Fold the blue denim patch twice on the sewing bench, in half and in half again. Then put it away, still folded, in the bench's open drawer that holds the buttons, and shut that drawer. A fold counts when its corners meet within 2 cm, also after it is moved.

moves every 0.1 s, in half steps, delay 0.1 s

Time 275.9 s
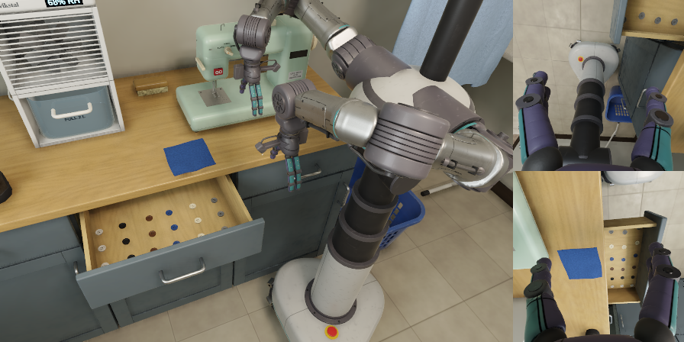C544 R503628438500600500540500408083t500450596i508549597m492549597e526581489 L521632382500600500460500592083t500550596i508451597m492451597e551574338

hold
R480504493t500504500i500496500m500496500 L511500477
R447514485500498500500t500507500i500493500m500493500 L525500445
R427520476t500510500i500490500m500490500 L534500420
R419520474500496500500t500511500i500489500m500489500 L538498414
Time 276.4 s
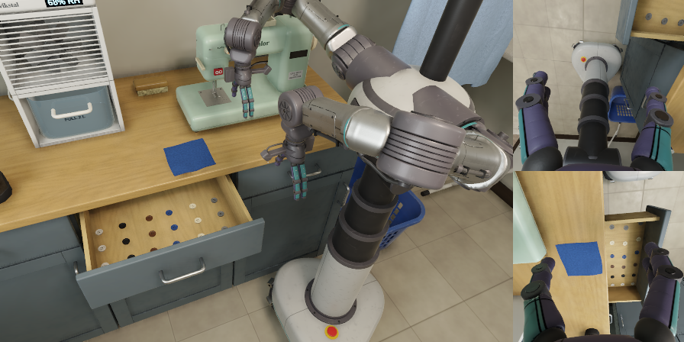C544 R496630436500600500541500409078t500455596i508544597m492544597e523579486 L524632375500600500460500592083t500550596i508451597m492451597e554574333

R419520476500496502500t500509500i500489500m500489500 L538498416
R419520476500496502500t500507500i500489500m500489500 L538500416
R419520474t500506500i500489500m500489500 L538500414
R421520474500498500500t500505500i500489500m500489500 L538500414
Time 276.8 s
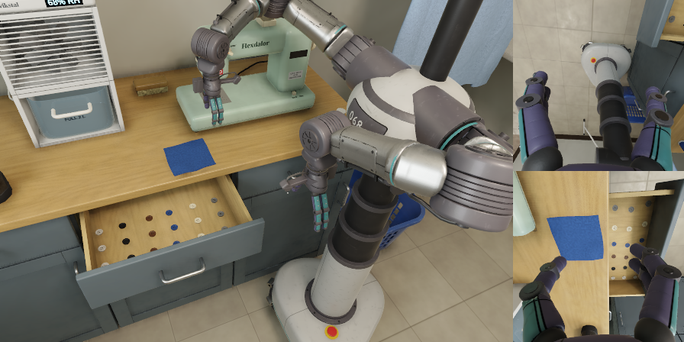C544 R478635431500600500543500410055t500465596i508531597m492531597e515577473 L532632357500600500460500592083t500550596i508451597m492451597e567574319

R441514483500498500500t500506500i500489500m500489500 L529500438
R472506493t500507500i500495500m500495500 L515500473
Rt500508500i500495500m500495500
Rt500508500 L500498500
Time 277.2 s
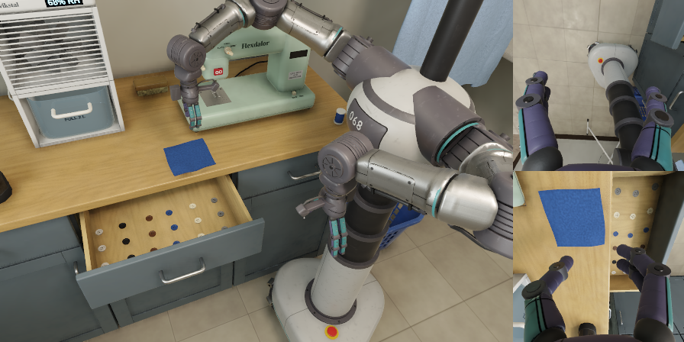C544 R468637428500600500544500410037t500473597i508521597m492521597e509580463 L537632346500600500460500592083t500550596i508451597m492451597e578577311

Rt500504499
Rt500505499
Rt500509498i500493498m500493498 L500500502
R502508500t500502500i500498499m500498499e500514504 L500508502e498510500
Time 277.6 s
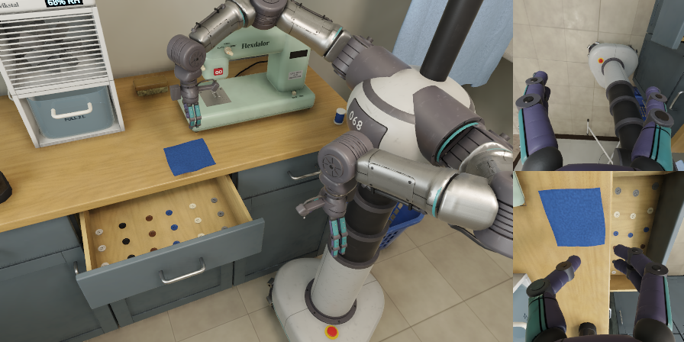C544 R468637428500600500544500410029t500479596i508519597m492519597e509580463 L537632346500600500460500592083t500550596i508451597m492451597e578577311

R502520500t500508498i500493498m500493498e500526504 L500522500e500524500
R500534500t500498501i500503501m500503501e500538502 L500534500e500536500
R500544500i500503501m500503501e500544500 L500544500e500544500
R500554500e498548500 L500554500e498550498
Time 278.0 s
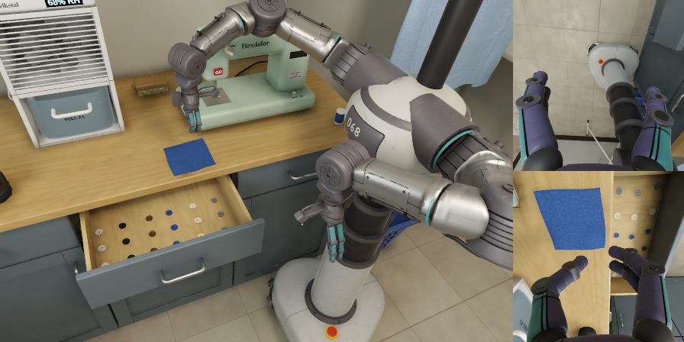C544 R468643428500600500544500410020t500484595i508515596m492515596e509585463 L537638346500600500460500592083t500550596i508451597m492451597e578581311

R500550500e498546500 L500550500e498546500
R500546500e500544500 L500546500e498542500
R500542502e500542500 L502542500e500542500
R500540500e500540500 L502542500e500542500
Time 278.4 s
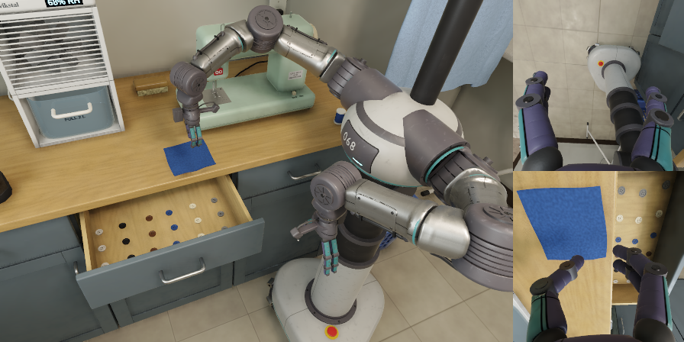C544 R468654428500600500544500410026t500481596i508518597m492518597e509595463 L537649346500600500460500592083t500550596i508451597m492451597e577591311

R500536500e500538500 L500536500e500540500
R502536500e500538500 L500536500e500538500
R502538500e500538500 L500538500e500538500
R500538500e500538500 L500538500e500538500
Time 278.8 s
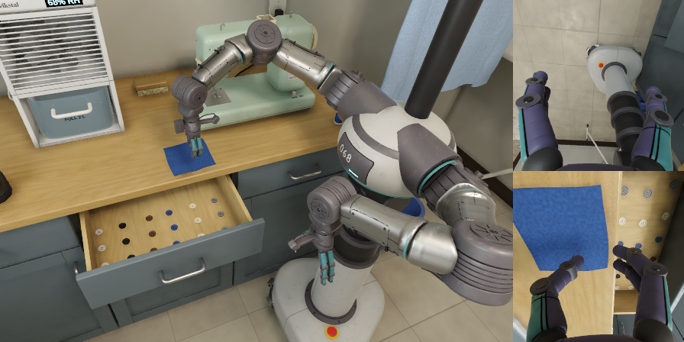C544 R468662428500600500544500410026t500481596i508518597m492518597e509603463 L537657346500600500460500592083t500550596i508451597m492451597e577600311

R500536500e500538500 L500536500e500538500
R500534500e500538500 L500534500e502538500
R500528500e502536500 L502526500e504536502
R500514500e502522500 L502514500e504522502
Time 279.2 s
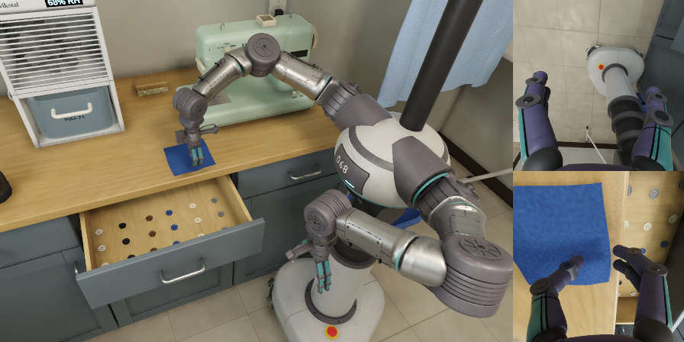C544 R468670428500600500544500410026t500481596i508518597m492518597e509611463 L537665346500600500460500592083t500550596i508451597m492451597e578608311

hold
hold
hold
hold
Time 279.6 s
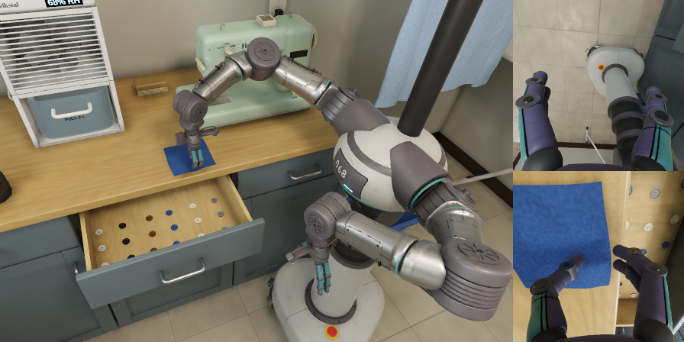C544 R468671428500600500544500410026t500481596i508518597m492518597e509614463 L537666346500600500460500592083t500550596i508451597m492451597e578610311

hold
R502504500
R502508500
R500510498502498502500
R500510498
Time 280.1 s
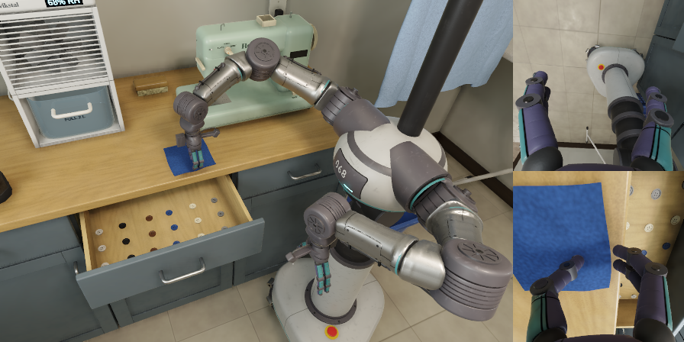C544 R468672428500600501544501410026t500481596i508518597m492518597e509614463 L537666346500600500460500592083t500550596i508451597m492451597e578611311

R500512498
R500512500
R500510500
R502510500
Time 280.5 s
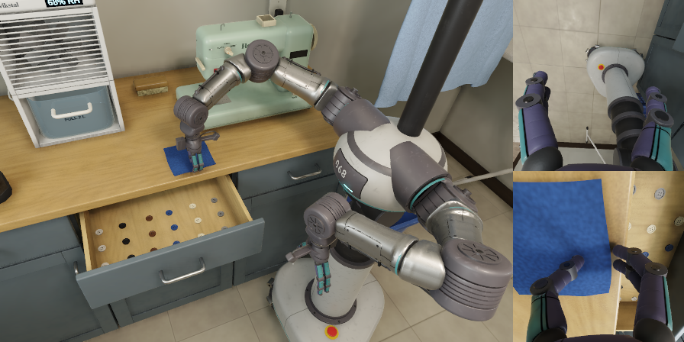C544 R468674428499600501545502411026t500481596i508518597m492518597e508615463 L537666346500600500460500592083t500550596i508451597m492451597e578611311

R502510500
R500508500
R500500500
hold
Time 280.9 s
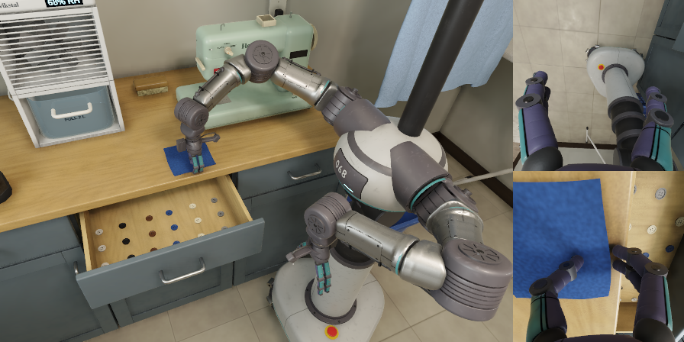C544 R468675428499600501545502411026t500481596i508518597m492518597e508615462 L537666346500600500460500592083t500550596i508451597m492451597e578610311

hold
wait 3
Rt500504500i500497500m500497500
Rt500505500i500495500m500495500
Rt500505500
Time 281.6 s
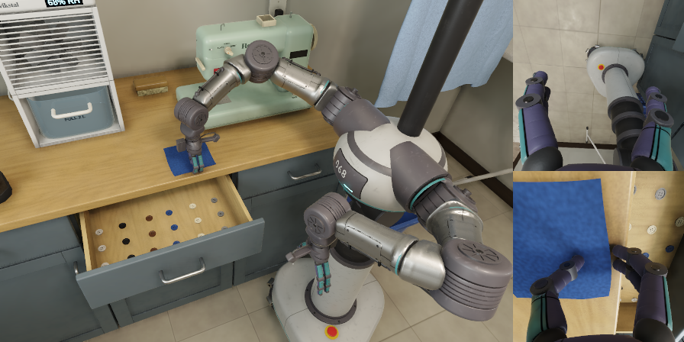C544 R468675428499600501545502411022t500483596i508516597m492516597e508615462 L537666346500600500460500592083t500550596i508451597m492451597e578611311

Rt500505500i500495500m500495500
Rt500505500i500495500m500495500
R500502500t500506500i500495500m500494500
R500504500t500506500i500494500m500494500
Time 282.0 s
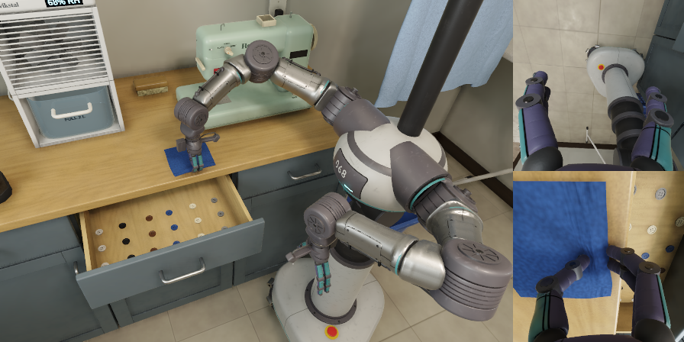C544 R468675428499600501545502411014t500487596i508512597m492512597e508615462 L537666346500600500460500592083t500550596i508451597m492451597e578611311

Rt500506500i500494500m500494500
Rt500506500i500494500m500493500
Rt500501499i500493499m500493499
Ri500493499m500492499
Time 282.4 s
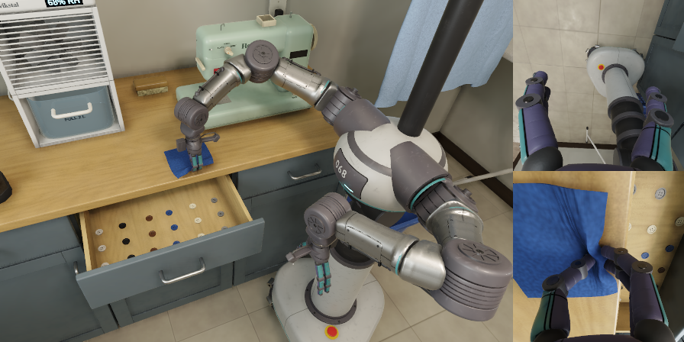C544 R468675428499600501545502411003t500492596i508506598m492507598e508615462 L537666346500600500460500592083t500550596i508451597m492451597e578611311

Ri500493499m500492499
Rt500499500i500494499m500493499
Ri500494499m500493499
Rt500504499i500496498m500496498
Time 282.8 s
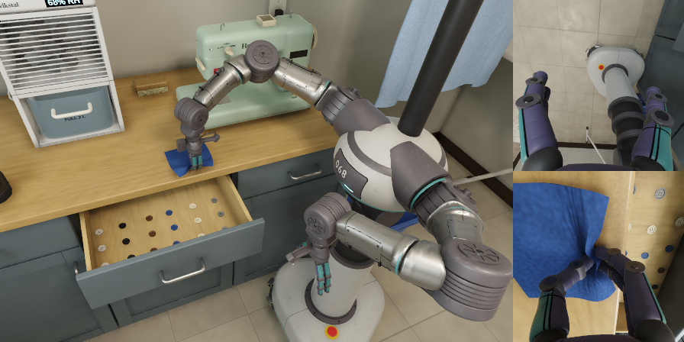C544 R468675427499600501545502411000t500490596i508502597m492502597e508615462 L537666346500600500460500592083t500550596i508451597m492451597e578611311

Rt500509496i500494496m500494496
Rt500513495i500492495m500492495
hold
Rt500511496
hold
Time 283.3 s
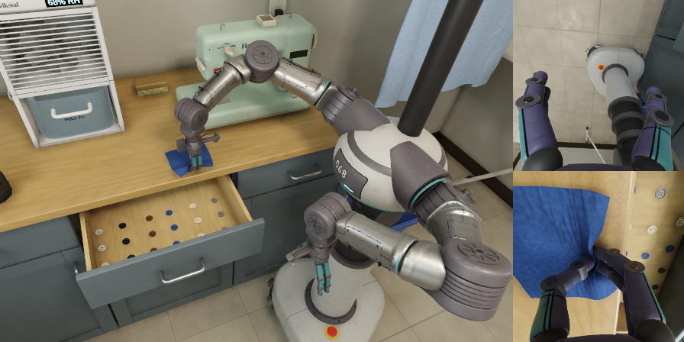C544 R468675428499600501545502411000t500492595i508501597m492501597e508615462 L537666346500600500460500592083t500550596i508451597m492451597e578611311

hold
R500478500t500510496m500492496
R500454498t500509496i500492496m500493496
R503444490500496500500t500508497i500493497
R505444482500494500500t500507497m500493497
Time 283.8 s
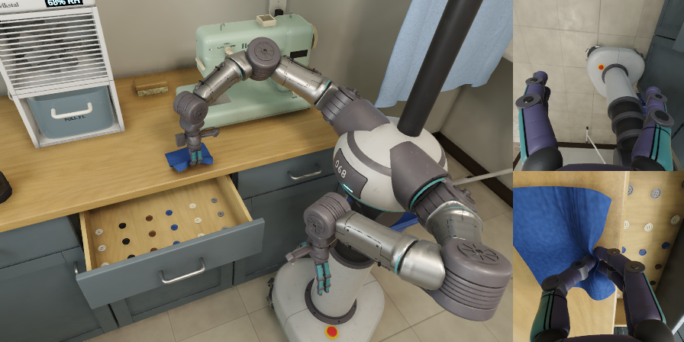C544 R468669427499600501545502411000t500492595i508501597m492501597e509613462 L537666346500600500460500592083t500550596i508451597m492451597e578611311

R505444478500494500500
R505444476502494500500m500494497
R505444478502494502500i500494497
R501446482502494502500
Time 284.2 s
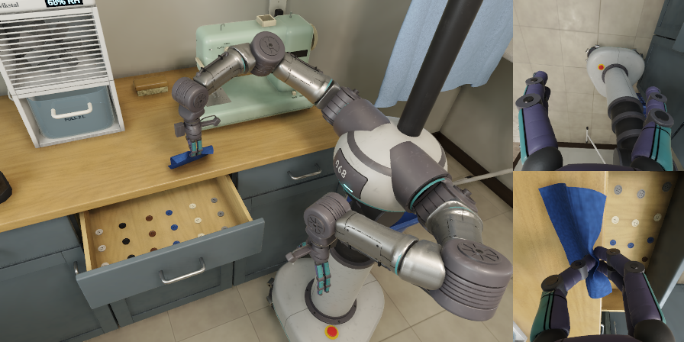C544 R469657422499600502549502413000t500492596i508501597m492501597e510608459 L537666346500600500460500592083t500550596i508451597m492451597e578611311

R498458496506496502500
R493474510510500505500t500506497
R487504523512500507500
R483532527516500509500
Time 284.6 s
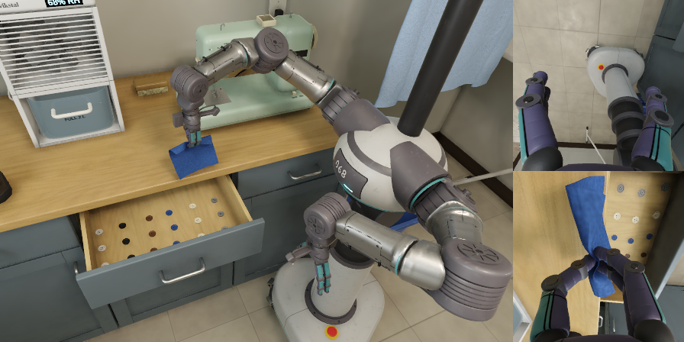C544 R468650423496600507551508414000t500492595i508501597m492501597e512605456 L537666346500600500460500592083t500550596i508451597m492451597e578611311

R483548527521500513500e492516504
R485552525521500513500
R489552523517500511500
R491552516512500507500
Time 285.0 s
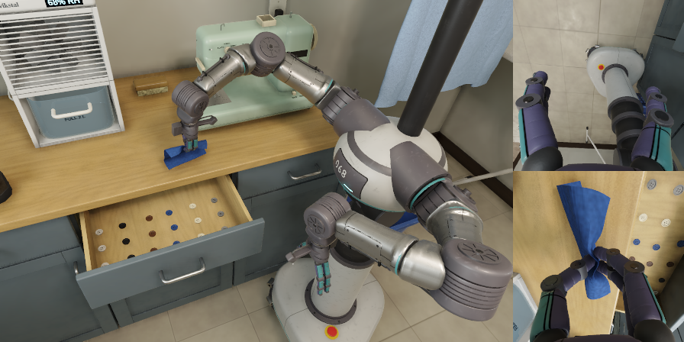C544 R464661429487597522549526417000t500492595i508501597m492501597e510608456 L537666346500600500460500592083t500550596i508451597m492451597e578610311

R495532510506500504500
R498512504
hold
hold
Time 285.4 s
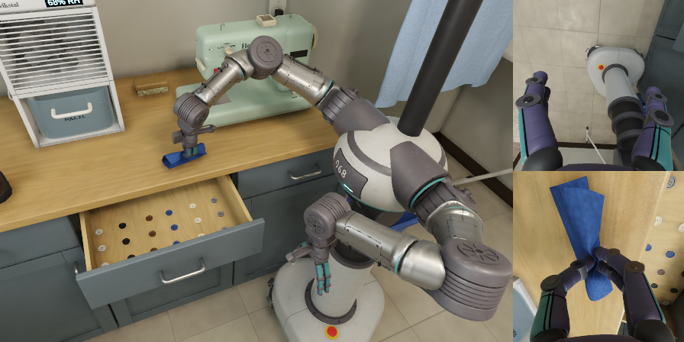C544 R464666430485596525549529418000t500492595i508501597m492501597e509609456 L537666346500600500460500592083t500550596i508451597m492451597e578610311

R499502510500496500500
R495506520500492500500
R491510526500490500500
R491510524500490500500
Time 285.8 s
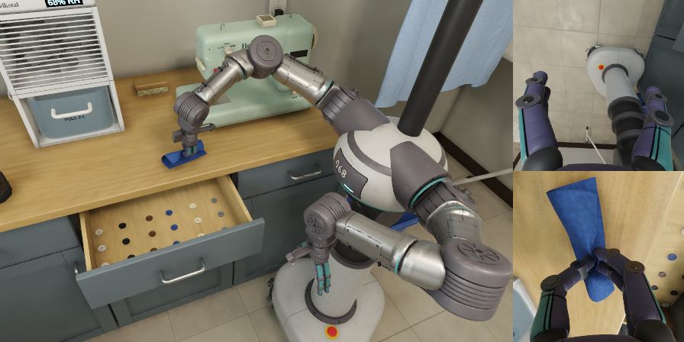C544 R463667433484596524552529420000t500492595i508501597m492501597e509610458 L537666346500600500460500592083t500550596i508451597m492451597e578610311

R493516520500492500500
R497520514
R498526508500498500500
R500526502
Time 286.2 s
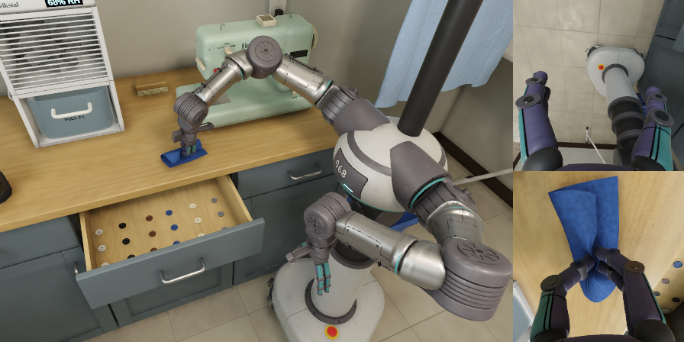C544 R462670437483596524556529422000t500492595i508501597m492501597e509611460 L537666346500600500460500592083t500550596i508451597m492451597e578610311

R500516500
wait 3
Rt500504499i500499499m500499499
Rt500498500i500506500m500506500
Rt500495501i500511500m500511500
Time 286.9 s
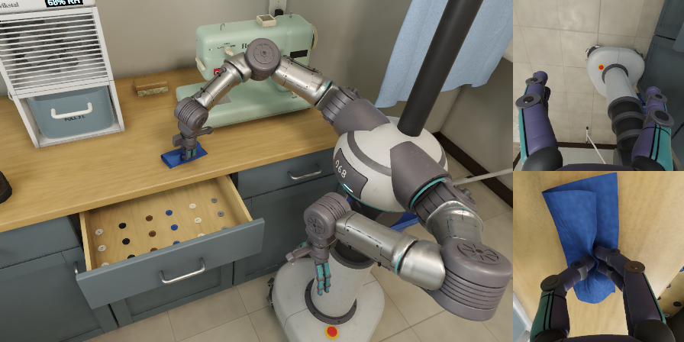C544 R461673437483596523556529422000t500492595i508502597m492502597e509613460 L537666346500600500460500592083t500550596i508451597m492451597e578610311

Rt500494501i500512500m500512500
Ri500509500m500509500
Rt500498500i500504500m500504500
hold
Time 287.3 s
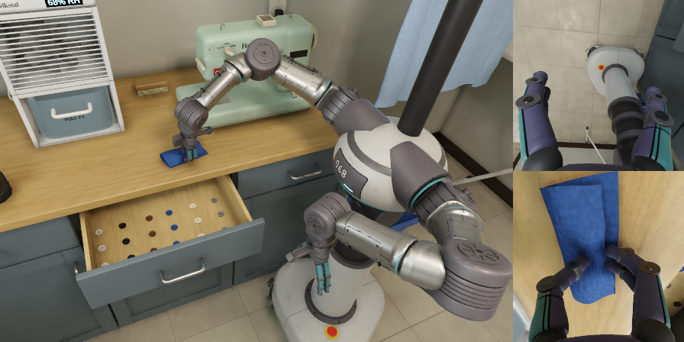C544 R461673437483596523556529422015t500486596i508513597m492513597e509613460 L537666346500600500460500592083t500550596i508451597m492451597e578610311

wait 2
R509490488498504498500
R519478477496510496500
R517468477490520495500
R507464488488530495500
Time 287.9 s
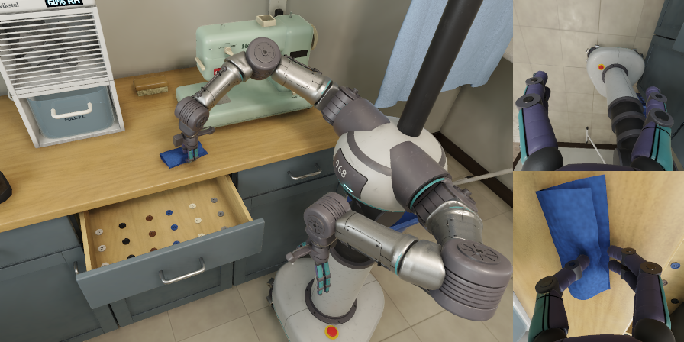C544 R463671434485596523554527420016t500486596i508513597m492513597e509611459 L537666346500600500460500592083t500550596i508451597m492451597e578610311

R500472496488536497500
R496484502490536499500
R494494506492538500500e496508502
R492498506494538500500
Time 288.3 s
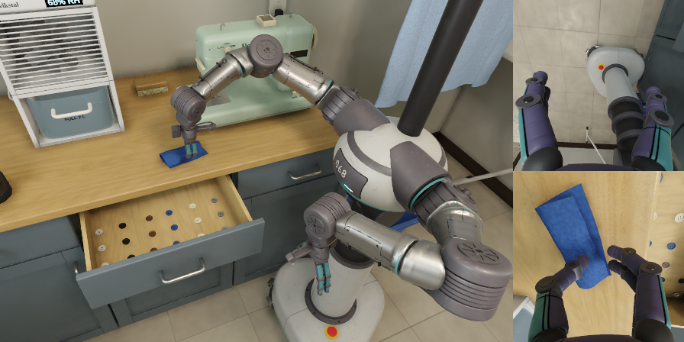C544 R464666433493598517530518406016t500486596i508513597m492513597e509610459 L537666346500600500460500592083t500550596i508451597m492451597e578610311

R490498507494538500500
R490498509494538502500
R490498509494538502500
R490498509494538500500
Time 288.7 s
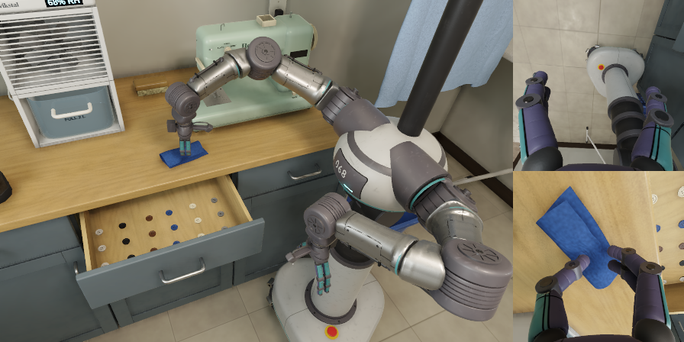C544 R462665435496599514502514401016t500486596i508513597m492513597e509611459 L537666346500600500460500592083t500550596i508451597m492451597e578611311

R492498508494538500500
R492498508494538502500
R490498509496536502500
R490500509496536500500
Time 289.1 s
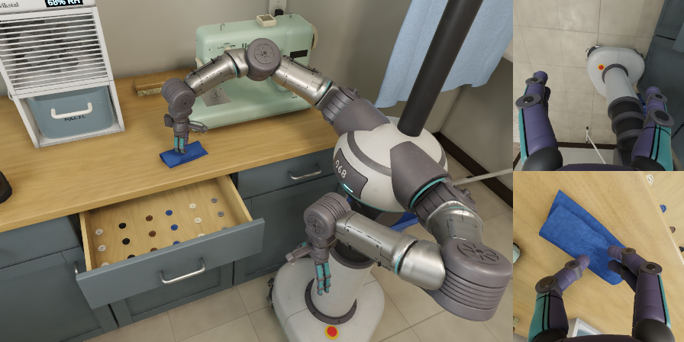C544 R460665436499599510475509404016t500486596i508513597m492513597e508612458 L537666346500600500460500592083t500550596i508451597m492451597e578611311

R492500508494538500500
R492498508494538502500
R492498508494538502500
R492498506494538500500
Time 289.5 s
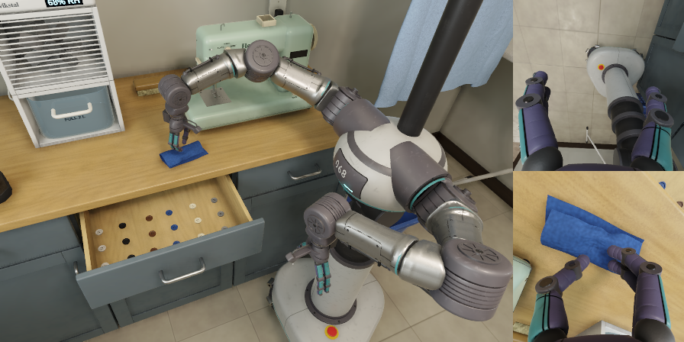C544 R458665438500600507452506412016t500486596i508513597m492513597e508613458 L537666346500600500460500592083t500550596i508451597m492451597e578611311

R490498509494538500500
R490498509494538502500
R492498508494538502500e496508506
R492498508496534502500
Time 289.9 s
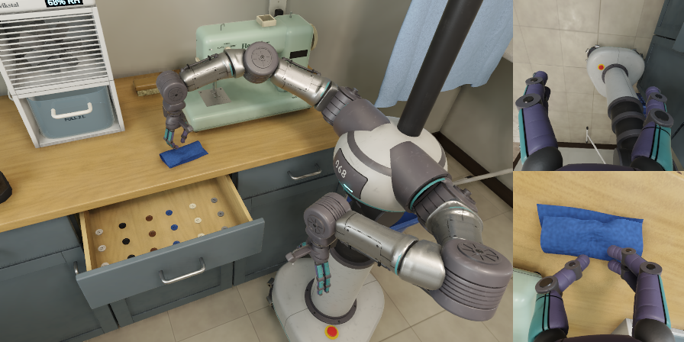C544 R457665439501600502430502429016t500486596i508513597m492513597e508613458 L537666346500600500460500592083t500550596i508451597m492451597e578611311

R494500504498522500500
hold
hold
hold
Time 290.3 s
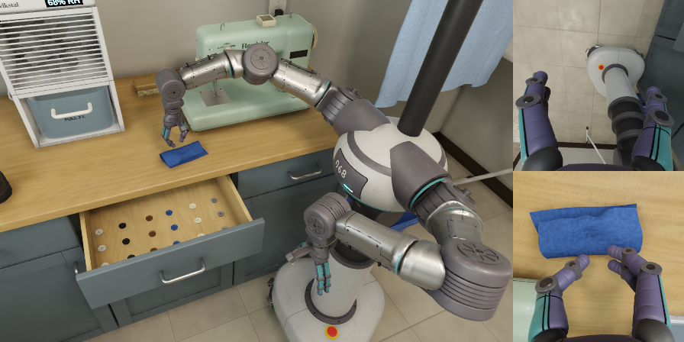C544 R455665440500600500419500442016t500486596i508513597m492513597e507615458 L537666346500600500460500592083t500550596i508451597m492451597e578611311

Rt500492500i500507500m500507500
Rt500480500i500521500m500521500
Rt500479500i500521500m500521500
hold
hold
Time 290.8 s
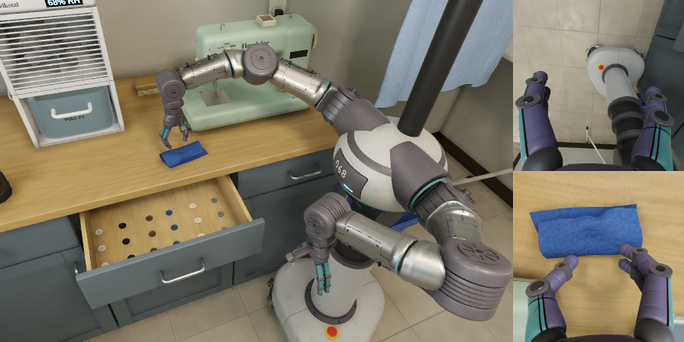C544 R455665440500600500419500442044t500472597i508527597m492527597e507615458 L537666346500600500460500592083t500550596i508451597m492451597e578611311

hold
hold
hold
hold
R500516506500498500500
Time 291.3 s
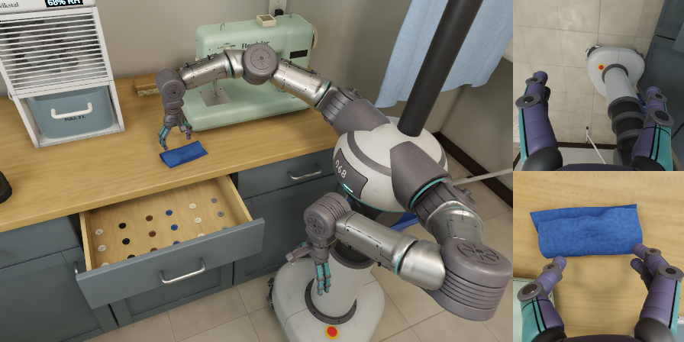C544 R455665440500600500419500442059t500464596i508535597m492535597e507615458 L537666346500600500460500592083t500550596i508451597m492451597e578611311

R499532510
R499534510
R500528506
R502520500
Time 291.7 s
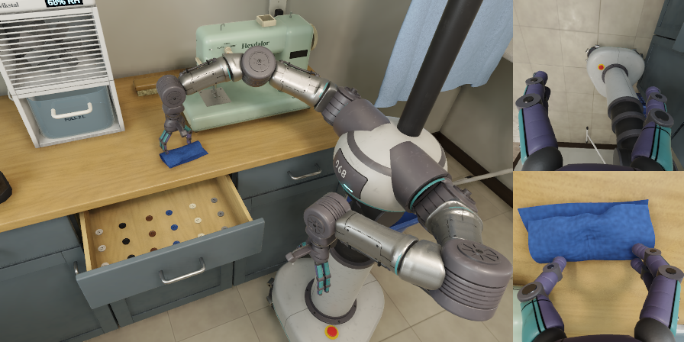C544 R455671442500600500419500441059t500464596i508535597m492535597e507617459 L537666346500600500460500592083t500550596i508451597m492451597e578611311

R504516498500502500500
R504512496
R502512496500504500500
R502510496
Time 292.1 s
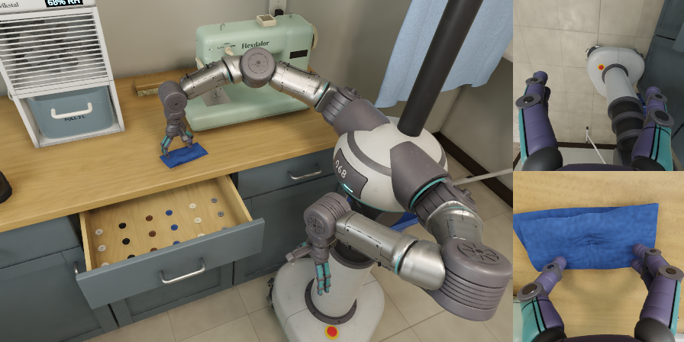C544 R456674441500600500418500442059t500464596i508535597m492535597e506618459 L537666346500600500460500592083t500550596i508451597m492451597e578611311

R502508498
hold
hold
R500504500500502500500
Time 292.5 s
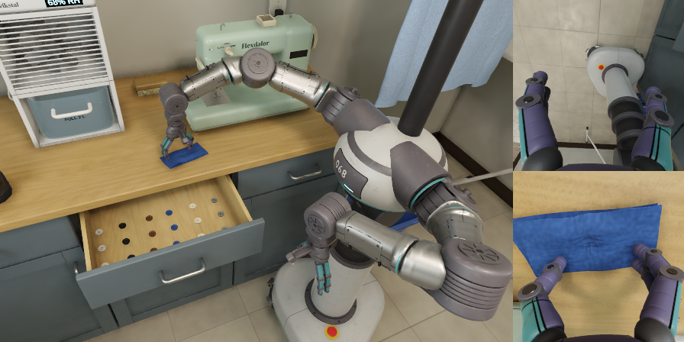C544 R456675441500600500418500443059t500464596i508535596m492535597e506618459 L537666346500600500460500592083t500550596i508451597m492451597e578611311

R504504498500514500500
R508504494500528498500
R510502493500536498500
R510502493500538498500
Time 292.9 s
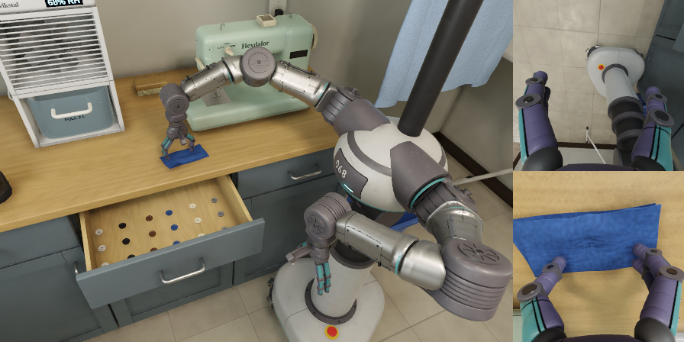C544 R457675440500600499411499454060t500464596i508535596m492536597e507617460 L537666346500600500460500592083t500550596i508451597m492451597e578611311

R510502493502538498500
R512502493502538500500
R512502493500538500500
R510502493500538498500
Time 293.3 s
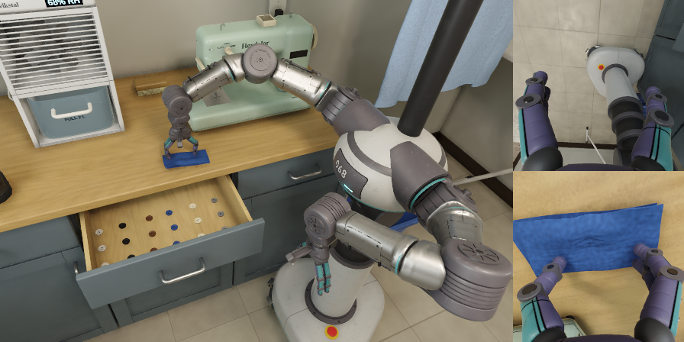C544 R459675439499600500402499480060t500464596i508536596m492536597e507615459 L537666346500600500460500592083t500550596i508451597m492451597e578611311

R510502493500538498500
R510502493500538500500
R512502493500538500500
R510502493500538498500
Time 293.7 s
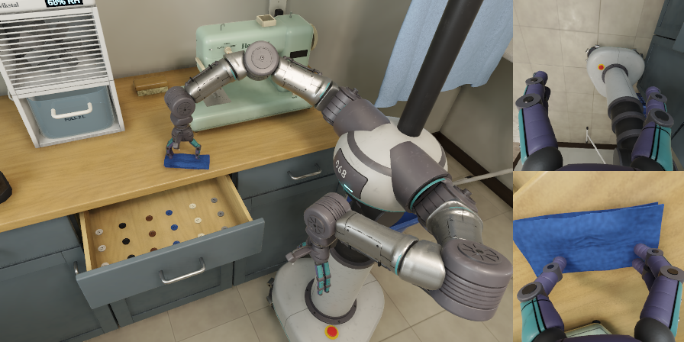C544 R460675437499600500400499507060t500464596i508536596m492536597e508613459 L537666346500600500460500592083t500550596i508451597m492451597e578611311

R510502491500538498500
R510502493502538498500
R512502493500538498500
R512502493500538500500
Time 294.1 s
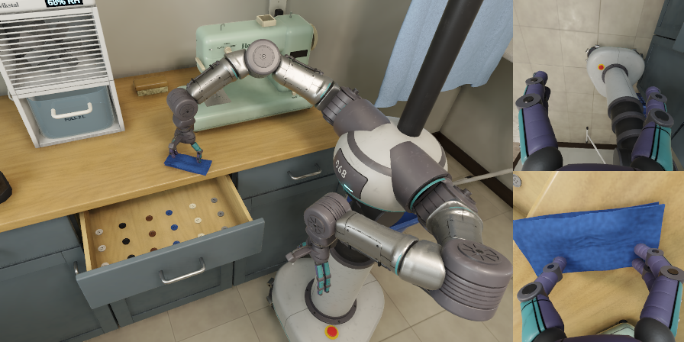C544 R462675436500600500406500534060t500465596i508536596m492536597e509611458 L537666346500600500460500592083t500550596i508451597m492451597e578611311

R512502493500538500500
R510502493500538498500
R510502493500538498500
R510502493500538498500
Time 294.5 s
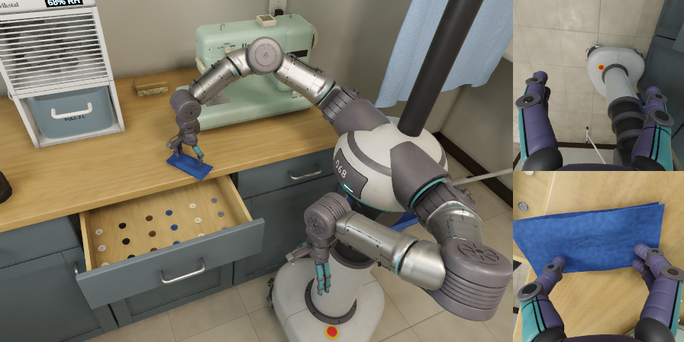C544 R464675434500600500420500560060t500465596i508536596m492536597e510608456 L537666346500600500460500592083t500550596i508451597m492451597e578611311

R512504493500538498500
R512502491500538500500
R510502491500538500500
R510502493500538498500
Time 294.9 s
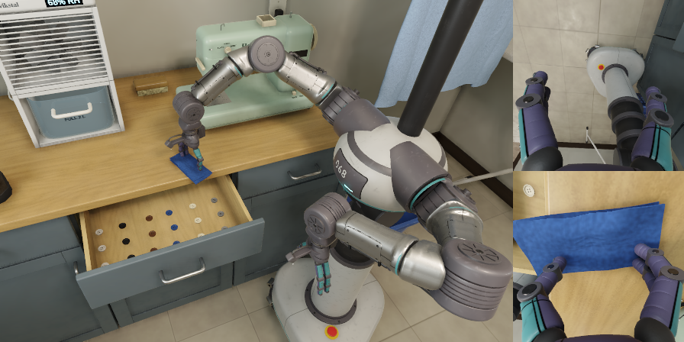C544 R466675433499600500437500578061t500465596i508537596m492536597e511606454 L537666346500600500460500592083t500550596i508451597m492451597e578611311

R512502493500538498500
R510502493500534498500
R506502496500522500500
hold
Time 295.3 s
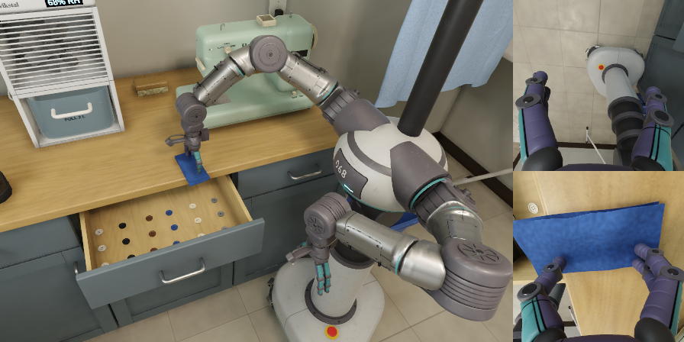C544 R468675431500600500458500591060t500465596i508536596m492536597e511604452 L537666346500600500460500592083t500550596i508451597m492451597e578611311

hold
hold
R502484500t500505500i500495500m500496500
R502466500t500507500i500494500m500495500
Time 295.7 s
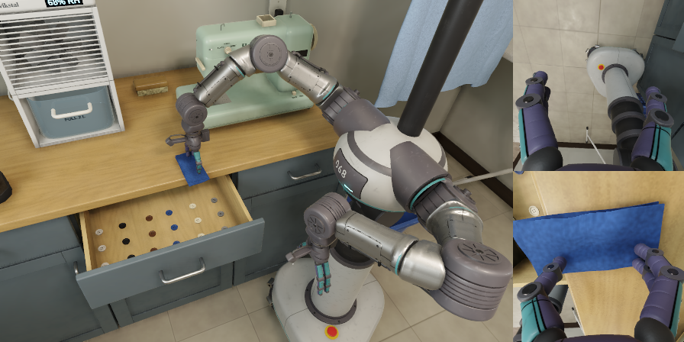C544 R468674431500600500459499591060t500465596i508536596m492536597e512603451 L537666346500600500460500592083t500550596i508451597m492451597e578611311

R502458494504502502500t500506500i500494500m500495500
R505462486512502505500t500502500i500494500m500495500
R507472474522500509500m500495500
R510484465529500513500
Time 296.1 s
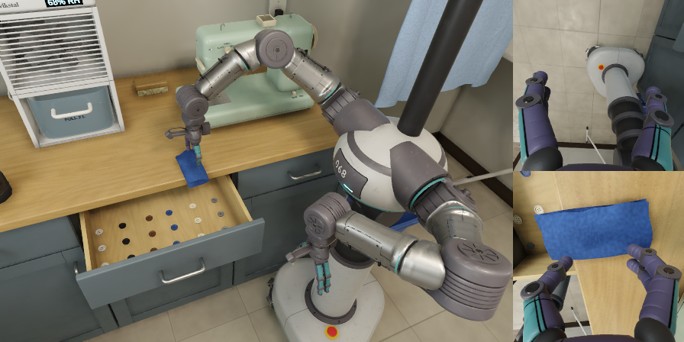C544 R469666428496600509460490591048t500470596i508529596m492529597e515598446 L537666346500600500460500592083t500550596i508451597m492451597e578611311

R510492459533500514500t500501500
R510494459535500514500t500505500i500494500m500494500
R510496461535500514500t500522495i500482497m500482497e516504429
R510498463533500514500t500501500i500501500m500501500
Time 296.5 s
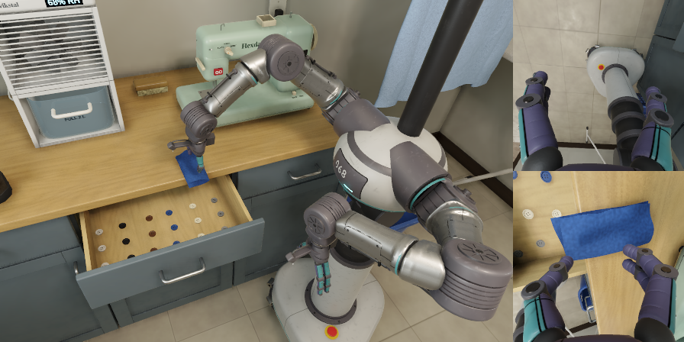C544 R471665420486593533463464585036t500476596i508522596m492523596e519597430 L537666346500600500460500592083t500550596i508451597m492451597e578610311

R508504470533500514500i500504500m500504500
R509510476533500514500i500510501
R509514480533500514500m500505500
R507516482533502514500e509536447
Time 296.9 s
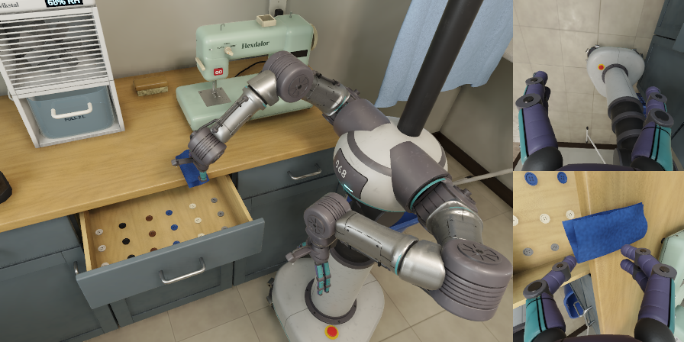C544 R472666415477581554468441574042t500473596i508526596m492526596e522602416 L537666346500600500460500592083t500550596i508451597m492451597e578610311

R507518484535500514500e502542458
R507520484535500514500e500544464
R507520484533500514500e498548468
R505520486533500514500e499550472
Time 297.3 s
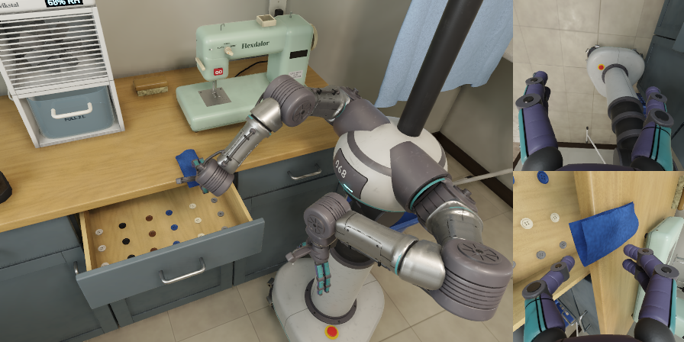C544 R474669412470564571474423559044t500472596i508527596m492527596e523608410 L537666346500600500460500592083t500550596i508451597m492451597e578611311

R504522494533500514500e495554476
R500522502531500514500e493552484
R495522516523500511500e486540499
R488518531514500505500e481522513
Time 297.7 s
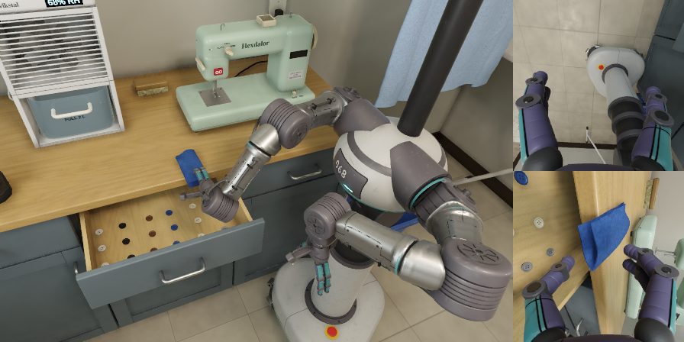C544 R474674411465543583483410540044t500472596i508527596m492527596e522619405 L537666346500600500460500592083t500550596i508451597m492451597e578611311

R484516537508500504500e477512521
R486514535506500502500e477508525
R491508522
hold
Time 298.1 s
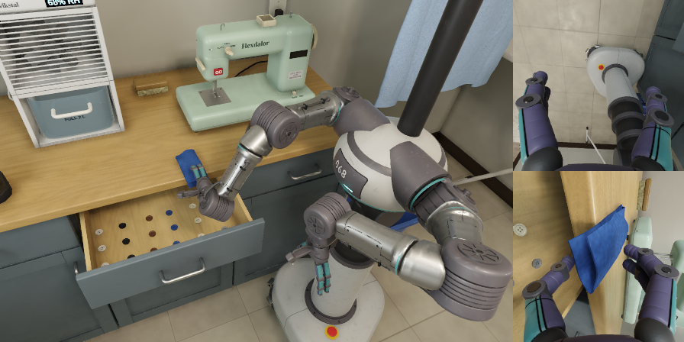C544 R471677419464537586485407534044t500472596i508527596m492527596e517623409 L537666346500600500460500592083t500550596i508451597m492451597e578611311

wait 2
Rt500504500i500496500m500497500
Rt500505500i500495500m500495500
hold
Rt500505499i500495500m500495500
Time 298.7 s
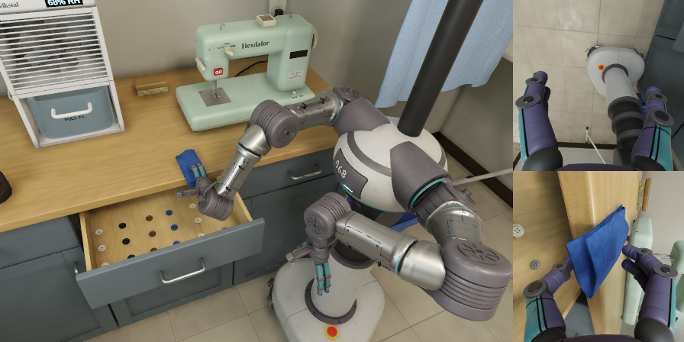C544 R471677419464537585485407534039t500475596i508525596m492525596e517623409 L537666346500600500460500592083t500550596i508451597m492451597e578611311

Rt500505499i500495500m500495500
Rt500505500i500495500
Rt500504500i500495500m500495500
Rt500504500i500495500m500496500
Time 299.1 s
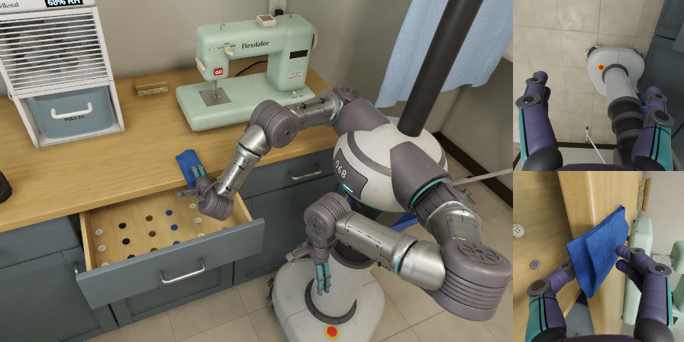C544 R471677419464537585485407534028t500480596i508520597m492520596e517623409 L537666346500600500460500592083t500550596i508451597m492451597e578611311

Rt500504500i500495500m500496500
Rt500504500i500495500m500496500
Rt500504500i500496500m500496500
Rt500504500i500496500m500496500
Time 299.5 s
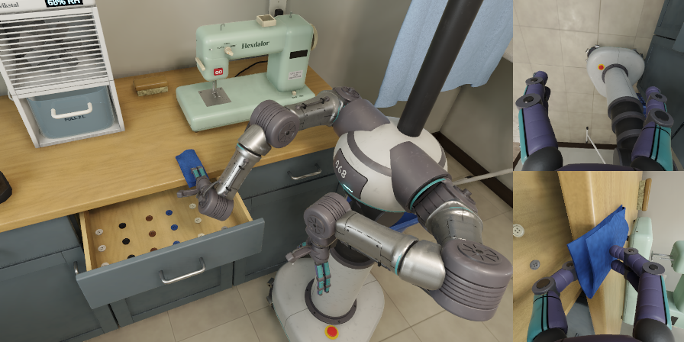C544 R471677419464537585485407534018t500485596i508514597m492515596e517623409 L537666346500600500460500592083t500550596i508451597m492451597e578611311

Rt500504500i500495500m500496500
Rt500504500m500496500
Rt500504500i500495500m500496500
Rt500504500i500495500m500496500
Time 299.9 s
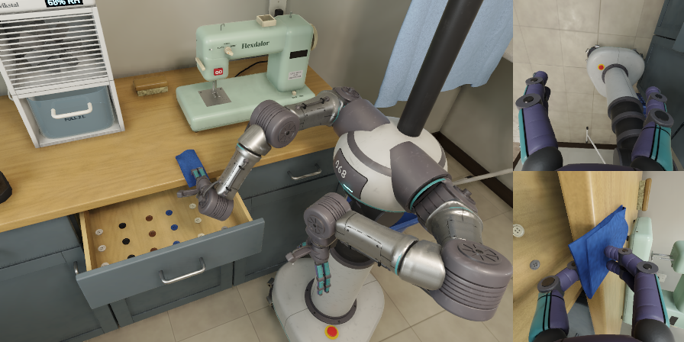C544 R471677419464537585485407534010t500489596i508510597m492511596e517623409 L537666346500600500460500592083t500550596i508451597m492451597e578611311

Rt500504500i500495500m500496500
Rt500504500i500495500m500496500
Rt500505500i500494499m500495500
Rt500505500i500493499m500495500
Rt500506500i500492499m500494500
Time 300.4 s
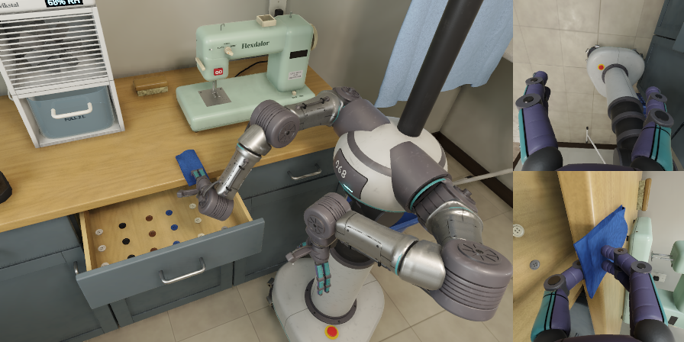C544 R471677419464537585485407534003t500493597i508508598m492507597e517623409 L537666346500600500460500592083t500550596i508451597m492451597e578611311

Rt500507499i500496498m500493499
Rt500508499m500492499
Rt500505498i500493498m500495498
Rt500510495i500489496m500491496
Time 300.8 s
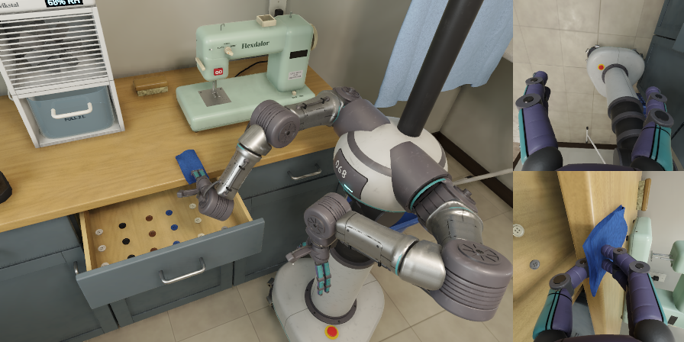C544 R471677419464537585485407534001t500495598i508507599m492507599e517623409 L537666346500600500460500592083t500550596i508451597m492451597e578611311

Rt500514492i500486495m500487494
Rt500516491i500485493m500485493
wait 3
R498476506486500495500t500514493i500486494m500486494
R496452508471500487500t500513493m500487494
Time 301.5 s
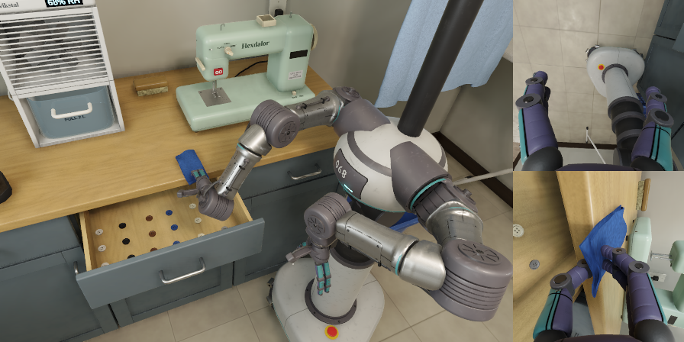C544 R471676419464538585485407534000t500496597i508507598m492506599e517623409 L537666346500600500460500592083t500550596i508451597m492451597e578611311

R497444510465498484500
R498452506465494482500i500488495
R498458504467492482500t500512494m500490495
R498464506467490482500
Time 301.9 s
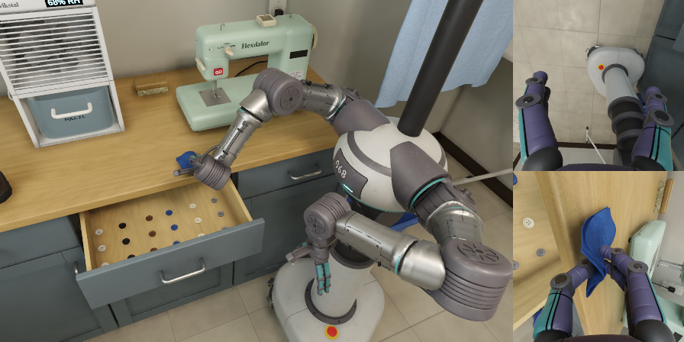C544 R470666420468562572473421555000t500496597i508505598m492504598e517608418 L537666346500600500460500592083t500550596i508451597m492451597e578611311

R498468506467490482500
R498468506469490482500e497468562
R498468506469490482500e497476564
R498470506469490482500e497482562
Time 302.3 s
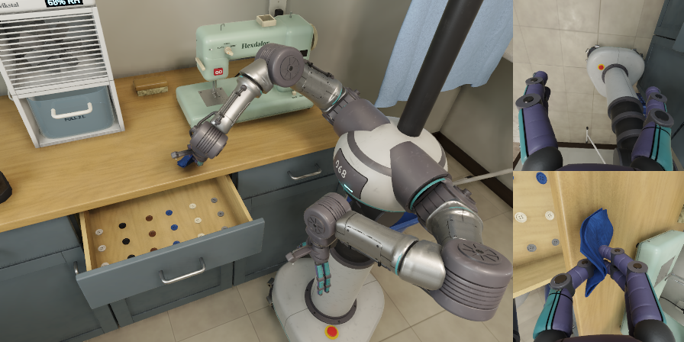C544 R470659421474582550457443571000t500496597i508505598m492504598e517598433 L537666346500600500460500592083t500550596i508451597m492451597e578611311

R498470506469490484500
R496470506469488482500
R496472506469486482500
R496476508471486481500
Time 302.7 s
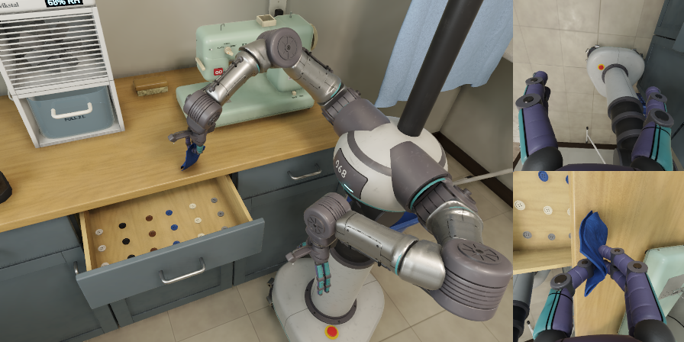C544 R469653422482594528445467576000t500496597i508505598m492504598e517596445 L537666346500600500460500592083t500550596i508451597m492451597e578610311

R499482512475482481500
R497486514479478479500
R497492516481474479500
R497496516483472481500
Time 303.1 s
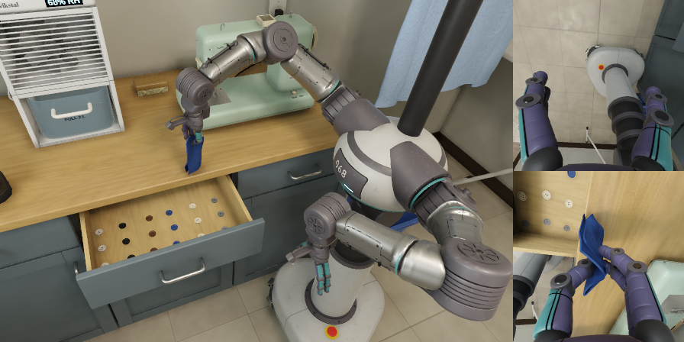C544 R469650424492599512432486572000t500496597i508505598m492504598e516597452 L537666346500600500460500592083t500550596i508451597m492451597e578610311

R497498516483472481500
R495500518485472481500
R495500518485470483500
R497500518487470483500
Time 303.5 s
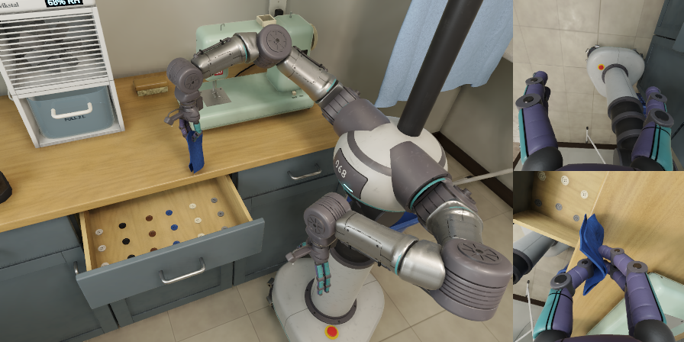C544 R468650428507600498416507554000t500496597i508505598m492504598e513603457 L537666346500600500460500592083t500550596i508451597m492451597e578610311

R497500516487470483500
R497502516487472483500
R497500510491482488500
hold
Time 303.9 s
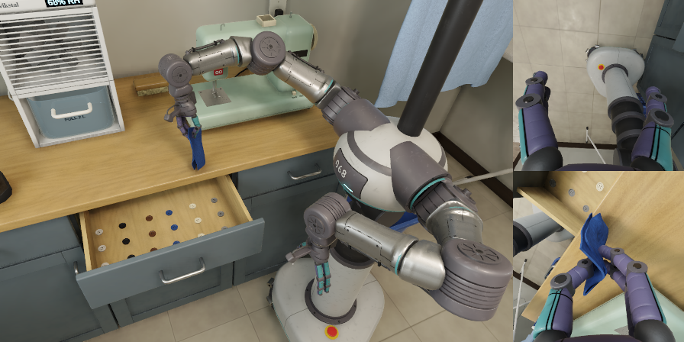C544 R467650431518598492410520538000t500496597i508505598m492504598e511607457 L537666346500600500460500592083t500550596i508451597m492451597e578610311

hold
R502500500
hold
hold
hold
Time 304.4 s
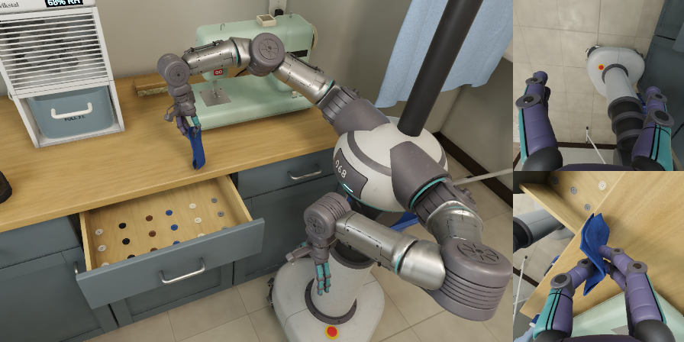C544 R467650431519598492409521537000t500496597i508505598m492504598e510608457 L537666346500600500460500592083t500550596i508451597m492451597e578610311

hold
R492508502503500510500
R486518505507500520500
R488518507511500527500e509492520
R492514504514500533500
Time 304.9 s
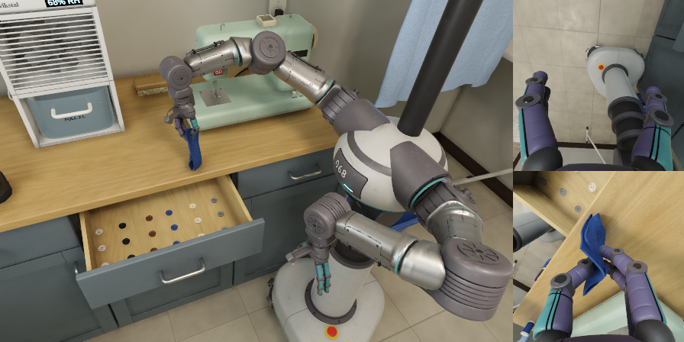C544 R465653432510599496408511537000t500496597i508505598m492504598e511607458 L537666346500600500460500592083t500550596i508451597m492451597e578610311

R496510500514500535500
R500510500514500535500
R502510500514500535500
R502510500514500535500
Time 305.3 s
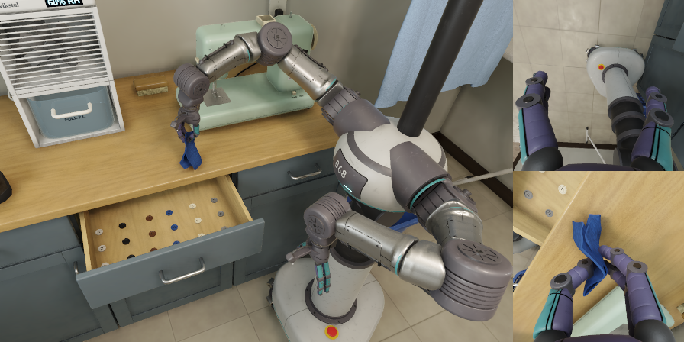C544 R464655432481598507409480537000t500496597i508505598m492504598e515601462 L537666346500600500460500592083t500550596i508451597m492451597e578611311

R504510498514500535500
R504512498514500535500
R506514498514500535500e511480485
R506518500514500535500
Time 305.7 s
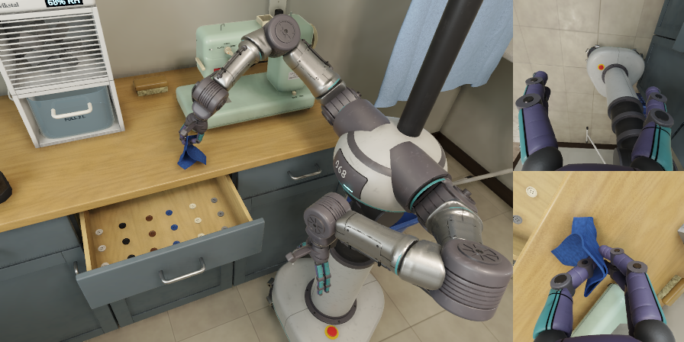C544 R465657432460590516416457534000t500496597i508505598m492504598e518597461 L537666346500600500460500592083t500550596i508451597m492451597e578611311

R506520500514500535500
R506522498516502535500
R508524498514502535500
R508526498514500535500
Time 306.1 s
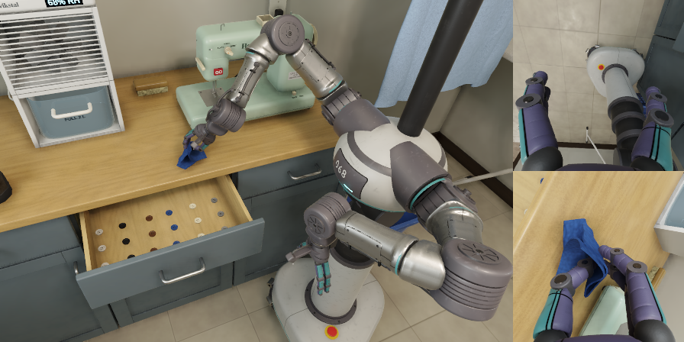C544 R466662432438575525431433528000t500496597i508505598m492504598e520594455 L537666346500600500460500592083t500550596i508451597m492451597e578611311

R508530498512500531500
R508530496509500526500
R504518496505500516500
hold
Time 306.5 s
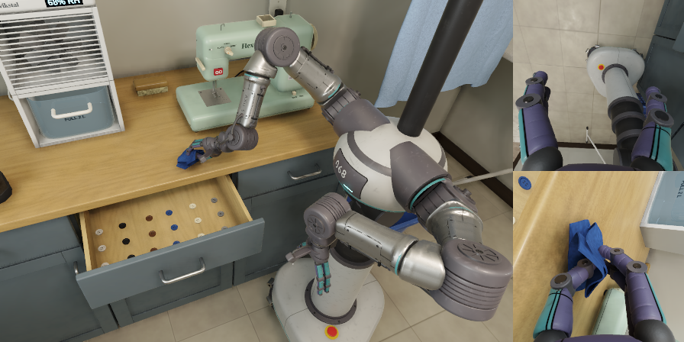C544 R467668431424558530447418521000t500496597i508505598m492504598e516597445 L537666346500600500460500592083t500550596i508451597m492451597e578611311

hold
hold
R492506504
R484512509
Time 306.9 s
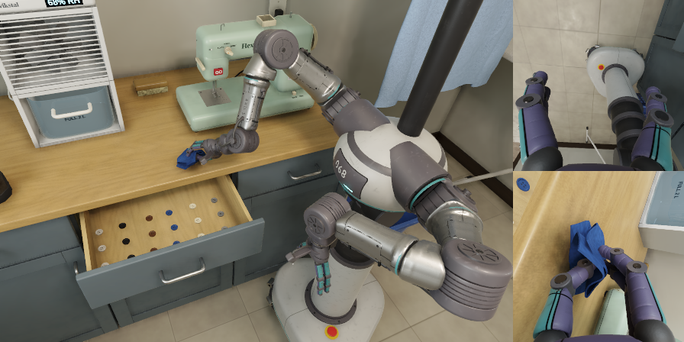C544 R466668431424557530447418521000t500496597i508505598m492504598e516598445 L537666346500600500460500592083t500550596i508451597m492451597e578611311

R480514509
R482512507
R490508505
R496502502
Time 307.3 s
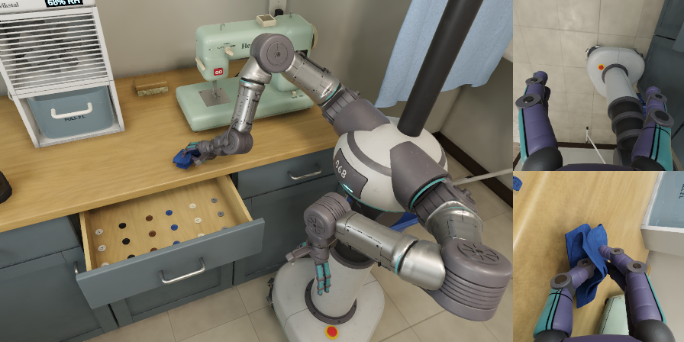C544 R463671433424557530447418521000t500496597i508505598m492504598e514600445 L537666346500600500460500592083t500550596i508451597m492451597e578611311

hold
hold
R512478495498500494500
R520458493495500486500
R516454495491500476500e530466533
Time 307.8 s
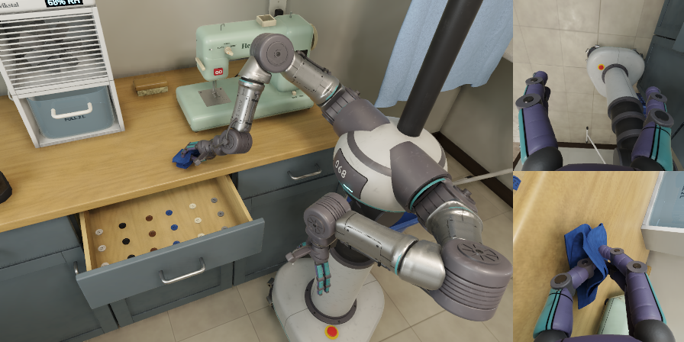C544 R464669432425559530446419522000t500496597i508505598m492504598e515599446 L537666346500600500460500592083t500550596i508451597m492451597e578611311

R506462498486500469500e524476541
R500468500486500465500e516486539
R498472500486500465500e510498538
R496476500486500463500
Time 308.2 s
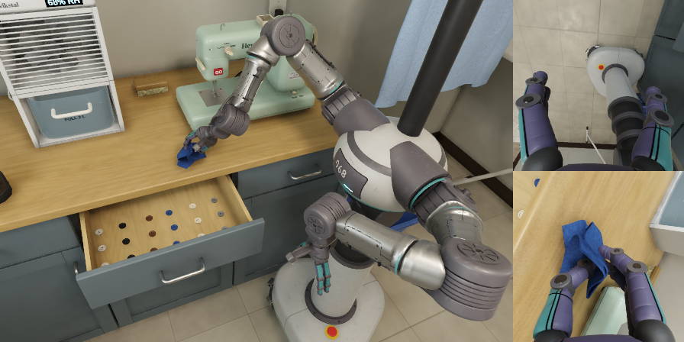C544 R466661432439575525430434528000t500496597i508505598m492504598e520593453 L537666346500600500460500592083t500550596i508451597m492451597e578610311

R496478502484500463500
R498478502484498463500
R500480500486498463500
R502482500486498463500
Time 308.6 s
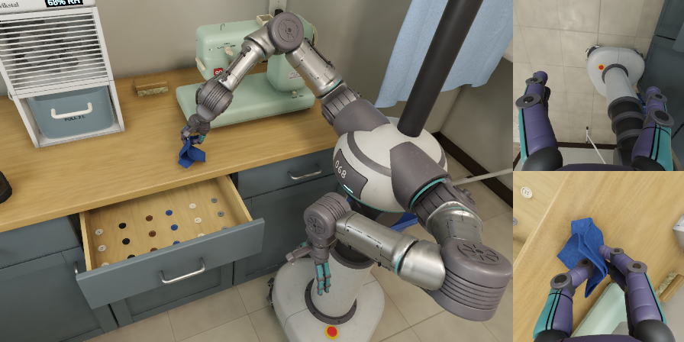C544 R465656432461591515416458534000t500496597i508505598m492504598e519596460 L537666346500600500460500592083t500550596i508451597m492451597e578611311

R502480500486500463500
R502478500486500465500
R504476498486500465500m500491496
R506476498484500463500
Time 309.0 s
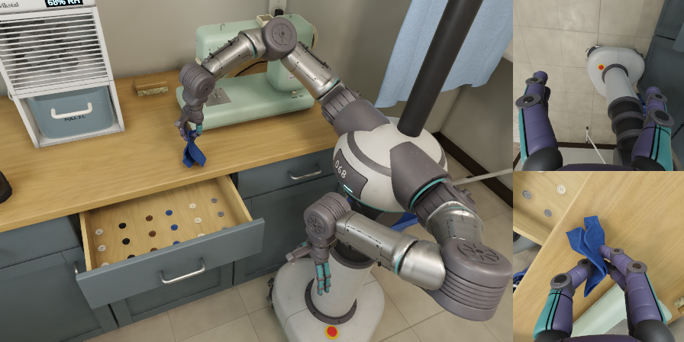C544 R466652432487599505408486537000t500496597i508505598m492504598e516600461 L537666346500600500460500592083t500550596i508451597m492451597e578611311

R508478498486500465500
R506486498491498478500
R502494500
hold
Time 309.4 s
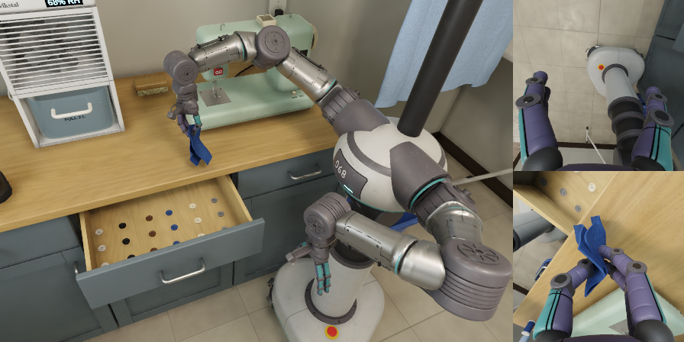C544 R468648431510599495408511536000t500496597i508505598m492504598e513604458 L537666346500600500460500592083t500550596i508451597m492451597e578611311

hold
hold
hold
hold
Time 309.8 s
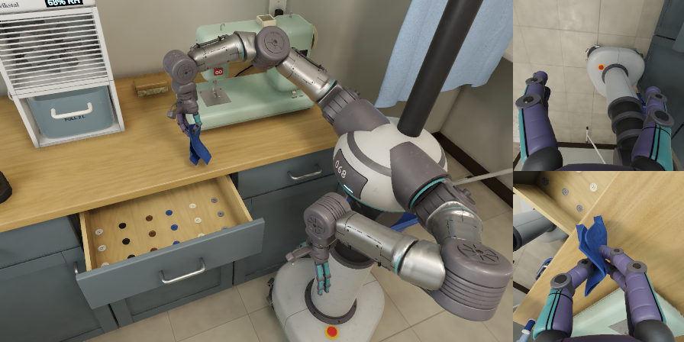C544 R467648431510599495407511536000t500496597i508505598m492504598e513604458 L537666346500600500460500592083t500550596i508451597m492451597e578611311

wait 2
R496514502500502498500
R488528505500502496500
R480530507
R474524509
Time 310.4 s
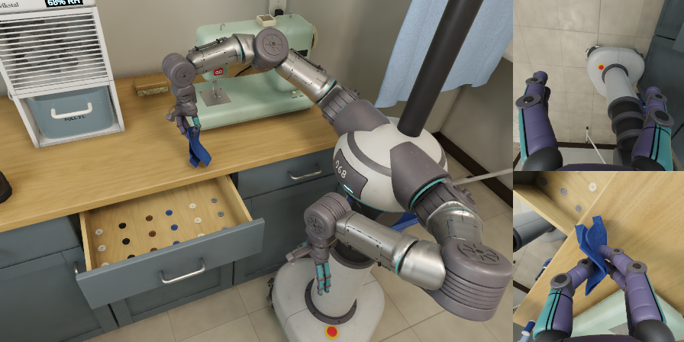C544 R466651431511599495408512537000t500496597i508505598m492504598e512606458 L537666346500600500460500592083t500550596i508451597m492451597e578611311

R473522511500498504500
R473524511502500506500
R473526511502500508500
R474528509504500508500
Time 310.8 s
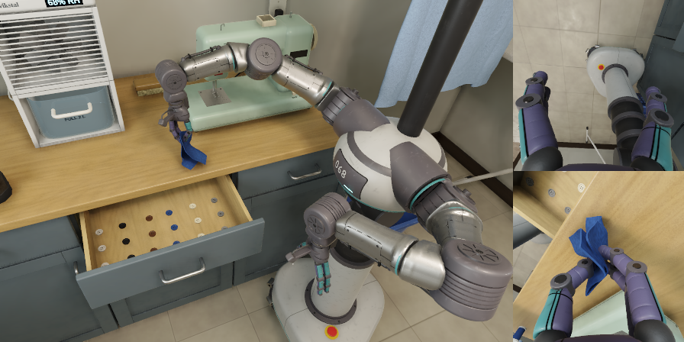C544 R461656434510599496408511537000t500496597i508505598m492504598e509610455 L537666346500600500460500592083t500550596i508451597m492451597e578611311

R478528509505500510500
R482530507505500510500
R484534507503500512500
R488532505505500512500
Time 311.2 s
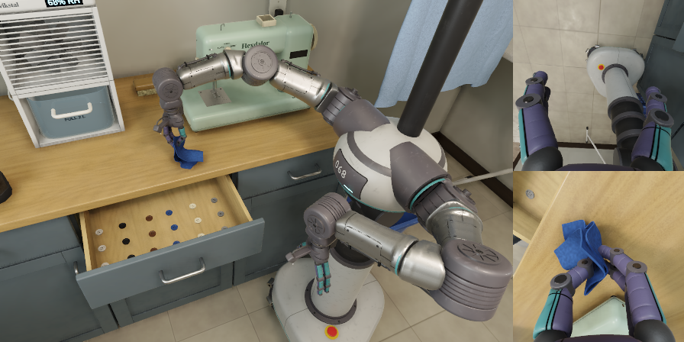C544 R456663435503600499407503537000t500496597i508505598m492504598e507614454 L537666346500600500460500592083t500550596i508451597m492451597e578611311

R494520502
hold
hold
hold
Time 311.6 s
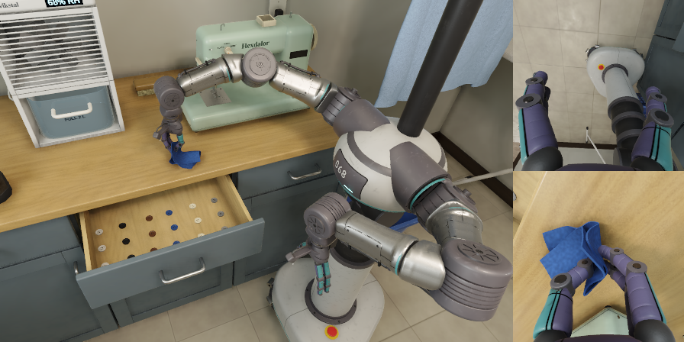C544 R454667436498600501407498537000t500496597i508505598m492504598e507615454 L537666346500600500460500592083t500550596i508451597m492451597e578611311

R496506506498500498500
R493514510
R491516512498500496500
R493516510
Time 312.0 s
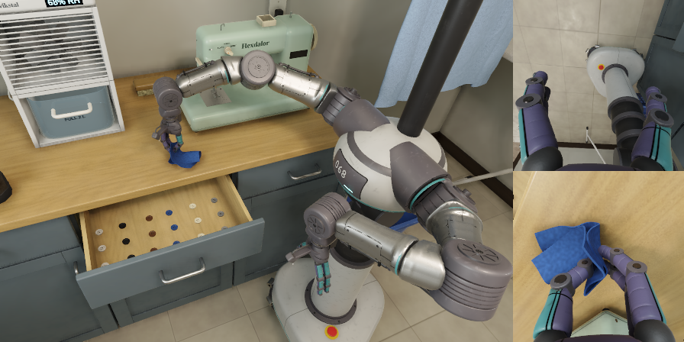C544 R453669437499600500407499537000t500496597i508505598m492504598e506616454 L537666346500600500460500592083t500550596i508451597m492451597e578611311

R494518508500500498500
R496518506
R498512504
hold
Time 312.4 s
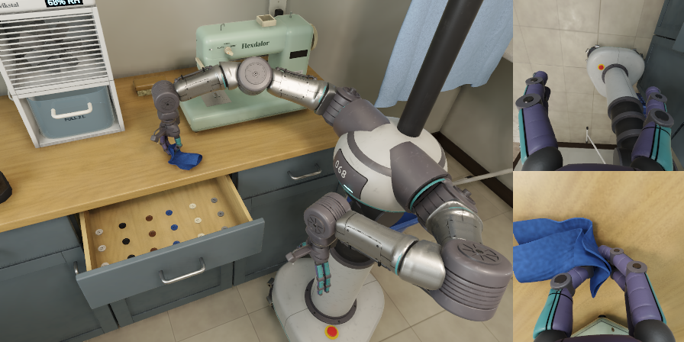C544 R452673439501600499407501537000t500496597i508505598m492504598e505620453 L537666346500600500460500592083t500550596i508451597m492451597e578611311

R500500500
hold
Rt500501498i500503500m500503500
Rt500497499
Ri500504501m500504501
Ri500506502m500506502
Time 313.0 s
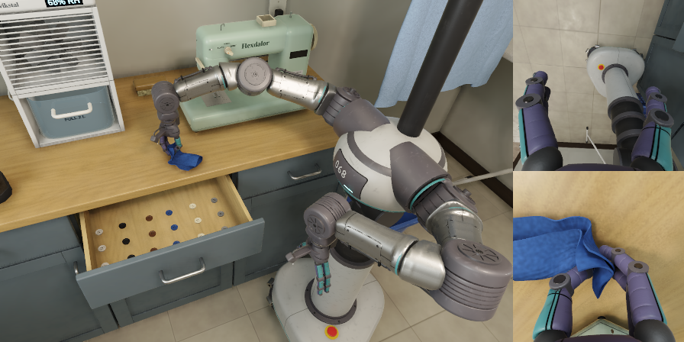C544 R452673439501600499407501537000t500496596i508507598m492507598e505621453 L537666346500600500460500592083t500550596i508451597m492451597e578611311

Rt500497500i500507502m500506502
Ri500507502m500507502
Ri500507501m500507501
Ri500507501m500507501
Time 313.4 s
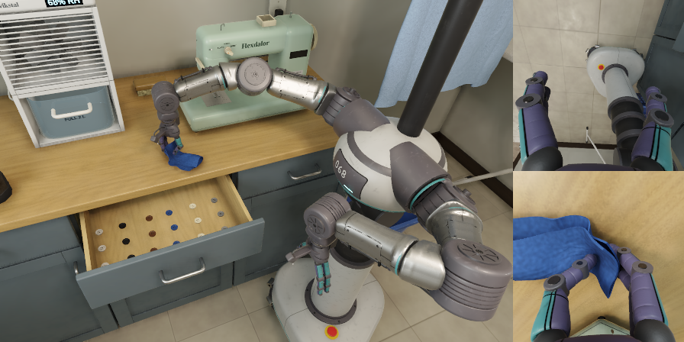C544 R452673439501600499407501537009t500492596i508513600m492512600e505621453 L537666346500600500460500592083t500550596i508451597m492451597e578611311

Ri500507501m500507501
Ri500507501m500507501
Ri500507500m500507500
Ri500507500m500507500
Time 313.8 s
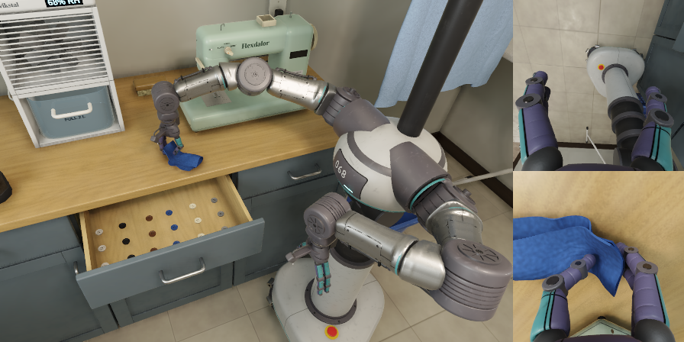C544 R452673439501600499407501537018t500492596i508521602m492520601e505621453 L537666346500600500460500592083t500550596i508451597m492451597e578611311

Ri500507500m500507500
Ri500507500m500507500
Ri500507500m500507500
Ri500507499m500507499
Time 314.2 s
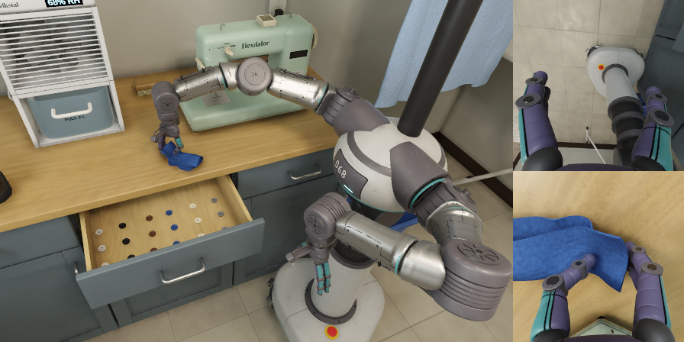C544 R452673439501600499407501537026t500492596i508529602m492528601e505621453 L537666346500600500460500592083t500550596i508451597m492451597e578611311

Ri500507499m500507499
Ri500507499m500507499
Ri500507499m500507499
Ri500507499m500507499
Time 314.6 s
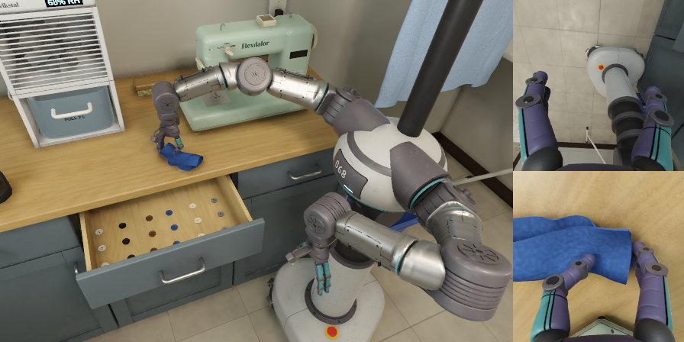C544 R452673439501600499407501537033t500492596i508537601m492536601e505621453 L537666346500600500460500592083t500550596i508451597m492451597e578611311

Ri500505498m500507498
Rm500506498
Ri500503499
Ri500505498m500505498
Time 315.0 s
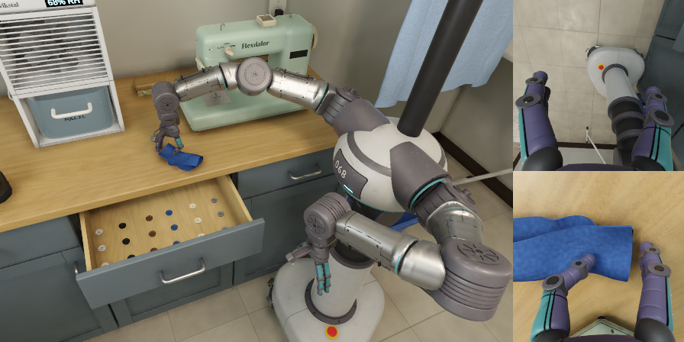C544 R452673439501600499407501537041t500492596i508543599m492544599e505621453 L537666346500600500460500592083t500550596i508451597m492451597e578611311

R500490500i500505498m500504498
R502470500
R510460503500494500500i500503499m500502499
R528468509500484500500i500502499e516464539
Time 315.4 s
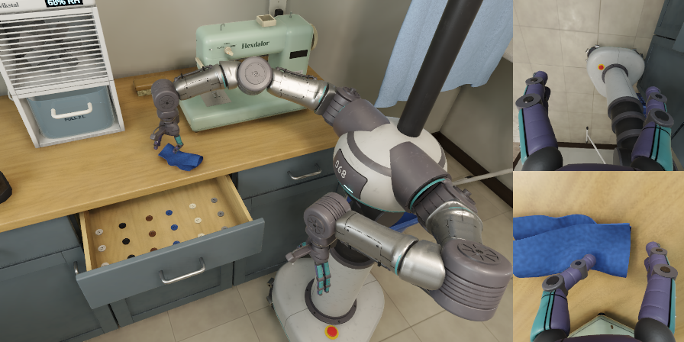C544 R452670439501600499407501537045t500492596i508547598m492548597e505619453 L537666346500600500460500592083t500550596i508451597m492451597e578611311

R532482508500482500500
R520492505
R506498502500496500500
hold
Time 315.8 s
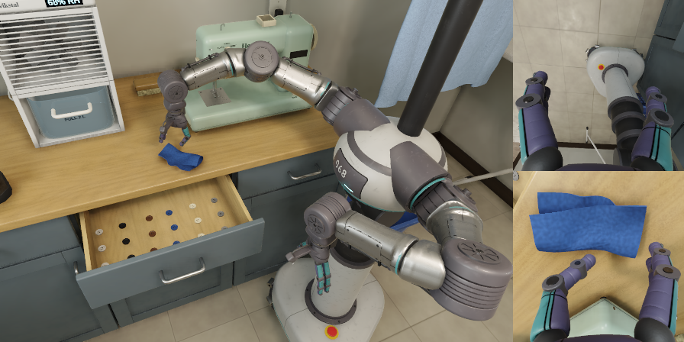C544 R457666441501600499404501528046t500492596i508549597m492549597e508613459 L537666346500600500460500592083t500550596i508451597m492451597e578611311

hold
Rt500496499i500501499
Rt500493501i500500499m500499500
Rt500492502i500499500
Rt500491502i500498500
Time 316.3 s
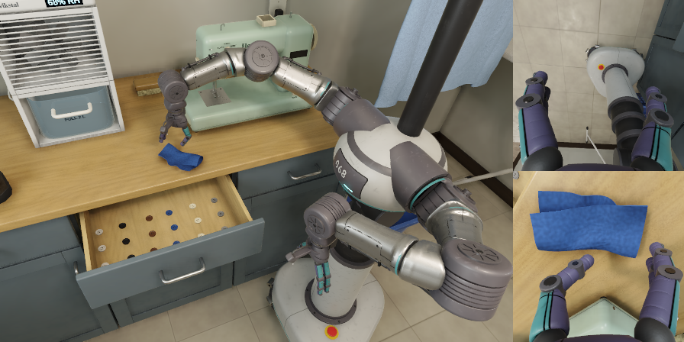C544 R457666441501600499404501527049t500489596i508549596m492549597e508613459 L537666346500600500460500592083t500550596i508451597m492451597e578611311

Rt500492501i500497501m500499500
Rt500493501m500499500
Rt500493500i500497501m500499500
Rt500494500m500498500
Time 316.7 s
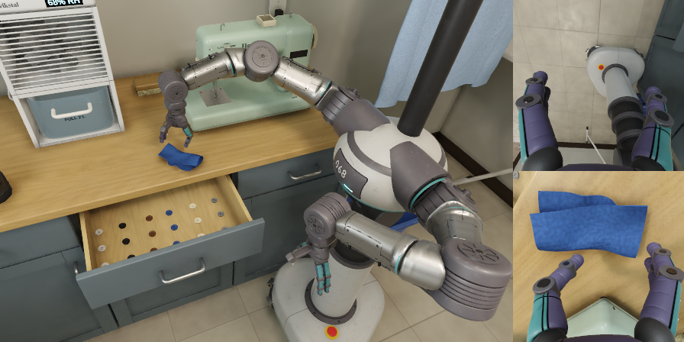C544 R457666441501600499404501527056t500480598i508547597m492547597e508613459 L537666346500600500460500592083t500550596i508451597m492451597e578611311

Rt500494499
Rt500494499m500498500
Rt500494499i500499500m500498500
Rt500494499m500498500
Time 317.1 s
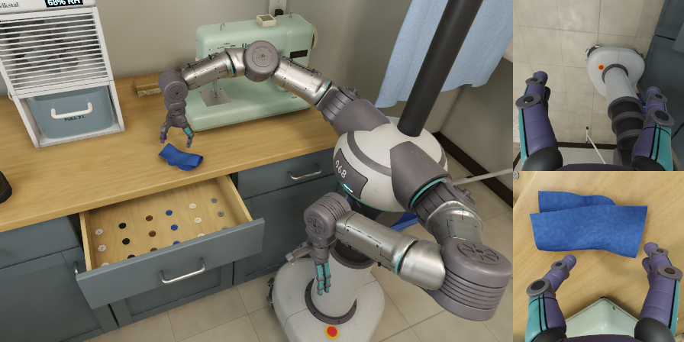C544 R457666441501600499404501527061t500473597i508545597m492545597e508613459 L537666346500600500460500592083t500550596i508451597m492451597e578611311

R502502500500502500500t500494499i500499500m500497500
R508516500500504500500i500499500
R512528497500506500500i500499500m500497500
R510530497500508500500i500499500m500497500
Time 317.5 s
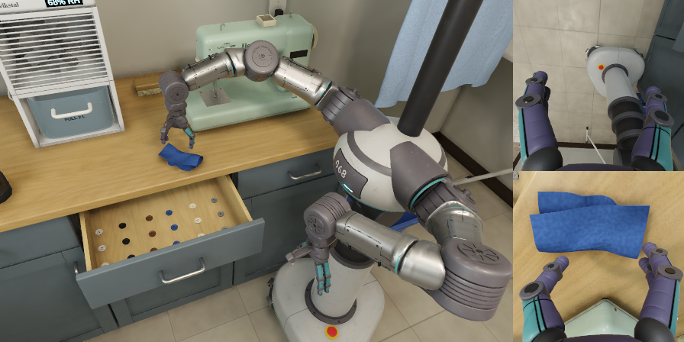C544 R458668440501600499404501529066t500466596i508543597m492542597e508614460 L537666346500600500460500592083t500550596i508451597m492451597e578611311

R508526496500510500500i500499500m500497500
R504518496500510500500i500499500m500497500
R500512496500512500500i500499500m500497500
R498510496500512500500i500499500
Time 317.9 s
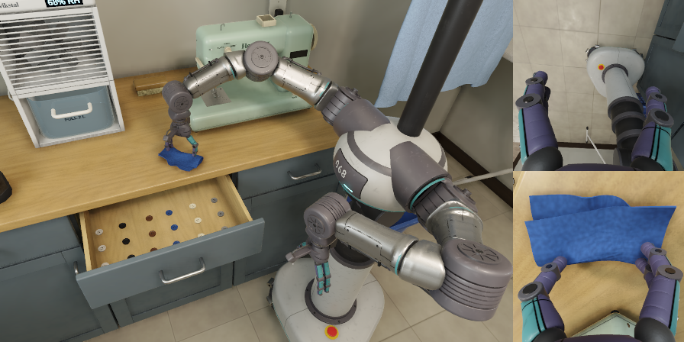C544 R459673440500600499406501535064t500465596i508542598m492539597e508614461 L537666346500600500460500592083t500550596i508451597m492451597e578611311

R498510496500510500500i500499500m500497500
R500510498500506500500i500499500
R500508498500504500500i500498500
hold
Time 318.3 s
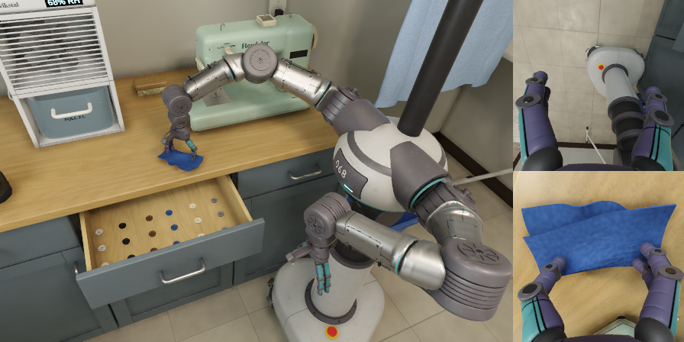C544 R459675439500600499409500542063t500465596i508542597m492537597e507615459 L537666346500600500460500592083t500550596i508451597m492451597e578611311

Ri500497500
hold
Ri500496500
R502502500500498498500
R502484500500494498500i500496501
R502466498500488498500i500495501
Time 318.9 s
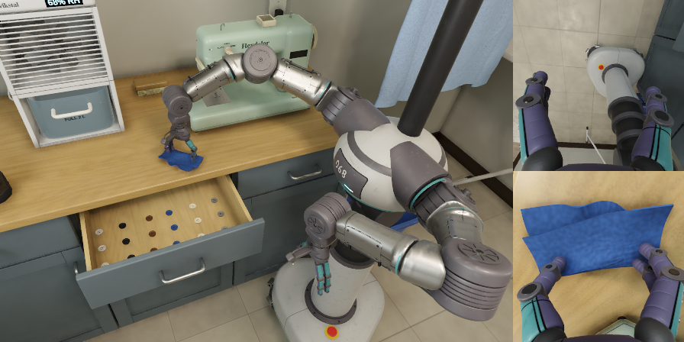C544 R459674439500600500409501542062t500465596i508540596m492536597e507615459 L537666346500600500460500592083t500550596i508451597m492451597e578611311

R504466496500478498500i500496500
R508480494500468498500
R508490492500462498500
R506496494500468498500
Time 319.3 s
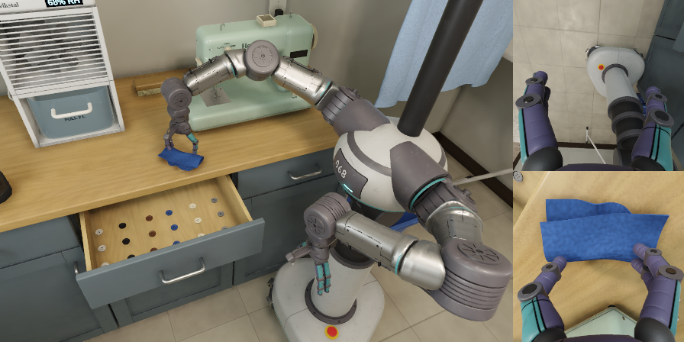C544 R459669438502600500403502525059t500465596i508535597m492535597e508613459 L537666346500600500460500592083t500550596i508451597m492451597e578611311

hold
hold
Ri500498500m500498500
Ri500493500m500493500
hold
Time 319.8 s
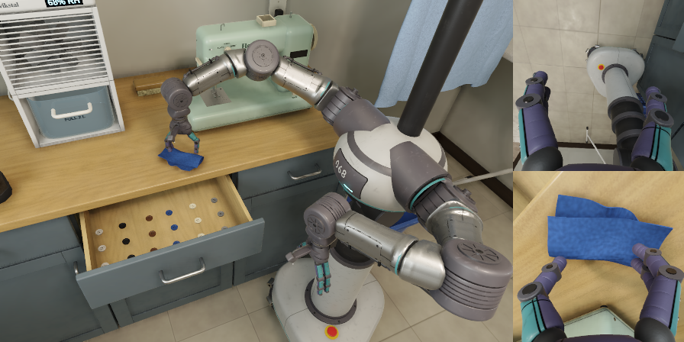C544 R460669437503600500401503514058t500465596i508534597m492534597e508613459 L537666346500600500460500592083t500550596i508451597m492451597e578611311

Ri500494500m500493500
Ri500494500m500494500
Ri500494500m500494500
Ri500495500m500494500
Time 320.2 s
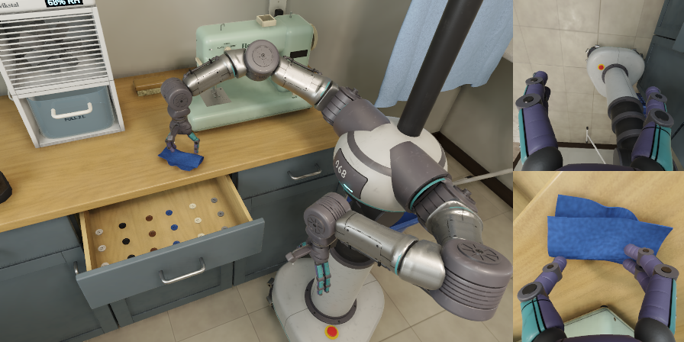C544 R460669437503600500401503514051t500465596i508527597m492527597e508613459 L537666346500600500460500592083t500550596i508451597m492451597e578611311

Ri500495500m500495500
hold
Rt500499500
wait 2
R504500498500486500500
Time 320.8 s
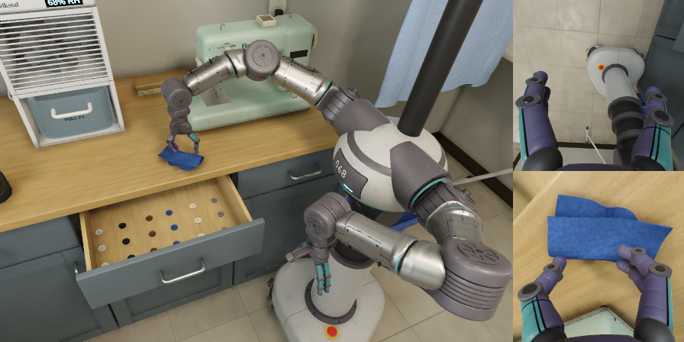C544 R460669437503600500401503514046t500464596i508521597m492521597e508613459 L537666346500600500460500592083t500550596i508451597m492451597e578611311

R506500494500470498500
R506498492500464498500
R506500492502464498500
R506500494502466498500
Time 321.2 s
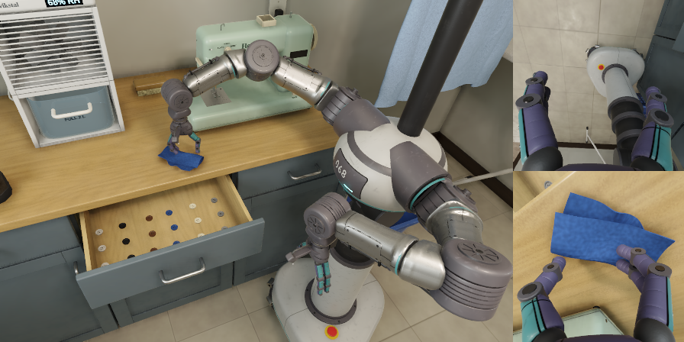C544 R461669436503600501400504498046t500464596i508521597m492521597e508613459 L537666346500600500460500592083t500550596i508451597m492451597e578611311

R506500494500466498500
R508500494500464498500
R508500494500464498500
R506498494502466498500
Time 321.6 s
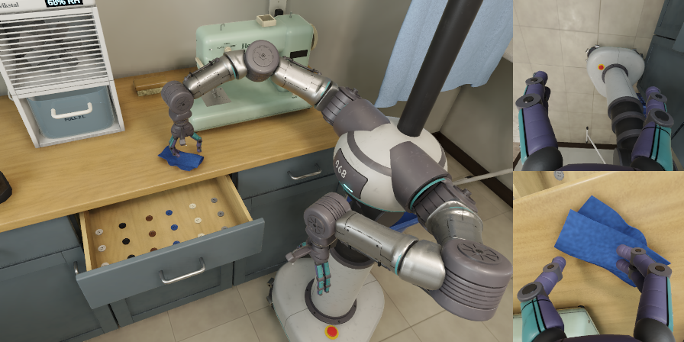C544 R462669435505600503405505469046t500464596i508521597m492521597e508613459 L537666346500600500460500592083t500550596i508451597m492451597e578611311

R506500494502466498500
R508500494500466498500
R508500494500464498500
R506500494500464498500
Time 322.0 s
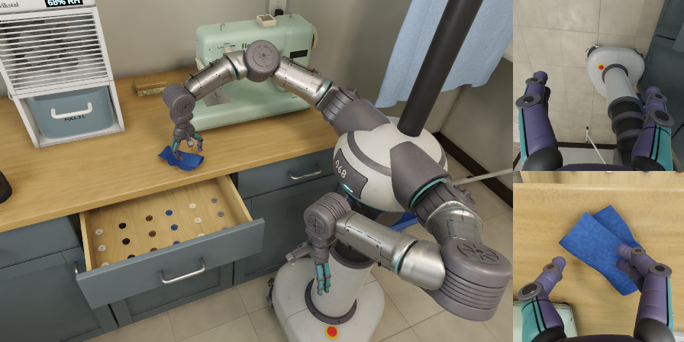C544 R463669433505600504414507449046t500464596i508521597m492521597e508613458 L537666346500600500460500592083t500550596i508451597m492451597e578611311

R506500494500466498500
R506500494502466498500e498506502
R506500494502466500500
R506500494500466498500
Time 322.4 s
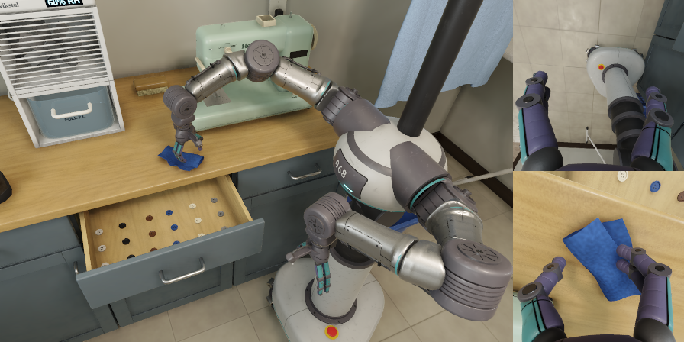C544 R465669432505600506431508428046t500464596i508521597m492521597e508613458 L537666346500600500460500592083t500550596i508451597m492451597e578611311

R506498494500468498500
R506500496500478500500
R502500498500492500500
hold
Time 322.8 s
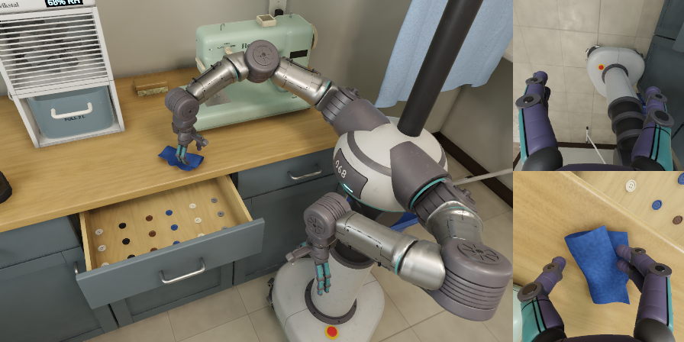C544 R466669431505600507448509415046t500464596i508521597m492521597e508613459 L537666346500600500460500592083t500550596i508451597m492451597e578611311

hold
R504510496502486500500
R505520490504474498500
R505520490504474498500
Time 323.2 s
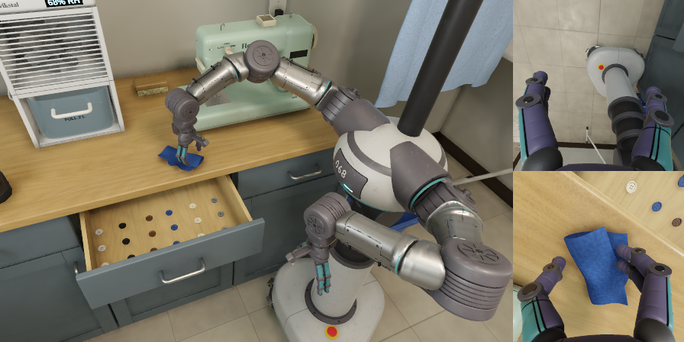C544 R466670431505600508451509413046t500464596i508521597m492521597e508613458 L537666346500600500460500592083t500550596i508451597m492451597e578611311

R504518494502482500500
R502514498
R502510500
R500506500
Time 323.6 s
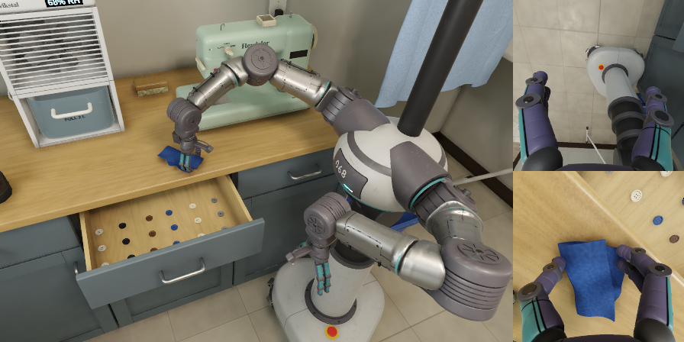C544 R467674429504599511464511408046t500464596i508521597m492521597e507614457 L537666346500600500460500592083t500550596i508451597m492451597e578611311

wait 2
Rt500507500
Rt500510500
hold
Rt500509500
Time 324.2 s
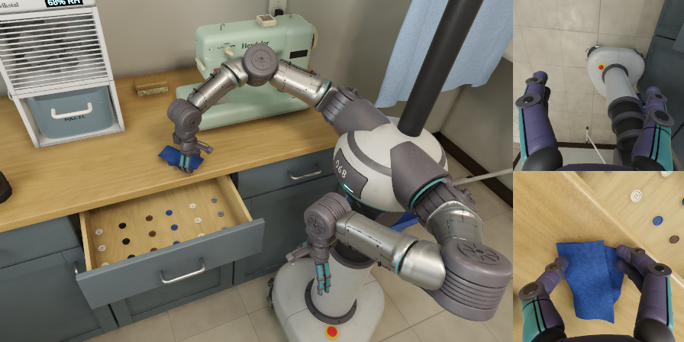C544 R467674429504599510464511407041t500468596i508521597m492520596e507615457 L537666346500600500460500592083t500550596i508451597m492451597e578611311

Rt500507500
hold
hold
hold
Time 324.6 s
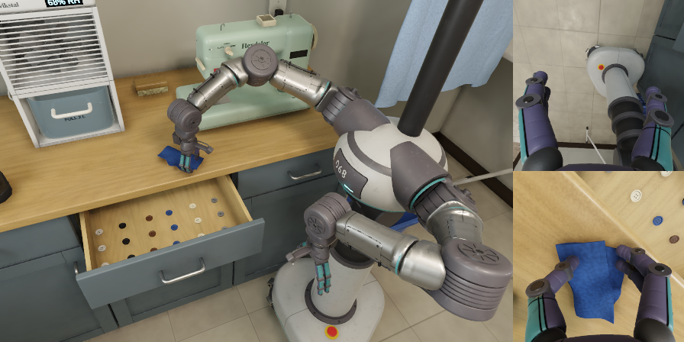C544 R467674429504599510464511407031t500478596i508521597m492520596e507615457 L537666346500600500460500592083t500550596i508451597m492451597e578611311

hold
R500504502494500500500
R500504502490500503500
R502504504492500502500
hold
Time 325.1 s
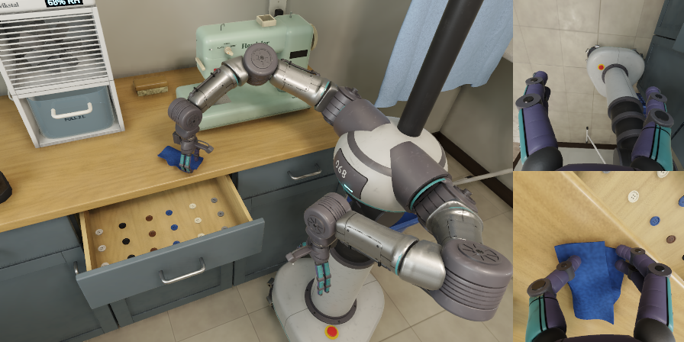C544 R467675429502600506464506407031t500478596i508521597m492520596e508615459 L537666346500600500460500592083t500550596i508451597m492451597e578611311

hold
R500502500
hold
Rt500506500
Rt500504501
Rt500504501
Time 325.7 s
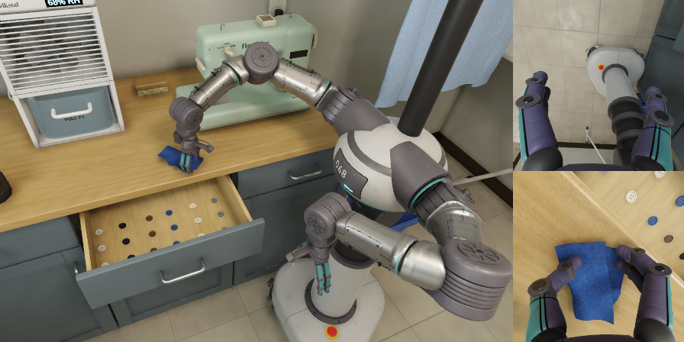C544 R467675429502600505464506407028t500481596i508521597m492520596e508615459 L537666346500600500460500592083t500550596i508451597m492451597e578611311

Rt500504500
Rt500505500
Rt500506500
Rt500506500
Rt500506499
Rt500507499
hold
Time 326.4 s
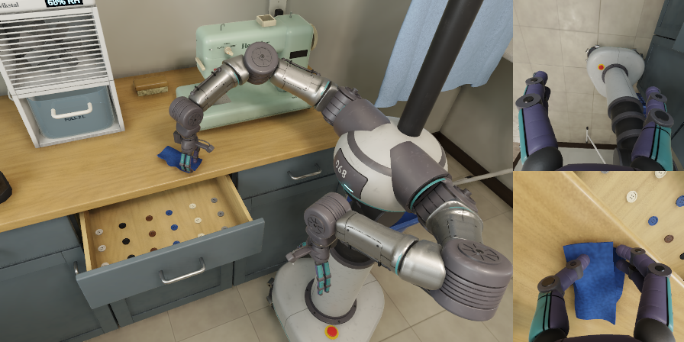C544 R467674429502600506464506407022t500488597i508521597m492521597e508615459 L537666346500600500460500592083t500550596i508451597m492451597e578611311

Rt500504499
hold
hold
Rt500509496
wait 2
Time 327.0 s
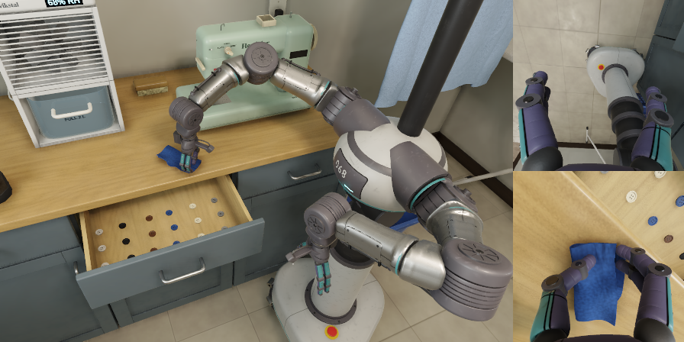C544 R467675429502600505464506407015t500494595i508521597m492520597e508615459 L537666346500600500460500592083t500550596i508451597m492451597e578611311

Rt500506497
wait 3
Rt500501500
hold
hold
R500500500516502493500
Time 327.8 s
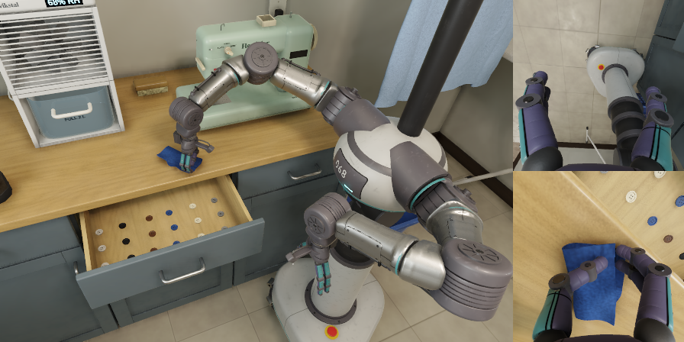C544 R467675429502600505464506407007t500502591i508521597m492520596e508615459 L537666346500600500460500592083t500550596i508451597m492451597e578611311

R500498498529502488500
R498496496535500486500
R498496498533500486500
R500498498524500491500
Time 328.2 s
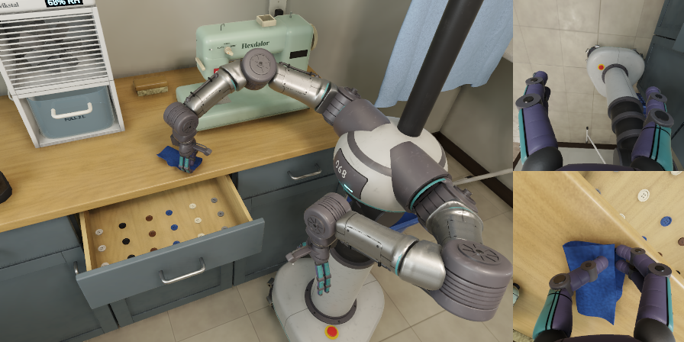C544 R466674429509597524465526410007t500503591i508521597m492520596e506616448 L537666346500600500460500592083t500550596i508451597m492451597e578611311

hold
hold
hold
R500500500t500492504
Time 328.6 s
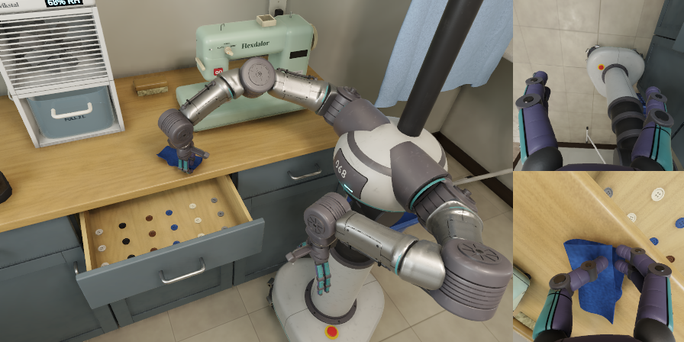C544 R466673429512594531466533412006t500503591i508521597m492520596e505617445 L537666346500600500460500592083t500550596i508451597m492451597e578611311

Rt500494503
Rt500493502
Rt500494501
Rt500494501
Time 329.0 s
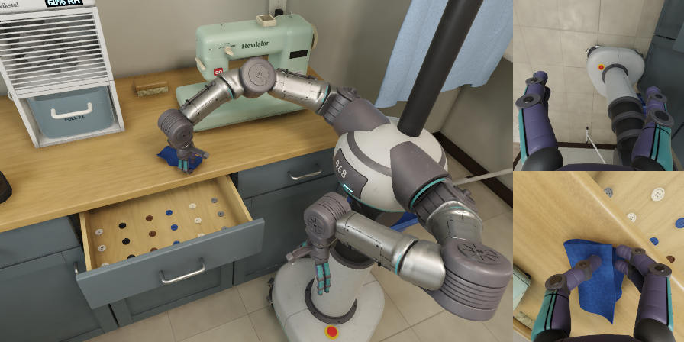C544 R466673429512594531466533412013t500496594i508521597m492519596e505617445 L537666346500600500460500592083t500550596i508451597m492451597e578611311

Rt500494501
Rt500494501
Rt500494501
Rt500493501
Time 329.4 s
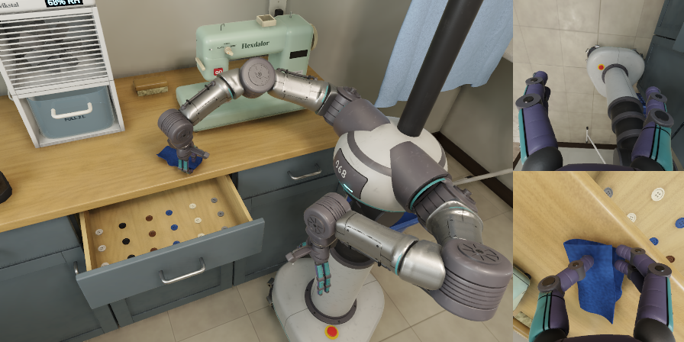C544 R466673429512594531466533412021t500488595i508521597m492519596e505617445 L537666346500600500460500592083t500550596i508451597m492451597e578611311

Rt500493501
Rt500494500
Rt500494500
R500500502498500500500t500494500
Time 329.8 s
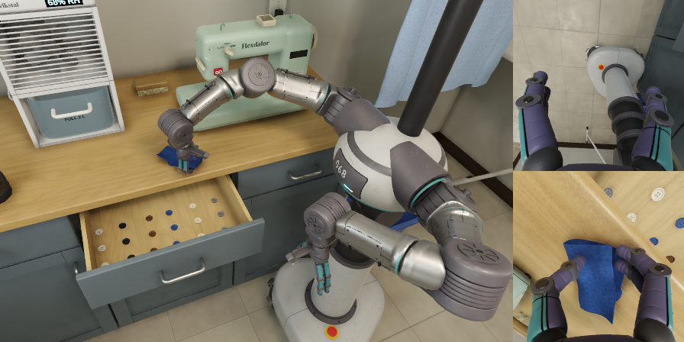C544 R466673429512594531466533412028t500481596i508521597m492519596e505617445 L537666346500600500460500592083t500550596i508451597m492451597e578611311

R502502504488500505500t500494500
R502506504476500509500
R502506504473500511500
R502506504474500509500
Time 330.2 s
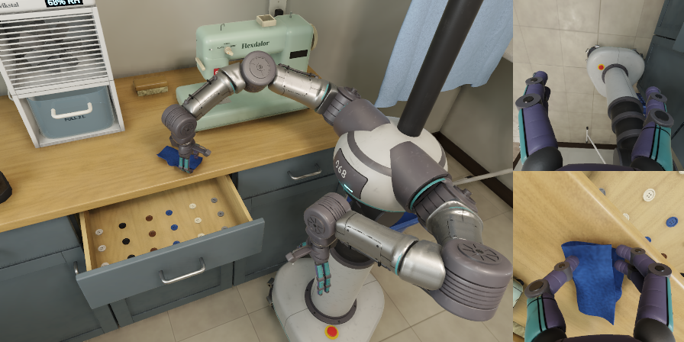C544 R466674429507598518464519409033t500476596i508521597m492519596e506615452 L537666346500600500460500592083t500550596i508451597m492451597e578611311

R502506504476500507500
R500504502480500507500
R500504502
hold
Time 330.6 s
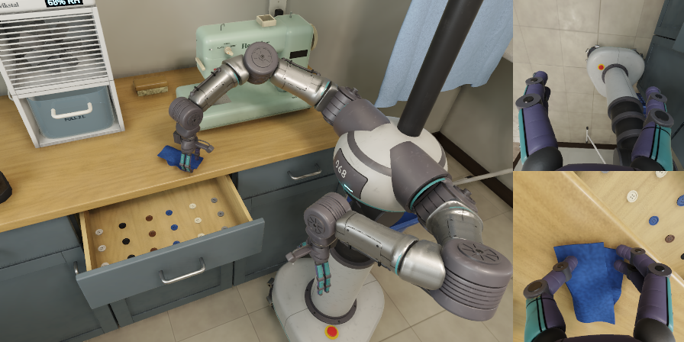C544 R467675429502600505464505407034t500475596i508521597m492519596e508614459 L537666346500600500460500592083t500550596i508451597m492451597e578611311

R500502500500500500500
hold
Rt500506500
Rt500503501
hold
Rt500503501
Rt500504501
hold
Rt500505500
Rt500506500
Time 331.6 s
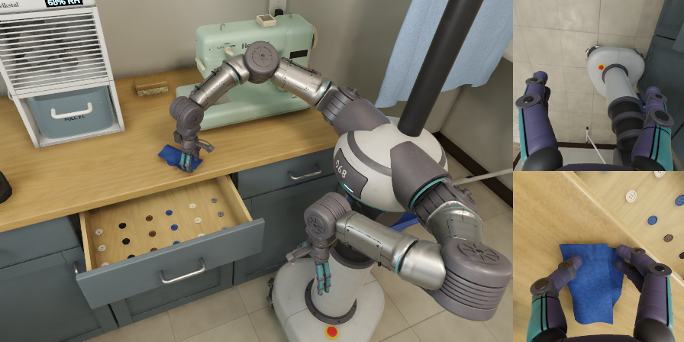C544 R467674429502600505464505407030t500479597i508521597m492520597e508614459 L537666346500600500460500592083t500550596i508451597m492451597e578611311

hold
Rt500506500
Rt500506500
Rt500506500
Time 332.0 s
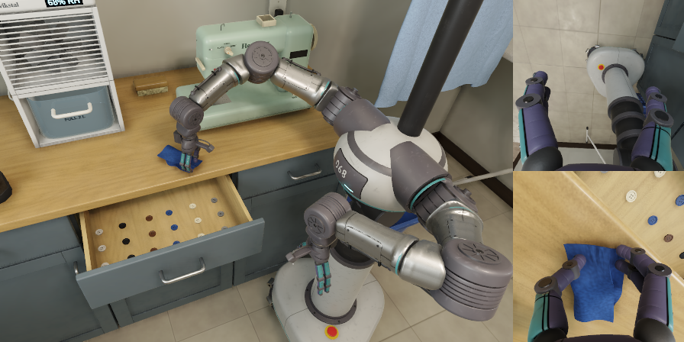C544 R467674429502600505464505407025t500484597i508521597m492520597e508614459 L537666346500600500460500592083t500550596i508451597m492451597e578611311

Rt500506499
Rt500506499
Rt500506499
Rt500506499
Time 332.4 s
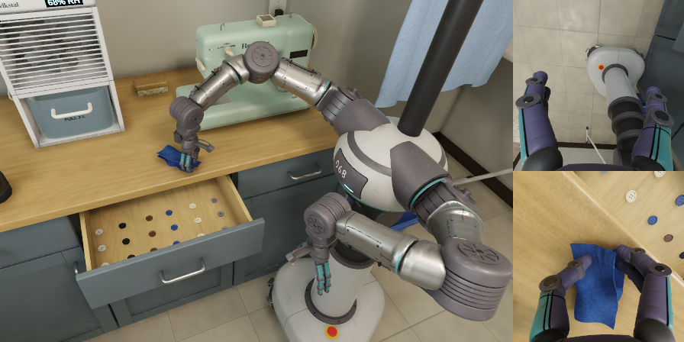C544 R467674429502600505464505407020t500489597i508521597m492520597e508614459 L537666346500600500460500592083t500550596i508451597m492451597e578611311

hold
hold
hold
hold
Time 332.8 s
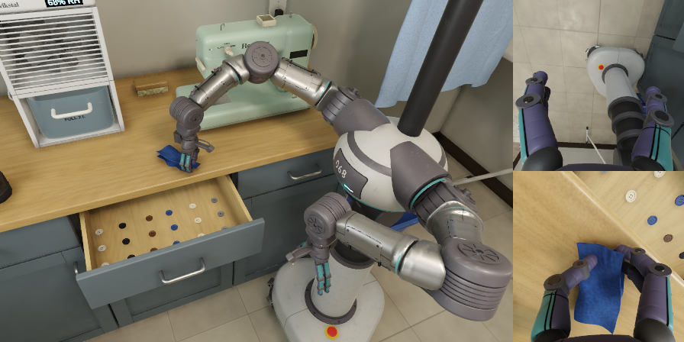C544 R467675429502600505464505407016t500493596i508521597m492520597e508614459 L537666346500600500460500592083t500550596i508451597m492451597e578611311

R500502500502500498500
R500502500504500498500
hold
R500502500504500498500
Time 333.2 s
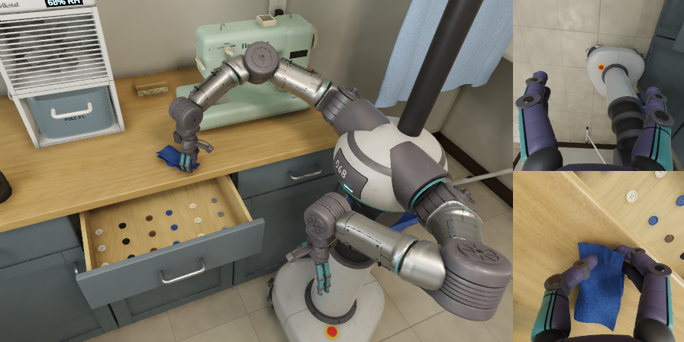C544 R467675429502600506464506407015t500494596i508521597m492520597e508614459 L537666346500600500460500592083t500550596i508451597m492451597e578611311

R500502500504500498500
R500502500504500498500
R500502500504500498500
hold
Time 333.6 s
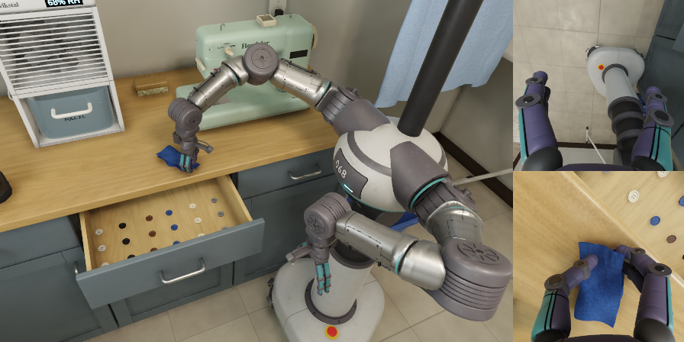C544 R466674429503600508464509407015t500494596i508521597m492520596e507614457 L537666346500600500460500592083t500550596i508451597m492451597e578611311

R502502502502500500500
hold
hold
R500502500
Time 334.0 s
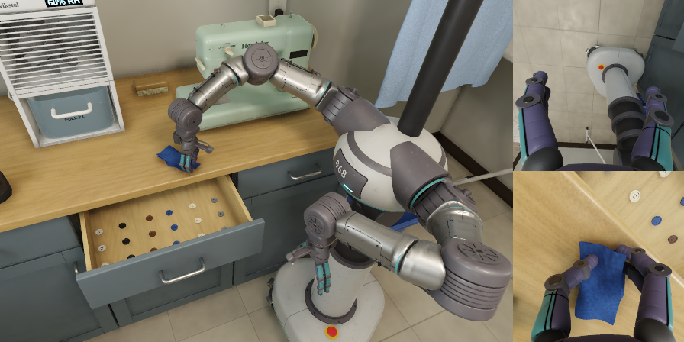C544 R467674429503600509464509407015t500494596i508521597m492520596e507614457 L537666346500600500460500592083t500550596i508451597m492451597e578611311

hold
R500502500496500500500
R500504502490500503500
hold
hold
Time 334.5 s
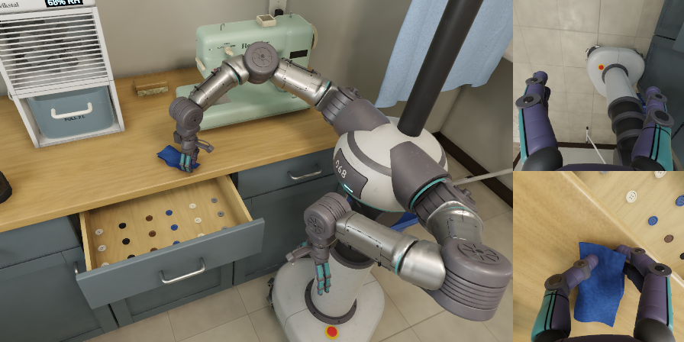C544 R467675429502600504463505407015t500494596i508521597m492520596e508614459 L537666346500600500460500592083t500550596i508451597m492451597e578611311

R500502500
R500502500500500500500
Rt500496500
hold
Rt500496500
Rt500495501
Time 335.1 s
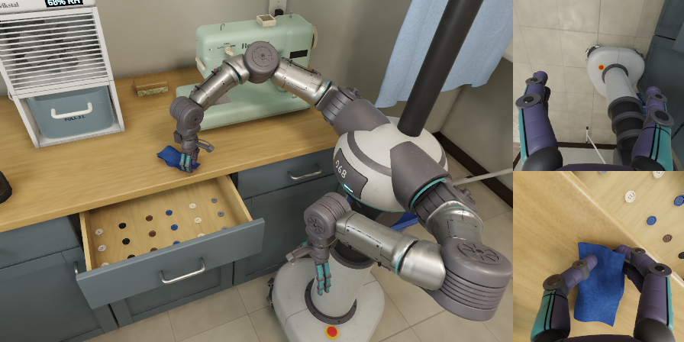C544 R467675429502600504464504407017t500492595i508521597m492519597e508614459 L537666346500600500460500592083t500550596i508451597m492451597e578611311

Rt500494501
Rt500494501
Rt500494501
Rt500494500
Rt500494500
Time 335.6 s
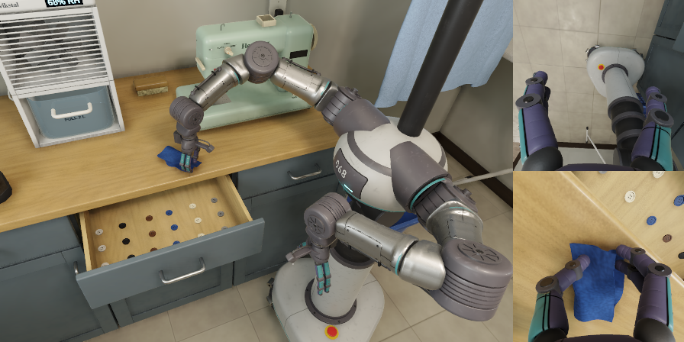C544 R467675429502600504464504407024t500485596i508521597m492519597e508614459 L537666346500600500460500592083t500550596i508451597m492451597e578611311

Rt500494500
Rt500493500
Rt500493500
Rt500493500
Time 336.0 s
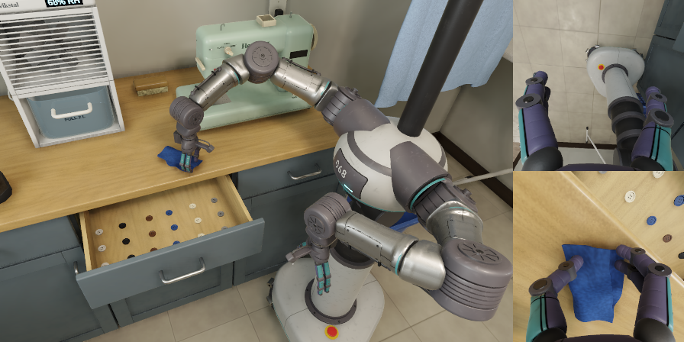C544 R467675429502600504464504407031t500478596i508521597m492519596e508614459 L537666346500600500460500592083t500550596i508451597m492451597e578611311

Rt500494500
hold
hold
hold
R500500500510500497500
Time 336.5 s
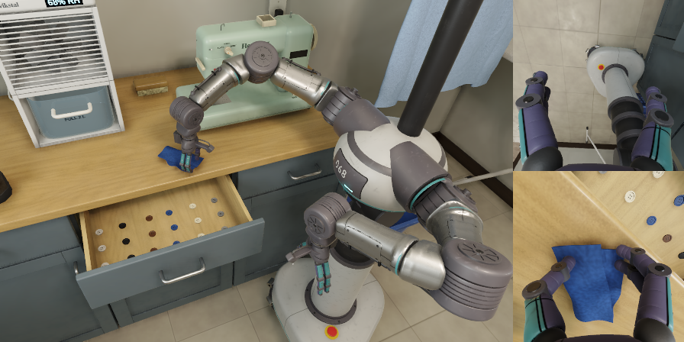C544 R467675429502600504464504407036t500473596i508521597m492519596e508614459 L537666346500600500460500592083t500550596i508451597m492451597e578611311

R500500500516500493500
R500500498512500495500
hold
hold
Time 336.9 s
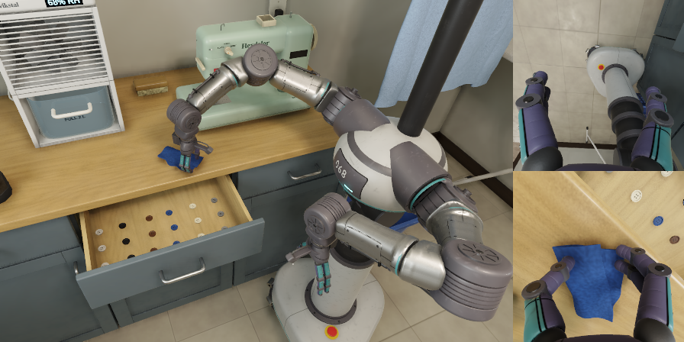C544 R467674429504599511464512408036t500473596i508521597m492519596e507614456 L537666346500600500460500592083t500550596i508451597m492451597e578611311

hold
Rt500507500
hold
hold
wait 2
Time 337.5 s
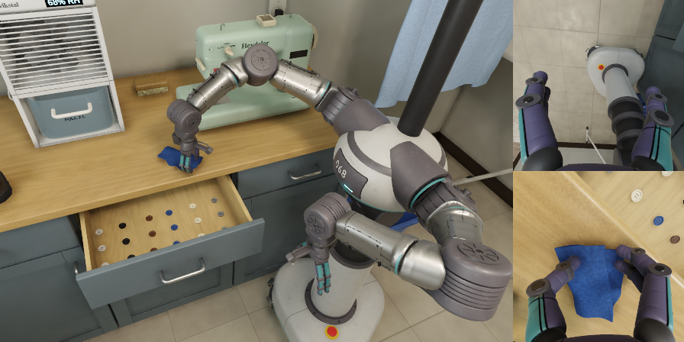C544 R467674429504599511464512408030t500479596i508521597m492519596e507614456 L537666346500600500460500592083t500550596i508451597m492451597e578611311

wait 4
R500502502494500500500
R500504504488500503500
hold
R502502502496500502500
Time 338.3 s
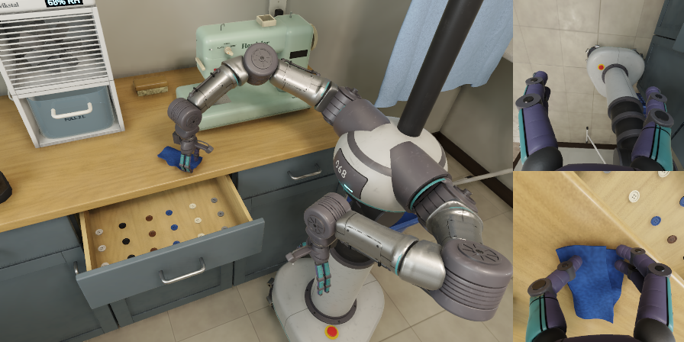C544 R467675429503600507464508407030t500479596i508521597m492520596e507614458 L537666346500600500460500592083t500550596i508451597m492451597e578611311

R500502500
hold
Rt500505500
hold
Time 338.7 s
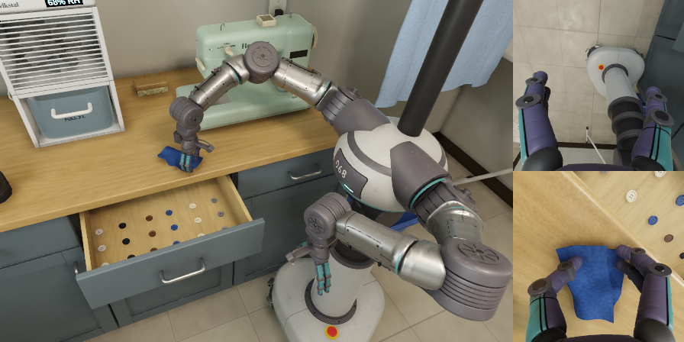C544 R467675429502600505464506407030t500480596i508521597m492520597e508614459 L537666346500600500460500592083t500550596i508451597m492451597e578611311

hold
Rt500505500
Rt500505500
hold
hold
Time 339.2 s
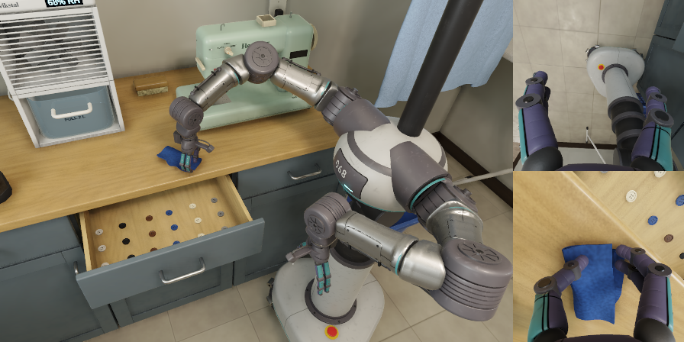C544 R467675429502600505464505407021t500488596i508521597m492520597e508614459 L537666346500600500460500592083t500550596i508451597m492451597e578611311

hold
hold
hold
Rt500504500
hold
Rt500504500
Rt500505499
Rt500505499
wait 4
R502502500490500503500
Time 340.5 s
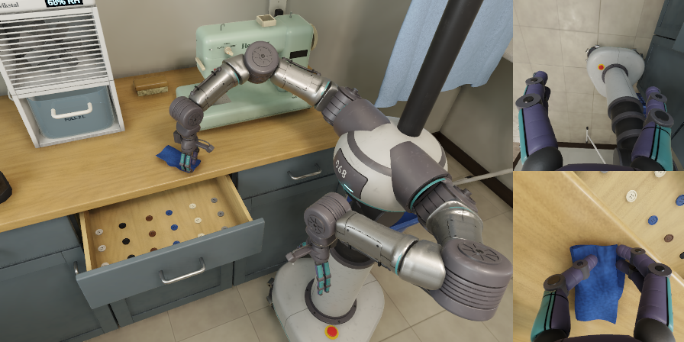C544 R467675429502600505464506407016t500493596i508521597m492521597e508614459 L537666346500600500460500592083t500550596i508451597m492451597e578611311

R502502502480500507500
R502500504473500511500
R500500502471500512500
R500500502471500512500
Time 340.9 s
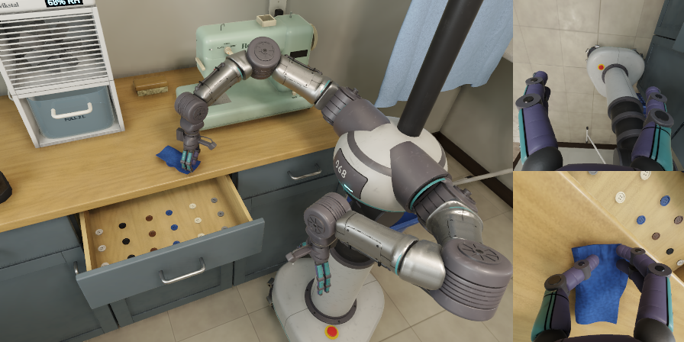C544 R467674429496599490464490407015t500495595i508521597m492521597e510614465 L537666346500600500460500592083t500550596i508451597m492451597e578611311

R500498504473500511500
R502498502480500507500
hold
R500500500
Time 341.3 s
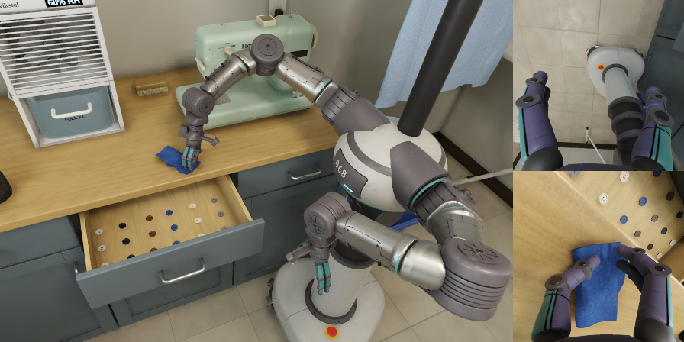C544 R467674430490596474465472411014t500496595i508521597m492521597e513616474 L537666346500600500460500592083t500550596i508451597m492451597e578611311

hold
Ri500498500m500498500
Ri500497500m500496500
hold
Ri500497500m500496500
Ri500497500m500496500
Ri500497500m500496500
Ri500497501m500496500
Ri500497500m500497500
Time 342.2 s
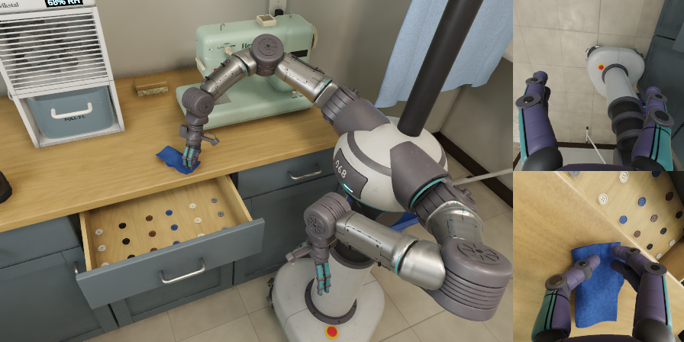C544 R467674430490596474465472411008t500496595i508516597m492514597e513616474 L537666346500600500460500592083t500550596i508451597m492451597e578611311

Ri500496500
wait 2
R496482500504500498500
R490466503512500495500
R482470505522500493500
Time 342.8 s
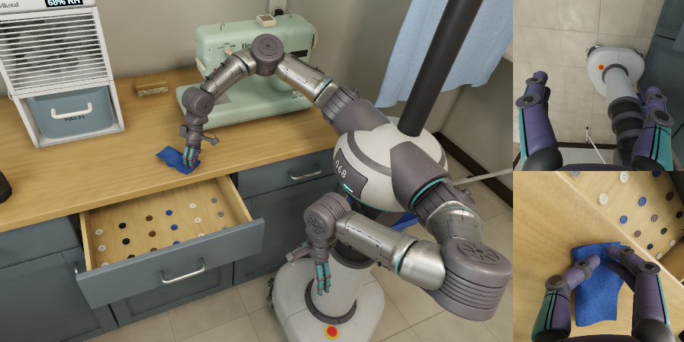C544 R467673430491596475465473410005t500495595i508512597m492512597e513616473 L537666346500600500460500592083t500550596i508451597m492451597e578611311

R480482507528500491500
R486492503520500493500
hold
hold
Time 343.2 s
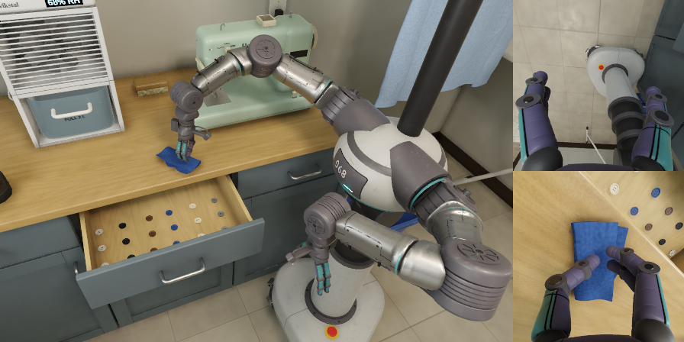C544 R463669431496600491464490407006t500495595i508512597m492512597e510613465 L537666346500600500460500592083t500550596i508451597m492451597e578611311

hold
R480504509
R465508518
R467514516
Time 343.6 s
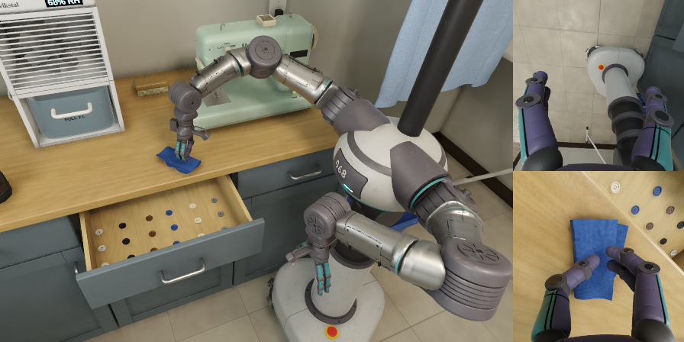C544 R462669432496600491464490407006t500495595i508512597m492512597e509614464 L537666346500600500460500592083t500550596i508451597m492451597e578611311

R477518511
R488520507
R496520502
R500516500
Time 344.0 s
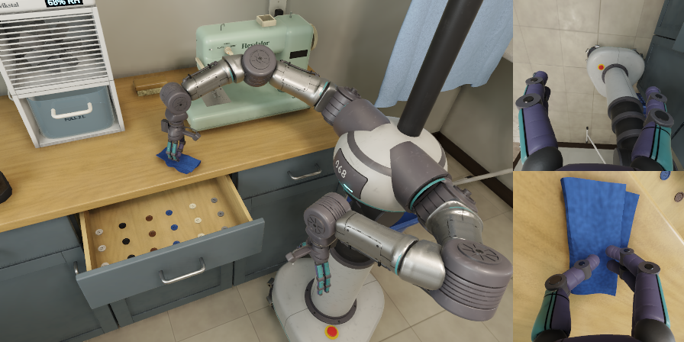C544 R456673434496600491464490407006t500495595i508512597m492512597e507618461 L537666346500600500460500592083t500550596i508451597m492451597e578611311

R500510500
R500506500
hold
hold
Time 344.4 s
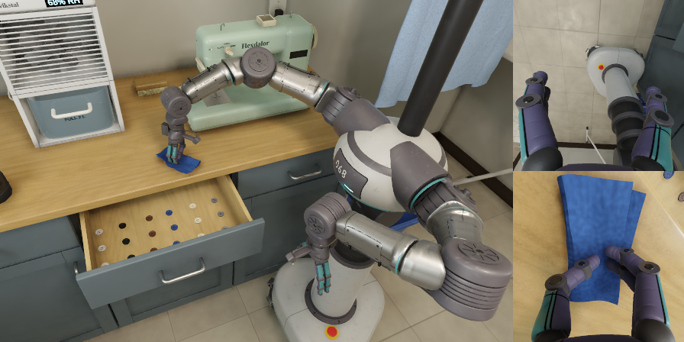C544 R456675434496599491464490407005t500496595i508512597m492512597e507619461 L537666346500600500460500592083t500550596i508451597m492451597e578611311

R506502498500508500500
R514502493500522500500
R519504489500532500500
R521502487500534498500
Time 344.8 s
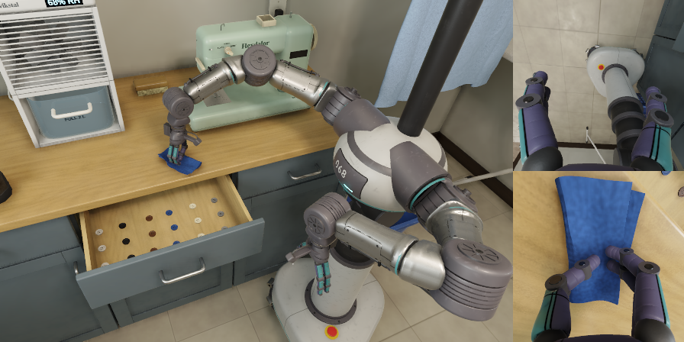C544 R458675433495599491452490413005t500496595i508512597m492512597e508617462 L537666346500600500460500592083t500550596i508451597m492451597e578611311

R521502489500534498500
R521504489500536500500
R521504487500536500500
R521502487500536500500
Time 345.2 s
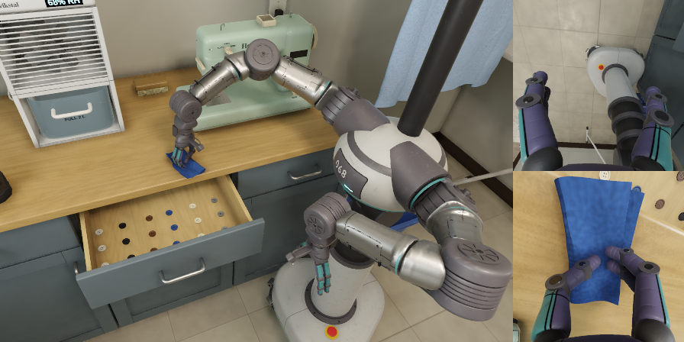C544 R462675431493599492434489426005t500496595i508512597m492512597e509614462 L537666346500600500460500592083t500550596i508451597m492451597e578611311

R521504487500536498500
R523504489500536498500
R518504491500528500500
R510504495
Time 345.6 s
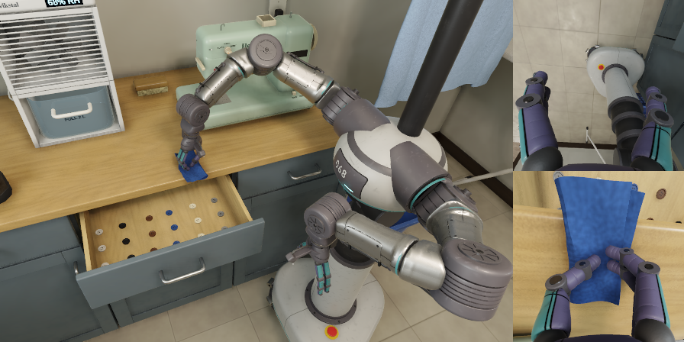C544 R466675428491599494417490445005t500496595i508512597m492512597e510610461 L537666346500600500460500592083t500550596i508451597m492451597e578611311

hold
hold
hold
R502482500
R502464500
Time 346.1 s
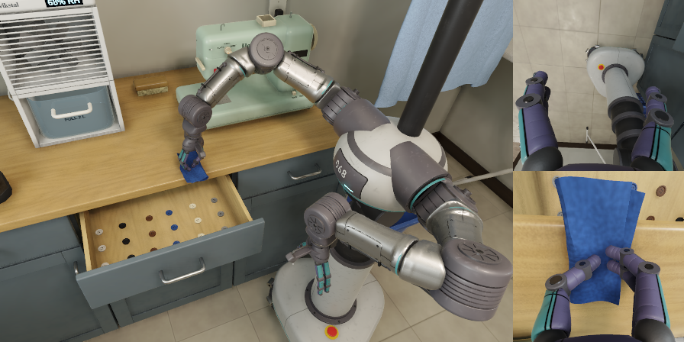C544 R467675428491599494416489447005t500496595i508512597m492512597e511609461 L537666346500600500460500592083t500550596i508451597m492451597e578611311

R502470500
R500488500
R500498500
hold
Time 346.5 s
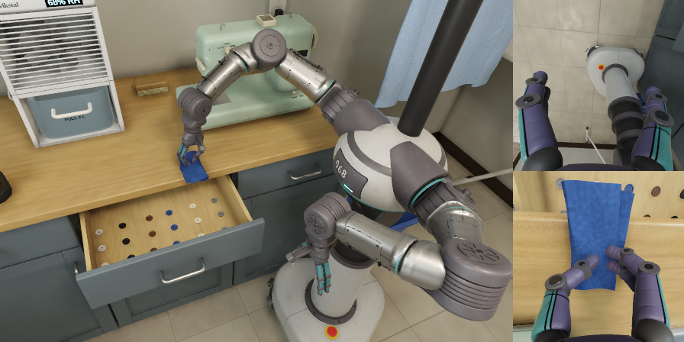C544 R467670428491599494416489447006t500495595i508512597m492512597e512607461 L537666346500600500460500592083t500550596i508451597m492451597e578611311

hold
R502490496500516500500t500493501m500499500
R503480490500532502500t500489501i500503500m500503500
R505480488500538504500t500487501i500506500m500506500
R505486490502538506500t500487500i500510500m500510500
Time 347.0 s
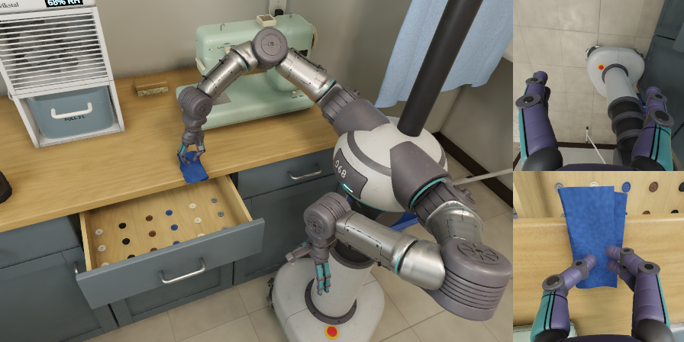C544 R467667426489599496409489460013t500488596i508513597m492513597e513604459 L537666346500600500460500592083t500550596i508451597m492451597e578611311

R505490490502538506500t500488500i500511500m500511500
R505492490502538508500t500489500i500511500m500511500
R503494490503538510500
R504496492505538510500
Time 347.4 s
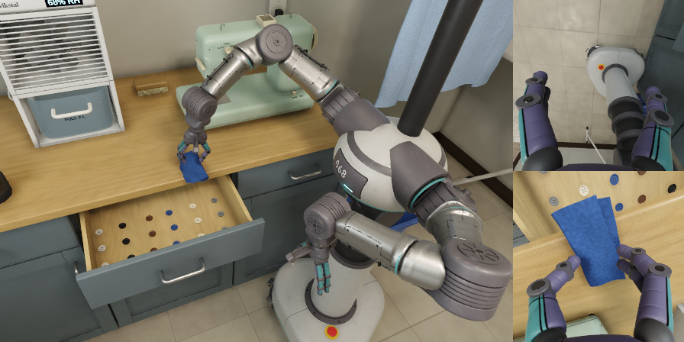C544 R468666425485599501403485483035t500476596i508523597m492523597e514600456 L537666346500600500460500592083t500550596i508451597m492451597e578611311

R504496492505538510500
R505496490505538510500e507488474
R505498490505536510500e507490472
R504498492505536510500
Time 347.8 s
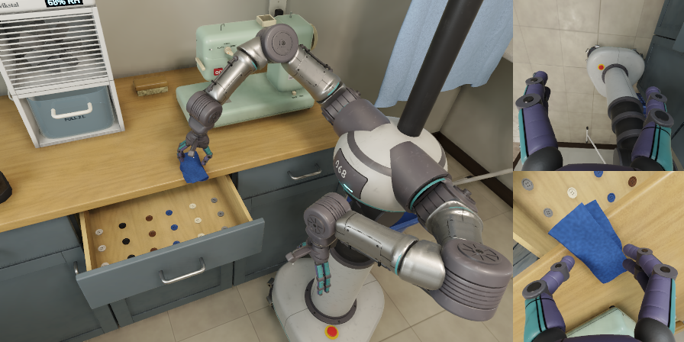C544 R469665423479597509403478510044t500472596i508527597m492527597e516597450 L537666346500600500460500592083t500550596i508451597m492451597e578611311

R504498492505538510500
R504498492505538510500
R503498490505538510500
R505498490505536510500
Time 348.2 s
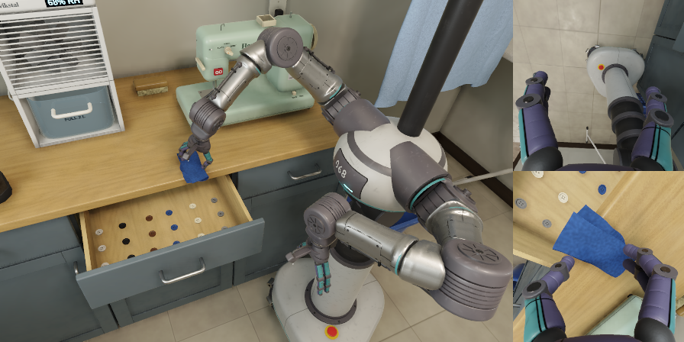C544 R469664421476595518411470535044t500472596i508527597m492527597e518595442 L537666346500600500460500592083t500550596i508451597m492451597e578611311

R506498492505536510500
R504498492505538510500
R503500490505538510500
R503500490507536512500
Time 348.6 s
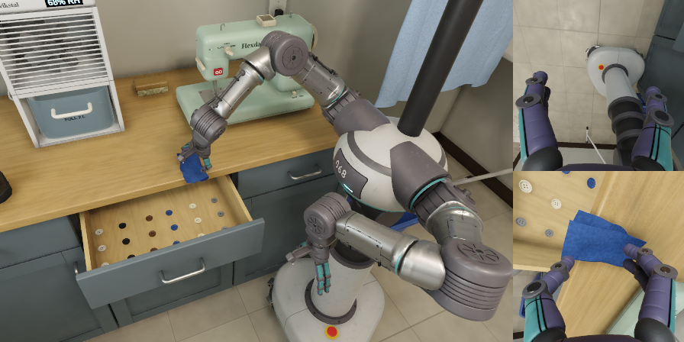C544 R470664419475592530429462559044t500472596i508527597m492527597e520595432 L537666346500600500460500592083t500550596i508451597m492451597e578611311

R505500490509534514500
R505502488509534514500e504512466
R505504488511534513500
R505506488515532515500
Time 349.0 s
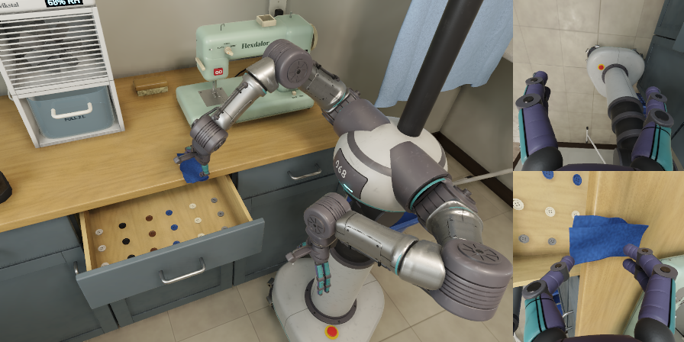C544 R471664417476588540447453571044t500472596i508527597m492527597e521597426 L537666346500600500460500592083t500550596i508451597m492451597e578611311

R505510486521526517500
R505514484527518517500
R507518482531510516500e504540454
R509520482533504516500e498542466
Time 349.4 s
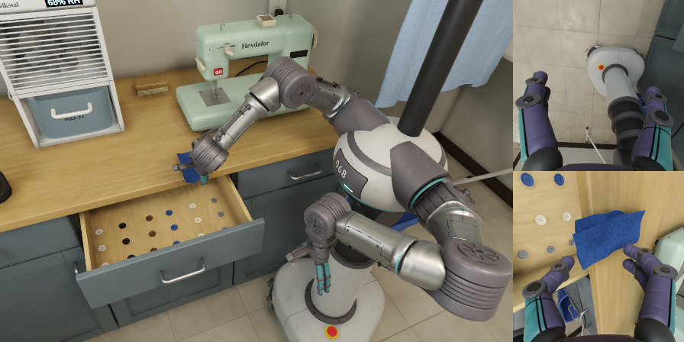C544 R472666414475578557467438571044t500472596i508527597m492527597e522603415 L537666346500600500460500592083t500550596i508451597m492451597e578611311

R509520484535500516500e494546470
R507522486537498516500e495552472
R505524490535500516500e491558476
R502524496533500514500e487560485
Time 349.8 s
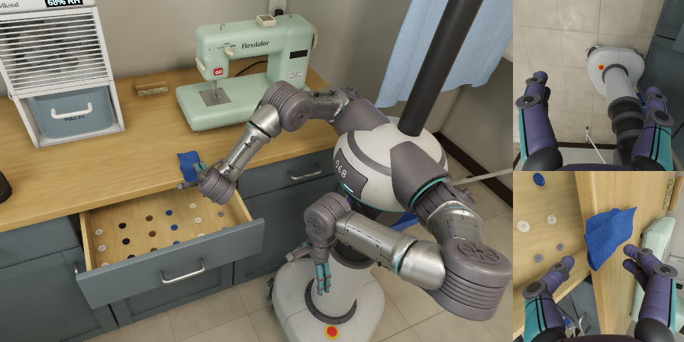C544 R474670411467558575477418553044t500472596i508527597m492527597e522613408 L537666346500600500460500592083t500550596i508451597m492451597e578610311

R495522512527500511500e484548497
R487520529518500507500e480532509
R484518537510500505500e479516521
R486516537506500504500
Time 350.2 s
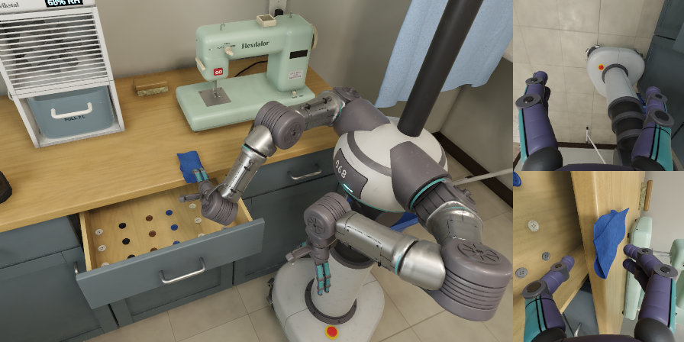C544 R473675413463539584484408536044t500472596i508527597m492527597e518622407 L537666346500600500460500592083t500550596i508451597m492451597e578610311

R491510524
R497502510
hold
hold
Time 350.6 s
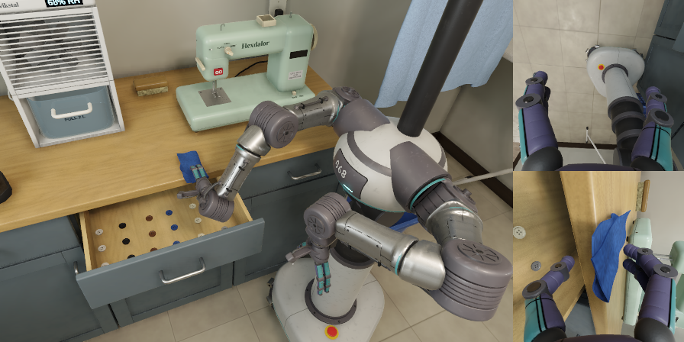C544 R470677418463536585486407533044t500472596i508527597m492527597e516624410 L537666346500600500460500592083t500550596i508451597m492451597e578611311

Rt500501500i500498500m500498500
R502498498t500505500i500495500m500495500
hold
Rt500505500i500495500m500495500
Rt500505500i500495500m500495500
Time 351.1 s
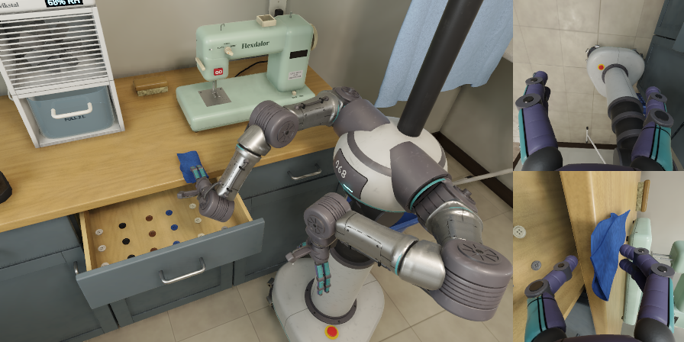C544 R471677418463536585486407534036t500476596i508523597m492524597e516624410 L537666346500600500460500592083t500550596i508451597m492451597e578611311

Rt500506500i500495500m500495500
Rt500506500i500495500m500495500
Rt500506500i500495500m500494500
Rt500506500i500495500m500494500
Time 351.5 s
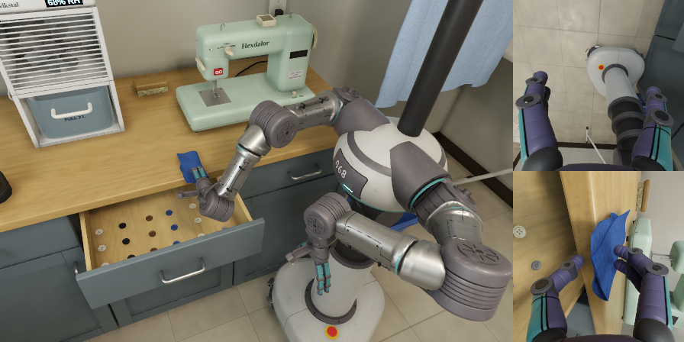C544 R471677418463536585486407534023t500483596i508518597m492518597e516624410 L537666346500600500460500592083t500550596i508451597m492451597e578611311

Rt500506500i500495500m500494500
Rt500506500i500495500m500494500
Rt500506500i500495500m500494500
Rt500506500i500495500m500494500
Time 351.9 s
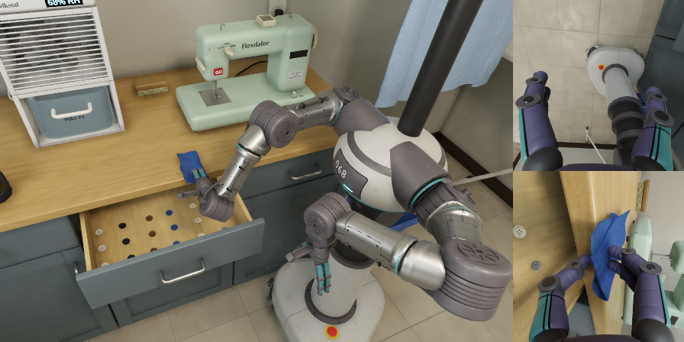C544 R471677418463536585486407534012t500489596i508513597m492512597e516624410 L537666346500600500460500592083t500550596i508451597m492451597e578611311

Rt500506500i500495500m500494500
Rt500506500i500494500m500494500
Rt500506500i500494500m500494500
Rt500506499i500494499m500493499
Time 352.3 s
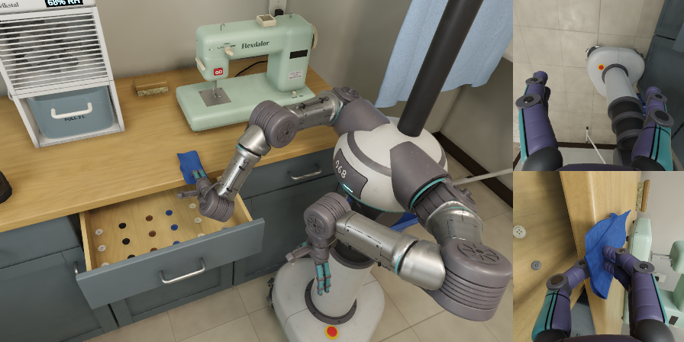C544 R471677418463536585486407533002t500495597i508508597m492507598e516624410 L537666346500600500460500592083t500550596i508451597m492451597e578611311

R500500500t500507499i500493499m500491499
Rt500504498i500492498m500492498
Ri500491499m500495498
Ri500490498
Rt500507497i500494497m500492497
Rt500512495i500491495m500488495
Rt500516492i500488493m500485493
Rt500516492m500484493
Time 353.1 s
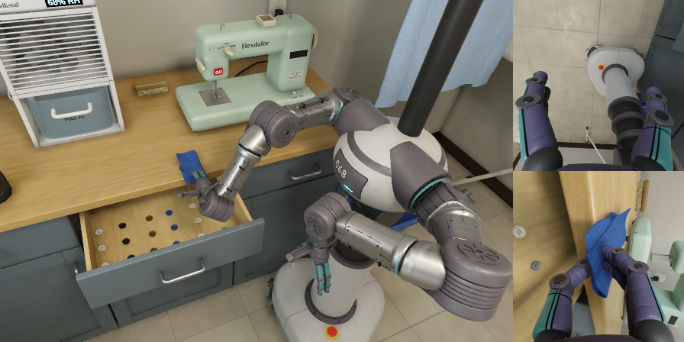C544 R471677418463536585486407533000t500496597i508507598m492507599e516624410 L537666346500600500460500592083t500550596i508451597m492451597e578611311

Ri500487494
Rt500515492
R500498498498500498500t500514492m500485493
R504486494486500493500t500513493i500488495
R505474488473500487500m500486494
R507466484467500486500t500512494i500489495
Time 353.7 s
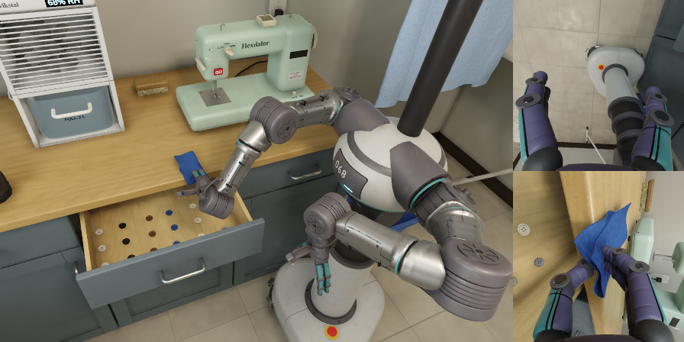C544 R471675417464543583483410540000t500496597i508506598m492506599e516621410 L537666346500600500460500592083t500550596i508451597m492451597e578611311

R507466484465500486500m500488495
R507468484465500486500
R507468486465500484500t500511495i500491496
R507470488465500484500e494462546
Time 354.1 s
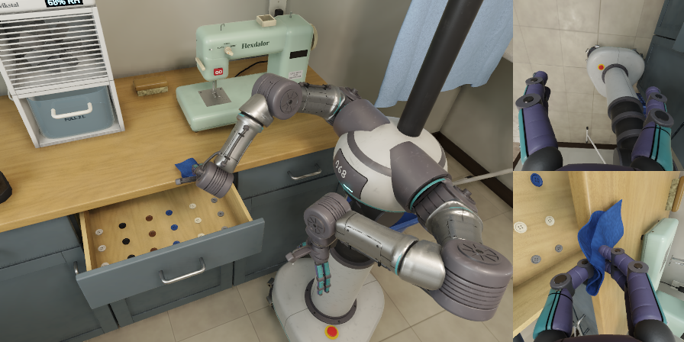C544 R473669413470566569473425560000t500496597i508505598m492505599e517610416 L537666346500600500460500592083t500550596i508451597m492451597e578611311

R505472488465500486500
R503476490465500486500m500489495
R504478492465500486500
R502480498465500484500
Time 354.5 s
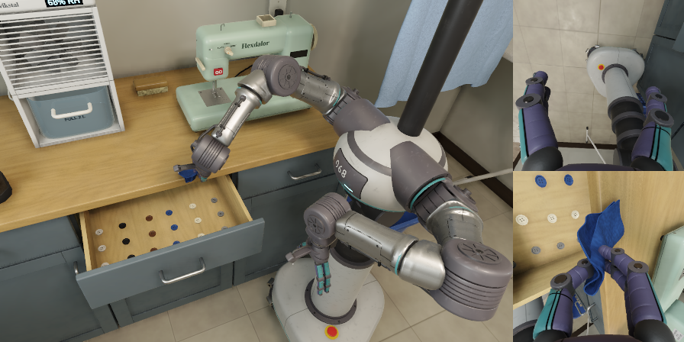C544 R474663410478584549466446577000t500496597i508505598m492505599e516603426 L537666346500600500460500592083t500550596i508451597m492451597e578610311

R500484502465500484500
R496490508465500486500
R495494510465500486500
R495496512465500484500
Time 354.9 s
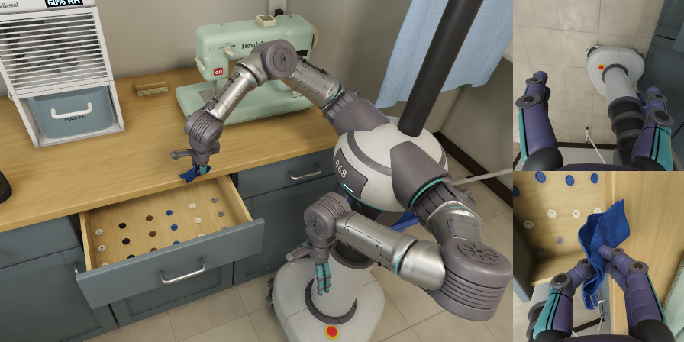C544 R474661411488596526462472588000t500496597i508505598m492505599e514600436 L537666346500600500460500592083t500550596i508451597m492451597e578610311

R495498514467500486500e487514557
R497498510480500491500
hold
hold
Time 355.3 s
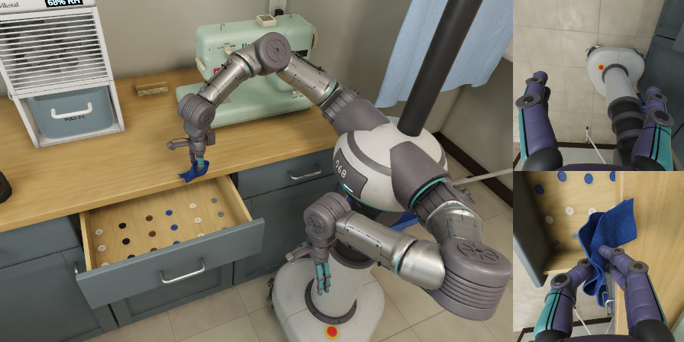C544 R473660413497600507460492591000t500496597i508505598m492505599e512602447 L537666346500600500460500592083t500550596i508451597m492451597e578611311

hold
R505498488498500498500
R511498477494500498500
R515496471494500498500
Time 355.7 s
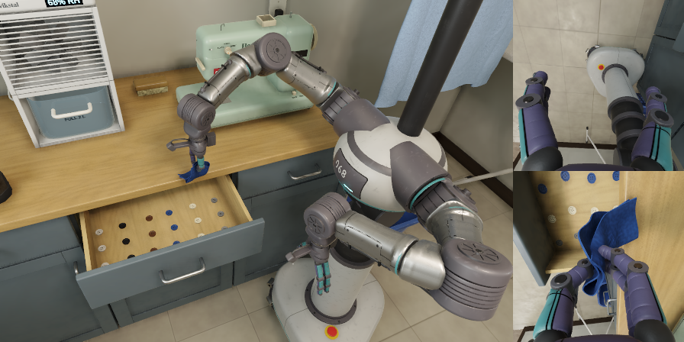C544 R474660410498600505460494591000t500496597i508505598m492505599e512602446 L537666346500600500460500592083t500550596i508451597m492451597e578610311

R513496471494500498500
R513496471494500496500
R513496473494500496500
R507498484496500498500
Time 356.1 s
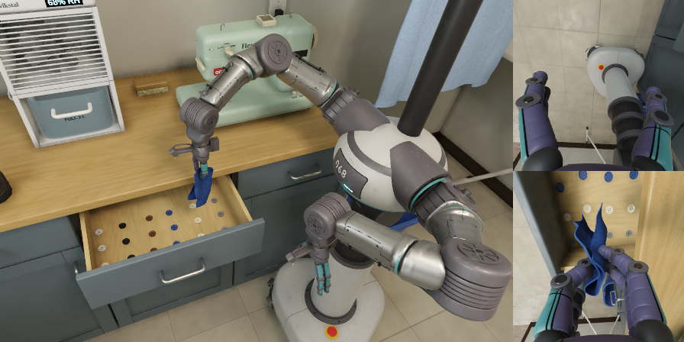C544 R477660404500600501460499592000t500496597i508505598m492505599e512602444 L537666346500600500460500592083t500550596i508451597m492451597e578611311

hold
hold
hold
hold
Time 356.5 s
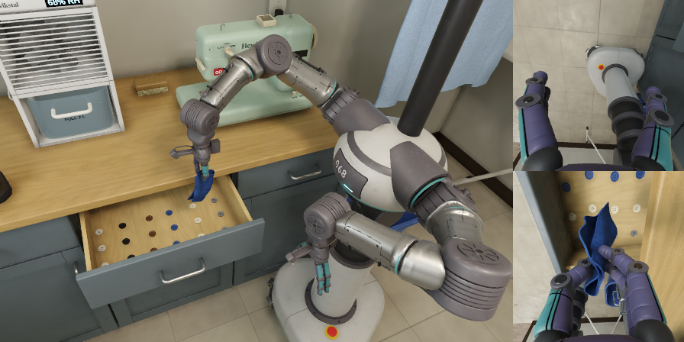C544 R477660403500600500460500592000t500496597i508505598m492505599e512602443 L537666346500600500460500592083t500550596i508451597m492451597e578611311

hold
hold
hold
hold
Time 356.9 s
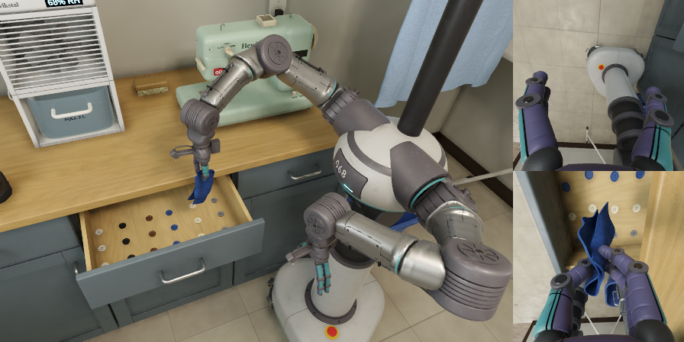C544 R477660403500600500460500592000t500496597i508505598m492505599e512602443 L537666346500600500460500592083t500550596i508451597m492451597e578611311

hold
hold
hold
hold
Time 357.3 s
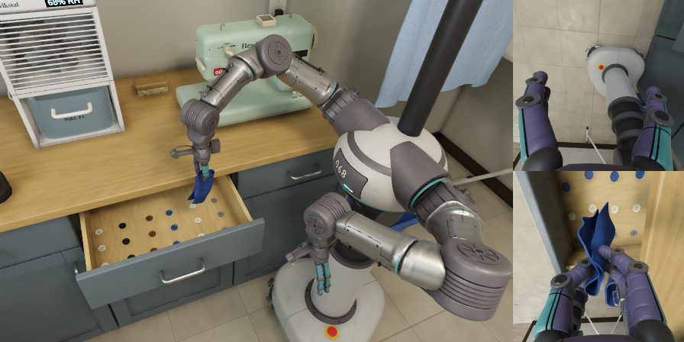C544 R477660403500600500460500592000t500496597i508505598m492505599e512602443 L537666346500600500460500592083t500550596i508451597m492451597e578611311

hold
hold
hold
hold
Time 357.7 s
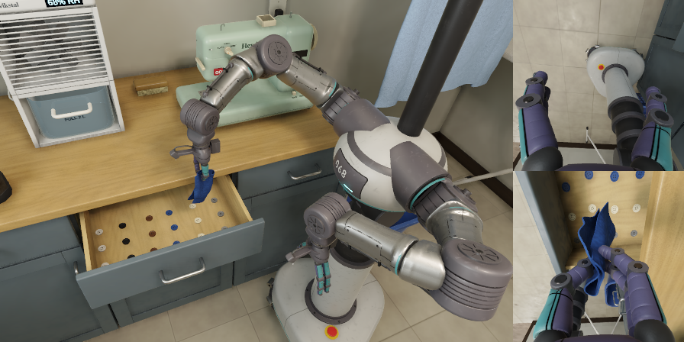C544 R477660403500600500460500592000t500496597i508505598m492505599e512602443 L537666346500600500460500592083t500550596i508451597m492451597e578611311

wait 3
R493502522498500498500
R482504545496500498500
R477506553494500498500
R477506551494500498500e494516544
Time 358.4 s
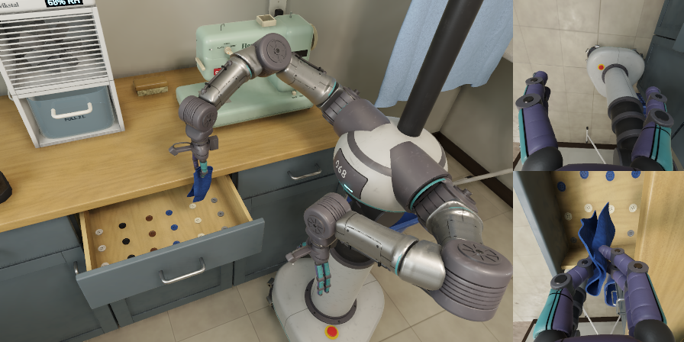C544 R474660409501600498460502592000t500496597i508505598m492505599e512603449 L537666346500600500460500592083t500550596i508451597m492451597e578611311

R480506547492500496500
R482506541492500496500
R486506535492500496500
R488506533492500496500
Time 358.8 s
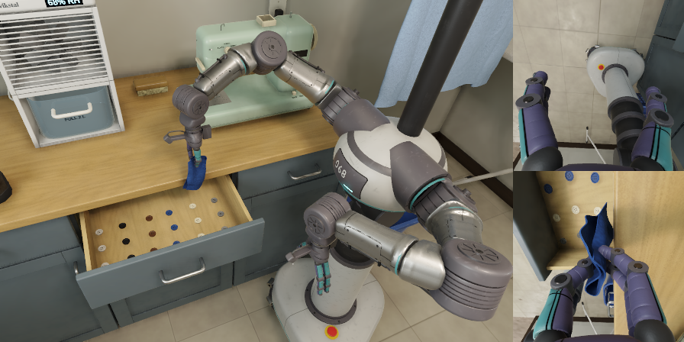C544 R471662418503600493460507591000t500496597i508505598m492505599e511606455 L537666346500600500460500592083t500550596i508451597m492451597e578611311

R486508533492500496500
R486508531494500496500
R486508531494500498500
R488508533496500498500
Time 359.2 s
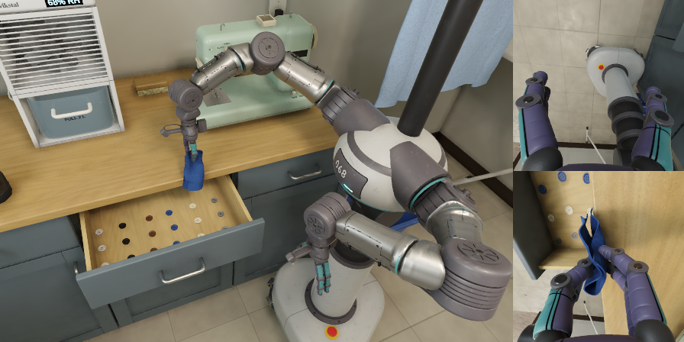C544 R468663424506599488460514591000t500496597i508505598m492505599e510608460 L537666346500600500460500592083t500550596i508451597m492451597e578611311

R488508533
R488506531502500502500
R485506529504500504500
R487506529506500504500
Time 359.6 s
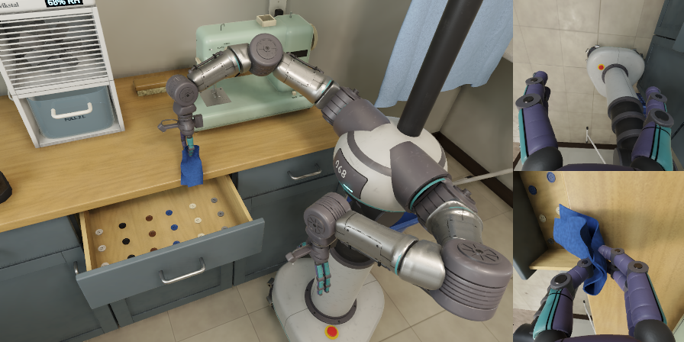C544 R465665431506599486460515591000t500496597i508505598m492505599e510611463 L537666346500600500460500592083t500550596i508451597m492451597e578611311

R493506518
R498502506502500500500
hold
hold
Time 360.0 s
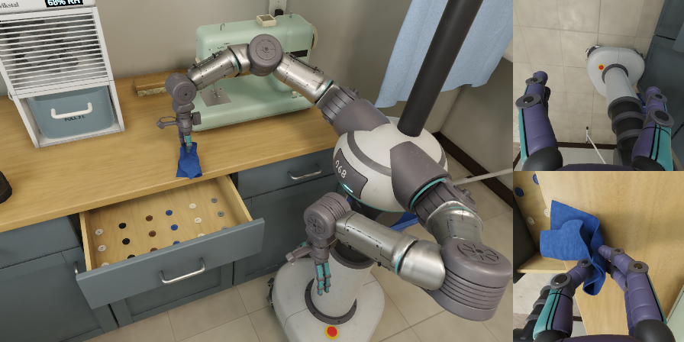C544 R463666435505599489460512591000t500496597i508505598m492505599e510611463 L537666346500600500460500592083t500550596i508451597m492451597e578611311

hold
R504482492506500502500
R507466486510500505500
R509458482512500507500e507476488
R509458482512496505500
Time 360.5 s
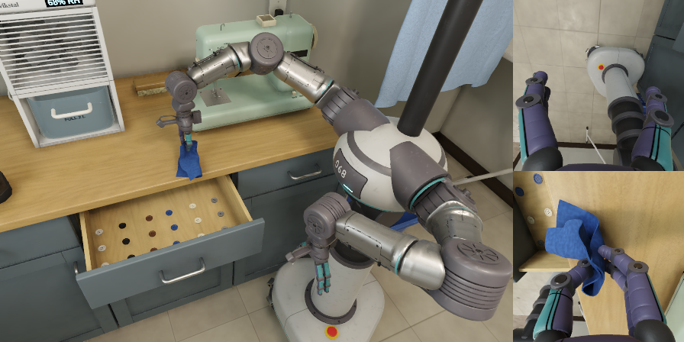C544 R464663434503600493460508591000t500496597i508505598m492505599e511609462 L537666346500600500460500592083t500550596i508451597m492451597e578611311

R509458482508486504500
R509458482506472502500
R509464486502456502500
R507470488500444500500
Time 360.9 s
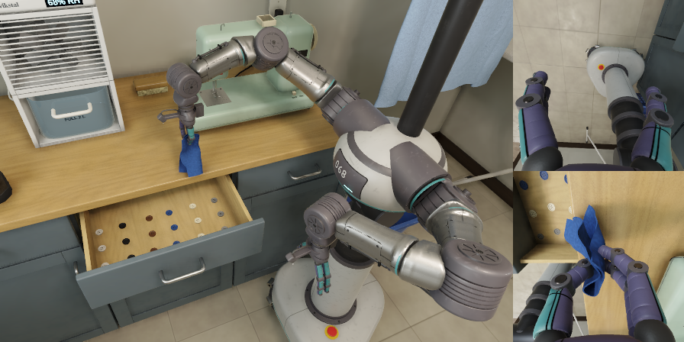C544 R466653429500600500447500585000t500496597i508505598m492505599e513604459 L537666346500600500460500592083t500550596i508451597m492451597e578611311

R508480492500436500500
R506488496500432500500
R504494500500432500500e497508510
R504496500500432500500
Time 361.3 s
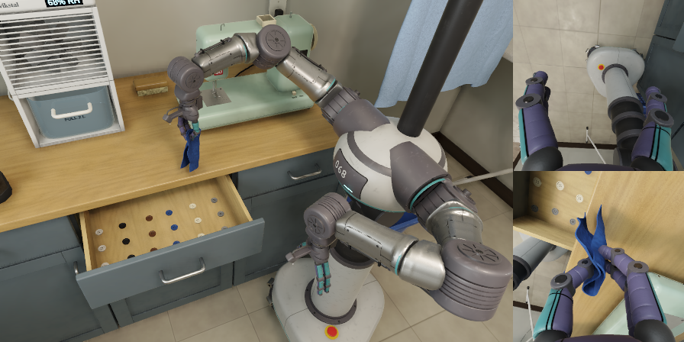C544 R467649428500600500418500557000t500496597i508505598m492505599e513603459 L537666346500600500460500592083t500550596i508451597m492451597e578611311

R504498500500430500500
R504498500500430500500
R504498500500432500500
R504498500500432500500
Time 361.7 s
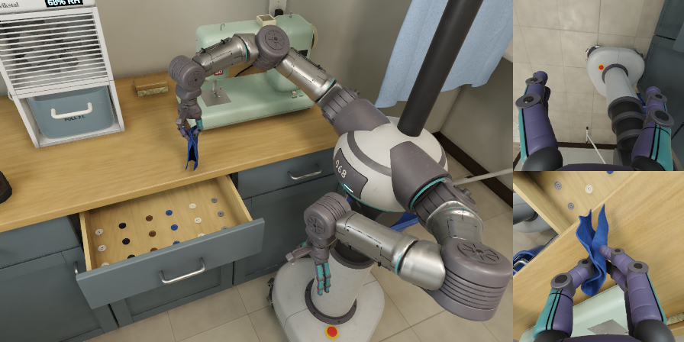C544 R468649428500600500400500503000t500496597i508505598m492505598e513605461 L537666346500600500460500592083t500550596i508451597m492451597e578610311

R504498500498430500500
R502500500498430500500e497512510
R502500502500432502500
R502500502500432502500
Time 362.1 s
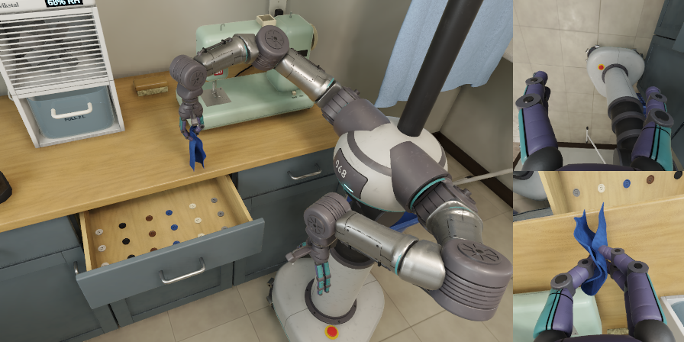C544 R468649428500600499408500460000t500496597i508505598m492505598e512606462 L537666346500600500460500592083t500550596i508451597m492451597e578610311

R504498500498430502500
R504500500498430500500
R502500502498430500500
R502500502498432502500
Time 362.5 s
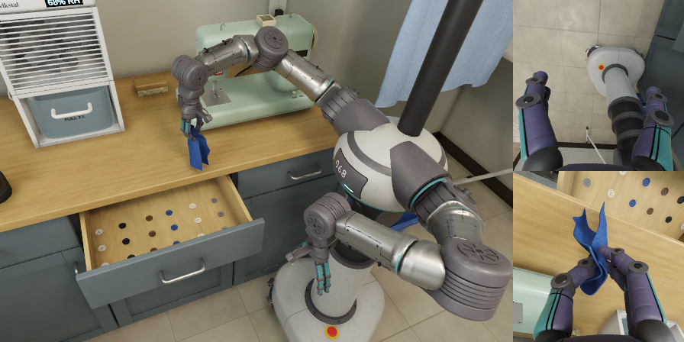C544 R469649428500600498445498417000t500496597i508505598m492505598e512607464 L537666346500600500460500592083t500550596i508451597m492451597e578610311

R502502502498432502500e496512508
R502500502500436502500
R502500502500458500500
hold
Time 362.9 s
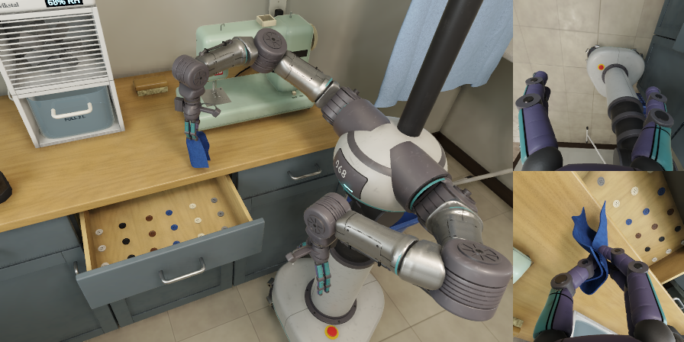C544 R469649428499600497484497401000t500496597i508505598m492505598e512609465 L537666346500600500460500592083t500550596i508451597m492451597e578611311

hold
hold
hold
hold
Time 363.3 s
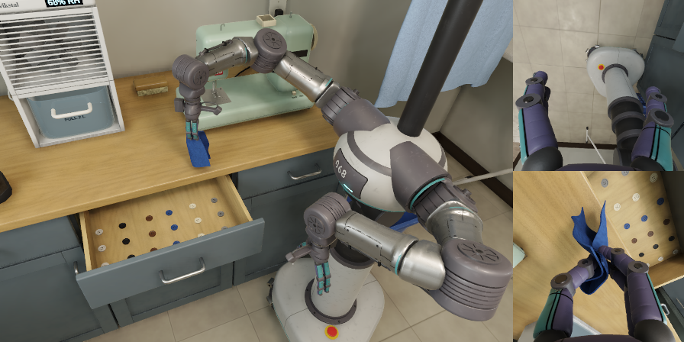C544 R469649428500600497491497400000t500496597i508505598m492505598e512609465 L537666346500600500460500592083t500550596i508451597m492451597e578611311

hold
hold
hold
hold
R492502500491500510500
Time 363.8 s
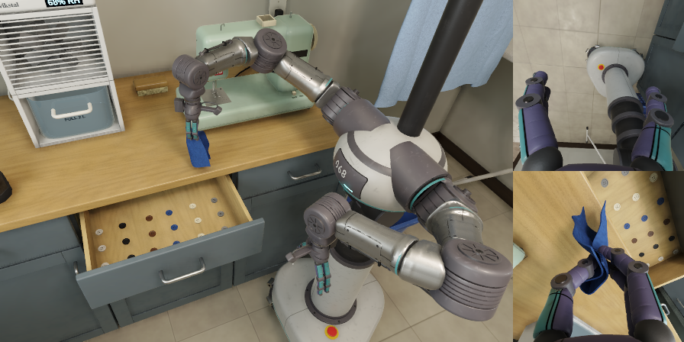C544 R469649428500600497491497400000t500496597i508505598m492505598e512609465 L537666346500600500460500592083t500550596i508451597m492451597e578611311

R482506503481502521500
R482512509479502523500
R487516515481502519500
R493518518489502511500
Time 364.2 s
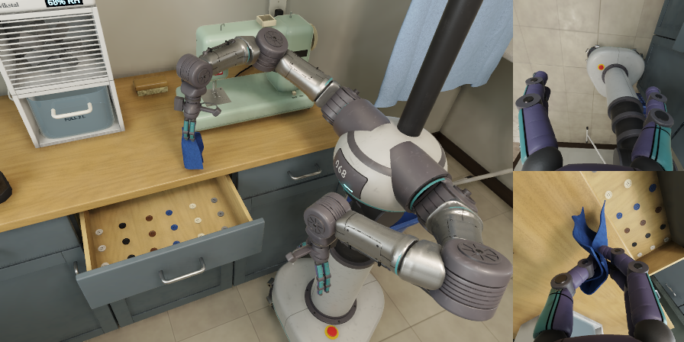C544 R466650429488598487491486401000t500496597i508505598m492505598e513611471 L537666346500600500460500592083t500550596i508451597m492451597e578611311

R497520522496500504500
R501520522502500502500
R503522522504500500500
R503522520508500500500
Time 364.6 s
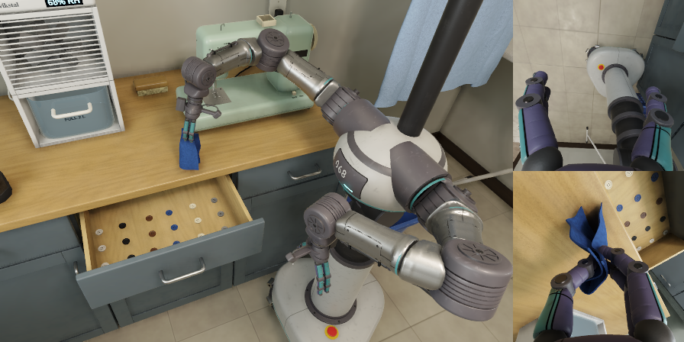C544 R465655433483597482491481402000t500496597i508505598m492505598e515614476 L537666346500600500460500592083t500550596i508451597m492451597e578611311

R501524520512500499500
R501526516516500499500
R503528514518500497500
R503528510518500497500e491506490
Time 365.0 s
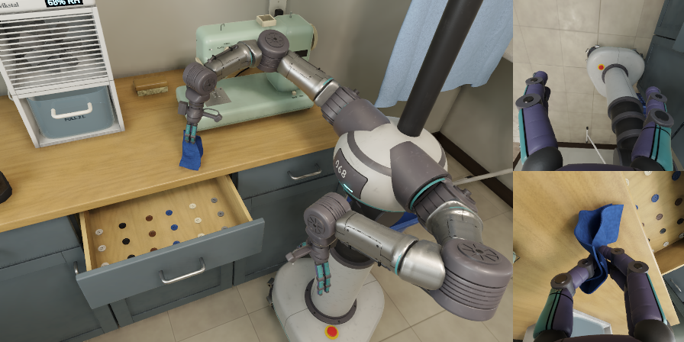C544 R466660437484598490491489401000t500496597i508505598m492505598e515615477 L537666346500600500460500592083t500550596i508451597m492451597e578611311

R500526508516500499500e491508490
R500516506510500499500
R500506502
hold
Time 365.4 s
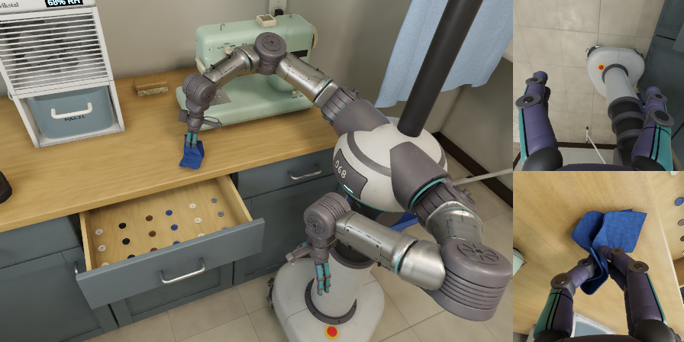C544 R466665439485599501491500400000t500496597i508505598m492505598e514616475 L537666346500600500460500592083t500550596i508451597m492451597e578611311

hold
R500502498516500499500
R500504494532500498500
R500506492538500496500
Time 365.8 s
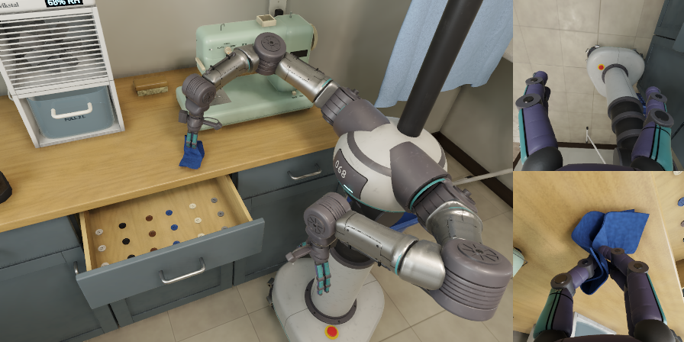C544 R466666439485599505491504400000t500496597i508505598m492505598e513615474 L537666346500600500460500592083t500550596i508451597m492451597e578611311

R500506494538500496500t500510495
R500506494536500496500
R500506492536500496500
R497506490538500498500
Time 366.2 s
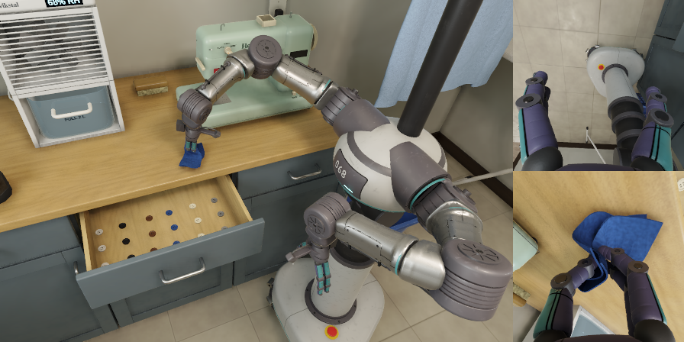C544 R466667438488594532492531405000t500496597i508505598m492505598e509613462 L537666346500600500460500592083t500550596i508451597m492451597e578611311

R499508490538500498500
R499508490538500496500
R500510492538500496500e487524445
R499510490536500496500
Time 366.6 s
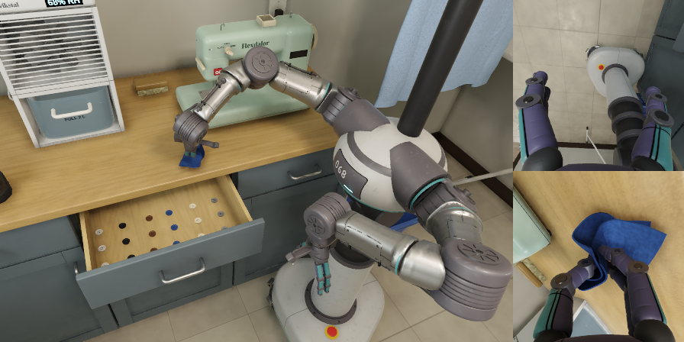C544 R466668437490582557493556418000t500496597i508505598m492505598e507614449 L537666346500600500460500592083t500550596i508451597m492451597e578611311

R499510488536500496500
R499510486538500498500
R499510486536500498500
R500506492522500499500
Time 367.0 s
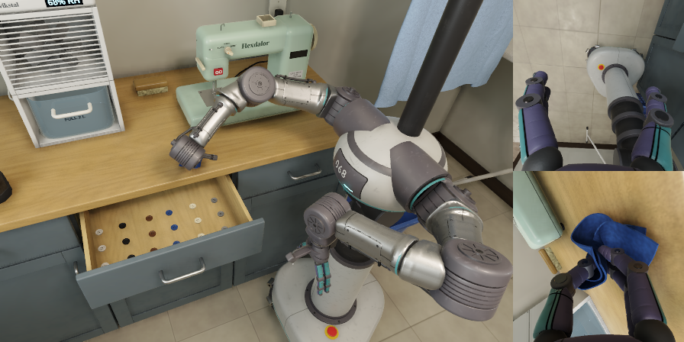C544 R465670434492563577494577436000t500496597i508505598m492505598e505620437 L537666346500600500460500592083t500550596i508451597m492451597e578610311

hold
hold
R502502500502500498500
R502506498504500498500
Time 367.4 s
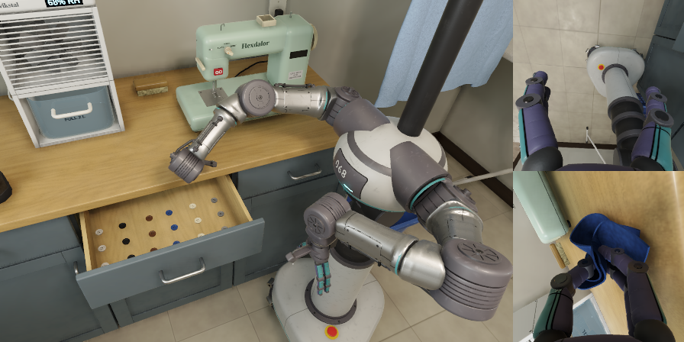C544 R465671433492556583495583444000t500496597i508505598m492505598e505623432 L537666346500600500460500592083t500550596i508451597m492451597e578610311

hold
hold
hold
Rt500498499i500502500m500502500
hold
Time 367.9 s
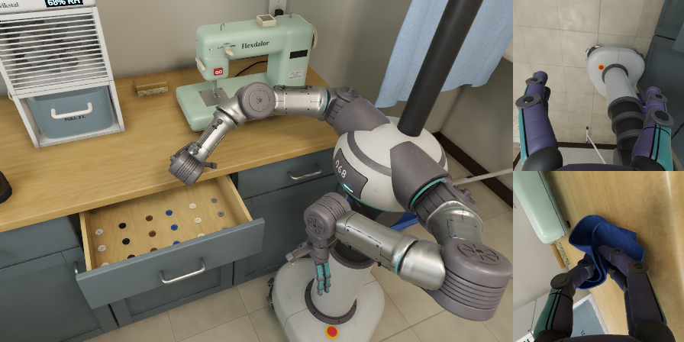C544 R465672433493554584495584445000t500496597i508505598m492505598e505624432 L537666346500600500460500592083t500550596i508451597m492451597e578611311

Rt500498499
Rt500498499i500502500m500502500
Rm500502500
Rt500497500m500502500
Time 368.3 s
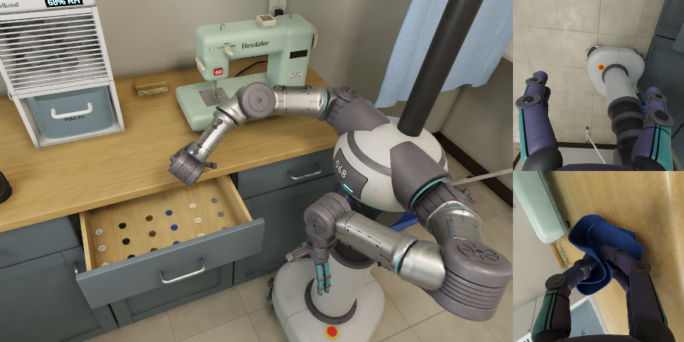C544 R465672433493554584495584445002t500494596i508507598m492507598e505624432 L537666346500600500460500592083t500550596i508451597m492451597e578611311

Rt500497499i500500499m500502499
hold
Rt500497499
Rt500495500m500499499
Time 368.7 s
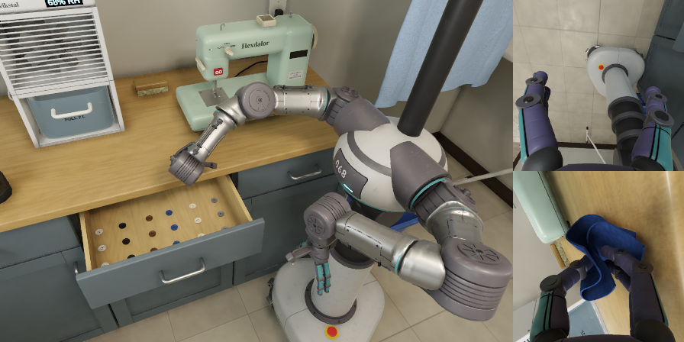C544 R465672433493554584495584445006t500491595i508507597m492508598e505624432 L537666346500600500460500592083t500550596i508451597m492451597e578611311

Rt500495501
Rt500494501
Rt500494501
Rt500495500
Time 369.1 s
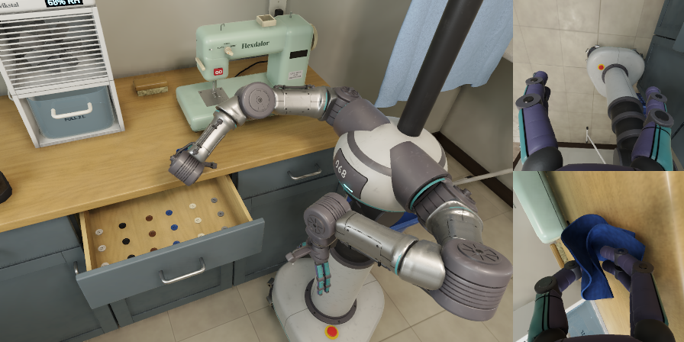C544 R465672433493554584495584445012t500484596i508507597m492508597e505624432 L537666346500600500460500592083t500550596i508451597m492451597e578611311

Rt500495500
Rt500495500
Rt500495500
Rt500495500
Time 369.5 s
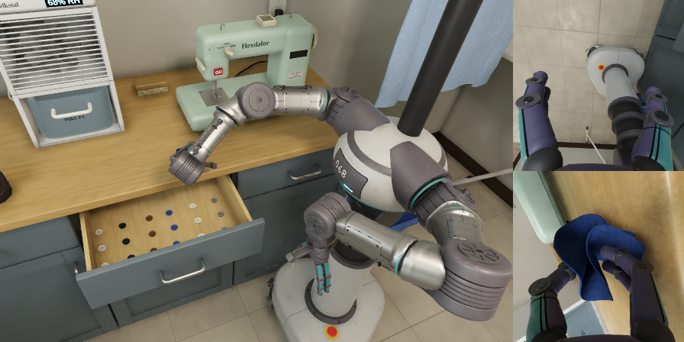C544 R465672433493554584495584445017t500479596i508507597m492508597e505624432 L537666346500600500460500592083t500550596i508451597m492451597e578611311

hold
hold
hold
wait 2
R499498486498502500500
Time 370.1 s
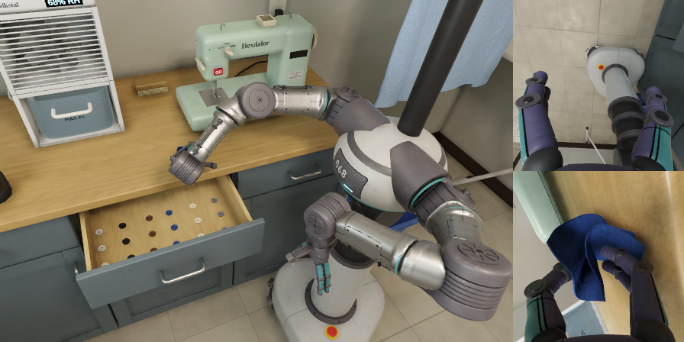C544 R465672433493554584495584445021t500475596i508507597m492508597e505624432 L537666346500600500460500592083t500550596i508451597m492451597e578611311

R499496472494504498500
R498494468490506497500
R496492470486504497500
R497486476476502499500
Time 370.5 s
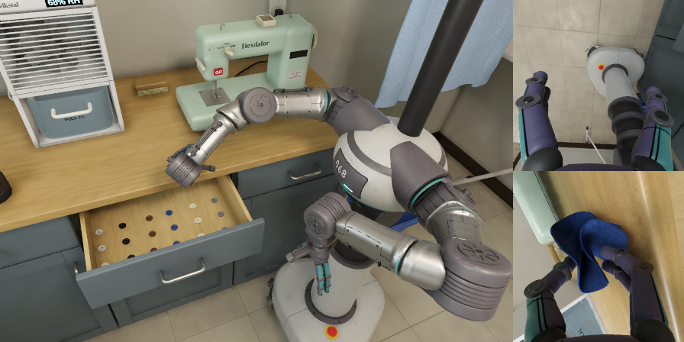C544 R465671428496559581495581441021t500475596i508507597m492508597e506626427 L537666346500600500460500592083t500550596i508451597m492451597e578610311

R499482482468502502500
R499480488466502504500
R499480490466500504500
R500480492466500502500
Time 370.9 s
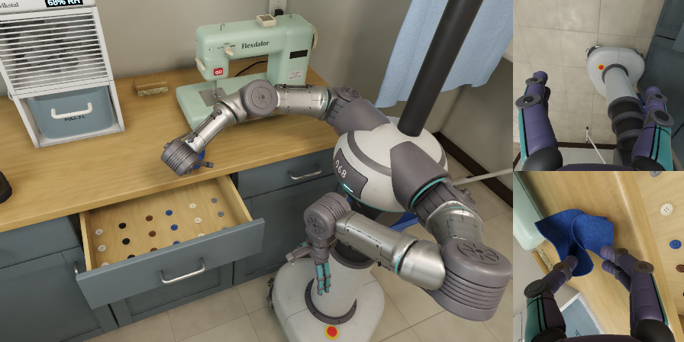C544 R465668424496575566493566425021t500475596i508507597m492508597e506620433 L537666346500600500460500592083t500550596i508451597m492451597e578611311

R500484494470500502500
hold
hold
hold
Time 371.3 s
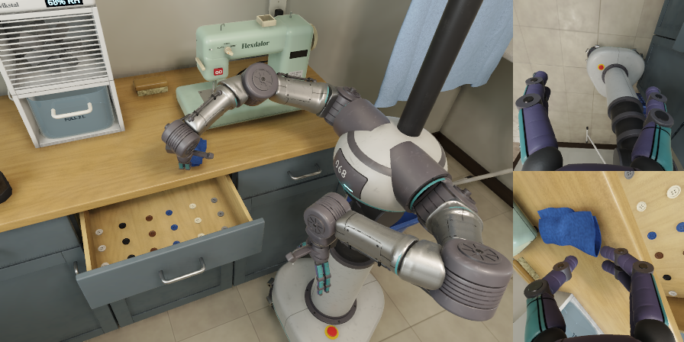C544 R465665423495585553493552415021t500475596i508507597m492508597e506616437 L537666346500600500460500592083t500550596i508451597m492451597e578611311

hold
R501496522486498497500
R502492544470496494500
R505490554464496492500
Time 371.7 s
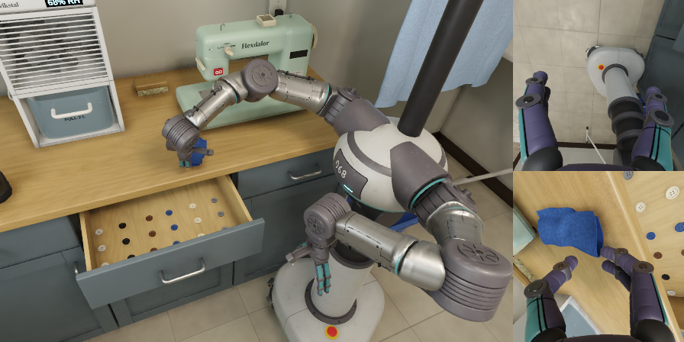C544 R465665425496588547494547412021t500475596i508507597m492508597e506616440 L537666346500600500460500592083t500550596i508451597m492451597e578611311

R505494550464496492500
R502504546462496494500
R502514544462498496500
R502524540462498498500
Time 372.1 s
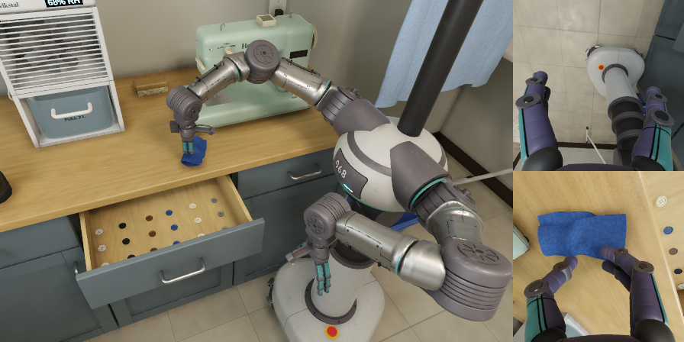C544 R465665435500598520499520402021t500475596i508507597m492508597e508613459 L537666346500600500460500592083t500550596i508451597m492451597e578611311

R502528534466500500500
R501518522478500501500
hold
hold
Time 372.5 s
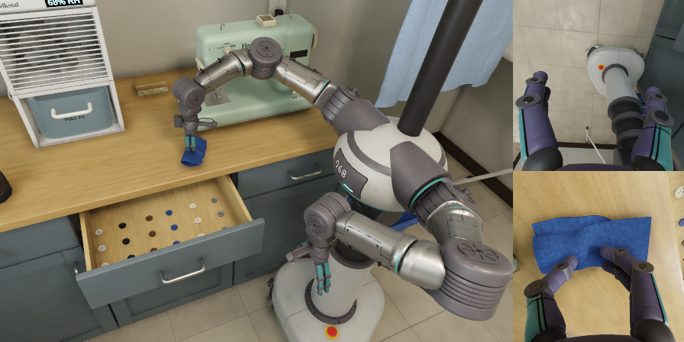C544 R466670441500600500499500400021t500475596i508507597m492508597e511617471 L537666346500600500460500592083t500550596i508451597m492451597e578611311

hold
R502510500
R502518500
R502520500
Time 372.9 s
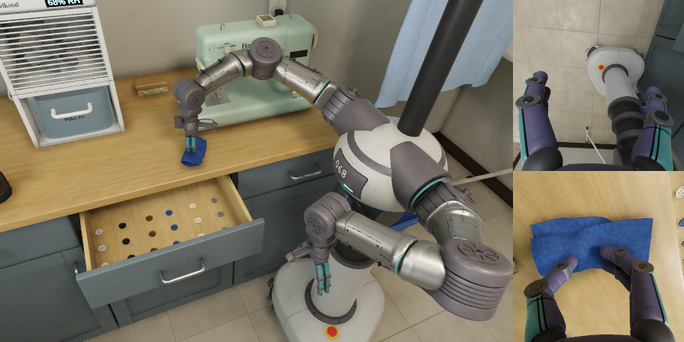C544 R466671441500600500499500400021t500475596i508507597m492508597e511618472 L537666346500600500460500592083t500550596i508451597m492451597e578610311

R504518500498500498500
R502516500
R500512500500500500500
hold
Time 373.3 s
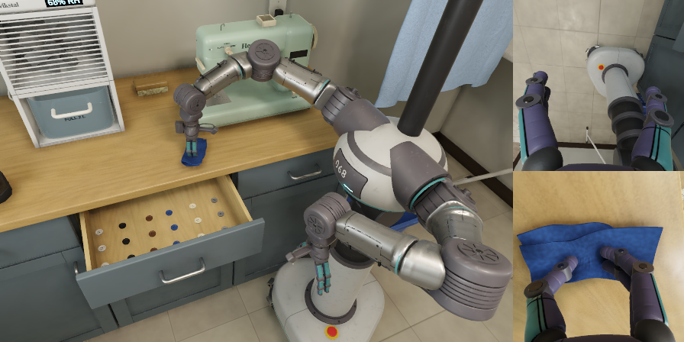C544 R466675441500600500499500400021t500475596i508507597m492507597e511619472 L537666346500600500460500592083t500550596i508451597m492451597e578610311

hold
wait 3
R500502500500506500500
R500504498500516500500
R500504496500522500500
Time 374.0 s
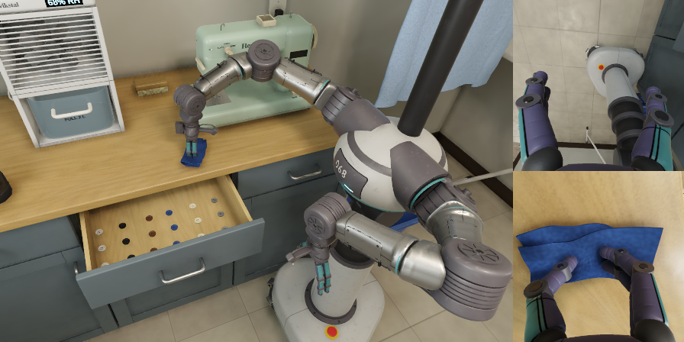C544 R466675441500600500496500400021t500475596i508507596m492507597e510619472 L537666346500600500460500592083t500550596i508451597m492451597e578610311

R498502494500526500500
R498502494500528500500
R498504494500530500500
R498502494500530500500
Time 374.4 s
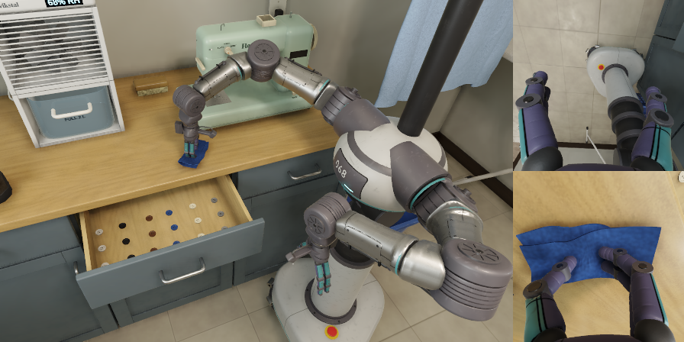C544 R466675440500600500478500403021t500474596i508506596m492507596e510618470 L537666346500600500460500592083t500550596i508451597m492451597e578610311

R498502494500532500500
R498504494498534500500
R498502494498534500500
R496502494500534500500
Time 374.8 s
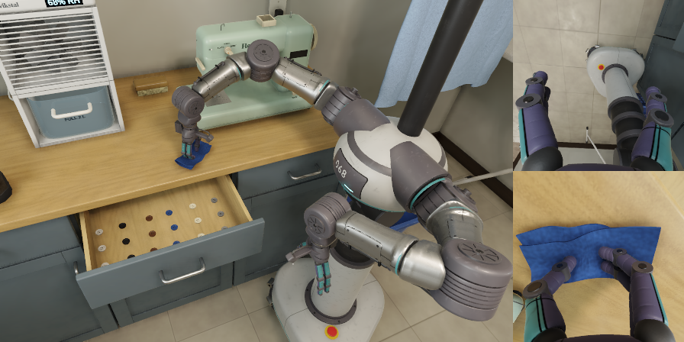C544 R465675439500600500458500409021t500474596i508506596m492506596e510618469 L537666346500600500460500592083t500550596i508451597m492451597e578610311

R496502494500534500500
R498502494500536500500
R498502494500538500500
R498502494500538500500
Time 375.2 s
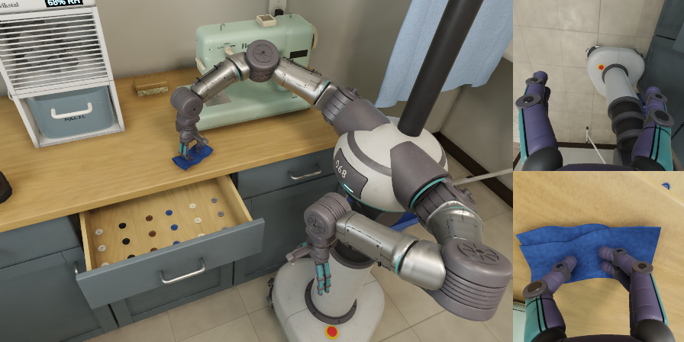C544 R464675437500600500435500424021t500474596i508506596m492506596e509617467 L537666346500600500460500592083t500550596i508451597m492451597e578611311

R498502494500538500500
R498502494500538500500
R498502494498538500500
R498502494498538502500
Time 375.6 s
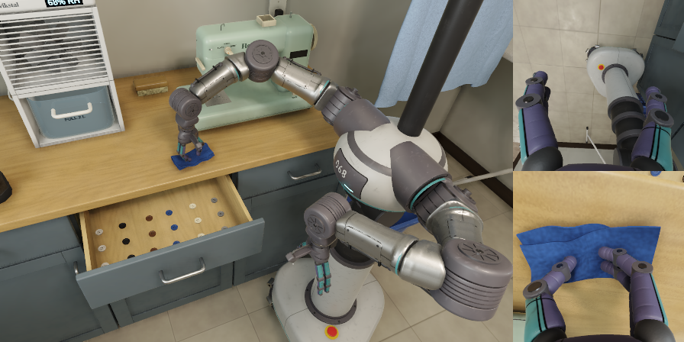C544 R464675436500600500419501442021t500474596i508506596m492506596e509616465 L537666346500600500460500592083t500550596i508451597m492451597e578610311

R498502496500540502500
R498502494500540500500
R498502494500540500500
R500502494500540500500
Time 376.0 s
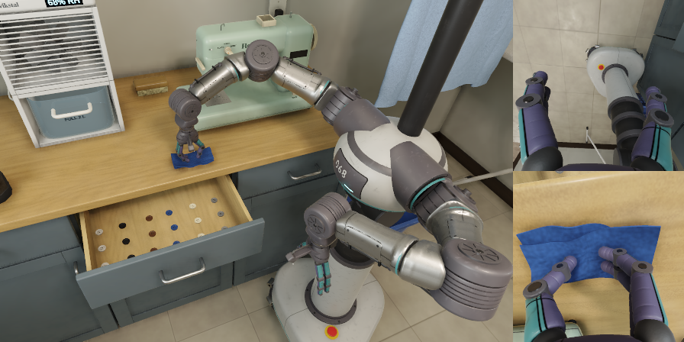C544 R464675435500600500406500466021t500474596i508506596m492507596e509615464 L537666346500600500460500592083t500550596i508451597m492451597e578610311

R500502494500540500500
R500502496500540500500
R500502496500538500500
R500502494500538500500
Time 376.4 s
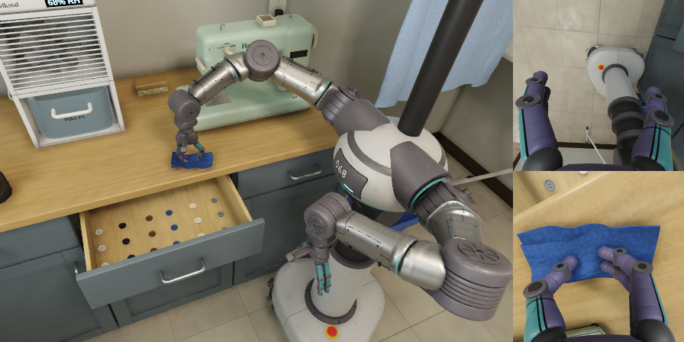C544 R463675434500600500400500494020t500475596i508506596m492507596e508614462 L537666346500600500460500592083t500550596i508451597m492451597e578610311

R500502494500540500500
R500502494500540500500
R500502496500538500500
R500502496500538500500
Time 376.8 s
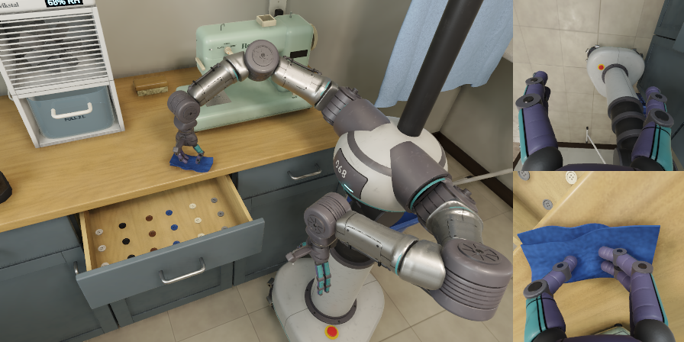C544 R463675433500600500402500522020t500475596i508506596m492507596e508613460 L537666346500600500460500592083t500550596i508451597m492451597e578610311

R500502494500538500500
R500502494500538500500
R500502494500536502500
R502502496500536502500
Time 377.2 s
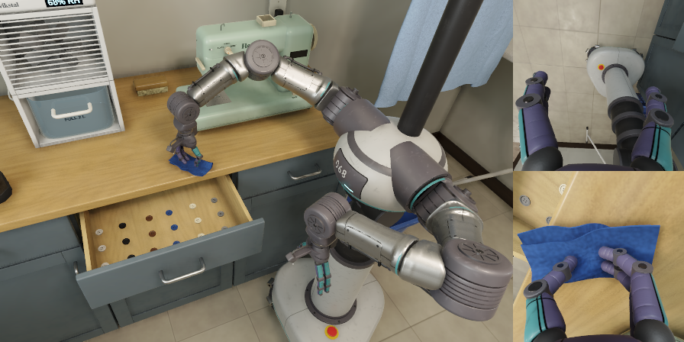C544 R463675432500600500412501547020t500475596i508506596m492507596e508612458 L537666346500600500460500592083t500550596i508451597m492451597e578610311

R502502496500534500500
R502502494500534500500
R502502494500534500500
R502502494500532500500
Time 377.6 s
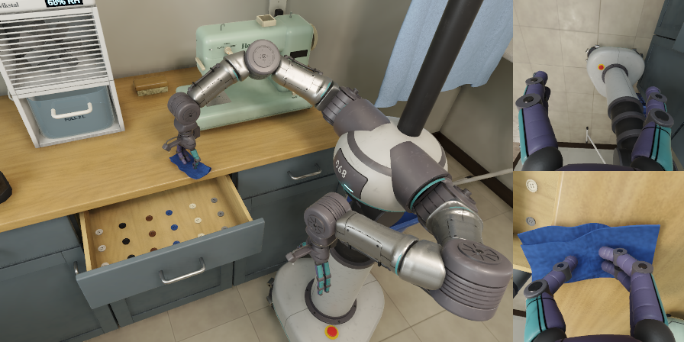C544 R464675431500600500426500567020t500475596i508506596m492507596e509611457 L537666346500600500460500592083t500550596i508451597m492451597e578610311

R502504496500532500500
R502502496500530500500
R502502496500528500500
R502502494500528500500
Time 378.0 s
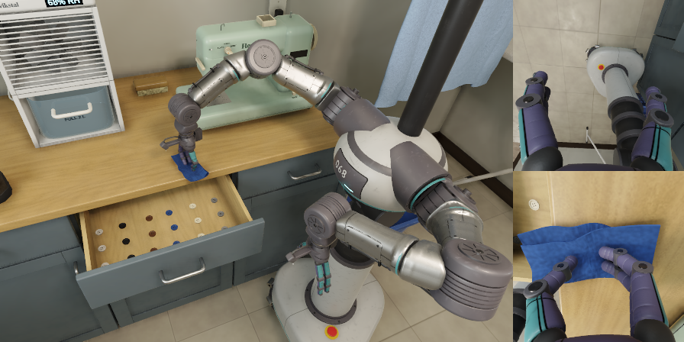C544 R464675430500600500443500582020t500475596i508506596m492507596e509610455 L537666346500600500460500592083t500550596i508451597m492451597e578610311

R502502494502526500500
R502502496502520498500
R500502498500512500500
R500502500500504500500
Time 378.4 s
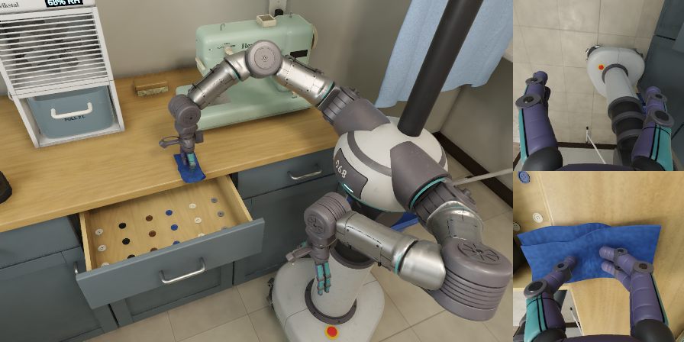C544 R464675429500600500458500591020t500475596i508507596m492507597e509609453 L537666346500600500460500592083t500550596i508451597m492451597e578610311

hold
hold
R500484500t500506500i500515500m500514500
R502468500t500503500i500522500m500521499
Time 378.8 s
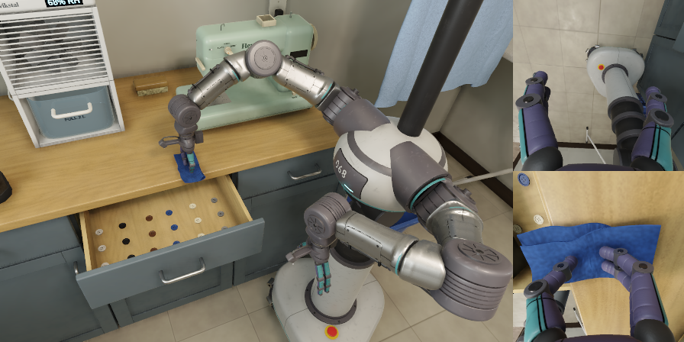C544 R464674429500600500460500592021t500475596i508507596m492507597e509609453 L537666346500600500460500592083t500550596i508451597m492451597e578610311

R504458494506500504500t500498500i500521500m500520500
R507460486512500505500t500494500i500512500m500512500
R511472475520500509500
R514486469529500513500i500501500m500501500
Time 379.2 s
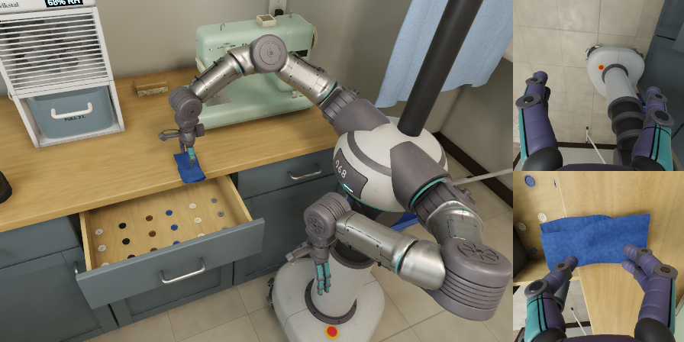C544 R465667427497600506460493591041t500474596i508527597m492527597e511605452 L537666346500600500460500592083t500550596i508451597m492451597e578610311

R516492465533500514500
R516494465535500514500e513488435
R516496465535500514500
R516500467533500514500
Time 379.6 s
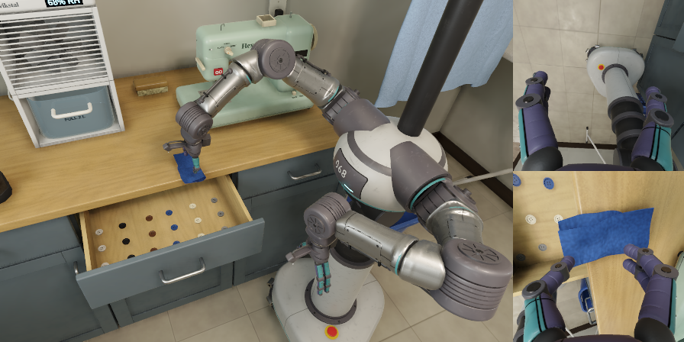C544 R468665420487595530462467587044t500472596i508527597m492527597e514600439 L537666346500600500460500592083t500550596i508451597m492451597e578610311

R515504471533500514500
R511508475533500514500
R509512478533500514500
R509516482533500514500
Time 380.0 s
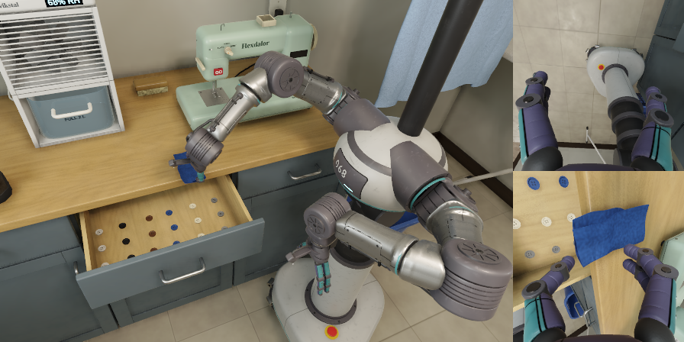C544 R471666414477581554467441574044t500472596i508527597m492527597e518603421 L537666346500600500460500592083t500550596i508451597m492451597e578610311

R507518484533500514500
R507520486533500514500
R507520486535500514500e504548460
R507520486535500514500e498554470
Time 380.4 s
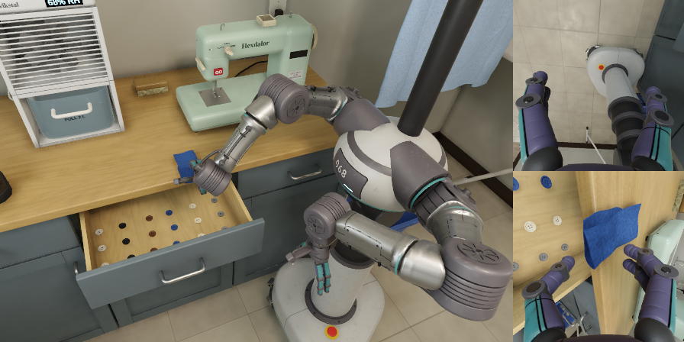C544 R472670411469562572475422557044t500472596i508527597m492527597e520612411 L537666346500600500460500592083t500550596i508451597m492451597e578610311

R503522490533500514500e497556476
R502522498531500514500e493556482
R495520514525500511500e490542497
R489520529516500507500e484528509
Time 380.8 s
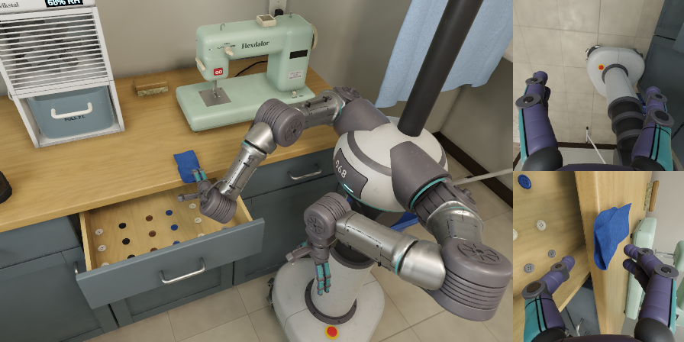C544 R472674411464542584483409538044t500472596i508527597m492527597e518623407 L537666346500600500460500592083t500550596i508451597m492451597e578611311

R486518535508500506500e483516515
R486514535506500504500
R491508522
hold
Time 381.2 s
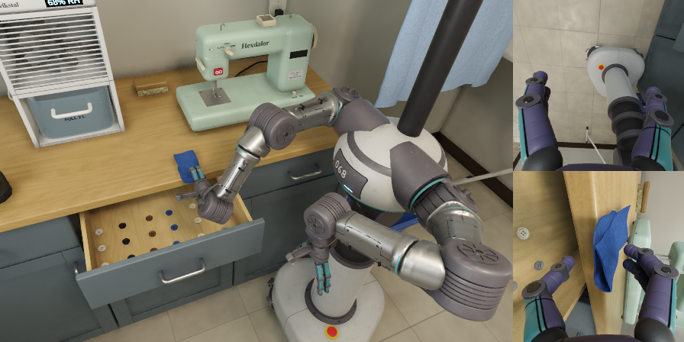C544 R470677417463536586485407533044t500472596i508527597m492527597e516625410 L537666346500600500460500592083t500550596i508451597m492451597e578611311

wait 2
Rt500504500i500496500m500496500
Rt500505500i500495500m500495500
Rt500505500i500495500m500495500
Rt500505500i500495500m500495500
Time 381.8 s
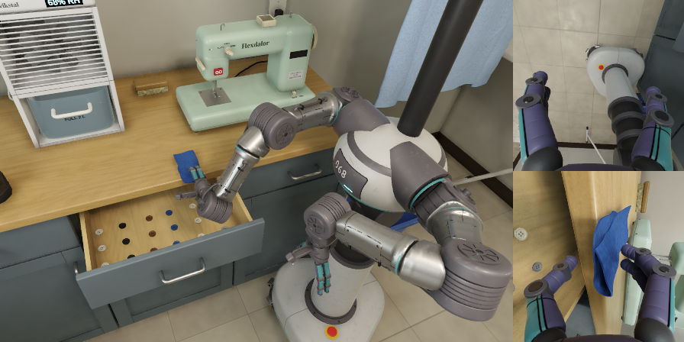C544 R470677417463536586485407533037t500476596i508524597m492524597e516625410 L537666346500600500460500592083t500550596i508451597m492451597e578611311

Rt500505500i500495500m500495500
Rt500505500i500495500m500495500
Rt500505500i500495500m500495500
Rt500505500i500495500m500495500
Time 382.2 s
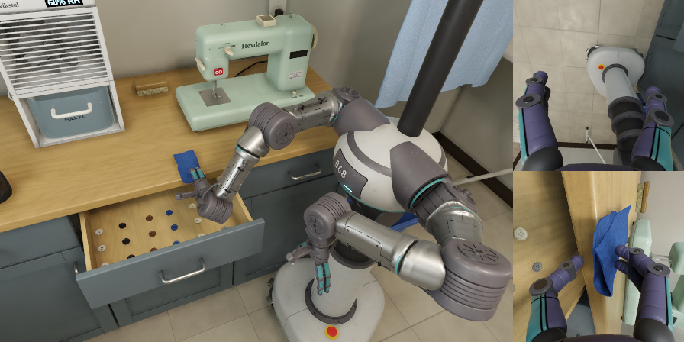C544 R470677417463536586485407533027t500481596i508519597m492519597e516625410 L537666346500600500460500592083t500550596i508451597m492451597e578611311

Rt500505500i500495500m500495500
Rt500505500i500495500m500495500
Rt500505500i500495500m500495500
Rt500505500i500495500m500495500
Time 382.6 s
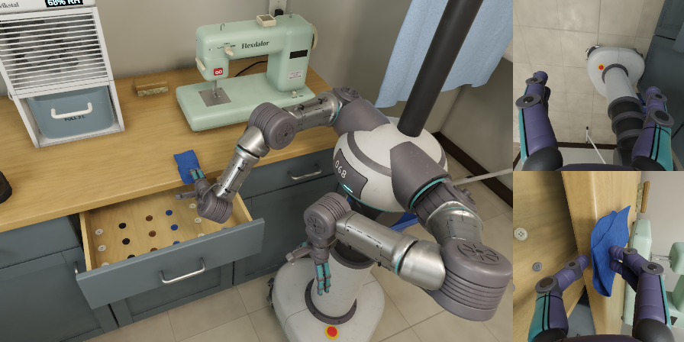C544 R470677417463536586485407533016t500487596i508514597m492514597e516625410 L537666346500600500460500592083t500550596i508451597m492451597e578611311

Rt500505500i500495500m500495500
Rt500505500i500495500m500495500
Rt500505500i500495500m500495500
Rt500505500i500495500m500495500
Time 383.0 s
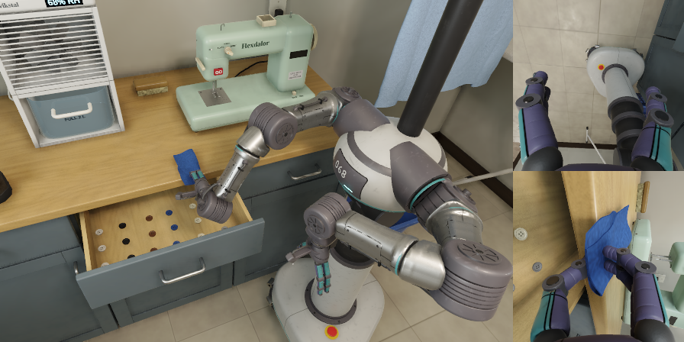C544 R470677417463536586485407533005t500492596i508509597m492509597e516625410 L537666346500600500460500592083t500550596i508451597m492451597e578611311

Rt500506500i500494500m500494500
Rt500506499i500493499m500493499
Rt500507499i500492499m500492499
Rt500505499i500490498m500495498
Rt500507497i500492497m500492497
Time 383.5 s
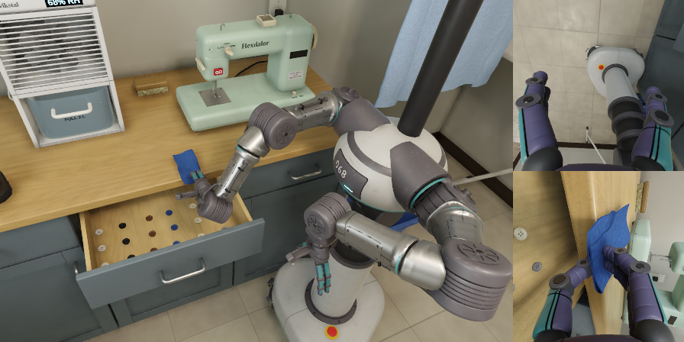C544 R470677417463536586486407533002t500495598i508508599m492508599e516625410 L537666346500600500460500592083t500550596i508451597m492451597e578611311

Rt500512493i500487494m500487494
Rt500516491i500485492m500484493
hold
Ri500485493
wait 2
R498492502486500493500t500514493i500486494m500485494
R498482502471500487500t500513493m500486494
R500476502465500484500t500512494i500487495m500487495
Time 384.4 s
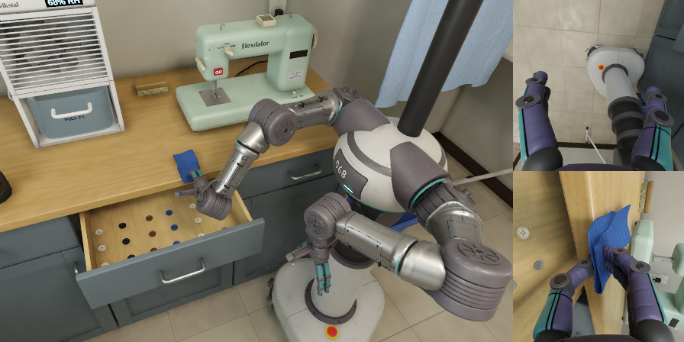C544 R470676418464543583483410539000t500496597i508508599m492507599e516623411 L537666346500600500460500592083t500550596i508451597m492451597e578611311

R500476500463500484500
R498478502463500486500m500488495
R498480504465500486500t500512494i500487495
R498482506465500486500m500489495
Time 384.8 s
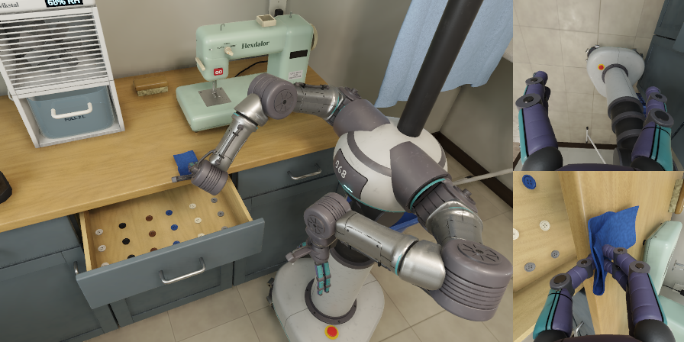C544 R469671418471569566472428563000t500496597i508508599m492507599e514610421 L537666346500600500460500592083t500550596i508451597m492451597e578611311

R496484508465500484500
R497484510465500484500t500511495i500488495e489478563
R497486510465500486500e489484565
R497488510465500486500
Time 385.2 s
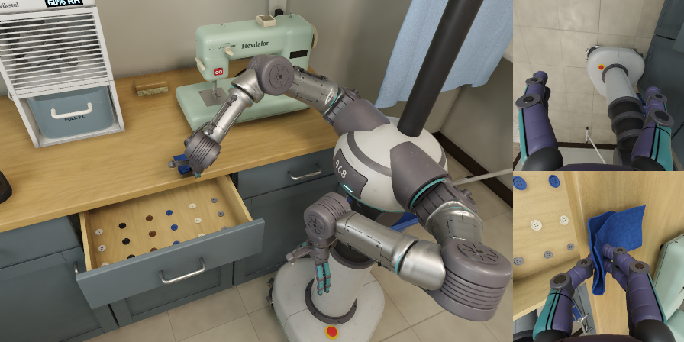C544 R469669419479585549466447577000t500495597i508508599m492506598e513605430 L537666346500600500460500592083t500550596i508451597m492451597e578611311

R497488510465500484500
R495490512465500484500
R495492512465500486500
R495494512465500486500
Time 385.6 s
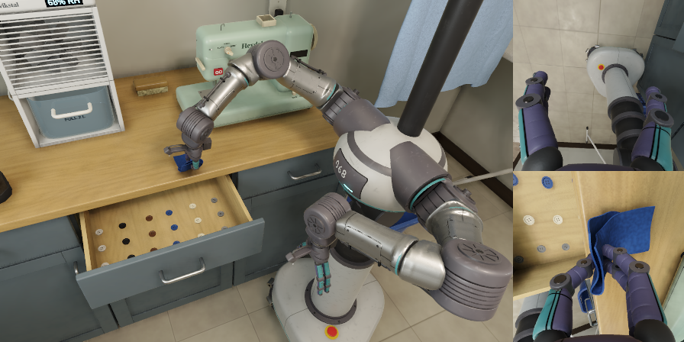C544 R468667421489596525462472588000t500495598i508508599m492506598e511604443 L537666346500600500460500592083t500550596i508451597m492451597e578611311

R495494512465500486500
R495496514465500486500
R495498514465500484500
R495500514467500484500
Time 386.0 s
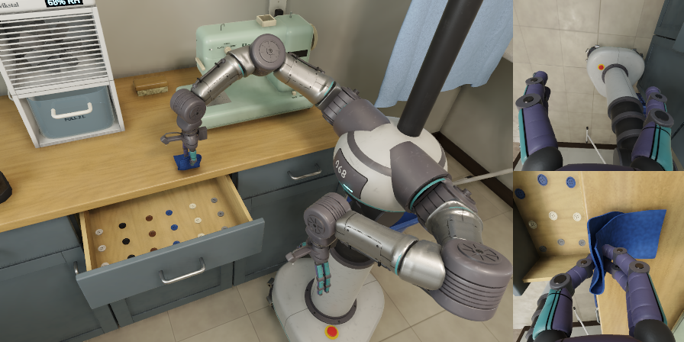C544 R467666424501600497460504592000t500495598i508508599m492506598e510607456 L537666346500600500460500592083t500550596i508451597m492451597e578611311

R495500512469500486500
R496498508480500491500
hold
hold
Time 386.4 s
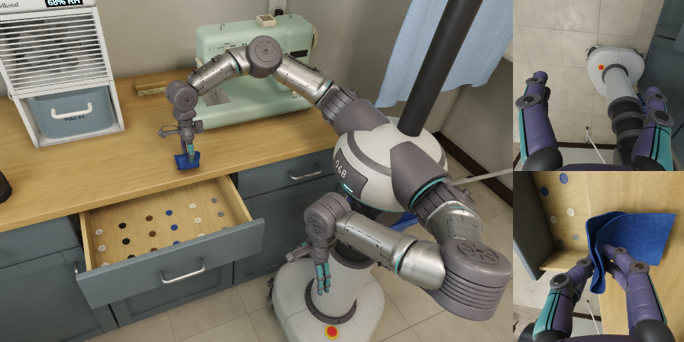C544 R466666425508598482461520590000t500495598i508508599m492506598e509611460 L537666346500600500460500592083t500550596i508451597m492451597e578611311

hold
R498504506488500495500
R495506514475500489500
R493508518471500487500
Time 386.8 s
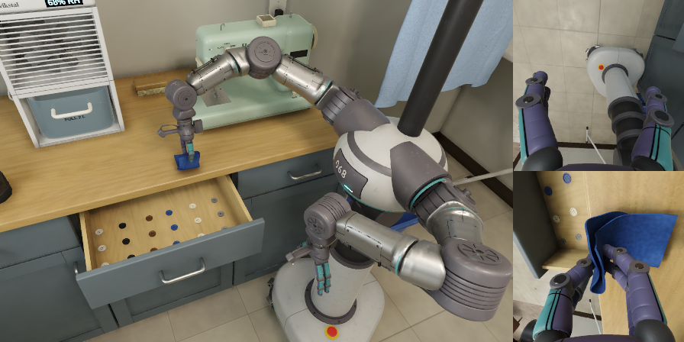C544 R466666426511596476461526588000t500495598i508508599m492506598e509612461 L537666346500600500460500592083t500550596i508451597m492451597e578611311

R493510518473500489500
R493510516478500491500
R493510518484500493500
R493512518492500496500
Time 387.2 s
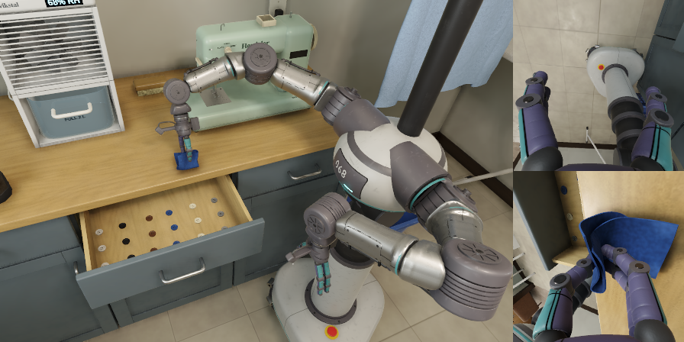C544 R464668429518589459464545582000t500495598i508508599m492506598e508618465 L537666346500600500460500592083t500550596i508451597m492451597e578611311

R493512516496500498500
R493512516
R493510514
R497506510
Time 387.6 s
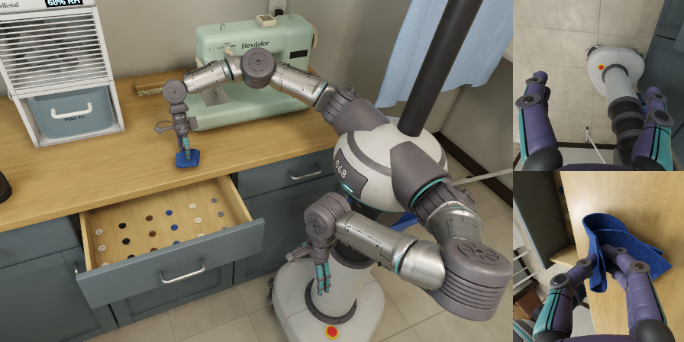C544 R463671433519588456465548581000t500495598i508508599m492506598e507622466 L537666346500600500460500592083t500550596i508451597m492451597e578611311

R500502504500500500500
hold
hold
R500500504504514502500
R501502510510528503500e513488527
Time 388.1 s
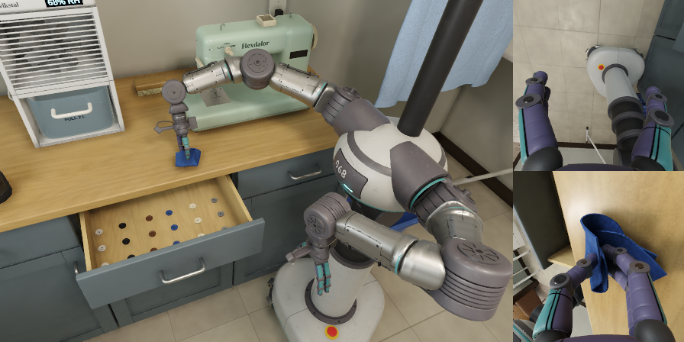C544 R463671434519588456466547581001t500495598i508508599m492506598e508622467 L537666346500600500460500592083t500550596i508451597m492451597e578611311

R503502514512536503500
R503502514514536503500
R503502514514536501500
R503500514514536501500
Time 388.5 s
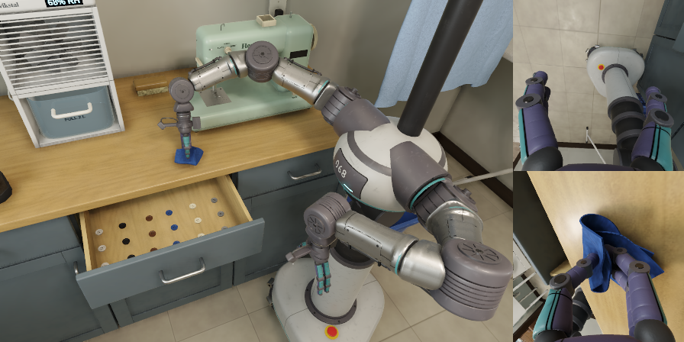C544 R463672436507592461484540590001t500495598i508508599m492506598e510619471 L537666346500600500460500592083t500550596i508451597m492451597e578610311

R503500512514536501500
R503500510512532499500
R500500508508520500500
R500500504
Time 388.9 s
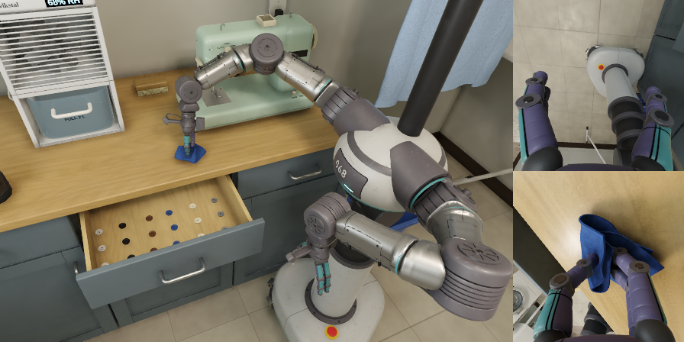C544 R463672439498595469507531595001t500495598i508508599m492506598e513615473 L537666346500600500460500592083t500550596i508451597m492451597e578610311

hold
hold
R499482486514500497500
R501466474530498496500
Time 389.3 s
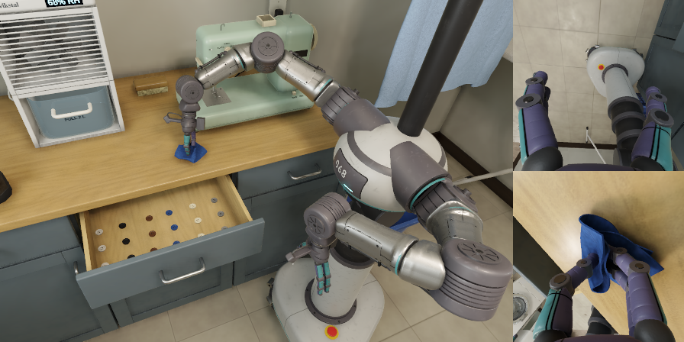C544 R463672439497596471510530595001t500495598i508508599m492506598e513614473 L537666346500600500460500592083t500550596i508451597m492451597e578610311

R502458468536496498500
R500454470534496498500e493472440
R501448474526492497500e498480452
R501444478516486497500
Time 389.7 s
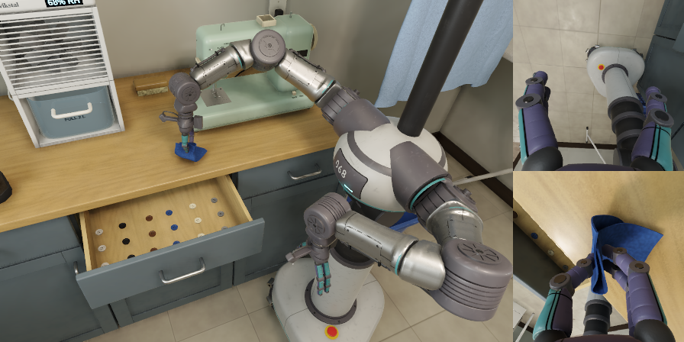C544 R463664434499600493509507599000t500495598i508508599m492506598e511607461 L537666346500600500460500592083t500550596i508451597m492451597e578610311

R501440482506478500500
R501442484500470500500
R501458486500450500500
R499474488500430500500
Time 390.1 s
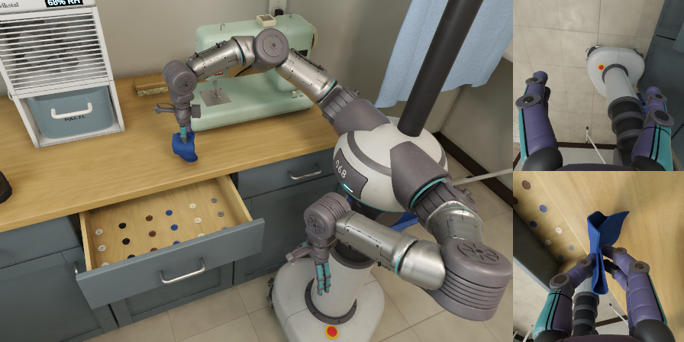C544 R463651429500600500489500599000t500495598i508508599m492506598e512603455 L537666346500600500460500592083t500550596i508451597m492451597e578611311

R500484492500420500500
R502490494500420500500
R502494494500420500500e496510506
R500496494500418500500
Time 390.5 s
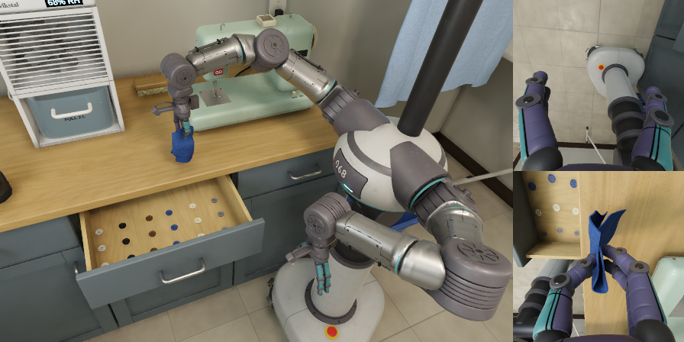C544 R463648428500600500443500582000t500495598i508508599m492506598e512604454 L537666346500600500460500592083t500550596i508451597m492451597e578611311

R500496496498418500500
R500494496500420500500
R500496496500420500500
R500498494500418500500
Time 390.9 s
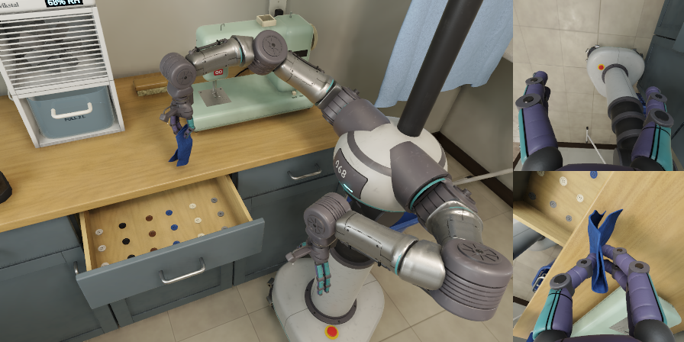C544 R463647427500600500407500536000t500495598i508508599m492506598e511605455 L537666346500600500460500592083t500550596i508451597m492451597e578611311

R500498494500418500500
R500498496500418500500
R500500496500418500500e494512504
R500500496498420500500
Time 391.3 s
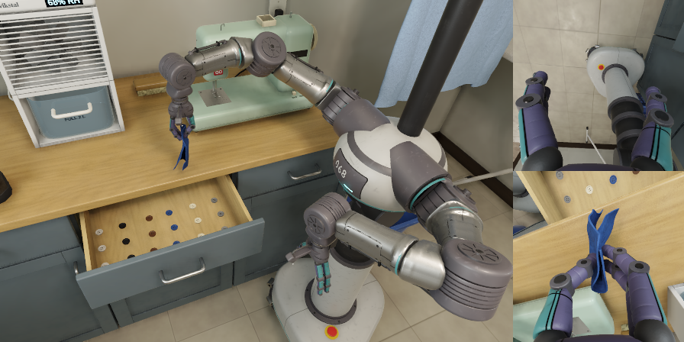C544 R463647426500600500403500477000t500495598i508508599m492506598e510606454 L537666346500600500460500592083t500550596i508451597m492451597e578611311

R500500498498420500500
R500498498498418500500
R500500496498418500500
R498500496498420502500
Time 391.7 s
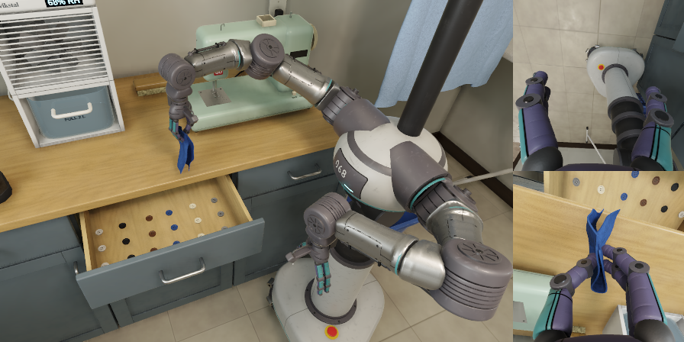C544 R463647425500600499438499422000t500495598i508508599m492506598e509608455 L537666346500600500460500592083t500550596i508451597m492451597e578610311

R498500498498420502500
R500500498498418500500
R500502498498418500500
R500502498498424502500e494510502
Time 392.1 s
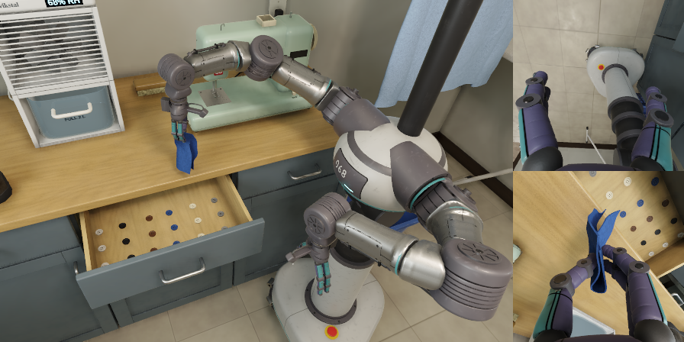C544 R463647424500600498485498401000t500495598i508508599m492506598e509609455 L537666346500600500460500592083t500550596i508451597m492451597e578610311

R500500498498452502500
R500500500500482500500
hold
R502498500500500500500
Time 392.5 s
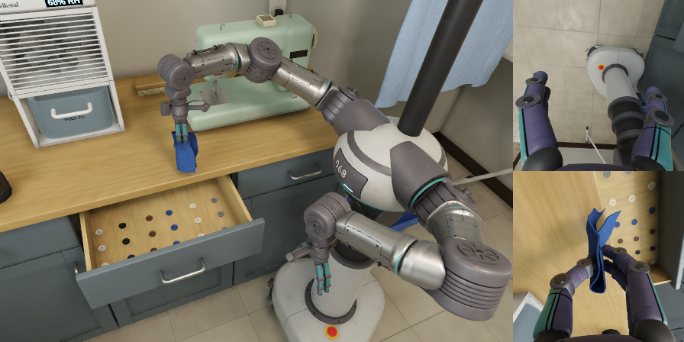C544 R462647424501600497521497402000t500495598i508508599m492506598e508610455 L537666346500600500460500592083t500550596i508451597m492451597e578610311

hold
hold
R500500500
hold
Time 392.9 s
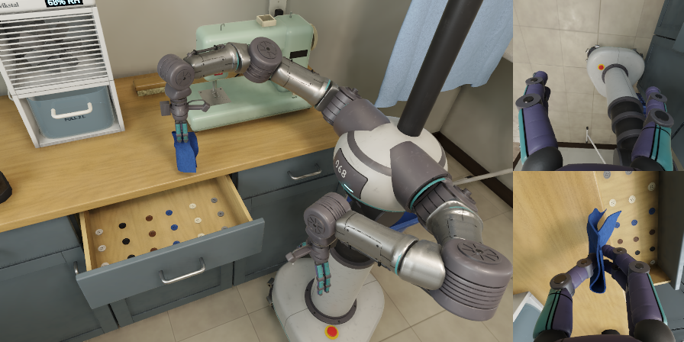C544 R463647424501600497521497402000t500495598i508508599m492506598e509610455 L537666346500600500460500592083t500550596i508451597m492451597e578610311

hold
hold
R497506512496500494500
R495512524490500491500
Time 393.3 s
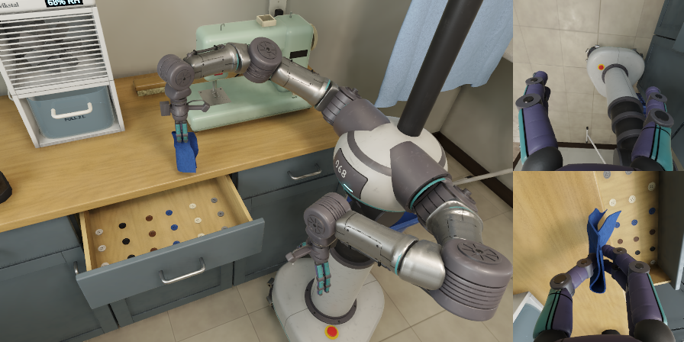C544 R462647424501600497521497402000t500496598i508508599m492506598e508610455 L537666346500600500460500592083t500550596i508451597m492451597e578610311

R494516530490500491500
R493518528494500494500
R495520524496500496500
R495524524
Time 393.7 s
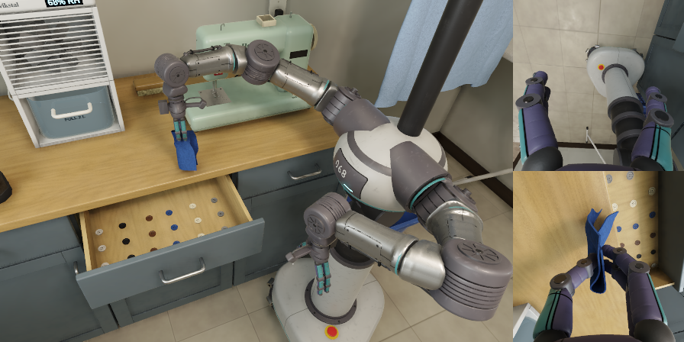C544 R461651430507599491521489403000t500496598i508508599m492506598e508613458 L537666346500600500460500592083t500550596i508451597m492451597e578610311

R497526522502500500500
R497526518506500502500
R497528514510500503500
R497530512512500503500
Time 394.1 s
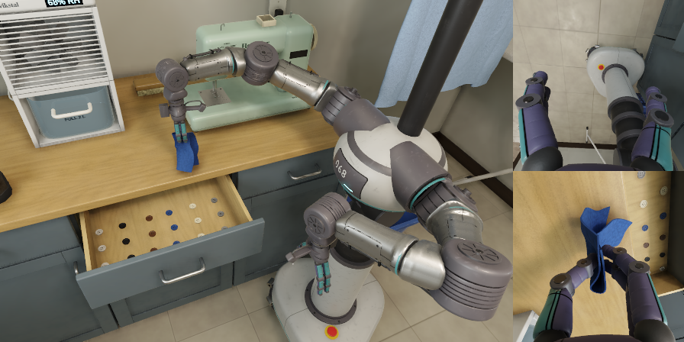C544 R460657434506600494521493402000t500496598i508508599m492506598e508616461 L537666346500600500460500592083t500550596i508451597m492451597e578610311

R498530508514500503500
R500528506514500503500
R500518504m500490496
hold
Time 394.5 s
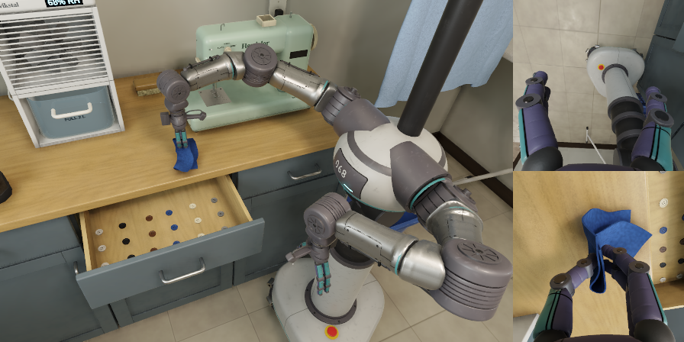C544 R460663436504600503521502402000t500495598i508508599m492506598e507617461 L537666346500600500460500592083t500550596i508451597m492451597e578610311

R500500500
hold
R500500498504498500500
R502502496516500503500
R502504494528500507500
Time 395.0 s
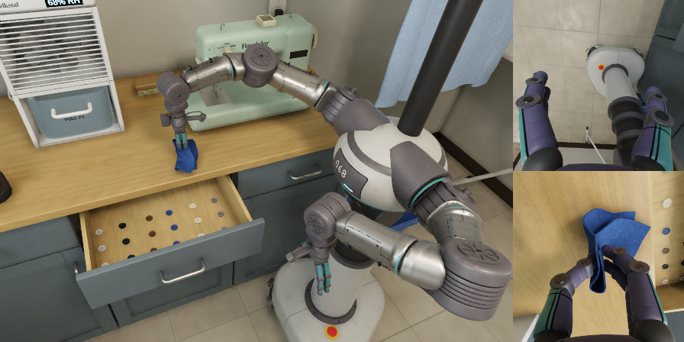C544 R460663436504600505521504402000t500495598i508508599m492506598e507617460 L537666346500600500460500592083t500550596i508451597m492451597e578610311

R502504494534500508500e495498472
R502504494534500508500
R502506492534500508500
R504506492536500508500
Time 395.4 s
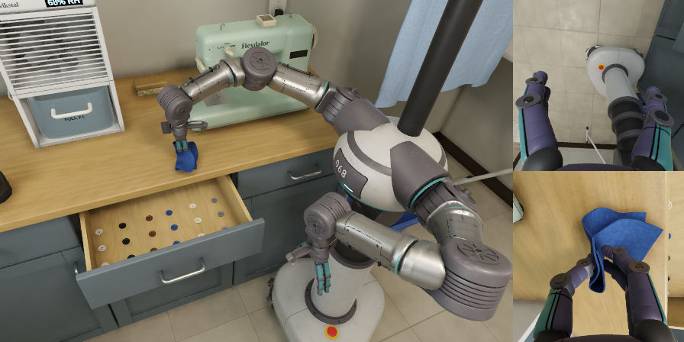C544 R460664435498596529520529406000t500495598i508508599m492506598e506616455 L537666346500600500460500592083t500550596i508451597m492451597e578610311

R504508492536500508500
R501508490536500506500
R501508490536500506500
R503508488534500508500
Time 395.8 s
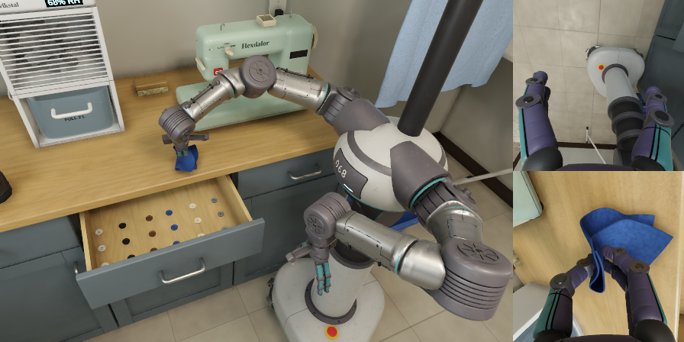C544 R460666433494584554518554418000t500495598i508508599m492506598e505616446 L537666346500600500460500592083t500550596i508451597m492451597e578610311

R503510488534500508500
R503512488536500508500
R503512486536500508500
R505512484536500506500
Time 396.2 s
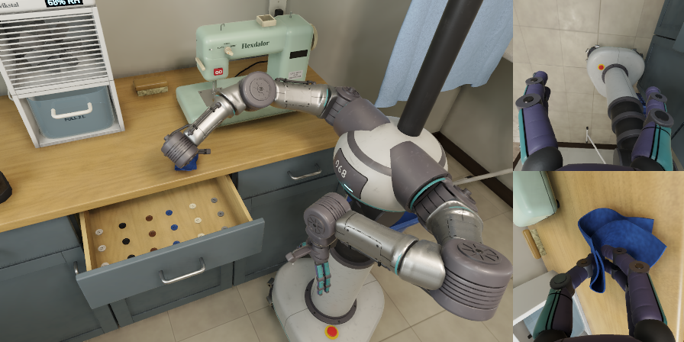C544 R461668431489567574514574435000t500495598i508507599m492506598e505620435 L537666346500600500460500592083t500550596i508451597m492451597e578610311

R505512482534500506500
R503512482532500508500
R503506488520500505500
R502502496508500502500
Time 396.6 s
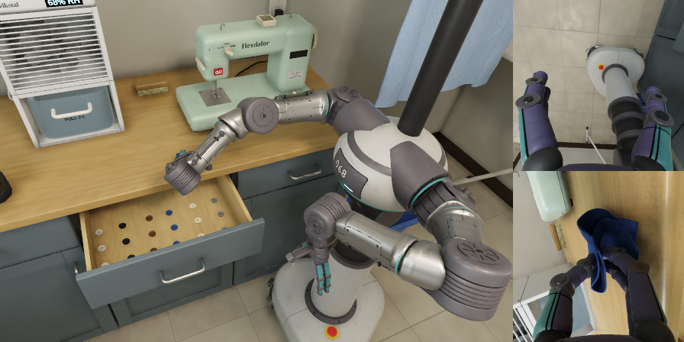C544 R462670427486546587510589454000t500495598i508507599m492506598e507629424 L537666346500600500460500592083t500550596i508451597m492451597e578610311

hold
hold
R502500496
R501500490
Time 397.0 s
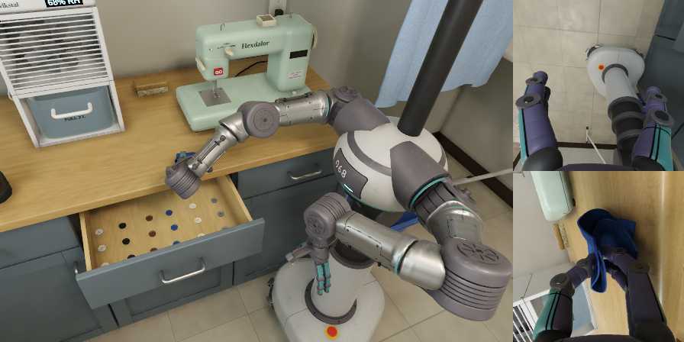C544 R462670427486545588510589456000t500495598i508507599m492506598e508630422 L537666346500600500460500592083t500550596i508451597m492451597e578610311

R501500488
R501502488498500500500
R502504494496500498500
R502506498492500498500
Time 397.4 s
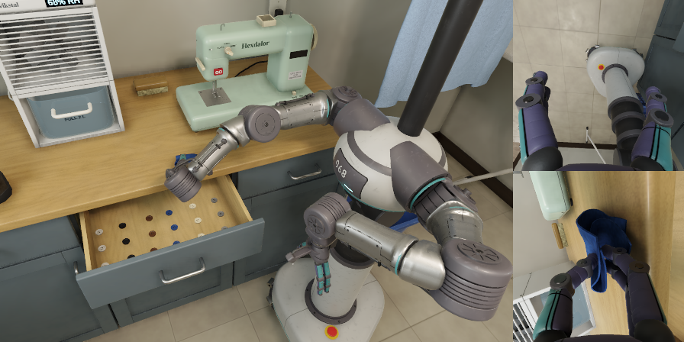C544 R462671425486546588510589455000t500495598i508507599m492506598e508632421 L537666346500600500460500592083t500550596i508451597m492451597e578610311

R502508504490500499500
R502508506490500499500
R502506504494500498500
hold
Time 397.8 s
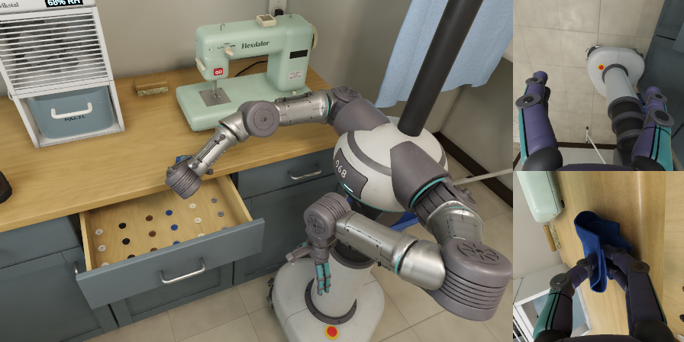C544 R462672425487552584511585449000t500495598i508507599m492506598e507630423 L537666346500600500460500592083t500550596i508451597m492451597e578610311

hold
hold
R500500504500496500500
R502502508500492500500e493488518
R504500508500490500500
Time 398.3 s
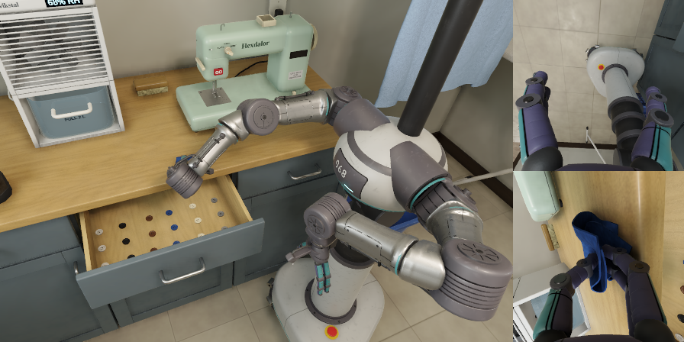C544 R462673426485552584512585449000t500495598i508507599m492506598e507629423 L537666346500600500460500592083t500550596i508451597m492451597e578610311

R504500508500488500500
R504500508500486500500
R504500508500488500500
hold
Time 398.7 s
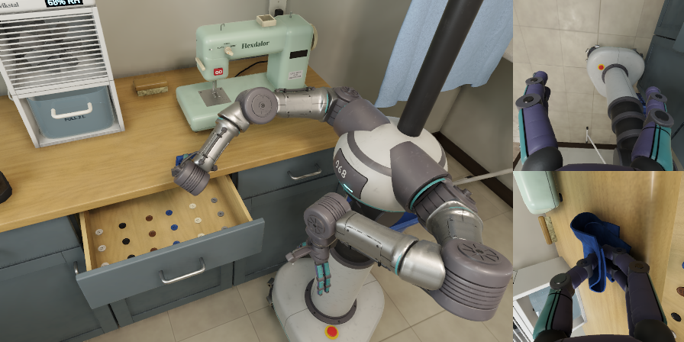C544 R463673427478552582517585451000t500495598i508507599m492506598e506625428 L537666346500600500460500592083t500550596i508451597m492451597e578611311

R502498502500498500500
hold
hold
R500496500
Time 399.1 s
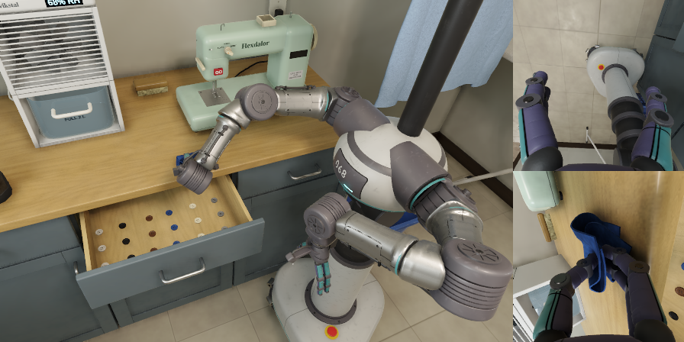C544 R464673428476552582518585451000t500495598i508507599m492506598e506623429 L537666346500600500460500592083t500550596i508451597m492451597e578611311

R500494498
R502494494
R502496492
R502500494
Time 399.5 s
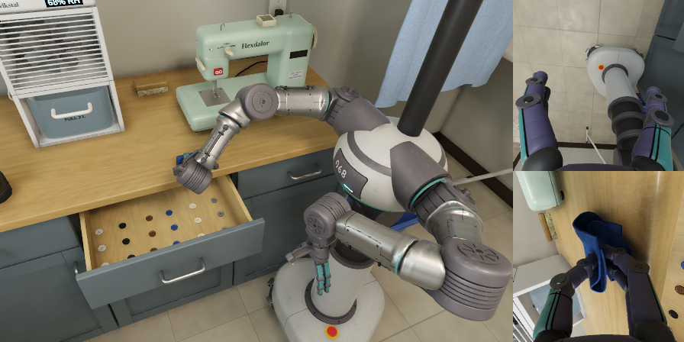C544 R464672427476552582518585451000t500495598i508507599m492506598e506623429 L537666346500600500460500592083t500550596i508451597m492451597e578610311

R504504496
R504506500500498500500
R504504506
R503500510500498500500
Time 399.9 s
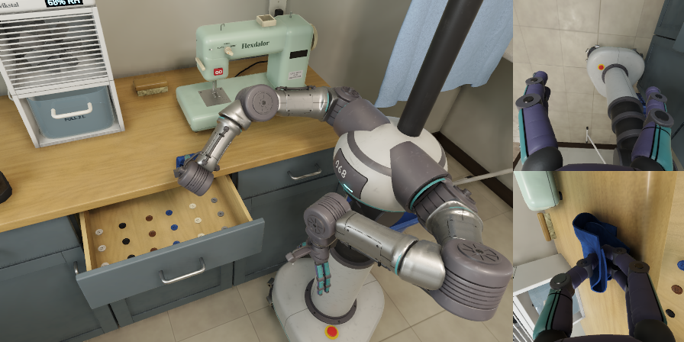C544 R464673426476552582518585451000t500495598i508507599m492506598e507623428 L537666346500600500460500592083t500550596i508451597m492451597e578611311

R503500510500498500500
R503500510500496500500
R505500510
R505500510500498500500
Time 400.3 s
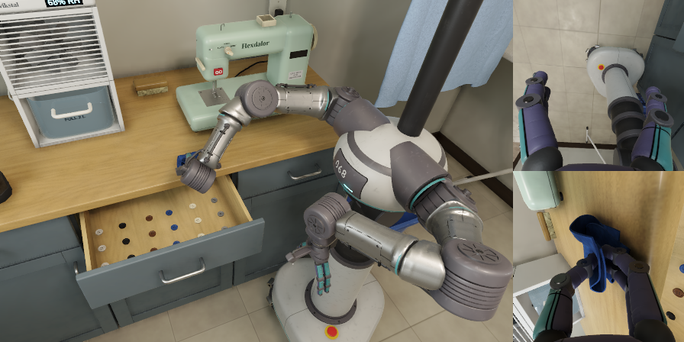C544 R465673428474552581519585451000t500495598i508507599m492506598e506622430 L537666346500600500460500592083t500550596i508451597m492451597e578611311

R505500510500498500500
hold
hold
hold
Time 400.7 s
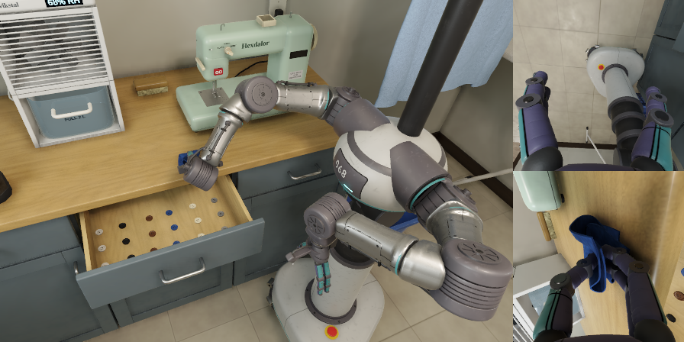C544 R465673430473552581520585452000t500495598i508507599m492506598e506620432 L537666346500600500460500592083t500550596i508451597m492451597e578611311

R500494500502500502500
R500488498506500502500
R502488494506502502500
R501492490502504502500
R503496486500504502500
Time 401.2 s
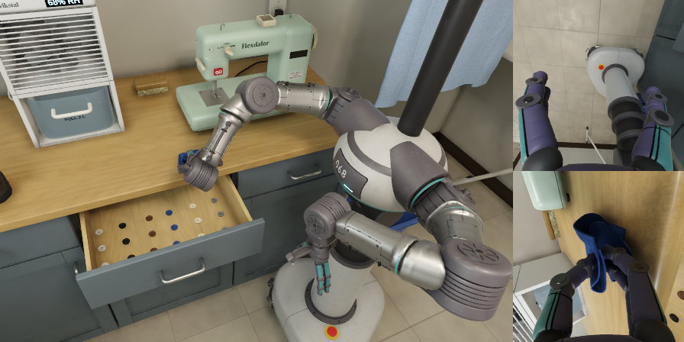C544 R465671429473549583518587454000t500495598i508507599m492506598e507620430 L537666346500600500460500592083t500550596i508451597m492451597e578610311

R503500486500506500500
R501504490
R500506494496502498500
R500508498494502498500
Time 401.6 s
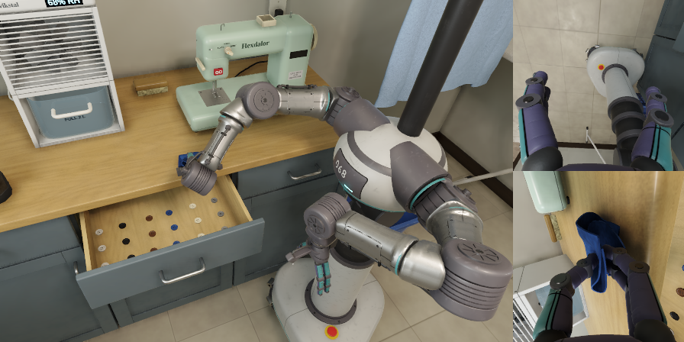C544 R466671427476549584516587454000t500495598i508507599m492506598e507622428 L537666346500600500460500592083t500550596i508451597m492451597e578611311

R500510502
R500506502498500498500
hold
hold
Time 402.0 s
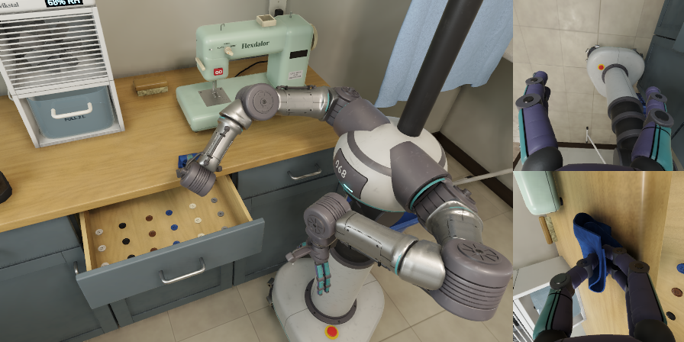C544 R466673427477552582517585451000t500495598i508507599m492506598e507622428 L537666346500600500460500592083t500550596i508451597m492451597e578611311

R500500504496498500500
R498502508492496500500
R499500512488496499500
R501500512488498497500
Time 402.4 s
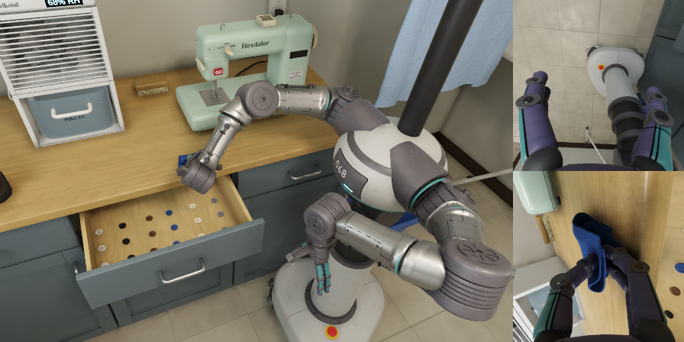C544 R466673427476554580518584449000t500495598i508507599m492506598e506621430 L537666346500600500460500592083t500550596i508451597m492451597e578611311

R499500510490498497500e497492528
R499500510488498497500
R499498512484498493500
R497498512478498491500
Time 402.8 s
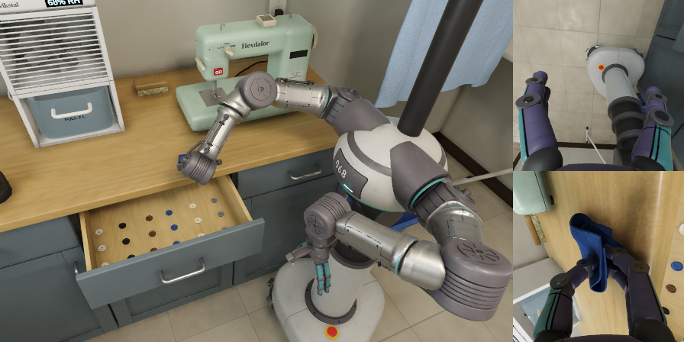C544 R465673429476562575521579442000t500495598i508507599m492506598e506619435 L537666346500600500460500592083t500550596i508451597m492451597e578611311

R497498512474498491500
R497498512473500489500
R499500510473500489500
R497500510474500491500
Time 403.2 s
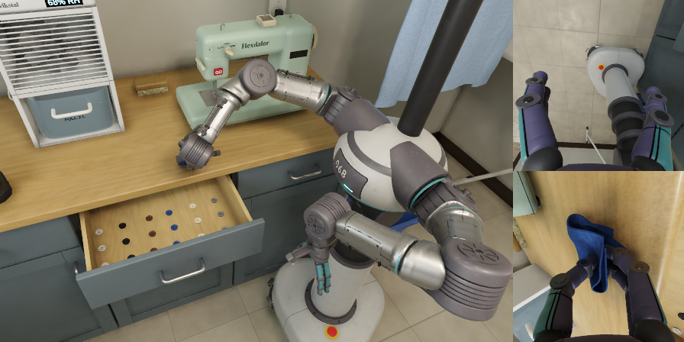C544 R465673432480576562527565429000t500495598i508507599m492506598e506616443 L537666346500600500460500592083t500550596i508451597m492451597e578611311

R498498508484500495500
hold
hold
R502498498512500505500
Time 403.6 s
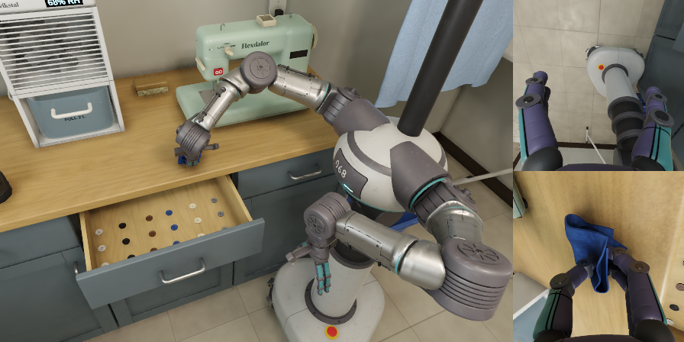C544 R464673433484583553529555422000t500495598i508507599m492506598e506615448 L537666346500600500460500592083t500550596i508451597m492451597e578611311

R502496496527500511500
R502494494535500512500e498510458
R502494494535502512500
R502496494535504512500
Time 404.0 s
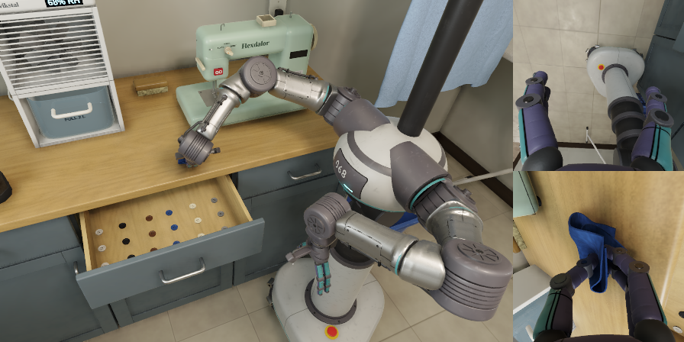C544 R465672432478571567525571434000t500495598i508507599m492506598e506617440 L537666346500600500460500592083t500550596i508451597m492451597e578611311

R500496494533506510500
R496496494528514509500
R494498494524522507500
R492500494514526505500
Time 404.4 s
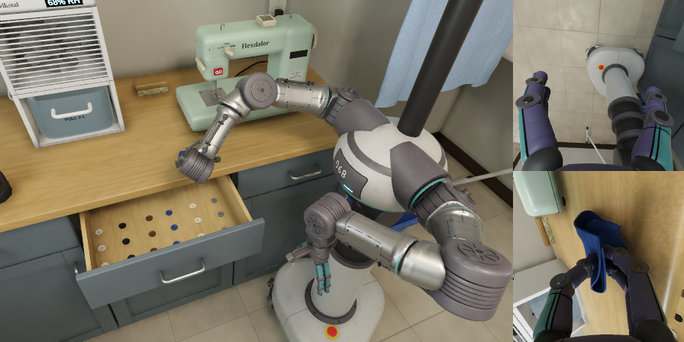C544 R464671431478554581516584448000t500495598i508507599m492506598e506620433 L537666346500600500460500592083t500550596i508451597m492451597e578611311

R492504496502526502500
R496508500494516498500
R498510502492506498500
hold
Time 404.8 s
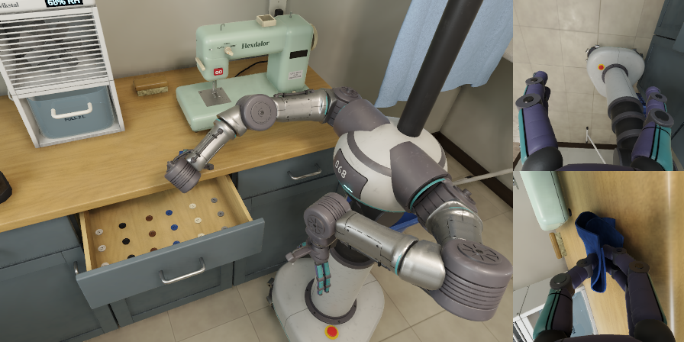C544 R463672431491550586507587450000t500495598i508507599m492506598e506628426 L537666346500600500460500592083t500550596i508451597m492451597e578611311

R500502502498500500500
hold
hold
R502502504500496500500
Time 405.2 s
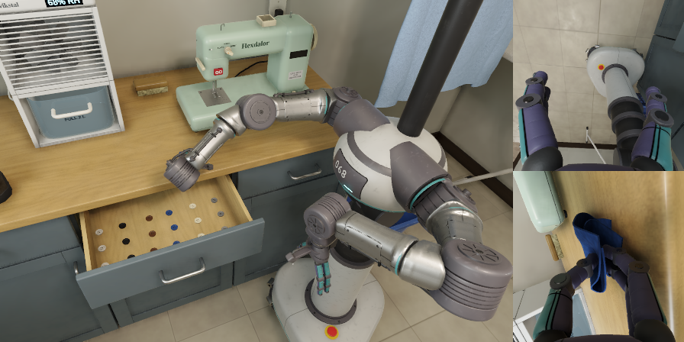C544 R463673431492552585507585448000t500495598i508507599m492506598e506628427 L537666346500600500460500592083t500550596i508451597m492451597e578611311

R502502506500492500500
R502502508500490500500
R505500510500490500500
R505500510498488500500
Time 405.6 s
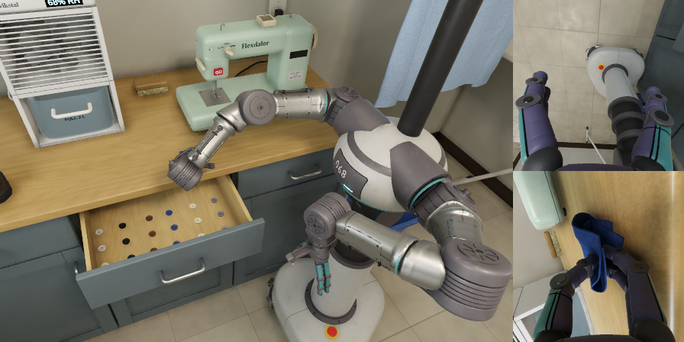C544 R463673432487552584510585449000t500495598i508507599m492506598e506625430 L537666346500600500460500592083t500550596i508451597m492451597e578611311

R505500510496488498500
R503500510486494497500
R500502508474498495500e496482542
R500502508468500492500
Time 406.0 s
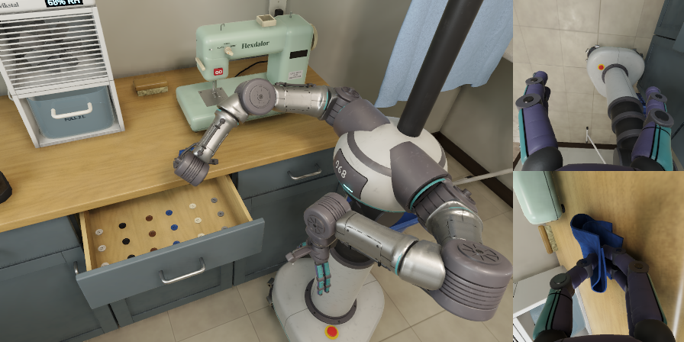C544 R464673434483556581514583446000t500495598i508507599m492506598e505622434 L537666346500600500460500592083t500550596i508451597m492451597e578611311

R500500508466500492500
R500500506466500492500
R498500506465500490500
R498500506465500490500
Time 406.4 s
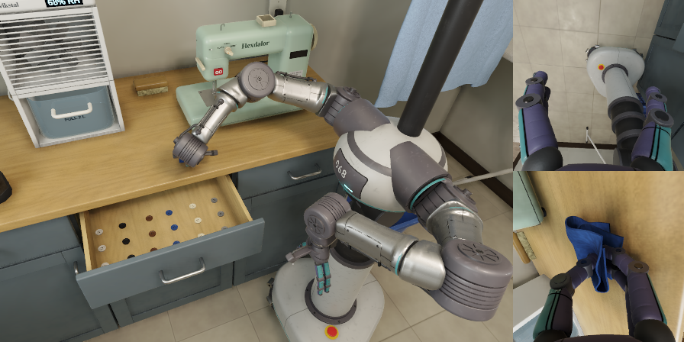C544 R464674435486575565518566427000t500495598i508507599m492506599e505618443 L537666346500600500460500592083t500550596i508451597m492451597e578611311

R498502508466500492500
R498502508466500492500
R500502506465500490500
R500502506465500490500
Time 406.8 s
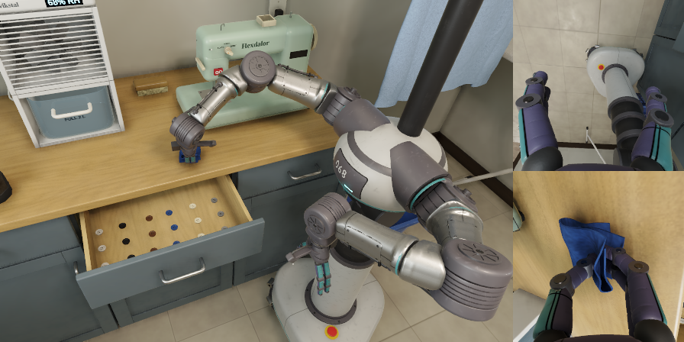C544 R464674436492589544522545413000t500495598i508507599m492506599e506616453 L537666346500600500460500592083t500550596i508451597m492451597e578611311

R498504508464500492500
R498504508464500492500e504516544
R498504508468500492500e504520538
R498506504480500493500
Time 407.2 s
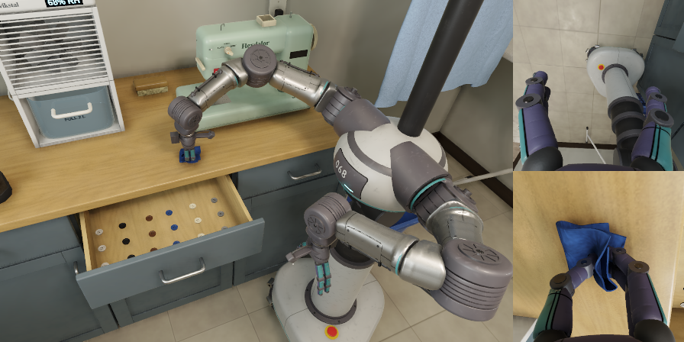C544 R464674437498599516524516404000t500496597i508507599m492506598e507619463 L537666346500600500460500592083t500550596i508451597m492451597e578611311

R500506502
hold
hold
Rt500498499
hold
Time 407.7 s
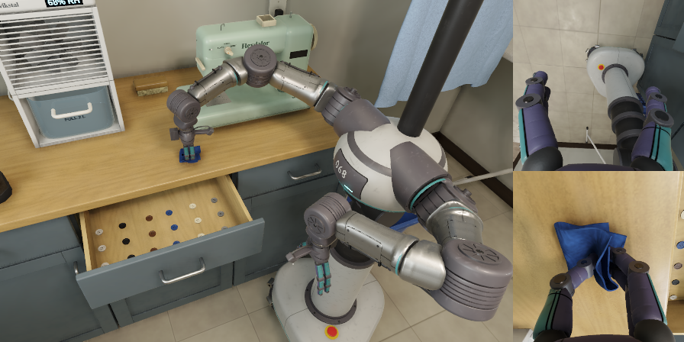C544 R464674437500599510524510404000t500495597i508507599m492506598e508619464 L537666346500600500460500592083t500550596i508451597m492451597e578611311

Rt500498499
Rt500498499
Rt500498499
Rt500497499
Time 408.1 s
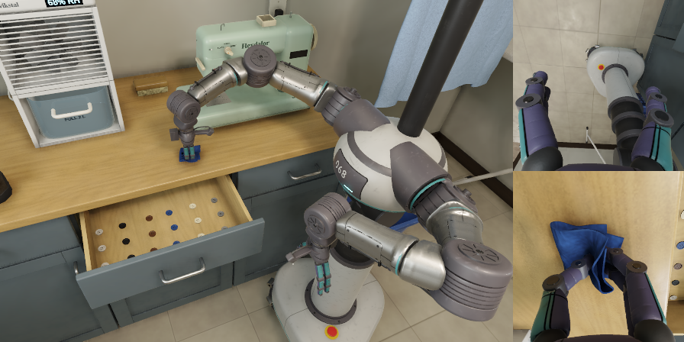C544 R464674437500599510524510404001t500491596i508504598m492502597e508619464 L537666346500600500460500592083t500550596i508451597m492451597e578611311

Rt500497500
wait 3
Ri500502500m500502500
hold
Ri500502500m500502500
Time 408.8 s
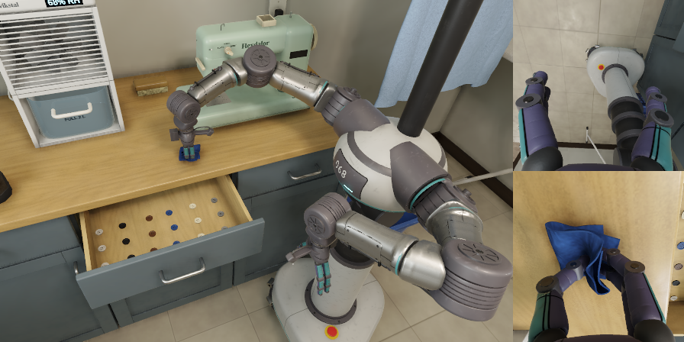C544 R464674437500599510524510404001t500488595i508502597m492500596e508619464 L537666346500600500460500592083t500550596i508451597m492451597e578611311

Ri500502500m500502500
Ri500502500m500502500
Ri500502500m500502500
Ri500502500m500502500
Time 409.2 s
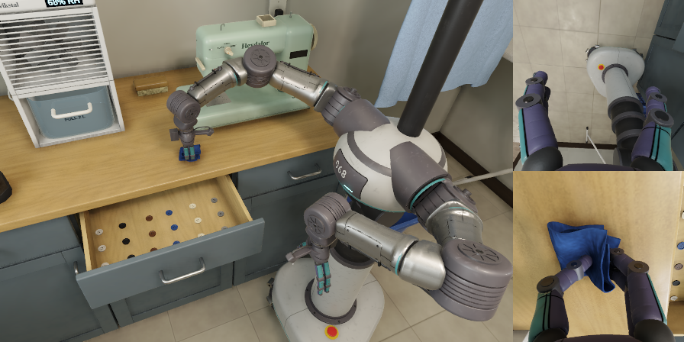C544 R464674437500599510524510404004t500489595i508505597m492503597e508619464 L537666346500600500460500592083t500550596i508451597m492451597e578611311

Ri500502500m500502500
Rm500503500
Rm500503500
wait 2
R500502502486500501500
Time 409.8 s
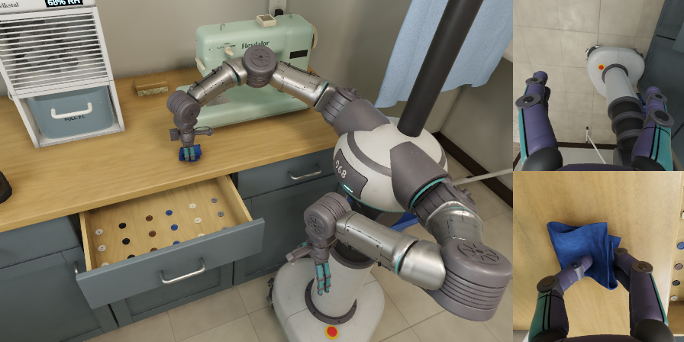C544 R464674437500599510524510404007t500489595i508507597m492507597e508619464 L537666346500600500460500592083t500550596i508451597m492451597e578611311

R500502504472500499500
R498502506468502496500
R498502504470500494500
R500504502482500495500
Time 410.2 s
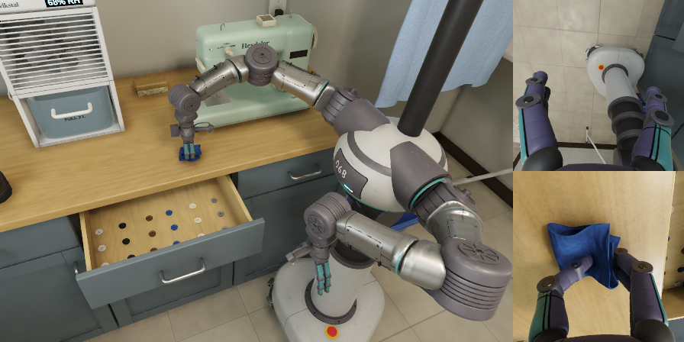C544 R463674438502600492524492403007t500489595i508507597m492507597e509621469 L537666346500600500460500592083t500550596i508451597m492451597e578611311

R500504502
hold
hold
Ri500502500m500502500
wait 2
Ri500502499m500502499
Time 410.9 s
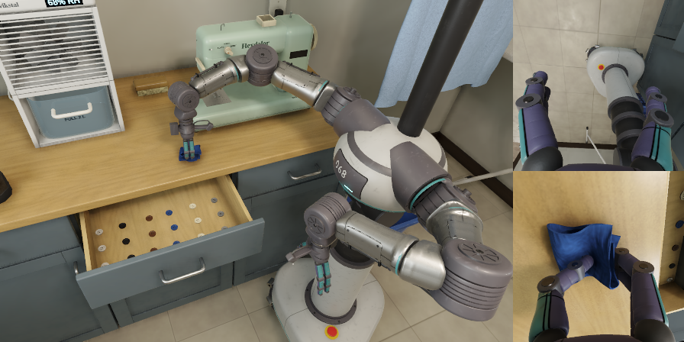C544 R463674438503599487524487404008t500490595i508509597m492509597e509622471 L537666346500600500460500592083t500550596i508451597m492451597e578611311

Ri500502499m500502499
Rm500503500
Ri500503500m500504500
Ri500503500m500504501
Ri500503500m500504500
Ri500504500m500504500
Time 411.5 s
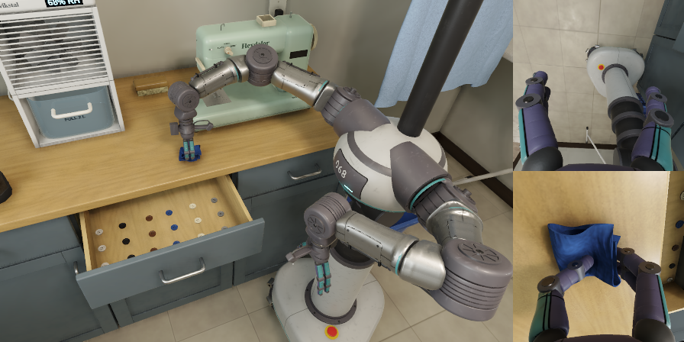C544 R463674438503599487524487404012t500490595i508513596m492514596e509622471 L537666346500600500460500592083t500550596i508451597m492451597e578611311

Ri500504500m500504500
Ri500504500m500504500
Ri500504500m500504500
Ri500504500m500504500
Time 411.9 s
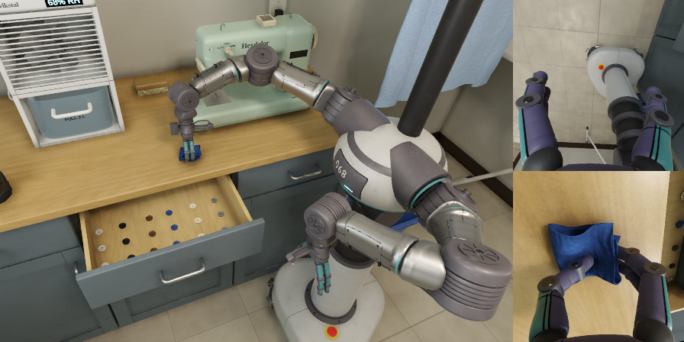C544 R463674438503599487524487404016t500490595i508517596m492518596e509622471 L537666346500600500460500592083t500550596i508451597m492451597e578611311

Ri500505500m500505500
Ri500505500m500505500
Ri500505500m500505500
Ri500505500m500505500
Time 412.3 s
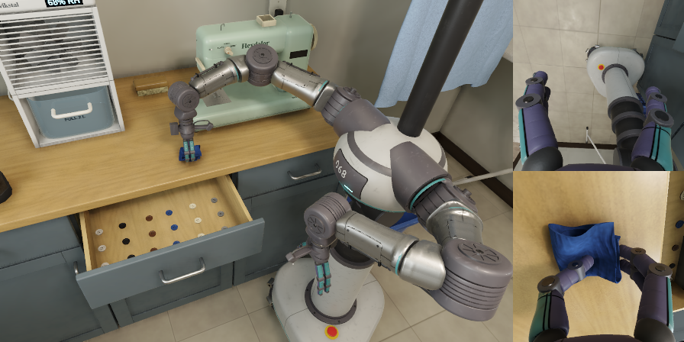C544 R463674438503599487524487404021t500490595i508522597m492523596e509622471 L537666346500600500460500592083t500550596i508451597m492451597e578611311

Rm500505500
hold
hold
hold
hold
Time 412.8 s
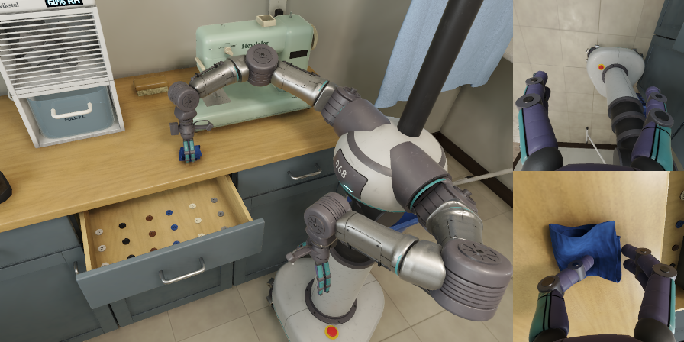C544 R463674438503599487524487404026t500490595i508526597m492528596e509622471 L537666346500600500460500592083t500550596i508451597m492451597e578611311

hold
R500502502488500497500
R498500504480500495500
R498500504484500497500
R500500500494500498500
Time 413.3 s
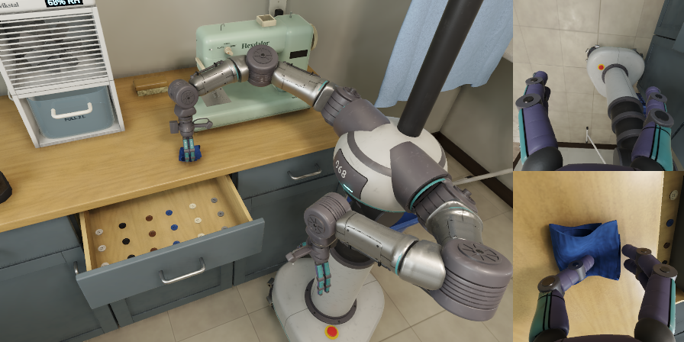C544 R463673438505597478523478405025t500490595i508526597m492528596e510623472 L537666346500600500460500592083t500550596i508451597m492451597e578611311

hold
R500502500
hold
R500500500
R500498502492500498500
R500498504480500495500
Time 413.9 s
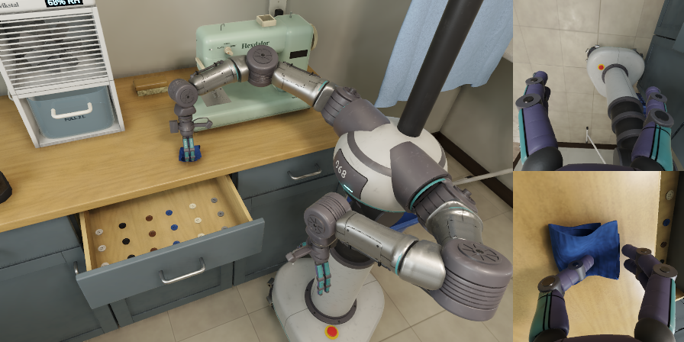C544 R463673438506597477523476406026t500490595i508526597m492528596e510623473 L537666346500600500460500592083t500550596i508451597m492451597e578611311

R500498504480500495500
hold
hold
Ri500498500m500498500
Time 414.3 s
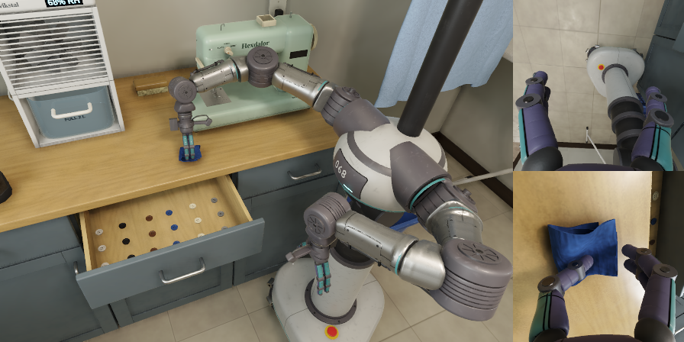C544 R463673438508594466523465409026t500489595i508526597m492528596e510625474 L537666346500600500460500592083t500550596i508451597m492451597e578611311

Ri500497501m500496501
Ri500498501m500498501
Ri500498501m500498501
Ri500497501m500497501
hold
Ri500496500m500496500
Ri500496500m500496500
Ri500496500m500496500
Ri500496500m500496500
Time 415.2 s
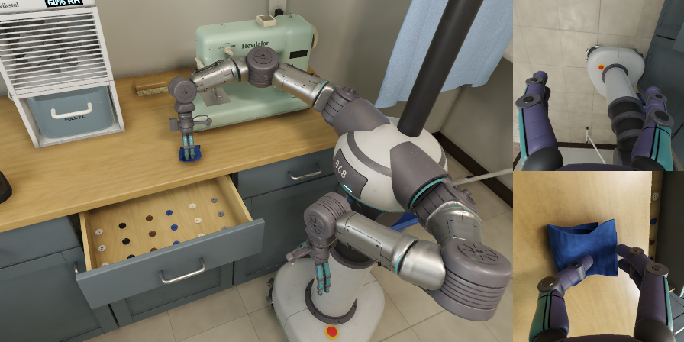C544 R463673438508594467523466409020t500489595i508520598m492522598e510625474 L537666346500600500460500592083t500550596i508451597m492451597e578611311

Ri500496500m500496500
Ri500496500m500496500
Ri500496500m500496500
Ri500496500m500496500
R500500500502500500500i500495499m500496499
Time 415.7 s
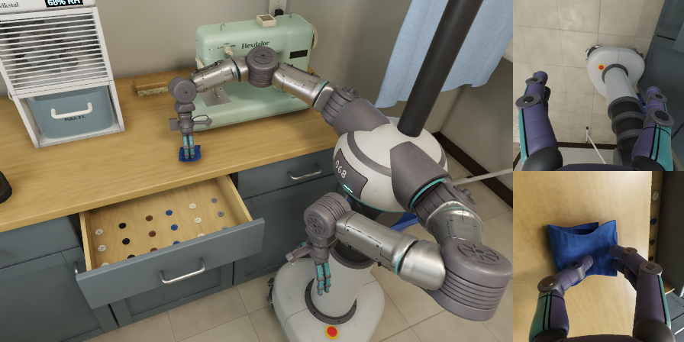C544 R463673438508594467523466409015t500489595i508515598m492517598e510625474 L537666346500600500460500592083t500550596i508451597m492451597e578611311

R500500498508500502500i500495499m500496500
R500500498512500503500m500496500
R500500498510500501500m500496500
Rm500496499
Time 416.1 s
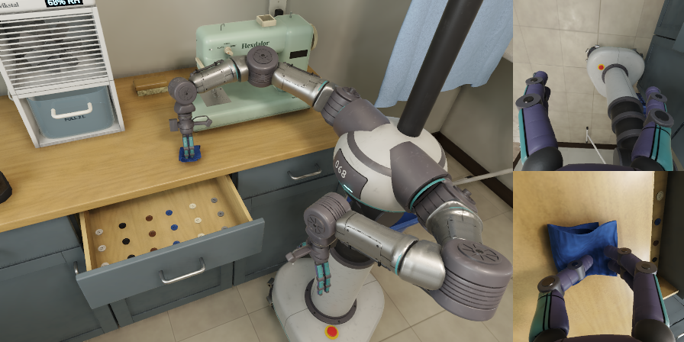C544 R463673438507596471523470407011t500489595i508510597m492513598e510624473 L537666346500600500460500592083t500550596i508451597m492451597e578611311

hold
hold
R502498500512500505500
R502498498526500509500
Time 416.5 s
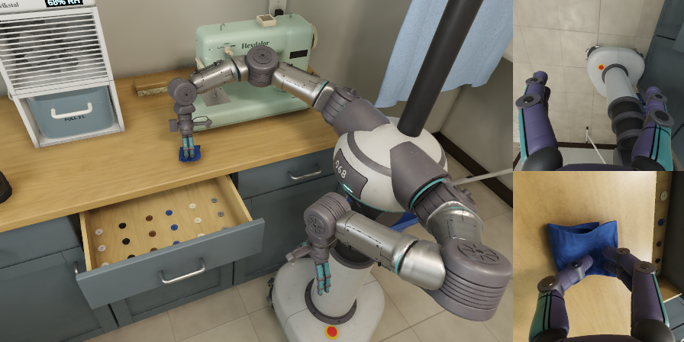C544 R463673438507596473523472407009t500489595i508509597m492509597e510624473 L537666346500600500460500592083t500550596i508451597m492451597e578611311

R502498494531500512500
R502498494533500514500
R502498496533502516500
R502496496535502516500
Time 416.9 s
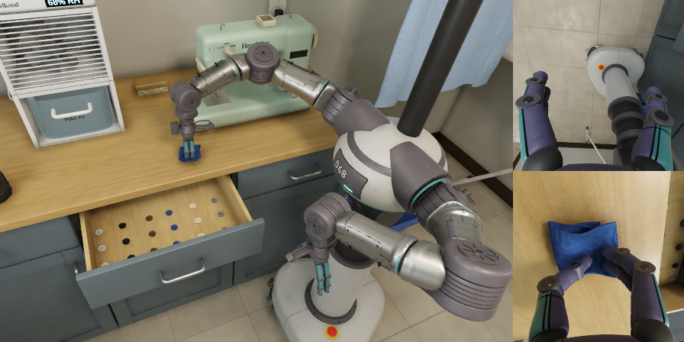C544 R463673438499600494524494403009t500488596i508509597m492509597e510620470 L537666346500600500460500592083t500550596i508451597m492451597e578611311

R504496494535502516500
R504498494535502514500e494486470
R502498494535502512500
R502498496534504508500
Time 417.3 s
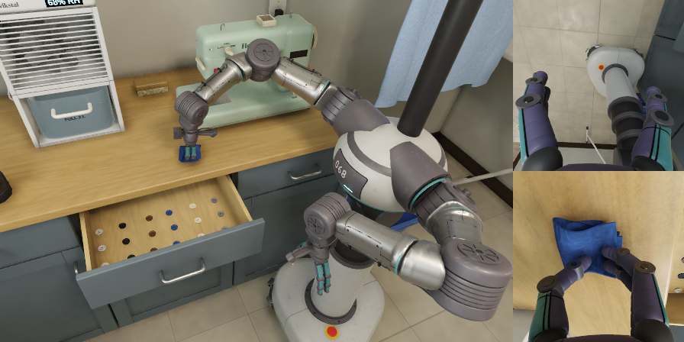C544 R464672437487597519522522405010t500488596i508509597m492509597e509616465 L537666346500600500460500592083t500550596i508451597m492451597e578611311

R502498496522502505500
hold
hold
R500500498510502503500
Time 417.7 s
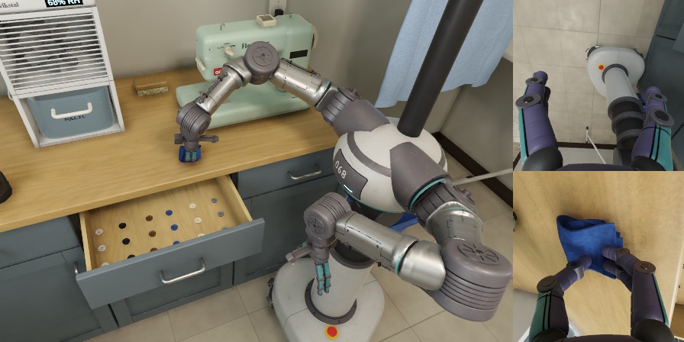C544 R464672436484592535520538410010t500488596i508509597m492509597e508614459 L537666346500600500460500592083t500550596i508451597m492451597e578611311

R502500496522502505500
R502500496526502507500
R502500496522502507500
hold
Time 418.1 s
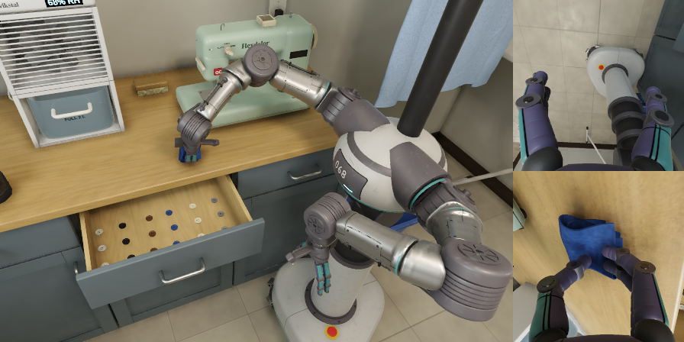C544 R464672436481587547517550415010t500488596i508509597m492509597e507614454 L537666346500600500460500592083t500550596i508451597m492451597e578611311

R500500500504500502500
R500500500502500500500
hold
hold
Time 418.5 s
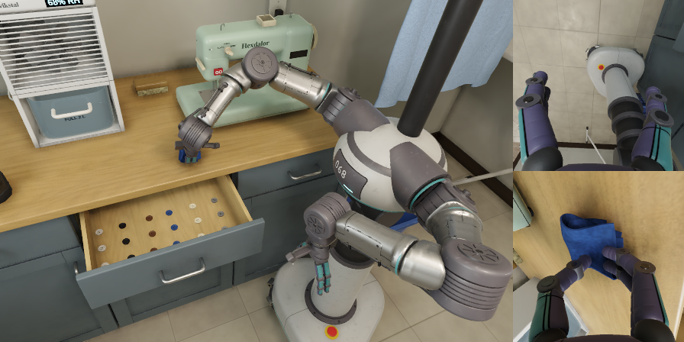C544 R464672436480583552516555418010t500488596i508509597m492509597e507614451 L537666346500600500460500592083t500550596i508451597m492451597e578611311

Rt500492500
Rt500479500
Rt500471501
Rt500480502
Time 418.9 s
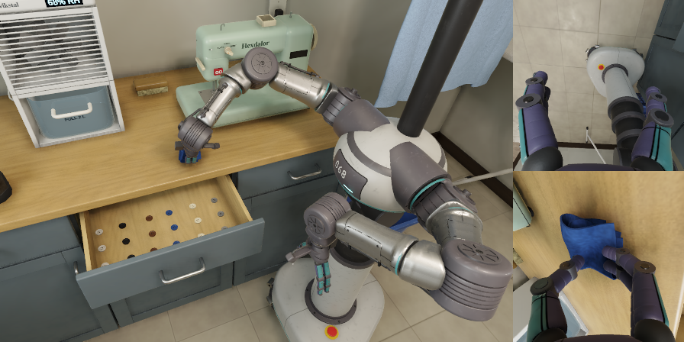C544 R464672436480583552516555418021t500477597i508509597m492509597e507614451 L537666346500600500460500592083t500550596i508451597m492451597e578611311

Rt500487501
Rt500489499
Rt500489498
hold
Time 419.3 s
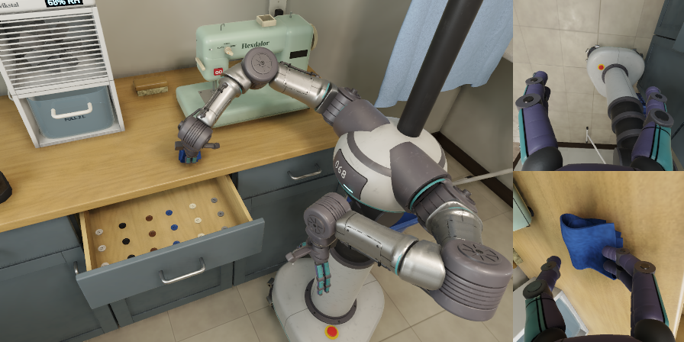C544 R464672436480583552516555418043t500455597i508509597m492509597e507614451 L537666346500600500460500592083t500550596i508451597m492451597e578611311

hold
hold
R500498504486498497500
R500498506474498493500
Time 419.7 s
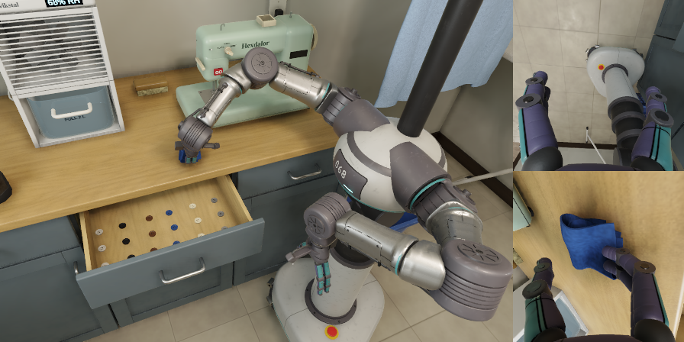C544 R464672436480584551516554417047t500450596i508509597m492509597e507614451 L537666346500600500460500592083t500550596i508451597m492451597e578611311

R498500506468498492500
R498500506468498492500
R498500506468498492500
R498500506468496494500
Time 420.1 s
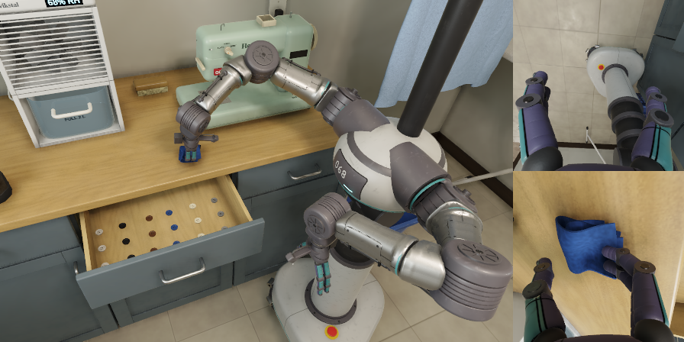C544 R464672437485594530520532408047t500450596i508509597m492509597e508614459 L537666346500600500460500592083t500550596i508451597m492451597e578611311

R498502506470496494500
R500502504470498492500
R500502504468498492500e506522536
R498500504470498494500
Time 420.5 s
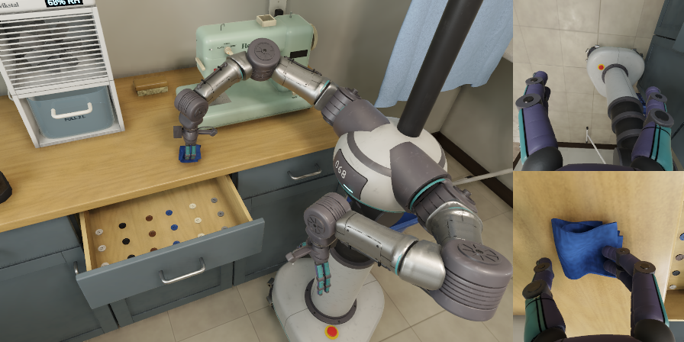C544 R463673437491599504524506403047t500450596i508509597m492509597e510617469 L537666346500600500460500592083t500550596i508451597m492451597e578611311

R498500504482498495500
R500500502
hold
R502500500500500500500
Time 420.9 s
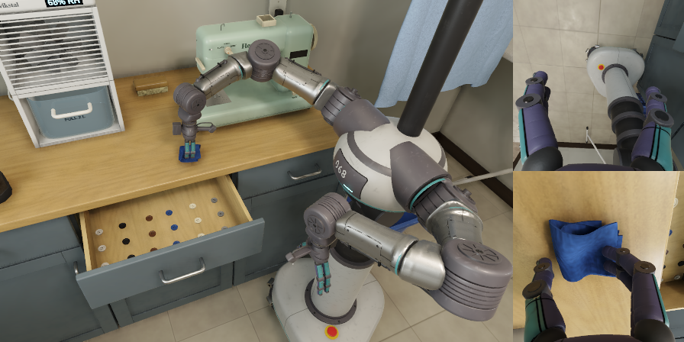C544 R463673438493600495524497403047t500450596i508509597m492509597e511619472 L537666346500600500460500592083t500550596i508451597m492451597e578611311

Rt500503500
Rt500512500
hold
hold
hold
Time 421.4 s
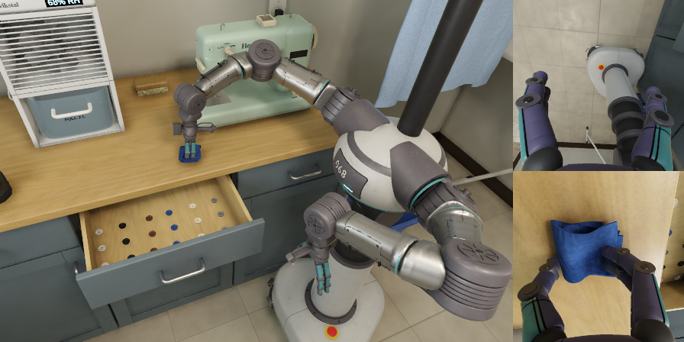C544 R463673438493600495524497403036t500461596i508509597m492509597e511619472 L537666346500600500460500592083t500550596i508451597m492451597e578611311

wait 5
Rt500496500
hold
Rt500496500
hold
hold
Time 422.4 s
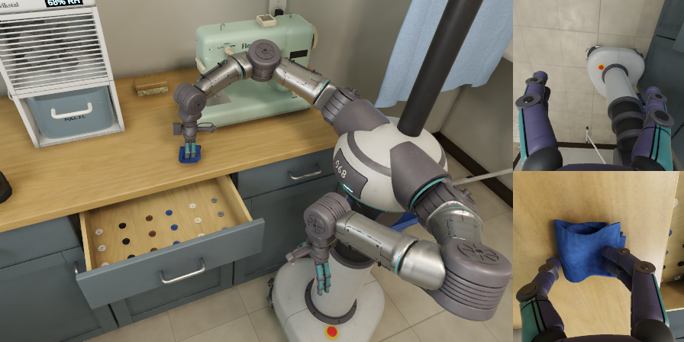C544 R463673438493600495524497403040t500458596i508509597m492509597e511619472 L537666346500600500460500592083t500550596i508451597m492451597e578611311

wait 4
R500498498514502503500
R502498496528502507500
R502496494535502510500
R502496496535502510500
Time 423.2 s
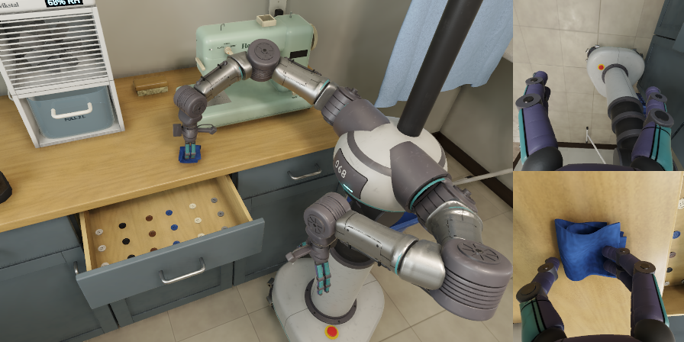C544 R463673437491599505524507403040t500458596i508509597m492509597e510617469 L537666346500600500460500592083t500550596i508451597m492451597e578611311

R502498496534504508500
R502498494534504508500
R502498494534504508500
R504498494532502508500e492500460
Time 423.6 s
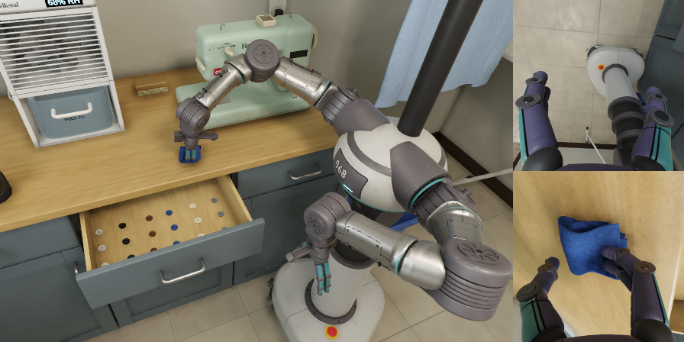C544 R464672437485594530520533408040t500458596i508509597m492509597e508614460 L537666346500600500460500592083t500550596i508451597m492451597e578611311

R502500496520500505500
R500500498508500502500
R500498500
hold
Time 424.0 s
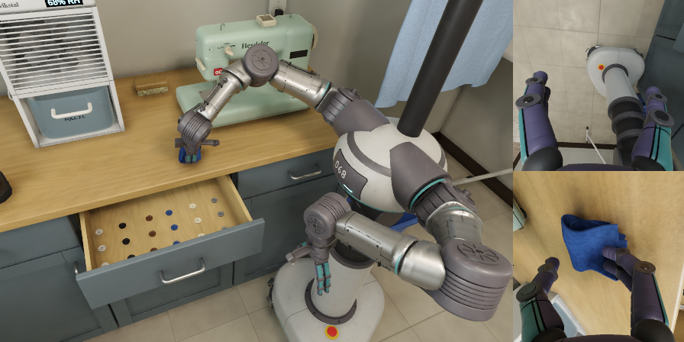C544 R464672436481587545518548414040t500458596i508509597m492509597e507614455 L537666346500600500460500592083t500550596i508451597m492451597e578611311

Rt500506500
Rt500513500
hold
hold
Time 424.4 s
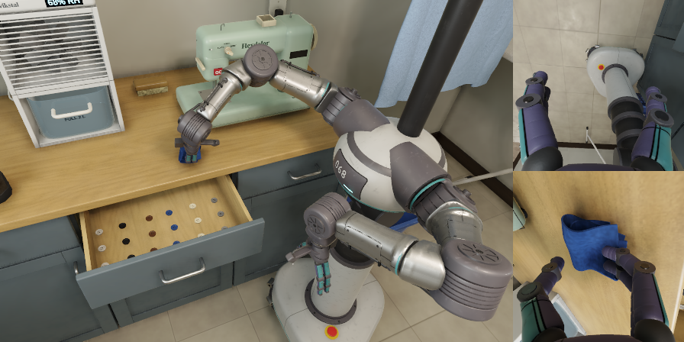C544 R464672436482587545518548414030t500467596i508509597m492509597e507614455 L537666346500600500460500592083t500550596i508451597m492451597e578611311

hold
hold
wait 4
R500500502490500499500
R500500504480498495500
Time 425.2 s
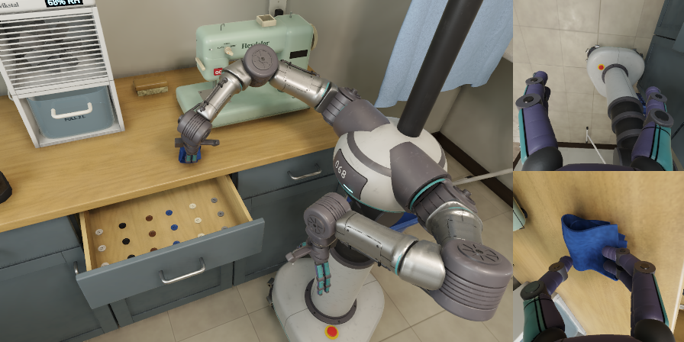C544 R464672436482587545518548414027t500471596i508509597m492509597e507614455 L537666346500600500460500592083t500550596i508451597m492451597e578611311

R500500506474498493500
R498498504472498493500
R498498504472498491500
R498498504472498491500
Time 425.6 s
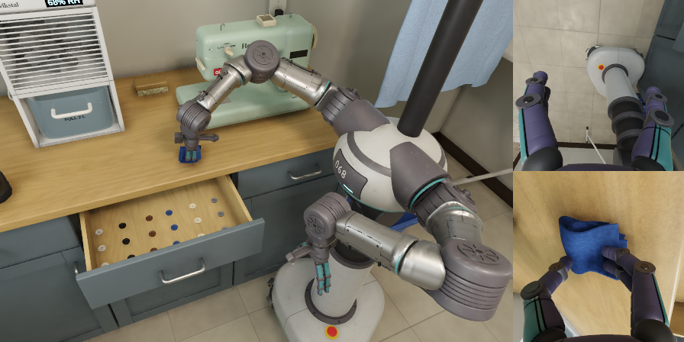C544 R464672437485595526521529407027t500471596i508509597m492509597e509615463 L537666346500600500460500592083t500550596i508451597m492451597e578611311

R500498504472498491500
R500496504473498489500
R498498506475498489500
R498500508480498493500
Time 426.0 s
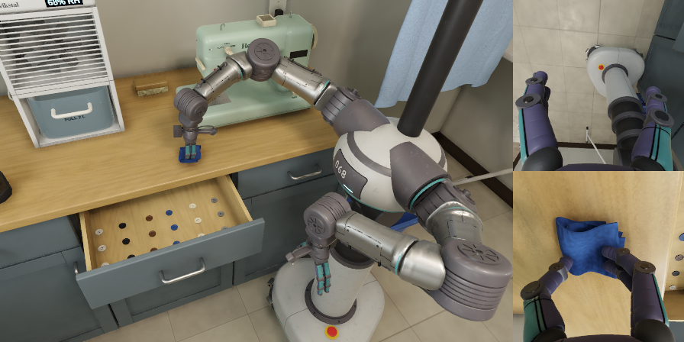C544 R464671437491599509523511403027t500471596i508509597m492509597e510616467 L537666346500600500460500592083t500550596i508451597m492451597e578611311

R498500508484498495500
R498498508488500497500
R498498508492500498500
R498498508494500498500
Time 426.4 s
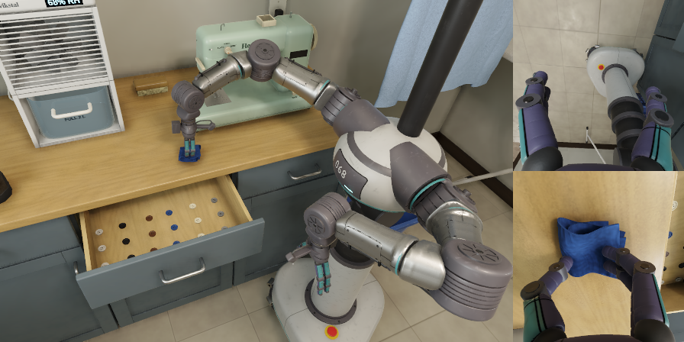C544 R463671438496600496524497403027t500471596i508509597m492509597e510618471 L537666346500600500460500592083t500550596i508451597m492451597e578611311

hold
hold
hold
R500502502494500498500
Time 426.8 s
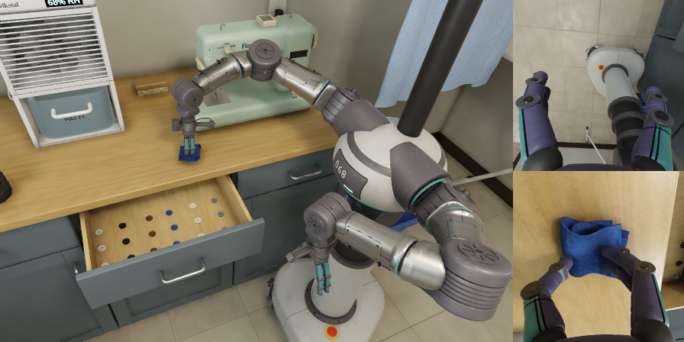C544 R463671439497600493524494403027t500471596i508509597m492509597e511619472 L537666346500600500460500592083t500550596i508451597m492451597e578611311

R500504504490500499500
R500504506486500497500
R500504504484498497500
R500504502486498497500
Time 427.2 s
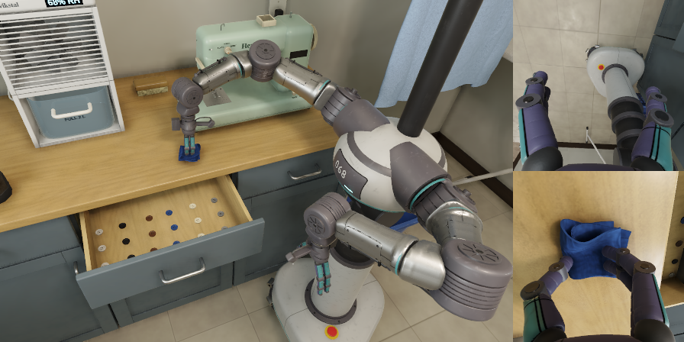C544 R463672440498599487524488404027t500471596i508509597m492509597e511620473 L537666346500600500460500592083t500550596i508451597m492451597e578611311

R500502504488500497500
R500502504488500497500
R500504502490500499500
hold
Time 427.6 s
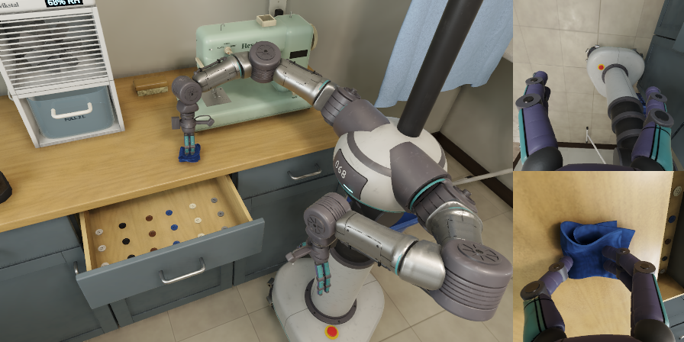C544 R463673441501597477524478406027t500471596i508509597m492509597e512622475 L537666346500600500460500592083t500550596i508451597m492451597e578611311

hold
hold
R500502500496498498500
R500504500492498496500
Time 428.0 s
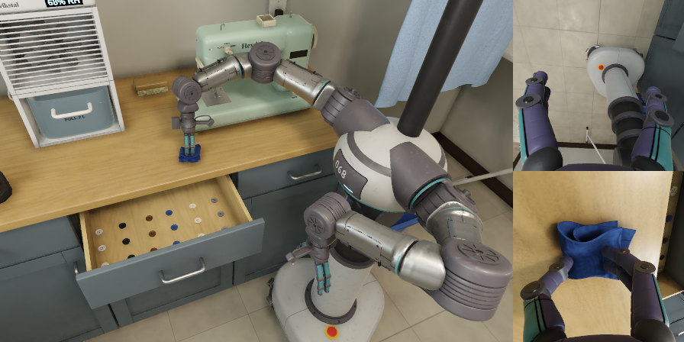C544 R463673441501597475524476406027t500471596i508509597m492509597e512623476 L537666346500600500460500592083t500550596i508451597m492451597e578611311

hold
hold
R502500498514500503500
R502498494528502507500
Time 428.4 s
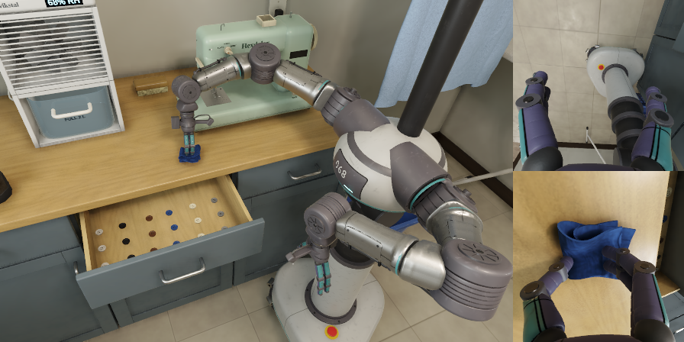C544 R463673441502596473525473407027t500471596i508509597m492509597e512623475 L537666346500600500460500592083t500550596i508451597m492451597e578611311

R502494492536502508500e493484478
R502492494537502510500e493482476
R502494496530502508500
R500496498522502507500
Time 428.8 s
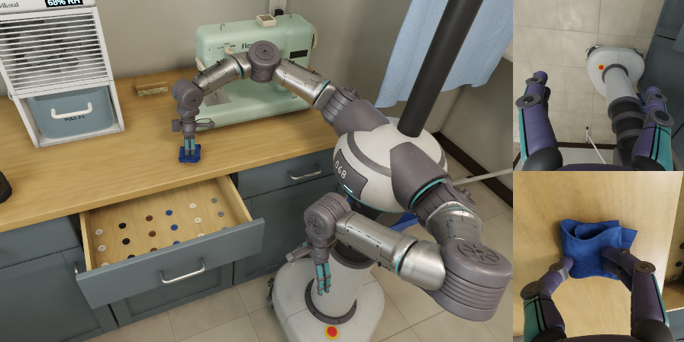C544 R463672440496600495525496403027t500471596i508509597m492509597e511620472 L537666346500600500460500592083t500550596i508451597m492451597e578611311

R500498500512500503500
hold
hold
hold
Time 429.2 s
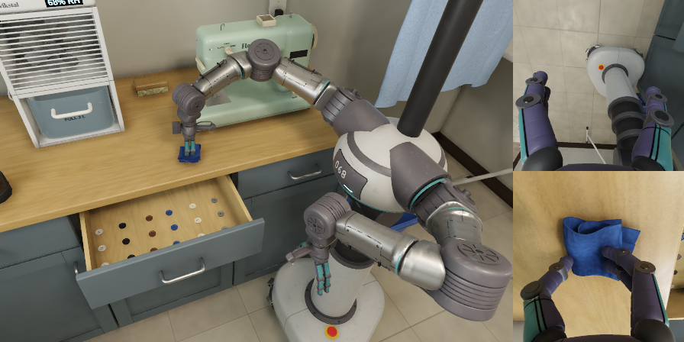C544 R463672440493600506524507403027t500471596i508509597m492509597e510618469 L537666346500600500460500592083t500550596i508451597m492451597e578611311

hold
R502498498514502505500
R502498496528502509500
R502498494535502510500
R502498494533502510500
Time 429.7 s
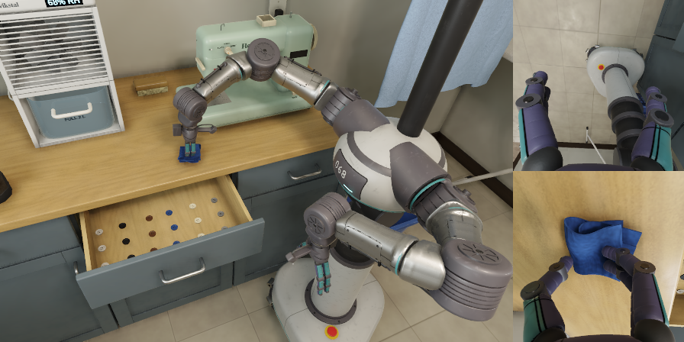C544 R463672439489598519523521405027t500471596i508509597m492509597e510616467 L537666346500600500460500592083t500550596i508451597m492451597e578611311

R502498496522502507500
hold
hold
Rt500507500
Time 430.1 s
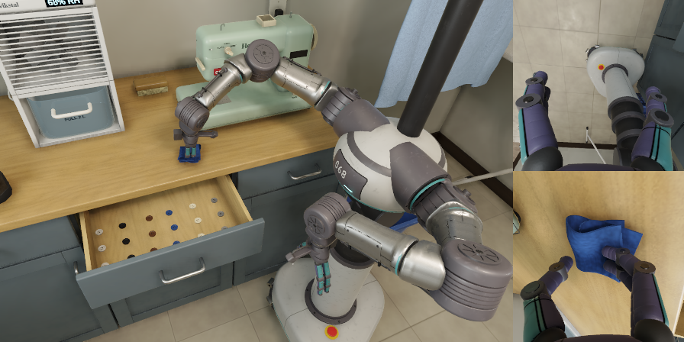C544 R463671439486594531520534408027t500471596i508509597m492509597e508614461 L537666346500600500460500592083t500550596i508451597m492451597e578611311

Rt500513500
R500498500
hold
hold
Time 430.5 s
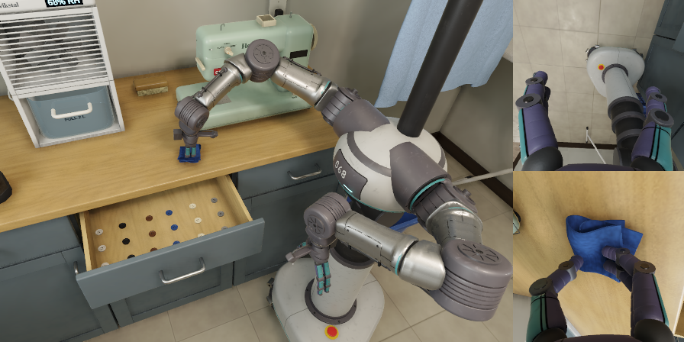C544 R463671439486594531520534408015t500482596i508509597m492509597e509614461 L537666346500600500460500592083t500550596i508451597m492451597e578611311

hold
Rt500501500
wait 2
R500500504484498495500
R498502506470498492500
R498502506464498492500
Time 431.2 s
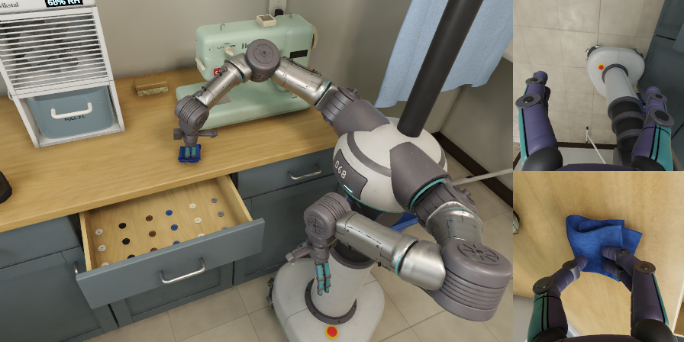C544 R463671439487595527521529407014t500484596i508509597m492509597e509614463 L537666346500600500460500592083t500550596i508451597m492451597e578611311

R498502506464498492500
R498502506463498490500
R498502504466498492500
R500502504478498495500
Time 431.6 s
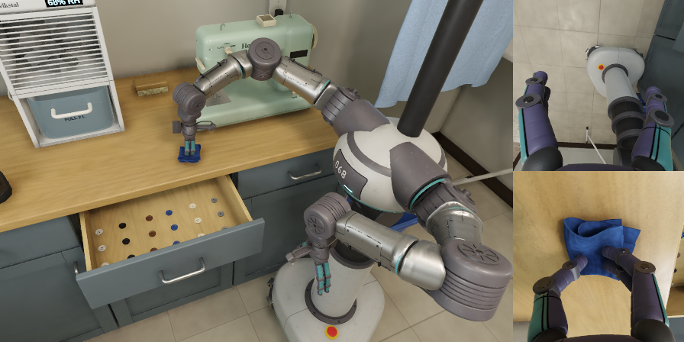C544 R463672440494600501524502403014t500484596i508509597m492509597e511618470 L537666346500600500460500592083t500550596i508451597m492451597e578611311

hold
hold
hold
R500500502490500497500
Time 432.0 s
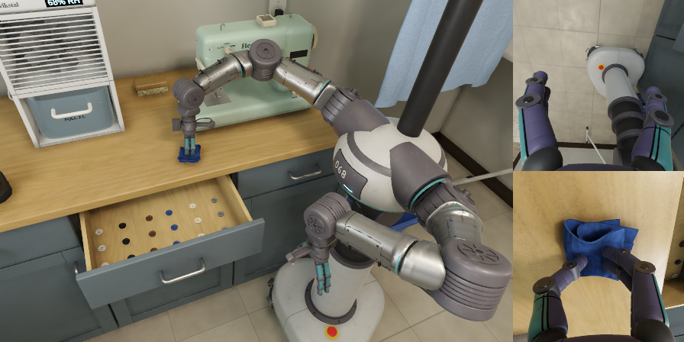C544 R463672440496599491524492403014t500484596i508509597m492509597e511619473 L537666346500600500460500592083t500550596i508451597m492451597e578611311

R500502502480498495500
R500504504476498493500
R500506504476498493500
R498506502480498495500
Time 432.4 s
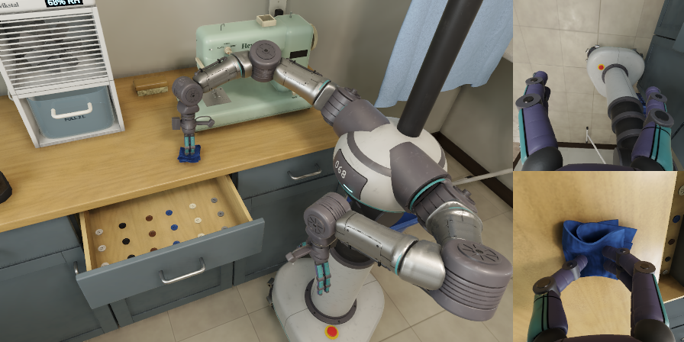C544 R463673441500597477525478406014t500484596i508509597m492509597e512622476 L537666346500600500460500592083t500550596i508451597m492451597e578611311

R500506502484500497500
R500504502490500499500
hold
hold
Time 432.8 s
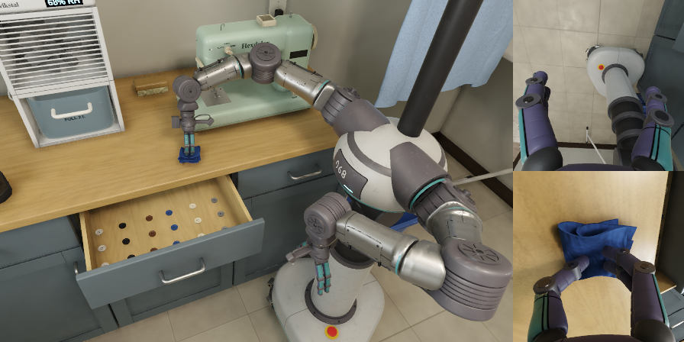C544 R463673441502595467525468409012t500486595i508509597m492509597e512624477 L537666346500600500460500592083t500550596i508451597m492451597e578611311

hold
R500506500498500498500
R500508500494500498500
hold
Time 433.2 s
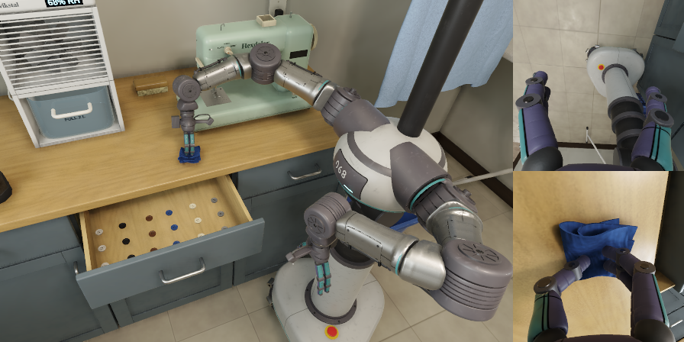C544 R463673441502594466525466409011t500487595i508509597m492509597e512624477 L537666346500600500460500592083t500550596i508451597m492451597e578611311

hold
R502506498
hold
R502504498502500500500
R502498496512500501500
R502492494522500505500
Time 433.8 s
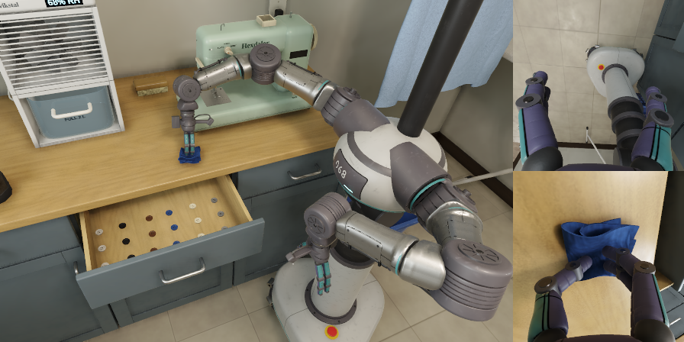C544 R463673441502594466525466409009t500488594i508509597m492509597e512624477 L537666346500600500460500592083t500550596i508451597m492451597e578611311

R502488494528502505500e495482484
R502486496530502504500e493486482
R502486496528502505500
R500486496522500503500
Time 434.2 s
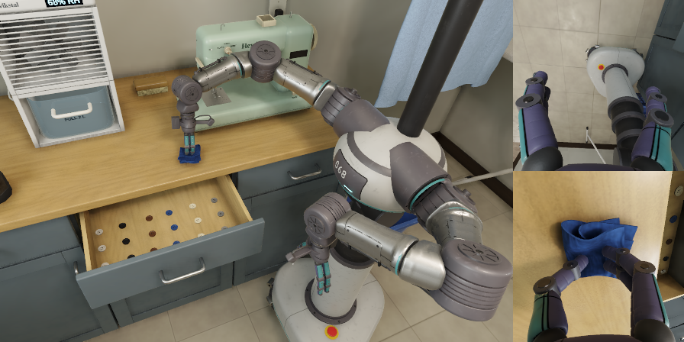C544 R463671440499599485525486404013t500485596i508509597m492509597e511620474 L537666346500600500460500592083t500550596i508451597m492451597e578611311

R500490498512500501500
hold
hold
hold
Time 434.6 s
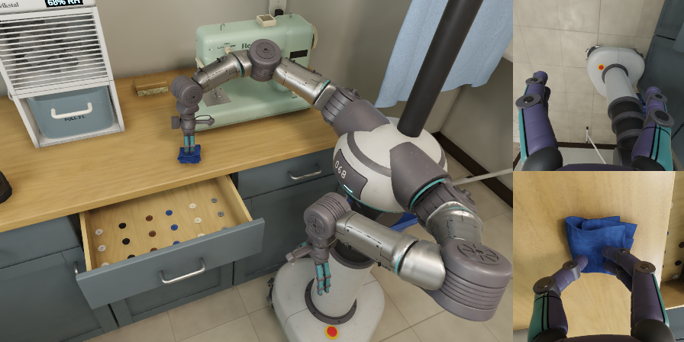C544 R463670440498600493524494403013t500484596i508509597m492509597e511619472 L537666346500600500460500592083t500550596i508451597m492451597e578611311

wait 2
R502486498498530508500
R502476496495558514500
R504480494493572516500
R504490492493572518500
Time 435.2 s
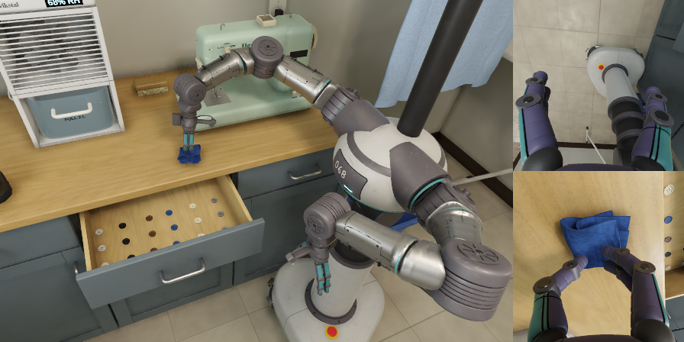C544 R463667439491599493505493400013t500484596i508509597m492509597e512617474 L537666346500600500460500592083t500550596i508451597m492451597e578611311

R504496492495572518500e510490509
R504498492493572516500e506492504
R504500492493574516500e504488498
R503500490493574518500e499486490
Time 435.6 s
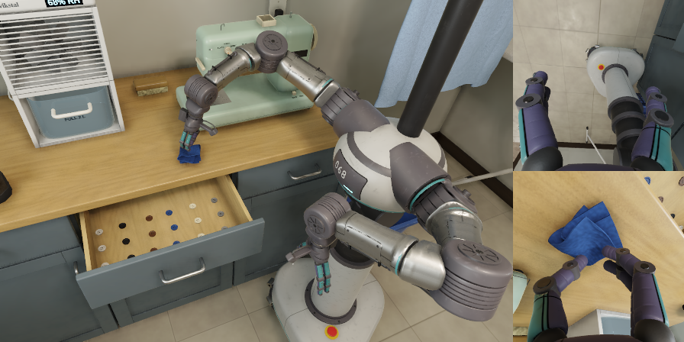C544 R464666438474596498450485415013t500484596i508509597m492509597e515614476 L537666346500600500460500592083t500550596i508451597m492451597e578611311

R503502490495574518500
R502504492493572518500
R502504492493572518500
R502504492493574518500
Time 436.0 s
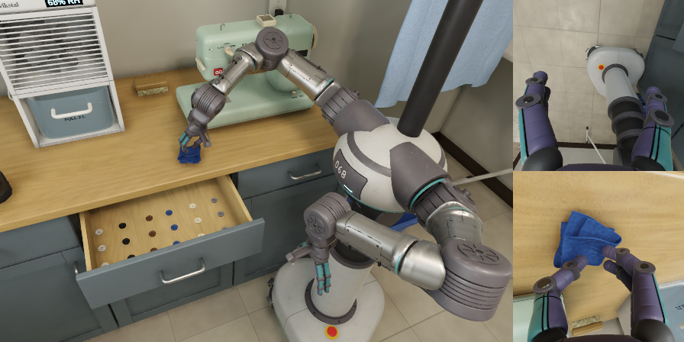C544 R464666436464593509420474446013t500484596i508509597m492509597e514611473 L537666346500600500460500592083t500550596i508451597m492451597e578611311

R504504492493574516500e488492465
R502506492493572518500e486498465
R502506492493572518500e486500461
R502504492493574518500e486500457
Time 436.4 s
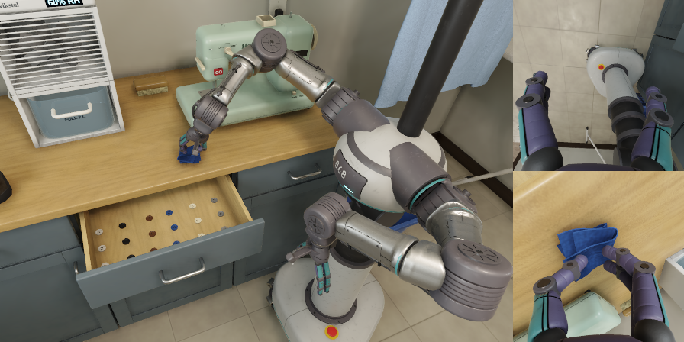C544 R464667435461589525408461495013t500484596i508509597m492509597e512609465 L537666346500600500460500592083t500550596i508451597m492451597e578611311

R502506492493574518500e488502457
R500506492495568516500e488504459
R500502496497542510500
R500500498498516504500
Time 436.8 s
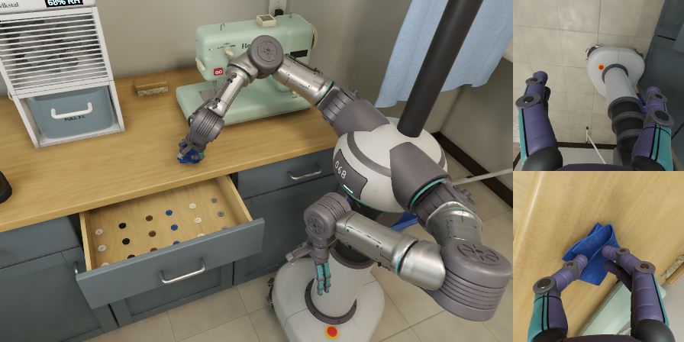C544 R464669433467585541424451542013t500484596i508509597m492509597e509610456 L537666346500600500460500592083t500550596i508451597m492451597e578611311

hold
hold
Ri500508500m500507500
Ri500512500m500520500
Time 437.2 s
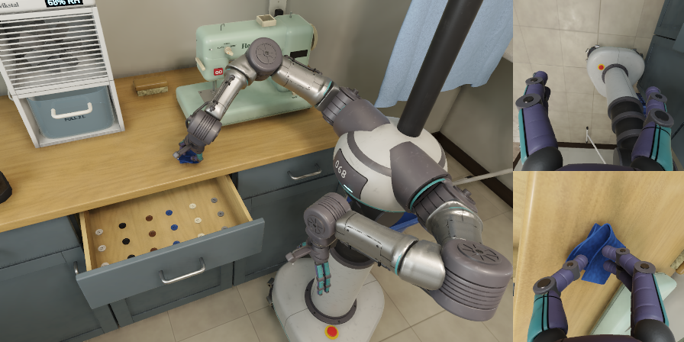C544 R464669433469585542428450548013t500484596i508509597m492509597e509610455 L537666346500600500460500592083t500550596i508451597m492451597e578611311

Rm500530501
Rm500527500
Rm500519500
Rm500514498
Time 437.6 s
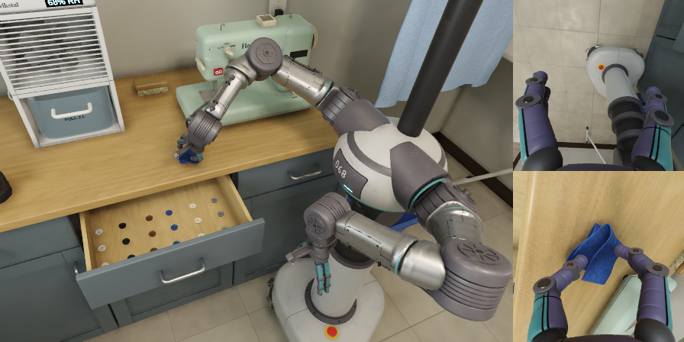C544 R464669433469585542428450548033t500484596i508520597m492536598e509610455 L537666346500600500460500592083t500550596i508451597m492451597e578611311

Rm500512498
Rm500511498
Rm500507498
hold
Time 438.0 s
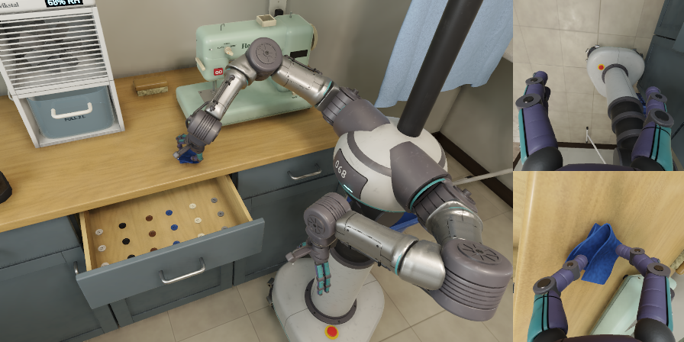C544 R464669433469585542428450548041t500484596i508521597m492552596e509610455 L537666346500600500460500592083t500550596i508451597m492451597e578611311

hold
Ri500497500
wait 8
R502508502507500514500
R502516502511500525500
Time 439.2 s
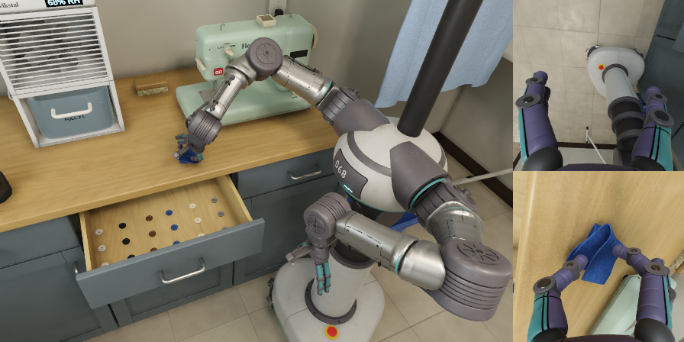C544 R464669433469585542428450548040t500484596i508518597m492553595e509610455 L537666346500600500460500592083t500550596i508451597m492451597e578611311

R500514500507500524500
R500508500505500516500
R502506500503500510500
R502506500502500508500
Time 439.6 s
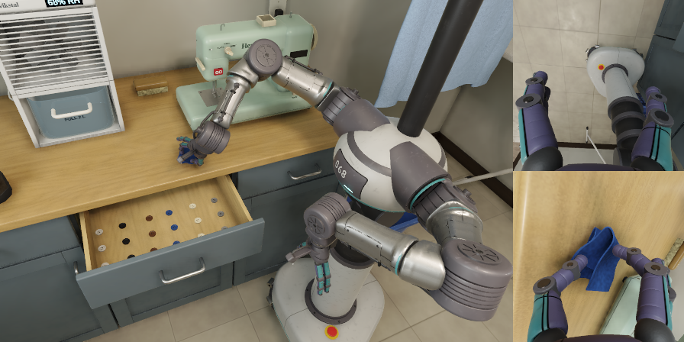C544 R464671433456577547437437544040t500484596i508518597m492553595e509609453 L537666346500600500460500592083t500550596i508451597m492451597e578611311

R500504500502500506500
hold
hold
hold
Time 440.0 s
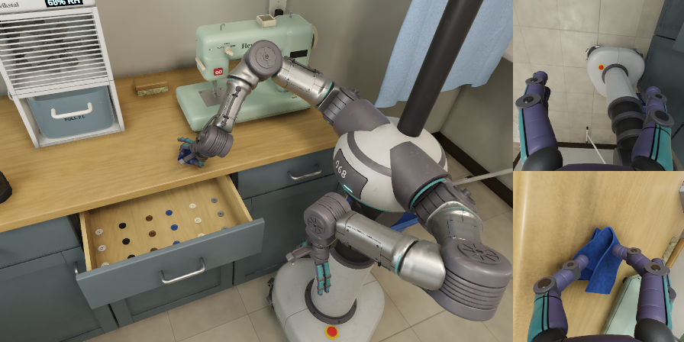C544 R464672433453574548439433543039t500485596i508518597m492553595e509609452 L537666346500600500460500592083t500550596i508451597m492451597e578611311

hold
hold
R498500500498496492500
R498500502495490482500
R498502502495488478500
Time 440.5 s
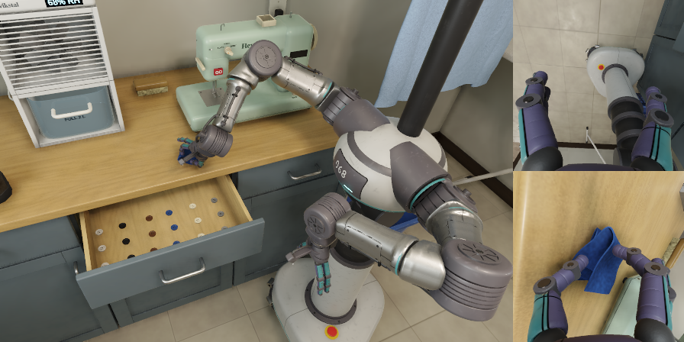C544 R464672433455576546436436543039t500485596i508518597m492553595e509609453 L537666346500600500460500592083t500550596i508451597m492451597e578611311

R496502500493490478500
R496502500493490480500
R496502500495490482500
R498500500497492488500
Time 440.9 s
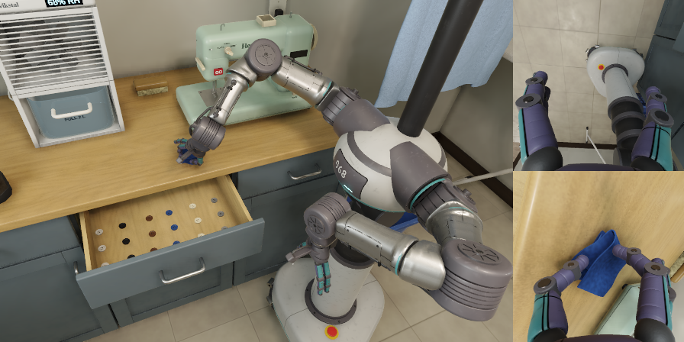C544 R463673433464585539424449540038t500486596i508518597m492553595e509611456 L537666346500600500460500592083t500550596i508451597m492451597e578611311

hold
hold
Ri500505500
hold
hold
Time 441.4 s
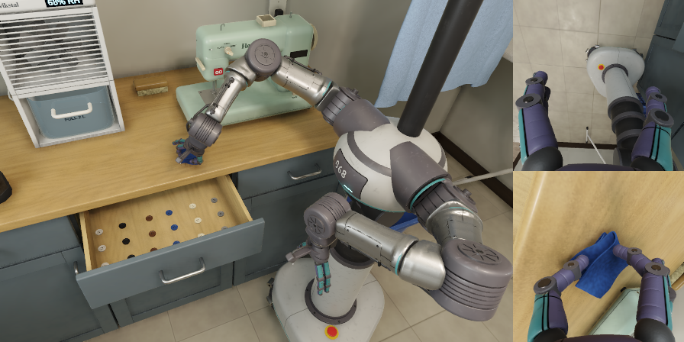C544 R463673433466586538421452538039t500485596i508519597m492553595e509611456 L537666346500600500460500592083t500550596i508451597m492451597e578611311

hold
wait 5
R502500500502512502500
R502500502504526506500
R502500502504530508500e495508482
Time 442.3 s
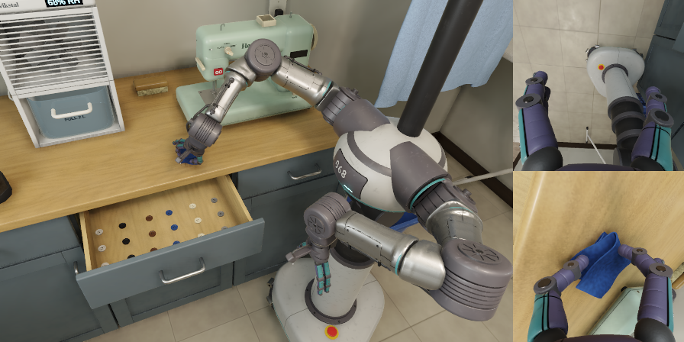C544 R463673433467586539422452541041t500485596i508523597m492553595e508611455 L537666346500600500460500592083t500550596i508451597m492451597e578611311

R502500502504528508500
R502500502502518506500
hold
R500500500500500500500
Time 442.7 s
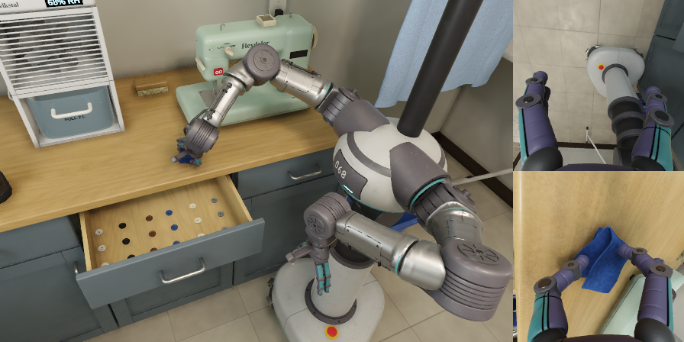C544 R464673434471583548434447553041t500486596i508523597m492553595e508612452 L537666346500600500460500592083t500550596i508451597m492451597e578611311

hold
hold
hold
Ri500494500
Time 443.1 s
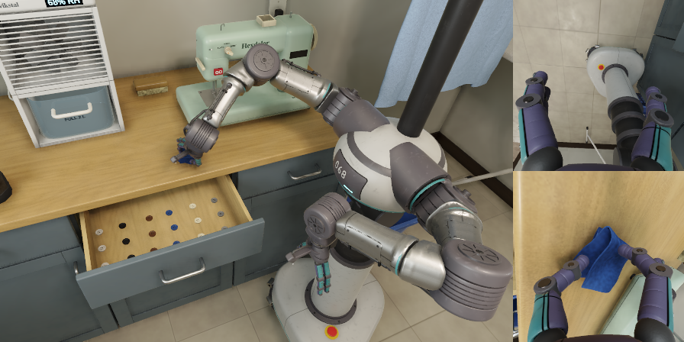C544 R464673434471583548434447553041t500486596i508523597m492553595e508612452 L537666346500600500460500592083t500550596i508451597m492451597e578611311

Ri500487500
hold
hold
hold
hold
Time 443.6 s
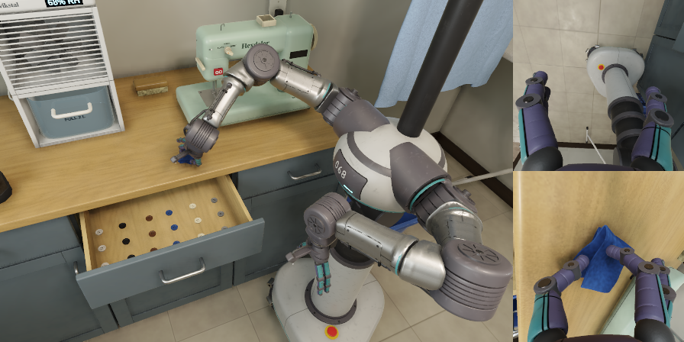C544 R464673434471583548434447553035t500486596i508511597m492553595e508612452 L537666346500600500460500592083t500550596i508451597m492451597e578611311

hold
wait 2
R498502502496502492500
R498502502489502483500
R498504502487502479500
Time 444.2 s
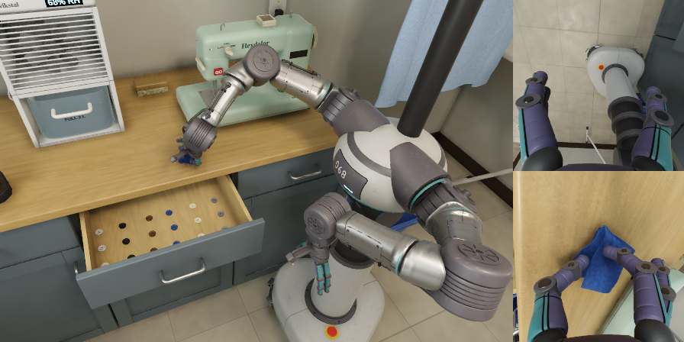C544 R464673434475585546432450554034t500486596i508510597m492553595e507612452 L537666346500600500460500592083t500550596i508451597m492451597e578611311

R496504502487502479500
R496504502487502479500
R498504502487502477500
R498504502489504477500
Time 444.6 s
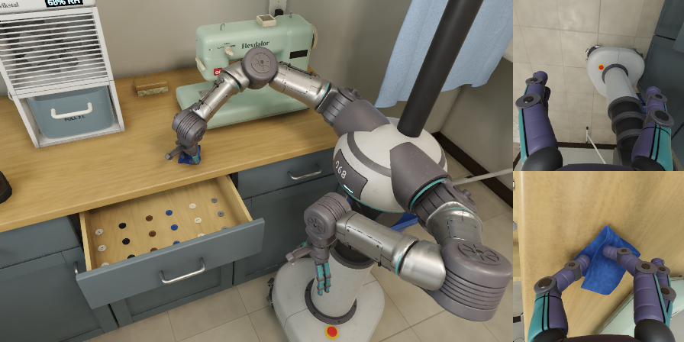C544 R463674434492593536426470560033t500487595i508509597m492553595e506615453 L537666346500600500460500592083t500550596i508451597m492451597e578611311

R496504502489504481500
R498504502493502488500
hold
hold
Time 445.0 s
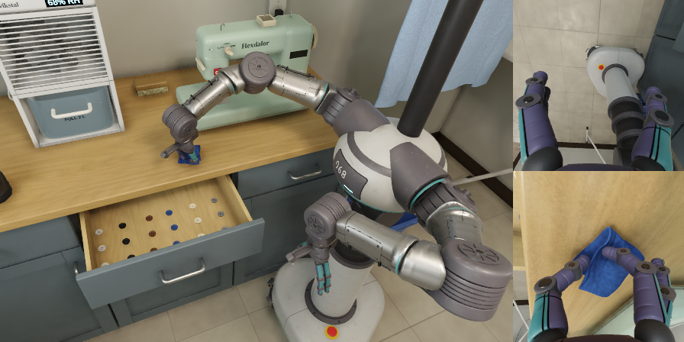C544 R463674434501595532425480563033t500487595i508509597m492553595e506618452 L537666346500600500460500592083t500550596i508451597m492451597e578611311

R502500500503498512500
R504500500507498526500
R504498500508498532500
R504498500508496530500e509482516
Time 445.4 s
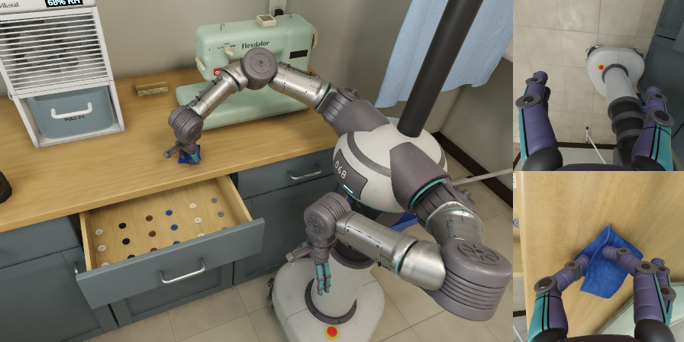C544 R463674434490593535427469561033t500487595i508509597m492553595e506615454 L537666346500600500460500592083t500550596i508451597m492451597e578611311

R504498500508496530500
R504498498508496530500
R502498498509484520500
R500500496510472505500
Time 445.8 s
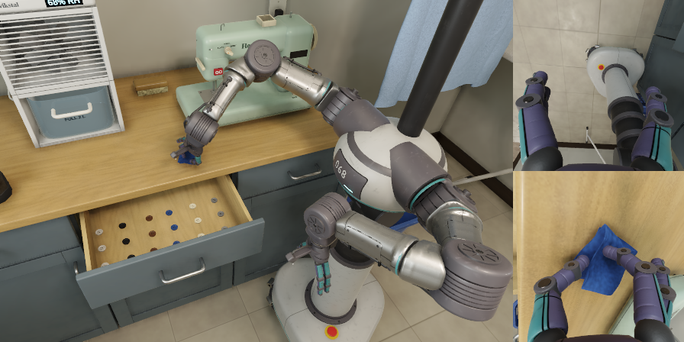C544 R464673434470587538433452556034t500486595i508509597m492553595e508611456 L537666346500600500460500592083t500550596i508451597m492451597e578611311

R500500496512468497500
R500500496514466497500
R498500496514466497500
R500500496512466497500e500502506
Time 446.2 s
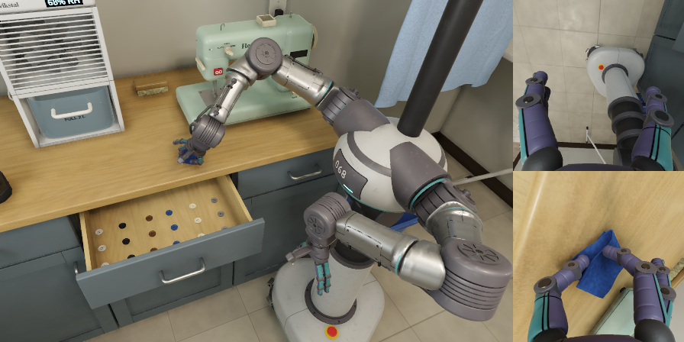C544 R463673433461584538422448534034t500486596i508509597m492553595e509610456 L537666346500600500460500592083t500550596i508451597m492451597e578611311

R500500496512466497500
R500500496512468497500
R500500498508480498500
hold
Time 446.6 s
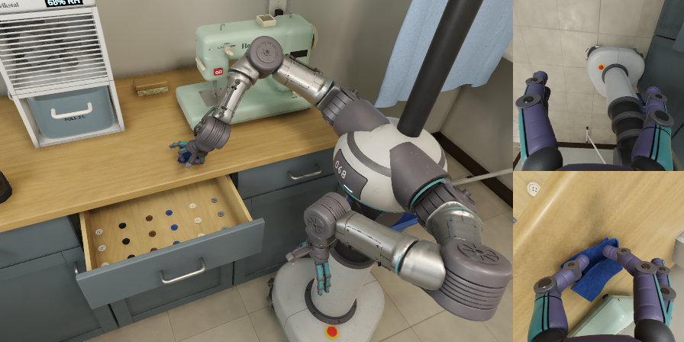C544 R463673432454582535415448510034t500486596i508509597m492553595e509609457 L537666346500600500460500592083t500550596i508451597m492451597e578611311

hold
hold
hold
hold
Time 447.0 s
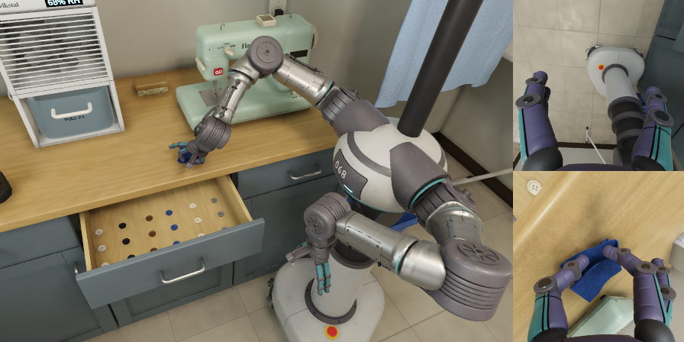C544 R463673432454582535415448509034t500486596i508509597m492553595e510609457 L537666346500600500460500592083t500550596i508451597m492451597e578611311

Ri500510500m500493502
Ri500522500m500488502
Ri500531501m500477505
Ri500525500m500468503
Ri500518499m500469499
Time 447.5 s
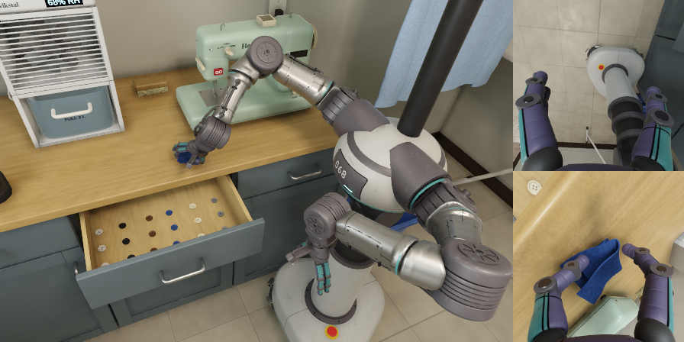C544 R463673432454582535415448509037t500486596i508536599m492533600e509609457 L537666346500600500460500592083t500550596i508451597m492451597e578611311

Ri500514497m500476497
Ri500512498
Ri500510498
hold
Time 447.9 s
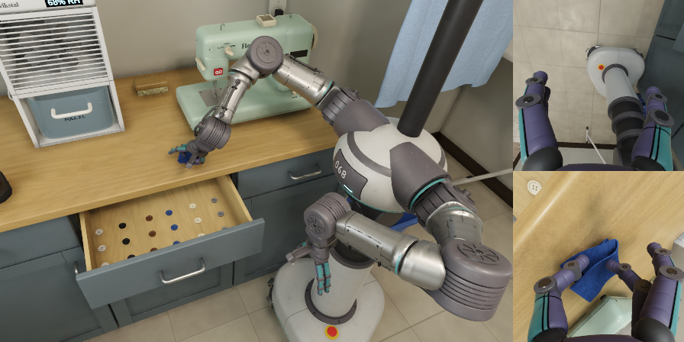C544 R463673432454582535415448509033t500486596i508549596m492511597e509609457 L537666346500600500460500592083t500550596i508451597m492451597e578611311

hold
Rm500499500
hold
R500500500500500498500
R498500500493498490500
R498500502487494483500
R498502502483494479500
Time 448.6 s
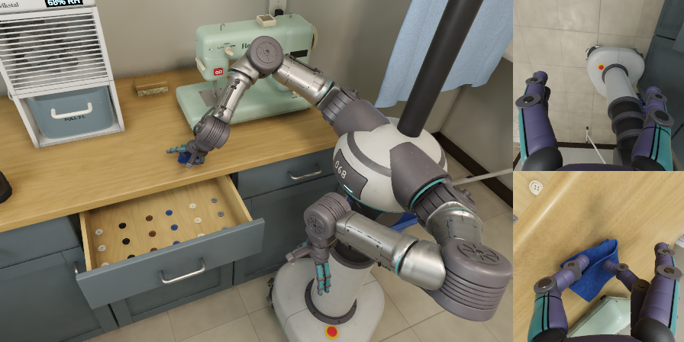C544 R463673432456584533413451510034t500486596i508553595m492509597e509610458 L537666346500600500460500592083t500550596i508451597m492451597e578611311

R496502502483494479500
R496504502485494479500
R496504502485494479500
R496504502483494477500
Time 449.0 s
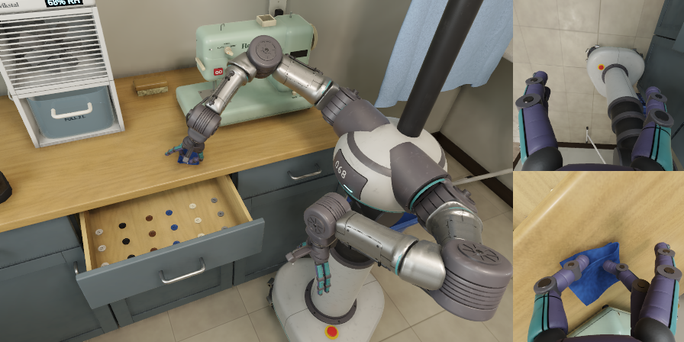C544 R463673432469593521407466510034t500486596i508553595m492509597e510612462 L537666346500600500460500592083t500550596i508451597m492451597e578611311

R496504502483494477500
R498504502485494477500
R498506500485494479500
hold
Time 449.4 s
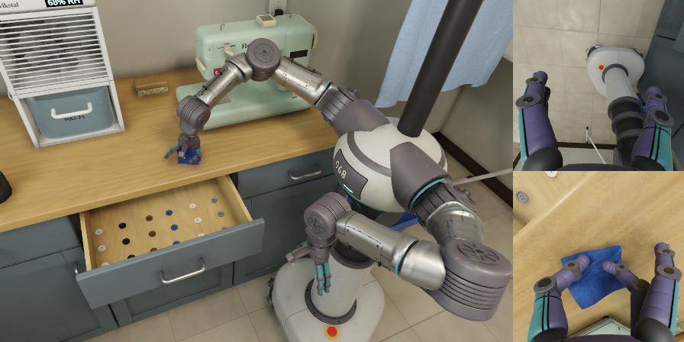C544 R462674432484598509402483509033t500486595i508553595m492508596e509615464 L537666346500600500460500592083t500550596i508451597m492451597e578611311

hold
R500504500500500498500
hold
hold
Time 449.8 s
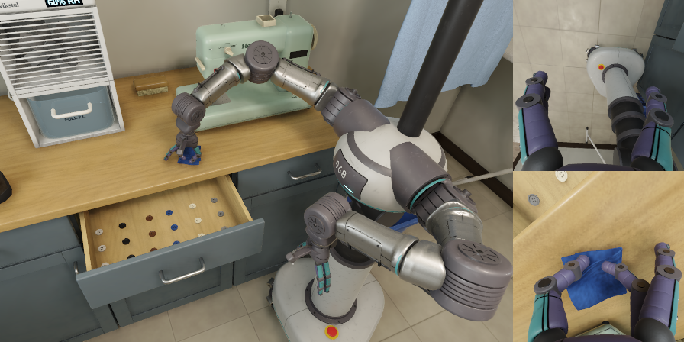C544 R462674432490599504401490508033t500486595i508553595m492507596e508616464 L537666346500600500460500592083t500550596i508451597m492451597e578611311

Rm500507501
Rm500509501
hold
hold
R500502500
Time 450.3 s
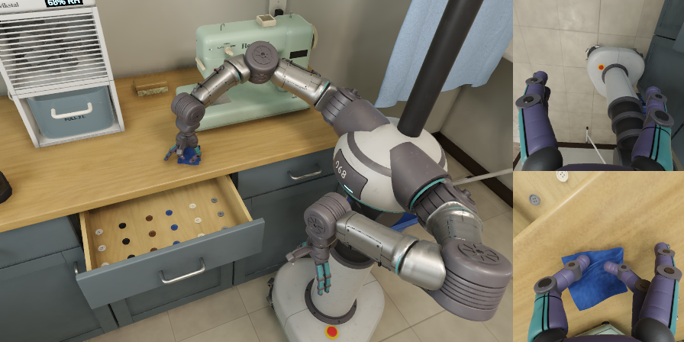C544 R462674432490599504401490508034t500486595i508553595m492510595e508617464 L537666346500600500460500592083t500550596i508451597m492451597e578611311

hold
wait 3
Rm500512501
hold
hold
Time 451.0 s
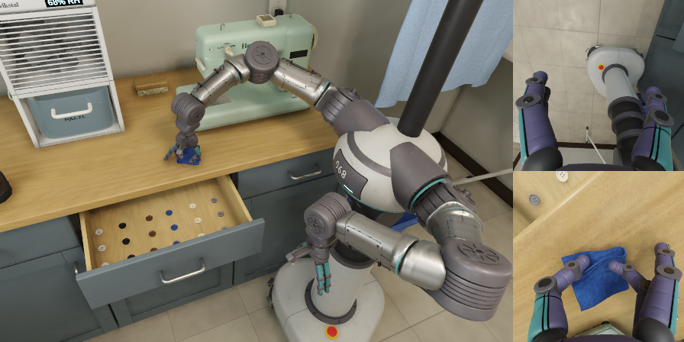C544 R462674432490599504401490508038t500486595i508553595m492517596e508616464 L537666346500600500460500592083t500550596i508451597m492451597e578611311

hold
hold
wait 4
R500504500498494494500
R498504498495486488500
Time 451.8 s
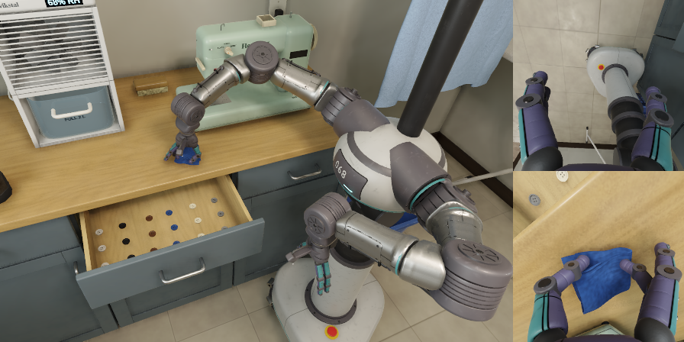C544 R462674432491600504401490508041t500486595i508553595m492524597e508617464 L537666346500600500460500592083t500550596i508451597m492451597e578611311

R498504498495482486500
R498504498497482486500
hold
R502504500500496496500
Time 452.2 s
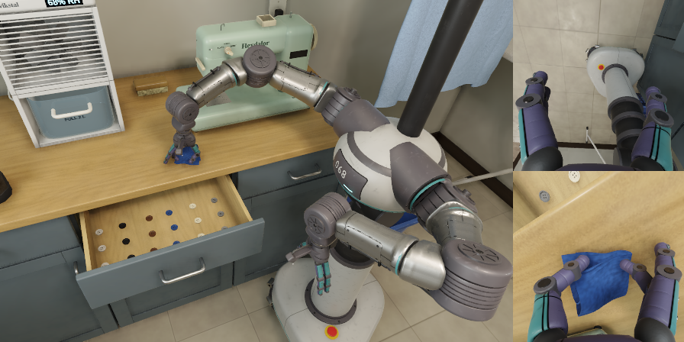C544 R462674432499600500400499497042t500486595i508553595m492524597e507619462 L537666346500600500460500592083t500550596i508451597m492451597e578611311

R502504500
R500504500500500500500
R500504500500500502500
R502502500503502514500
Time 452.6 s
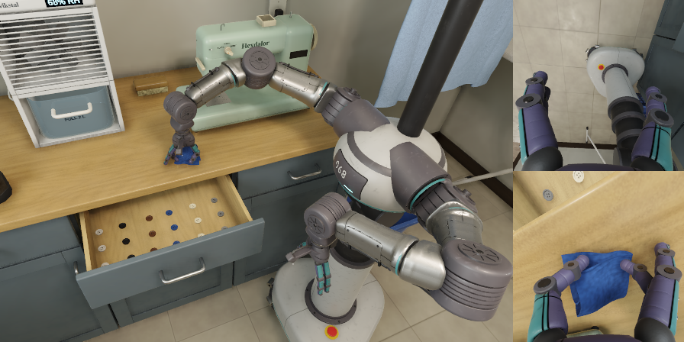C544 R462675432501600499400501495042t500486595i508553595m492525596e507619462 L537666346500600500460500592083t500550596i508451597m492451597e578611311

R504500502505504524500
R504498500508506530500e513486525
R504498500508506532500
R504498500506506534500
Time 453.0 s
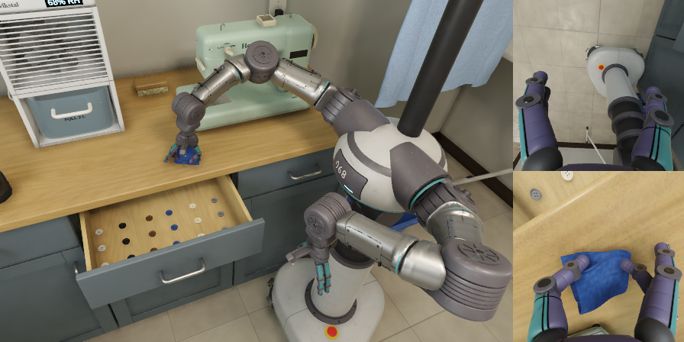C544 R462674432484599503401484498042t500486595i508553595m492525597e509616466 L537666346500600500460500592083t500550596i508451597m492451597e578611311

R504500500504504532500
R502500500503502520500
hold
hold
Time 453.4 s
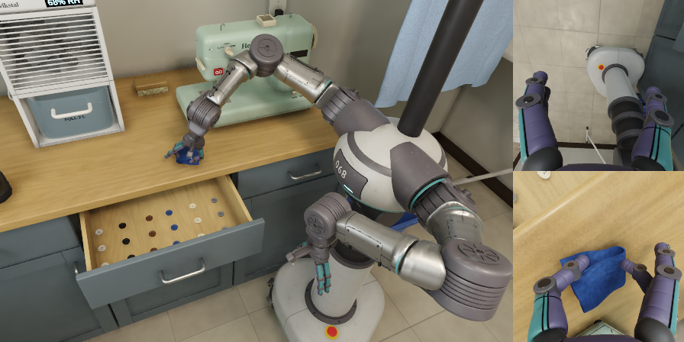C544 R463673432468594506405468500042t500486595i508553595m492525597e511614468 L537666346500600500460500592083t500550596i508451597m492451597e578611311

hold
R500488502500502498500
R500476504498504496500
R501474512495510488500
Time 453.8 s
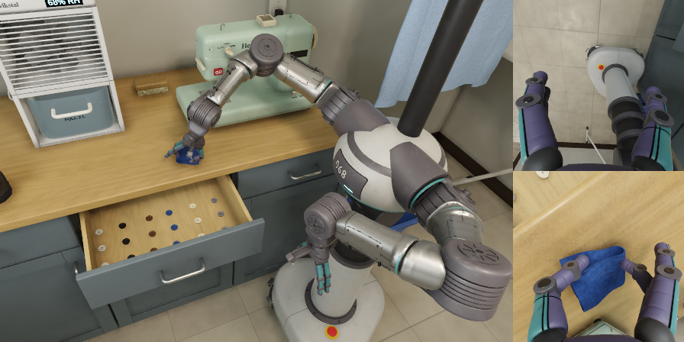C544 R463673432468595506405468500043t500485596i508553595m492525597e511613468 L537666346500600500460500592083t500550596i508451597m492451597e578611311

R501480518495514478500
R499488516495514478500
R500494508495508488500
R502498502498502496500
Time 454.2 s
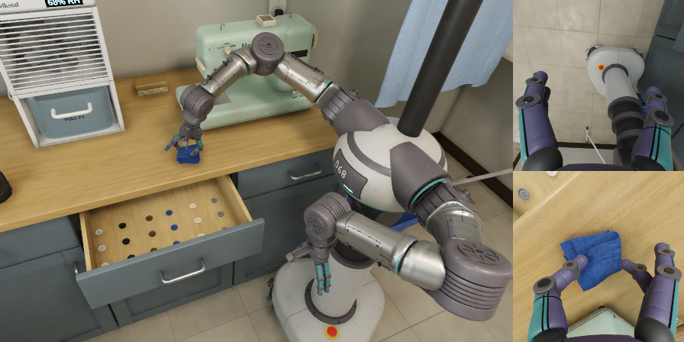C544 R463668435480598505402480509043t500484596i508553595m492525597e511613469 L537666346500600500460500592083t500550596i508451597m492451597e578611311

hold
R500500500
hold
R500500498500498504500
R499504490505492514500
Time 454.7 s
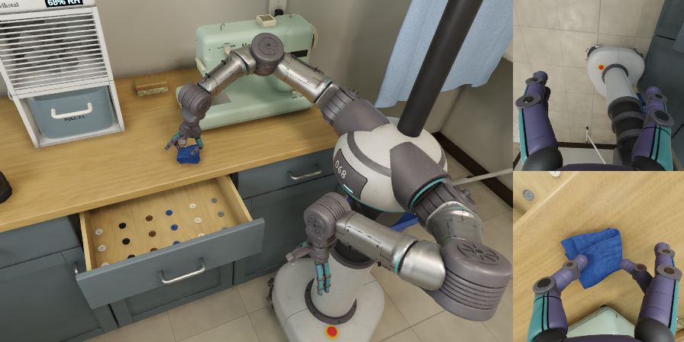C544 R463668435482598504402481510043t500484596i508553595m492525597e512613469 L537666346500600500460500592083t500550596i508451597m492451597e578611311

R501504488507490516500
R502500498500498502500
R501494510495508486500
R499492518493514476500
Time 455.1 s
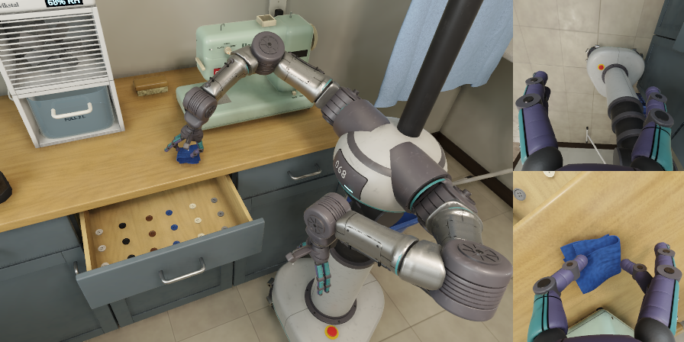C544 R463669434477597505403477507043t500484596i508553595m492525597e512613469 L537666346500600500460500592083t500550596i508451597m492451597e578611311

R499490520493516474500
R501490522493518474500
R501492518493516476500
R501494510495508486500
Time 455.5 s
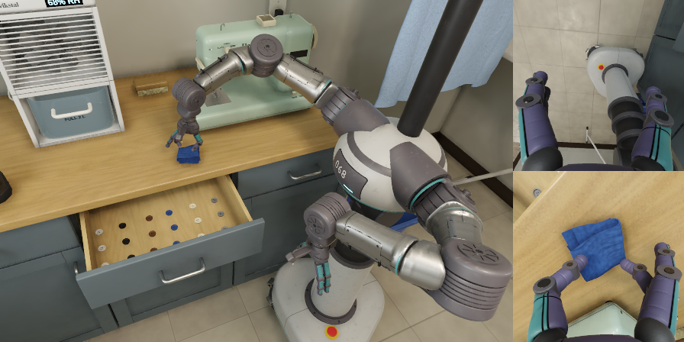C544 R463667438494600502402493518043t500484596i508553595m492525597e511614468 L537666346500600500460500592083t500550596i508451597m492451597e578611311

hold
hold
R500500500
Rt500490500i500494501m500491500
Rt500485500i500491502m500489500
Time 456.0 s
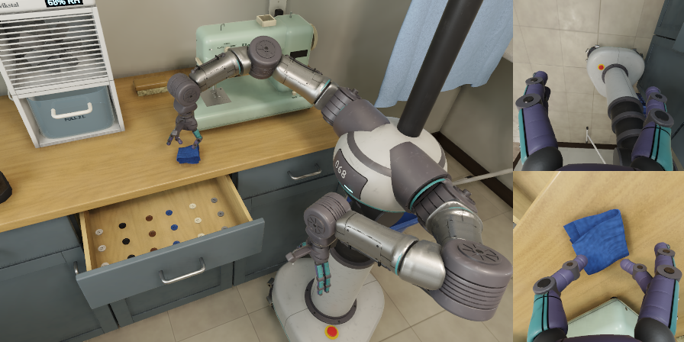C544 R463666439500600500402500522043t500484596i508553595m492525597e510615467 L537666346500600500460500592083t500550596i508451597m492451597e578611311

Rt500487500i500481505
Ri500472503
Ri500474501
Ri500480499
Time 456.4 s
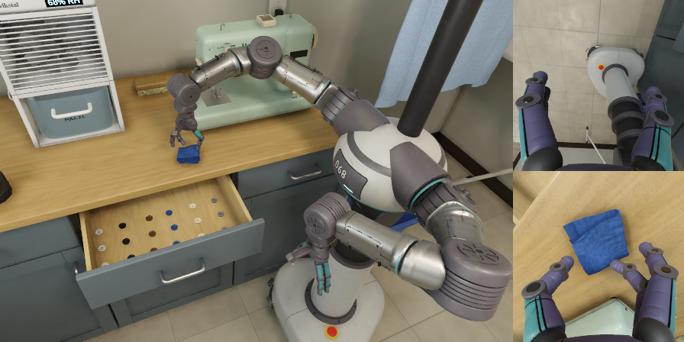C544 R463667439500600500402500522043t500471596i508537600m492515597e510615467 L537666346500600500460500592083t500550596i508451597m492451597e578611311

Ri500487497
hold
Ri500496498
hold
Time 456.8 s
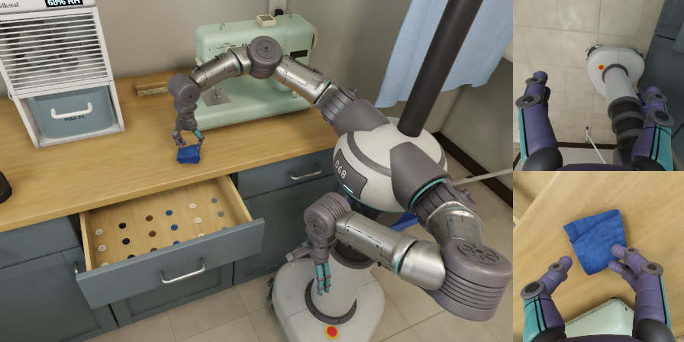C544 R463667439500600500402500522033t500470596i508515598m492514597e510615467 L537666346500600500460500592083t500550596i508451597m492451597e578611311

hold
R504500500502530502500
R508500500506560506500
R510500499506572508500
R510500499506572508500e504490500
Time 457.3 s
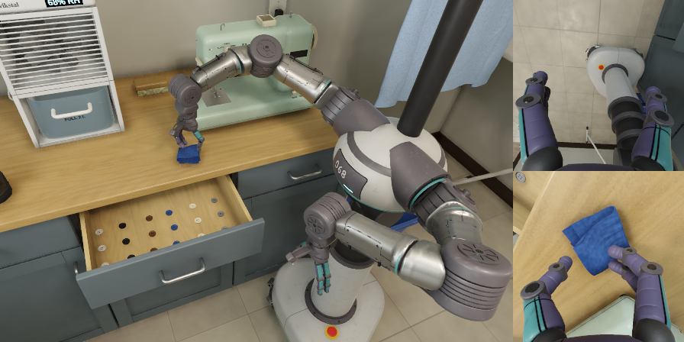C544 R464667439498600503409497541033t500470596i508514597m492514597e511613467 L537666346500600500460500592083t500550596i508451597m492451597e578611311

R508500500508572508500e502492496
R508500500508572508500
R510500499506572508500
R510500499506568508500
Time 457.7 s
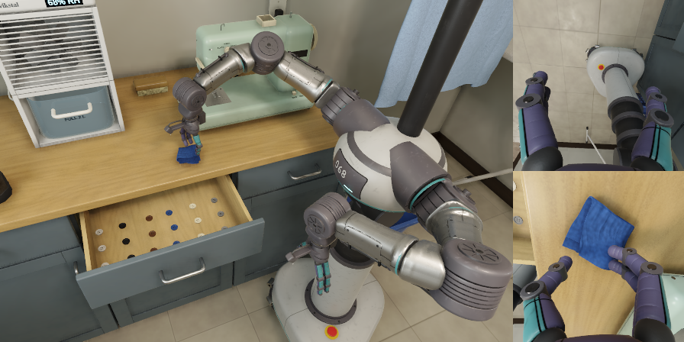C544 R465667439496599510442489581033t500470596i508514597m492514597e511611466 L537666346500600500460500592083t500550596i508451597m492451597e578611311

R506498500504544506500
hold
hold
hold
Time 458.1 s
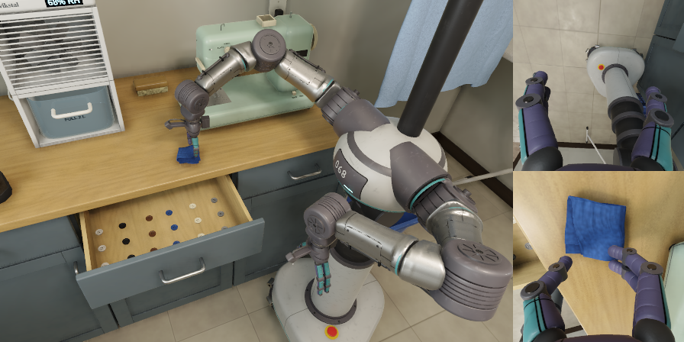C544 R467667439496599514472485595033t500470596i508514597m492514597e512609464 L537666346500600500460500592083t500550596i508451597m492451597e578611311

R500508498514498503500
R500518496528494509500
R502520496531492510500e492498468
R502520498522494507500
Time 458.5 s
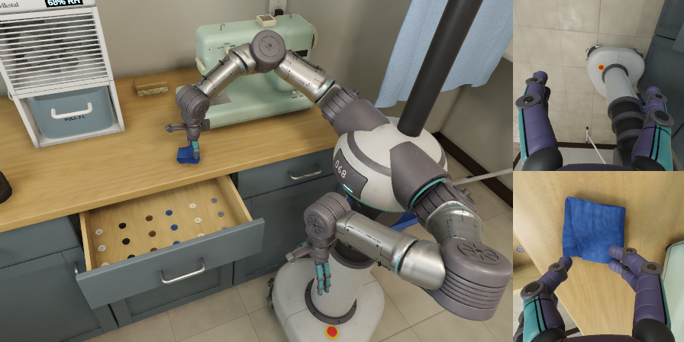C544 R467668439493597524471475592033t500470596i508514597m492514597e511608461 L537666346500600500460500592083t500550596i508451597m492451597e578611311

R500516500512498503500
R500514500
R500508500498500500500
hold
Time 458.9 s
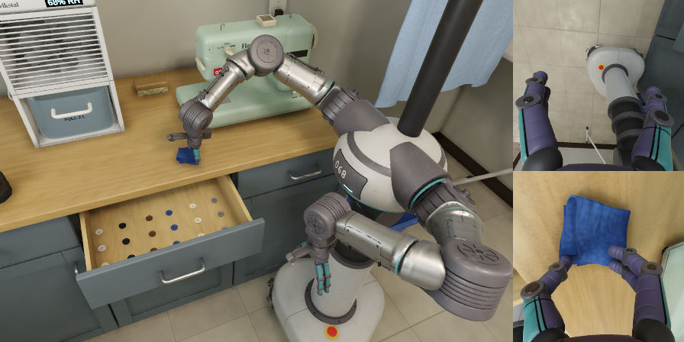C544 R467672439489593534469464588032t500470596i508514597m492514597e510609457 L537666346500600500460500592083t500550596i508451597m492451597e578611311

hold
hold
R502504502492504496500
R502508504482510493500
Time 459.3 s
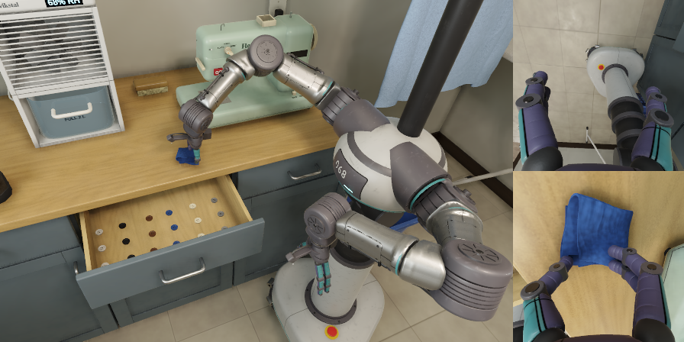C544 R467672439489594533469465589032t500471596i508514597m492514597e510609458 L537666346500600500460500592083t500550596i508451597m492451597e578611311

R502508504476512493500
R502510504476510493500
R500510504478508493500
R500510504480506495500
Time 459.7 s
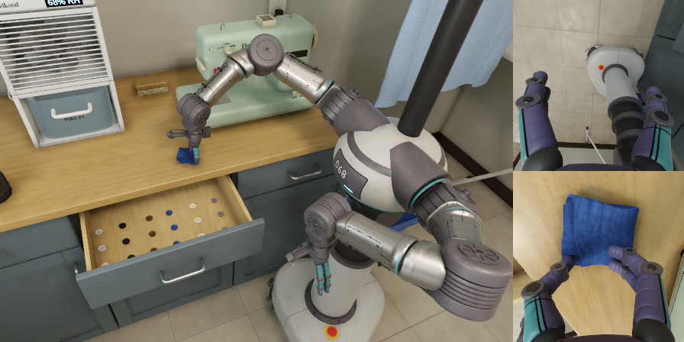C544 R467674439495598519475481595030t500473596i508514597m492514597e510611463 L537666346500600500460500592083t500550596i508451597m492451597e578611311

R500508504488502497500
R500506502
hold
hold
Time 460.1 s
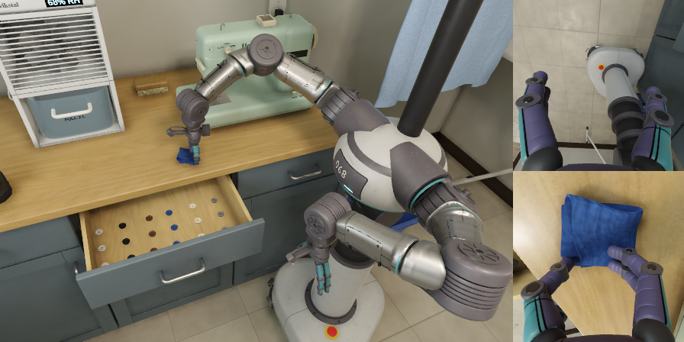C544 R467674439498600509476490597030t500473596i508514596m492514596e511612466 L537666346500600500460500592083t500550596i508451597m492451597e578611311

R502502498512502503500
R502500496522502505500
R502498496528500507500
R502498498530500506500e494492464
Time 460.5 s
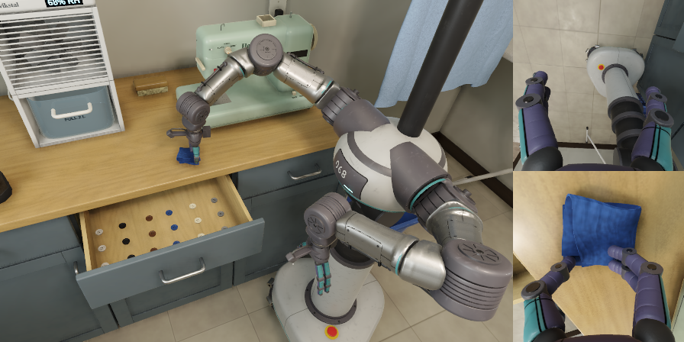C544 R467673439495597522477478595029t500473596i508514597m492514597e510610461 L537666346500600500460500592083t500550596i508451597m492451597e578611311

R502498496530500506500
R502498498528500505500
R500500500518500503500
R500502502508500502500
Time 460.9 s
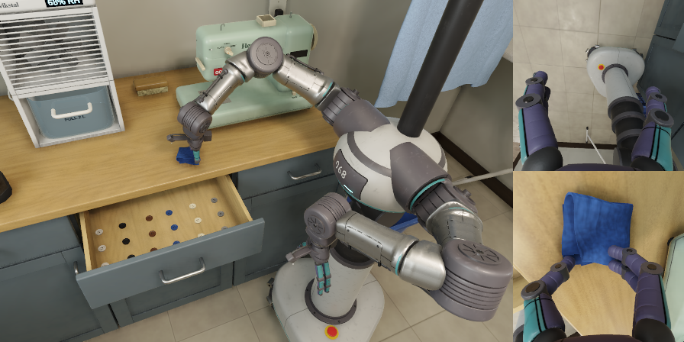C544 R468672438491592538478461589030t500473596i508514597m492514597e509609454 L537666346500600500460500592083t500550596i508451597m492451597e578611311

R500504502
hold
Ri500507500m500507500
Ri500517500m500517500
hold
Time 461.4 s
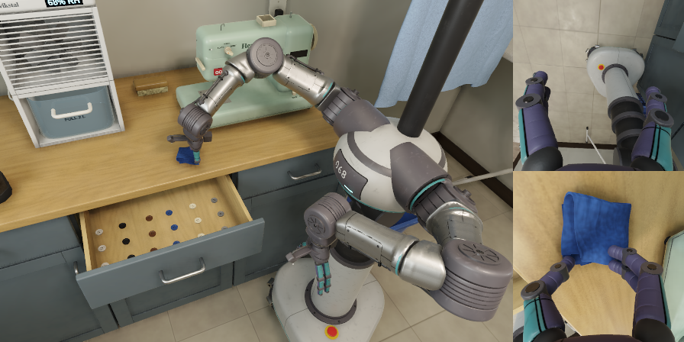C544 R468672438491592539478460589031t500473596i508515597m492515597e509608454 L537666346500600500460500592083t500550596i508451597m492451597e578611311

hold
hold
hold
hold
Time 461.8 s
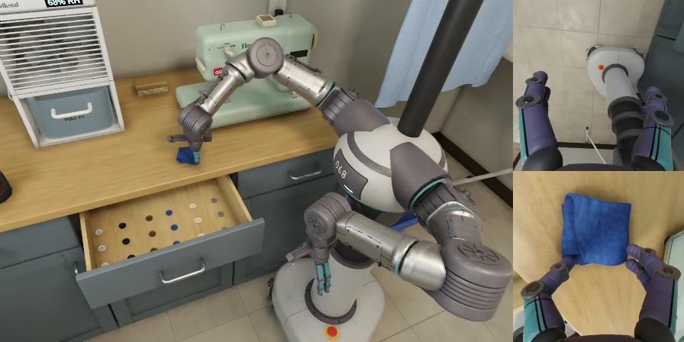C544 R468672438491592539478460589047t500473596i508530597m492531597e509608454 L537666346500600500460500592083t500550596i508451597m492451597e578611311

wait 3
R500506504486500497500
R498510504472500493500
R498512504466500492500
R498512504466500492500
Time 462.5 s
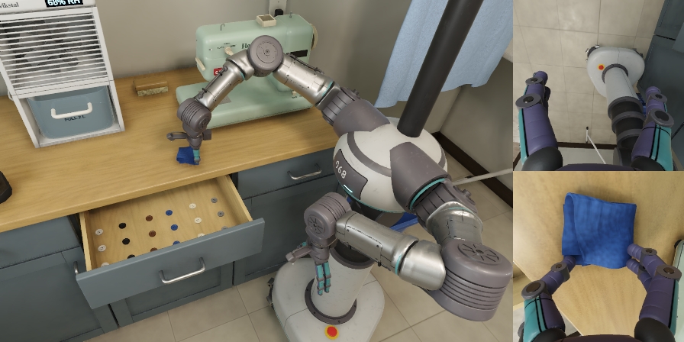C544 R467673438494596527477473593046t500474596i508531597m492531597e510609458 L537666346500600500460500592083t500550596i508451597m492451597e578611311

R498512504468500492500
R498512504472500493500
R500510502482500497500
R500508502
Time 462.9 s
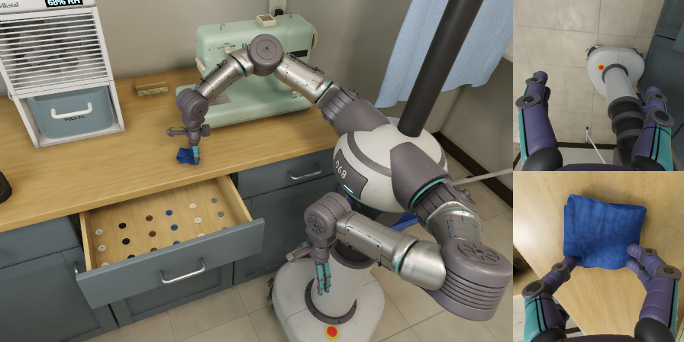C544 R467675439499600505477495597045t500474595i508531597m492531597e511612466 L537666346500600500460500592083t500550596i508451597m492451597e578611311

hold
R500506500
R500506500502500500500
R500502498510498501500
R502498498520498503500e495494480
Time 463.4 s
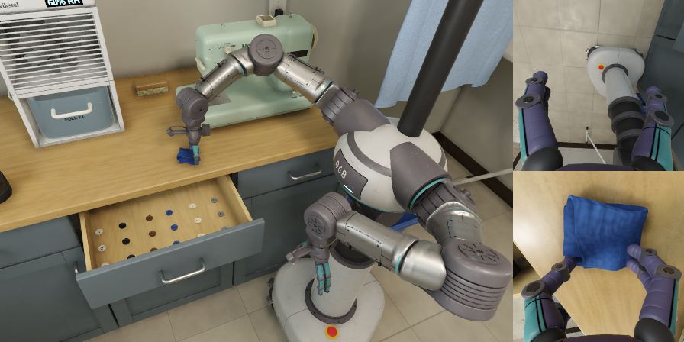C544 R467675439499600503477496597045t500474595i508531597m492531597e511613467 L537666346500600500460500592083t500550596i508451597m492451597e578611311

R502496498526498505500
R502496498524498507500
R502498498516500505500
hold
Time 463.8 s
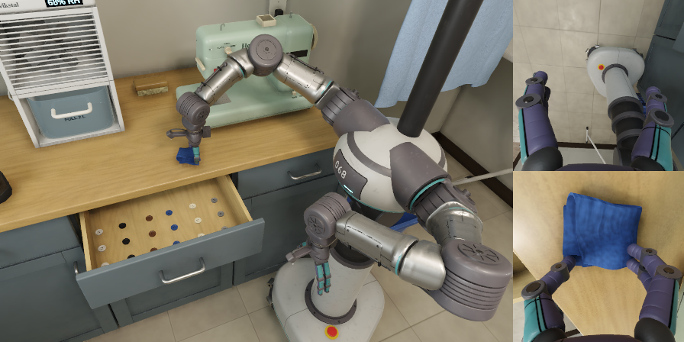C544 R467674439495598519475481595046t500473596i508531597m492531597e510611462 L537666346500600500460500592083t500550596i508451597m492451597e578611311

hold
hold
Ri500507500m500508500
Ri500510501m500510501
Ri500510501m500510501
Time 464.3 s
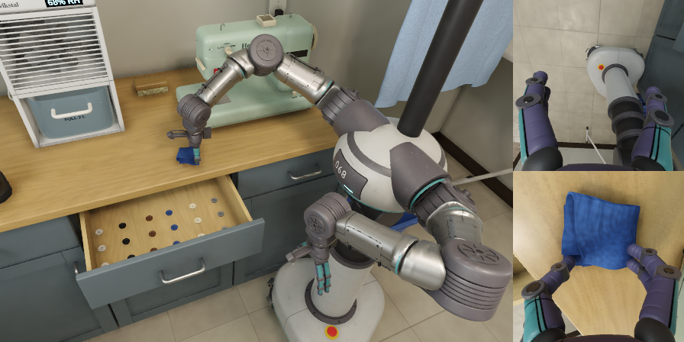C544 R468673438494598521476478595047t500473596i508531597m492532597e510610461 L537666346500600500460500592083t500550596i508451597m492451597e578611311

Ri500509500m500509500
Ri500509499m500509499
Ri500509499m500509499
Ri500507499
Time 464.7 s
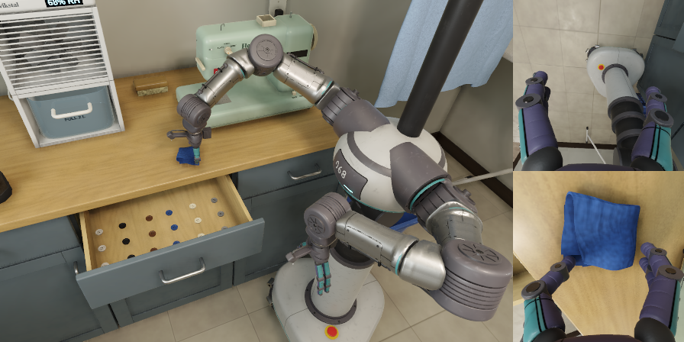C544 R468673438494598521476478595059t500473596i508544597m492544597e510610461 L537666346500600500460500592083t500550596i508451597m492451597e578611311

hold
hold
hold
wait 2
R500506504490500497500
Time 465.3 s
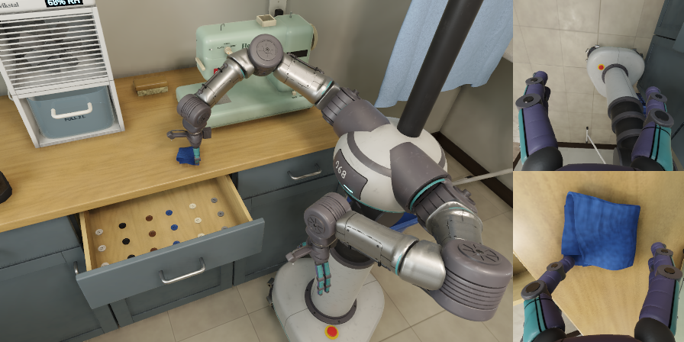C544 R468673438494598521476478595067t500472596i508551596m492551596e510610461 L537666346500600500460500592083t500550596i508451597m492451597e578611311

R498508504480502493500
R498510504474504493500
R500510504476504495500
R500508502484502497500
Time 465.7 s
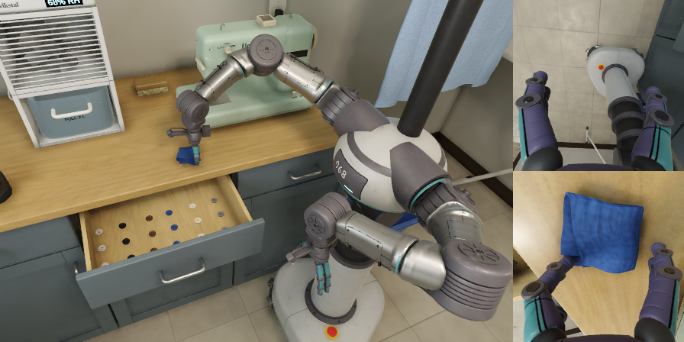C544 R468674439498600507477493597067t500473595i508551596m492551596e511613467 L537666346500600500460500592083t500550596i508451597m492451597e578611311

hold
hold
Ri500495501m500495501
Ri500490501m500492501
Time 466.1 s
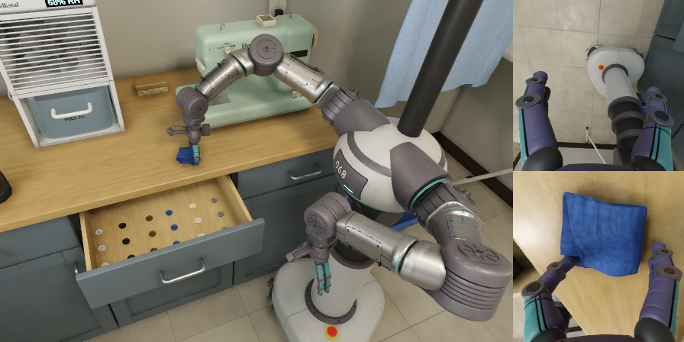C544 R468675439499600502478498597067t500473595i508551596m492551596e511613468 L537666346500600500460500592083t500550596i508451597m492451597e578611311

Ri500490501m500492501
Ri500490500m500491500
Ri500490500m500490500
Ri500493499m500490499
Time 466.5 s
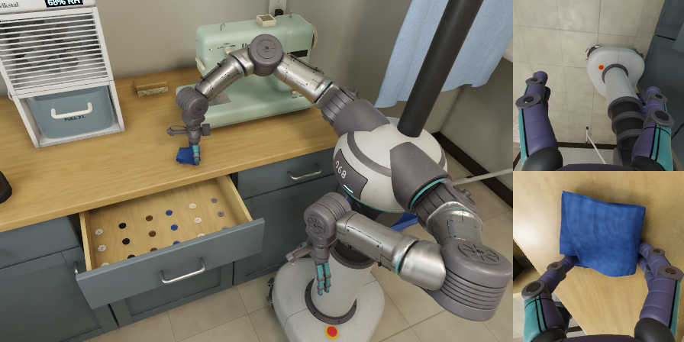C544 R468675439499600502478498597055t500473595i508539597m492540598e511613468 L537666346500600500460500592083t500550596i508451597m492451597e578611311

hold
hold
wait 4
Ri500510501m500512500
Ri500509501m500510501
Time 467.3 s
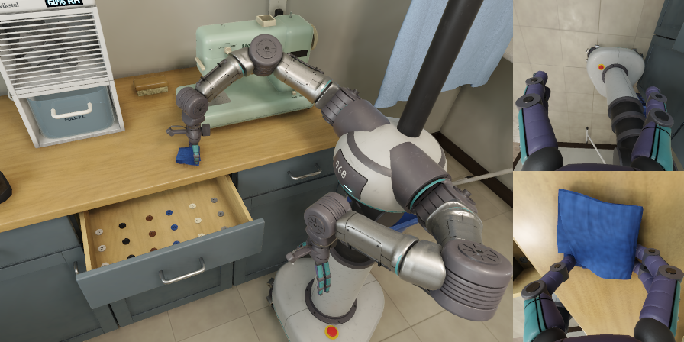C544 R468675439499600502478498597048t500473596i508533596m492532597e511613468 L537666346500600500460500592083t500550596i508451597m492451597e578611311

Ri500509501m500510501
Ri500508499m500509499
hold
hold
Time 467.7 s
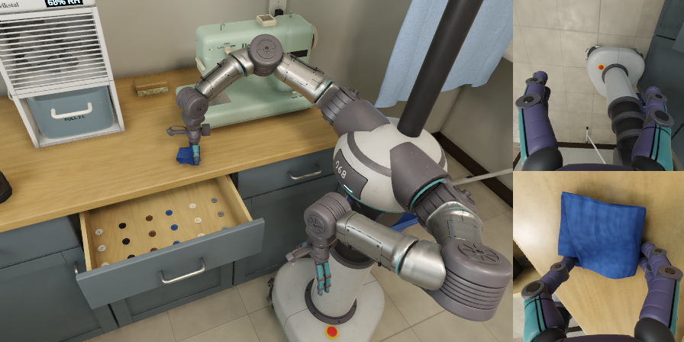C544 R468675439499600502478498597061t500473596i508545597m492545597e511613468 L537666346500600500460500592083t500550596i508451597m492451597e578611311

R500502502i500502500
Rm500501500
hold
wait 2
R500500498514500503500
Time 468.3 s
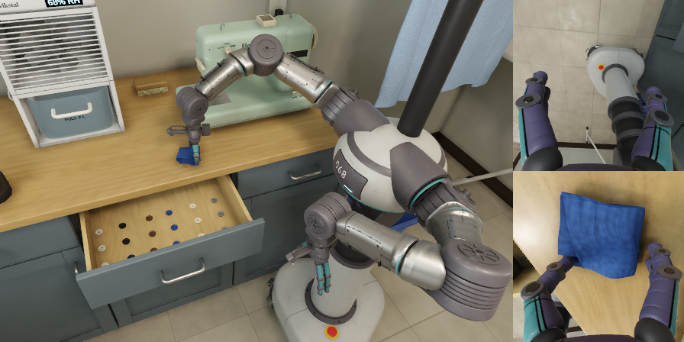C544 R467675439499600502478498597065t500472596i508548597m492548597e511613468 L537666346500600500460500592083t500550596i508451597m492451597e578611311

R502496496528500507500
R502494496534500508500e494484462
R502496498532500506500
R502498500522500505500
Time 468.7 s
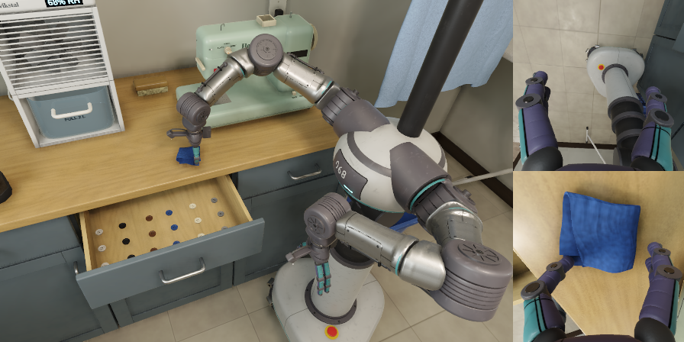C544 R468673438495598520478479595065t500472596i508548597m492548597e510611463 L537666346500600500460500592083t500550596i508451597m492451597e578611311

hold
hold
hold
Ri500492500m500492500
hold
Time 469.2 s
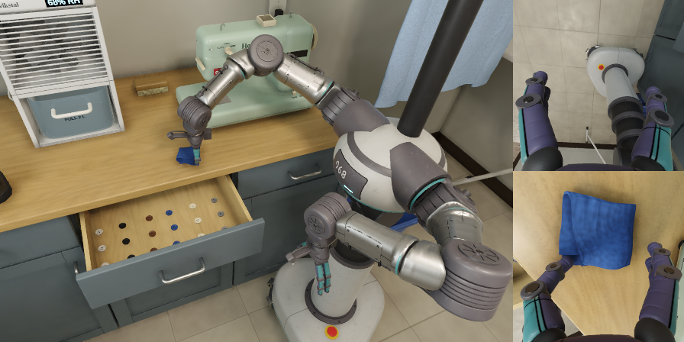C544 R468673438493596526479473594064t500471596i508547597m492547597e510609459 L537666346500600500460500592083t500550596i508451597m492451597e578611311

Ri500492500m500491500
Ri500495500m500495500
Ri500497500m500497500
hold
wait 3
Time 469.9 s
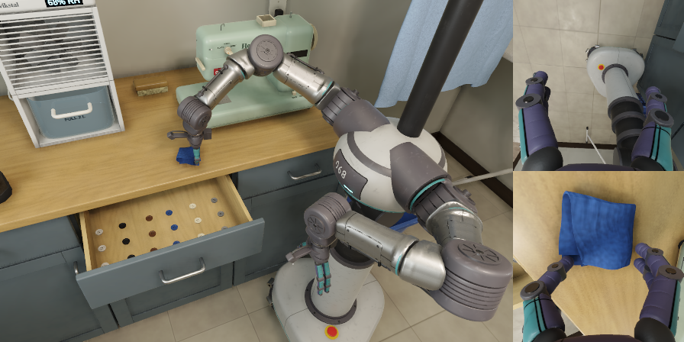C544 R468673438493596526479473594055t500472596i508537597m492538597e510610459 L537666346500600500460500592083t500550596i508451597m492451597e578611311

hold
R498506502488500497500
R498510504474500493500
R498512506470500492500
R498512504474500493500
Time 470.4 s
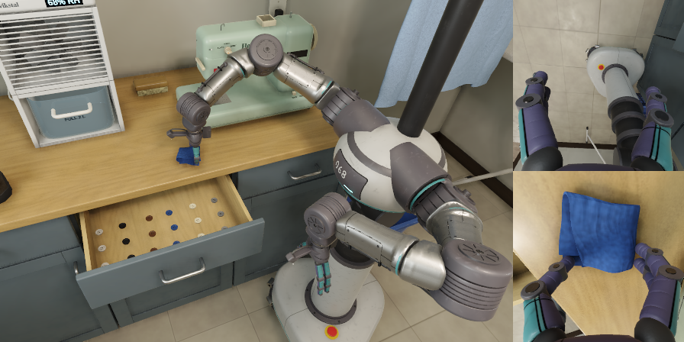C544 R468674439496599515478485596054t500472596i508537597m492538597e510611463 L537666346500600500460500592083t500550596i508451597m492451597e578611311

R498510502484500497500
R500508502494500498500
hold
hold
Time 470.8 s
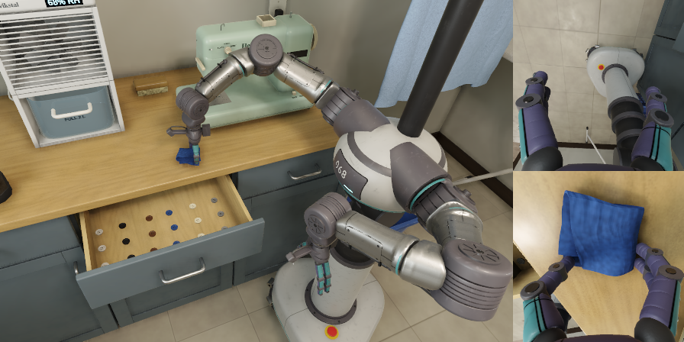C544 R467675439499600504478496597054t500473595i508537597m492538597e511613467 L537666346500600500460500592083t500550596i508451597m492451597e578611311

R500486498500502500500
R502470496500508500500
R503468490498520500500
R505478486496532498500
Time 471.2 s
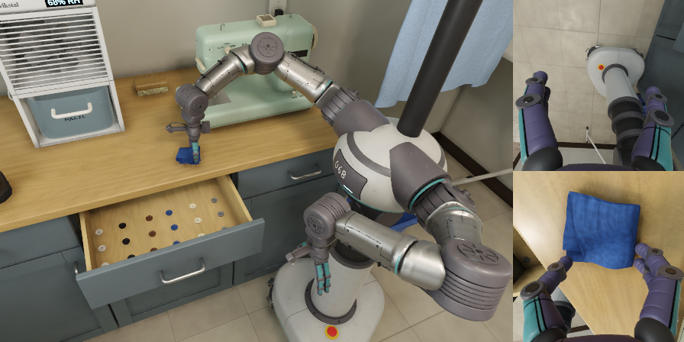C544 R468671438499600504482496598056t500470596i508537597m492538597e511612467 L537666346500600500460500592083t500550596i508451597m492451597e578611311

R505486482494538498500e502496498
R505490486496532500500
R504496494498516500500
hold
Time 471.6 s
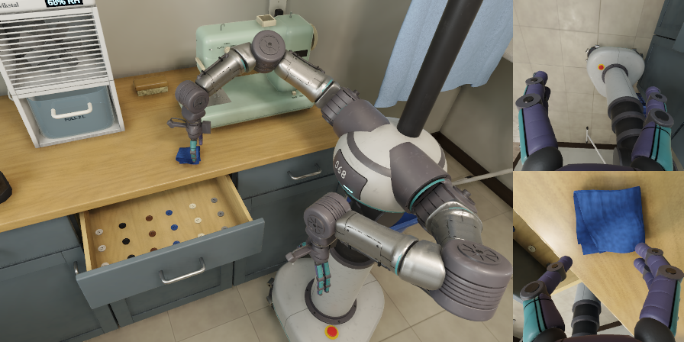C544 R469668435500600501505499600056t500470596i508537597m492538597e512610466 L537666346500600500460500592083t500550596i508451597m492451597e578611311

hold
R498502506502488500500
R497504512504476500500
R497506514504472502500
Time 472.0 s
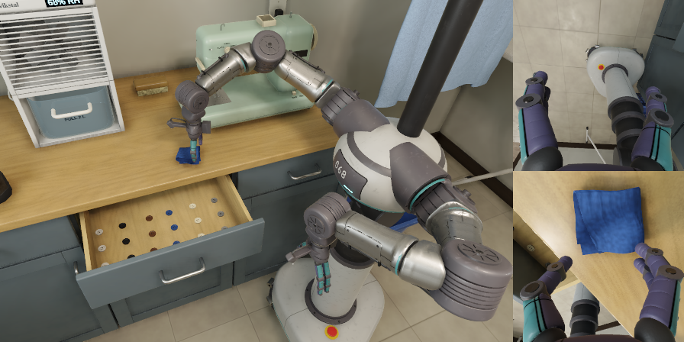C544 R468669436500600502500498600056t500470596i508537597m492538597e512610466 L537666346500600500460500592083t500550596i508451597m492451597e578611311

R497504510502478502500
R500500500500498500500
R503496490498520500500
R505492486496530500500
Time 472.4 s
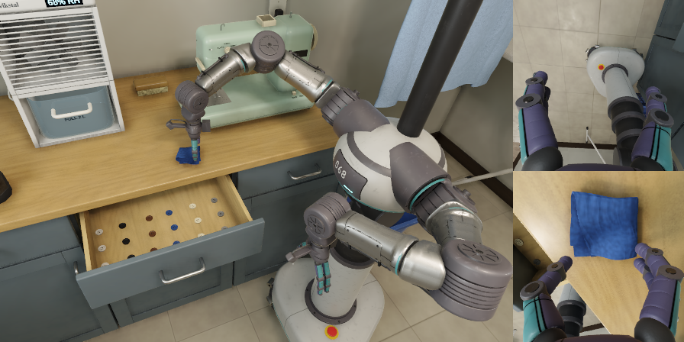C544 R468669437500600503492497600056t500470596i508537597m492538597e512611467 L537666346500600500460500592083t500550596i508451597m492451597e578611311

R505492486494530498500
R504496492496520498500
hold
hold
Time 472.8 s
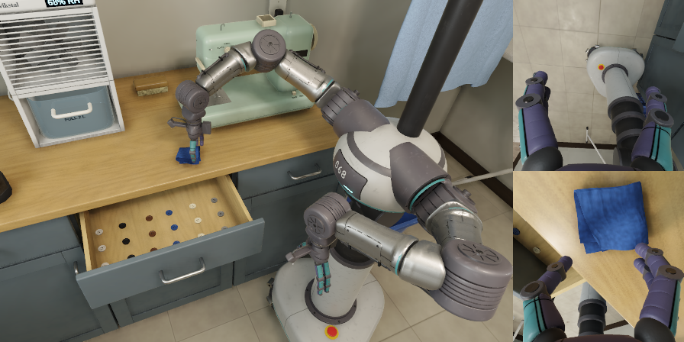C544 R469668435501600500509500600056t500470596i508537597m492538597e512609466 L537666346500600500460500592083t500550596i508451597m492451597e578611311

Rt500503500i500507500m500494500
Rt500516500i500511499m500481500
Rt500519500i500516496m500475500
Ri500517494m500477500
Ri500515493
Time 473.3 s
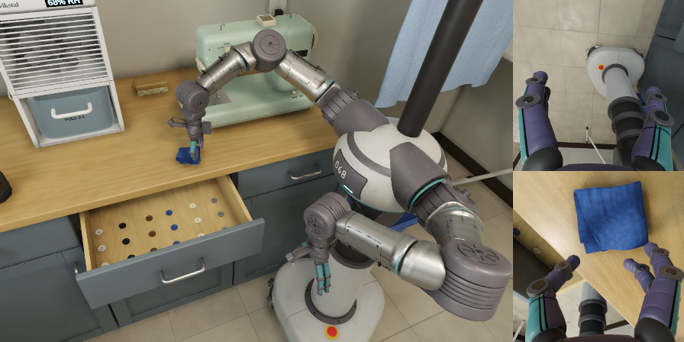C544 R469668435500600500509500600043t500481597i508547596m492524597e512609466 L537666346500600500460500592083t500550596i508451597m492451597e578611311

Ri500512494
hold
hold
hold
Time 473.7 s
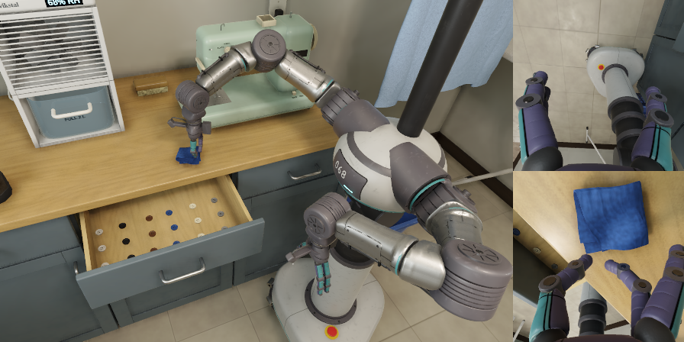C544 R469668435500600500509500600036t500489596i508564588m492510597e512609466 L537666346500600500460500592083t500550596i508451597m492451597e578611311

R500508500504498500500
R500518498506498498500
R500524498506498498500
R500522500506498498500
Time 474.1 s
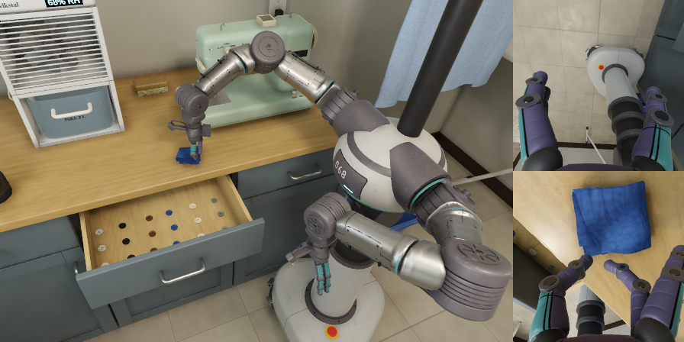C544 R469671434502600502508497600036t500489596i508564588m492509597e511610464 L537666346500600500460500592083t500550596i508451597m492451597e578611311

R500516500502500500500
R500512500e498510506
R502510502496500502500
R502510502
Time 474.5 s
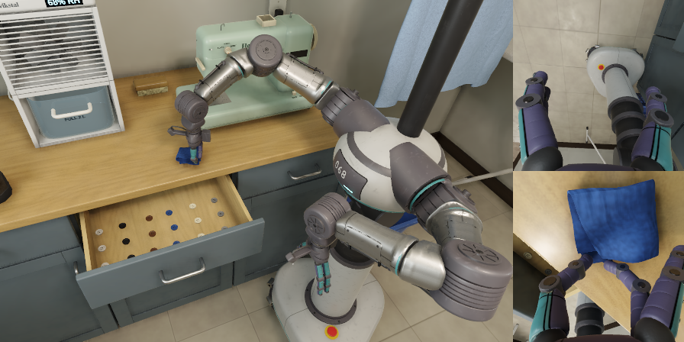C544 R469674434501600503508497600036t500489596i508564588m492509597e510612464 L537666346500600500460500592083t500550596i508451597m492451597e578611311

R500506500498500500500
Rm500501500
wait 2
Rm500491497
hold
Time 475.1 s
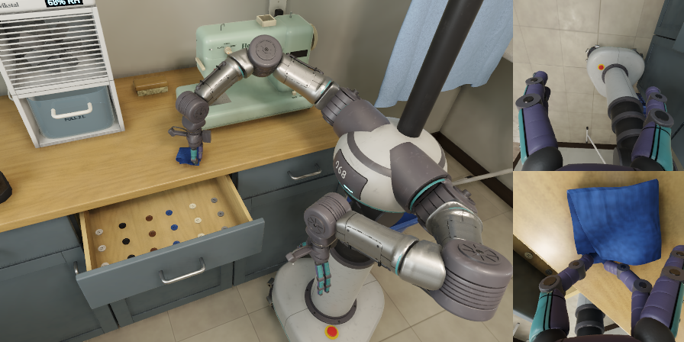C544 R469675434501600502508498600036t500490596i508564588m492509596e510612464 L537666346500600500460500592083t500550596i508451597m492451597e578611311

hold
hold
hold
hold
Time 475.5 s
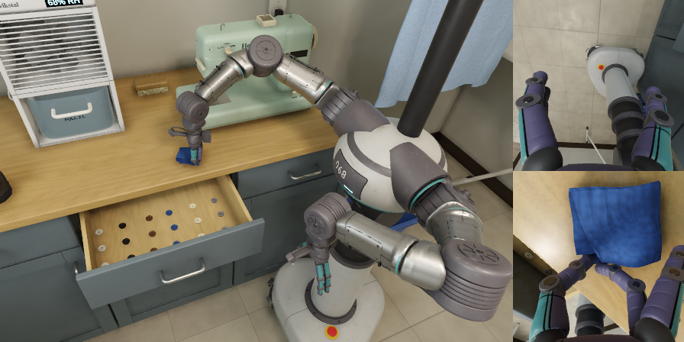C544 R469675434501600502508498600031t500490596i508564588m492501594e510612464 L537666346500600500460500592083t500550596i508451597m492451597e578611311

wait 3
R500502500516500499500
R500500498534500498500
R500498496542500496500
R500498498540500496500
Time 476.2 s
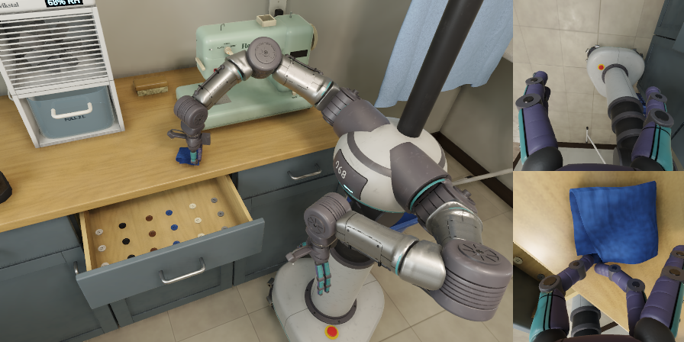C544 R469674434502599517507483598031t500490596i508564588m492501594e509611460 L537666346500600500460500592083t500550596i508451597m492451597e578611311

R500500500524500499500
hold
R500500500502500500500
hold
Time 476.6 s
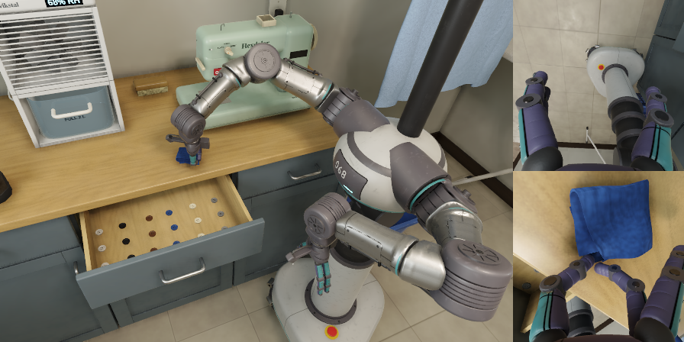C544 R469674434503595531507469595030t500491596i508564588m492501594e508611452 L537666346500600500460500592083t500550596i508451597m492451597e578611311

hold
Rm500510504
Rm500510504
Rm500509503
hold
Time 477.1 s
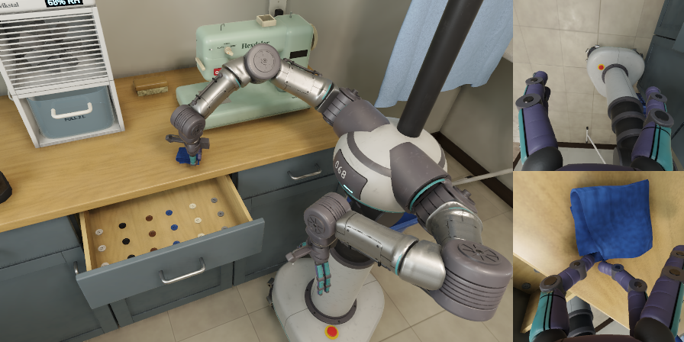C544 R469674434503595531507469595034t500491596i508564588m492508597e508611451 L537666346500600500460500592083t500550596i508451597m492451597e578611311

hold
hold
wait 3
R500502502488496507500
R500504504477492513500
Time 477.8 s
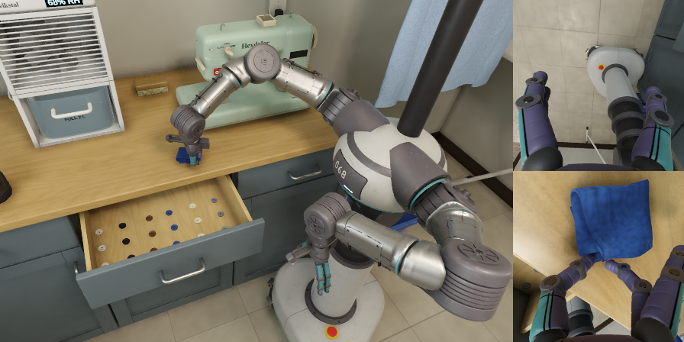C544 R469674434503595530507470595035t500491595i508564588m492511597e508610453 L537666346500600500460500592083t500550596i508451597m492451597e578611311

R502504504471492518500
R502506502469492518500
R502508502469492518500
R502508502473492515500
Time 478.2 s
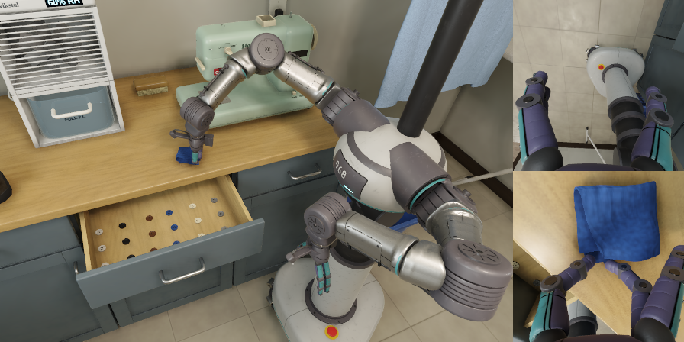C544 R469675434491599512504488599034t500492595i508564588m492511597e511609462 L537666346500600500460500592083t500550596i508451597m492451597e578611311

R500508502482494509500
hold
hold
hold
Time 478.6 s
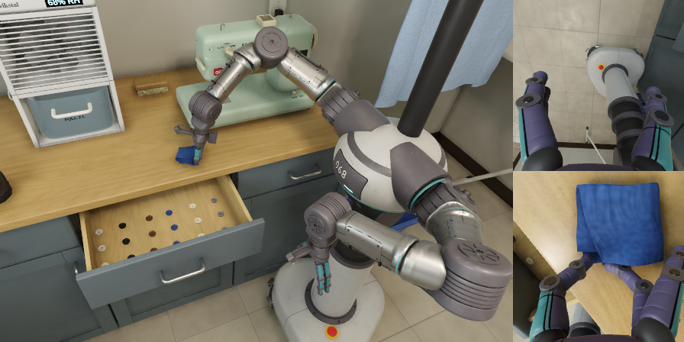C544 R469675434483599498500502600036t500490596i508564588m492510595e514609469 L537666346500600500460500592083t500550596i508451597m492451597e578611311

hold
Rm500490497
hold
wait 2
R500506500500500500500
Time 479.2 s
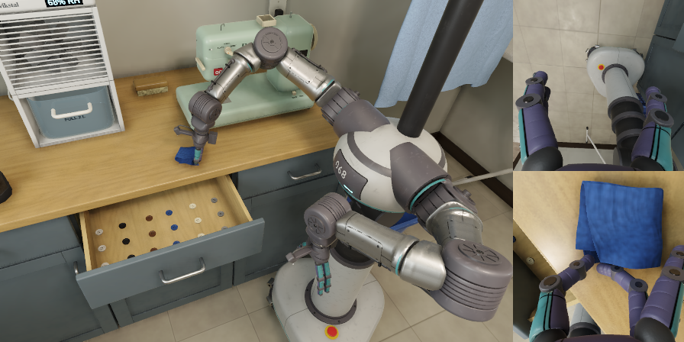C544 R469675434483599498500502600031t500491595i508564588m492502593e513609469 L537666346500600500460500592083t500550596i508451597m492451597e578611311

hold
hold
hold
hold
R500492502
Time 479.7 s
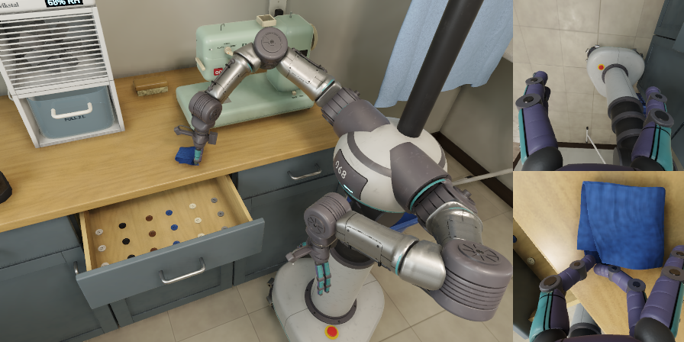C544 R469675434483599498500502600029t500492595i508564588m492500592e514609469 L537666346500600500460500592083t500550596i508451597m492451597e578611311

R500482502
R500474500
R500472500
R500482500e502500506
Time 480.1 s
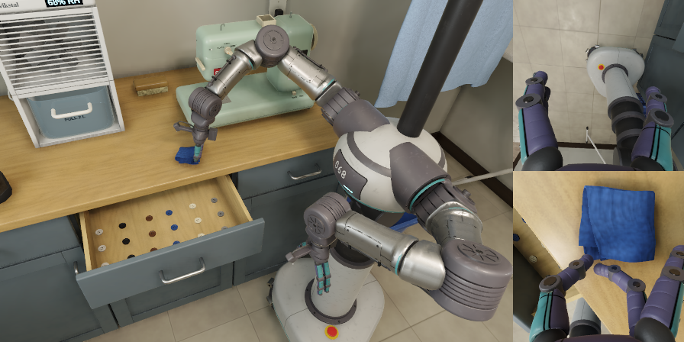C544 R469671434483599498500502600031t500490596i508564588m492500592e514608469 L537666346500600500460500592083t500550596i508451597m492451597e578611311

hold
hold
R496492500502480498500
R490486499504458494500
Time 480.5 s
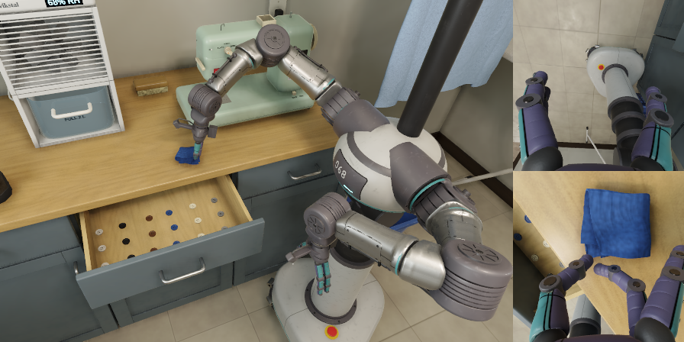C544 R469670434484599498499502600031t500490596i508564588m492500592e515608470 L537666346500600500460500592083t500550596i508451597m492451597e578611311

R488488499506444494500
R488494499506440494500
R488496499506440492500
R486498499506438492500
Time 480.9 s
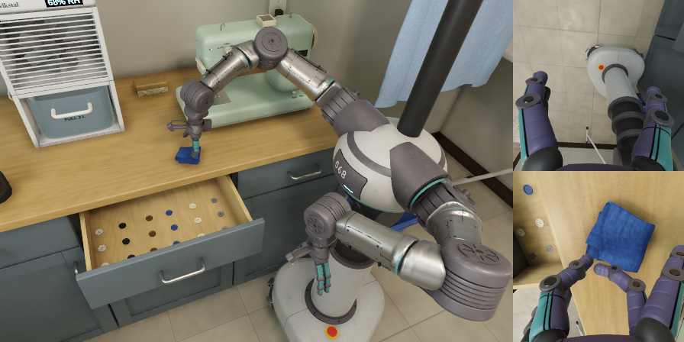C544 R466668434490599496460499591031t500490596i508564588m492500592e513609469 L537666346500600500460500592083t500550596i508451597m492451597e578611311

R488498499506438492500e485518487
R488498499506438494500e485518485
R488498499506438494500e485516481
R488496499506442494500
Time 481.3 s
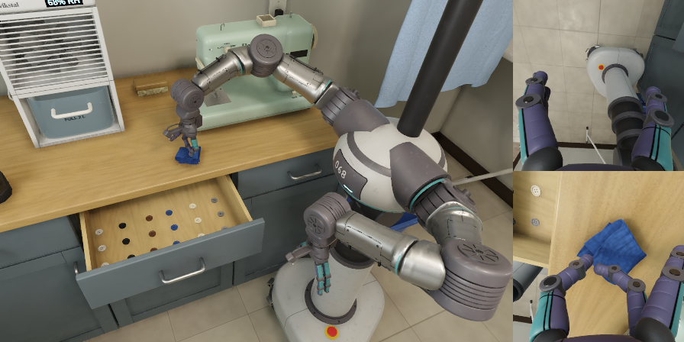C544 R464667434497600498424499565031t500490596i508564588m492500592e510613466 L537666346500600500460500592083t500550596i508451597m492451597e578611311

R492498498504464496500
R498500500
hold
R500498500500500500500
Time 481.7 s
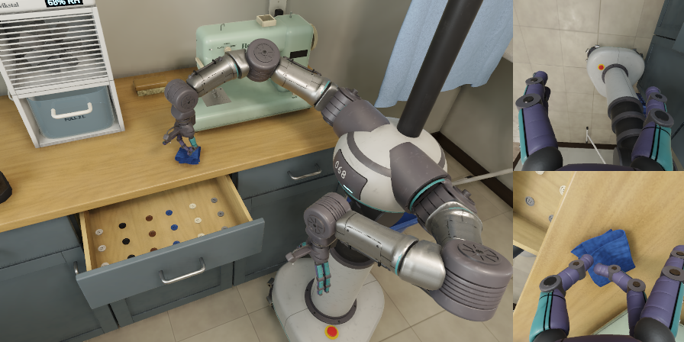C544 R462667434500600500412500547031t500490596i508564588m492500592e509614463 L537666346500600500460500592083t500550596i508451597m492451597e578611311

hold
hold
Rt500496500i500497502m500507504
Ri500489507m500516504
Rt500496500i500490506
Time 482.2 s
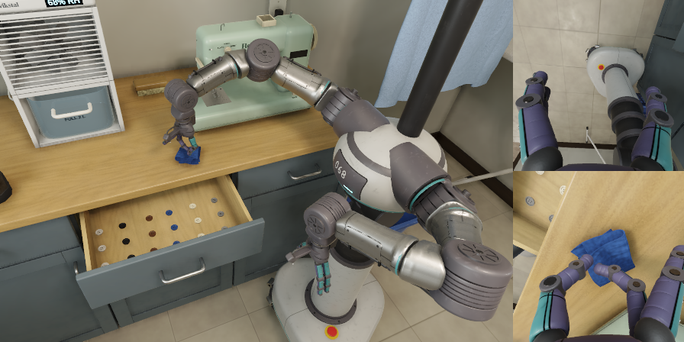C544 R462667433500600500412500547032t500489596i508564589m492501593e509614463 L537666346500600500460500592083t500550596i508451597m492451597e578611311

Ri500484508
Ri500474508
Ri500475506
Ri500479503
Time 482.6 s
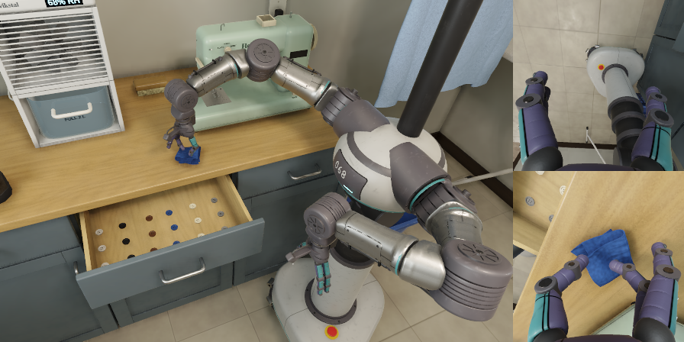C544 R462667433500600500412500547035t500485596i508547598m492515596e509614463 L537666346500600500460500592083t500550596i508451597m492451597e578611311

Ri500485499
Ri500488498
Ri500490497
Ri500492497
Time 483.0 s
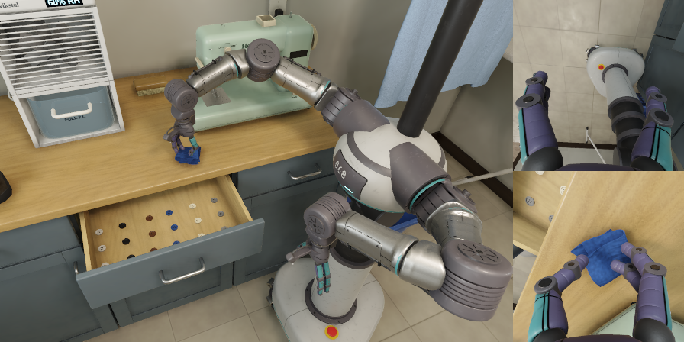C544 R462667433500600500412500547023t500485596i508524600m492516596e509614463 L537666346500600500460500592083t500550596i508451597m492451597e578611311

hold
Ri500502499m500507500
Rm500508500
hold
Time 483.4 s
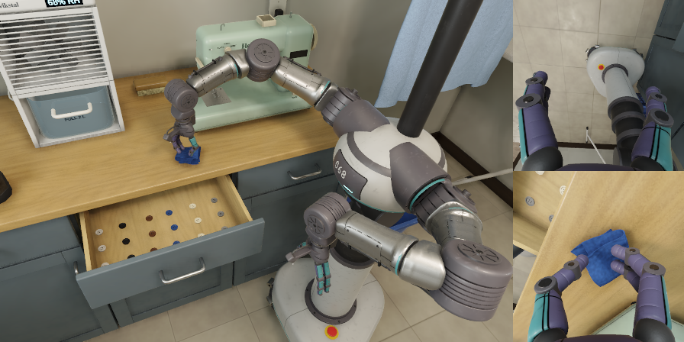C544 R462667433500600500412500547020t500485596i508517597m492517597e509614463 L537666346500600500460500592083t500550596i508451597m492451597e578611311

hold
hold
hold
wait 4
R500504500507500512500
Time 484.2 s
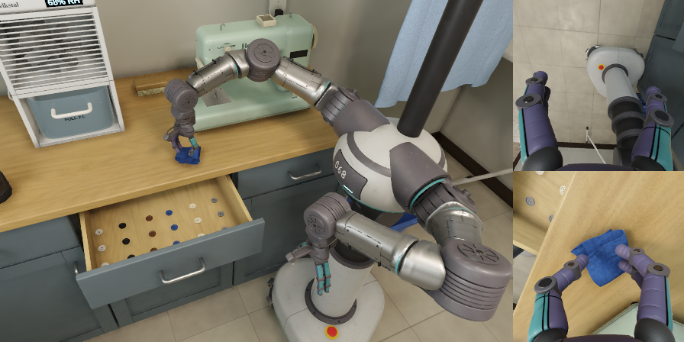C544 R462667433500600500412500547026t500485596i508521597m492524597e509614463 L537666346500600500460500592083t500550596i508451597m492451597e578611311

R500510498513500523500
R502512498515500527500
R500510496516500529500
R500510496516500529500
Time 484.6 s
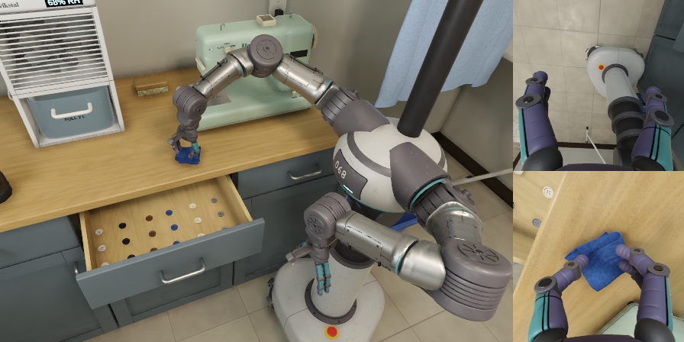C544 R462669433484598508413482546026t500485596i508521597m492524597e510612463 L537666346500600500460500592083t500550596i508451597m492451597e578611311

R500512496513500527500
R500512498511502521500
R502512500509500516500e500498496
R502512500507500512500
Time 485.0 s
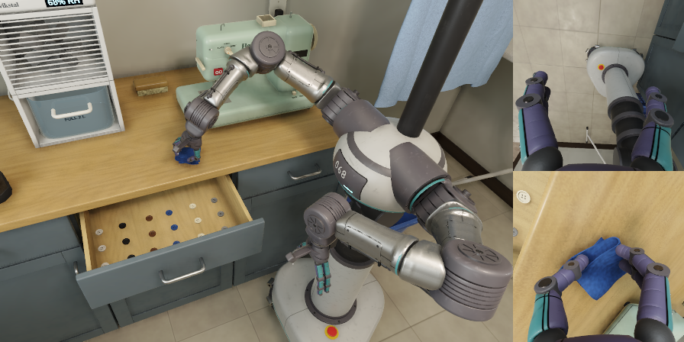C544 R462672433466592518419461543026t500485596i508521597m492524597e511608461 L537666346500600500460500592083t500550596i508451597m492451597e578611311

R502512500505500510500
hold
hold
R500502500500500502500
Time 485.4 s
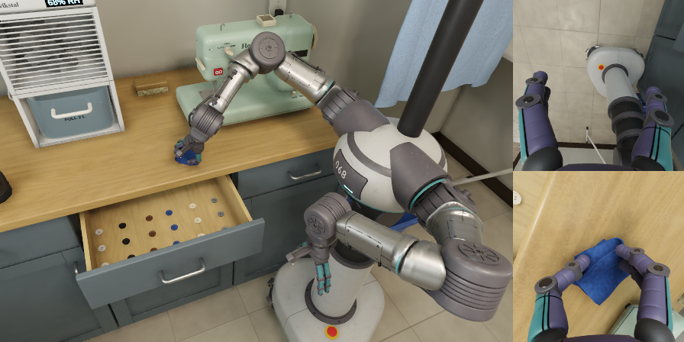C544 R462673433462590520420457542024t500486596i508521597m492524597e511608461 L537666346500600500460500592083t500550596i508451597m492451597e578611311

hold
R500500500
R500500500500500498500
R498502500495500488500
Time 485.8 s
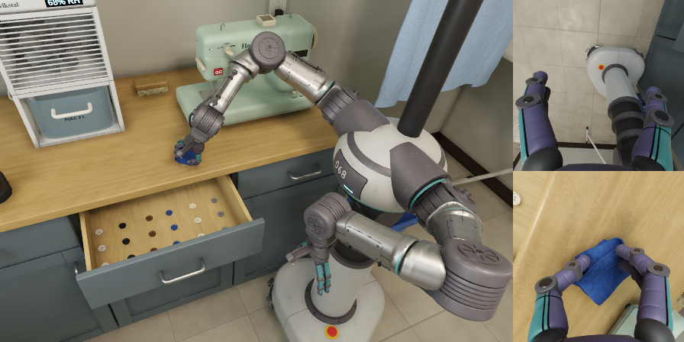C544 R462673433461590520421456542024t500487596i508521597m492524597e511608461 L537666346500600500460500592083t500550596i508451597m492451597e578611311

R496504502489502479500
R496504502485504473500
R498506502485502473500
R498504500491500482500
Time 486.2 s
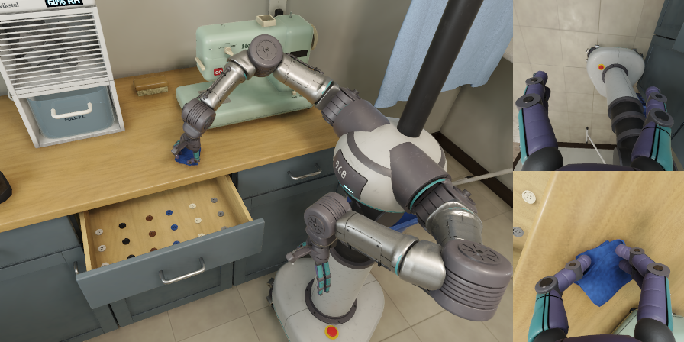C544 R462674433476596513416472547023t500487595i508521597m492524597e510611462 L537666346500600500460500592083t500550596i508451597m492451597e578611311

hold
R500502500
hold
Ri500507500m500507500
Ri500511500m500508500
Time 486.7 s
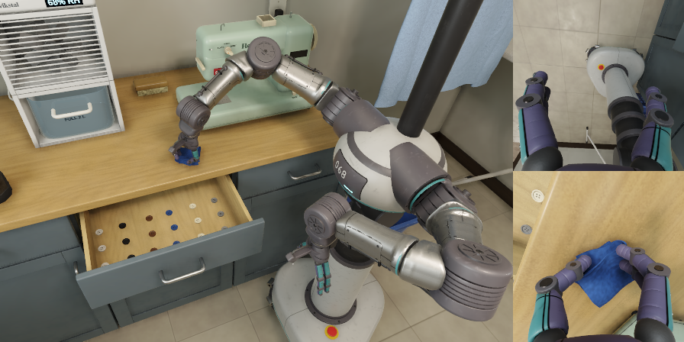C544 R461674433481598511415478547023t500488595i508521597m492524596e509612462 L537666346500600500460500592083t500550596i508451597m492451597e578611311

hold
hold
hold
hold
hold
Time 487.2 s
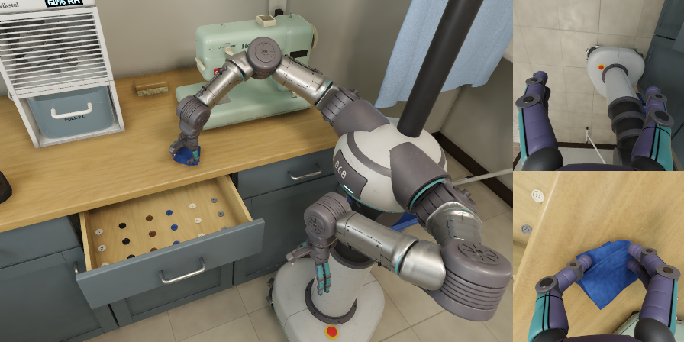C544 R461674433481598511415478547033t500488595i508532597m492532596e509612462 L537666346500600500460500592083t500550596i508451597m492451597e578611311

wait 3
R498504500496492492500
R498506500491484482500
R498508500489482477500
R498510498489484477500
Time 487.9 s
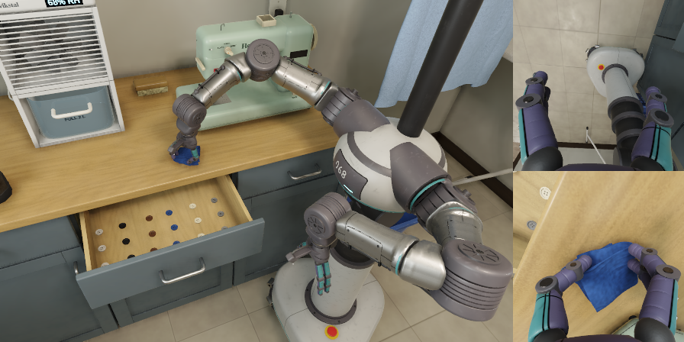C544 R461674432490599504409490540032t500489595i508532597m492532596e508615462 L537666346500600500460500592083t500550596i508451597m492451597e578611311

R498508500493490486500
hold
hold
R500494500
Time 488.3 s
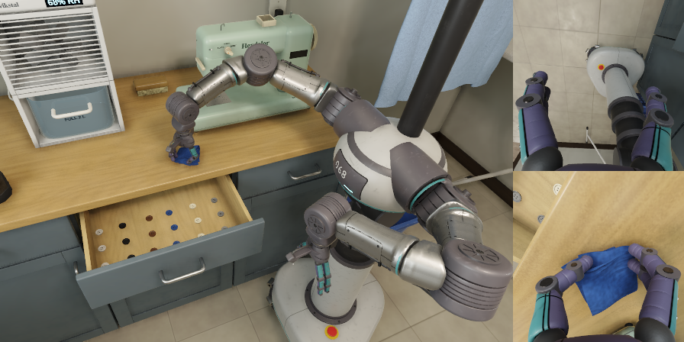C544 R461675432496600501407496536031t500489594i508532597m492532596e507617461 L537666346500600500460500592083t500550596i508451597m492451597e578611311

R500484500
R500476500500498500500
R500474500500494500500
R498478500502484502500
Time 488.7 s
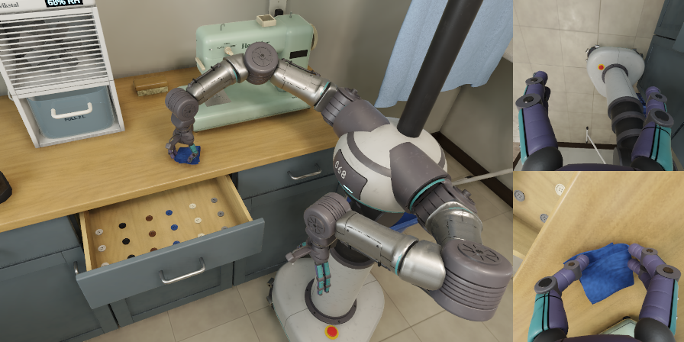C544 R461671432497600501407497535035t500485596i508532597m492532596e508616461 L537666346500600500460500592083t500550596i508451597m492451597e578611311

R498482502502474502500
R500486502500470502500
R500492502500476502500
R500496500500488502500
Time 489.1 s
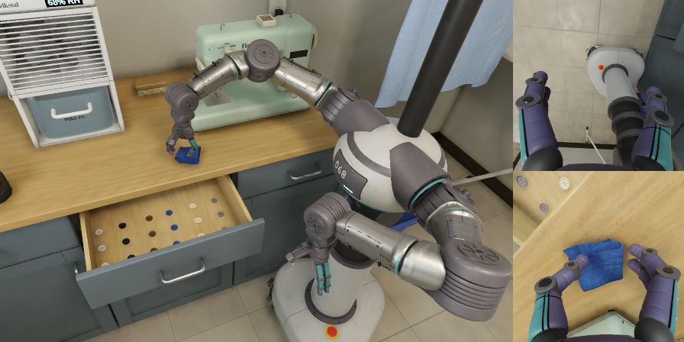C544 R461668433495600501402495518035t500485596i508532597m492532596e509614462 L537666346500600500460500592083t500550596i508451597m492451597e578611311

hold
hold
R500498500500498500500
R502498500500494500500
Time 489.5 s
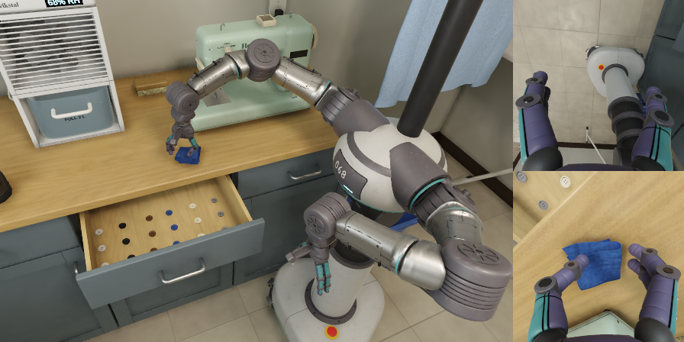C544 R461668433495600501401494515035t500485596i508532597m492532596e509614462 L537666346500600500460500592083t500550596i508451597m492451597e578611311

hold
hold
hold
Rt500486500i500511500m500509500
Rt500484500
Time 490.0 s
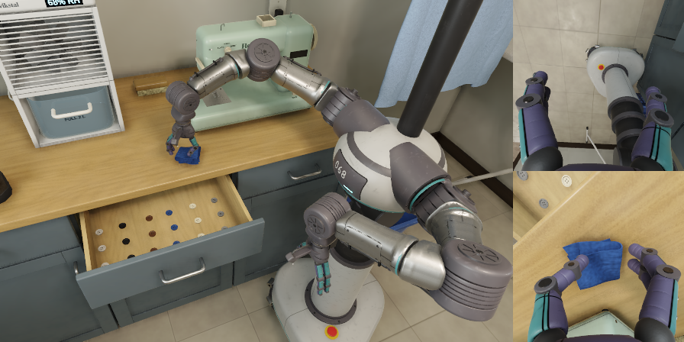C544 R461668433494600501401494513036t500485596i508532597m492532596e509614462 L537666346500600500460500592083t500550596i508451597m492451597e578611311

hold
Rm500503500
hold
hold
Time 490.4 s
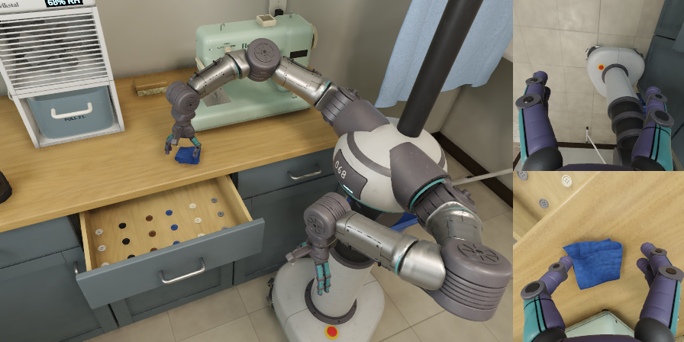C544 R461668433495600501401494513060t500470596i508542597m492540597e509614462 L537666346500600500460500592083t500550596i508451597m492451597e578611311

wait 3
Rt500511500i500487500m500487500
Rt500516500i500475500m500475500
Rt500514500i500471500
Ri500477499
hold
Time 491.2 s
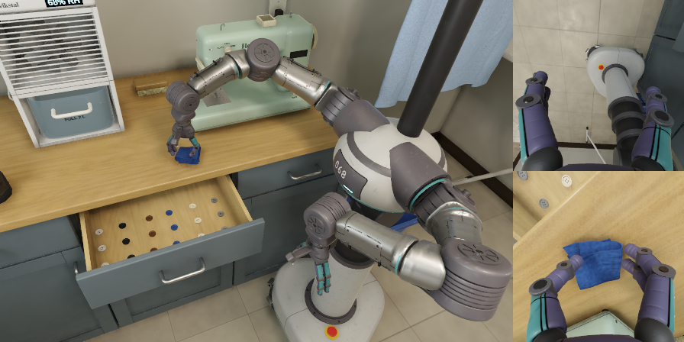C544 R461668433495600501401494513030t500482596i508523598m492522597e509614462 L537666346500600500460500592083t500550596i508451597m492451597e578611311

hold
hold
hold
hold
R500500500504512508500
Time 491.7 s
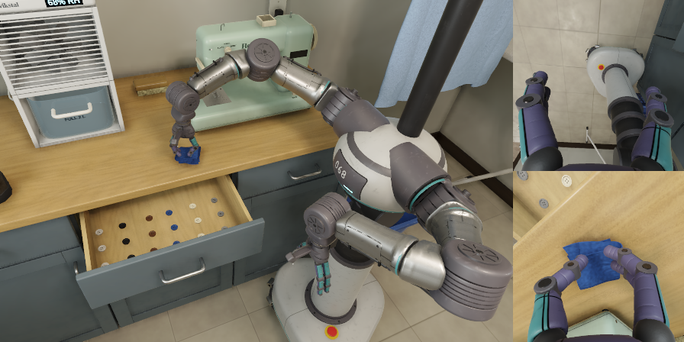C544 R461668433495600501401494513017t500485596i508510597m492516597e509614462 L537666346500600500460500592083t500550596i508451597m492451597e578611311

R502502502507526514500
R504502502507530518500
R502502500507530518500
R502502500507530518500
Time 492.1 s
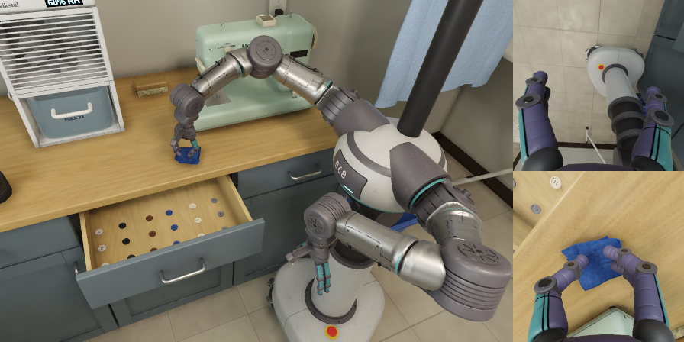C544 R461668433485599507406484529017t500485596i508510597m492516597e510611462 L537666346500600500460500592083t500550596i508451597m492451597e578611311

R504502500507532518500
R504502500507532518500
R502502500509530518500
R502504502509530518500e499492484
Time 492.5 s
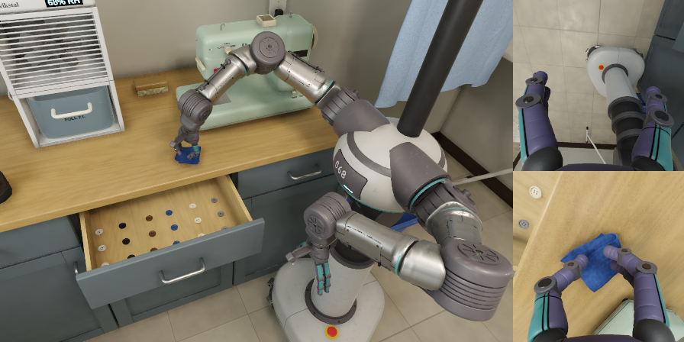C544 R462668433476596515416472546017t500485596i508510597m492516597e511608461 L537666346500600500460500592083t500550596i508451597m492451597e578611311

R502508500509528520500
R502514500509518518500
R504518500509508514500
R502516500
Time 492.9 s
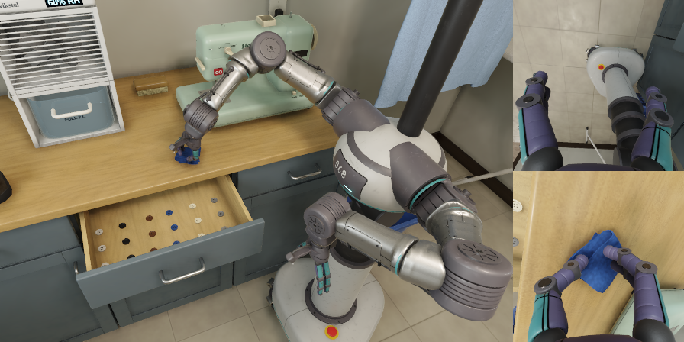C544 R462670433468591526430458558017t500485596i508510597m492516597e511606457 L537666346500600500460500592083t500550596i508451597m492451597e578611311

R500514500498500498500
R498510500489498487500
R498506502483496477500
R496506504479494473500
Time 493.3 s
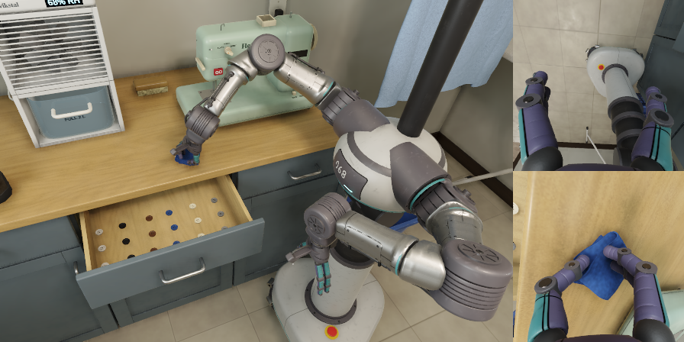C544 R462673433469591526430460559015t500486596i508510597m492516597e510608456 L537666346500600500460500592083t500550596i508451597m492451597e578611311

R496506504479496473500
R498504502487498483500
hold
hold
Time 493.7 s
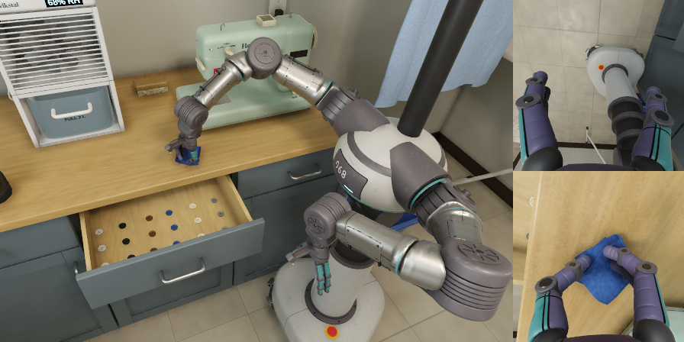C544 R462674433484598513423480561014t500487595i508510597m492516597e509612460 L537666346500600500460500592083t500550596i508451597m492451597e578611311

R498504500496490496500
R498506500494482492500
R500506500493478490500
R498506498496480492500
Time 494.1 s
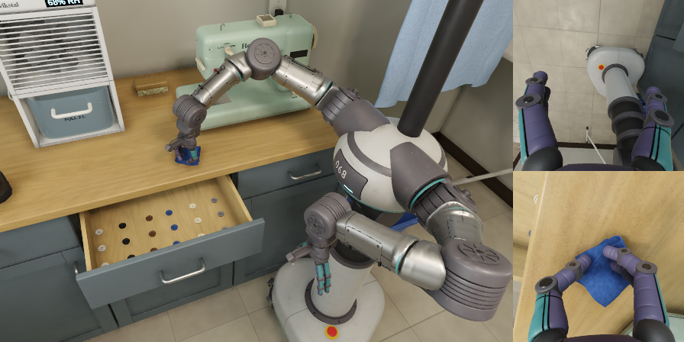C544 R461674433486599509419484556014t500488595i508510597m492516597e509613461 L537666346500600500460500592083t500550596i508451597m492451597e578611311

R498506498498488496500
R500506500500494498500
hold
hold
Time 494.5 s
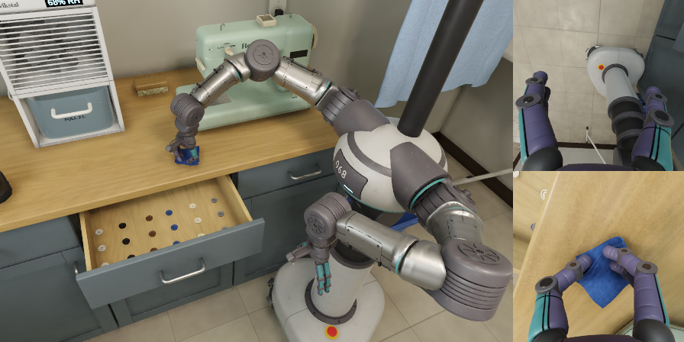C544 R461674433489599506413487548013t500488595i508510596m492515597e509614461 L537666346500600500460500592083t500550596i508451597m492451597e578611311

hold
Ri500506500m500508500
Ri500514500m500510500
hold
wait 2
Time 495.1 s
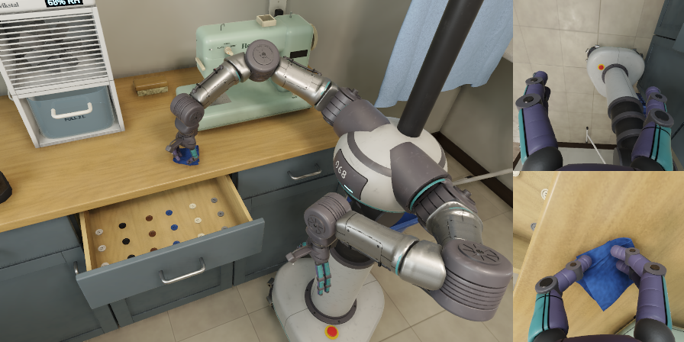C544 R461674433489599506413488548021t500488595i508519597m492522597e508614461 L537666346500600500460500592083t500550596i508451597m492451597e578611311

hold
hold
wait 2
R500504500502492506500
R500504498505484512500
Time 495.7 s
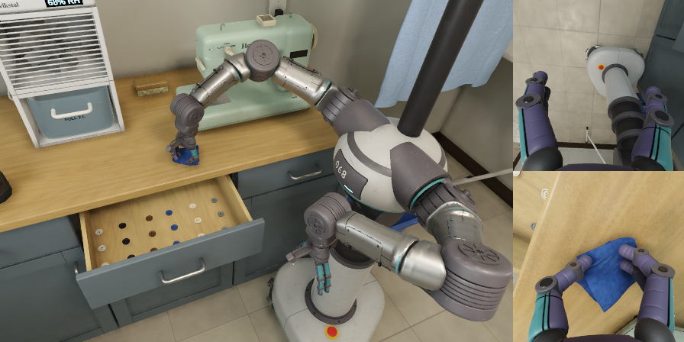C544 R461674433488599506412486546025t500488595i508523596m492525597e509614461 L537666346500600500460500592083t500550596i508451597m492451597e578611311

R502504498505486510500
hold
hold
Ri500507500m500507500
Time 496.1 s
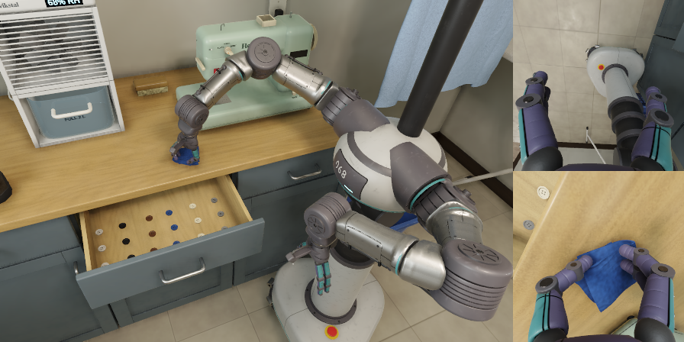C544 R461674432483598507410482541024t500489595i508524596m492525597e509612462 L537666346500600500460500592083t500550596i508451597m492451597e578611311

Ri500510500m500509500
hold
hold
hold
hold
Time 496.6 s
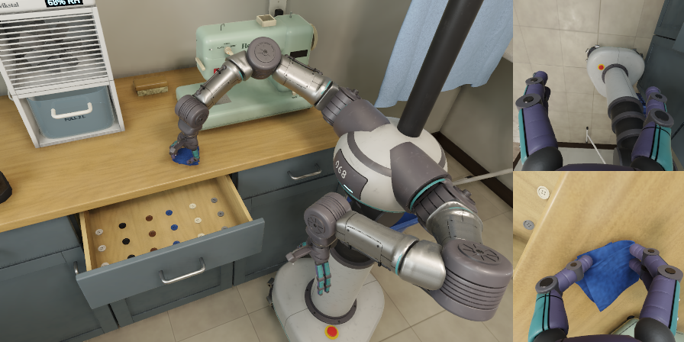C544 R461674432483598507410482541033t500489594i508533596m492534597e509612462 L537666346500600500460500592083t500550596i508451597m492451597e578611311

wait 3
R498496500
R500486500e502500504
R500480500500500498500e502500506
R502476500500498496500
R504478500499494488500
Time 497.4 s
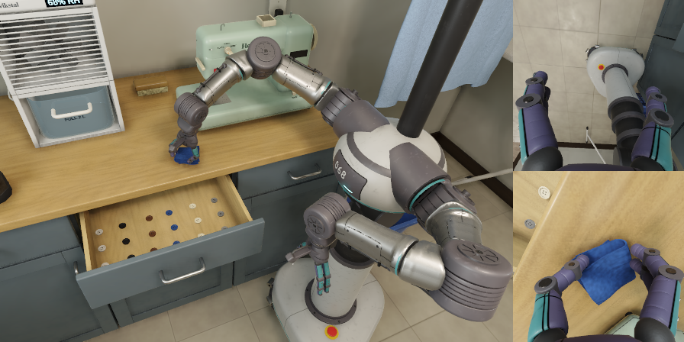C544 R461672432484598507410482541037t500486596i508533596m492534597e510612462 L537666346500600500460500592083t500550596i508451597m492451597e578611311

R504482498499490482500
R504490498499492486500
hold
hold
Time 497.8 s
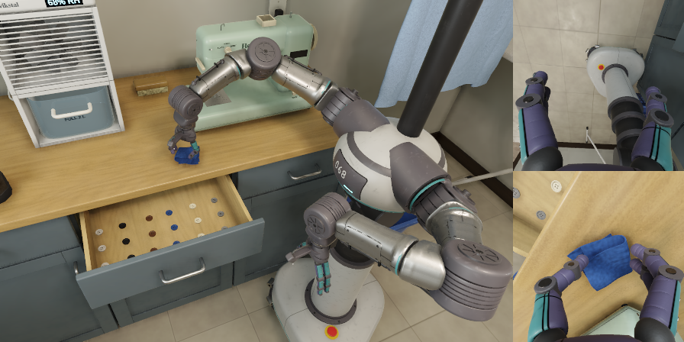C544 R462669432493600506407491536037t500485596i508533596m492534597e509613461 L537666346500600500460500592083t500550596i508451597m492451597e578611311

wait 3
Rt500504500i500510501m500487500
R500500500i500512500m500478501
Rt500504500i500516498m500478500
Ri500515496
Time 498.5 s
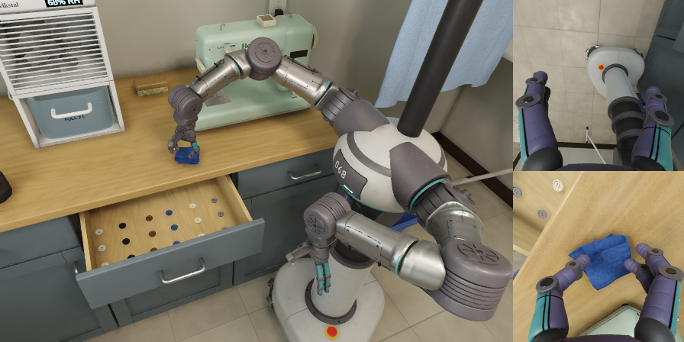C544 R462668432493600506407491536034t500488596i508540597m492525597e509613461 L537666346500600500460500592083t500550596i508451597m492451597e578611311

Ri500514495m500492499
Ri500512495
Ri500508496
hold
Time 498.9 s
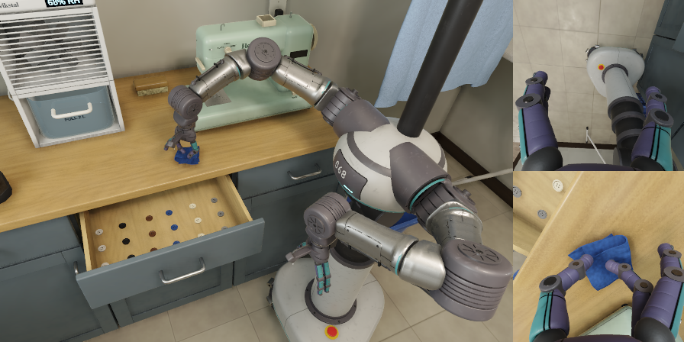C544 R462669432493600506407491536033t500490596i508557593m492511597e509613461 L537666346500600500460500592083t500550596i508451597m492451597e578611311

hold
R500512500
R500522500502502502500
R500524500
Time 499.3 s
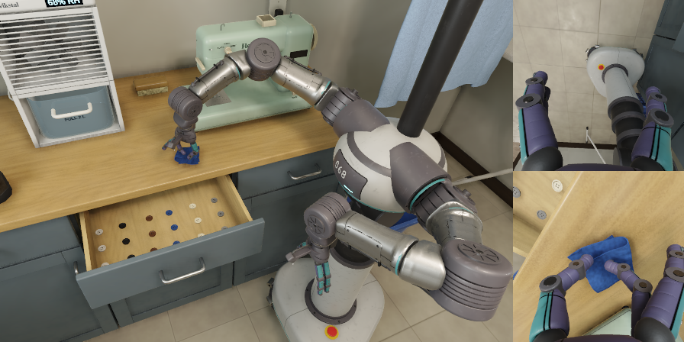C544 R462670432493600507407491536035t500490596i508561590m492510597e509613461 L537666346500600500460500592083t500550596i508451597m492451597e578611311

R500518500
R500516500
R500514500
hold
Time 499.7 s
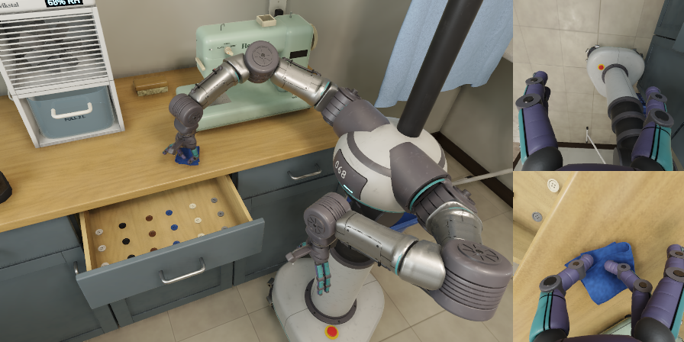C544 R462674432492599507407490536034t500490596i508561590m492510596e508614460 L537666346500600500460500592083t500550596i508451597m492451597e578611311

hold
hold
R500506500502492502500
R500506500502482502500
R500504498502478502500
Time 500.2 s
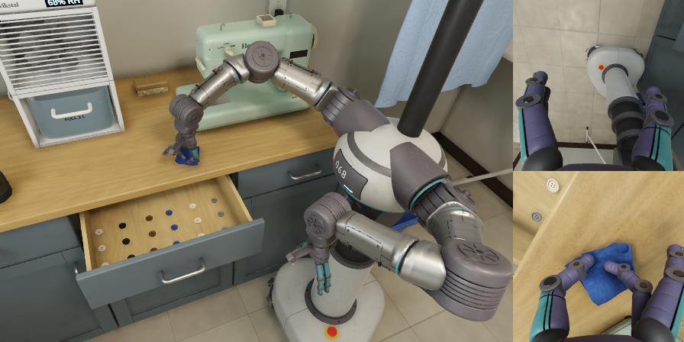C544 R462674432491599508407489535034t500490596i508561590m492510596e508614460 L537666346500600500460500592083t500550596i508451597m492451597e578611311

R500504498500478502500
R500504498500478502500
R500504500502478500500
R500504500502486500500
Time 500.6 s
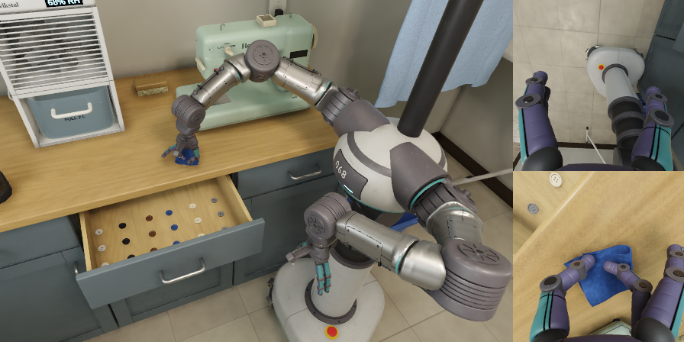C544 R462674432489599507403488519033t500491595i508561590m492509596e508614461 L537666346500600500460500592083t500550596i508451597m492451597e578611311

hold
hold
Rm500506501
Rm500512501
hold
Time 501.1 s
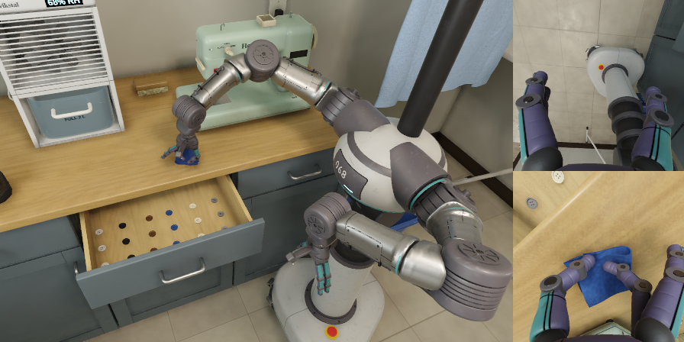C544 R462674431488599507402487513033t500491595i508561590m492509596e508614461 L537666346500600500460500592083t500550596i508451597m492451597e578611311

hold
hold
hold
hold
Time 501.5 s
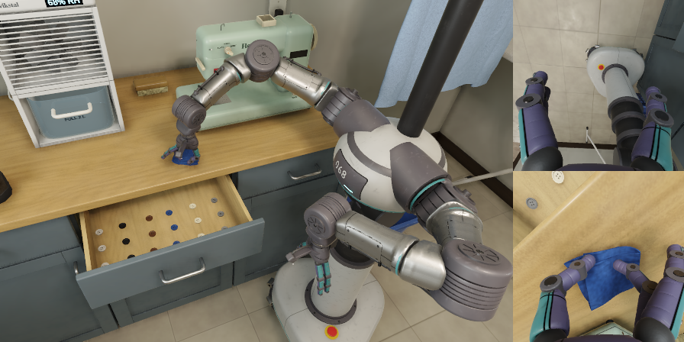C544 R462674431488599507402487513037t500491595i508561590m492519597e508614461 L537666346500600500460500592083t500550596i508451597m492451597e578611311

hold
hold
R498504502496498494500
R498506502491498490500
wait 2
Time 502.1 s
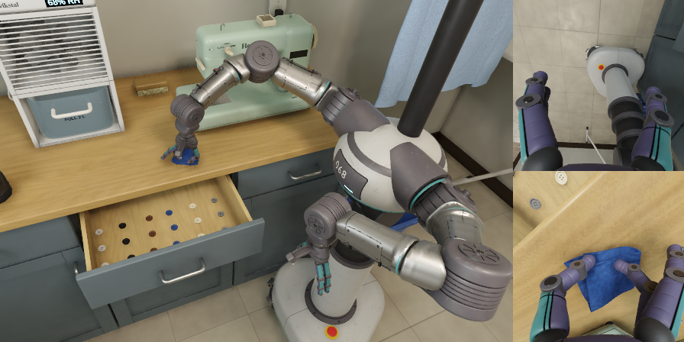C544 R462674431492600504401491513037t500492595i508561590m492519596e508615461 L537666346500600500460500592083t500550596i508451597m492451597e578611311

hold
Rm500511501
hold
hold
Rm500507500
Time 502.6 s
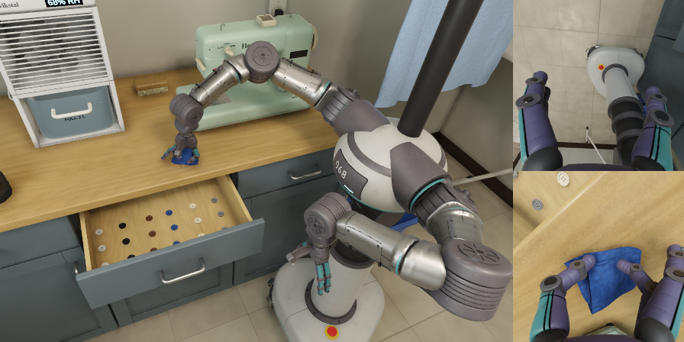C544 R462674431492600503401492513040t500492595i508561590m492525597e508615462 L537666346500600500460500592083t500550596i508451597m492451597e578611311

hold
hold
hold
hold
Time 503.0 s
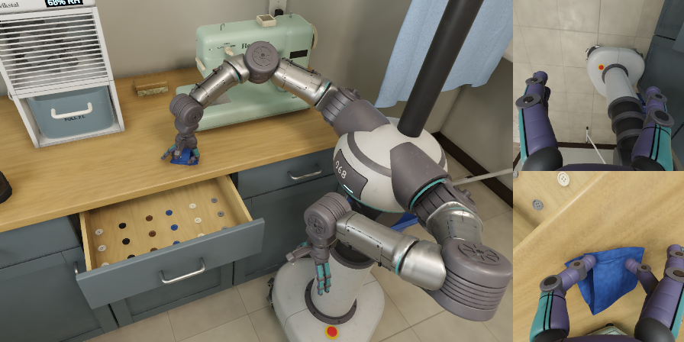C544 R462675431492600503401492513042t500492595i508561590m492530597e508615462 L537666346500600500460500592083t500550596i508451597m492451597e578611311

hold
R498504502496498492500
R498504502493496486500
hold
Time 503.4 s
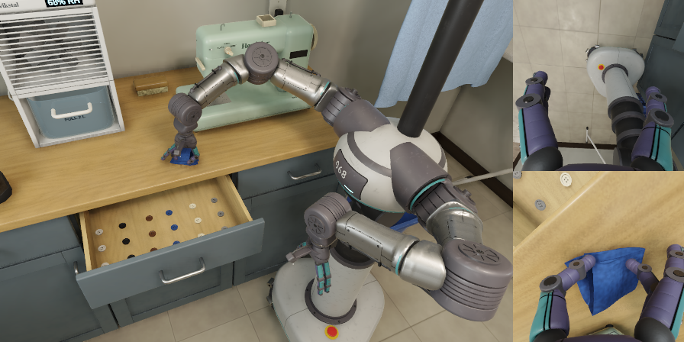C544 R462675432496600501401496512043t500491595i508561590m492530597e508616461 L537666346500600500460500592083t500550596i508451597m492451597e578611311

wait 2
Rm500508500
hold
Rm500508500
hold
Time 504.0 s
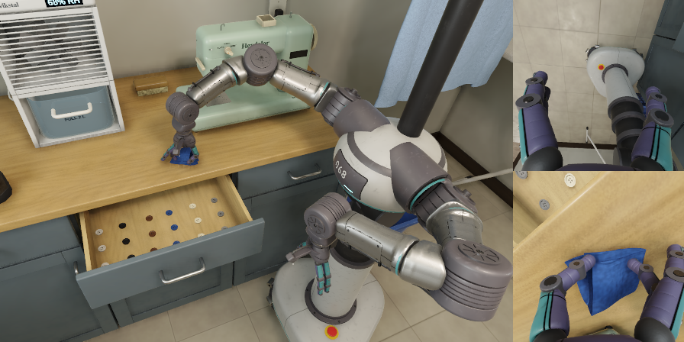C544 R462675432498600500401498511044t500492595i508561590m492533597e507617461 L537666346500600500460500592083t500550596i508451597m492451597e578611311

hold
hold
R498504500
hold
hold
hold
Rm500504500
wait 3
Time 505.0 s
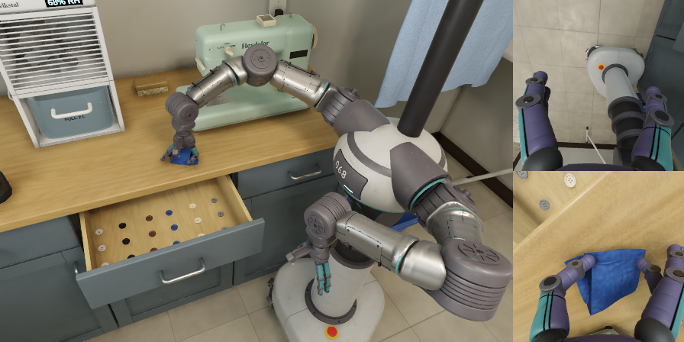C544 R462675431498600500401498511049t500491595i508561590m492541597e507617461 L537666346500600500460500592083t500550596i508451597m492451597e578611311

hold
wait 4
R500504502498500492500
R498504502497500486500
R498506500497500484500
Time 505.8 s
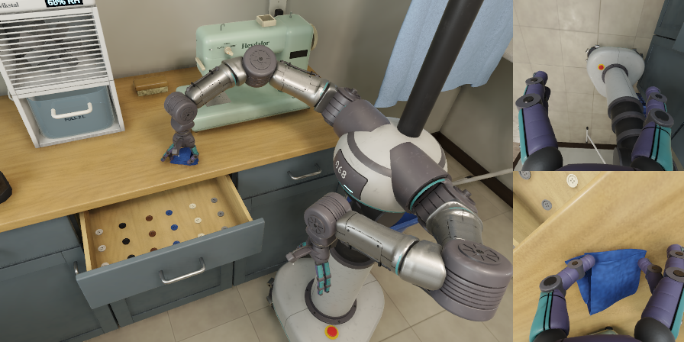C544 R462675432503600499401503511049t500491595i508561590m492541597e507618460 L537666346500600500460500592083t500550596i508451597m492451597e578611311

R498506500495500486500
R500506500497500490500
hold
hold
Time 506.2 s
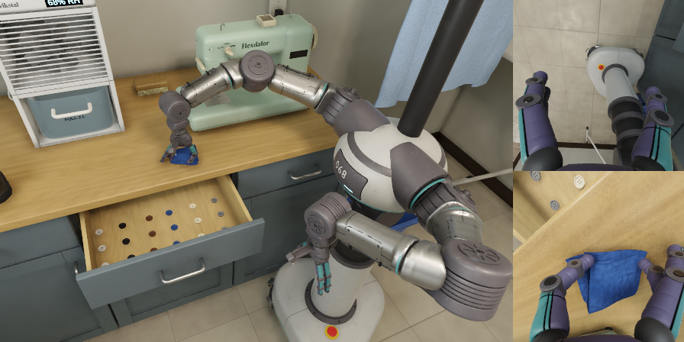C544 R462674431509600498401509511050t500490596i508561590m492542596e506619458 L537666346500600500460500592083t500550596i508451597m492451597e578611311

R500504502495500488500
R500498502495500478500
R498496502495498474500
R500496502493500476500
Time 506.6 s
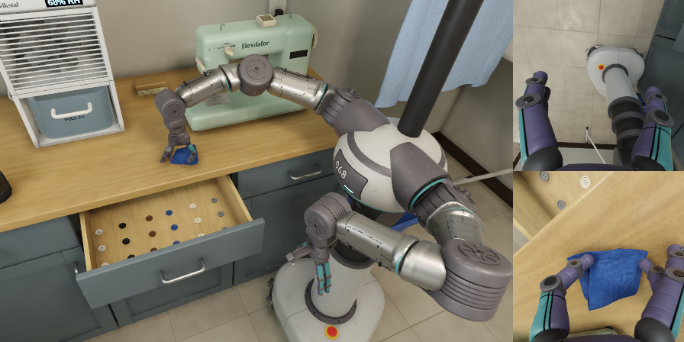C544 R461673432519598496402519511050t500490596i508561590m492542596e504623454 L537666346500600500460500592083t500550596i508451597m492451597e578611311

R502498500495500484500
hold
hold
hold
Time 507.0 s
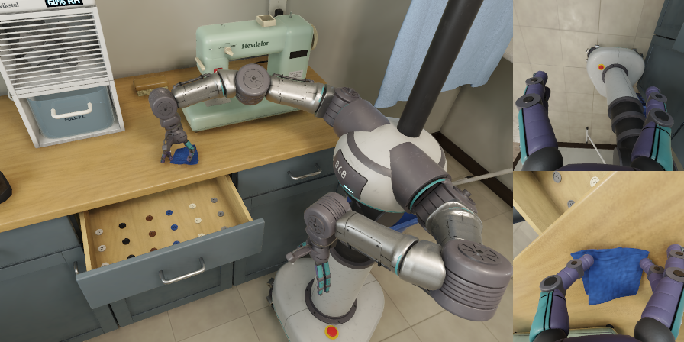C544 R461672432525597494404525511051t500490596i508561590m492543596e504625451 L537666346500600500460500592083t500550596i508451597m492451597e578611311

Rt500487500
Rt500482500
hold
hold
hold
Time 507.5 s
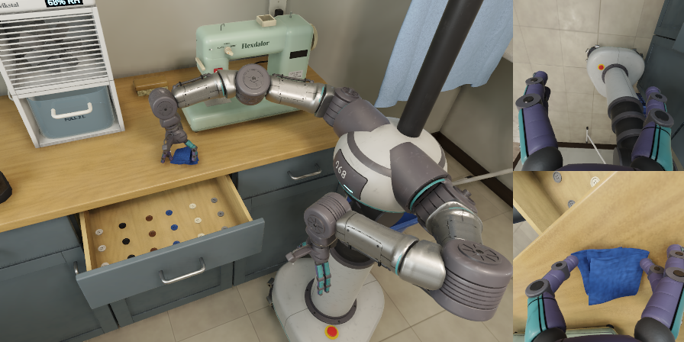C544 R461672432525597494404525511067t500474596i508561590m492543596e504625451 L537666346500600500460500592083t500550596i508451597m492451597e578611311

hold
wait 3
R502506500500498506500
R504510502503496516500
R506510502505494522500
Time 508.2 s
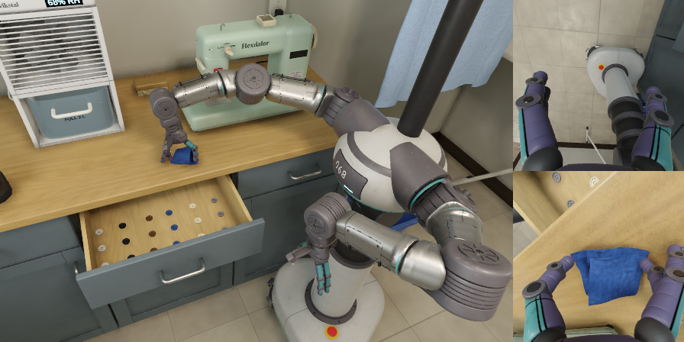C544 R461673432521598495403521510068t500472596i508561590m492542596e504622454 L537666346500600500460500592083t500550596i508451597m492451597e578611311

R506512502505496522500
R504512502505496522500e510486532
R502510502505496522500
R502508502503496514500
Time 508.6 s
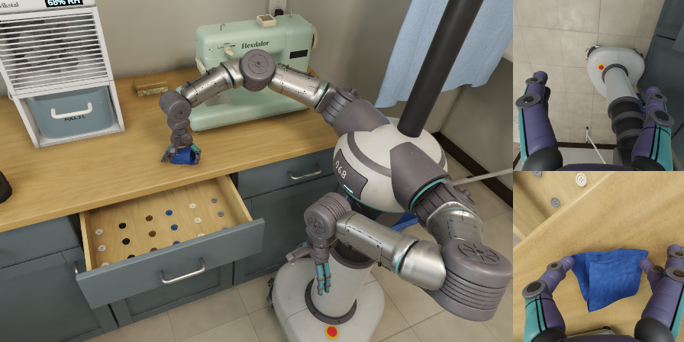C544 R462674432506600499400507508068t500472596i508561590m492542596e506619459 L537666346500600500460500592083t500550596i508451597m492451597e578611311

hold
hold
Rm500494500
Rm500490500
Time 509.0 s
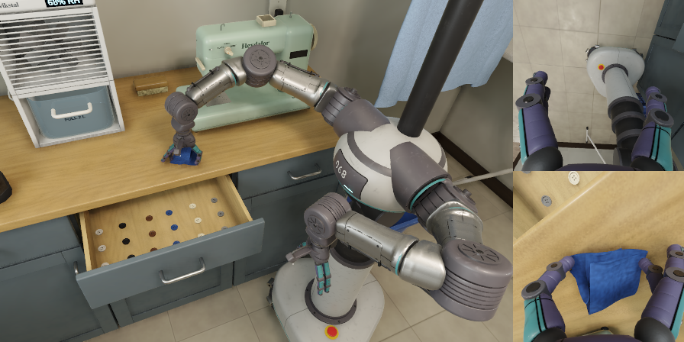C544 R462675432500600500400500506068t500472596i508561590m492542596e507618461 L537666346500600500460500592083t500550596i508451597m492451597e578611311

hold
hold
hold
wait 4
R498500500499500490500
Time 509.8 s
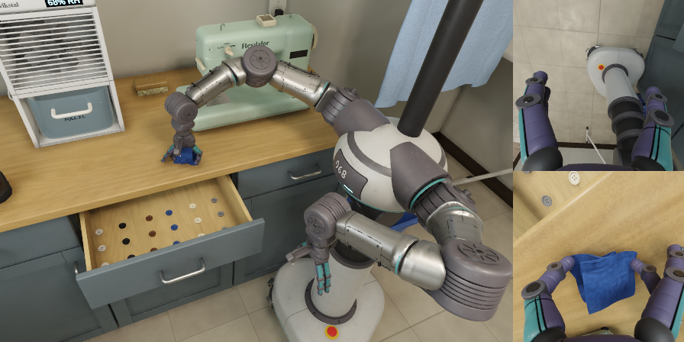C544 R462675432501600500400501506064t500472596i508561590m492534596e507618461 L537666346500600500460500592083t500550596i508451597m492451597e578611311

R498494500497502482500
R500486500
R502480500498500498500
R502476500500498504500
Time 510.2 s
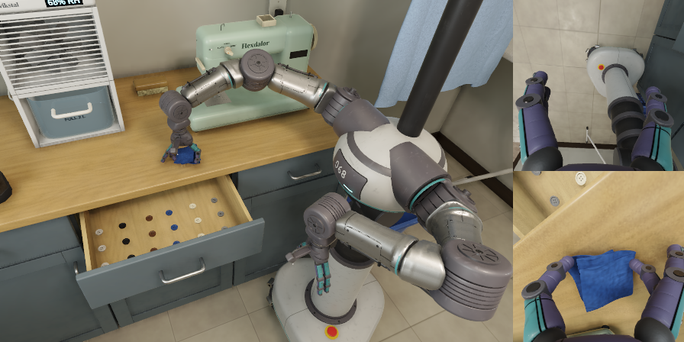C544 R462673432508600498401508507064t500472596i508561590m492532596e506618459 L537666346500600500460500592083t500550596i508451597m492451597e578611311

R500478500502500506500
R500486500502500506500
hold
hold
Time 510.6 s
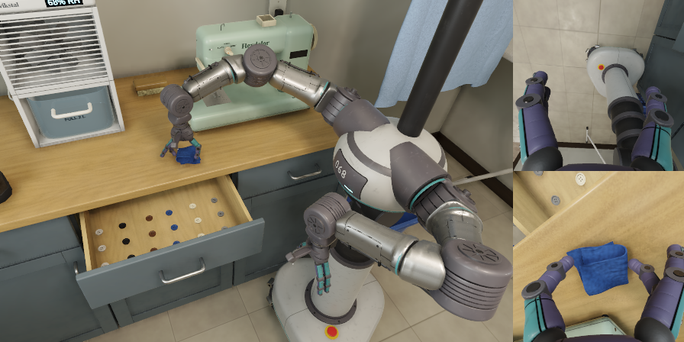C544 R462670432505600499400505506064t500472596i508561590m492532596e507616460 L537666346500600500460500592083t500550596i508451597m492451597e578611311

R500504500500500498500
R500510500500500496500
R500512500498500496500
R500512500498500496500
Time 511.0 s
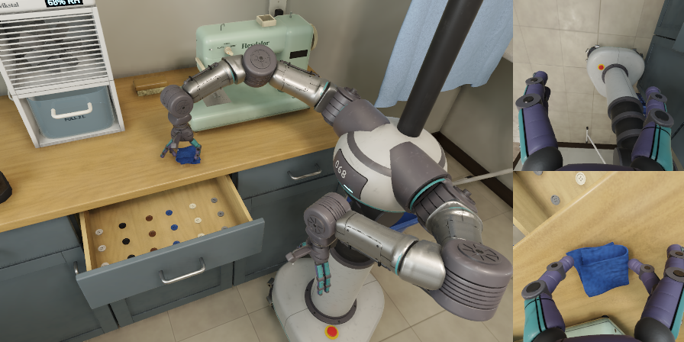C544 R462671432506600499400506506064t500472596i508561590m492532596e507617459 L537666346500600500460500592083t500550596i508451597m492451597e578611311

R500510500500500496500
R500510500500500496500
R500504500
R500494500500500502500
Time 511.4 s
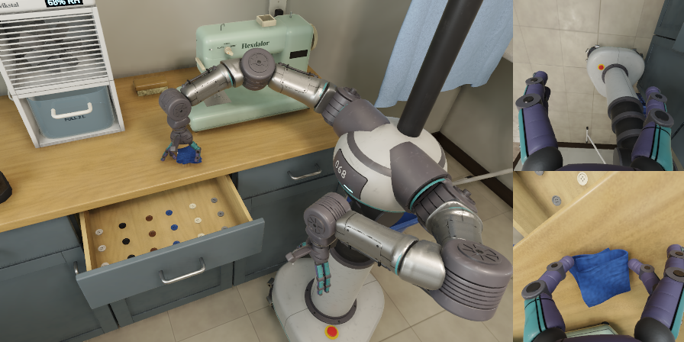C544 R462673432509600499401509506064t500472596i508561590m492532596e506619458 L537666346500600500460500592083t500550596i508451597m492451597e578611311

R502482500500500506500
R502476502500500508500
R502482502
R500494500
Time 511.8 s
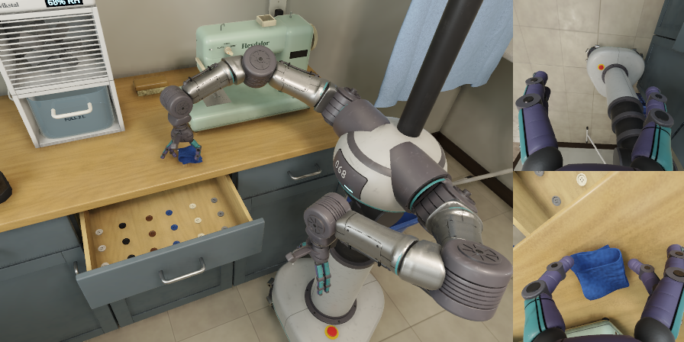C544 R462670432505600499400505506064t500472596i508561590m492532596e507616460 L537666346500600500460500592083t500550596i508451597m492451597e578611311

hold
hold
hold
R522498503500486500500
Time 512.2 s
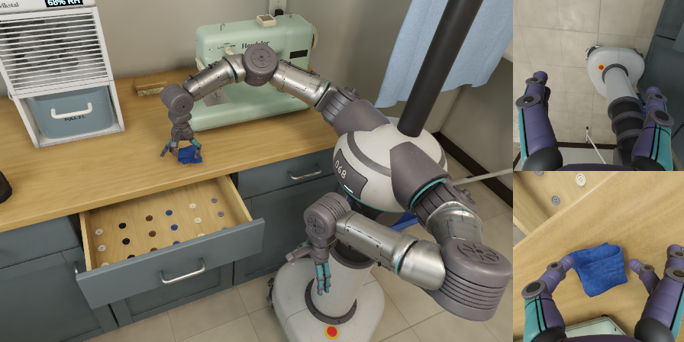C544 R462669432505600499400505506064t500472596i508561590m492532596e507616460 L537666346500600500460500592083t500550596i508451597m492451597e578611311

R544496504500472502500
R552494505500466502500
R548496506500468500500
R530498504500480498500
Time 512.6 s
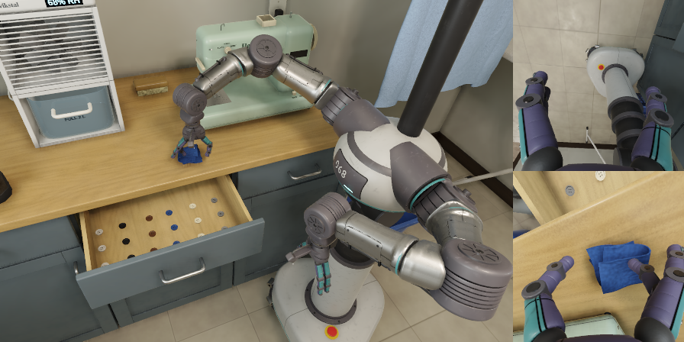C544 R470669433504600500401504487064t500472596i508561590m492532596e510613466 L537666346500600500460500592083t500550596i508451597m492451597e578611311

R512498501
hold
hold
Rt500499500i500496503m500494500
Rt500512500i500487506m500482500
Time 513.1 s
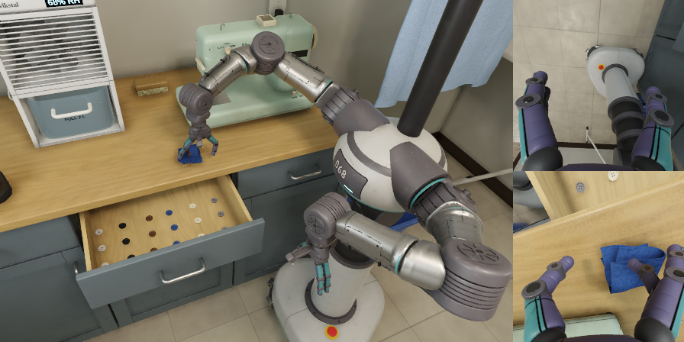C544 R473669433505600500402505481064t500472596i508561590m492532596e512612469 L537666346500600500460500592083t500550596i508451597m492451597e578611311

Rt500514500i500485506
Ri500478507m500487500
Ri500470505
Rt500502500i500472502
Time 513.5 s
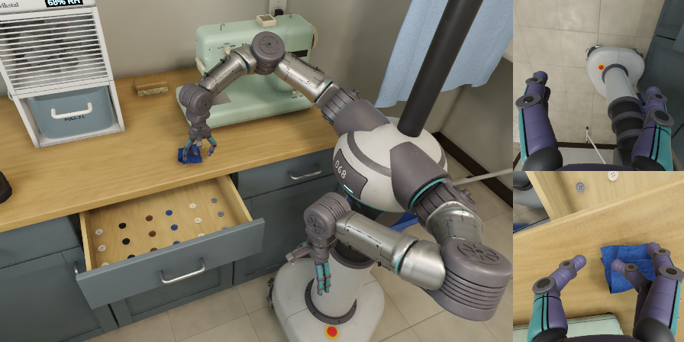C544 R473669433505600500402505481034t500484596i508543598m492516597e512612469 L537666346500600500460500592083t500550596i508451597m492451597e578611311

Ri500477499
Ri500486497
hold
hold
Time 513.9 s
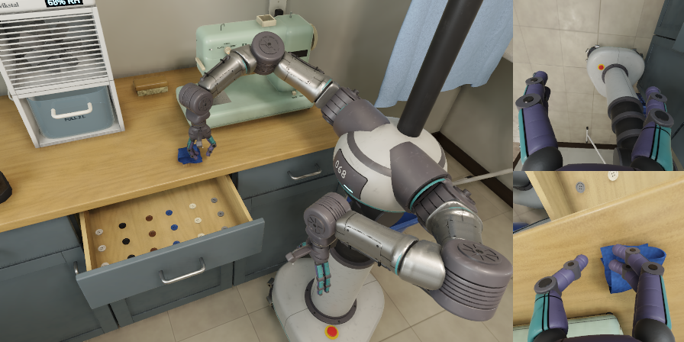C544 R473669433505600500402505481019t500485596i508517598m492514597e512612468 L537666346500600500460500592083t500550596i508451597m492451597e578611311

R489500515496486502500i500498499
R477498529492472502500
R474498535490466503500
R474498535490466503500
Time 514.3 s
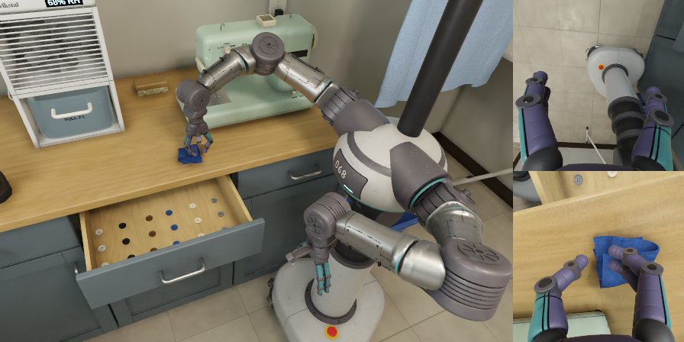C544 R469668438504600496406502466018t500485596i508514597m492514597e512614471 L537666346500600500460500592083t500550596i508451597m492451597e578611311

R472500535490466503500
R472500533490466503500
R475502527492470504500
R483508521492476504500
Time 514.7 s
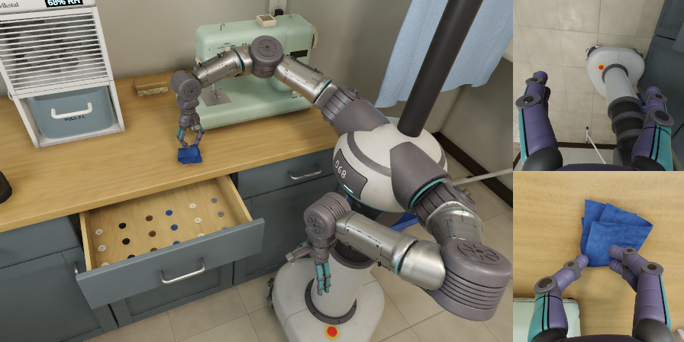C544 R464669444503599490417497444018t500485596i508514597m492514597e512618473 L537666346500600500460500592083t500550596i508451597m492451597e578611311

R491516512494486504500
R498520502496494506500e501516512
R502520496
R502516496500500504500
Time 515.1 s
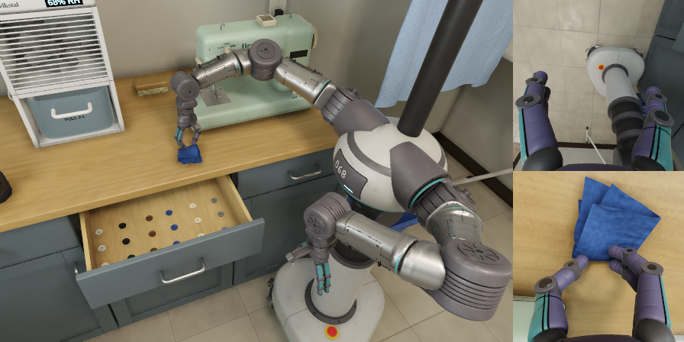C544 R463672446501599487421493439018t500485596i508514597m492514597e512620475 L537666346500600500460500592083t500550596i508451597m492451597e578611311

R502514498
R502514498498500502500
R500508498498500502500
hold
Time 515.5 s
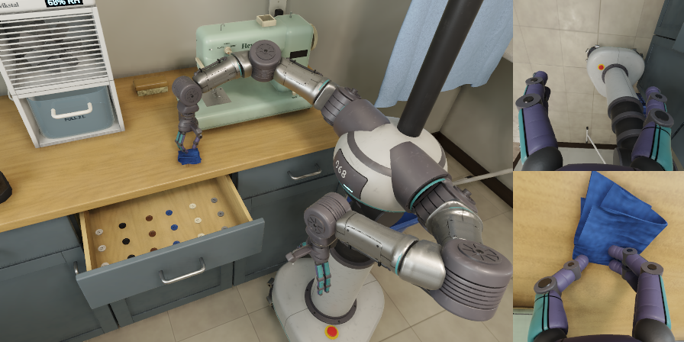C544 R463674445499599487421491439018t500485596i508514597m492514597e512621475 L537666346500600500460500592083t500550596i508451597m492451597e578611311

hold
hold
R500504496500492500500
R499504490500476500500
R497504486500464500500
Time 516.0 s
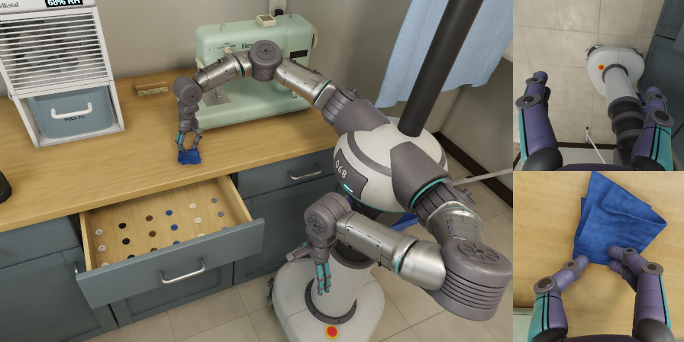C544 R463674445500599487424491436018t500485596i508514597m492514597e511621474 L537666346500600500460500592083t500550596i508451597m492451597e578611311

R497502486500460500500
R497502484500460500500
R497502484500460500500
R497502484500460500500
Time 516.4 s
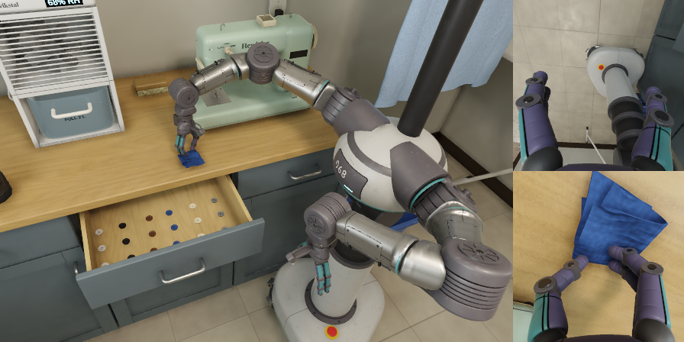C544 R462674442503599487442491419018t500485596i508514596m492514597e510621472 L537666346500600500460500592083t500550596i508451597m492451597e578611311

R497502484500460500500
R497502484498460500500
R497502484498460500500
R497502484500460500500
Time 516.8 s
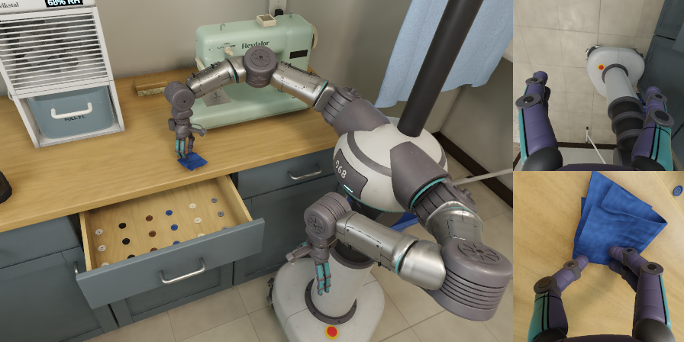C544 R462674439506599488467491406018t500485596i508514596m492514597e508622468 L537666346500600500460500592083t500550596i508451597m492451597e578611311

R497502484500460500500
R497502484500460500500
R497504484500460500500
R497504486500468500500
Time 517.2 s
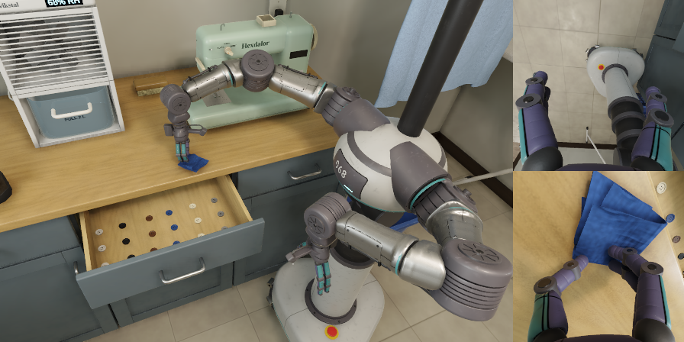C544 R461674436510599491495491401018t500485596i508514596m492514597e506623464 L537666346500600500460500592083t500550596i508451597m492451597e578611311

hold
hold
hold
R500502496498490500500
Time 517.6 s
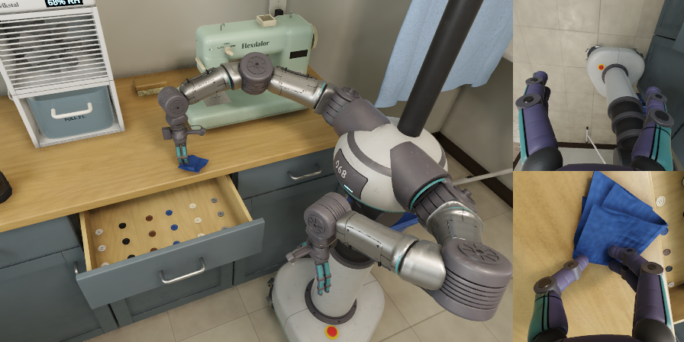C544 R461674435511599492509491401017t500485596i508514596m492514596e506623461 L537666346500600500460500592083t500550596i508451597m492451597e578611311

R499504490498476500500
R499504484500464500500
R497502482500460500500
R497502484500460500500
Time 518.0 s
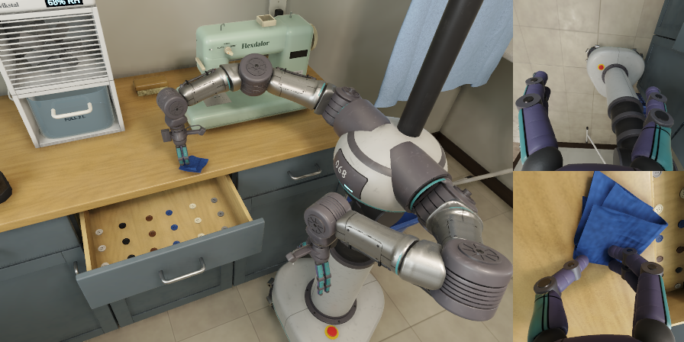C544 R461674433512599494524491403017t500485596i508514596m492514596e505623459 L537666346500600500460500592083t500550596i508451597m492451597e578611311

R497504484498460500500
R499504484498460500500
R499504484500460500500
R497504484500460500500
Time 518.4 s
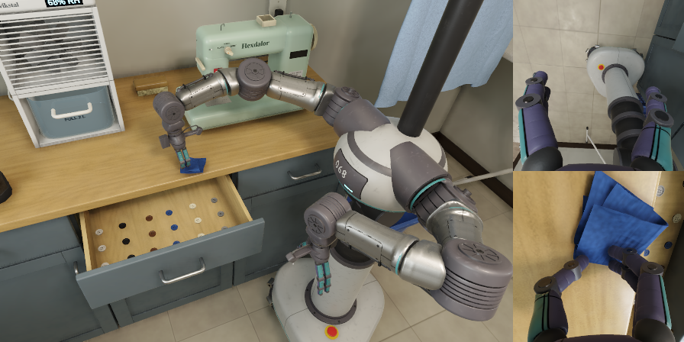C544 R460674429513599497553491416017t500486596i508514597m492514596e504624454 L537666346500600500460500592083t500550596i508451597m492451597e578611311

R497504482500458500500
R497504482500458500500
R499504484500460498500
R499504484498460498500
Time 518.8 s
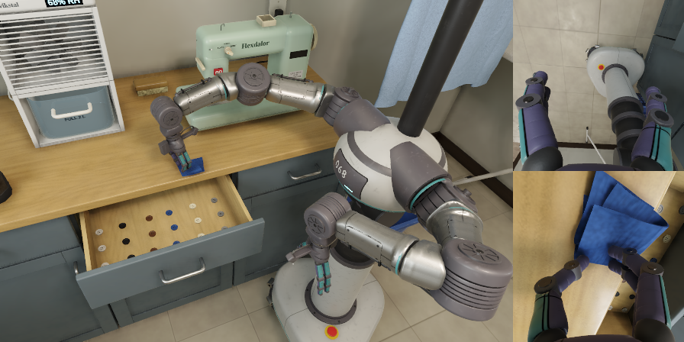C544 R459674426513599502576491435016t500486596i508514597m492514596e503625449 L537666346500600500460500592083t500550596i508451597m492451597e578611311

R497504484498460500500
R499504486500468500500
R500504492500484500500
hold
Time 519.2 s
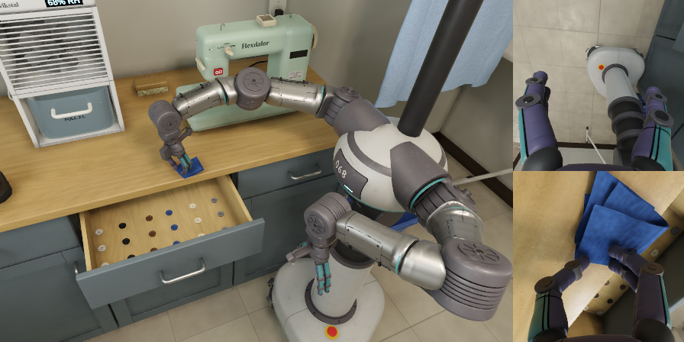C544 R459674424512599504589491455016t500487596i508514597m492514596e503626446 L537666346500600500460500592083t500550596i508451597m492451597e578611311

hold
R500488500
R502474500
R508468502500510502500
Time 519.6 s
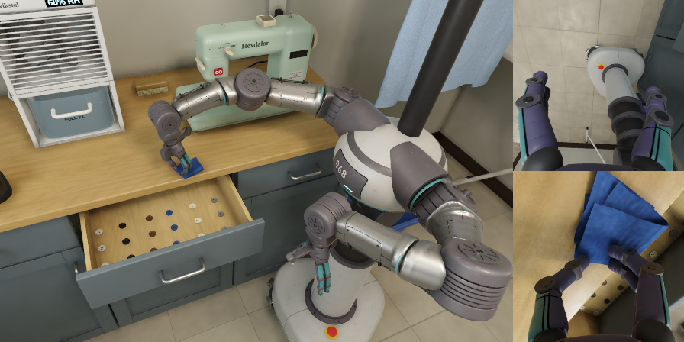C544 R459674424512599504589491456017t500486596i508514597m492514596e503625446 L537666346500600500460500592083t500550596i508451597m492451597e578611311

R512470505500522504500
R516480507500530504500
R518490507500532504500
R512496505500522504500
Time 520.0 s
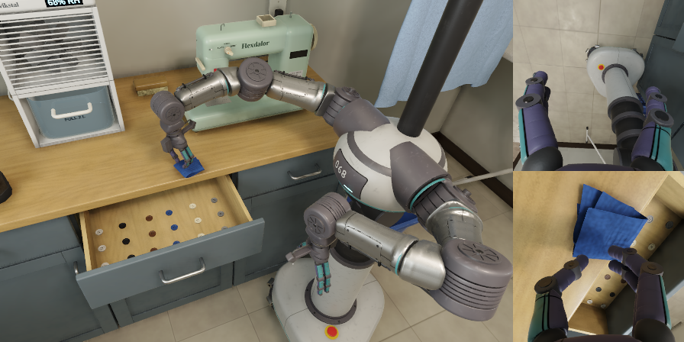C544 R461668424511599503583493444017t500485596i508514597m492514597e505620451 L537666346500600500460500592083t500550596i508451597m492451597e578611311

hold
hold
R492502496500486498500
R488504495500474496500
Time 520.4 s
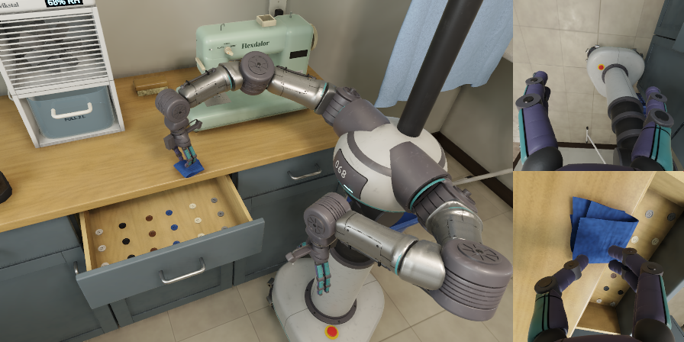C544 R463668425509600502577494436017t500485596i508514597m492514597e505619454 L537666346500600500460500592083t500550596i508451597m492451597e578611311

R490504497
R498500500500496500500
R508496504500514502500
R514494507500528504500
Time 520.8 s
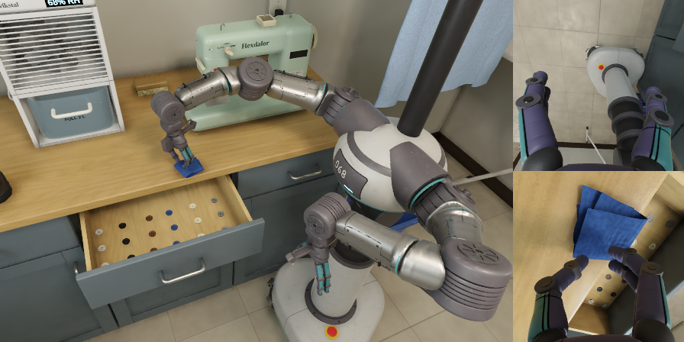C544 R461668424510599503583493445017t500485596i508514597m492514597e505620450 L537666346500600500460500592083t500550596i508451597m492451597e578611311

R518496509500534506500
R520500509500534506500
R518500509500534506500
R518500509500534506500
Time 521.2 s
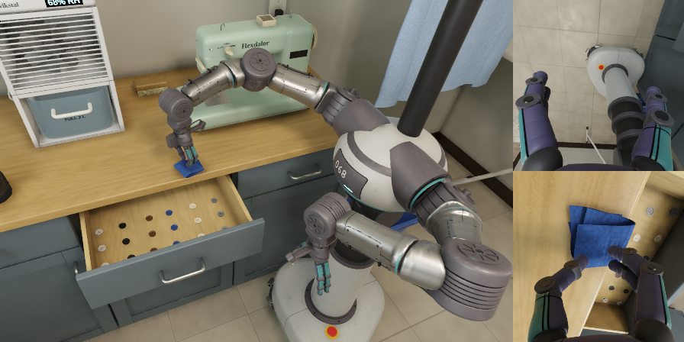C544 R464668426507600501570496428017t500485596i508514597m492514597e506617457 L537666346500600500460500592083t500550596i508451597m492451597e578611311

R518500507500534506500
R518502507500534506500
R518502509500534506500
R518502509500530506500e509496526
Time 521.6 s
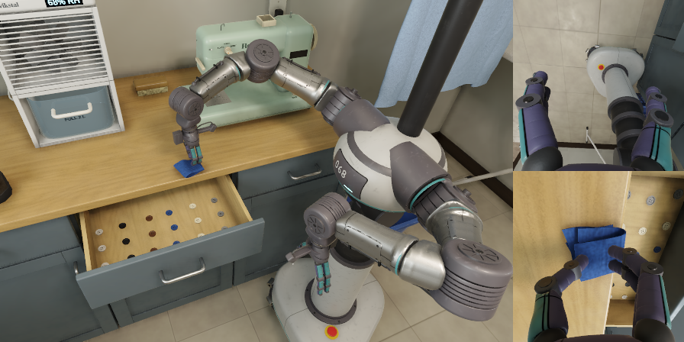C544 R468668428502600500547499412017t500485596i508514597m492514597e509613464 L537666346500600500460500592083t500550596i508451597m492451597e578611311

R512500505500520504500
hold
hold
hold
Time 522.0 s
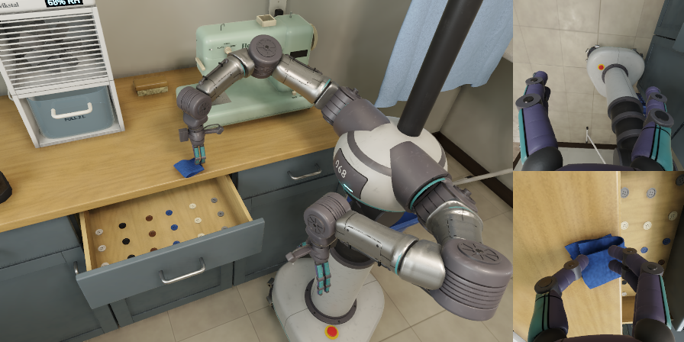C544 R470668429500600500536500407017t500485596i508514597m492514597e510613466 L537666346500600500460500592083t500550596i508451597m492451597e578610311

Rt500504500i500513500m500496500
Ri500527500
Ri500525501
Ri500524498
Rt500501500i500519496
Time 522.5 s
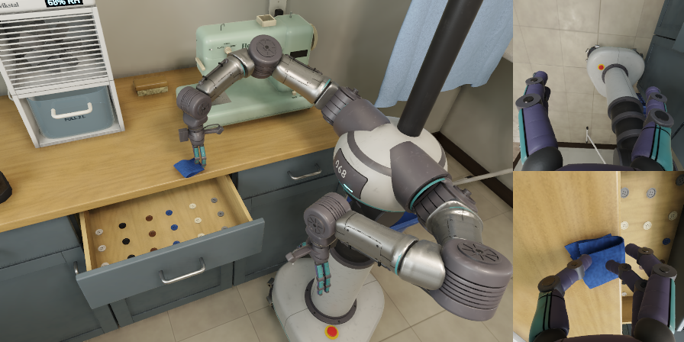C544 R470668429500600500536500407022t500489596i508533598m492511597e510613466 L537666346500600500460500592083t500550596i508451597m492451597e578610311

Ri500516496
Ri500513496
Ri500511496
Ri500508496
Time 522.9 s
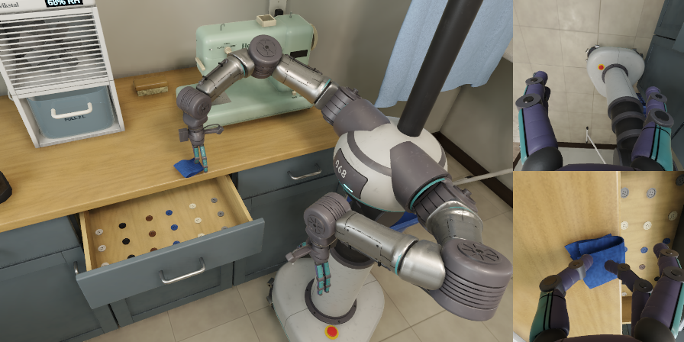C544 R470668429500600500536500407031t500489596i508554594m492510597e510613466 L537666346500600500460500592083t500550596i508451597m492451597e578610311

hold
hold
R502512502494500500500
R504522504488500501500
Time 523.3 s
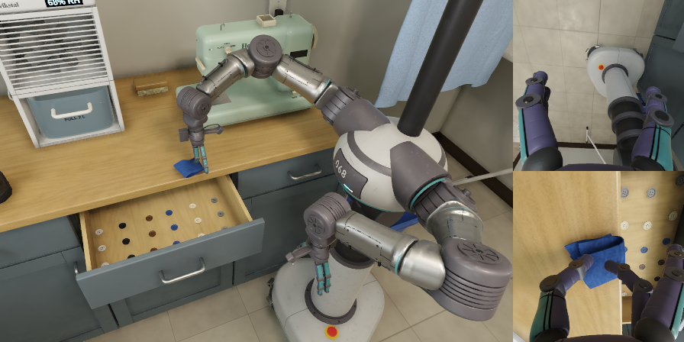C544 R470668429500600500536500407035t500490596i508561590m492510597e510613466 L537666346500600500460500592083t500550596i508451597m492451597e578610311

R504524504490500501500
R502520502
R500516500
R500514502
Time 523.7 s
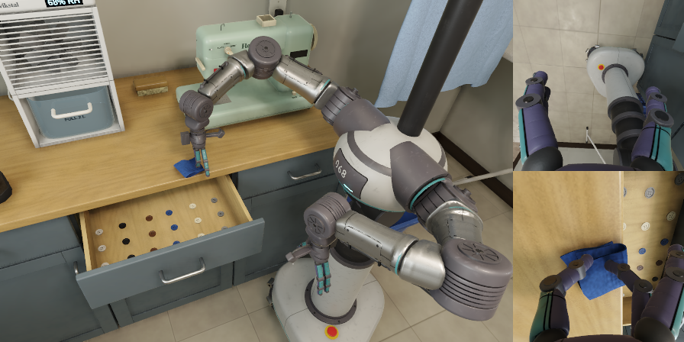C544 R471673429500600494536495407035t500490596i508561590m492510597e510616468 L537666346500600500460500592083t500550596i508451597m492451597e578610311

R500510504
hold
R498506504
hold
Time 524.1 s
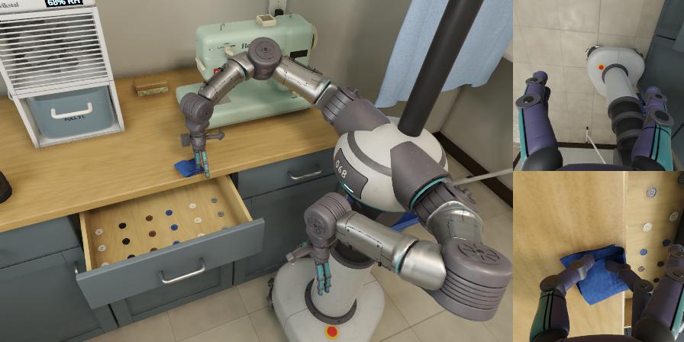C544 R471674429499600494536495407034t500491596i508561590m492510596e510616469 L537666346500600500460500592083t500550596i508451597m492451597e578610311

R500506502
hold
Rm500507501
Rm500513501
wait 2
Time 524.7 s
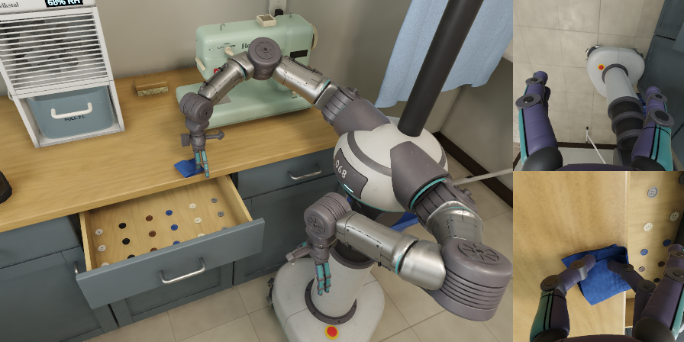C544 R471674430499600494536495407035t500492595i508562590m492514596e510616469 L537666346500600500460500592083t500550596i508451597m492451597e578610311

hold
hold
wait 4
R502504498496498498500
R502504496494500496500
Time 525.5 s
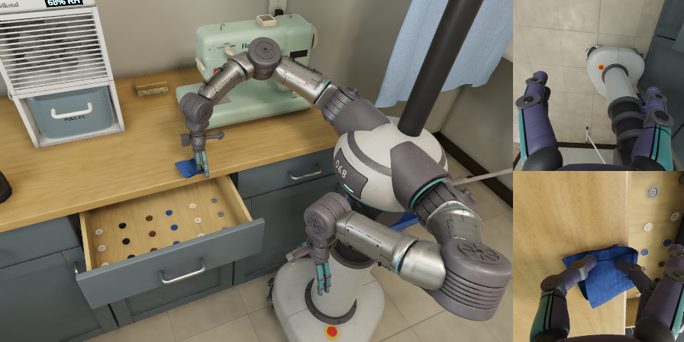C544 R471674430499600494536495407037t500492595i508561590m492520596e510616469 L537666346500600500460500592083t500550596i508451597m492451597e578610311

hold
R502504498498500498500m500503500
hold
hold
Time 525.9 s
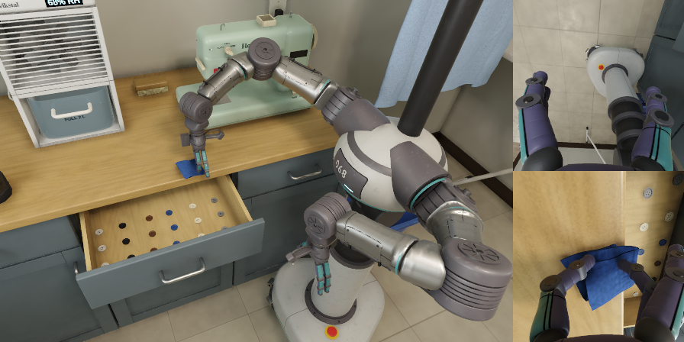C544 R471674429501600491536491407040t500491595i508562590m492523597e510617469 L537666346500600500460500592083t500550596i508451597m492451597e578610311

Rm500507500
Rm500510500
hold
hold
Rm500502500
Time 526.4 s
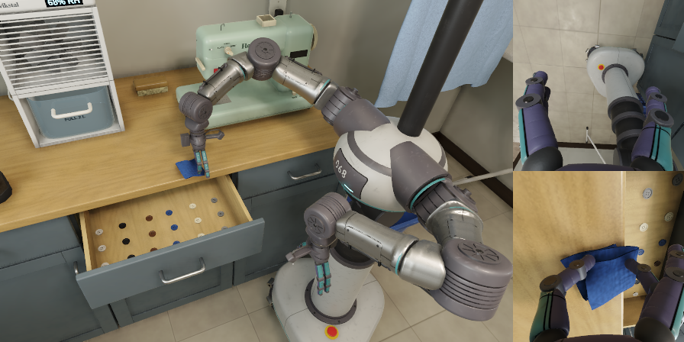C544 R471674429501600491536491407044t500491595i508562590m492531597e510617469 L537666346500600500460500592083t500550596i508451597m492451597e578610311

hold
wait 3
R500504500506500502500
R500504500512500501500
R500504498516500501500
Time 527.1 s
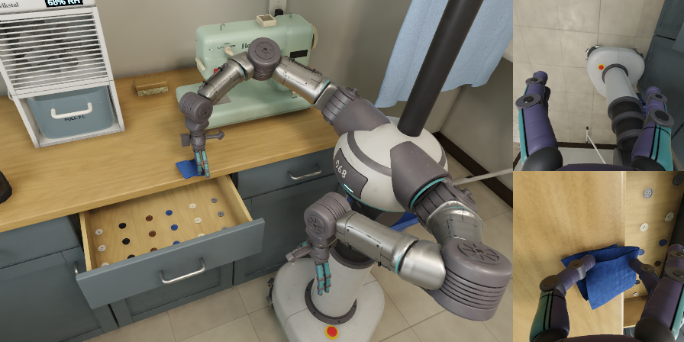C544 R471674429500600492536493407044t500492595i508562590m492533597e510617469 L537666346500600500460500592083t500550596i508451597m492451597e578610311

R500504498516500501500
R500502500510500501500
R500502500
hold
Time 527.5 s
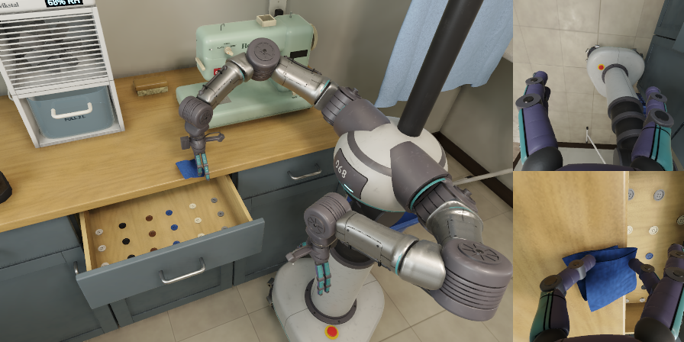C544 R471675429499600502536502407044t500492595i508562590m492533597e509615465 L537666346500600500460500592083t500550596i508451597m492451597e578610311

hold
Rm500505500
hold
Rm500504500
hold
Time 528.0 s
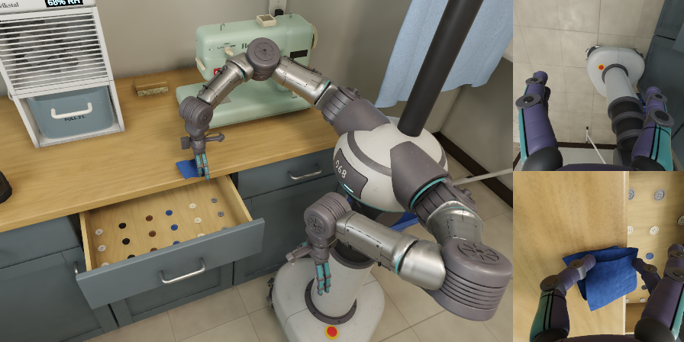C544 R471675429499600502536503407046t500492595i508562590m492537597e509615465 L537666346500600500460500592083t500550596i508451597m492451597e578610311

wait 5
R500504500510500501500
R502506500518500503500
R502506498522500505500
R500506498522500505500
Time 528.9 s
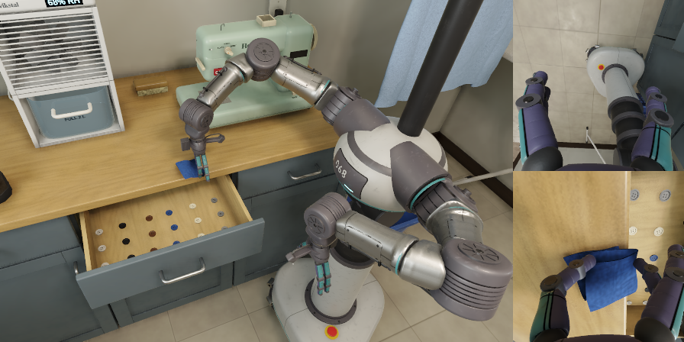C544 R471675429498600509536509407046t500492595i508562590m492537597e509614463 L537666346500600500460500592083t500550596i508451597m492451597e578610311

R500506500524500505500
R500506500522500505500
R500504500514500503500e495506486
R500504502
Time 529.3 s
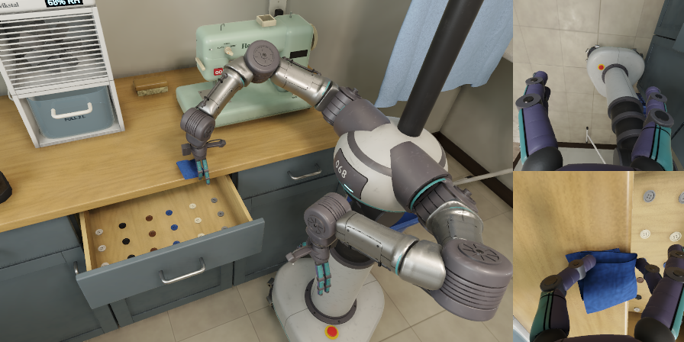C544 R471675429494597525536525410047t500492595i508562590m492538597e508612456 L537666346500600500460500592083t500550596i508451597m492451597e578610311

hold
hold
R500504502506502502500
R500504504510502501500
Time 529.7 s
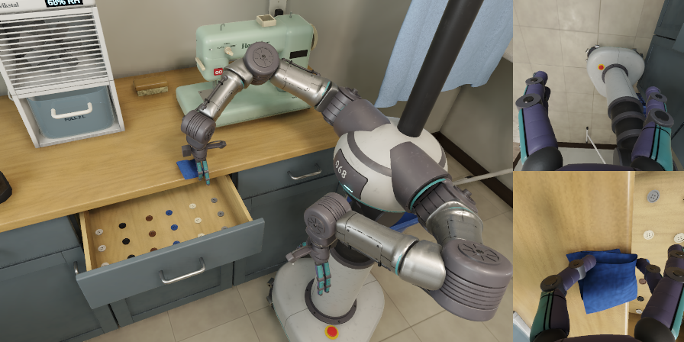C544 R471675429493596527536528411047t500492595i508562590m492539596e508613456 L537666346500600500460500592083t500550596i508451597m492451597e578611311

R500504504508500502500
hold
R500504504502500500500
hold
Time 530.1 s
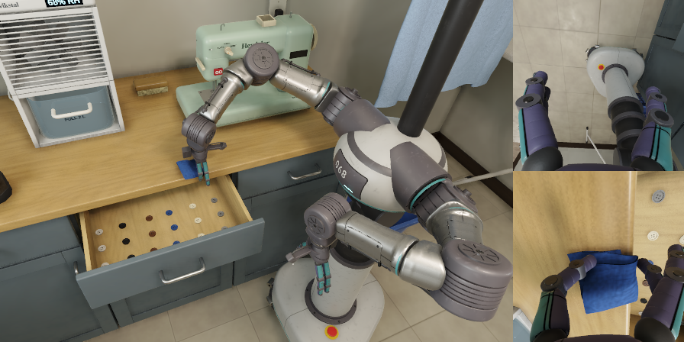C544 R471675429492595532535532412047t500493595i508562590m492540596e507613454 L537666346500600500460500592083t500550596i508451597m492451597e578611311

Rm500494500
hold
hold
Rm500495501
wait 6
R500502502510500503500
R500498500518500507500
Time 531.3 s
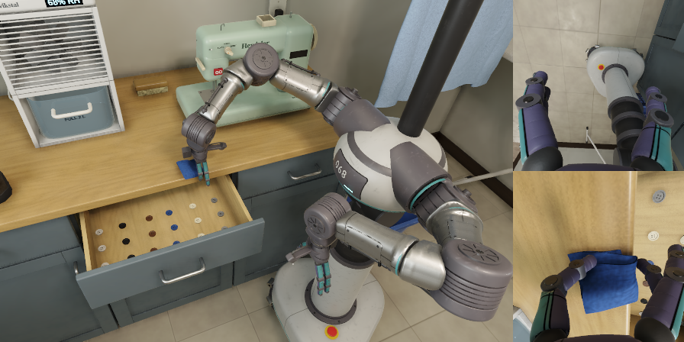C544 R471675429492594532535533412046t500493595i508562590m492539596e507613454 L537666346500600500460500592083t500550596i508451597m492451597e578611311

R502496498520500509500
R502494496520500509500m500495500
R502496498m500492500
Rm500490500
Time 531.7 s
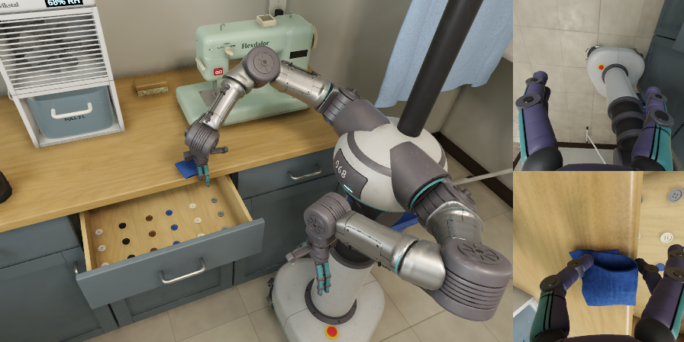C544 R471674428487588546532548418048t500490596i508562590m492537596e507612449 L537666346500600500460500592083t500550596i508451597m492451597e578611311

Rm500488500
Rm500487500
Rm500485501
Rm500484501
hold
R500500502m500484500
hold
Rm500489501
Rm500505502
Rm500511500
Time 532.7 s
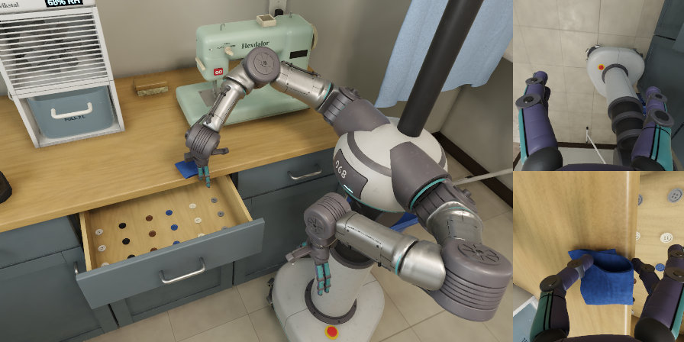C544 R472675428487588546532548418047t500490596i508562590m492534597e507611448 L537666346500600500460500592083t500550596i508451597m492451597e578611311

Rm500515498
Rm500517495
Rm500514495
hold
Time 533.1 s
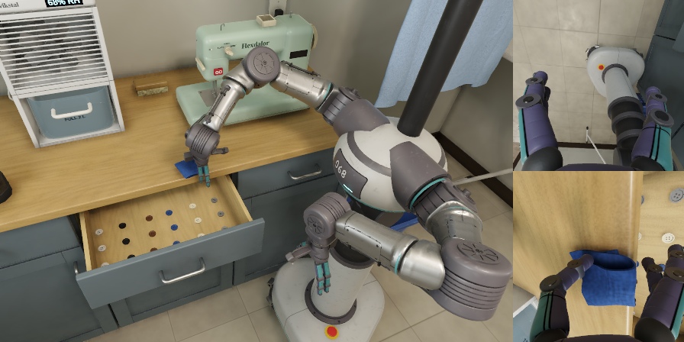C544 R471675429487588546532548418054t500490596i508562590m492548597e507611448 L537666346500600500460500592083t500550596i508451597m492451597e578611311

hold
hold
hold
R500490498
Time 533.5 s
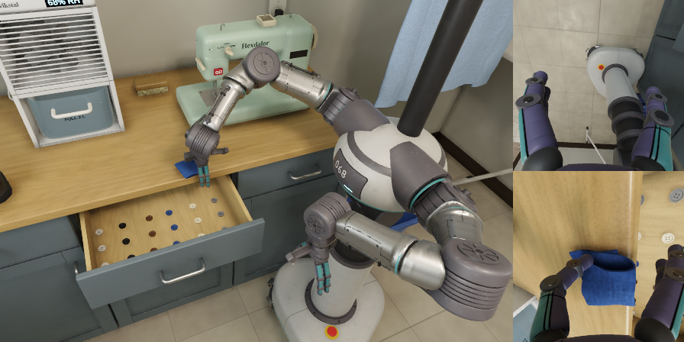C544 R471675428487588546532548418058t500490596i508562590m492556593e507611448 L537666346500600500460500592083t500550596i508451597m492451597e578611311

R502480498498500500500
R500476496488498497500
R496478498478496493500
R494482498472496491500
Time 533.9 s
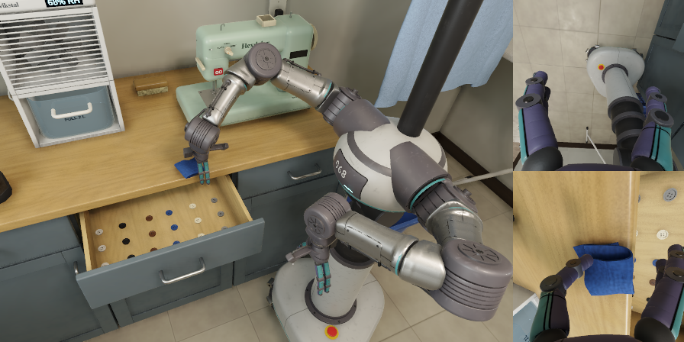C544 R471670428488592538534540415058t500490596i508562590m492556593e508610451 L537666346500600500460500592083t500550596i508451597m492451597e578611311

R494484498470496492500
R494486498470496492500
R494488498472496491500
R496494498482498495500
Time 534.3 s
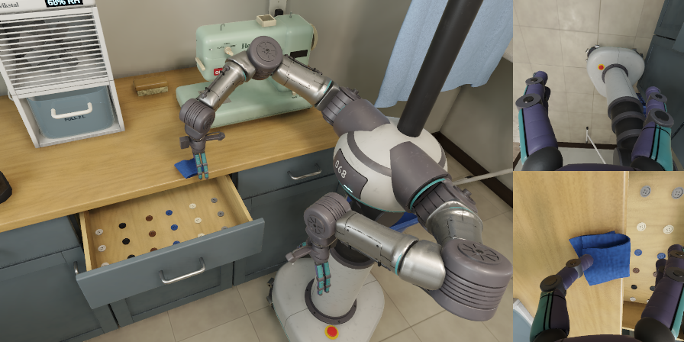C544 R470668427493598517539518410058t500490596i508562590m492556593e509610458 L537666346500600500460500592083t500550596i508451597m492451597e578611311

R498498500492498498500
hold
hold
Rt500496500i500496503m500496502
Ri500488507m500489504
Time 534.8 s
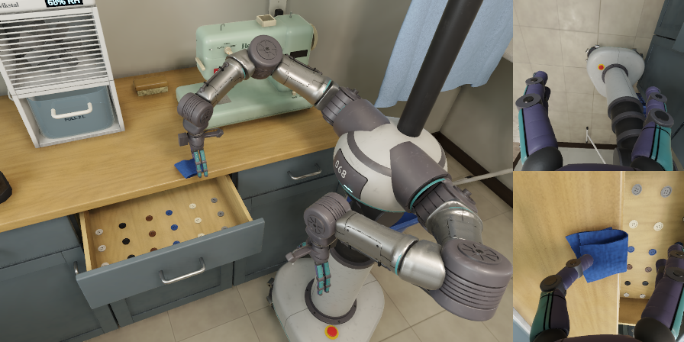C544 R470667427494599514540515410058t500489596i508561590m492556593e509611460 L537666346500600500460500592083t500550596i508451597m492451597e578611311

Ri500486506m500483505
Ri500480508m500471506
Ri500473506m500472503
Ri500473504m500476500
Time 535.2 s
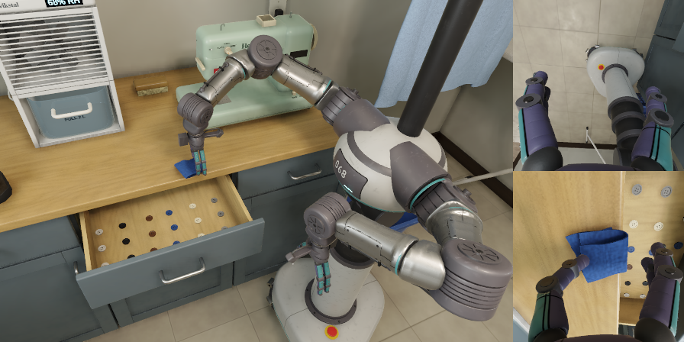C544 R470667427494599514540515410047t500486596i508548597m492541598e509611460 L537666346500600500460500592083t500550596i508451597m492451597e578611311

Ri500479501m500483497
Ri500485498
Ri500490496
Ri500492496
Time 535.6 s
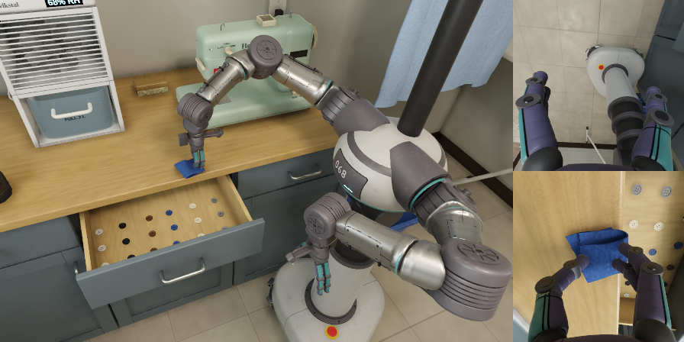C544 R470667427494599514540515410021t500485596i508520600m492515597e509611460 L537666346500600500460500592083t500550596i508451597m492451597e578611311

hold
Ri500498499
R500500500500498500500
R494500496500486496500
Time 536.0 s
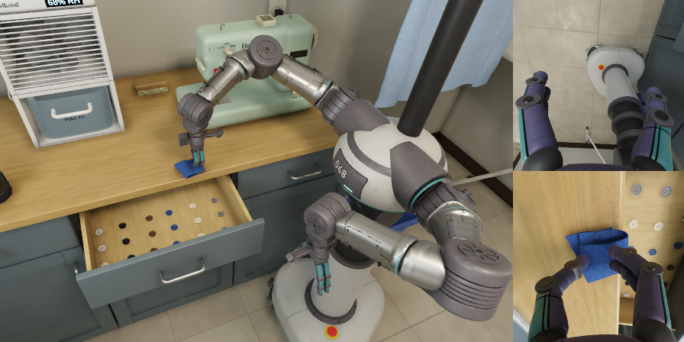C544 R470667427494599514540515410017t500486596i508514597m492514597e509611460 L537666346500600500460500592083t500550596i508451597m492451597e578611311

R486500495497472490500
R480500493497464488500
R480500493497462488500
R480500493495462488500
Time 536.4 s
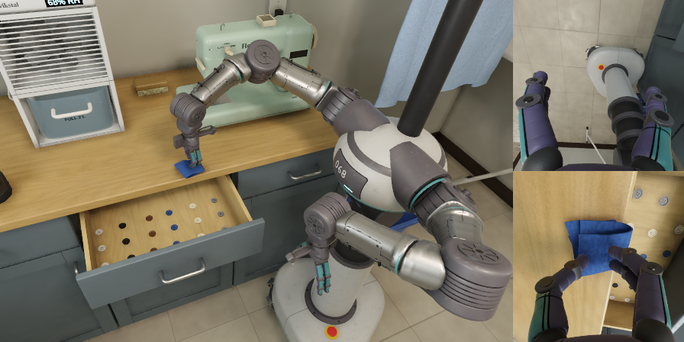C544 R466668425499599511561510422017t500486596i508514597m492514597e507613456 L537666346500600500460500592083t500550596i508451597m492451597e578611311

R480500493495464488500
R480500493497464488500
R482500493497462488500
R482502493497462488500
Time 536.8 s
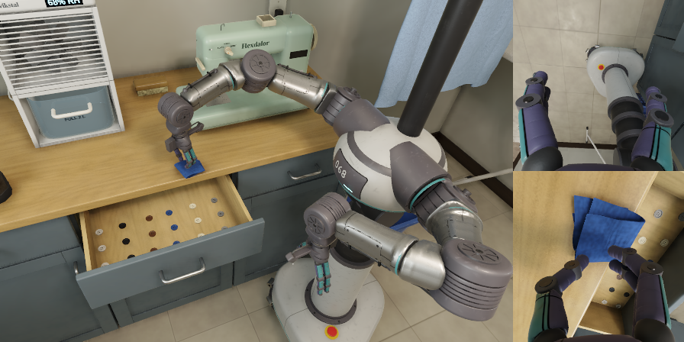C544 R462668424504599509578502438017t500486596i508514597m492514597e506616452 L537666346500600500460500592083t500550596i508451597m492451597e578611311

R482506493495466490500
R490516497496480492500
R498522502496492494500
R502522504496498494500
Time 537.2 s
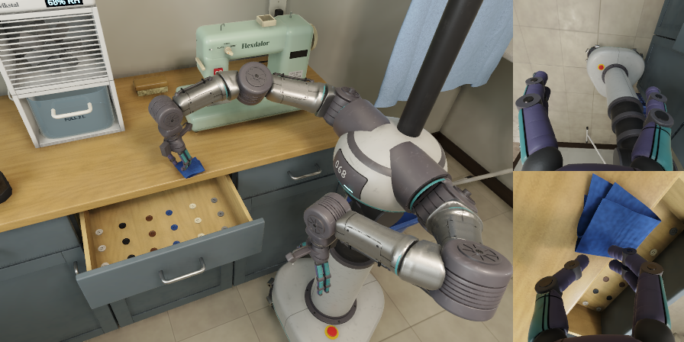C544 R459670423510599508589495454017t500486596i508514597m492514597e504621446 L537666346500600500460500592083t500550596i508451597m492451597e578611311

R502518502
R502516502498502498500
R502514502
R502510502
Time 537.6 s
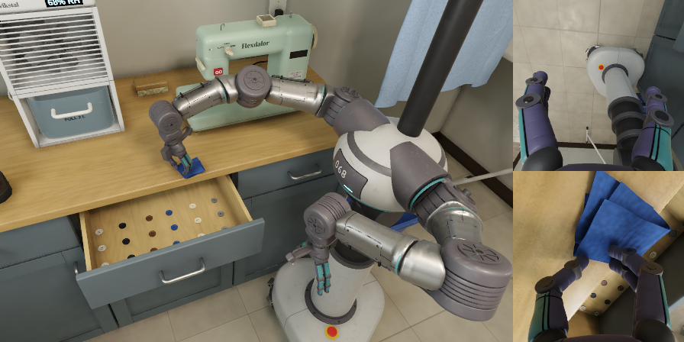C544 R460674424512599505589492454017t500486596i508514597m492514597e504624446 L537666346500600500460500592083t500550596i508451597m492451597e578611311

hold
hold
R500494500
R502486500
R502478502
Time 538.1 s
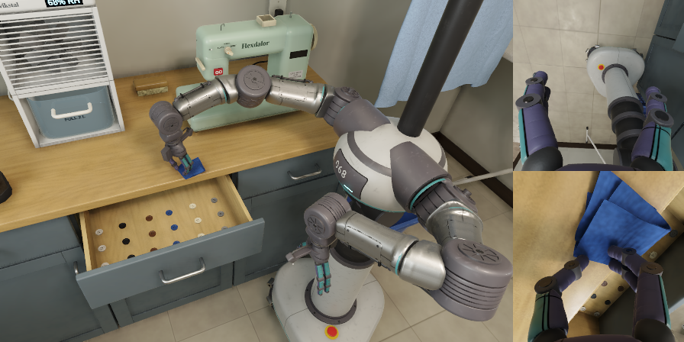C544 R460674424512599505589492454017t500486596i508514597m492514597e504624447 L537666346500600500460500592083t500550596i508451597m492451597e578611311

R504476504
R506476506
R508480506e503492518
R506486504
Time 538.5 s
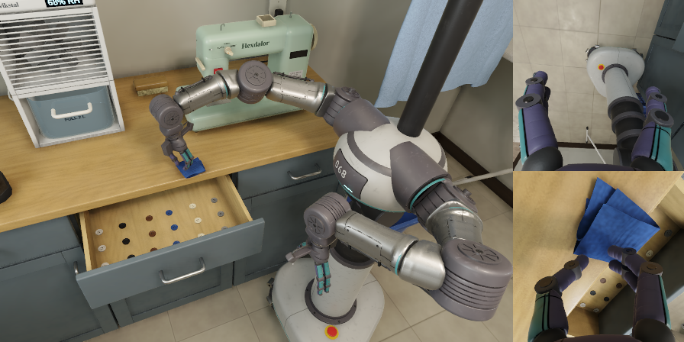C544 R461669424512599505589492454017t500485596i508514597m492514597e504621449 L537666346500600500460500592083t500550596i508451597m492451597e578611311

hold
hold
R496508496
R494514494
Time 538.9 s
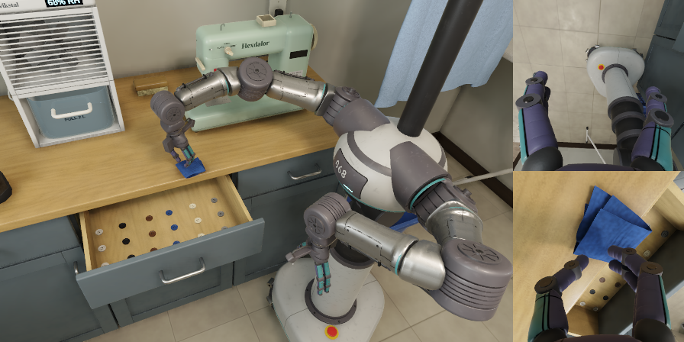C544 R461668425512599505589492454017t500485596i508514597m492514597e504621450 L537666346500600500460500592083t500550596i508451597m492451597e578611311

R500504498
R506490504
R506488506
hold
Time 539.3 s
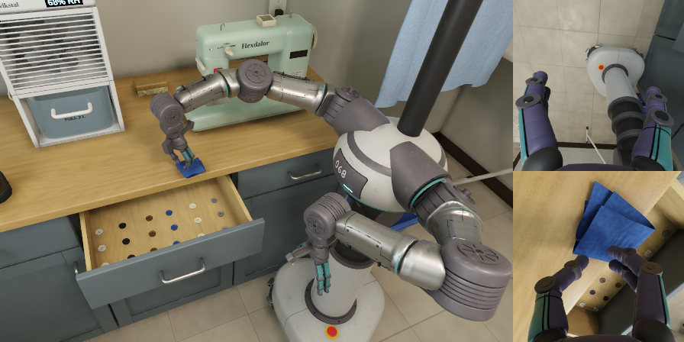C544 R461669424512599505589492454017t500485596i508514597m492514597e504621449 L537666346500600500460500592083t500550596i508451597m492451597e578611311

hold
hold
R502500504500530502500
R502500508502558504500
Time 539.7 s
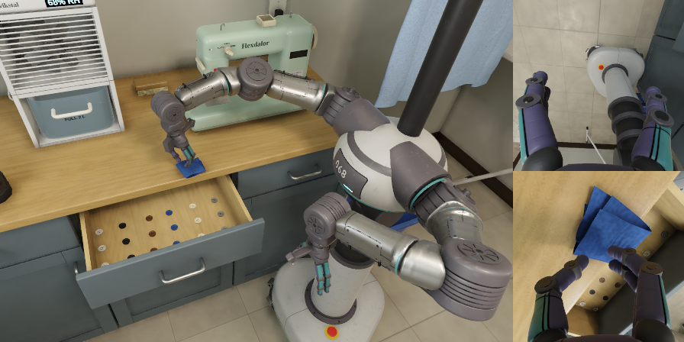C544 R462668425512599505588492452017t500485596i508514597m492514597e504620450 L537666346500600500460500592083t500550596i508451597m492451597e578611311

R505500510502570504500
R505500510502570504500
R505500510504570504500
R505500510504570504500
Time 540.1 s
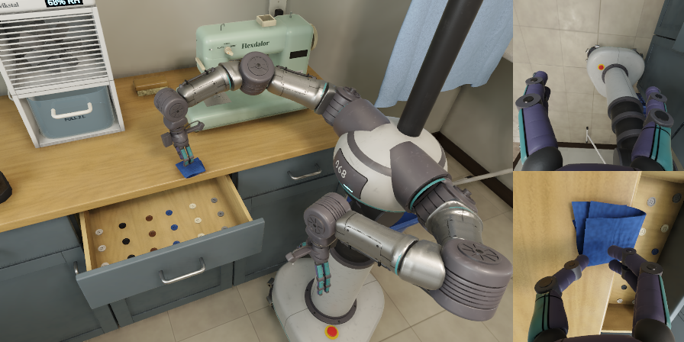C544 R462668427510599501548496412017t500485596i508514597m492514597e506618454 L537666346500600500460500592083t500550596i508451597m492451597e578611311

R507500510502572504500e505492522
R505498510502572504500e505494522
R505500510504570504500e507492518
R506500508504570504500e507490516
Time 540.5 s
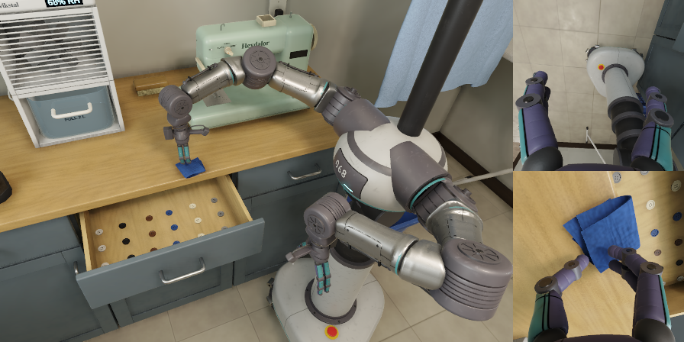C544 R463668429508600499505498400017t500485596i508514597m492514597e506617458 L537666346500600500460500592083t500550596i508451597m492451597e578610311

R507500510504572504500
R505500510502572504500
R505500510502570506500
R505500510504570504500
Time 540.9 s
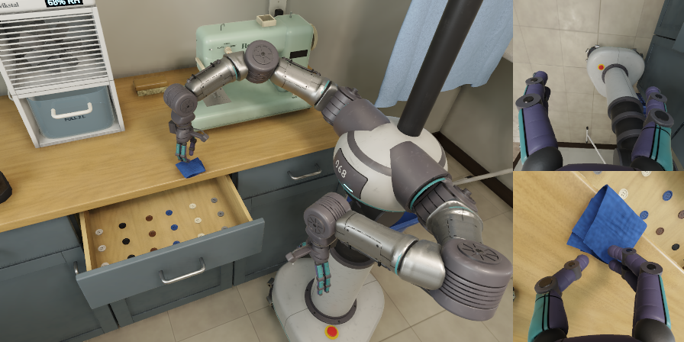C544 R464668430504600498454500411017t500485596i508514597m492514597e508614461 L537666346500600500460500592083t500550596i508451597m492451597e578610311

R505500510504572504500
R504500508502566504500
R504498504502542504500
R502498502
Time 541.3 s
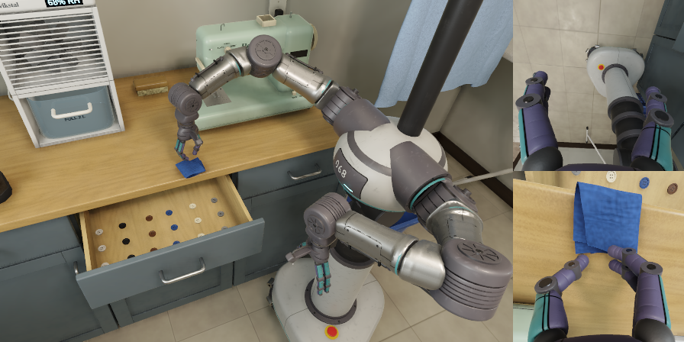C544 R465668432500600500417500444017t500485596i508514597m492514597e510611462 L537666346500600500460500592083t500550596i508451597m492451597e578610311

R500500500500502500500
hold
Ri500507500m500496500
Ri500509500
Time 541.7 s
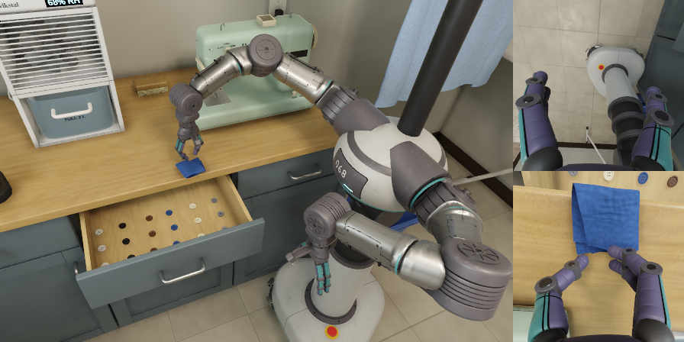C544 R465669432500600500417500445017t500485596i508514597m492514597e510611462 L537666346500600500460500592083t500550596i508451597m492451597e578610311

Rm500496500
hold
hold
hold
hold
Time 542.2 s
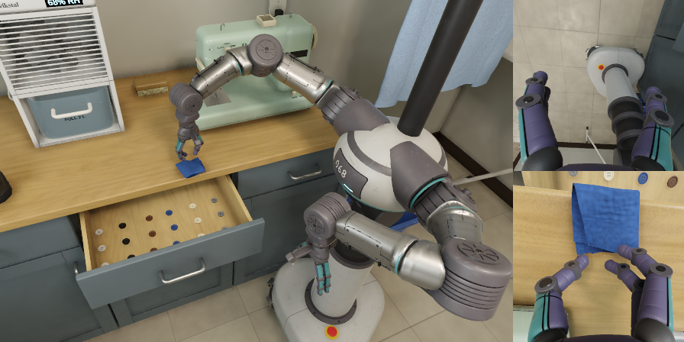C544 R465669432500600500417500444019t500485596i508522597m492510597e510611462 L537666346500600500460500592083t500550596i508451597m492451597e578610311

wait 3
R500506502494500504500
R502514502491500510500
R502518504489498513500e508512534
R502518502487498513500e508512534
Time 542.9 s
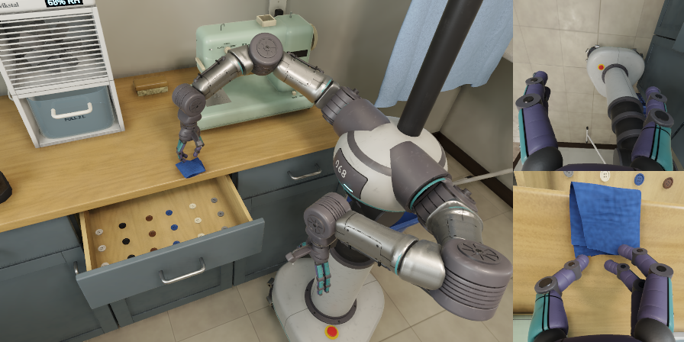C544 R465671433495600496417494444019t500485596i508523597m492510597e510611464 L537666346500600500460500592083t500550596i508451597m492451597e578610311

R500518502487498513500
R502516502489498513500
R502510502492500508500
hold
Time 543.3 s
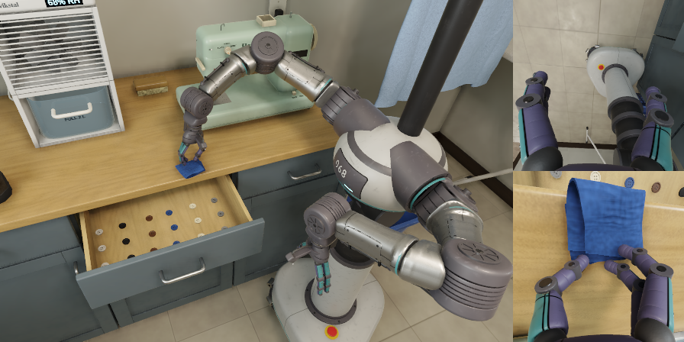C544 R465674433486598486419481444019t500486596i508523597m492510597e512613471 L537666346500600500460500592083t500550596i508451597m492451597e578610311

hold
hold
Ri500507500
Ri500511500
hold
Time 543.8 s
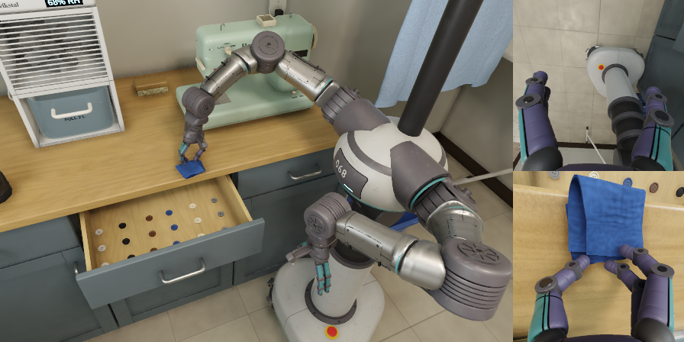C544 R465674433486598486419480445020t500486596i508525597m492510597e513613471 L537666346500600500460500592083t500550596i508451597m492451597e578610311

hold
hold
hold
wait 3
R500500500494500506500
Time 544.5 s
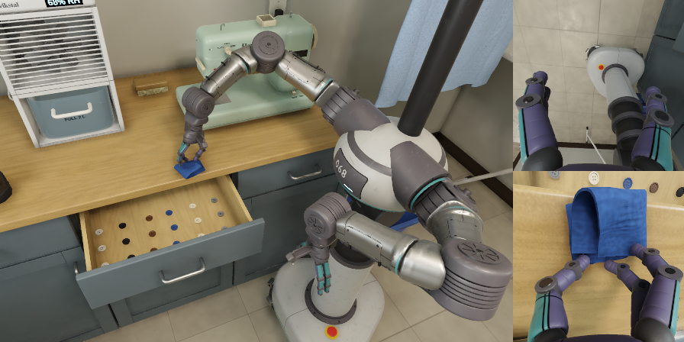C544 R465674433486598486419480445024t500486596i508533597m492510597e513613471 L537666346500600500460500592083t500550596i508451597m492451597e578610311

R502500500489500513500
R502500502487500515500
R502500502489500513500
R500500500492500508500
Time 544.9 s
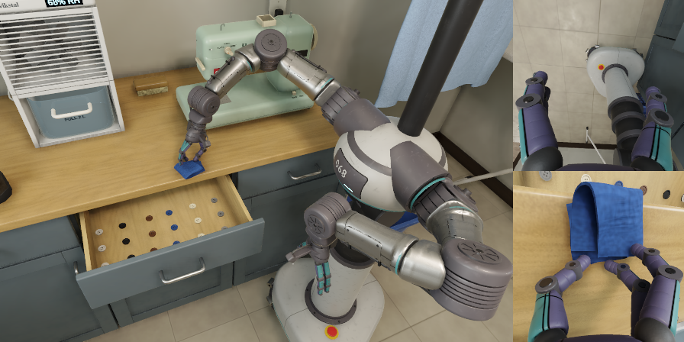C544 R466674433477595478421468447023t500487596i508533597m492510597e515614476 L537666346500600500460500592083t500550596i508451597m492451597e578610311

hold
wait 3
Ri500507500
hold
hold
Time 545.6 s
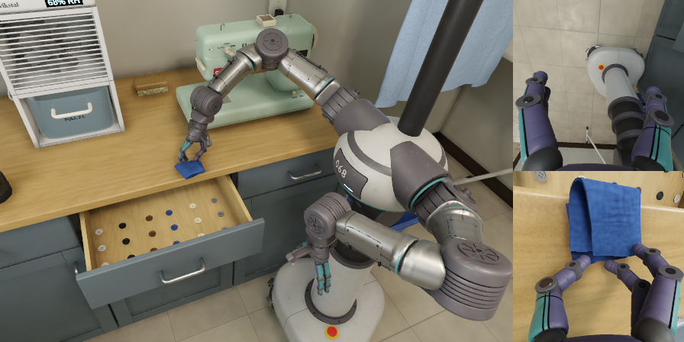C544 R466674433476594477422467447025t500487596i508536597m492510597e515614477 L537666346500600500460500592083t500550596i508451597m492451597e578610311

hold
hold
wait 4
R500502500508500494500
R498504500513502485500
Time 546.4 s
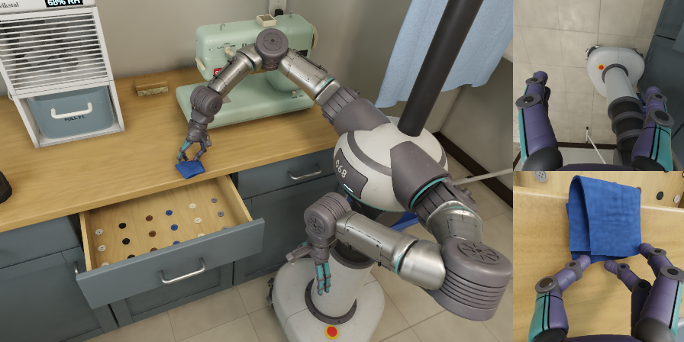C544 R466674433476594477422467447027t500487596i508540597m492510597e515614477 L537666346500600500460500592083t500550596i508451597m492451597e578610311

R498504498517502483500
R498502498517502483500
R498502498511500489500
R500502500504500496500
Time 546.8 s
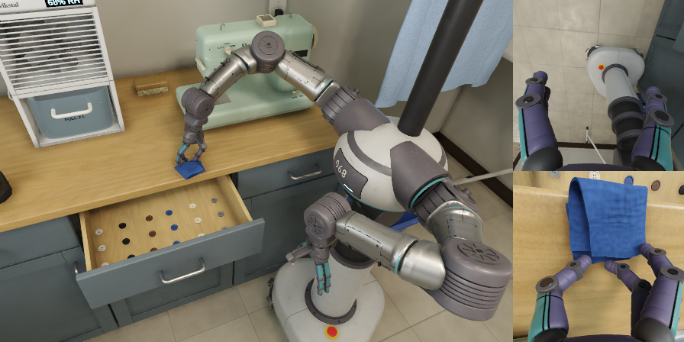C544 R465674433488599489418484445026t500487596i508540597m492510597e512612469 L537666346500600500460500592083t500550596i508451597m492451597e578610311

hold
hold
Ri500507500
hold
hold
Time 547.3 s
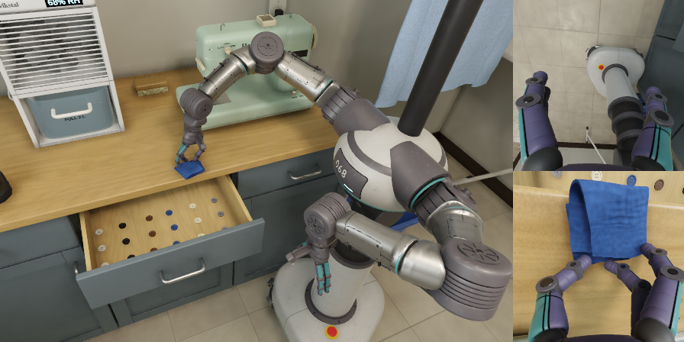C544 R465674433488599489418484445028t500488595i508543597m492510597e512612469 L537666346500600500460500592083t500550596i508451597m492451597e578610311

hold
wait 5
R500500500494500506500
R502500500489500513500
R502498502485502517500
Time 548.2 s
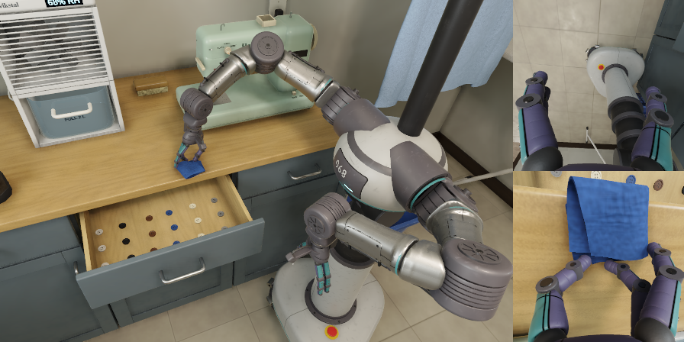C544 R465674433487598488418482445030t500487595i508547597m492510597e512612470 L537666346500600500460500592083t500550596i508451597m492451597e578610311

R502498502487502517500
R502500500491500510500
hold
hold
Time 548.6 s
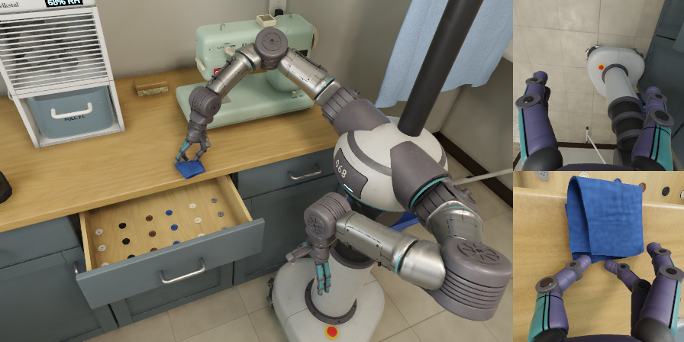C544 R466674433477595480420470448030t500487596i508547597m492510597e515612475 L537666346500600500460500592083t500550596i508451597m492451597e578610311

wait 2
R500500500i500491500
Ri500490501
Ri500490500
hold
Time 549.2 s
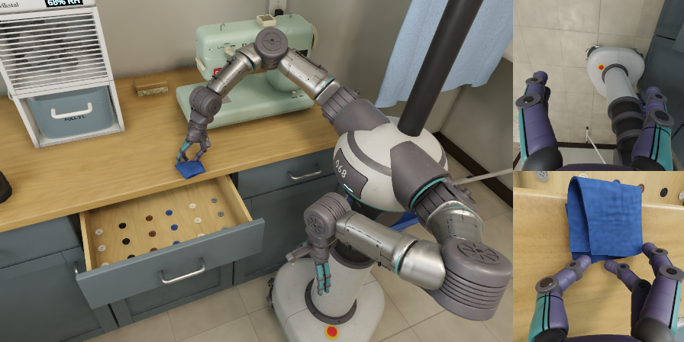C544 R466674433477595479420469448027t500487596i508541597m492510597e515613475 L537666346500600500460500592083t500550596i508451597m492451597e578610311

hold
hold
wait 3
R498500500508500494500
R498502498513498485500
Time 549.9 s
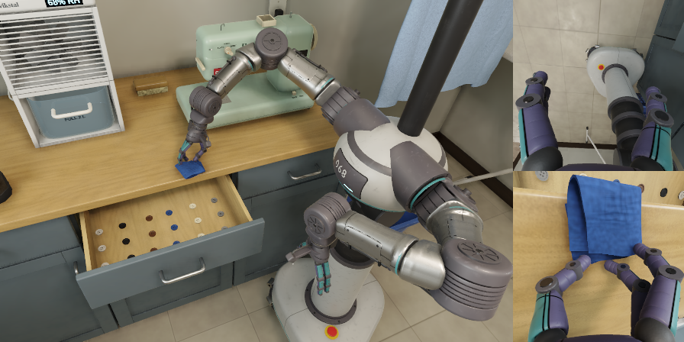C544 R466674433477595480420470448024t500487596i508536597m492510597e514612474 L537666346500600500460500592083t500550596i508451597m492451597e578610311

R498502498515498481500
R498502498515498481500
R498502498517498483500
R498502498515498483500
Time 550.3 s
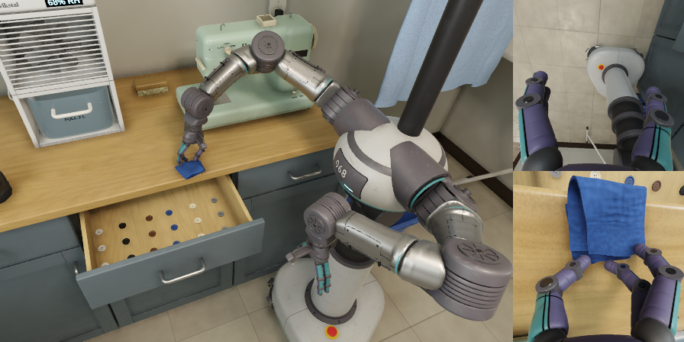C544 R465674433489599489418484445024t500487596i508536597m492510597e512612469 L537666346500600500460500592083t500550596i508451597m492451597e578610311

R500502500509500490500
R500502500
hold
hold
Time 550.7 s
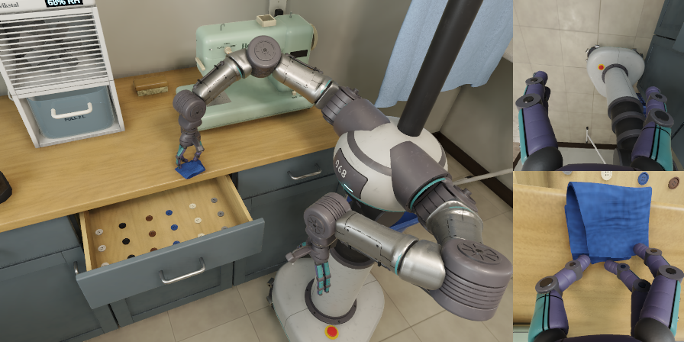C544 R465674433496600497418495443025t500487596i508536597m492510597e510613464 L537666346500600500460500592083t500550596i508451597m492451597e578610311

hold
R500500502492500508500
R502498502483500517500
R502498504479500521500
R502498504481500523500
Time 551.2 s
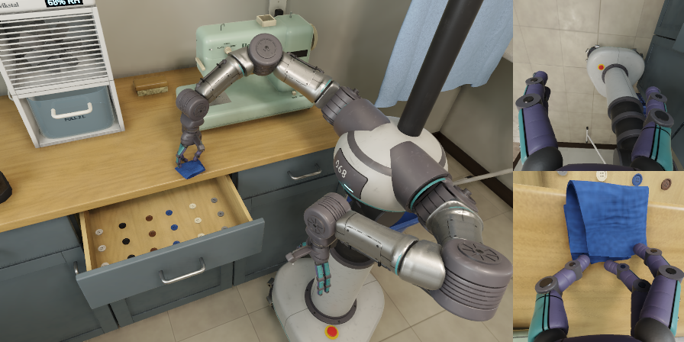C544 R465674433491599491418487444025t500486596i508536597m492510597e511612467 L537666346500600500460500592083t500550596i508451597m492451597e578610311

R502496502481500523500
R504498502481500519500
R502498502487500513500
hold
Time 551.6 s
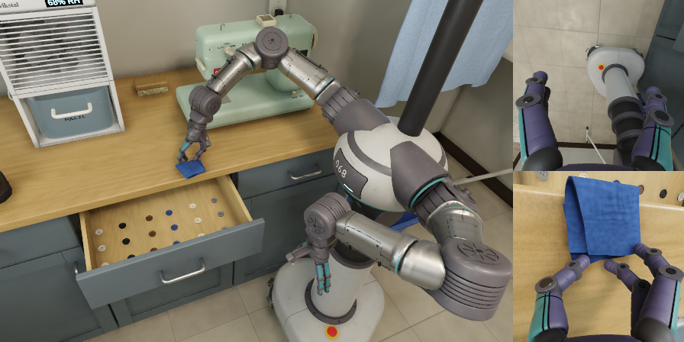C544 R466674433475594476422465447025t500487596i508536597m492510597e516612477 L537666346500600500460500592083t500550596i508451597m492451597e578610311

hold
Rt500499500
hold
Ri500498500
Ri500485500
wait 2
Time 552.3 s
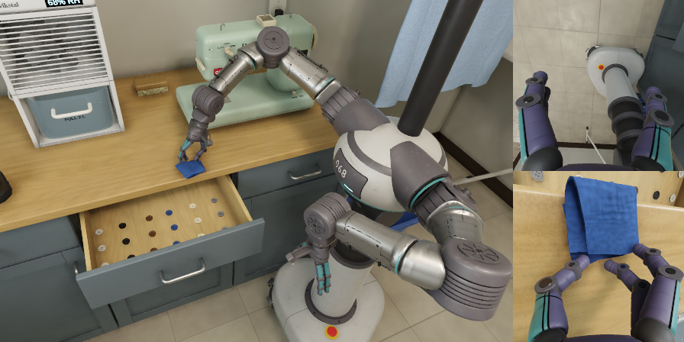C544 R465673433473593475423464448024t500486596i508533597m492510597e516613477 L537666346500600500460500592083t500550596i508451597m492451597e578610311

hold
hold
hold
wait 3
R498502500509502490500
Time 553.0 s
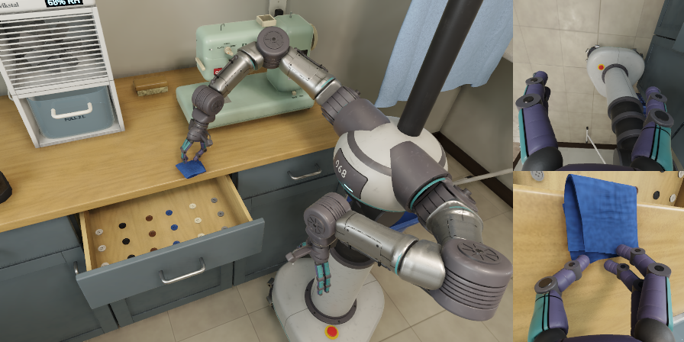C544 R465673433473593475423464448018t500486596i508521597m492510597e516613477 L537666346500600500460500592083t500550596i508451597m492451597e578610311

R498504498519502479500
R498504496523502475500
R498506496521504475500
hold
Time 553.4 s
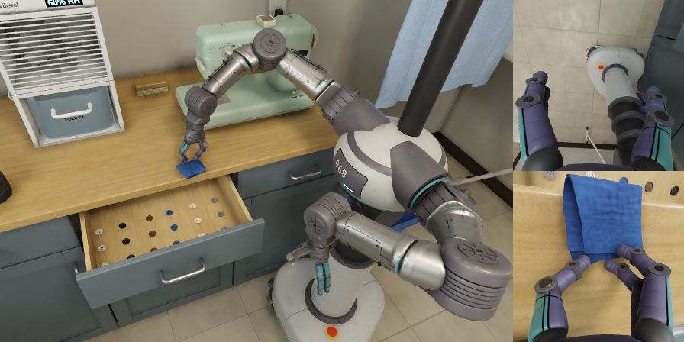C544 R465674433485598486419479446017t500487595i508521597m492510597e513611471 L537666346500600500460500592083t500550596i508451597m492451597e578610311

R500502498504500494500
hold
hold
hold
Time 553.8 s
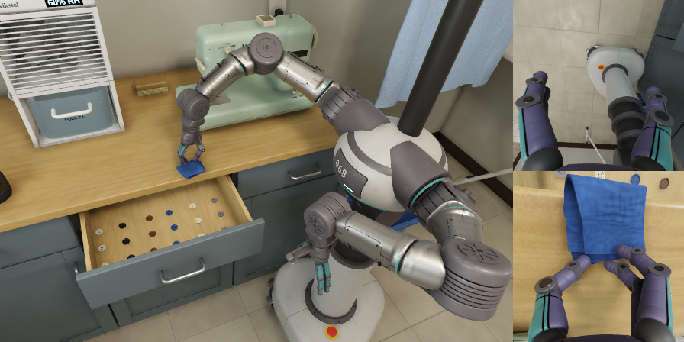C544 R465674433492599492417489446017t500487595i508521597m492510597e511612466 L537666346500600500460500592083t500550596i508451597m492451597e578610311

R500502500506500496500
R500502498511500489500
R500502498510500491500
R500504500
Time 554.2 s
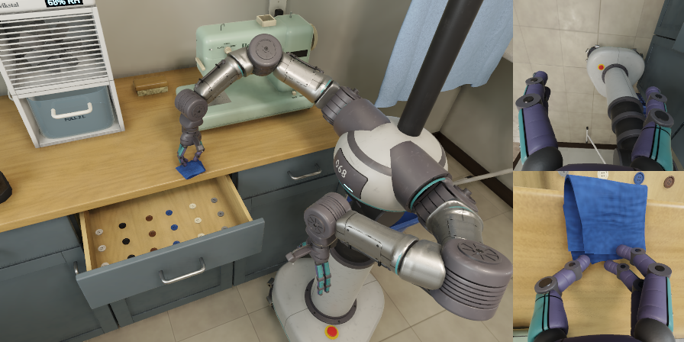C544 R465674433496600496416495445018t500486596i508521596m492510597e510612463 L537666346500600500460500592083t500550596i508451597m492451597e578610311

hold
hold
Ri500510501
hold
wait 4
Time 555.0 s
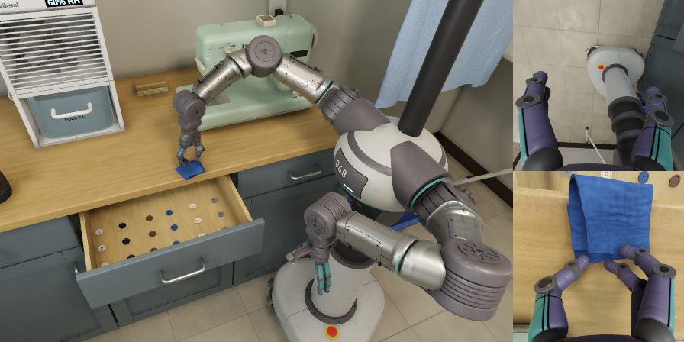C544 R465674433497600497416496445020t500486596i508525596m492510597e510612463 L537666346500600500460500592083t500550596i508451597m492451597e578610311

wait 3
R498504500494500506500
R498504500489500511500
R500504502492500508500
hold
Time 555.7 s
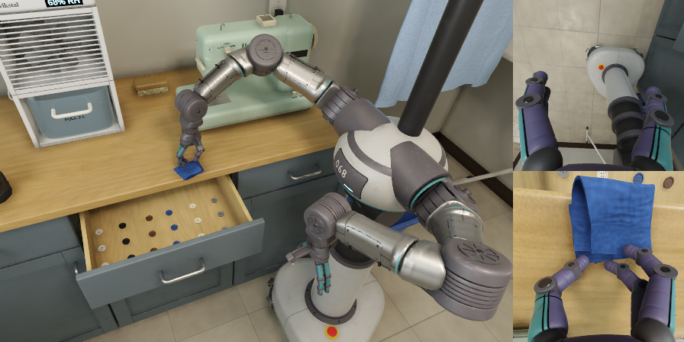C544 R465674432493600493417491446022t500486596i508528597m492510597e510612465 L537666346500600500460500592083t500550596i508451597m492451597e578610311

hold
hold
Ri500503500
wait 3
R498502500
hold
hold
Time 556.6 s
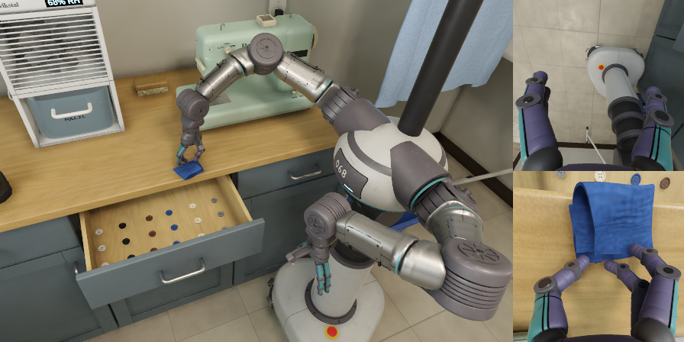C544 R465674433492599492417489446024t500486595i508532597m492510597e511612466 L537666346500600500460500592083t500550596i508451597m492451597e578610311

hold
hold
Ri500508500
hold
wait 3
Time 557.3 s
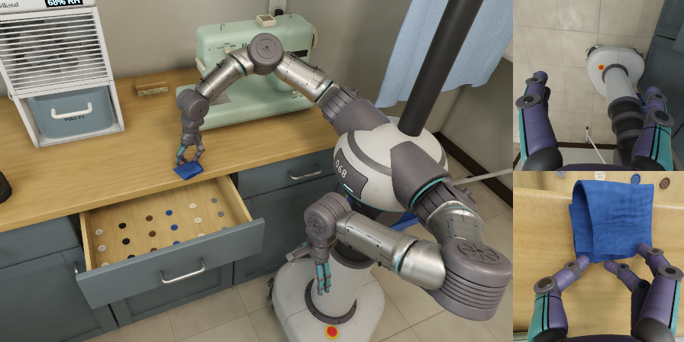C544 R465674433492599492417489446027t500486595i508539597m492510597e511612466 L537666346500600500460500592083t500550596i508451597m492451597e578610311

hold
hold
hold
hold
Ri500504500
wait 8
R500504500506500498500
R500504500514500495500
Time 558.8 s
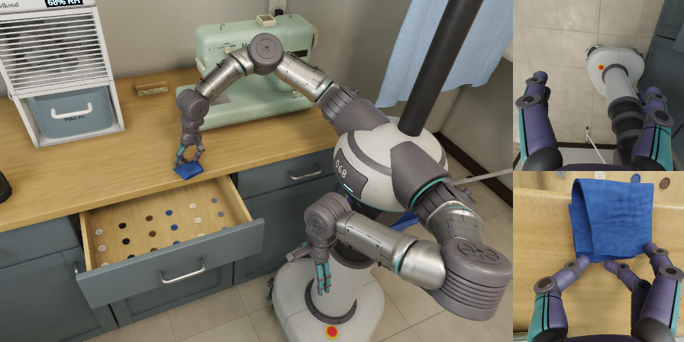C544 R465675433493600494417491445029t500486595i508544597m492510597e510612465 L537666346500600500460500592083t500550596i508451597m492451597e578610311

R498504498518500495500
R498502498516500495500
R500502500510500497500
hold
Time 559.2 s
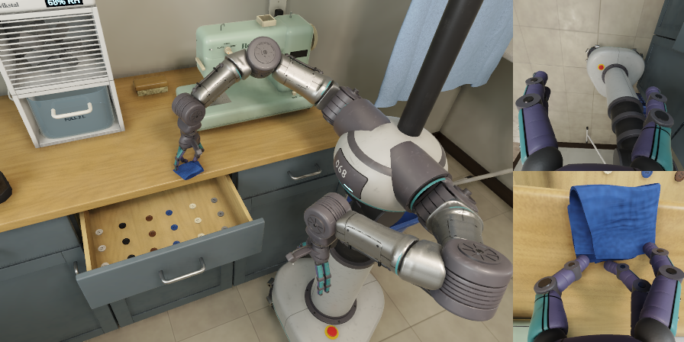C544 R465675432496600504417499445030t500486596i508544597m492509597e509611460 L537666346500600500460500592083t500550596i508451597m492451597e578610311

hold
hold
R498502500500498500500
R498502498500492500500
R498502496500486500500
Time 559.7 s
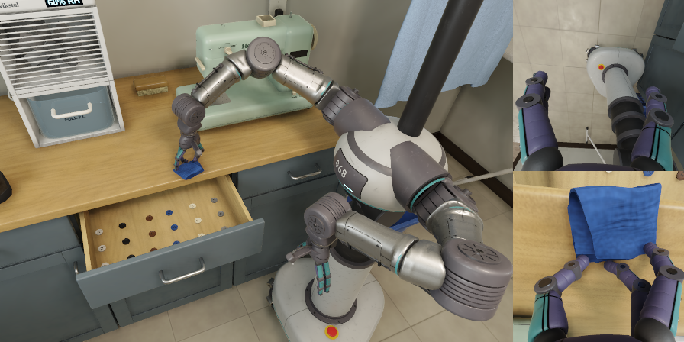C544 R465675432496600505417499444030t500486596i508544597m492509597e509611460 L537666346500600500460500592083t500550596i508451597m492451597e578610311

R498502494500484500500
R498504494500484500500
R498502496502484500500
R498502498502486500500
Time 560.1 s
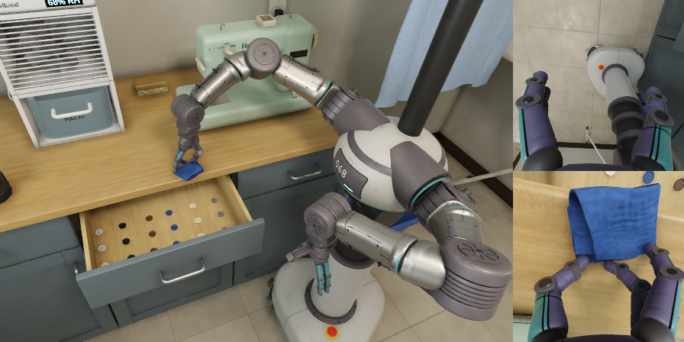C544 R464675431496600504423499436030t500486596i508544597m492509597e509612459 L537666346500600500460500592083t500550596i508451597m492451597e578610311

hold
R500502500
hold
hold
R500496500
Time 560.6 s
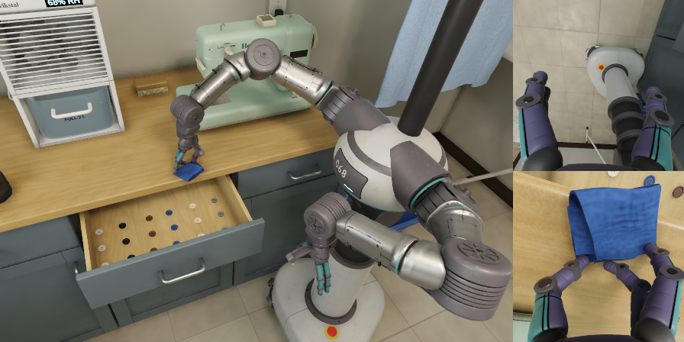C544 R464675431495600505427500432030t500485596i508544597m492509597e509612459 L537666346500600500460500592083t500550596i508451597m492451597e578610311

R500490500
R500482502
R500474504
R498472504
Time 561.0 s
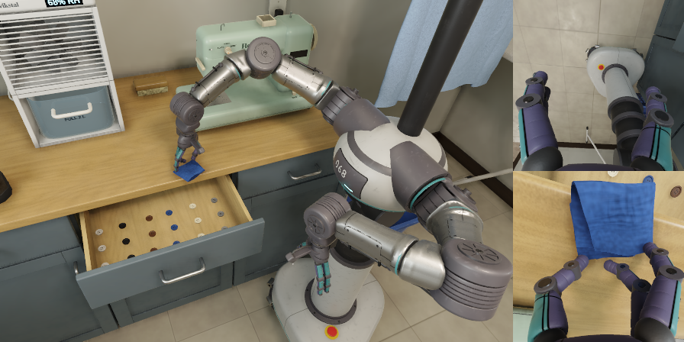C544 R464672431495600505427500432030t500485596i508544597m492509597e509611459 L537666346500600500460500592083t500550596i508451597m492451597e578610311

R498472502
hold
R500494500
hold
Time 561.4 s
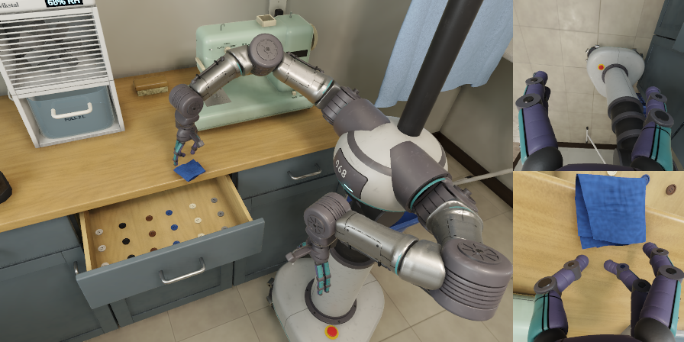C544 R464668431495600505427500432030t500485596i508544597m492509597e510609459 L537666346500600500460500592083t500550596i508451597m492451597e578610311

hold
R502506500
R502512500
R500516500
R500518498
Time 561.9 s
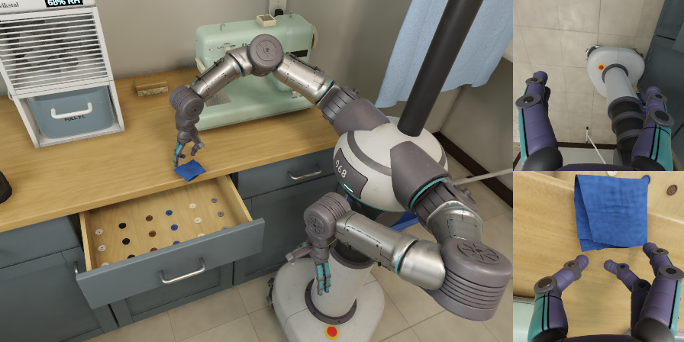C544 R464669431495600505427500432030t500485596i508544597m492509597e510609459 L537666346500600500460500592083t500550596i508451597m492451597e578610311

hold
hold
R500488502
R500474504
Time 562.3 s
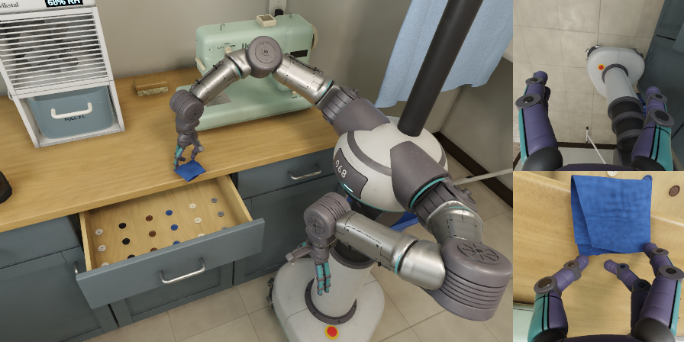C544 R464671431495600505427500432030t500485596i508544597m492509597e509610459 L537666346500600500460500592083t500550596i508451597m492451597e578610311

R500476504
R500488502
hold
hold
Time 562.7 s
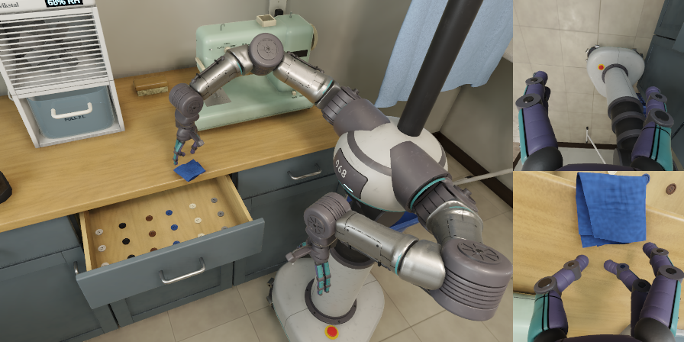C544 R464667432495600505427500432030t500485596i508544597m492509597e510609459 L537666346500600500460500592083t500550596i508451597m492451597e578610311

R503498486510474495500t500496500i500491501m500505500
R505494474522448493500t500489500i500481500m500515500
R506492468528436491500t500487500i500485499m500517500
R508492470528436491500
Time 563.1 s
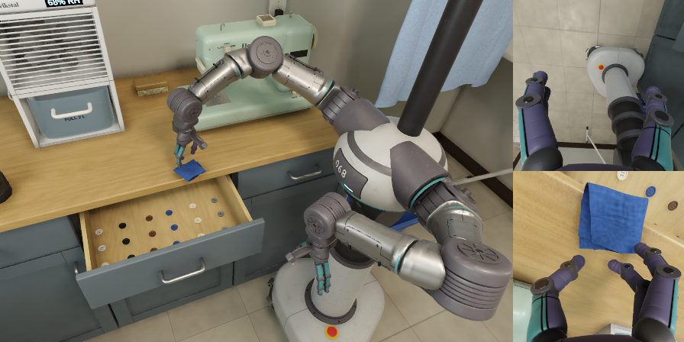C544 R465667427497599516451513414036t500477596i508530598m492520597e509608452 L537666346500600500460500592083t500550596i508451597m492451597e578610311

R508492470528436491500i500497499
R506492468528436491500
R506494468528438491500e500504462
R508494470528438493500
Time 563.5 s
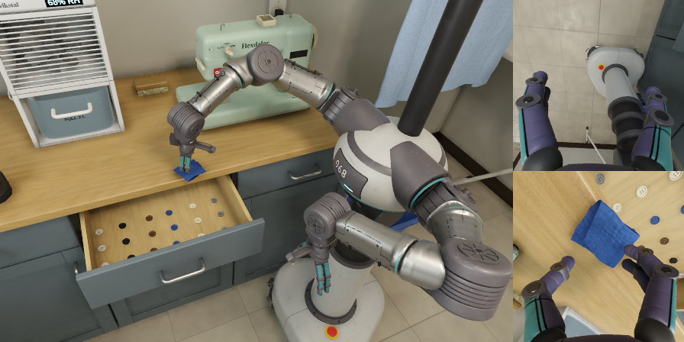C544 R466665421492594533496533406044t500472596i508527597m492527597e509608443 L537666346500600500460500592083t500550596i508451597m492451597e578610311

R510498467534440494500
R510502465540446496500
R512514463550464505500
R514528465559482515500
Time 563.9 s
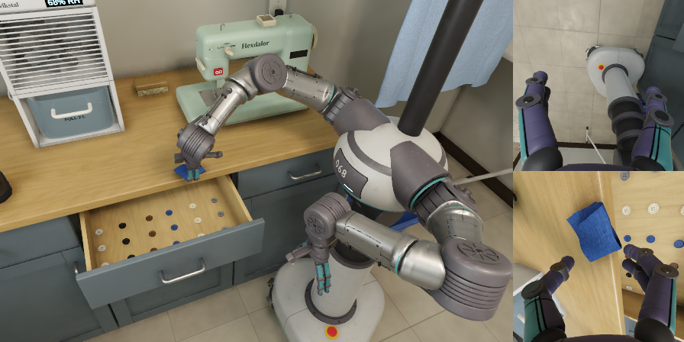C544 R468665415480584550528554421044t500472596i508527597m492527597e510608435 L537666346500600500460500592083t500550596i508451597m492451597e578610311

R514536467563494523500
R513538473561498525500
R504536492549500524500
R495532514535500518500
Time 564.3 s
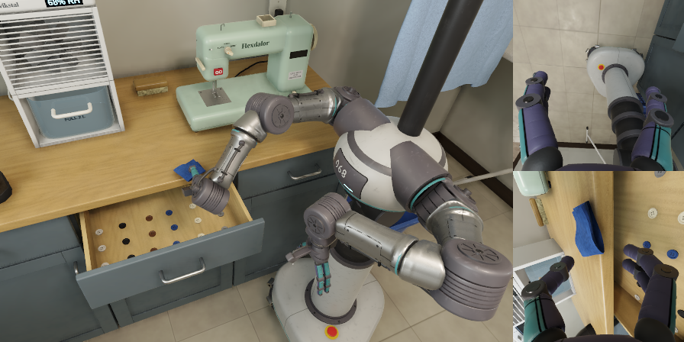C544 R470672409466550580520587454044t500472596i508527597m492527597e514620415 L537666346500600500460500592083t500550596i508451597m492451597e578610311

R489524529520500509500
R488516531510500503500e491516510
R487508527e489504517
R491504522e489498517
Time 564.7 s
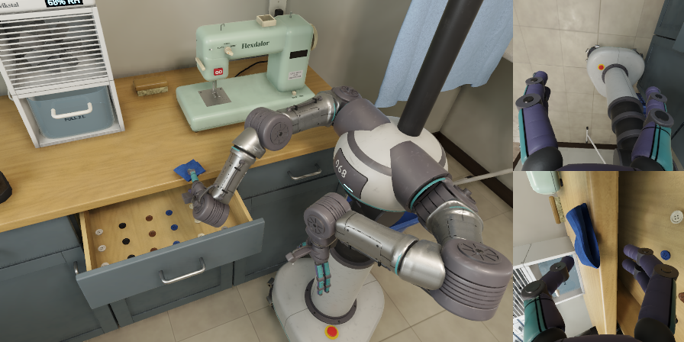C544 R468676415463536586514593467044t500472596i508527597m492527597e514628412 L537666346500600500460500592083t500550596i508451597m492451597e578610311

R495502514
hold
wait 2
Rt500504500i500497500m500496500
Rt500505500i500495500m500495500
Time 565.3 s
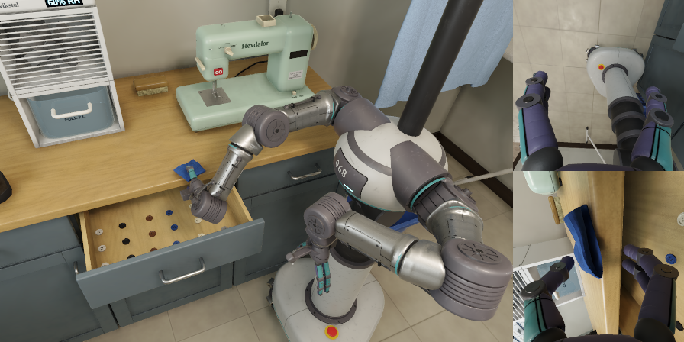C544 R467677417463536585515593467044t500472596i508527597m492527597e512628414 L537666346500600500460500592083t500550596i508451597m492451597e578610311

Rt500505500
Rt500505500i500495500m500495500
Rt500505500i500495500m500495500
Rt500505500i500495500m500495500
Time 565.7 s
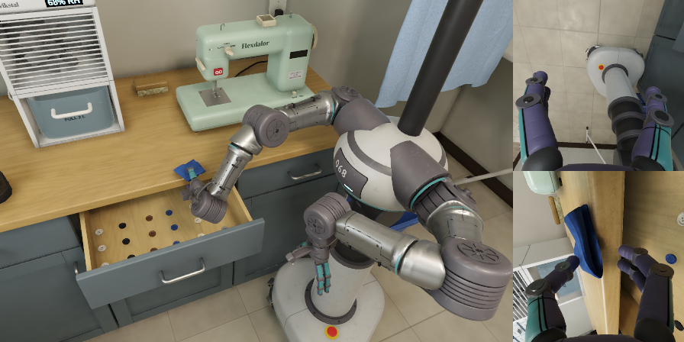C544 R467677417463536585514593467033t500478596i508522597m492521597e512628414 L537666346500600500460500592083t500550596i508451597m492451597e578610311

Rt500505500i500495500m500495500
Rt500505500i500495500m500494500
Rt500505500i500495500m500495500
Rt500505500i500495500m500494500
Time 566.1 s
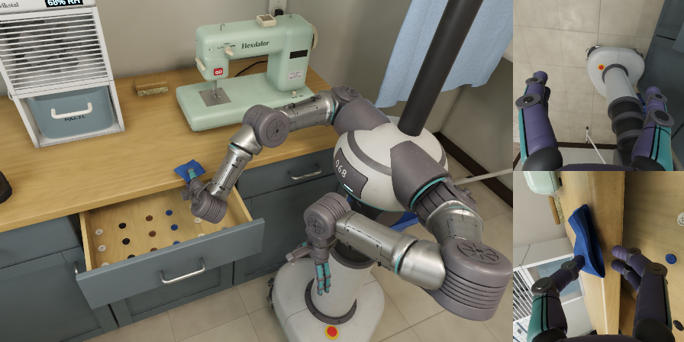C544 R467677417463536585515593467021t500483596i508517597m492516597e512628414 L537666346500600500460500592083t500550596i508451597m492451597e578610311

Rt500505500i500495500m500494500
Rt500505500i500495500m500494500
Rt500505500i500495500m500494500
Rt500505500i500495500m500494500
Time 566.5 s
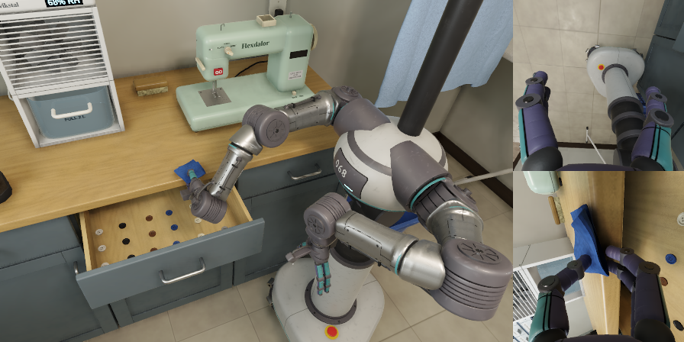C544 R467677417463536585515593467010t500489596i508511597m492509597e512628414 L537666346500600500460500592083t500550596i508451597m492451597e578610311

Rt500505500i500495500m500494500
Rt500506500i500495500m500494500
Rt500506499i500495500m500493499
Rt500508499i500495500m500492499
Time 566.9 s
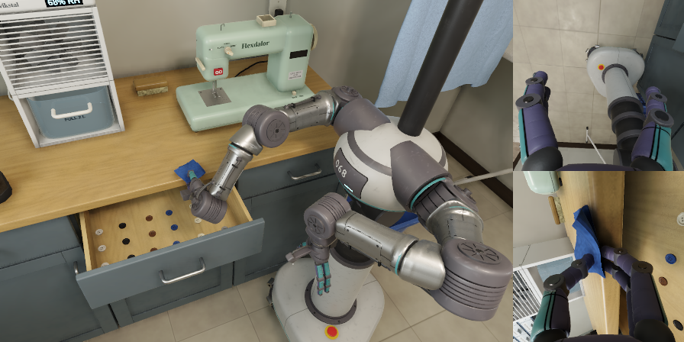C544 R467677417463536585515593467004t500491598i508507597m492506599e512628414 L537666346500600500460500592083t500550596i508451597m492451597e578610311

Rt500503498i500494499m500491498
R500500502i500493499
Ri500492499
Rt500506498i500495499m500493497
Rt500510496i500495497m500490495
Rt500515494i500492495m500487494
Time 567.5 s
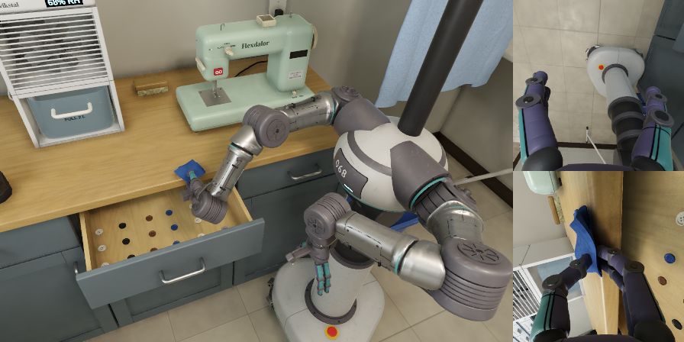C544 R467677417463536585515593467002t500490597i508504598m492504599e512628414 L537666346500600500460500592083t500550596i508451597m492451597e578610311

Rt500517492i500490494m500485493
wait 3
R503488490496498498500
R509476476490492495500
R514476457488478495500
R513484445490464495500
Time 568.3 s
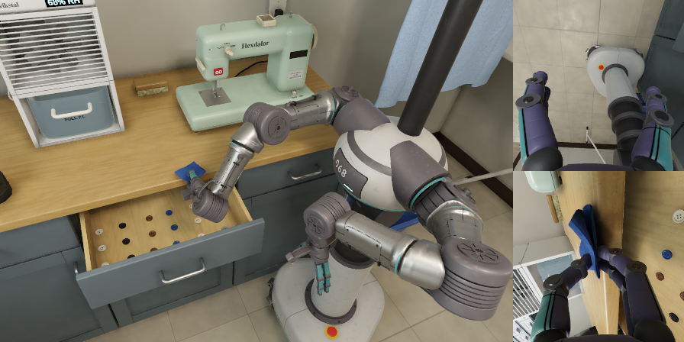C544 R467675414461540583517592464002t500490597i508504598m492504599e513625414 L537666346500600500460500592083t500550596i508451597m492451597e578610311

R507492448492452492500
R502496456490444491500
R496500466490442491500e505456520
R491504472491442490500e497466526
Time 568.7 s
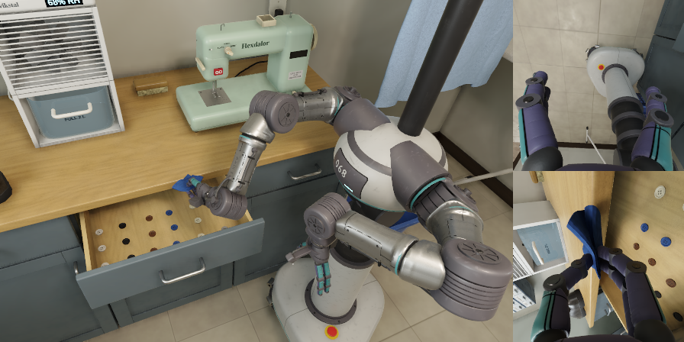C544 R469673402437549559536587466002t500491597i508504598m492504599e516614414 L537666346500600500460500592083t500550596i508451597m492451597e578610311

R479508477493442488500
R469514480493442488500
R461520484495442488500
R455526488495442488500
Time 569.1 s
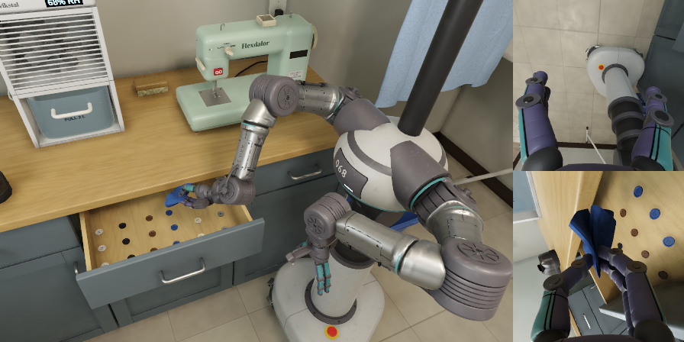C544 R464675397423557530553582479002t500491597i508504598m492504599e515610419 L537666346500600500460500592083t500550596i508451597m492451597e578610311

R450538495497442488500e470522544
R452550500499446490500e468536542
R466564502500466494500e473552523
R482572501500484498500
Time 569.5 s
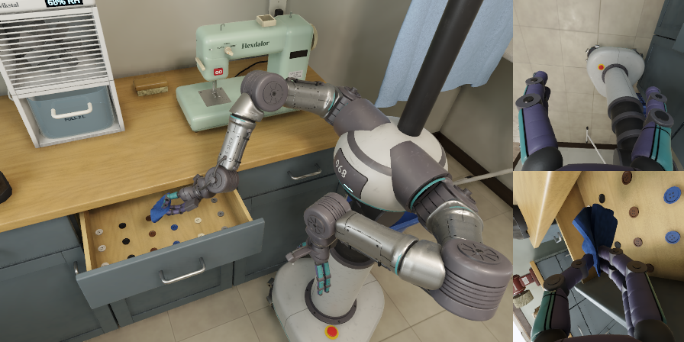C544 R453684396423564494564577505002t500491597i508504598m492504599e508617428 L537666346500600500460500592083t500550596i508451597m492451597e578610311

R492570500
R496562500
R500538500
hold
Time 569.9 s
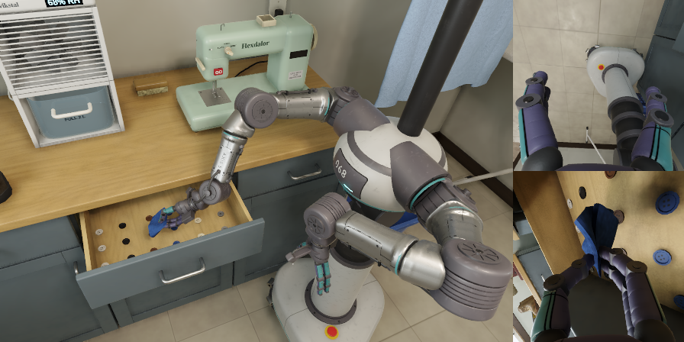C544 R452697395424564491564577507002t500491597i508504598m492504599e506626426 L537666346500600500460500592083t500550596i508451597m492451597e578610311

R500500500
hold
hold
hold
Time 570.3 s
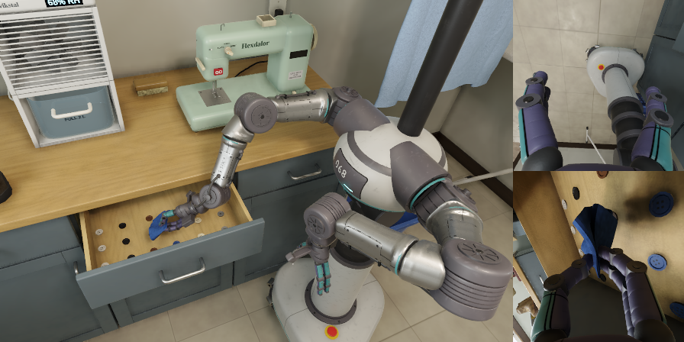C544 R452699395424564492564577507002t500491597i508504598m492504599e506628426 L537666346500600500460500592083t500550596i508451597m492451597e578610311

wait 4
R488500499
R480502497
R492510498
R508518502
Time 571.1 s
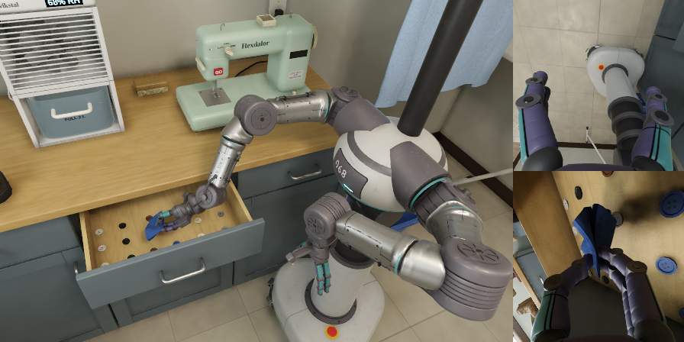C544 R449699395424564492564577507002t500491597i508504598m492504599e506629426 L537666346500600500460500592083t500550596i508451597m492451597e578610311

R518522503
R522520503
R522522501
R518522501
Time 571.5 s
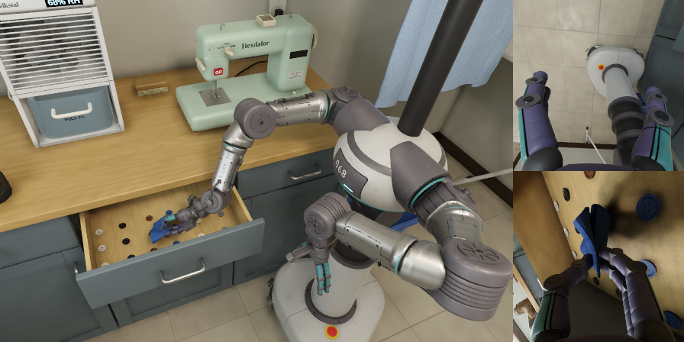C544 R453704396424564492564577507002t500491597i508504598m492504599e506632425 L537666346500600500460500592083t500550596i508451597m492451597e578610311

R516524501
R514524501
R510516501
hold
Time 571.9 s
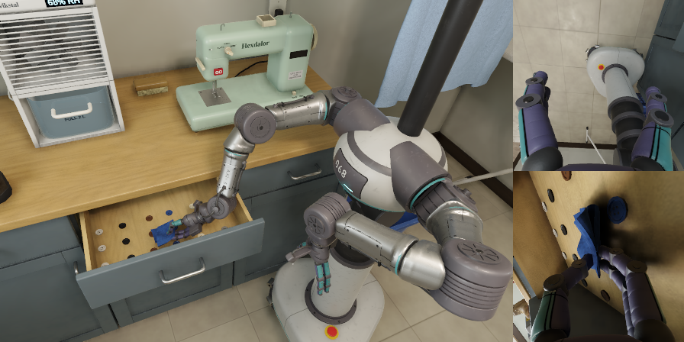C544 R456709396424564492564577507002t500491597i508504598m492504599e506635425 L537666346500600500460500592083t500550596i508451597m492451597e578610311

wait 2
Rt500497499i500503500m500504500
Rt500496499
hold
Rt500494500i500501499m500504500
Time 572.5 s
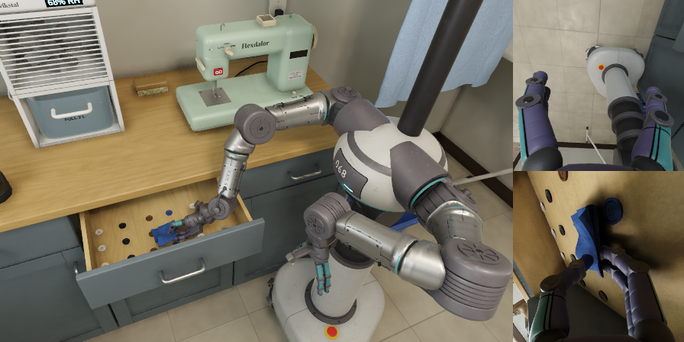C544 R456709396424564492564577507006t500489596i508506598m492507599e506635425 L537666346500600500460500592083t500550596i508451597m492451597e578610311

Rt500493500m500502499
Rt500493500m500501499
Rt500493500m500499499
Rt500492500m500498499
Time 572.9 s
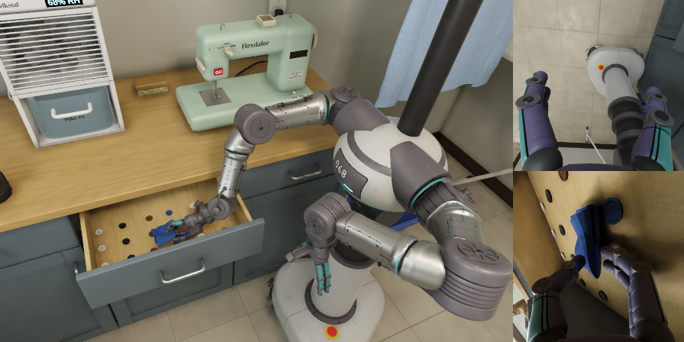C544 R456709396424564492564577507015t500482596i508506597m492509598e506635425 L537666346500600500460500592083t500550596i508451597m492451597e578610311

Rt500493500m500498499
hold
Rm500499499
hold
R502498500
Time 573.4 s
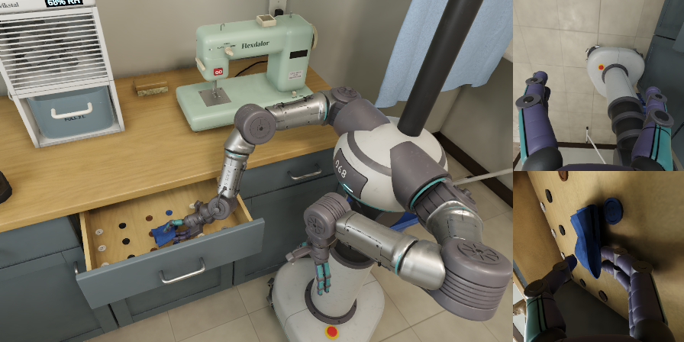C544 R456709396424564492564577507021t500474596i508507597m492507597e506635425 L537666346500600500460500592083t500550596i508451597m492451597e578610311

R512498501
R524500503
R530500504e497494510
R532496504
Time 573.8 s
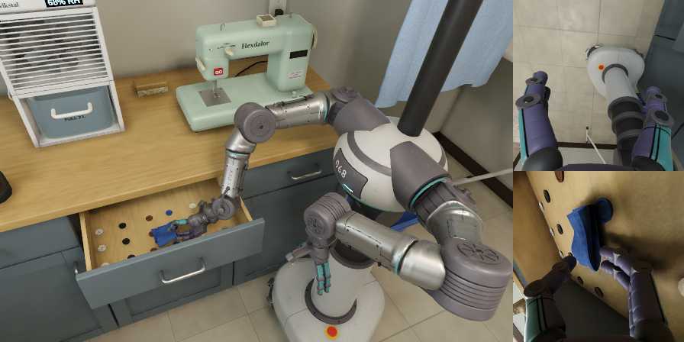C544 R460709396424564492564577507021t500474596i508507597m492506597e506634425 L537666346500600500460500592083t500550596i508451597m492451597e578610311

R532488504
R530482502
R518486503
R506494502
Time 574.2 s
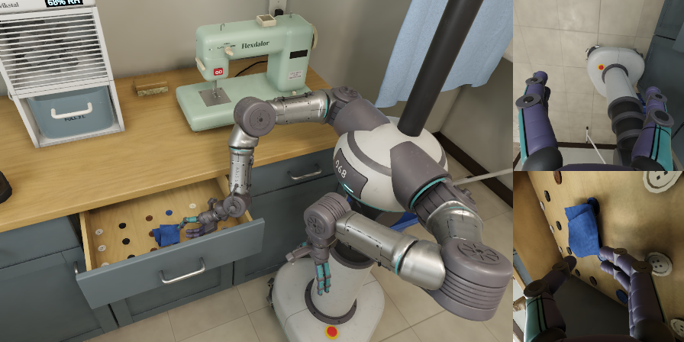C544 R466707397424564491564577507021t500474596i508507597m492506597e506631426 L537666346500600500460500592083t500550596i508451597m492451597e578610311

hold
hold
R495506514
R489514529
R488516531
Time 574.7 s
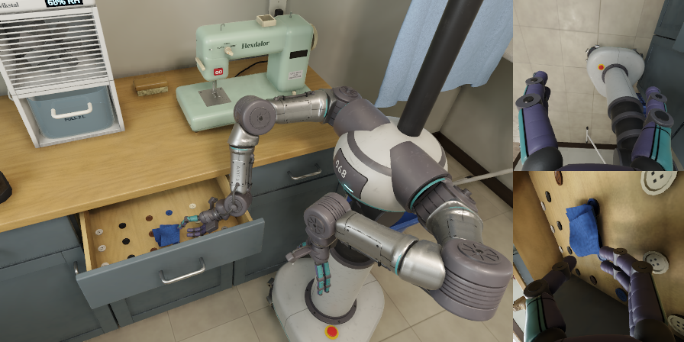C544 R466707398424564492564577507021t500474596i508507597m492506597e506630427 L537666346500600500460500592083t500550596i508451597m492451597e578610311

R487516527
R485512517
R482510509
R486506501
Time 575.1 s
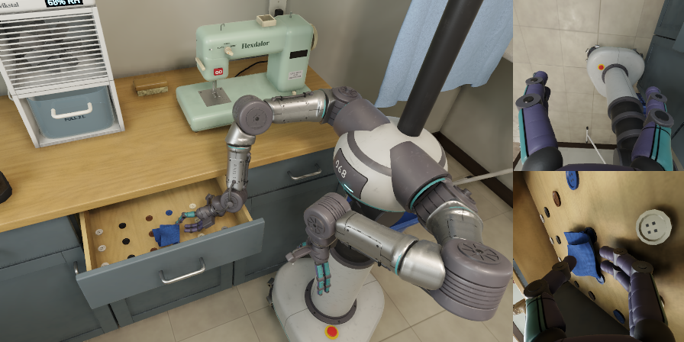C544 R463710403424564492564577507021t500474596i508507597m492506597e505633430 L537666346500600500460500592083t500550596i508451597m492451597e578610311

R488502499
R490498497
R490496497i500503502m500503501
R490494497
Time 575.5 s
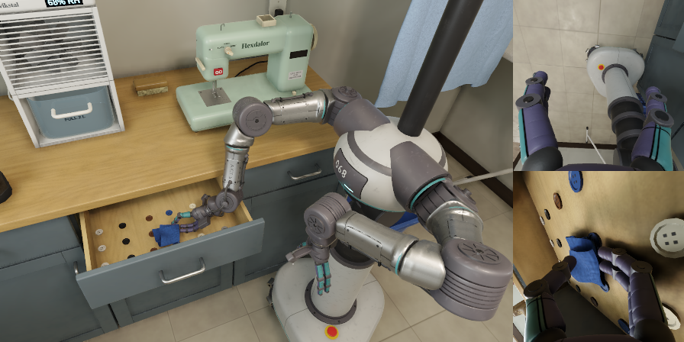C544 R460711403424564492564577507020t500474596i508505596m492505596e505634430 L537666346500600500460500592083t500550596i508451597m492451597e578610311

R492492498i500501501m500501501
R492490498i500499499m500499500
R494490500
R496494500
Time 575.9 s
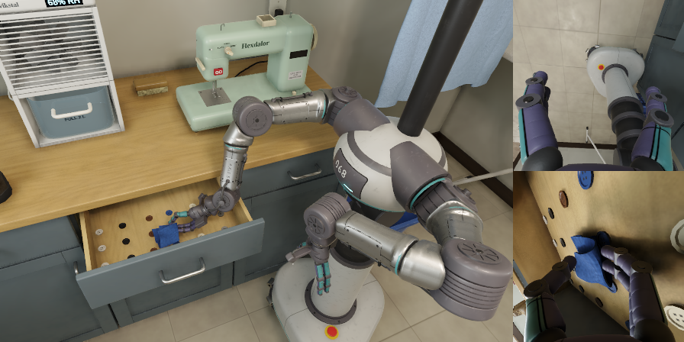C544 R458709403424564491564577507022t500474596i508507597m492507597e505633430 L537666346500600500460500592083t500550596i508451597m492451597e578610311

hold
hold
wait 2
R498500500
R496500498
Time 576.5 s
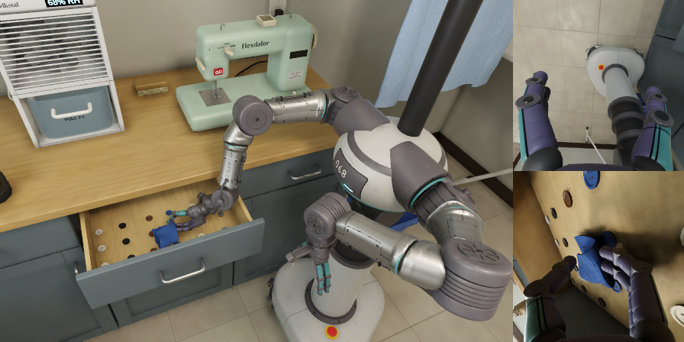C544 R457709403424564492564577507021t500474596i508506597m492507597e505633430 L537666346500600500460500592083t500550596i508451597m492451597e578610311

R496500498
R496498498
R496498500
hold
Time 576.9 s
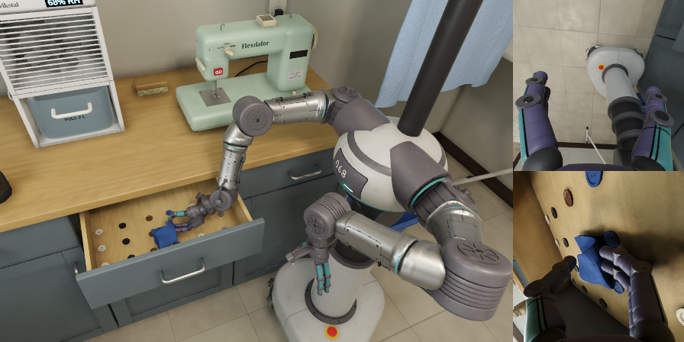C544 R457709403424564492564577507021t500474596i508506597m492507597e505633430 L537666346500600500460500592083t500550596i508451597m492451597e578610311

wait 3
R502502500
R504504500
R504506500
R504504502
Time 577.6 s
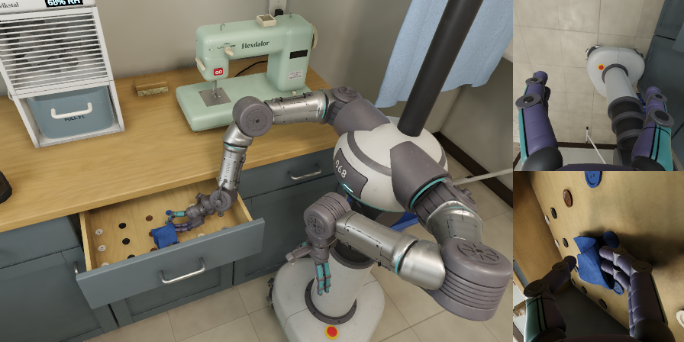C544 R457709403424564492564577507021t500474596i508506597m492507597e505634430 L537666346500600500460500592083t500550596i508451597m492451597e578610311

R506504502
R506502502
R508502502
R508500502
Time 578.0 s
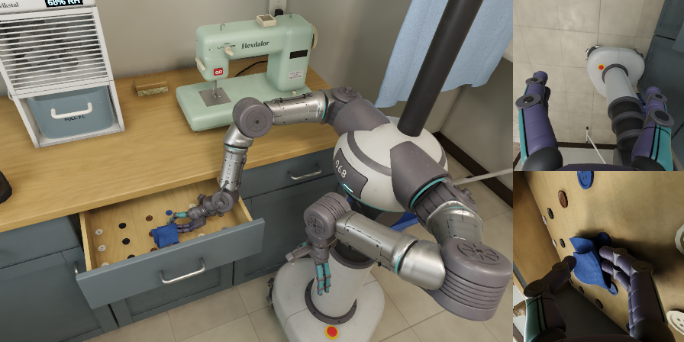C544 R458710403424564492564577507021t500474596i508506597m492507597e505634430 L537666346500600500460500592083t500550596i508451597m492451597e578610311

R512500503
R516500503
R518498503
R518496501
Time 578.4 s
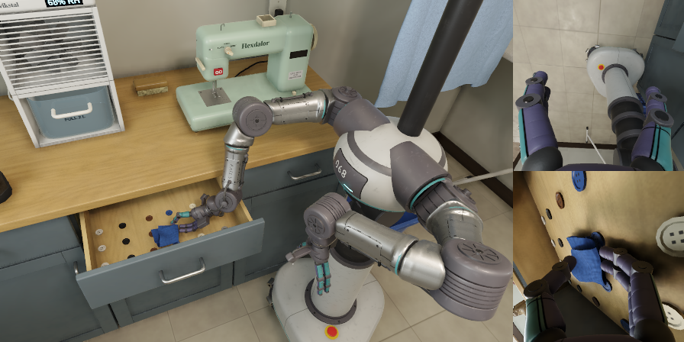C544 R460710403424564491564577507021t500474596i508506597m492506597e505634430 L537666346500600500460500592083t500550596i508451597m492451597e578610311

R520490499
R520484497
R514488497
hold
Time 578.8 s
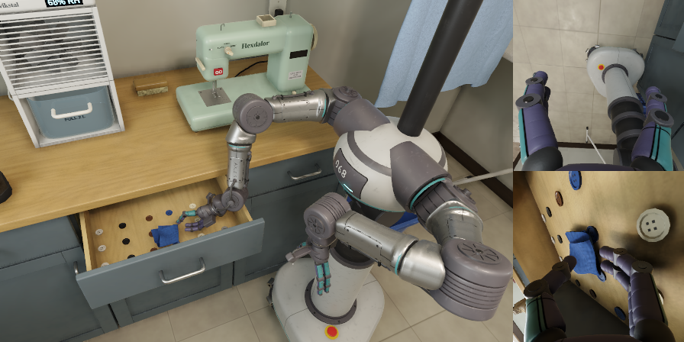C544 R465708403424564491564577507021t500474596i508507597m492506597e505630430 L537666346500600500460500592083t500550596i508451597m492451597e578610311

R500498500
hold
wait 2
L500500500
R500498500 L500506500
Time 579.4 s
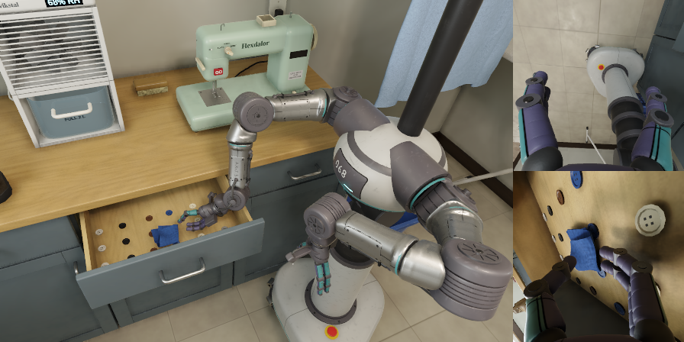C544 R465708403424564492564577507021t500474596i508507597m492506597e505630430 L537666346500600500460500592083t500550596i508451597m492451597e578610311

Re498502508 L500514500e500514500
Re499504510 L500520500e500524500
Re502502508 L500526500e502530500
Re504500506 L502530500e500532500
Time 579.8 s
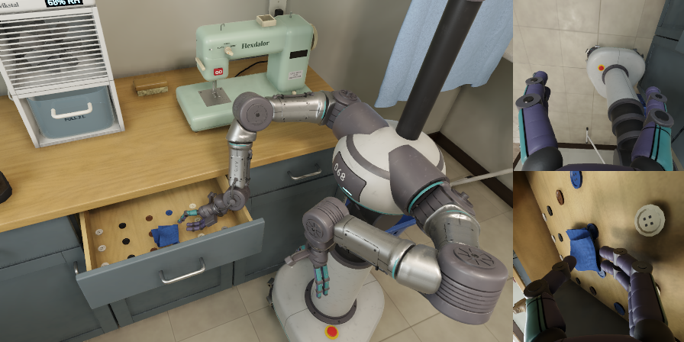C544 R465708403424564491564577507021t500474596i508507597m492506597e505631431 L537670346500600500460500592083t500550596i508451597m492451597e578615311

Re504502508 L502534500e500536500
Re506502508 L500538500e500538500
R500498500e508504508 L500542502e500540500
Re508504508 L500540502e500542500
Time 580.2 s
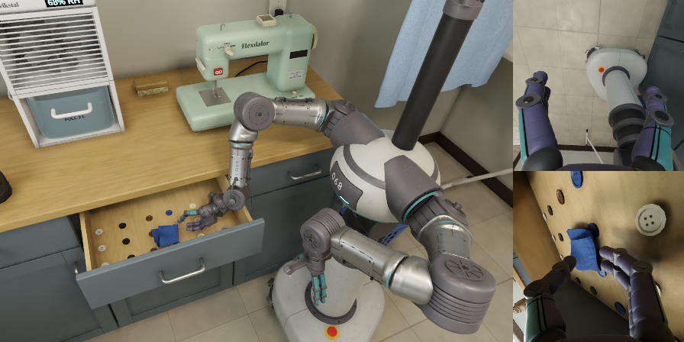C544 R465708403424564491564577507021t500474596i508507597m492506597e506631432 L537677346500600500460500592083t500550596i508451597m492451597e578621311

Re510504507 L500540500e500542500
Re510506507 L500538500e502540500
R500500500e510506507 L500534500e500536500
Re508506506 L500528500e500530500
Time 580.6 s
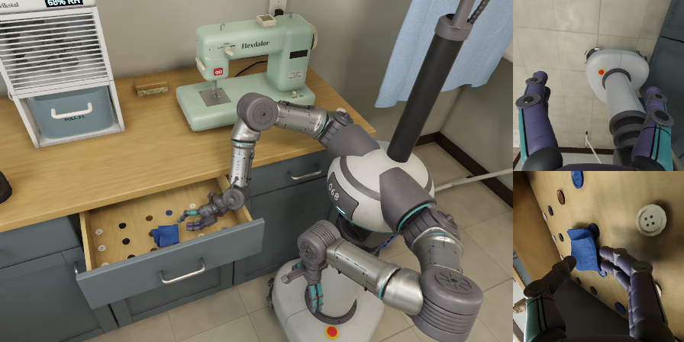C544 R465708403424564491564577507021t500474596i508507597m492506597e508633434 L537687346500600500460500592083t500550596i508451597m492451597e578631311

R500500500e508504504 L500524500e500524500
Re506504504 L500518500e500518500
L502510500
L502504500
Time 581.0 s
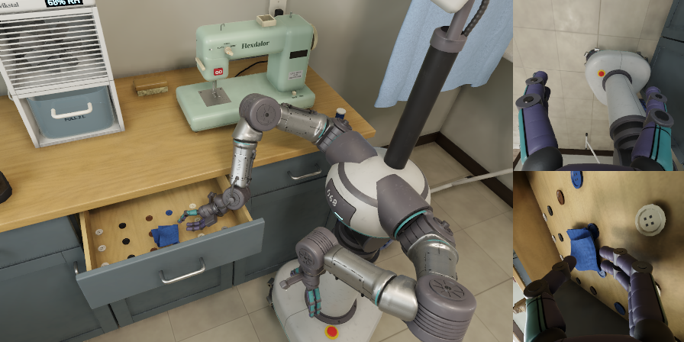C544 R465708403424564492564577507021t500474596i508507597m492506597e509634435 L537690346500600500460500592083t500550596i508451597m492451597e578635311

L500502500
hold
hold
R488488501503500484500
R476476501506500468500
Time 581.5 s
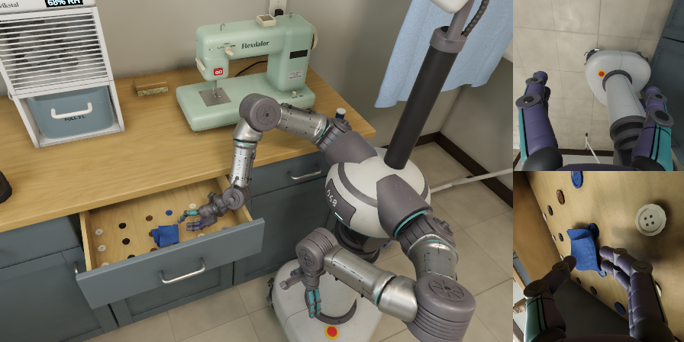C544 R465708403424564492564577507021t500474596i508507597m492506597e509634435 L537691346500600500460500592083t500550596i508451597m492451597e578635311

R470474496504500464500
R467480490502500468500e509494484
R463488484502500468500e483526513
R461498482502500466500
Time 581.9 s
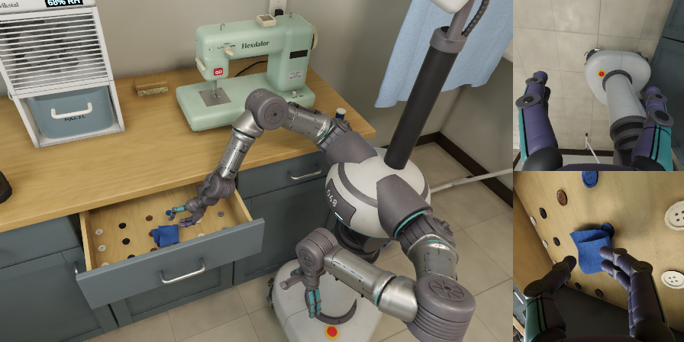C544 R459703402440580494580560509021t500474596i508507597m492506597e513629431 L537691346500600500460500592083t500550596i508451597m492451597e578635311

R465508486502498466500
R470516492503498472500
R478520499503498482500
R488522503
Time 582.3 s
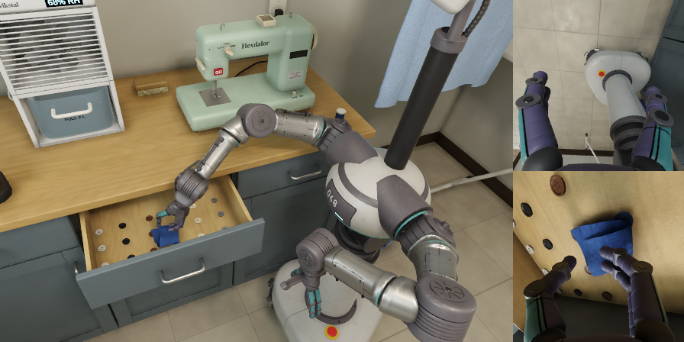C544 R452705399459591496591541509021t500474596i508507597m492506597e507641434 L537691346500600500460500592083t500550596i508451597m492451597e578635311

R498522500
R500520498
R500512498
R500504500
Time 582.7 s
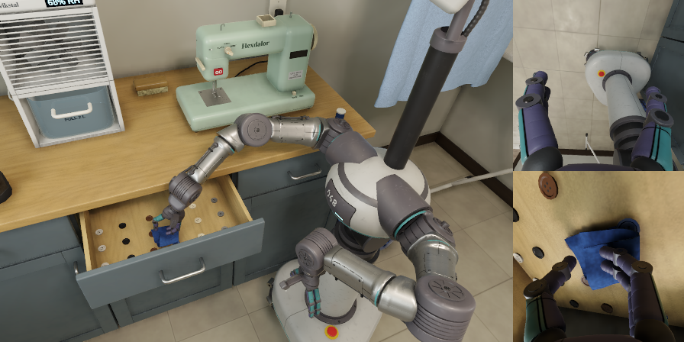C544 R450709399463593496592537511021t500474596i508507597m492506597e505647433 L537691346500600500460500592083t500550596i508451597m492451597e578635311

hold
hold
hold
R500502500
R500504500
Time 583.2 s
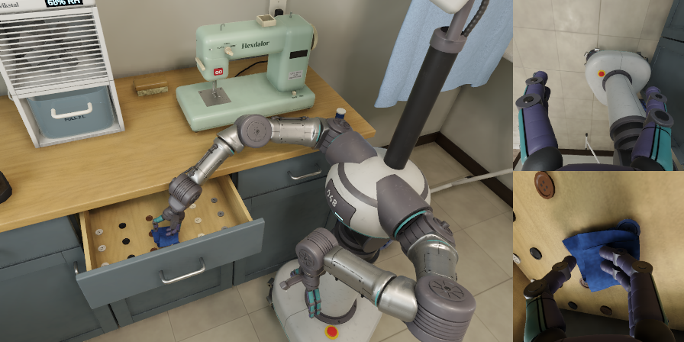C544 R450710399463593496592537511021t500474596i508506597m492506597e505647433 L537691346500600500460500592083t500550596i508451597m492451597e578635311

hold
R502502500
R508502500
R516502497
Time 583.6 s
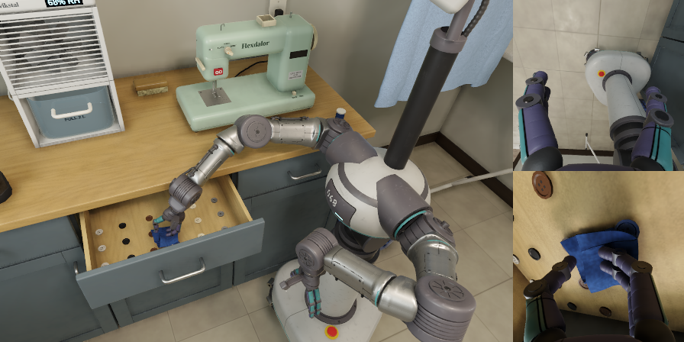C544 R451711399463593496592537511020t500474596i508505596m492505597e505647433 L537691346500600500460500592083t500550596i508451597m492451597e578635311

R520504497
R522504497
R522504497
R522506497
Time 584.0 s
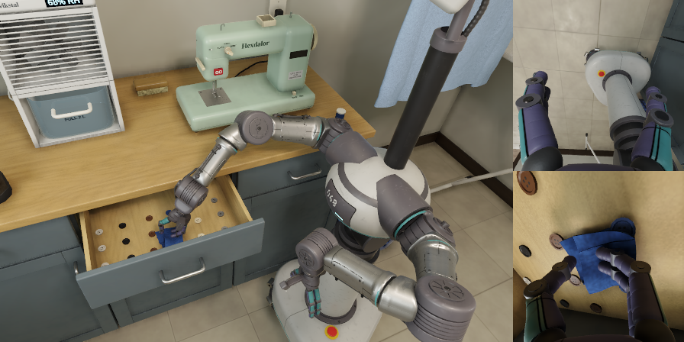C544 R455711398463593496592537511018t500474596i508503595m492504596e506644433 L537691346500600500460500592083t500550596i508451597m492451597e578635311

R522506497
R522508499500500498500
R522506499
R522506497
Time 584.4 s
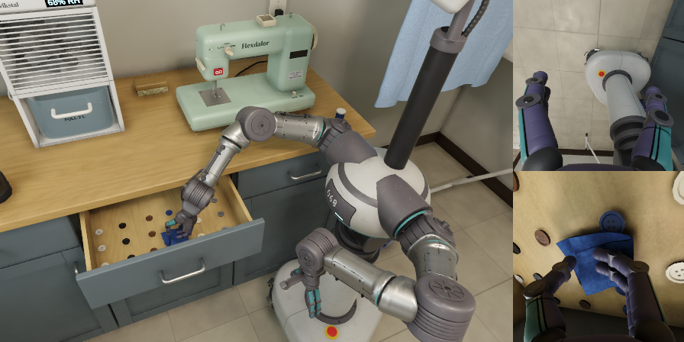C544 R459712398463593496592537511016t500474596i508501594m492501595e507641433 L537691346500600500460500592083t500550596i508451597m492451597e578635311

R516506497i500506503
R508506500i500506503
Ri500506503
hold
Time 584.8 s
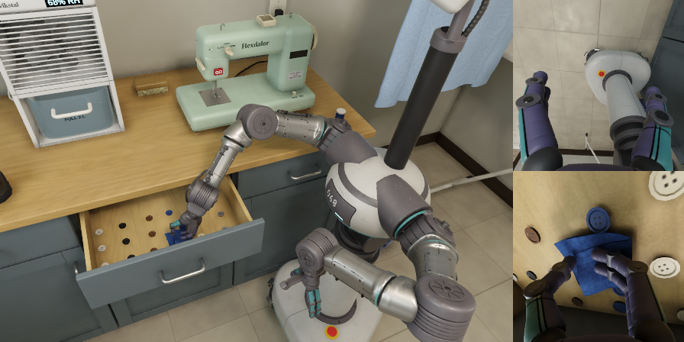C544 R462712397463593496592537511015t500474596i508500593m492500594e508639432 L537691346500600500460500592083t500550596i508451597m492451597e578635311

hold
R502498500
R502490500
R502482502
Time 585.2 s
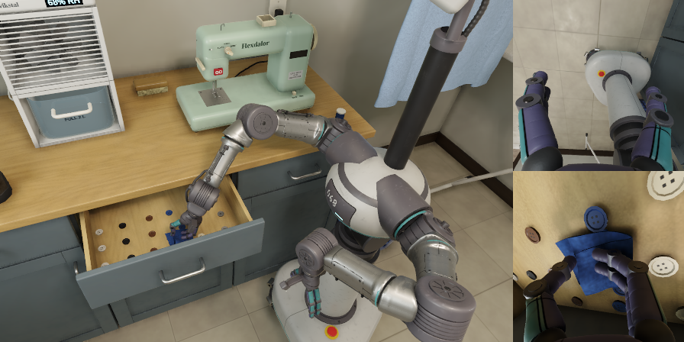C544 R462711397464593496592537511017t500474596i508502595m492503596e508639433 L537691346500600500460500592083t500550596i508451597m492451597e578635311

R502476506i500504502
R502476508
hold
hold
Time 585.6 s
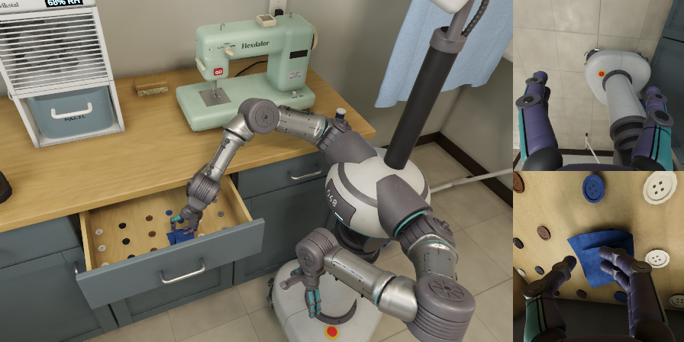C544 R462707399464593496592537511021t500474596i508506597m492506597e509636434 L537691346500600500460500592083t500550596i508451597m492451597e578635311

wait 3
R500506498
R498510496
R498504498
R500492500
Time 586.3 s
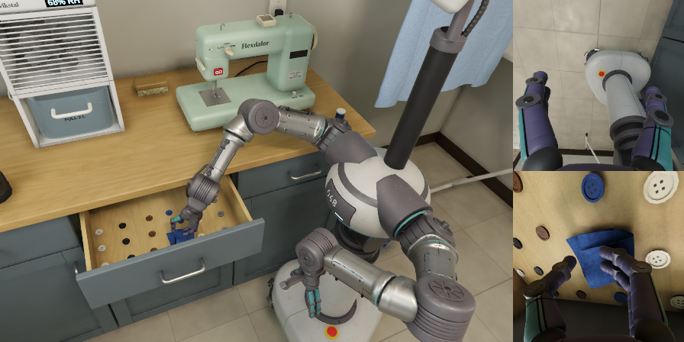C544 R462708398464593496593536511021t500474596i508506597m492506597e508637434 L537691346500600500460500592083t500550596i508451597m492451597e578635311

R502480506
R505476510
R502482508
hold
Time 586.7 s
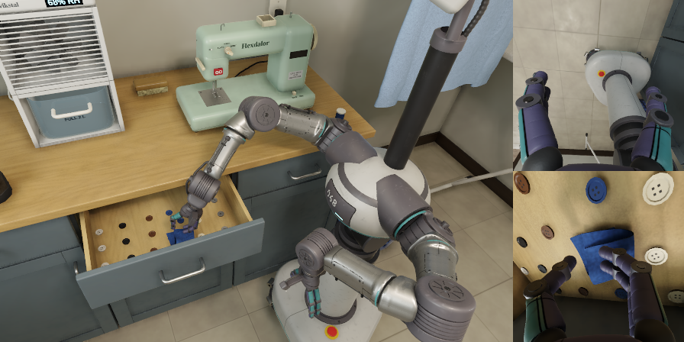C544 R463705399464593496592537511021t500474596i508506597m492506597e509634436 L537691346500600500460500592083t500550596i508451597m492451597e578635311

hold
hold
R500502494502486498500t500504500i500505500m500505500
R499504488502474494500t500507500
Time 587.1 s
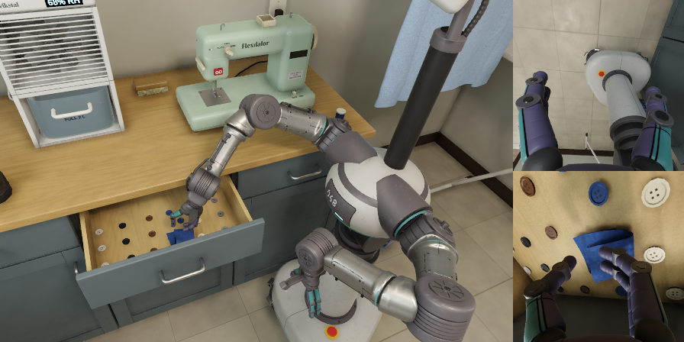C544 R462704399464593496592536512021t500474596i508506597m492506597e509634436 L537691346500600500460500592083t500550596i508451597m492451597e578635311

R499504486503468490500t500510500
R497504486503466490500t500511500
R497504488504466492500t500503499i500498499m500498499
R498504492506468494500t500501500i500501500m500501500
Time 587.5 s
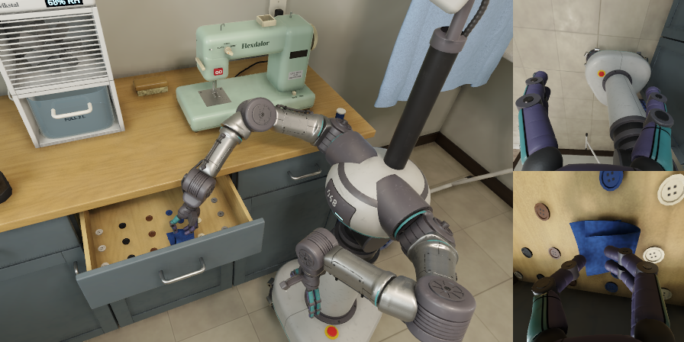C544 R462705396472595490589530534015t500484596i508511597m492511597e507638437 L537691346500600500460500592083t500550596i508451597m492451597e578635311

R498504494508468494500t500503500
R496504496508468494500t500505499i500499500m500499500
R494504500510468495500t500509497i500495498m500495498
R494506502510468497500t500502500i500501500m500501500
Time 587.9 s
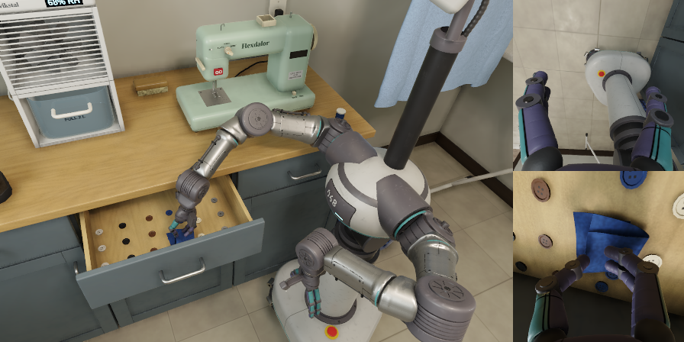C544 R461706395479597490578523558009t500489595i508509596m492509596e505643437 L537691346500600500460500592083t500550596i508451597m492451597e578635311

R496510502508474498500
R498514502506480498500
R498516502
R498516502502496500500t500499500
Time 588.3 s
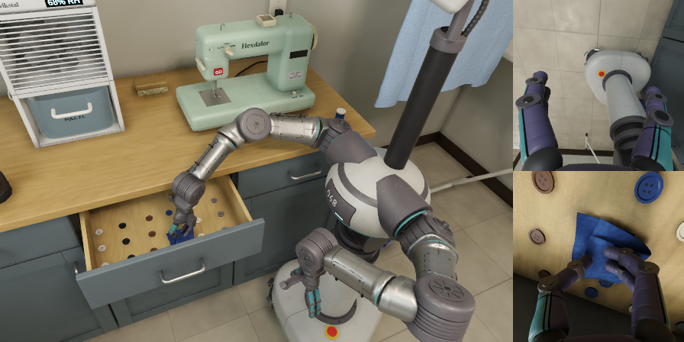C544 R461709396482598492569519570011t500489596i508511596m492511597e505646436 L537691346500600500460500592083t500550596i508451597m492451597e578635311

hold
hold
hold
R498502500
R498504500
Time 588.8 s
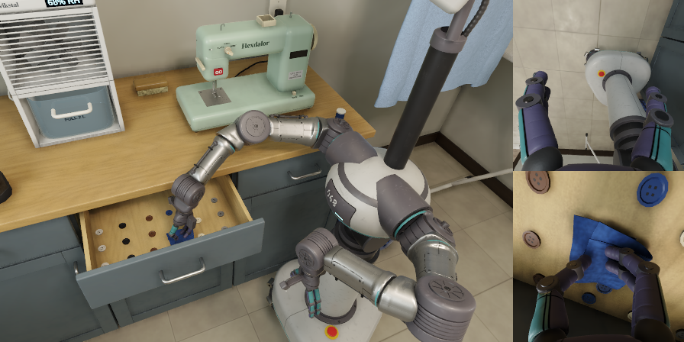C544 R460710396482598492568518571012t500488596i508511596m492511596e505648436 L537691346500600500460500592083t500550596i508451597m492451597e578635311

R500504500498508500500
R500504500496522498500i500500501
R500502502494532496500m500501501
R500502502494534496500i500501501
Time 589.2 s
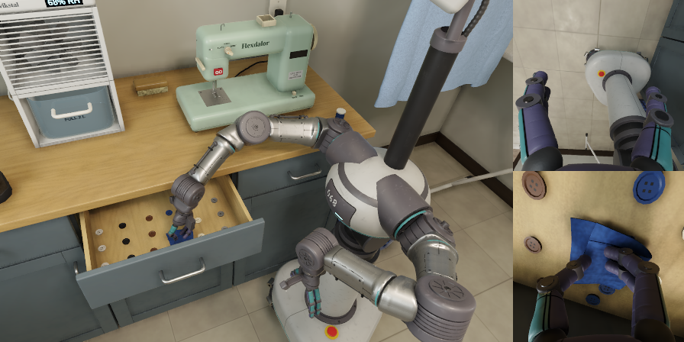C544 R460711396482598492575519563011t500488596i508510596m492511596e505647435 L537691346500600500460500592083t500550596i508451597m492451597e578635311

R500504500494536498500i500502501
R500502500494536498500i500503501
R500502500492536496500i500504502m500502501
R500502500492536496500i500505502
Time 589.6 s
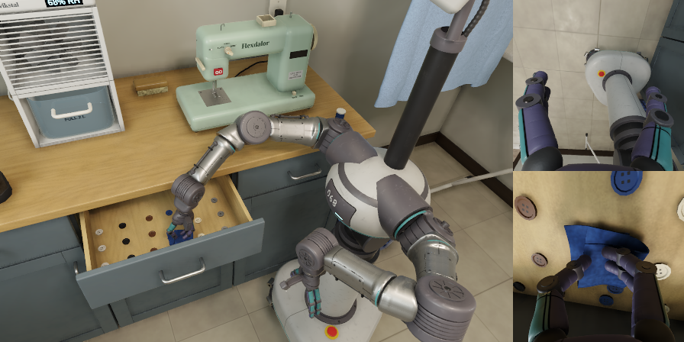C544 R460711396482598492589520541010t500488596i508508596m492510596e505647435 L537691346500600500460500592083t500550596i508451597m492451597e578635311

R500502500494536496500i500506502
R500502500494534498500m500502501
R502502500494534498500i500507502
R502502500494536496500i500508502
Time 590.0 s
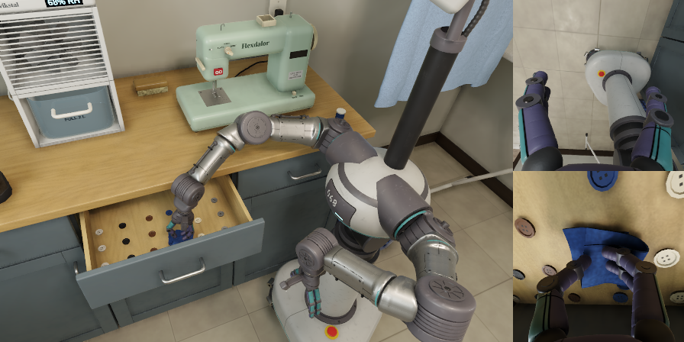C544 R460711396482598492597519513011t500488596i508509596m492511597e505646434 L537691346500600500460500592083t500550596i508451597m492451597e578635311

R500502500494536496500
R500502500492536496500
R500502500492536498500i500508502
R500502500494536496500i500509503
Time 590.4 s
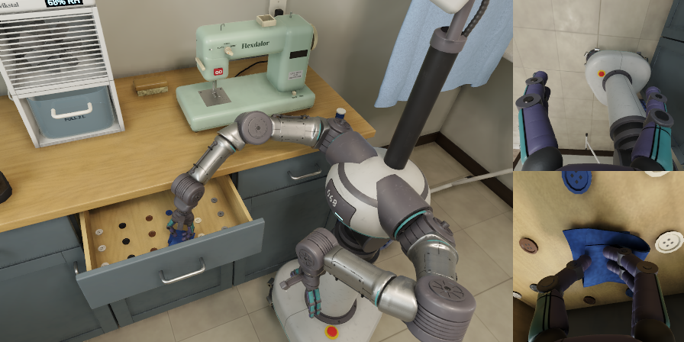C544 R460710396482598492598517490012t500488596i508509596m492512597e506645434 L537691346500600500460500592083t500550596i508451597m492451597e578635311

R502502500494536496500
R502502502494536496500
R500502502494536498500i500509503m500499500
R500504500494536498500m500499499
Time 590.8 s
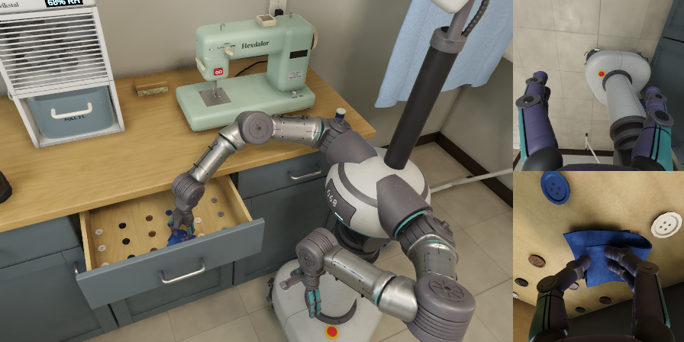C544 R460710397482598492592514465013t500488596i508510596m492513598e506645433 L537691346500600500460500592083t500550596i508451597m492451597e578635311

R502504500494536496500
R502502500494534496500m500499499
R502502500494534496500i500509503
R502502500494536498500
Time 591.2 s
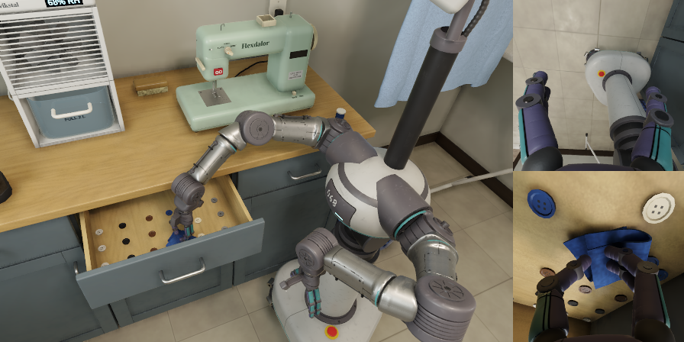C544 R460710397482598492581510442012t500488596i508511597m492512597e506644432 L537691346500600500460500592083t500550596i508451597m492451597e578635311

R500502500492536498500i500509502
R500502500492536496500i500509502
R502502500494536496500
R502504500494536496500i500507502
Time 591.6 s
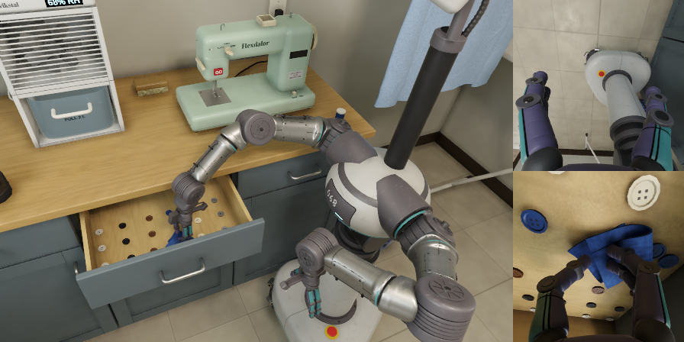C544 R460710397482598492561505421013t500488596i508514597m492511596e507643431 L537691346500600500460500592083t500550596i508451597m492451597e578635311

R502504500494528498500
Ri500505501
R500502498500504500500
Ri500504501
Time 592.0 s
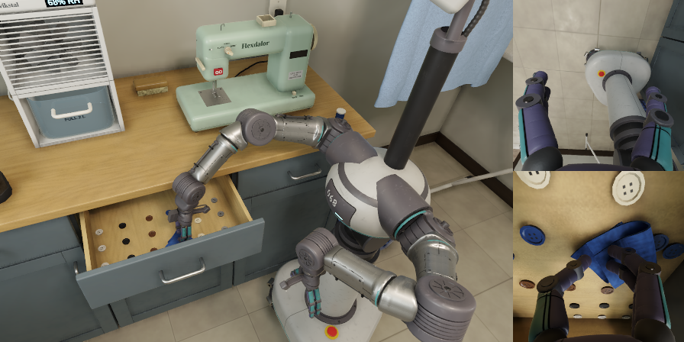C544 R461710397482598492551502414014t500488596i508514597m492511596e507642431 L537691346500600500460500592083t500550596i508451597m492451597e578635311

hold
Ri500503501
R500498500i500502501
R500490500
R500484500502490502500i500501501
R500482496506470504500i500498500
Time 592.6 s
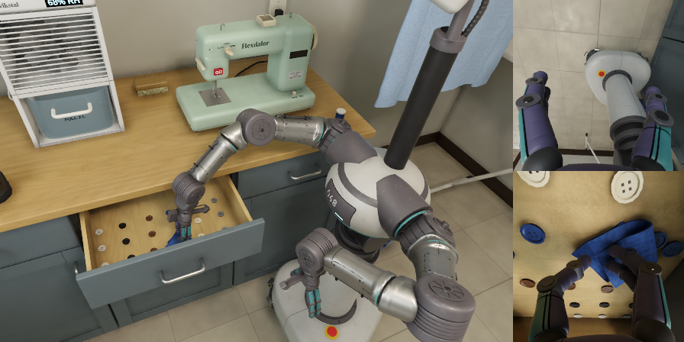C544 R460709397482598492551502414014t500488596i508515598m492511596e507642431 L537691346500600500460500592083t500550596i508451597m492451597e578635311

R502484492508452504500i500496499
R501486490510442503500
R501490490512438505500
R501494490512438505500
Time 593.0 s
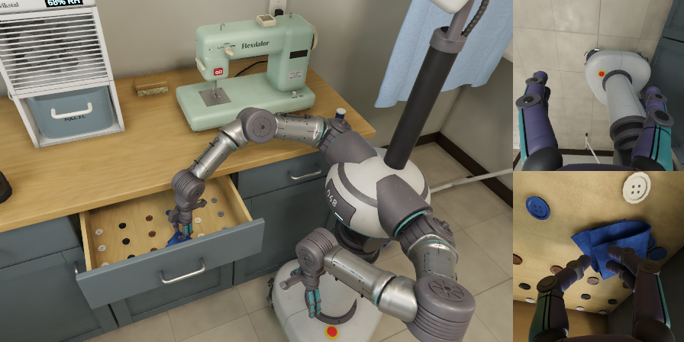C544 R461706395482598492574508433013t500488596i508513597m492511596e507641431 L537691346500600500460500592083t500550596i508451597m492451597e578635311

R501496490512438505500
R500498492510438505500
R502500494510438505500
R502500494512438505500
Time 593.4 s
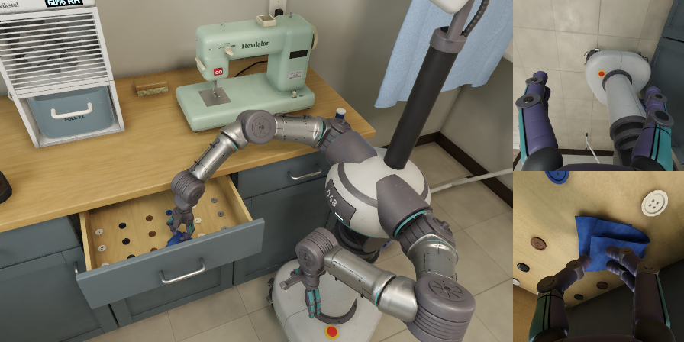C544 R461705393482598492595516474013t500488596i508512597m492511596e507642431 L537691346500600500460500592083t500550596i508451597m492451597e578635311

R502500496510450503500
hold
R500500500500494500500
hold
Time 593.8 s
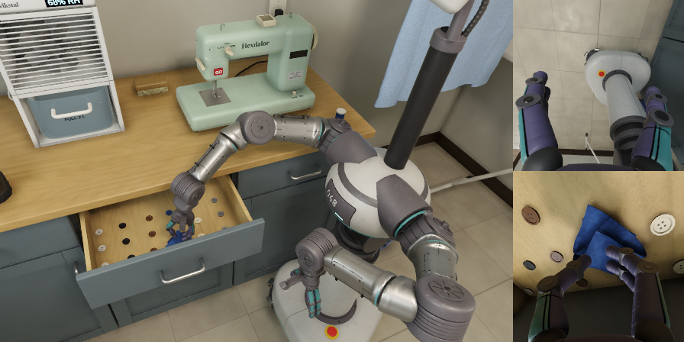C544 R461705393482598492598519508013t500488596i508512597m492511596e507643431 L537691346500600500460500592083t500550596i508451597m492451597e578635311

hold
R496510498505500490500
R494520498509500482500
R498522498507500484500
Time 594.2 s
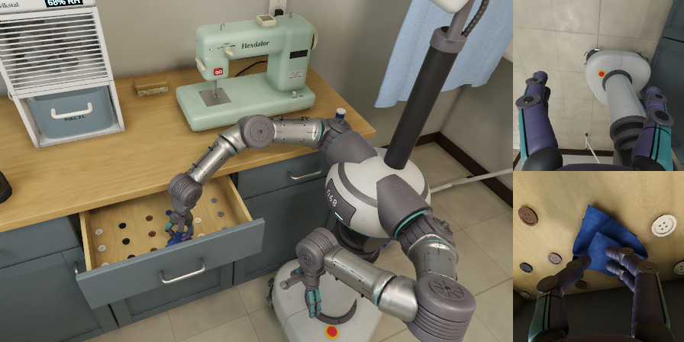C544 R460707392487599495599514509012t500488596i508512597m492511596e506646430 L537691346500600500460500592083t500550596i508451597m492451597e578635311

R500518500503500490500
R500516500
R500514500
R500508500
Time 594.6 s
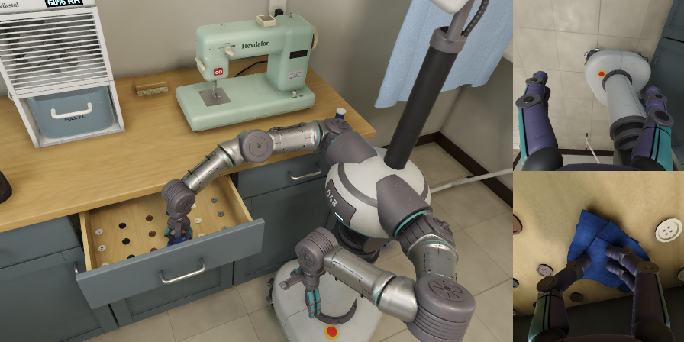C544 R460711392493600497599507509012t500488596i508511597m492511596e506654426 L537691346500600500460500592083t500550596i508451597m492451597e578635311

hold
R500506500
hold
Rt500501500
R498506500500502500500
R498506500500512498500m500501501
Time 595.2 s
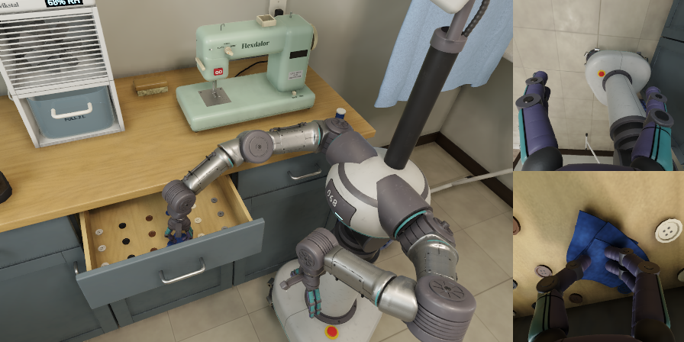C544 R460711392493600497599507509012t500488596i508511596m492511596e507654425 L537691346500600500460500592083t500550596i508451597m492451597e578635311

R498506500500522498500
R496504500498528500500i500501502
R496504500498528500500
R498504500498528500500i500502502
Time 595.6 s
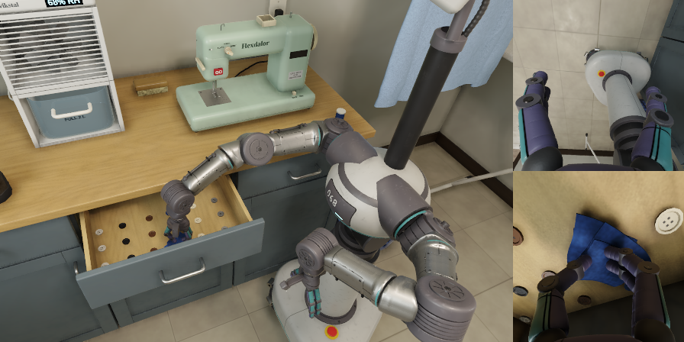C544 R460711392494600497600506493011t500488596i508511596m492512597e507655424 L537691346500600500460500592083t500550596i508451597m492451597e578635311

R498506500498528500500
R496506500496528500500
R496506498496528500500i500503502
R498506498498528502500i500504502
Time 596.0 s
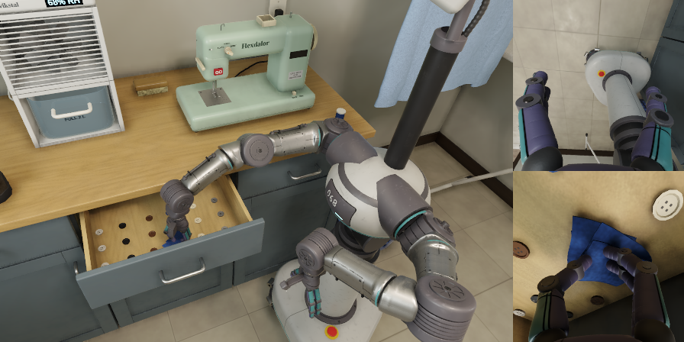C544 R459711392493600497596505473011t500488596i508510596m492512597e507655424 L537691346500600500460500592083t500550596i508451597m492451597e578635311

R498506498498530502500
R498506498496530502500t500499501i500505502m500499500
R498506498496528500500
R496506498496528500500i500506503
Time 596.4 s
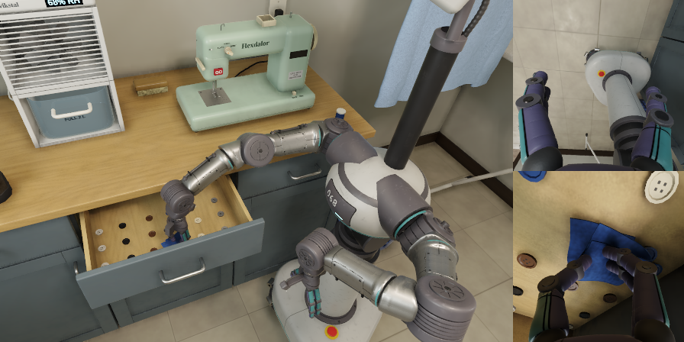C544 R459711392492600496589506454011t500488596i508509596m492511597e507655424 L537691346500600500460500592083t500550596i508451597m492451597e578635311

R496506498496528502500i500507502
R498506498496528502500
R496506496496528502500i500508503
R496504492494528504500t500499500i500508503m500501500
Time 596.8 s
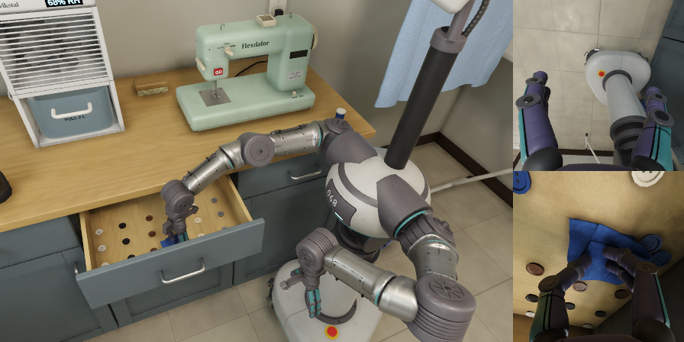C544 R458711391490599495578505437010t500488596i508509596m492511597e507655424 L537691346500600500460500592083t500550596i508451597m492451597e578635311

R495504490494526506500i500508503
R495506488494522506500
R497506486494516506500i500509503
R499506484496508506500
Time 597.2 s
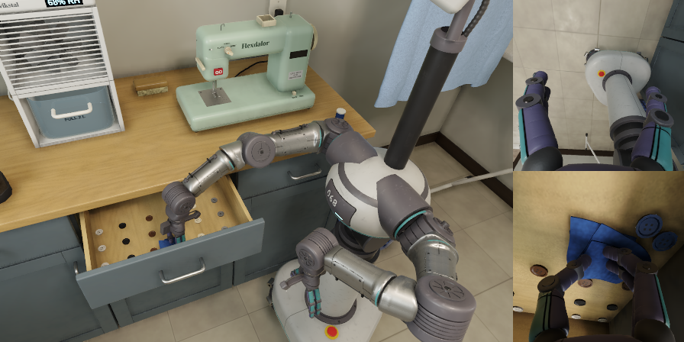C544 R457711389484599493565505424011t500488596i508509596m492512597e508654423 L537691346500600500460500592083t500550596i508451597m492451597e578635311

R499506484498504506500
R499506490i500511504
R500506496498500500500
Ri500512504
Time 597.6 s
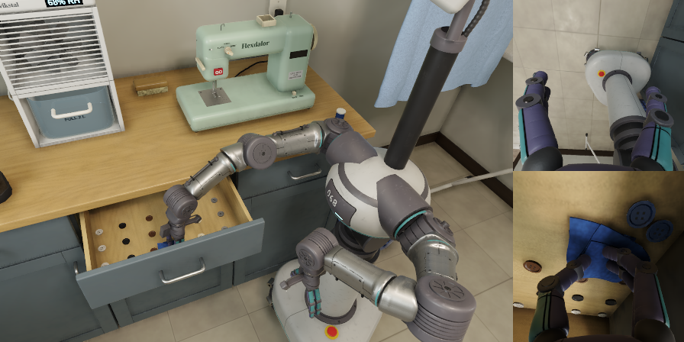C544 R457711387482598492564506423011t500488596i508509596m492512597e508654422 L537691346500600500460500592083t500550596i508451597m492451597e578635311

Rt500500499
Ri500513503
R502506496
R504506492500500502500i500514503
R505506490t500500501
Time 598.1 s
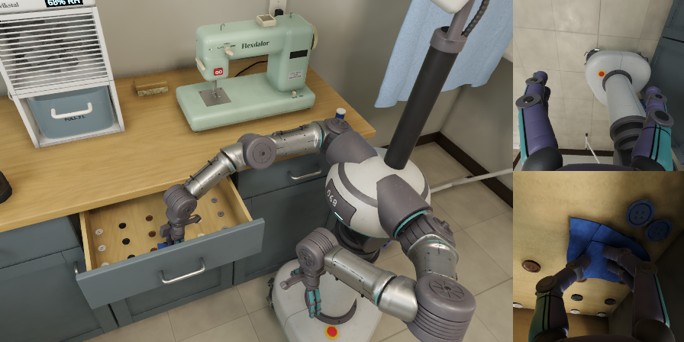C544 R457711387482598492564505423012t500488595i508509596m492512597e508654421 L537691346500600500460500592083t500550596i508451597m492451597e578635311

R505506490i500514504
R505506490
R506506492i500514504
R504506494
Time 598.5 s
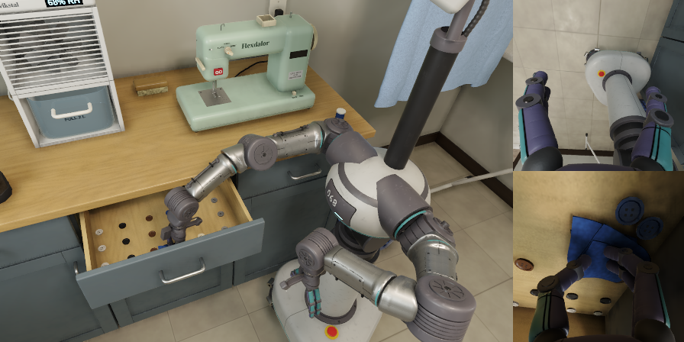C544 R458711385481598492564506423012t500488596i508510596m492512597e509654420 L537691346500600500460500592083t500550596i508451597m492451597e578635311

R502504496i500515504
R500498498
R500492500498502500500i500514503
R502486504494506498500
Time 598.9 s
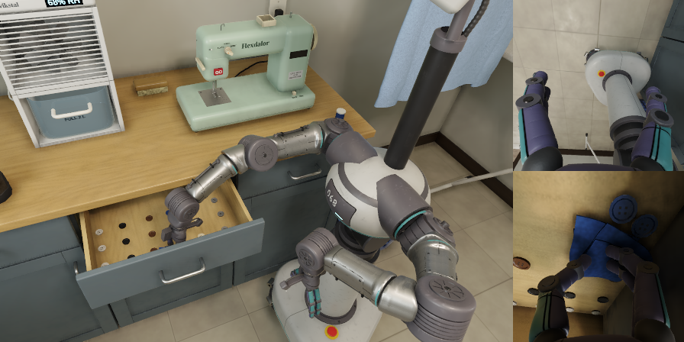C544 R458710384481598492564506423014t500488596i508516599m492512597e509653420 L537691346500600500460500592083t500550596i508451597m492451597e578635311

R502484508488512497500i500506501
R503484510480518495500i500496499
R505484514474522493500i500490498
R505486516472524491500i500489497
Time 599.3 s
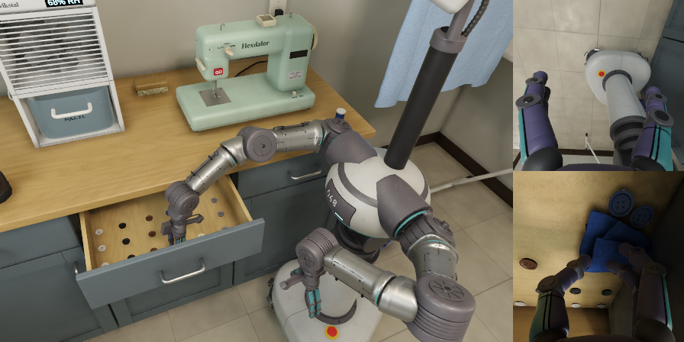C544 R459707385483597485558497418018t500488596i508523600m492512597e508649424 L537691346500600500460500592083t500550596i508451597m492451597e578635311

R505488514474524491500i500492498
R504492508484514495500e494490530
Re497498514
hold
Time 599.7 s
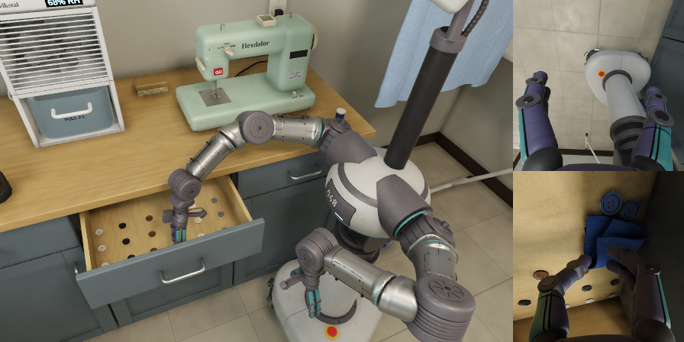C544 R460705387485594470544480413013t500488596i508512597m492512597e506644434 L537691346500600500460500592083t500550596i508451597m492451597e578635311

R500500500
Rt500494500i500495500m500495500
Rt500491501
Rt500490502
Rt500490501
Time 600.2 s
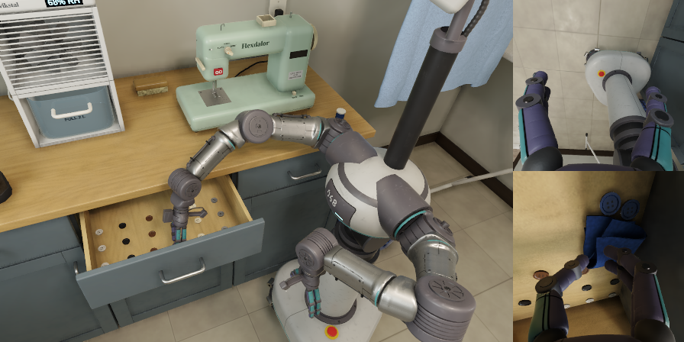C544 R460705387485594470544480413015t500482597i508508597m492508597e506644433 L537691346500600500460500592083t500550596i508451597m492451597e578635311

Rt500489500
Rt500490500
hold
Rt500495501
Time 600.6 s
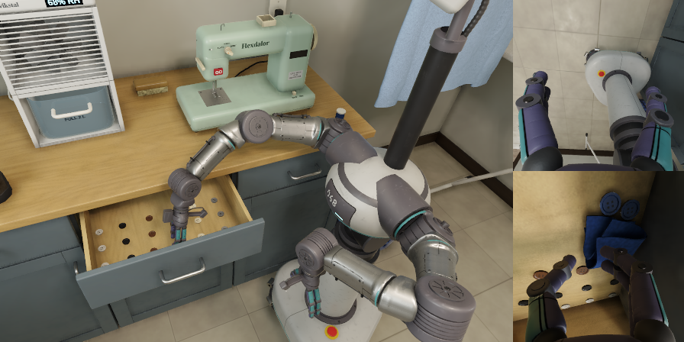C544 R460705387485594470544480413025t500470598i508507597m492507597e506644433 L537691346500600500460500592083t500550596i508451597m492451597e578635311

Rt500496501
Rt500496501
Rt500496500
Rt500495500
Rt500495500
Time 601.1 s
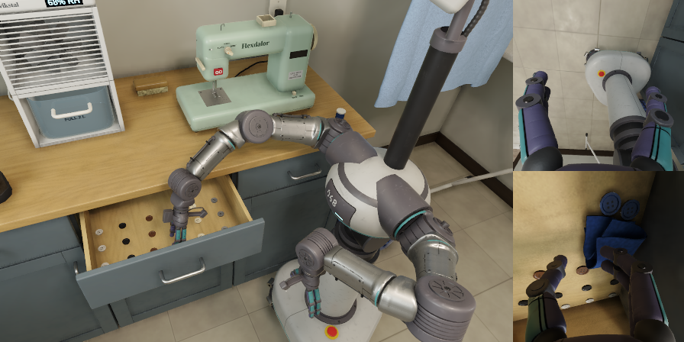C544 R460705387485594470544480413032t500463599i508507597m492507597e506644433 L537691346500600500460500592083t500550596i508451597m492451597e578635311

R500498500502498502500t500495500
R502496500518482505500t500495499
R506492500537464512500t500495499
R508490500545456516500t500495499
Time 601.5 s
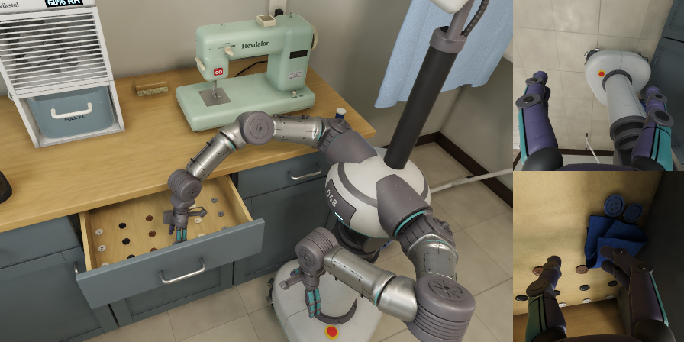C544 R460704387484596478552489416038t500458598i508507597m492507597e506644432 L537691346500600500460500592083t500550596i508451597m492451597e578635311

R508490502545454516500t500496499
R510492501543452516500t500496499
R510494501539450516500t500495499
R512496501533446516500
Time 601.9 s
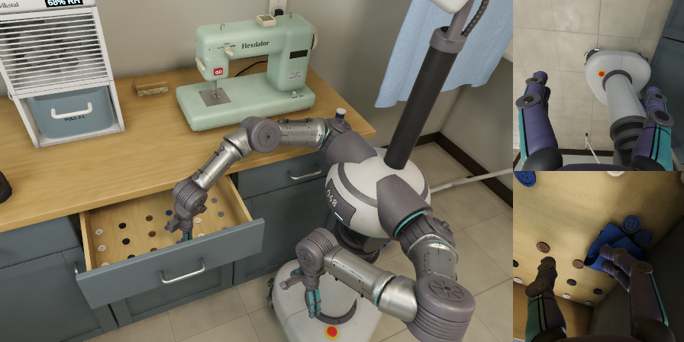C544 R462703388475597504580523445044t500452597i508507597m492507597e510642422 L537691346500600500460500592083t500550596i508451597m492451597e578635311

R512498501527444515500t500496499
R514502501517440513500
R514506501509436512500
R514508501505436510500
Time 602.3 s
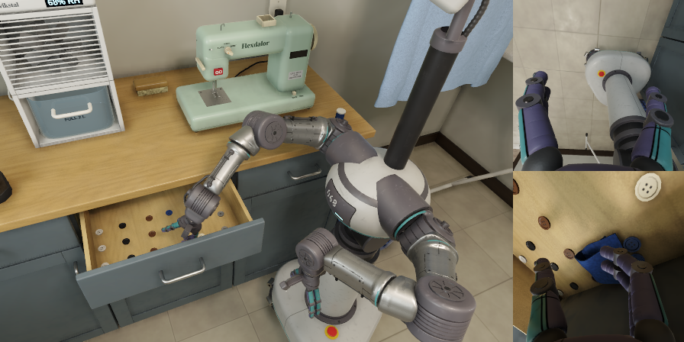C544 R464703388462593503592538488047t500448596i508507597m492507597e512636423 L537691346500600500460500592083t500550596i508451597m492451597e578635311

R514508499502436508500e494484534
R514508501500434508500
R514508501498438506500
R510504501500462504500
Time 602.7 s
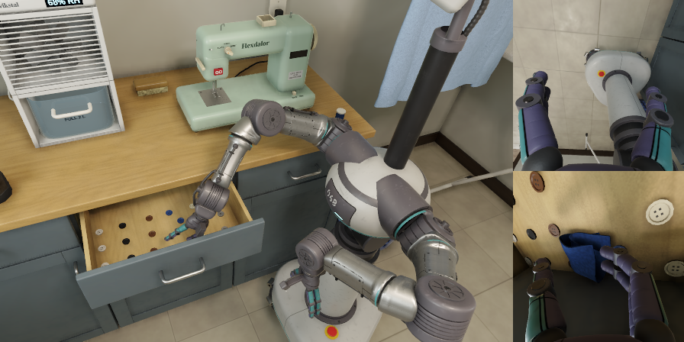C544 R467705388460590485585543531047t500448596i508507597m492507597e511633430 L537691346500600500460500592083t500550596i508451597m492451597e578635311

R504500500500486502500
R500500500
hold
hold
hold
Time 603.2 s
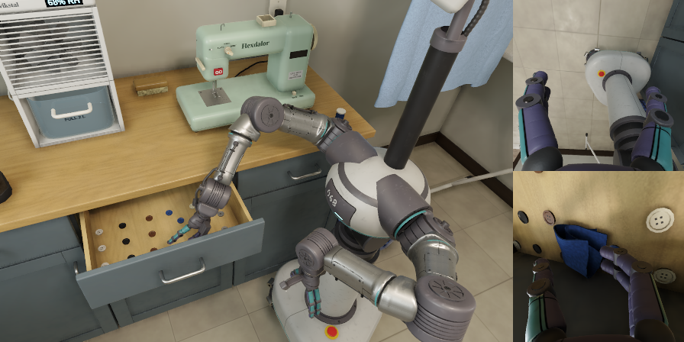C544 R468705388460590483582543536047t500448596i508507597m492507597e511633431 L537691346500600500460500592083t500550596i508451597m492451597e578635311

R500510500500502498500
R500520498502500494500
R500526498504500494500
R502524498504500494500
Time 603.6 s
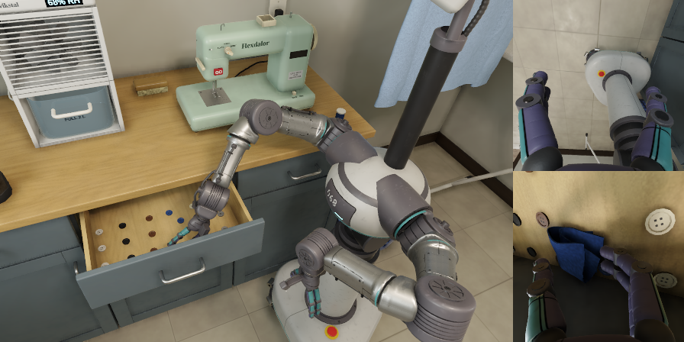C544 R468708388463591484584541536047t500448596i508507597m492507597e510635431 L537691346500600500460500592083t500550596i508451597m492451597e578635311

R502514498
R500504500
hold
hold
R500500500
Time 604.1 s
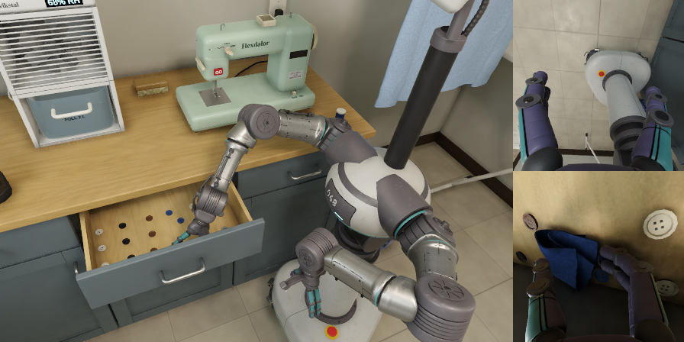C544 R468710388464592485585539537047t500448596i508507597m492507597e509637430 L537691346500600500460500592083t500550596i508451597m492451597e578635311

R500502500
R500506500
R500506500
R500506500
R500506500m500503502
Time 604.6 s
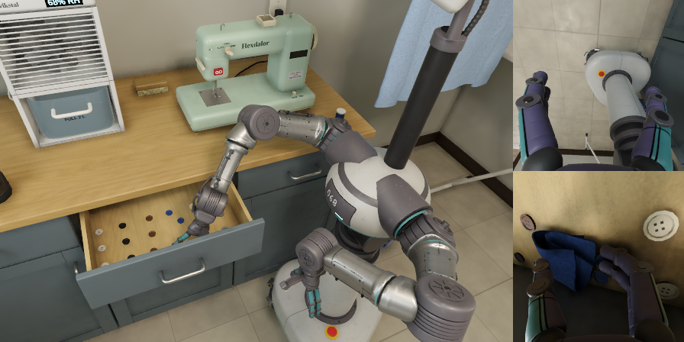C544 R468711388464592485585539537046t500448596i508507597m492504596e509638430 L537691346500600500460500592083t500550596i508451597m492451597e578635311

R500506500i500499500m500507503
R500498500m500508503
R500498500i500501500m500508503
Rm500508503
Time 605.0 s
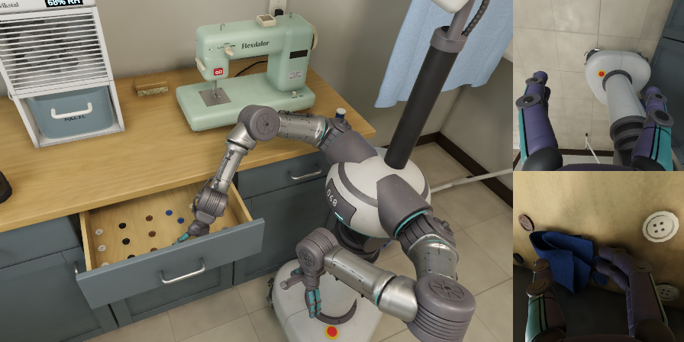C544 R468711388464592485585539537046t500448596i508506597m492504596e509638430 L537691346500600500460500592083t500550596i508451597m492451597e578635311

Rm500508503
hold
hold
R501502510
R501502522
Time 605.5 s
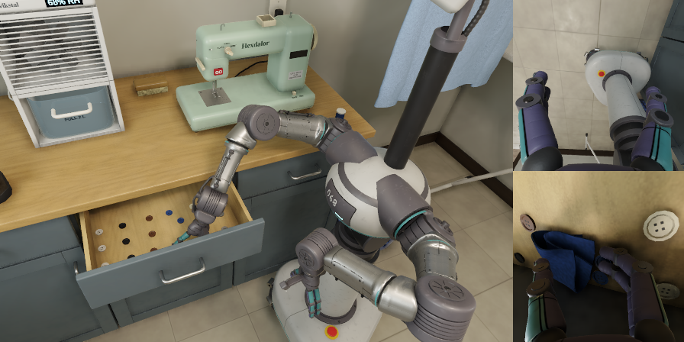C544 R468711388464592485585539537046t500448596i508507597m492504596e509638430 L537691346500600500460500592083t500550596i508451597m492451597e578635311

R497500526
R493502524
R489502525
R487502525
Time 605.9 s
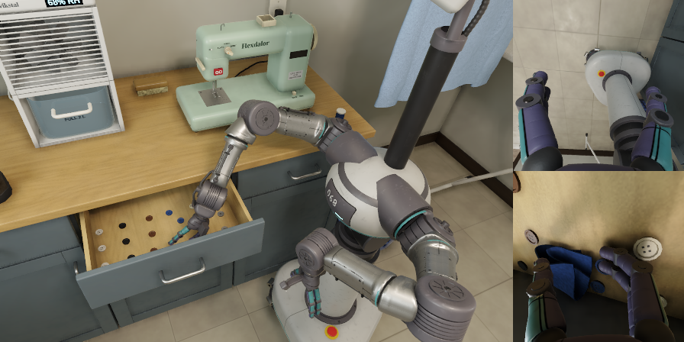C544 R467711393464592485585539537046t500448596i508507597m492505596e509636433 L537691346500600500460500592083t500550596i508451597m492451597e578635311

R485502521
R483500517
R486492509
R492482502500502500500m500508502
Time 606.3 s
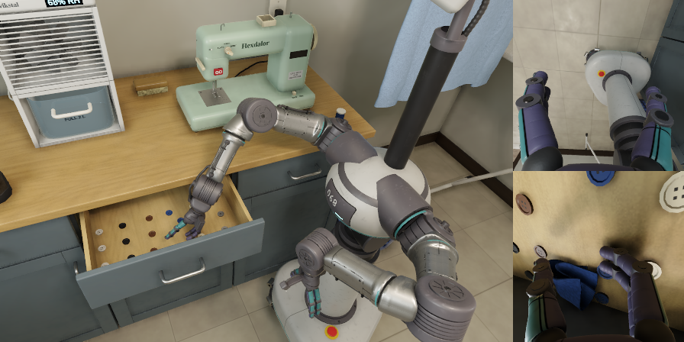C544 R464711397464592485585539537047t500448596i508507597m492506597e508637437 L537691346500600500460500592083t500550596i508451597m492451597e578635311

R491472490500510498500m500502500
R487468481502516494500m500497499
R480472469503520490500m500495499
R478478459503518490500m500496499
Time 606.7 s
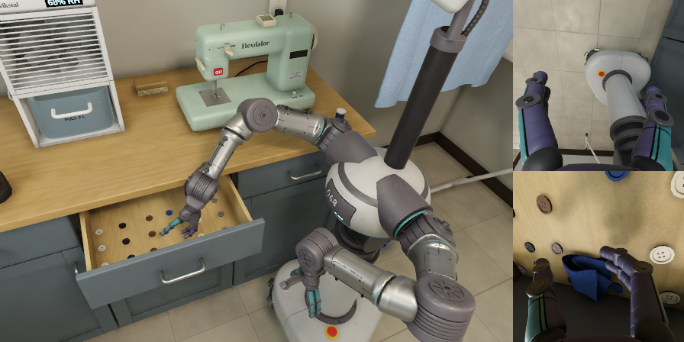C544 R461705394466593489588536530049t500448596i508507597m492510598e508637436 L537691346500600500460500592083t500550596i508451597m492451597e578635311

R481490451504508492500m500497499
R487502451502496494500
R494506468500494496500
R497502488
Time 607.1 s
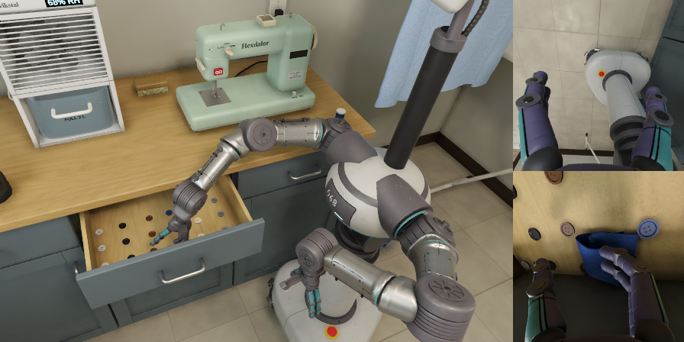C544 R458705384472596492591530528047t500448596i508507597m492507597e508646425 L537691346500600500460500592083t500550596i508451597m492451597e578635311

hold
hold
R496504496
R491510490500498500500
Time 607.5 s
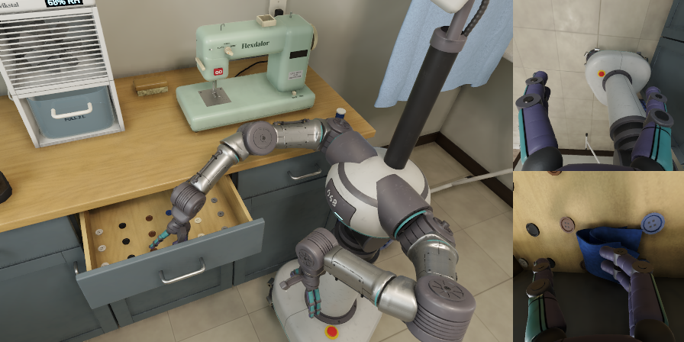C544 R458704384472595491591530528047t500448596i508507597m492507597e508647425 L537691346500600500460500592083t500550596i508451597m492451597e578635311

R491514490
R494514492500498500500
R496514496500498500500
R498512498
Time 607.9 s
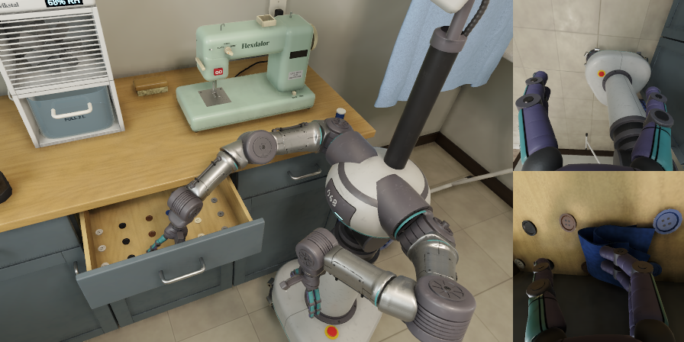C544 R456708382472596491591529529047t500448596i508507597m492507597e508653422 L537691346500600500460500592083t500550596i508451597m492451597e578635311

R500506500
hold
hold
hold
R496500502500490500500
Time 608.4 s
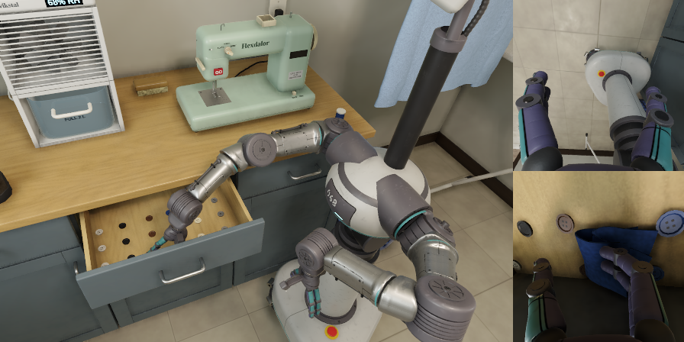C544 R456709382472596491591530529047t500448596i508507597m492507597e508653422 L537691346500600500460500592083t500550596i508451597m492451597e578635311

R494502502500480500500
R494504502500478500500
R494502500500478500500
R492502500500476500500
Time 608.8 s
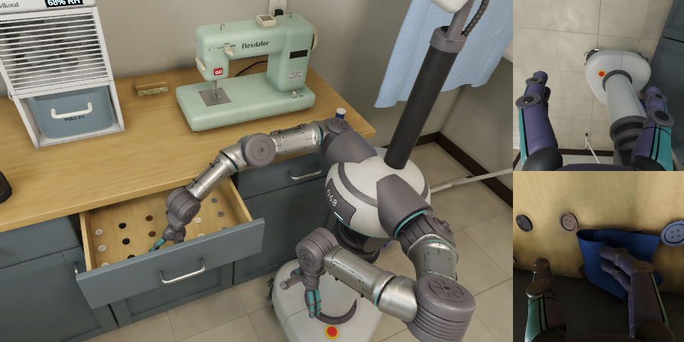C544 R455709382473596488587529539047t500448596i508507597m492507597e508654422 L537691346500600500460500592083t500550596i508451597m492451597e578635311

R492502500500478500500
R496500500500486500500
hold
hold
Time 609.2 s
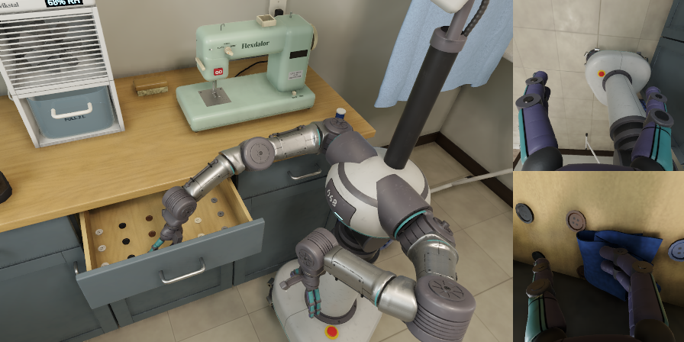C544 R454710382475596484581529551047t500448596i508507597m492507597e508657422 L537691346500600500460500592083t500550596i508451597m492451597e578635311

R500500502
hold
hold
R498500502500508500500
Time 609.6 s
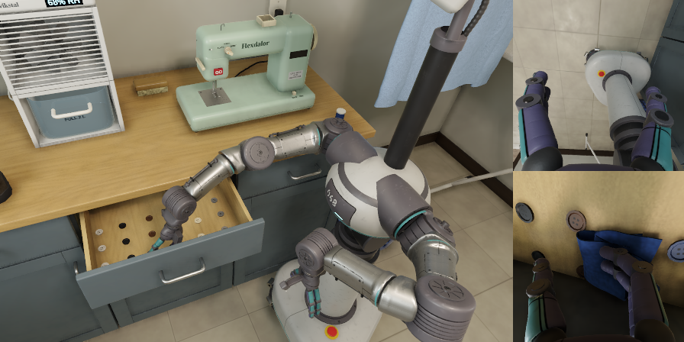C544 R454710382475596484580529552047t500448596i508507597m492507597e508657422 L537691346500600500460500592083t500550596i508451597m492451597e578635311

R498500506500518500500
R498500506500522500500
R498498506500522500500
R498500508500522500500
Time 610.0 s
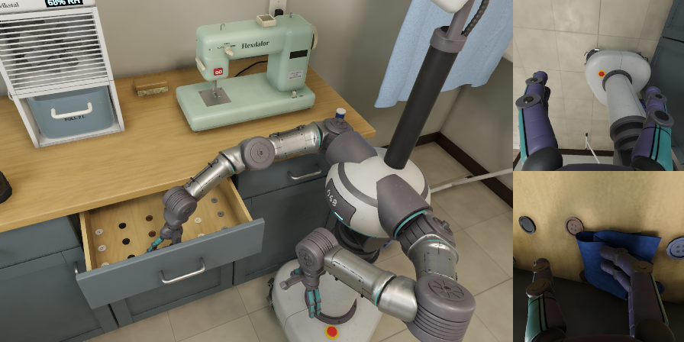C544 R453710383474596487586529542047t500448596i508507597m492507597e508657422 L537691346500600500460500592083t500550596i508451597m492451597e578635311

R498500508500520500500
R498500504500512500500
R500498500
R500492500
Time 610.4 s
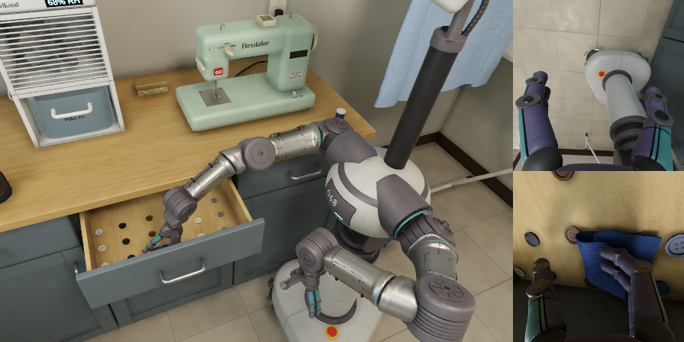C544 R453710385472596490590529531047t500448596i508507597m492507597e508656422 L537691346500600500460500592083t500550596i508451597m492451597e578635311

R500484500
R500480500
R502480502
R507486512498490502500
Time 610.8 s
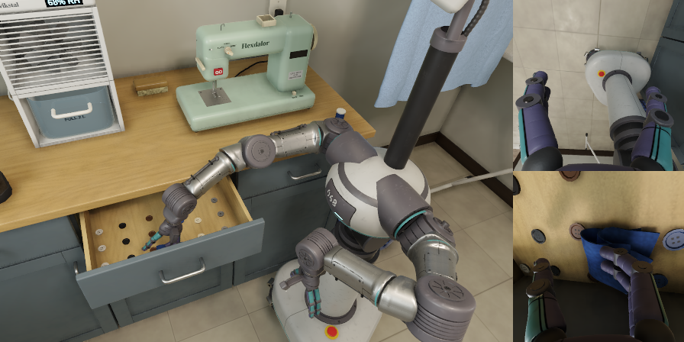C544 R453707385472596490590529532047t500448596i508507597m492507597e508655422 L537691346500600500460500592083t500550596i508451597m492451597e578635311

R511490519498478504500
R513492527498470504500
R516496529498466504500
R518498529496464504500
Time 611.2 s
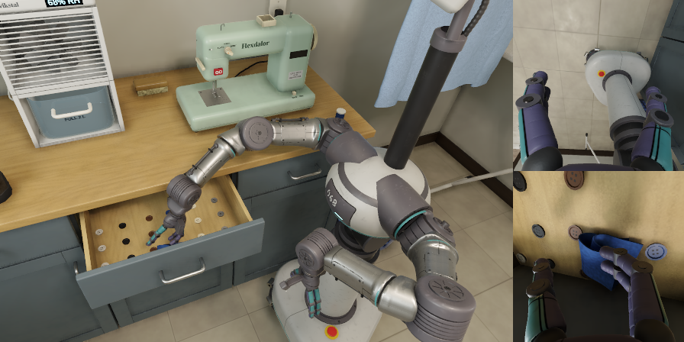C544 R455705389472595485583532545047t500448596i508507597m492507597e506647430 L537691346500600500460500592083t500550596i508451597m492451597e578635311

R515496527498468504500
R509496518498480502500
hold
hold
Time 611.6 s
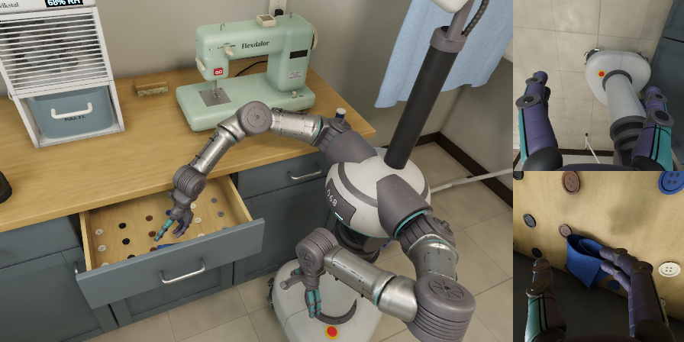C544 R458704393474594478572534560047t500448596i508507597m492507597e505643439 L537691346500600500460500592083t500550596i508451597m492451597e578635311

hold
Rt500498499
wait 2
Rt500498499
Rt500498499
hold
Rt500498498
Rt500498498
Rt500499499
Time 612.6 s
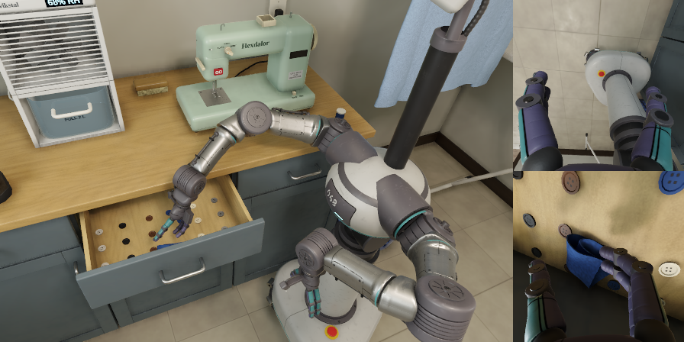C544 R458704393474594478573534560051t500445594i508507597m492507597e505643439 L537691346500600500460500592083t500550596i508451597m492451597e578635311

Rt500505502
Rt500507503
hold
Rt500504501
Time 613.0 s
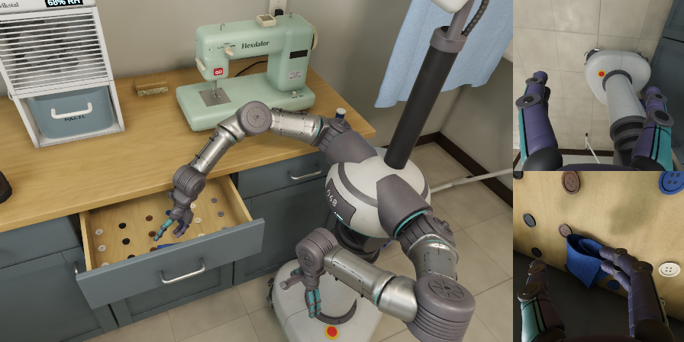C544 R458704393474594478573534560048t500447594i508507597m492507597e505643439 L537691346500600500460500592083t500550596i508451597m492451597e578635311

Rt500506502
Rt500506501
Rt500506501
Rt500505501
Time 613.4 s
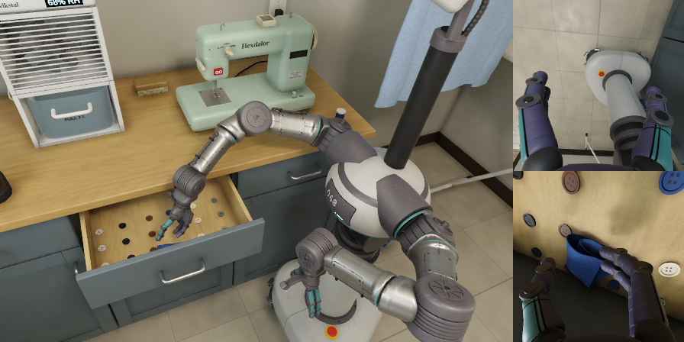C544 R458704393474594478573534560040t500455597i508507597m492507597e505643439 L537691346500600500460500592083t500550596i508451597m492451597e578635311

Rt500506501
Rt500506500
hold
Rt500504500
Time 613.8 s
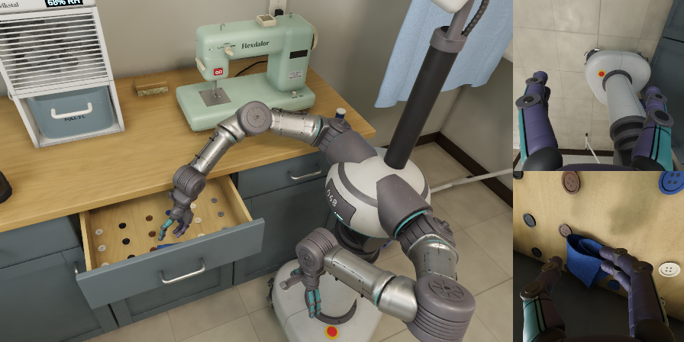C544 R458704393474594478573534560034t500462597i508507597m492507597e505643439 L537691346500600500460500592083t500550596i508451597m492451597e578635311

Rt500505500
Rt500505499
hold
Rt500504499
R502500502
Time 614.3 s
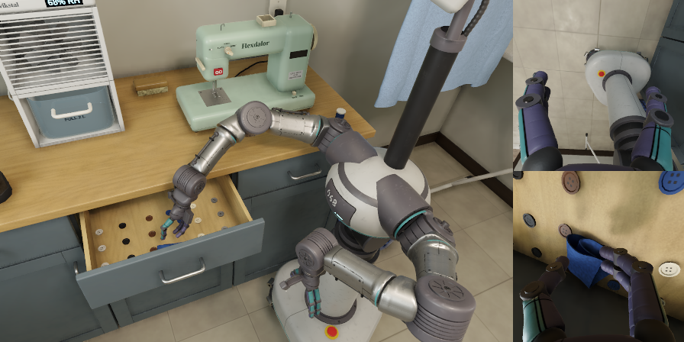C544 R458704393474594478573534560028t500468596i508507597m492507597e505643439 L537691346500600500460500592083t500550596i508451597m492451597e578635311

R502506504
R502512504
R502516506
R502514506
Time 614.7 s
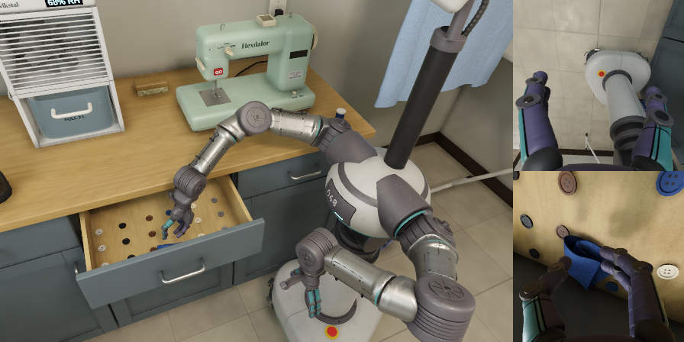C544 R458706394474594478573534560026t500470596i508507597m492507597e505643440 L537691346500600500460500592083t500550596i508451597m492451597e578635311

R500508504
hold
R500500500
hold
R500500500500498500500
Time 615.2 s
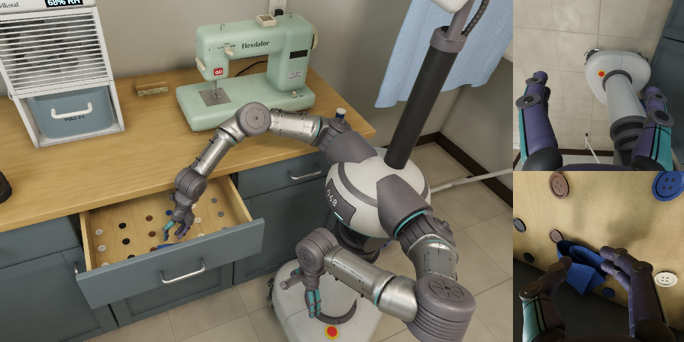C544 R458708394474594478573534560025t500470596i508507597m492507597e505644440 L537691346500600500460500592083t500550596i508451597m492451597e578635311

R502504496502494500500
R504508492502488498500
R504510492502488498500
R502510494502490498500
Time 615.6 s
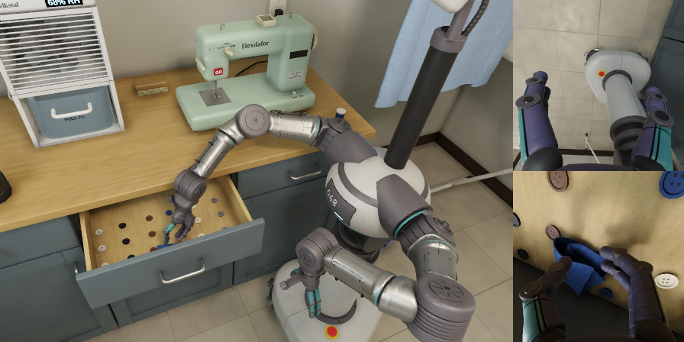C544 R458709393476594477569533564025t500470596i508507597m492507597e505645439 L537691346500600500460500592083t500550596i508451597m492451597e578635311

R502510496
R500510498e498514504
R500508500504500498500e496516496
R500504498508500494500e496524492
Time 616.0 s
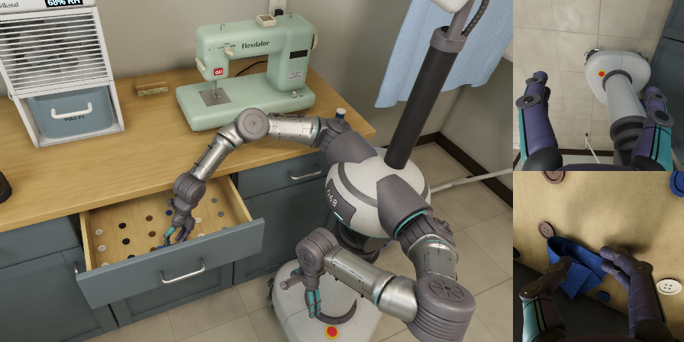C544 R459711393477595477568532567025t500470596i508507597m492506597e504648439 L537691346500600500460500592083t500550596i508451597m492451597e578635311

R502502494509498490500e495536490
R498502498509500490500e498544496
R498500504508500494500
R498500504
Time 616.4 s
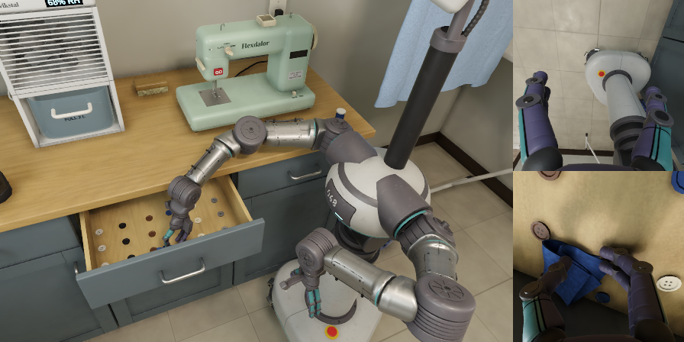C544 R459712393484598484569522569025t500470596i508507597m492505596e503656437 L537691346500600500460500592083t500550596i508451597m492451597e578635311

R500500500500500500500
hold
hold
R500494500
R500486500
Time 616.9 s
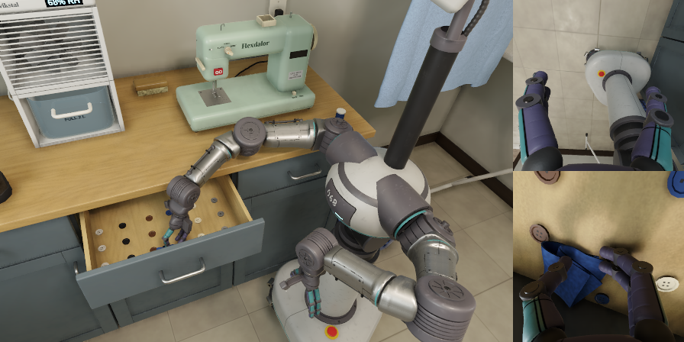C544 R458712393484598484569522569025t500470596i508507597m492505596e503656437 L537691346500600500460500592083t500550596i508451597m492451597e578635311

R500482500
R502482500498504500500
R506488496494514502500
R508492492490522505500
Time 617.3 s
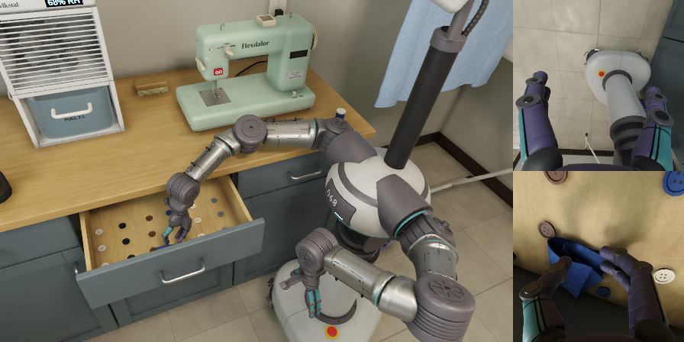C544 R459709392484597484570522568025t500470596i508507597m492506597e503654438 L537691346500600500460500592083t500550596i508451597m492451597e578635311

R508496494492516502500
hold
R500500500
hold
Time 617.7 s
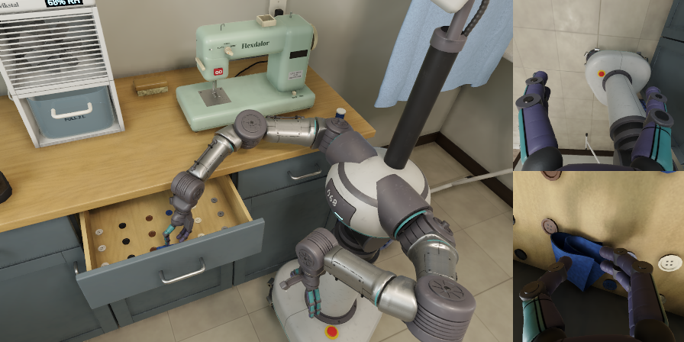C544 R460708391481596481576527559025t500470596i508507597m492506597e503652440 L537691346500600500460500592083t500550596i508451597m492451597e578635311

hold
Rt500498500m500494497
Rm500492497
Rm500492496
Rm500493496
Rt500499500m500493496
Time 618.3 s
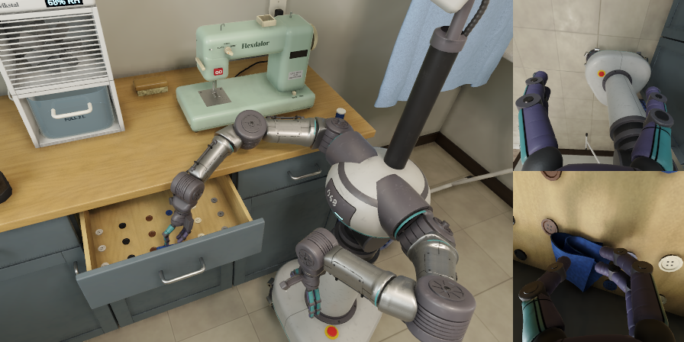C544 R460708391481596481576527559023t500468596i508507597m492499594e503652440 L537691346500600500460500592083t500550596i508451597m492451597e578635311

Rm500493495
Rm500493495
Rm500494496
Rm500496496
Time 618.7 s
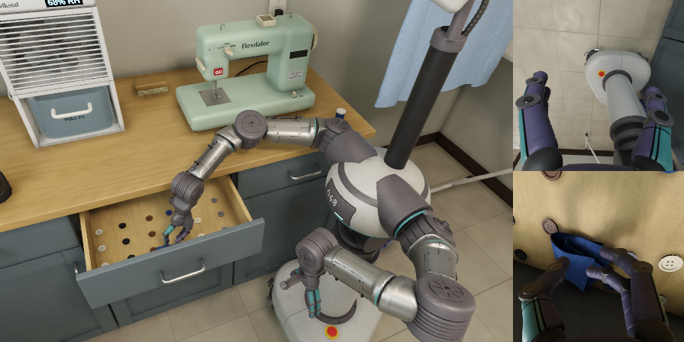C544 R460708391481596481576527559021t500468596i508507597m492492589e503652440 L537691346500600500460500592083t500550596i508451597m492451597e578635311

hold
hold
R502504496498506500500m500499497
R506508494494512502500
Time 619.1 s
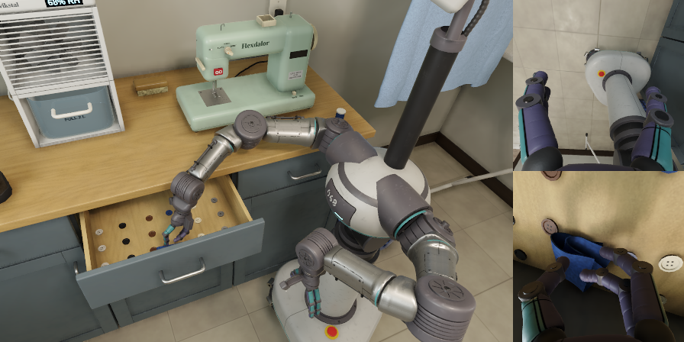C544 R460708391481596481576527559019t500468596i508507597m492488585e503652440 L537691346500600500460500592083t500550596i508451597m492451597e578635311

R506510492494514502500m500499497
R506510492494514502500m500499497
R504510494m500499497
R502510498500504500500m500499497
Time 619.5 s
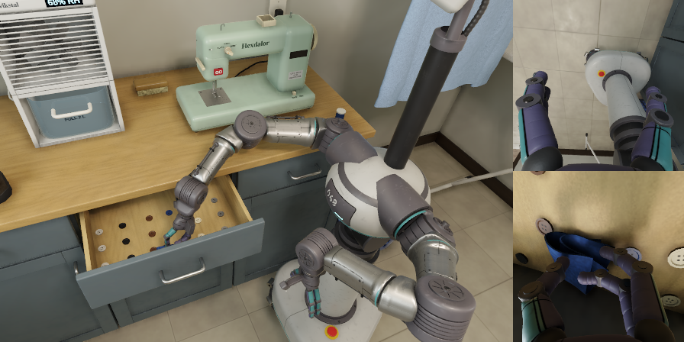C544 R461710389477595479581530550018t500468596i508507597m492487581e503652440 L537691346500600500460500592083t500550596i508451597m492451597e578635311

R500510500502502496500m500499497
R500508500502500494500m500499497
R498504500503498490500m500499497
R498502498505498488500i500501501m500499497
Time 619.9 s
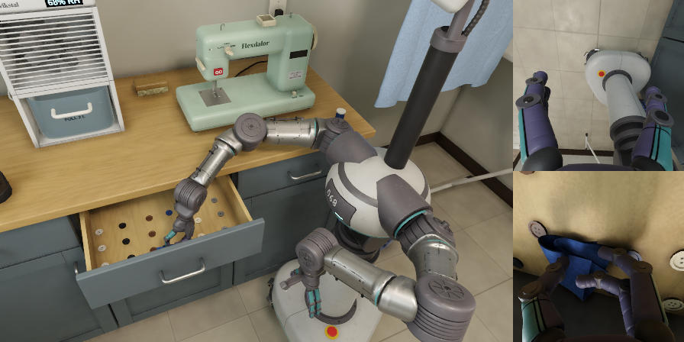C544 R461712389480596480582527550017t500468596i508505596m492486578e503653439 L537691346500600500460500592083t500550596i508451597m492451597e578635311

Rm500499497
R500502500502500496500
Rm500500497
R500502500500500500500t500501500
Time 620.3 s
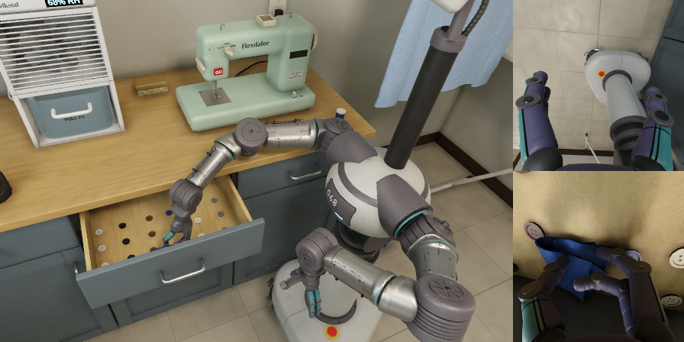C544 R460712389485597483584522550016t500467596i508504596m492485575e504655436 L537691346500600500460500592083t500550596i508451597m492451597e578635311

Rt500502499m500500497
Rt500503499m500500497
hold
Rt500502499m500500497
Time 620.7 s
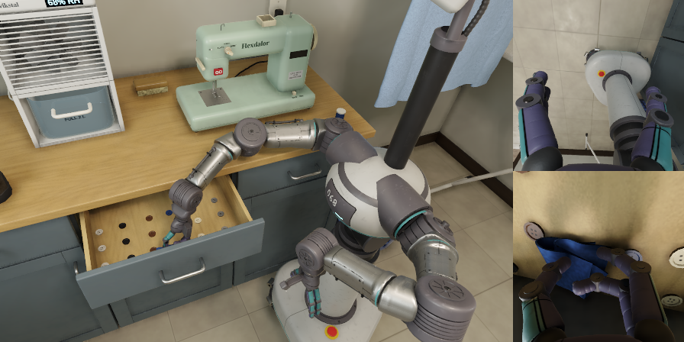C544 R460712389485597483583522551013t500470595i508504596m492485571e504655436 L537691346500600500460500592083t500550596i508451597m492451597e578635311

Rt500502499m500500497
Rt500492500
Rt500491501m500500497
hold
Rm500500497
hold
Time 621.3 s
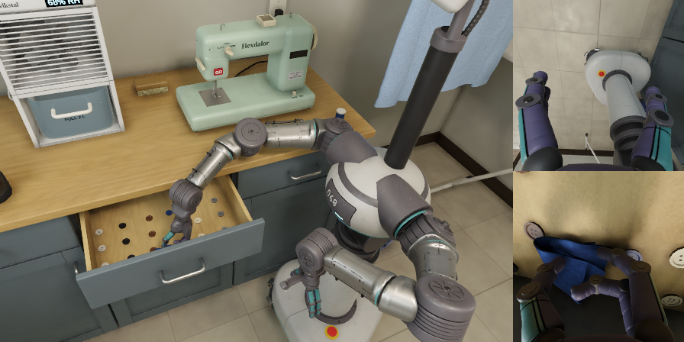C544 R460712389485597483583522551020t500463595i508504596m492485567e504655436 L537691346500600500460500592083t500550596i508451597m492451597e578635311

Rm500500498
hold
hold
hold
Rt500501500
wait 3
Rt500502500
Rt500506501
hold
hold
Rt500503500
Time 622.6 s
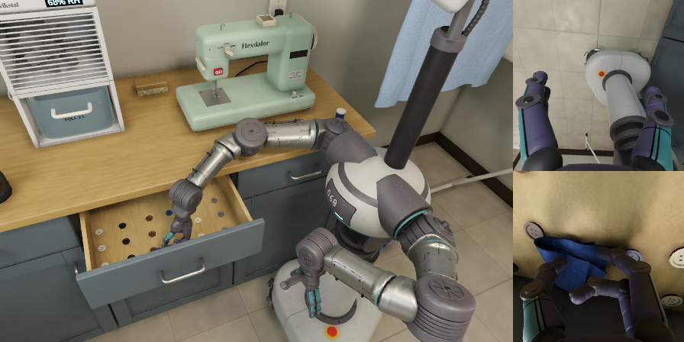C544 R460712389485597483583522551016t500467596i508504596m492485565e504655436 L537691346500600500460500592083t500550596i508451597m492451597e578635311

hold
hold
Rt500502499
hold
hold
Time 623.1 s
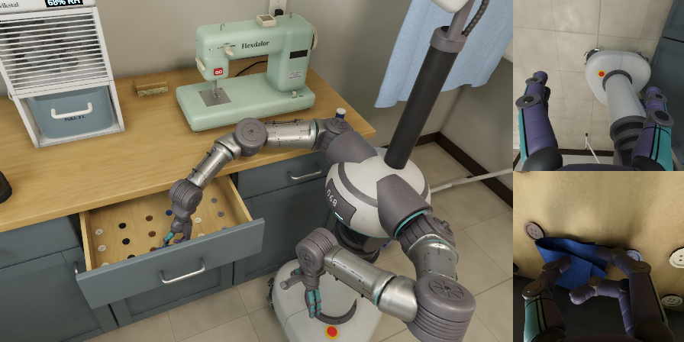C544 R460712389485597483583522551013t500470596i508504596m492485565e504655436 L537691346500600500460500592083t500550596i508451597m492451597e578635311

R502500502496500508500t500503499
R502500502495500516500
R502500502493502518500t500503499
R502500502491502518500t500503499
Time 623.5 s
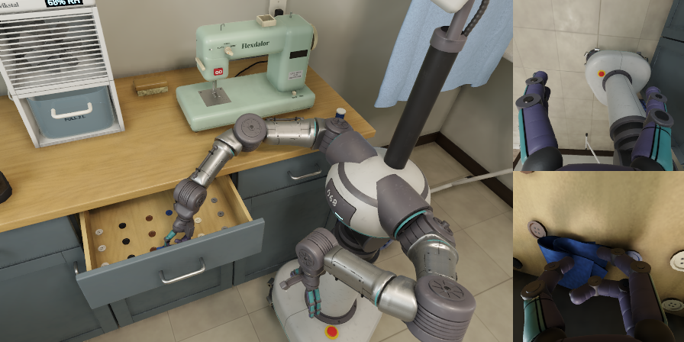C544 R461712389478595480582529550011t500473595i508504596m492485565e503653438 L537691346500600500460500592083t500550596i508451597m492451597e578635311

R502500500491500520500t500503499
R502500502493500518500t500503499
R498500506495500510500t500503499
R495500512t500503499
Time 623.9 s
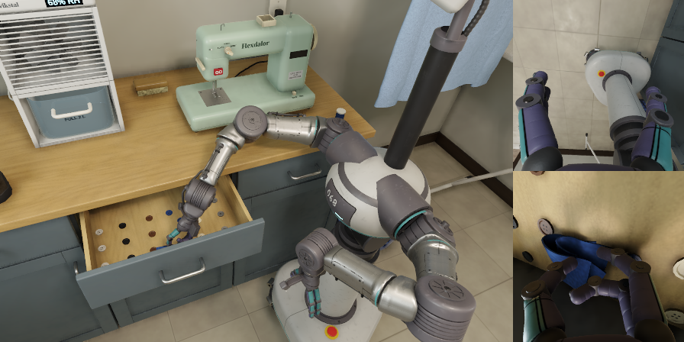C544 R461712389465590475577543547008t500476594i508504596m492485565e503650442 L537691346500600500460500592083t500550596i508451597m492451597e578635311

R493500516
R493500516
R493500514
R493500514
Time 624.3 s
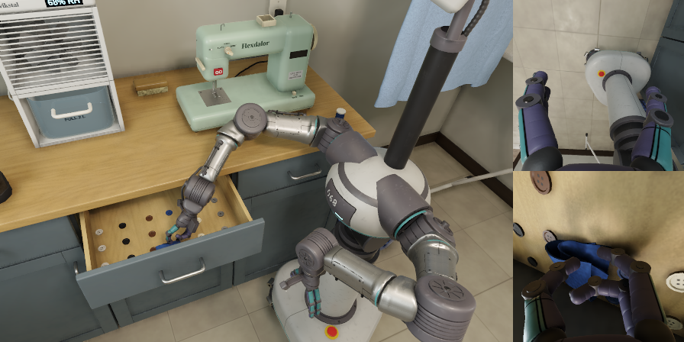C544 R459712393465590474577543547005t500478593i508504596m492485565e503649445 L537691346500600500460500592083t500550596i508451597m492451597e578635311

R493500514
R493500516
R493500516
hold
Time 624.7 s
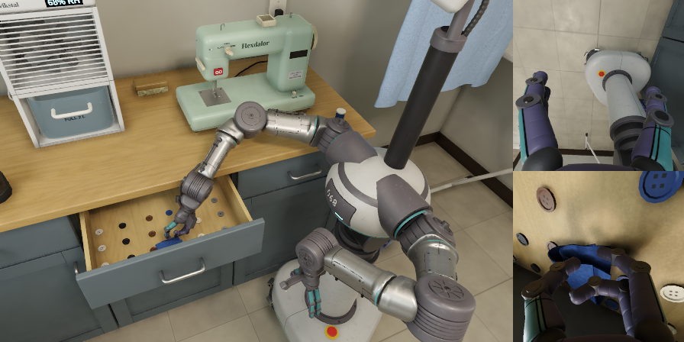C544 R458712396465590474577543547005t500478593i508504596m492485565e503650447 L537691346500600500460500592083t500550596i508451597m492451597e578635311

hold
R500492500
R500486500
R500484500500502500500
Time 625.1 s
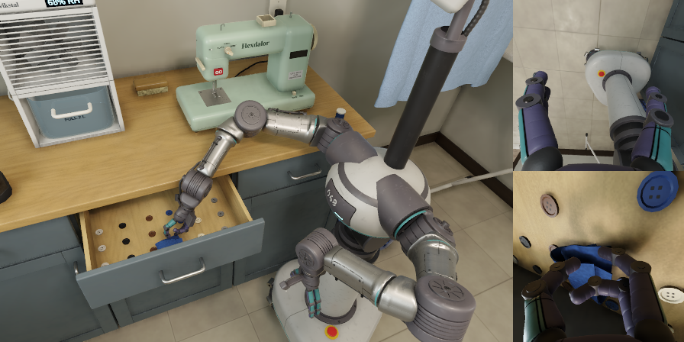C544 R457711397465590474577543547006t500478593i508505597m492485565e503649448 L537691346500600500460500592083t500550596i508451597m492451597e578635311

R500484500498506498500
R502484498496516492500
R502484496495526486500
R500486496495530484500
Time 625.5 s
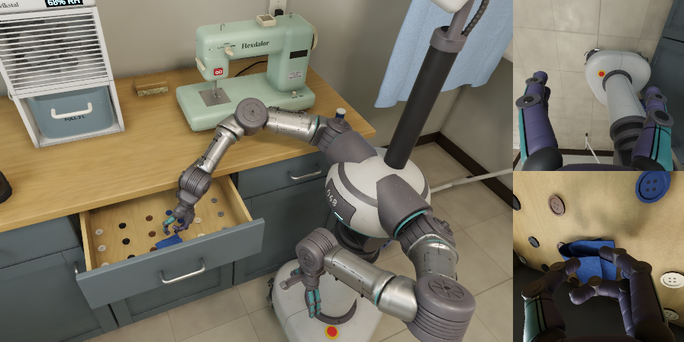C544 R457707396466591475582541540006t500478593i508506597m492485565e504648448 L537691346500600500460500592083t500550596i508451597m492451597e578635311

R500488496493532482500
R500488498493534482500
R500488498493534484500
R502488496493534484500
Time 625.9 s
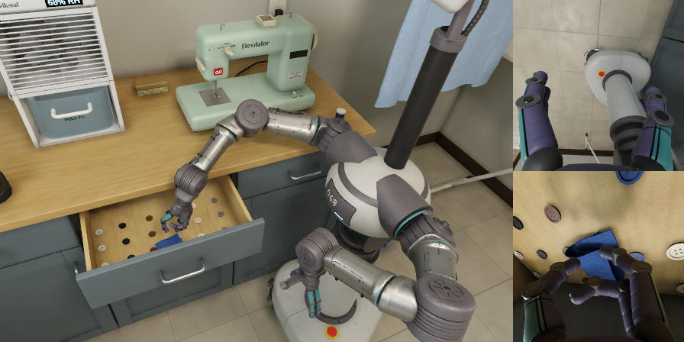C544 R457705396473594479594530514006t500478593i508506597m492485565e504647445 L537691346500600500460500592083t500550596i508451597m492451597e578635311

R502490494493532484500
R502492494495534484500
R502496492497534486500
R501498490497534486500
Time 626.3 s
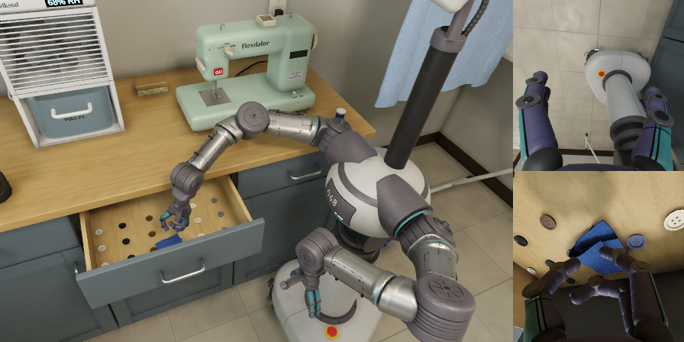C544 R458703395478596481598521492006t500478593i508506597m492485565e504647442 L537691346500600500460500592083t500550596i508451597m492451597e578635311

R503500490495534486500
R503500490497534486500
R503500490497534486500
R503498490497536488500
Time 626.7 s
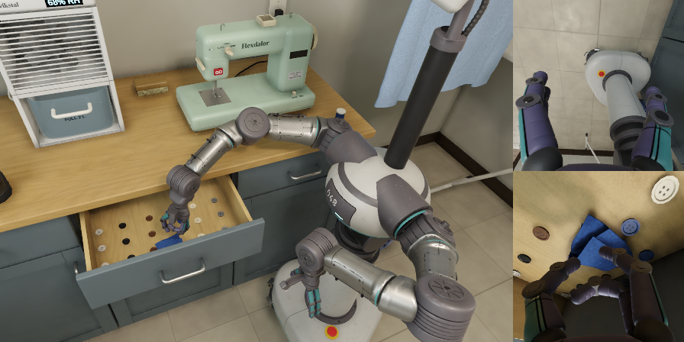C544 R458703392483597484594510467006t500478593i508506597m492485565e504648438 L537691346500600500460500592083t500550596i508451597m492451597e578635311

R501498490497536488500
R503500490497534486500
R503500490497532486500
R502498494498520492500
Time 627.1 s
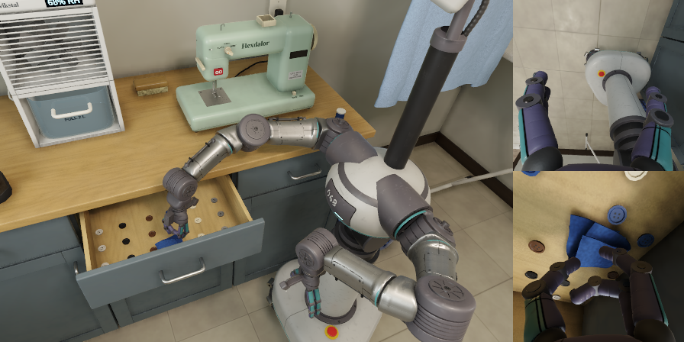C544 R459703390490598485581500441006t500478593i508506597m492485565e505650432 L537691346500600500460500592083t500550596i508451597m492451597e578635311

hold
hold
Rt500491502i500504500
hold
Ri500508502
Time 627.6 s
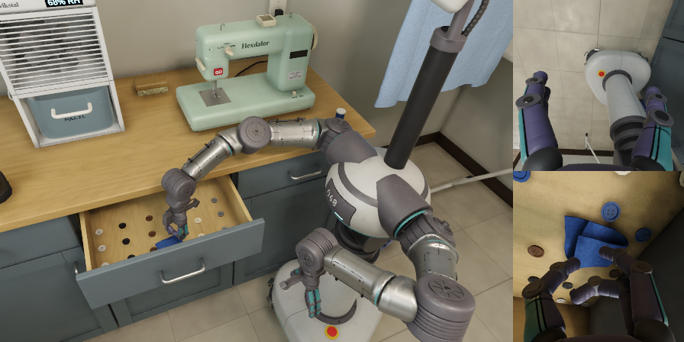C544 R459703390490598485579498439008t500477593i508507597m492485565e505650431 L537691346500600500460500592083t500550596i508451597m492451597e578635311

Ri500508502
Rt500498500i500508502
Rt500499500i500508502
Ri500508501
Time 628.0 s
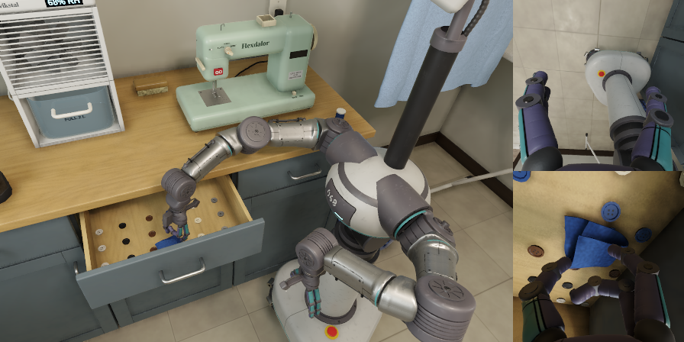C544 R459703390490598485579499439019t500469595i508515599m492485565e505650431 L537691346500600500460500592083t500550596i508451597m492451597e578635311

Ri500508501
Rt500501499i500507500
Ri500507500
Ri500506499
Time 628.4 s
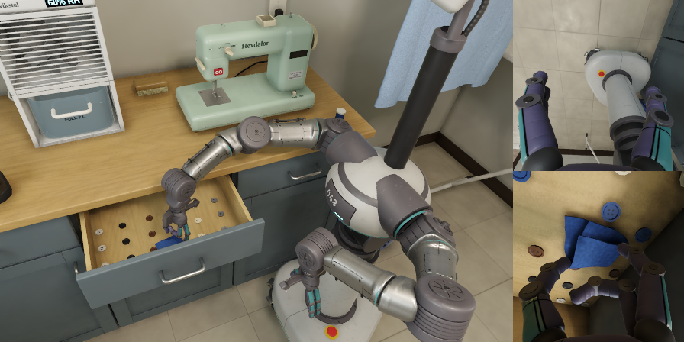C544 R459703390490598485579499439024t500469594i508523600m492485565e505650431 L537691346500600500460500592083t500550596i508451597m492451597e578635311

Rt500501499i500506499
Rt500501500i500503499
Rt500501500i500507499
Ri500507499
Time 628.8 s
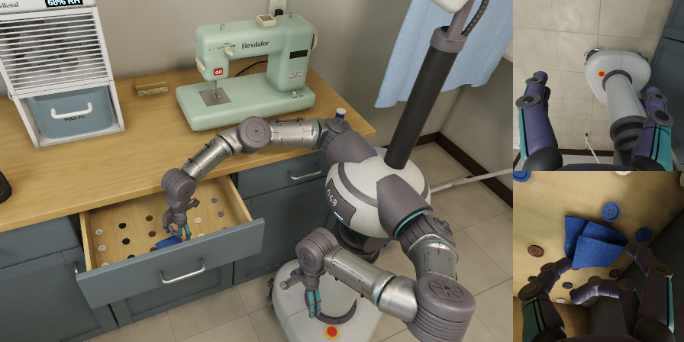C544 R459703390490598485579499439026t500470593i508530599m492485565e505650431 L537691346500600500460500592083t500550596i508451597m492451597e578635311

Ri500507499
Ri500506499
Ri500505498
hold
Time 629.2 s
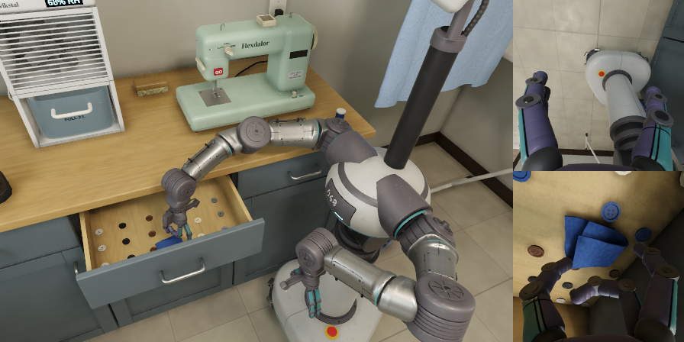C544 R459703390490598485579499439029t500471594i508537598m492485565e505650431 L537691346500600500460500592083t500550596i508451597m492451597e578635311

Rt500500499
hold
Ri500501500
Rt500501499
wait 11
Rt500499500m500503505
hold
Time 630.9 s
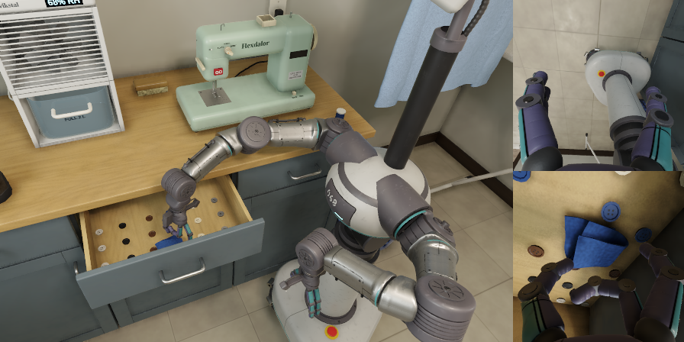C544 R459703390490598485579499439030t500472592i508541597m492486565e505650431 L537691346500600500460500592083t500550596i508451597m492451597e578635311

Rm500503505
Rt500499501m500502504
Rm500501503
Rm500500503
hold
Rm500500502
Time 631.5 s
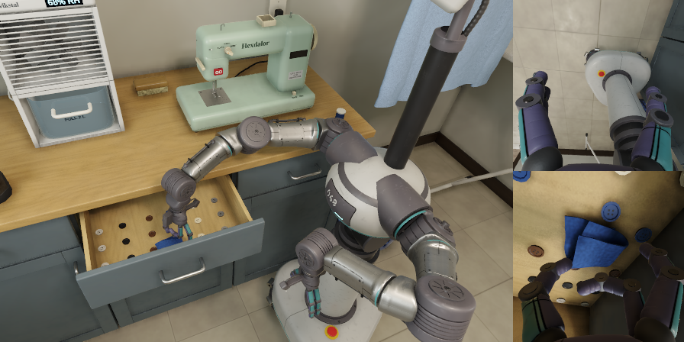C544 R459703390490598485579499439033t500471593i508541597m492488573e505650431 L537691346500600500460500592083t500550596i508451597m492451597e578635311

Rm500500502
Rm500500502
Rm500500502
Rm500500502
Rm500501503
Rt500498501i500501500m500506509
Rt500492503i500504501m500520520
Rt500485504m500541523
Rt500483503i500505501m500548515
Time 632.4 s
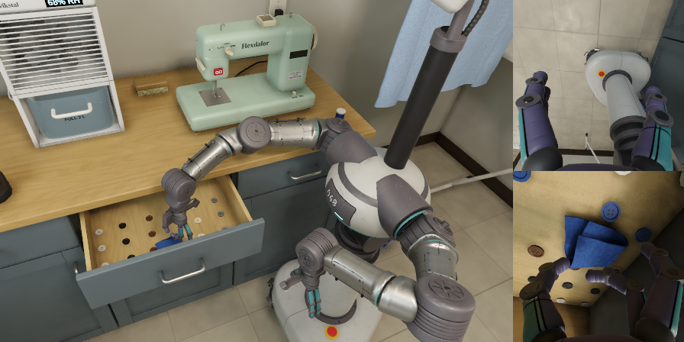C544 R459703390490598485579499439043t500466595i508543597m492498589e505650431 L537691346500600500460500592083t500550596i508451597m492451597e578635311

Rt500489501i500505500m500543504
Rt500493499m500527497
Rt500497499m500515496
hold
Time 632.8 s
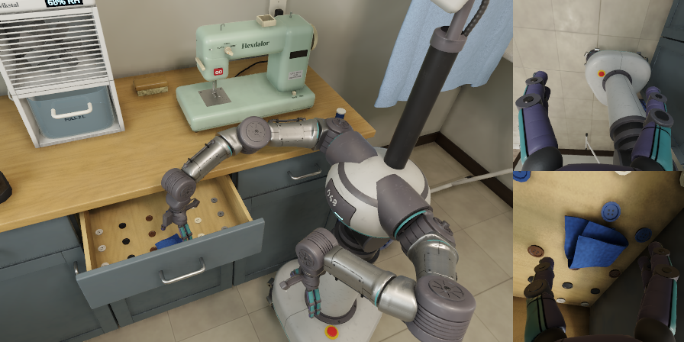C544 R459703390490598485579499439083t500452597i508549597m492544599e505650431 L537691346500600500460500592083t500550596i508451597m492451597e578635311

R500500500500504500500t500501500i500498500m500502499
R500502500500516498500t500505500i500495500m500497500
R502504500498528496500m500496500
R502506500498534494500t500504499i500496499m500496499
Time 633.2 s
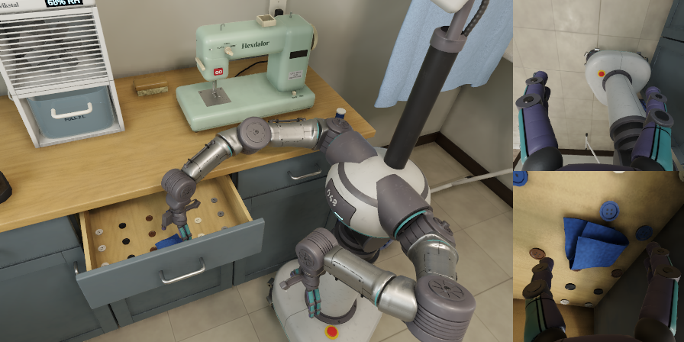C544 R459704390490598485572497431079t500454597i508545597m492545598e505650431 L537691346500600500460500592083t500550596i508451597m492451597e578635311

R502506500498536494500t500503499i500497499m500497499e498508500
R502506500500536494500t500503500i500496500m500497500
R502504500500534496500t500503500i500496500m500496500
R500504498498534496500t500504501i500496501m500495501
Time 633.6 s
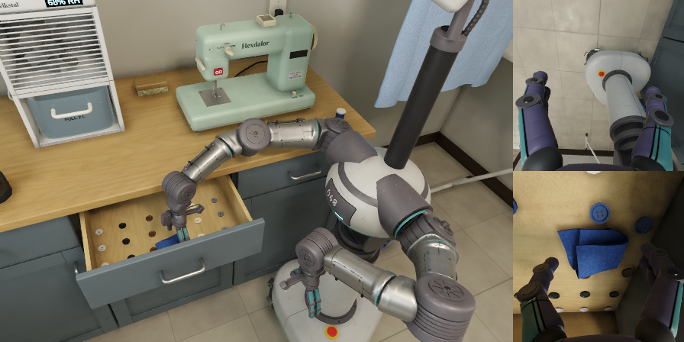C544 R460705390491599487555494416073t500458596i508541597m492542597e505651431 L537691346500600500460500592083t500550596i508451597m492451597e578635311

R500504500498536496500t500520501i500484501m500484501
R502506500498536494500t500501500i500499500m500499500
R502504500498532494500t500507500i500494500m500494500
R502502500498520496500t500491499i500507499m500507499
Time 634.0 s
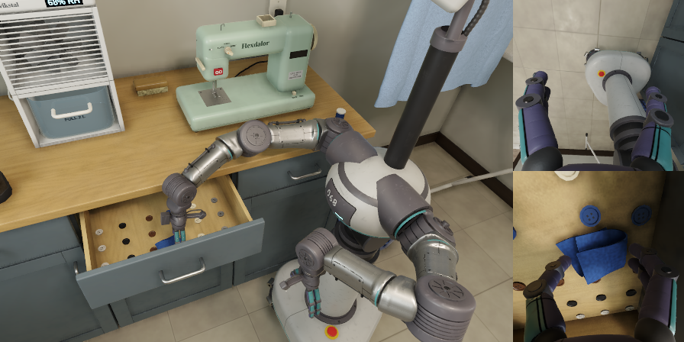C544 R460706389491599488529491405057t500466597i508534598m492534598e505651429 L537691346500600500460500592083t500550596i508451597m492451597e578635311

R500500500500508500500t500494499
R500500500
hold
Rt500504500i500502500m500493500
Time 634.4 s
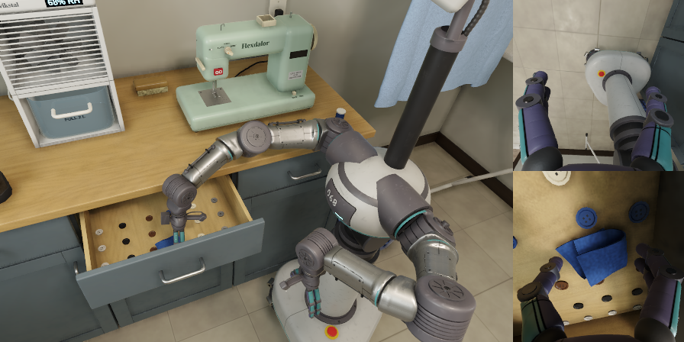C544 R460706389490599488525491404067t500461596i508538597m492539597e505651429 L537691346500600500460500592083t500550596i508451597m492451597e578635311

Rt500505500i500502500m500480500
Rm500475501
Rm500471495
Rm500472491
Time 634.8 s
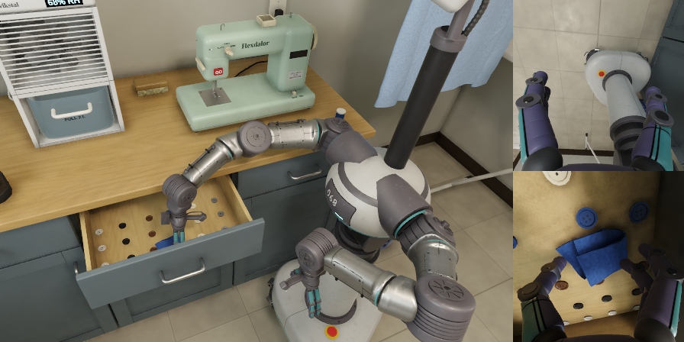C544 R460706389490599488525491404052t500465596i508540597m492517597e505651429 L537691346500600500460500592083t500550596i508451597m492451597e578635311

Rm500474488
Rm500480486
Rm500487487
Rm500493489
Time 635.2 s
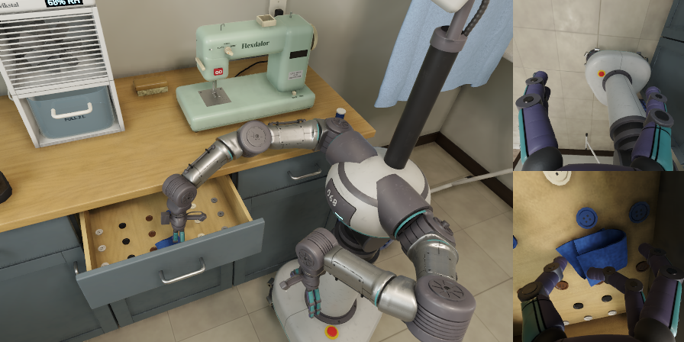C544 R460706389490599488525491404039t500465596i508540597m492490583e505651429 L537691346500600500460500592083t500550596i508451597m492451597e578635311

Rm500497491
hold
hold
hold
R498506502
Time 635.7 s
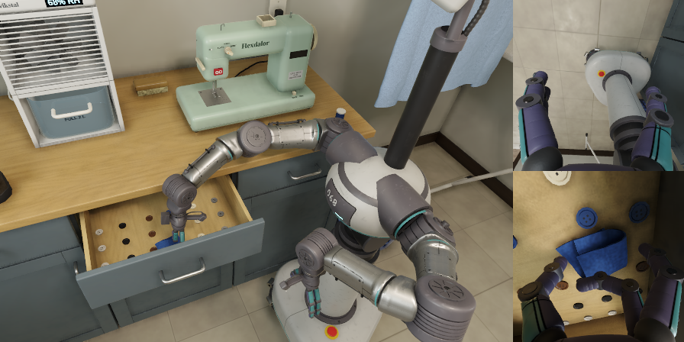C544 R460706389490599488525491404037t500465596i508540597m492487574e505651429 L537691346500600500460500592083t500550596i508451597m492451597e578635311

R498514504498502498500
R498518504
R498516502
R498512500498500500500t500501500
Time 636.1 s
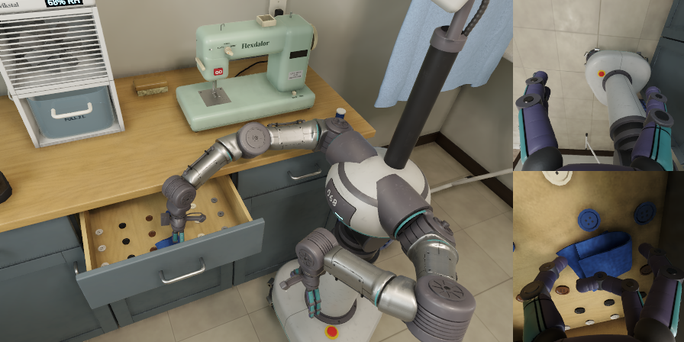C544 R459709390491599487524490404037t500465596i508540597m492487574e505653429 L537691346500600500460500592083t500550596i508451597m492451597e578635311

R500508500
R500506500
R500506500
R500506500t500501500
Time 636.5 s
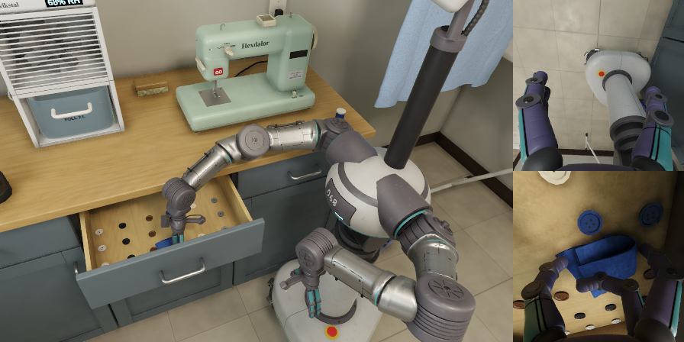C544 R459711390491599487524489404037t500466596i508540597m492487574e505655429 L537691346500600500460500592083t500550596i508451597m492451597e578635311

Rt500502500
Rt500502500
hold
Rt500498501
Rt500514499
Rt500516499
hold
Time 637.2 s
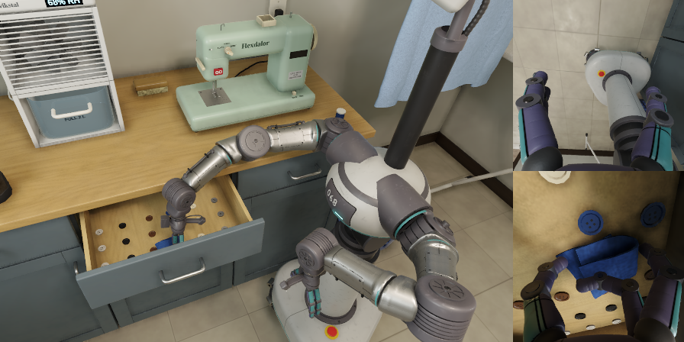C544 R459711390491599487524490404036t500467595i508540597m492487574e505655429 L537691346500600500460500592083t500550596i508451597m492451597e578635311

Rt500509499
Rt500504499
hold
hold
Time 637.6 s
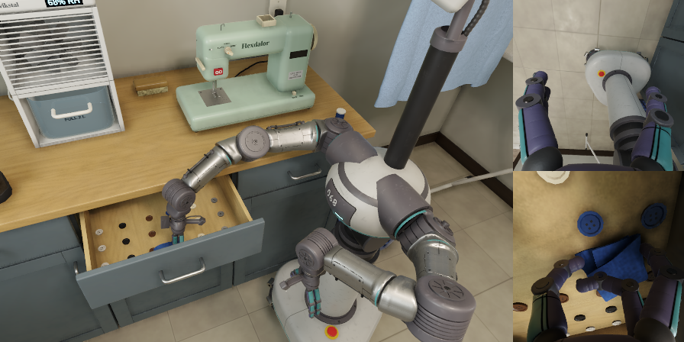C544 R459712390491599487524489404020t500483594i508540597m492487574e505655429 L537691346500600500460500592083t500550596i508451597m492451597e578635311

hold
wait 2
R502496498t500499501
R504494496
R504492494
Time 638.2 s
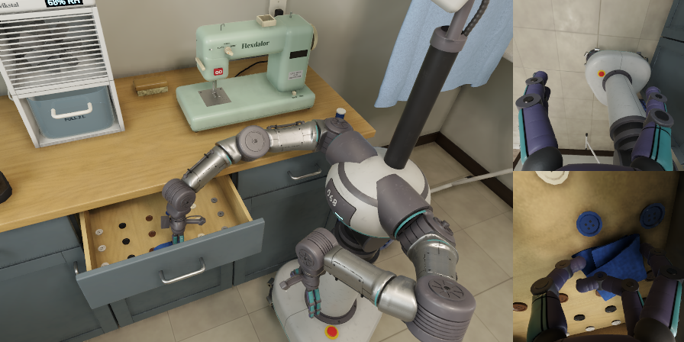C544 R459711389491599486524489404020t500482594i508540597m492487574e505655429 L537691346500600500460500592083t500550596i508451597m492451597e578635311

R504490494
R502486494
R502482496
R502484498
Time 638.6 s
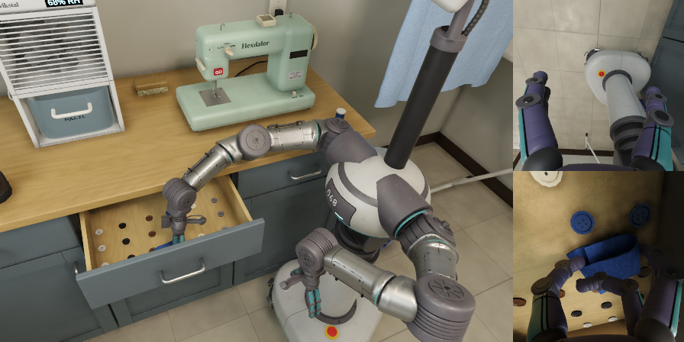C544 R460709388491599487524489404020t500482594i508540597m492487574e505654429 L537691346500600500460500592083t500550596i508451597m492451597e578635311

hold
hold
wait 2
R500496500502496502500t500496501m500504506
R500494502504492502500t500478502i500497500m500537523
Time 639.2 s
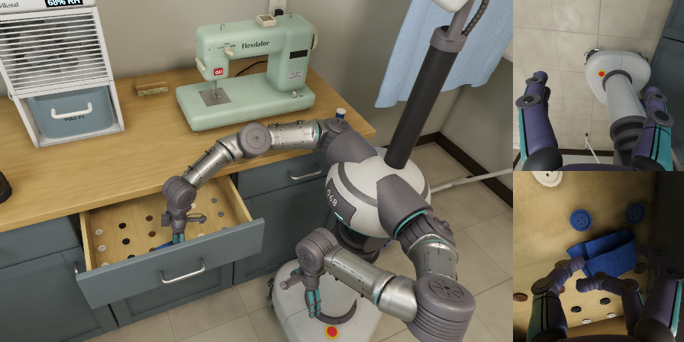C544 R460707388491599486524489404020t500482594i508540597m492487574e506652429 L537691346500600500460500592083t500550596i508451597m492451597e578635311

R500492502506492502500t500482501i500496500m500544522
R500492502506492502500t500490500i500496500
R500492502504490502500t500499499i500496500
R500492502504492502500t500503500i500496500
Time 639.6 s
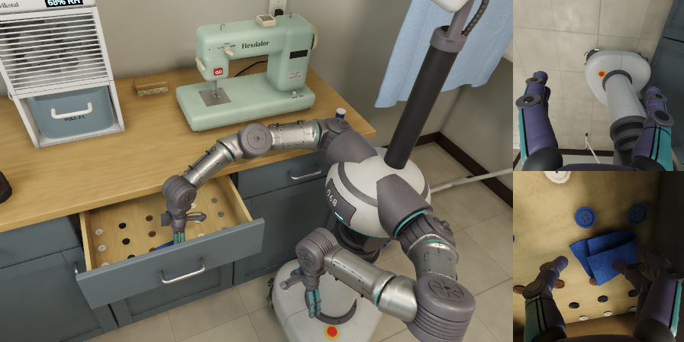C544 R460706389490599490531493405055t500466597i508537597m492526597e506651428 L537691346500600500460500592083t500550596i508451597m492451597e578635311

R500494502t500499500i500496500
R500498502502498500500t500501500i500500499m500501500
Rt500506500i500497500m500496500
Rt500501500i500499500m500501500
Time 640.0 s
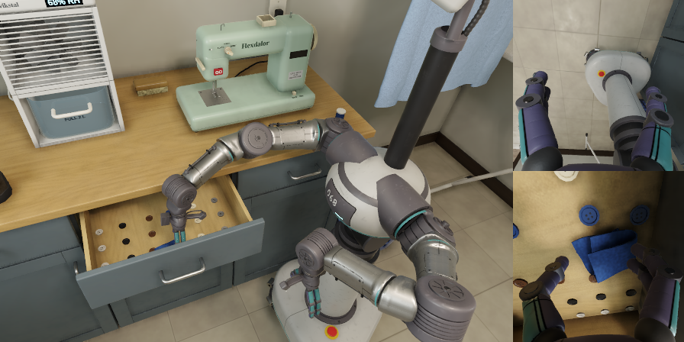C544 R460705389490599491534495406054t500467597i508533597m492531597e506651428 L537691346500600500460500592083t500550596i508451597m492451597e578635311

Rt500505500i500505500m500494500
Rt500506500m500482500
Ri500505500m500475497
Rm500473491
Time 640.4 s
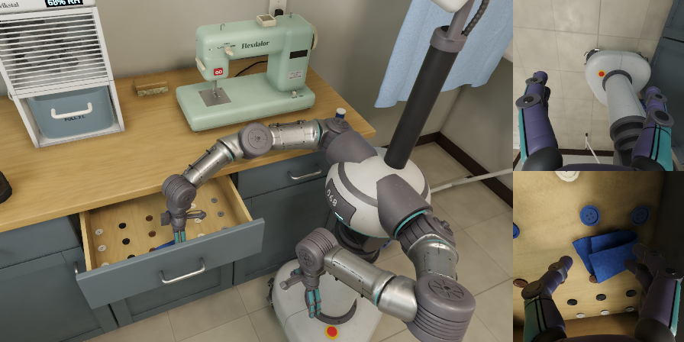C544 R460705389490599492534495406048t500472597i508536597m492526597e506651427 L537691346500600500460500592083t500550596i508451597m492451597e578635311

Rm500474487
Rm500480486
Rm500486486
Rm500492488
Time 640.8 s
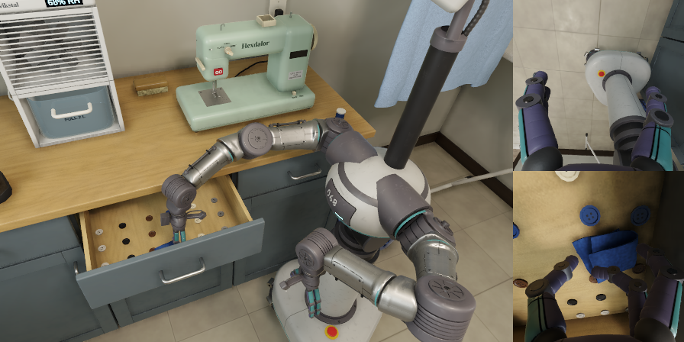C544 R460705389490599491534495406030t500476597i508538597m492495586e506651427 L537691346500600500460500592083t500550596i508451597m492451597e578635311

Rm500496491
hold
hold
R498500504500500502500
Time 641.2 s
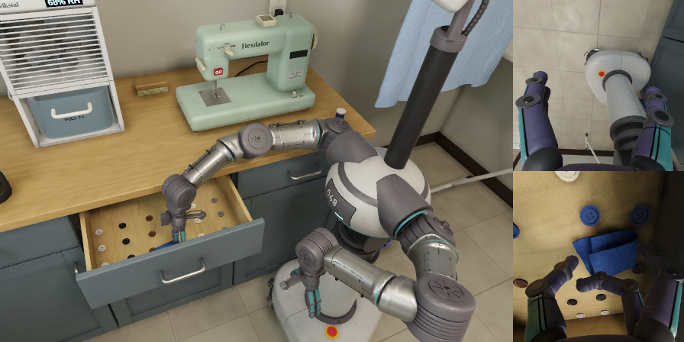C544 R460705389490599491534495406025t500476596i508538597m492487574e506651427 L537691346500600500460500592083t500550596i508451597m492451597e578635311

R496502508502502502500
R496506508
R498510504
R502510500
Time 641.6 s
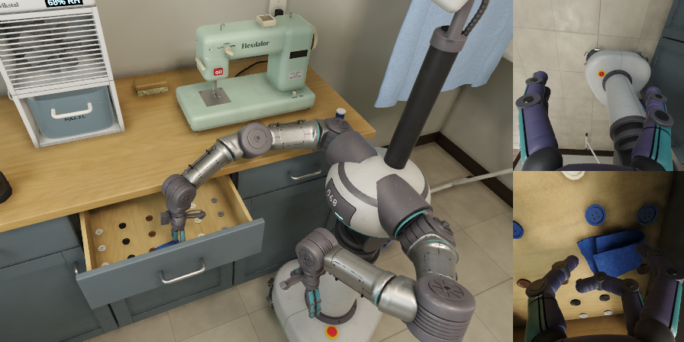C544 R459706390490599492533496406025t500476596i508538597m492487574e506651428 L537691346500600500460500592083t500550596i508451597m492451597e578635311

R504510498
R502512496
R502512494
R502510496t500501499
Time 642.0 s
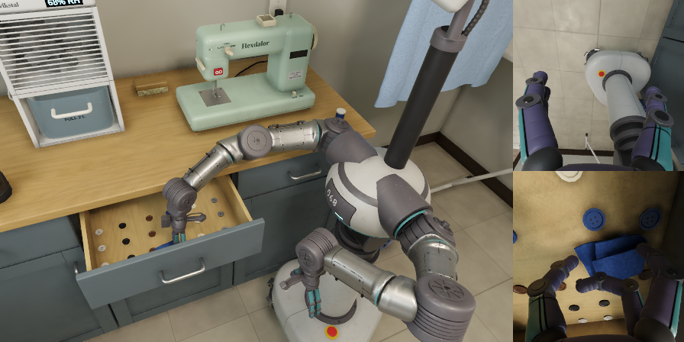C544 R460709390490599493533496406025t500476596i508538597m492487574e506653427 L537691346500600500460500592083t500550596i508451597m492451597e578635311

R502508498
R500508500t500501499
R500508500t500501499
R500508500t500502500
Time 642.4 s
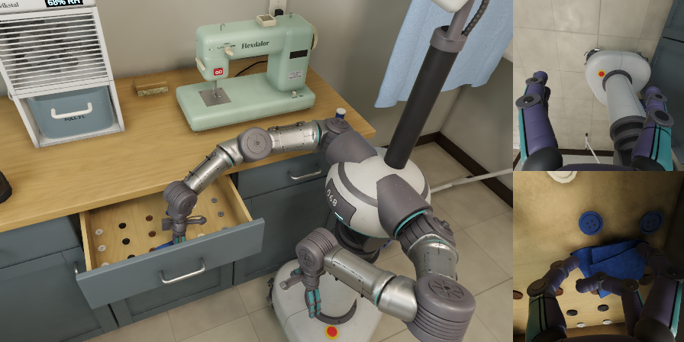C544 R460711389490599492533496406024t500477595i508538597m492487574e506654427 L537691346500600500460500592083t500550596i508451597m492451597e578635311

R500506500t500502500
R500504500
hold
Rt500501499
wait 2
R502502506500506500500t500501500
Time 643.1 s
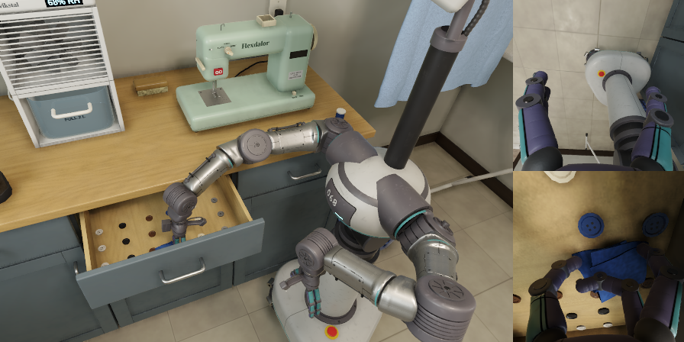C544 R460712389490599493533496406022t500479594i508538597m492487574e506655426 L537691346500600500460500592083t500550596i508451597m492451597e578635311

R501502510500510500500
R499500514500512500500
R499502516500512500500
R501502516500512500500
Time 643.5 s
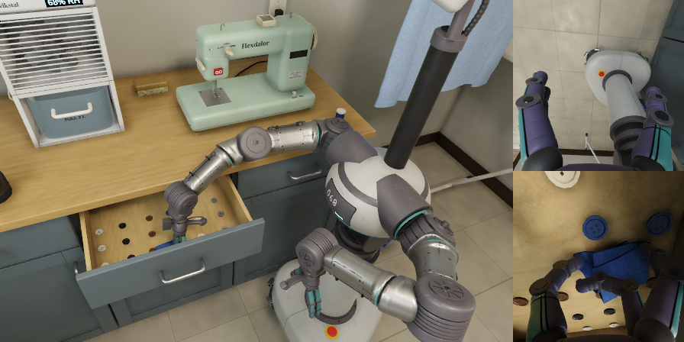C544 R460712391489599493526496404021t500481594i508540596m492487574e505653429 L537691346500600500460500592083t500550596i508451597m492451597e578635311

R501500514500512500500
R499500514500514500500t500499500
R501500514500514500500
R501500516500512500500
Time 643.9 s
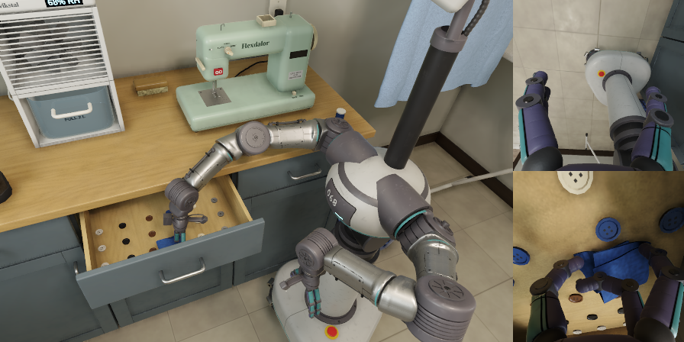C544 R460712394489599494518496402021t500481594i508540596m492487574e505652431 L537691346500600500460500592083t500550596i508451597m492451597e578635311

R499500514500510500500
R500500508502508500500
hold
hold
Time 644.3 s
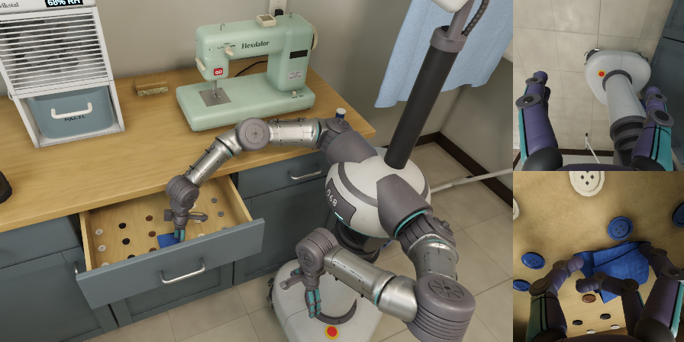C544 R460712397488599495511496401022t500481594i508540596m492487574e505651433 L537691346500600500460500592083t500550596i508451597m492451597e578635311

hold
Rt500498500
Rt500509499
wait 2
Rt500504500
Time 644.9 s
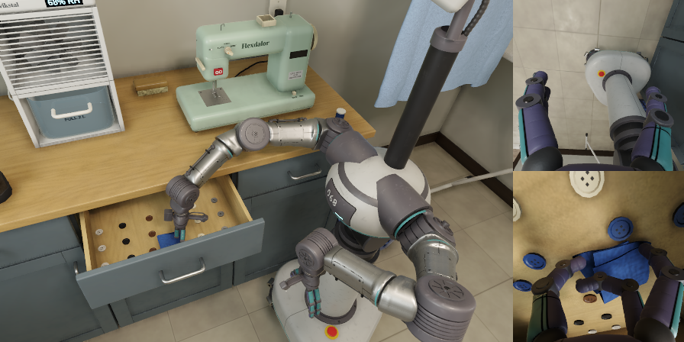C544 R460712397488599495510497401017t500486594i508540596m492487574e505650433 L537691346500600500460500592083t500550596i508451597m492451597e578635311

hold
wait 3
Rt500486501
hold
hold
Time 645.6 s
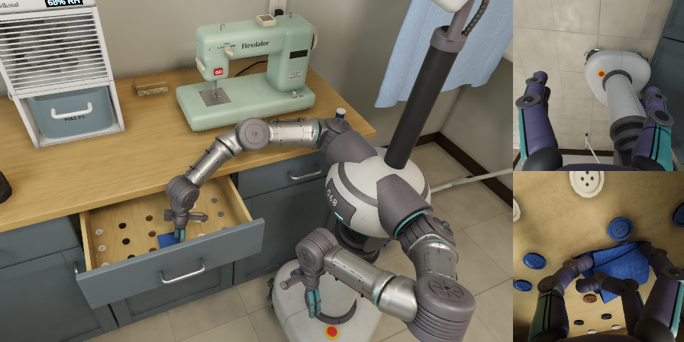C544 R460712397488599495510497401015t500488594i508540596m492487574e505650433 L537691346500600500460500592083t500550596i508451597m492451597e578635311

hold
hold
hold
hold
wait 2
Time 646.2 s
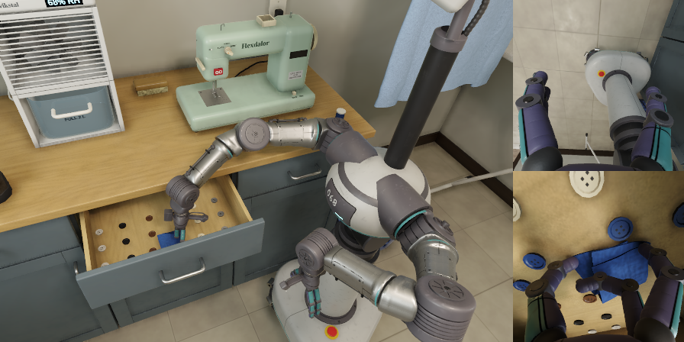C544 R460712397488599495510497401026t500476594i508540596m492487574e505650433 L537691346500600500460500592083t500550596i508451597m492451597e578635311

R498502500500494500500t500501500
R496502500498492500500
R498502500494494500500
R498504500492498498500
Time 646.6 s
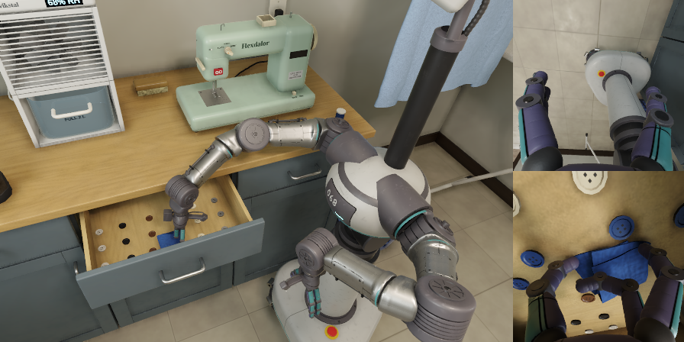C544 R459712397488599494514496401026t500477594i508540596m492487574e505651433 L537691346500600500460500592083t500550596i508451597m492451597e578635311

R500506502490500497500
R500506502490500497500
R500506500492500498500
hold
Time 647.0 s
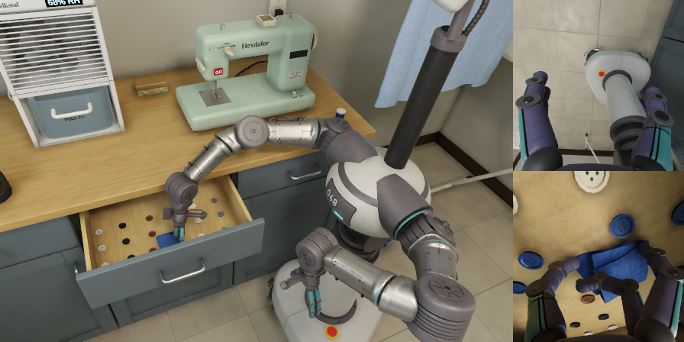C544 R459712397490599488514489402024t500478593i508539597m492487574e504651435 L537691346500600500460500592083t500550596i508451597m492451597e578635311

Rt500499500
hold
Rt500494501
Rt500508500
Rt500514500
hold
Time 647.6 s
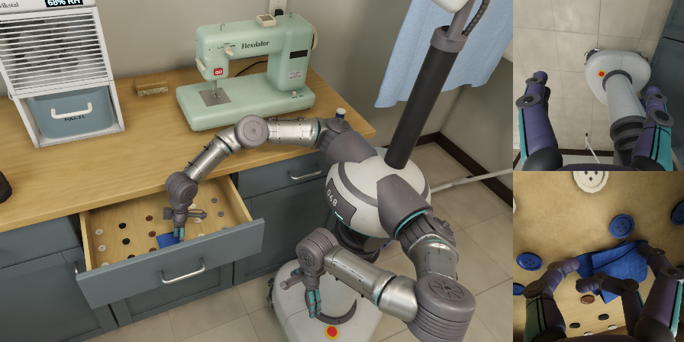C544 R459712397490599487514488402019t500483592i508539597m492487574e504651436 L537691346500600500460500592083t500550596i508451597m492451597e578635311

hold
Rt500504501
Rt500501501
hold
Rt500499501
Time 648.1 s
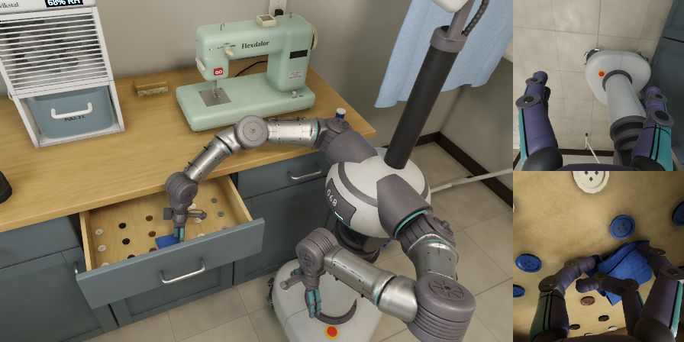C544 R459712397490599486514488402010t500492593i508539597m492487574e504651436 L537691346500600500460500592083t500550596i508451597m492451597e578635311

hold
Rt500499502
hold
hold
Rt500487502
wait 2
Rt500492501
hold
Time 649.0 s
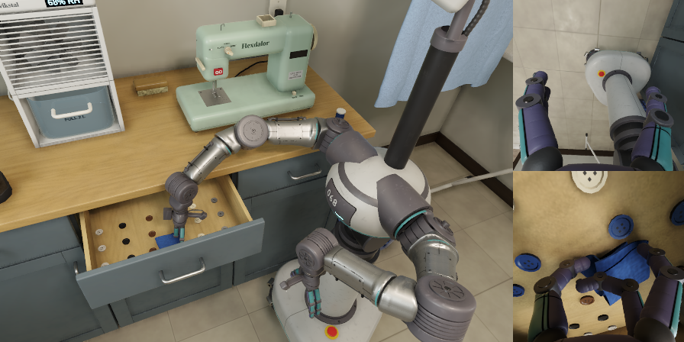C544 R459712397490599486514488402015t500486593i508539597m492487574e504651436 L537691346500600500460500592083t500550596i508451597m492451597e578635311

hold
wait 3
R500500500
R500496500
R502492500
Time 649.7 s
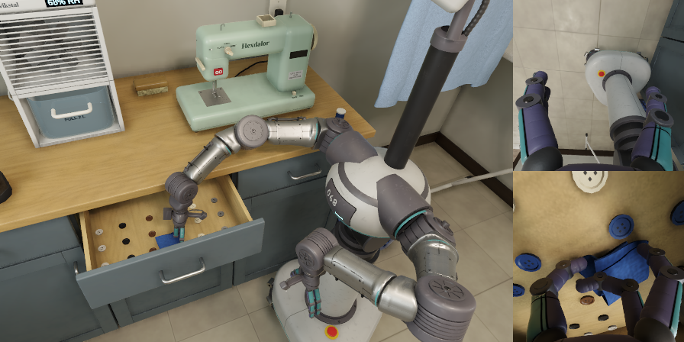C544 R459712397490599487514488402018t500484592i508539597m492487574e504651436 L537691346500600500460500592083t500550596i508451597m492451597e578635311

R502490500
R500488500t500499501
R500486500
R502482502
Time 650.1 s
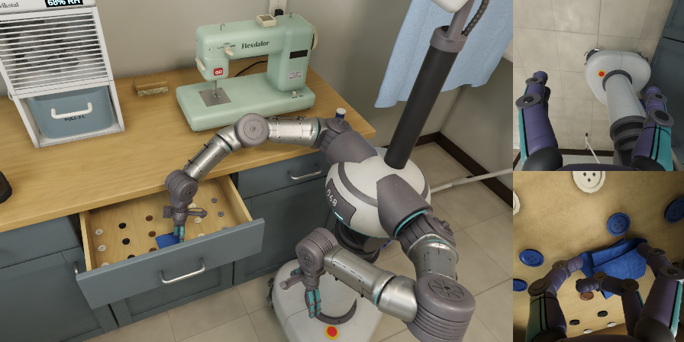C544 R459710397490599486514488402021t500480594i508539597m492487574e504650436 L537691346500600500460500592083t500550596i508451597m492451597e578635311

R504478502
hold
R500494500
hold
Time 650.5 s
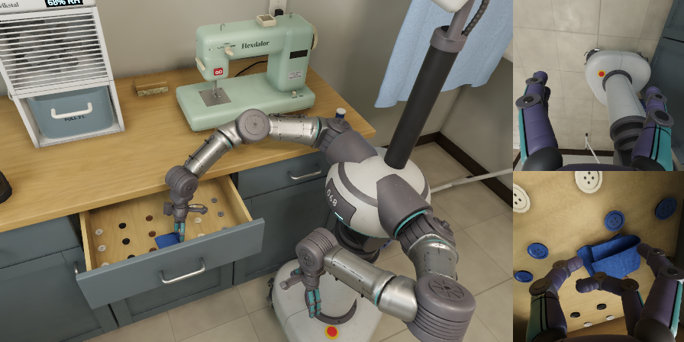C544 R460707397490599486514488402021t500480594i508539597m492487574e504648437 L537691346500600500460500592083t500550596i508451597m492451597e578635311

hold
R502492502
R504484502
R504484502
hold
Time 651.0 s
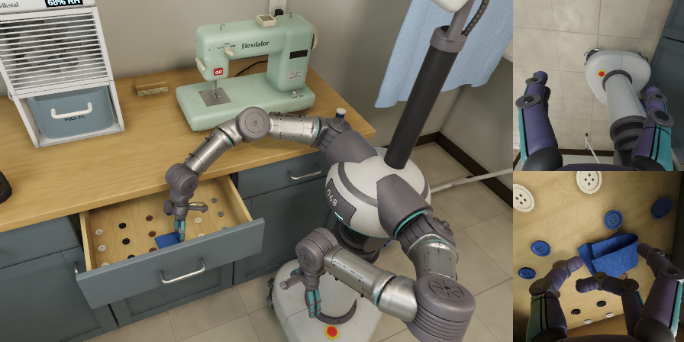C544 R460705397490599486514488402021t500480594i508539597m492487574e505646438 L537691346500600500460500592083t500550596i508451597m492451597e578635311

hold
hold
R498498500t500483501i500498500m500519517
R496498498t500479502i500502500m500546524
Rt500478501i500505500m500550521
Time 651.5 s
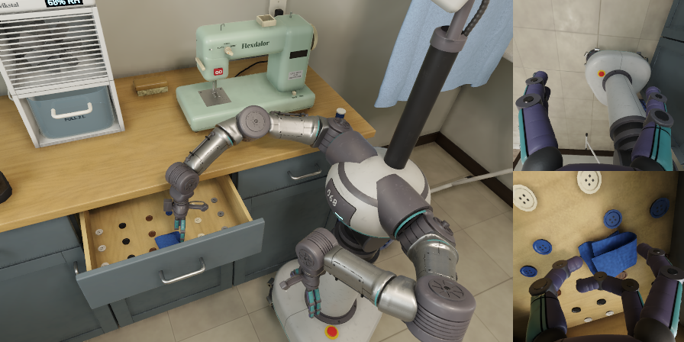C544 R460704397490599486514488402030t500474596i508538597m492493582e505646437 L537691346500600500460500592083t500550596i508451597m492451597e578635311

Rt500483500i500509500m500546509
Rt500488499i500510500m500528500
Rm500517499
Rt500496500i500503500m500508499
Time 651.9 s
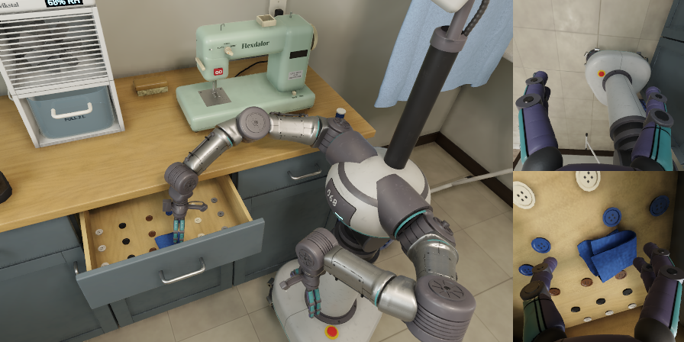C544 R460704397490599486514488402079t500454596i508546597m492541598e505646437 L537691346500600500460500592083t500550596i508451597m492451597e578635311

hold
hold
hold
hold
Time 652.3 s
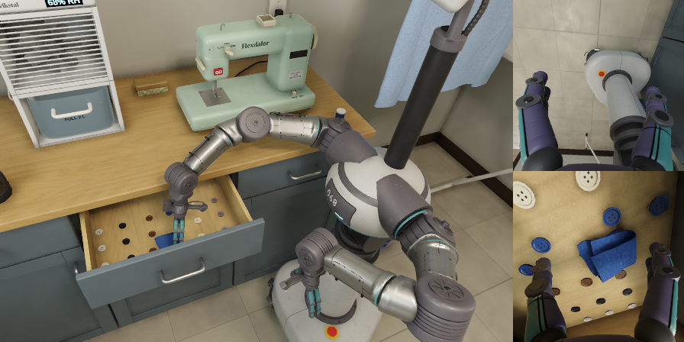C544 R460704397490599486514488402083t500450596i508549597m492549597e505646437 L537691346500600500460500592083t500550596i508451597m492451597e578635311

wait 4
R497496486
R492494470
R490494464
R490494466
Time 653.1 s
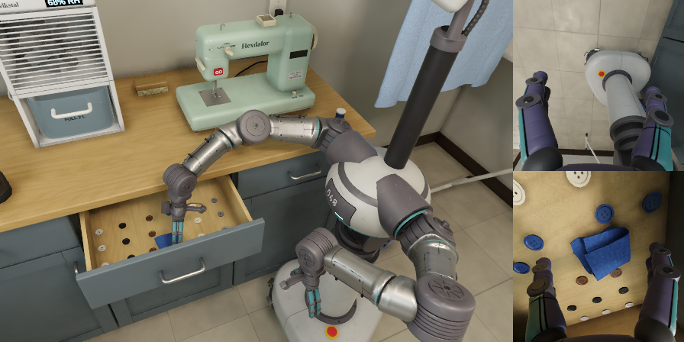C544 R459704394490599486514488402083t500450596i508549597m492549597e505648434 L537691346500600500460500592083t500550596i508451597m492451597e578635311

R495496478
hold
hold
hold
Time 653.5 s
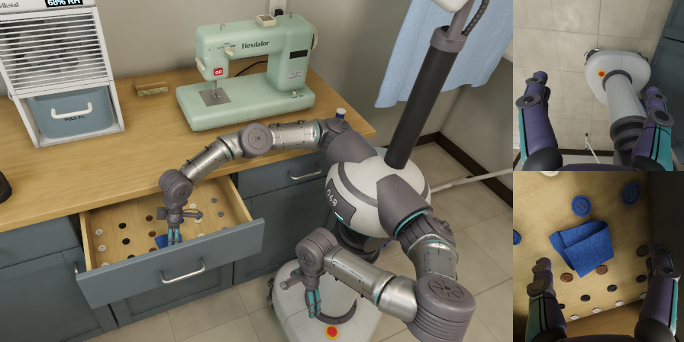C544 R458703389490599486514488402083t500450596i508549597m492549597e506651428 L537691346500600500460500592083t500550596i508451597m492451597e578635311

R500500504506478500500t500504500i500496500m500497500
R500500506512456501500t500507500i500493500m500493500
R500502506514446503500t500510500i500490500m500491500
R502502506514446503500t500510499i500490499m500490499
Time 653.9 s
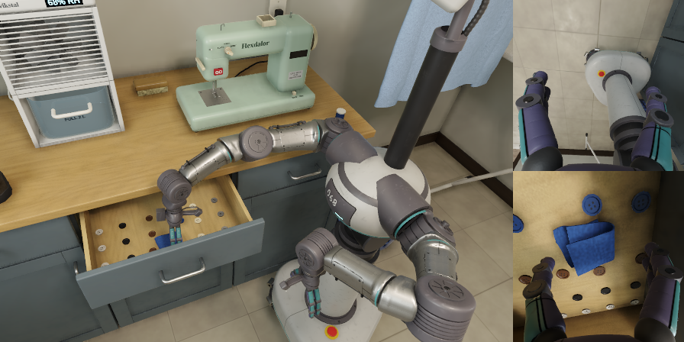C544 R458703390492599491539495408075t500456597i508543597m492543597e507653425 L537691346500600500460500592083t500550596i508451597m492451597e578635311

R502502508514446503500t500509499i500491499m500491499
R502502508516446503500t500507500i500496500m500497500
R502502506516446503500t500502500i500497500m500497500
R500502506514448503500t500506501i500490500m500491500
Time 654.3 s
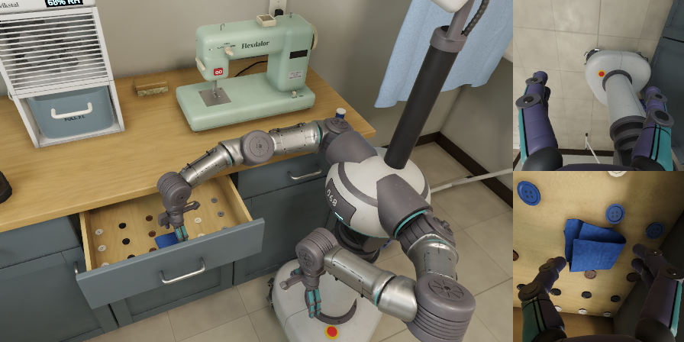C544 R458704392492600498568504427059t500465596i508535597m492536597e507654424 L537691346500600500460500592083t500550596i508451597m492451597e578635311

R500500506514448501500t500495500i500498500m500499500
R502500506516446501500t500498500m500499500
R502502506516446503500t500500499i500501500m500499500
R502502508514446503500i500502500m500501500
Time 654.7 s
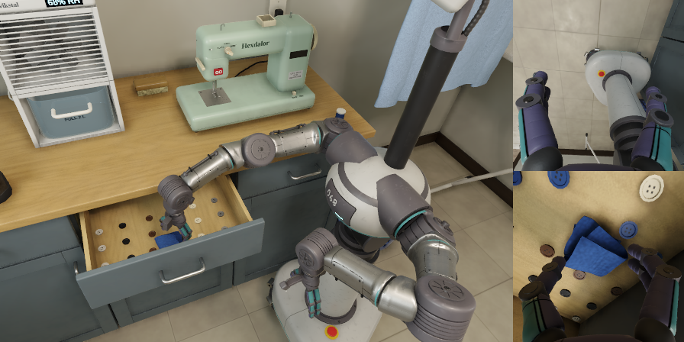C544 R458704393490599506590511459057t500463597i508532597m492532597e508655422 L537691346500600500460500592083t500550596i508451597m492451597e578635311

R502502508514448503500
R502500506514448503500
R502502506514446503500
R502502508514450501500
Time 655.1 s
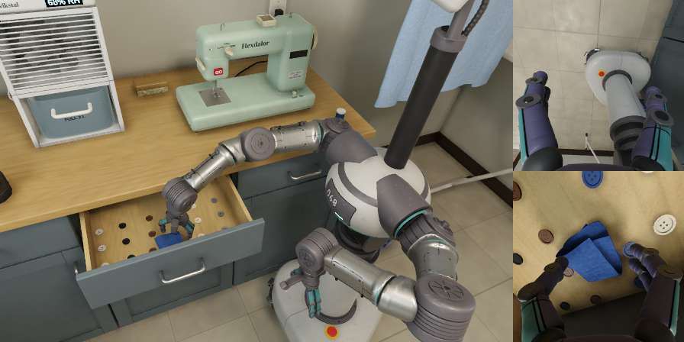C544 R459705394484598511599516498055t500466596i508533597m492533597e507651424 L537691346500600500460500592083t500550596i508451597m492451597e578635311

R502500506510470501500
hold
R500498500500498500500
R500500500
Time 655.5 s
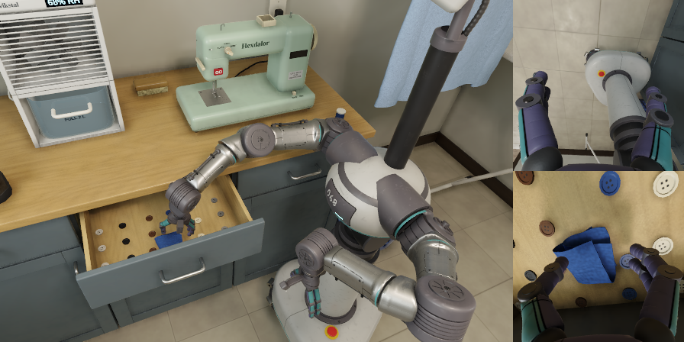C544 R459705395481597514597516518055t500467596i508533597m492533597e507649425 L537691346500600500460500592083t500550596i508451597m492451597e578635311

hold
Rt500502500i500493500m500508500
Ri500480500m500511500
Ri500479501m500516498
Ri500480500m500520494
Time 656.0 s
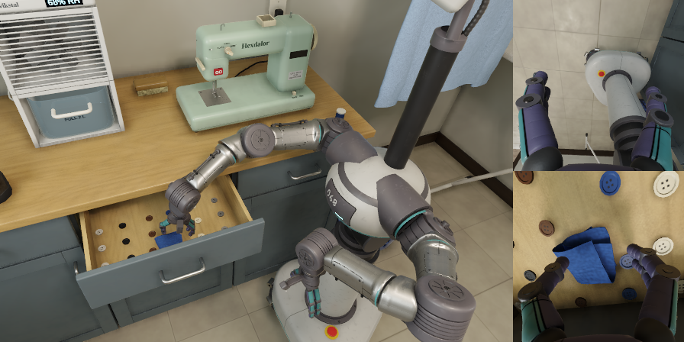C544 R459705395481597513597516518054t500468596i508527597m492538597e507649425 L537691346500600500460500592083t500550596i508451597m492451597e578635311

Ri500485498m500518492
Ri500490498m500516492
Rm500512493
Rm500508495
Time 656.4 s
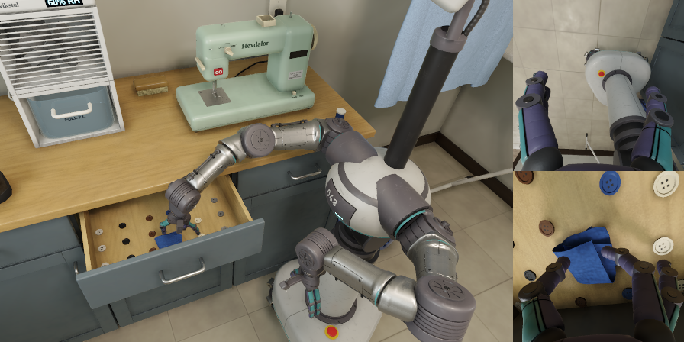C544 R459705395481597513597516518053t500468596i508507596m492559591e507649425 L537691346500600500460500592083t500550596i508451597m492451597e578635311

hold
hold
Rm500503497
hold
Rm500502498
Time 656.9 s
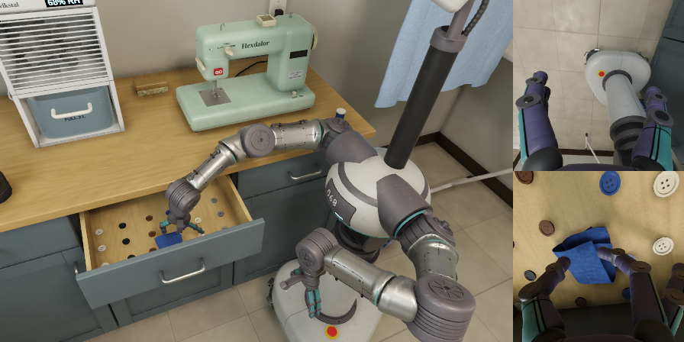C544 R459705395481597513597516518056t500469596i508504596m492568585e507649425 L537691346500600500460500592083t500550596i508451597m492451597e578635311

hold
hold
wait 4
R496504506498498496500
R493510512498496492500
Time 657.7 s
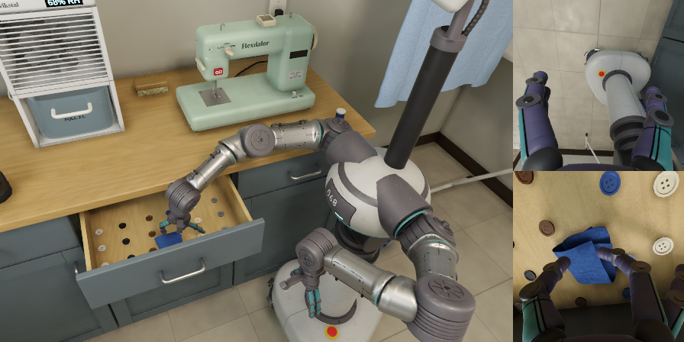C544 R459705395481597513597516518057t500468596i508504596m492568584e507649425 L537691346500600500460500592083t500550596i508451597m492451597e578635311

R493514514495496490500
R493516512494496492500
R495516510492498494500
R496516506492498494500
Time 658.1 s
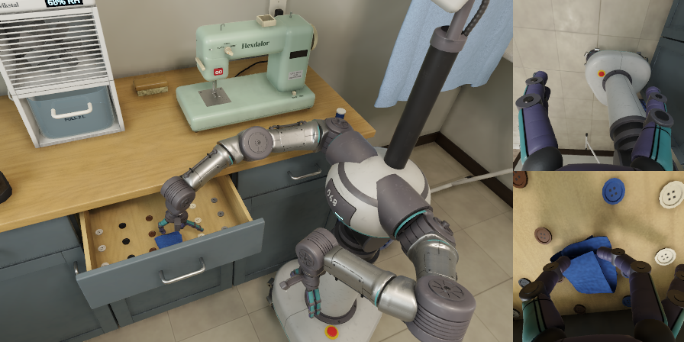C544 R457708398487599510597511520057t500468596i508504596m492568584e506653426 L537691346500600500460500592083t500550596i508451597m492451597e578635311

R500514502492500494500
R500512500490500497500
R500510500492500498500
R502508500494500498500
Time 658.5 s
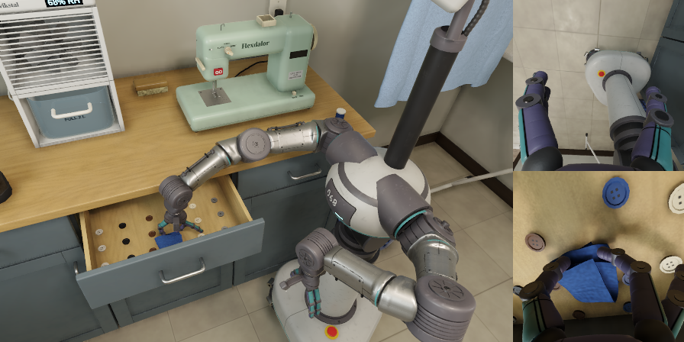C544 R457711398490599503598509520057t500468596i508504596m492568584e505655428 L537691346500600500460500592083t500550596i508451597m492451597e578635311

R502508498496500496500
R500508500496500496500
R500506500
hold
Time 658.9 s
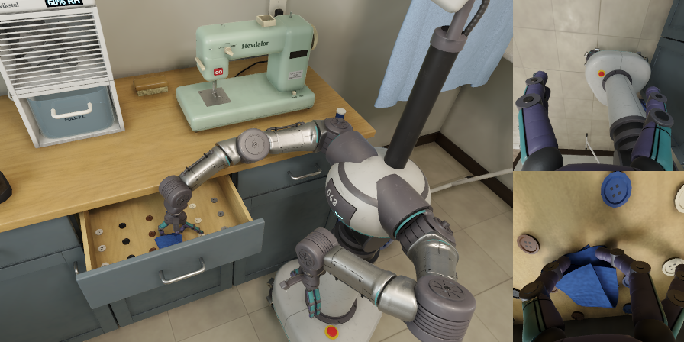C544 R457712398492600499598508519056t500468596i508503595m492568584e505657429 L537691346500600500460500592083t500550596i508451597m492451597e578635311

hold
Rt500491500
hold
hold
R500504500500500500500t500495500
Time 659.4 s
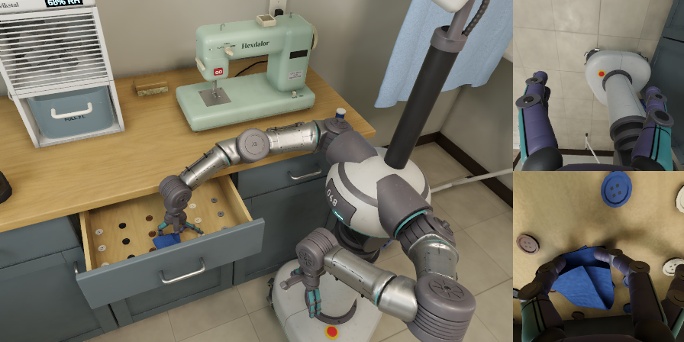C544 R457712398492600499598508519061t500463596i508501594m492568584e505657429 L537691346500600500460500592083t500550596i508451597m492451597e578635311

hold
hold
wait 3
R498502500502500496500
R500502500504500492500
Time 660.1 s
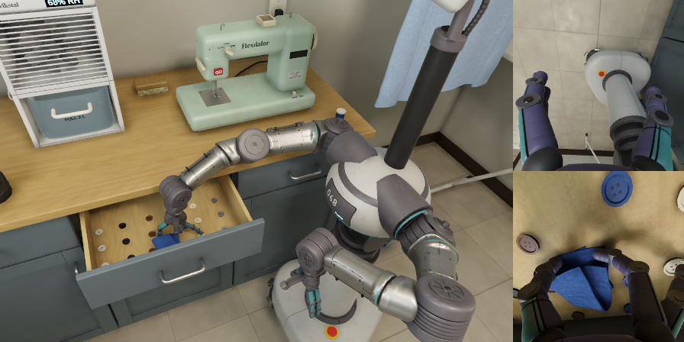C544 R457712398492600499598508519063t500460596i508501594m492568584e505657429 L537691346500600500460500592083t500550596i508451597m492451597e578635311

R502504500504500492500
hold
hold
hold
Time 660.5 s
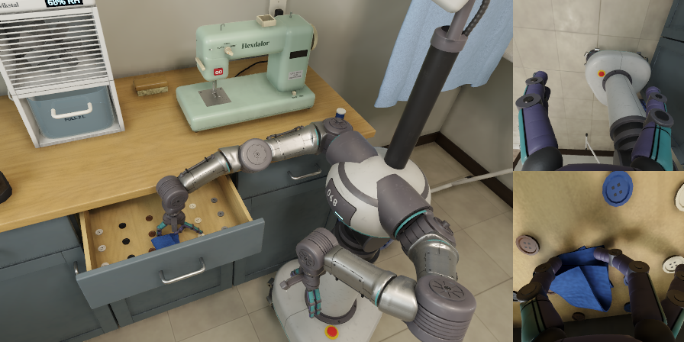C544 R457712398496600500598504519064t500460596i508502595m492568584e507661424 L537691346500600500460500592083t500550596i508451597m492451597e578635311

Rt500490500
Rt500488500
hold
R502504502t500496499
Ri500501501
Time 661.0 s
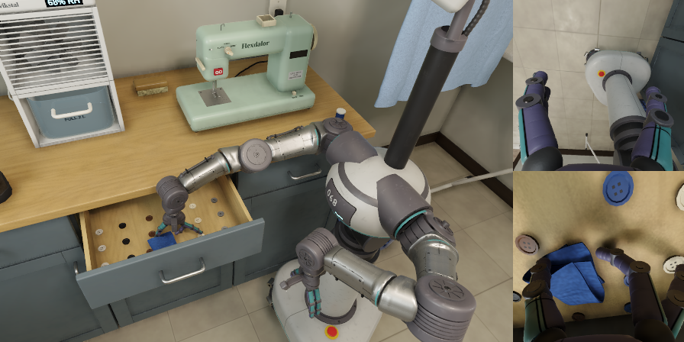C544 R457712398496600500598504519076t500448595i508503595m492568584e507661424 L537691346500600500460500592083t500550596i508451597m492451597e578635311

Ri500502502
Ri500503502
Ri500504503
Ri500506503
Ri500507504
Ri500508504
Ri500510504
R502502502502500502500i500511504
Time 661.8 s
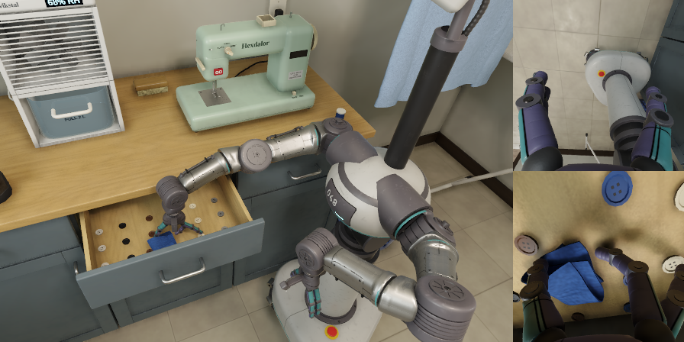C544 R457712398496600500598504519076t500448595i508502596m492568584e507661424 L537691346500600500460500592083t500550596i508451597m492451597e578635311

R502496500507500510500i500513503
R502486500509500520500i500514503
R498478498507502526500i500511501e491454528
R494474496503502528500i500498499
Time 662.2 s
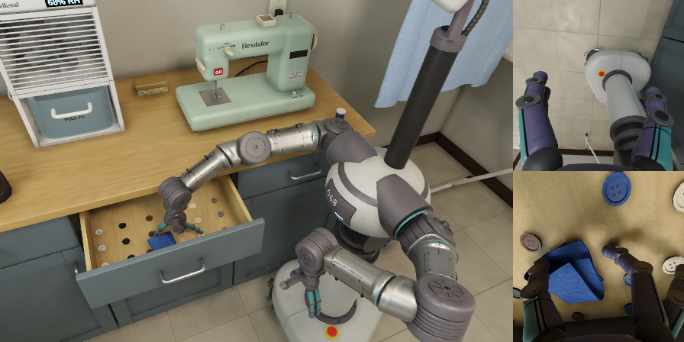C544 R457710398487599505597512520081t500448595i508513599m492568584e505653429 L537691346500600500460500592083t500550596i508451597m492451597e578635311

R492472492501502528500i500492498
R492474492501502526500i500490498
R494484494
R498494498500500506500
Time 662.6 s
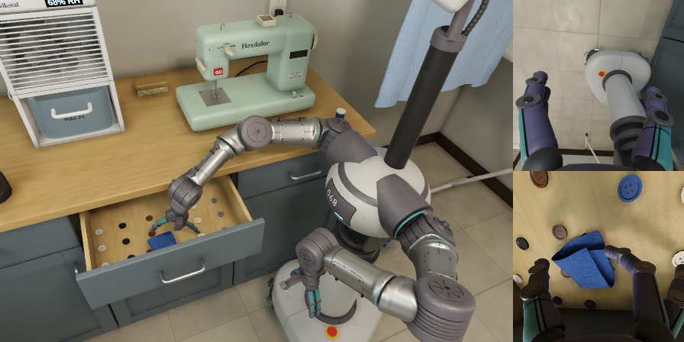C544 R455706397470595506594529518079t500449595i508509597m492568584e506647431 L537691346500600500460500592083t500550596i508451597m492451597e578635311

R500498500i500498499
hold
R504500500
R524500503
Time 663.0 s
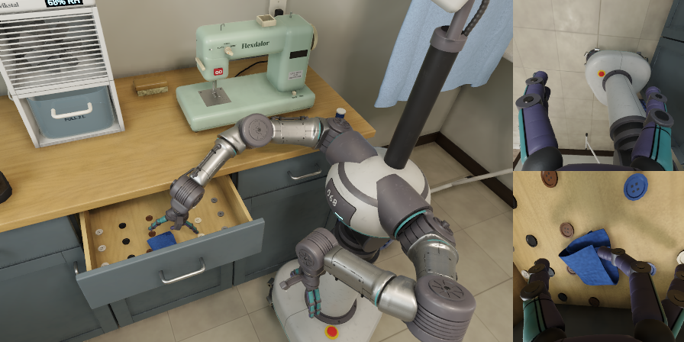C544 R455705396467594507593531519077t500449595i508505596m492568584e506646431 L537691346500600500460500592083t500550596i508451597m492451597e578635311

R542500504
R534498504
hold
hold
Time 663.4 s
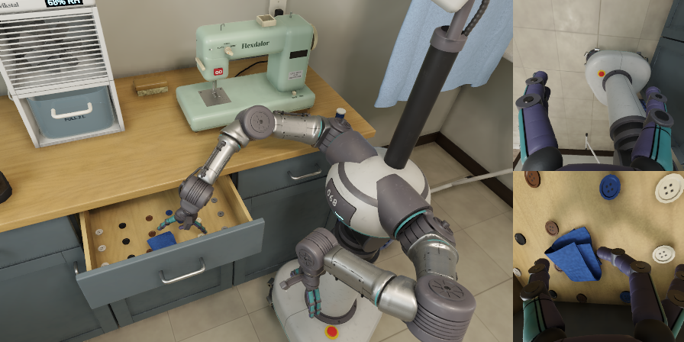C544 R461705397467594507593531519077t500449595i508504596m492568584e507641434 L537691346500600500460500592083t500550596i508451597m492451597e578635311

hold
Rt500502501i500502501m500492507
Rm500484511
Rt500502501m500480512
Rm500479509
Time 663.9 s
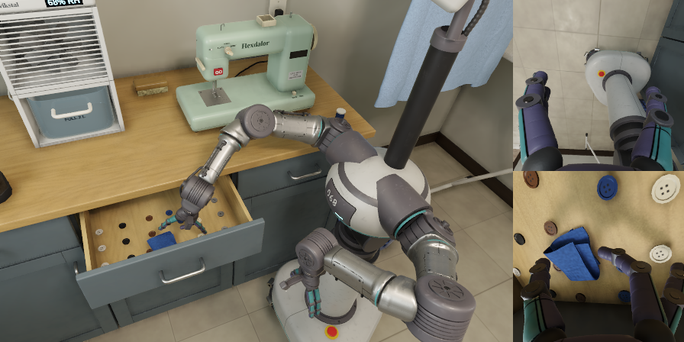C544 R461705397467594507593531518073t500450596i508505596m492563589e507641434 L537691346500600500460500592083t500550596i508451597m492451597e578635311

Rm500470508
Rm500468504
Rm500468501
Rm500469495
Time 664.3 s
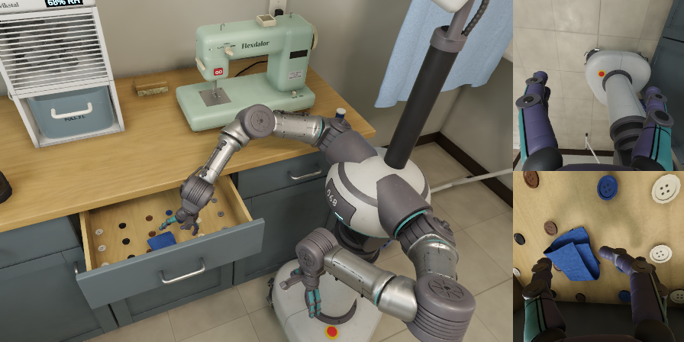C544 R461705397467594507593531519058t500451596i508506597m492533600e507641434 L537691346500600500460500592083t500550596i508451597m492451597e578635311

Rm500471491
Rm500474487
Rm500481487
Rm500488488
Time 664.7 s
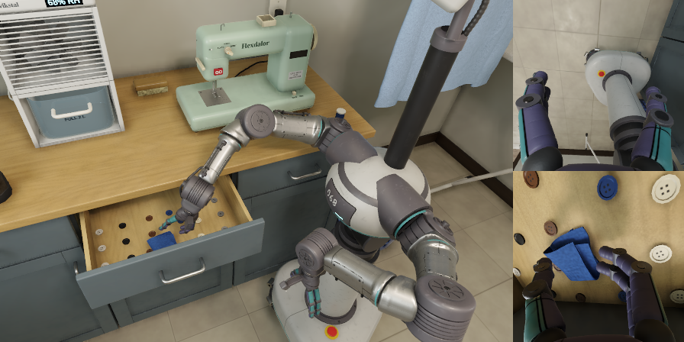C544 R461705397467594507593531519040t500451596i508506597m492499593e507641434 L537691346500600500460500592083t500550596i508451597m492451597e578635311

R498500500498502500500m500493489
R484502501494514496500m500496490
R468504502488526495500m500498490
R460506502486532495500m500499491
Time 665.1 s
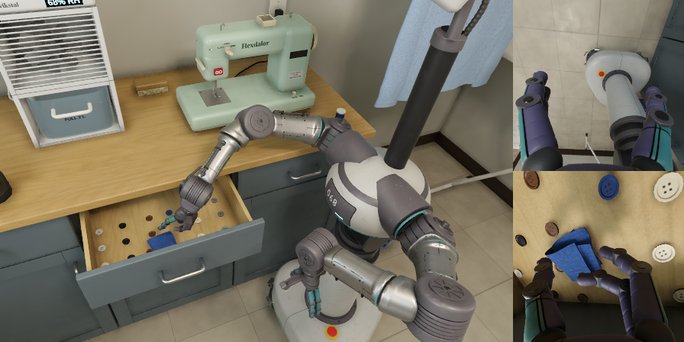C544 R458705397469595506595530511034t500451596i508506597m492486578e506644433 L537691346500600500460500592083t500550596i508451597m492451597e578635311

R462508502486532495500m500500491
R470514504490522495500m500501491
R480520505494510494500
R490522505498504496500
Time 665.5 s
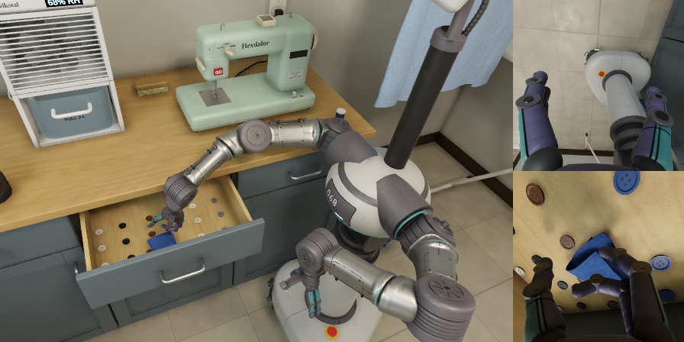C544 R451708398474597503596526491033t500451596i508506597m492486566e505653429 L537691346500600500460500592083t500550596i508451597m492451597e578635311

R496518502m500500499
R498514500
R500512500
hold
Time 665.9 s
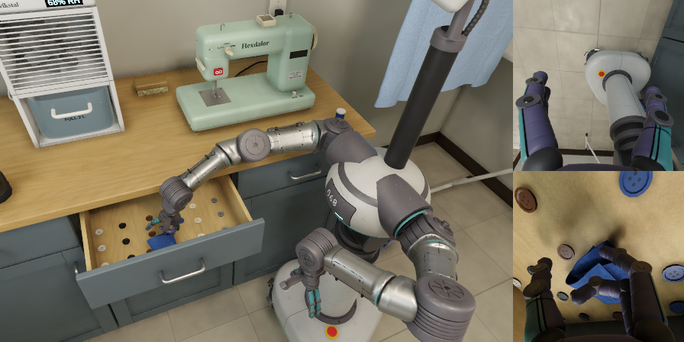C544 R450711398475597502596525489034t500451596i508506597m492486564e505656428 L537691346500600500460500592083t500550596i508451597m492451597e578635311

hold
hold
R504502502500514500500
R508502504500528500500
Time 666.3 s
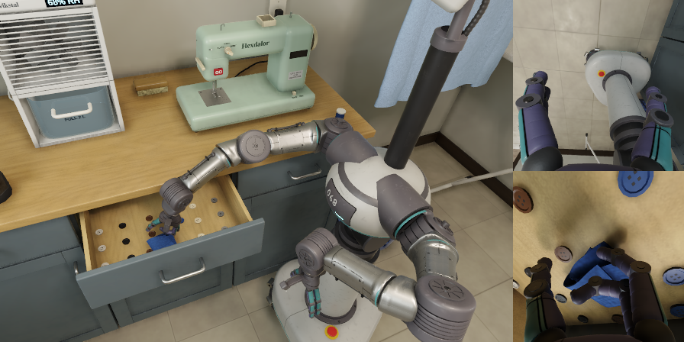C544 R451712398475597503596525489033t500451596i508504596m492486564e505657428 L537691346500600500460500592083t500550596i508451597m492451597e578635311

R512502503500534500500
R512502503500536500500
R512500501500536500500
R512500499500536500500
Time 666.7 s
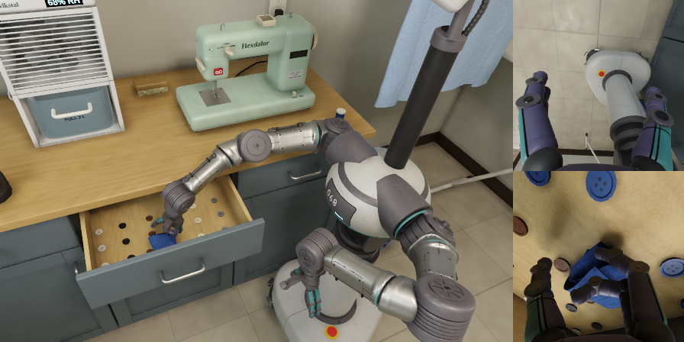C544 R453712399477597509590525465032t500451596i508502595m492486564e506655427 L537691346500600500460500592083t500550596i508451597m492451597e578635311

R514500499500534500500
R512500501500532500500
R508500500500520500500
hold
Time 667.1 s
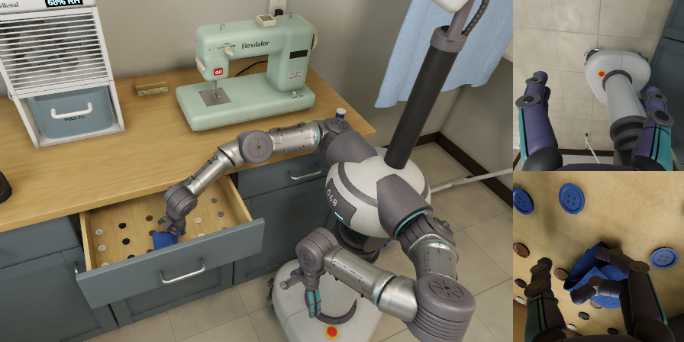C544 R455712399479597514579525444032t500451596i508502595m492486564e506654425 L537691346500600500460500592083t500550596i508451597m492451597e578635311

hold
hold
R504500500500514498500
R510500497500530498500
R512502497500536500500
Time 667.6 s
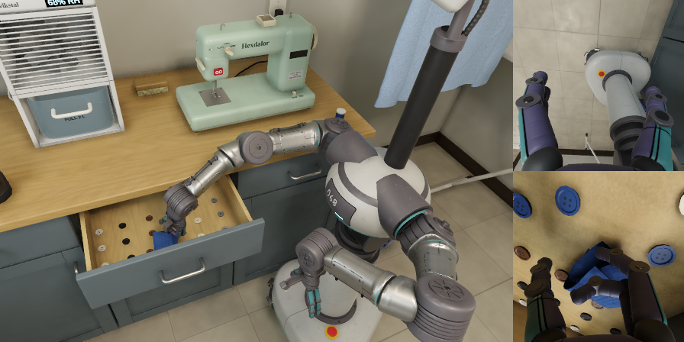C544 R456712399480597515577525441032t500451596i508503595m492486564e507655425 L537691346500600500460500592083t500550596i508451597m492451597e578635311

R512502497500534500500
R512500495500534500500
R510500495500532500500
R506500496500520500500
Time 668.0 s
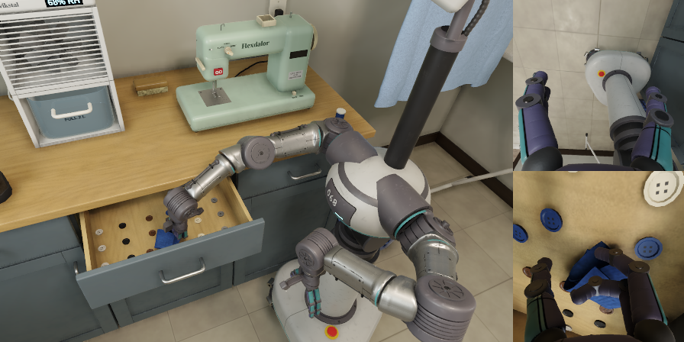C544 R458712398485597520559525423032t500451596i508502595m492486564e508656422 L537691346500600500460500592083t500550596i508451597m492451597e578635311

R502500498500508500500
hold
hold
R500494500498498500500
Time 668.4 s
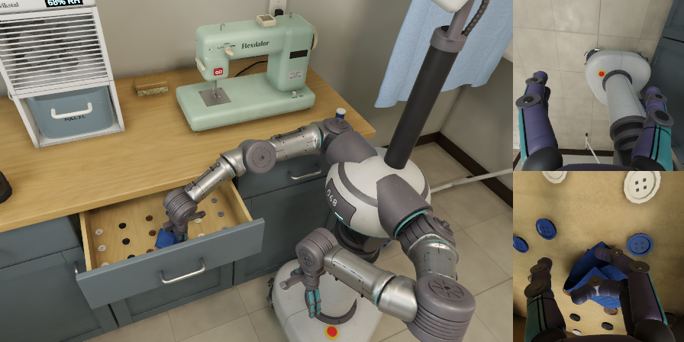C544 R459712397487597521551525418032t500451596i508503595m492486564e508657420 L537691346500600500460500592083t500550596i508451597m492451597e578635311

R500486500496496500500
R500482502486486497500
R502482500478478495500e486464549
R504482500472474495500e483470559
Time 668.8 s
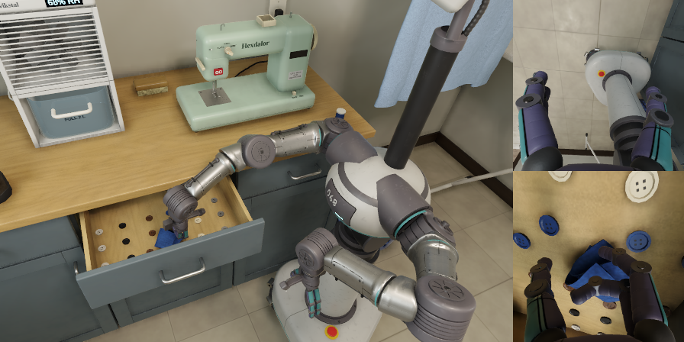C544 R459710397487598516555520419034t500451596i508506597m492486564e507653423 L537691346500600500460500592083t500550596i508451597m492451597e578635311

R502484498474476495500
R500490500484484497500
R500496500
hold
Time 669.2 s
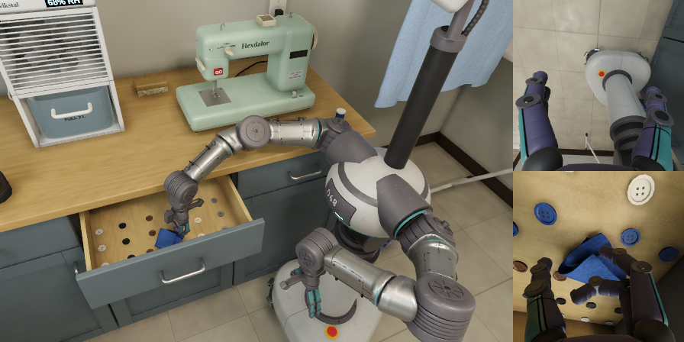C544 R460707397489599497568505427034t500451596i508506597m492486564e505649433 L537691346500600500460500592083t500550596i508451597m492451597e578635311

R500500500500500500500
Rt500501500i500507500m500501508
Rt500507500i500516500m500504513
Rt500517503m500509516
Rt500534503m500518517
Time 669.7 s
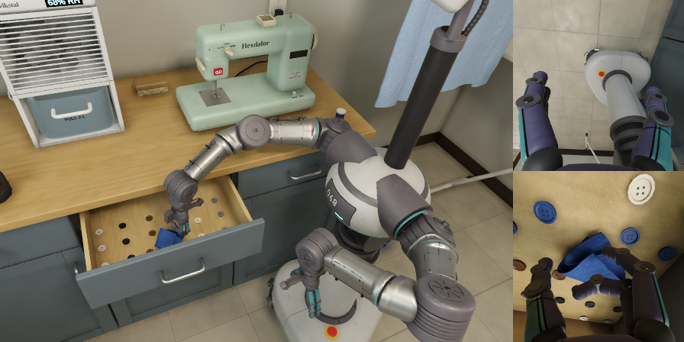C544 R460707397489599497569505427035t500453596i508511597m492486570e505649433 L537691346500600500460500592083t500550596i508451597m492451597e578635311

Rt500534501m500521516
Rt500527498m500523513
Rt500516495m500525509
Rt500507497m500522507
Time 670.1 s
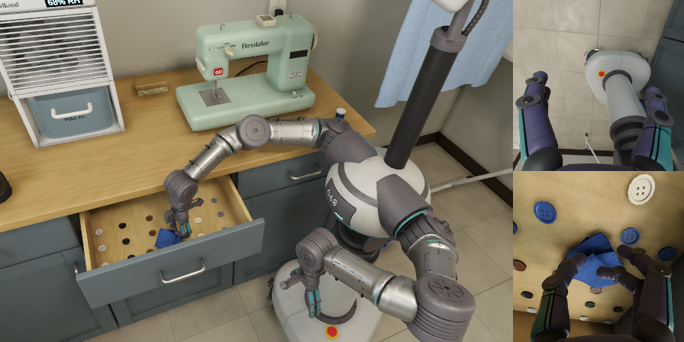C544 R460707397489599497569505427016t500487599i508522597m492506590e505649433 L537691346500600500460500592083t500550596i508451597m492451597e578635311

Rm500517504
hold
hold
hold
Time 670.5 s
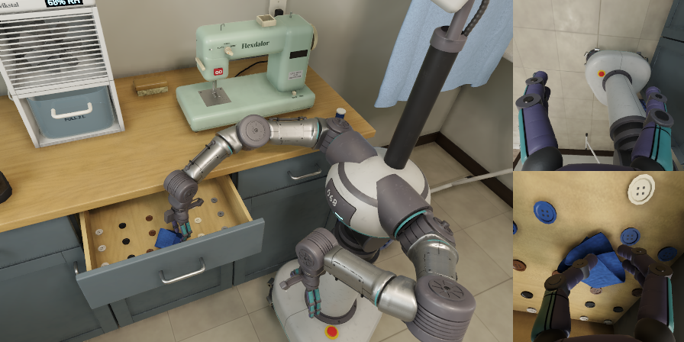C544 R460707397489599497569505427020t500493596i508522597m492528596e505649433 L537691346500600500460500592083t500550596i508451597m492451597e578635311

hold
R491506512494494498500
R481514521490488497500
R483516517490490499500
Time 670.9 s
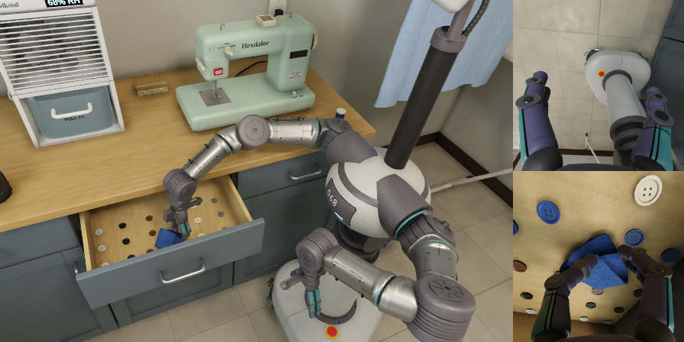C544 R458708398490599494571503429021t500494596i508522597m492529596e505650434 L537691346500600500460500592083t500550596i508451597m492451597e578635311

R492516506
R498514502498498500500
R500510500
R500508500
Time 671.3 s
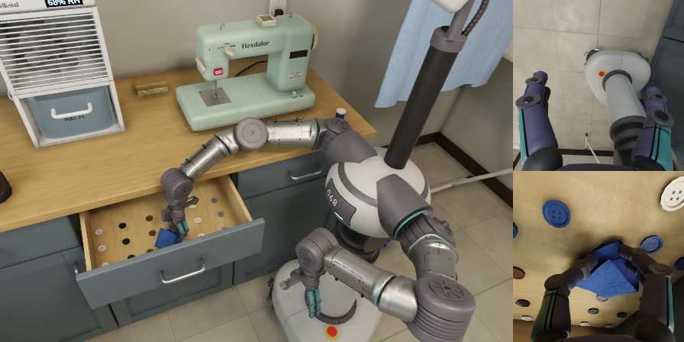C544 R457711400491599490573500432021t500494596i508522597m492529596e504654435 L537691346500600500460500592083t500550596i508451597m492451597e578635311

R500506500
R500506500
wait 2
Rm500489500
hold
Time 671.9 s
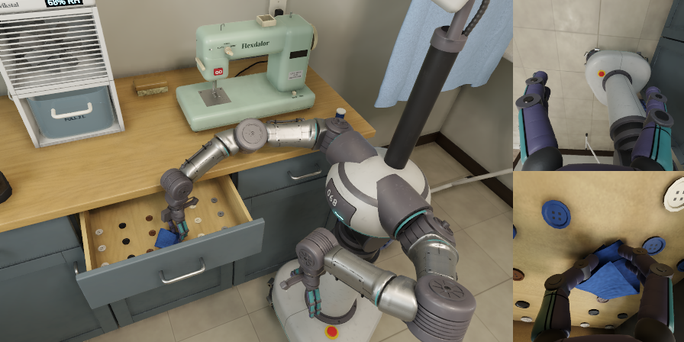C544 R456712400491599490573500432020t500494596i508522596m492530596e504654435 L537691346500600500460500592083t500550596i508451597m492451597e578635311

hold
Rm500494500
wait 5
Rm500488500
Rm500486500
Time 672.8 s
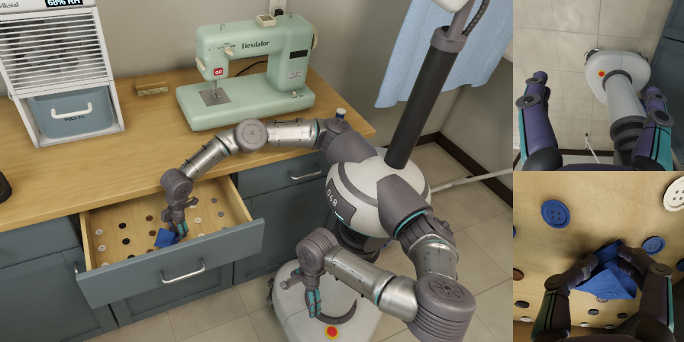C544 R456712400491599490573500432016t500494596i508521596m492522597e504654435 L537691346500600500460500592083t500550596i508451597m492451597e578635311

Rm500487500
hold
hold
hold
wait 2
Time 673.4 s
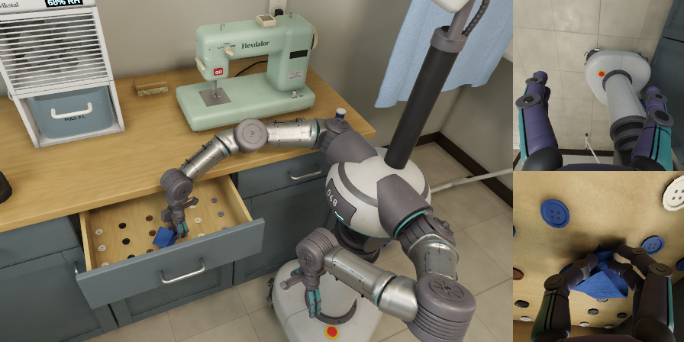C544 R456711400491599490573500432012t500494596i508522597m492513597e504654435 L537691346500600500460500592083t500550596i508451597m492451597e578635311

hold
R500502502
R500496502
R500492500
R502488500
R508482500
R512478501
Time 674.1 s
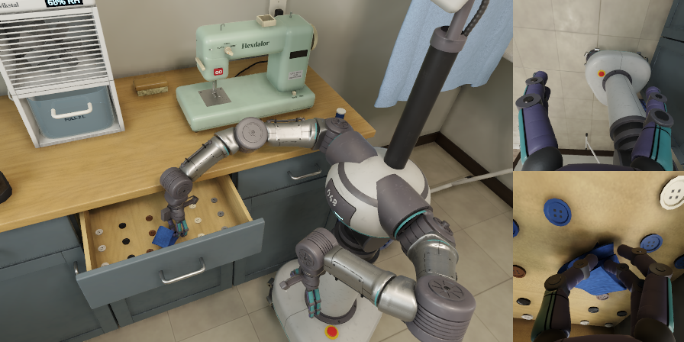C544 R457710400491599490573500432011t500494596i508522597m492509597e504653436 L537691346500600500460500592083t500550596i508451597m492451597e578635311

R516478503
R512486503
hold
hold
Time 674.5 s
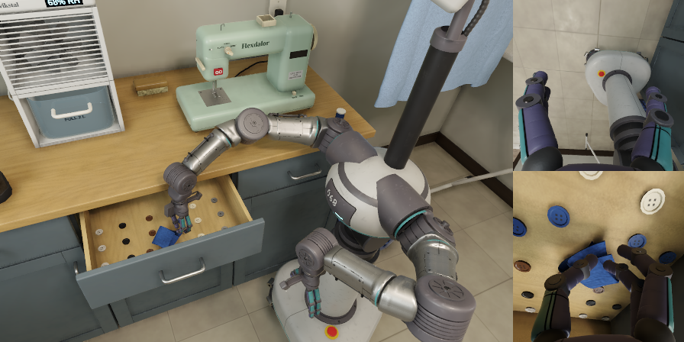C544 R459706400491599490573500432010t500494596i508522597m492509597e504648439 L537691346500600500460500592083t500550596i508451597m492451597e578635311

R504494500
R506492502
R504494502
hold
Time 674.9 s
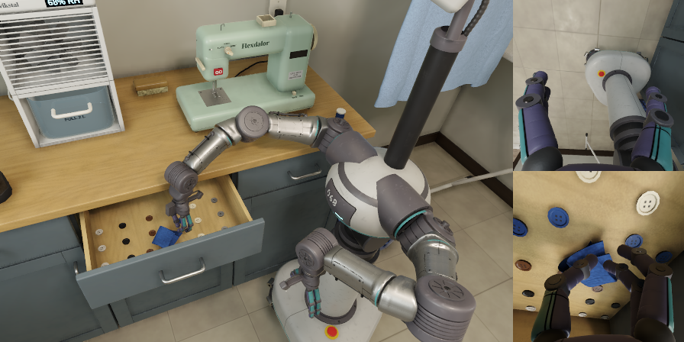C544 R460705400491599490573500432010t500494596i508522597m492509597e504647439 L537691346500600500460500592083t500550596i508451597m492451597e578635311

hold
Rt500493500i500508500m500508500
Rt500479500i500520500m500520500
Rt500468500m500529501
Rt500469500i500515500m500528500
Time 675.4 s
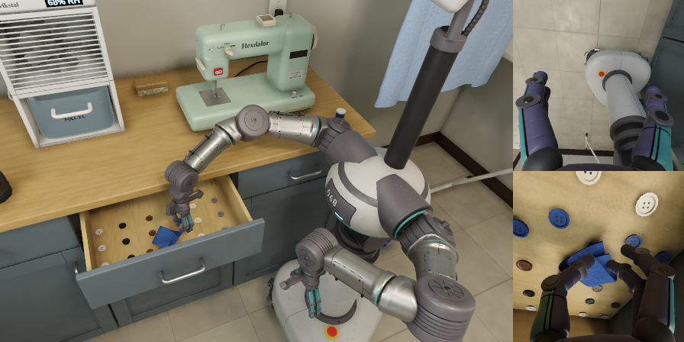C544 R460705400491599490573500432023t500488596i508528597m492515597e504647439 L537691346500600500460500592083t500550596i508451597m492451597e578635311

Rt500479499i500510499m500520499
Rm500513499
Rm500507499
hold
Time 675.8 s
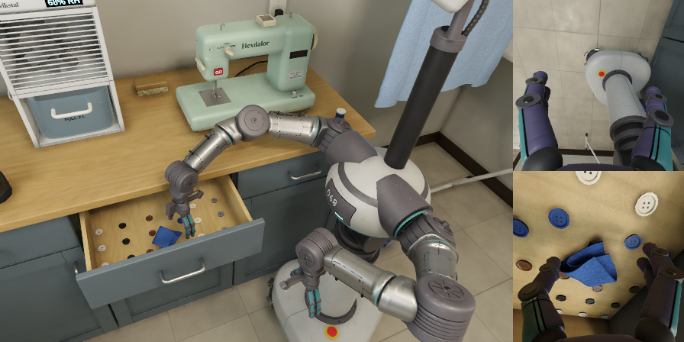C544 R460705400491599490573500432076t500457596i508545597m492544597e504647439 L537691346500600500460500592083t500550596i508451597m492451597e578635311

hold
hold
hold
hold
R507498476
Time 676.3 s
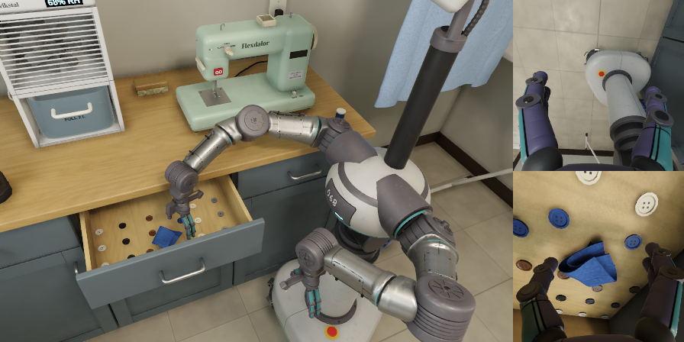C544 R460705400491599490573500432078t500457596i508546597m492546597e504647439 L537691346500600500460500592083t500550596i508451597m492451597e578635311

R514498455
R510500463
hold
hold
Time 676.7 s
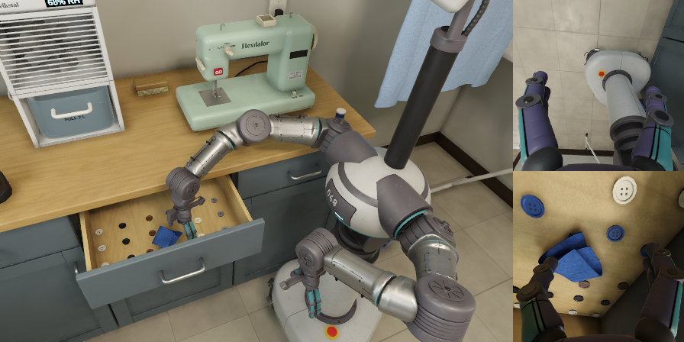C544 R462705394491599490573500432078t500456596i508546597m492546597e505647435 L537691346500600500460500592083t500550596i508451597m492451597e578635311

hold
R502498500 L500498500
R502490500e500492500 L500490500e500492500
R500476500e500478500 L500476500e500476500
R500462502e500464500 L500462500e500462500
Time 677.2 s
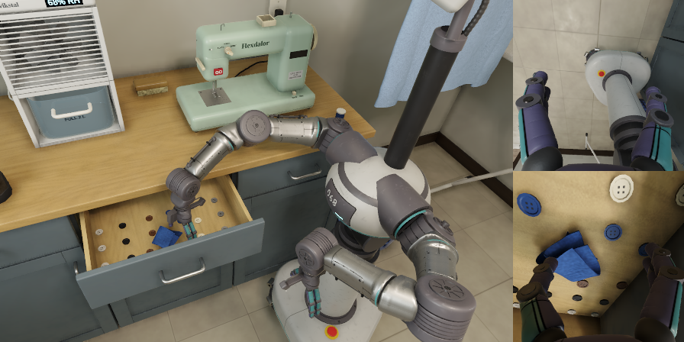C544 R462704394491599490573500432078t500456596i508546597m492546597e505647435 L537690346500600500460500592083t500550596i508451597m492451597e578635311

R500450502e500454500 L500450500e502456500
R500450500e500454500 L502450500e502456500
R500454500e500456498 L502454500e500456500
R500456500e500458498 L500456500e500456500
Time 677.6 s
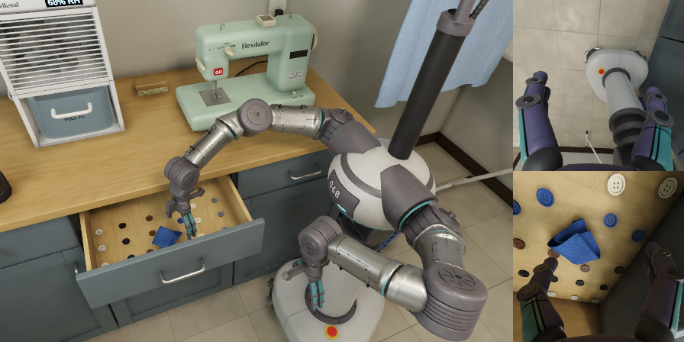C544 R462694394491599490573500432078t500456596i508546597m492546597e505635435 L537679346500600500460500592083t500550596i508451597m492451597e578623311

R500456500e500458500 L500456500e500458500
R502458500e500460500 L500458500e500458500
R502462500e500462500 L500462500e500460500
R500464500e500464498 L500464502e498462500
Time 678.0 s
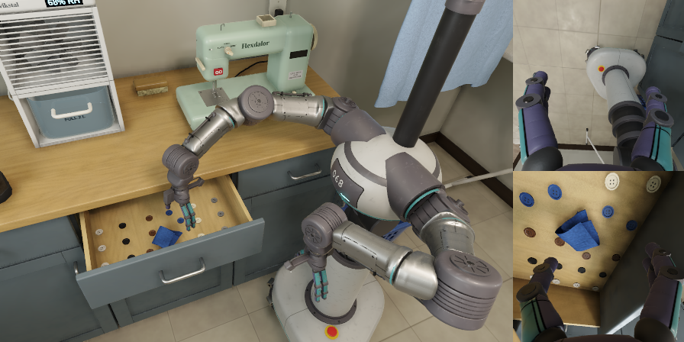C544 R462686394491599490573500432078t500456596i508546597m492546597e505629435 L537671346500600500460500592083t500550596i508451597m492451597e578617311

R500472500e498468498 L500472502e496466498
R500486500 L500486500e496480498
hold
hold
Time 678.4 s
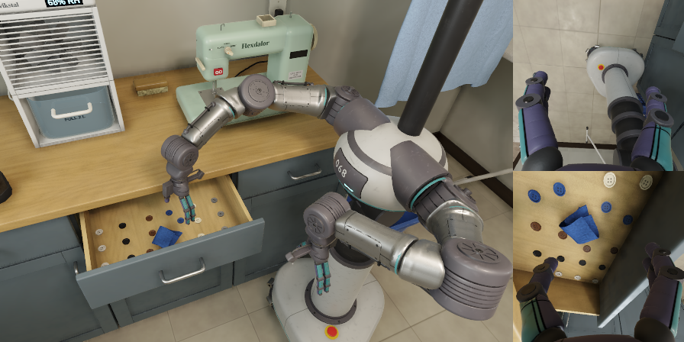C544 R462680394491599490573500432078t500456596i508546597m492546597e505622435 L537666346500600500460500592083t500550596i508451597m492451597e578610311

hold
hold
R514496497510486499500t500502500i500498500m500499500
R526496493520474499500t500505500i500495500m500495500
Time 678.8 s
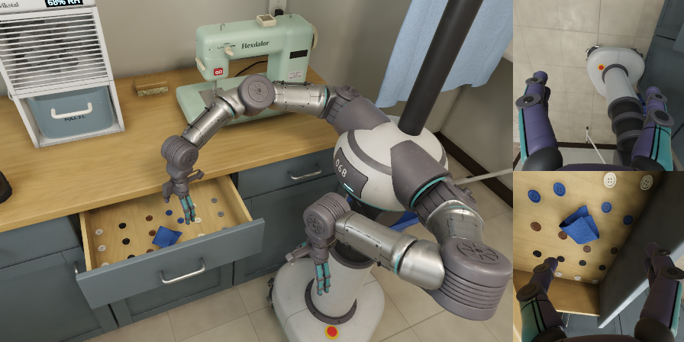C544 R462680394491599490573500432078t500456596i508546597m492546597e505622435 L537666346500600500460500592083t500550596i508451597m492451597e578610311

R530496490524468499500i500495500
R530496490522468499500i500495500
R532496490522468499500i500495500m500496500
R532496490522468499500t500501500i500496500m500496500
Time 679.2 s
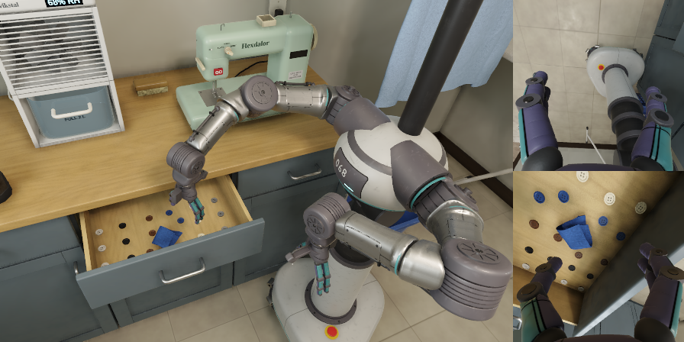C544 R467679392493600504586508450069t500461596i508541597m492541597e506620430 L537666346500600500460500592083t500550596i508451597m492451597e578610311

R532498490522468499500t500501500i500497500m500496500
R530496490522468499500t500504501i500495501m500496501
R532496490522468499500t500519500i500484500m500486500
R532498490522468499500t500501500i500499500m500499500
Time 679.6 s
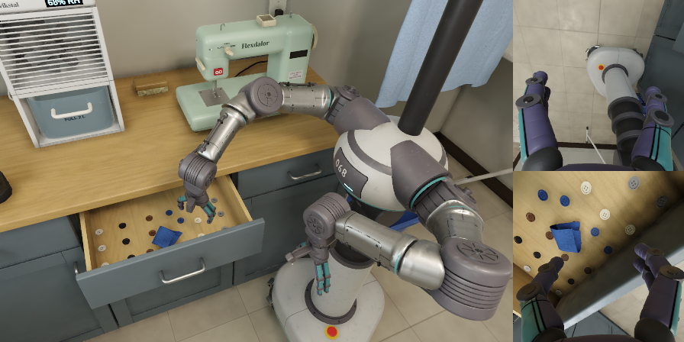C544 R475679390490598520596514476061t500463596i508535597m492536597e509618424 L537666346500600500460500592083t500550596i508451597m492451597e578610311

R532498490524468499500t500507500i500494500m500494500
R530496490522468499500t500491499i500508499m500506499
R532496490522468499500
R532498490522468499500
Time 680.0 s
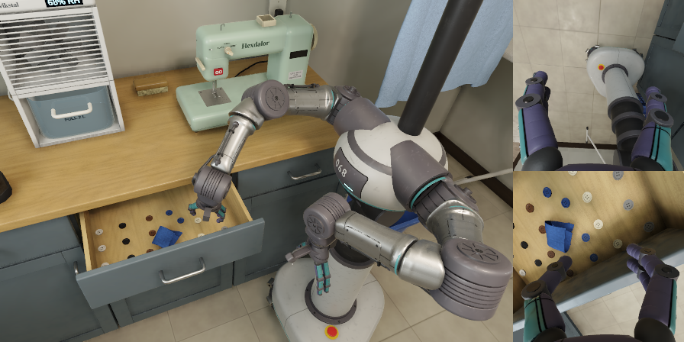C544 R480678389486594531599515499050t500470597i508530597m492531598e511616420 L537666346500600500460500592083t500550596i508451597m492451597e578610311

R532498490522468499500i500503500
R532498490522468499500e513500479
R531498488522470499500
R533502482522470497500
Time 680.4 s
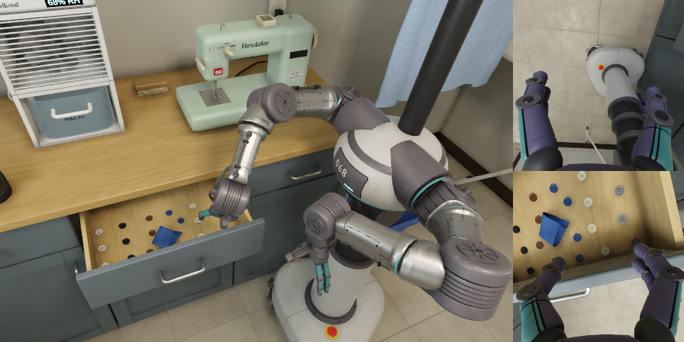C544 R488678386477587543595512527061t500463596i508536597m492536597e515616414 L537666346500600500460500592083t500550596i508451597m492451597e578610311

R538518458515480489500
R539538438509490484500
R526570455507496490500
R509588488510500497500
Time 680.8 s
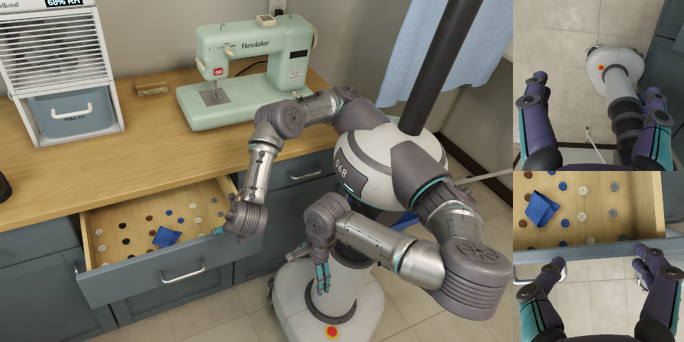C544 R494682379477584548592502540061t500463596i508536597m492536597e520622406 L537666346500600500460500592083t500550596i508451597m492451597e578610311

R495566512510502501500
R489532525508500504500
R488510531506500504500
R482504539508500504500
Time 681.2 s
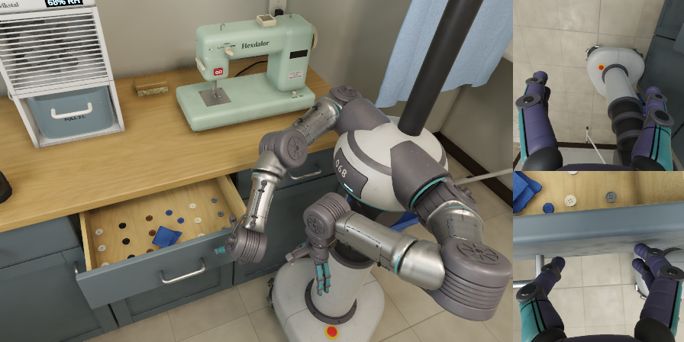C544 R495695379477581555592499540061t500463596i508536596m492536597e522634402 L537666346500600500460500592083t500550596i508451597m492451597e578610311

R476504549508498506500
R473502555510498505500 L500500502
R473502559512498505500e475488527
R473500559512498505500i500500502e475490527
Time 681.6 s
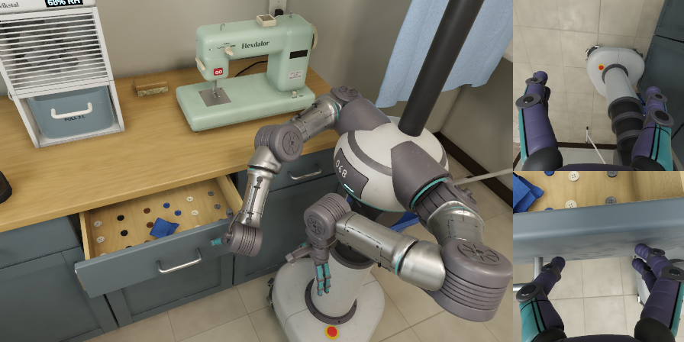C544 R491695386475577559592500539062t500463596i508537596m492536597e519632405 L537666346500600500460500592083t500550596i508451597m492451597e578610311

R473500559512498507500i500499502 L500498502
R473500561512498507500
R473500561512498505500
R473500561512498505500
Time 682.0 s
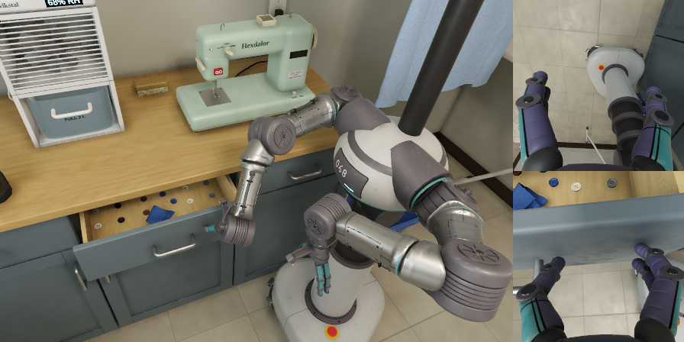C544 R487695397472570566592500539062t500463596i508537597m492536597e515630409 L537666346500600500460500592083t500550596i508451597m492451597e578610311

R473498561514498505500
R473498559514498505500
R473498559512496505500
R473498561512496505500
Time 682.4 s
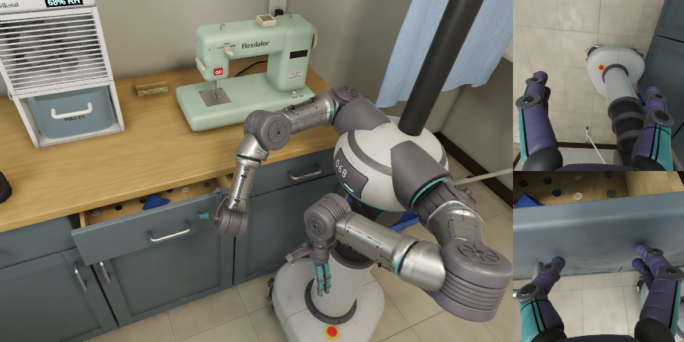C544 R481696410470562573592500539062t500463596i508537597m492536597e512629414 L537666346500600500460500592083t500550596i508451597m492451597e578610311

R473498561512498505500
R475498557512498505500i500498501e485500527
R484498541508498504500
Ri500497501
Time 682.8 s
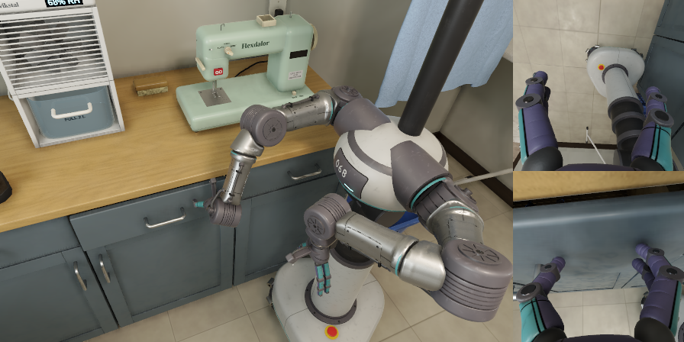C544 R477696419467555577592500539062t500463596i508538597m492536597e510630417 L537666346500600500460500592083t500550596i508451597m492451597e578610311

R497496510502498500500i500497501
hold
R496498508
R495498512
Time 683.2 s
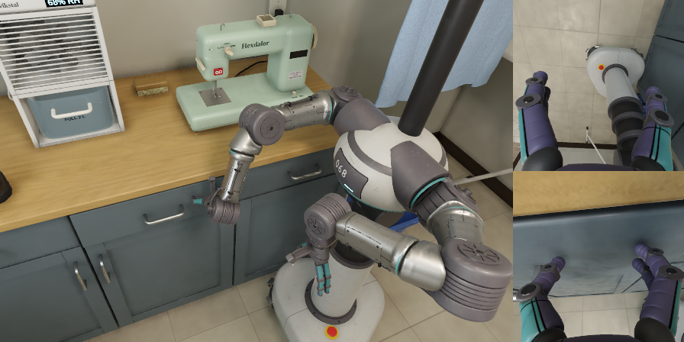C544 R476695421467554578592500539062t500463596i508537597m492536597e510630418 L537666346500600500460500592083t500550596i508451597m492451597e578610311

R493498516i500496501
R491498520
R491498520
R491498520
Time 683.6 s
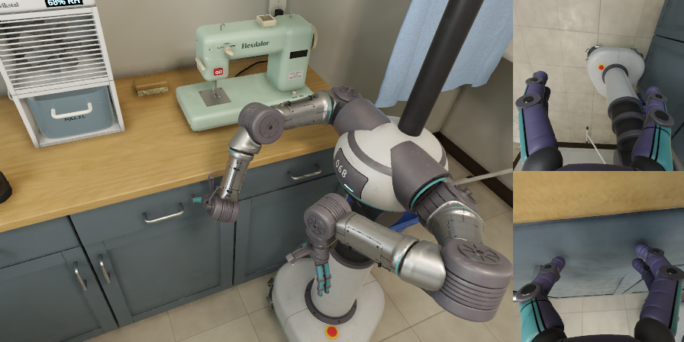C544 R476696422467554578592500539062t500463596i508537597m492536597e510630418 L537666346500600500460500592083t500550596i508451597m492451597e578610311

R491498520
R491498520i500495501
R491498520
R491498520
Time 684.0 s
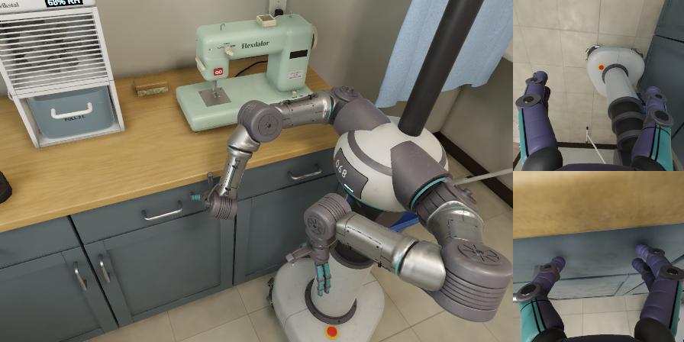C544 R475696424467554578592500539062t500463596i508538596m492536597e509629420 L537666346500600500460500592083t500550596i508451597m492451597e578610311

R500500502500500500500i500494501
R500498500500498500500
Ri500494501
R498498502i500497501
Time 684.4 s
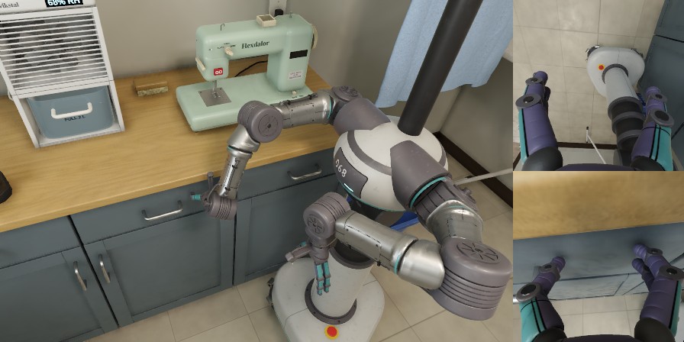C544 R475696424468554578592500538061t500463596i508536597m492536597e509629419 L537666346500600500460500592083t500550596i508451597m492451597e578610311

hold
Ri500497501
R500496500t500499500i500498501m500502500
R513484473500498500500t500495500i500502501m500505500
R527468443t500492500i500507500m500508500
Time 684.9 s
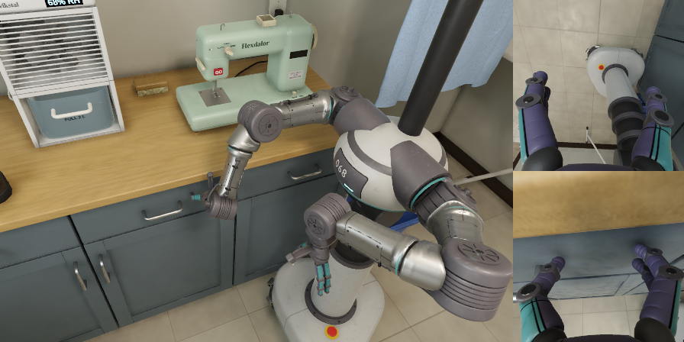C544 R475695424467554578592500539062t500463596i508536597m492536597e509629419 L537666346500600500460500592083t500550596i508451597m492451597e578610311

R536458422500498500500t500489500i500512500m500510500
R536460422t500491500i500512499m500509500
R523474449t500494500m500506500
hold
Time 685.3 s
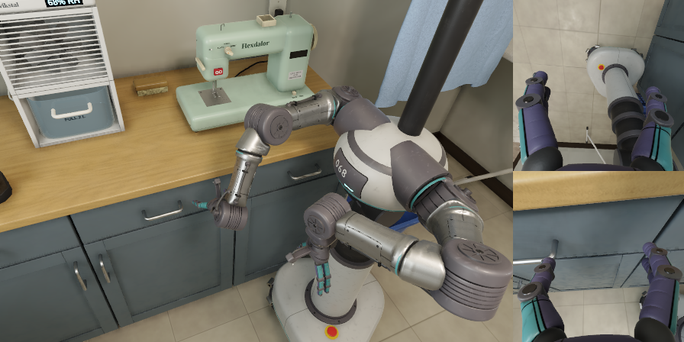C544 R481688410466554577592500540082t500453596i508546597m492547597e514626412 L537666346500600500460500592083t500550596i508451597m492451597e578610311

R502498498
hold
hold
hold
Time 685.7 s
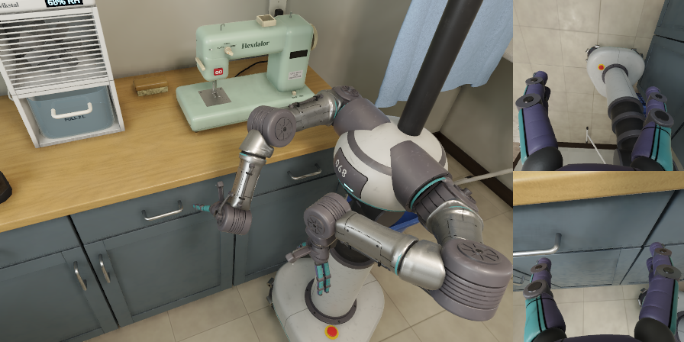C544 R482687407466554577592500540083t500450596i508550597m492549597e515625410 L537666346500600500460500592083t500550596i508451597m492451597e578610311

hold
hold
hold
hold
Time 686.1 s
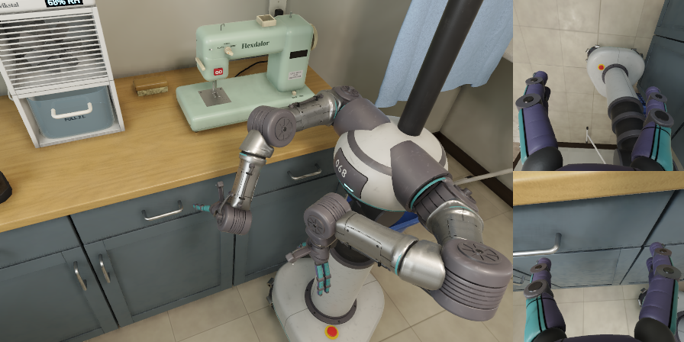C544 R482687407466554577592500540083t500450596i508550597m492549597e515625410 L537666346500600500460500592083t500550596i508451597m492451597e578610311

hold
hold
hold
hold
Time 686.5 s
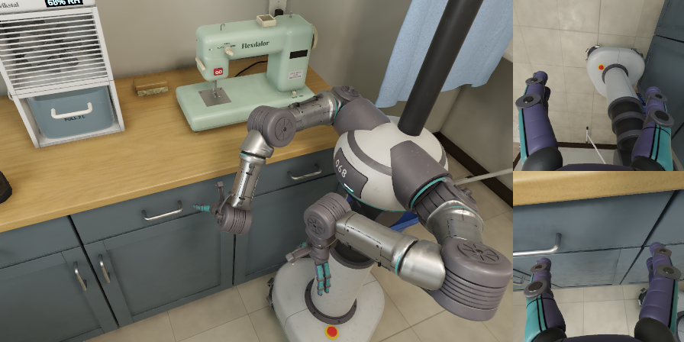C544 R482687407466554577592500540083t500450596i508550597m492549597e515625410 L537666346500600500460500592083t500550596i508451597m492451597e578610311

done
